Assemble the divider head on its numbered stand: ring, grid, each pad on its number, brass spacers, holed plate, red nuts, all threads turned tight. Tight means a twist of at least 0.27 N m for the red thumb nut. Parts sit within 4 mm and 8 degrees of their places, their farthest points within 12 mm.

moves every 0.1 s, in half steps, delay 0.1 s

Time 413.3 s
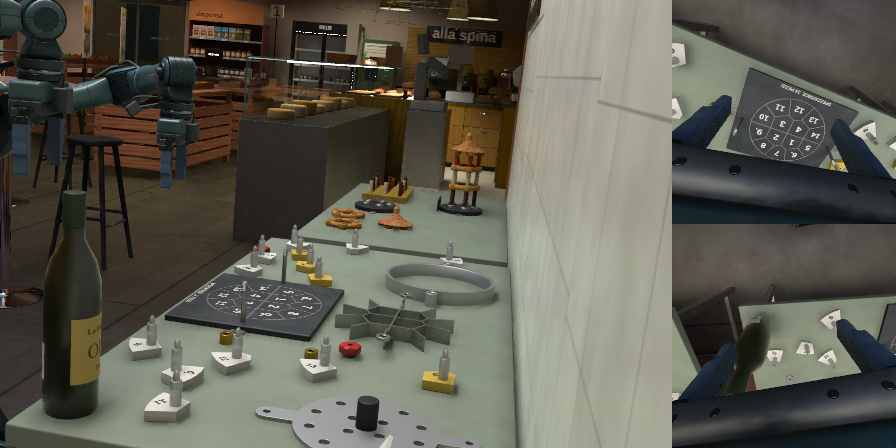C512 R390551550500600500505500600110e325498513 L422569652501600501505499600110e382525714

hold
R500506500 L500506500
R500520500e500518500 L500520500e500518500
R500534500e500536500 L500534500e500534500
R500538500e500542502 L500538500e500542500
R500526500e500530502 L500526500e500530500
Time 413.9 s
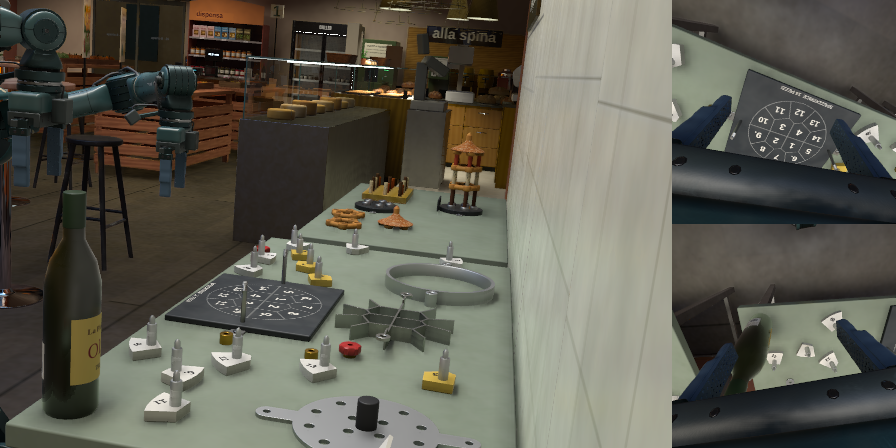C512 R390556550500600500505500600110e325502513 L422574652500600501505499600110e382529714

R500512500 L500512500
hold
hold
hold
hold
hold
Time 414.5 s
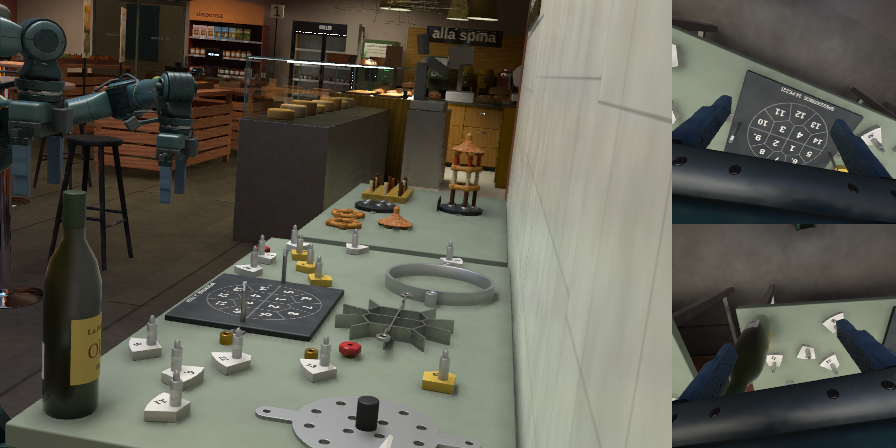C512 R390559550500600500505500600110e325506513 L422577652501600501505499600110e382533714

B501502499
B503505498
B505508496
B508511494
B510514492
B512517491
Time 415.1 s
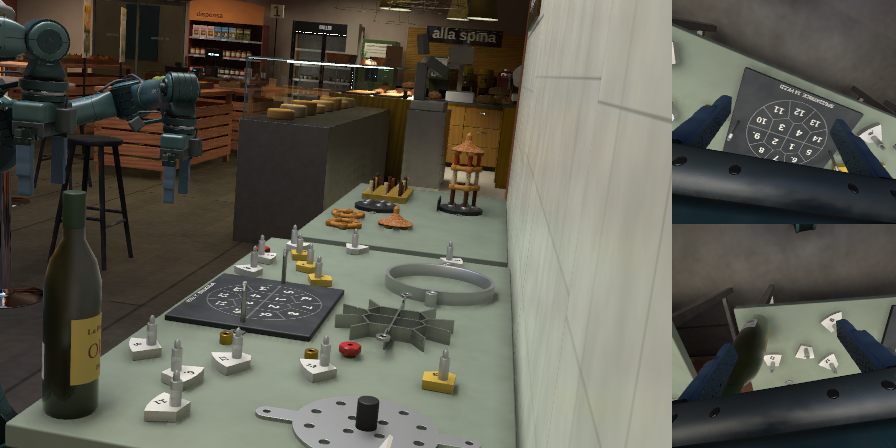C512 R392559552500600500506500600110e326506517 L425577653501600501507499600110e387533717

B513520489
B515522488
B517525486
B519528485
B521530484
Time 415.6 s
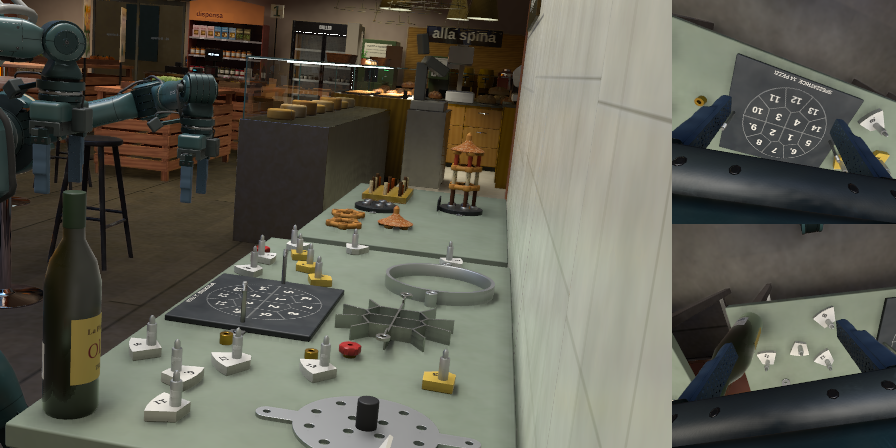C512 R397559559500600500511500599110e330506527 L434577659501600501511499599110e400533724

B523532483
B524533482
B525535480
B525537480
B526539479
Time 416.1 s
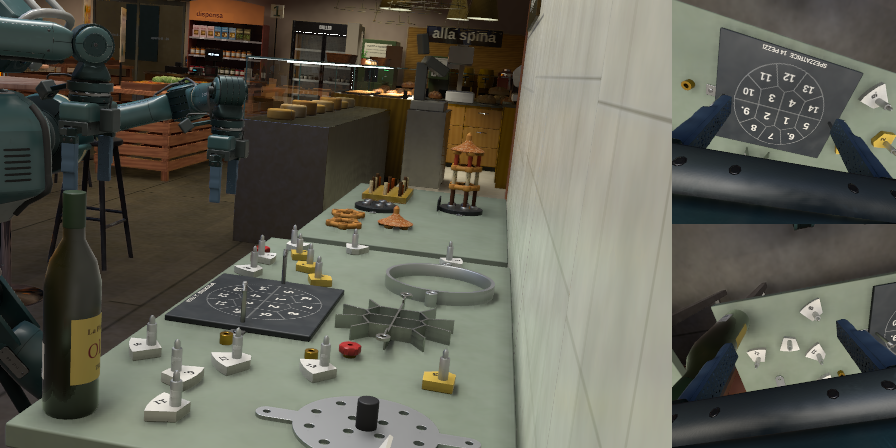C512 R405559569500600500517500599110e336506542 L450577666501600501517499598110e420533734

B527539479
B528540478
B529540478
B529541478
B529541478
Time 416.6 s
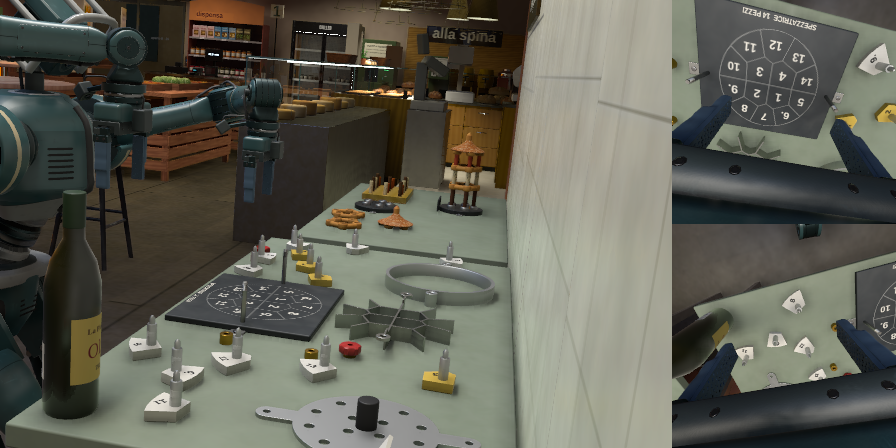C512 R415559580500600500524500597110e343506556 L466577673501600501524499597110e439533742

B528541478
B528540478
B528539478
B527539479
B526538480
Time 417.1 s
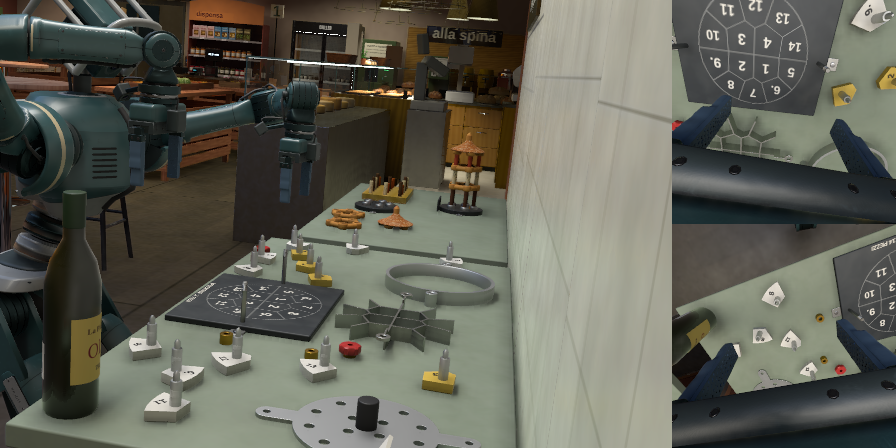C512 R428559592500600500533500595110e356506576 L487577680501600501533499595110e468533752

B525536480
B525534481
B523533482
B521531483
B520529484
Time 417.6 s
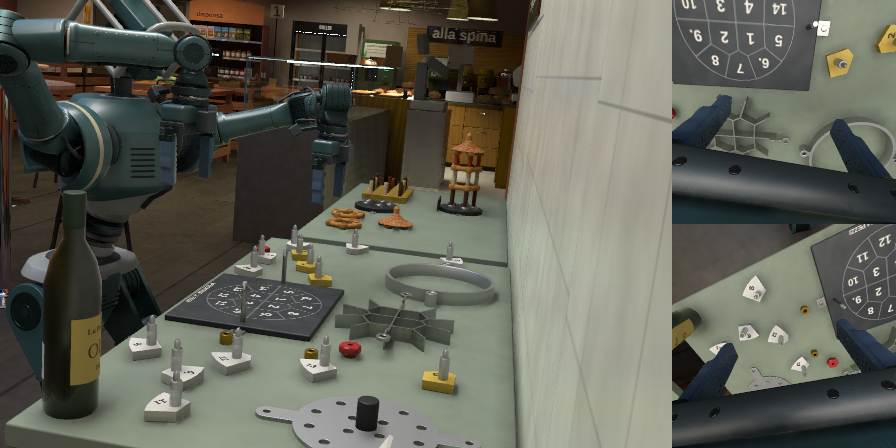C512 R439559600500600500539500592110e366506589 L504577684501600501539499592110e490533757

B518526486
B517524487
B514521489
B513518490
L500500500 B510515492
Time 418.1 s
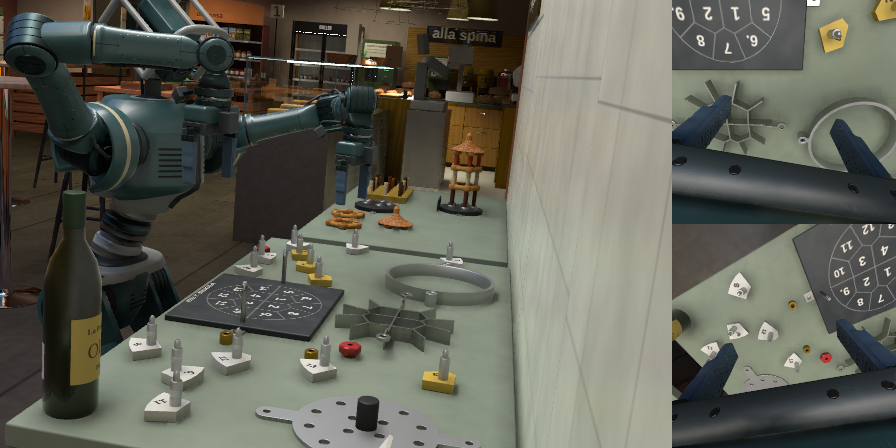C512 R447559605500600500543500590110e372506596 L515577687501600500543499590110e502533759

B509513493
B506510495
B504506497
hold
hold
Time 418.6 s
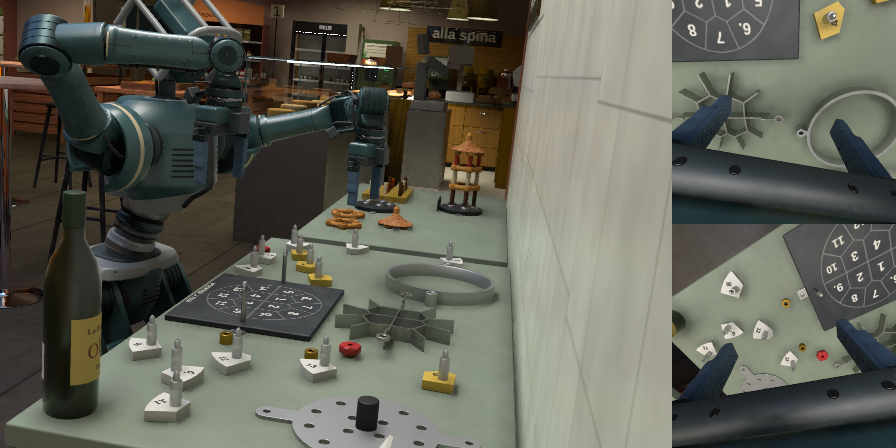C512 R451559608500600499545501589110e375506600 L521577688501600500545499589110e510533761

hold
hold
hold
hold
R499498498500502500500
R498496496501506497500
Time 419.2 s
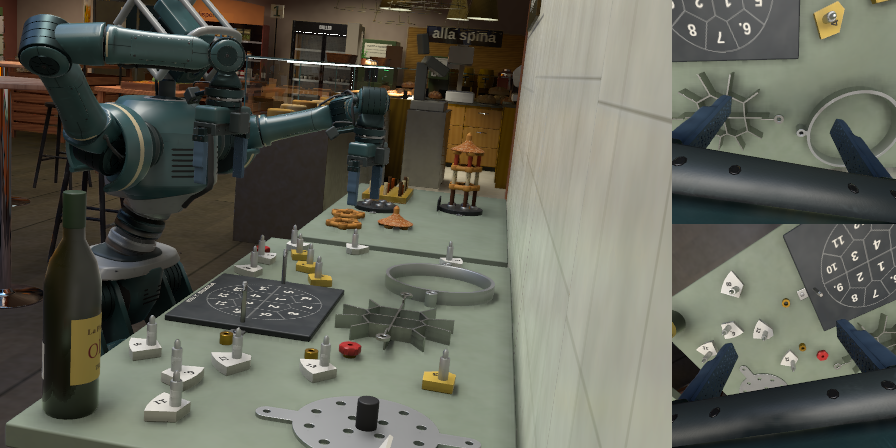C512 R450558607500600500545500589110e375506600 L521577687501600500545499589110e510533761

R499494494503512494500
R497490490504516491500
R495486487505522488500
R494482485506528485500
R493480483509532484500
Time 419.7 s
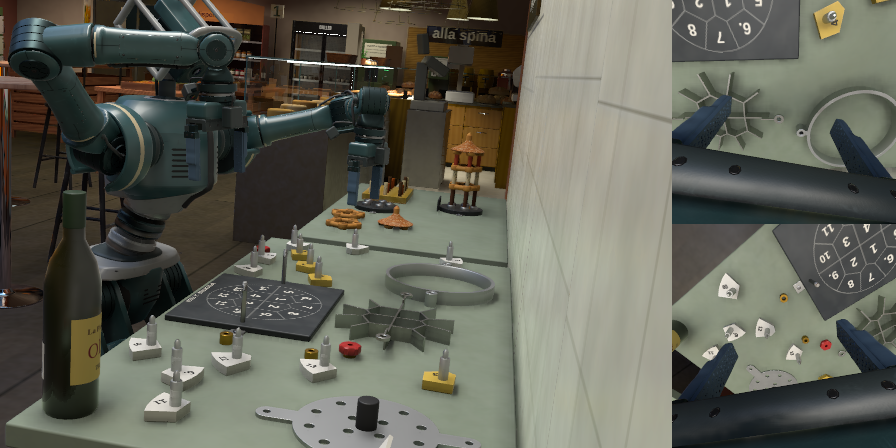C512 R450556605508600502557494582110e371507600 L521577687501600500545499589110e510533761

R493478483513536482500e457520496
R492476481515540478500e454526495
R492474481519544476500e451534494
R494472481523546476500e452542492
R494472481530548475500e456548490
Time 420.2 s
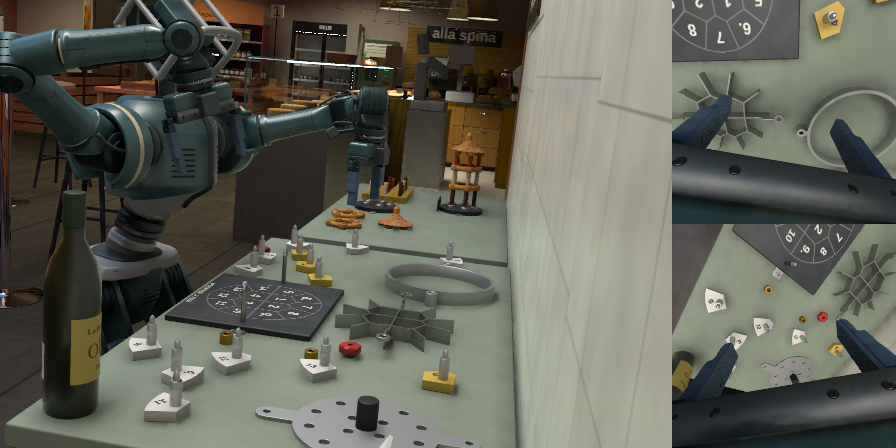C512 R448550600528595509579471555110e360514598 L521577688501600500545499589110e510533761

R495470482534548475500e458554489
R499470485538546473500e461562487
R503468489544546472500e469570485
R505466493549544473500e478572485
R510464497555540475500
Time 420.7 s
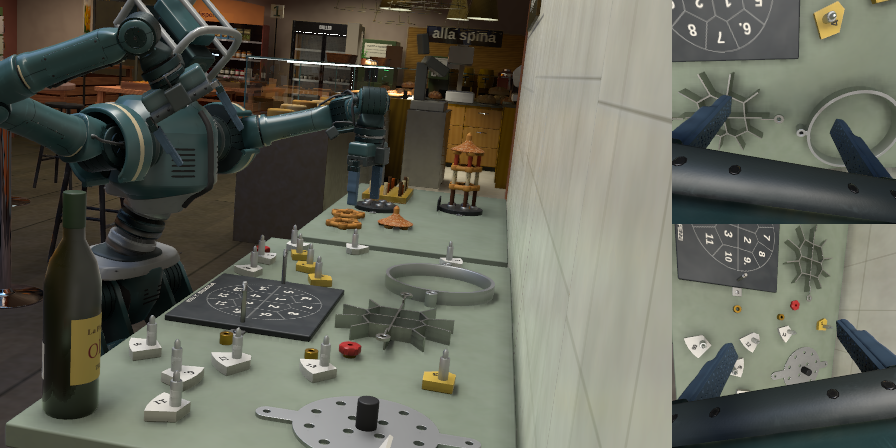C512 R447542597557579522581441504110e350529595 L521577687501600500545499589110e510533761

R515460503558536478500
R518458508562532480500
R524458514567526484500
R531464520569520490500e536566478 Le500502500
R539474522570514499500e550562475
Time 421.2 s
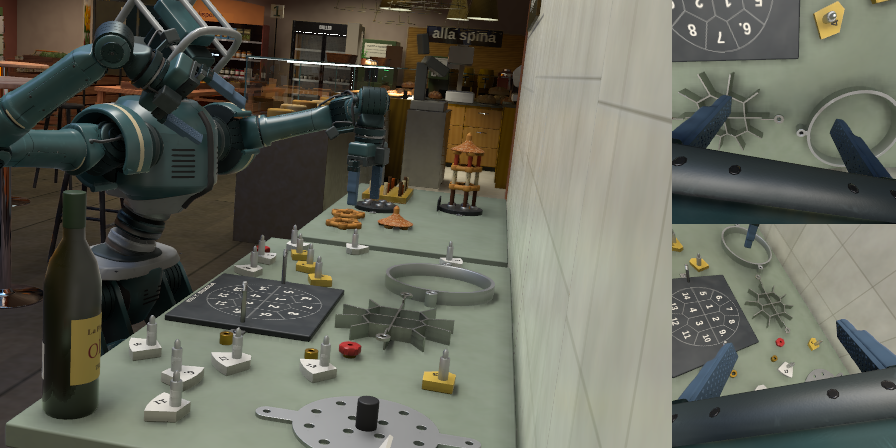C512 R452532598578550538563442448110e351549590 L521577687501600500545499589110e510533761

R550490530567510509500e566558475
R563518532563508525500e573546479
R570544537554506537500e579534482
R574564540543506545500e575524487
R570578542532506551500e572510490
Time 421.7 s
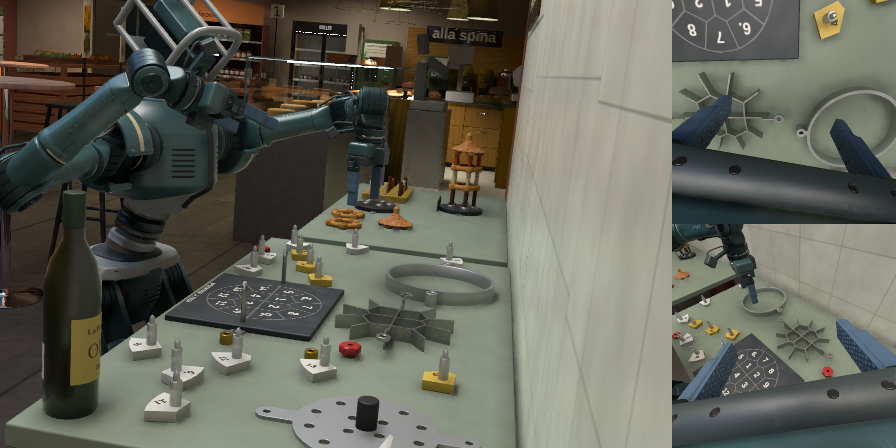C512 R467535607574538555562491422110e368562584 L521577687501600500545499589110e510533761

R565584544524506553500e567502493
R559586550518506554500e571494496
R554584553511508553500e570490499
R546582552505512552500e564486501
R540580549500514550500e564480504
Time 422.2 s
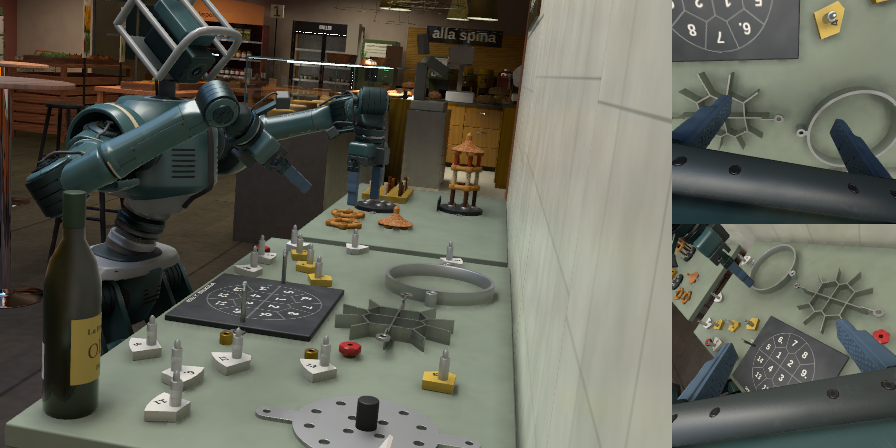C512 R483557620554559559551533421110e387563583 L521577687501600500545499589110e510533760

R533576544494514549500e560474506
R527572538488516545500e557470508
R522568532484518543500e556468511
R515564524482520539500e552468513 Le499498498
R513558516480522534500e546466514
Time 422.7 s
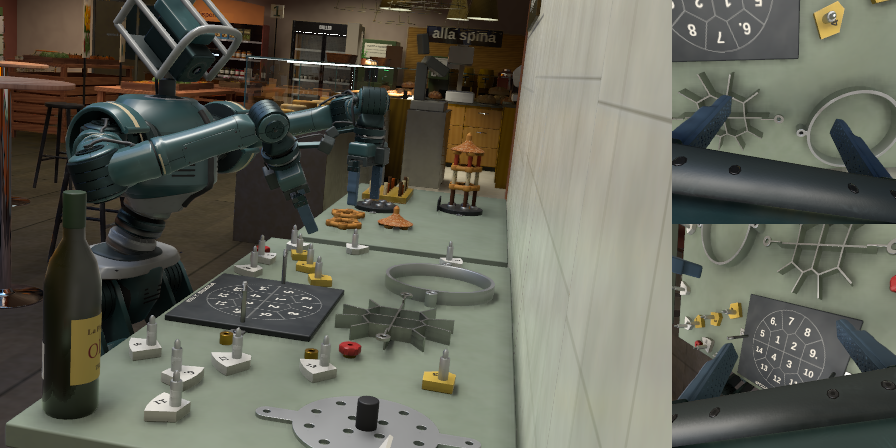C512 R491576630533582547522542412110e403556585 L521577687501600500545499589110e510533761

R510552506475522529500e545464516
R506544499476520527500e535462515
R503540494476520522500e531466515
R503532489476520518500e529466516
R501528486476520515500e524470514
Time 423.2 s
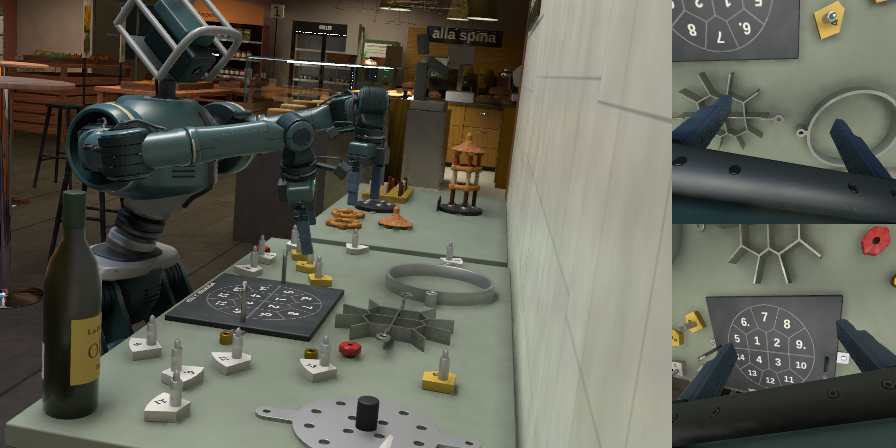C512 R493589630517596521494522403110e415545589 L521577687501600500545499589110e510533761

R500522484478518514500e522468515
R499518482481516510500e518476513
R499514485483514507500e513478511
R499510485485512506500e509484509
R501506488488508504500e509486509
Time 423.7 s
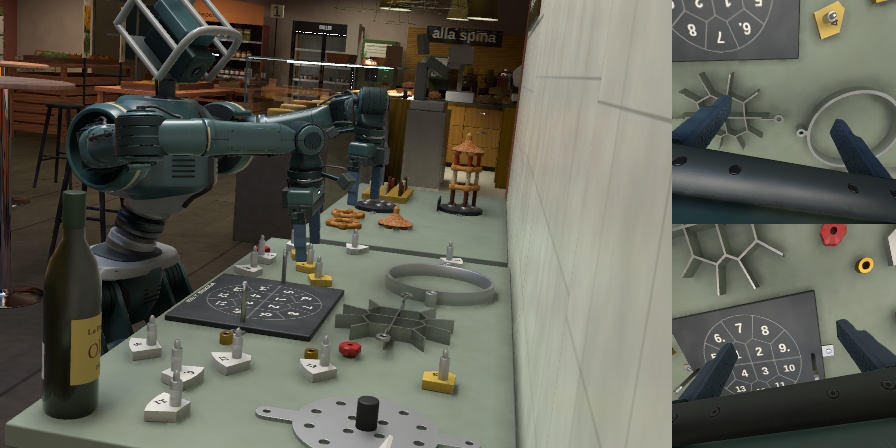C512 R493593626510599504480506402110e418540592 L521577687501600500545499589110e510533761

R500504491492506502500e505492504
R500502496494504501500e505492504
R499502498
hold
hold
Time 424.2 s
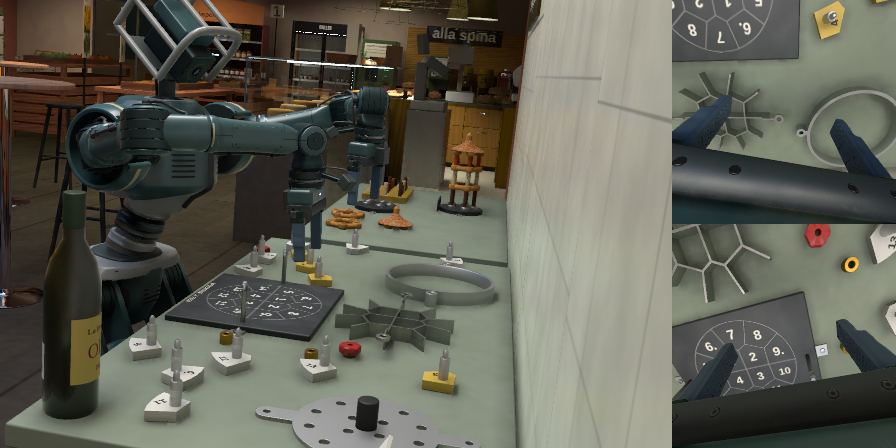C512 R493594625509600497476500403110e420537593 L521577687501600500545499589110e510533761

hold
R515500506500500500460 L508500511500496500460
R532500512500500500460 L518500524500492500460
R554502523501500502460 L529502541500478500460
R572504532500500500460 L534502550500464500460
R588510537502500499460 L539502556500450500460
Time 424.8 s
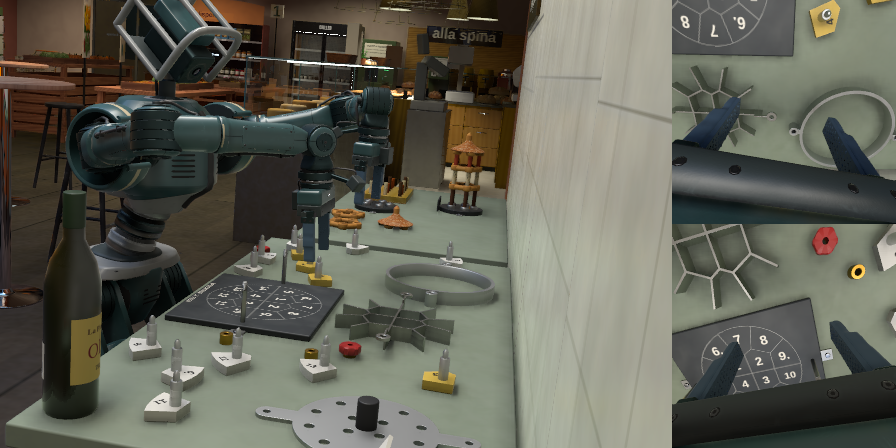C512 R498594627508600498476500403092e426538597 L524577692501600500538499592088e510533765

R596516539502500499460 L540502558500442500460
R597526541500500500460 L540502558500430500460
R594538540499500498460 L540504558501422502464
R585556536499500498465 L538506557503422501500
R573568529 L536506553502424499500e493500533
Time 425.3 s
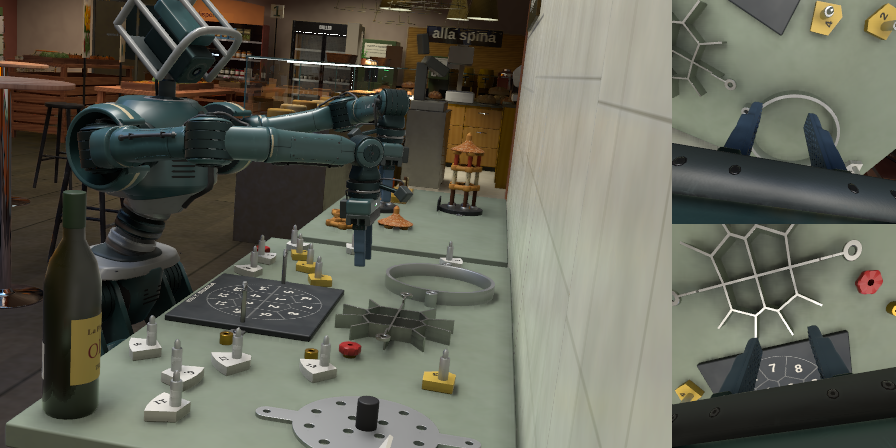C512 R522600637508600499476500403047e446543615 L534578707500600500483500599043e509535776

R550574521 L536506549502426499500e490496533
R531570511 L536508549500426500500
R515556503 L534510550500426500500
R507538501 L534512550500428500500
R503518501 L533514548500428500500
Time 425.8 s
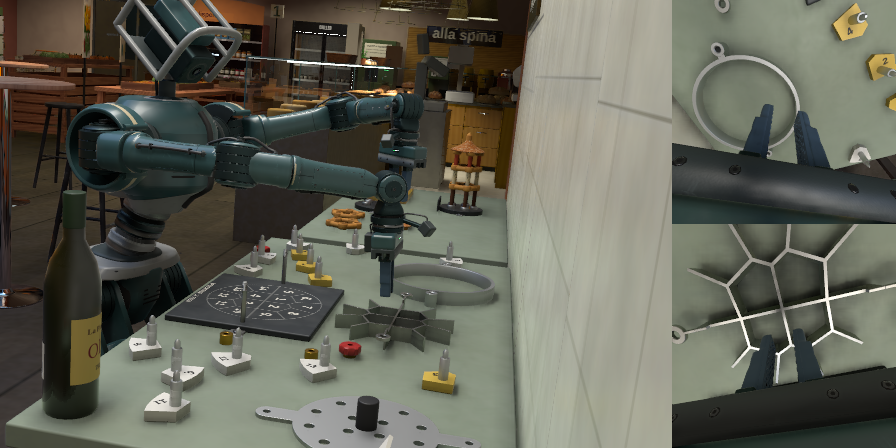C512 R534617642508600498476500403021e456554631 L544580720500600501425499566025e507535784

L535514547500428500500
L535516547502426499500
L533518548502426499500
L533522548500428500500e494504519
L532524546500428500500
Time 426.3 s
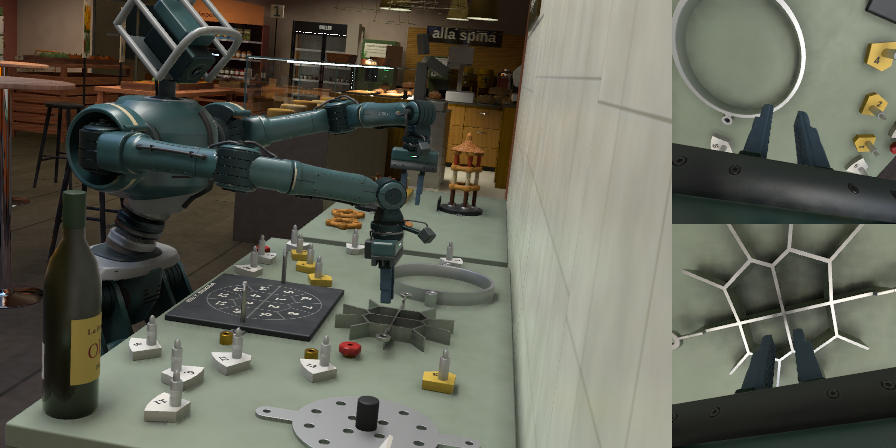C512 R534619642508600498476500403021e456555631 L552584733500600501400500507025e506538790

L531524545500428500500
L531528545500428500500
L532532542500428500500
L529534541500426500500
L527540538502426499500
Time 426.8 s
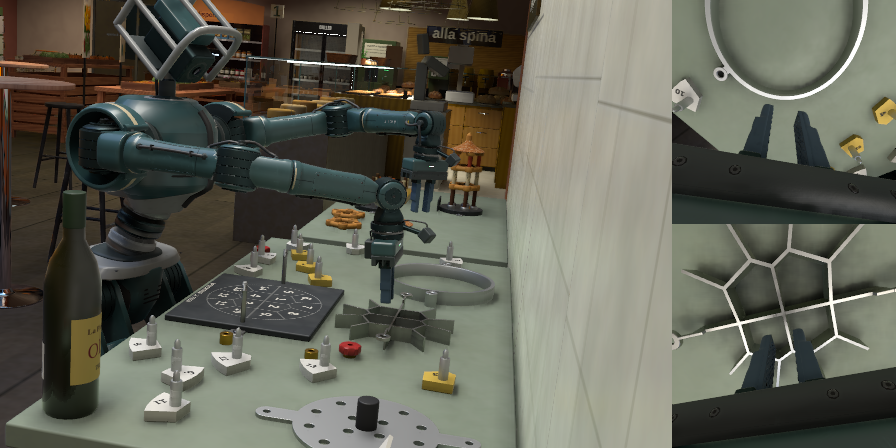C512 R534619642508600498476500403021e456555631 L561592746499600500420499439025e504541795

L526542536502426499500
L523548533500426500500
L521552530500426500500e501510502
L519560526500426500500e504512498
L518562520500430500500e502520499
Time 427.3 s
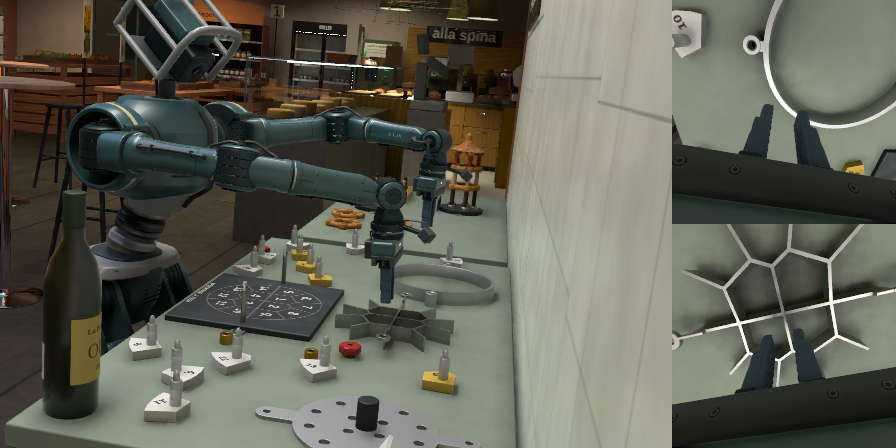C512 R534619642508600498476500403021e456555631 L567604755499600500475500403025e505545795

L511564517500444500500
L508558511500462500500
L504550507500476500500
L501540502500486500500
L500524500
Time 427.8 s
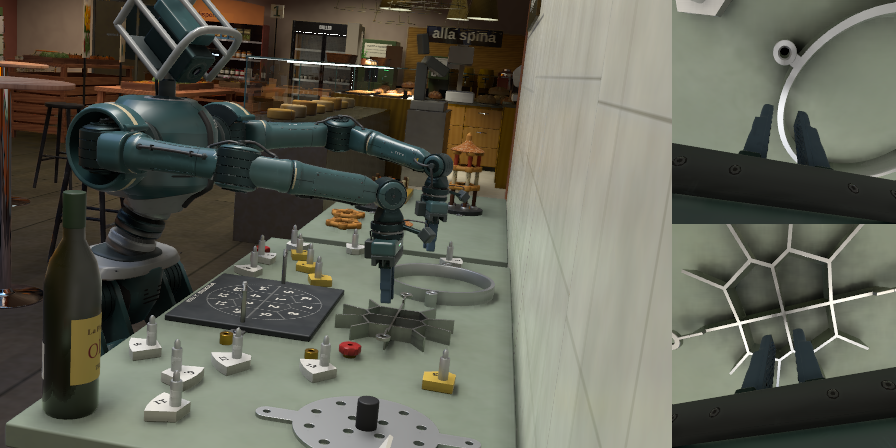C512 R534619642508600498476500403021e456555631 L570618758500600500513500401025e505550795

hold
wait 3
L500500500
L498504501
L496508502
L496510502
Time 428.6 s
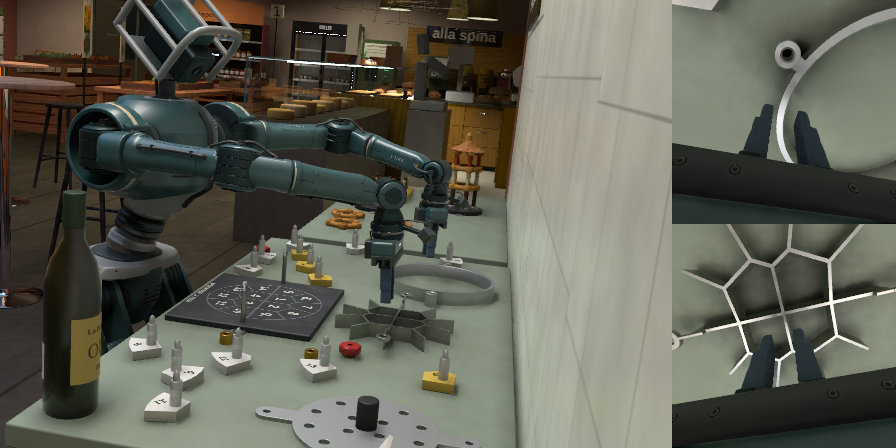C512 R534619642508600498476500403021e456555631 L569621758500600500515500401025e506551795

L496510502501500497500
L498512501
L498512501
L500512500
L500510500
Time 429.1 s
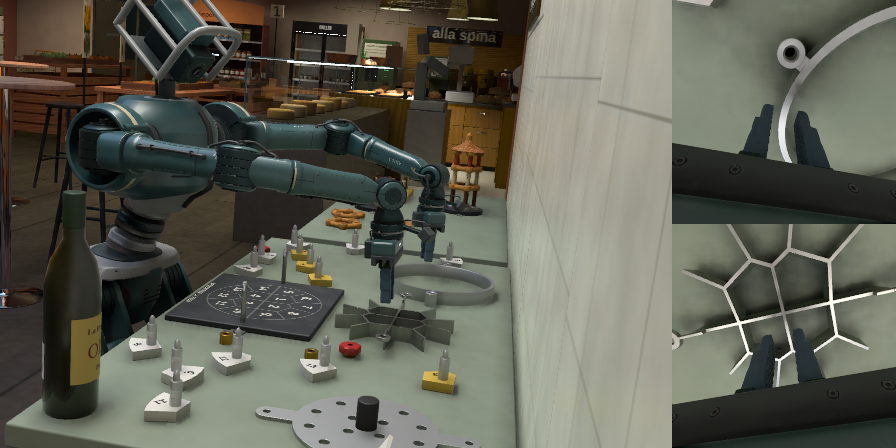C512 R534619642508600498476500403021e456555631 L569624759501600500515500401025e505552795

L500510500
L500510500
L500510500
L500512500
L500512500
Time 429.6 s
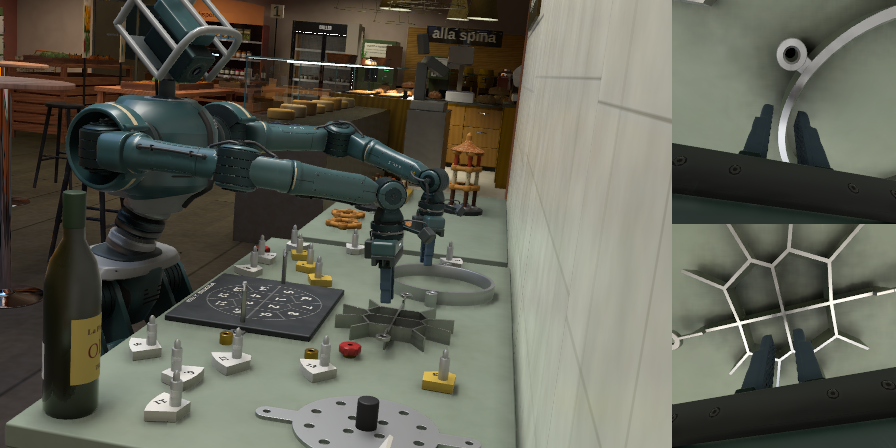C512 R534619642508600498476500403021e456555631 L569627759501600500515500401025e505553795

L500512500
L500510500
L500510500
L500510500
L500512500
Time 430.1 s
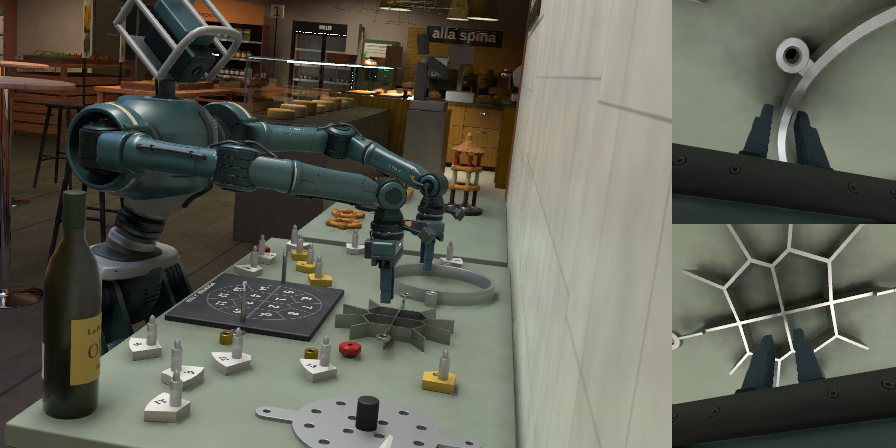C512 R534619642508600498476500403021e456555631 L569629759501600500515500401025e506554795

L500512500
L500512500
L502510499
L502510499
hold
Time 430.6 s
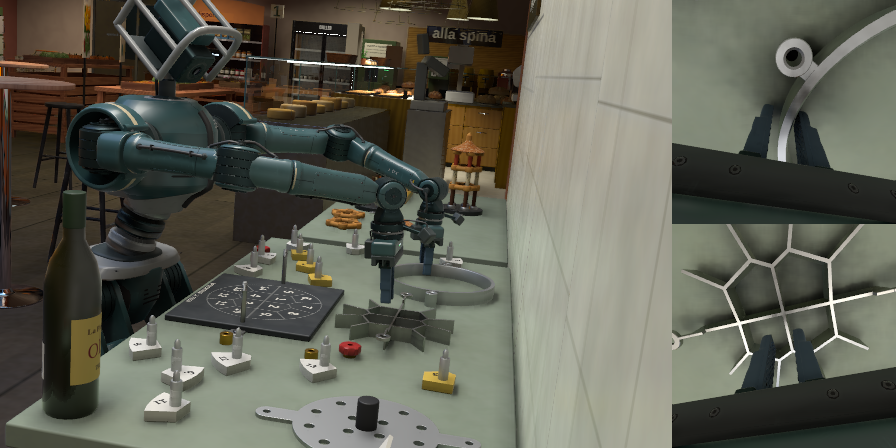C512 R534619642508600498476500403021e456555631 L569632759501600500515500401025e506555794

hold
hold
R499486498 L500500500500500500475
R495470496
R484446484501500502500
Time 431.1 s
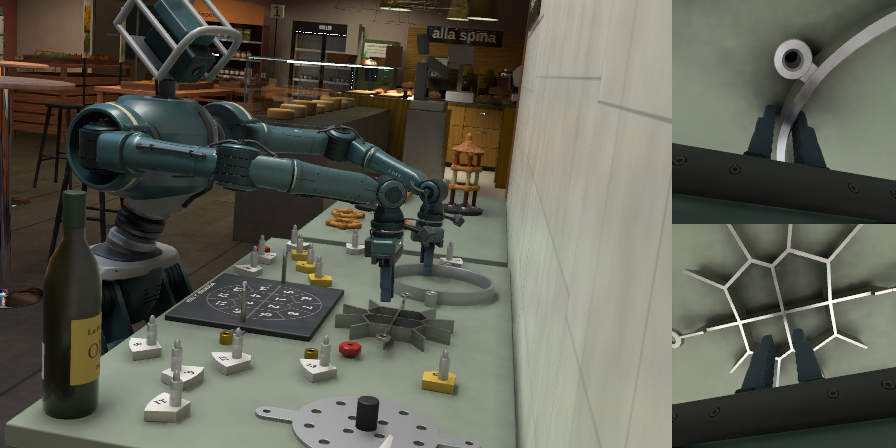C512 R534617642508600498476500403021e456555631 L569633759501600500515500401015e506556794

R469430469 L498500501
R451432451502500504500
R434448438
R424468427501500506500
R421482422501500506500 L500498500
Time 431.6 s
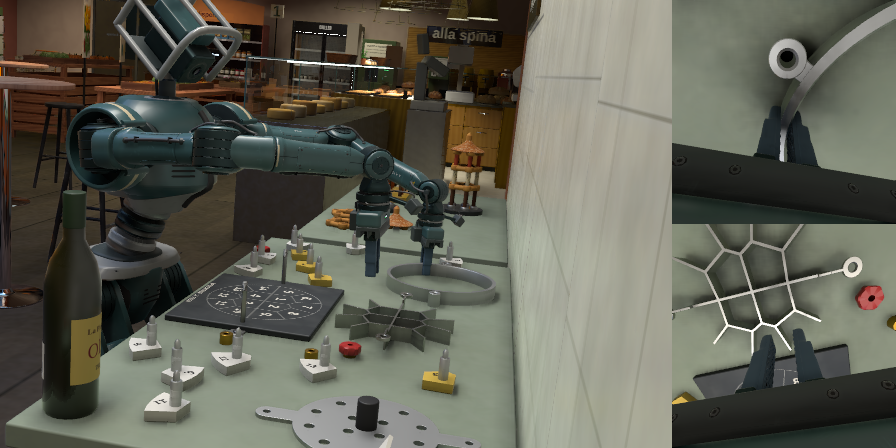C512 R523603630507600499476501403021e447546616 L569633759501600501515501401008e506556794

R420492420501500506500 L499484498
R420498420503500505500 L496466497
R419500421501500506500e426490442 L493436492
R420500423501500506500 L483412486
R428498430 L464404476
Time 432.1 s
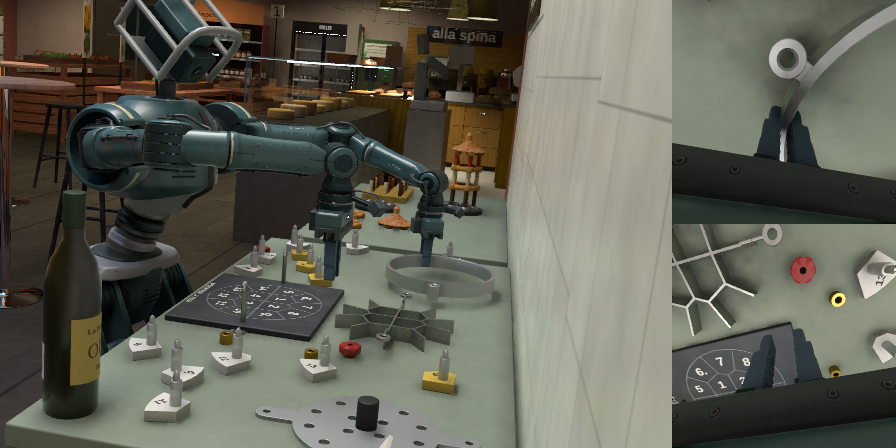C512 R502601610502600500476500403021e429543598 L568625758501600502515502401008e506553795

R438500440 L446410468e480464534
R457500458 L430426458e479466532
R475500475 L419438451496498500500
R490500490 L412454447
R495500496 L410462444
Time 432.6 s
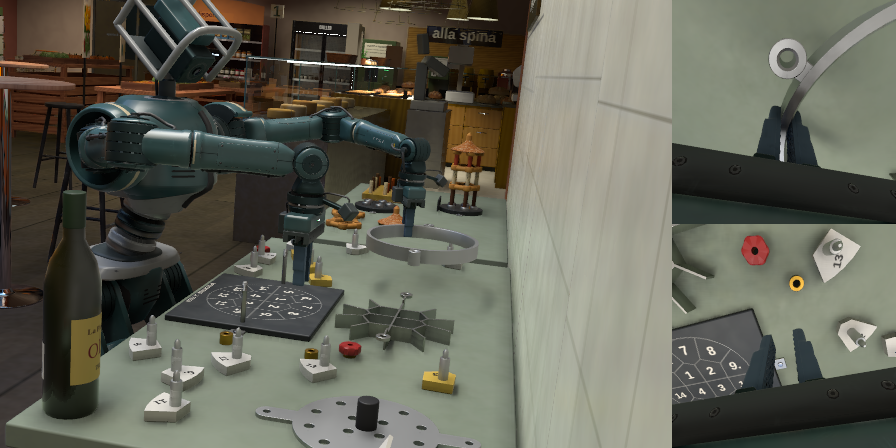C512 R490601598500600501476501403021e415543590 L549605747501600502517502401008e500544803

L407472441
L406478440
L406486440494498501500
L406490440e506488485
L404494440e509482475
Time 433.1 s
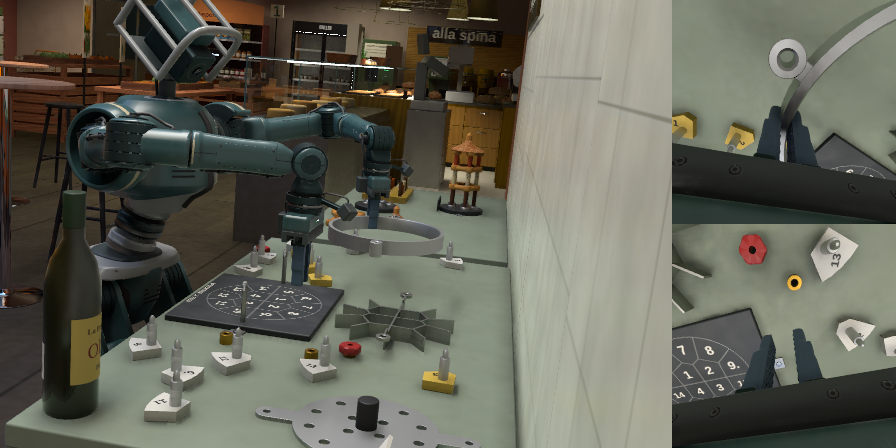C512 R490601598500600500476500403021e415543590 L527601733501600501518501402008e500542803

L404494440496500500500
L404498440
L404498440496498500500
L404500440
L404498440
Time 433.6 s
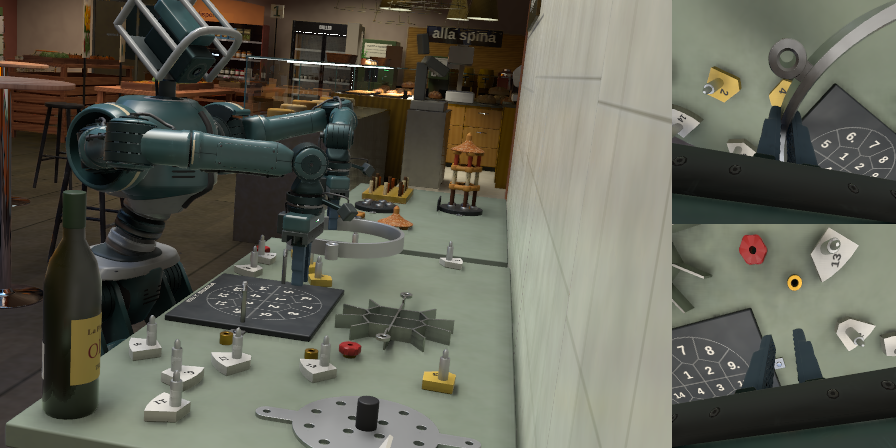C512 R490601598500600500476500403021e415543590 L500600716501600501520501402008e505536790

L404500440e517476422
L406500440496500500500e515476414
L406502440e511478407
L408504443e505482404
L417506447494500501500e499488410
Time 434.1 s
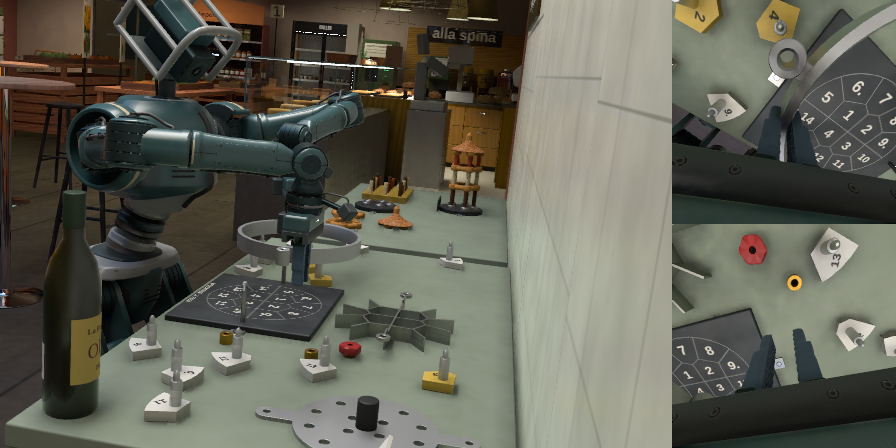C512 R490601598500600500476500403021e415543590 L478601703501600501520501402008e509531771

L429508457e494492421
L454512470
L477512483496500500500
L492508493
hold
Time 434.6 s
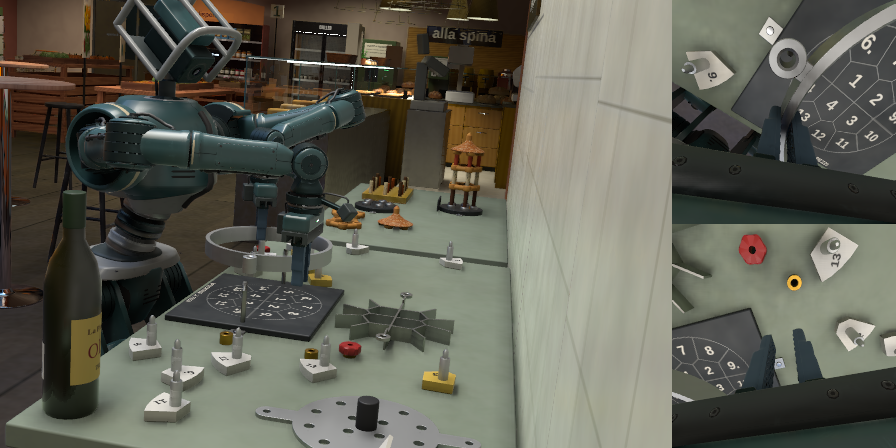C512 R490601598500600500476500403021e415543590 L465604695500600501521501402008e508530753

R500500500
L502496499495500498500
hold
hold
L504500498495502498500
L505504497
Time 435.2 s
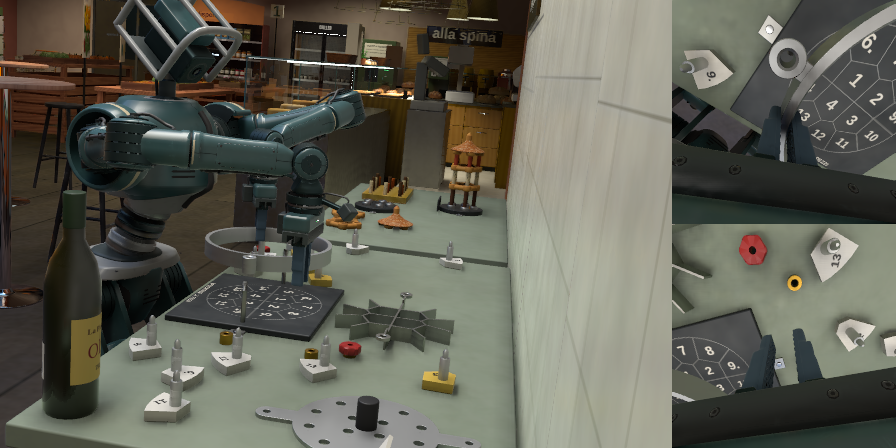C512 R490601598500600500476500403021e415543590 L464605695500600500521500402008e508530752

L505508497495504498500
L503508496
L503508496
L501508497496502500500
L502508499
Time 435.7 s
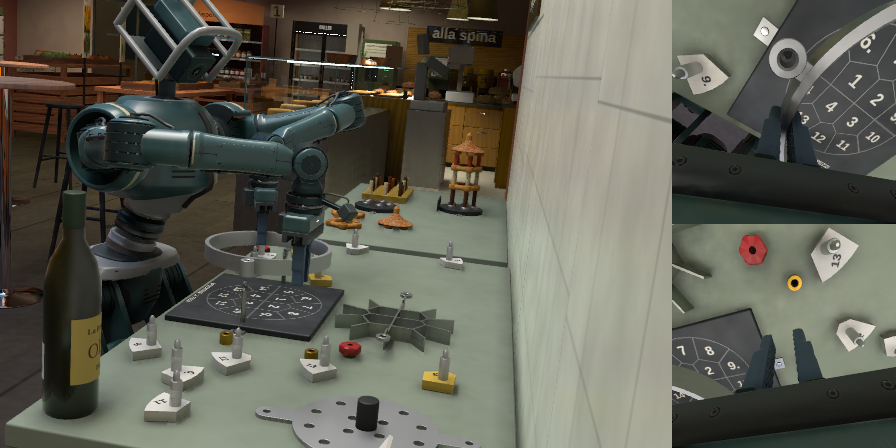C512 R490601598500600500476500403021e415543590 L465607694501600499518499402008e509532752

L500506500
L499504498
L499504498
L501504497
L502506499
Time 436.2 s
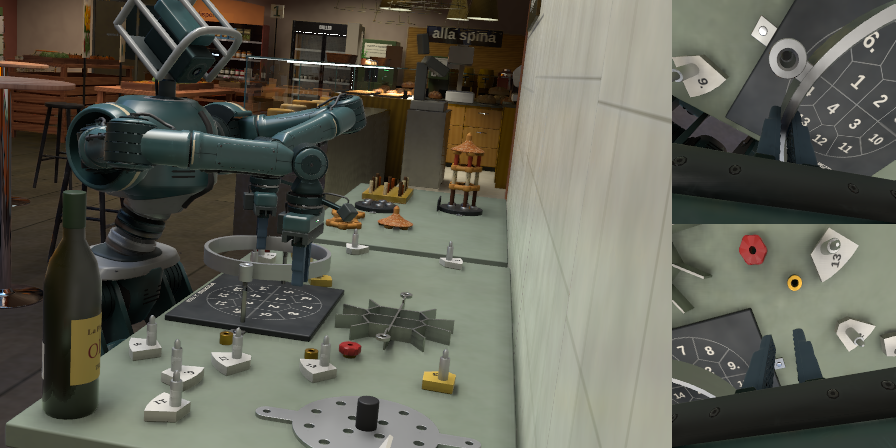C512 R490601598500600500476500403021e415543590 L465609694500600499517499402008e509533752

L502508499
L500508500
L499508498
L499508498
L499508498
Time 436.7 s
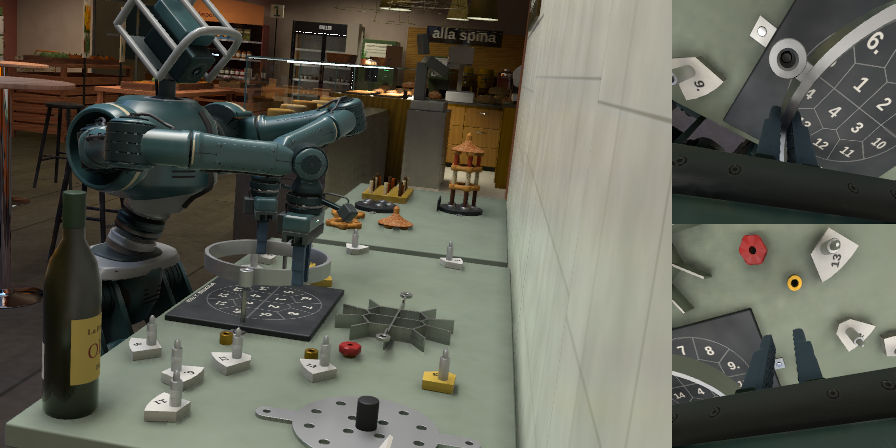C512 R490601598500600500476500403021e415543590 L466612694500600499517499402008e509535751

L502508499
L502508499
L502508499
L499508498
L499508498
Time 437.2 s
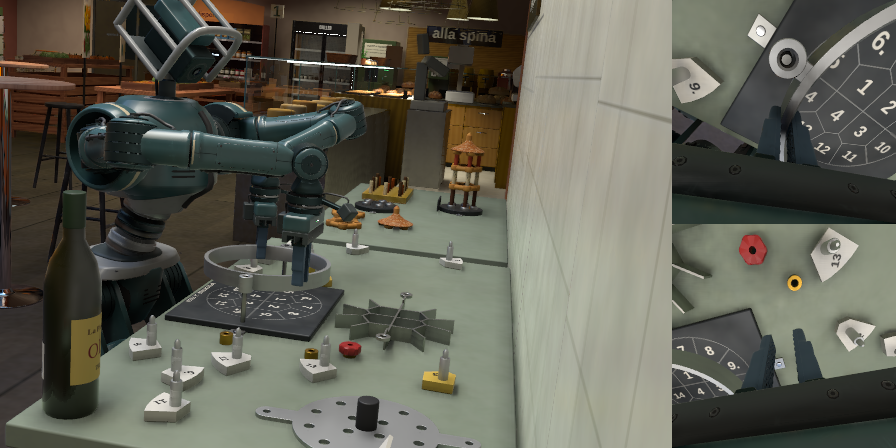C512 R490601598500600500476500403021e415543590 L466615694500600499517499402008e510537750

L499508498495500498500
L502508499
L500510500
L500510500
L501508497
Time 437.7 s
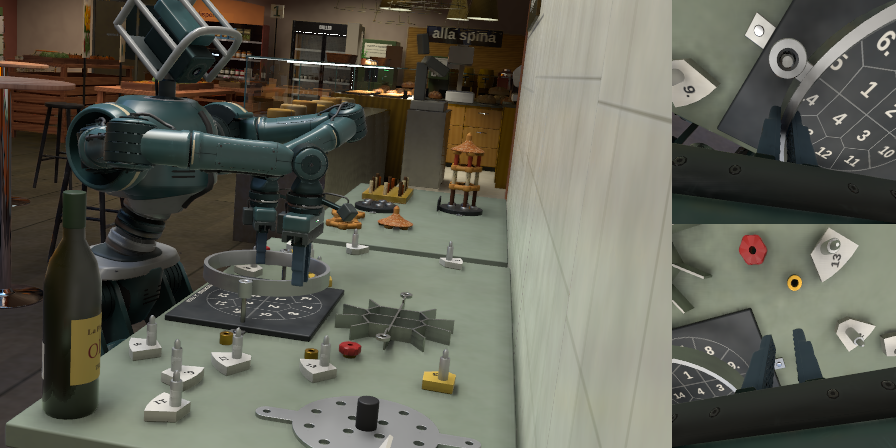C512 R490601598500600500476500403021e415543590 L466618694500600499517498402008e510538750

L501506497
L499508498
L500510500
L502510499
L502508499
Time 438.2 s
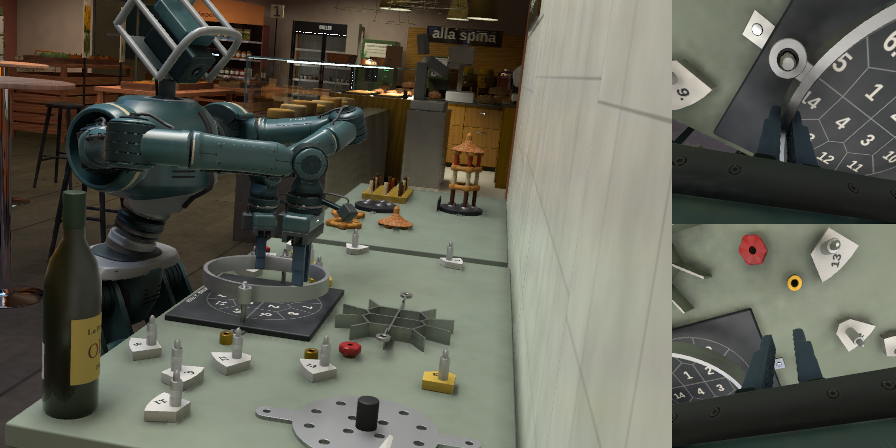C512 R490601598500600500476500403021e415543590 L465621694500600499517498402008e510540749

L501508497
L501508497
L499508498
L502508499
L502510499
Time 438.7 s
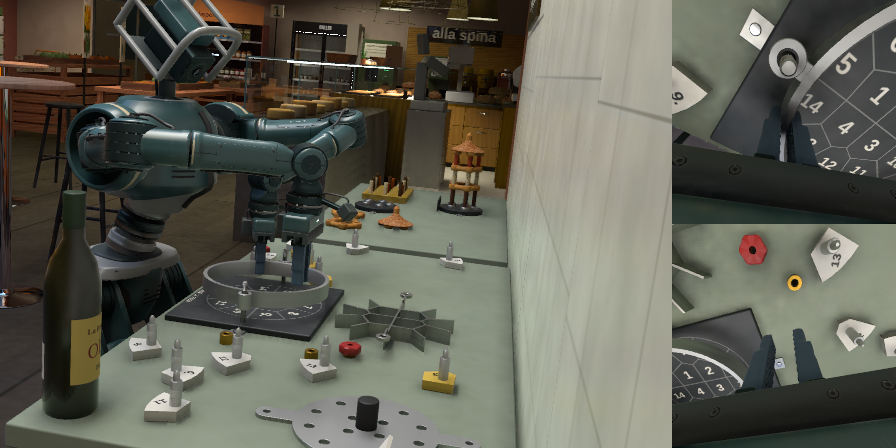C512 R490601598500600500476500403021e415543590 L465624694501600498517498401008e510542748

L502508499
L501510497
L501508497
L502510499e497500495
L502510499
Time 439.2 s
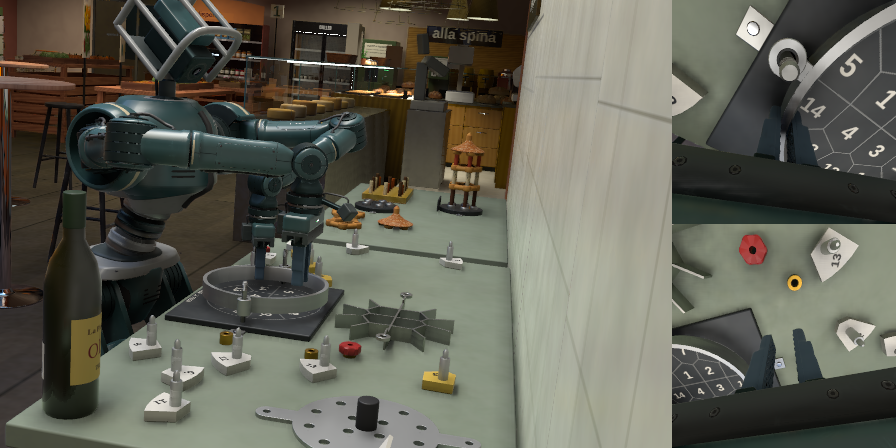C512 R490601598500600500476500403021e415543590 L465627694500600498517498401009e511544748

L502510499
L501508497
L501504497
hold
hold
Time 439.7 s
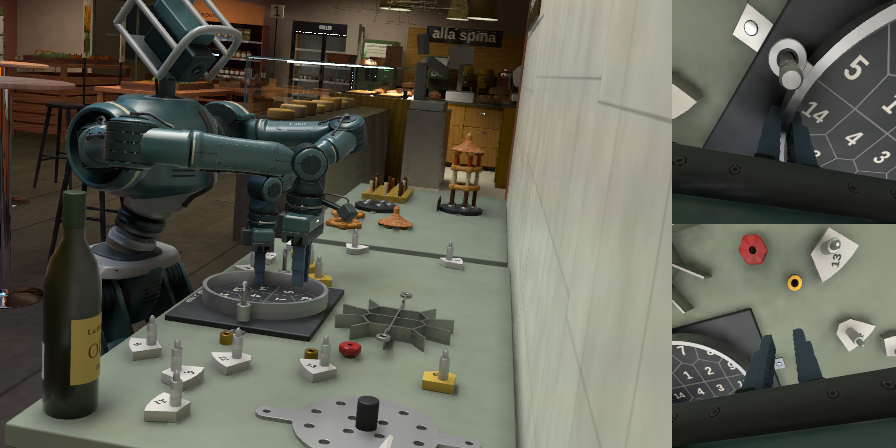C512 R490601598500600500476500403021e415543590 L465630694500600499517499401009e511545747

hold
L500498500497500499500
L500498500498500501500
hold
L499496498497498499500
hold
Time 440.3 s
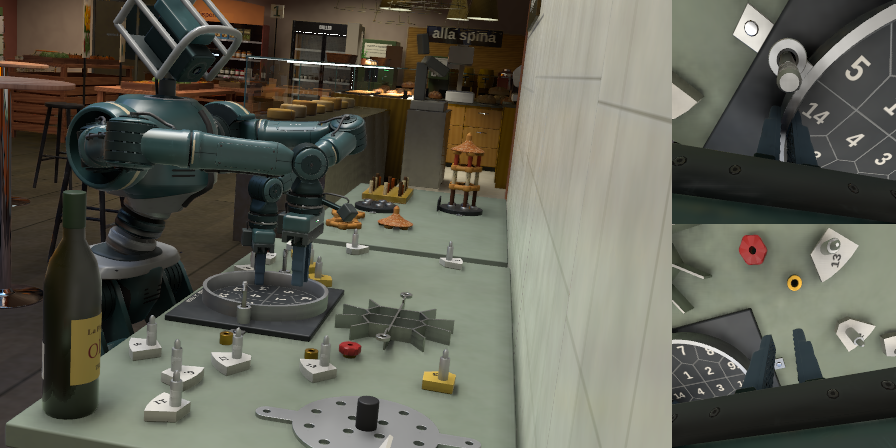C512 R490601598500600500476500403021e415543590 L465630694500600500517500401008e511545746

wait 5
L501496497
hold
hold
R511500512 L501500497500500500516
R525500525
R541500542
R555502555 L501498502
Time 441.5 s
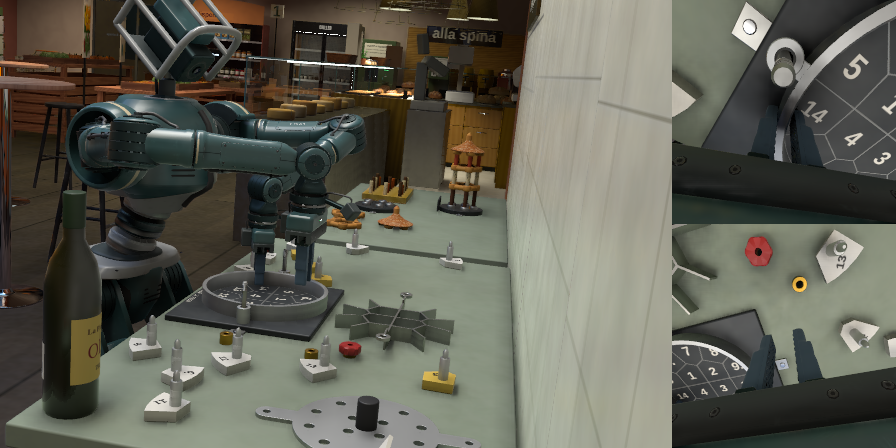C512 R492601600500600500476500403021e417543591 L465630694500600501517501401020e510545746

R567504569498500496500 L499488503
R575506575500500496500 L501474502
R579508578499500494500 L500456500
R579512578 L502440504
R576520577499500494500 L507424512
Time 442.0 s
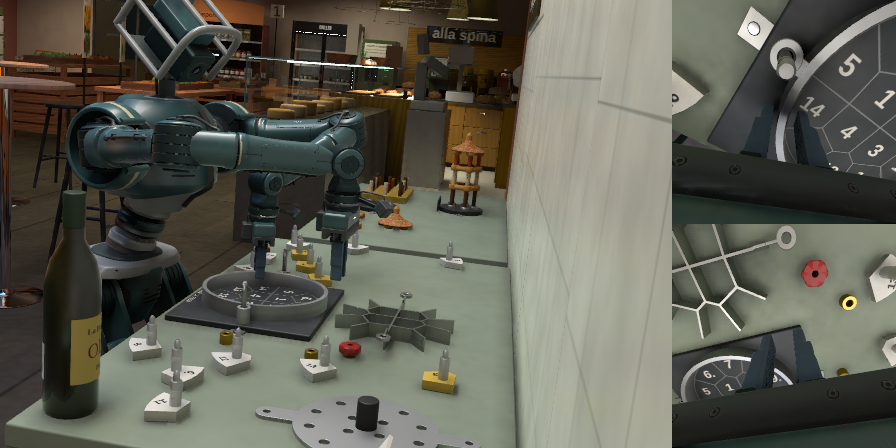C512 R509602618503600500476501403021e434543602 L466624694500600500517500402024e510542747

R576526577 L513414525
R573536572499500494500 L526418543
R568546568 L538432561
R554558553498502496500 L549454578e486480621
R538560536498502496500 L555470584e481498629
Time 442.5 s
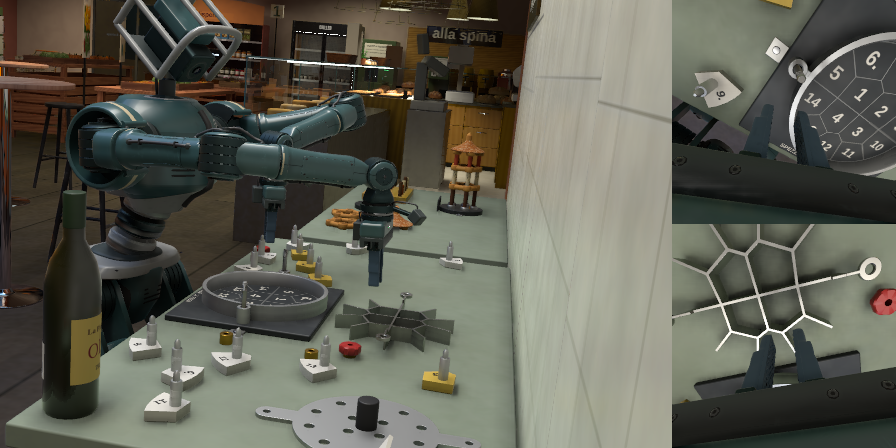C512 R530612638506600499476501403021e454552626 L472603704500600499518499402024e509531771

R520550516 L557486588e474516628
R508534507 L557494589502500499500
R501518502 L558500591
L558500589
L550500580
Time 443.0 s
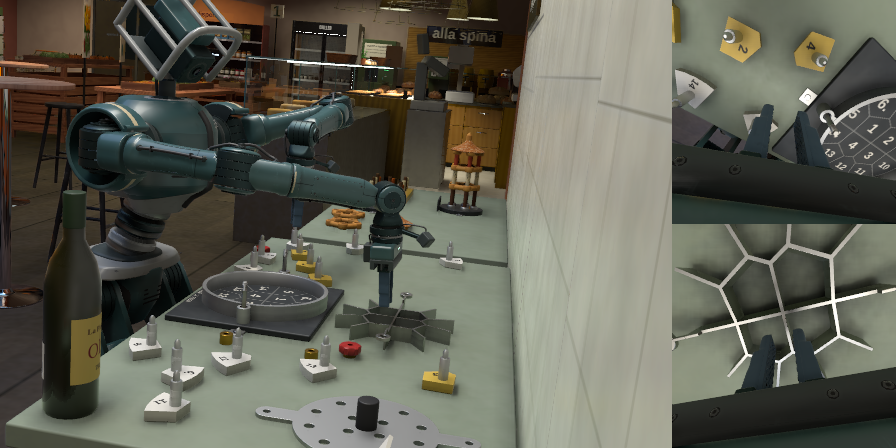C512 R533621642508600498475500403021e456556631 L485600725500600499518499402024e502536798

L542500566
L530500547
L521502530
L509500513
hold
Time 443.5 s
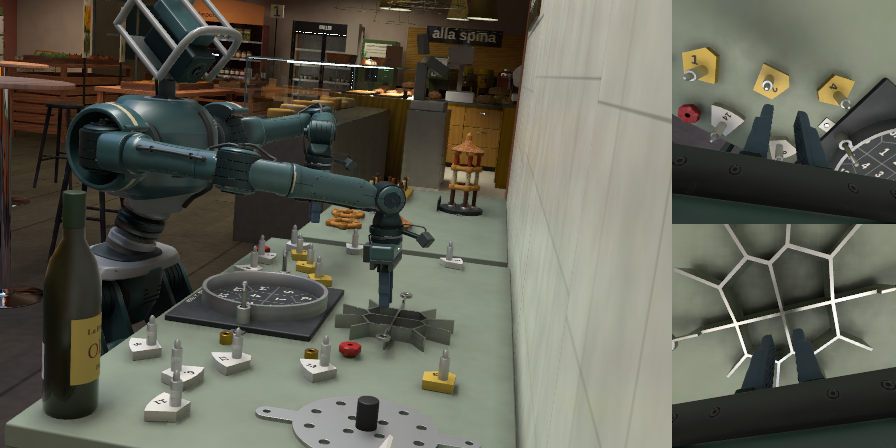C512 R533621642508600498475500403021e456556631 L495600741500600500517500402024e490544816

L500500500
hold
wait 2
R501502497
R500506496499498498500
R500510496
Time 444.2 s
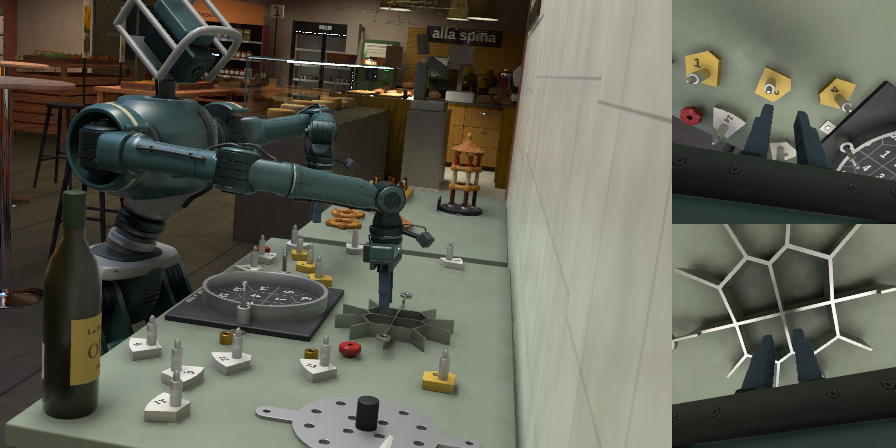C512 R534621642508600498475500403021e456556631 L495600741500600500518500402024e490544816

R499512498497498499500
R500512500
R500512500
R499512498
R500514500
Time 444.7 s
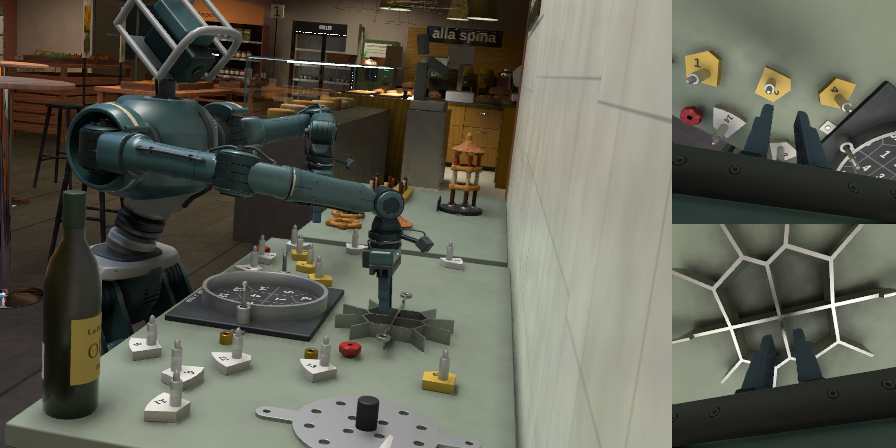C512 R533624641509600497477499403021e455558630 L495600741500600500518500402024e491544816

R500514500
R501512502
R500510500
R500510500
R502512499
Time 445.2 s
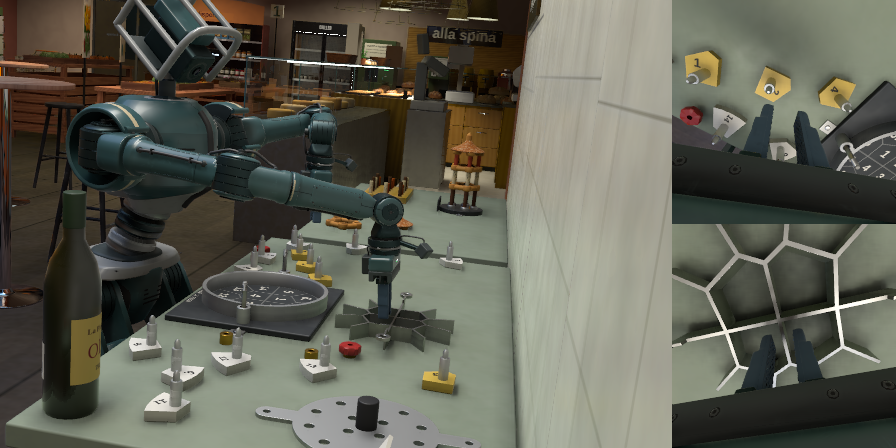C512 R533627641509600497477499403021e456559631 L495600741500600500518500402024e491544816

R500514500
R500514500
R500512500
R500510500
R500510500
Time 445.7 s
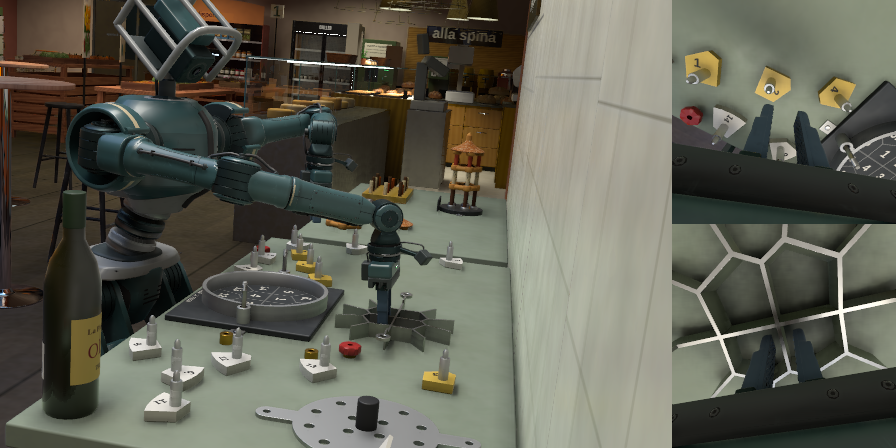C512 R533631641509600497477499403021e456561632 L495600741500600500518500402024e491544816

R500510500
hold
hold
hold
R500500500500500500479
hold
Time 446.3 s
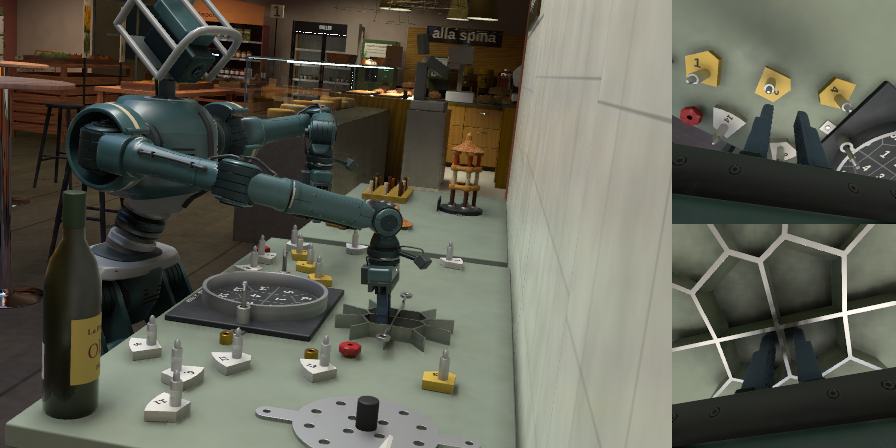C512 R533632641509600497477499403021e456562632 L495600741500600500518500402024e491544816

hold
hold
hold
hold
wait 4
R500492500
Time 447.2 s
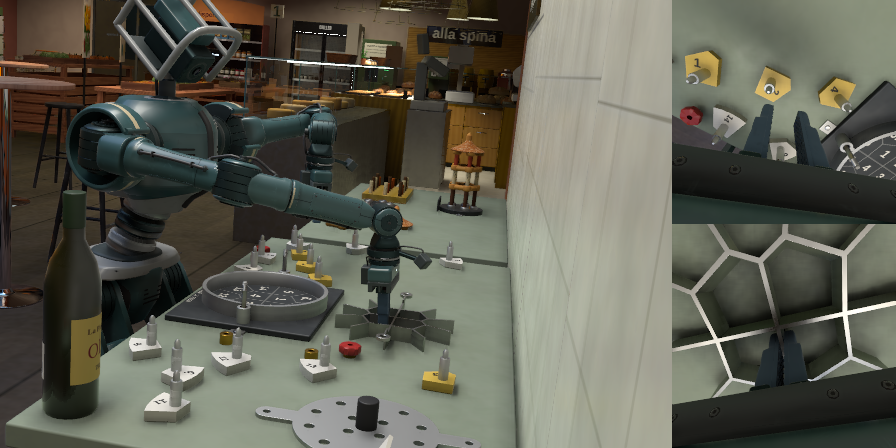C512 R533632641509600497477499403003e456562632 L495600741500600500518500402024e491544816

R500480500
R500460500
R501434502
R493410504
R481398506
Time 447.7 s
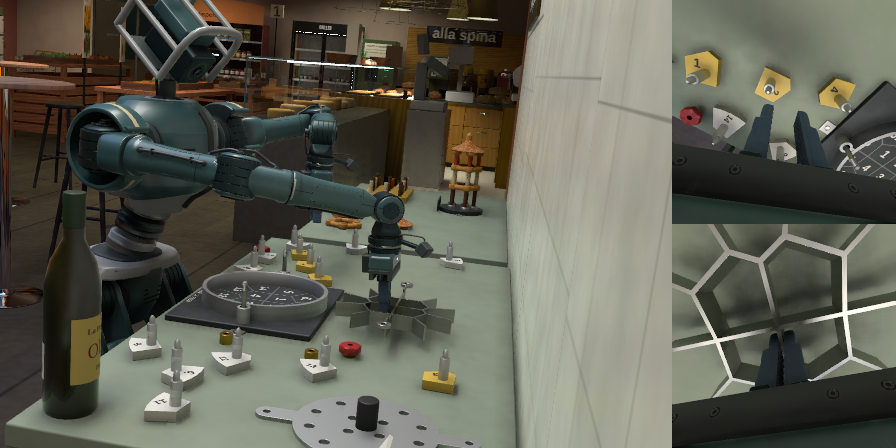C512 R533622642508600497477499403003e455556629 L495600741500600500518500402024e491544816

R458402511
R438414520
R419432528502498499500e453444434
R408450532e451452438
R400466534e448464442
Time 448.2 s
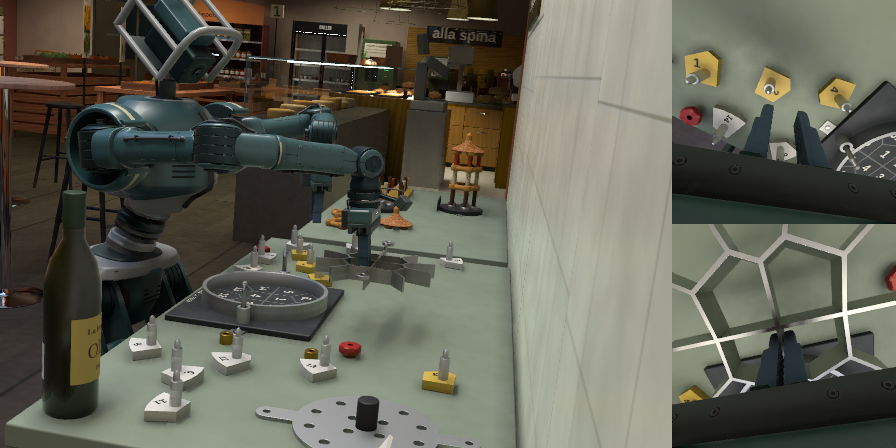C512 R519604646509600498477500403003e448544617 L495601741500600500518500402024e490544816

R398478535e453474451
R398488535500498500500e454480457
R398492535e458482464
R396496536e460486467
R396498536e465488473
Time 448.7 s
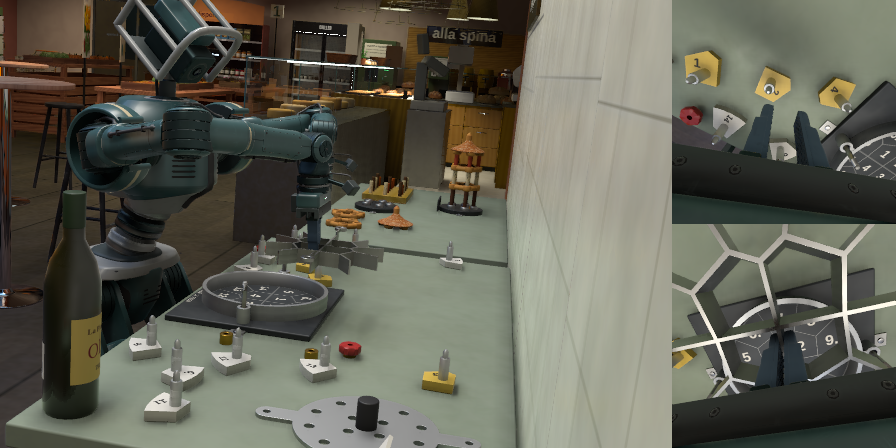C512 R493600655509600498478500402003e436538605 L495601741500600500518500402024e490544816

R398502535e470492478
R403502532e475492484
R418508529e482496487
R437514523e489498492
R460526515e498508496 L500500500
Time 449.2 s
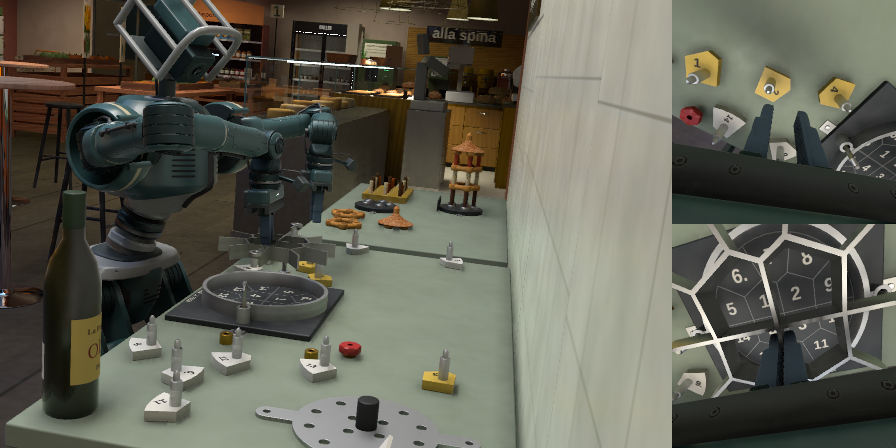C512 R468603663509600498478500402003e428536599 L495600741500600500518500402024e490544816

R483540507e506520499
R496542502e507520501
R501532502e507518501
R500516500e503508501
R500504500
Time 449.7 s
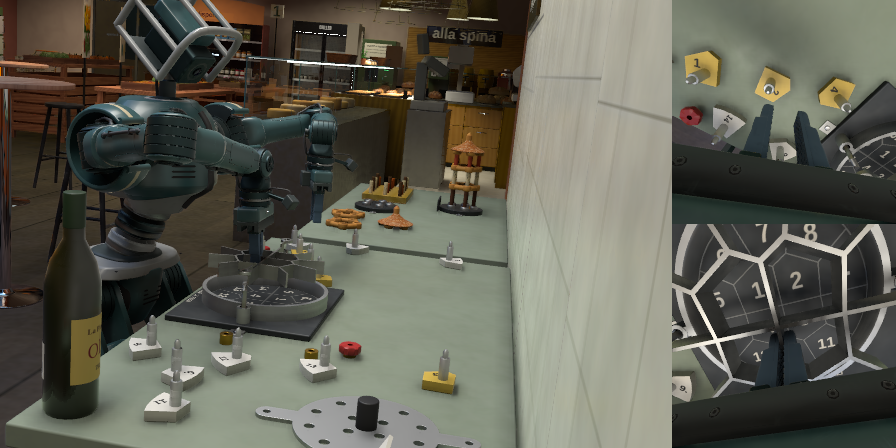C512 R466612664508600499478500402003e429540599 L495600741500600500518500402024e491544816

hold
hold
hold
R500496500500498496500
R502500499
R501504497498498496500
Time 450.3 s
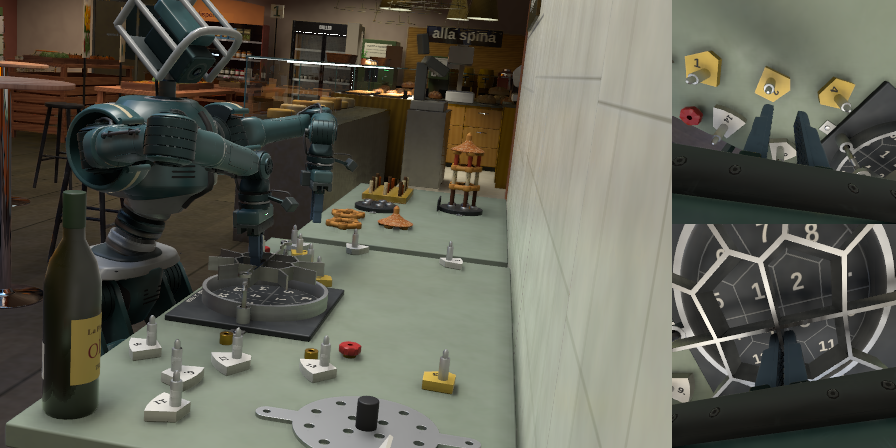C512 R466614664510600499479501402003e429541599 L495600741500600500518500402024e491544816

R502504499
R500504500
R500502500
R500502500
R500502500
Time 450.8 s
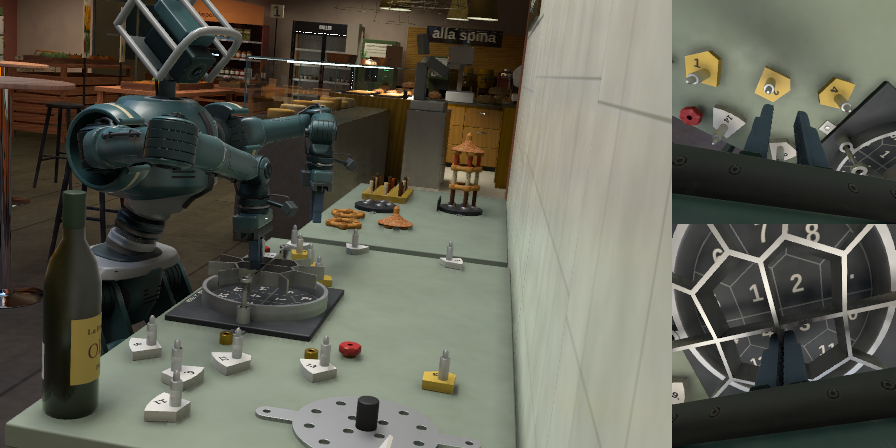C512 R466616664510599498479500402003e430542599 L495600741500600500518500402024e491544816

R500504500
R500504500
R499504503
R499506503
R500506500
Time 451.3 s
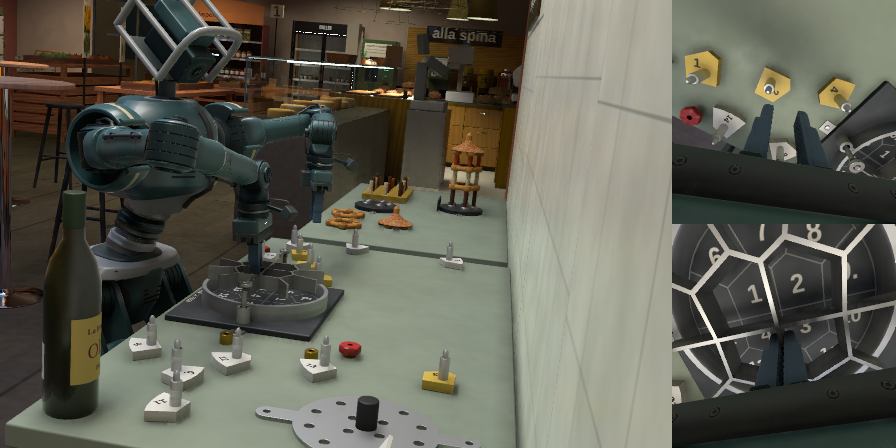C512 R466619664510599498479500402003e430544599 L495600741500600500518500402024e491544816

R500506500
R500504500
R500506500
R500506500
R498506501
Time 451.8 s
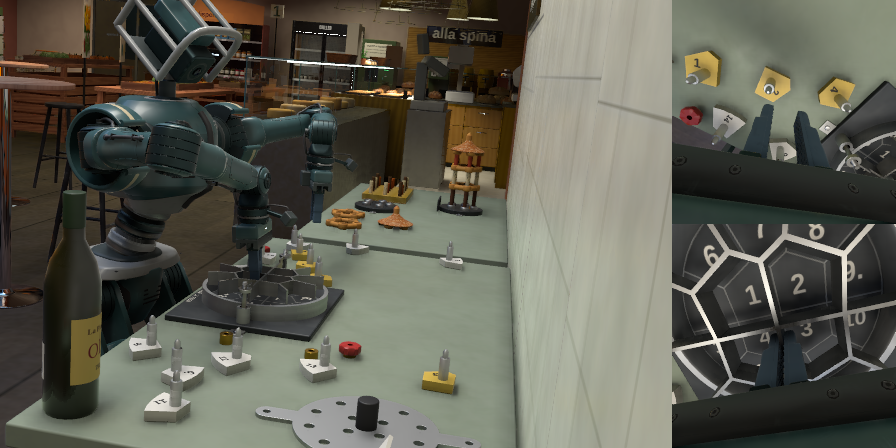C512 R466621664510599498479500402003e431545599 L495600741500600500518500402024e491544816

R498504501
R500504500
R500506500
R501506502
R501506502
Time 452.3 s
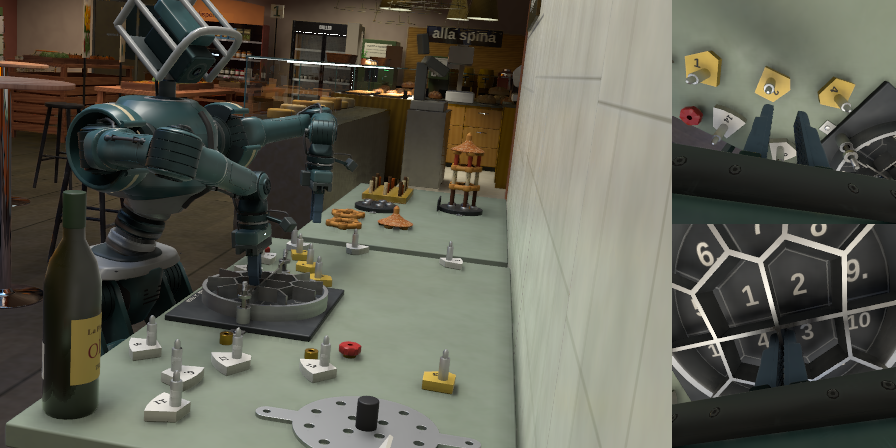C512 R466624664510600498479500402003e431547599 L495600741500600500518500402024e491544816

R500506500
R500506500
R500506500
R500504500
R500504500e503500501 Le500502500
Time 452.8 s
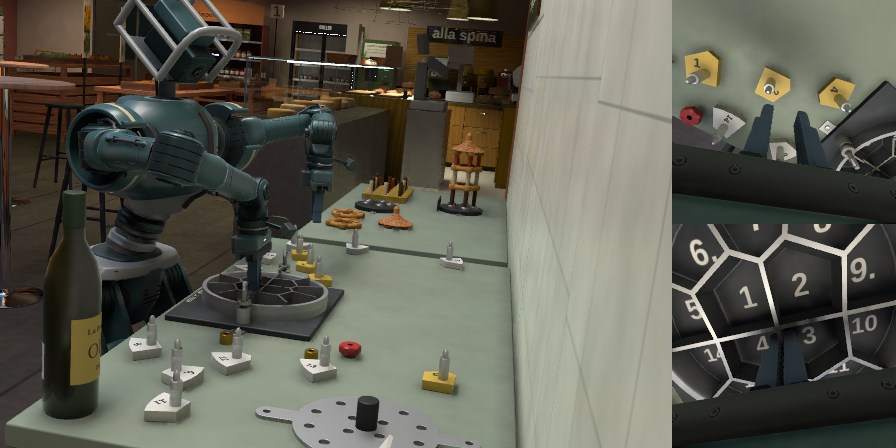C512 R466627664510600498480500402003e432549599 L495600741500600500518500402024e491544816

R500502500e503498501 Le498494501
Re500494500
hold
R500494500
hold
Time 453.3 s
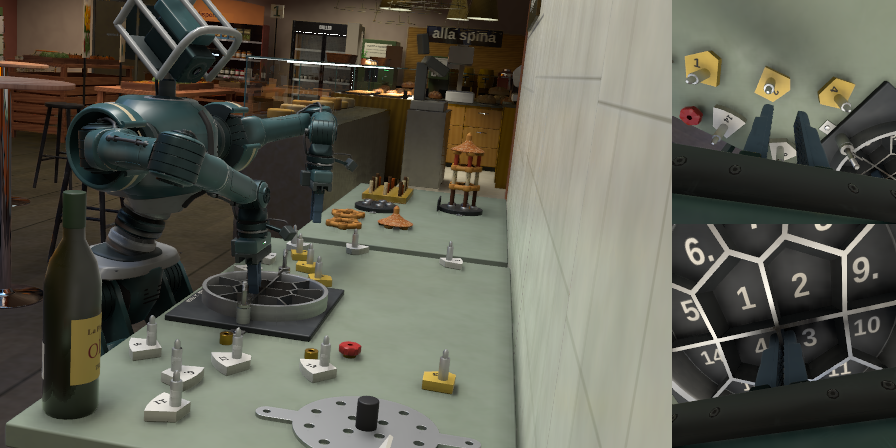C512 R466628664510599498480500402003e432549600 L495600741500600500518500402024e490544816

R500500500500500500518 L500500504500508500503
L498502513500522500500
L498508517500540500500
L498512517500556500500
R500494500 L499514514500566500500
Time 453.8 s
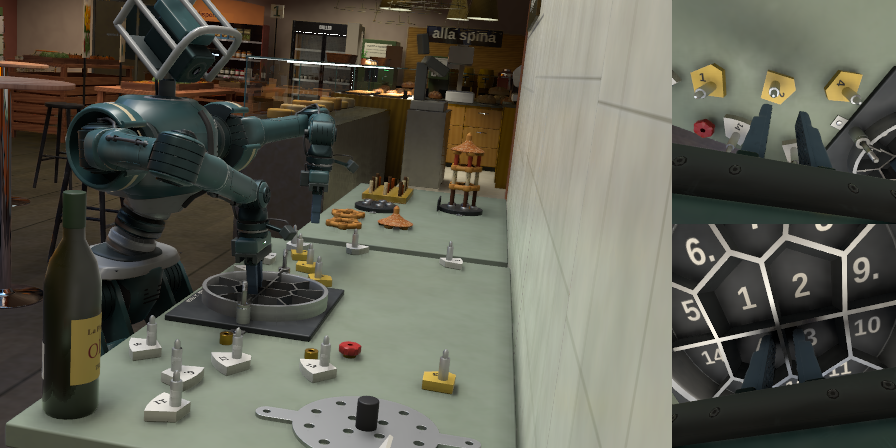C512 R466628664510599498480500402021e432549600 L494601743500600500497500400027e489545817

R500482500 L499518512500570500500
R499464498 L500520509500570500500
R500450496 L501520506500570500500
R505448479 L500518504500570500500
R513456452500498500500 L499520503500570500500
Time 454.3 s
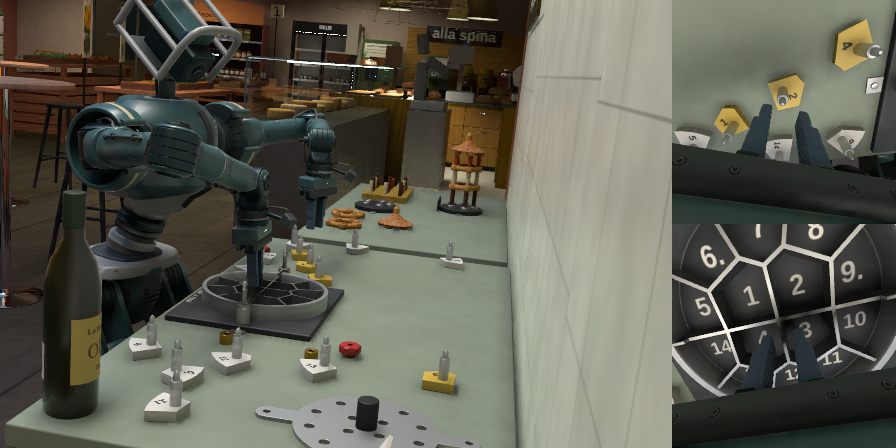C512 R466620663510599498479500402021e431545599 L494606746500600500439500420027e487548820

R519468422501496502500 L499522503500570500500e498502501
R520478403502494504500 L501522502500572500500e498498501
R518486395500492504500 L501520502500562500500
R515490394500492504500e437498473 L500518500500542500500
R513494390500492504500 L500512500500522500500
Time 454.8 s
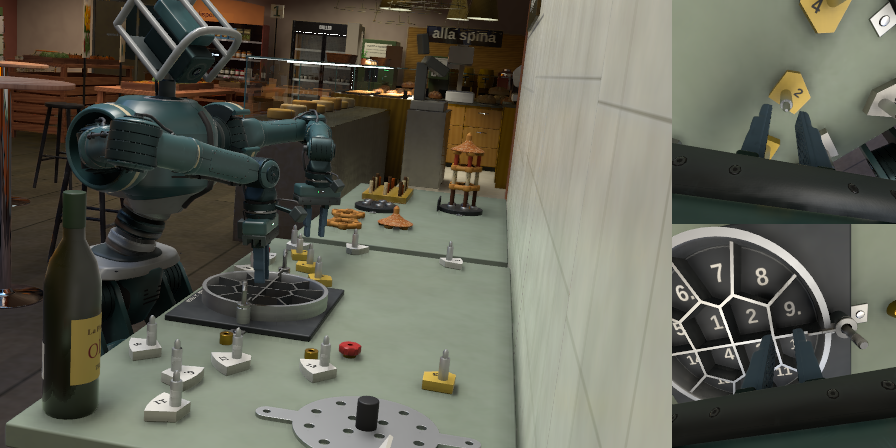C512 R471614641508600499484500401021e416543590 L494612746500600500405500468027e486549820

R509496391499492503500 L500506500
R504500389499490503500
R500500391499490503500
R496500391500492504500
R493500390500492504500
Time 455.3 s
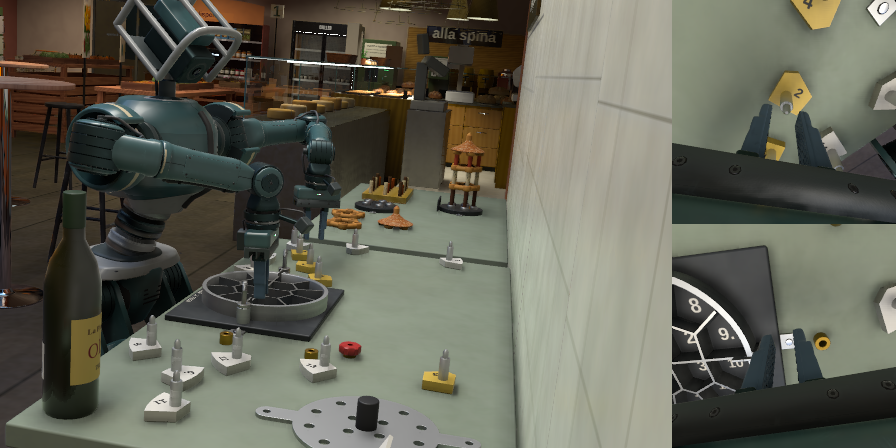C512 R472613612504600500492500400021e401545585 L494613746500600500404500473027e486550820

R488500390500492504500e469502494
R485500392499492503500
R482500400499492503500
R482500412
R485500431
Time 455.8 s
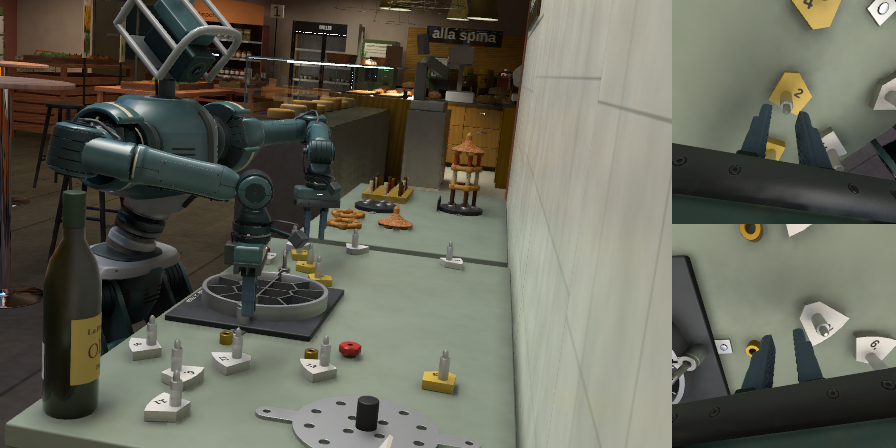C512 R467613582500600501499501400021e393547583 L494613746500600500404500473027e486549820

R489500454500498500500
R493500474
hold
hold
hold
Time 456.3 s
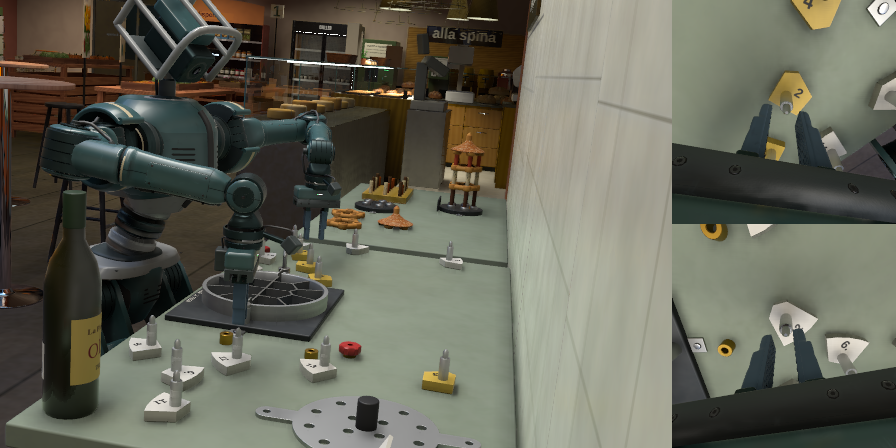C512 R466613576500600501499501400021e391547583 L494613746500600500404500473027e486549820

hold
hold
L498500501
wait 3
L498502501
L496504502
L495508503499500498500
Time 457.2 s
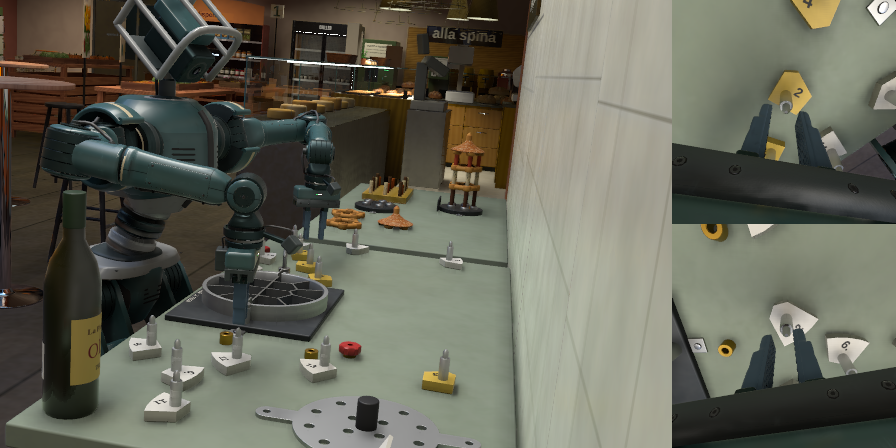C512 R466613576500600501499501400021e391547583 L494613746500600500404500473027e486549820

L496510500
L497510499
L500510500
L500512500
L500512500
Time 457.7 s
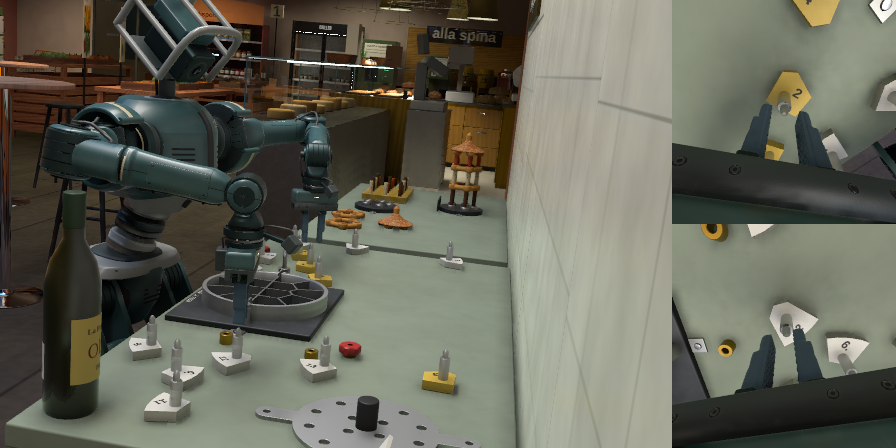C512 R466613576500600501499501400021e391547583 L493615747501600500404500473027e486550821

L500512500
L500510500
L500510500
L502510499
L500512500
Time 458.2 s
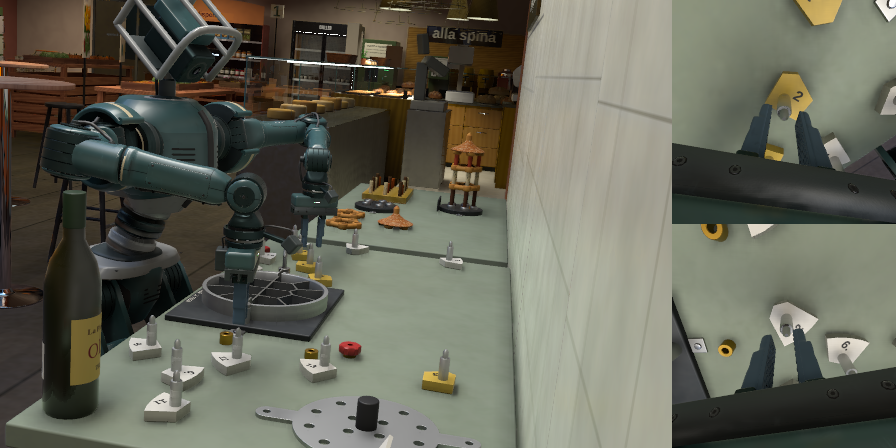C512 R466613576500600501499501400021e391547583 L493618747500600500404500473027e486551820

L500512500
L500512500
L500510500
L500510500
L500512500
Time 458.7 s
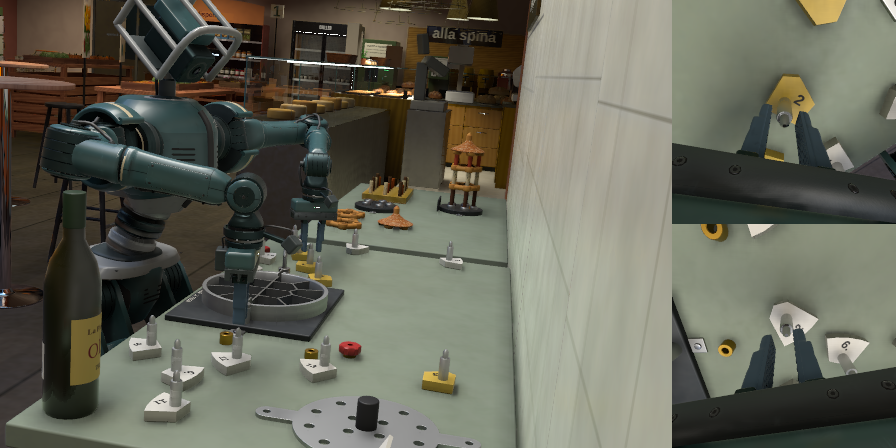C512 R466613576500600501499501400021e391547583 L493622747501600500404500473027e487552820

L500512500
L500512500
L502510499
L500510500
L500508500
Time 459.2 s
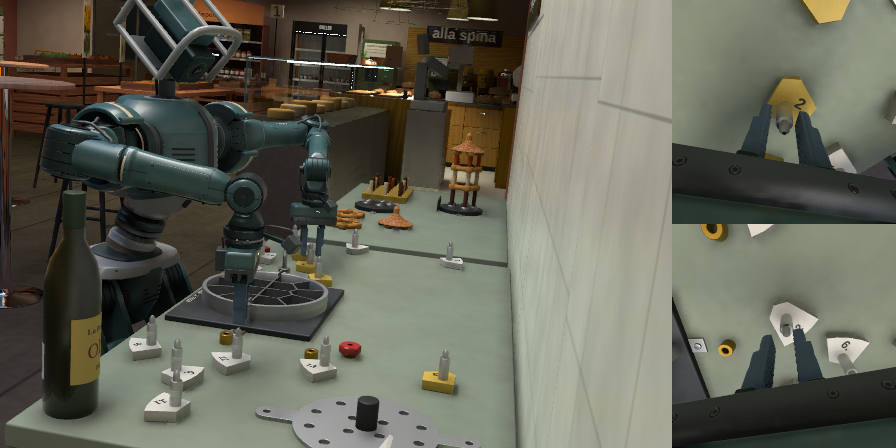C512 R466613576500600501499501400021e391547583 L493624747501600500404500473027e487552820

hold
hold
L500500500
hold
R500500500500500500506 L500500500500500500482
hold
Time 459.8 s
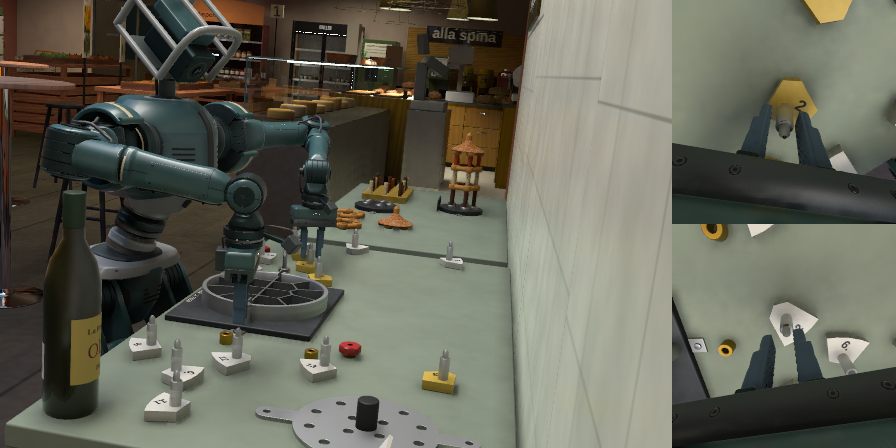C512 R466613576500600501499501400021e391547583 L493625747500600500404500473026e488552819

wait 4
L500500500500500500504
hold
L500492500
L500480500
L502456495500496500500
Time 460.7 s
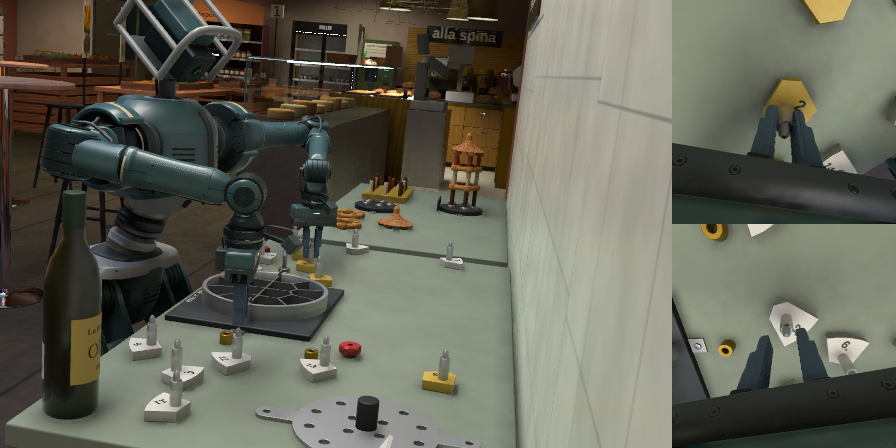C512 R466613576500600501499501400027e391547583 L493624747501600500404500473016e487552820

L503430485500490500500
L507420467500480500500
L512426446501470502500
L516446428501462502500e556450431
L517466418500460500500
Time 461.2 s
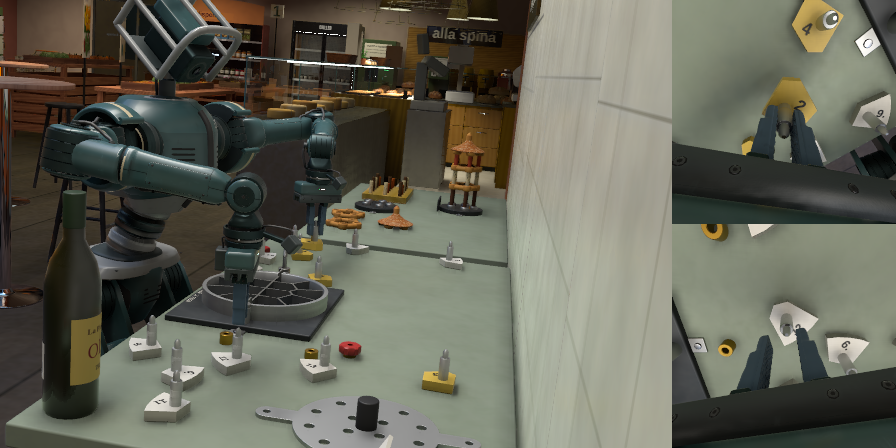C512 R466613576500600501499501400027e391547583 L495607738500600500410500457016e492547815

L514484413500460500500
L508494409498462501500
L502500408498462501500
L499500410499460498500
L494502410499460498500
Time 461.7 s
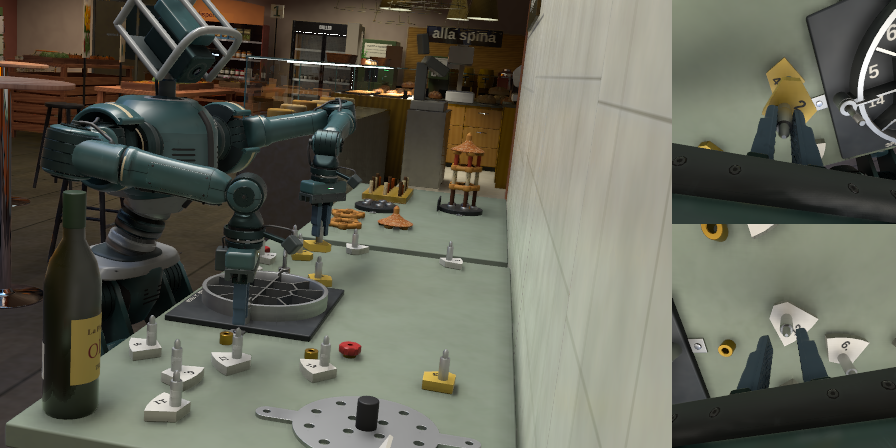C512 R466613576500600501499501400027e391547583 L498604713500600501433501426016e507537786

L492500409498462501500e519484405
L485500410498462501500
L482502412500460500500
L476504413500460500500
L471502413500460500500
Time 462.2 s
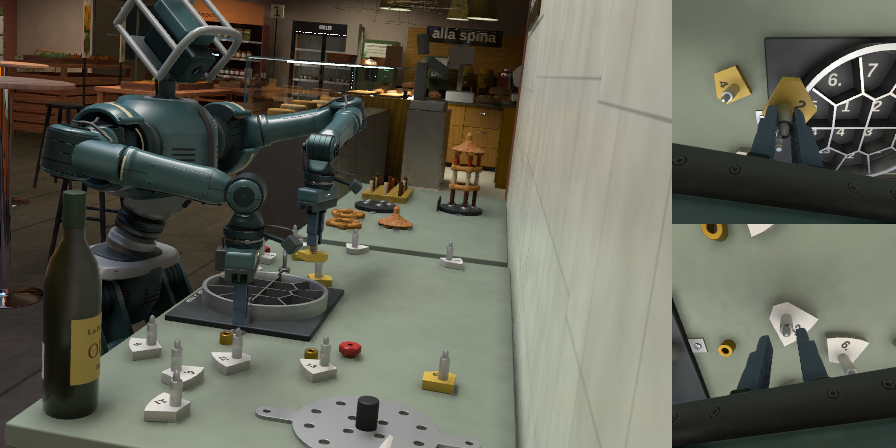C512 R466613576500600501499501400027e391547583 L495605692500600501460501409016e510535766

L466502416500460500500
L461504419500460500500
L456506419498462501500
L451508417498462501500
L448512421500466500500
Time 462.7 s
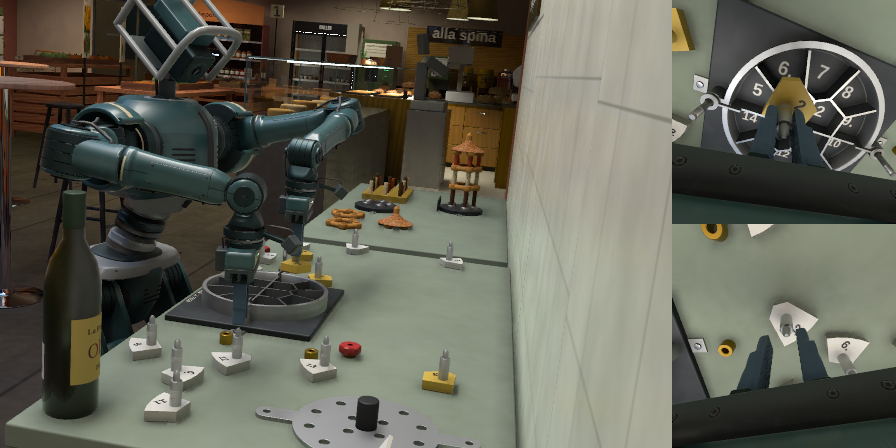C512 R466613576500600501499501400027e391547583 L484606668500600501497501400016e506535737

L450516429500476500500
L461520448500486500500
L477520469
L491516487
L498508496
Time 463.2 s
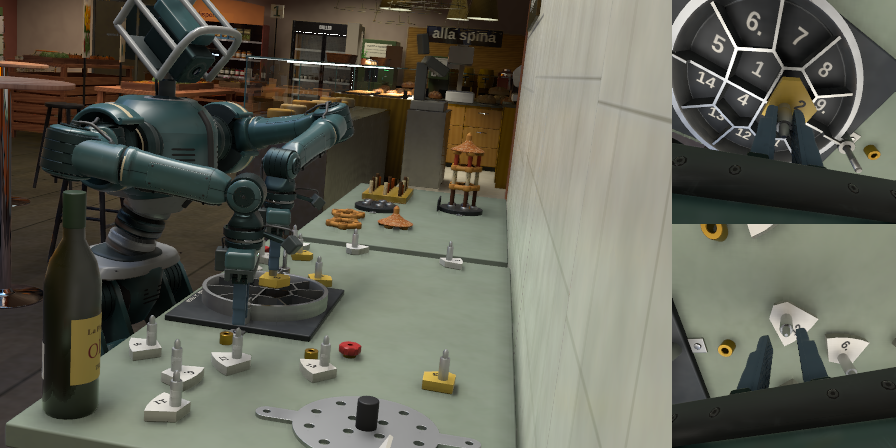C512 R466613576500600501499501400027e391547583 L476611656500600501510501400016e501538724

hold
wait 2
R499502498498500501500 L503500501
R498506496 L504504500499498498500
R498508496498500501500 L505508502
R498510496498500501500 L504510500
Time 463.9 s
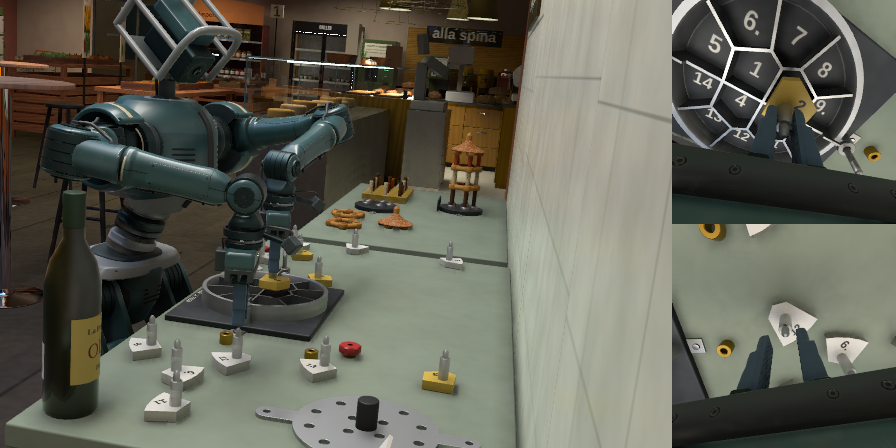C512 R466614576500600500499500400027e391548583 L476612656500600501510500400016e501538724

R499510498 L504510500
R500512500 L502510499
R500512500 L500508500
R500512500 L498506501
R500510500 L500508500
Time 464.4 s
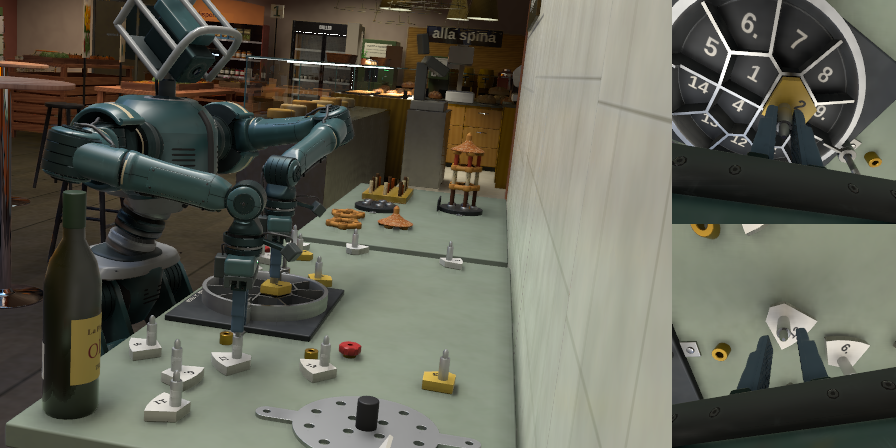C512 R465616575499600499499499400027e392548583 L477614656501600500510500401016e501539724

R500510500 L500510500
R500510500 L500510500
R500512500 L500510500
R500512500 L500510500
R500512500 L500510500e497500495
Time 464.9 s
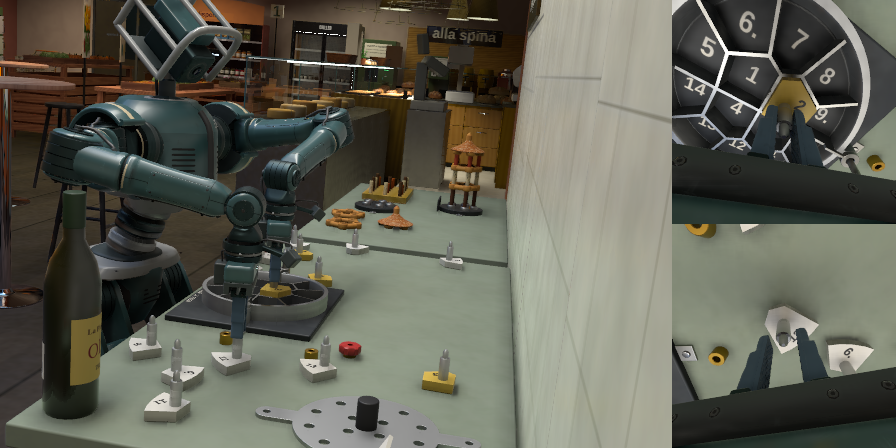C512 R465620575500600499499499400027e392550583 L477617656501600500510500401016e501541723

R500510500 L500510500e497500495
R500510500 L500510500e498500496
R500510500 L500512500e499502498
R500512500 L500512500e500504500
R500512500e503496501 L500510500e500510496
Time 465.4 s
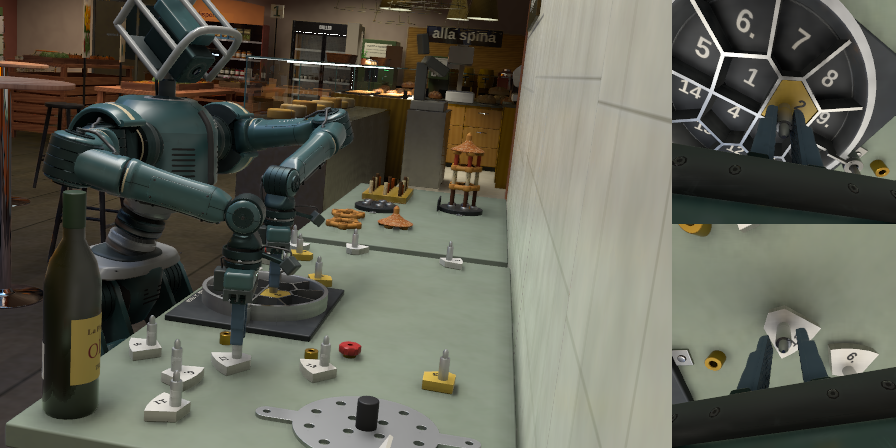C512 R465622575500600499499499400027e393550583 L477620656501600500510500401016e501541723

R500510500 L500510500
R500508500 L500508500
R500512500 L500504500
R500510500
hold
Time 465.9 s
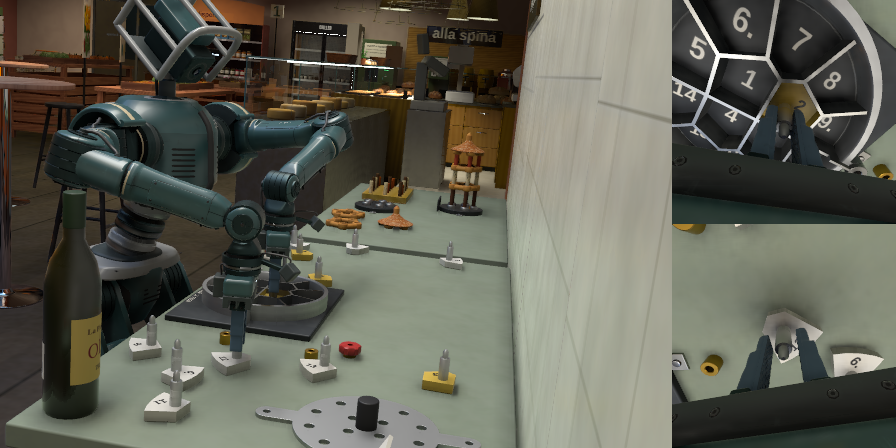C512 R465625575499600499500499400027e393551583 L477622656501600500510500401016e501542722

R500500500
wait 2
R500500500500500500482 L500500500499500498512
hold
L500500500500500500500
hold
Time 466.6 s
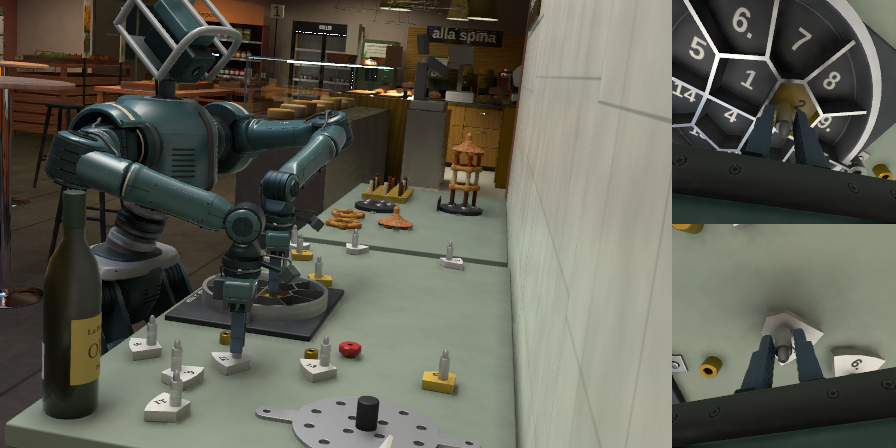C512 R465626575499600499500499400018e393551583 L477622656501600500510500401026e501542722

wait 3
R500500500500500500504
L500492500
L500480500
R500492500 L500462500
R498480501 L500448500
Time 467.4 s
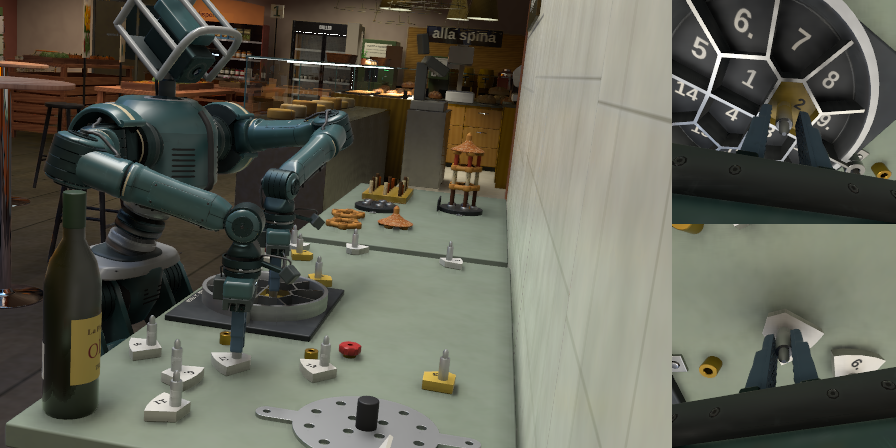C512 R465626575499600499500499400016e393550583 L477619656501600500510500401028e501540723

R495460512500504500500 L503448510
R487442530500506500500 L507460526
R478436555500512500500 L518474550
R469444578500520500500 L528484576
R466460593501524502500 L534490596
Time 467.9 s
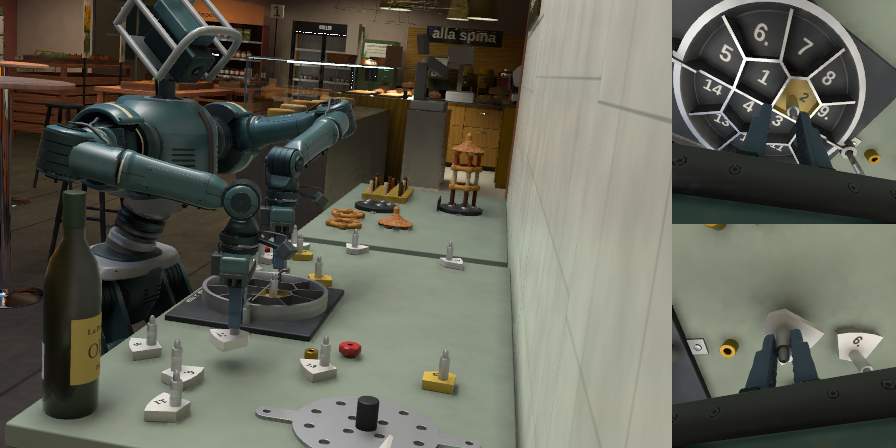C512 R462613583500600499493499400016e387547583 L479609663501600500510500401028e504534734

R466474600501526502500 L536494604
R468482604501526502500 L537496605502498499500
R470488605500526500500e501488502 L536496608e513488611
R473494606500526500500e513486502 L536498608e506492615
R478498607501528502500e527486504 L537498607e499500616
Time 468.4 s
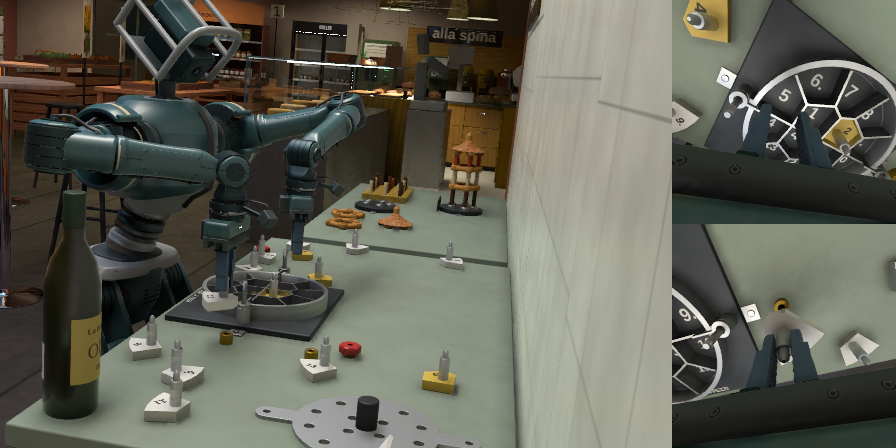C512 R455608607500600499472499404016e384545583 L487608688501600500511500401028e509532756

R482500610503528501500e543486504 L537498607500498500500e490508619
R487500610503528501500 L537498607e480512622
R488500609500526500500 L536500608
R493502609500526500500 L537500607502498499500
R497506608500526500500 L537500607
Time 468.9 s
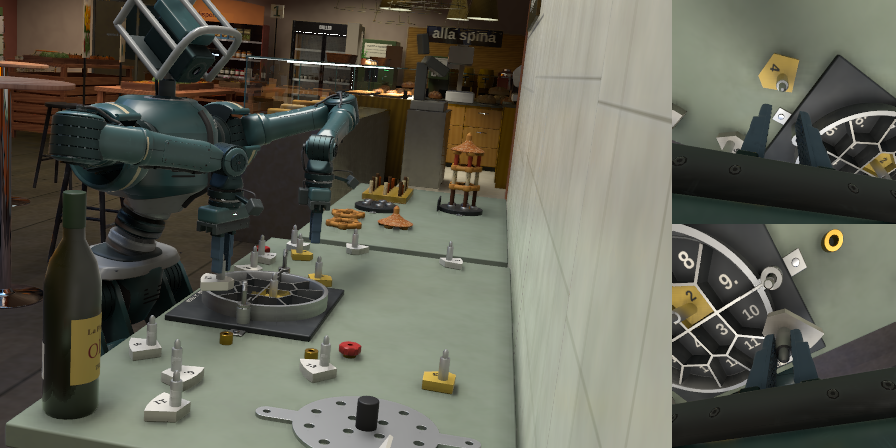C512 R450607638500600499449499414016e401540586 L497607719501600499512499401028e503536795

R499506607503526501500 L537500607
R502508601503522501500e600484546 L536500608
R505510588500516500500e592488548 L536500608
R506514565500510500500e570494542 L536500608501498502500
R502516538 L536502608
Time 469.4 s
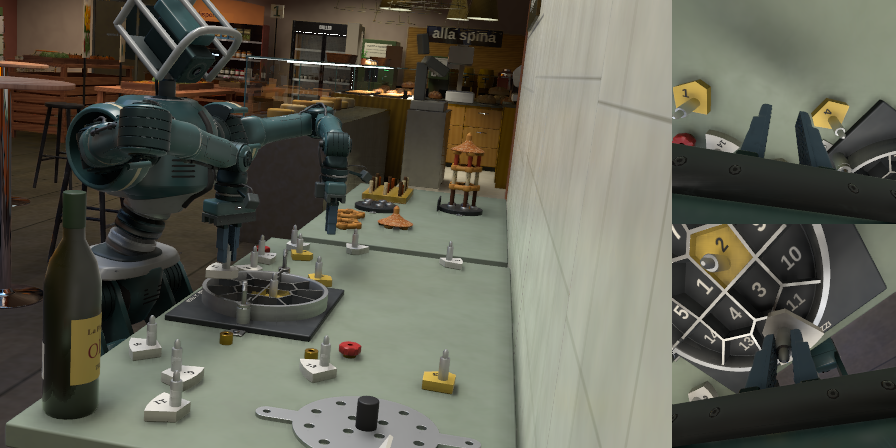C512 R451610663500600499434499425016e425537597 L506607746501600499513499401028e485547821

R501514515 L536502608502498499500
L535502606502498499500
L537504607
R500500500 L537504607502498499500e438540529
L536506608e449538519
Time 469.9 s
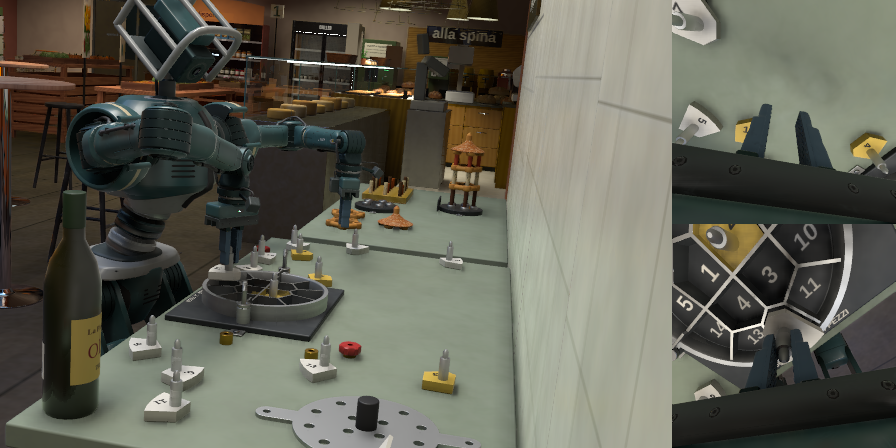C512 R451612667500600500433500426016e427538598 L515608774500600500514500401028e467559833

L537508605500498500500e457532514
L535510599e468524508
L530514589
L523514567
L514516543
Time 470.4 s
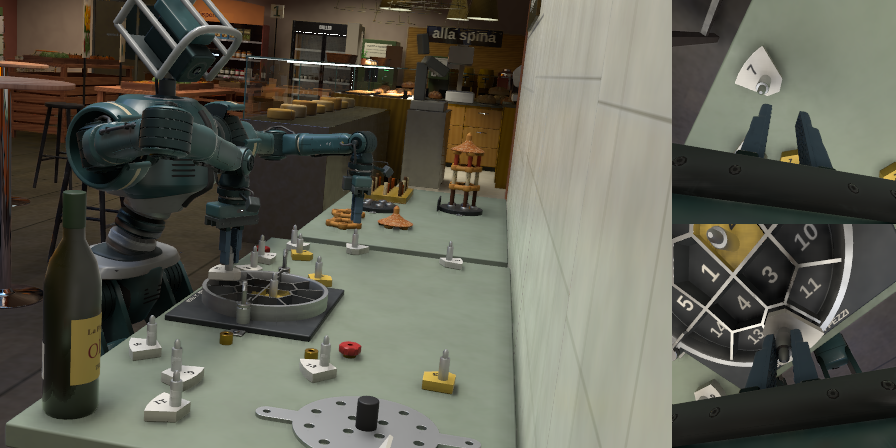C512 R451612667500600500433500426016e427537598 L523610798500600499516499401028e459565835

L509512520
L504508507
hold
hold
hold
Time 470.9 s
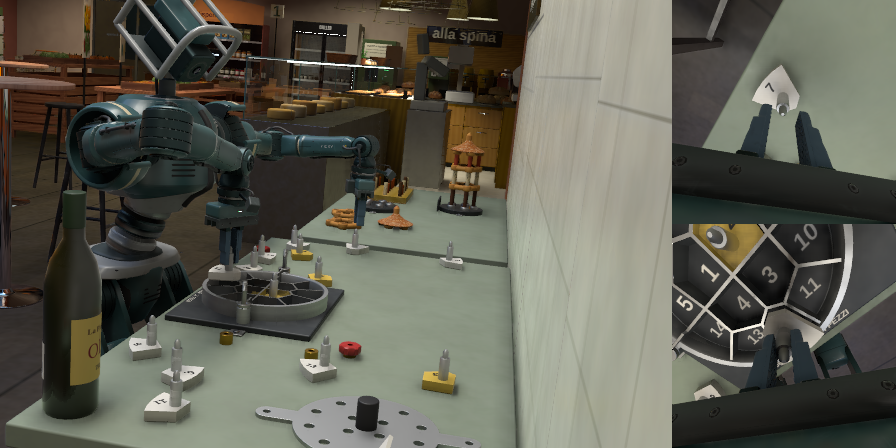C512 R451612667500600500433500426016e428538598 L525613804500600500515500401028e458565836

R500502500 L497500499
R500506500 L495502498
R500508500500498500500 L492506498
R501510502 L495508498
R503508501 L497510499
R502508499 L498512501
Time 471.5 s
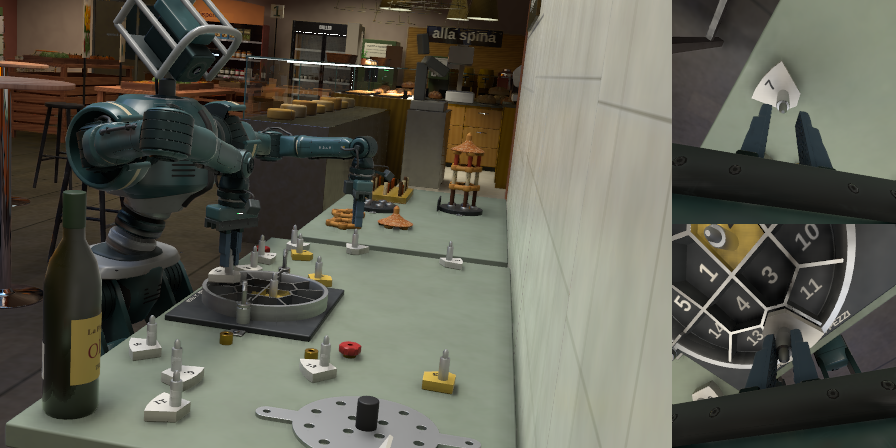C512 R451614667500600500434500425016e428539598 L524614803500600500515500401028e457566836

R500506500 L500512500502500499500
R498508501 L500512500
R500510500 L500512500
R500512500 L500512500
R500510500 L500512500
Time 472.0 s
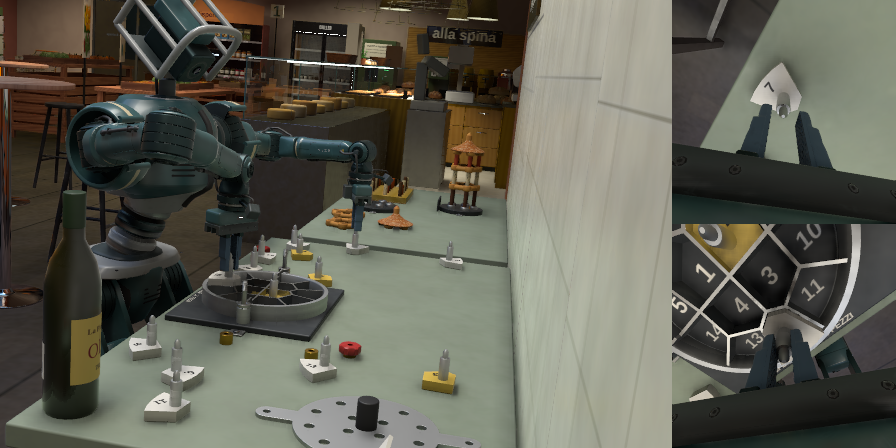C512 R451616667500600500434500425016e429540598 L524617803500600501515501401028e456566836

R500510500 L500512500
R500510500 L500510500
R500512500 L500510500
R500510500 L500512500
R500510500 L500512500
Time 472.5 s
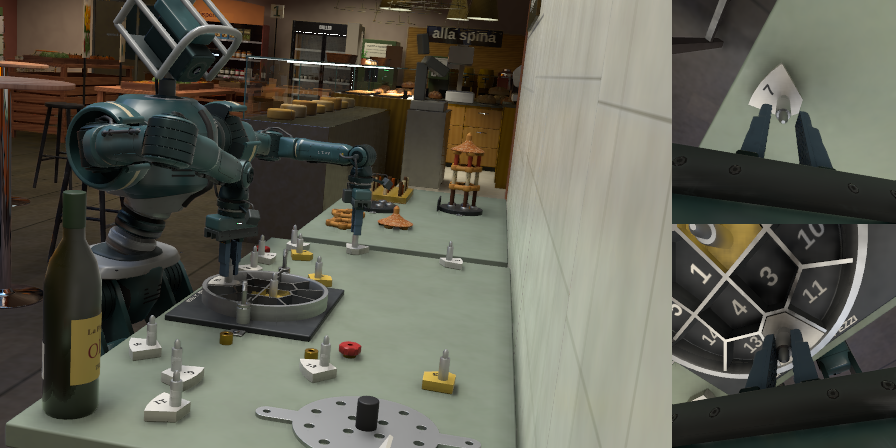C512 R451619667500600500434500425016e429542598 L523620803500600501515501401028e456565836

R500510500 L500512500
R500512500 L500512500
R500508500 L500512500
R500504500 L500512500
L500510500
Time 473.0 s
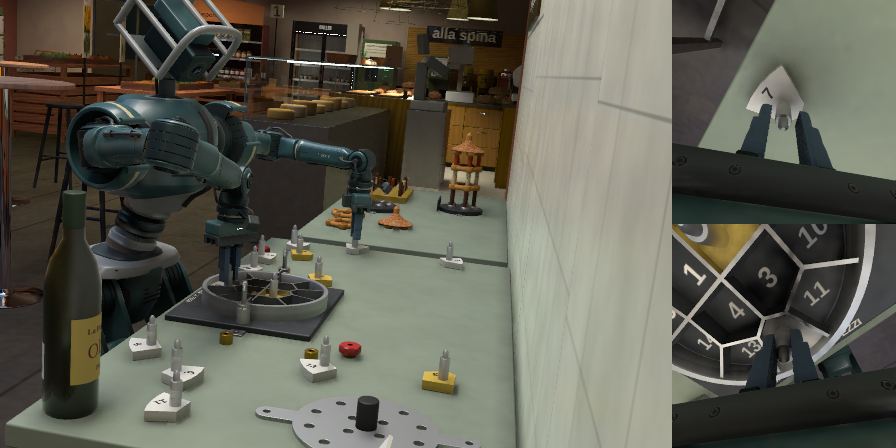C512 R451622667500600500434500425016e430544598 L523624803500600501515501401028e456565836

L500510500e502506499
L500508500
L500506500
hold
L500500500
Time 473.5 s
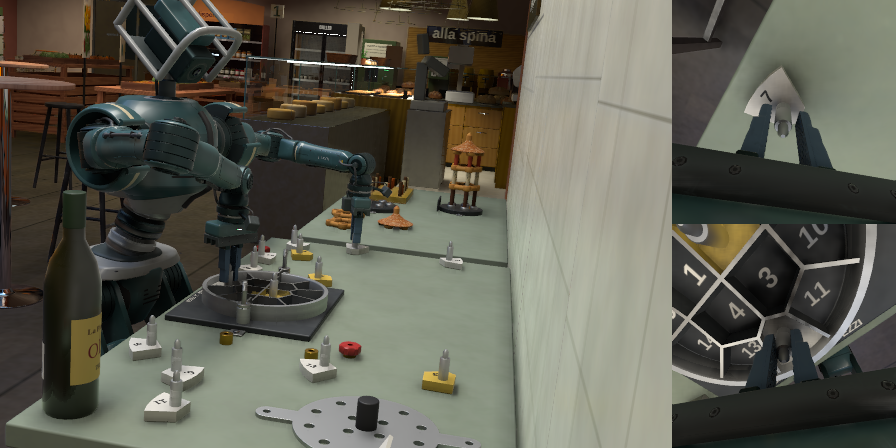C512 R451622667500600500434500425016e430544598 L523626803500600501515501401028e456566836

hold
R500500500500500500511 L500500500500500500482
L500500500
hold
hold
hold
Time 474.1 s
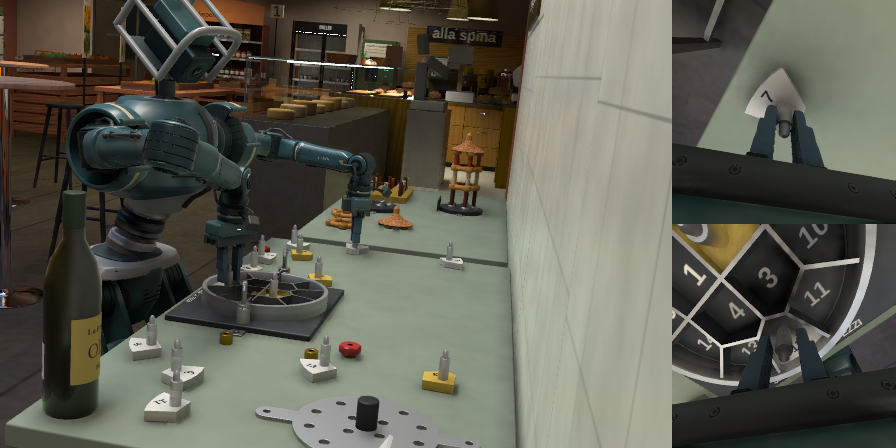C512 R451622667500600500434500425027e430544598 L523626803500600501515501401016e456566836

hold
L500500500500500500494
hold
R500492500
R500478500
R500462500 L500492500
R500448500 L501478497
R499448489 L499460482500502500500
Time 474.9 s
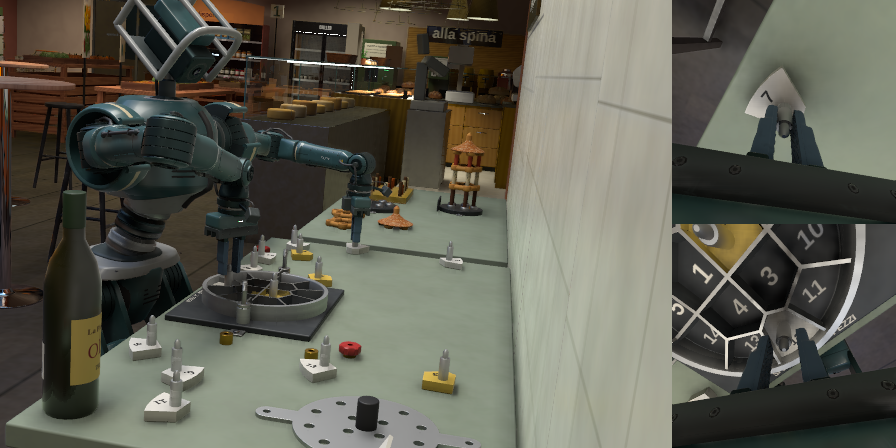C512 R451616667500600500434500425027e429542598 L524625803500600501515501401016e456566836

R496458472e463476482 L499444455500506500500
R496474446e438486465 L495442428500514500500
R495484416500502500500e411498453 L492450406500522500500
R493490395e390512448 L490464394500528500500
R492492388500502500500e385518455 L489474388500534500500
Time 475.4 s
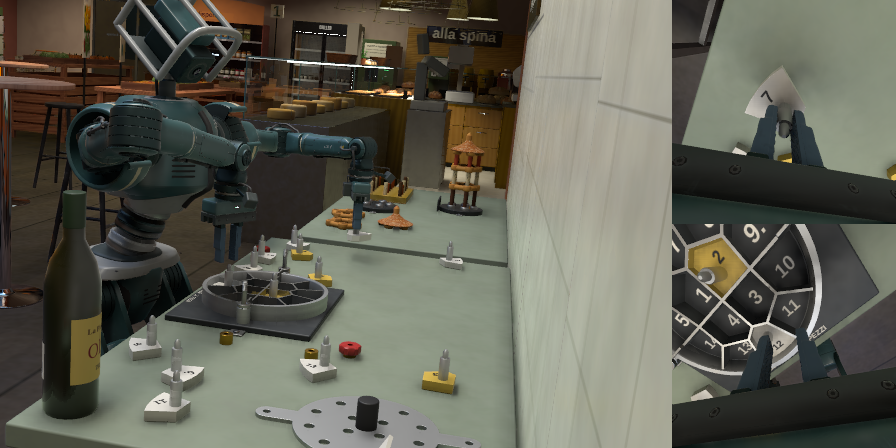C512 R450608653500600500433500426027e416537591 L523612787501600501504501400016e463562834

R491496387500502500500e386522466 L488482386500536500500
R493498386500502500500e395524477 L488486386498536501500
R493498386e407524487 L486488387498536501500
R493498386500502500500e417520495 L484492386500536500500
R493498386 L482494387500536500500
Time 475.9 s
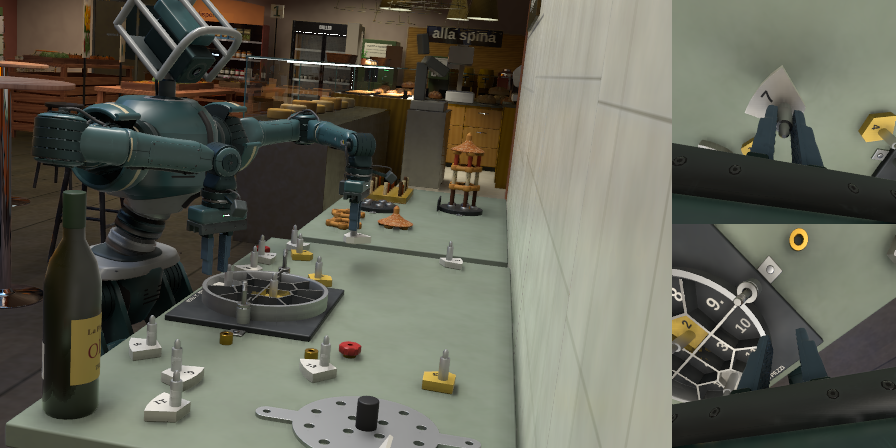C512 R448607624500600501432500427027e387543583 L519608758501600501472501404016e481550825

R493500386499502498500 L479496386498536501500e569450422
R493500386497502499500 L479496386497536499500
R493502386 L478498387499536498500
R494504387498502501500 L478498387500536500500
R495504386500504500500 L476498388498538501500e546474396
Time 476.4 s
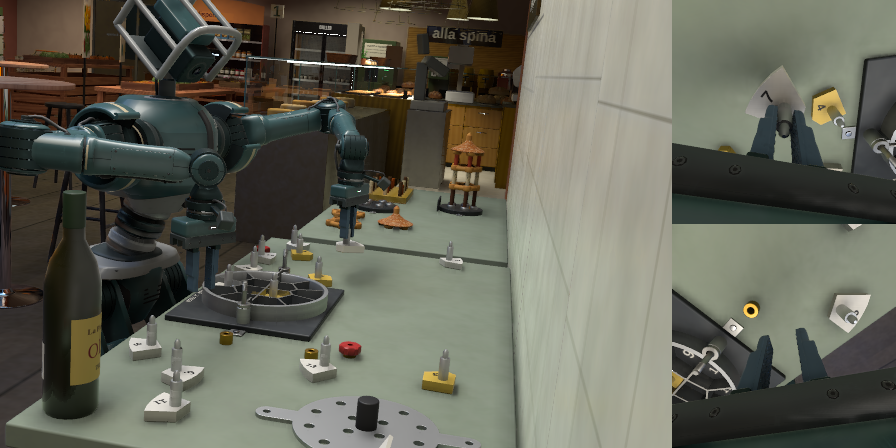C512 R445607591500600500430500428027e371548584 L514607725501600501440501420016e502537797

R494504385 L474500389498538501500e538478393
R493508386499502498500 L471500388498536501500e530482391
R493512395 L470500389500536500500
R494516405 L468500390499536498500
R498518428 L466502391499536498500
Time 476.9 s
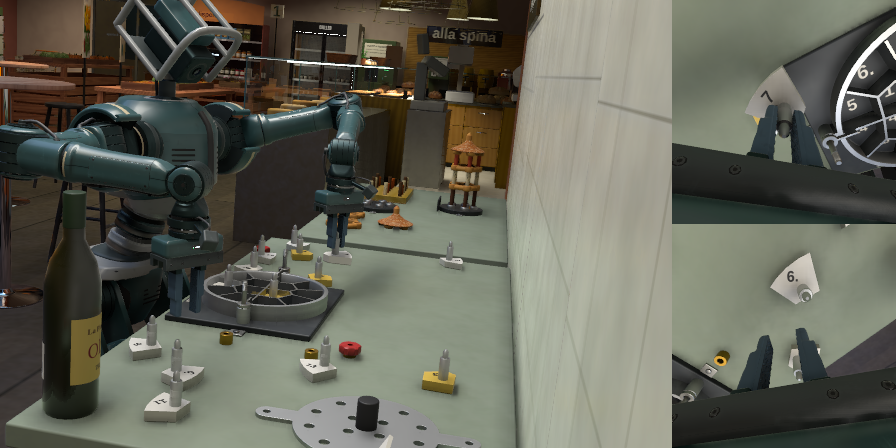C512 R443610563500600501429500430027e371549583 L506607696501600501417501444016e509533768

R499520457498502501500 L466502391498536501500
R500516479 L464504392498534501500
L463504393498530501500
L462506400499524498500
L466508412499514498500
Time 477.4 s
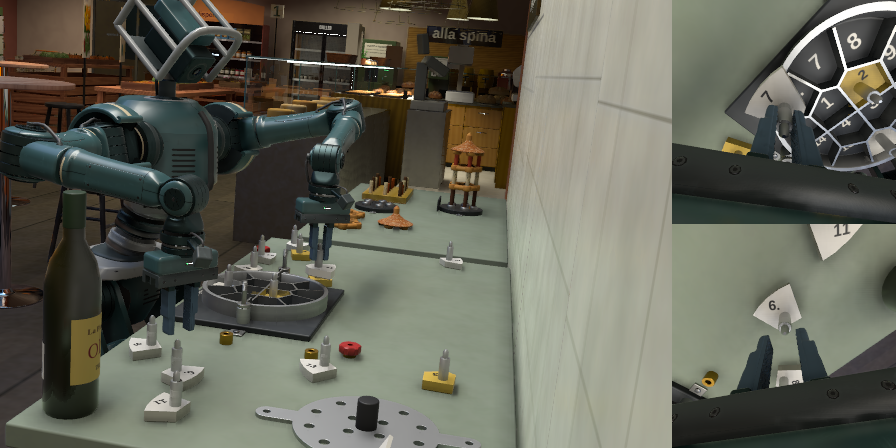C512 R443613556499600500428500430027e373550583 L498608671501600500405501468016e509536746

L475512434500508500500
L485516460
L495512482
L499506494
R500500500
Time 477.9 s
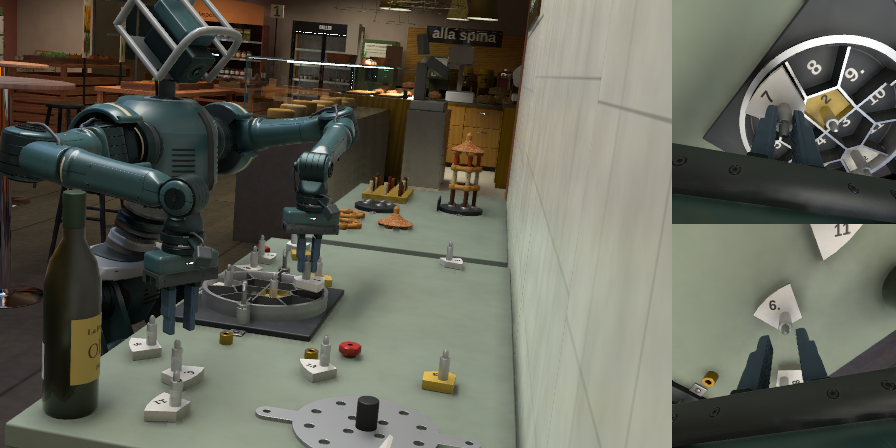C512 R443613557500600500428500430027e373550583 L493611658501600500404501473016e504539730

hold
hold
R500502500 L499502503
R499506498500498500500 L497506504
R499510498 L497508504497500499500
R499512498 L498510501
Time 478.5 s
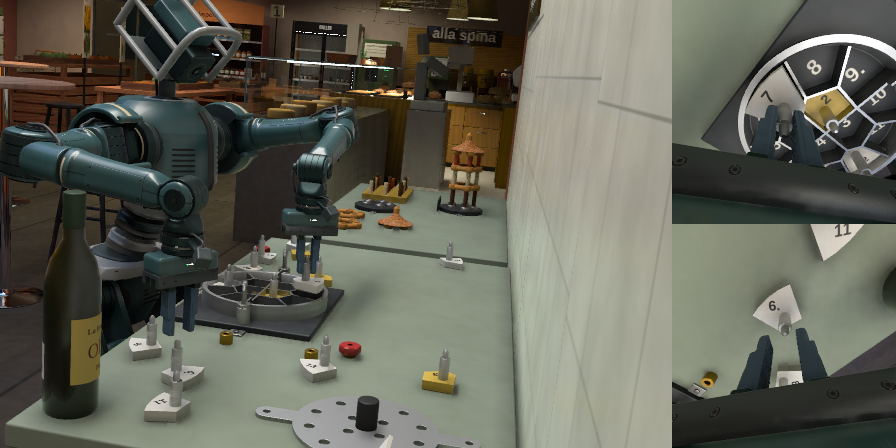C512 R443614556500600500429500430027e373550583 L493612659501600500404501473016e505540731

R499512498 L500510500
R499512498 L500510500
R500512500 L500508500
R500510500 L500506500
R500510500 L500506500
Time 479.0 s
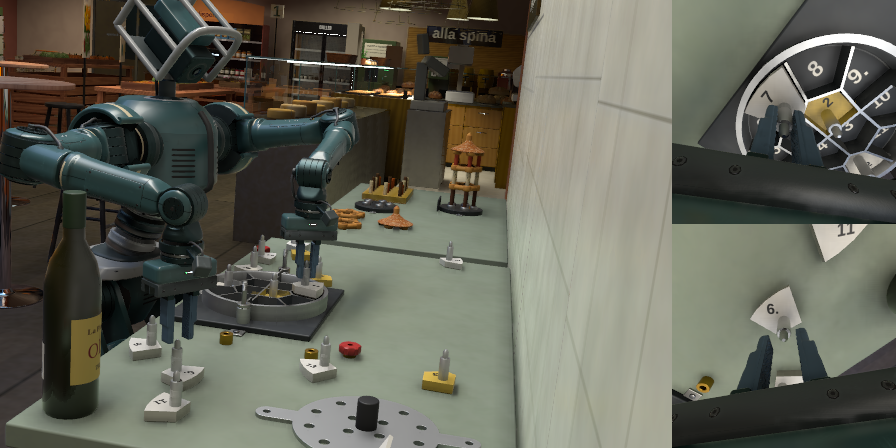C512 R443617556499600500429500430027e374550583 L493615659502600499404501473016e505541731

R500510500 L500508500
R500512500 L500510500
R500512500 L500512500e497496495
R500512500 L500512500e497496495
R500510500 L500510500e500506496
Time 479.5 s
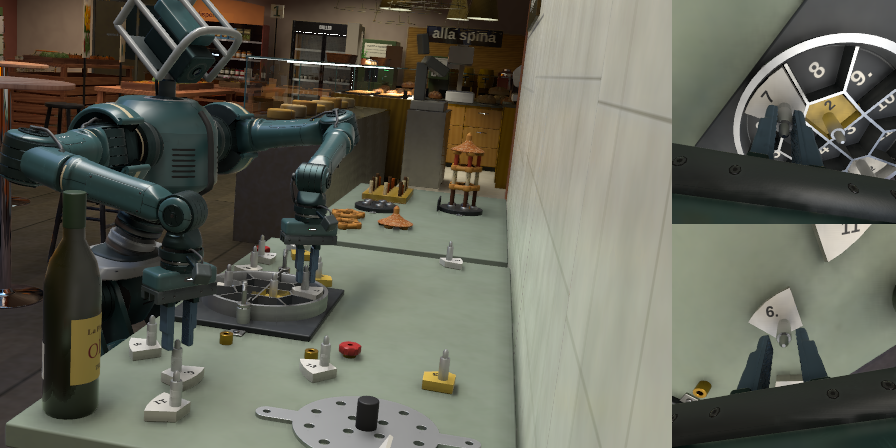C512 R443620556499600500429500429027e374551583 L493617659502600499404501473016e505541730

R500510500 L500510500e501510497
R500510500 L500510500
R500512500 L500510500
R500512500 L500510500
R500512500 L500510500
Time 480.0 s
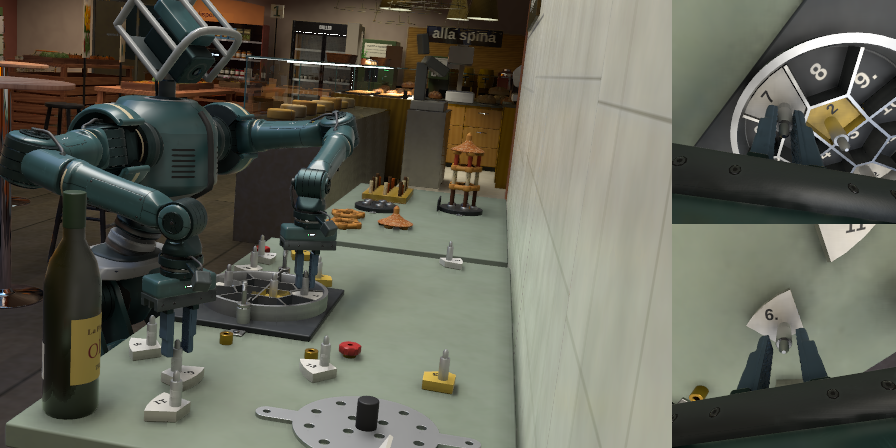C512 R443622556500600500429500429027e374552583 L493620659502600499404501473016e505543730

R500510500 L500510500
R500510500 L500508500
R500512500
L500502500
R500504500
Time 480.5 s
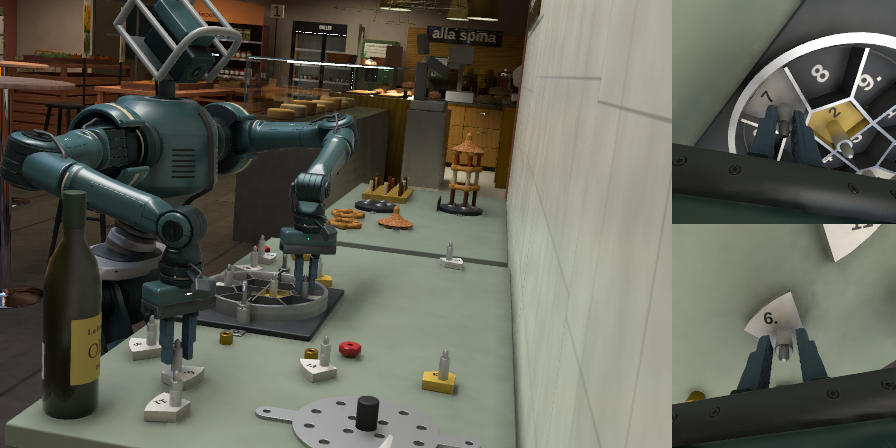C512 R443625556499600500429500429027e375552583 L493622659502600499404501473016e505544729

hold
hold
hold
R500500500500500500482 L500500500500500500511
hold
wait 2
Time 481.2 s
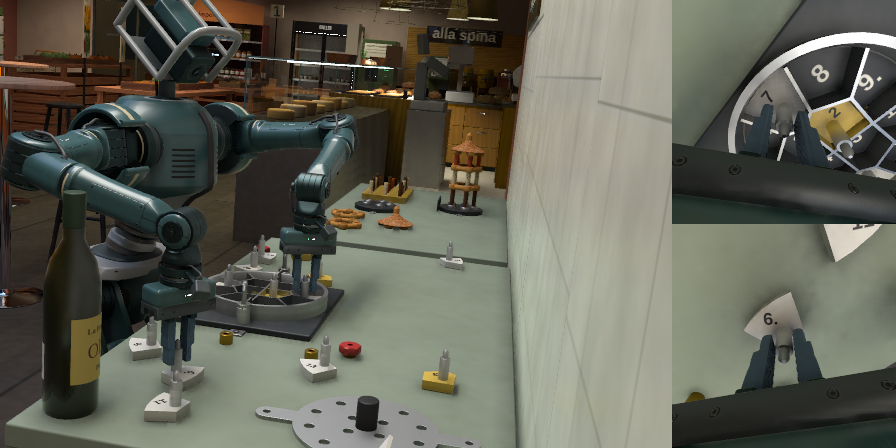C512 R443626556500600500429500429017e375553583 L493622659502600499404501473027e505544729

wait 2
R500500500500500500504
hold
L500494500
L500482500
R500492500e503490501 L500464500
R500480500 L500448500
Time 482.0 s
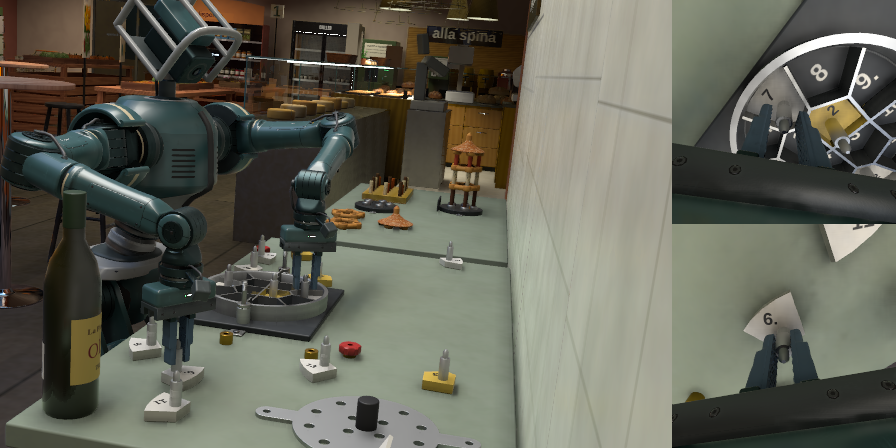C512 R443625556499600500429499429016e375552583 L493619659502600499404501473027e505542730

R504458507 L506446506
R505436518500498500500 L512460518
R515424535500492500500 L527474538
R522426558500488500500 L547484561500498500500
R530436577500484500500 L560488577499494498500
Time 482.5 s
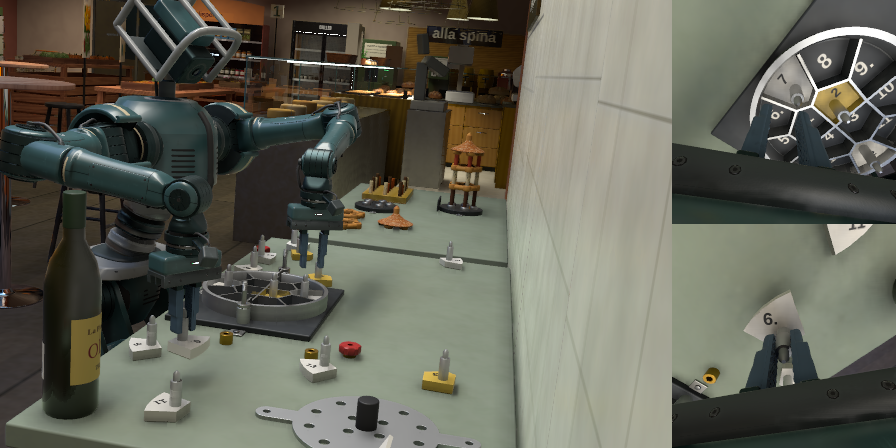C512 R446610563500600500432500426016e373549583 L498609666502600499404501473027e507537739

R536448587501482502500 L566494585499488498500
R538462591501482502500 L567496586499486498500e514490588
R538472595500482500500 L569496585498484496500
R539478597500480500500 L567496586498484496500
R540484599502480499500 L567498586498484496500
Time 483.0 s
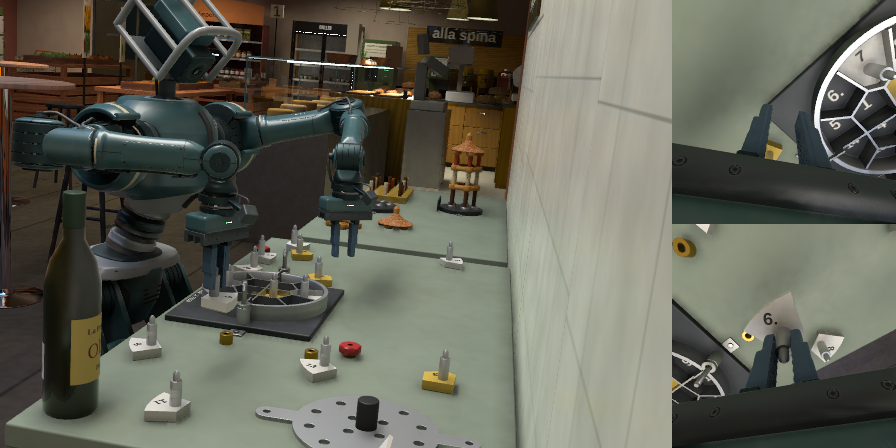C512 R456600587500600499445499416016e381544583 L515607688504600497408503461027e510536763

R540490599503480501500e555476504 L568498588498484496500
R540494599500480500500 L567498586498484496500
R540494599500480500500 L567498586499484498500
R540498599502482499500 L567500586497482499500e483504570
R542500598502482499500 L567500586496482497500
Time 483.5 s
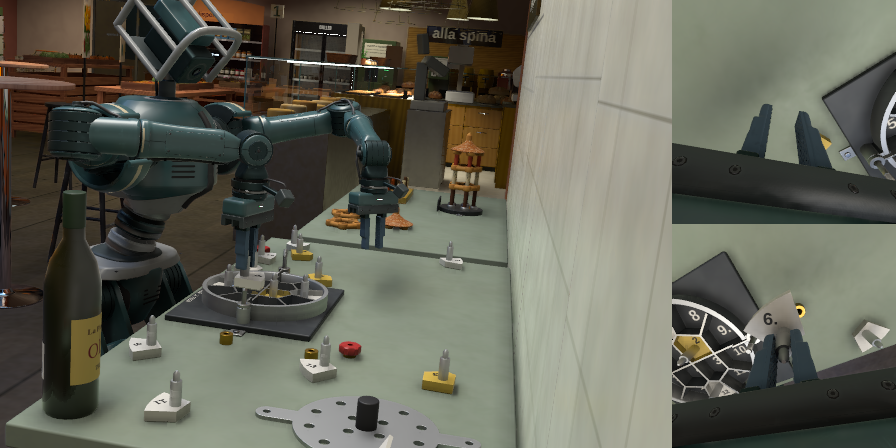C512 R466598613500600500461500408016e397539585 L533607711506600496415503448027e508538784

R542498598500480500500 L567498586498484496500
R540498599500480500500 L567500586498484496500
R540500599502482499500e581480536 L568500588496484497500
R540502599502482499500 L567502586496482497500
R542500598500480500500 L567500586496482497500
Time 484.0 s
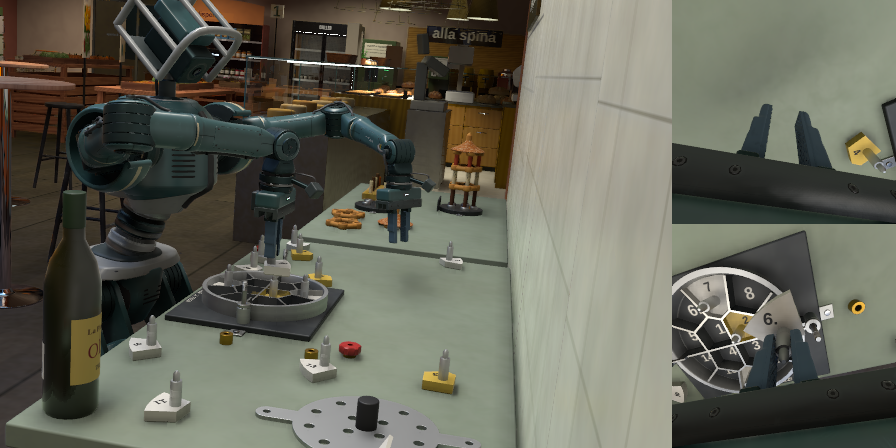C512 R476598636500600500476500403016e413536591 L548607732509599494423503437027e504540796

R542500598500480500500 L567502586497484499500
R542500598502482499500 L567500586497484499500
R539508597502484499500 L566502585496484497500e491506516
R539520593502484499500 L566502585496484497500e494504510
R532538576502488499500 L567504586496484497500e499506503
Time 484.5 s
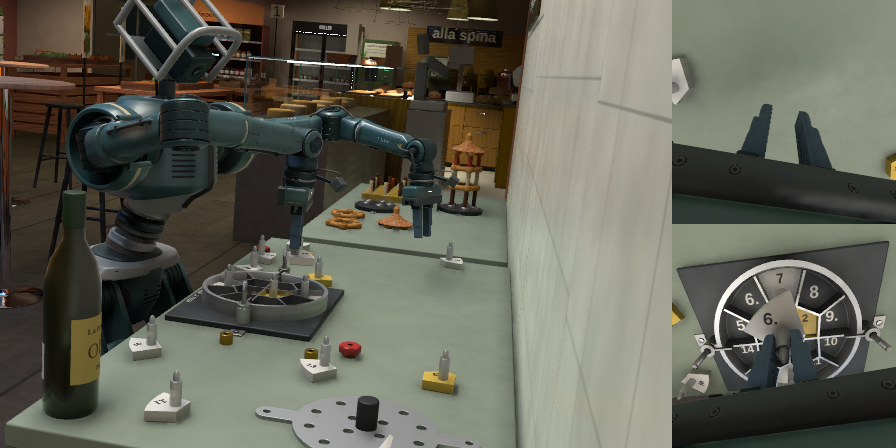C512 R487599662500600500492500400016e434534605 L566607754511599492433502426027e500544803

R522554549502492499500 L567506586496484497500
R511556524 L566508585496484497500
R503542510 L565508583496486497500
R501524502 L562512578497490499500
L556514570499494498500
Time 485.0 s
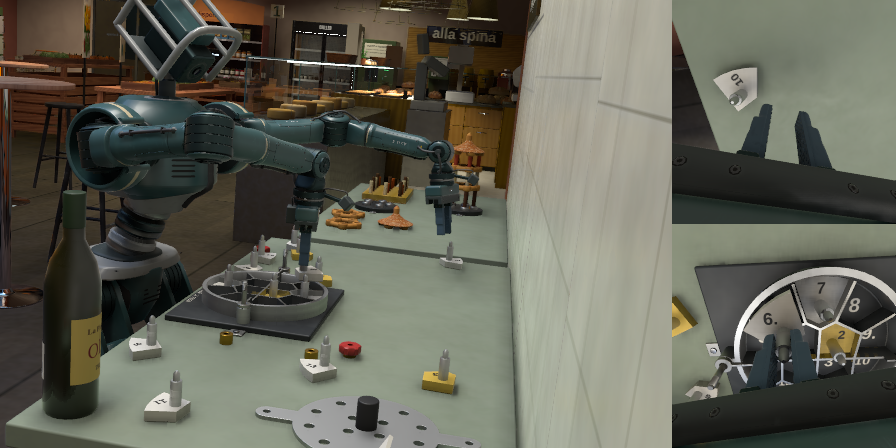C512 R491611671500600501497501400016e444540613 L584610779514599490444500417027e504548798

L542516552499496498500
L525518534
L513514516
hold
hold
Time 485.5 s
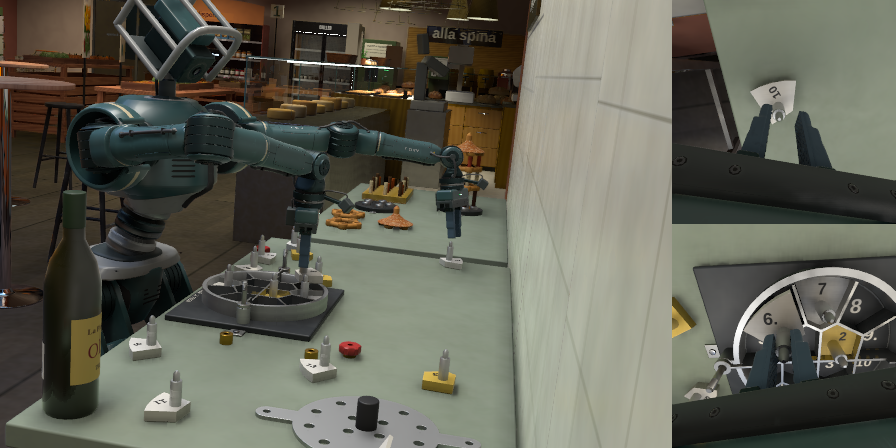C512 R491612671500600501497501400016e444540613 L591613787514598490445500416027e508553790

R500500500
hold
R500502500 L499500503
R500506500498500501500 L494502506502500499500
R501510497 L491502509
R501512497 L491504509502500499500
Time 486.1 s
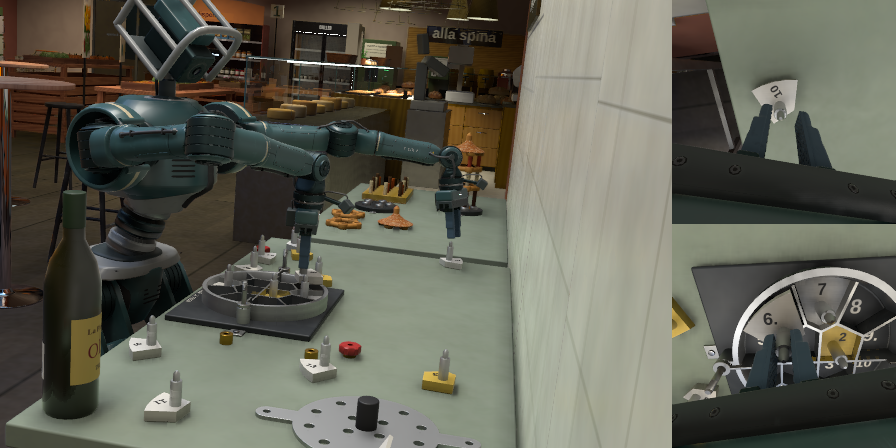C512 R491612671500600500497500400016e444541614 L590613787515598491445501416027e507552791

R499512498 L496506505503500501500
R500510500 L499510503
R500508500 L500512500
R500506500 L500512500
R500506500 L498512501
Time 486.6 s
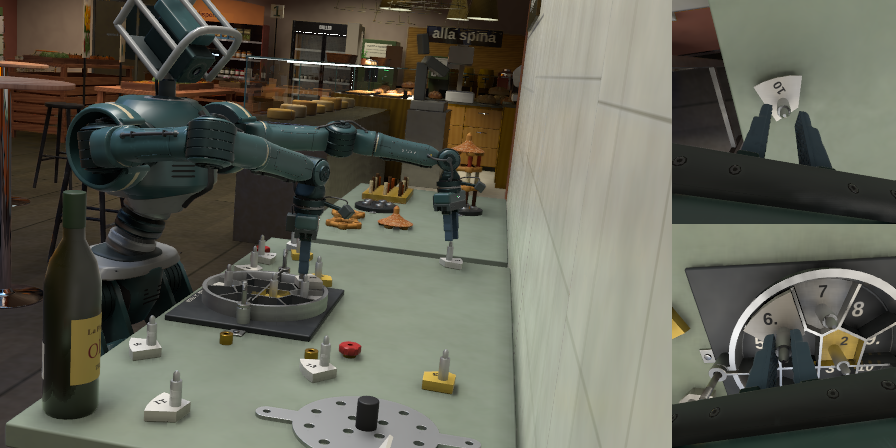C512 R491615671500600500497500400016e445542614 L589615788515599492445502416027e506553793

R500508500 L498512501
R501510502 L500512500
R501512502 L500512500
R500512500 L500512500
R499510498 L501512502
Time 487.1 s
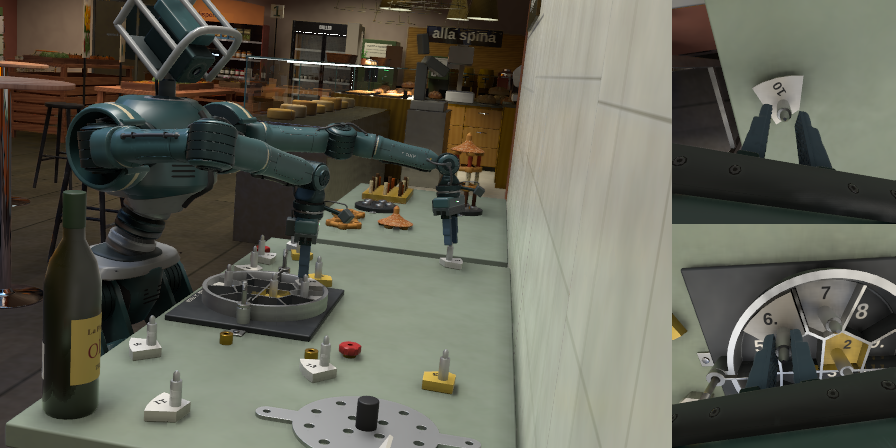C512 R491618671500600500497500400016e445544614 L589619789515599492445502416027e506554793

R500510500 L500512500
R500512500 L500512500
R500512500 L500512500
R500510500 L500512500
R500510500 L500512500
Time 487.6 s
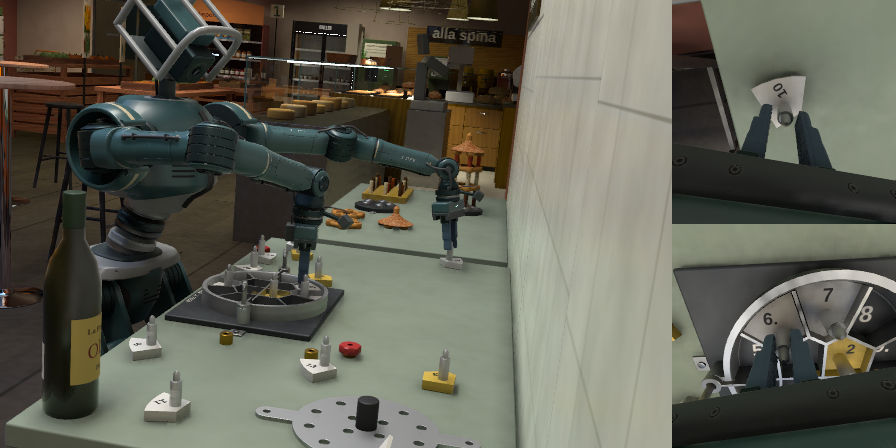C512 R491620671500600500497500400016e446545614 L589621789515599492445502416027e507556792

R500510500 L501512502
R500508500 L500512500
R500504500 L500512500
R500502500 L500508500
hold
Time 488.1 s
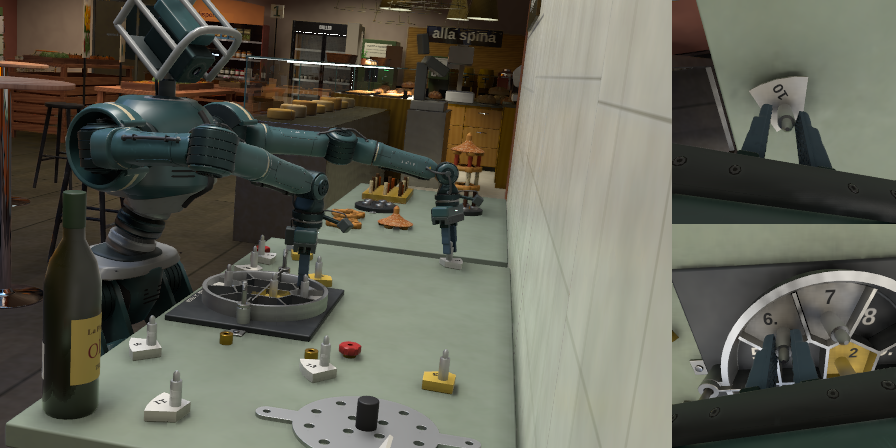C512 R491622671500600500497500400016e446546614 L589624789515599492445502416027e507557792

R500502500500500500500
hold
hold
R500502500500500500512 L500500500500500500482
hold
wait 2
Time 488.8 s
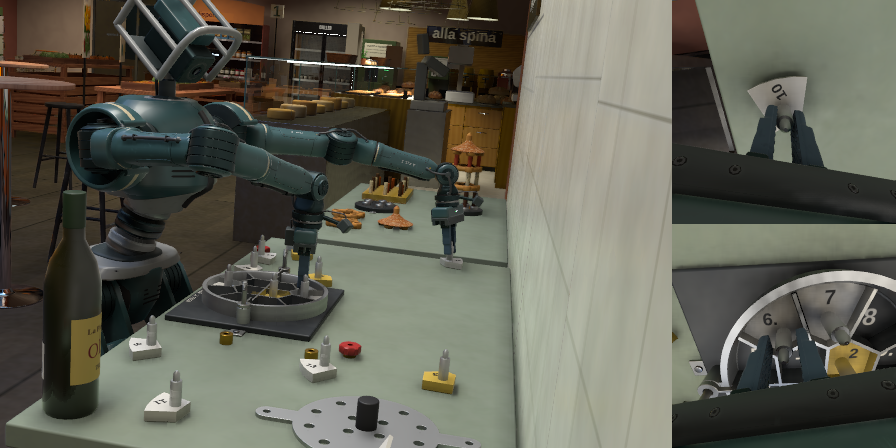C512 R491623671500600500497500400028e446546614 L589625789515599492445502416016e507557792

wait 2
L500500500500500500504
hold
R500492500
R500480500
R500462500 L500492500
R500448500 L499478498
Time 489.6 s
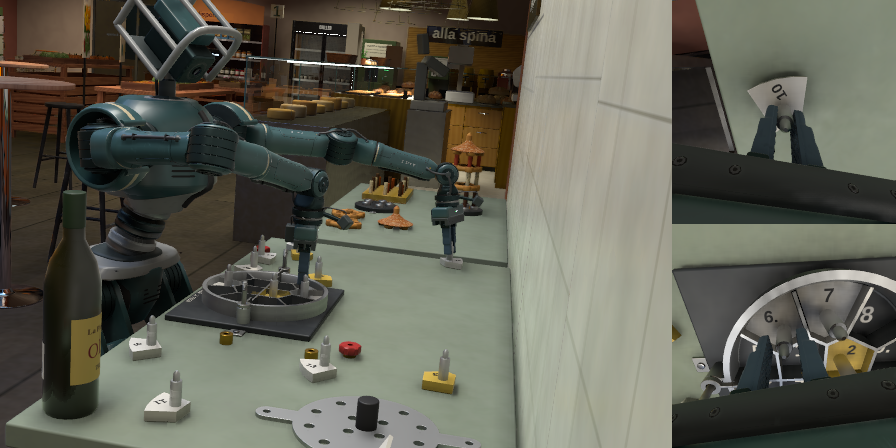C512 R491619671500600500497500400028e445544614 L589624789514599492445502416016e507557792

R493446492 L493456492502502499500
R485458481 L483432482501504497500
R471472459e466478466 L468420465500510500500
R453482434e443480445 L451424447500516500500
R440490419 L439440433500522500500e468462547
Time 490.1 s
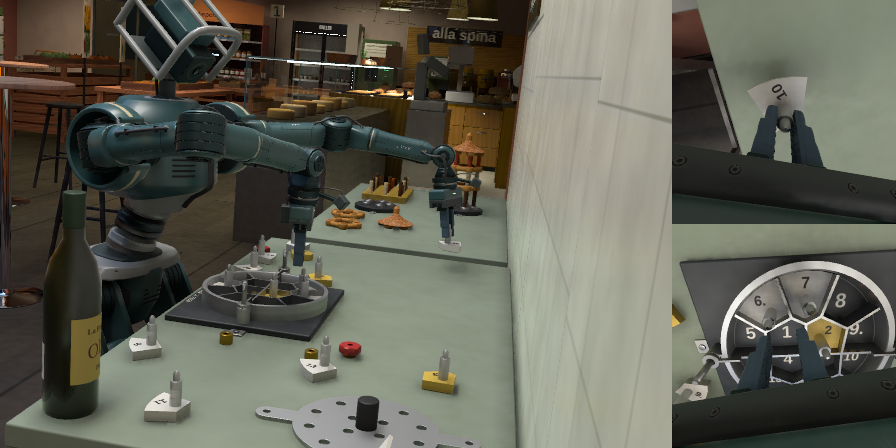C512 R487609665500600500497500400028e441539610 L584610784515599492441502419016e503550799

R434494411500498500500 L431454423500528500500
R434496408 L427468419501534502500
R434496408 L426478417501536502500
R435498410498498501500 L425484416500536500500
R435500410 L424488414498538501500
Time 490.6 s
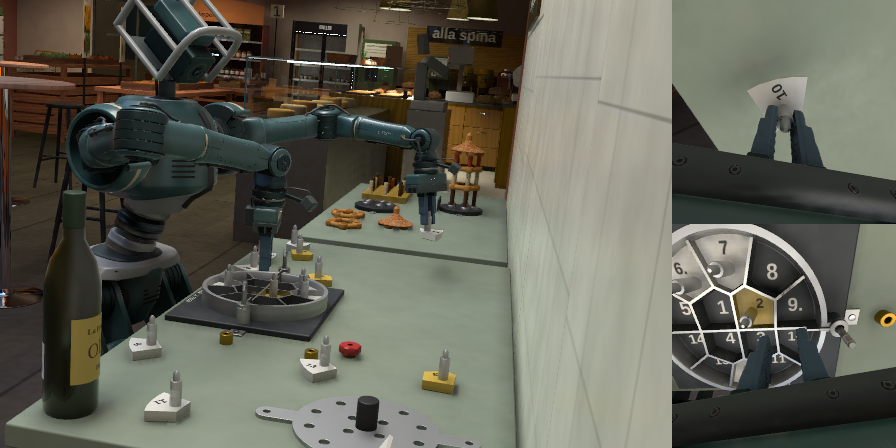C512 R470607642501600500498500400028e418538592 L566601763512599489422503438016e496544809

R434500408501498502500e390512464 L425492416499538503500
R434500408501498502500e387514472 L425496416501536502500
R434500408500498500500e385520480 L424498414500536500500
R435502410e390528489 L424500414500536500500
R435504410498498501500e392528497 L425500416500536500500
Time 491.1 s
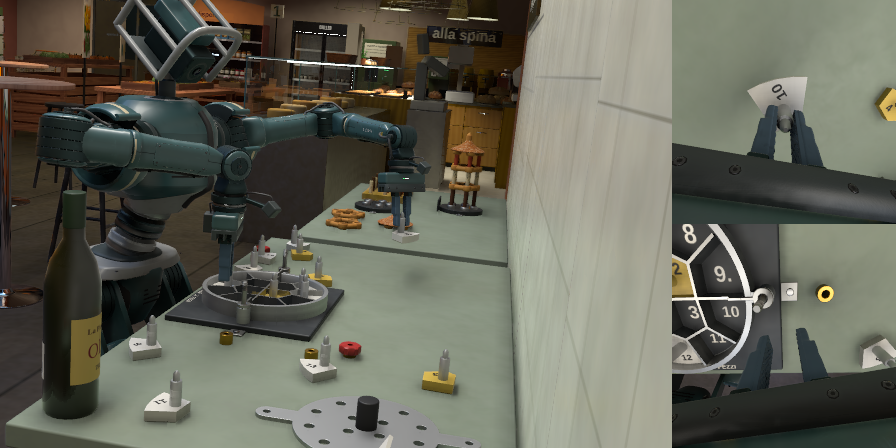C512 R451607616501600500500500400028e383544583 L545600739507599486405503470016e497542807

R434504411498496501500 L425500416501538502500
R435504410 L425500416499538503500e523484458
R437508409 L425500416498536501500e523482454
R440512414 L425500416500536500500e524482448
R446516425500498500500 L425500416500536500500e526488443
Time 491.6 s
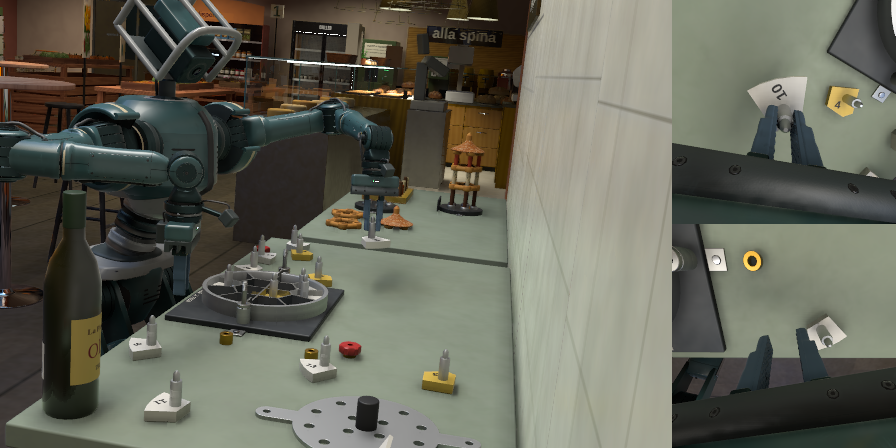C512 R435609594500600500502500400028e362551585 L527600719502599484400502499016e501539799

R460518442 L425500416498536501500e526488434
R476520463 L423502417499536503500e523486429
R489514483 L423500417500536500500e521484421
L426500417500536500500e518488415
L426498417498536501500e514490413
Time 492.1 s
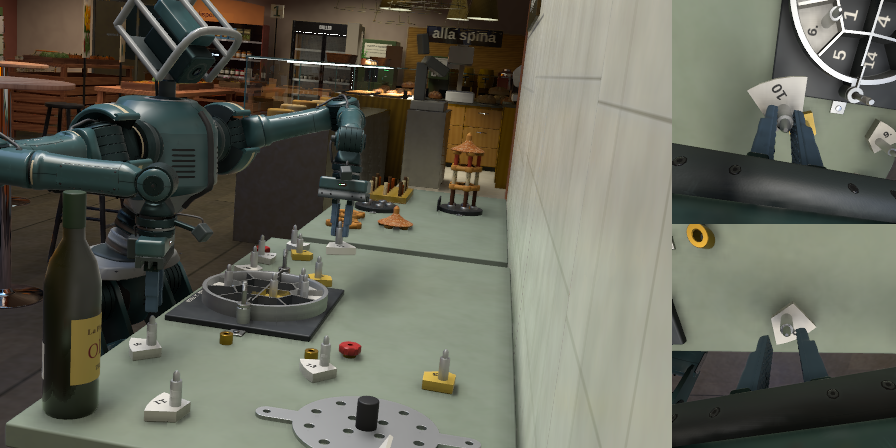C512 R427613584500600500502500400028e352555589 L508600697497599485405502532016e508535781

L425500416499536503500
L425500416500536500500
L423500417500536500500
L424498418498536501500
R500500500 L424500418499536503500
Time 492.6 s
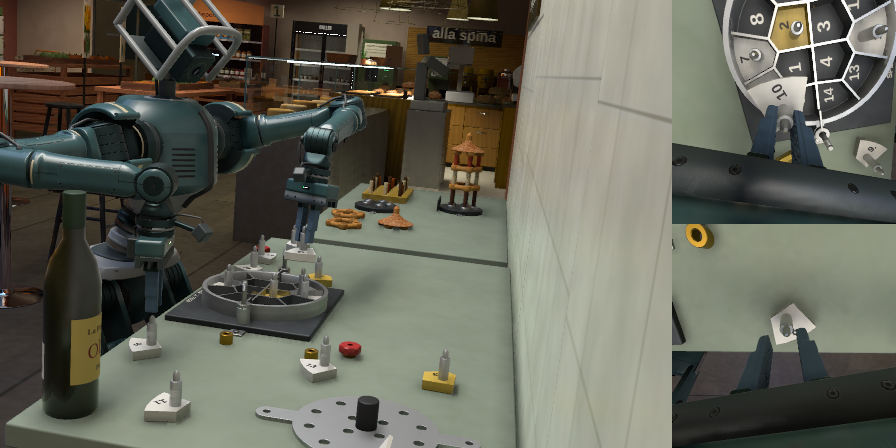C512 R427613584500600500502500400028e352555589 L486600673491599487422501563016e509534751

L424500418498534501500e476504397
L426500417500532500500e468500399
L427502419498526501500
L429512423498520501500
L442528436498512501500
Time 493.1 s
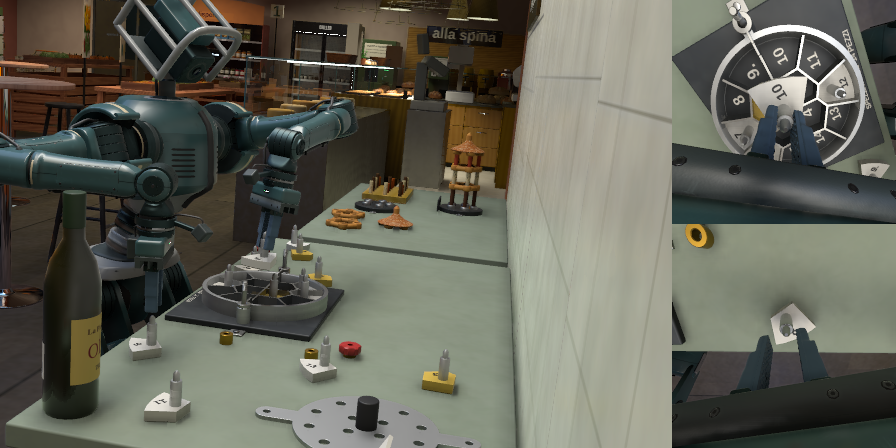C512 R427613584500600500502500400028e352555589 L469600654488599490440500580016e503535730

L463548456500506500500
L481552478
L494544494
L499524498498500501500
hold
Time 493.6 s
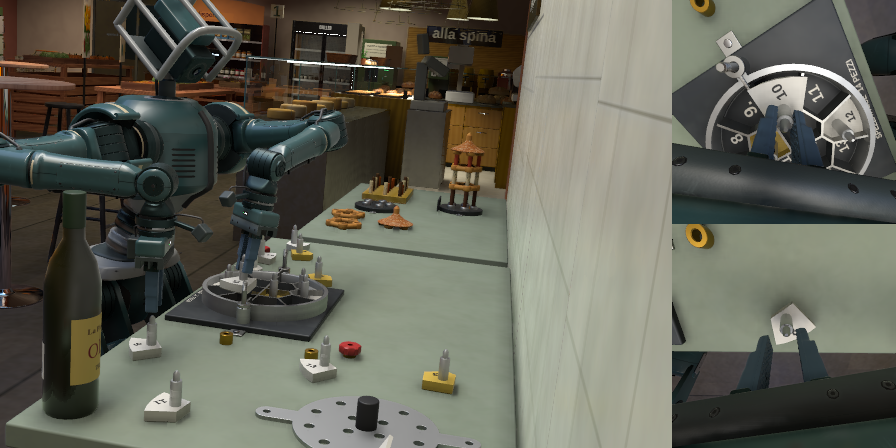C512 R428613584500600500502500400028e352555589 L461612645487599491444501583016e498542718

hold
L503500501
hold
R499502498 L502502499
R498506496499500503500 L502504495
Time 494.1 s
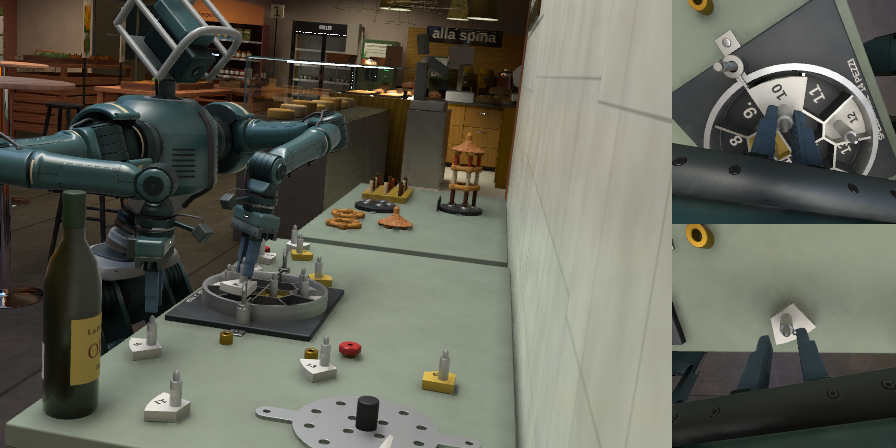C512 R428613584500600500502500400028e352555589 L462612646487599490444501583016e498542718

R498508496 L502508495
R499510498 L501510497
R499510498 L500510500
R500512500 L500508500
R500512500 L499508498
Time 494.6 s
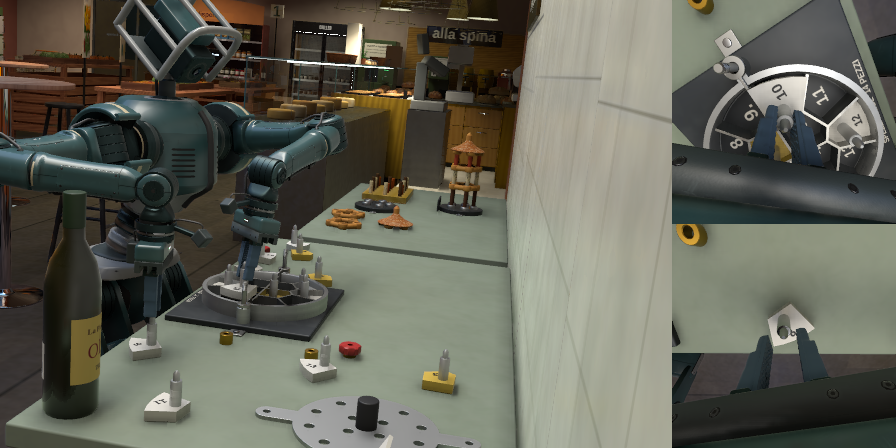C512 R427615583499600500502500400028e353555589 L462614645487599490444501583016e498544717

R500512500 L499508498
R500510500 L500510500
R500510500 L501510502
R502510499 L501512502
R502510499 L500512500
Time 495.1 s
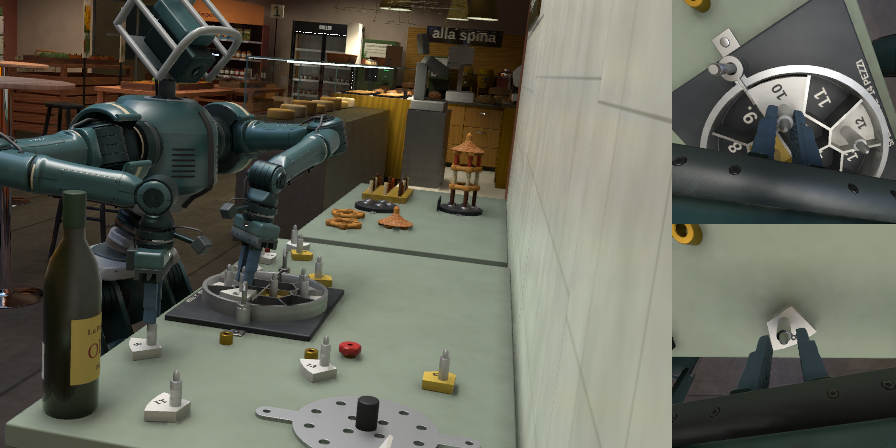C512 R427618583499600500502500400028e353555589 L462617645487599490444501583016e498545717

R500510500 L500512500
R500512500 L500510500
R500512500 L500510500
R500510500 L500512500
R500510500 L500512500
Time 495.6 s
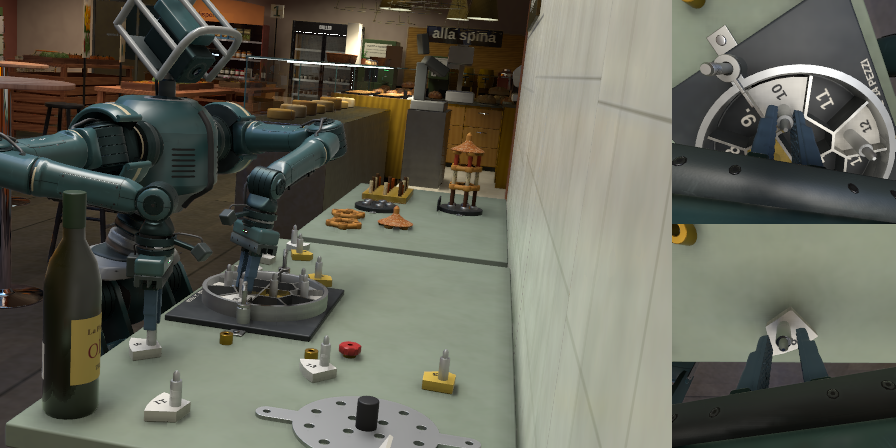C512 R427621583499600500503500400028e353555588 L462620645487599490444501583016e498547717

R500512500 L500512500
R500512500 L500508500
R500510500
R500510500
R500510500 L500500500
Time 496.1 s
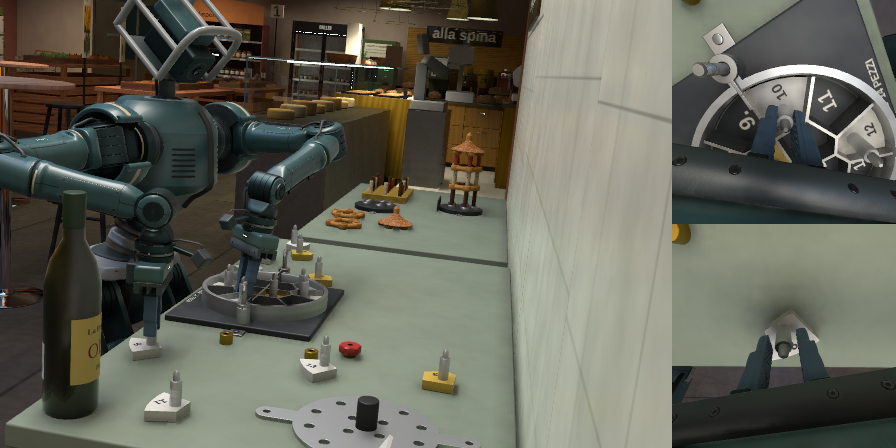C512 R427624583499600500503500400028e354555588 L462622645487599490444501583016e498548716

R500508500
R500504500
hold
hold
R500500500500500500482 L500500500500500500512
hold
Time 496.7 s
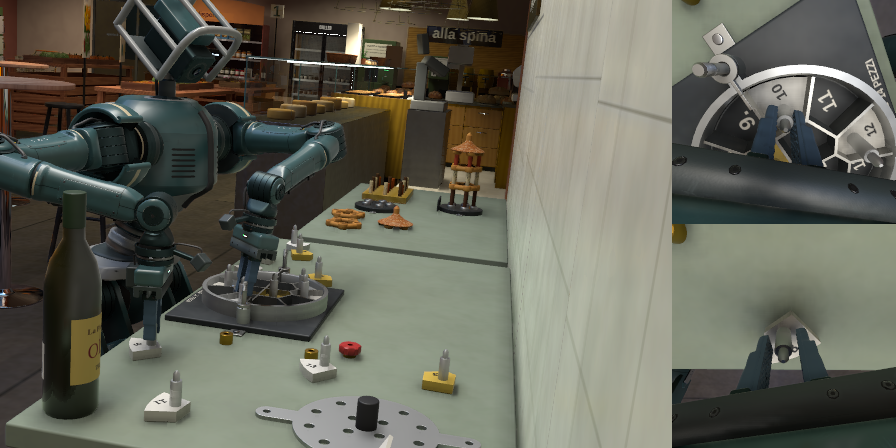C512 R427625583499600500503500400027e354555588 L462622645487599490444501583016e498548716

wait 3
R500500500500500500494
hold
hold
L500494500
L500482500
R500492500 L500464500
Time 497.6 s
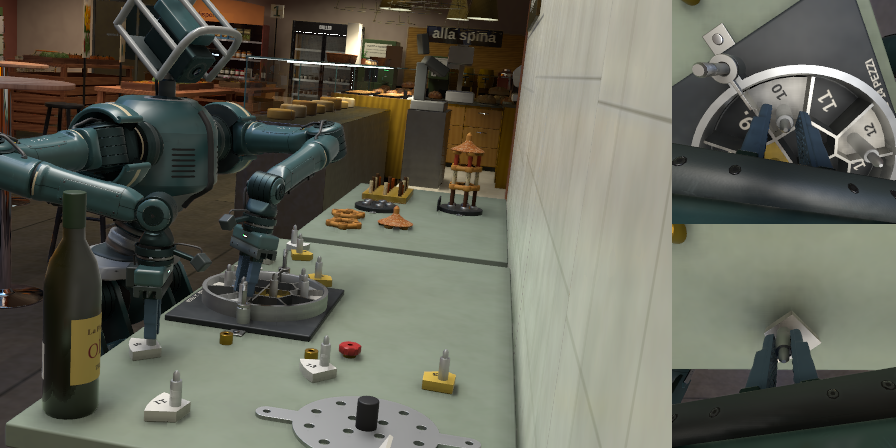C512 R427625583499600500503500400016e354555588 L462622645487599490444501583028e498548716

R500480500 L500450500
R512460505499492498500 L504448507
R531442511500482500500 L510458519
R555438522500464500500 L521472539502500499500
R575446530498444501500 L537484564503498496500e528474555
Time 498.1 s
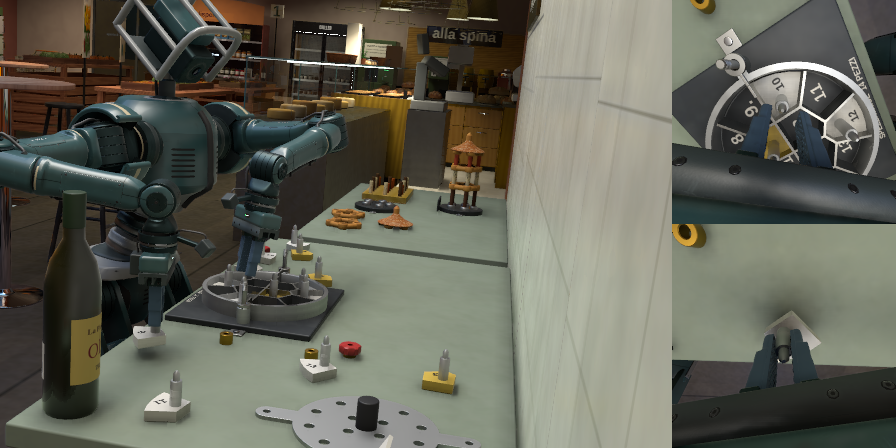C512 R430618584500600499508499400016e356554588 L463611646487599490444501583028e499542719

R585460540498432501500e589462479 L547490583504498495500e534472575
R589472547500428500500e596460484 L550492593504498495500
R588480553500428500500 L551496595504498495500
R584488559500426500500 L551498595505498493500
R581492565500426500500 L551500595505498493500
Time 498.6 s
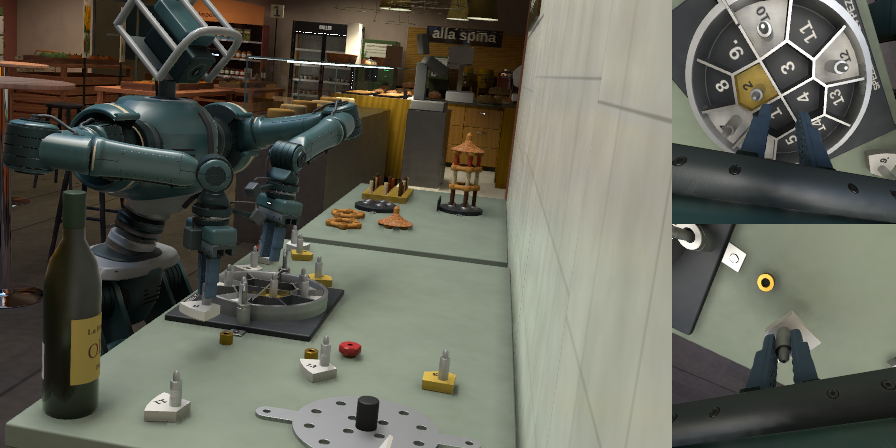C512 R451608594499600499562499421016e378546583 L474608667491599493443501582028e507536739

R575496571500428500500 L551500595506496494500
R570498576500428500500 L554502596506496494500e508492595
R566500580500428500500 L554504596506498494500e502492597
R560500586502426499500 L553504594505498493500
R553502590502426499500e581490529 L551508595505498493500
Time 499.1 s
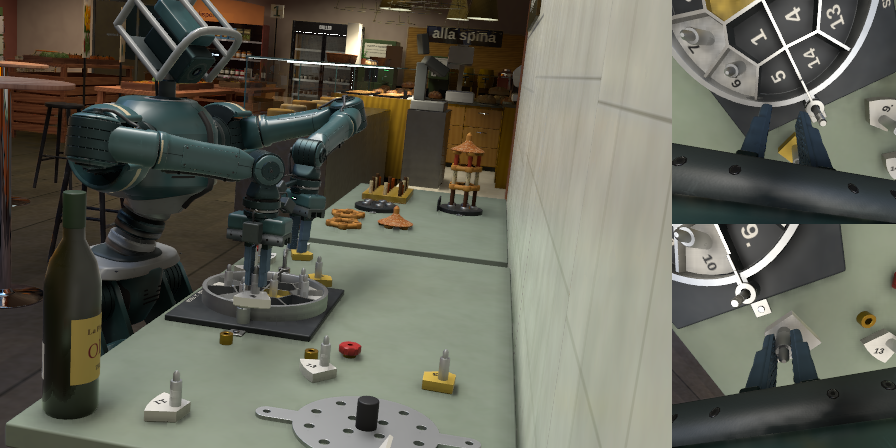C512 R471607613499600498597500476016e402542586 L487608692496600497440500580028e510534763

R546504593500428500500e579490532 L548512588504498495500
R541504596500430500500e576496536 L541516576504498498500
R533508591500442500500e571500539 L530518555504498498500
R526512581500460500500 L517520532
R518514563500478500500 L509514513
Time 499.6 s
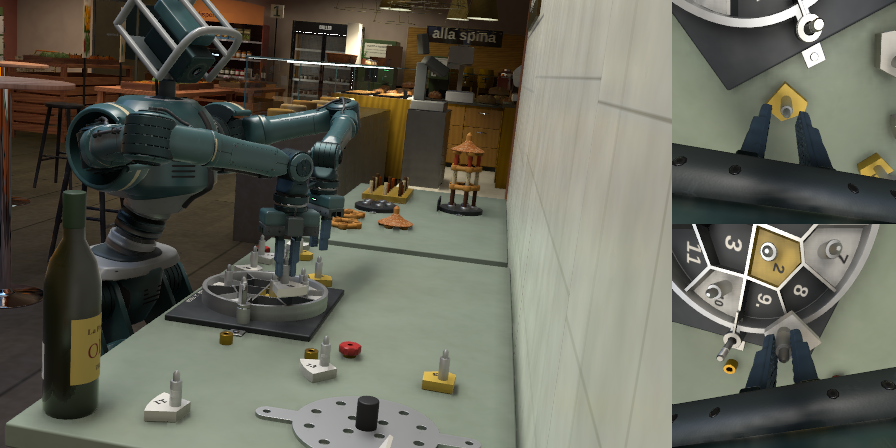C512 R483609640500600498591501540016e426540596 L499612713500600500439500579028e507538786

R509516538502490499500 L503508505
R504514516
R499506503500500500500
R500502500
hold
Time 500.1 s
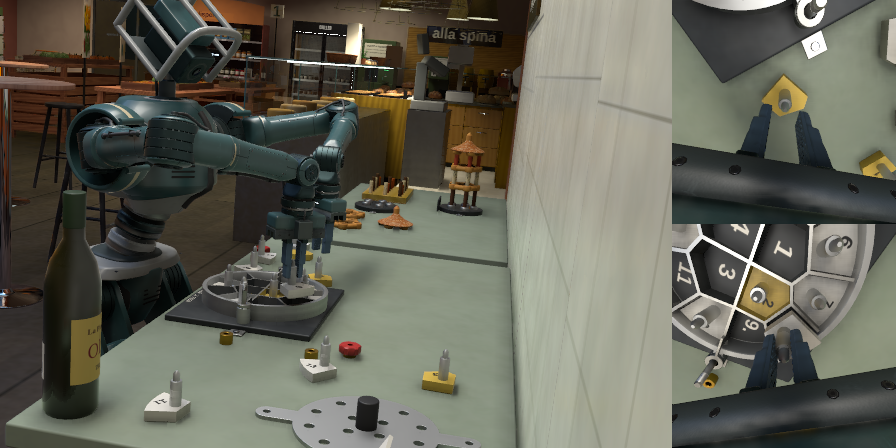C512 R485612647500600499588501547016e430542599 L499613715500600500439500579028e507538786

hold
R501502497 L500502500
R501506497502500499500 L500506500
R501510497 L499510503
R500510500 L498510501
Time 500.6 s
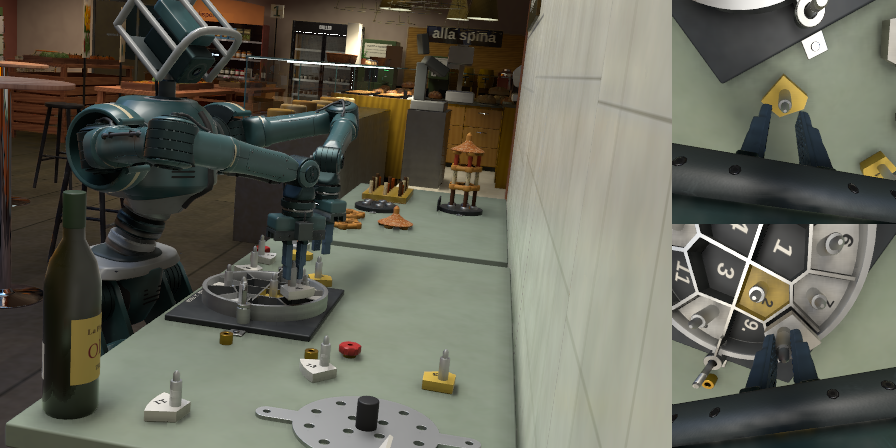C512 R486613646500600499588500547016e430542599 L499614715500600500439500579028e507539786

R500510500 L500510500
R500508500 L500512500
R500508500 L500512500
R500508500 L500512500
R500510500 L500510500
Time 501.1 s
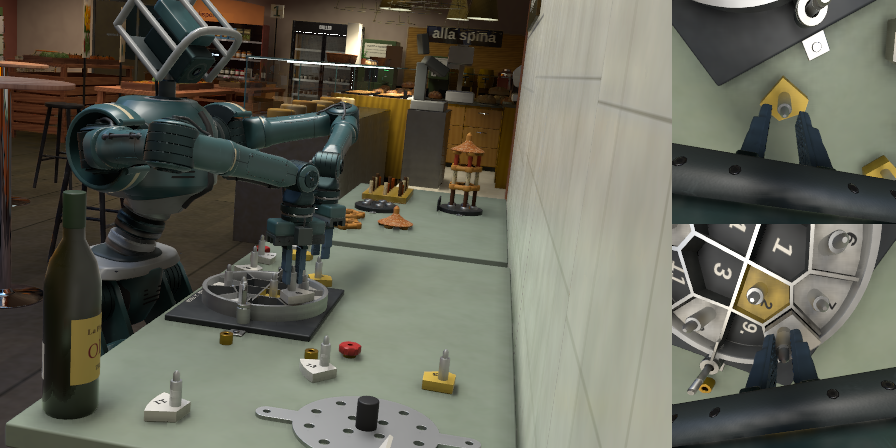C512 R485615647500600499588500547016e430544599 L499617715500600500439500579028e508540786

R500512500 L500510500
R500512500 L500512500
R500512500 L500512500
R500512500 L500512500
R500512500 L500510500
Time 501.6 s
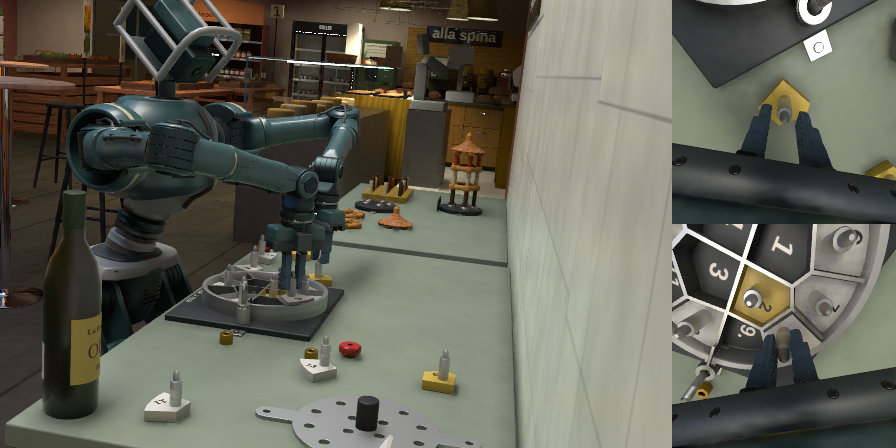C512 R485618646500600499588500547016e430545599 L499620715500600500439500579028e508541785

R500512500 L500510500
R500510500 L500510500
R500510500 L500512500
R500510500 L500512500
R500510500 L500510500
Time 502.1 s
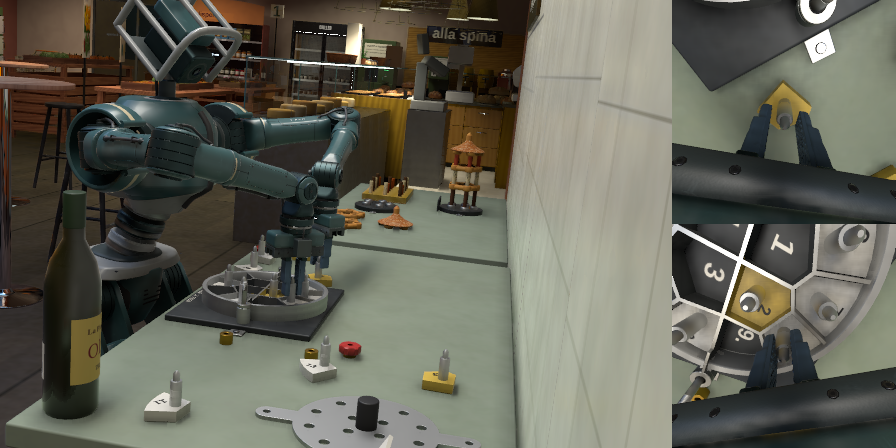C512 R485621646500600499588500547016e431547599 L499623715500600500439500579028e509543785

L500510500497500499500
L502510499
L500512500500500500500
L500510500
hold
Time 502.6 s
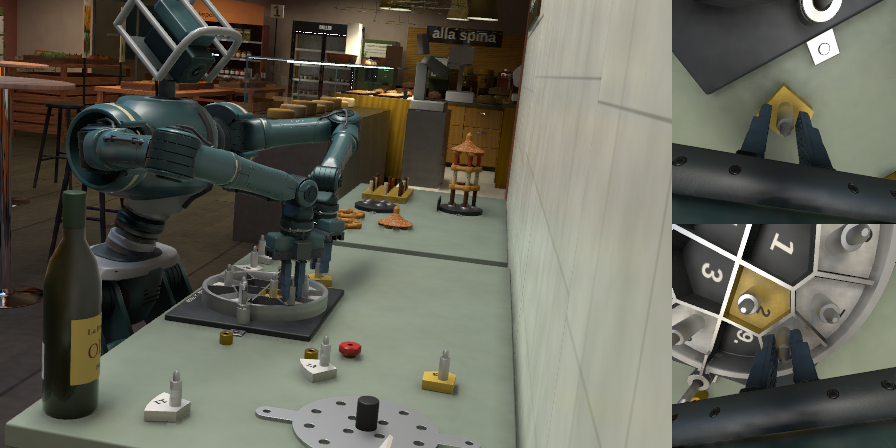C512 R486622646500600499588500547016e431547599 L499625715500600500439500579028e509544785

hold
hold
R500500500500500500512 L500500500500500500482
hold
hold
hold
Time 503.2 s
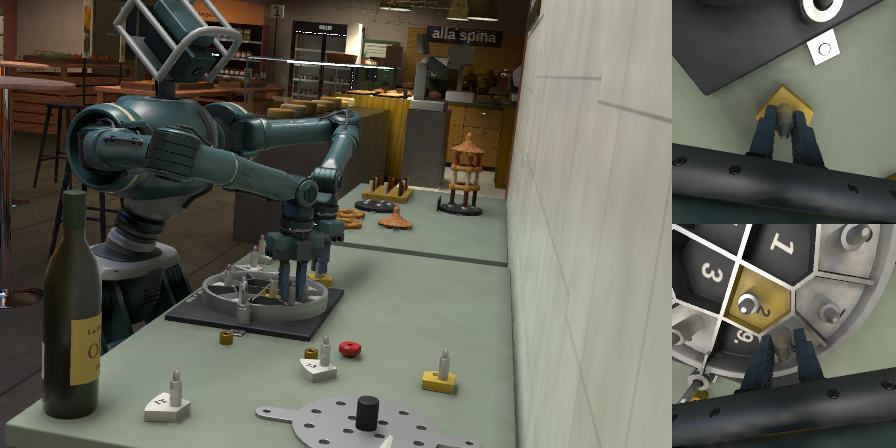C512 R486622646500600499588500547027e431547599 L499626715500600500439500579017e509544784

hold
L500500500500500500494
R500494500
R500480500
R500464500 L500492500
R500448500 L500482500
R499448494 L500464500e495476507
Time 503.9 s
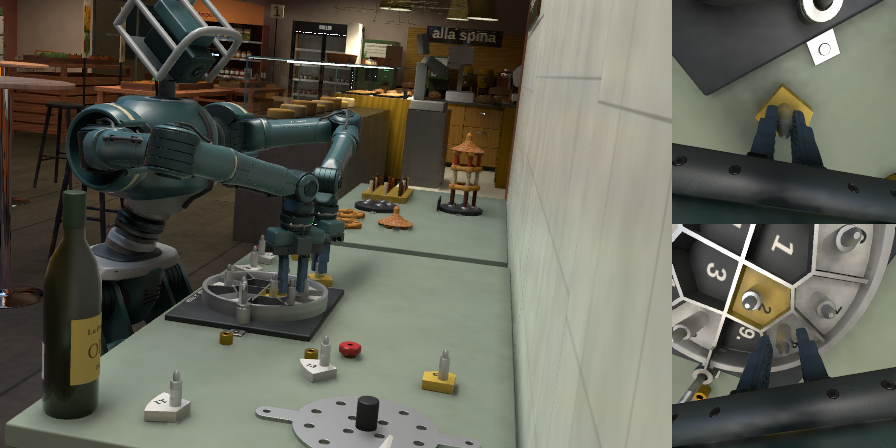C512 R486617647501600499588500547028e430544598 L499625715500600500439500579016e509544785

R494458481 L499448498500498500500
R486472457500506500500 L496436484500488500500
R479482432500512500500e450488470 L491436462500472500500
R475490411500520500500 L482446437500456500500
R472494402499530503500 L471466418500444500500
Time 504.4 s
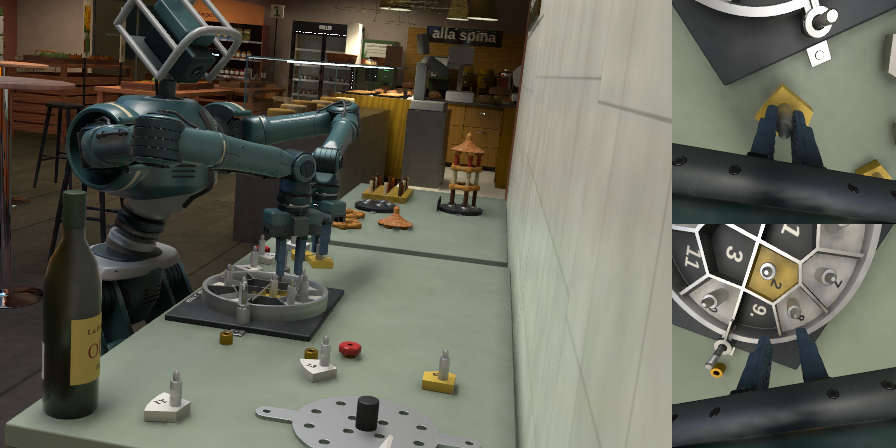C512 R483609638501600499590500543028e423541594 L499612711500600500432501573016e508537783

R471496400499536503500 L462484409500438500500
R470496403498538501500 L455494408500436500500e502478394
R471498404498538501500 L448498412500436500500
R472498406496538502500 L441500416497434499500
R474498405496538502500 L433502423497434499500
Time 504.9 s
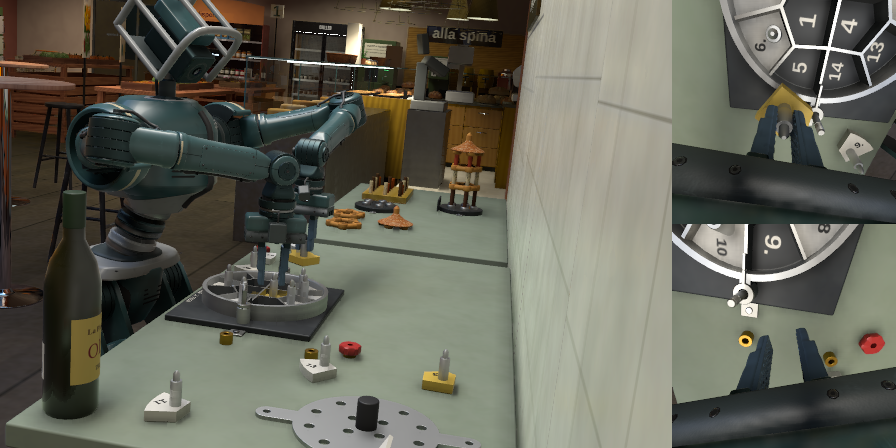C512 R475607613499600499599501514028e406542587 L489607689501600500404501528016e509531758

R474498405498538501500e456500490 L427502428498436501500
R472498406498538501500 L428506439500444500500
R472500406498538501500 L436514453500460500500
R472500406496538502500 L454518470500476500500
R472500406496538502500 L476520486
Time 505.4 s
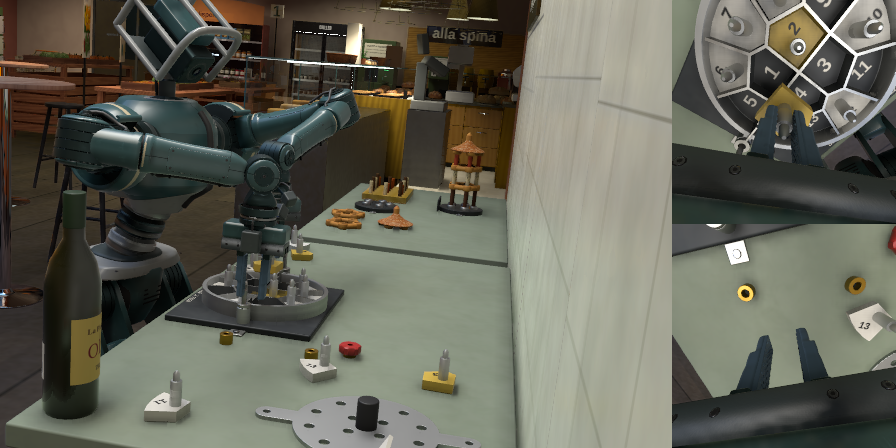C512 R467607586497600498597502476028e394544584 L470610671502600500403502476016e502530732

R472500406496538502500 L493514495
R474502405498538501500 L499508498
R474502405497538499500
R474502405496538500500e500498500 L500500500
R472504406496538500500
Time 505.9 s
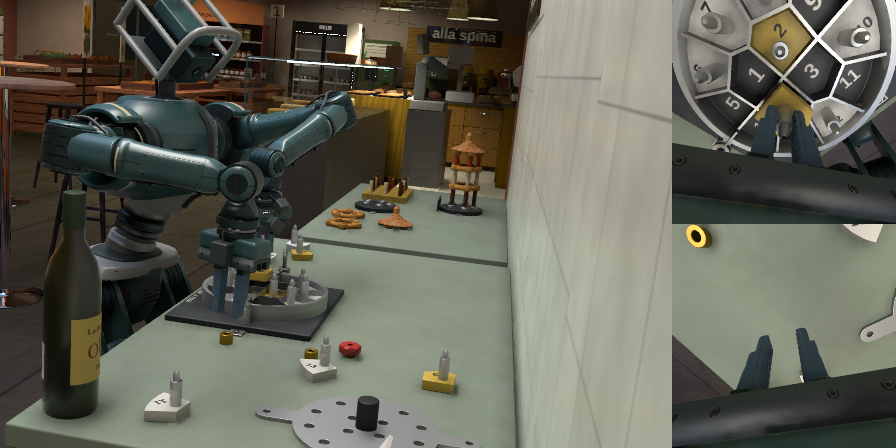C512 R461607563495600497585503447028e390546583 L468612670501600500404501473016e502531730

R474504405496538500500
R473508403496536502500
R472508402496534500500
R473512408496528500500
R477516415497520499500
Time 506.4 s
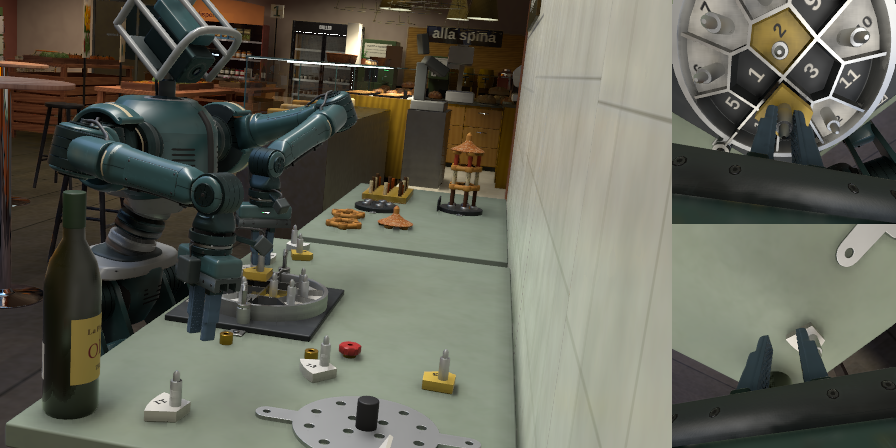C512 R452609536493600496561501420028e397548584 L468612670501600500404501473016e502531730

R484518436498510501500
R491518462498504501500
R498514483
R499506494
hold
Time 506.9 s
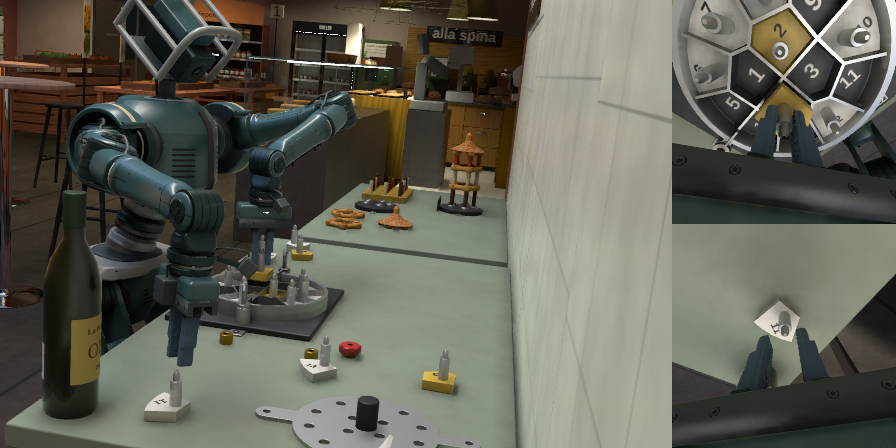C512 R449613524492600496555500416028e407552586 L468612670501600500404501473016e502531730

hold
R499502498 L500502500
R496506497498498501500 L498506501
R496508497 L498510501
R496510497498500501500 L498510501498500501500
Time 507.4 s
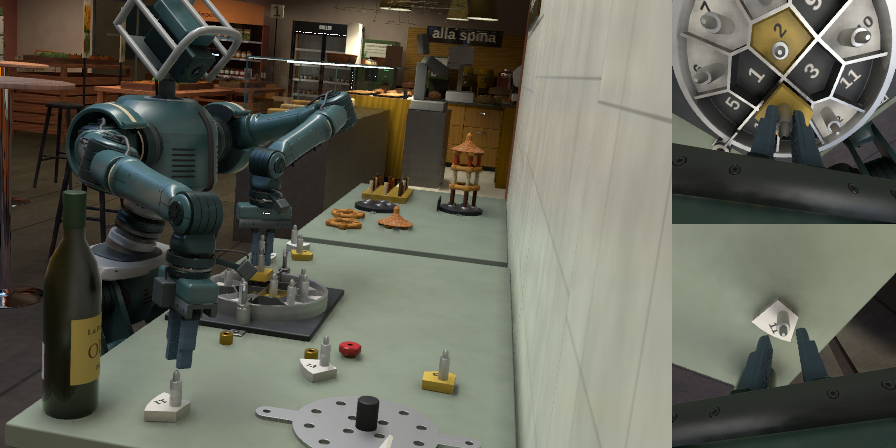C512 R448614524492600495556500417028e406552585 L468613670501600500404501473016e502531730

R500510500 L497510499
R500510500 L500508500
R500510500 L500508500
R500512500 L500508500
R500512500 L500510500
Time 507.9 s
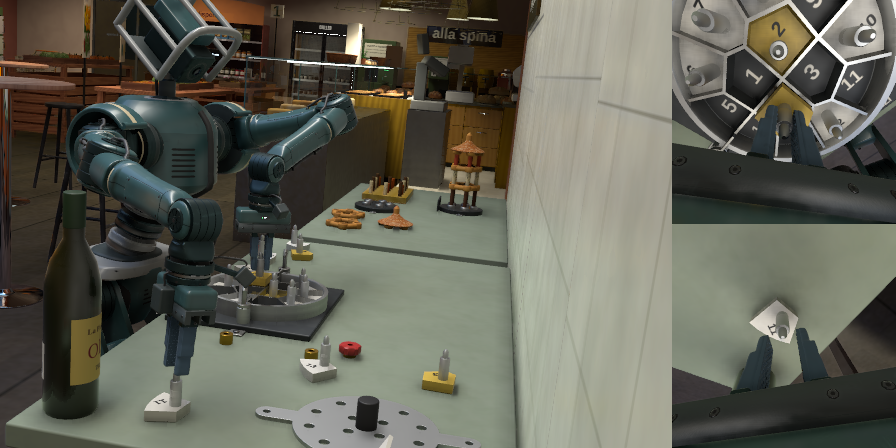C512 R448616524492599494555500417028e406553586 L468615670501600499404501473016e502533730

R500510500 L500510500
R500510500 L500510500
R500510500 L500512500
R500512500 L500512500
R500512500 L500512500
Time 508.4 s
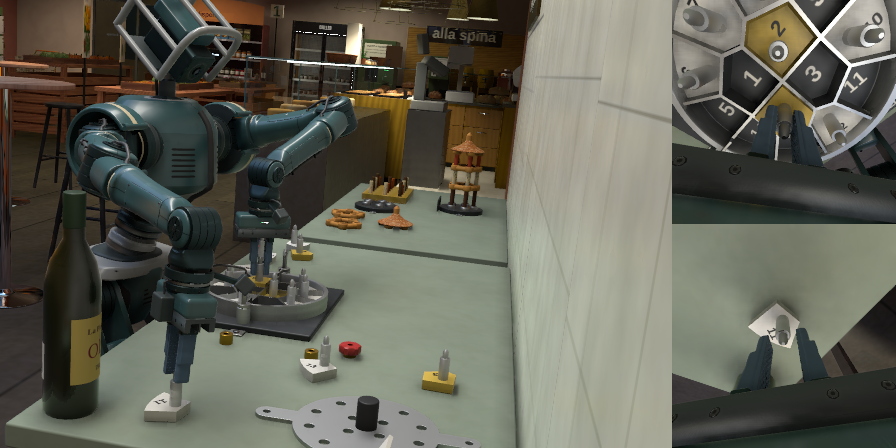C512 R448619524492599494555500417028e406555586 L468618670501600499404501473016e503534729

R500512500 L500510500
R500510500 L500510500
R500510500 L500512500
R500510500 L500512500
R500510500 L500508500
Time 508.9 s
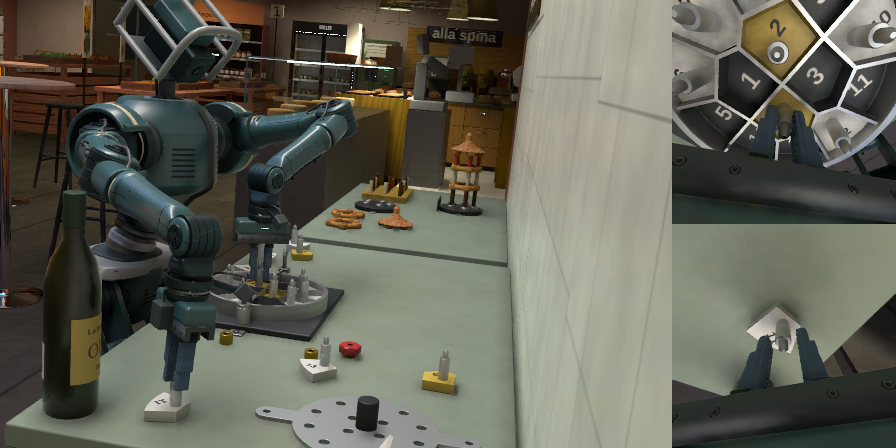C512 R448622524492599494555500417028e407556586 L468622670501600499404501474016e503536728

R500510500 L500504500
R500510500
R500512500
hold
R500504500
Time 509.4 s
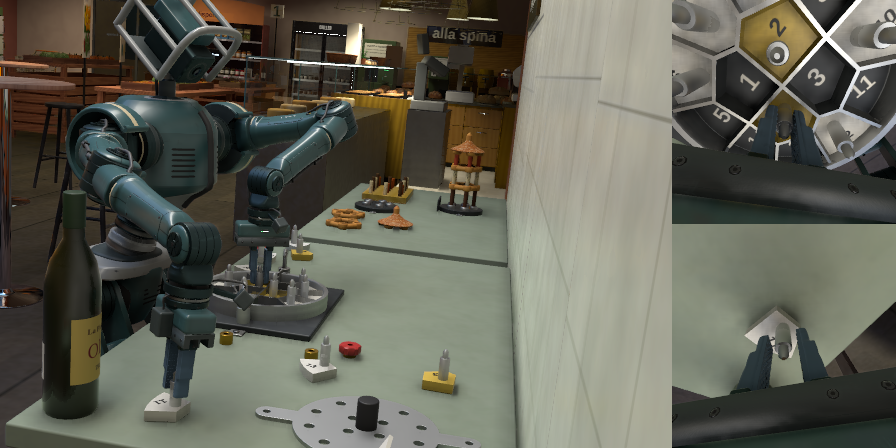C512 R448625524492599494555500417028e408558586 L468622670501600500404501473016e503536728

hold
hold
R500500500500500500482 L500500500500500500511
hold
hold
hold
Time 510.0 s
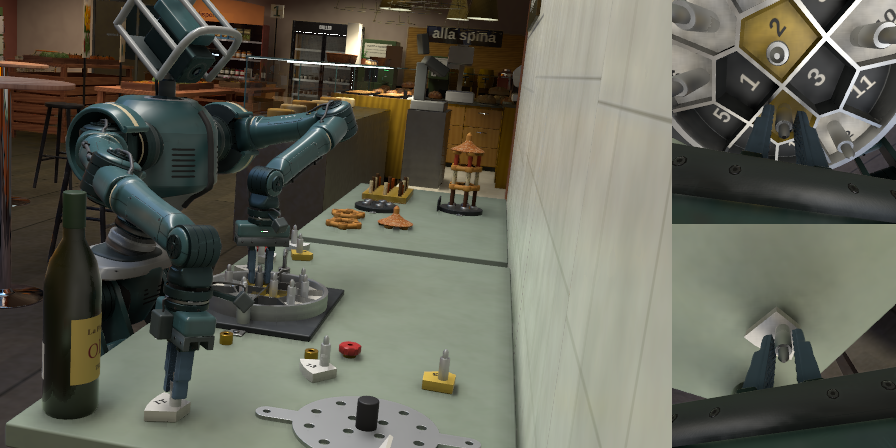C512 R448625524492599494555500417017e408558586 L468622670501600500404501474027e503536728

hold
R500500500500500500494
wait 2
L500492500
L500480500
R500492500 L500464500e494472506
R501480502 L500450500e494466510
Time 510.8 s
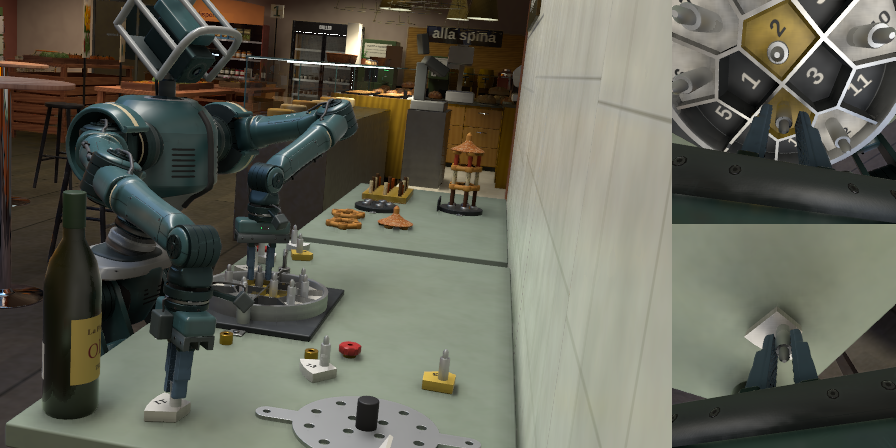C512 R448625524492599494555500417016e408558586 L468620670501600499404501473027e503535729

R498462513500498500500 L504446507
R494448535 L509456520
R488442559500494500500 L518468538500502500500
R487450582500490500500 L532478563500506500500
R487460598501486502500e410472497 L545486583500508500500
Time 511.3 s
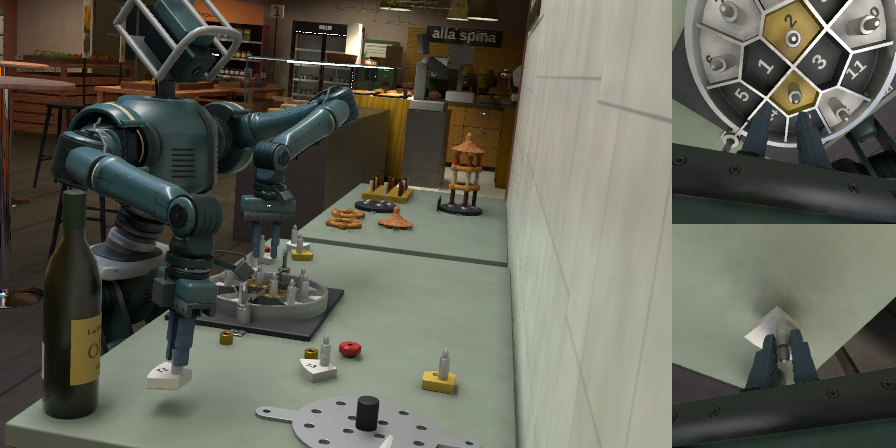C512 R447614532492599493558499419016e396550583 L470609675501600499403501474027e503528735

R488470609503484501500e425480500 L550492593502512499500
R489480610503482501500 L551494598502514499500
R489486610503482501500 L551496598502516499500
R492488611501482502500 L552498599500516500500e499508624
R495492612500484500500 L552498599500516500500e488512620
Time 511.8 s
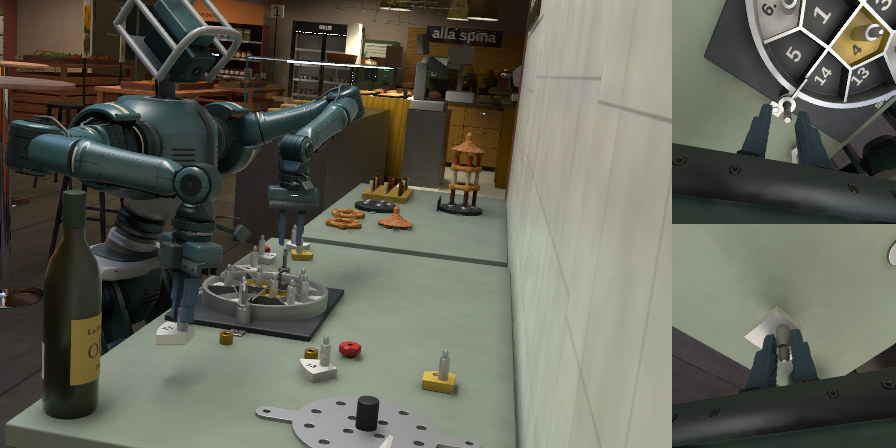C512 R444607562493599492570499429016e374547583 L484607702501600499401501487027e508528770

R497496613502482499500 L552498599502514499500e480518622
R499496612503482501500 L549500599502514499500e472526620
R501498611503482501500 L551500598502516499500e462530618
R504500612501482502500 L552500599502516499500e453538614
R505502611501482502500 L552500599503516501500e445542609
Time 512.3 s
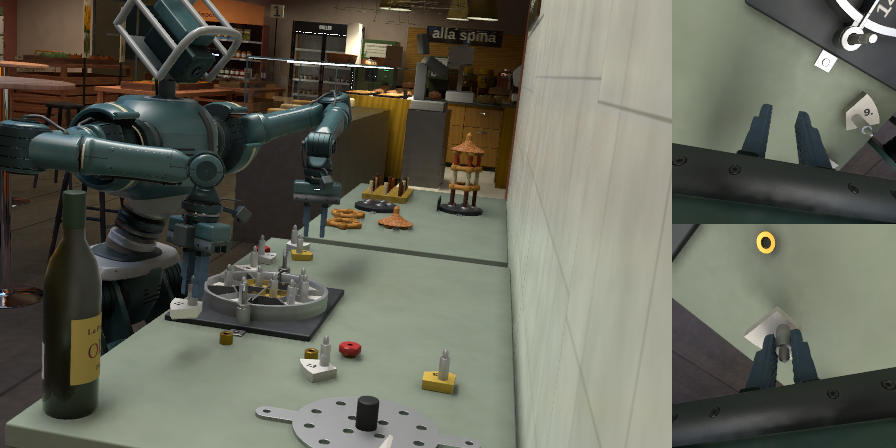C512 R444607588495600492580499440016e372547584 L496606725501600499400501500027e502533796

R507500610501482502500 L552500599503516501500e440546596
R507500610502484499500 L552500599502516499500e435546585
R509502609502484499500 L552498599500514500500
R512502610502482499500 L552498599500514500500
R513504609501482502500 L552500599502514499500
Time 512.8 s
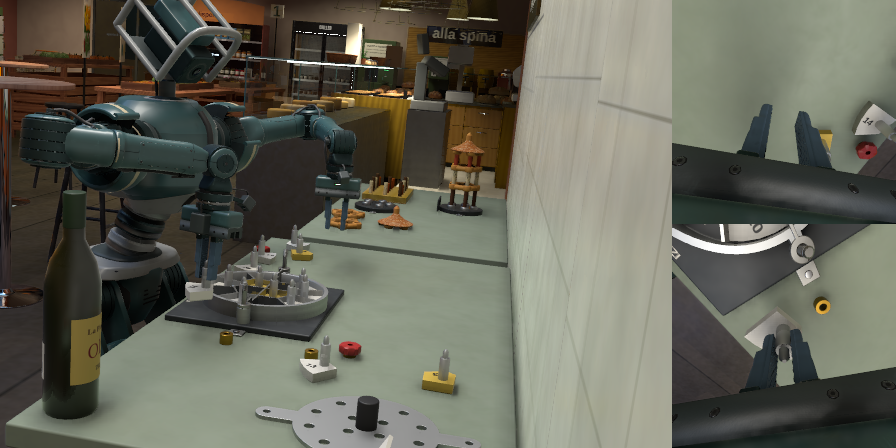C512 R446607617496600491588499453016e382544583 L509606751500600499401500514027e486546821

R515504608500484500500e597474516 L549500594502514499500
R517506607500486500500e604472523 L543498584
R519506601502488499500 L534498568502506499500
R519510590503490501500 L525500546
R516512571 L514500526
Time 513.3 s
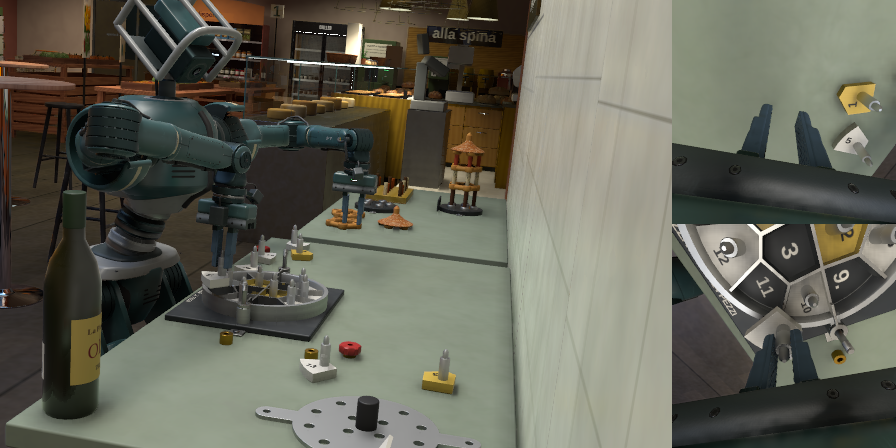C512 R451608647497600491594499465016e412537590 L520606773500600499403500523027e472557831

R510516544 L507500512
R505514522
hold
hold
hold
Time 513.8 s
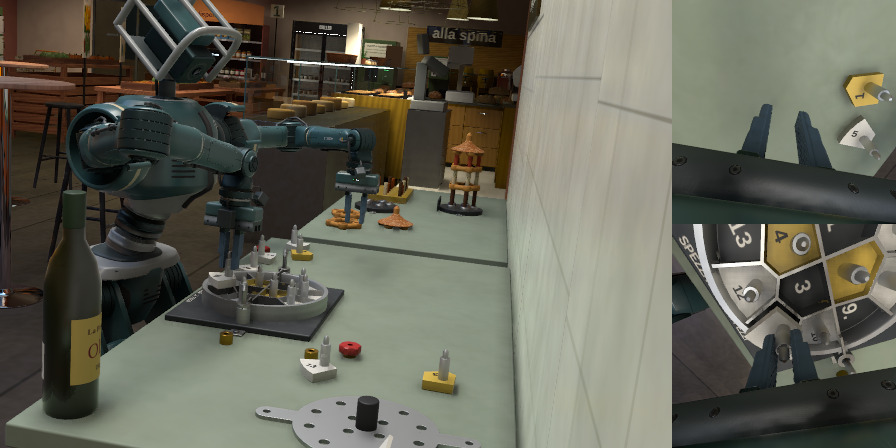C512 R452611653497600492594500466016e420538593 L520606775500600500403500523027e471557831

hold
R500500500
R499504503497498499500
R499508503
R499510503
R500510500
R502510499
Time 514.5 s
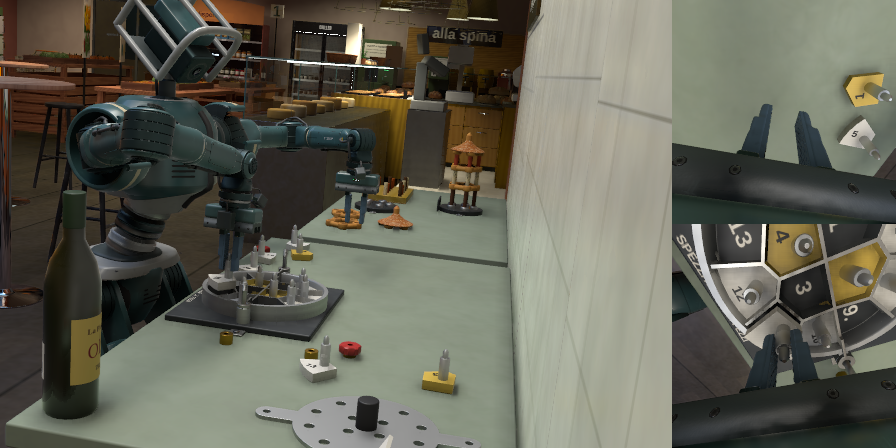C512 R452612654498600491594499467016e421539593 L520606775500600500403500523027e471557831

R502508499
R500506500
R498506501
R498508501
R500510500
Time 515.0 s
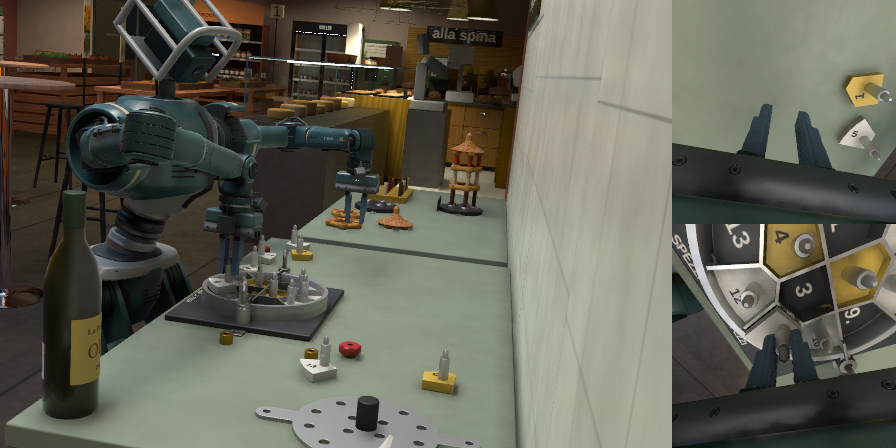C512 R452615654498600491594499467016e421540593 L520606775500600500403500523027e471557831

R502512499
R500510500
R500510500
R500510500
R500510500
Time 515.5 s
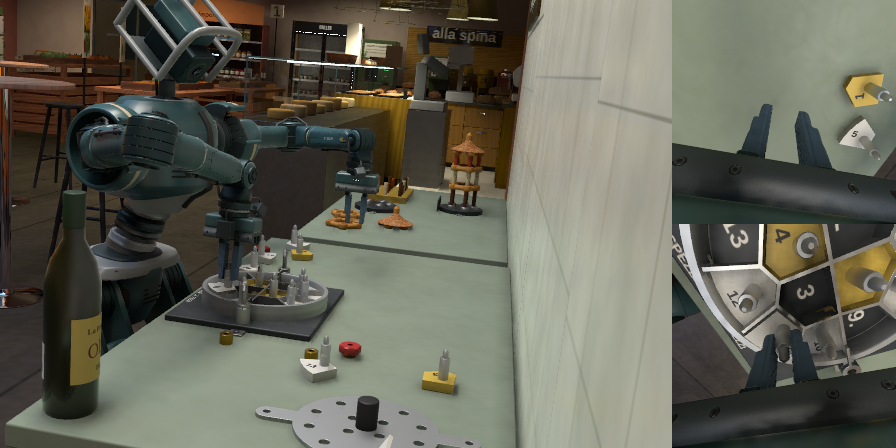C512 R452617654498600491594499467016e422542593 L520606775500600500403500523027e471557831

R500510500
R500510500
R500510500
R502510499
R502510499e503498501
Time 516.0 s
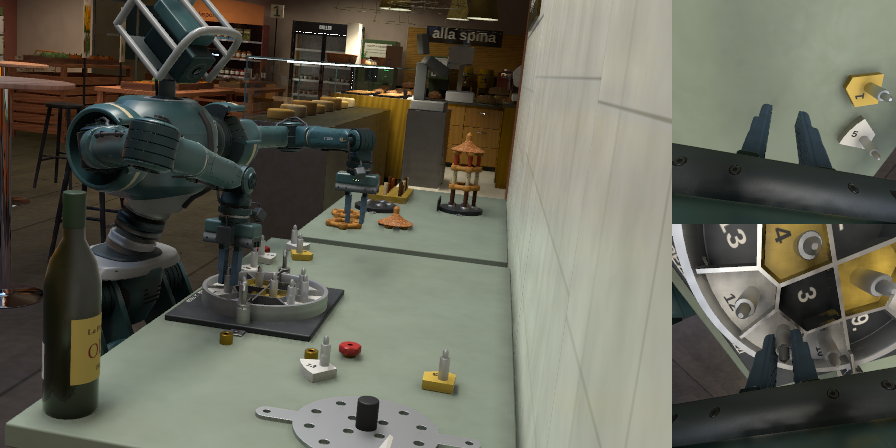C512 R452620653498600491594499467016e423544594 L520606775500600500403500523027e471557831

hold
hold
R500500500
hold
R500500500500500500512 L502500499
L501498497
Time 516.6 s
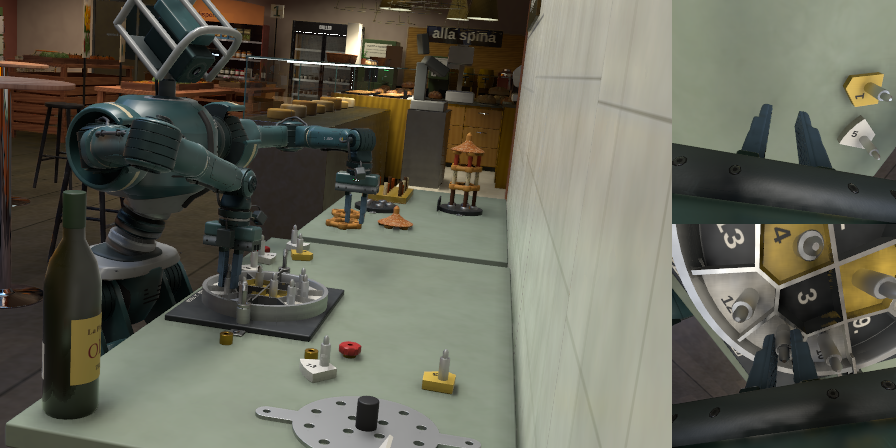C512 R452621653498600491594499467016e423543594 L520606775500600500403500523027e471557831

L501498497
hold
R500496500
R500482500
R500466500
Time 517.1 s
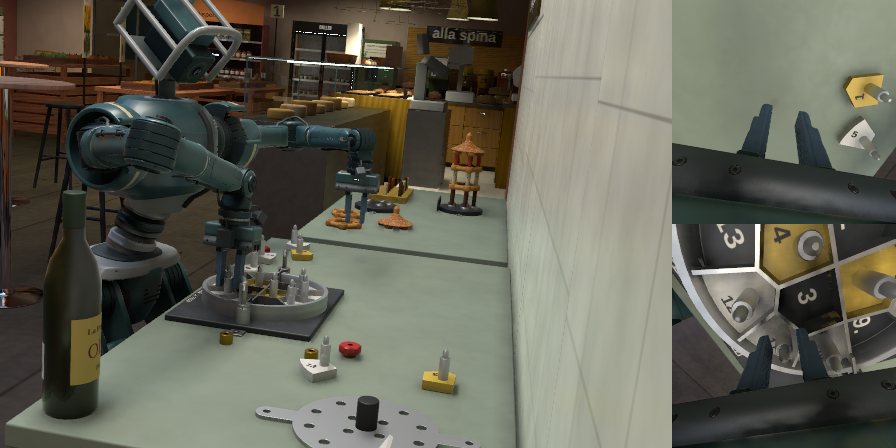C512 R452621653498600491594499467028e423543594 L521606774500600500403500523027e471556831

R498452501
R501446497
R509454484
R522468465501504497500
R537480442502512495500
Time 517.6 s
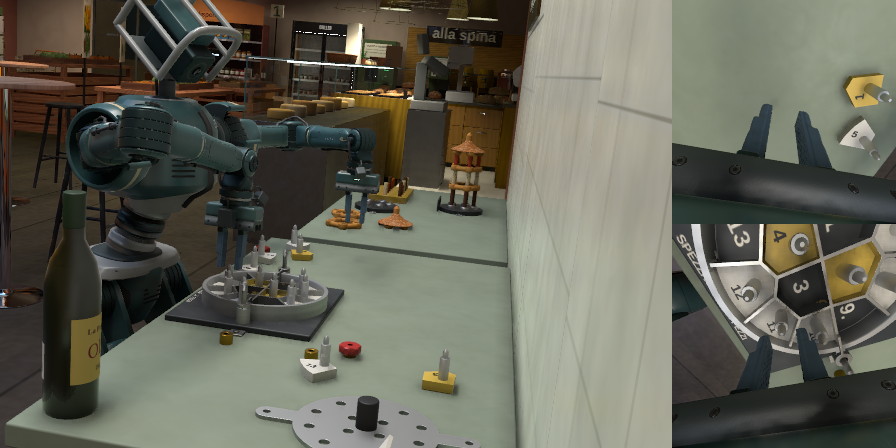C512 R454609651498600491594499467028e417537592 L521606774500600500403500523027e471556831

R549486423502522495500
R555490416501530493500e458502482
R555494416501534490500e463502486
R555494416503534489500
R555496416505534488500
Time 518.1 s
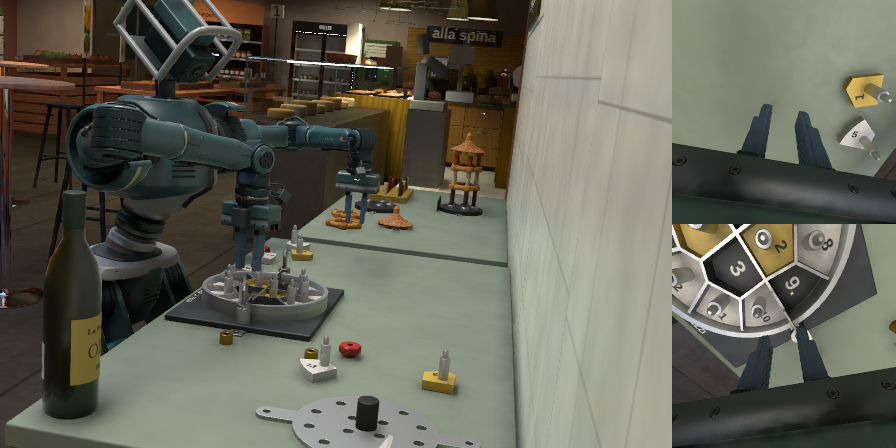C512 R465606633502600492585494448028e409538588 L521606774500600500403500523027e471557831

R555498416505534488500
R555500416503534489500
R555498418506536490500
R554498419506536490500
R554498419508534489500e507506501
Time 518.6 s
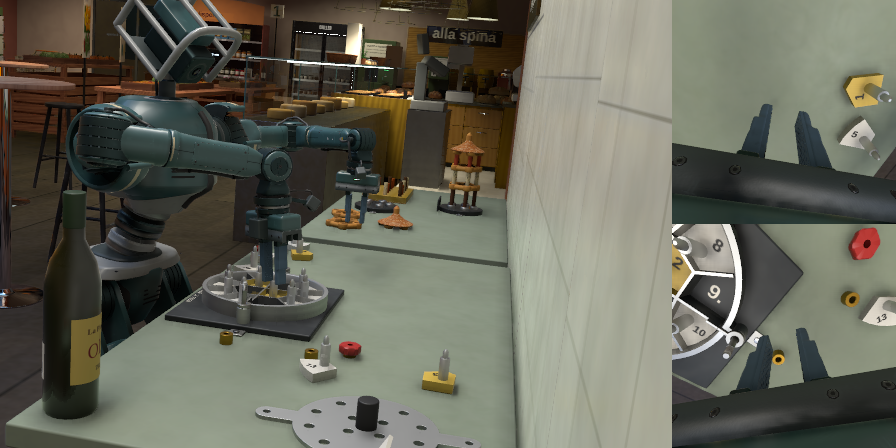C512 R479606611509599495564490424028e404542586 L521606774500600500403500523027e471557831

R555498418508534489500e513506502
R555500418508534489500e516504505 L500500500
R555500418508534489500
R555498416508534489500
R555498416510532490500
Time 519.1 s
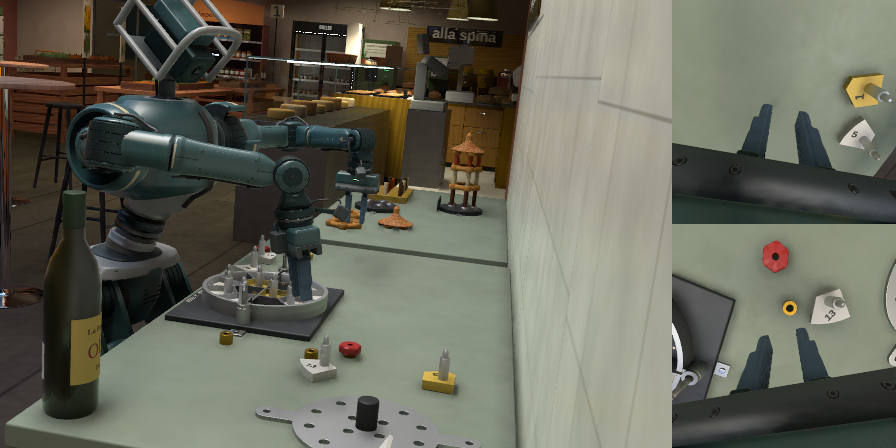C512 R494606587518598499534493406028e410544588 L521606774500600500403500523027e471557831

R555500416510532490500
R555498418510530490500
R551498422508522493500
R543498436504512495500
R529500457
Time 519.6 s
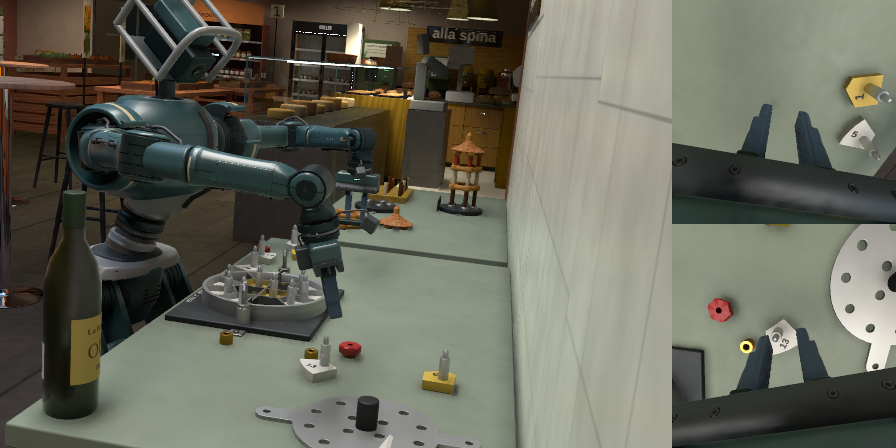C512 R508605566525597502510500400028e426549595 L521606774500600500403500523027e471557831

R519500476499502498500
R508500489
hold
hold
hold
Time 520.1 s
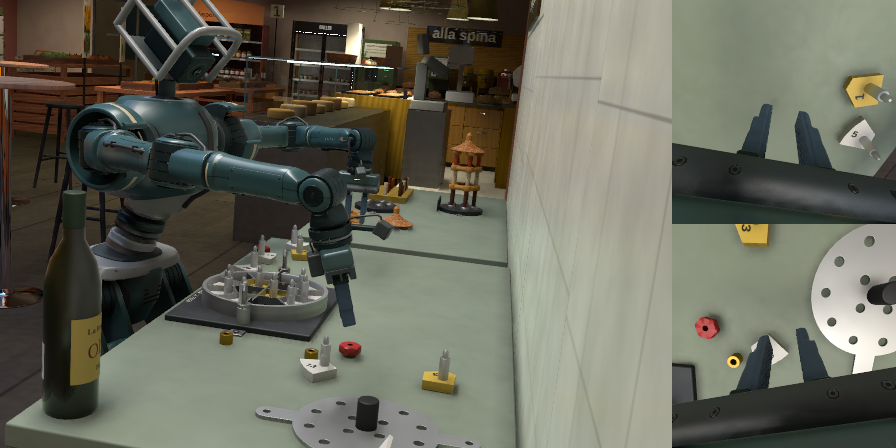C512 R511605562526597502508500400028e432551599 L521606774500600500403500523027e471557831

B500499501
B500497503
B500492508
B500487513
B499482518
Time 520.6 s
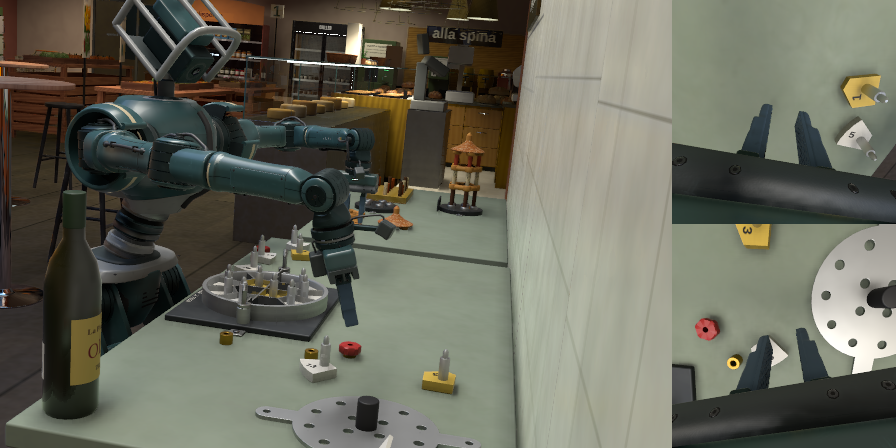C512 R512605562526597502510499400028e432551598 L519606774500600500402500521027e470557830

B499479522
B500475527
B500471531
B500468534
B500465536
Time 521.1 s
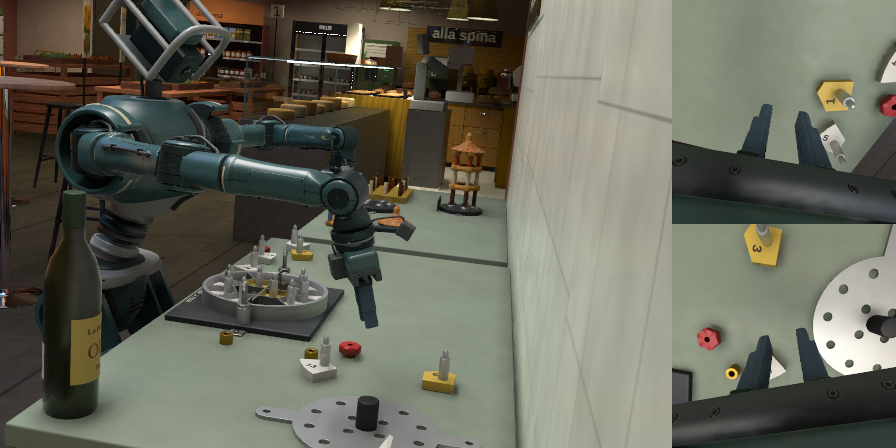C512 R520605562525597504519500402028e437551591 L507606774500600500401500512027e455557826

B500463538
B500462540
B500461541
B501461541
B500461541
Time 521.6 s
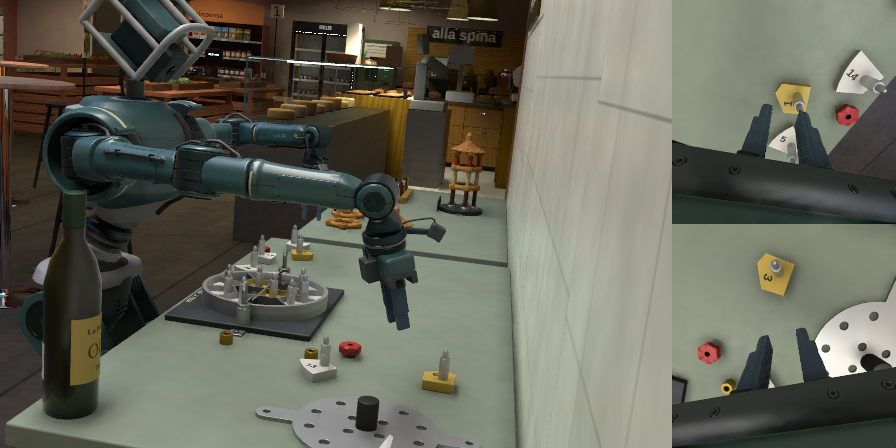C512 R533605563525597508533500406028e446551580 L490606771500600500400500498027e431557815

B500462540
B500463539
B500465537
B500467534
B500470531
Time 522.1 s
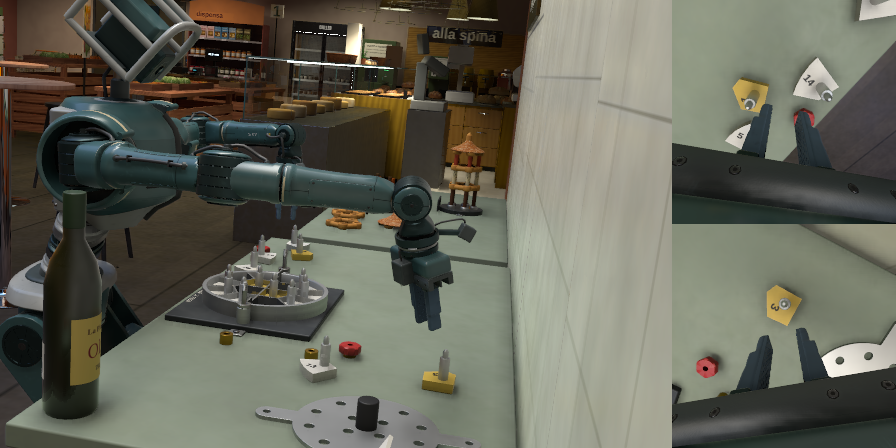C512 R546605566523597512547500412028e459551569 L472606765500600500402500483027e405557798

B500474528
B500478524
B500482519
B500486514
B500490510
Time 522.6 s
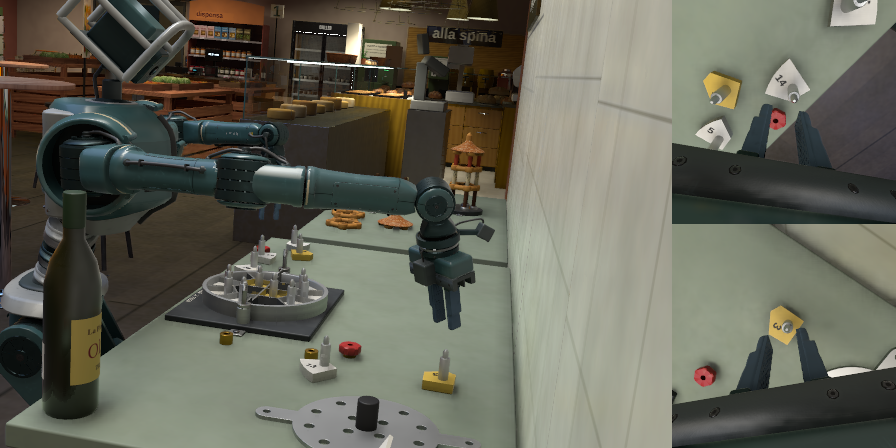C512 R553605568522597514554500416028e466551564 L463606761500600500403501475027e393557788

hold
hold
hold
hold
hold
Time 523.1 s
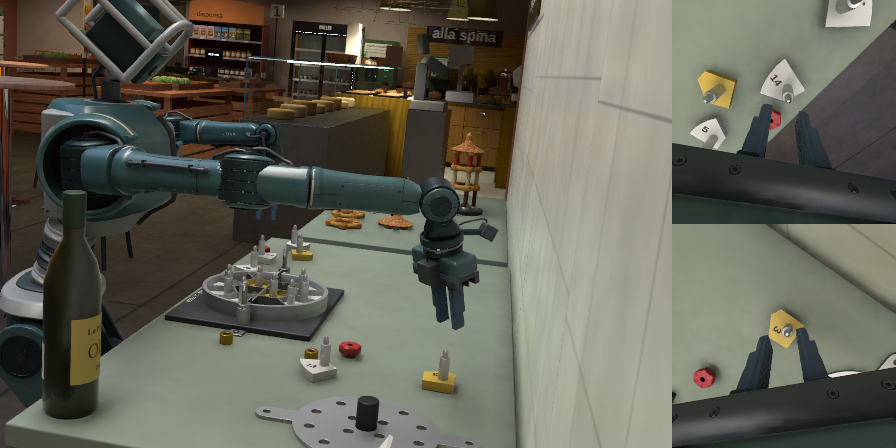C512 R554605569522597514554500416028e467551564 L462606761500600500403500474027e392557787

L500506498
L500514498
L500524496
L500530498
L502528498
L500518500
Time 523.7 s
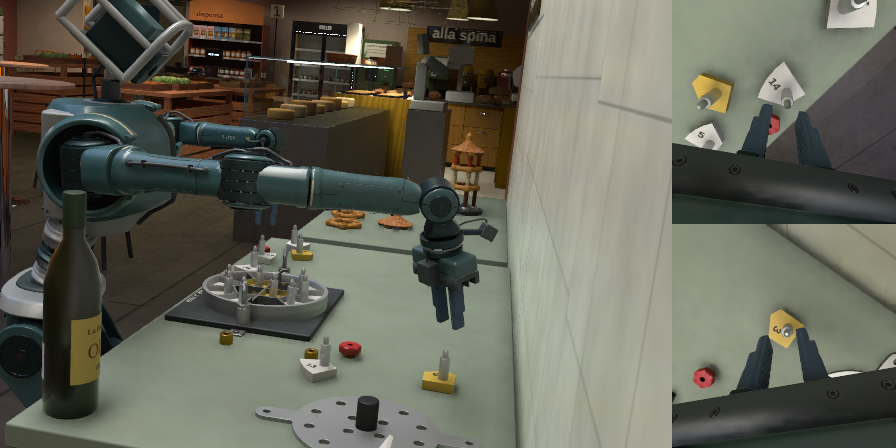C512 R554605569522597514554500416028e467551564 L462610760500600500403500474027e392557787

L500508500
hold
hold
L500500500
L496502500
L492506502500500502500
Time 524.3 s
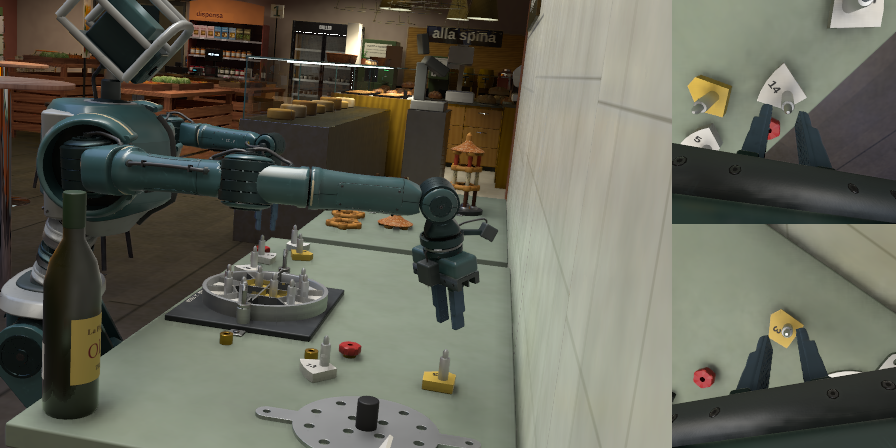C512 R554605569522597514554500416028e467551564 L462613760500600500403500474027e392557787

L492508502
L494510502
L498512500
L500512500
L500512500
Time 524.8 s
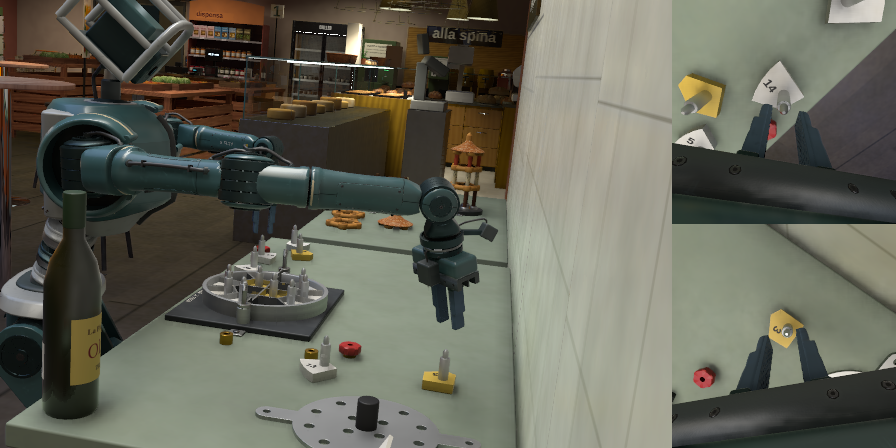C512 R554605569522597514554500416028e467551564 L461615760499600500403499474027e391557787

L500512500
L500512500
L500510500
L500512500
L500512500
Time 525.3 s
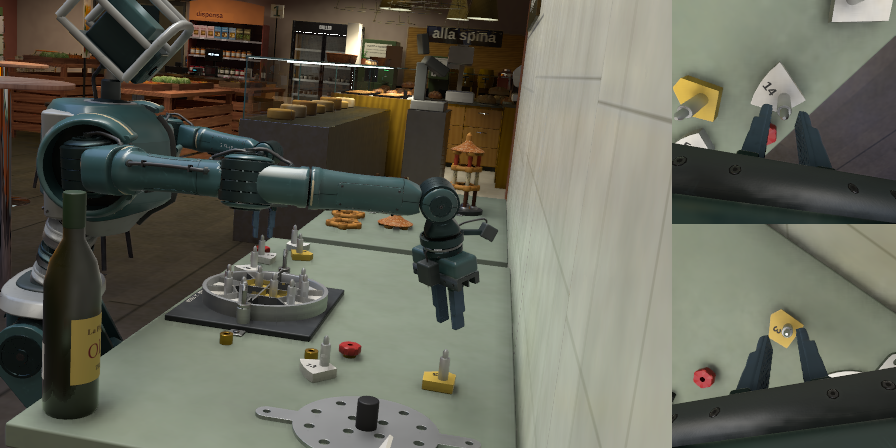C512 R554605569522597514554500416028e467551564 L461619760500600500403500474027e391557787

L500512500
L500512500
L500512500
L500510500
L500510500
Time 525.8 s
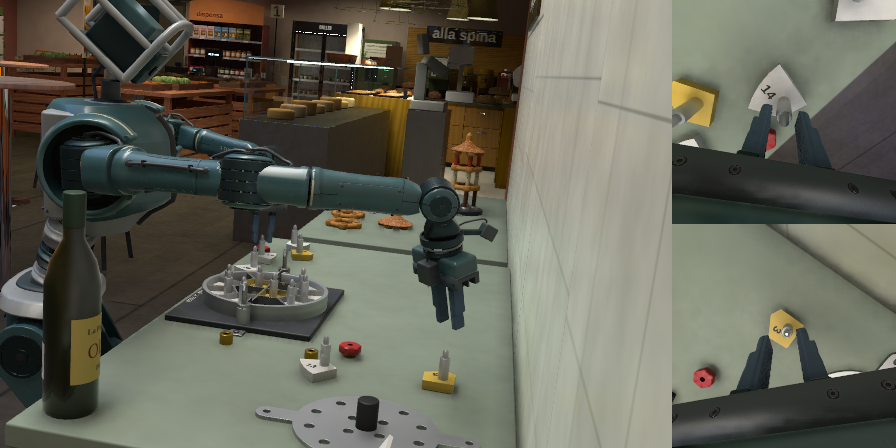C512 R554605569522597514554500416028e467551564 L461621760499600500403500474027e392557787

L500512500
L500512500
L500512500
L500512500
L500512500
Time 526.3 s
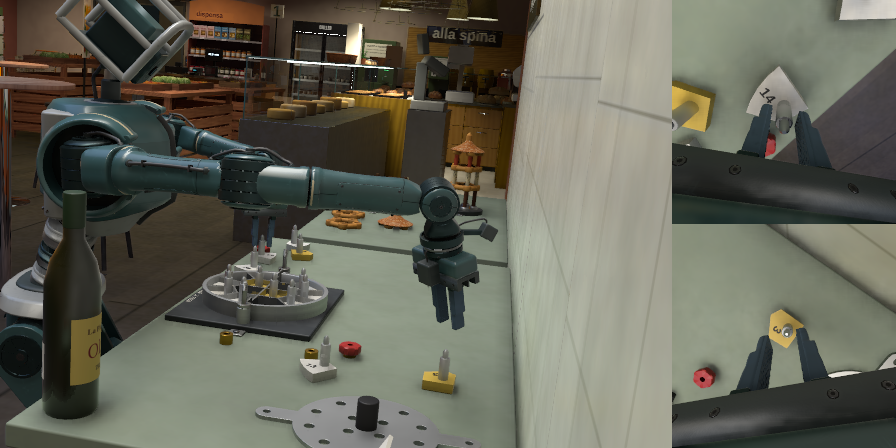C512 R554605569522597514554500416028e467551564 L461625760499600500403499474027e392557787

hold
hold
hold
L500500500500498500482
hold
L500500500500500500500
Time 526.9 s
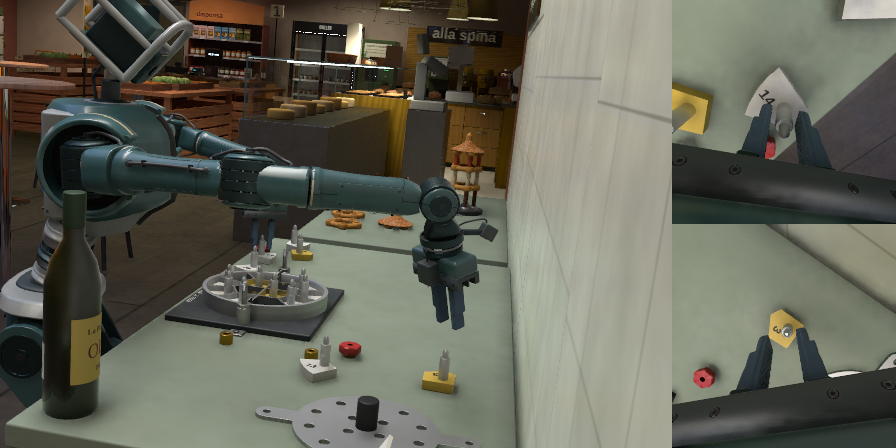C512 R554605569522597514554500416028e467551564 L461626760499600500404500474025e392557787

hold
hold
hold
L500500500500500500504
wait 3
L500492500
L500480498
L500460492500494500500
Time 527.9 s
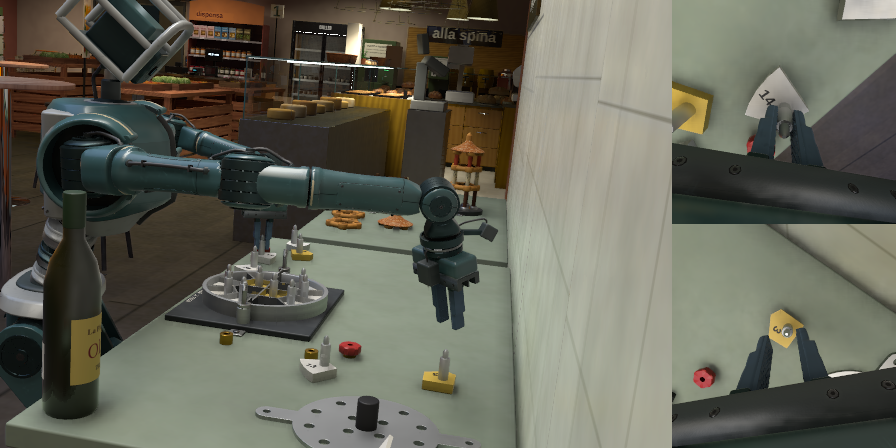C512 R554605569522597514554500416028e467551564 L461625760499600500404499474016e392557787

L496440484500484500500
L494426464500468500500
L492428442500448500500
L492440422500436500500
L492456410500430500500
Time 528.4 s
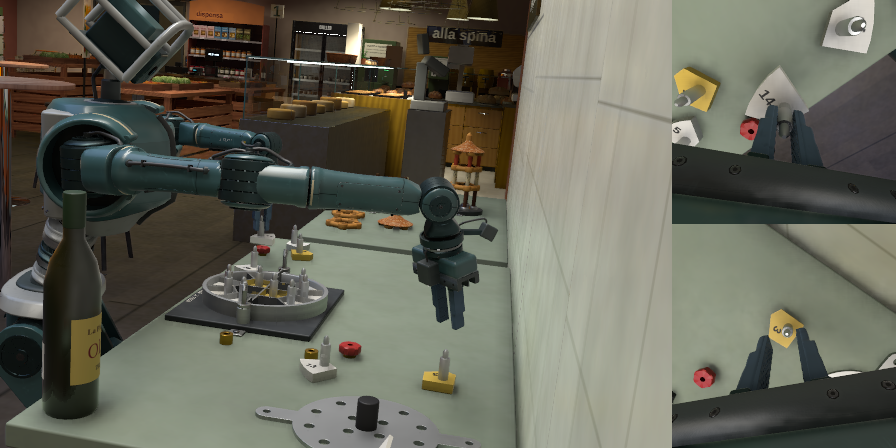C512 R554605569522597514554500416028e467551564 L460609751500600500415500447016e395555787

L496468402500430500500
L500480396498428500500
L504488394498428500500e584450482
L508494394498428500500e594446470
L512498396498428500500e600446458
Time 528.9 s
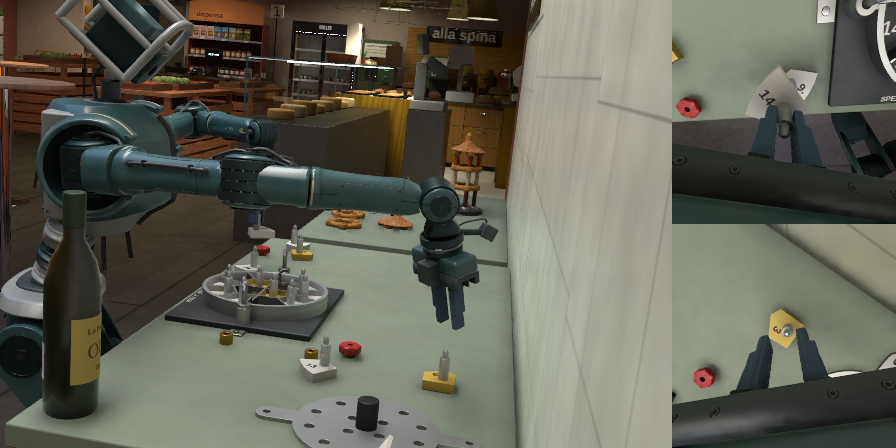C512 R554605569522597514554499416028e467551564 L459602728500600500456500410016e410546785

L518502396498428500500
L524504396498428498500
L528506396498428498500
L530510400498434500500e592468420
L534514406498442500500
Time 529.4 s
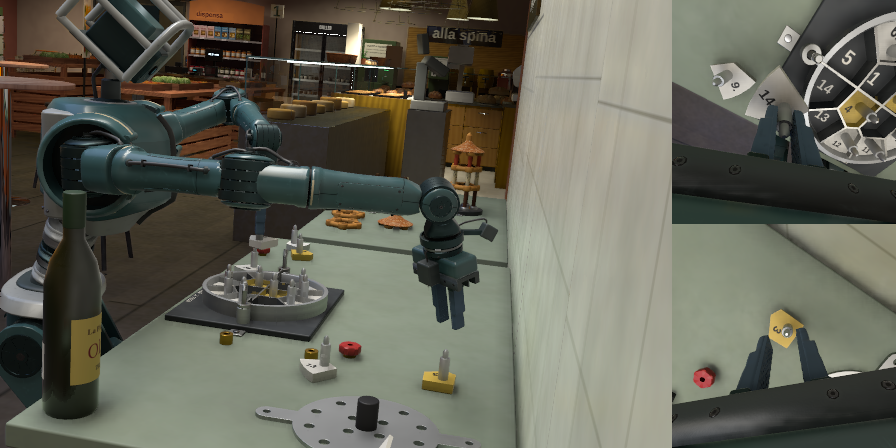C512 R554605569522597514554499416028e467551564 L464603701501600500518500402016e437534770

L530522422498456500500
L524530444498474498500
L516532468
L508528488500496500500
L502520498
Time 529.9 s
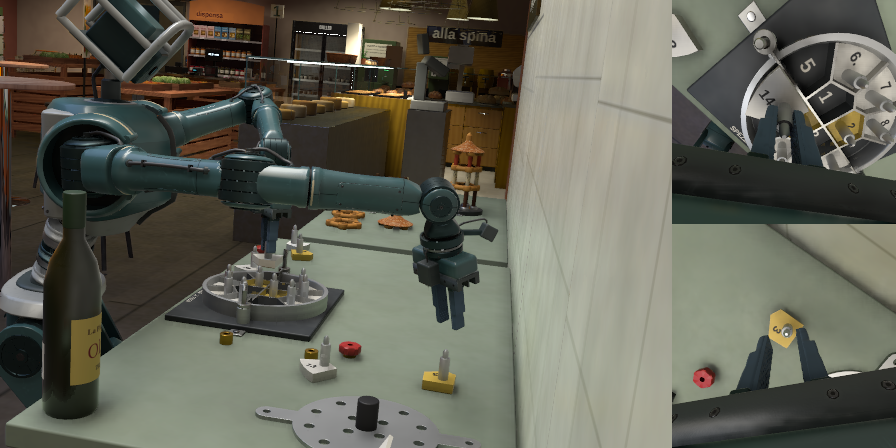C512 R554605569522597514554500416028e467551564 L471610683501600500549499413016e453533753

L500508500500500500500
hold
hold
hold
L500500502
hold
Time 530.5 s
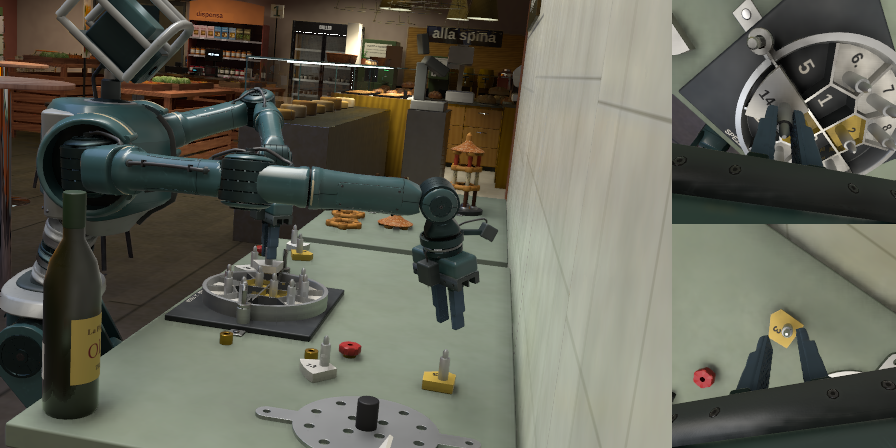C512 R554605569522597514554500416028e467551564 L471611683501600500549499413016e454534753

L500500502
hold
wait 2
R500504500 L496502502
R498510500 L492504502
R498512500 L492508502
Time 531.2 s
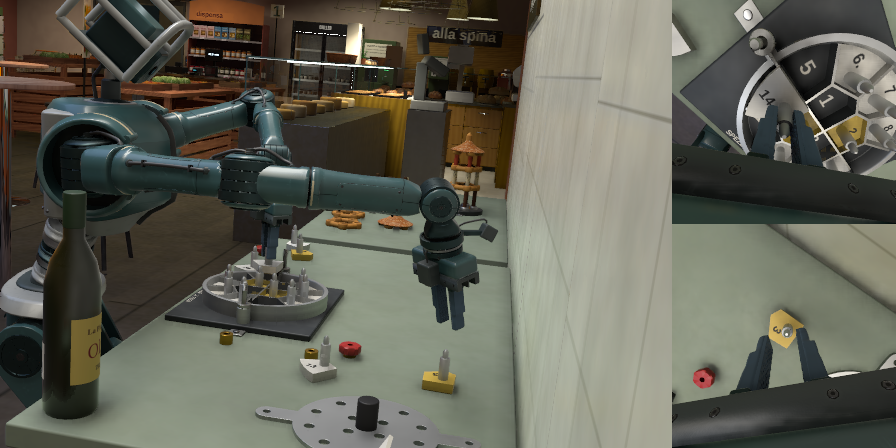C512 R554606569522597514555500416028e467551564 L470612684501600500549499413016e453534754

R498512498 L494510502502498500500
R500512498498498500500 L496510502
R500512498 L498510500
R500512500 L500508500
R500512500 L500508500
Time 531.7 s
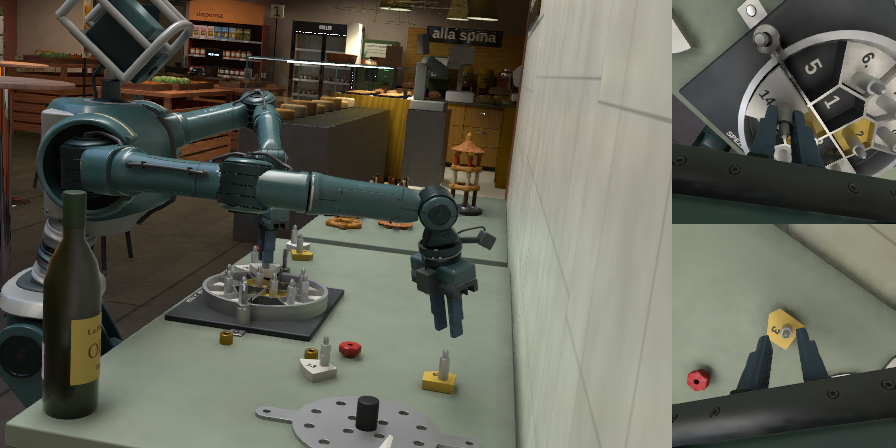C512 R554609569522597513555499417028e466552563 L469614684501600500550500413016e454535753

R500512500 L500508500
R500512500500500502500 L500510500
R500512500 L500510500
R500512500 L500510500
R500510500 L500512498
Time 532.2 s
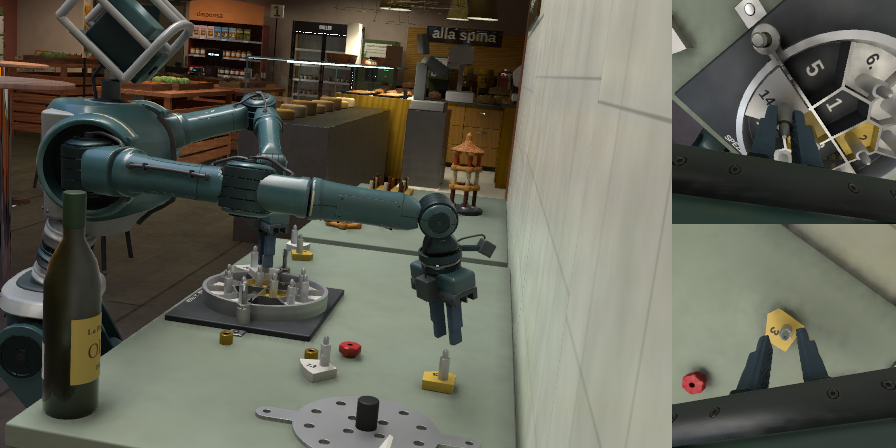C512 R554613568521597513555499417028e467554564 L469617684501600500550500413016e454536753

R500510500 L500512500
R500512500 L500512500
R500512500 L502510500
R500512500 L500510500
R500512500 L500512500
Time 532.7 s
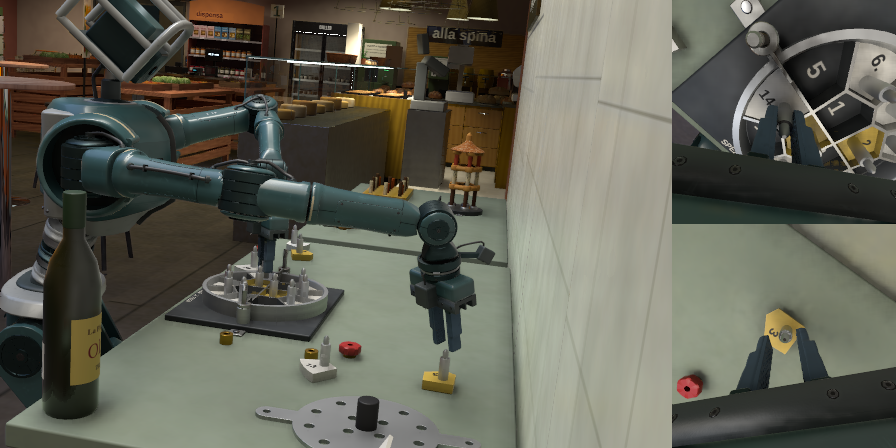C512 R553615568521597513555499417028e467555565 L469620684501600500550500413016e455538753

R500512500 L500512500
R500512498 L500510500
R500512498 L500506500
R500512500
R500512502
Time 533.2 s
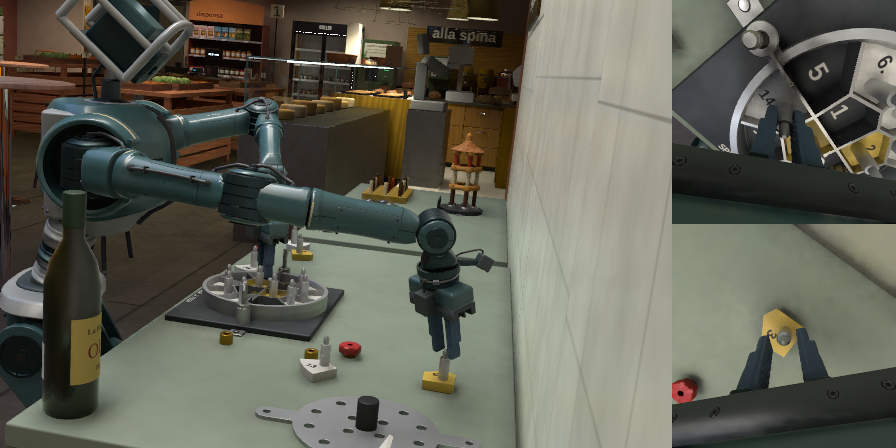C512 R553618568521597513555499417028e467557565 L469622684501600500550500413016e456539752

R500512500
R500512500
R500512500
R500512500
R500510500
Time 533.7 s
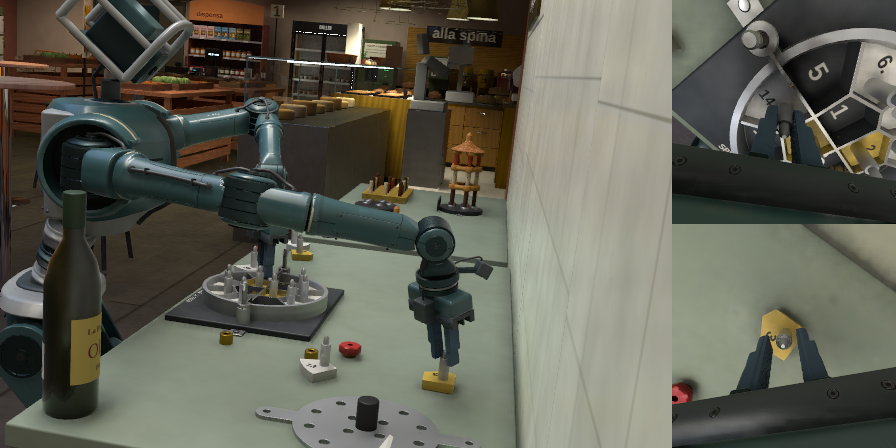C512 R553622568521597513555499417028e467559566 L469622684501600500550500413016e456539752

R500510500
R500512500
R500514500
R500512500
hold
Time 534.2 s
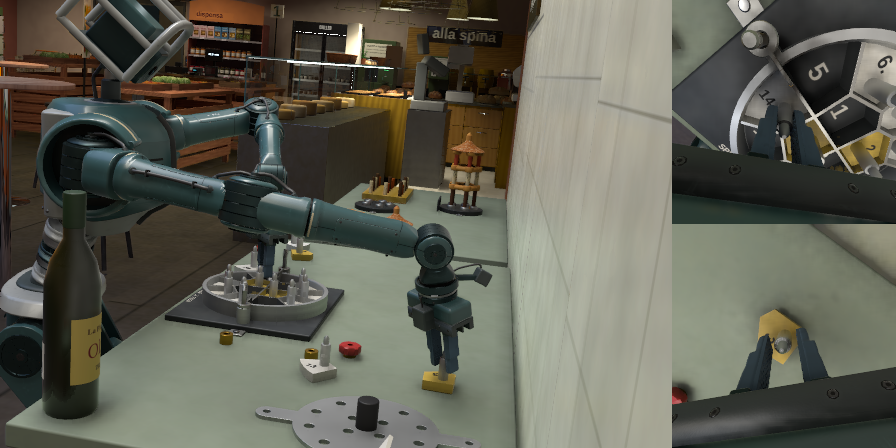C512 R553625568521597513555499417028e468560566 L469622684501600500550500413016e456539752

hold
R500500500
hold
R500500500500500500482 L500500500500500500512
hold
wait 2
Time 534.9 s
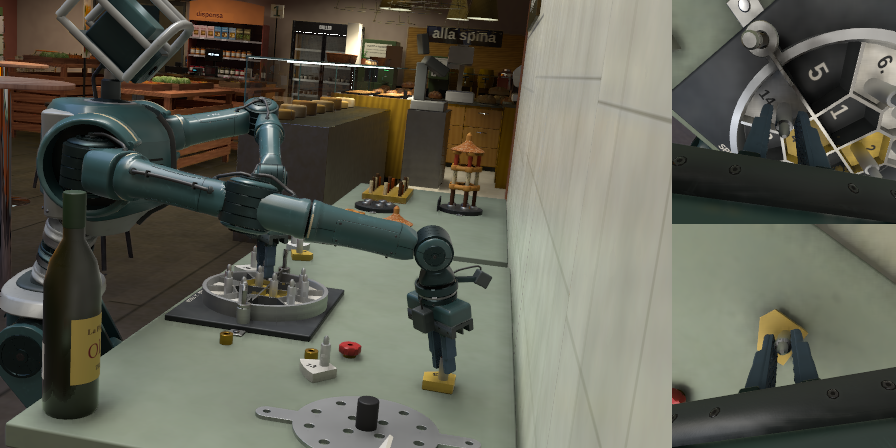C512 R553625568521597513555499417016e468561567 L469622684501600500550500413028e456539752

hold
R500500500500500500494
L500498500
L500488500e496486502
R500498500 L500472500
R500486500 L500456500
R498468502500498500500 L500446502
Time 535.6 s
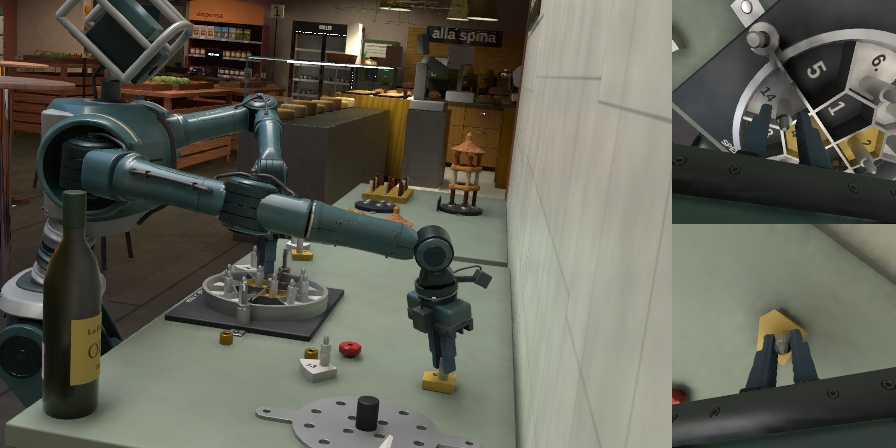C512 R553625568521597513555499417016e468561566 L469618684501600500550500413028e455537752

R490442508500494500500 L502452514
R480424518500490500500 L506464530
R464420534500480500500 L510476558
R450426550500470500500 L516484584
R440440560500464500500 L520492602e432512570
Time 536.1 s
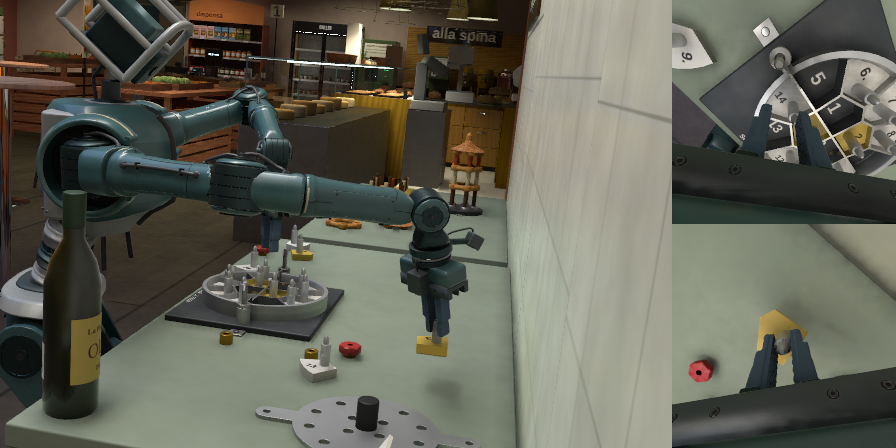C512 R548609574520597515564499423016e464552558 L471608693501600500550500413028e449533759

R436454566500460500500 L522494606500498500500e428514564
R434466568500460502500 L522496606e428518558
R432474568502460502500 L522498608500498500500
R432478570502460502500 L522500608502498500500
R430486570500460502500 L522500608502496500500
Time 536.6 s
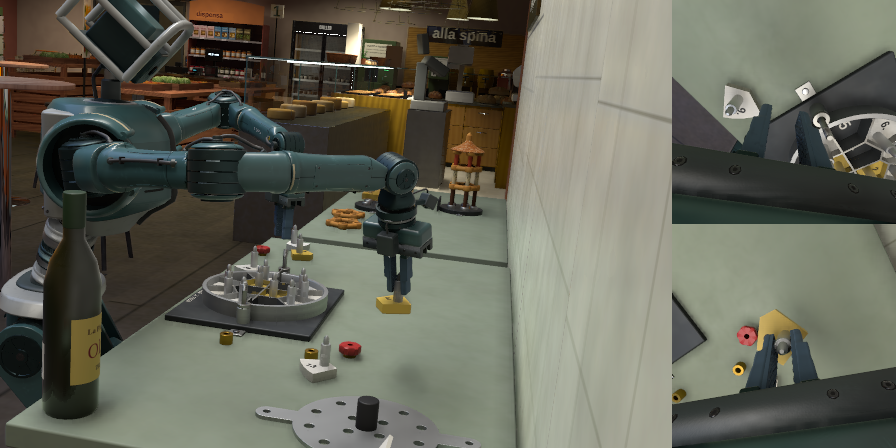C512 R532598591513597521586499450016e457545548 L476607720501600499551499414028e430538776

R430488570500460500500 L522500606
R430492570500462500500e494486496 L522500608500498500500
R430494570500462502500e498490500 L522502608500498500500
R430496570500462502500e504494506 L522504608
R430500568500462502500e506498508 L522506606502498500500
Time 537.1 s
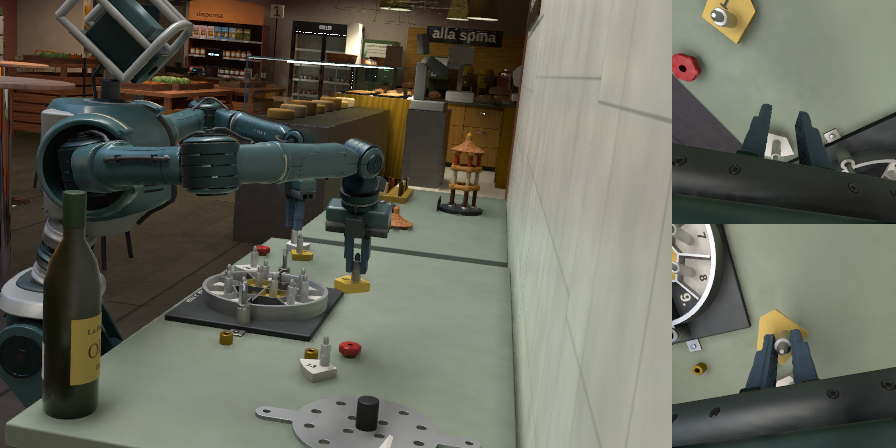C512 R514596609505597524598499482016e454543546 L482607748500600499553499415028e417545783

R430500568502462500500e508494512 L520510602
R430500570502460502500e512498516 L518514592500498500500
R430500570500460502500 L516518576
R430502568500462502500 L512518550
R430502568500462500500 L508516526
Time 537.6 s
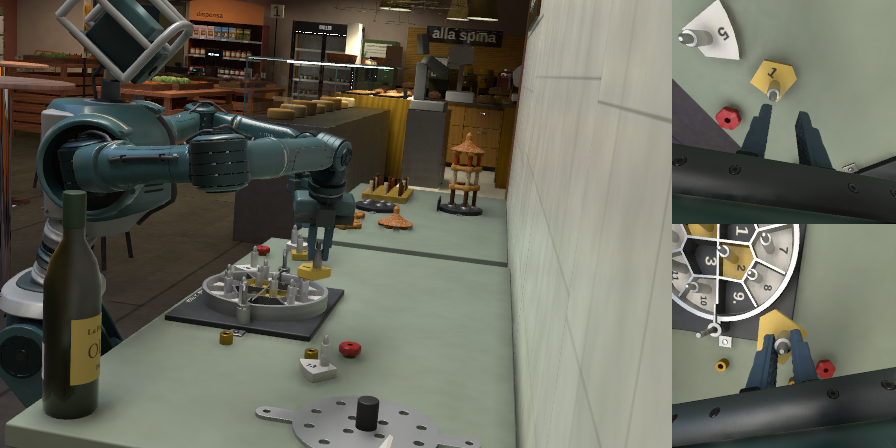C512 R494596629495597524598500521016e458542551 L487611773500600499554500416028e413548784

R430502568502462500500 L502510510
R430502568500462500500
R428504570500462502500
R428506572500464502500e528492558
R430508568502474500500
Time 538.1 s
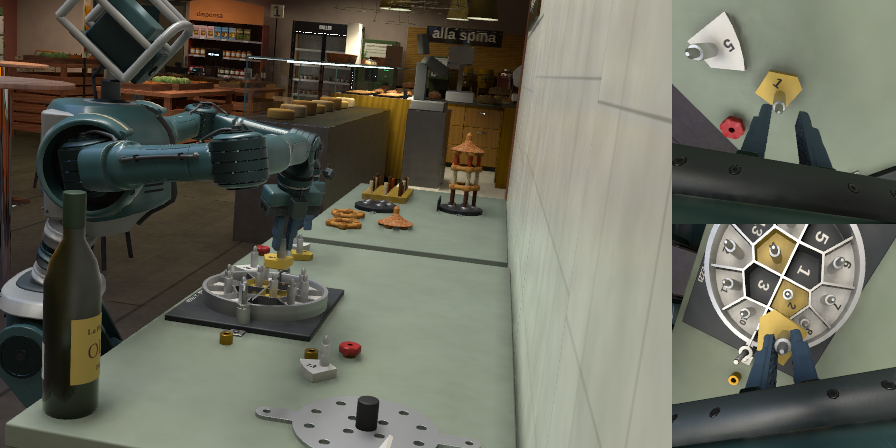C512 R477597645487597521587500550016e463542560 L487613774500600500554500416028e413548784

R438512560502484500500
R456520544500492500500
R474530528
R488544512
R496552504
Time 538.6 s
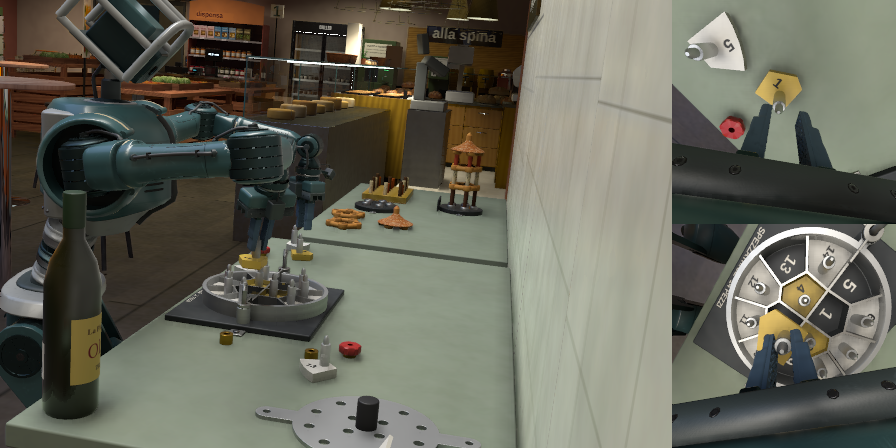C512 R465602658485597520581500559016e468542571 L487613774500600500554500416028e413548784

R502546500
R502532500
R502516498
hold
hold
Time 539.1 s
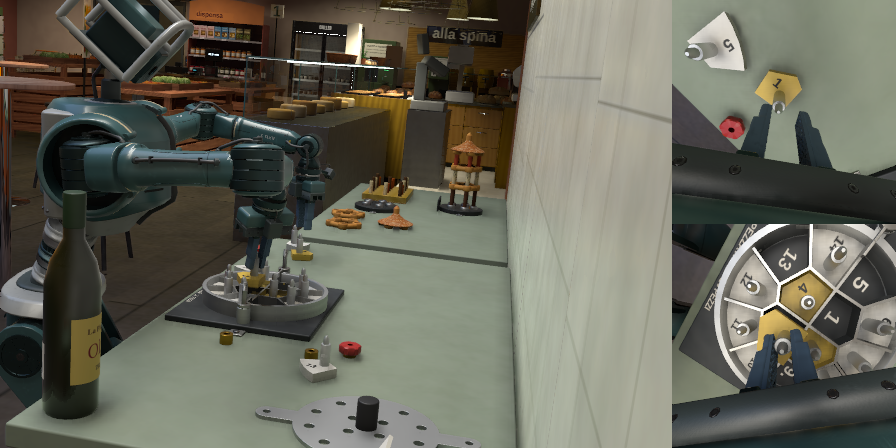C512 R465611658485597520581500559016e469547572 L487613774500600500554500416028e413548784

hold
R498500502 L498502500
R498504504 L494504502
R496508506502498502500 L492506502502500500500
R498510504 L492506502
R498510502 L496508502
R500510500 L498510502
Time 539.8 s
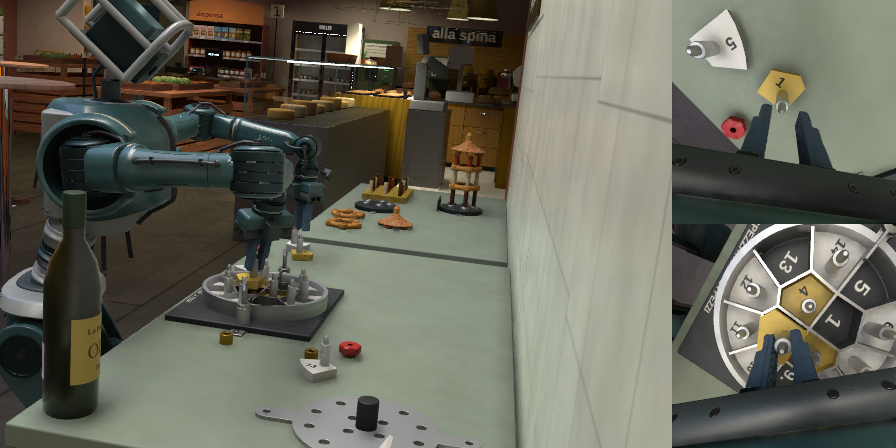C512 R465612659484597521580500559016e470548573 L485614774500600501554501416028e412548785

R500508500 L498512500
R500508500 L498512500
R500508500 L500512500
R500508500 L500512500
R500510500 L500512500
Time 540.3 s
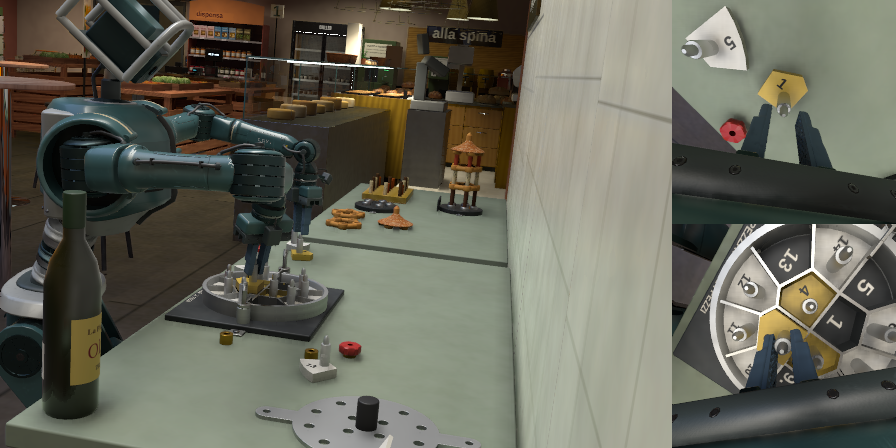C512 R465614659484597521580500559016e470549573 L485617774500600501554501416028e412549785

R500510500 L500510500
R500510502 L500510500
R500510502 L500512500
R500512500 L500512500
R500512500 L500512500
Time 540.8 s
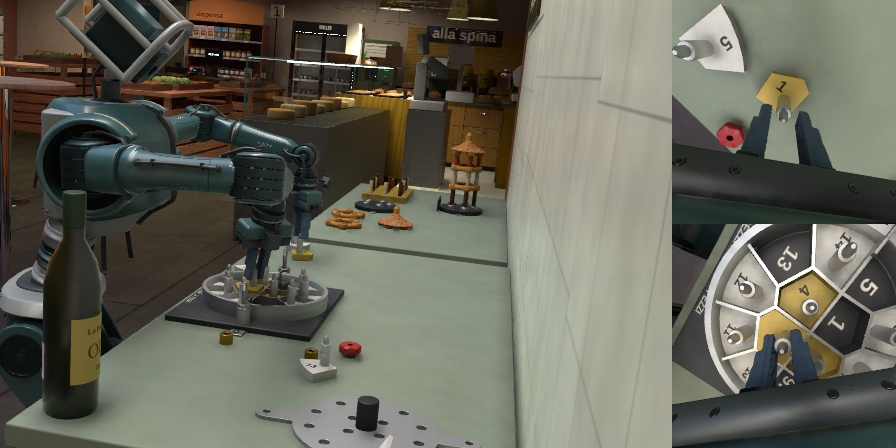C512 R465617659484597521580500559016e470551573 L485620774500600501554501416028e413549784

R500512500 L500510500
R500510500 L500510500
R500510500 L500510500
R500512500 L500512500
R500510500 L500512500
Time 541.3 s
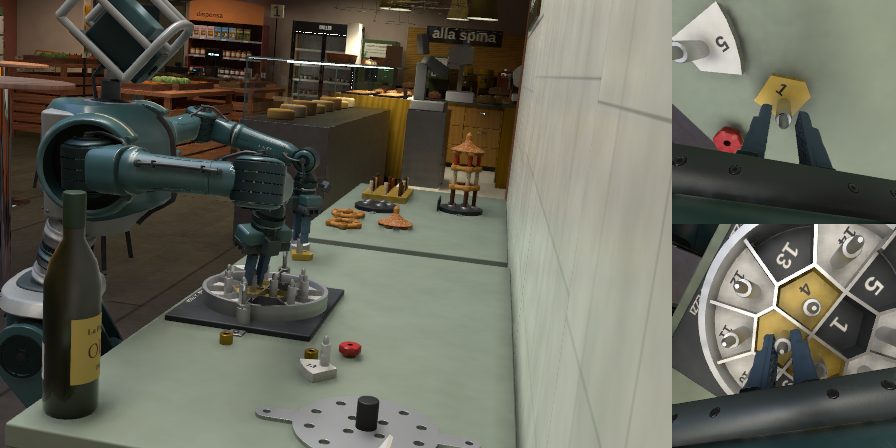C512 R465620659484597521580500560016e470552573 L485622774500600501554501416028e413550784

L500512500
L500510500
L500512500
hold
L500504500
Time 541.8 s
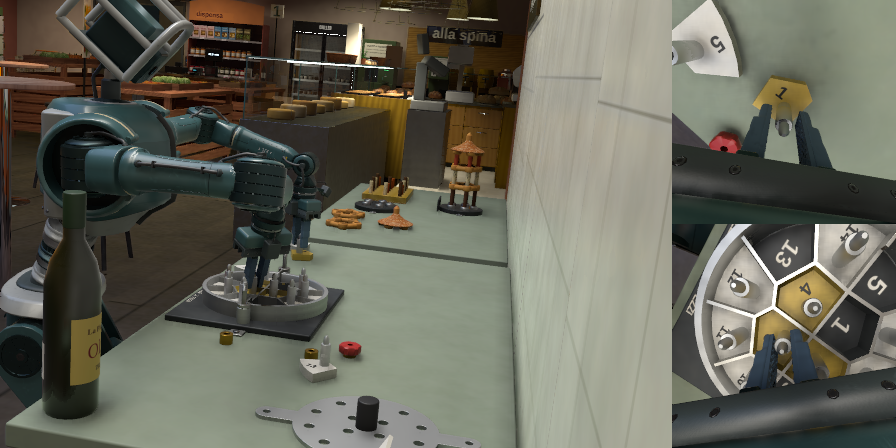C512 R465621659484597521580500560016e470553574 L485625774500600501554501416028e414550784

hold
hold
R500500500500502500512 L500500500500500500482
hold
R500500500500500500500
hold
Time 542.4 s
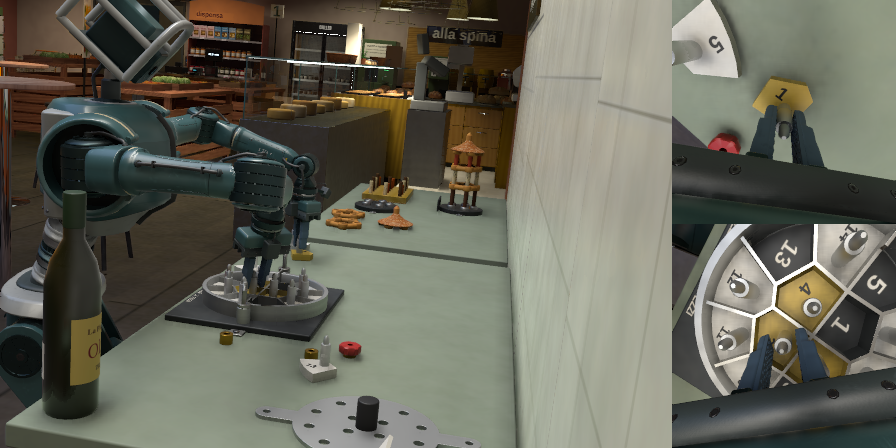C512 R465621659484597521581500559028e470553573 L485626774500600501554501416016e414550784

hold
L500500500500500500494
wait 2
R500492500
R500480500
R500464500e498474498 L500492500
R500450498 L500478500
R502446492 L500452492
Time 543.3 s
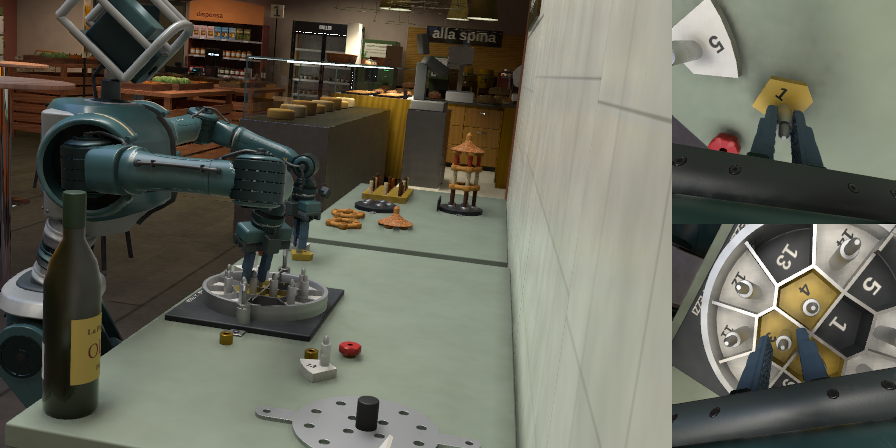C512 R465616659484597521581500559028e470549573 L485625774500600501554501416016e413551784

R506456480 L498428480500502500500
R518472458498500498500 L496416462500506500500
R532482434 L494416440500508500500
R542488414496498496500 L494428418500510500500
R546494402494496494500 L494444402500510500500
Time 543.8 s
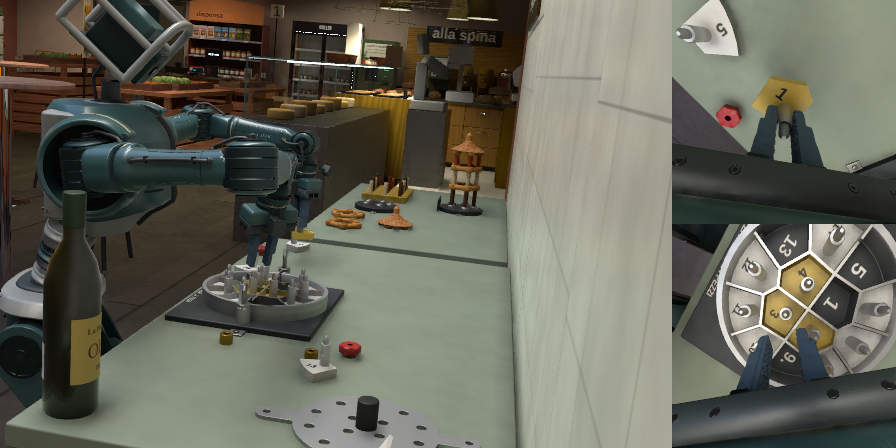C512 R469607648486597520581500559028e465546561 L484606765501600501551500414016e413547784

R546496400492496494500e462492434 L492460396500510502500
R548498400490498494500e462494440 L492470392500510502500
R548498400490498494500e460492444 L494478388500512500500
R548502398492498494500 L492488386498512500500e550468474
R548500398492498492500 L492492386498510500500
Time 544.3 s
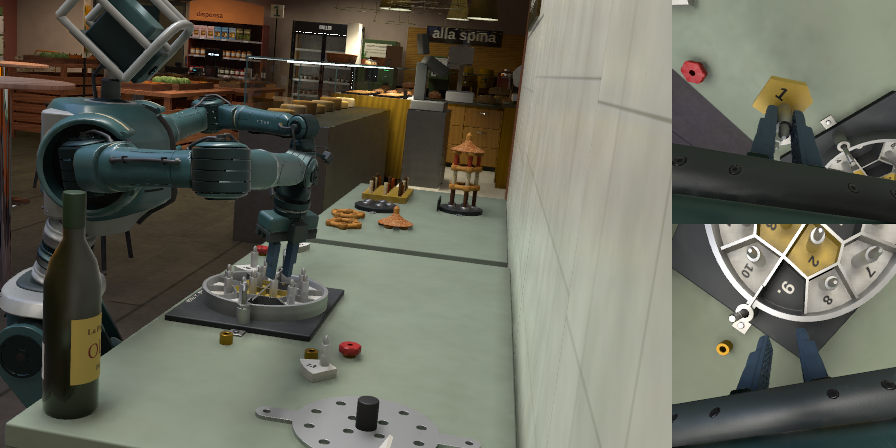C512 R480607625490599513579500561028e457545548 L483598740500600501543501410016e421542781

R548502398492496492500 L492496388500510500500
R548504400490496494500 L492500386500510500500
R548506400490498494500 L492500386498510500500
R548506400490498492500 L492500386498512500500e568474440
R548508400492498492500 L492502386498512500500e568474432
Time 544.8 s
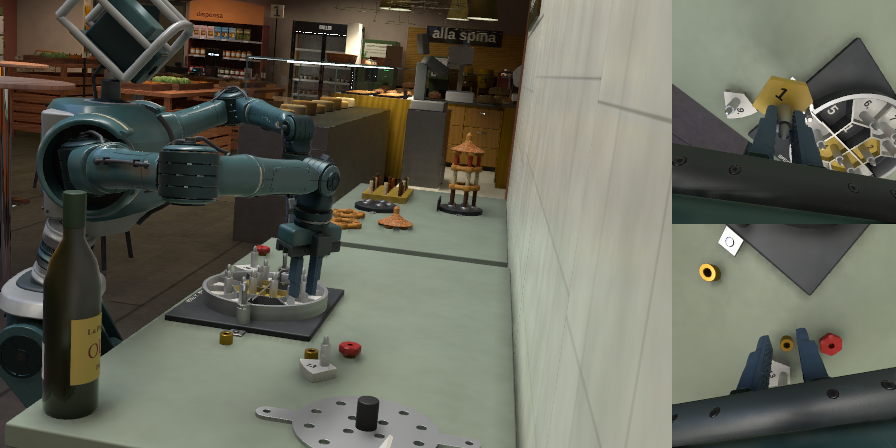C512 R494607595496600505577500563028e445546536 L480597707500600501534501406016e441534767

R544512408494498494500 L494502386500510500500e568478424
R538520420494498496500 L492504388500510500500e564484420
R528522442 L492506392500508500500e558488416
R516520466 L492508398498506500500e550492418
R508514484 L494514416498504500500
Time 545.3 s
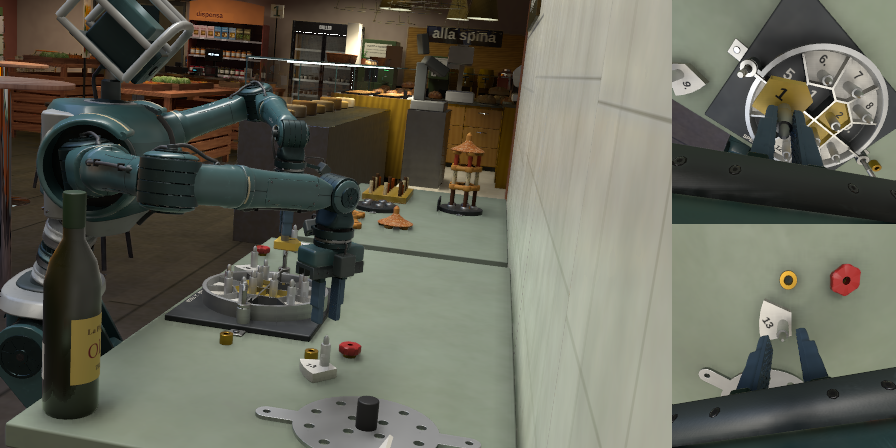C512 R503611576500600500576500565028e442548533 L479598681501600501525501403016e454530750

L496524444
R500502500 L498536470
L500550488
L500554498
L500544502
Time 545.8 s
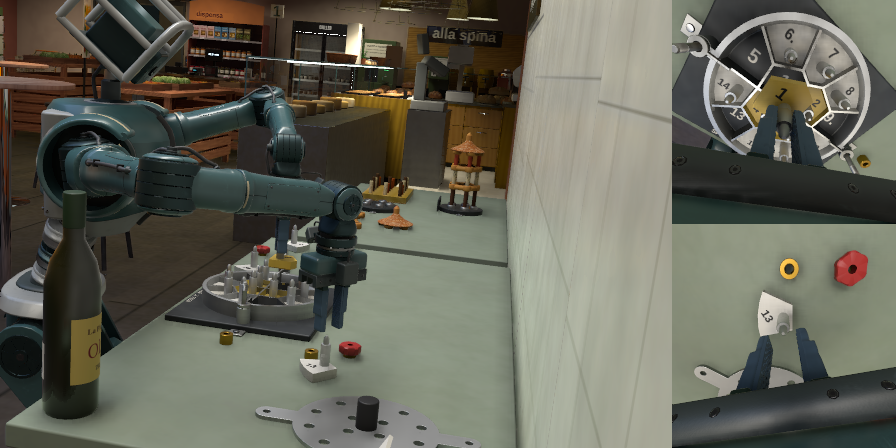C512 R504613574500600500576500565028e441549533 L478605668501600501524501403016e461532738

L500526502
hold
hold
hold
R500502500 L502500500
R500506500498500500500 L504504500
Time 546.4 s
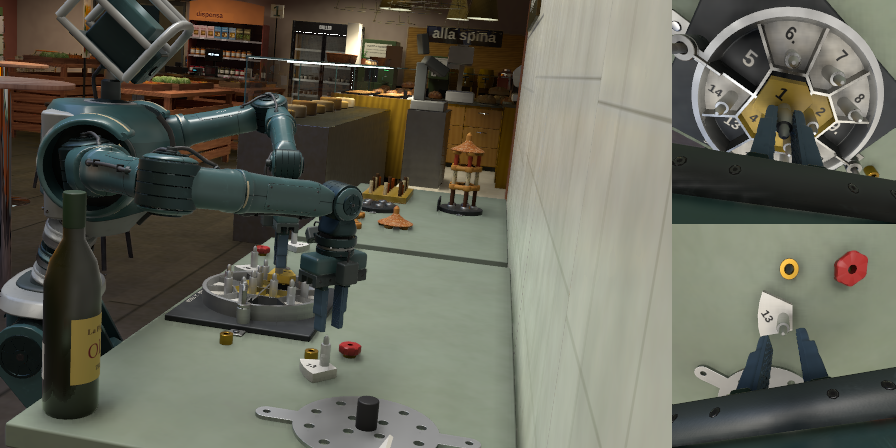C512 R504613574500600500576500565028e441549533 L478612668501600501524500403016e462536738

R498510500 L504510500
R498512500 L502512500
R500512500 L500510498
R500512500 L500508498
R500510500 L500506500
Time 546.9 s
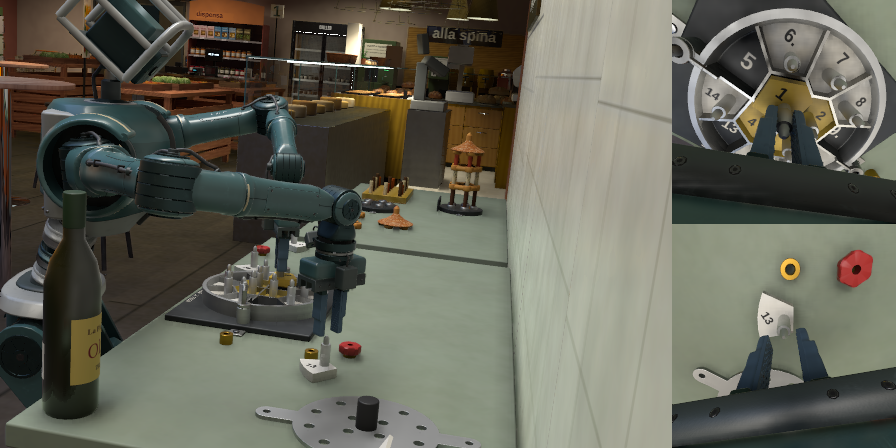C512 R504616574500600499576501565028e442550533 L478614668501600501524500403016e463537737

R500510500 L500506502
R500510500500500498500 L500508500
R500512500 L500510500
R500512500 L500510500
R500512500 L500510500
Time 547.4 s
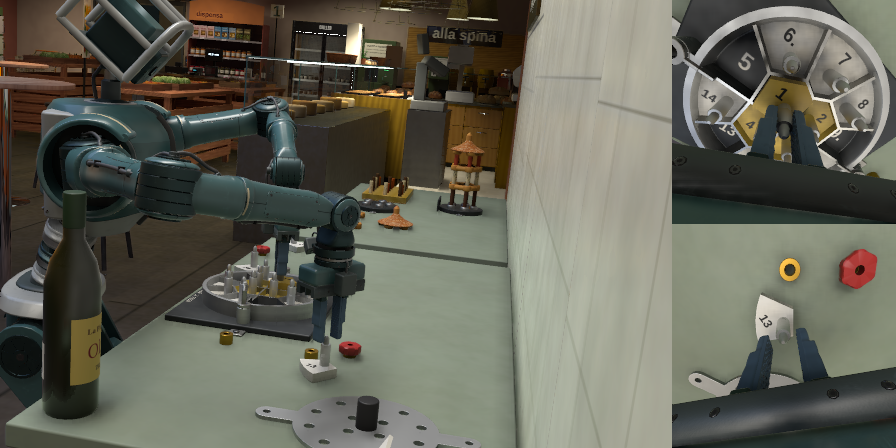C512 R504619574501600499576500565028e442551533 L478616668501600501524500403016e463538737

R500510500 L500510500
R500510500 L500510500
R500510500 L500510500
R500512500 L500510500
R500512500 L500510500
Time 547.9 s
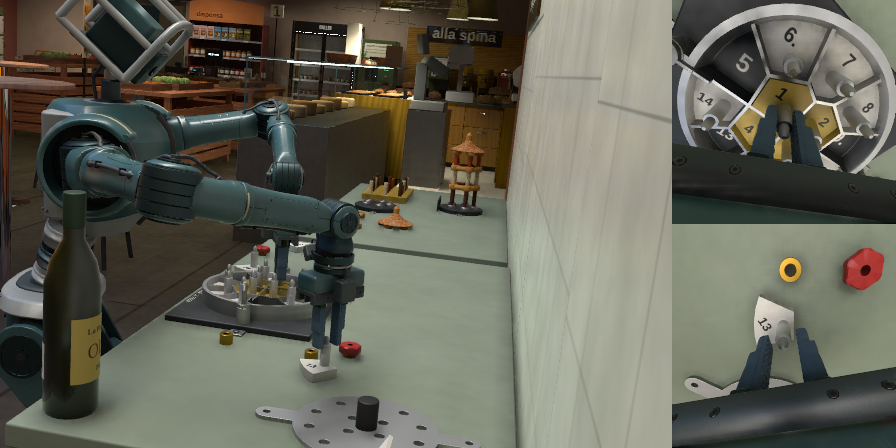C512 R504621574501600499576500565028e442552533 L478619668501600501524500403016e464540737

R500512500 L500512500
R500510500 L500512500
R500510500 L500512500
R500510500 L500508500
R500512500
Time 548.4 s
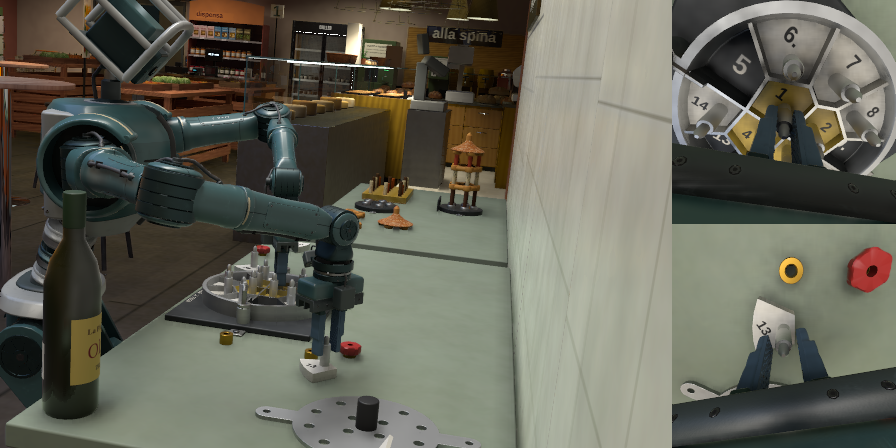C512 R503624574501600499576500565028e442553533 L478622668501600501524500403016e464541736

hold
R500504500
hold
hold
hold
R500500500500500500482 L500500500500500500512
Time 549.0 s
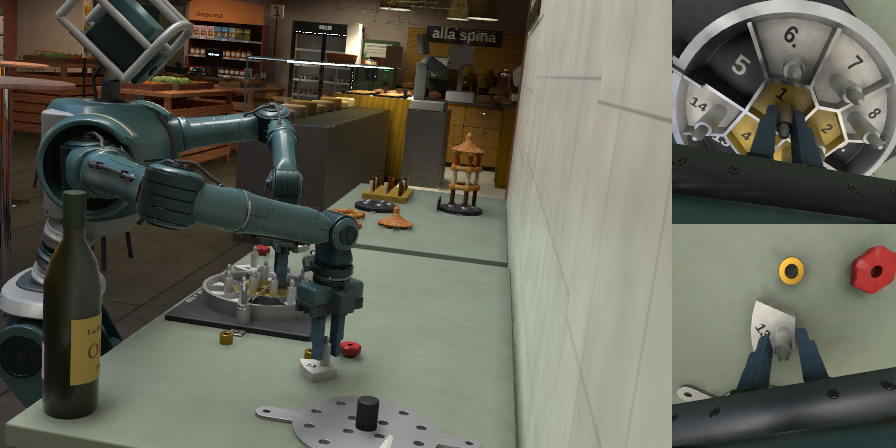C512 R503626574501600499576500565028e442553533 L478622668501600501524500403016e464541736

hold
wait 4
R500500500500500500494
hold
L500494500
L500482500
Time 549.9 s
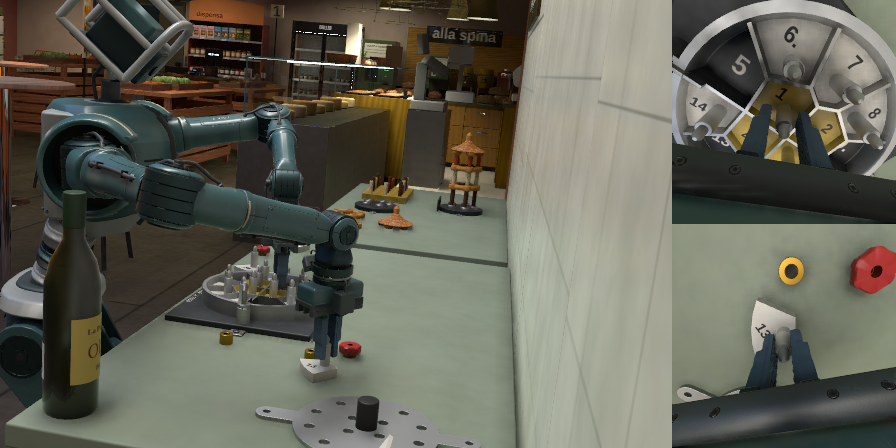C512 R504626574501600499576500565016e442553533 L478622668501600501524500403028e464541736

R500492500 L500466500
R500478502e502486502 L500452500
R494456512500502500500 L498448504
R486434528500508500500 L496454514
R476426550500516500500 L490468534500506502500
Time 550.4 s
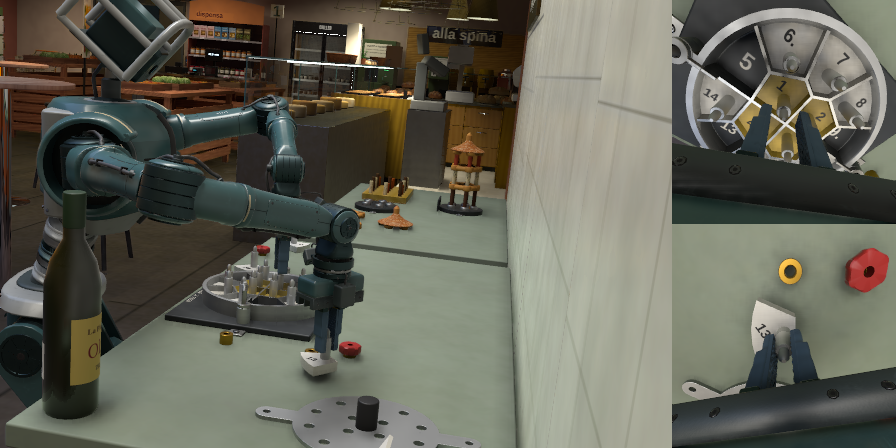C512 R503620576501600499577500564016e442550533 L478612668501600501524500403028e462535739

R468432572500524500500 L484478558500512500500
R460446588500528502500 L476488582500520500500
R456458596500532502500e528472528 L472492596500526500500e442498586
R456468598500536500500 L472496600500530500500e432502588
R454474600500536500500 L470498600500530500500
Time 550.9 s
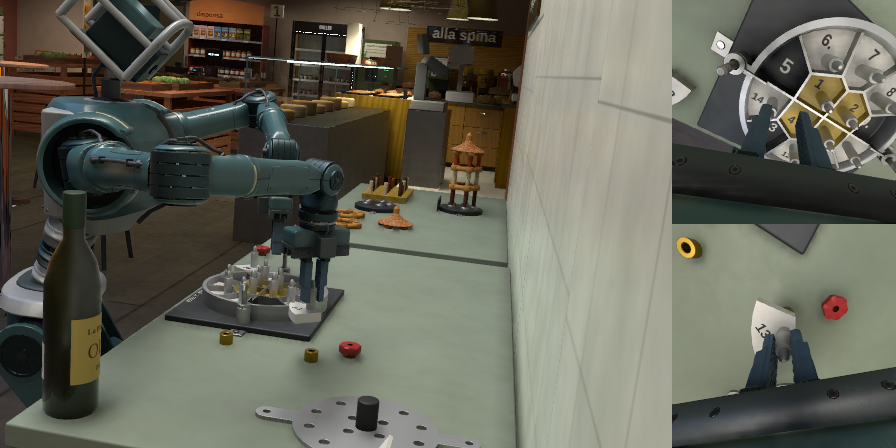C512 R495606594501600499588500547016e446545537 L474608684501600500511500401028e453534754

R454480602500536500500 L470500600502530500500
R454484602500536500500 L470500600502530500500
R454488602502536500500 L472504600502530502500
R454490602502536500500e542476568 L472508598500530502500
R454490602502536500500e542474582 L474512590500526500500
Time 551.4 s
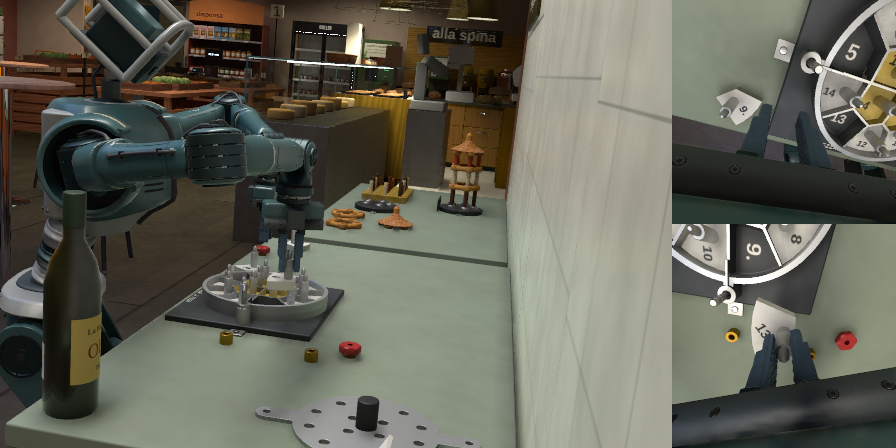C512 R482600623501600499599499513016e459538554 L465608712500600500481500402028e426542778

R454492602500536500500e540476586 L476518578500520500500
R454494604500536500500e536480590 L482520556502512500500
R454498602502536500500e530484596 L490522532
R454500602502536500500e524486600 L496516514
R454500602502536500500e518486604
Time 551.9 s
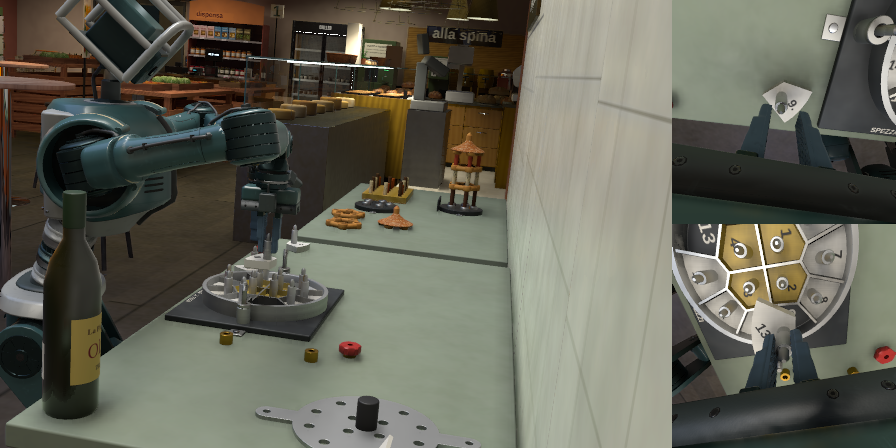C512 R470599650501600499598499481016e468533578 L460613727500600500469500405028e413548784

R454506604502534500500 L500502500500500500500
R456518600500532500500 L500500500
R462536586500526500500
R472552564502518500500
R484554540502510500500
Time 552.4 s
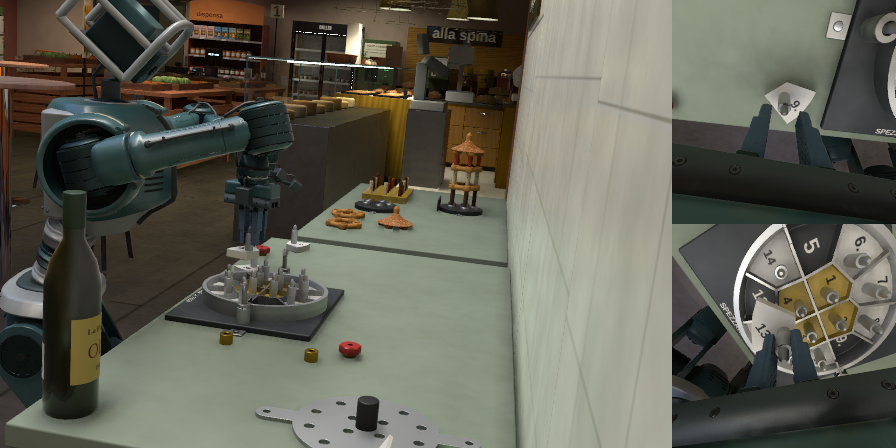C512 R459604675501600499590499456016e470534604 L460613728500600500469500405028e412548784

R494544518
R498526504
hold
hold
hold
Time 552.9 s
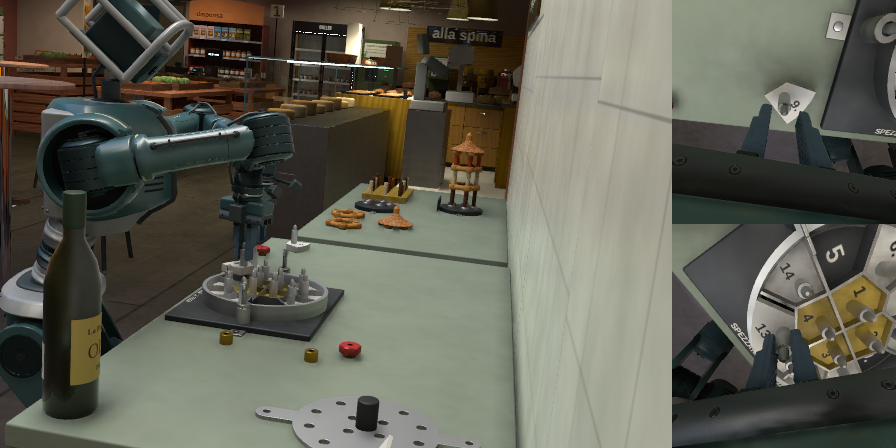C512 R457612678501600500588499453016e471538607 L460613728500600500469500405028e412548784

R500500500
R500504500 L496504500
R500508500 L494506500
R500510500 L494508500500502500500
R500510500 L496510500
R500508500 L498512500
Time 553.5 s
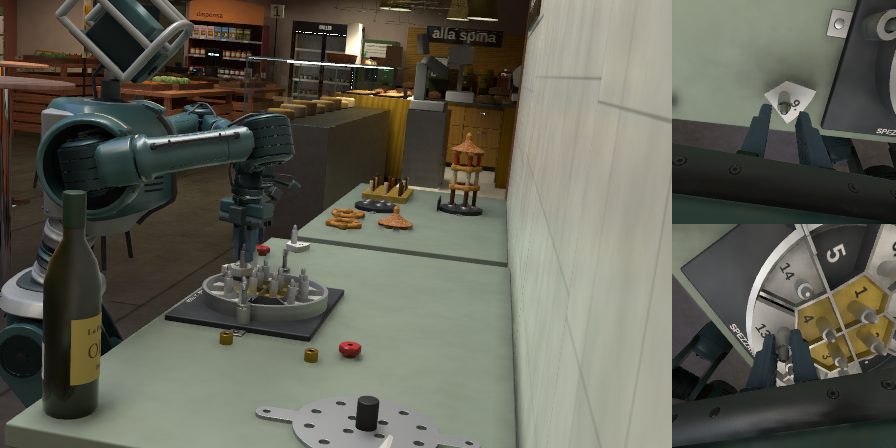C512 R457613678501600500588499453016e471538607 L460614728500600500468500405028e412548785

R500508500 L498512500
R500508500 L500512500
R500510500 L500512500
R500510500 L500510500
R500510500 L500510500
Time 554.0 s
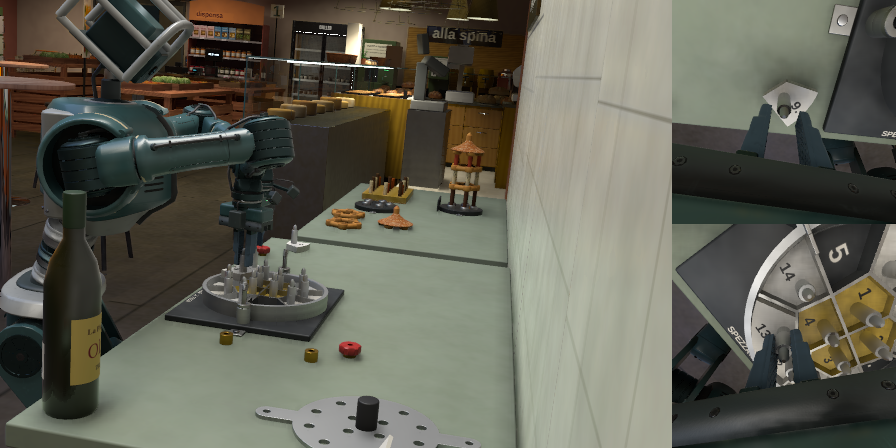C512 R457616678501600500588499453016e471539607 L459617728500600500468500405028e412549785

R500510500 L500512500
R500510500 L500512500
R502512500 L500510500
R502512500500502500500 L500510500
R500512500 L500512500
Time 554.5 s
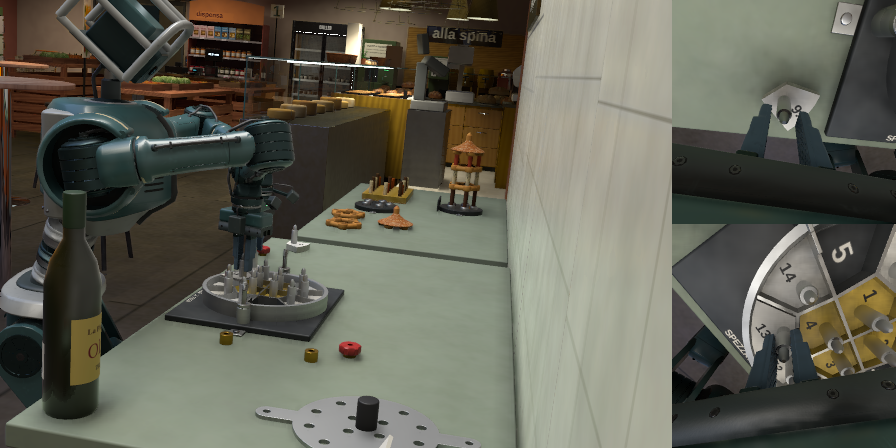C512 R458619678501600500588499453016e471541608 L459620728500600500468500405028e413550785

R500510500 L500512500
R500510500 L500512500
R500510500 L502512500
L502512500
R500502500 L500512500
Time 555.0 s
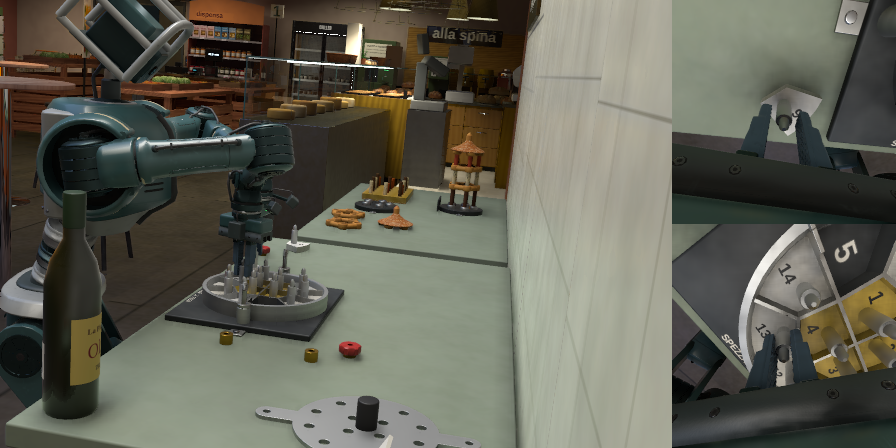C512 R458622678501600500588499453016e471543608 L459623728500600500468500405028e414551784

L500510500
L500510500
hold
hold
hold
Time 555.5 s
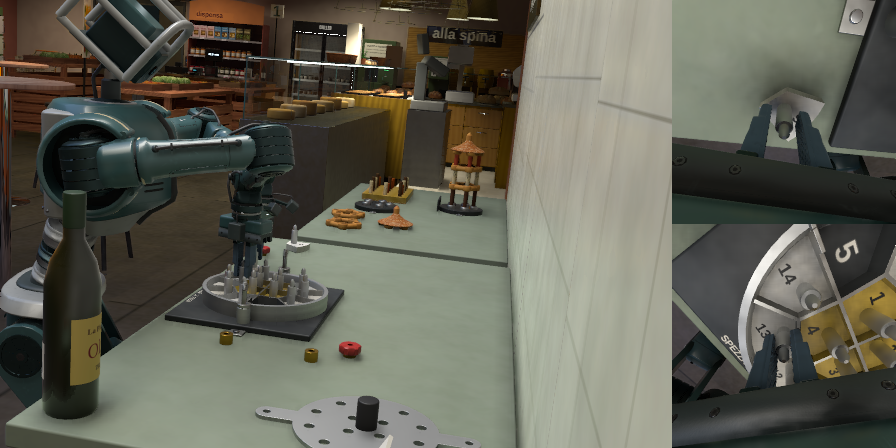C512 R458622678501600500588499453016e471543608 L459626728500600500468500405028e414551784

R500500500500500500512 L500500500500500500481
hold
hold
hold
hold
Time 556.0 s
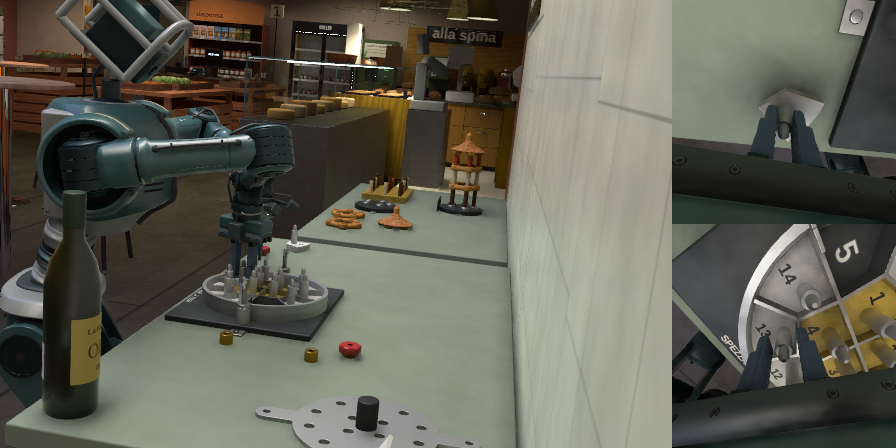C512 R458622678501600500588499453028e471543608 L459625728500600500468500405016e414551784

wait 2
L500500500500500500504
R500492500
R500480500
R500464500 L500494500
R500448500 L500480500
R502446492 L500462498
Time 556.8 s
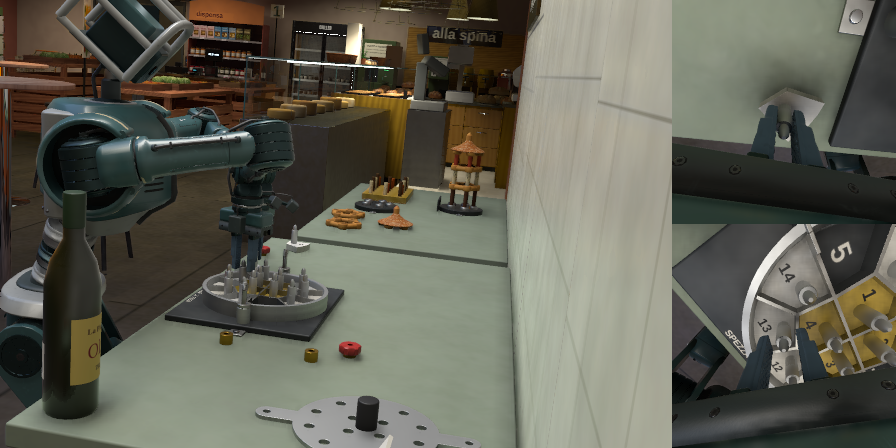C512 R458617678501600500588499452028e471541608 L459625728500600500468500405016e414551784

R508458480500498500500 L500442496
R518472458500494500500 L502428484500494500500e504472496
R532482432500490500500e502486428 L506422460500488500500e530460486
R540488412500484500500 L510428434500482502500
R546494404500478502500 L514444412500476502500
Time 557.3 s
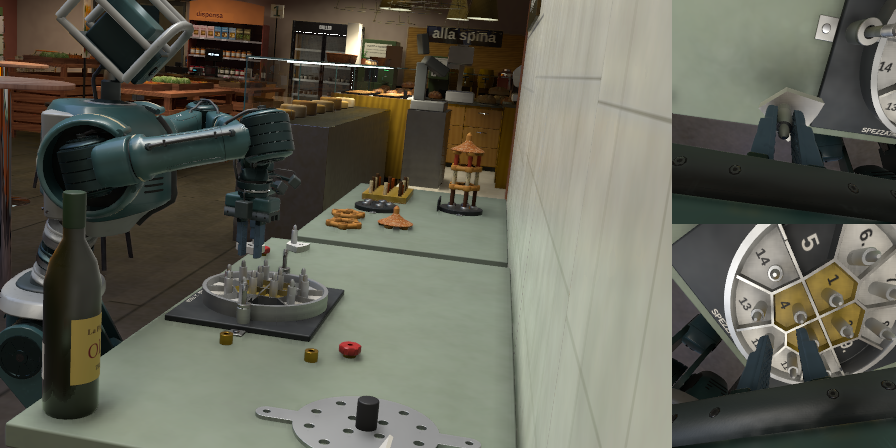C512 R464608665501600500591499459028e471535592 L460606720500600500475500403016e419543782

R546496402500474502500 L516462402500470500500
R546498400500472500500 L518476396500468500500
R546498400498470500500 L518484394498468500500e594456420
R546500400498472500500 L518490392498470500500e588460412
R546500400500472500500 L518494392498470500500e580466408
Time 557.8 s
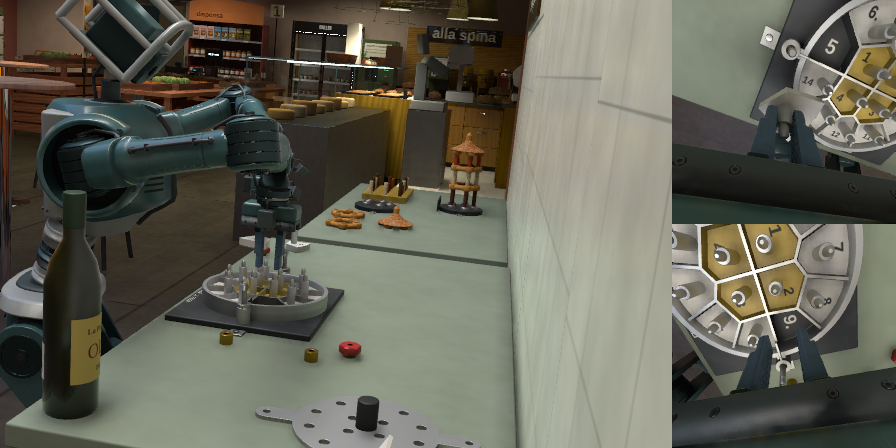C512 R476607639500600500598500482028e466537566 L465600694500600501502501400016e443531764

R546502400500472500500 L516498392500468500500
R546504400500472500500 L516500392500468500500
R546508402500472500500e456512430 L518500394500468500500
R546512402500470500500e458512442 L518498392498470500500
R546516404500470500500e460516448 L518498392498470500500
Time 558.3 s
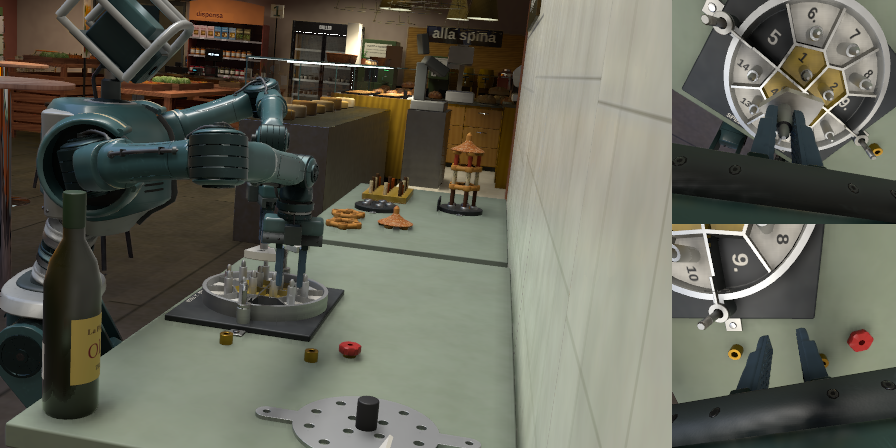C512 R486608616500600500600500505028e457540549 L469600668500600501528501404016e457527742

R546528406500472500500e462522452 L516504398498472498500
R544540408500474500500e468524462 L516514404500474498500
R536550422500478498500 L512530422500480500500
R528558444500484498500 L508548450498488500500
R518554468498490500500 L506552478
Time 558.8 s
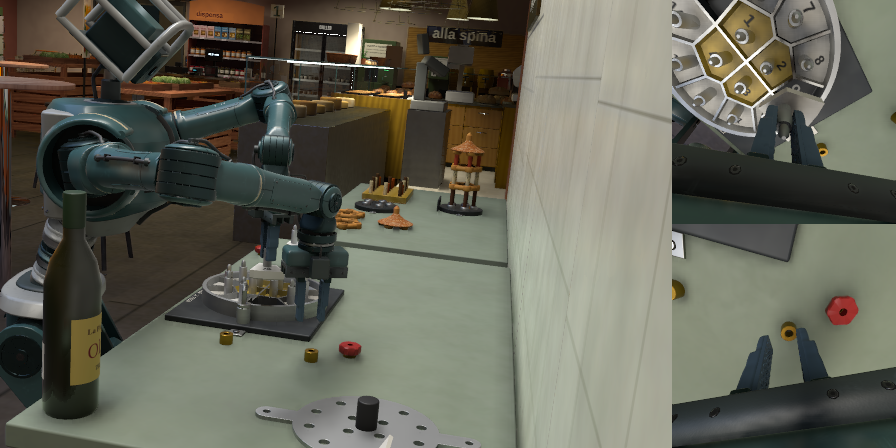C512 R497620591500600501596500528028e447547537 L473606644500600501549501413016e466529715

R508542486498496500500 L504542494
R502524496 L500524500500500500500
R500510498
hold
hold
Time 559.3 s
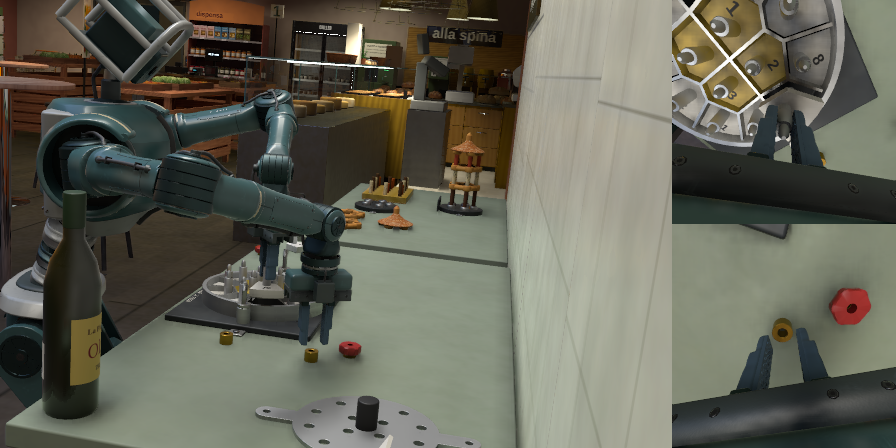C512 R498626589500600500595500530028e448550538 L473612643500600500549500413016e467532713

L502500500
L504502500
L504506500
L504510500500500498500
L504510500
L502508500
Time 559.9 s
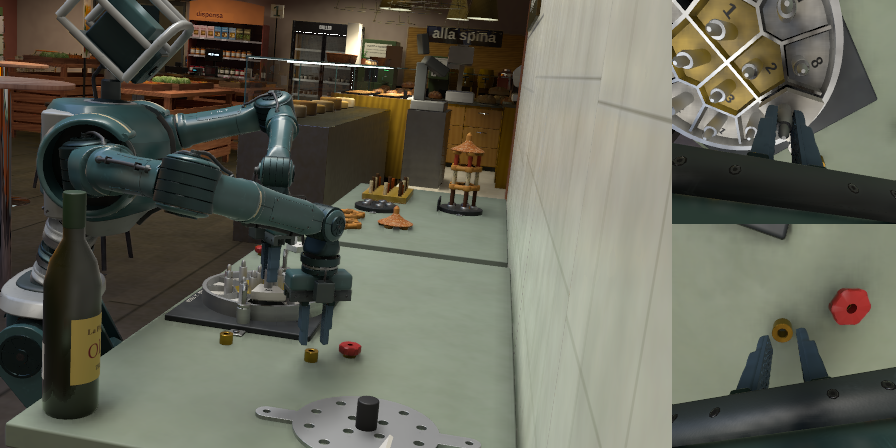C512 R498626589500600500595500530028e448550538 L474613643501600500549500413016e467533713

L500508500
L500508500
L500508500
L500508500
L500510500
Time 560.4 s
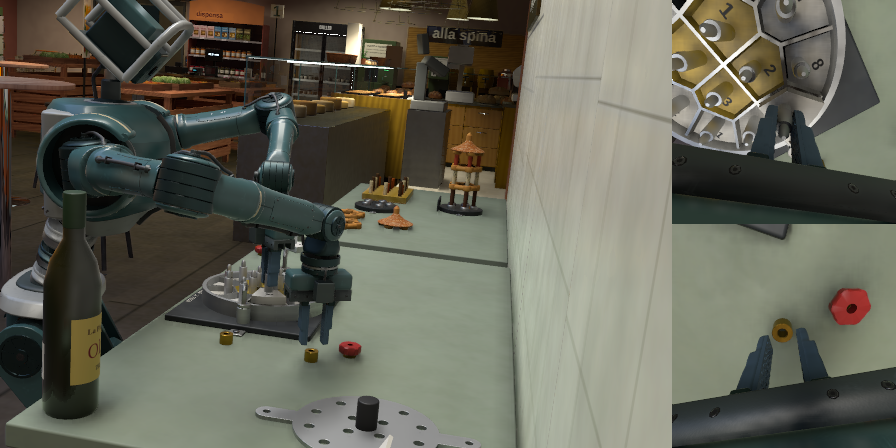C512 R498626590500600500595500530028e448550538 L475615643501600500549500413016e467534713

L500510500
L500510500
L500510500
L500510500
L500510500
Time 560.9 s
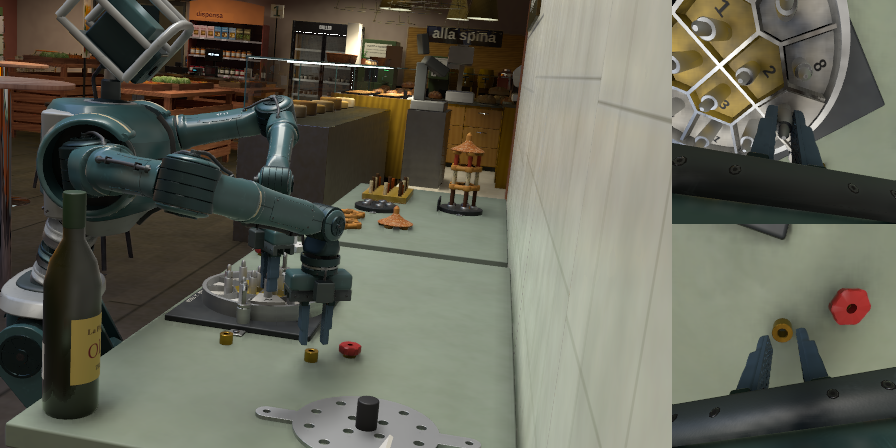C512 R498626590500600500595500530028e448550538 L474618643501600500549500413016e468535712

L500510500
L500512500
L502512500
L502510500
L500510500
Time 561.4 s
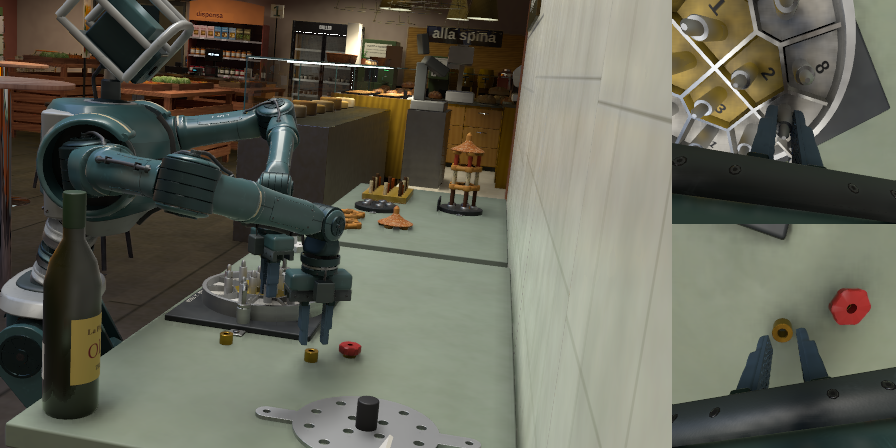C512 R498626590500600500595500530028e448550538 L474621643501600500549500413016e468537712

hold
hold
hold
R500500500500500500508 L500500500500500500512
hold
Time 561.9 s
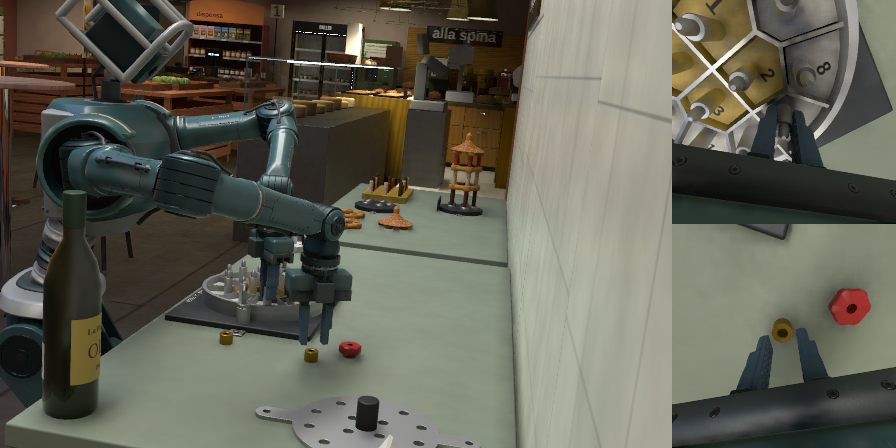C512 R498626590500600500595500530028e448550538 L474622643501600500549500413017e468538711

hold
L500500500
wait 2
L500498500
L500486500
L500470500
L500454500
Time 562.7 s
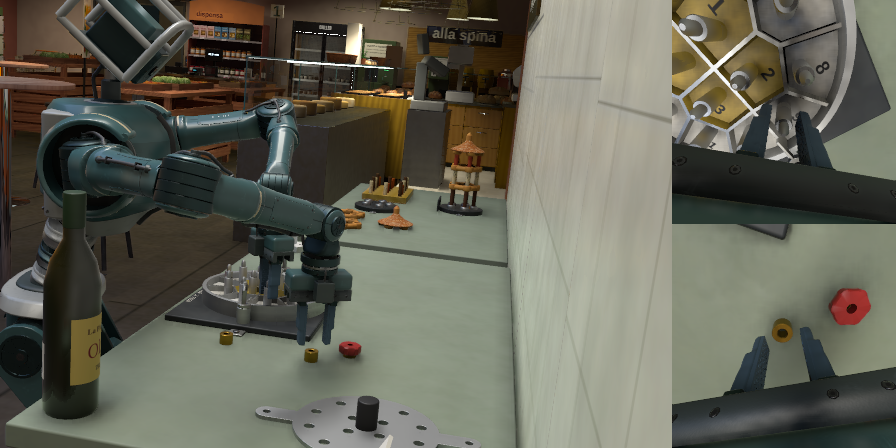C512 R498626590500600500595500530036e448550538 L475619643501600500549500413028e468536712

L500446504
L500452520
L502468540502502500500
L504480570502506500500
L506488596500512500500
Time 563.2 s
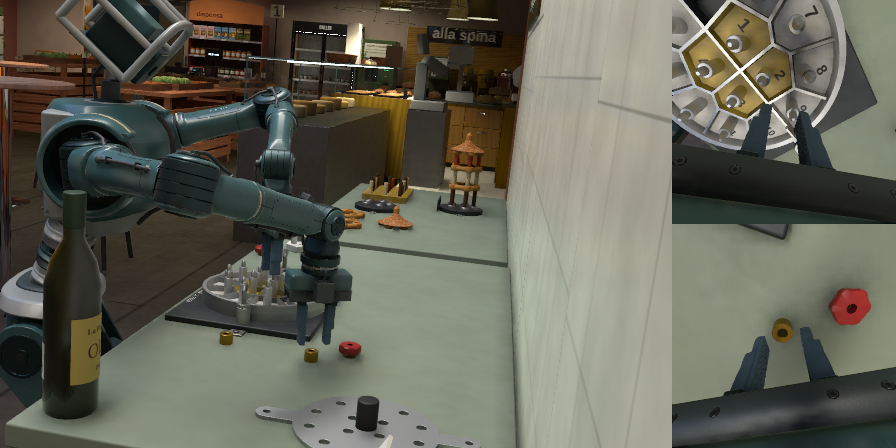C512 R498626590500600500595500530036e448550538 L475609648501600501548500412028e466531717

L508492612500520500500e470492606
L506494614500526500500e462496604
L506496614500530500500e456502602
L508498614502532500500
L508498616502532500500
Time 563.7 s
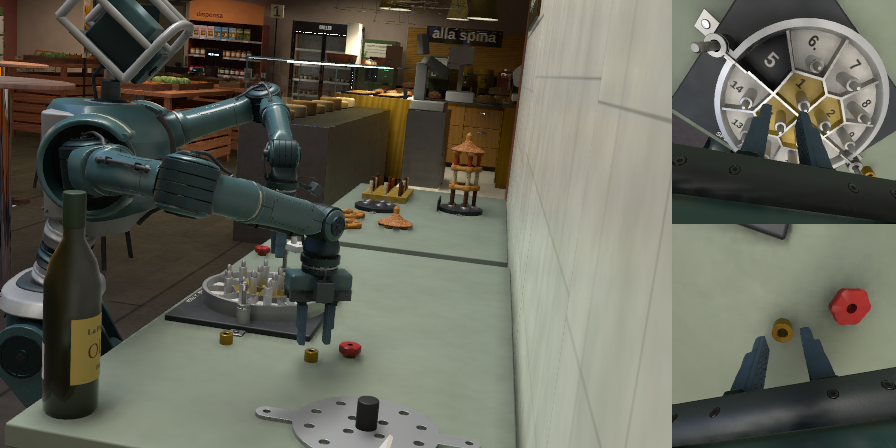C512 R498625589500600500595500530036e448550538 L476607677501600500529500404028e458530743

L506498614502532500500
L506498614500532500500
L506500614500532500500
L506500616502532500500e424522568
L506500614502532500500e424520558
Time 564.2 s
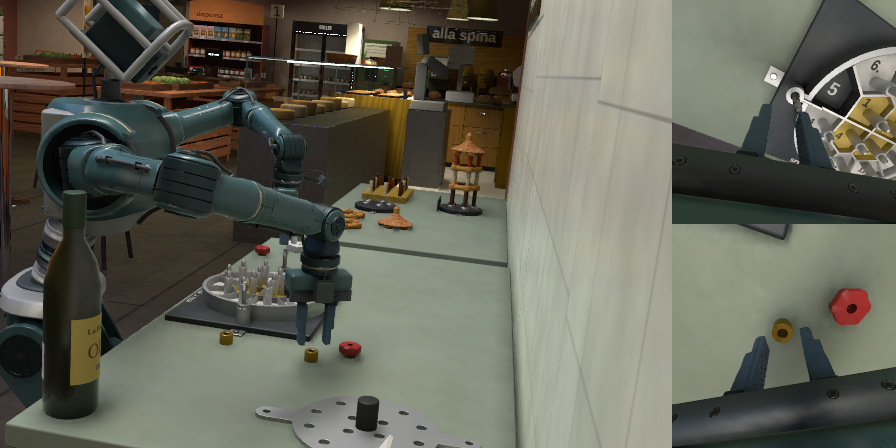C512 R498626590500600500595500530036e448550538 L478607707501600500500500400028e441535767

L506498614502532500500e424524552
L508498614502532500500e428526544
L506500616502532502500e430528538
L506502614500532502500e436528530
L506502614500532500500e442528524
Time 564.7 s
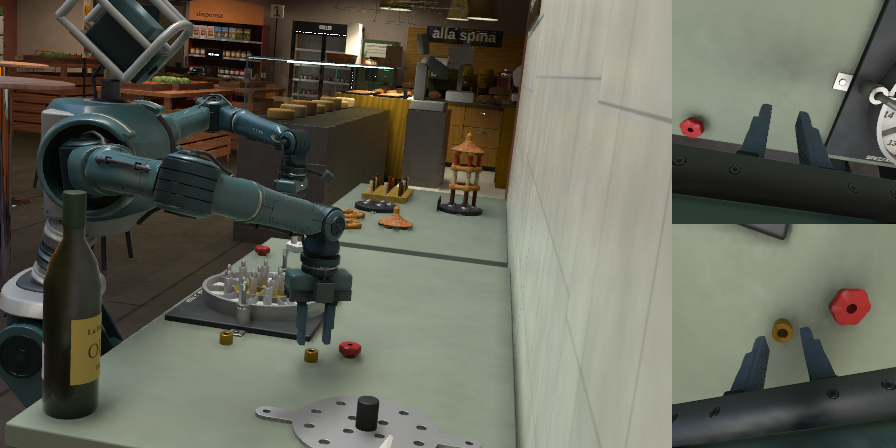C512 R498626589500600500595500530036e448550538 L479607740500600500470500405028e418544782

L506502614502532500500e450522518
L506502614502532500500e456518514
L506502614500532500500
L506502614500532500500
L506506614500532500500
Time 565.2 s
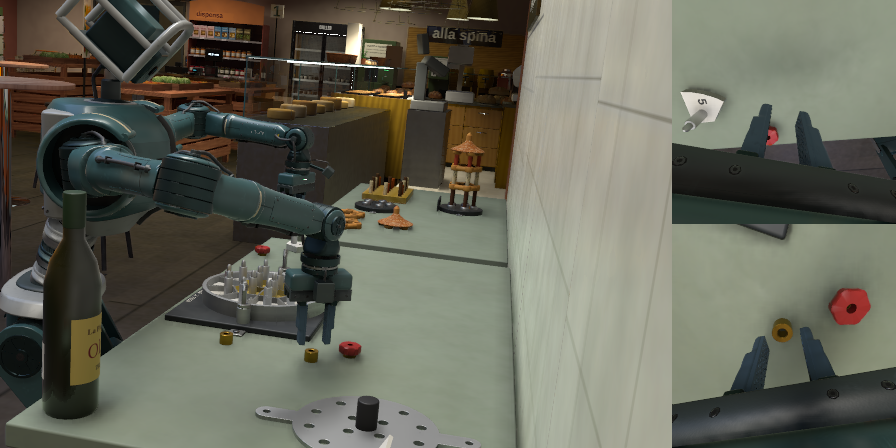C512 R498626590500600500595500530036e448550538 L481608766500600499447500415028e409548785

L508508612502530500500
L506510610502526498500
L506512600502518498500
L506514584500512500500
L506516556
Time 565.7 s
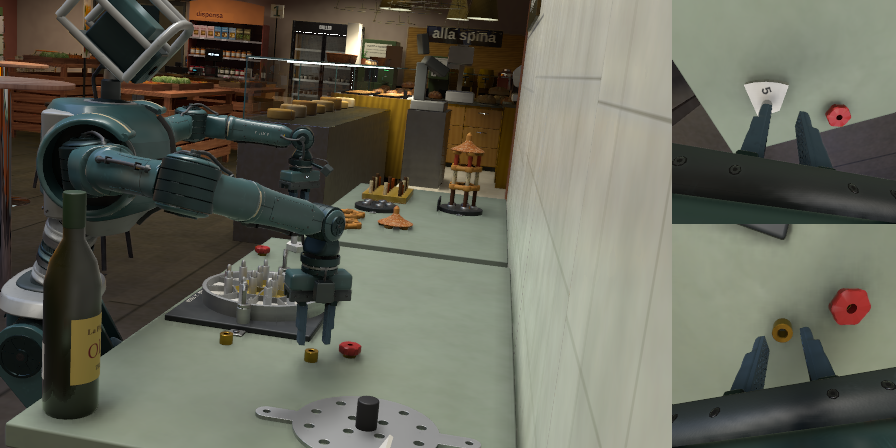C512 R498626590500600500595500530036e448550538 L482610794500600500430500429028e407550786

R500500500 L504516532
L502510514
hold
L500500500
hold
hold
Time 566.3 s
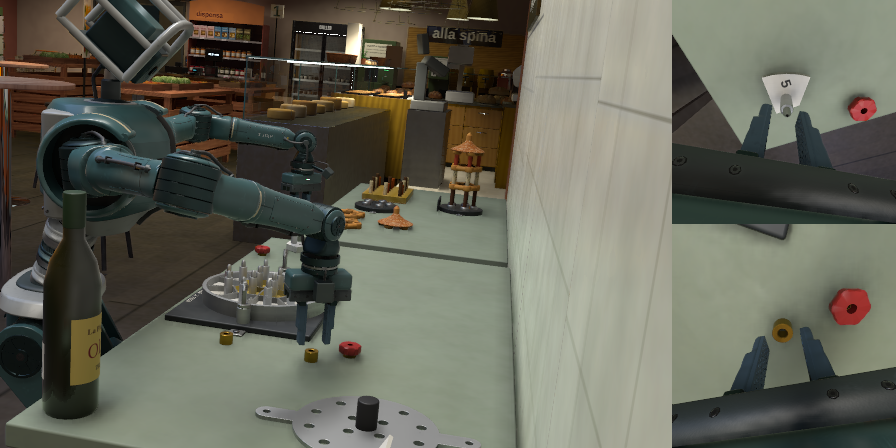C512 R498626590500600500595500530036e448550538 L482613801500600500429500430028e410550785

hold
L498500500
L494502500
L492504500502500500500
L490506500
L492508502
L496510502
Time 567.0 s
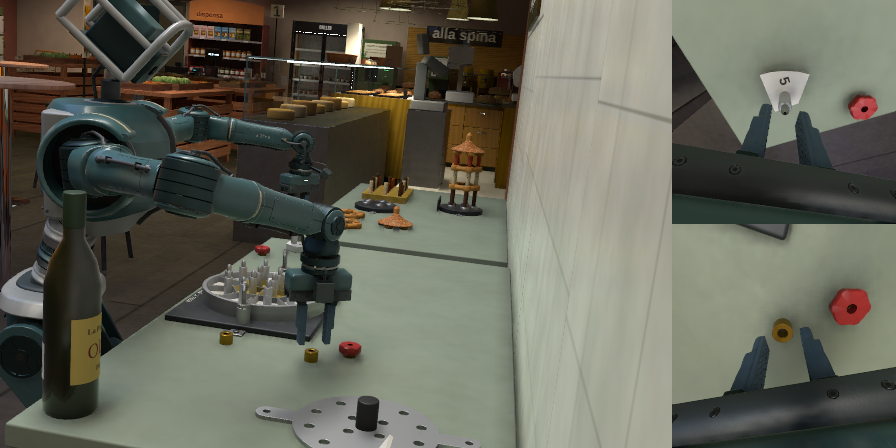C512 R498626590500600500595500530036e448550538 L481614801500600501429500430028e407551786

L498512500
L500512500
L500512500
L500510500
L500510500
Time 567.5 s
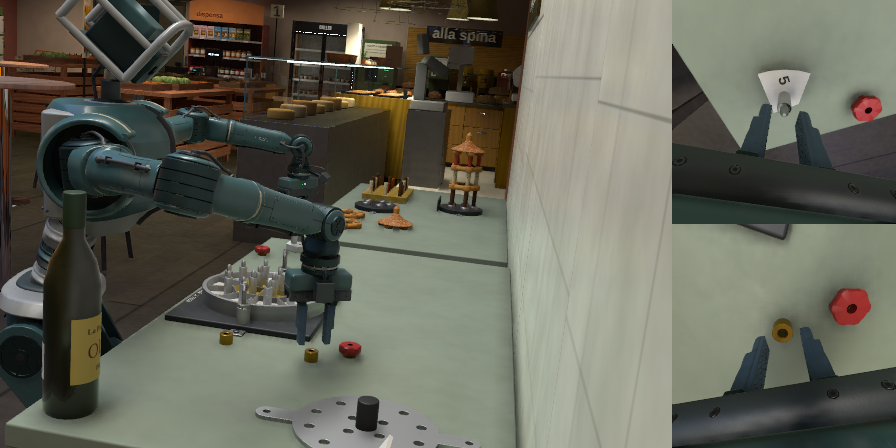C512 R498626590500600500595500530036e448550538 L480616801500600501429500430028e408551786

L500510500
L500512500
L500512500
L500512500e504496498
L500512500e502492498
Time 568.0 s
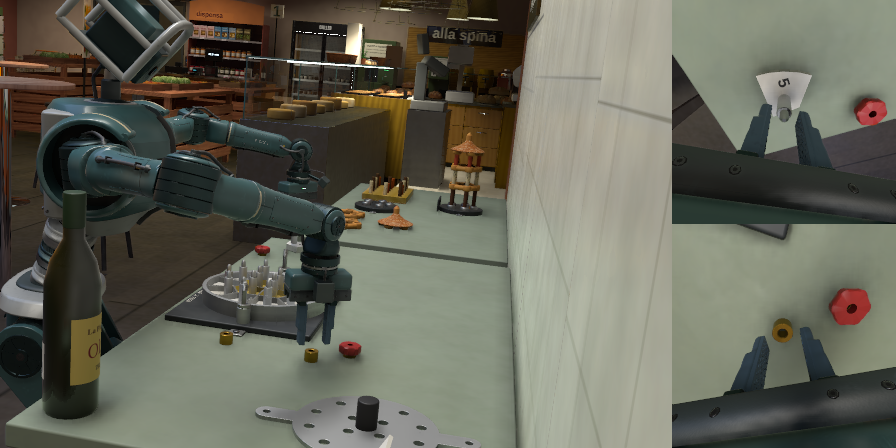C512 R498626590500600500595500530036e448550538 L480619801500600501429500430028e408552786

L502510500e504498500
L500510500e500504500
L500512500e502504500
L500512500e504502500
L500510500e504502500
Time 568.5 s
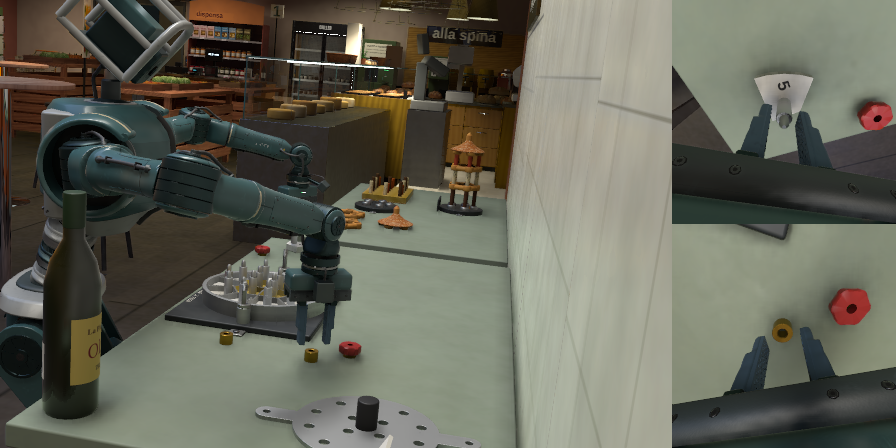C512 R498626590500600500595500530036e448550538 L480622801500600501429500430028e409551786

L500510500
L500512500
L500512500
L500510500
hold
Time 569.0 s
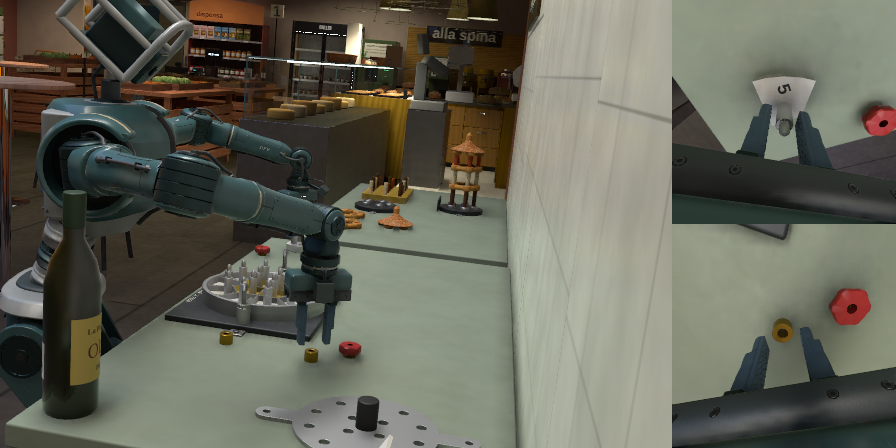C512 R498626590500600500595500530036e448550538 L480625801500600501429500430028e409552785

hold
hold
L500500500500500500482
hold
hold
hold
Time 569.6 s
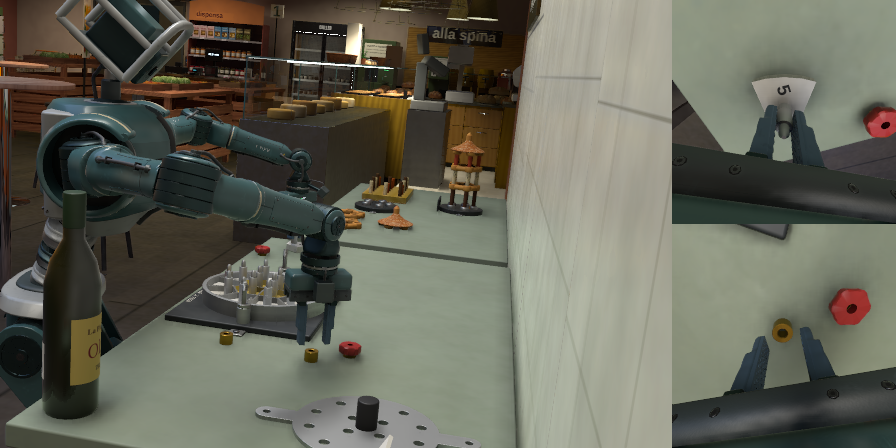C512 R498626590500600500595500530036e448550538 L480626801500600501429500430017e409552785

hold
L500500500500500500494
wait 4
L500492500
L500478498
L510458488500498500500
L524440470500492500500
L538436448500482500500
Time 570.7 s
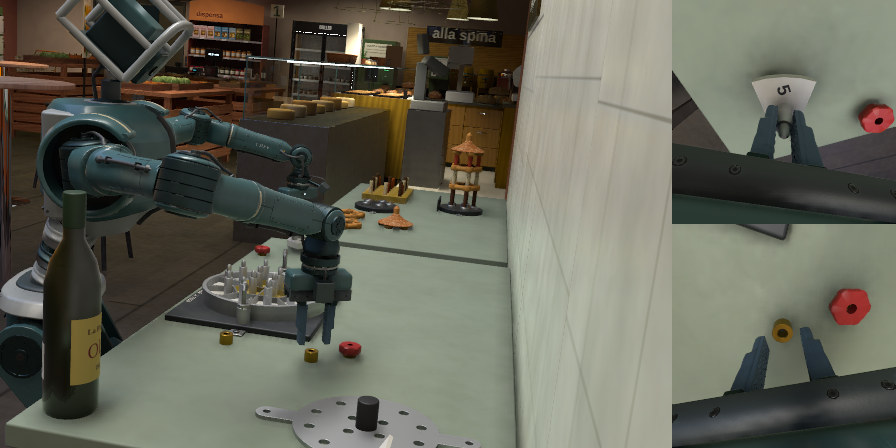C512 R498626590500600500595500530036e448550538 L481622800500600501429500430016e409551785

L548444428500472500500
L552458418500466500500
L550470412500462500500
L544478412500460500500
L540484408500460500500
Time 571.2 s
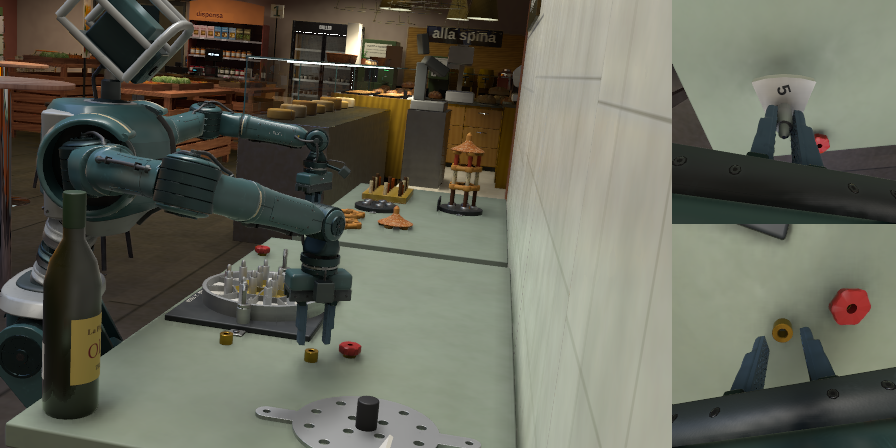C512 R498626590500600500595500530036e448550538 L494608780500600501452501412016e420546782

L538486406500460500500
L532490404500460500500
L526492404500460500500e544480474
L520496402498460500500
L514496400500458500500
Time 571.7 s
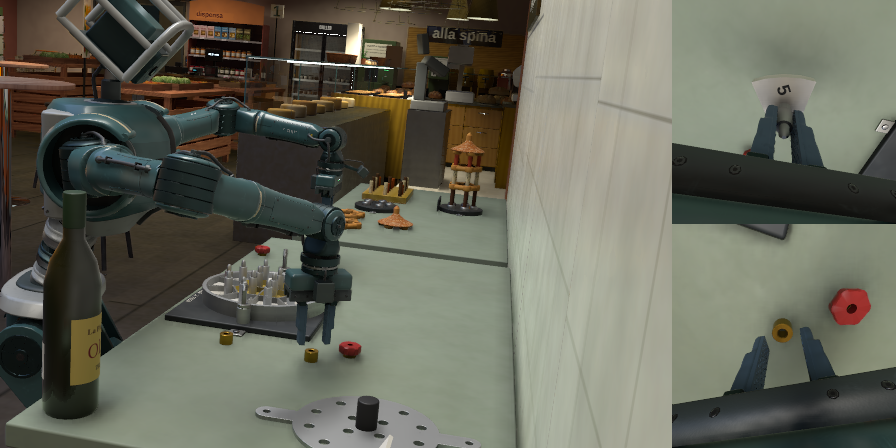C512 R498625590500600500595500530036e448550538 L502605755500600502485502401016e432541775

L508498400500458500500
L500498400500460500500
L494500400498460500500
L488500400500460498500e532482470
L482502402500460498500e530478468
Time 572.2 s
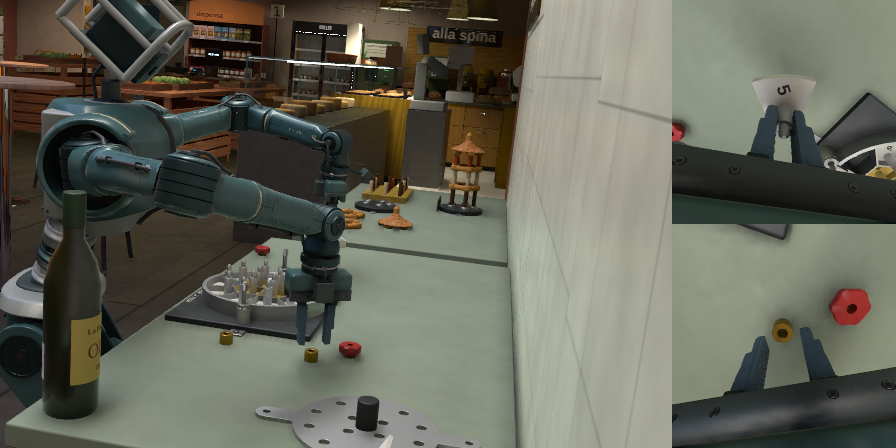C512 R498626590500600500595500530036e448550538 L503605732500600501518501402016e440539769

L476502402500460500500
L470502404498460500500
L464502406500460500500
L458502406500458500500
L454504406500462500500
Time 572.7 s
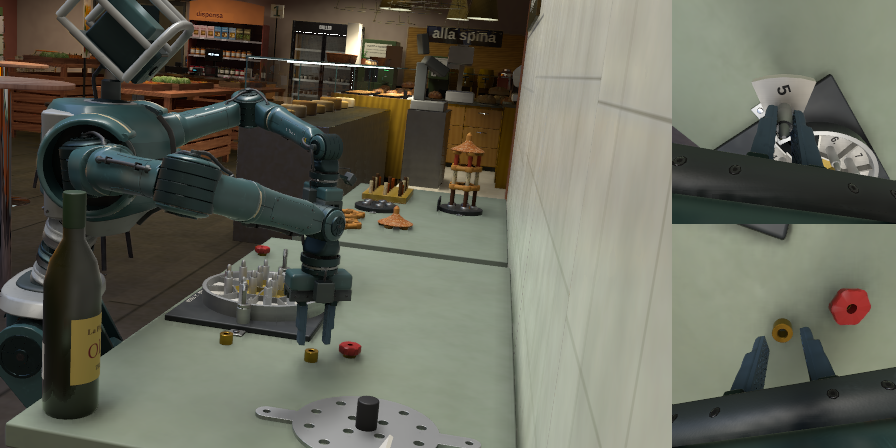C512 R498626590500600500595500530036e448550538 L497606707500600501551501414016e448535761

L448506408500468500500
L450510418498476500500
L458514434498486500500
L472518458500494500500e516494472
L486522480500498500500
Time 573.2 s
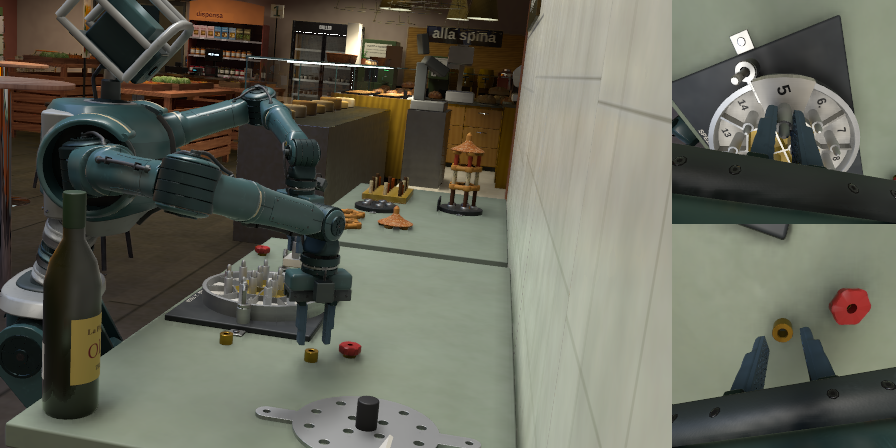C512 R498626590500600500595500530036e448550538 L485608685501600501571500430016e455532750

L496518494
hold
hold
hold
R498502500 L500502500
R498506500 L498506500
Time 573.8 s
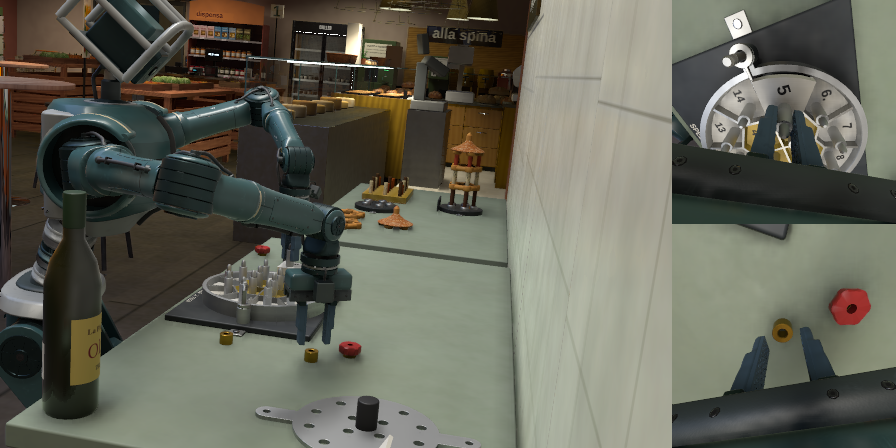C512 R498626590500600500595500530036e447550537 L483611682500600501572500430016e457533748

R498512500 L496510500
R498514500 L496510498500498500500
R498512500500498500500 L498510498
R500510500 L498510500
R500512500 L500508500
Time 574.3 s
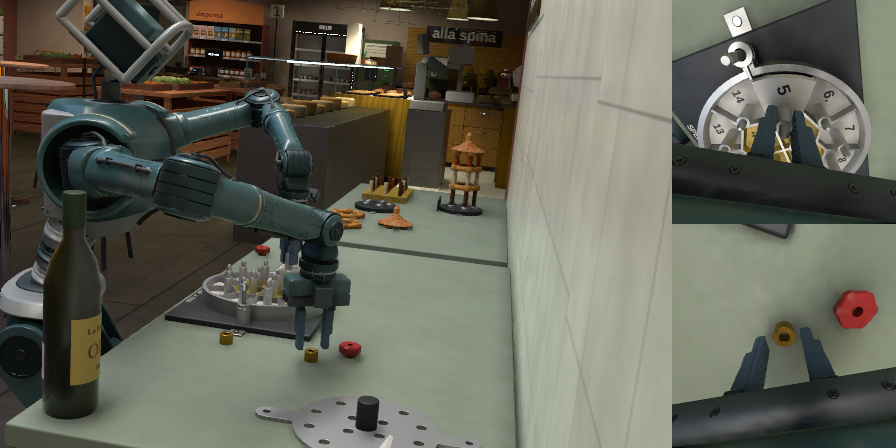C512 R498628590500600500595500531036e448551538 L482614682501600501572500431016e457534747

R500512500 L500508500
R500512500 L500508500
R500512500 L500508500
R500512500 L500508500
R500512500 L500510500
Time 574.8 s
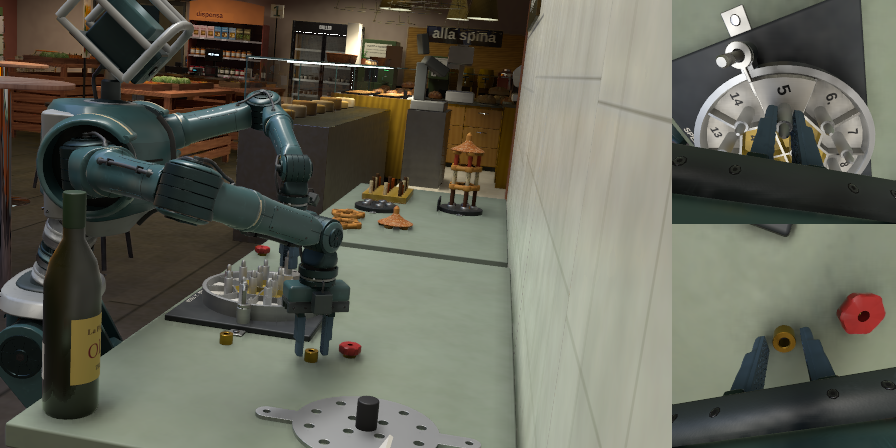C512 R498631590500600500595500531036e448553538 L482616682501600501572500431016e458535747

R500510500 L500512500
L500512500
L500510500
L500510500
L502510500
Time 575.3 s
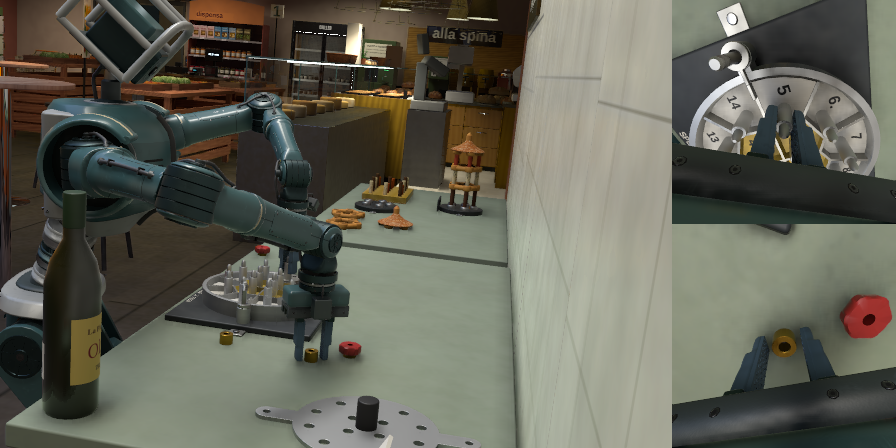C512 R498633590500600500595500531036e448553538 L482619682500600501572500431016e458536747

L502510500
L500510500
L500512502
L500510502
L500504500
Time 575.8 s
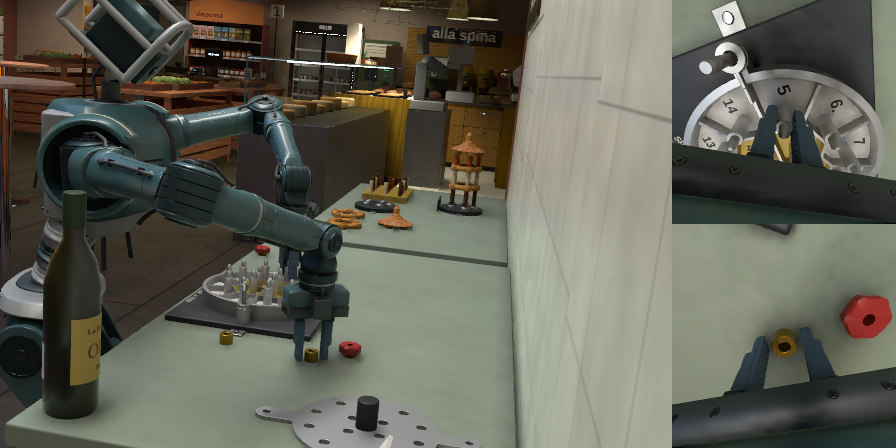C512 R498633590500600500595500531036e448553538 L482622682500600501572500431016e459538746

hold
hold
R500500500500500500480 L500500500500500500511
hold
hold
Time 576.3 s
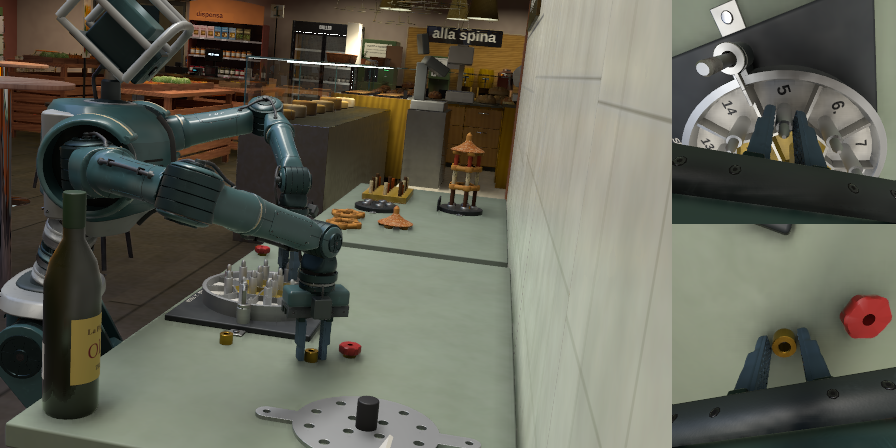C512 R498633590500600500595500531024e448553538 L482622682500600501572500431027e459538746

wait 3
R500500500500500500504
hold
L500492500
L500478500
R500492500 L500460500
R500478500 L500446500
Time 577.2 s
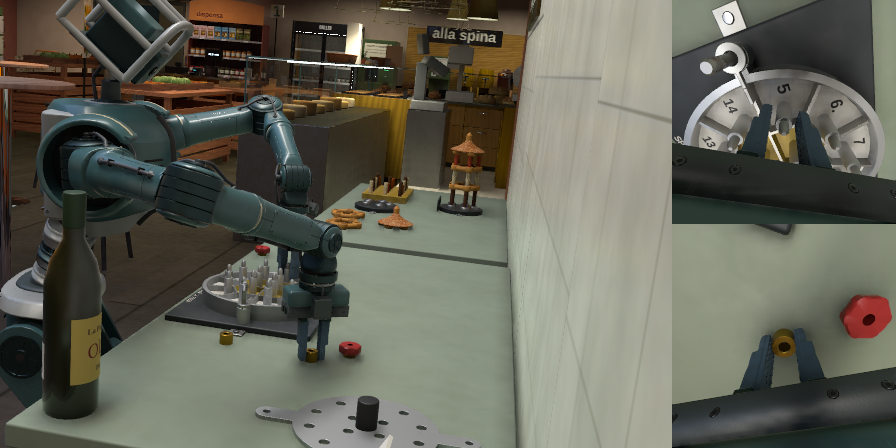C512 R498633590500600500595500531023e448553538 L482620682501600501572500431027e459537747

R498452502 L498434508
R496428504e490466494 L494428524e472462524
R488410512 L490434550
R478402522 L486452580
R462406536 L482472602
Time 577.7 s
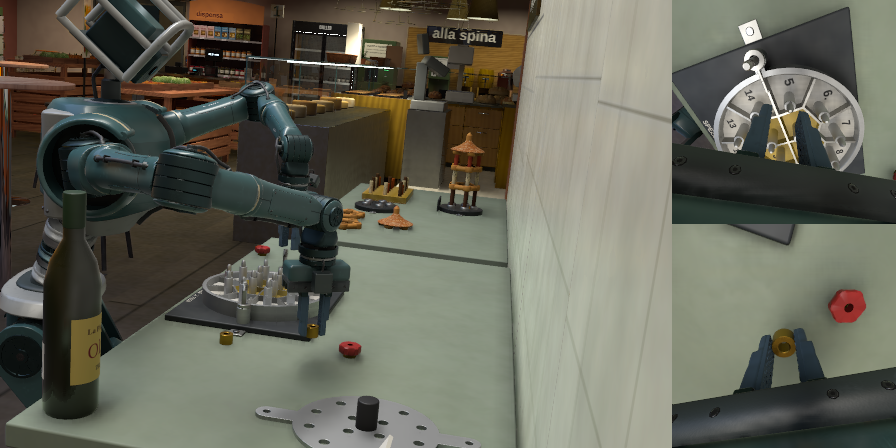C512 R496617591501600500595499531023e446545536 L481603689501600501572500431027e449529757

R448420552 L480488612
R436444564 L480496606
R428468572500498500500e514474520 L482500594
R424488576e522476528 L488500574500500500500e440518544
R422500578 L492500550
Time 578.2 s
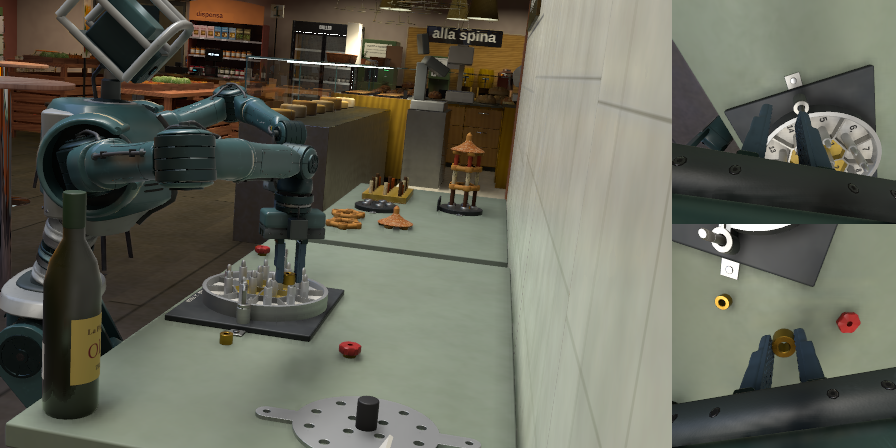C512 R481601607501600500595499531023e448538540 L476600715500600500572500431027e430535775

R428506574 L496500526
R436514564 L498502510
R452518546
R474520526 L500500500
R490516510
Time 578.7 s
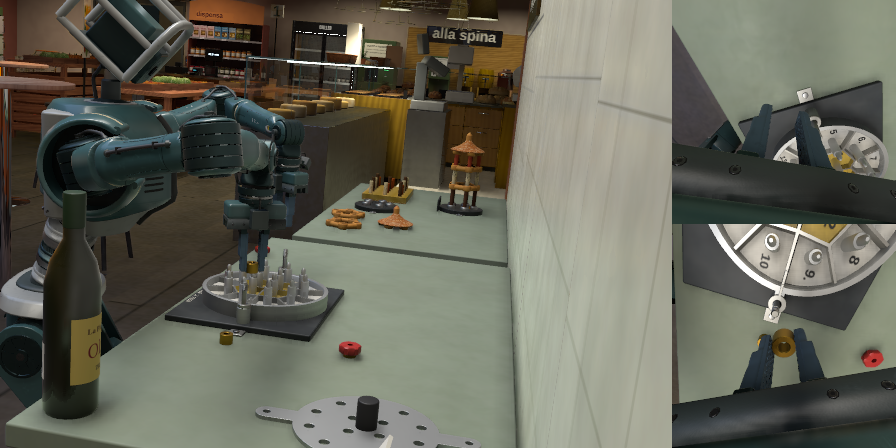C512 R466603622501600500595499532023e455537548 L475600720500600500572500431027e427536777

R496508504
hold
hold
hold
R500500502
R500502506
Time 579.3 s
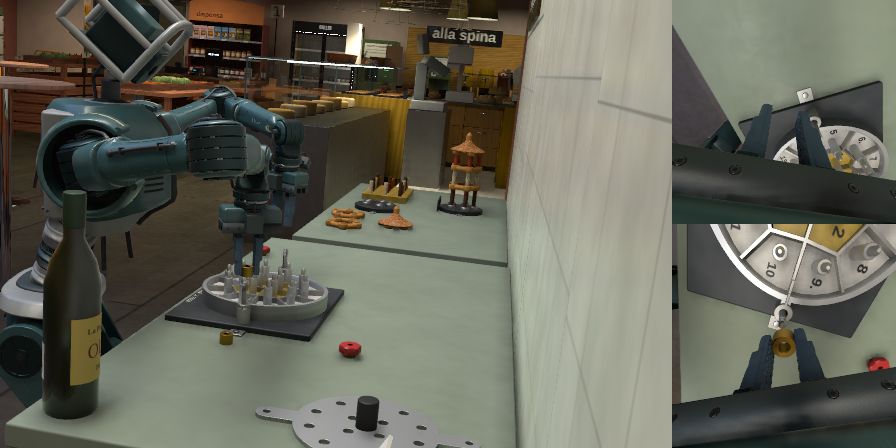C512 R464605624501600501595499532023e456537549 L475600720500600500572500431027e427536777

R498506508
R498508508
R498508506
R500510504
R500510502
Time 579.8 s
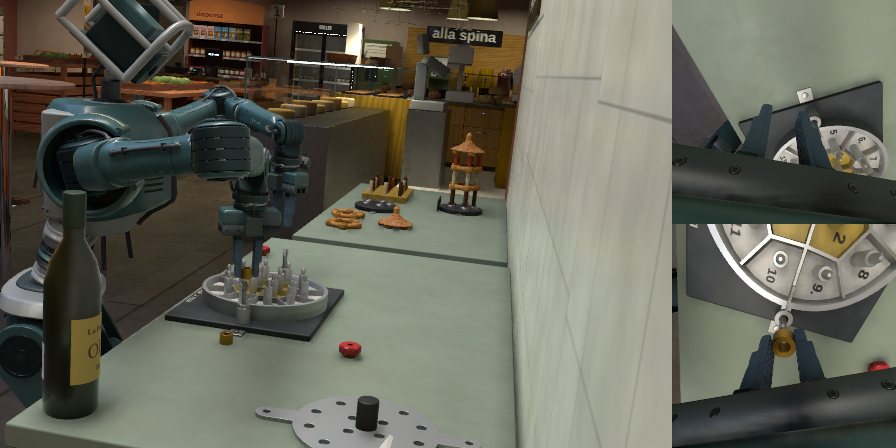C512 R464607626501600501595499532023e457538551 L475600720500600500572500431027e427536777

R500510502
R500508500
R500508500
R500508500
R500508500
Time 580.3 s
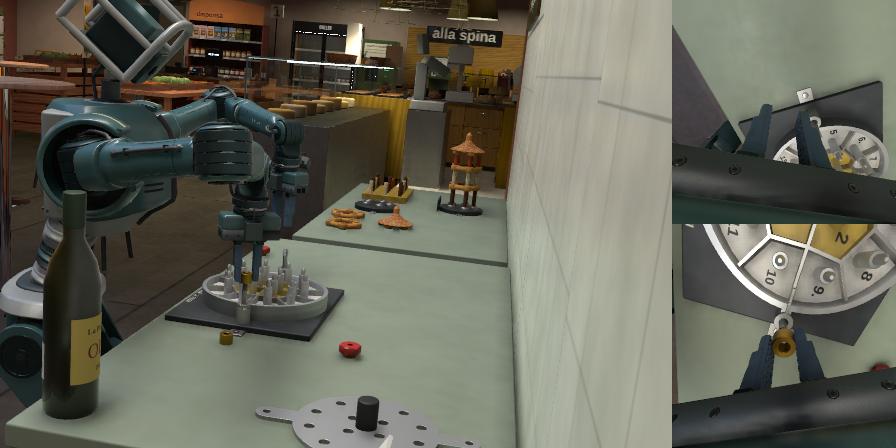C512 R464609626501600501595499532023e458539552 L475600720500600500572500431027e427536777

R500512500
R500496500
hold
hold
hold
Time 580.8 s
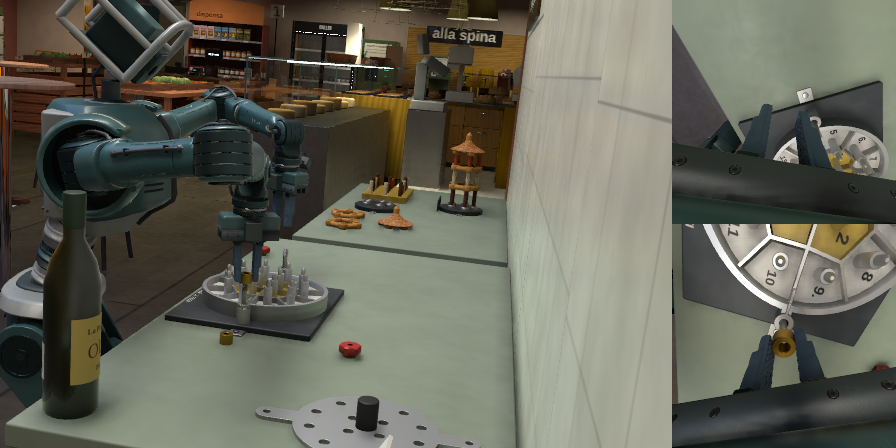C512 R464609626501600501595499532023e458539552 L475600720500600500572500431027e427536777

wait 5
R500504500
R500510500
R500512500
R500512500
R500512500
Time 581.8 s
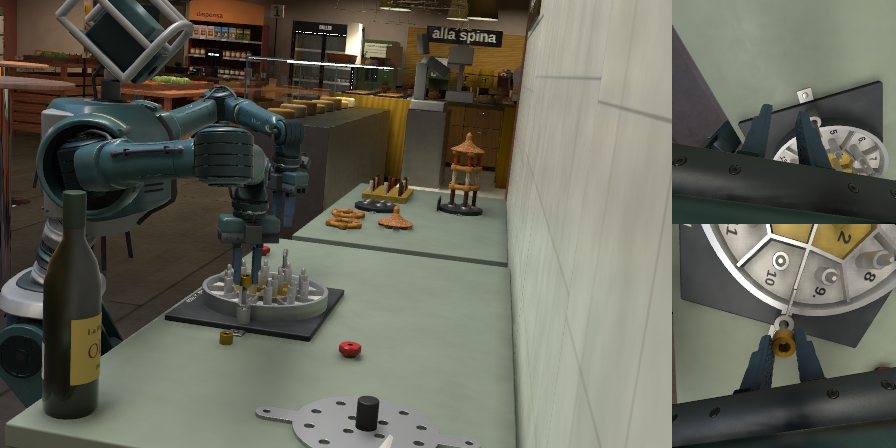C512 R464611626501600501595499532023e459541552 L475600720500600500572500431027e427536777

R500512500
R500510500
R500510500
R500512500
R500512500
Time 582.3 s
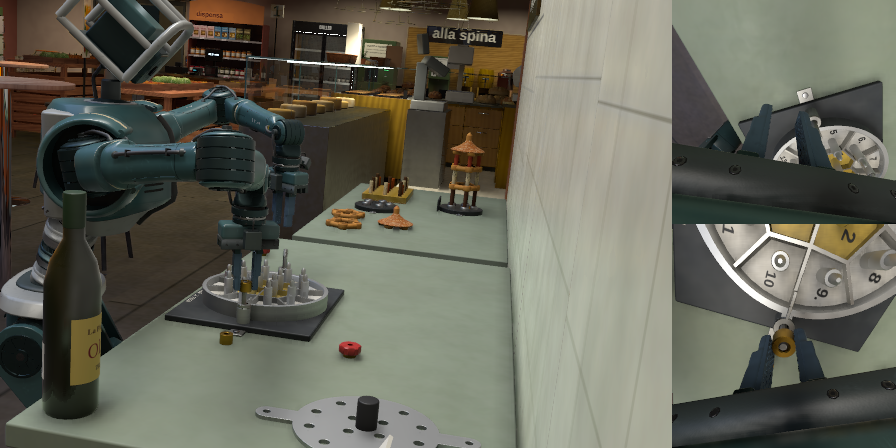C512 R464614626501600501595499532023e459542552 L475600720500600500572500431027e427536777

R500512500
R500512500
R500512500
R500512500
R500512500
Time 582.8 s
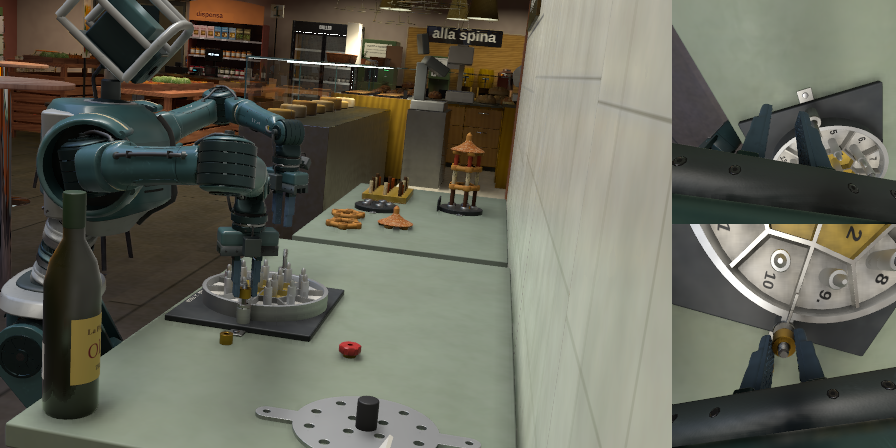C512 R464617626501600501595499532023e460544552 L475600720500600500572500431027e427536777

R500512500
R500512500
R500508500
hold
hold
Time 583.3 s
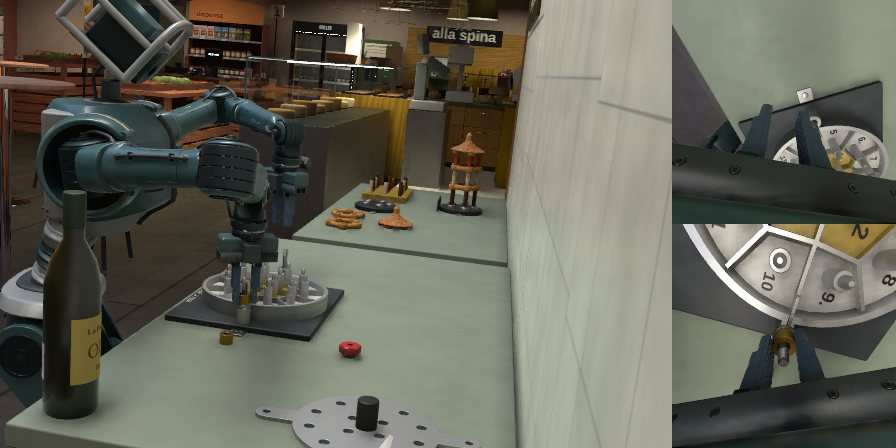C512 R464620626501600501595499532023e460545553 L475600720500600500572500431027e427536777

R500502500500500500512 L500500500500500500509
hold
hold
hold
L500500492
L498500478500502500500
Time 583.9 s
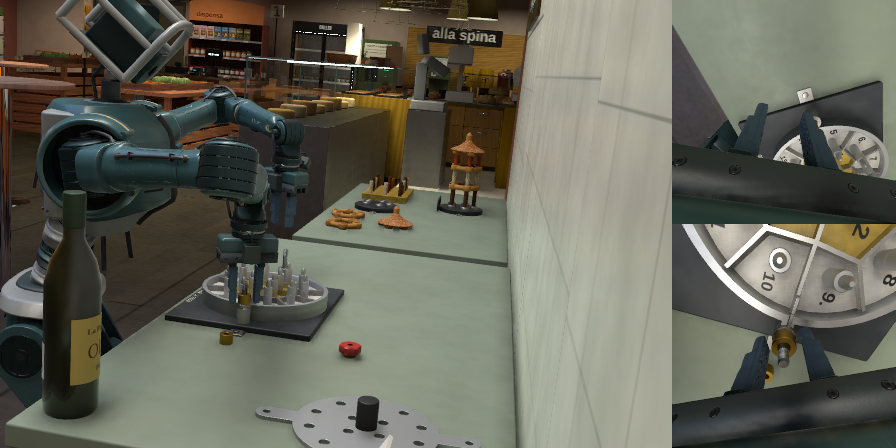C512 R464620626501600501595499532035e460545553 L475600720500600500572500431036e427536776

R500494500 L492500452500508500500
R500480500 L488500426498514500500
R502460498 L486500404498528500500
R506440494 L484500390496542498500e568474440
R516438480500502502500 L484500384496554498500e570474430
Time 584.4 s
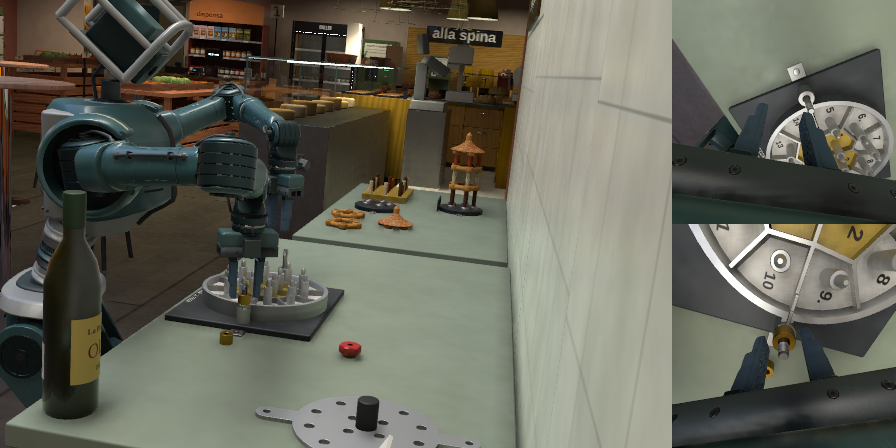C512 R464614626501600501595499532035e459542552 L473600703500600499561499421036e440531767

R532452462500504500500 L484500384496558496500e568482426
R548474442500508500500 L484502384494560496500e564490420
R560490426500512500500 L484500386494560496500e560494414
R564498416500514502500 L484500386496560496500e556496410
R566500412500514500500 L484500386496560496500e550498406
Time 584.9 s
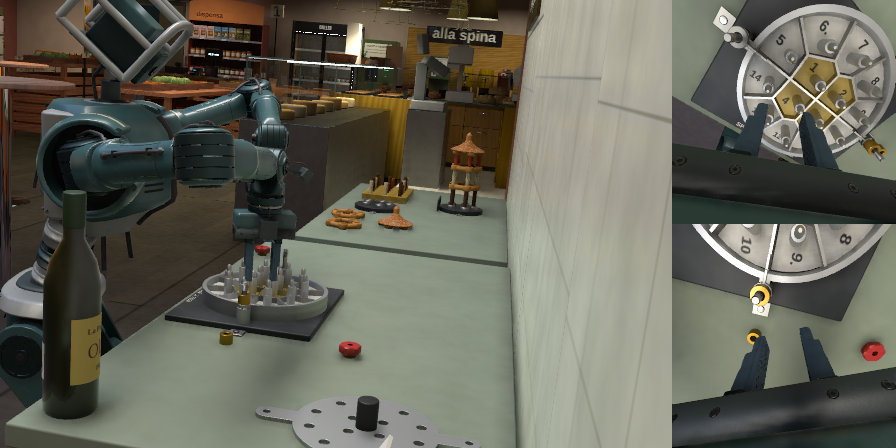C512 R475606612500600501597499525035e449541540 L468600673502600495513495401036e457528745

R564502412500514500500 L484500384494560496500
R562500410500514500500 L484498384494560494500
R560500408500514500500e468504474 L484500386496560492500
R558500408500516498500 L482500386496558492500
R556500408498516498500 L482500386496558492500
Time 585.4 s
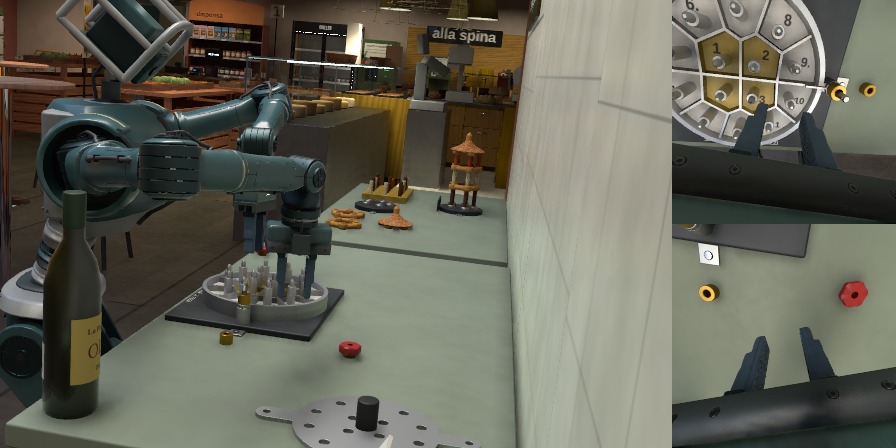C512 R489606591500600501599500514035e441543533 L465600646503600491464493407036e465529724

R554500406498514500500 L484500386496560492500
R554500404500514500500 L486506388496560492500
R552500402500514500500 L484518390496558492500
R548500402500516498500 L486542404496556490500
R546500402498516498500 L490572424496554490500
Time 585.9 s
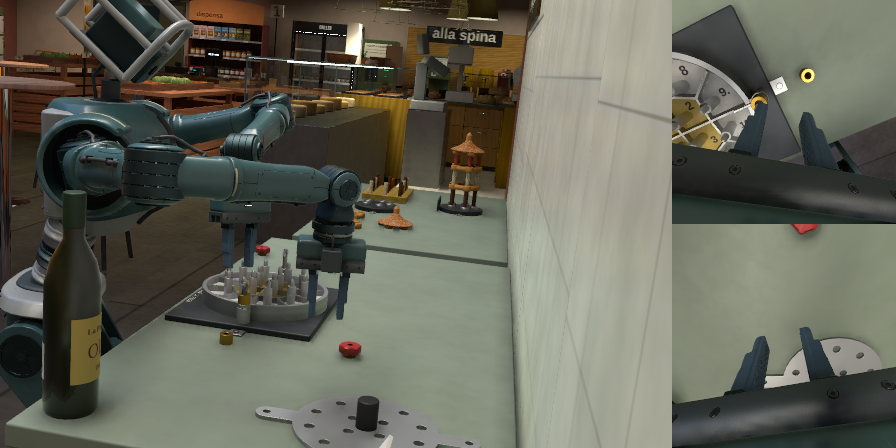C512 R505606563500600501600500499035e437546530 L460603613504599486418496443036e466536692

R544504400498514500500e508498506 L496588448498544492500
R544506400498514500500 L500588472498530494500
R542512400500514498500 L502574488498516496500
R538522402500514498500 L500552496
R532534412498512500500 L500530500
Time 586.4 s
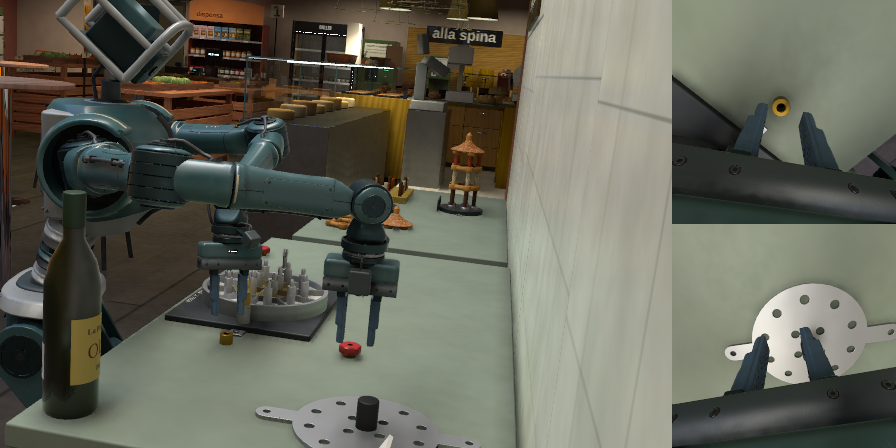C512 R515608537500600501599500486035e441548532 L459623604505599484405500469036e465548683

R526546430498508500500
R516546456
R508538478
R504524494 L500500500
hold
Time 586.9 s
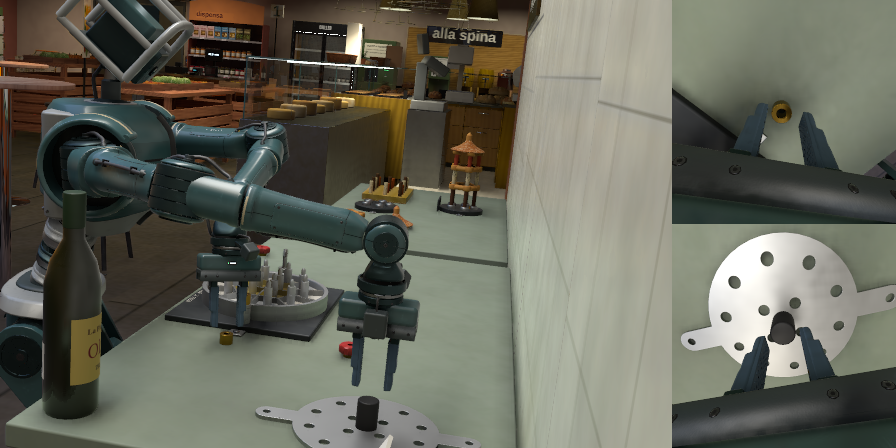C512 R519617523500600500598501481035e446552536 L459625604505599484405500469036e466549683

hold
hold
hold
L500502500500502500500
L502506502
L502510502
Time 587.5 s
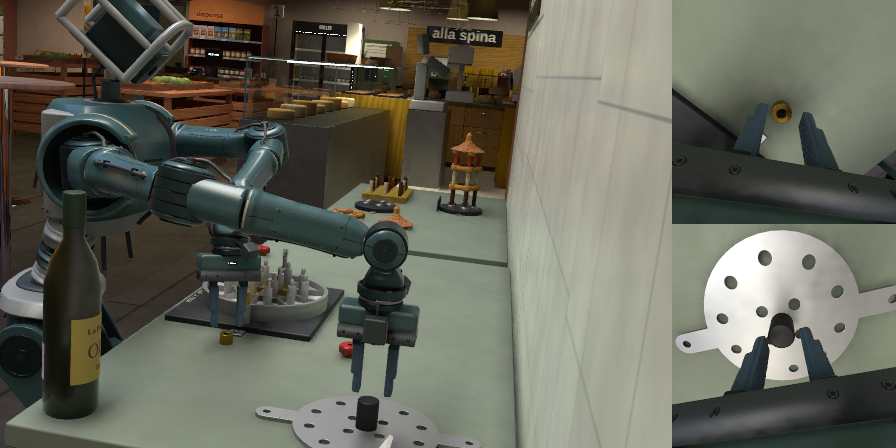C512 R520619523500600500598500481035e446553536 L459626604505599484405500470036e466549684

L502512502
L500512502
L500512502
L500512500
L500512500
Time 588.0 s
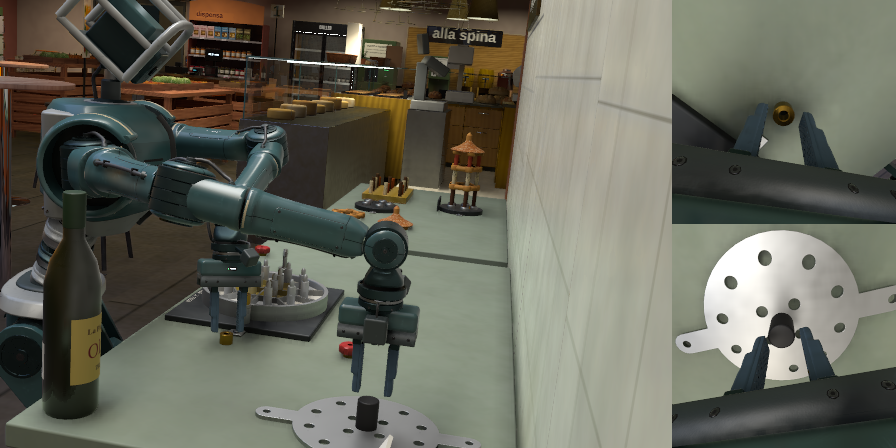C512 R520619523500600500598500481035e446553536 L459629604505599484405500470036e466551683

L500512500
L500512500
L500512500
L498512500
L500508500
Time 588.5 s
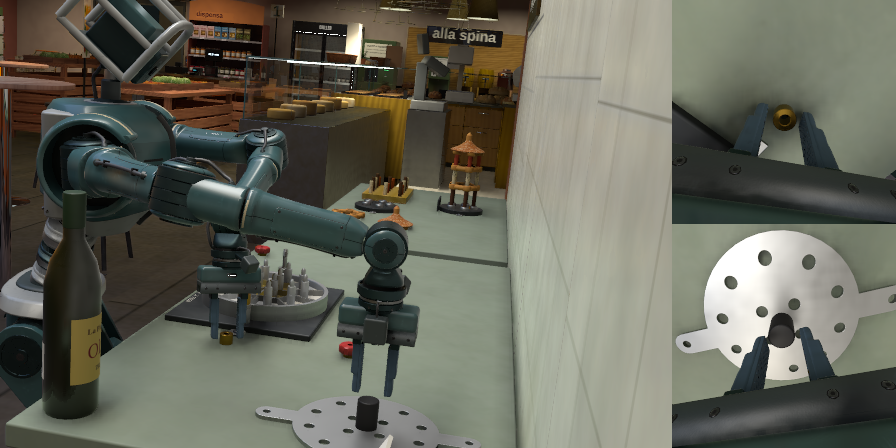C512 R520619523500600500598500481035e446553536 L459632604505599484405500470036e466552683

L500504500
hold
hold
hold
R500500498500500500509 L500500500500500500480
hold
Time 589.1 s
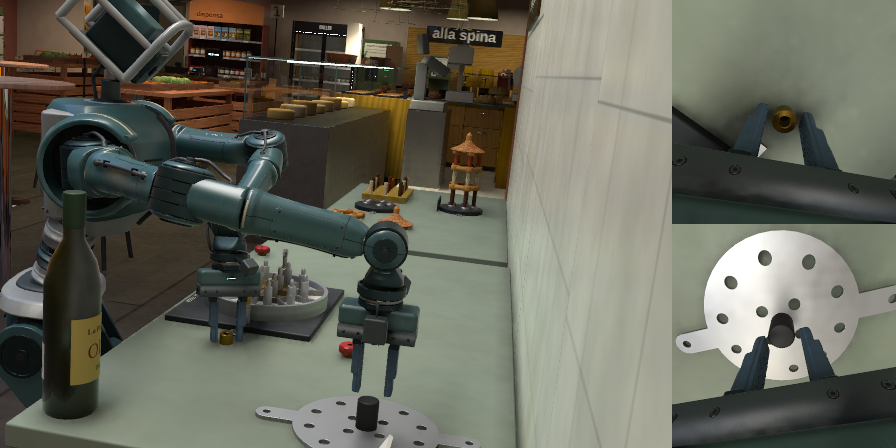C512 R520619523500600500598500481035e446553536 L459633604505599484405500470032e466553683

R500500500
hold
hold
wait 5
L500492500
L500476500
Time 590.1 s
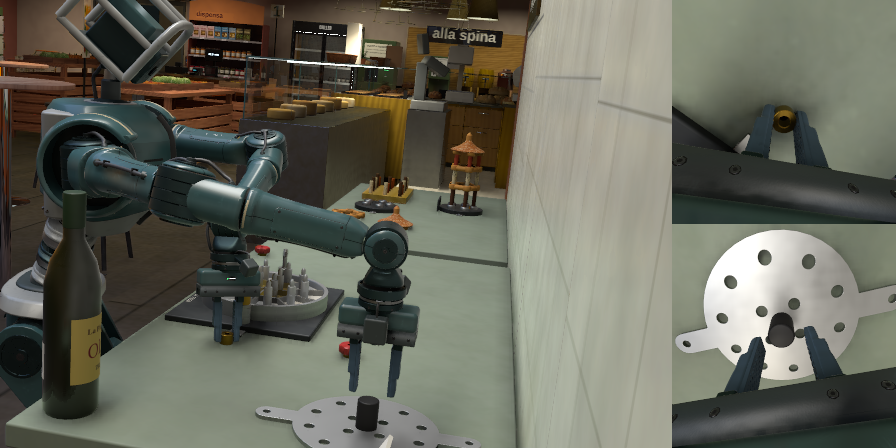C512 R520619523500600500598500481044e446553536 L459632604505599484405500470022e466553683

L502452506
L502430514
L506414530e506444540
L510410550e506438556
L514420572e508446578
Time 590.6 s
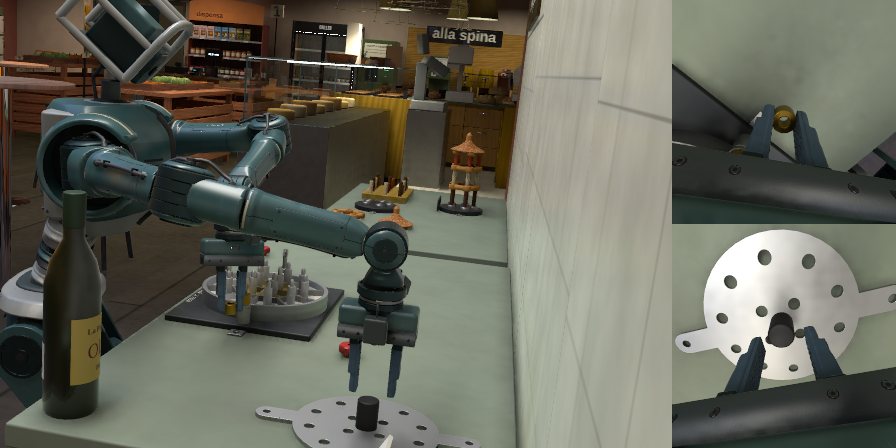C512 R520619523500600500598500481044e446553536 L460617609506598483405500470022e466545688

L518434586500502500500
L520450598
L522464604502500500500
L522476608
L524484608
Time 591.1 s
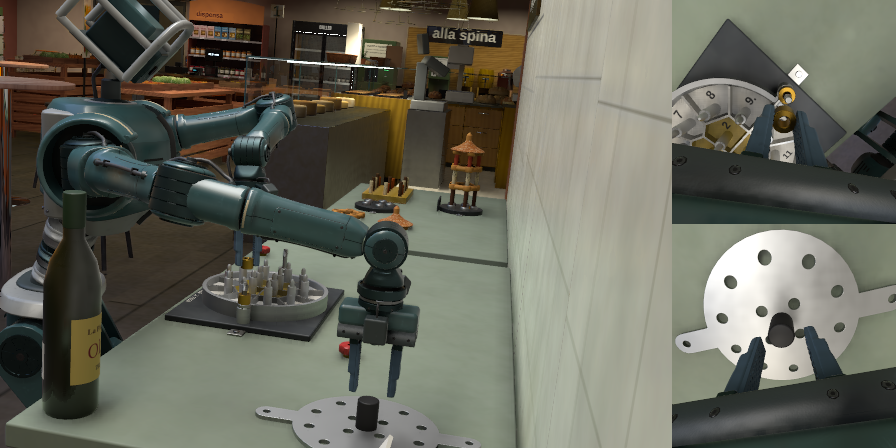C512 R520619523500600500598500481044e446553536 L465602632506598483405500470022e468534712

L524490610
L524496612
L522500612e460504606
L522502610e452506602
L524500610e446510598
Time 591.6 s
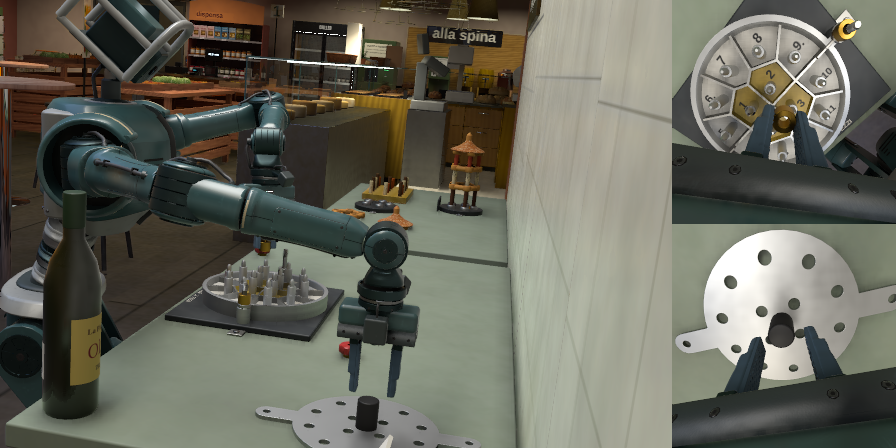C512 R520619523500600500598500481044e446553536 L470601661505598483405500470022e461535741

L524502610502500498500
L524504612
L522506610
L522508604
L518510592
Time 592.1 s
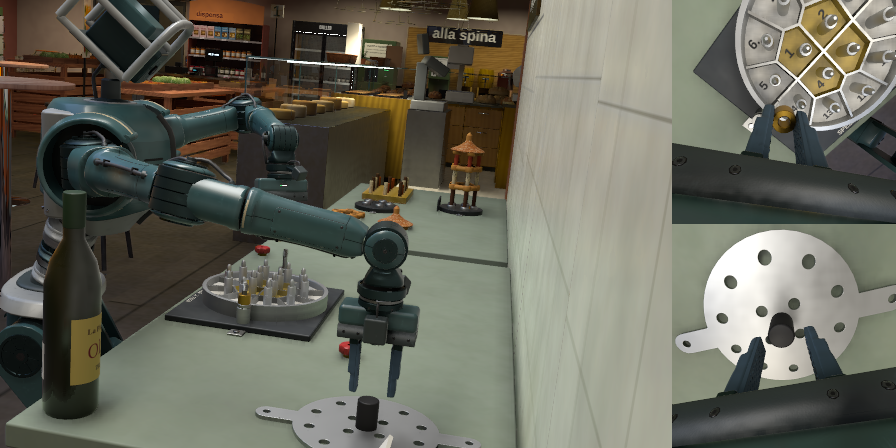C512 R520619523500600500598500481044e446552536 L477602692506598484405501470022e441541768

L514514568
L508516540
L506514518
hold
hold
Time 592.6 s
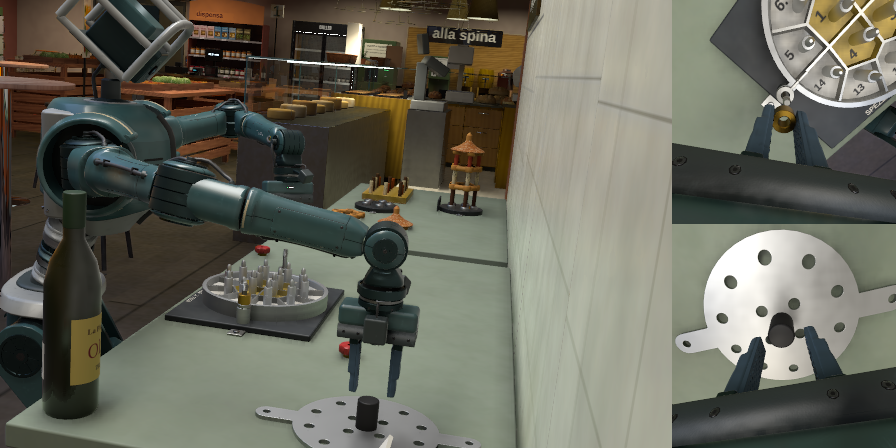C512 R520619523500600500598500481044e446552536 L479605702506599484405501470022e435544774

hold
hold
hold
L500500498
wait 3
R498502500 L500500498
R496506500498500500500 L500502494e504492496
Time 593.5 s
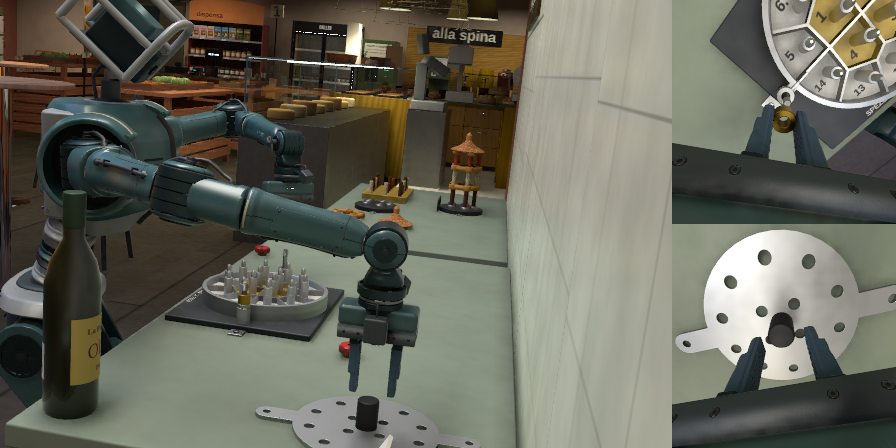C512 R520619523500600500598500481044e446552536 L479605702506599484405501470022e435544774

R494508498 L500504490
R496510498 L500506488
R498512498 L500508490500500502500
R500512500 L500510494
R500512500 L500510496
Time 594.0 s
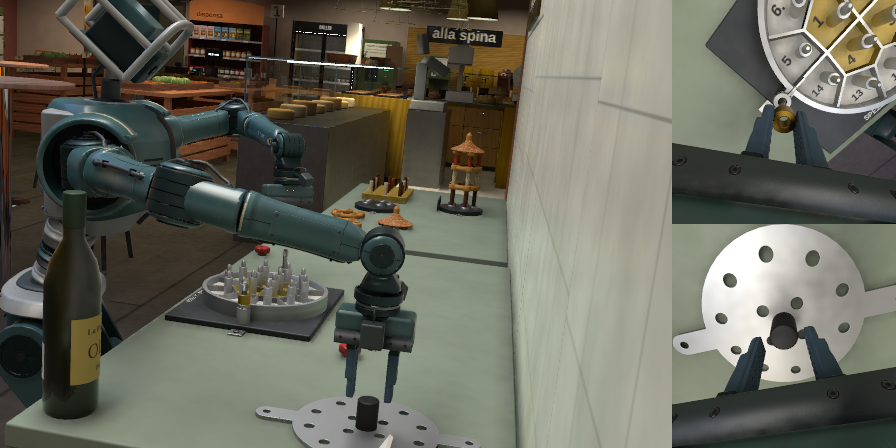C512 R519621523500600499598500481044e446553536 L479607700505599484405500470022e438543772

R500510500 L500510498
R500510500 L500508500
R500512500 L500508500
R500512500 L500508500
R500512500 L500510500
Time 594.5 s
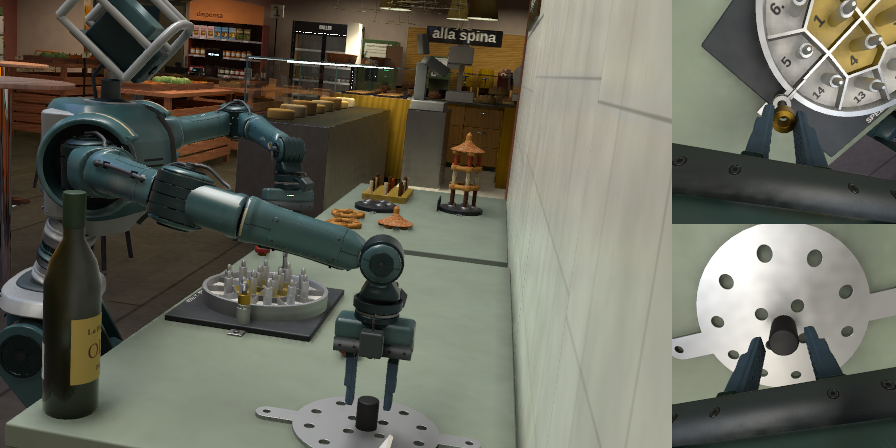C512 R519624523500600499598500481044e446555536 L479609699505599484405500470022e438544772

R500510500 L500510500
R500510500 L500510500
R500512500 L500512500
R500512500 L500512500
R500512500 L500512500
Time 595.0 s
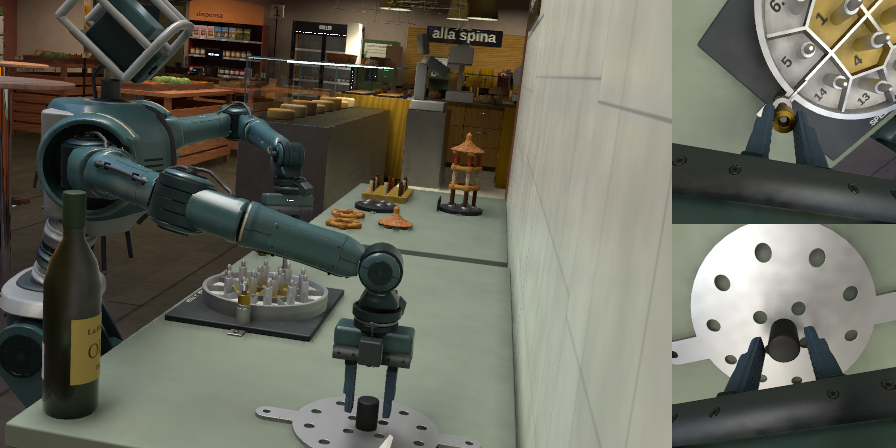C512 R519627523500600499598500481044e446556536 L479612699505599484405500470022e439545772

R500512500 L500510500
R500508500 L500512500
R500504500 L500512500
L500512500
L500510500
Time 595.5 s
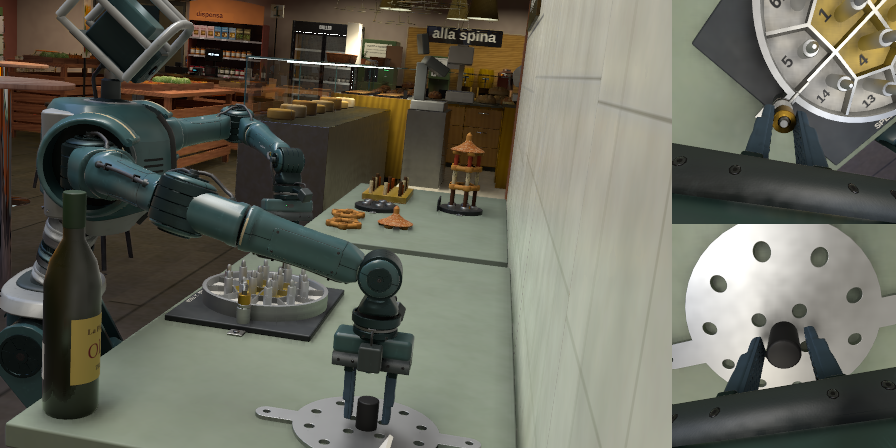C512 R519629523500600499598500481044e447557536 L479615699505599484405500470022e439546771

L500512500
L500512500
L500512500
L500510500
L500512500
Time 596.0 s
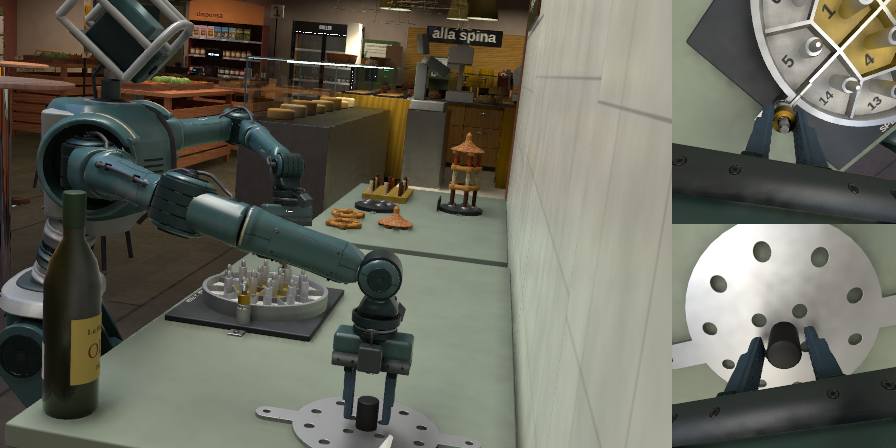C512 R518629523500600499598500481044e447557536 L479618699505599484405500470022e439548771

L500512500
L500510500
hold
hold
R500500500500500500479 L500502500500500500513
hold
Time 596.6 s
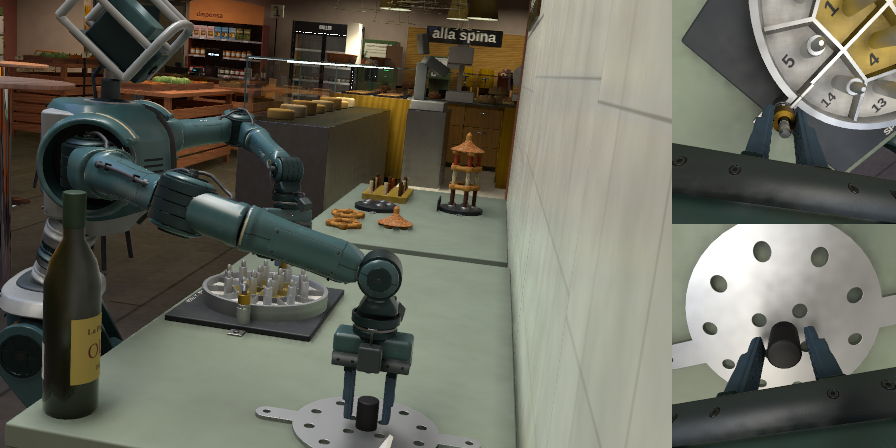C512 R518629523500600499598500481044e447557536 L479620699505599484405500470022e440549771

hold
hold
hold
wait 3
L500492500
L500480500
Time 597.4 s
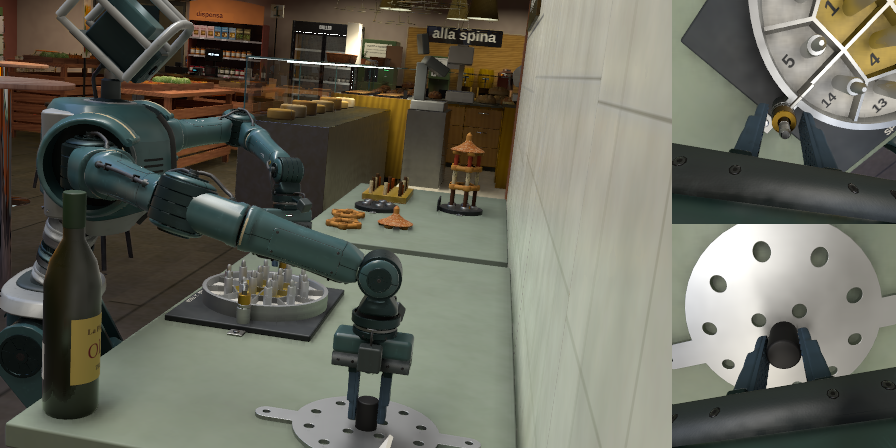C512 R518629523500600499598500481031e446557536 L479620699505599484405500470035e440549771

R500492500 L500468502
R500478502 L498462508
R498452508500498500500 L494464526
R494428518500494500500 L488472554502500500500e454488528
R488412534500488500500e480458484 L482484580504498502500
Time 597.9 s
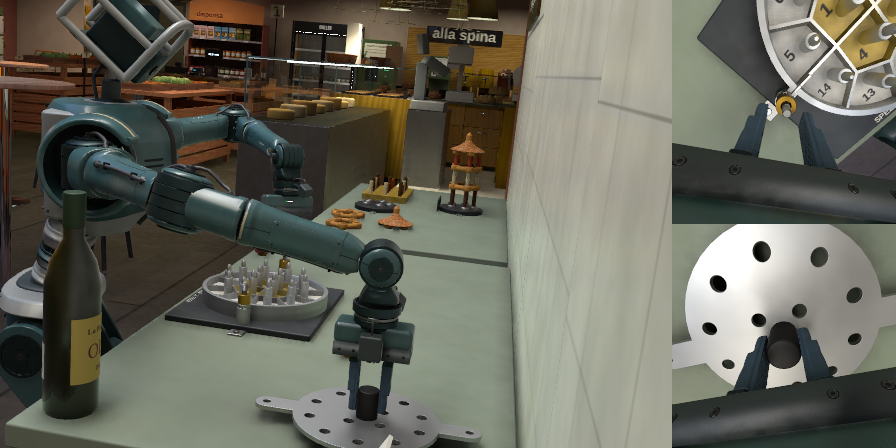C512 R518623524500600499598500482031e446555536 L478612703505599484405500470035e437546773

R482412554500480500500 L478490596504494502500
R476422574500474500500 L476496606506494502500
R472438586500468500500 L476500608506494502500
R470450594500464500500 L476500606508494504500
R468460598500464502500 L476500606508492504500
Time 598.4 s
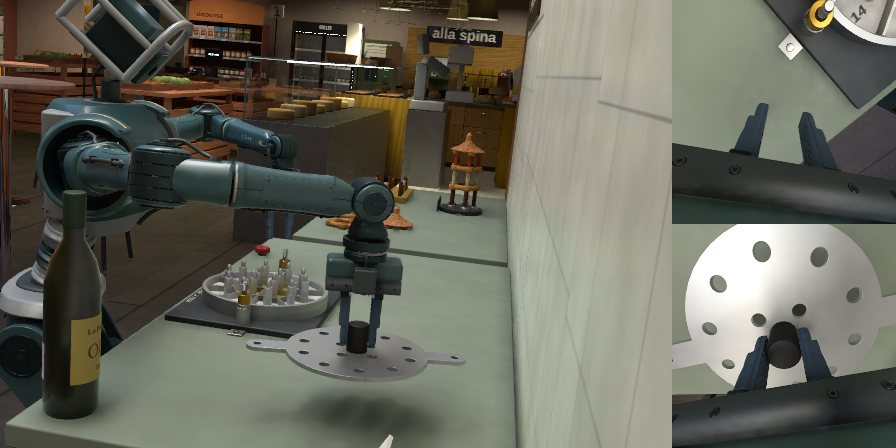C512 R512604543500600499600500507031e438545531 L472610731503599489406499465035e413550785

R468468602500464502500 L478500606508492502500
R468476604502464500500e502484504 L478500606506494502500
R466482606502462500500e508484508 L476502606506494502500
R466484604500464500500e516486514 L476506606508492502500
R466488606500464502500e522488518 L478516602508492502500
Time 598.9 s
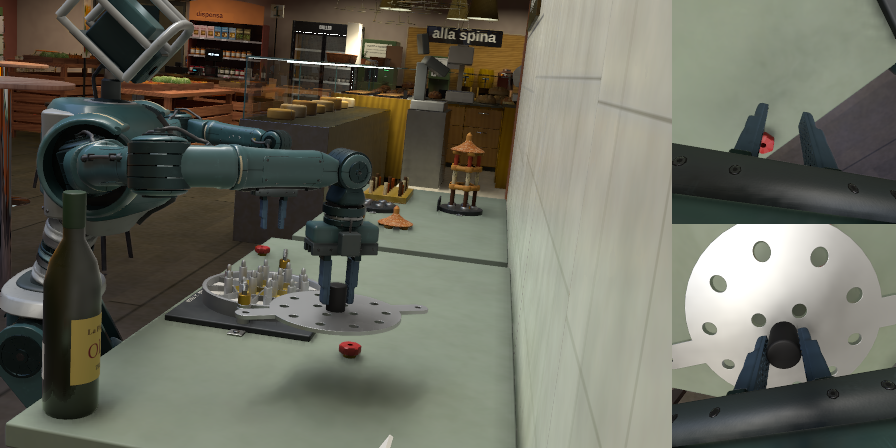C512 R505598567500600499593500536031e438543531 L467610756502600495408500460035e398554787

R468492606502464502500e528486524 L480530598506494502500
R468494604502464500500 L482546582506494502500
R468494604500464500500 L488558556506496502500
R466494604500464500500 L494554530
R466498604500464500500 L498540512
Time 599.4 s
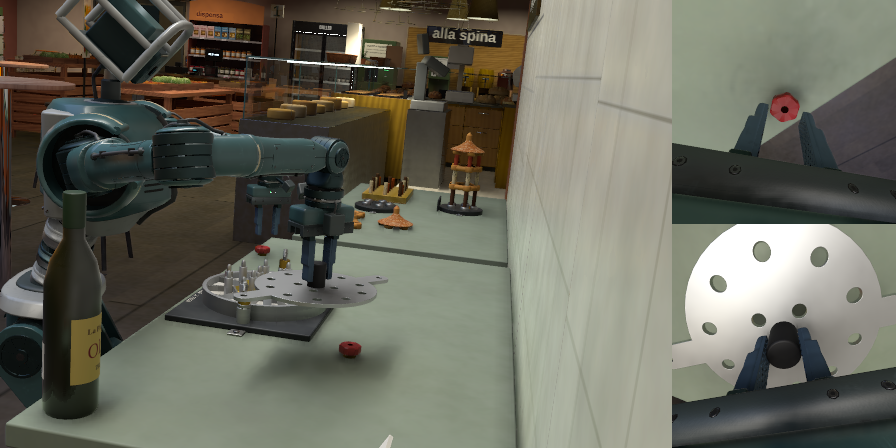C512 R496597598500600499575501567031e448539540 L462622777500600500410500456035e388557787

R466498604502464500500 L500524504
R466498604502464500500e544484558
R468498604502464500500 L500502500
R468498604500464500500
R468500604500464500500
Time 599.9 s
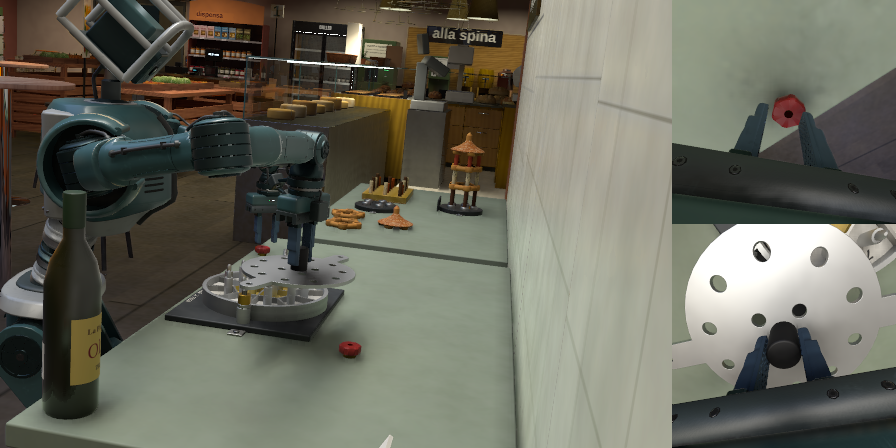C512 R487597625500600500549500587031e460536555 L462625777500600500410500456035e389557787

R468500604502466500500
R468502604502468500500
R466504602500472500500e532496590
R470504596500478500500e524492586
R474506586502486500500
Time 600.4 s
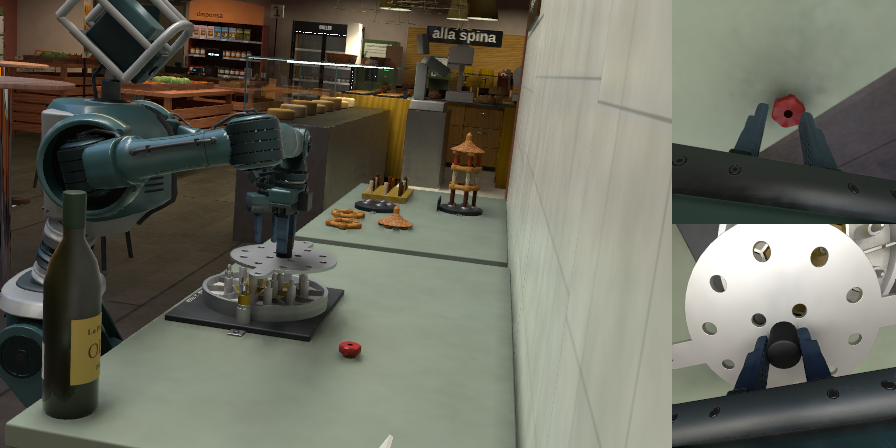C512 R479598652500600500524500597031e469535578 L462625777500600500410500456035e389557787

R480510564502494500500
R488512538
R496510516
R500504504500500500500
hold
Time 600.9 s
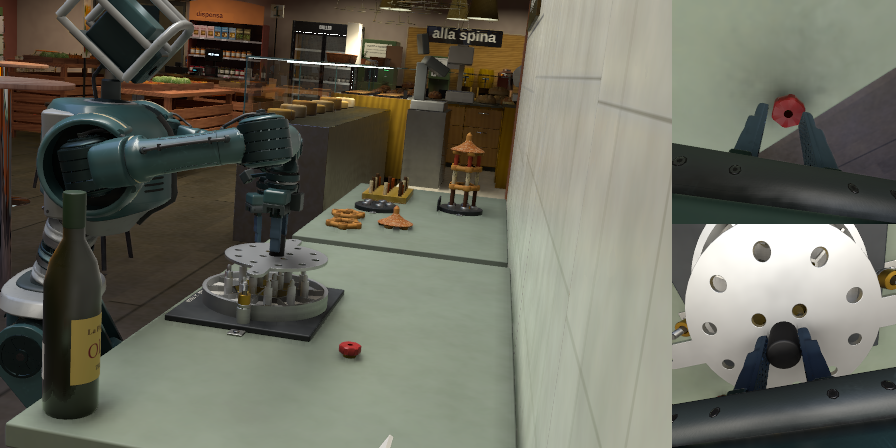C512 R476601661500600501521499598031e471537586 L462625777500600500410500456035e389557787

hold
R498496500 L498500500500500500516
R494496500 L496502500
R490498502 L492504500
R490500502 L492508500
R490500502 L492510500500500502500
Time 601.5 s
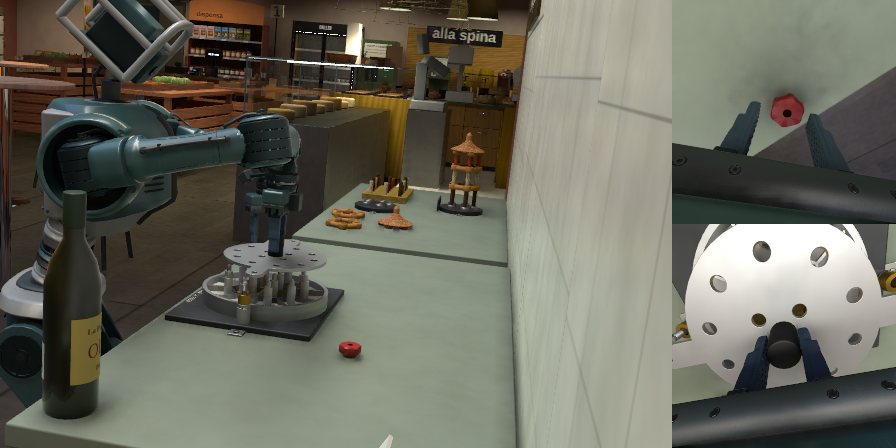C512 R475602662500600501521499598031e471537587 L461626777500600500410500456051e388557787

R490500502 L496510500
R488500502 L498510502
R490502502 L500510502
R490504502 L498510500
R492506502 L500510498
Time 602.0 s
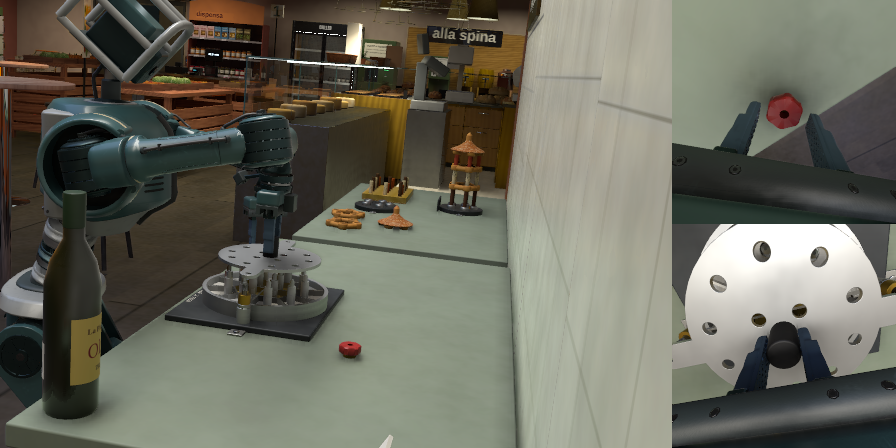C512 R473602662500600501521499598031e471537587 L460628777499600500410500456051e388557787

R494506502 L500512500
R498506500 L500512500
R500506500 L500512500
R500504500 L500510500
R500504500 L500510500
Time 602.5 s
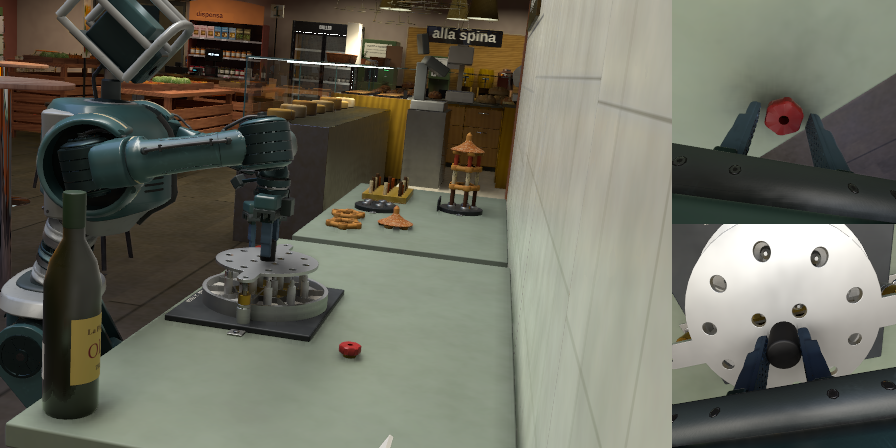C512 R472605662500600501521499598031e471538588 L460631777499600500410500456051e389557787

R498506500
R498508500
R500508500
R500508500
R500508500
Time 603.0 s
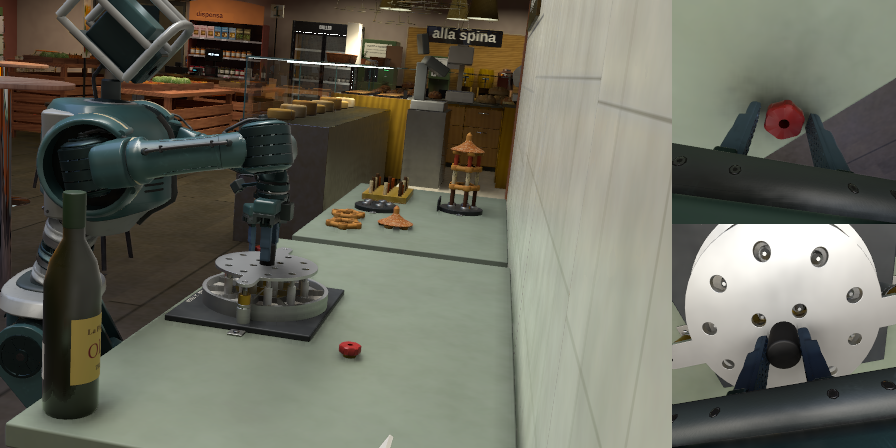C512 R472607662500600501521499598031e471540588 L460632777499600500410500456051e389557787

R500508500
R500508500
R500508500
R500508500
R500506500
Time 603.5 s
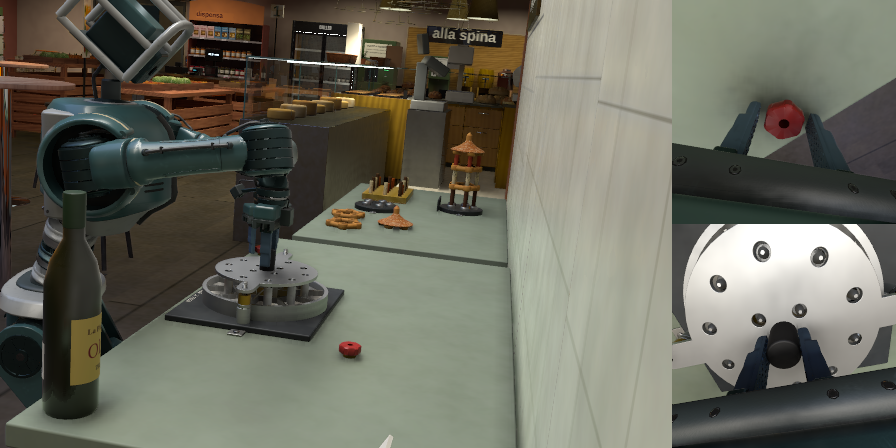C512 R472610663500600501521499598031e472541588 L460632777499600500410500456051e389557787

R500504500
hold
hold
hold
R500500500500500500512 L500500500500500500479
hold
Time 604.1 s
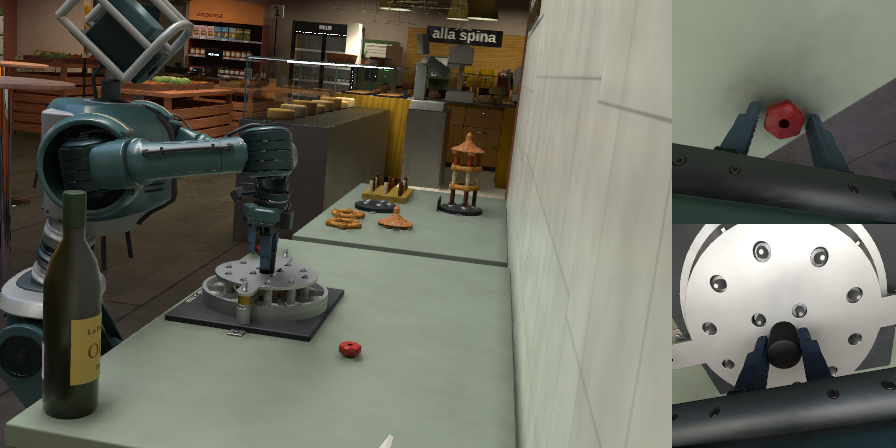C512 R472611663500600501521499598031e472541588 L460632777499600500410500456051e389557787

hold
hold
hold
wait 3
R500494500
R500482500
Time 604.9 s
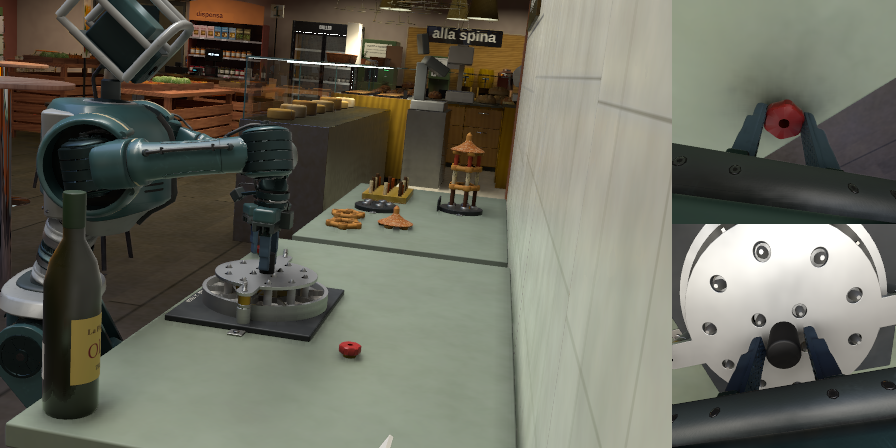C512 R472611663500600501521499598043e472541588 L460632777499600500410500456038e389557787

R500466500 L500492500500498500500
R498452498 L500478500
R504452490 L500454496500490500500
R516462476 L502428488500476500500
R532476456500498500500e490486456 L506414474500456500500
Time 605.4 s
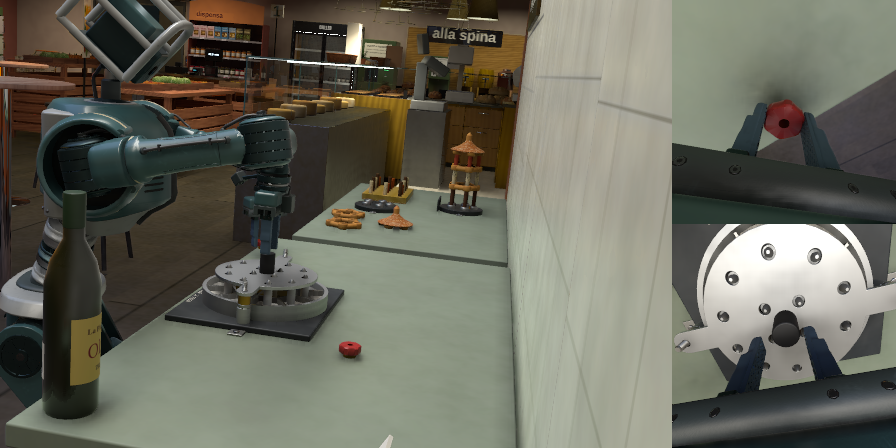C512 R473601660500600501521499598043e471537585 L460624776500600500414500448038e387557787

R546486434500494500500e486490436 L508416462500438500500
R556492420500490500500 L512426448500428500500
R560494414500488500500 L514438436500424500500
R562496414500488500500 L516452426500424502500
R562498414500490500500 L518464420498424502500
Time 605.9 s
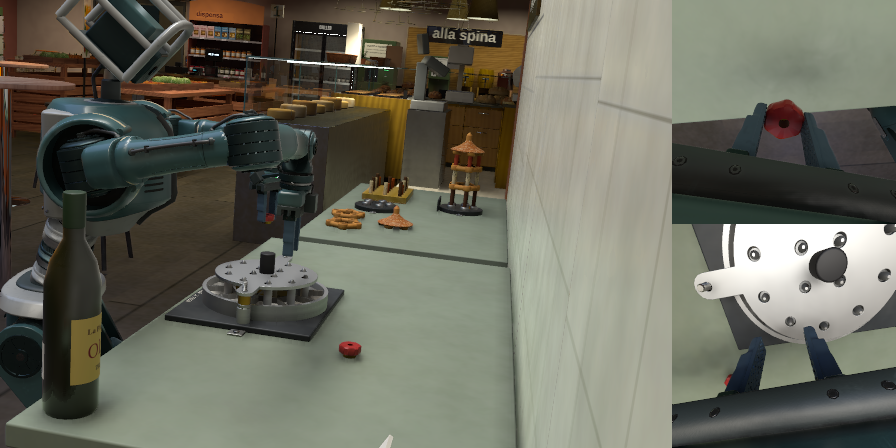C512 R487598640500600501513499599043e466537568 L464605762500600500460500408038e393555787

R560500414500490500500 L520474416498422500500
R560502414500488500500e486508468 L520482414500422500500e560476494
R562508414498488498500 L520488412500422500500e564470490
R562514414500488498500 L522492414500422500500
R558526416500488498500 L520498412498424500500
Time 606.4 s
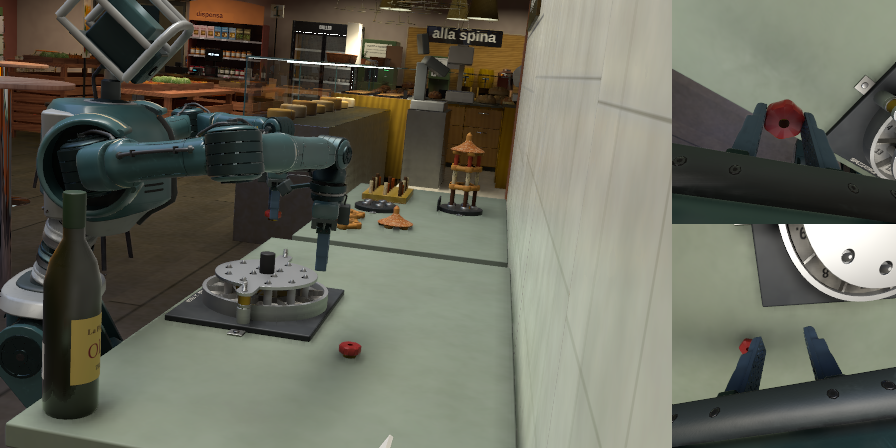C512 R501599620500600500504500600043e462539557 L468601742500600500521500402038e406550786

R556538420500488500500 L522500410498424500500
R550554428498488500500 L520502412500422500500
R544570440500488500500 L520502412500422500500
R532576458500490498500 L520502410498424500500
R520574474 L522504408498424500500e578474452
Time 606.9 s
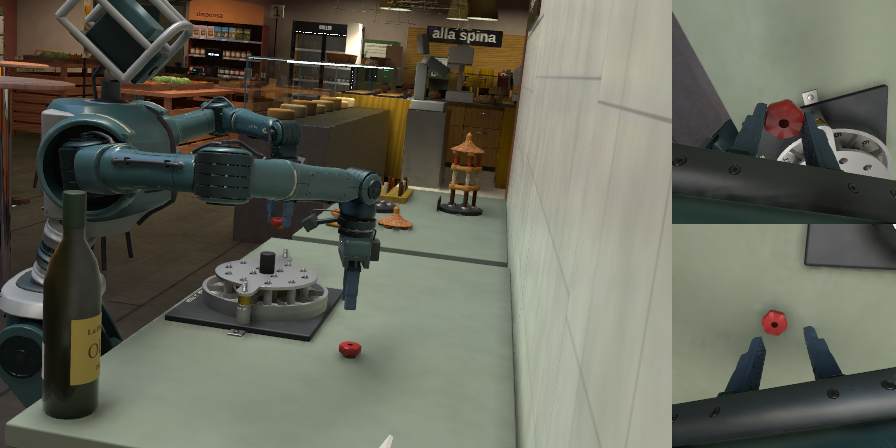C512 R514615600500600501492499600043e459549551 L474601717500600500582500443038e429543777

R510560486 L522508410500432500500e576476448
R504544494500498500500 L520510416500450500500e570480444
R502526498 L514514434498470500500
R500510502 L508518460498486500500
L504516484
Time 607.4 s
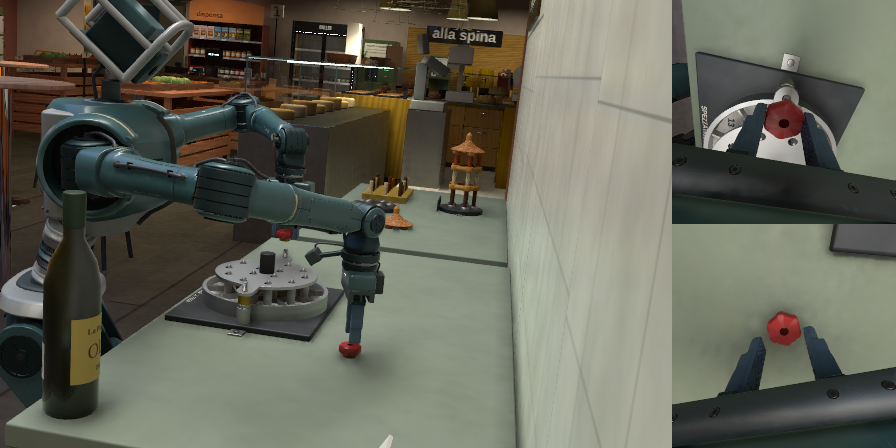C512 R516625598500600500491500600043e459553551 L478604699500600500597500478038e444539766

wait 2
L500500500
hold
R500502500500500500508 L500500502
R498506500 L502502506
R496512498 L502506510502500498500
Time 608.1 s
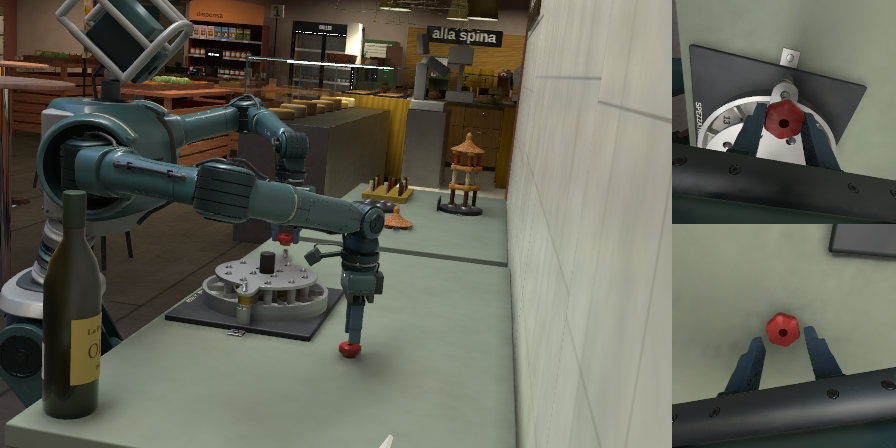C512 R516625599500600500491500600049e460554551 L479605698500600500598500478038e446539764

R498512498 L502508510
R500512500498502500500 L502508508
R500512500 L502510504
R500512500500500500500 L500512502
R500512500 L500510502
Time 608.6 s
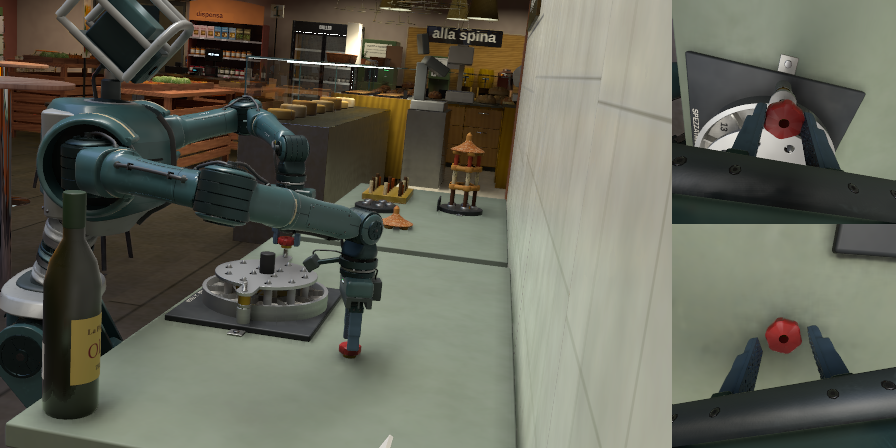C512 R515629598500600500491500600051e460555551 L479608700501600500598499478038e445541765

R500512500 L500508500
R500512500 L500506500
R500512500 L500508500
R500512500 L500510500
R500510500 L500510500
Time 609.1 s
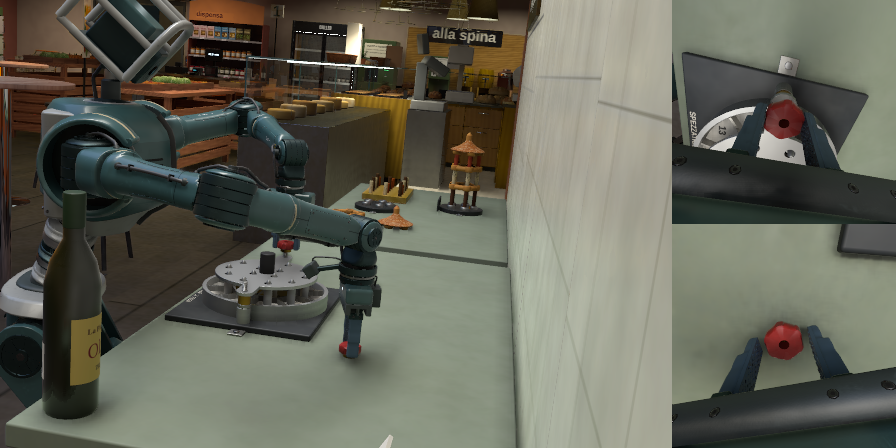C512 R515632598500600500491500600051e460557551 L479610700501600500598499478038e445542765

L500510500
L500508500
R500500500 L500500500500500500500
hold
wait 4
R500500500500500500479
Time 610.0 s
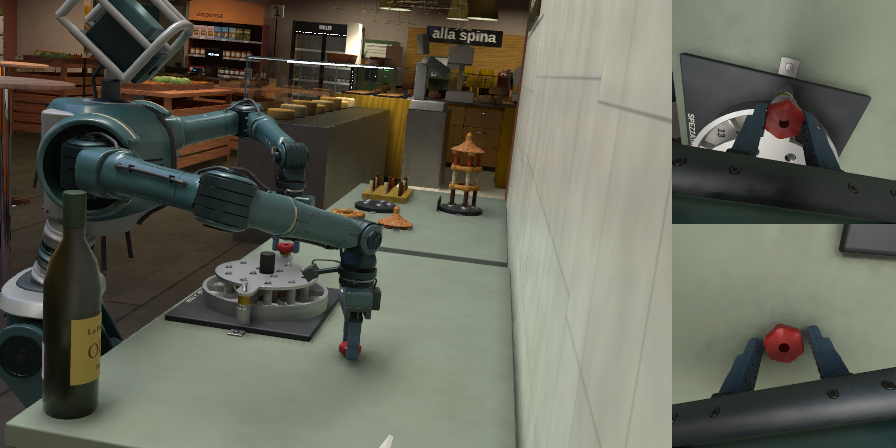C512 R515632598500600500491500600051e460557552 L479611700501600501598500478038e445542765

L502500498
hold
hold
hold
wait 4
R500490500
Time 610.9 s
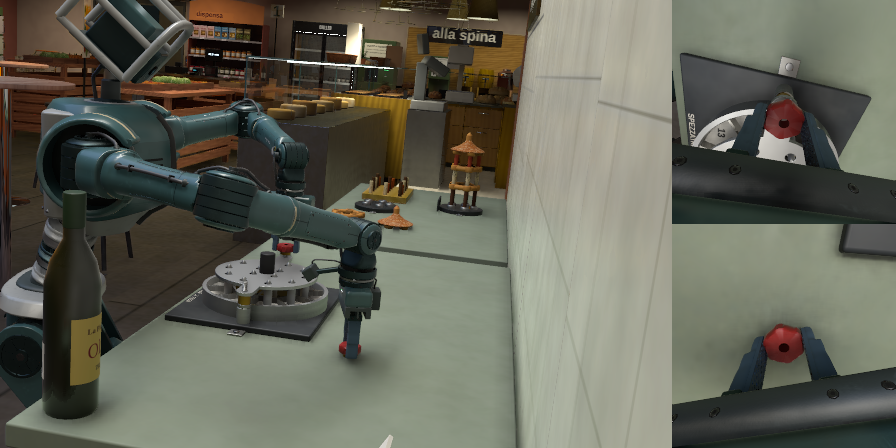C512 R515632599500600500491500600038e460557552 L479611700500600501598500478038e446542765

R500476500500498500500
R498452502500492500500
R492430504500484500500
R484416508500474500500
R474416512500466500500
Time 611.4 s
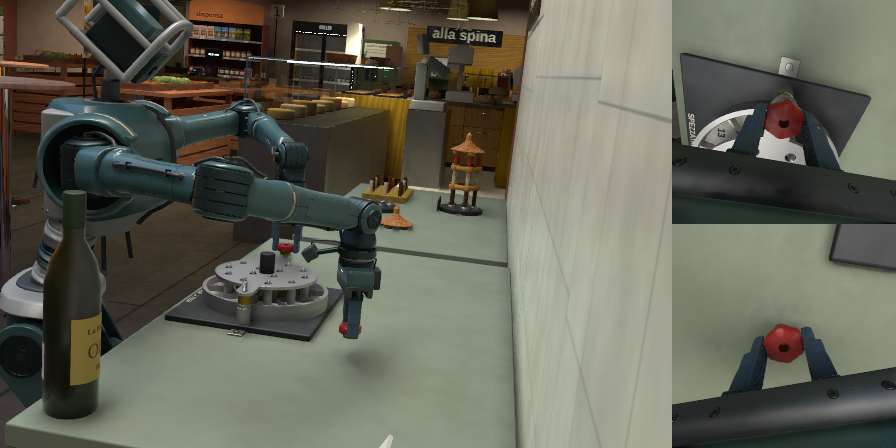C512 R514621599501600500483500599038e459553550 L479611700500600501598500478038e446542765

R462424520500462500500
R452434526500462502500
R440448532500462502500
R434460538500460500500
R426474542500460500500e494478498
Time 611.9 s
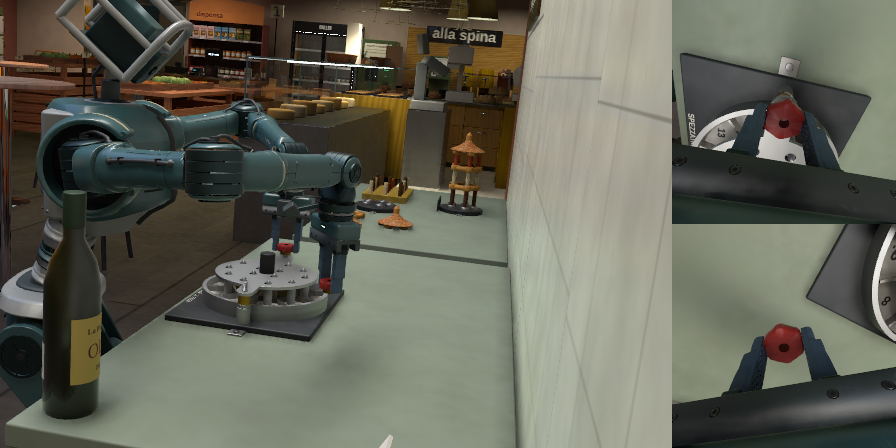C512 R500603607501600500448500585038e455545546 L479611700500600501598500478038e446542765

R424486542500462502500
R424496542500462502500
R424500542500462500500
R422502544500460500500
R422506546500460502500
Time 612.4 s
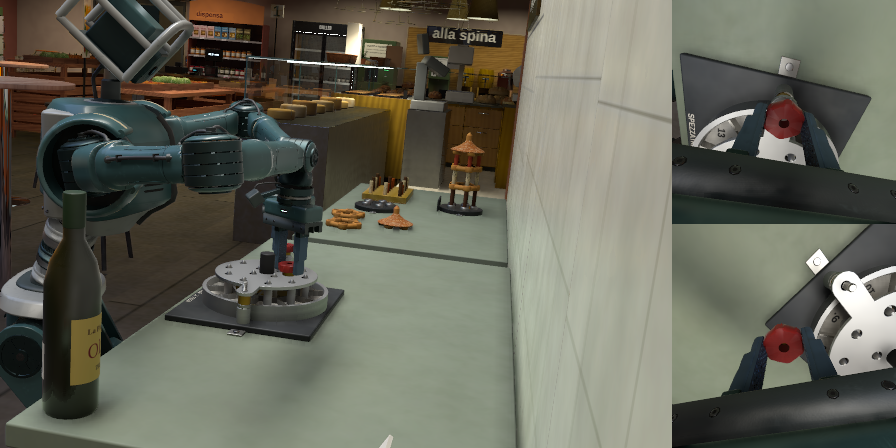C512 R480601618501600500422501562038e456542547 L479611700500600501598500478038e446542765

R424510544500466502500
R430512540500476500500
R448516528500486500500e514496520
R470520516
R488516506502498502500
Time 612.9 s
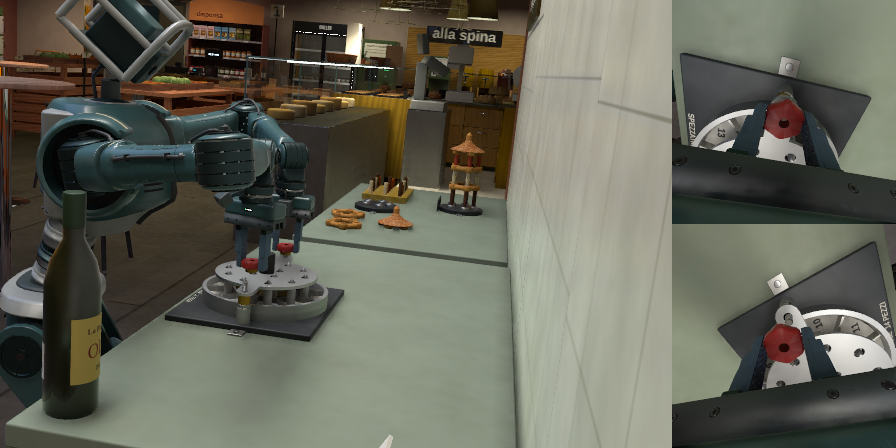C512 R465604627501600499411501546038e459542552 L479611700500600501598500478038e446542765

hold
hold
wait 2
R498502496
R496506494
R496508492
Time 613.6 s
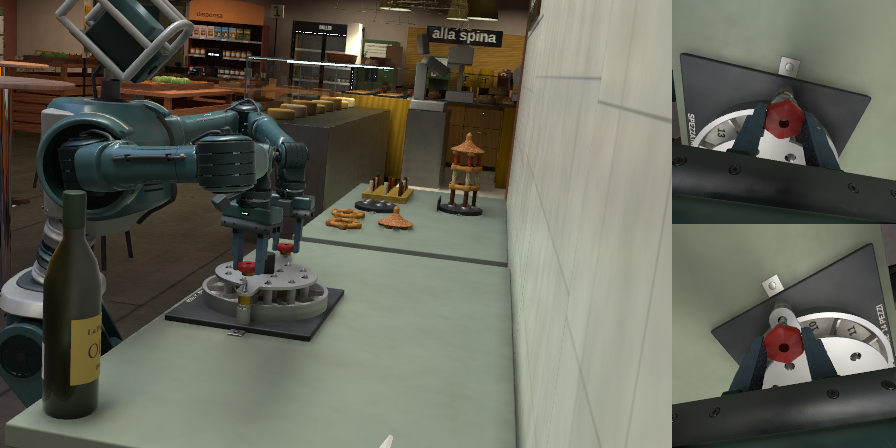C512 R464605627500600500411500545038e459543552 L479611700500600501598500478038e446542765

R498510494
R498510496
R500510498
R500510500
R500508500
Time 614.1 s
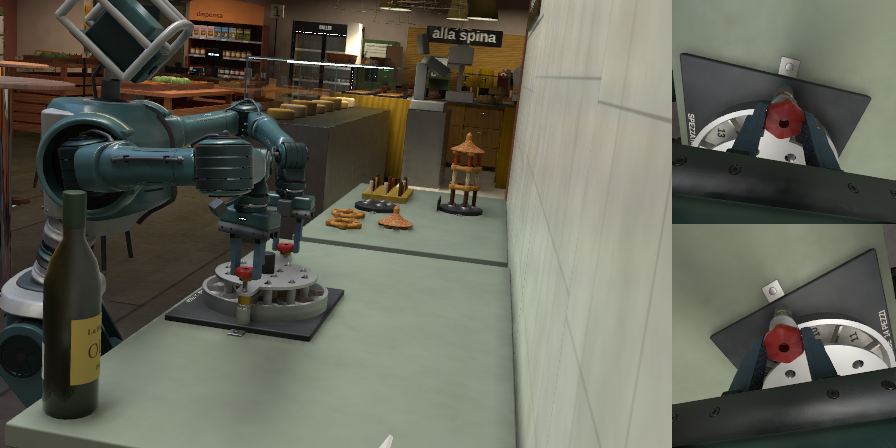C512 R464608626500600500411500545038e459544551 L479611700500600501598500478038e446542765

R500508500
R502508500
R500508500
R500510500
R500512500
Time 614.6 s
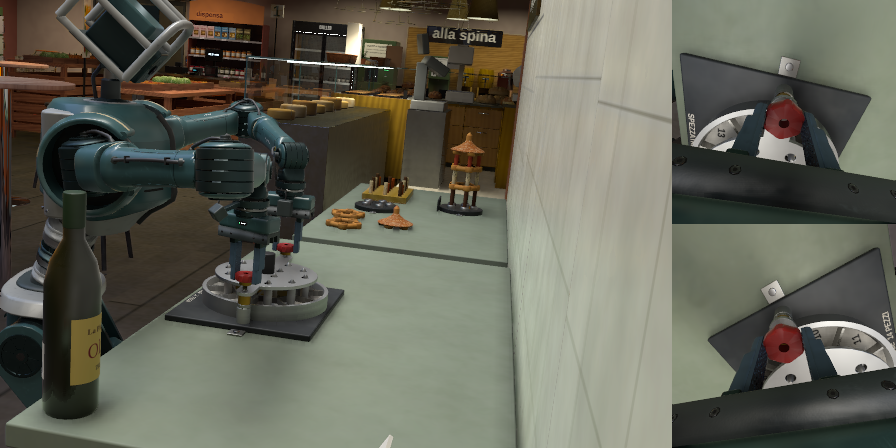C512 R464610626500600500411500545038e459546551 L479611700500600501598500478038e446542765

R500510500
R502506500500500500500
R500500500 L500500500
hold
hold
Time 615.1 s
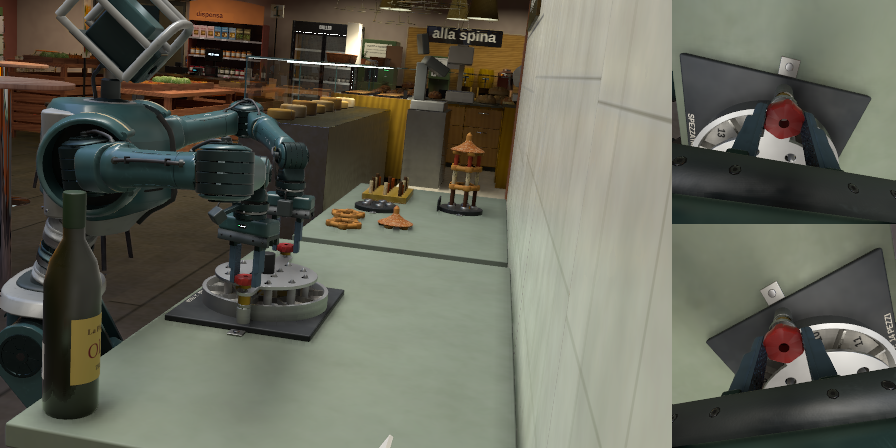C512 R463611626500600500411500545038e459546551 L479611700501600501598500478038e446542765

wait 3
R502500500500546500505 L500500500500546500505
R502500500500594500500 L500500500500590500500
R502500500500616500500 L500500500500612500500
R502500500500616500500e500494502 L500500500500614500500e498500502
R502500500500618500500 L500500500500614500500
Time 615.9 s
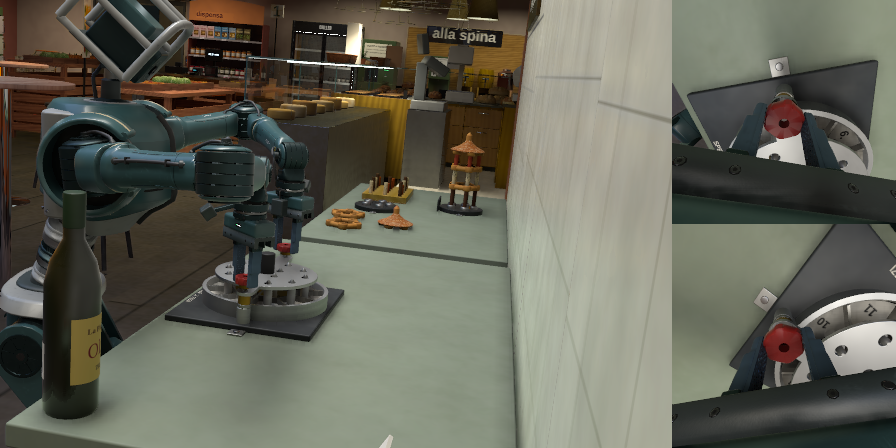C512 R464611626500600500446500584038e459546551 L479611700501600500575500434038e445543766

R502500500500618500500 L502500500500614500500
R502500500500618500500 L502500500498614500500
R502500500500618500500e502494504 L502500500498614498500e496504502
R502500500500618500500 L502500500498614498500
R502500500500618500500 L502500500498616500500
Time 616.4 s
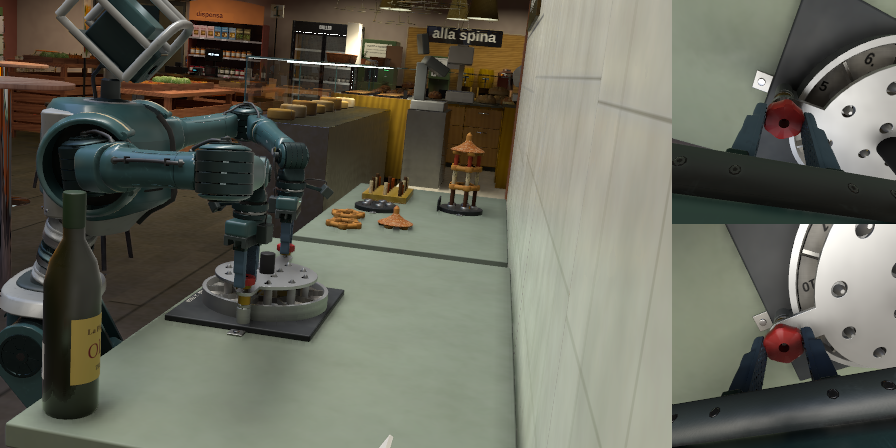C512 R464611626500600501546499589038e459546551 L479611700500600500483500402038e445544766

R502500500500618500500 L502500500498614500500e498500502
R502500500500618500500 L500500500498614500500
R502500500500616500500e500492502 L500500498498614500500
R502500500500616500500 L500500498498614500500
R502500500500618500500 L500500498498614500500
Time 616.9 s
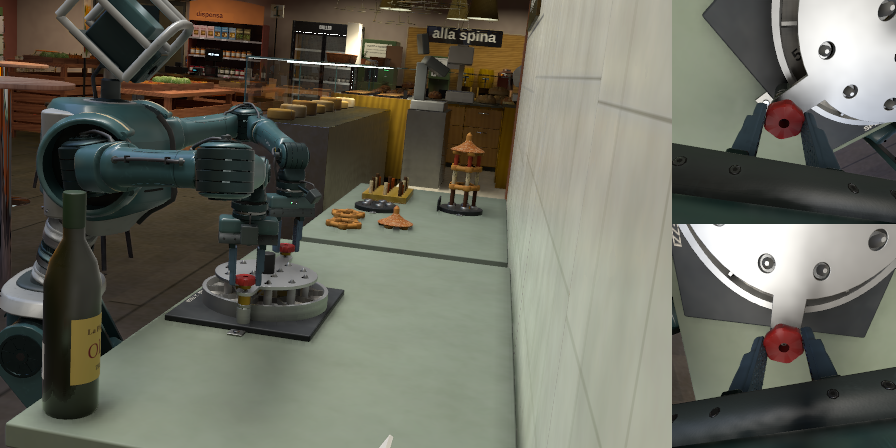C512 R464611626501600500600499495038e459544552 L479611700500600500404500473038e445545766

R502500500500618500500 L500500498498616500500e500500500
R502500500500618500500 L500500498498616500500
R502500500500618500500e500492502 L500500498498614500500
R502500500500618500500 L500500500498614502500
R502500500500618500500 L500500500498614502500e502502498
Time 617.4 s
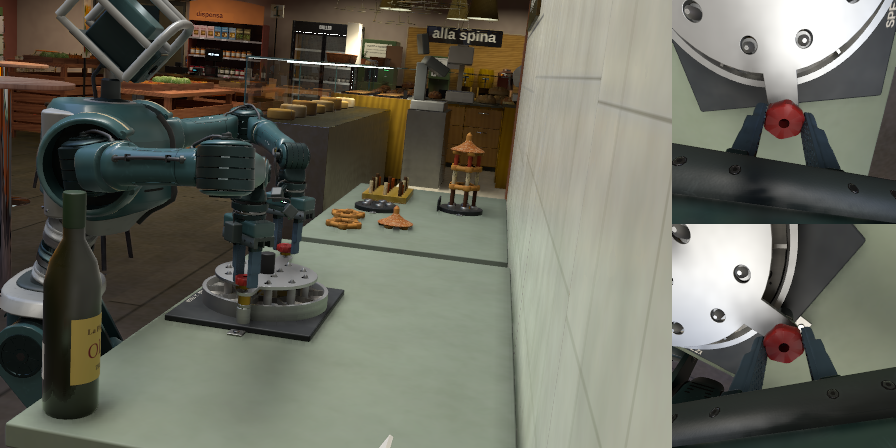C512 R463611626501600500545499411038e459544552 L479611700499600500427499568038e446546766

R502500500500618500500 L500500500498614500500
R502500500500618500500 L500500500500616500500
R502500500500618500500 L500500500500616500500
R502500500500618500500e500494502 L500500500498614500500e498498500
R502500500500618500500 L500500500498614500500
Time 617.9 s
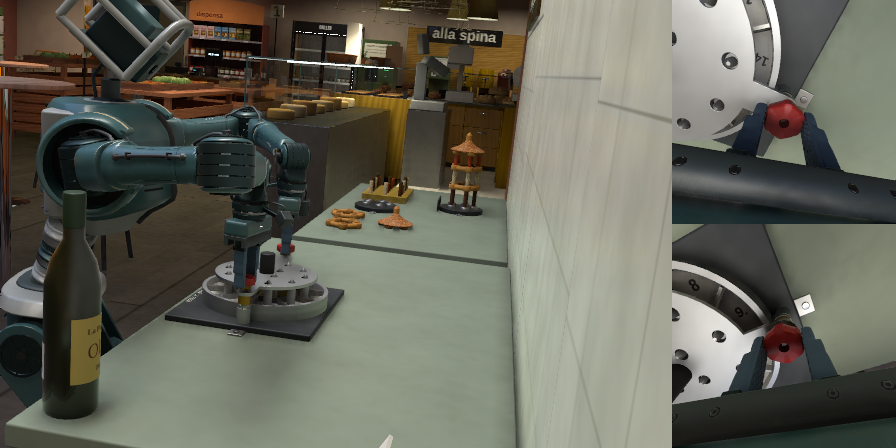C512 R463611626500600499454500411038e459544552 L479611700499600501510499599038e446547766

R502500500500610500500 L500500500498606500500
R502500500500570500500 L500500500498570500500
R502500500500528500500
hold
hold
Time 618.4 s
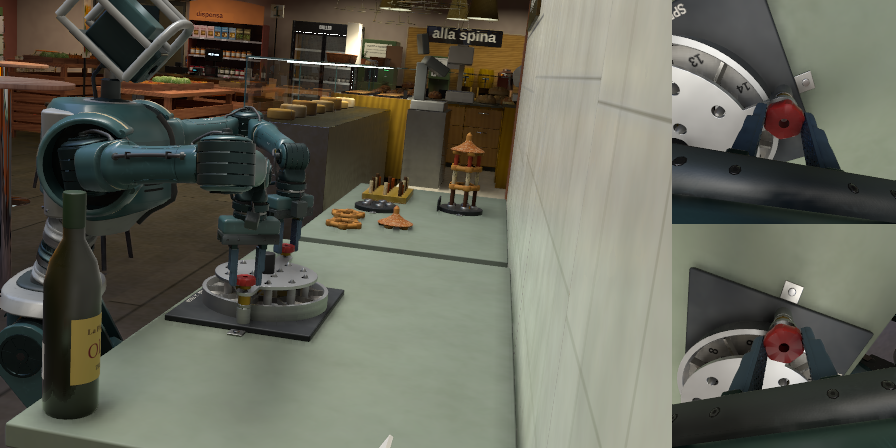C512 R463611626500600500406500465038e459543552 L479611700500600501573499568038e446547766

hold
hold
R502500500500452500510 L500500500500452500510
R502500500500404500508e500498502 L500500500500406500508e500494500
R500500500500380500500 L500500500498382500500
R498500500500380500500 L500500500500380500500
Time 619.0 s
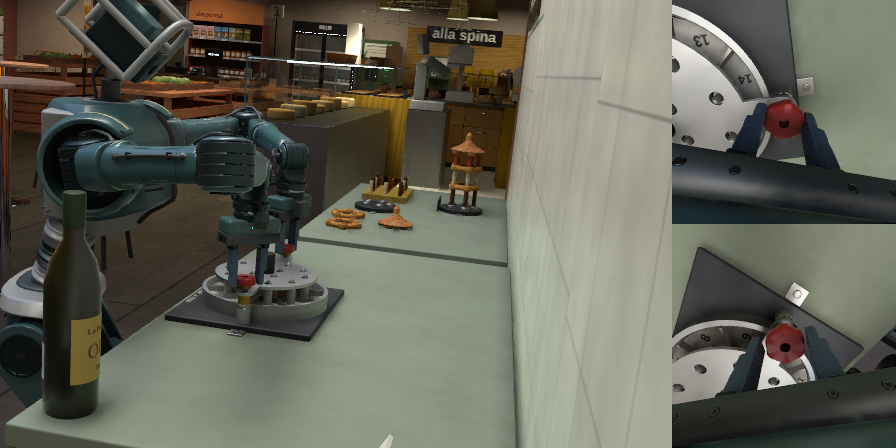C512 R464611626500600499429500429046e459543552 L479611700499600501538499592038e446546766

R500500500500380500500 L500500500500380500500
R500500500500380500500e500500500 L500500500498380500500e496492502
R500500500500380500500 L500500500498380500500
R500500500500380500500 L500500500500380500500
R500502500500378500500e500502500 L500500498500380500500
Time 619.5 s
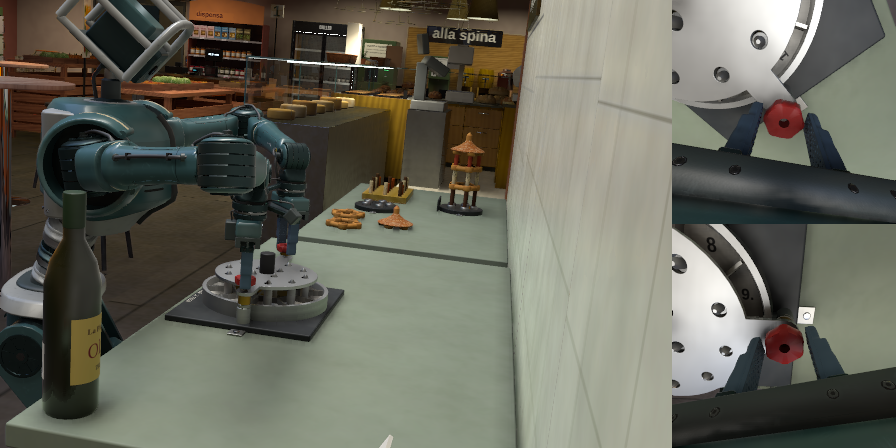C512 R464611626501600499518499402046e459544552 L479611700499600500446500584046e445546766

R500500500500378500500 L500500498500380500500
R500498500500380500500 L500500500500380500500
R500500500500380502500 L500500500500380502500e500492498
R500500500500380502500e500502500 L500500500500380502500
R500500500500380500500 L502500500502380500500
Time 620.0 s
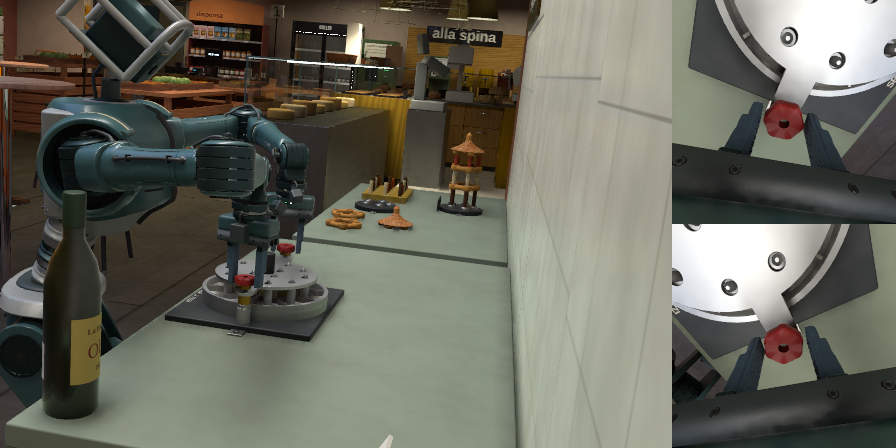C512 R464611626500600500598500480046e460545552 L479611700499600499402499482046e445544766

R500500500502380500500e498498500 L500500500502380500500
R500502500500380500500 L500500500500380500500
R500500500500380500500 L500500500500380500500
R500500500500380500500 L500500500500380500500
R500500500500380502500e500500500 L500500500502380502500e502494498
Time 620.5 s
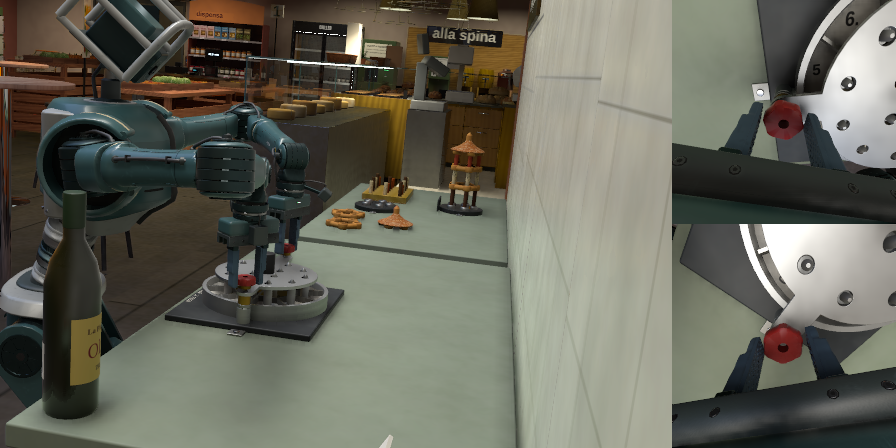C512 R464611626501600500565500576046e459546551 L479612700500600499469500405046e445544766

R500500500500380500500 L500500500500380502500
R500500502500380500500 L500500500500380500500
R500500500500380500500 L500500500500380500500
R500500500500378500500e500498502 L500500500502380502500e502492498
R500500498500378500500 L500500500500380502500
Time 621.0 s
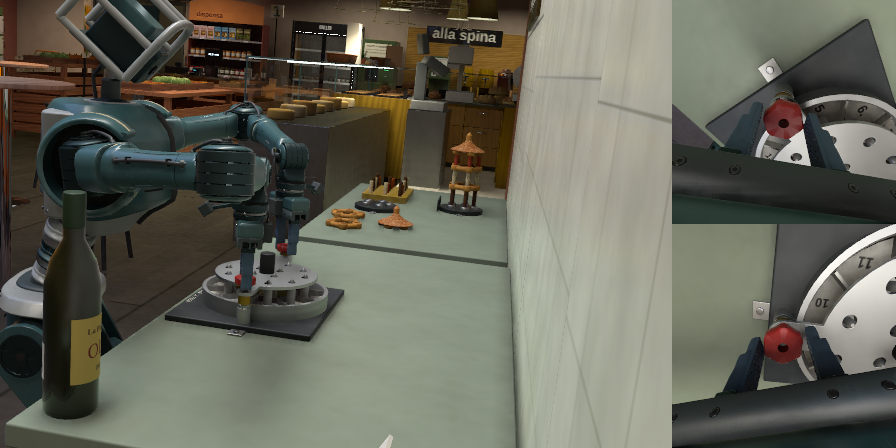C512 R464611626500600500474500597046e459546552 L479612700500600500560500420046e445544766

R500500500500380500500 L500500500500380500500
R500500500500388500500 L500500500500386500500
R500500500500428500500 L500500500500426500500e500492498
R500500500500472500500
hold
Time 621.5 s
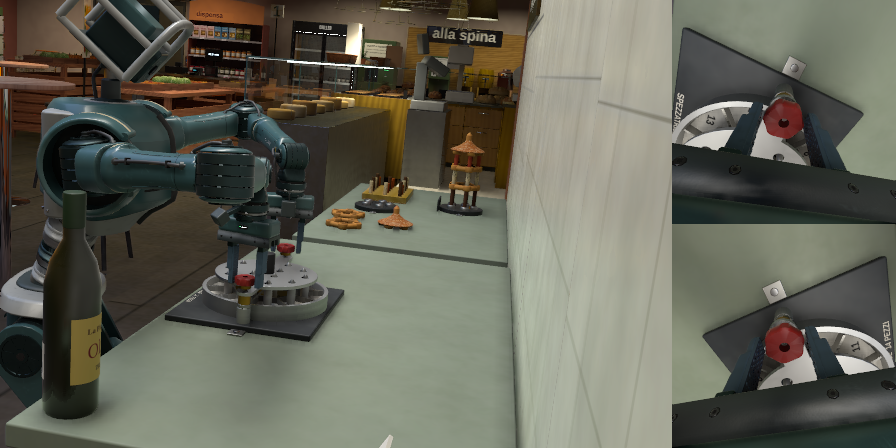C512 R464611626500600500406500534046e459547551 L479612700500600500600500505046e445542765

L500500500500500502500
hold
hold
R500500500500546500487e500492502 L500500500500548500487
R500500500500594500500 L500500500500596500500
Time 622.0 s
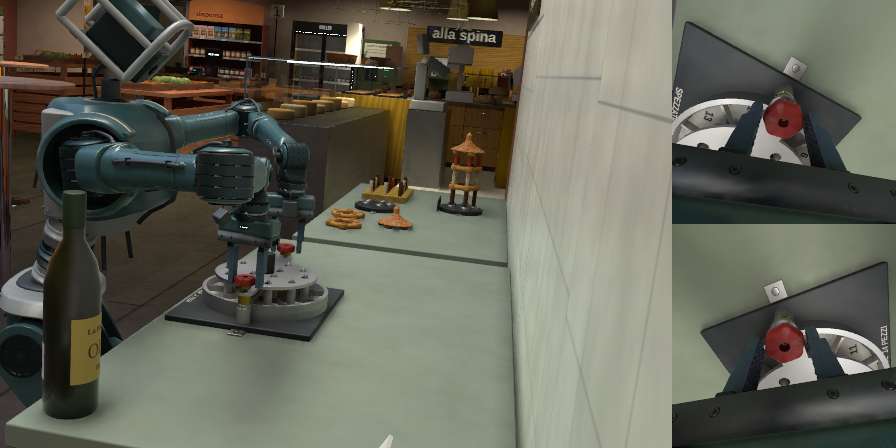C512 R464611626500600500406500534046e459547551 L479611700499600500600501505046e446542765

R500500500498618500500 L500500500500618498500
R500500500500620500500 L502500502500620498500
R500500500500620500500e500494500 L502500502500620498500e498500500
R500500500500620500500 L502500500500620498500
R500500500500620500500 L502500500500620498500
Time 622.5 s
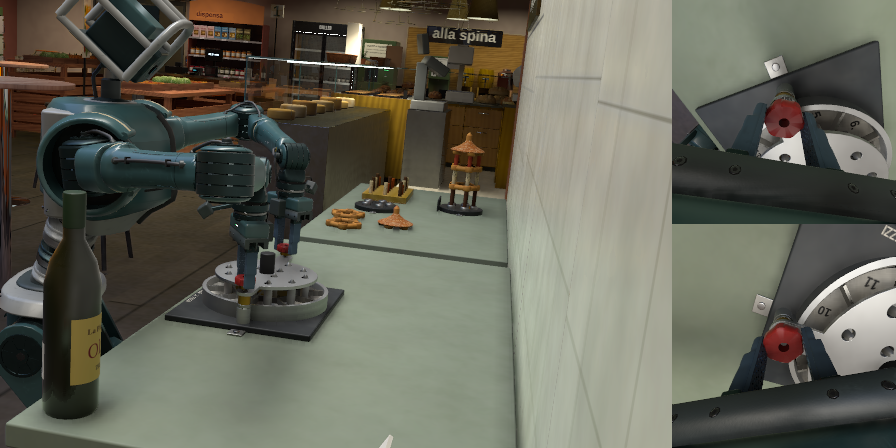C512 R464611626500600500483500599038e459546551 L479612700499600501552501415038e446543765

R500500500500622500500 L502500500498620500500
R500500500500622500500e502494502 L502500500498620500500e496500502
R500500502500620500500 L502500500498620498500
R500500502500620500500 L502500500498620498500
R500500502500620500500 L502500498498620500500
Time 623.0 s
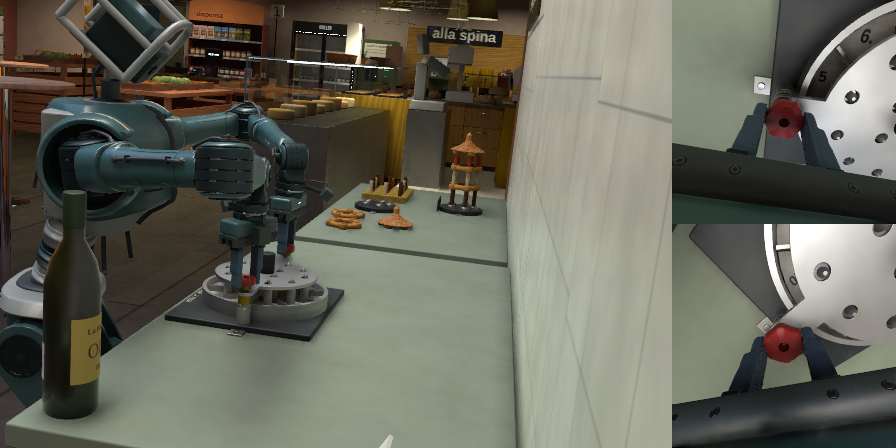C512 R464611626500600500572500569038e459545552 L479612700500600501460501408038e446544765

R500500502500620500500e502494504 L502500498498620500500e498504502
R502500502500620500500 L502500498498620500500
R502500502500620500500 L502500498498620500500
R502500502500620500500 L502500498498620500500e498500502
R502500502500620500500 L500500498498620500500
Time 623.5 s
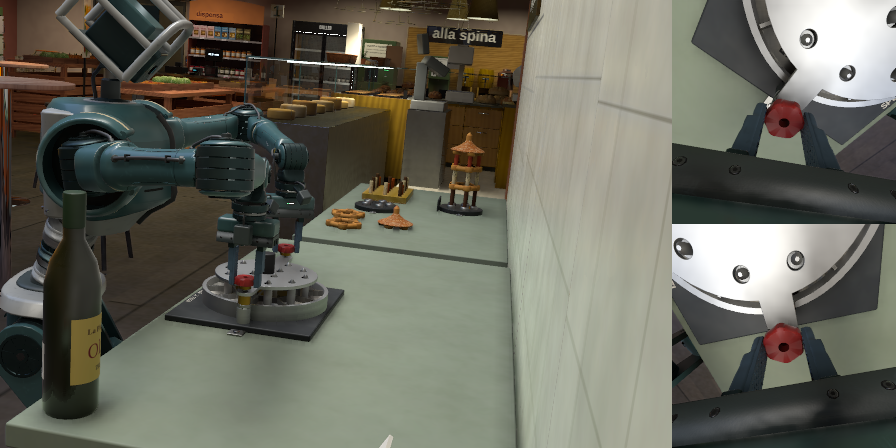C512 R463612626500600500595500470038e459545552 L479612700501600501400501491038e446546766

R502500502500620500500e502496506 L500500498498620502500
R502500502500620500500 L500500498500620502500
R502500502500622500500 L500500498500620500500
R502500502500622500500e500494502 L500500498500622502500e500500502
R504500502500620500500 L500500498500622502500
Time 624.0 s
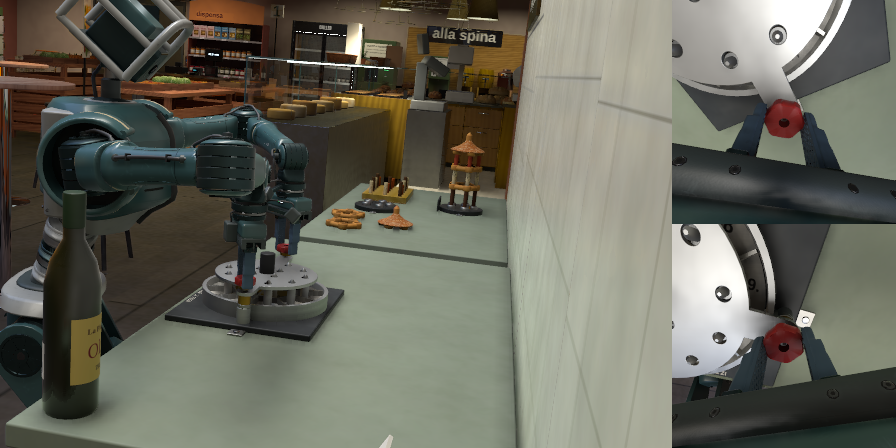C512 R463612626500600500519500402038e459544552 L479612700501600500444501583038e445546766

R504500500500620500500 L500500498500620500500
R504500500500620500500 L498500500500620500500
R502500500500620500500e500494502 L498500500500620500500e500498498
R502500500500614500500 L498500500500612500500
R502500500500574500500 L500500500500572500500
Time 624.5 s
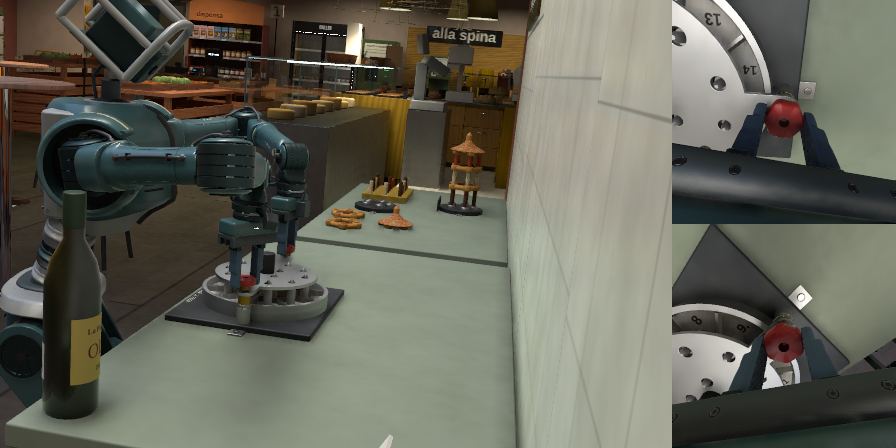C512 R463612626500600500423500436038e459543552 L479612700500600500547500588038e445547766

R502500500500530500500 L500500500500530500500
hold
hold
R502500500500452500510 L500500500500452500510
R502500500500404500508 L500500500500404500508
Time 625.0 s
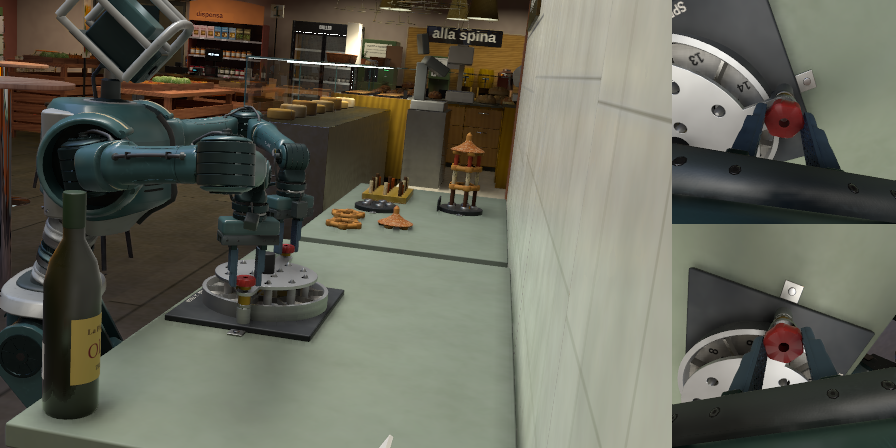C512 R463612626500600500407500463038e459543552 L479612700500600500571500570038e445547766

R502500500500380500500e500500500 L500500502500380500500e500492498
R500500500500380500500 L500500502500380500500
R500500500500380500500 L500500500500380500500
R498502500500380500500e500502500 L500500500500380502500
R500500498500380500500 L500500500500380502500
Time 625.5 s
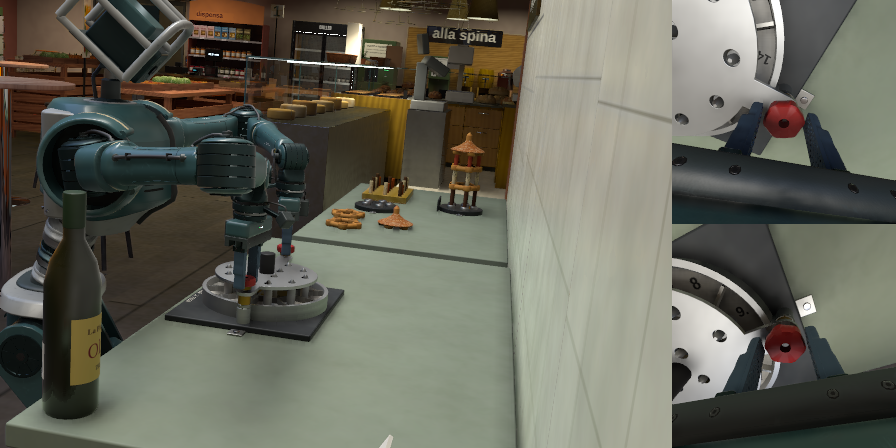C512 R464612626500600500486500401046e459544552 L479612700500600500474500597046e445546766

R500498500500378500500 L500500500500380500500
R500500500500378500500e500502498 L500500500500380500500e500492498
R500500500500380500500 L500500500500380500500
R500500500500380500500 L500500500500380500500
R500500500500380500500e500500498 L500500500500380500500
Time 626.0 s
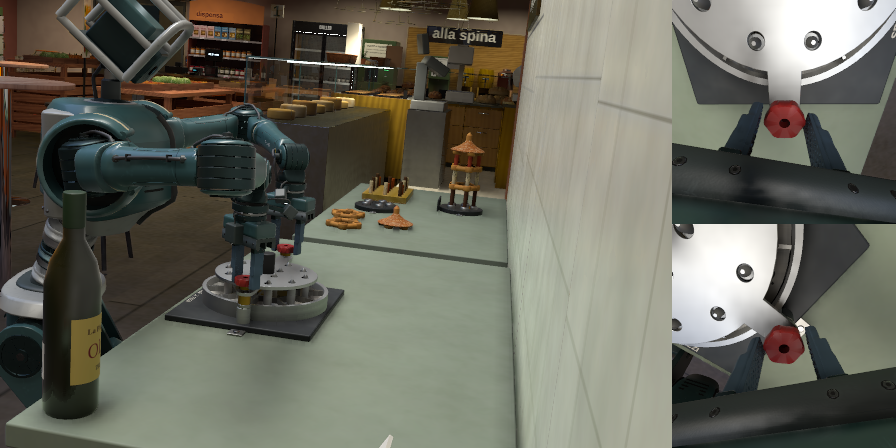C512 R464612626500600500574499433046e459544552 L479612700500600500406500534046e445545766

R500500500500380500500 L500500500500378500500
R500500500500380500500 L500500500500378500500
R500500500500380502500 L500502500500380500500e500492498
R500500500500380502500e500500502 L500500500500380500500
R500500500500380500500 L500498500500380500500
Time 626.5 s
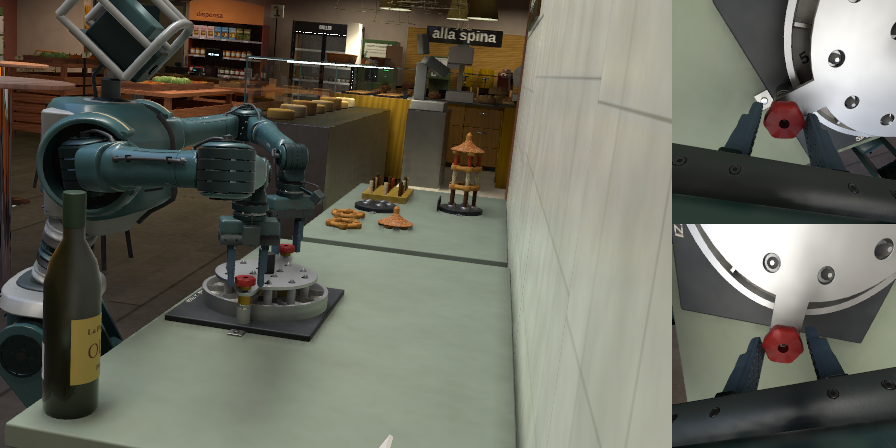C512 R464612626500600500590500543046e460545552 L479612700500600500433500426046e446544766

R500500500500380500500 L500498500500380500500
R500502500500380500500e500502500 L500500500500380500500
R500500500500380500500 L500500500500380500500
R500500500500380500500 L500500500500380500500
R500500500500380502500e500500500 L500500500500380500500
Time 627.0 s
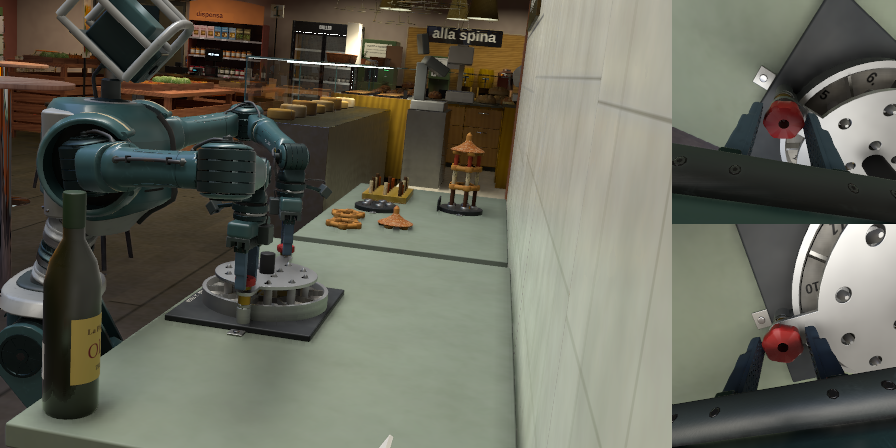C512 R464612626501600500506500600046e459546552 L479612700500600500534500406046e446544766

R500500500500380502500 L500500500500380500500
R500500500500378500500 L500500500500380500500e500492498
R500500500500378500500 L500500500500380500500
R500500500500388500500e500498500 L500500500500388500500
R500500500500428500500 L500500500500426500500
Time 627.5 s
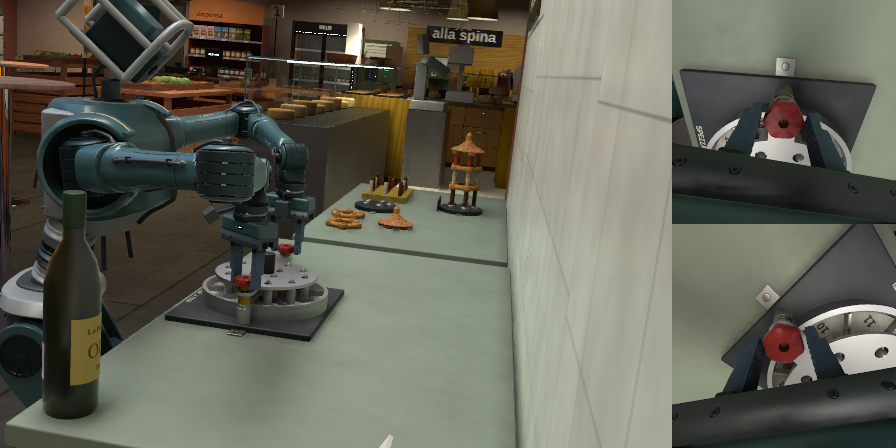C512 R464612626500600500415500552046e460546552 L479612700500600500599500484046e445543765

hold
hold
R500500500500500500500
hold
hold
R500500500500548500487 L500500500500548500487
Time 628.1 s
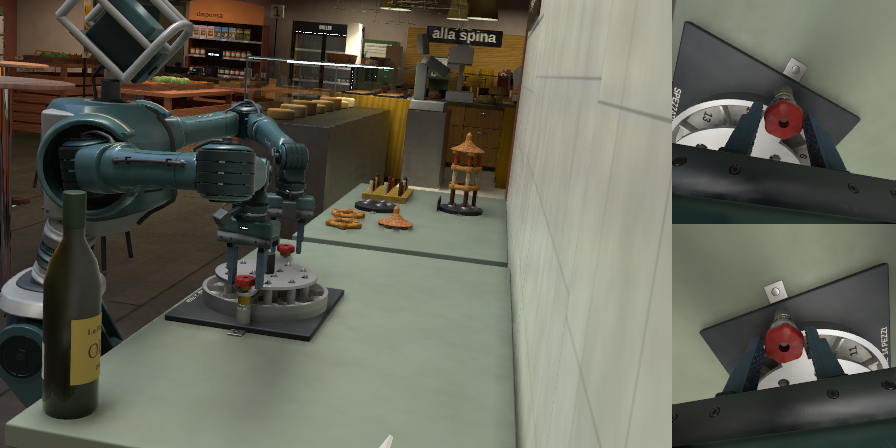C512 R464612626500600500405500533046e459546552 L479612700500600500600500506046e446543765

R500500500500596500500 L500500500500594500500e500498500
R500500500500618500500 L500502500500618500500
R500500500500620500500 L500502500500620500500
R500500500500620500500 L500502500500620500500
R500500500500620500500e500494502 L500502500500620500500e500502500
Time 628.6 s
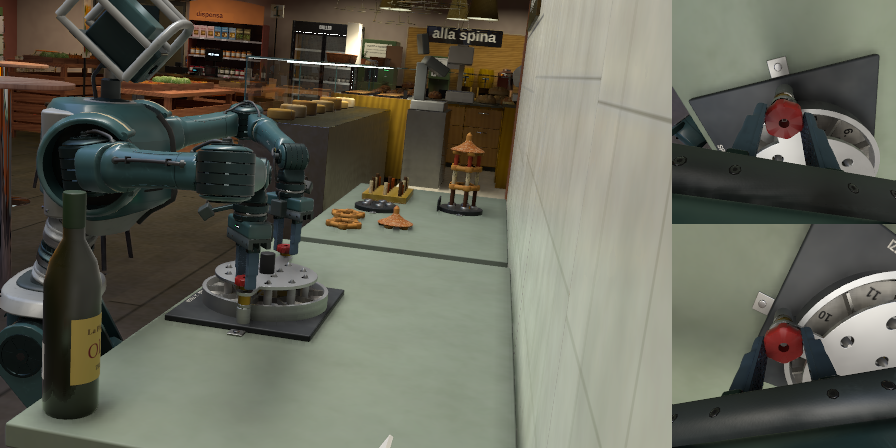C512 R464612626500600500463500593038e459546552 L479612700500600500570500429038e446543765

R500500500500620500500 L502502500500622500500
R500500500500622500500 L502502500500622500500
R500500500500622500500 L502502500500620500500e500502500
R500500502500620500500e500494502 L502502500500620500500
R500500502500620500500 L502502500500620500500
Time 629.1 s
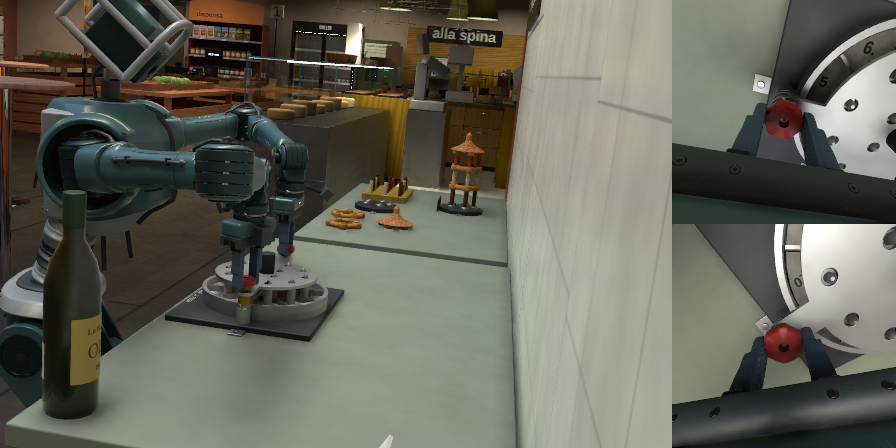C512 R464612626500600500564500577038e459546551 L479612700500600500471500404038e445544766

R500500502500620500500 L502502500500620500500
R500500502500620500500 L502502500500620500500e500500502
R502500502500620500500 L502502500500622500500
R502500502500620500500 L502502500500622500500
R502500502500620500500e502496506 L500502498500620500500
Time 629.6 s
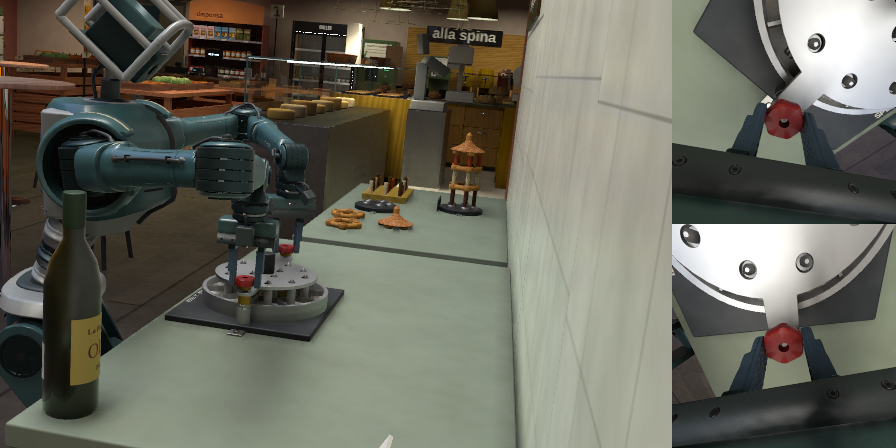C512 R463612626500600500598500480038e459545552 L479612700500600500402500481038e446545766

R502500502500622500500 L500502498500620500500
R502500502500622500500 L500502500500620500500
R502500502500620500500e500496502 L500502500500622500500e500500500
R502500502500620500500 L500502500500622500500
R502500502500620500500 L500502500500620500500
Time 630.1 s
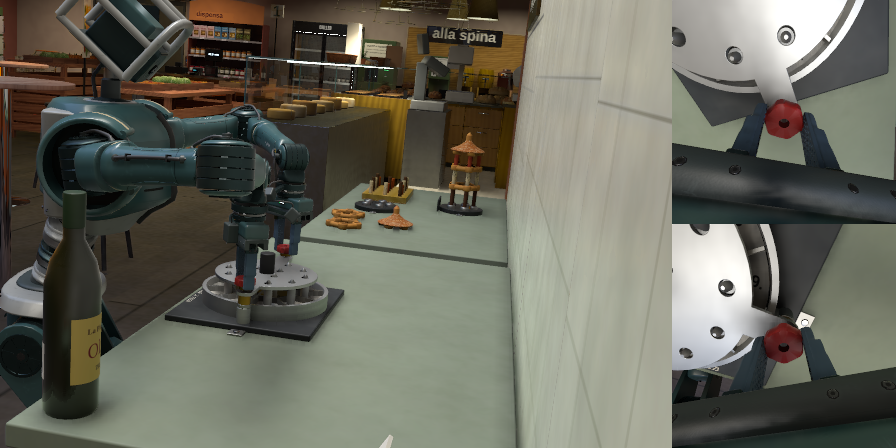C512 R463612626500600500519500402038e459544552 L479612700500600500445500584038e446546766

R504500502500620500500 L500502500500620500500
R504500500500620500500e500494502 L500502500500620500500e500500500
R504500500500622500500 L500502500500620500500
R502500500500622500500 L500502500500620500500
R502500500500614500500 L500502500500614500500
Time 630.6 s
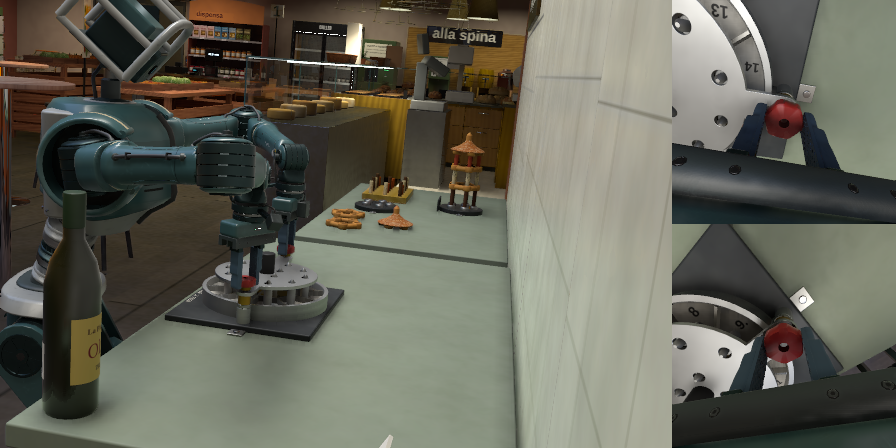C512 R463612626500600500430500429038e459544552 L479612700500600500537499593038e446546766

R502500500500572500500 L500502500500574500500e500498500
R502500500500528500500
hold
L500500500500500500500
R502500500500492500510 L500500500500492500510
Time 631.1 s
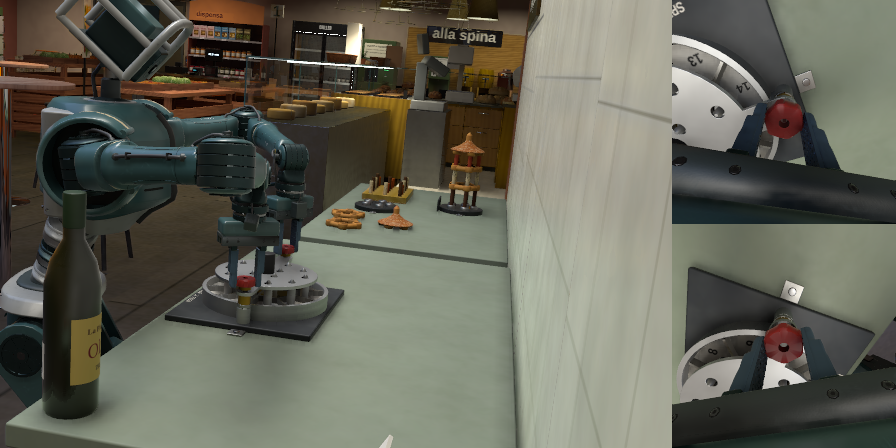C512 R463612626500600500407500464038e459544552 L479612700500600500573500569038e446547766

R502500500500454500509 L500502500500452500509
R500500500500410500500e500498502 L500500500500410500500
R500500500500384500500 L500500500500386500500
R500500500500380500500 L500498500500380500500e498494502
R500500500500380500500 L500500500500380500500
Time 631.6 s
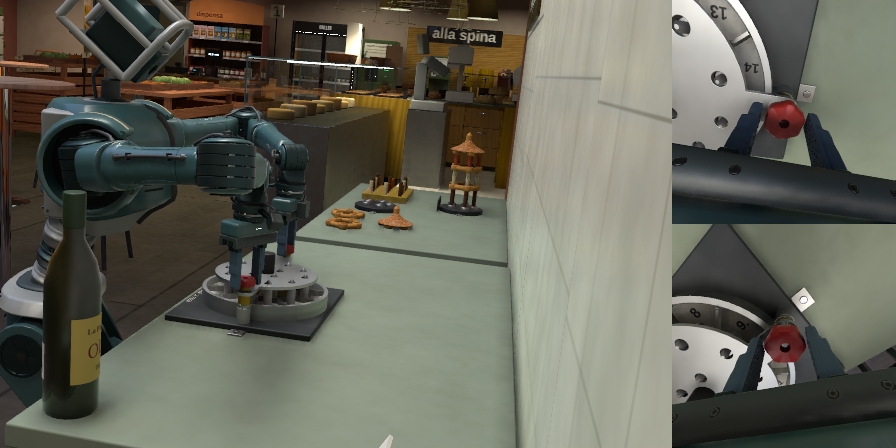C512 R464612626500600500446500416047e459544552 L479612700500600501518499598047e446547766

R500500498500380500500e500500502 L502500500500380500500
R500500500500378500500 L500500500500380500500
R500500500500380500500 L500500500500380500500
R500500500500380500500e500500500 L500500500500380500500e498496500
R500500500500380500500 L500500500500380500500
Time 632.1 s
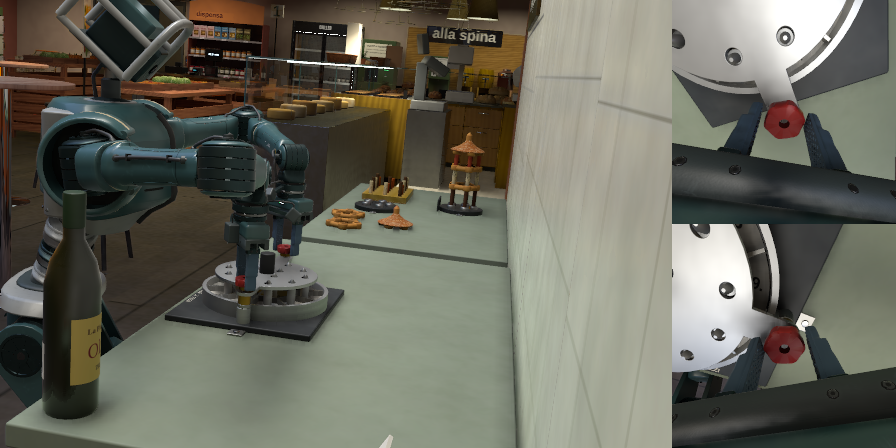C512 R464612626500600500558499418047e460545552 L479612700500600501416500554047e446546766

R500500500500380500500 L500500500500380500500
R500500500500380500500e500500500 L500500500500380500500
R500500500500380502500 L500500500500380500500
R500500500500380502500 L500500500500380500500e500490498
R500500500500380500500 L500500500500380500500
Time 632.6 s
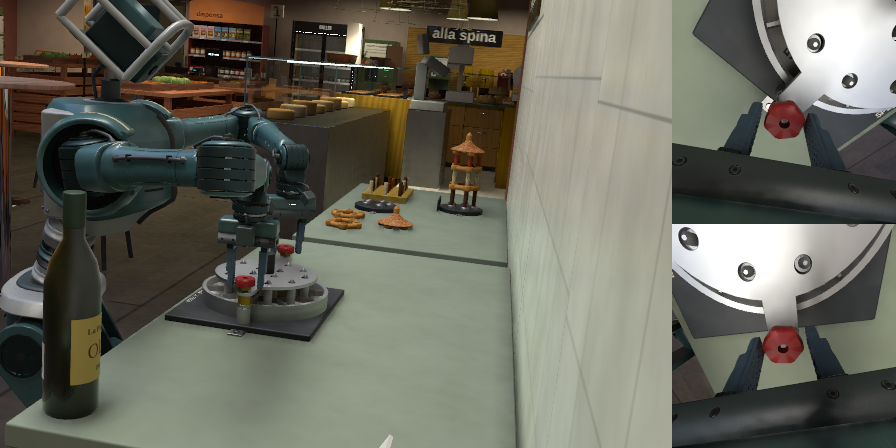C512 R464612626500600500600500501047e460545552 L479612700500600500408500461047e446546766

R500500500500380500500 L500500500500380500500
R500500500500378500500e500498502 L500500500500380500500
R500500500500378500500 L500500500500380500500
R500500500500380500500 L500500500500380500500
R498500500500380502500 L500500500500380500500e500494498
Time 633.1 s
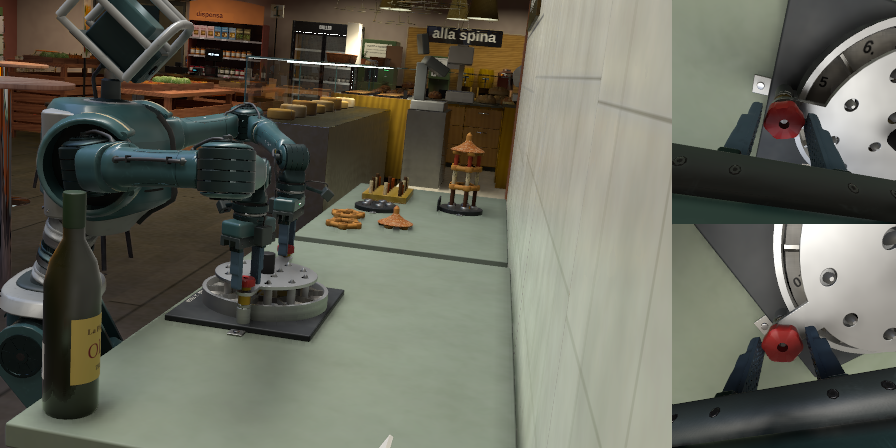C512 R464612626501600500546500589047e460545552 L479612700500600500490500401047e445545766

R500500500500380502500e500498500 L500500500500380500500
R500500500500380500500 L500500498500380500500
R500500500500380500500 L500500500500380502500
R500500500500380500500 L500500500500380502500
R502500500500380500500e500498500 L500500500502380500500e500494500
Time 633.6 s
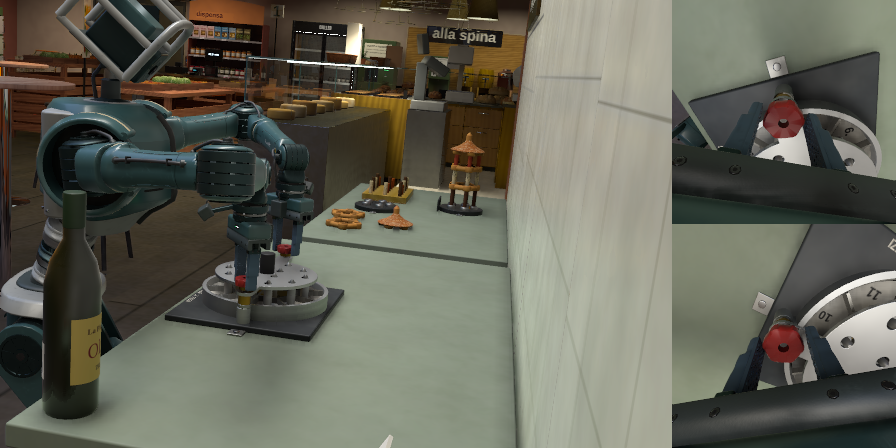C512 R464612626500600500436500577047e460547552 L479612700500600500588500453047e445544766

R500500500500388500500 L500500500502388500500
R500500500500428500500 L500500500500428500500
R500500500500470500500 L500500500500470500500
hold
L500500500
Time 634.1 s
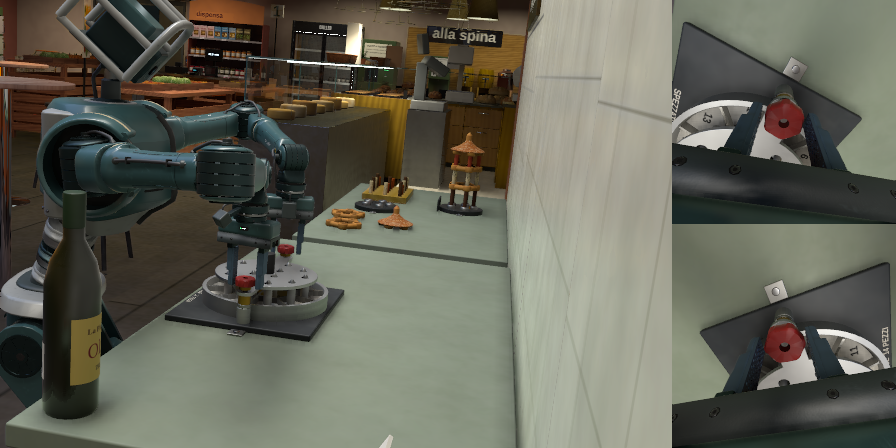C512 R464612626500600500405500532047e460547552 L479612700500600500600500505047e446543765

hold
hold
hold
L500500502
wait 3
R500500500500548500487 L500500500500548500486
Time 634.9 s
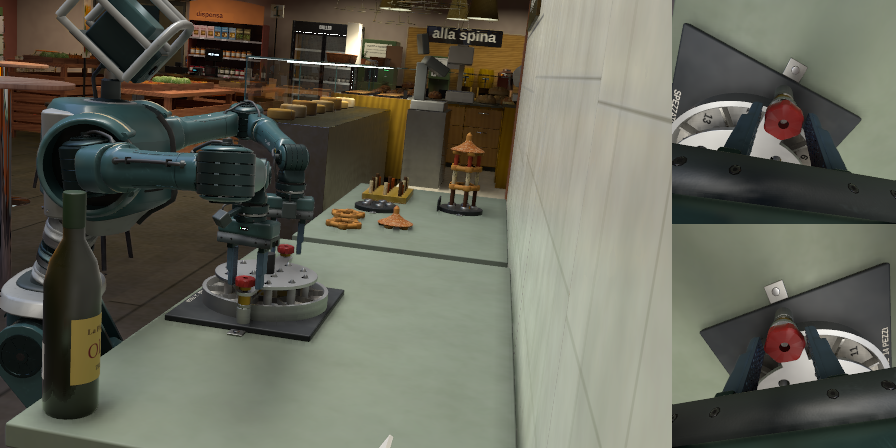C512 R464612626500600500405500533047e460547552 L479612700500600500600500505047e446543765

R500500500500596500500 L500500500500596500500e500500500
R500500500500618500500 L500502500500618500500
R502500500500620500500e500494502 L500502500500620500500
R500500500500622500500 L500502500500620500500
R500500500500622500500 L500502500500620500500e500500500
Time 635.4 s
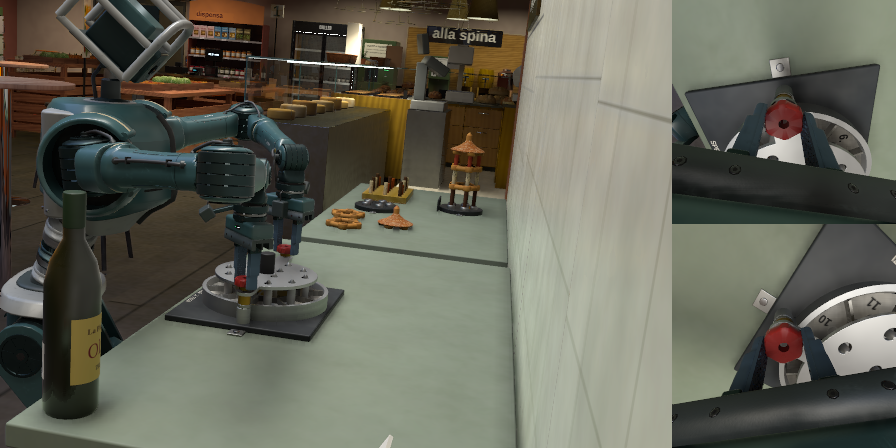C512 R464612626500600500463500593037e460546552 L479612700500600500569500428038e446544766

R500500500500620500500 L500502500500620500500
R500500500500620500500 L500502500500620500500
R500500500500620500500e500496504 L500502500500620500500
R500500502500620500500 L500502502500620500500
R500500502500620500500 L500502502500620500500e498500502
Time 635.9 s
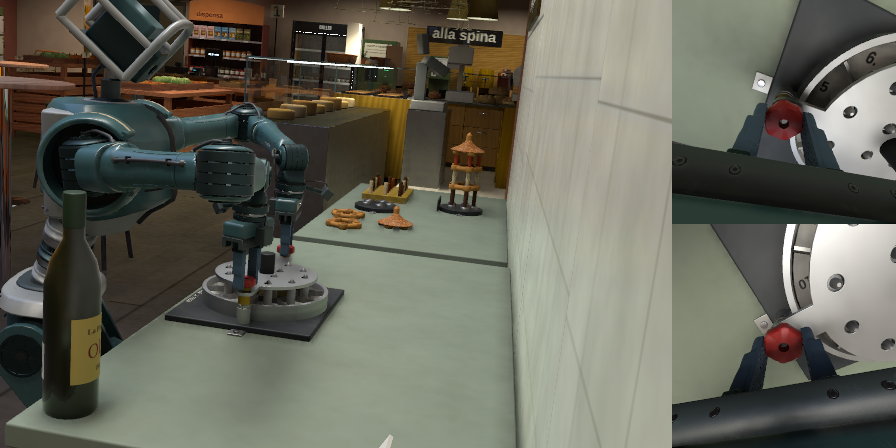C512 R464612626500600500556500583037e459546552 L479612700500600500480500402038e446545766

R500500502500620500500 L500502502500620500500
R502500502500620500500e500494502 L500502502500620500500
R502500502500620500500 L500502502500620500500
R502500502500622500500 L500502502500620500500e500500500
R502500502500622500500 L500502502500620500500
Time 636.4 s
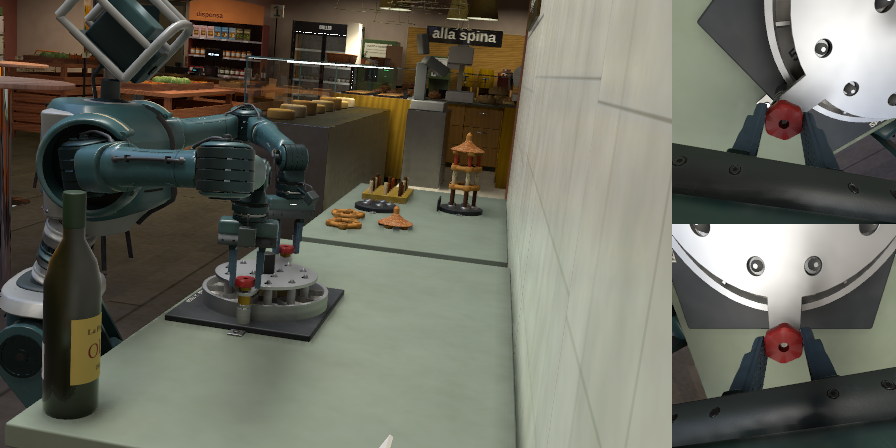C512 R463612626500600500598500480037e459545552 L479612700500600500402500481038e445546766

R502500502500620500500 L500502502500620500500
R502500502500620500500 L502502502500620500500
R502500502500620500500e502494504 L502502502500620500500e498500500
R502500502500620500500 L502502502500620500500
R502500502500620500500 L502502502500622500500
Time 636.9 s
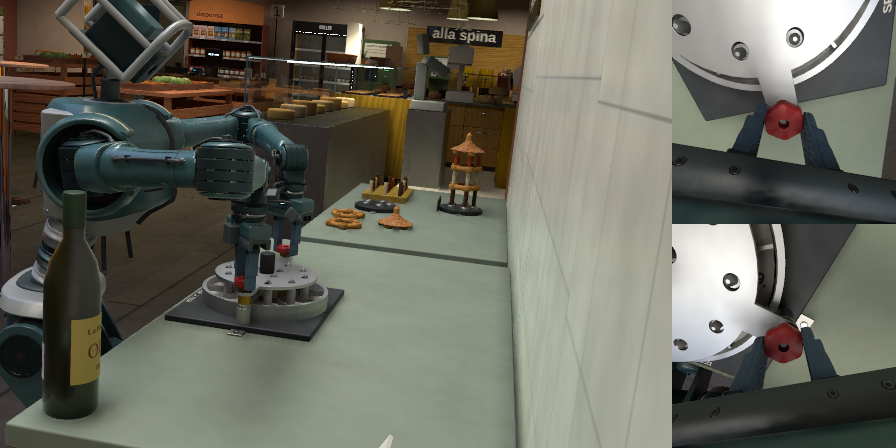C512 R463612626500600500539500408037e459545552 L479612700500600500428500570038e446546766

R502500502500620500500 L502502502500622500500e498502504
R502500500500620500500 L502502502500620500500
R502500500500622500500e500494502 L502502502498620500500
R502500500500622500500 L502502502498620500500
R502500500500612500500 L502502502498612500500e500498498
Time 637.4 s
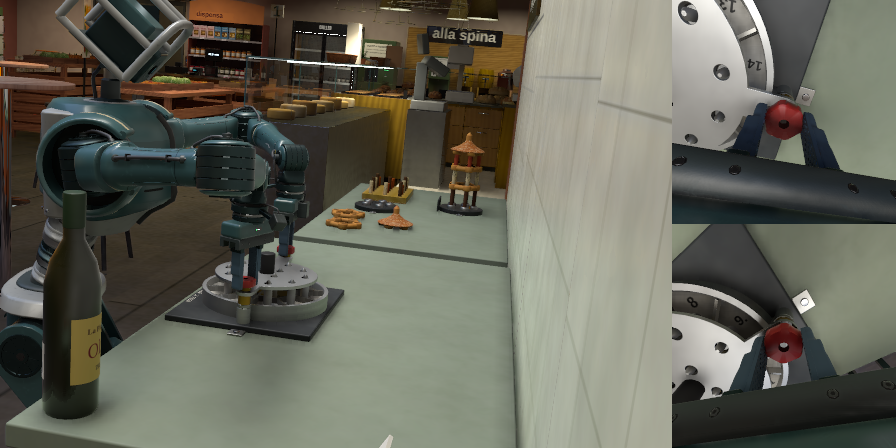C512 R463612626500600500430500429037e460544552 L479612700500600501538500593038e446547766

R502500500500572500500 L502502500498572500500
R502500500500530500500
L502502500498506500500
hold
hold
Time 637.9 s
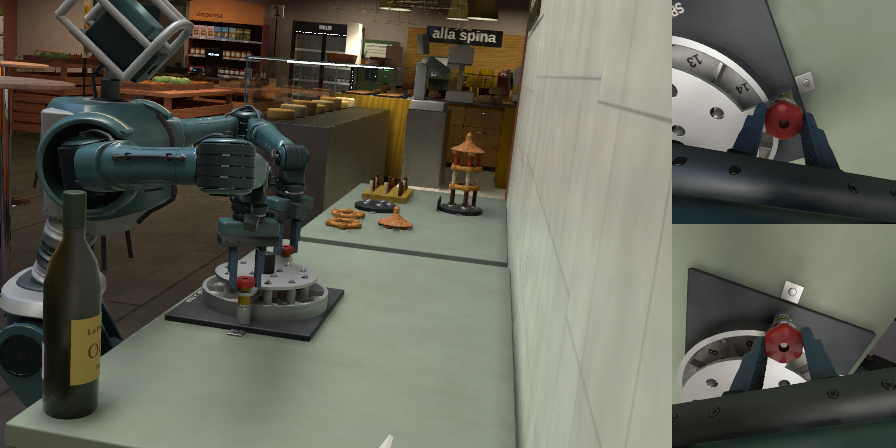C512 R463612626500600500406500465037e460544552 L479612700500600501573500568038e446546766

R502500500500452500510 L502502500500450500510
R502500500500404500509e500500502 L502502500500404500509
R500500500500380500500 L500500500498380500500
R500500500500380500500 L500498500498380500500
R500500500500380500500e500500500 L500500500498380500500e498494500
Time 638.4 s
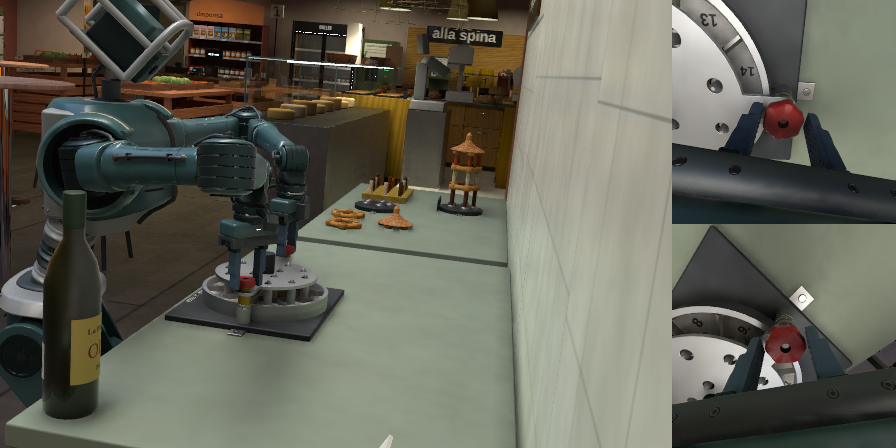C512 R464612626500600500438500422046e460544552 L479613700500600501528499596047e446547766

R500500500500380500500 L500500500500380500500
R500500500500378500500 L500500500500380500500
R500500500500378500500 L500500498500380500500
R500500500500380500500e500498500 L500500500500380500500
R500500500500380500500 L500500500500380500500
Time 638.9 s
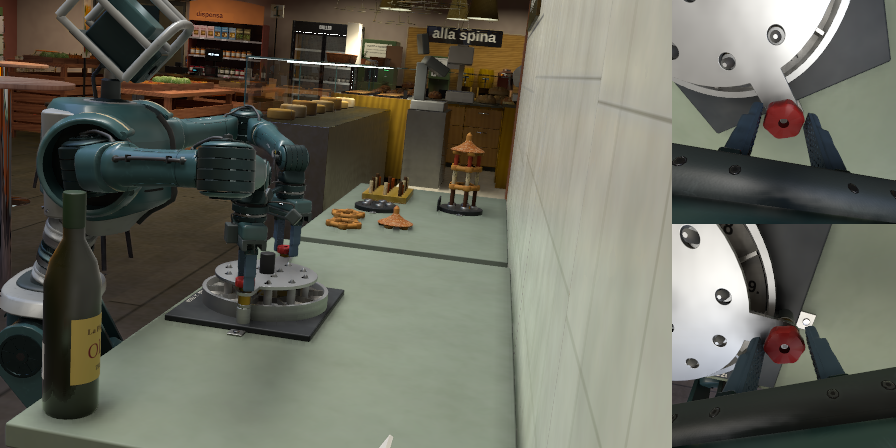C512 R464612626500600500540500408046e460545552 L479613700500600500429500570047e445546766

R498500500500380500500 L500500500500380500500e498492502
R500500500500380500500 L500500500500380500500
R500500500500380500500e500500500 L500498500500380500500
R500500500500380500500 L500500500500380500500
R500502500500380500500 L500502500500380500500
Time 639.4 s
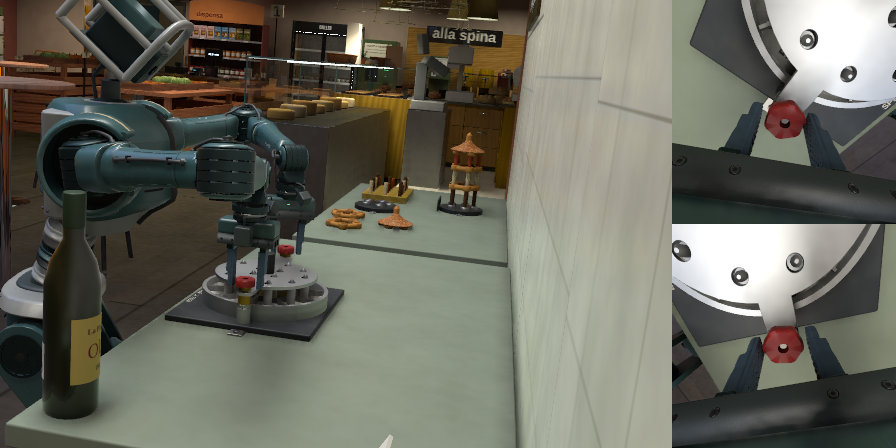C512 R464612626501600500600499501046e460545552 L479612700500600500408500461047e446545766

R500502500500380500500e500500500 L500502500500380500500e500494498
R500500500500380500500 L500500500500380500500
R500498500500378500500 L500498500500378500500
R500500500500378500500 L500500500500378500500
R500500500500380500500e500498502 L500500500500380500500
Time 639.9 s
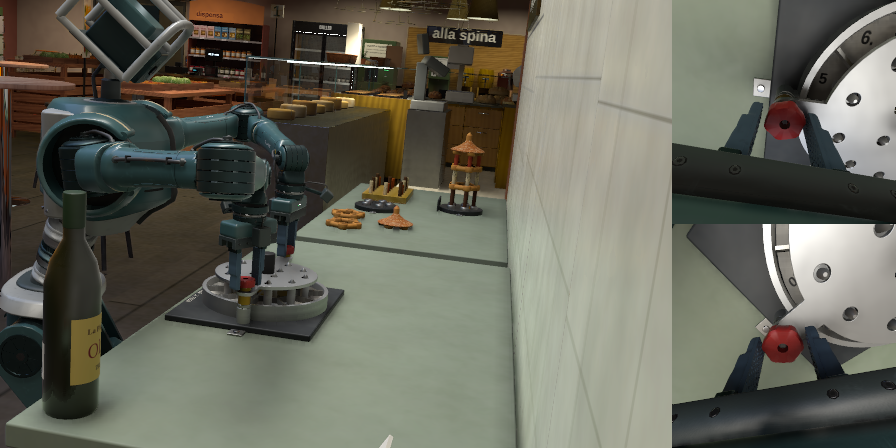C512 R464612626500600500546500589046e459546552 L479613700500600500491500400047e446545766

R500500500500380500500 L500500500500380500500e502494496
R500500500500380500500 L500500500500380500500
R500500500498380500500 L500500500500380500500
R500500500498380500500 L500500500500380500500e498496502
R500500500500380500500 L500500500500380500500
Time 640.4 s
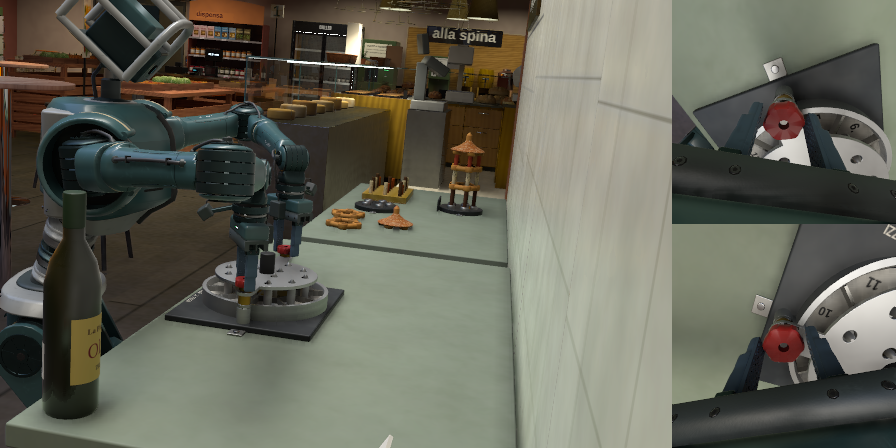C512 R464612626500600500444501583046e460546552 L479613700500600500583500444047e445544766

R500500500500388500500e500498500 L500500498500388500500
R500500500500426500500 L500500500500428500500
R500500500 L500500500500470500500
hold
hold
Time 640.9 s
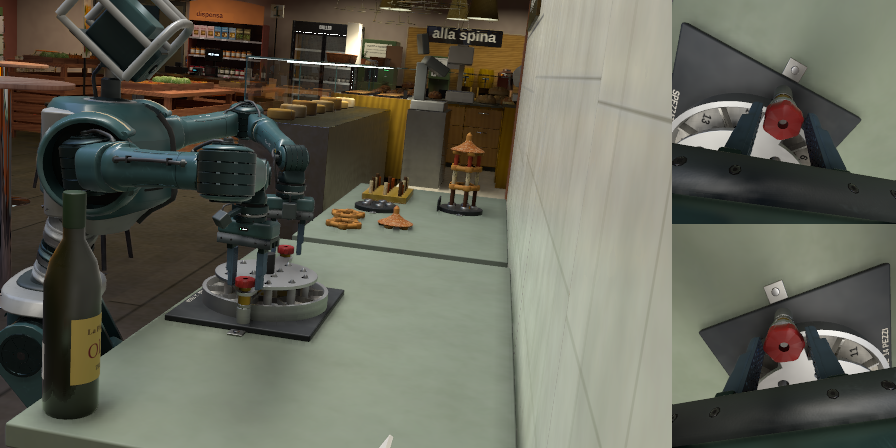C512 R464612626500600500405500532046e460546552 L479613700500600500600500506047e446543765

R500500500500548500487 L500500500500550500487
R500500500500596500500 L500500500500596500500
R500500500500618500500e500496500 L500500502500618500500e498500500
R502500500500620500500 L500500500500620500500
R500500500500620500500 L500500500500622500500
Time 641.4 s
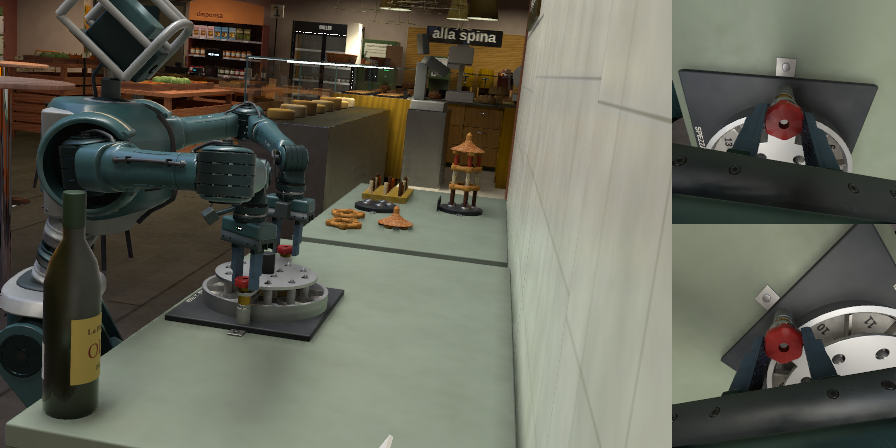C512 R464612626500600500435500576038e460546552 L479613700500600500589500454038e446544765

R500500500500620500500 L500500500498622500500
R500500500500620500500e500496502 L500500500498620500500e498500502
R500500500500622500500 L500500500498620500500
R500500500500622500500 L500500500498620500500
R500500502500620500500 L500500500498620500500
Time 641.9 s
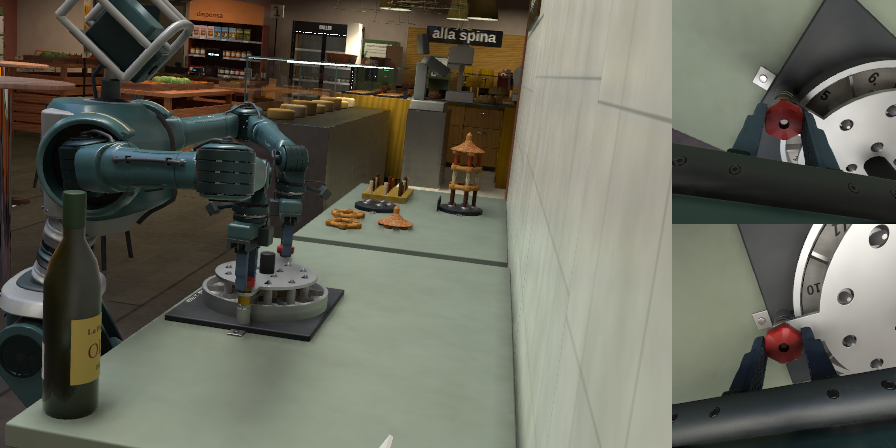C512 R464612626500600500536500593038e459546552 L479613700500600500502500400037e446544766

R500500502500620500500e502494504 L500500500498620500500e498502500
R502500502500620500500 L500500500498622500500
R502500502498620500500 L500500500498622500500
R502500502498620500500 L500500500498620500500e498500502
R502500502500622500500 L500500502498620500500
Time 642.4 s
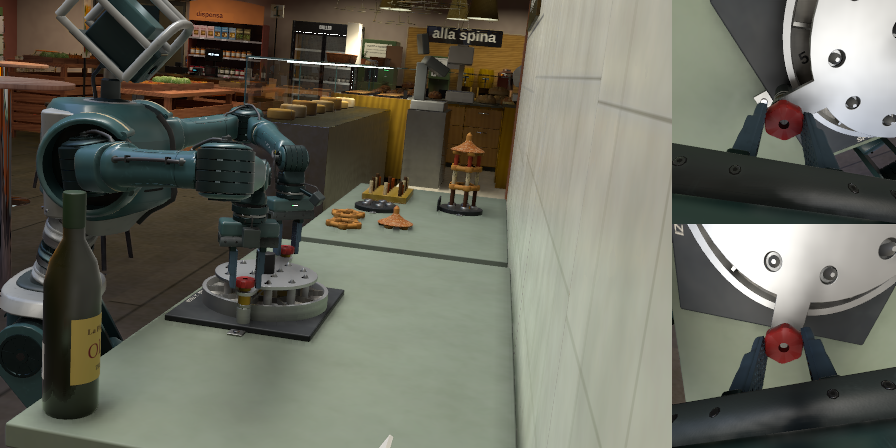C512 R463613626500600500600500502038e459546552 L479613700500600500408500461037e446546766

R502500502500622500500e500494502 L500500502498620500500
R502500502500620500500 L500500502498620500500
R502500502500620500500 L500500502500620500500e500500500
R502500502500620500500 L500500502500622500500
R502500502500620500500 L500500502500622500500
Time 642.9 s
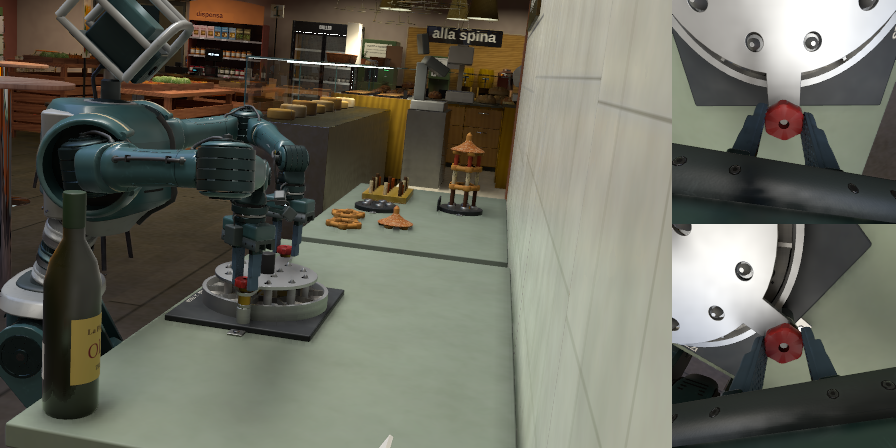C512 R463613626500600500558500419038e459545552 L479613700500600500415500553037e446546766

R502500502500622500500 L500500502500620500500
R502500500500622500500e500496502 L502500502500620500500e500500498
R502500500500620500500 L502500502500620500500
R502500500500620500500 L502500502500620500500
R502500500500620500500 L502500502500620500500e500502500
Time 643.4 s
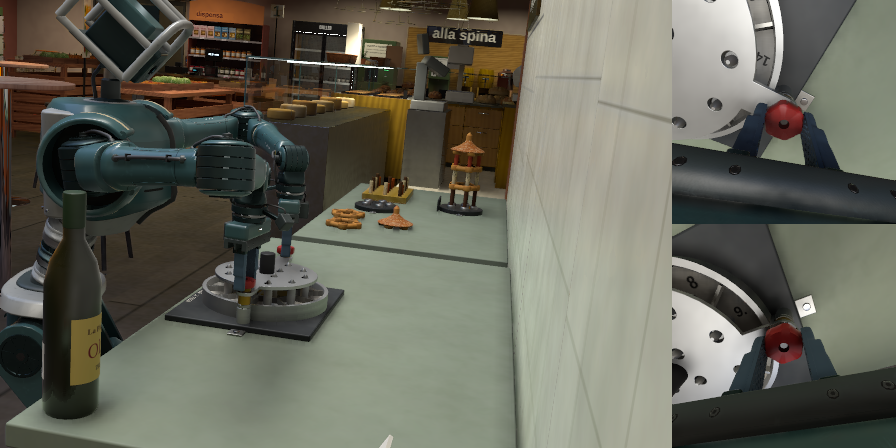C512 R463613626500600500456500410038e459545552 L479613700500600500507500600037e446547766

R502500500500614500500 L502500502500614500500
R502500500500574500500 L502500502500574500500
hold
L500500502500504500500
R502500500500500500500
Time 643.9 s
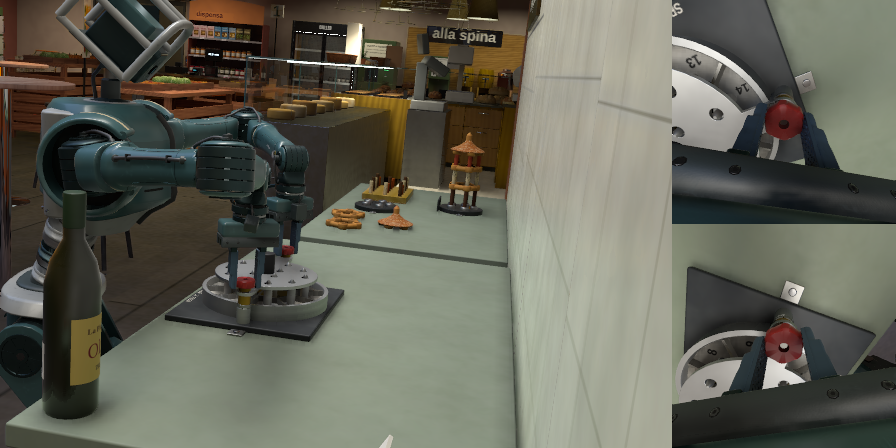C512 R463613626500600500407500464038e459545552 L479613700500600501573500568037e446547766

hold
R502500500500492500510 L502500502500492500510
R502500500500452500509e500494502 L502500502500452500509
R500500500500408500500 L500500500500408500500
R500500500500384500500 L498500498500384500500e500496500
R500500500500380500500 L498500498500380500500
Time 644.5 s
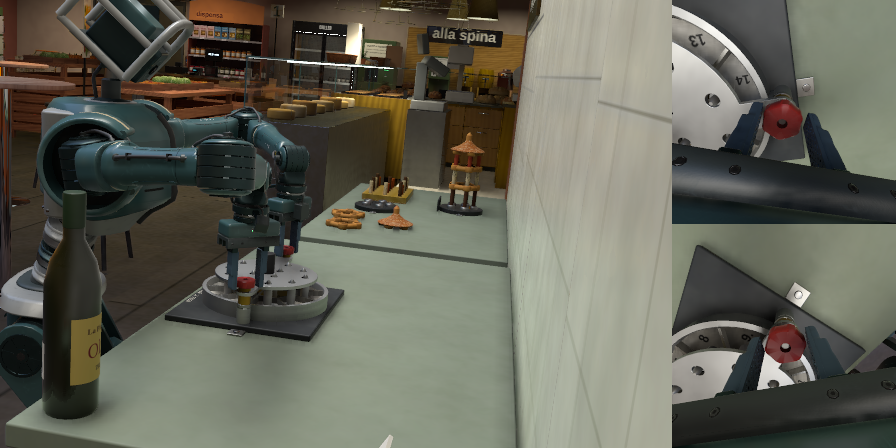C512 R464613626500600500422500437047e459544552 L479613700500600501548500588046e446547766

R500500500500380500500 L500500500500380500500e498494502
R500500500500380500500e500498502 L500500500500380500500
R500500500500378500500 L500500500500380500500
R500500500500378500500 L500500500500380500500
R500500500500380500500e500500500 L502500500500380500500e500494500
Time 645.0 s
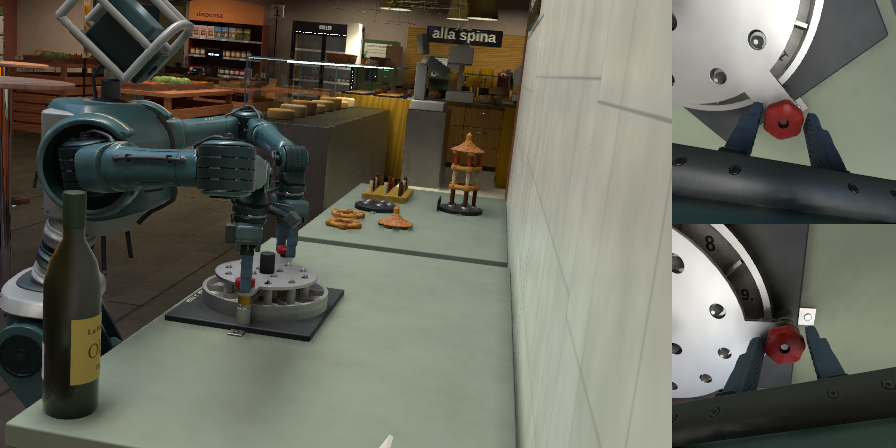C512 R464613626500600500519500402047e460545552 L479613700500600500446500584046e446547766

R500500500500380500500 L502500500500380500500
R500500500500380500500 L500500498500380500500
R500500500500380500500e500500498 L498500500500378500500
R500500500500380500500 L500500500500380500500
R500500500500380500500 L500500500500380500500e498494502
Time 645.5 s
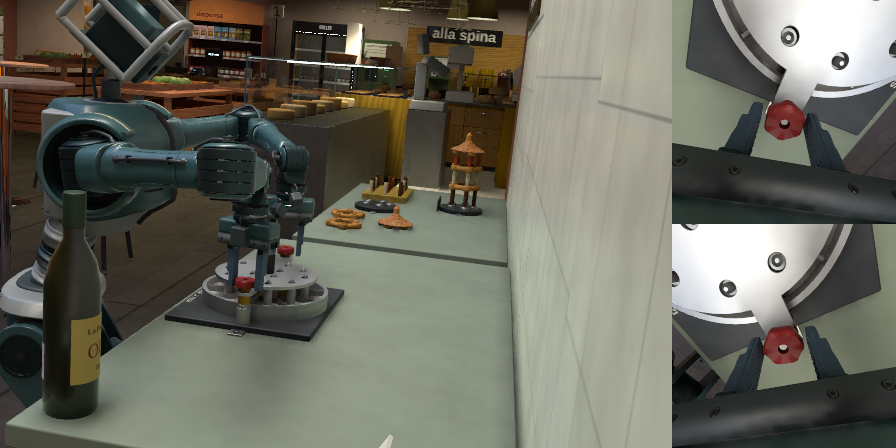C512 R464613626500600500598500480047e460545552 L479613700500600500402500482046e446546766

R500500500500380500500 L500500500500380500500
R500500500500380500500e500500500 L500498500500380500500
R500500500500380502500 L500500500500380500500
R500500500500380502500 L500500500500380502500
R500500500500380500500e498500498 L500500500500380502500e502498498
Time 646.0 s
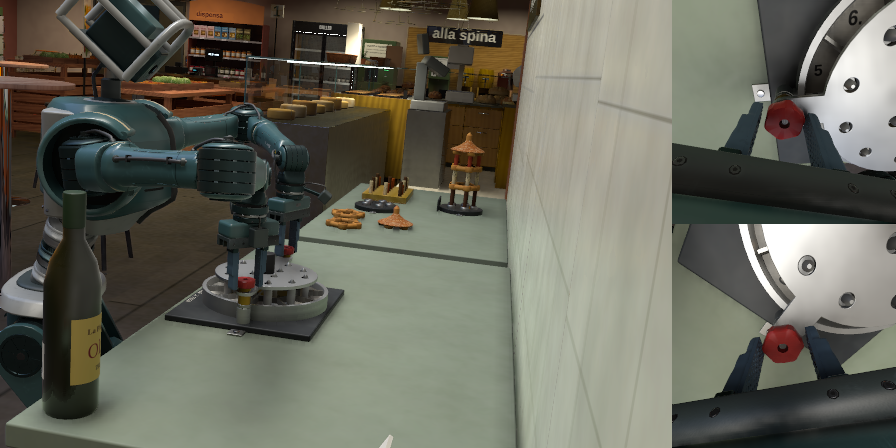C512 R464613626500600500572500569047e460546552 L479613700500600500459500409046e445545766

R500500500500380500500 L500500500500378500500
R500500500500380500500 L500500500500378500500
R500500500500380500500e500500500 L500500500500380500500e500492498
R500500500500380500500 L500500500500380502500
R500500500500380500500 L500500500500380502500
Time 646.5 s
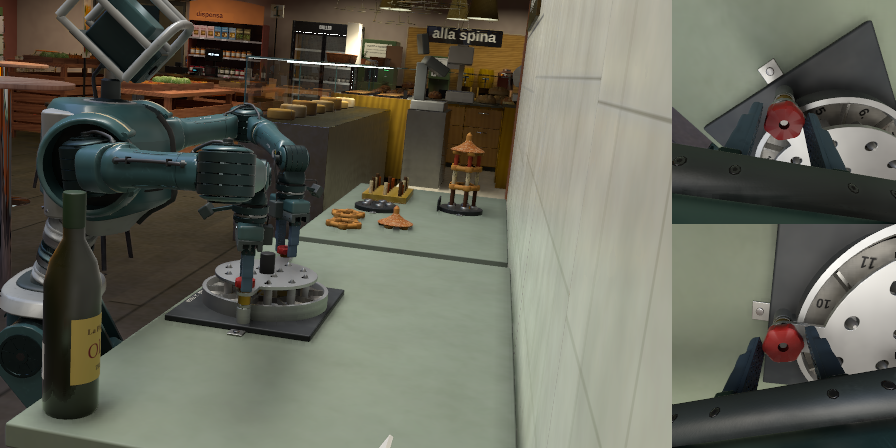C512 R464613626500600500464500593047e460546552 L479613700500600500569500428046e445544766

R500500500500378500500e500500502 L500500500502380502500
R500500500500386500500 L500500500502388500500
R500500500500428500500 L500500500500428500500
R500500500500472500500 L500500500500470500500
hold
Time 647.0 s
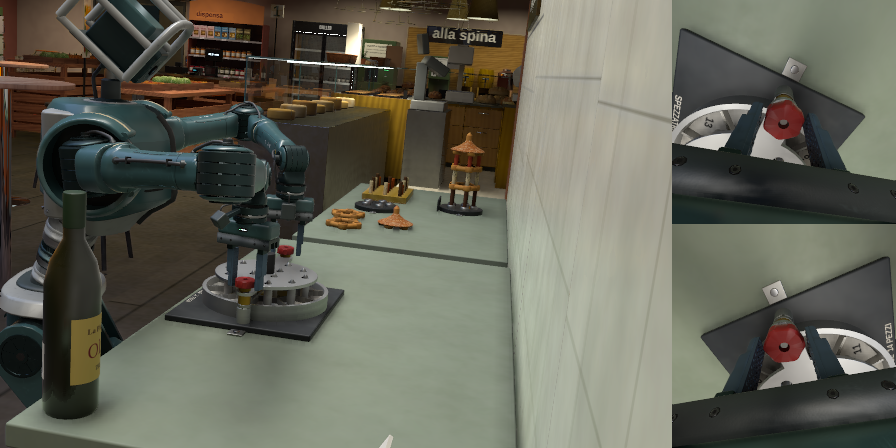C512 R464613626500600500406500535047e460547552 L479613700500600500600500503046e445544766

hold
R500500500500548500486 L500500500500548500487e500498500
R500500500500596500500 L500500500500596500500
R500500500500618500500e500496500 L500500500498620500500
R500500500500620500500 L500500500498620500500
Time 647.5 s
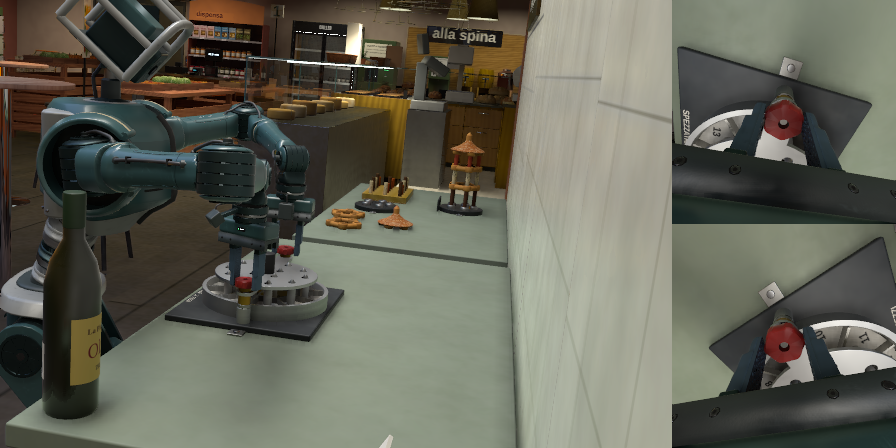C512 R464613626500600500428500569038e460546552 L479613700500600500593501464038e446544765

R500500500500620500500 L500500500500620498500e498496502
R500500500500620500500 L500500500500620498500
R500500500500620500500e500496502 L500500500498622498500
R500500500500622500500 L500500500498620500500
R500500500500622500500 L500500500498620500500
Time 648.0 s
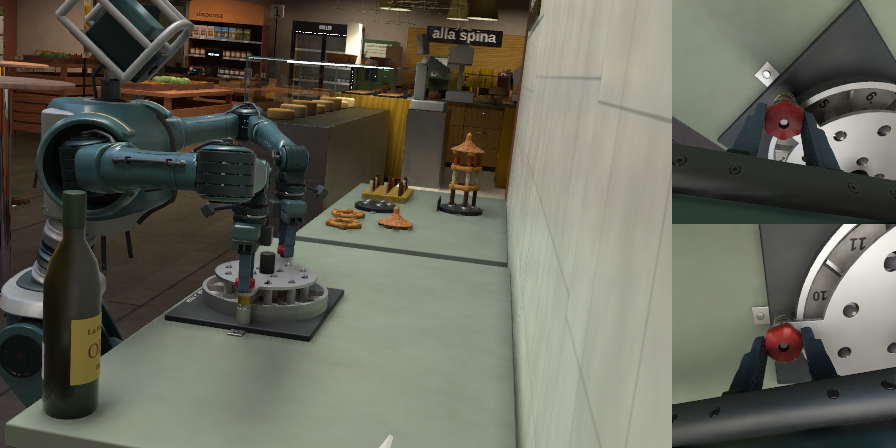C512 R464613626500600500515500599038e460546552 L479613700500600500523501403038e446544765

R500500502500620500500 L500500500498620500500e498502502
R500500502500620500500e500494500 L500500500498620500500
R500500502500620500500 L500500500498620500500
R500500502500620500500 L500500500498622500500
R502500502500620500500 L500500500498622500500e498502502
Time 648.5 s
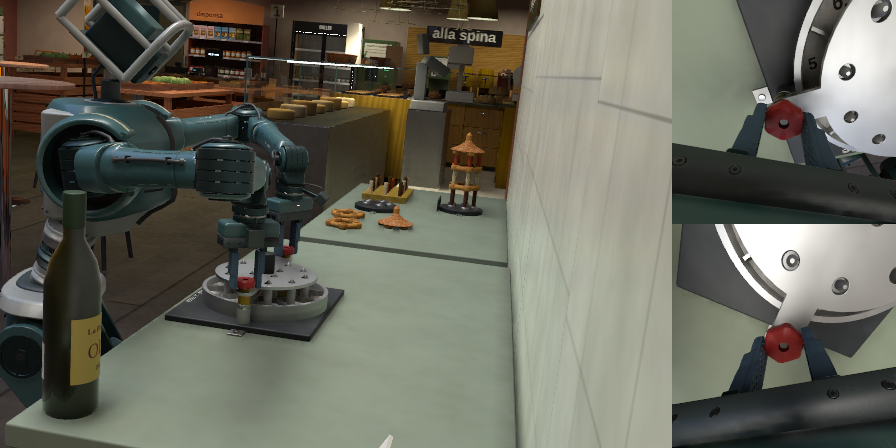C512 R464613626500600500597500523038e459546552 L479613700500600501419501442038e446546766

R502500502500620500500 L500500500498620500500
R502500502500622500500e502496506 L500500500498620502500
R502500502500622500500 L500500502498620502500
R502500502500620500500 L500500502498620502500
R502500502500620500500e502496504 L500500502500620500500e498500498
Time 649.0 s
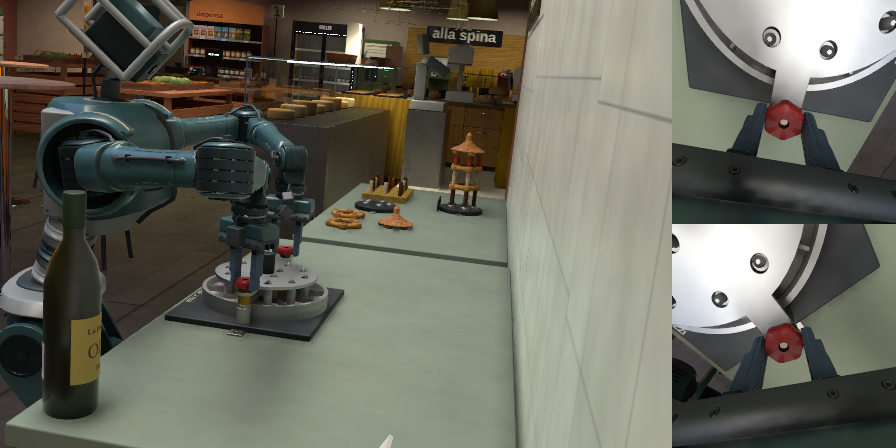C512 R463613626500600500574500433038e459545552 L479613700500600500406500534038e446546766

R504500502500620500500 L500500502500620500500
R504500502500620500500 L500500502500620500500
R504502502500616500500 L502500502500616500500
R500500500500472500500 L500500500500470500500
hold
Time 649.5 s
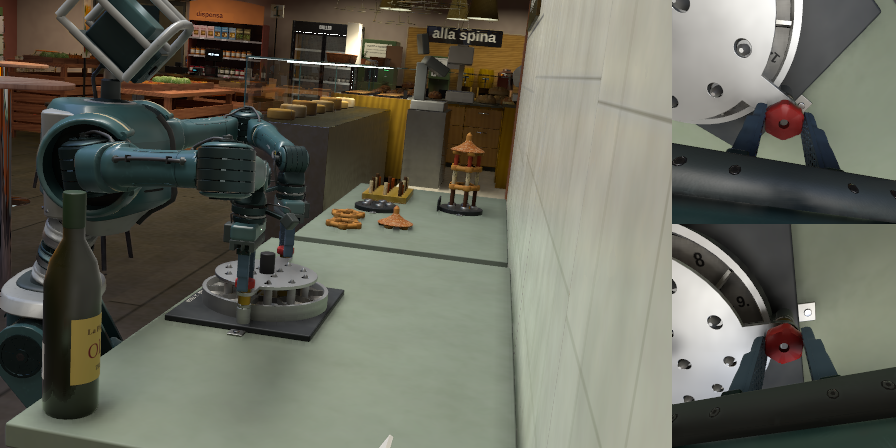C512 R464613626500600500480500402038e460545552 L479613700500600500484500599038e445547766

hold
hold
hold
R498500500500510500500e500492500 L500500500500512500500e500492498
R498500500500520500500 L500500500500522500500
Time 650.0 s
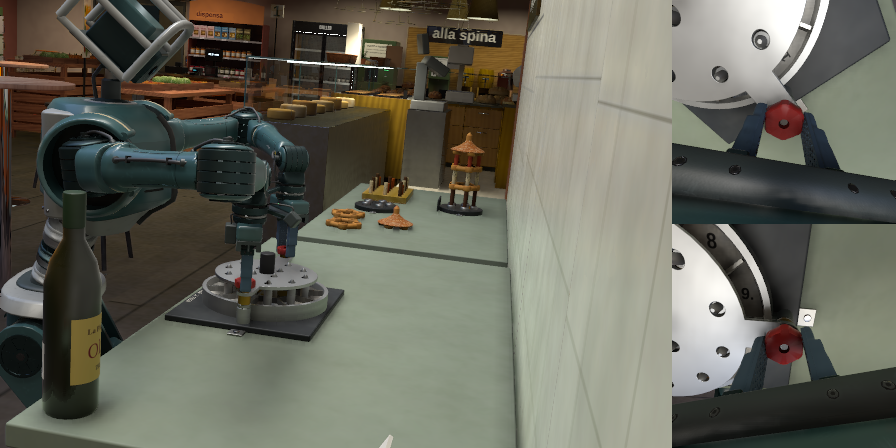C512 R464613626500600500511500401037e460546552 L479613700500600500452500588038e445547766

R498500500500518500500 L500500500500518500500
L500500500500508500500
hold
hold
R496500500500516500500 L500500500500512500500
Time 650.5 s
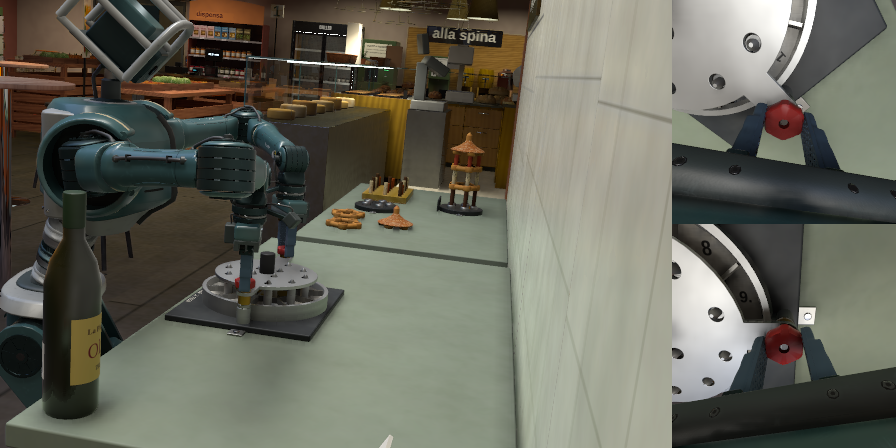C512 R464613626501600500503500400037e459545552 L479613700500600500462500592038e445547766

R496500500500524500500 L500500500500522500500
R496500500500520502500 L500500500500518500500
hold
hold
R500500500500500500500
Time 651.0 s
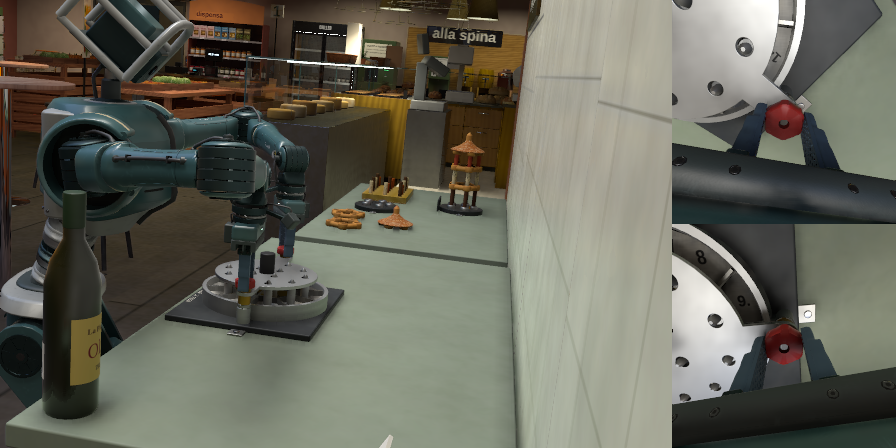C512 R464613626500600500493500400037e459545552 L479613700500600500472500596038e445547766

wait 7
R500500500500500500514 L500500500500506500500
L500500500500540500500
L500500500500578500500
L500500500500600500500
L500500500500600500500e500496500
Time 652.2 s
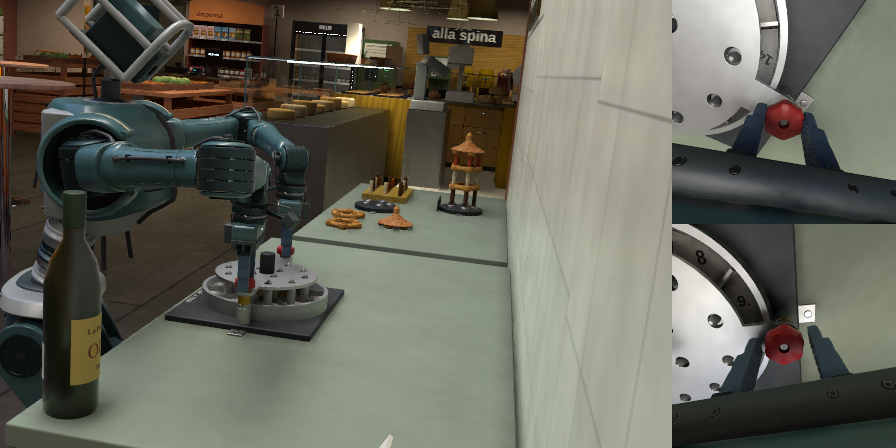C512 R464613626500600500493500400051e459545552 L479613700500600500499500600038e446547766

L500500500500496500500
hold
hold
hold
hold
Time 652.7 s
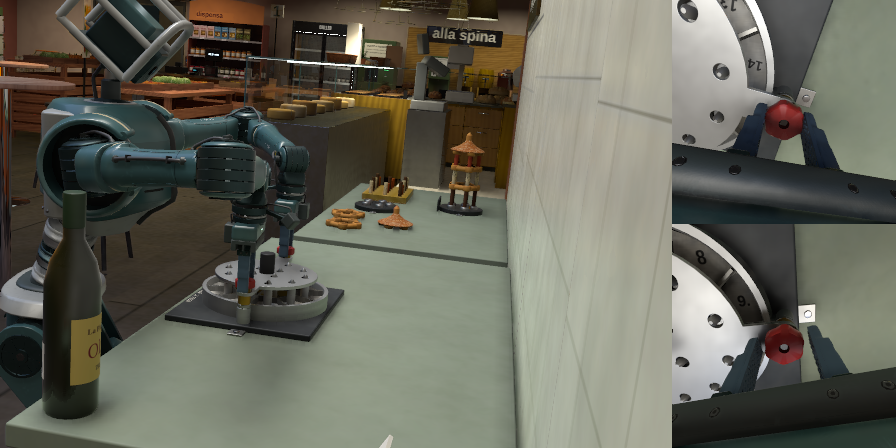C512 R464613626500600500493500400051e459545552 L479613700499600500515500599037e446547766

R500488500 L500500500500510500500
R500474500 L500500500500520500500
R500454500 L500500500500518500500
R498440496
R496424488
R494418476
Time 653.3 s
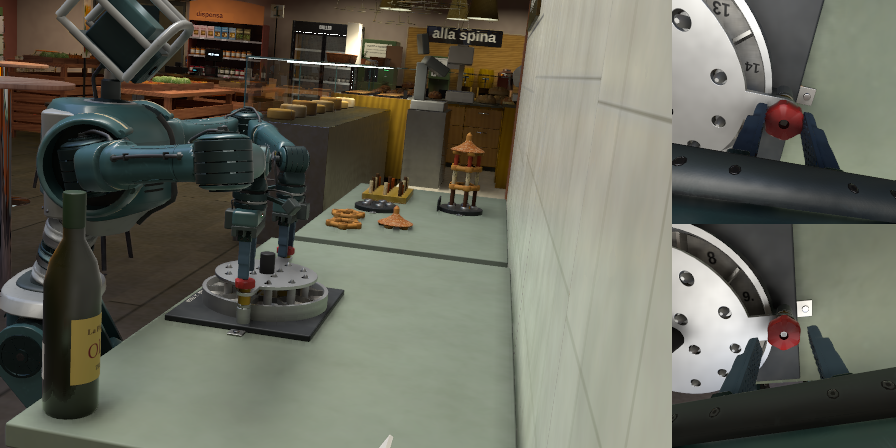C512 R463602625501600500493500400051e457539550 L479613700499600500524500597037e446547766

R490434454
R486458438
R484480432
R486494436e444508446
R490500452
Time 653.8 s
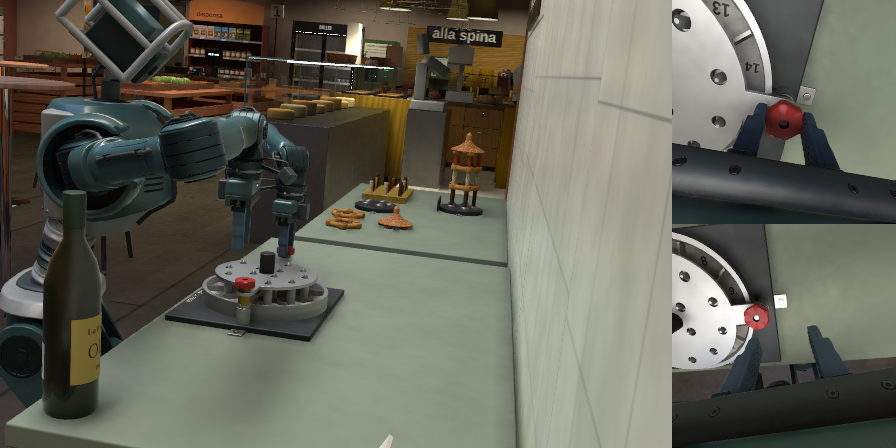C512 R461590614501600500493500400051e447537539 L479613700499600500524500597037e446547766

R494502470
R496502486
hold
R500500500
hold
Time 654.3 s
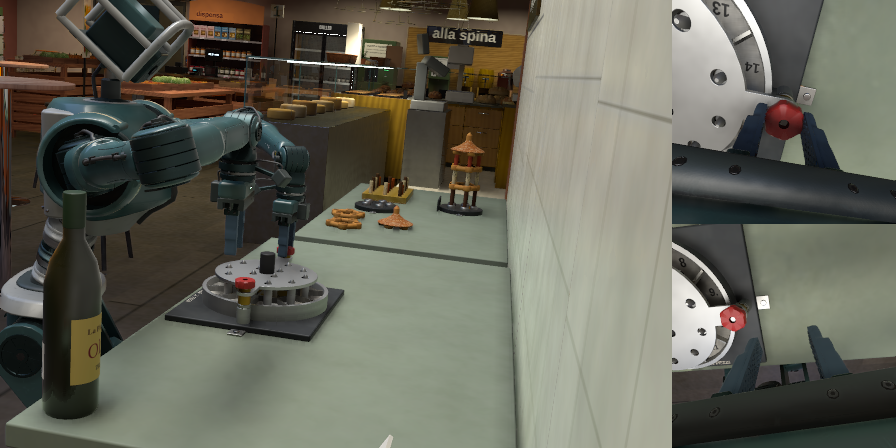C512 R459590606500600500493500400051e440539533 L479613700499600500524500597037e446547766

hold
hold
L500500500500514500500
L500500500500524500500
L500500500500520500500
hold
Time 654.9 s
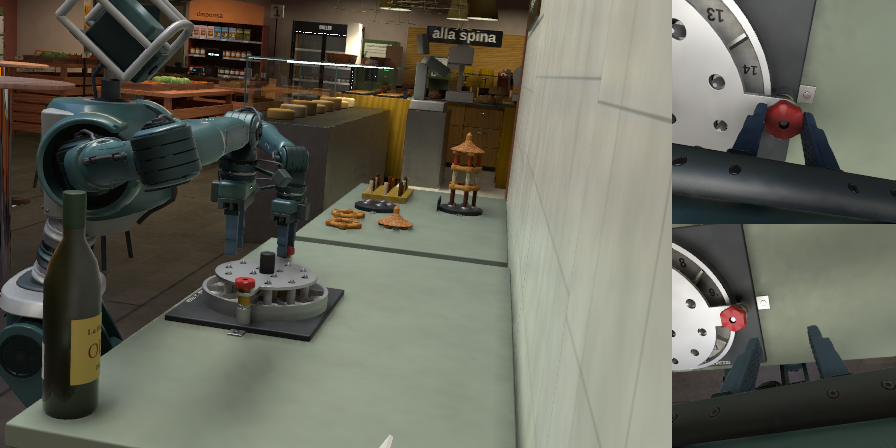C512 R459590606500600500493500400051e440539533 L479613700499600500532500595037e446547766

hold
L500500500500504500532
hold
hold
hold
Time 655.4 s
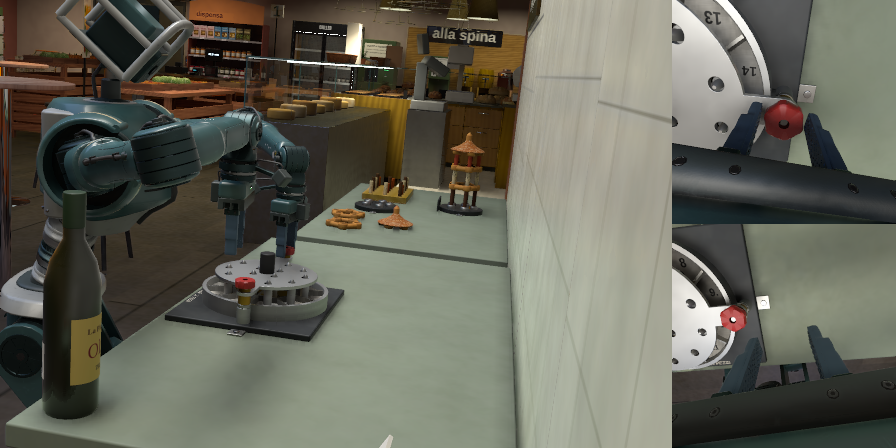C512 R459590606500600500493500400051e440539533 L479613700499600500534500594057e446547766

hold
hold
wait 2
L500498500
L500490500
L500478502
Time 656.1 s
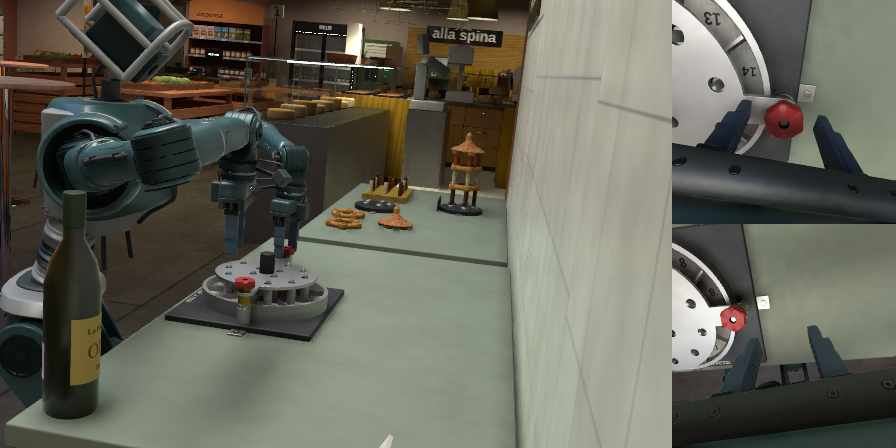C512 R459590606500600500493500400051e440539533 L479612700499600500535500594069e446547766

L498462506500490500500
L496450512500480500500
L494452524500472498500
L492462538500468500500
L490476550500466500500
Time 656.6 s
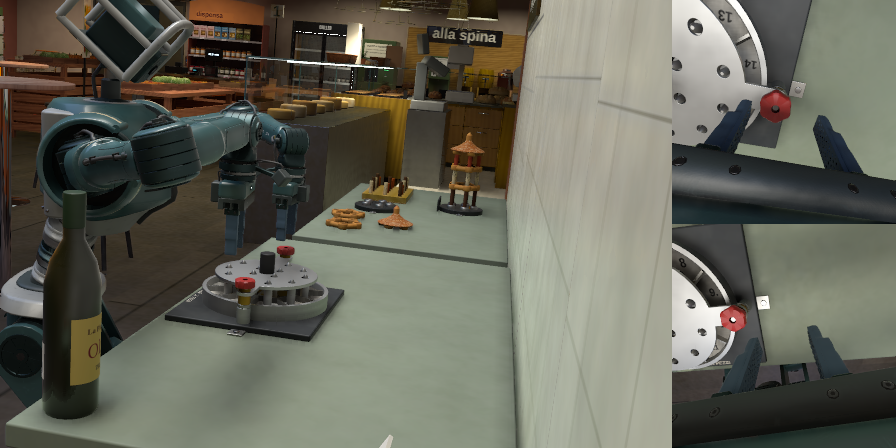C512 R459590606500600500493500400051e440539533 L478602705500600500517500599069e441543770

L488490556500466500500
L488498556500468500500
L490500552500472500500
L492500540500482500500
L494500526500492500500
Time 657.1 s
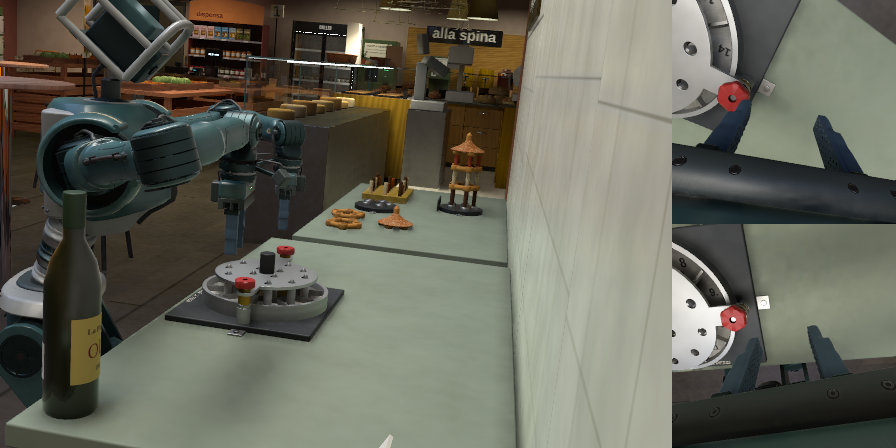C512 R459590606500600500493500400051e440539533 L475600717500600500492500600069e431545776

L498500512
L500500504
hold
hold
hold
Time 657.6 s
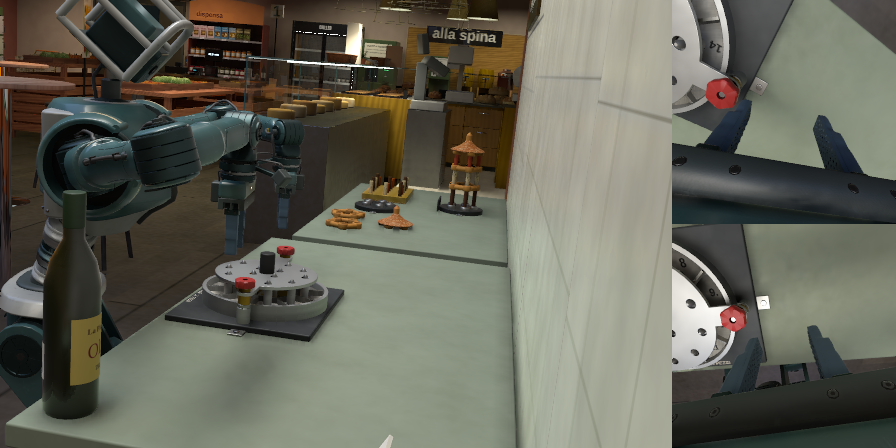C512 R459590606500600500493500400051e440539533 L475600720500600500491500600069e428546778

hold
hold
hold
hold
hold
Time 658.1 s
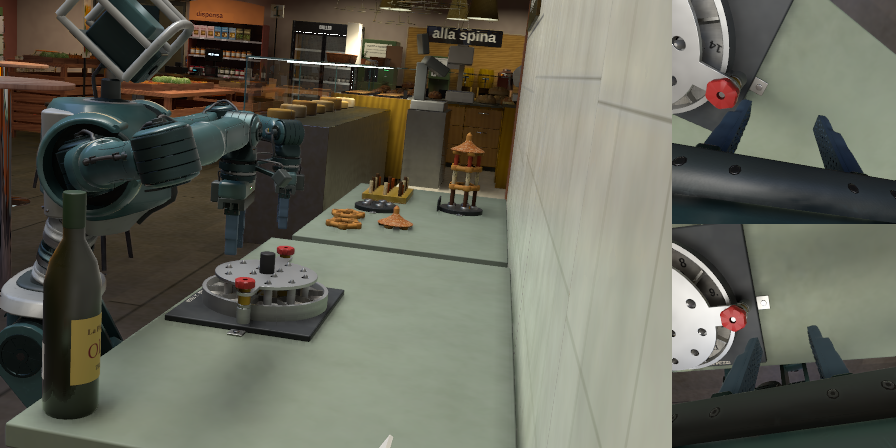C512 R459590606500600500493500400051e440539533 L475600719500600500491500600069e428546778

done
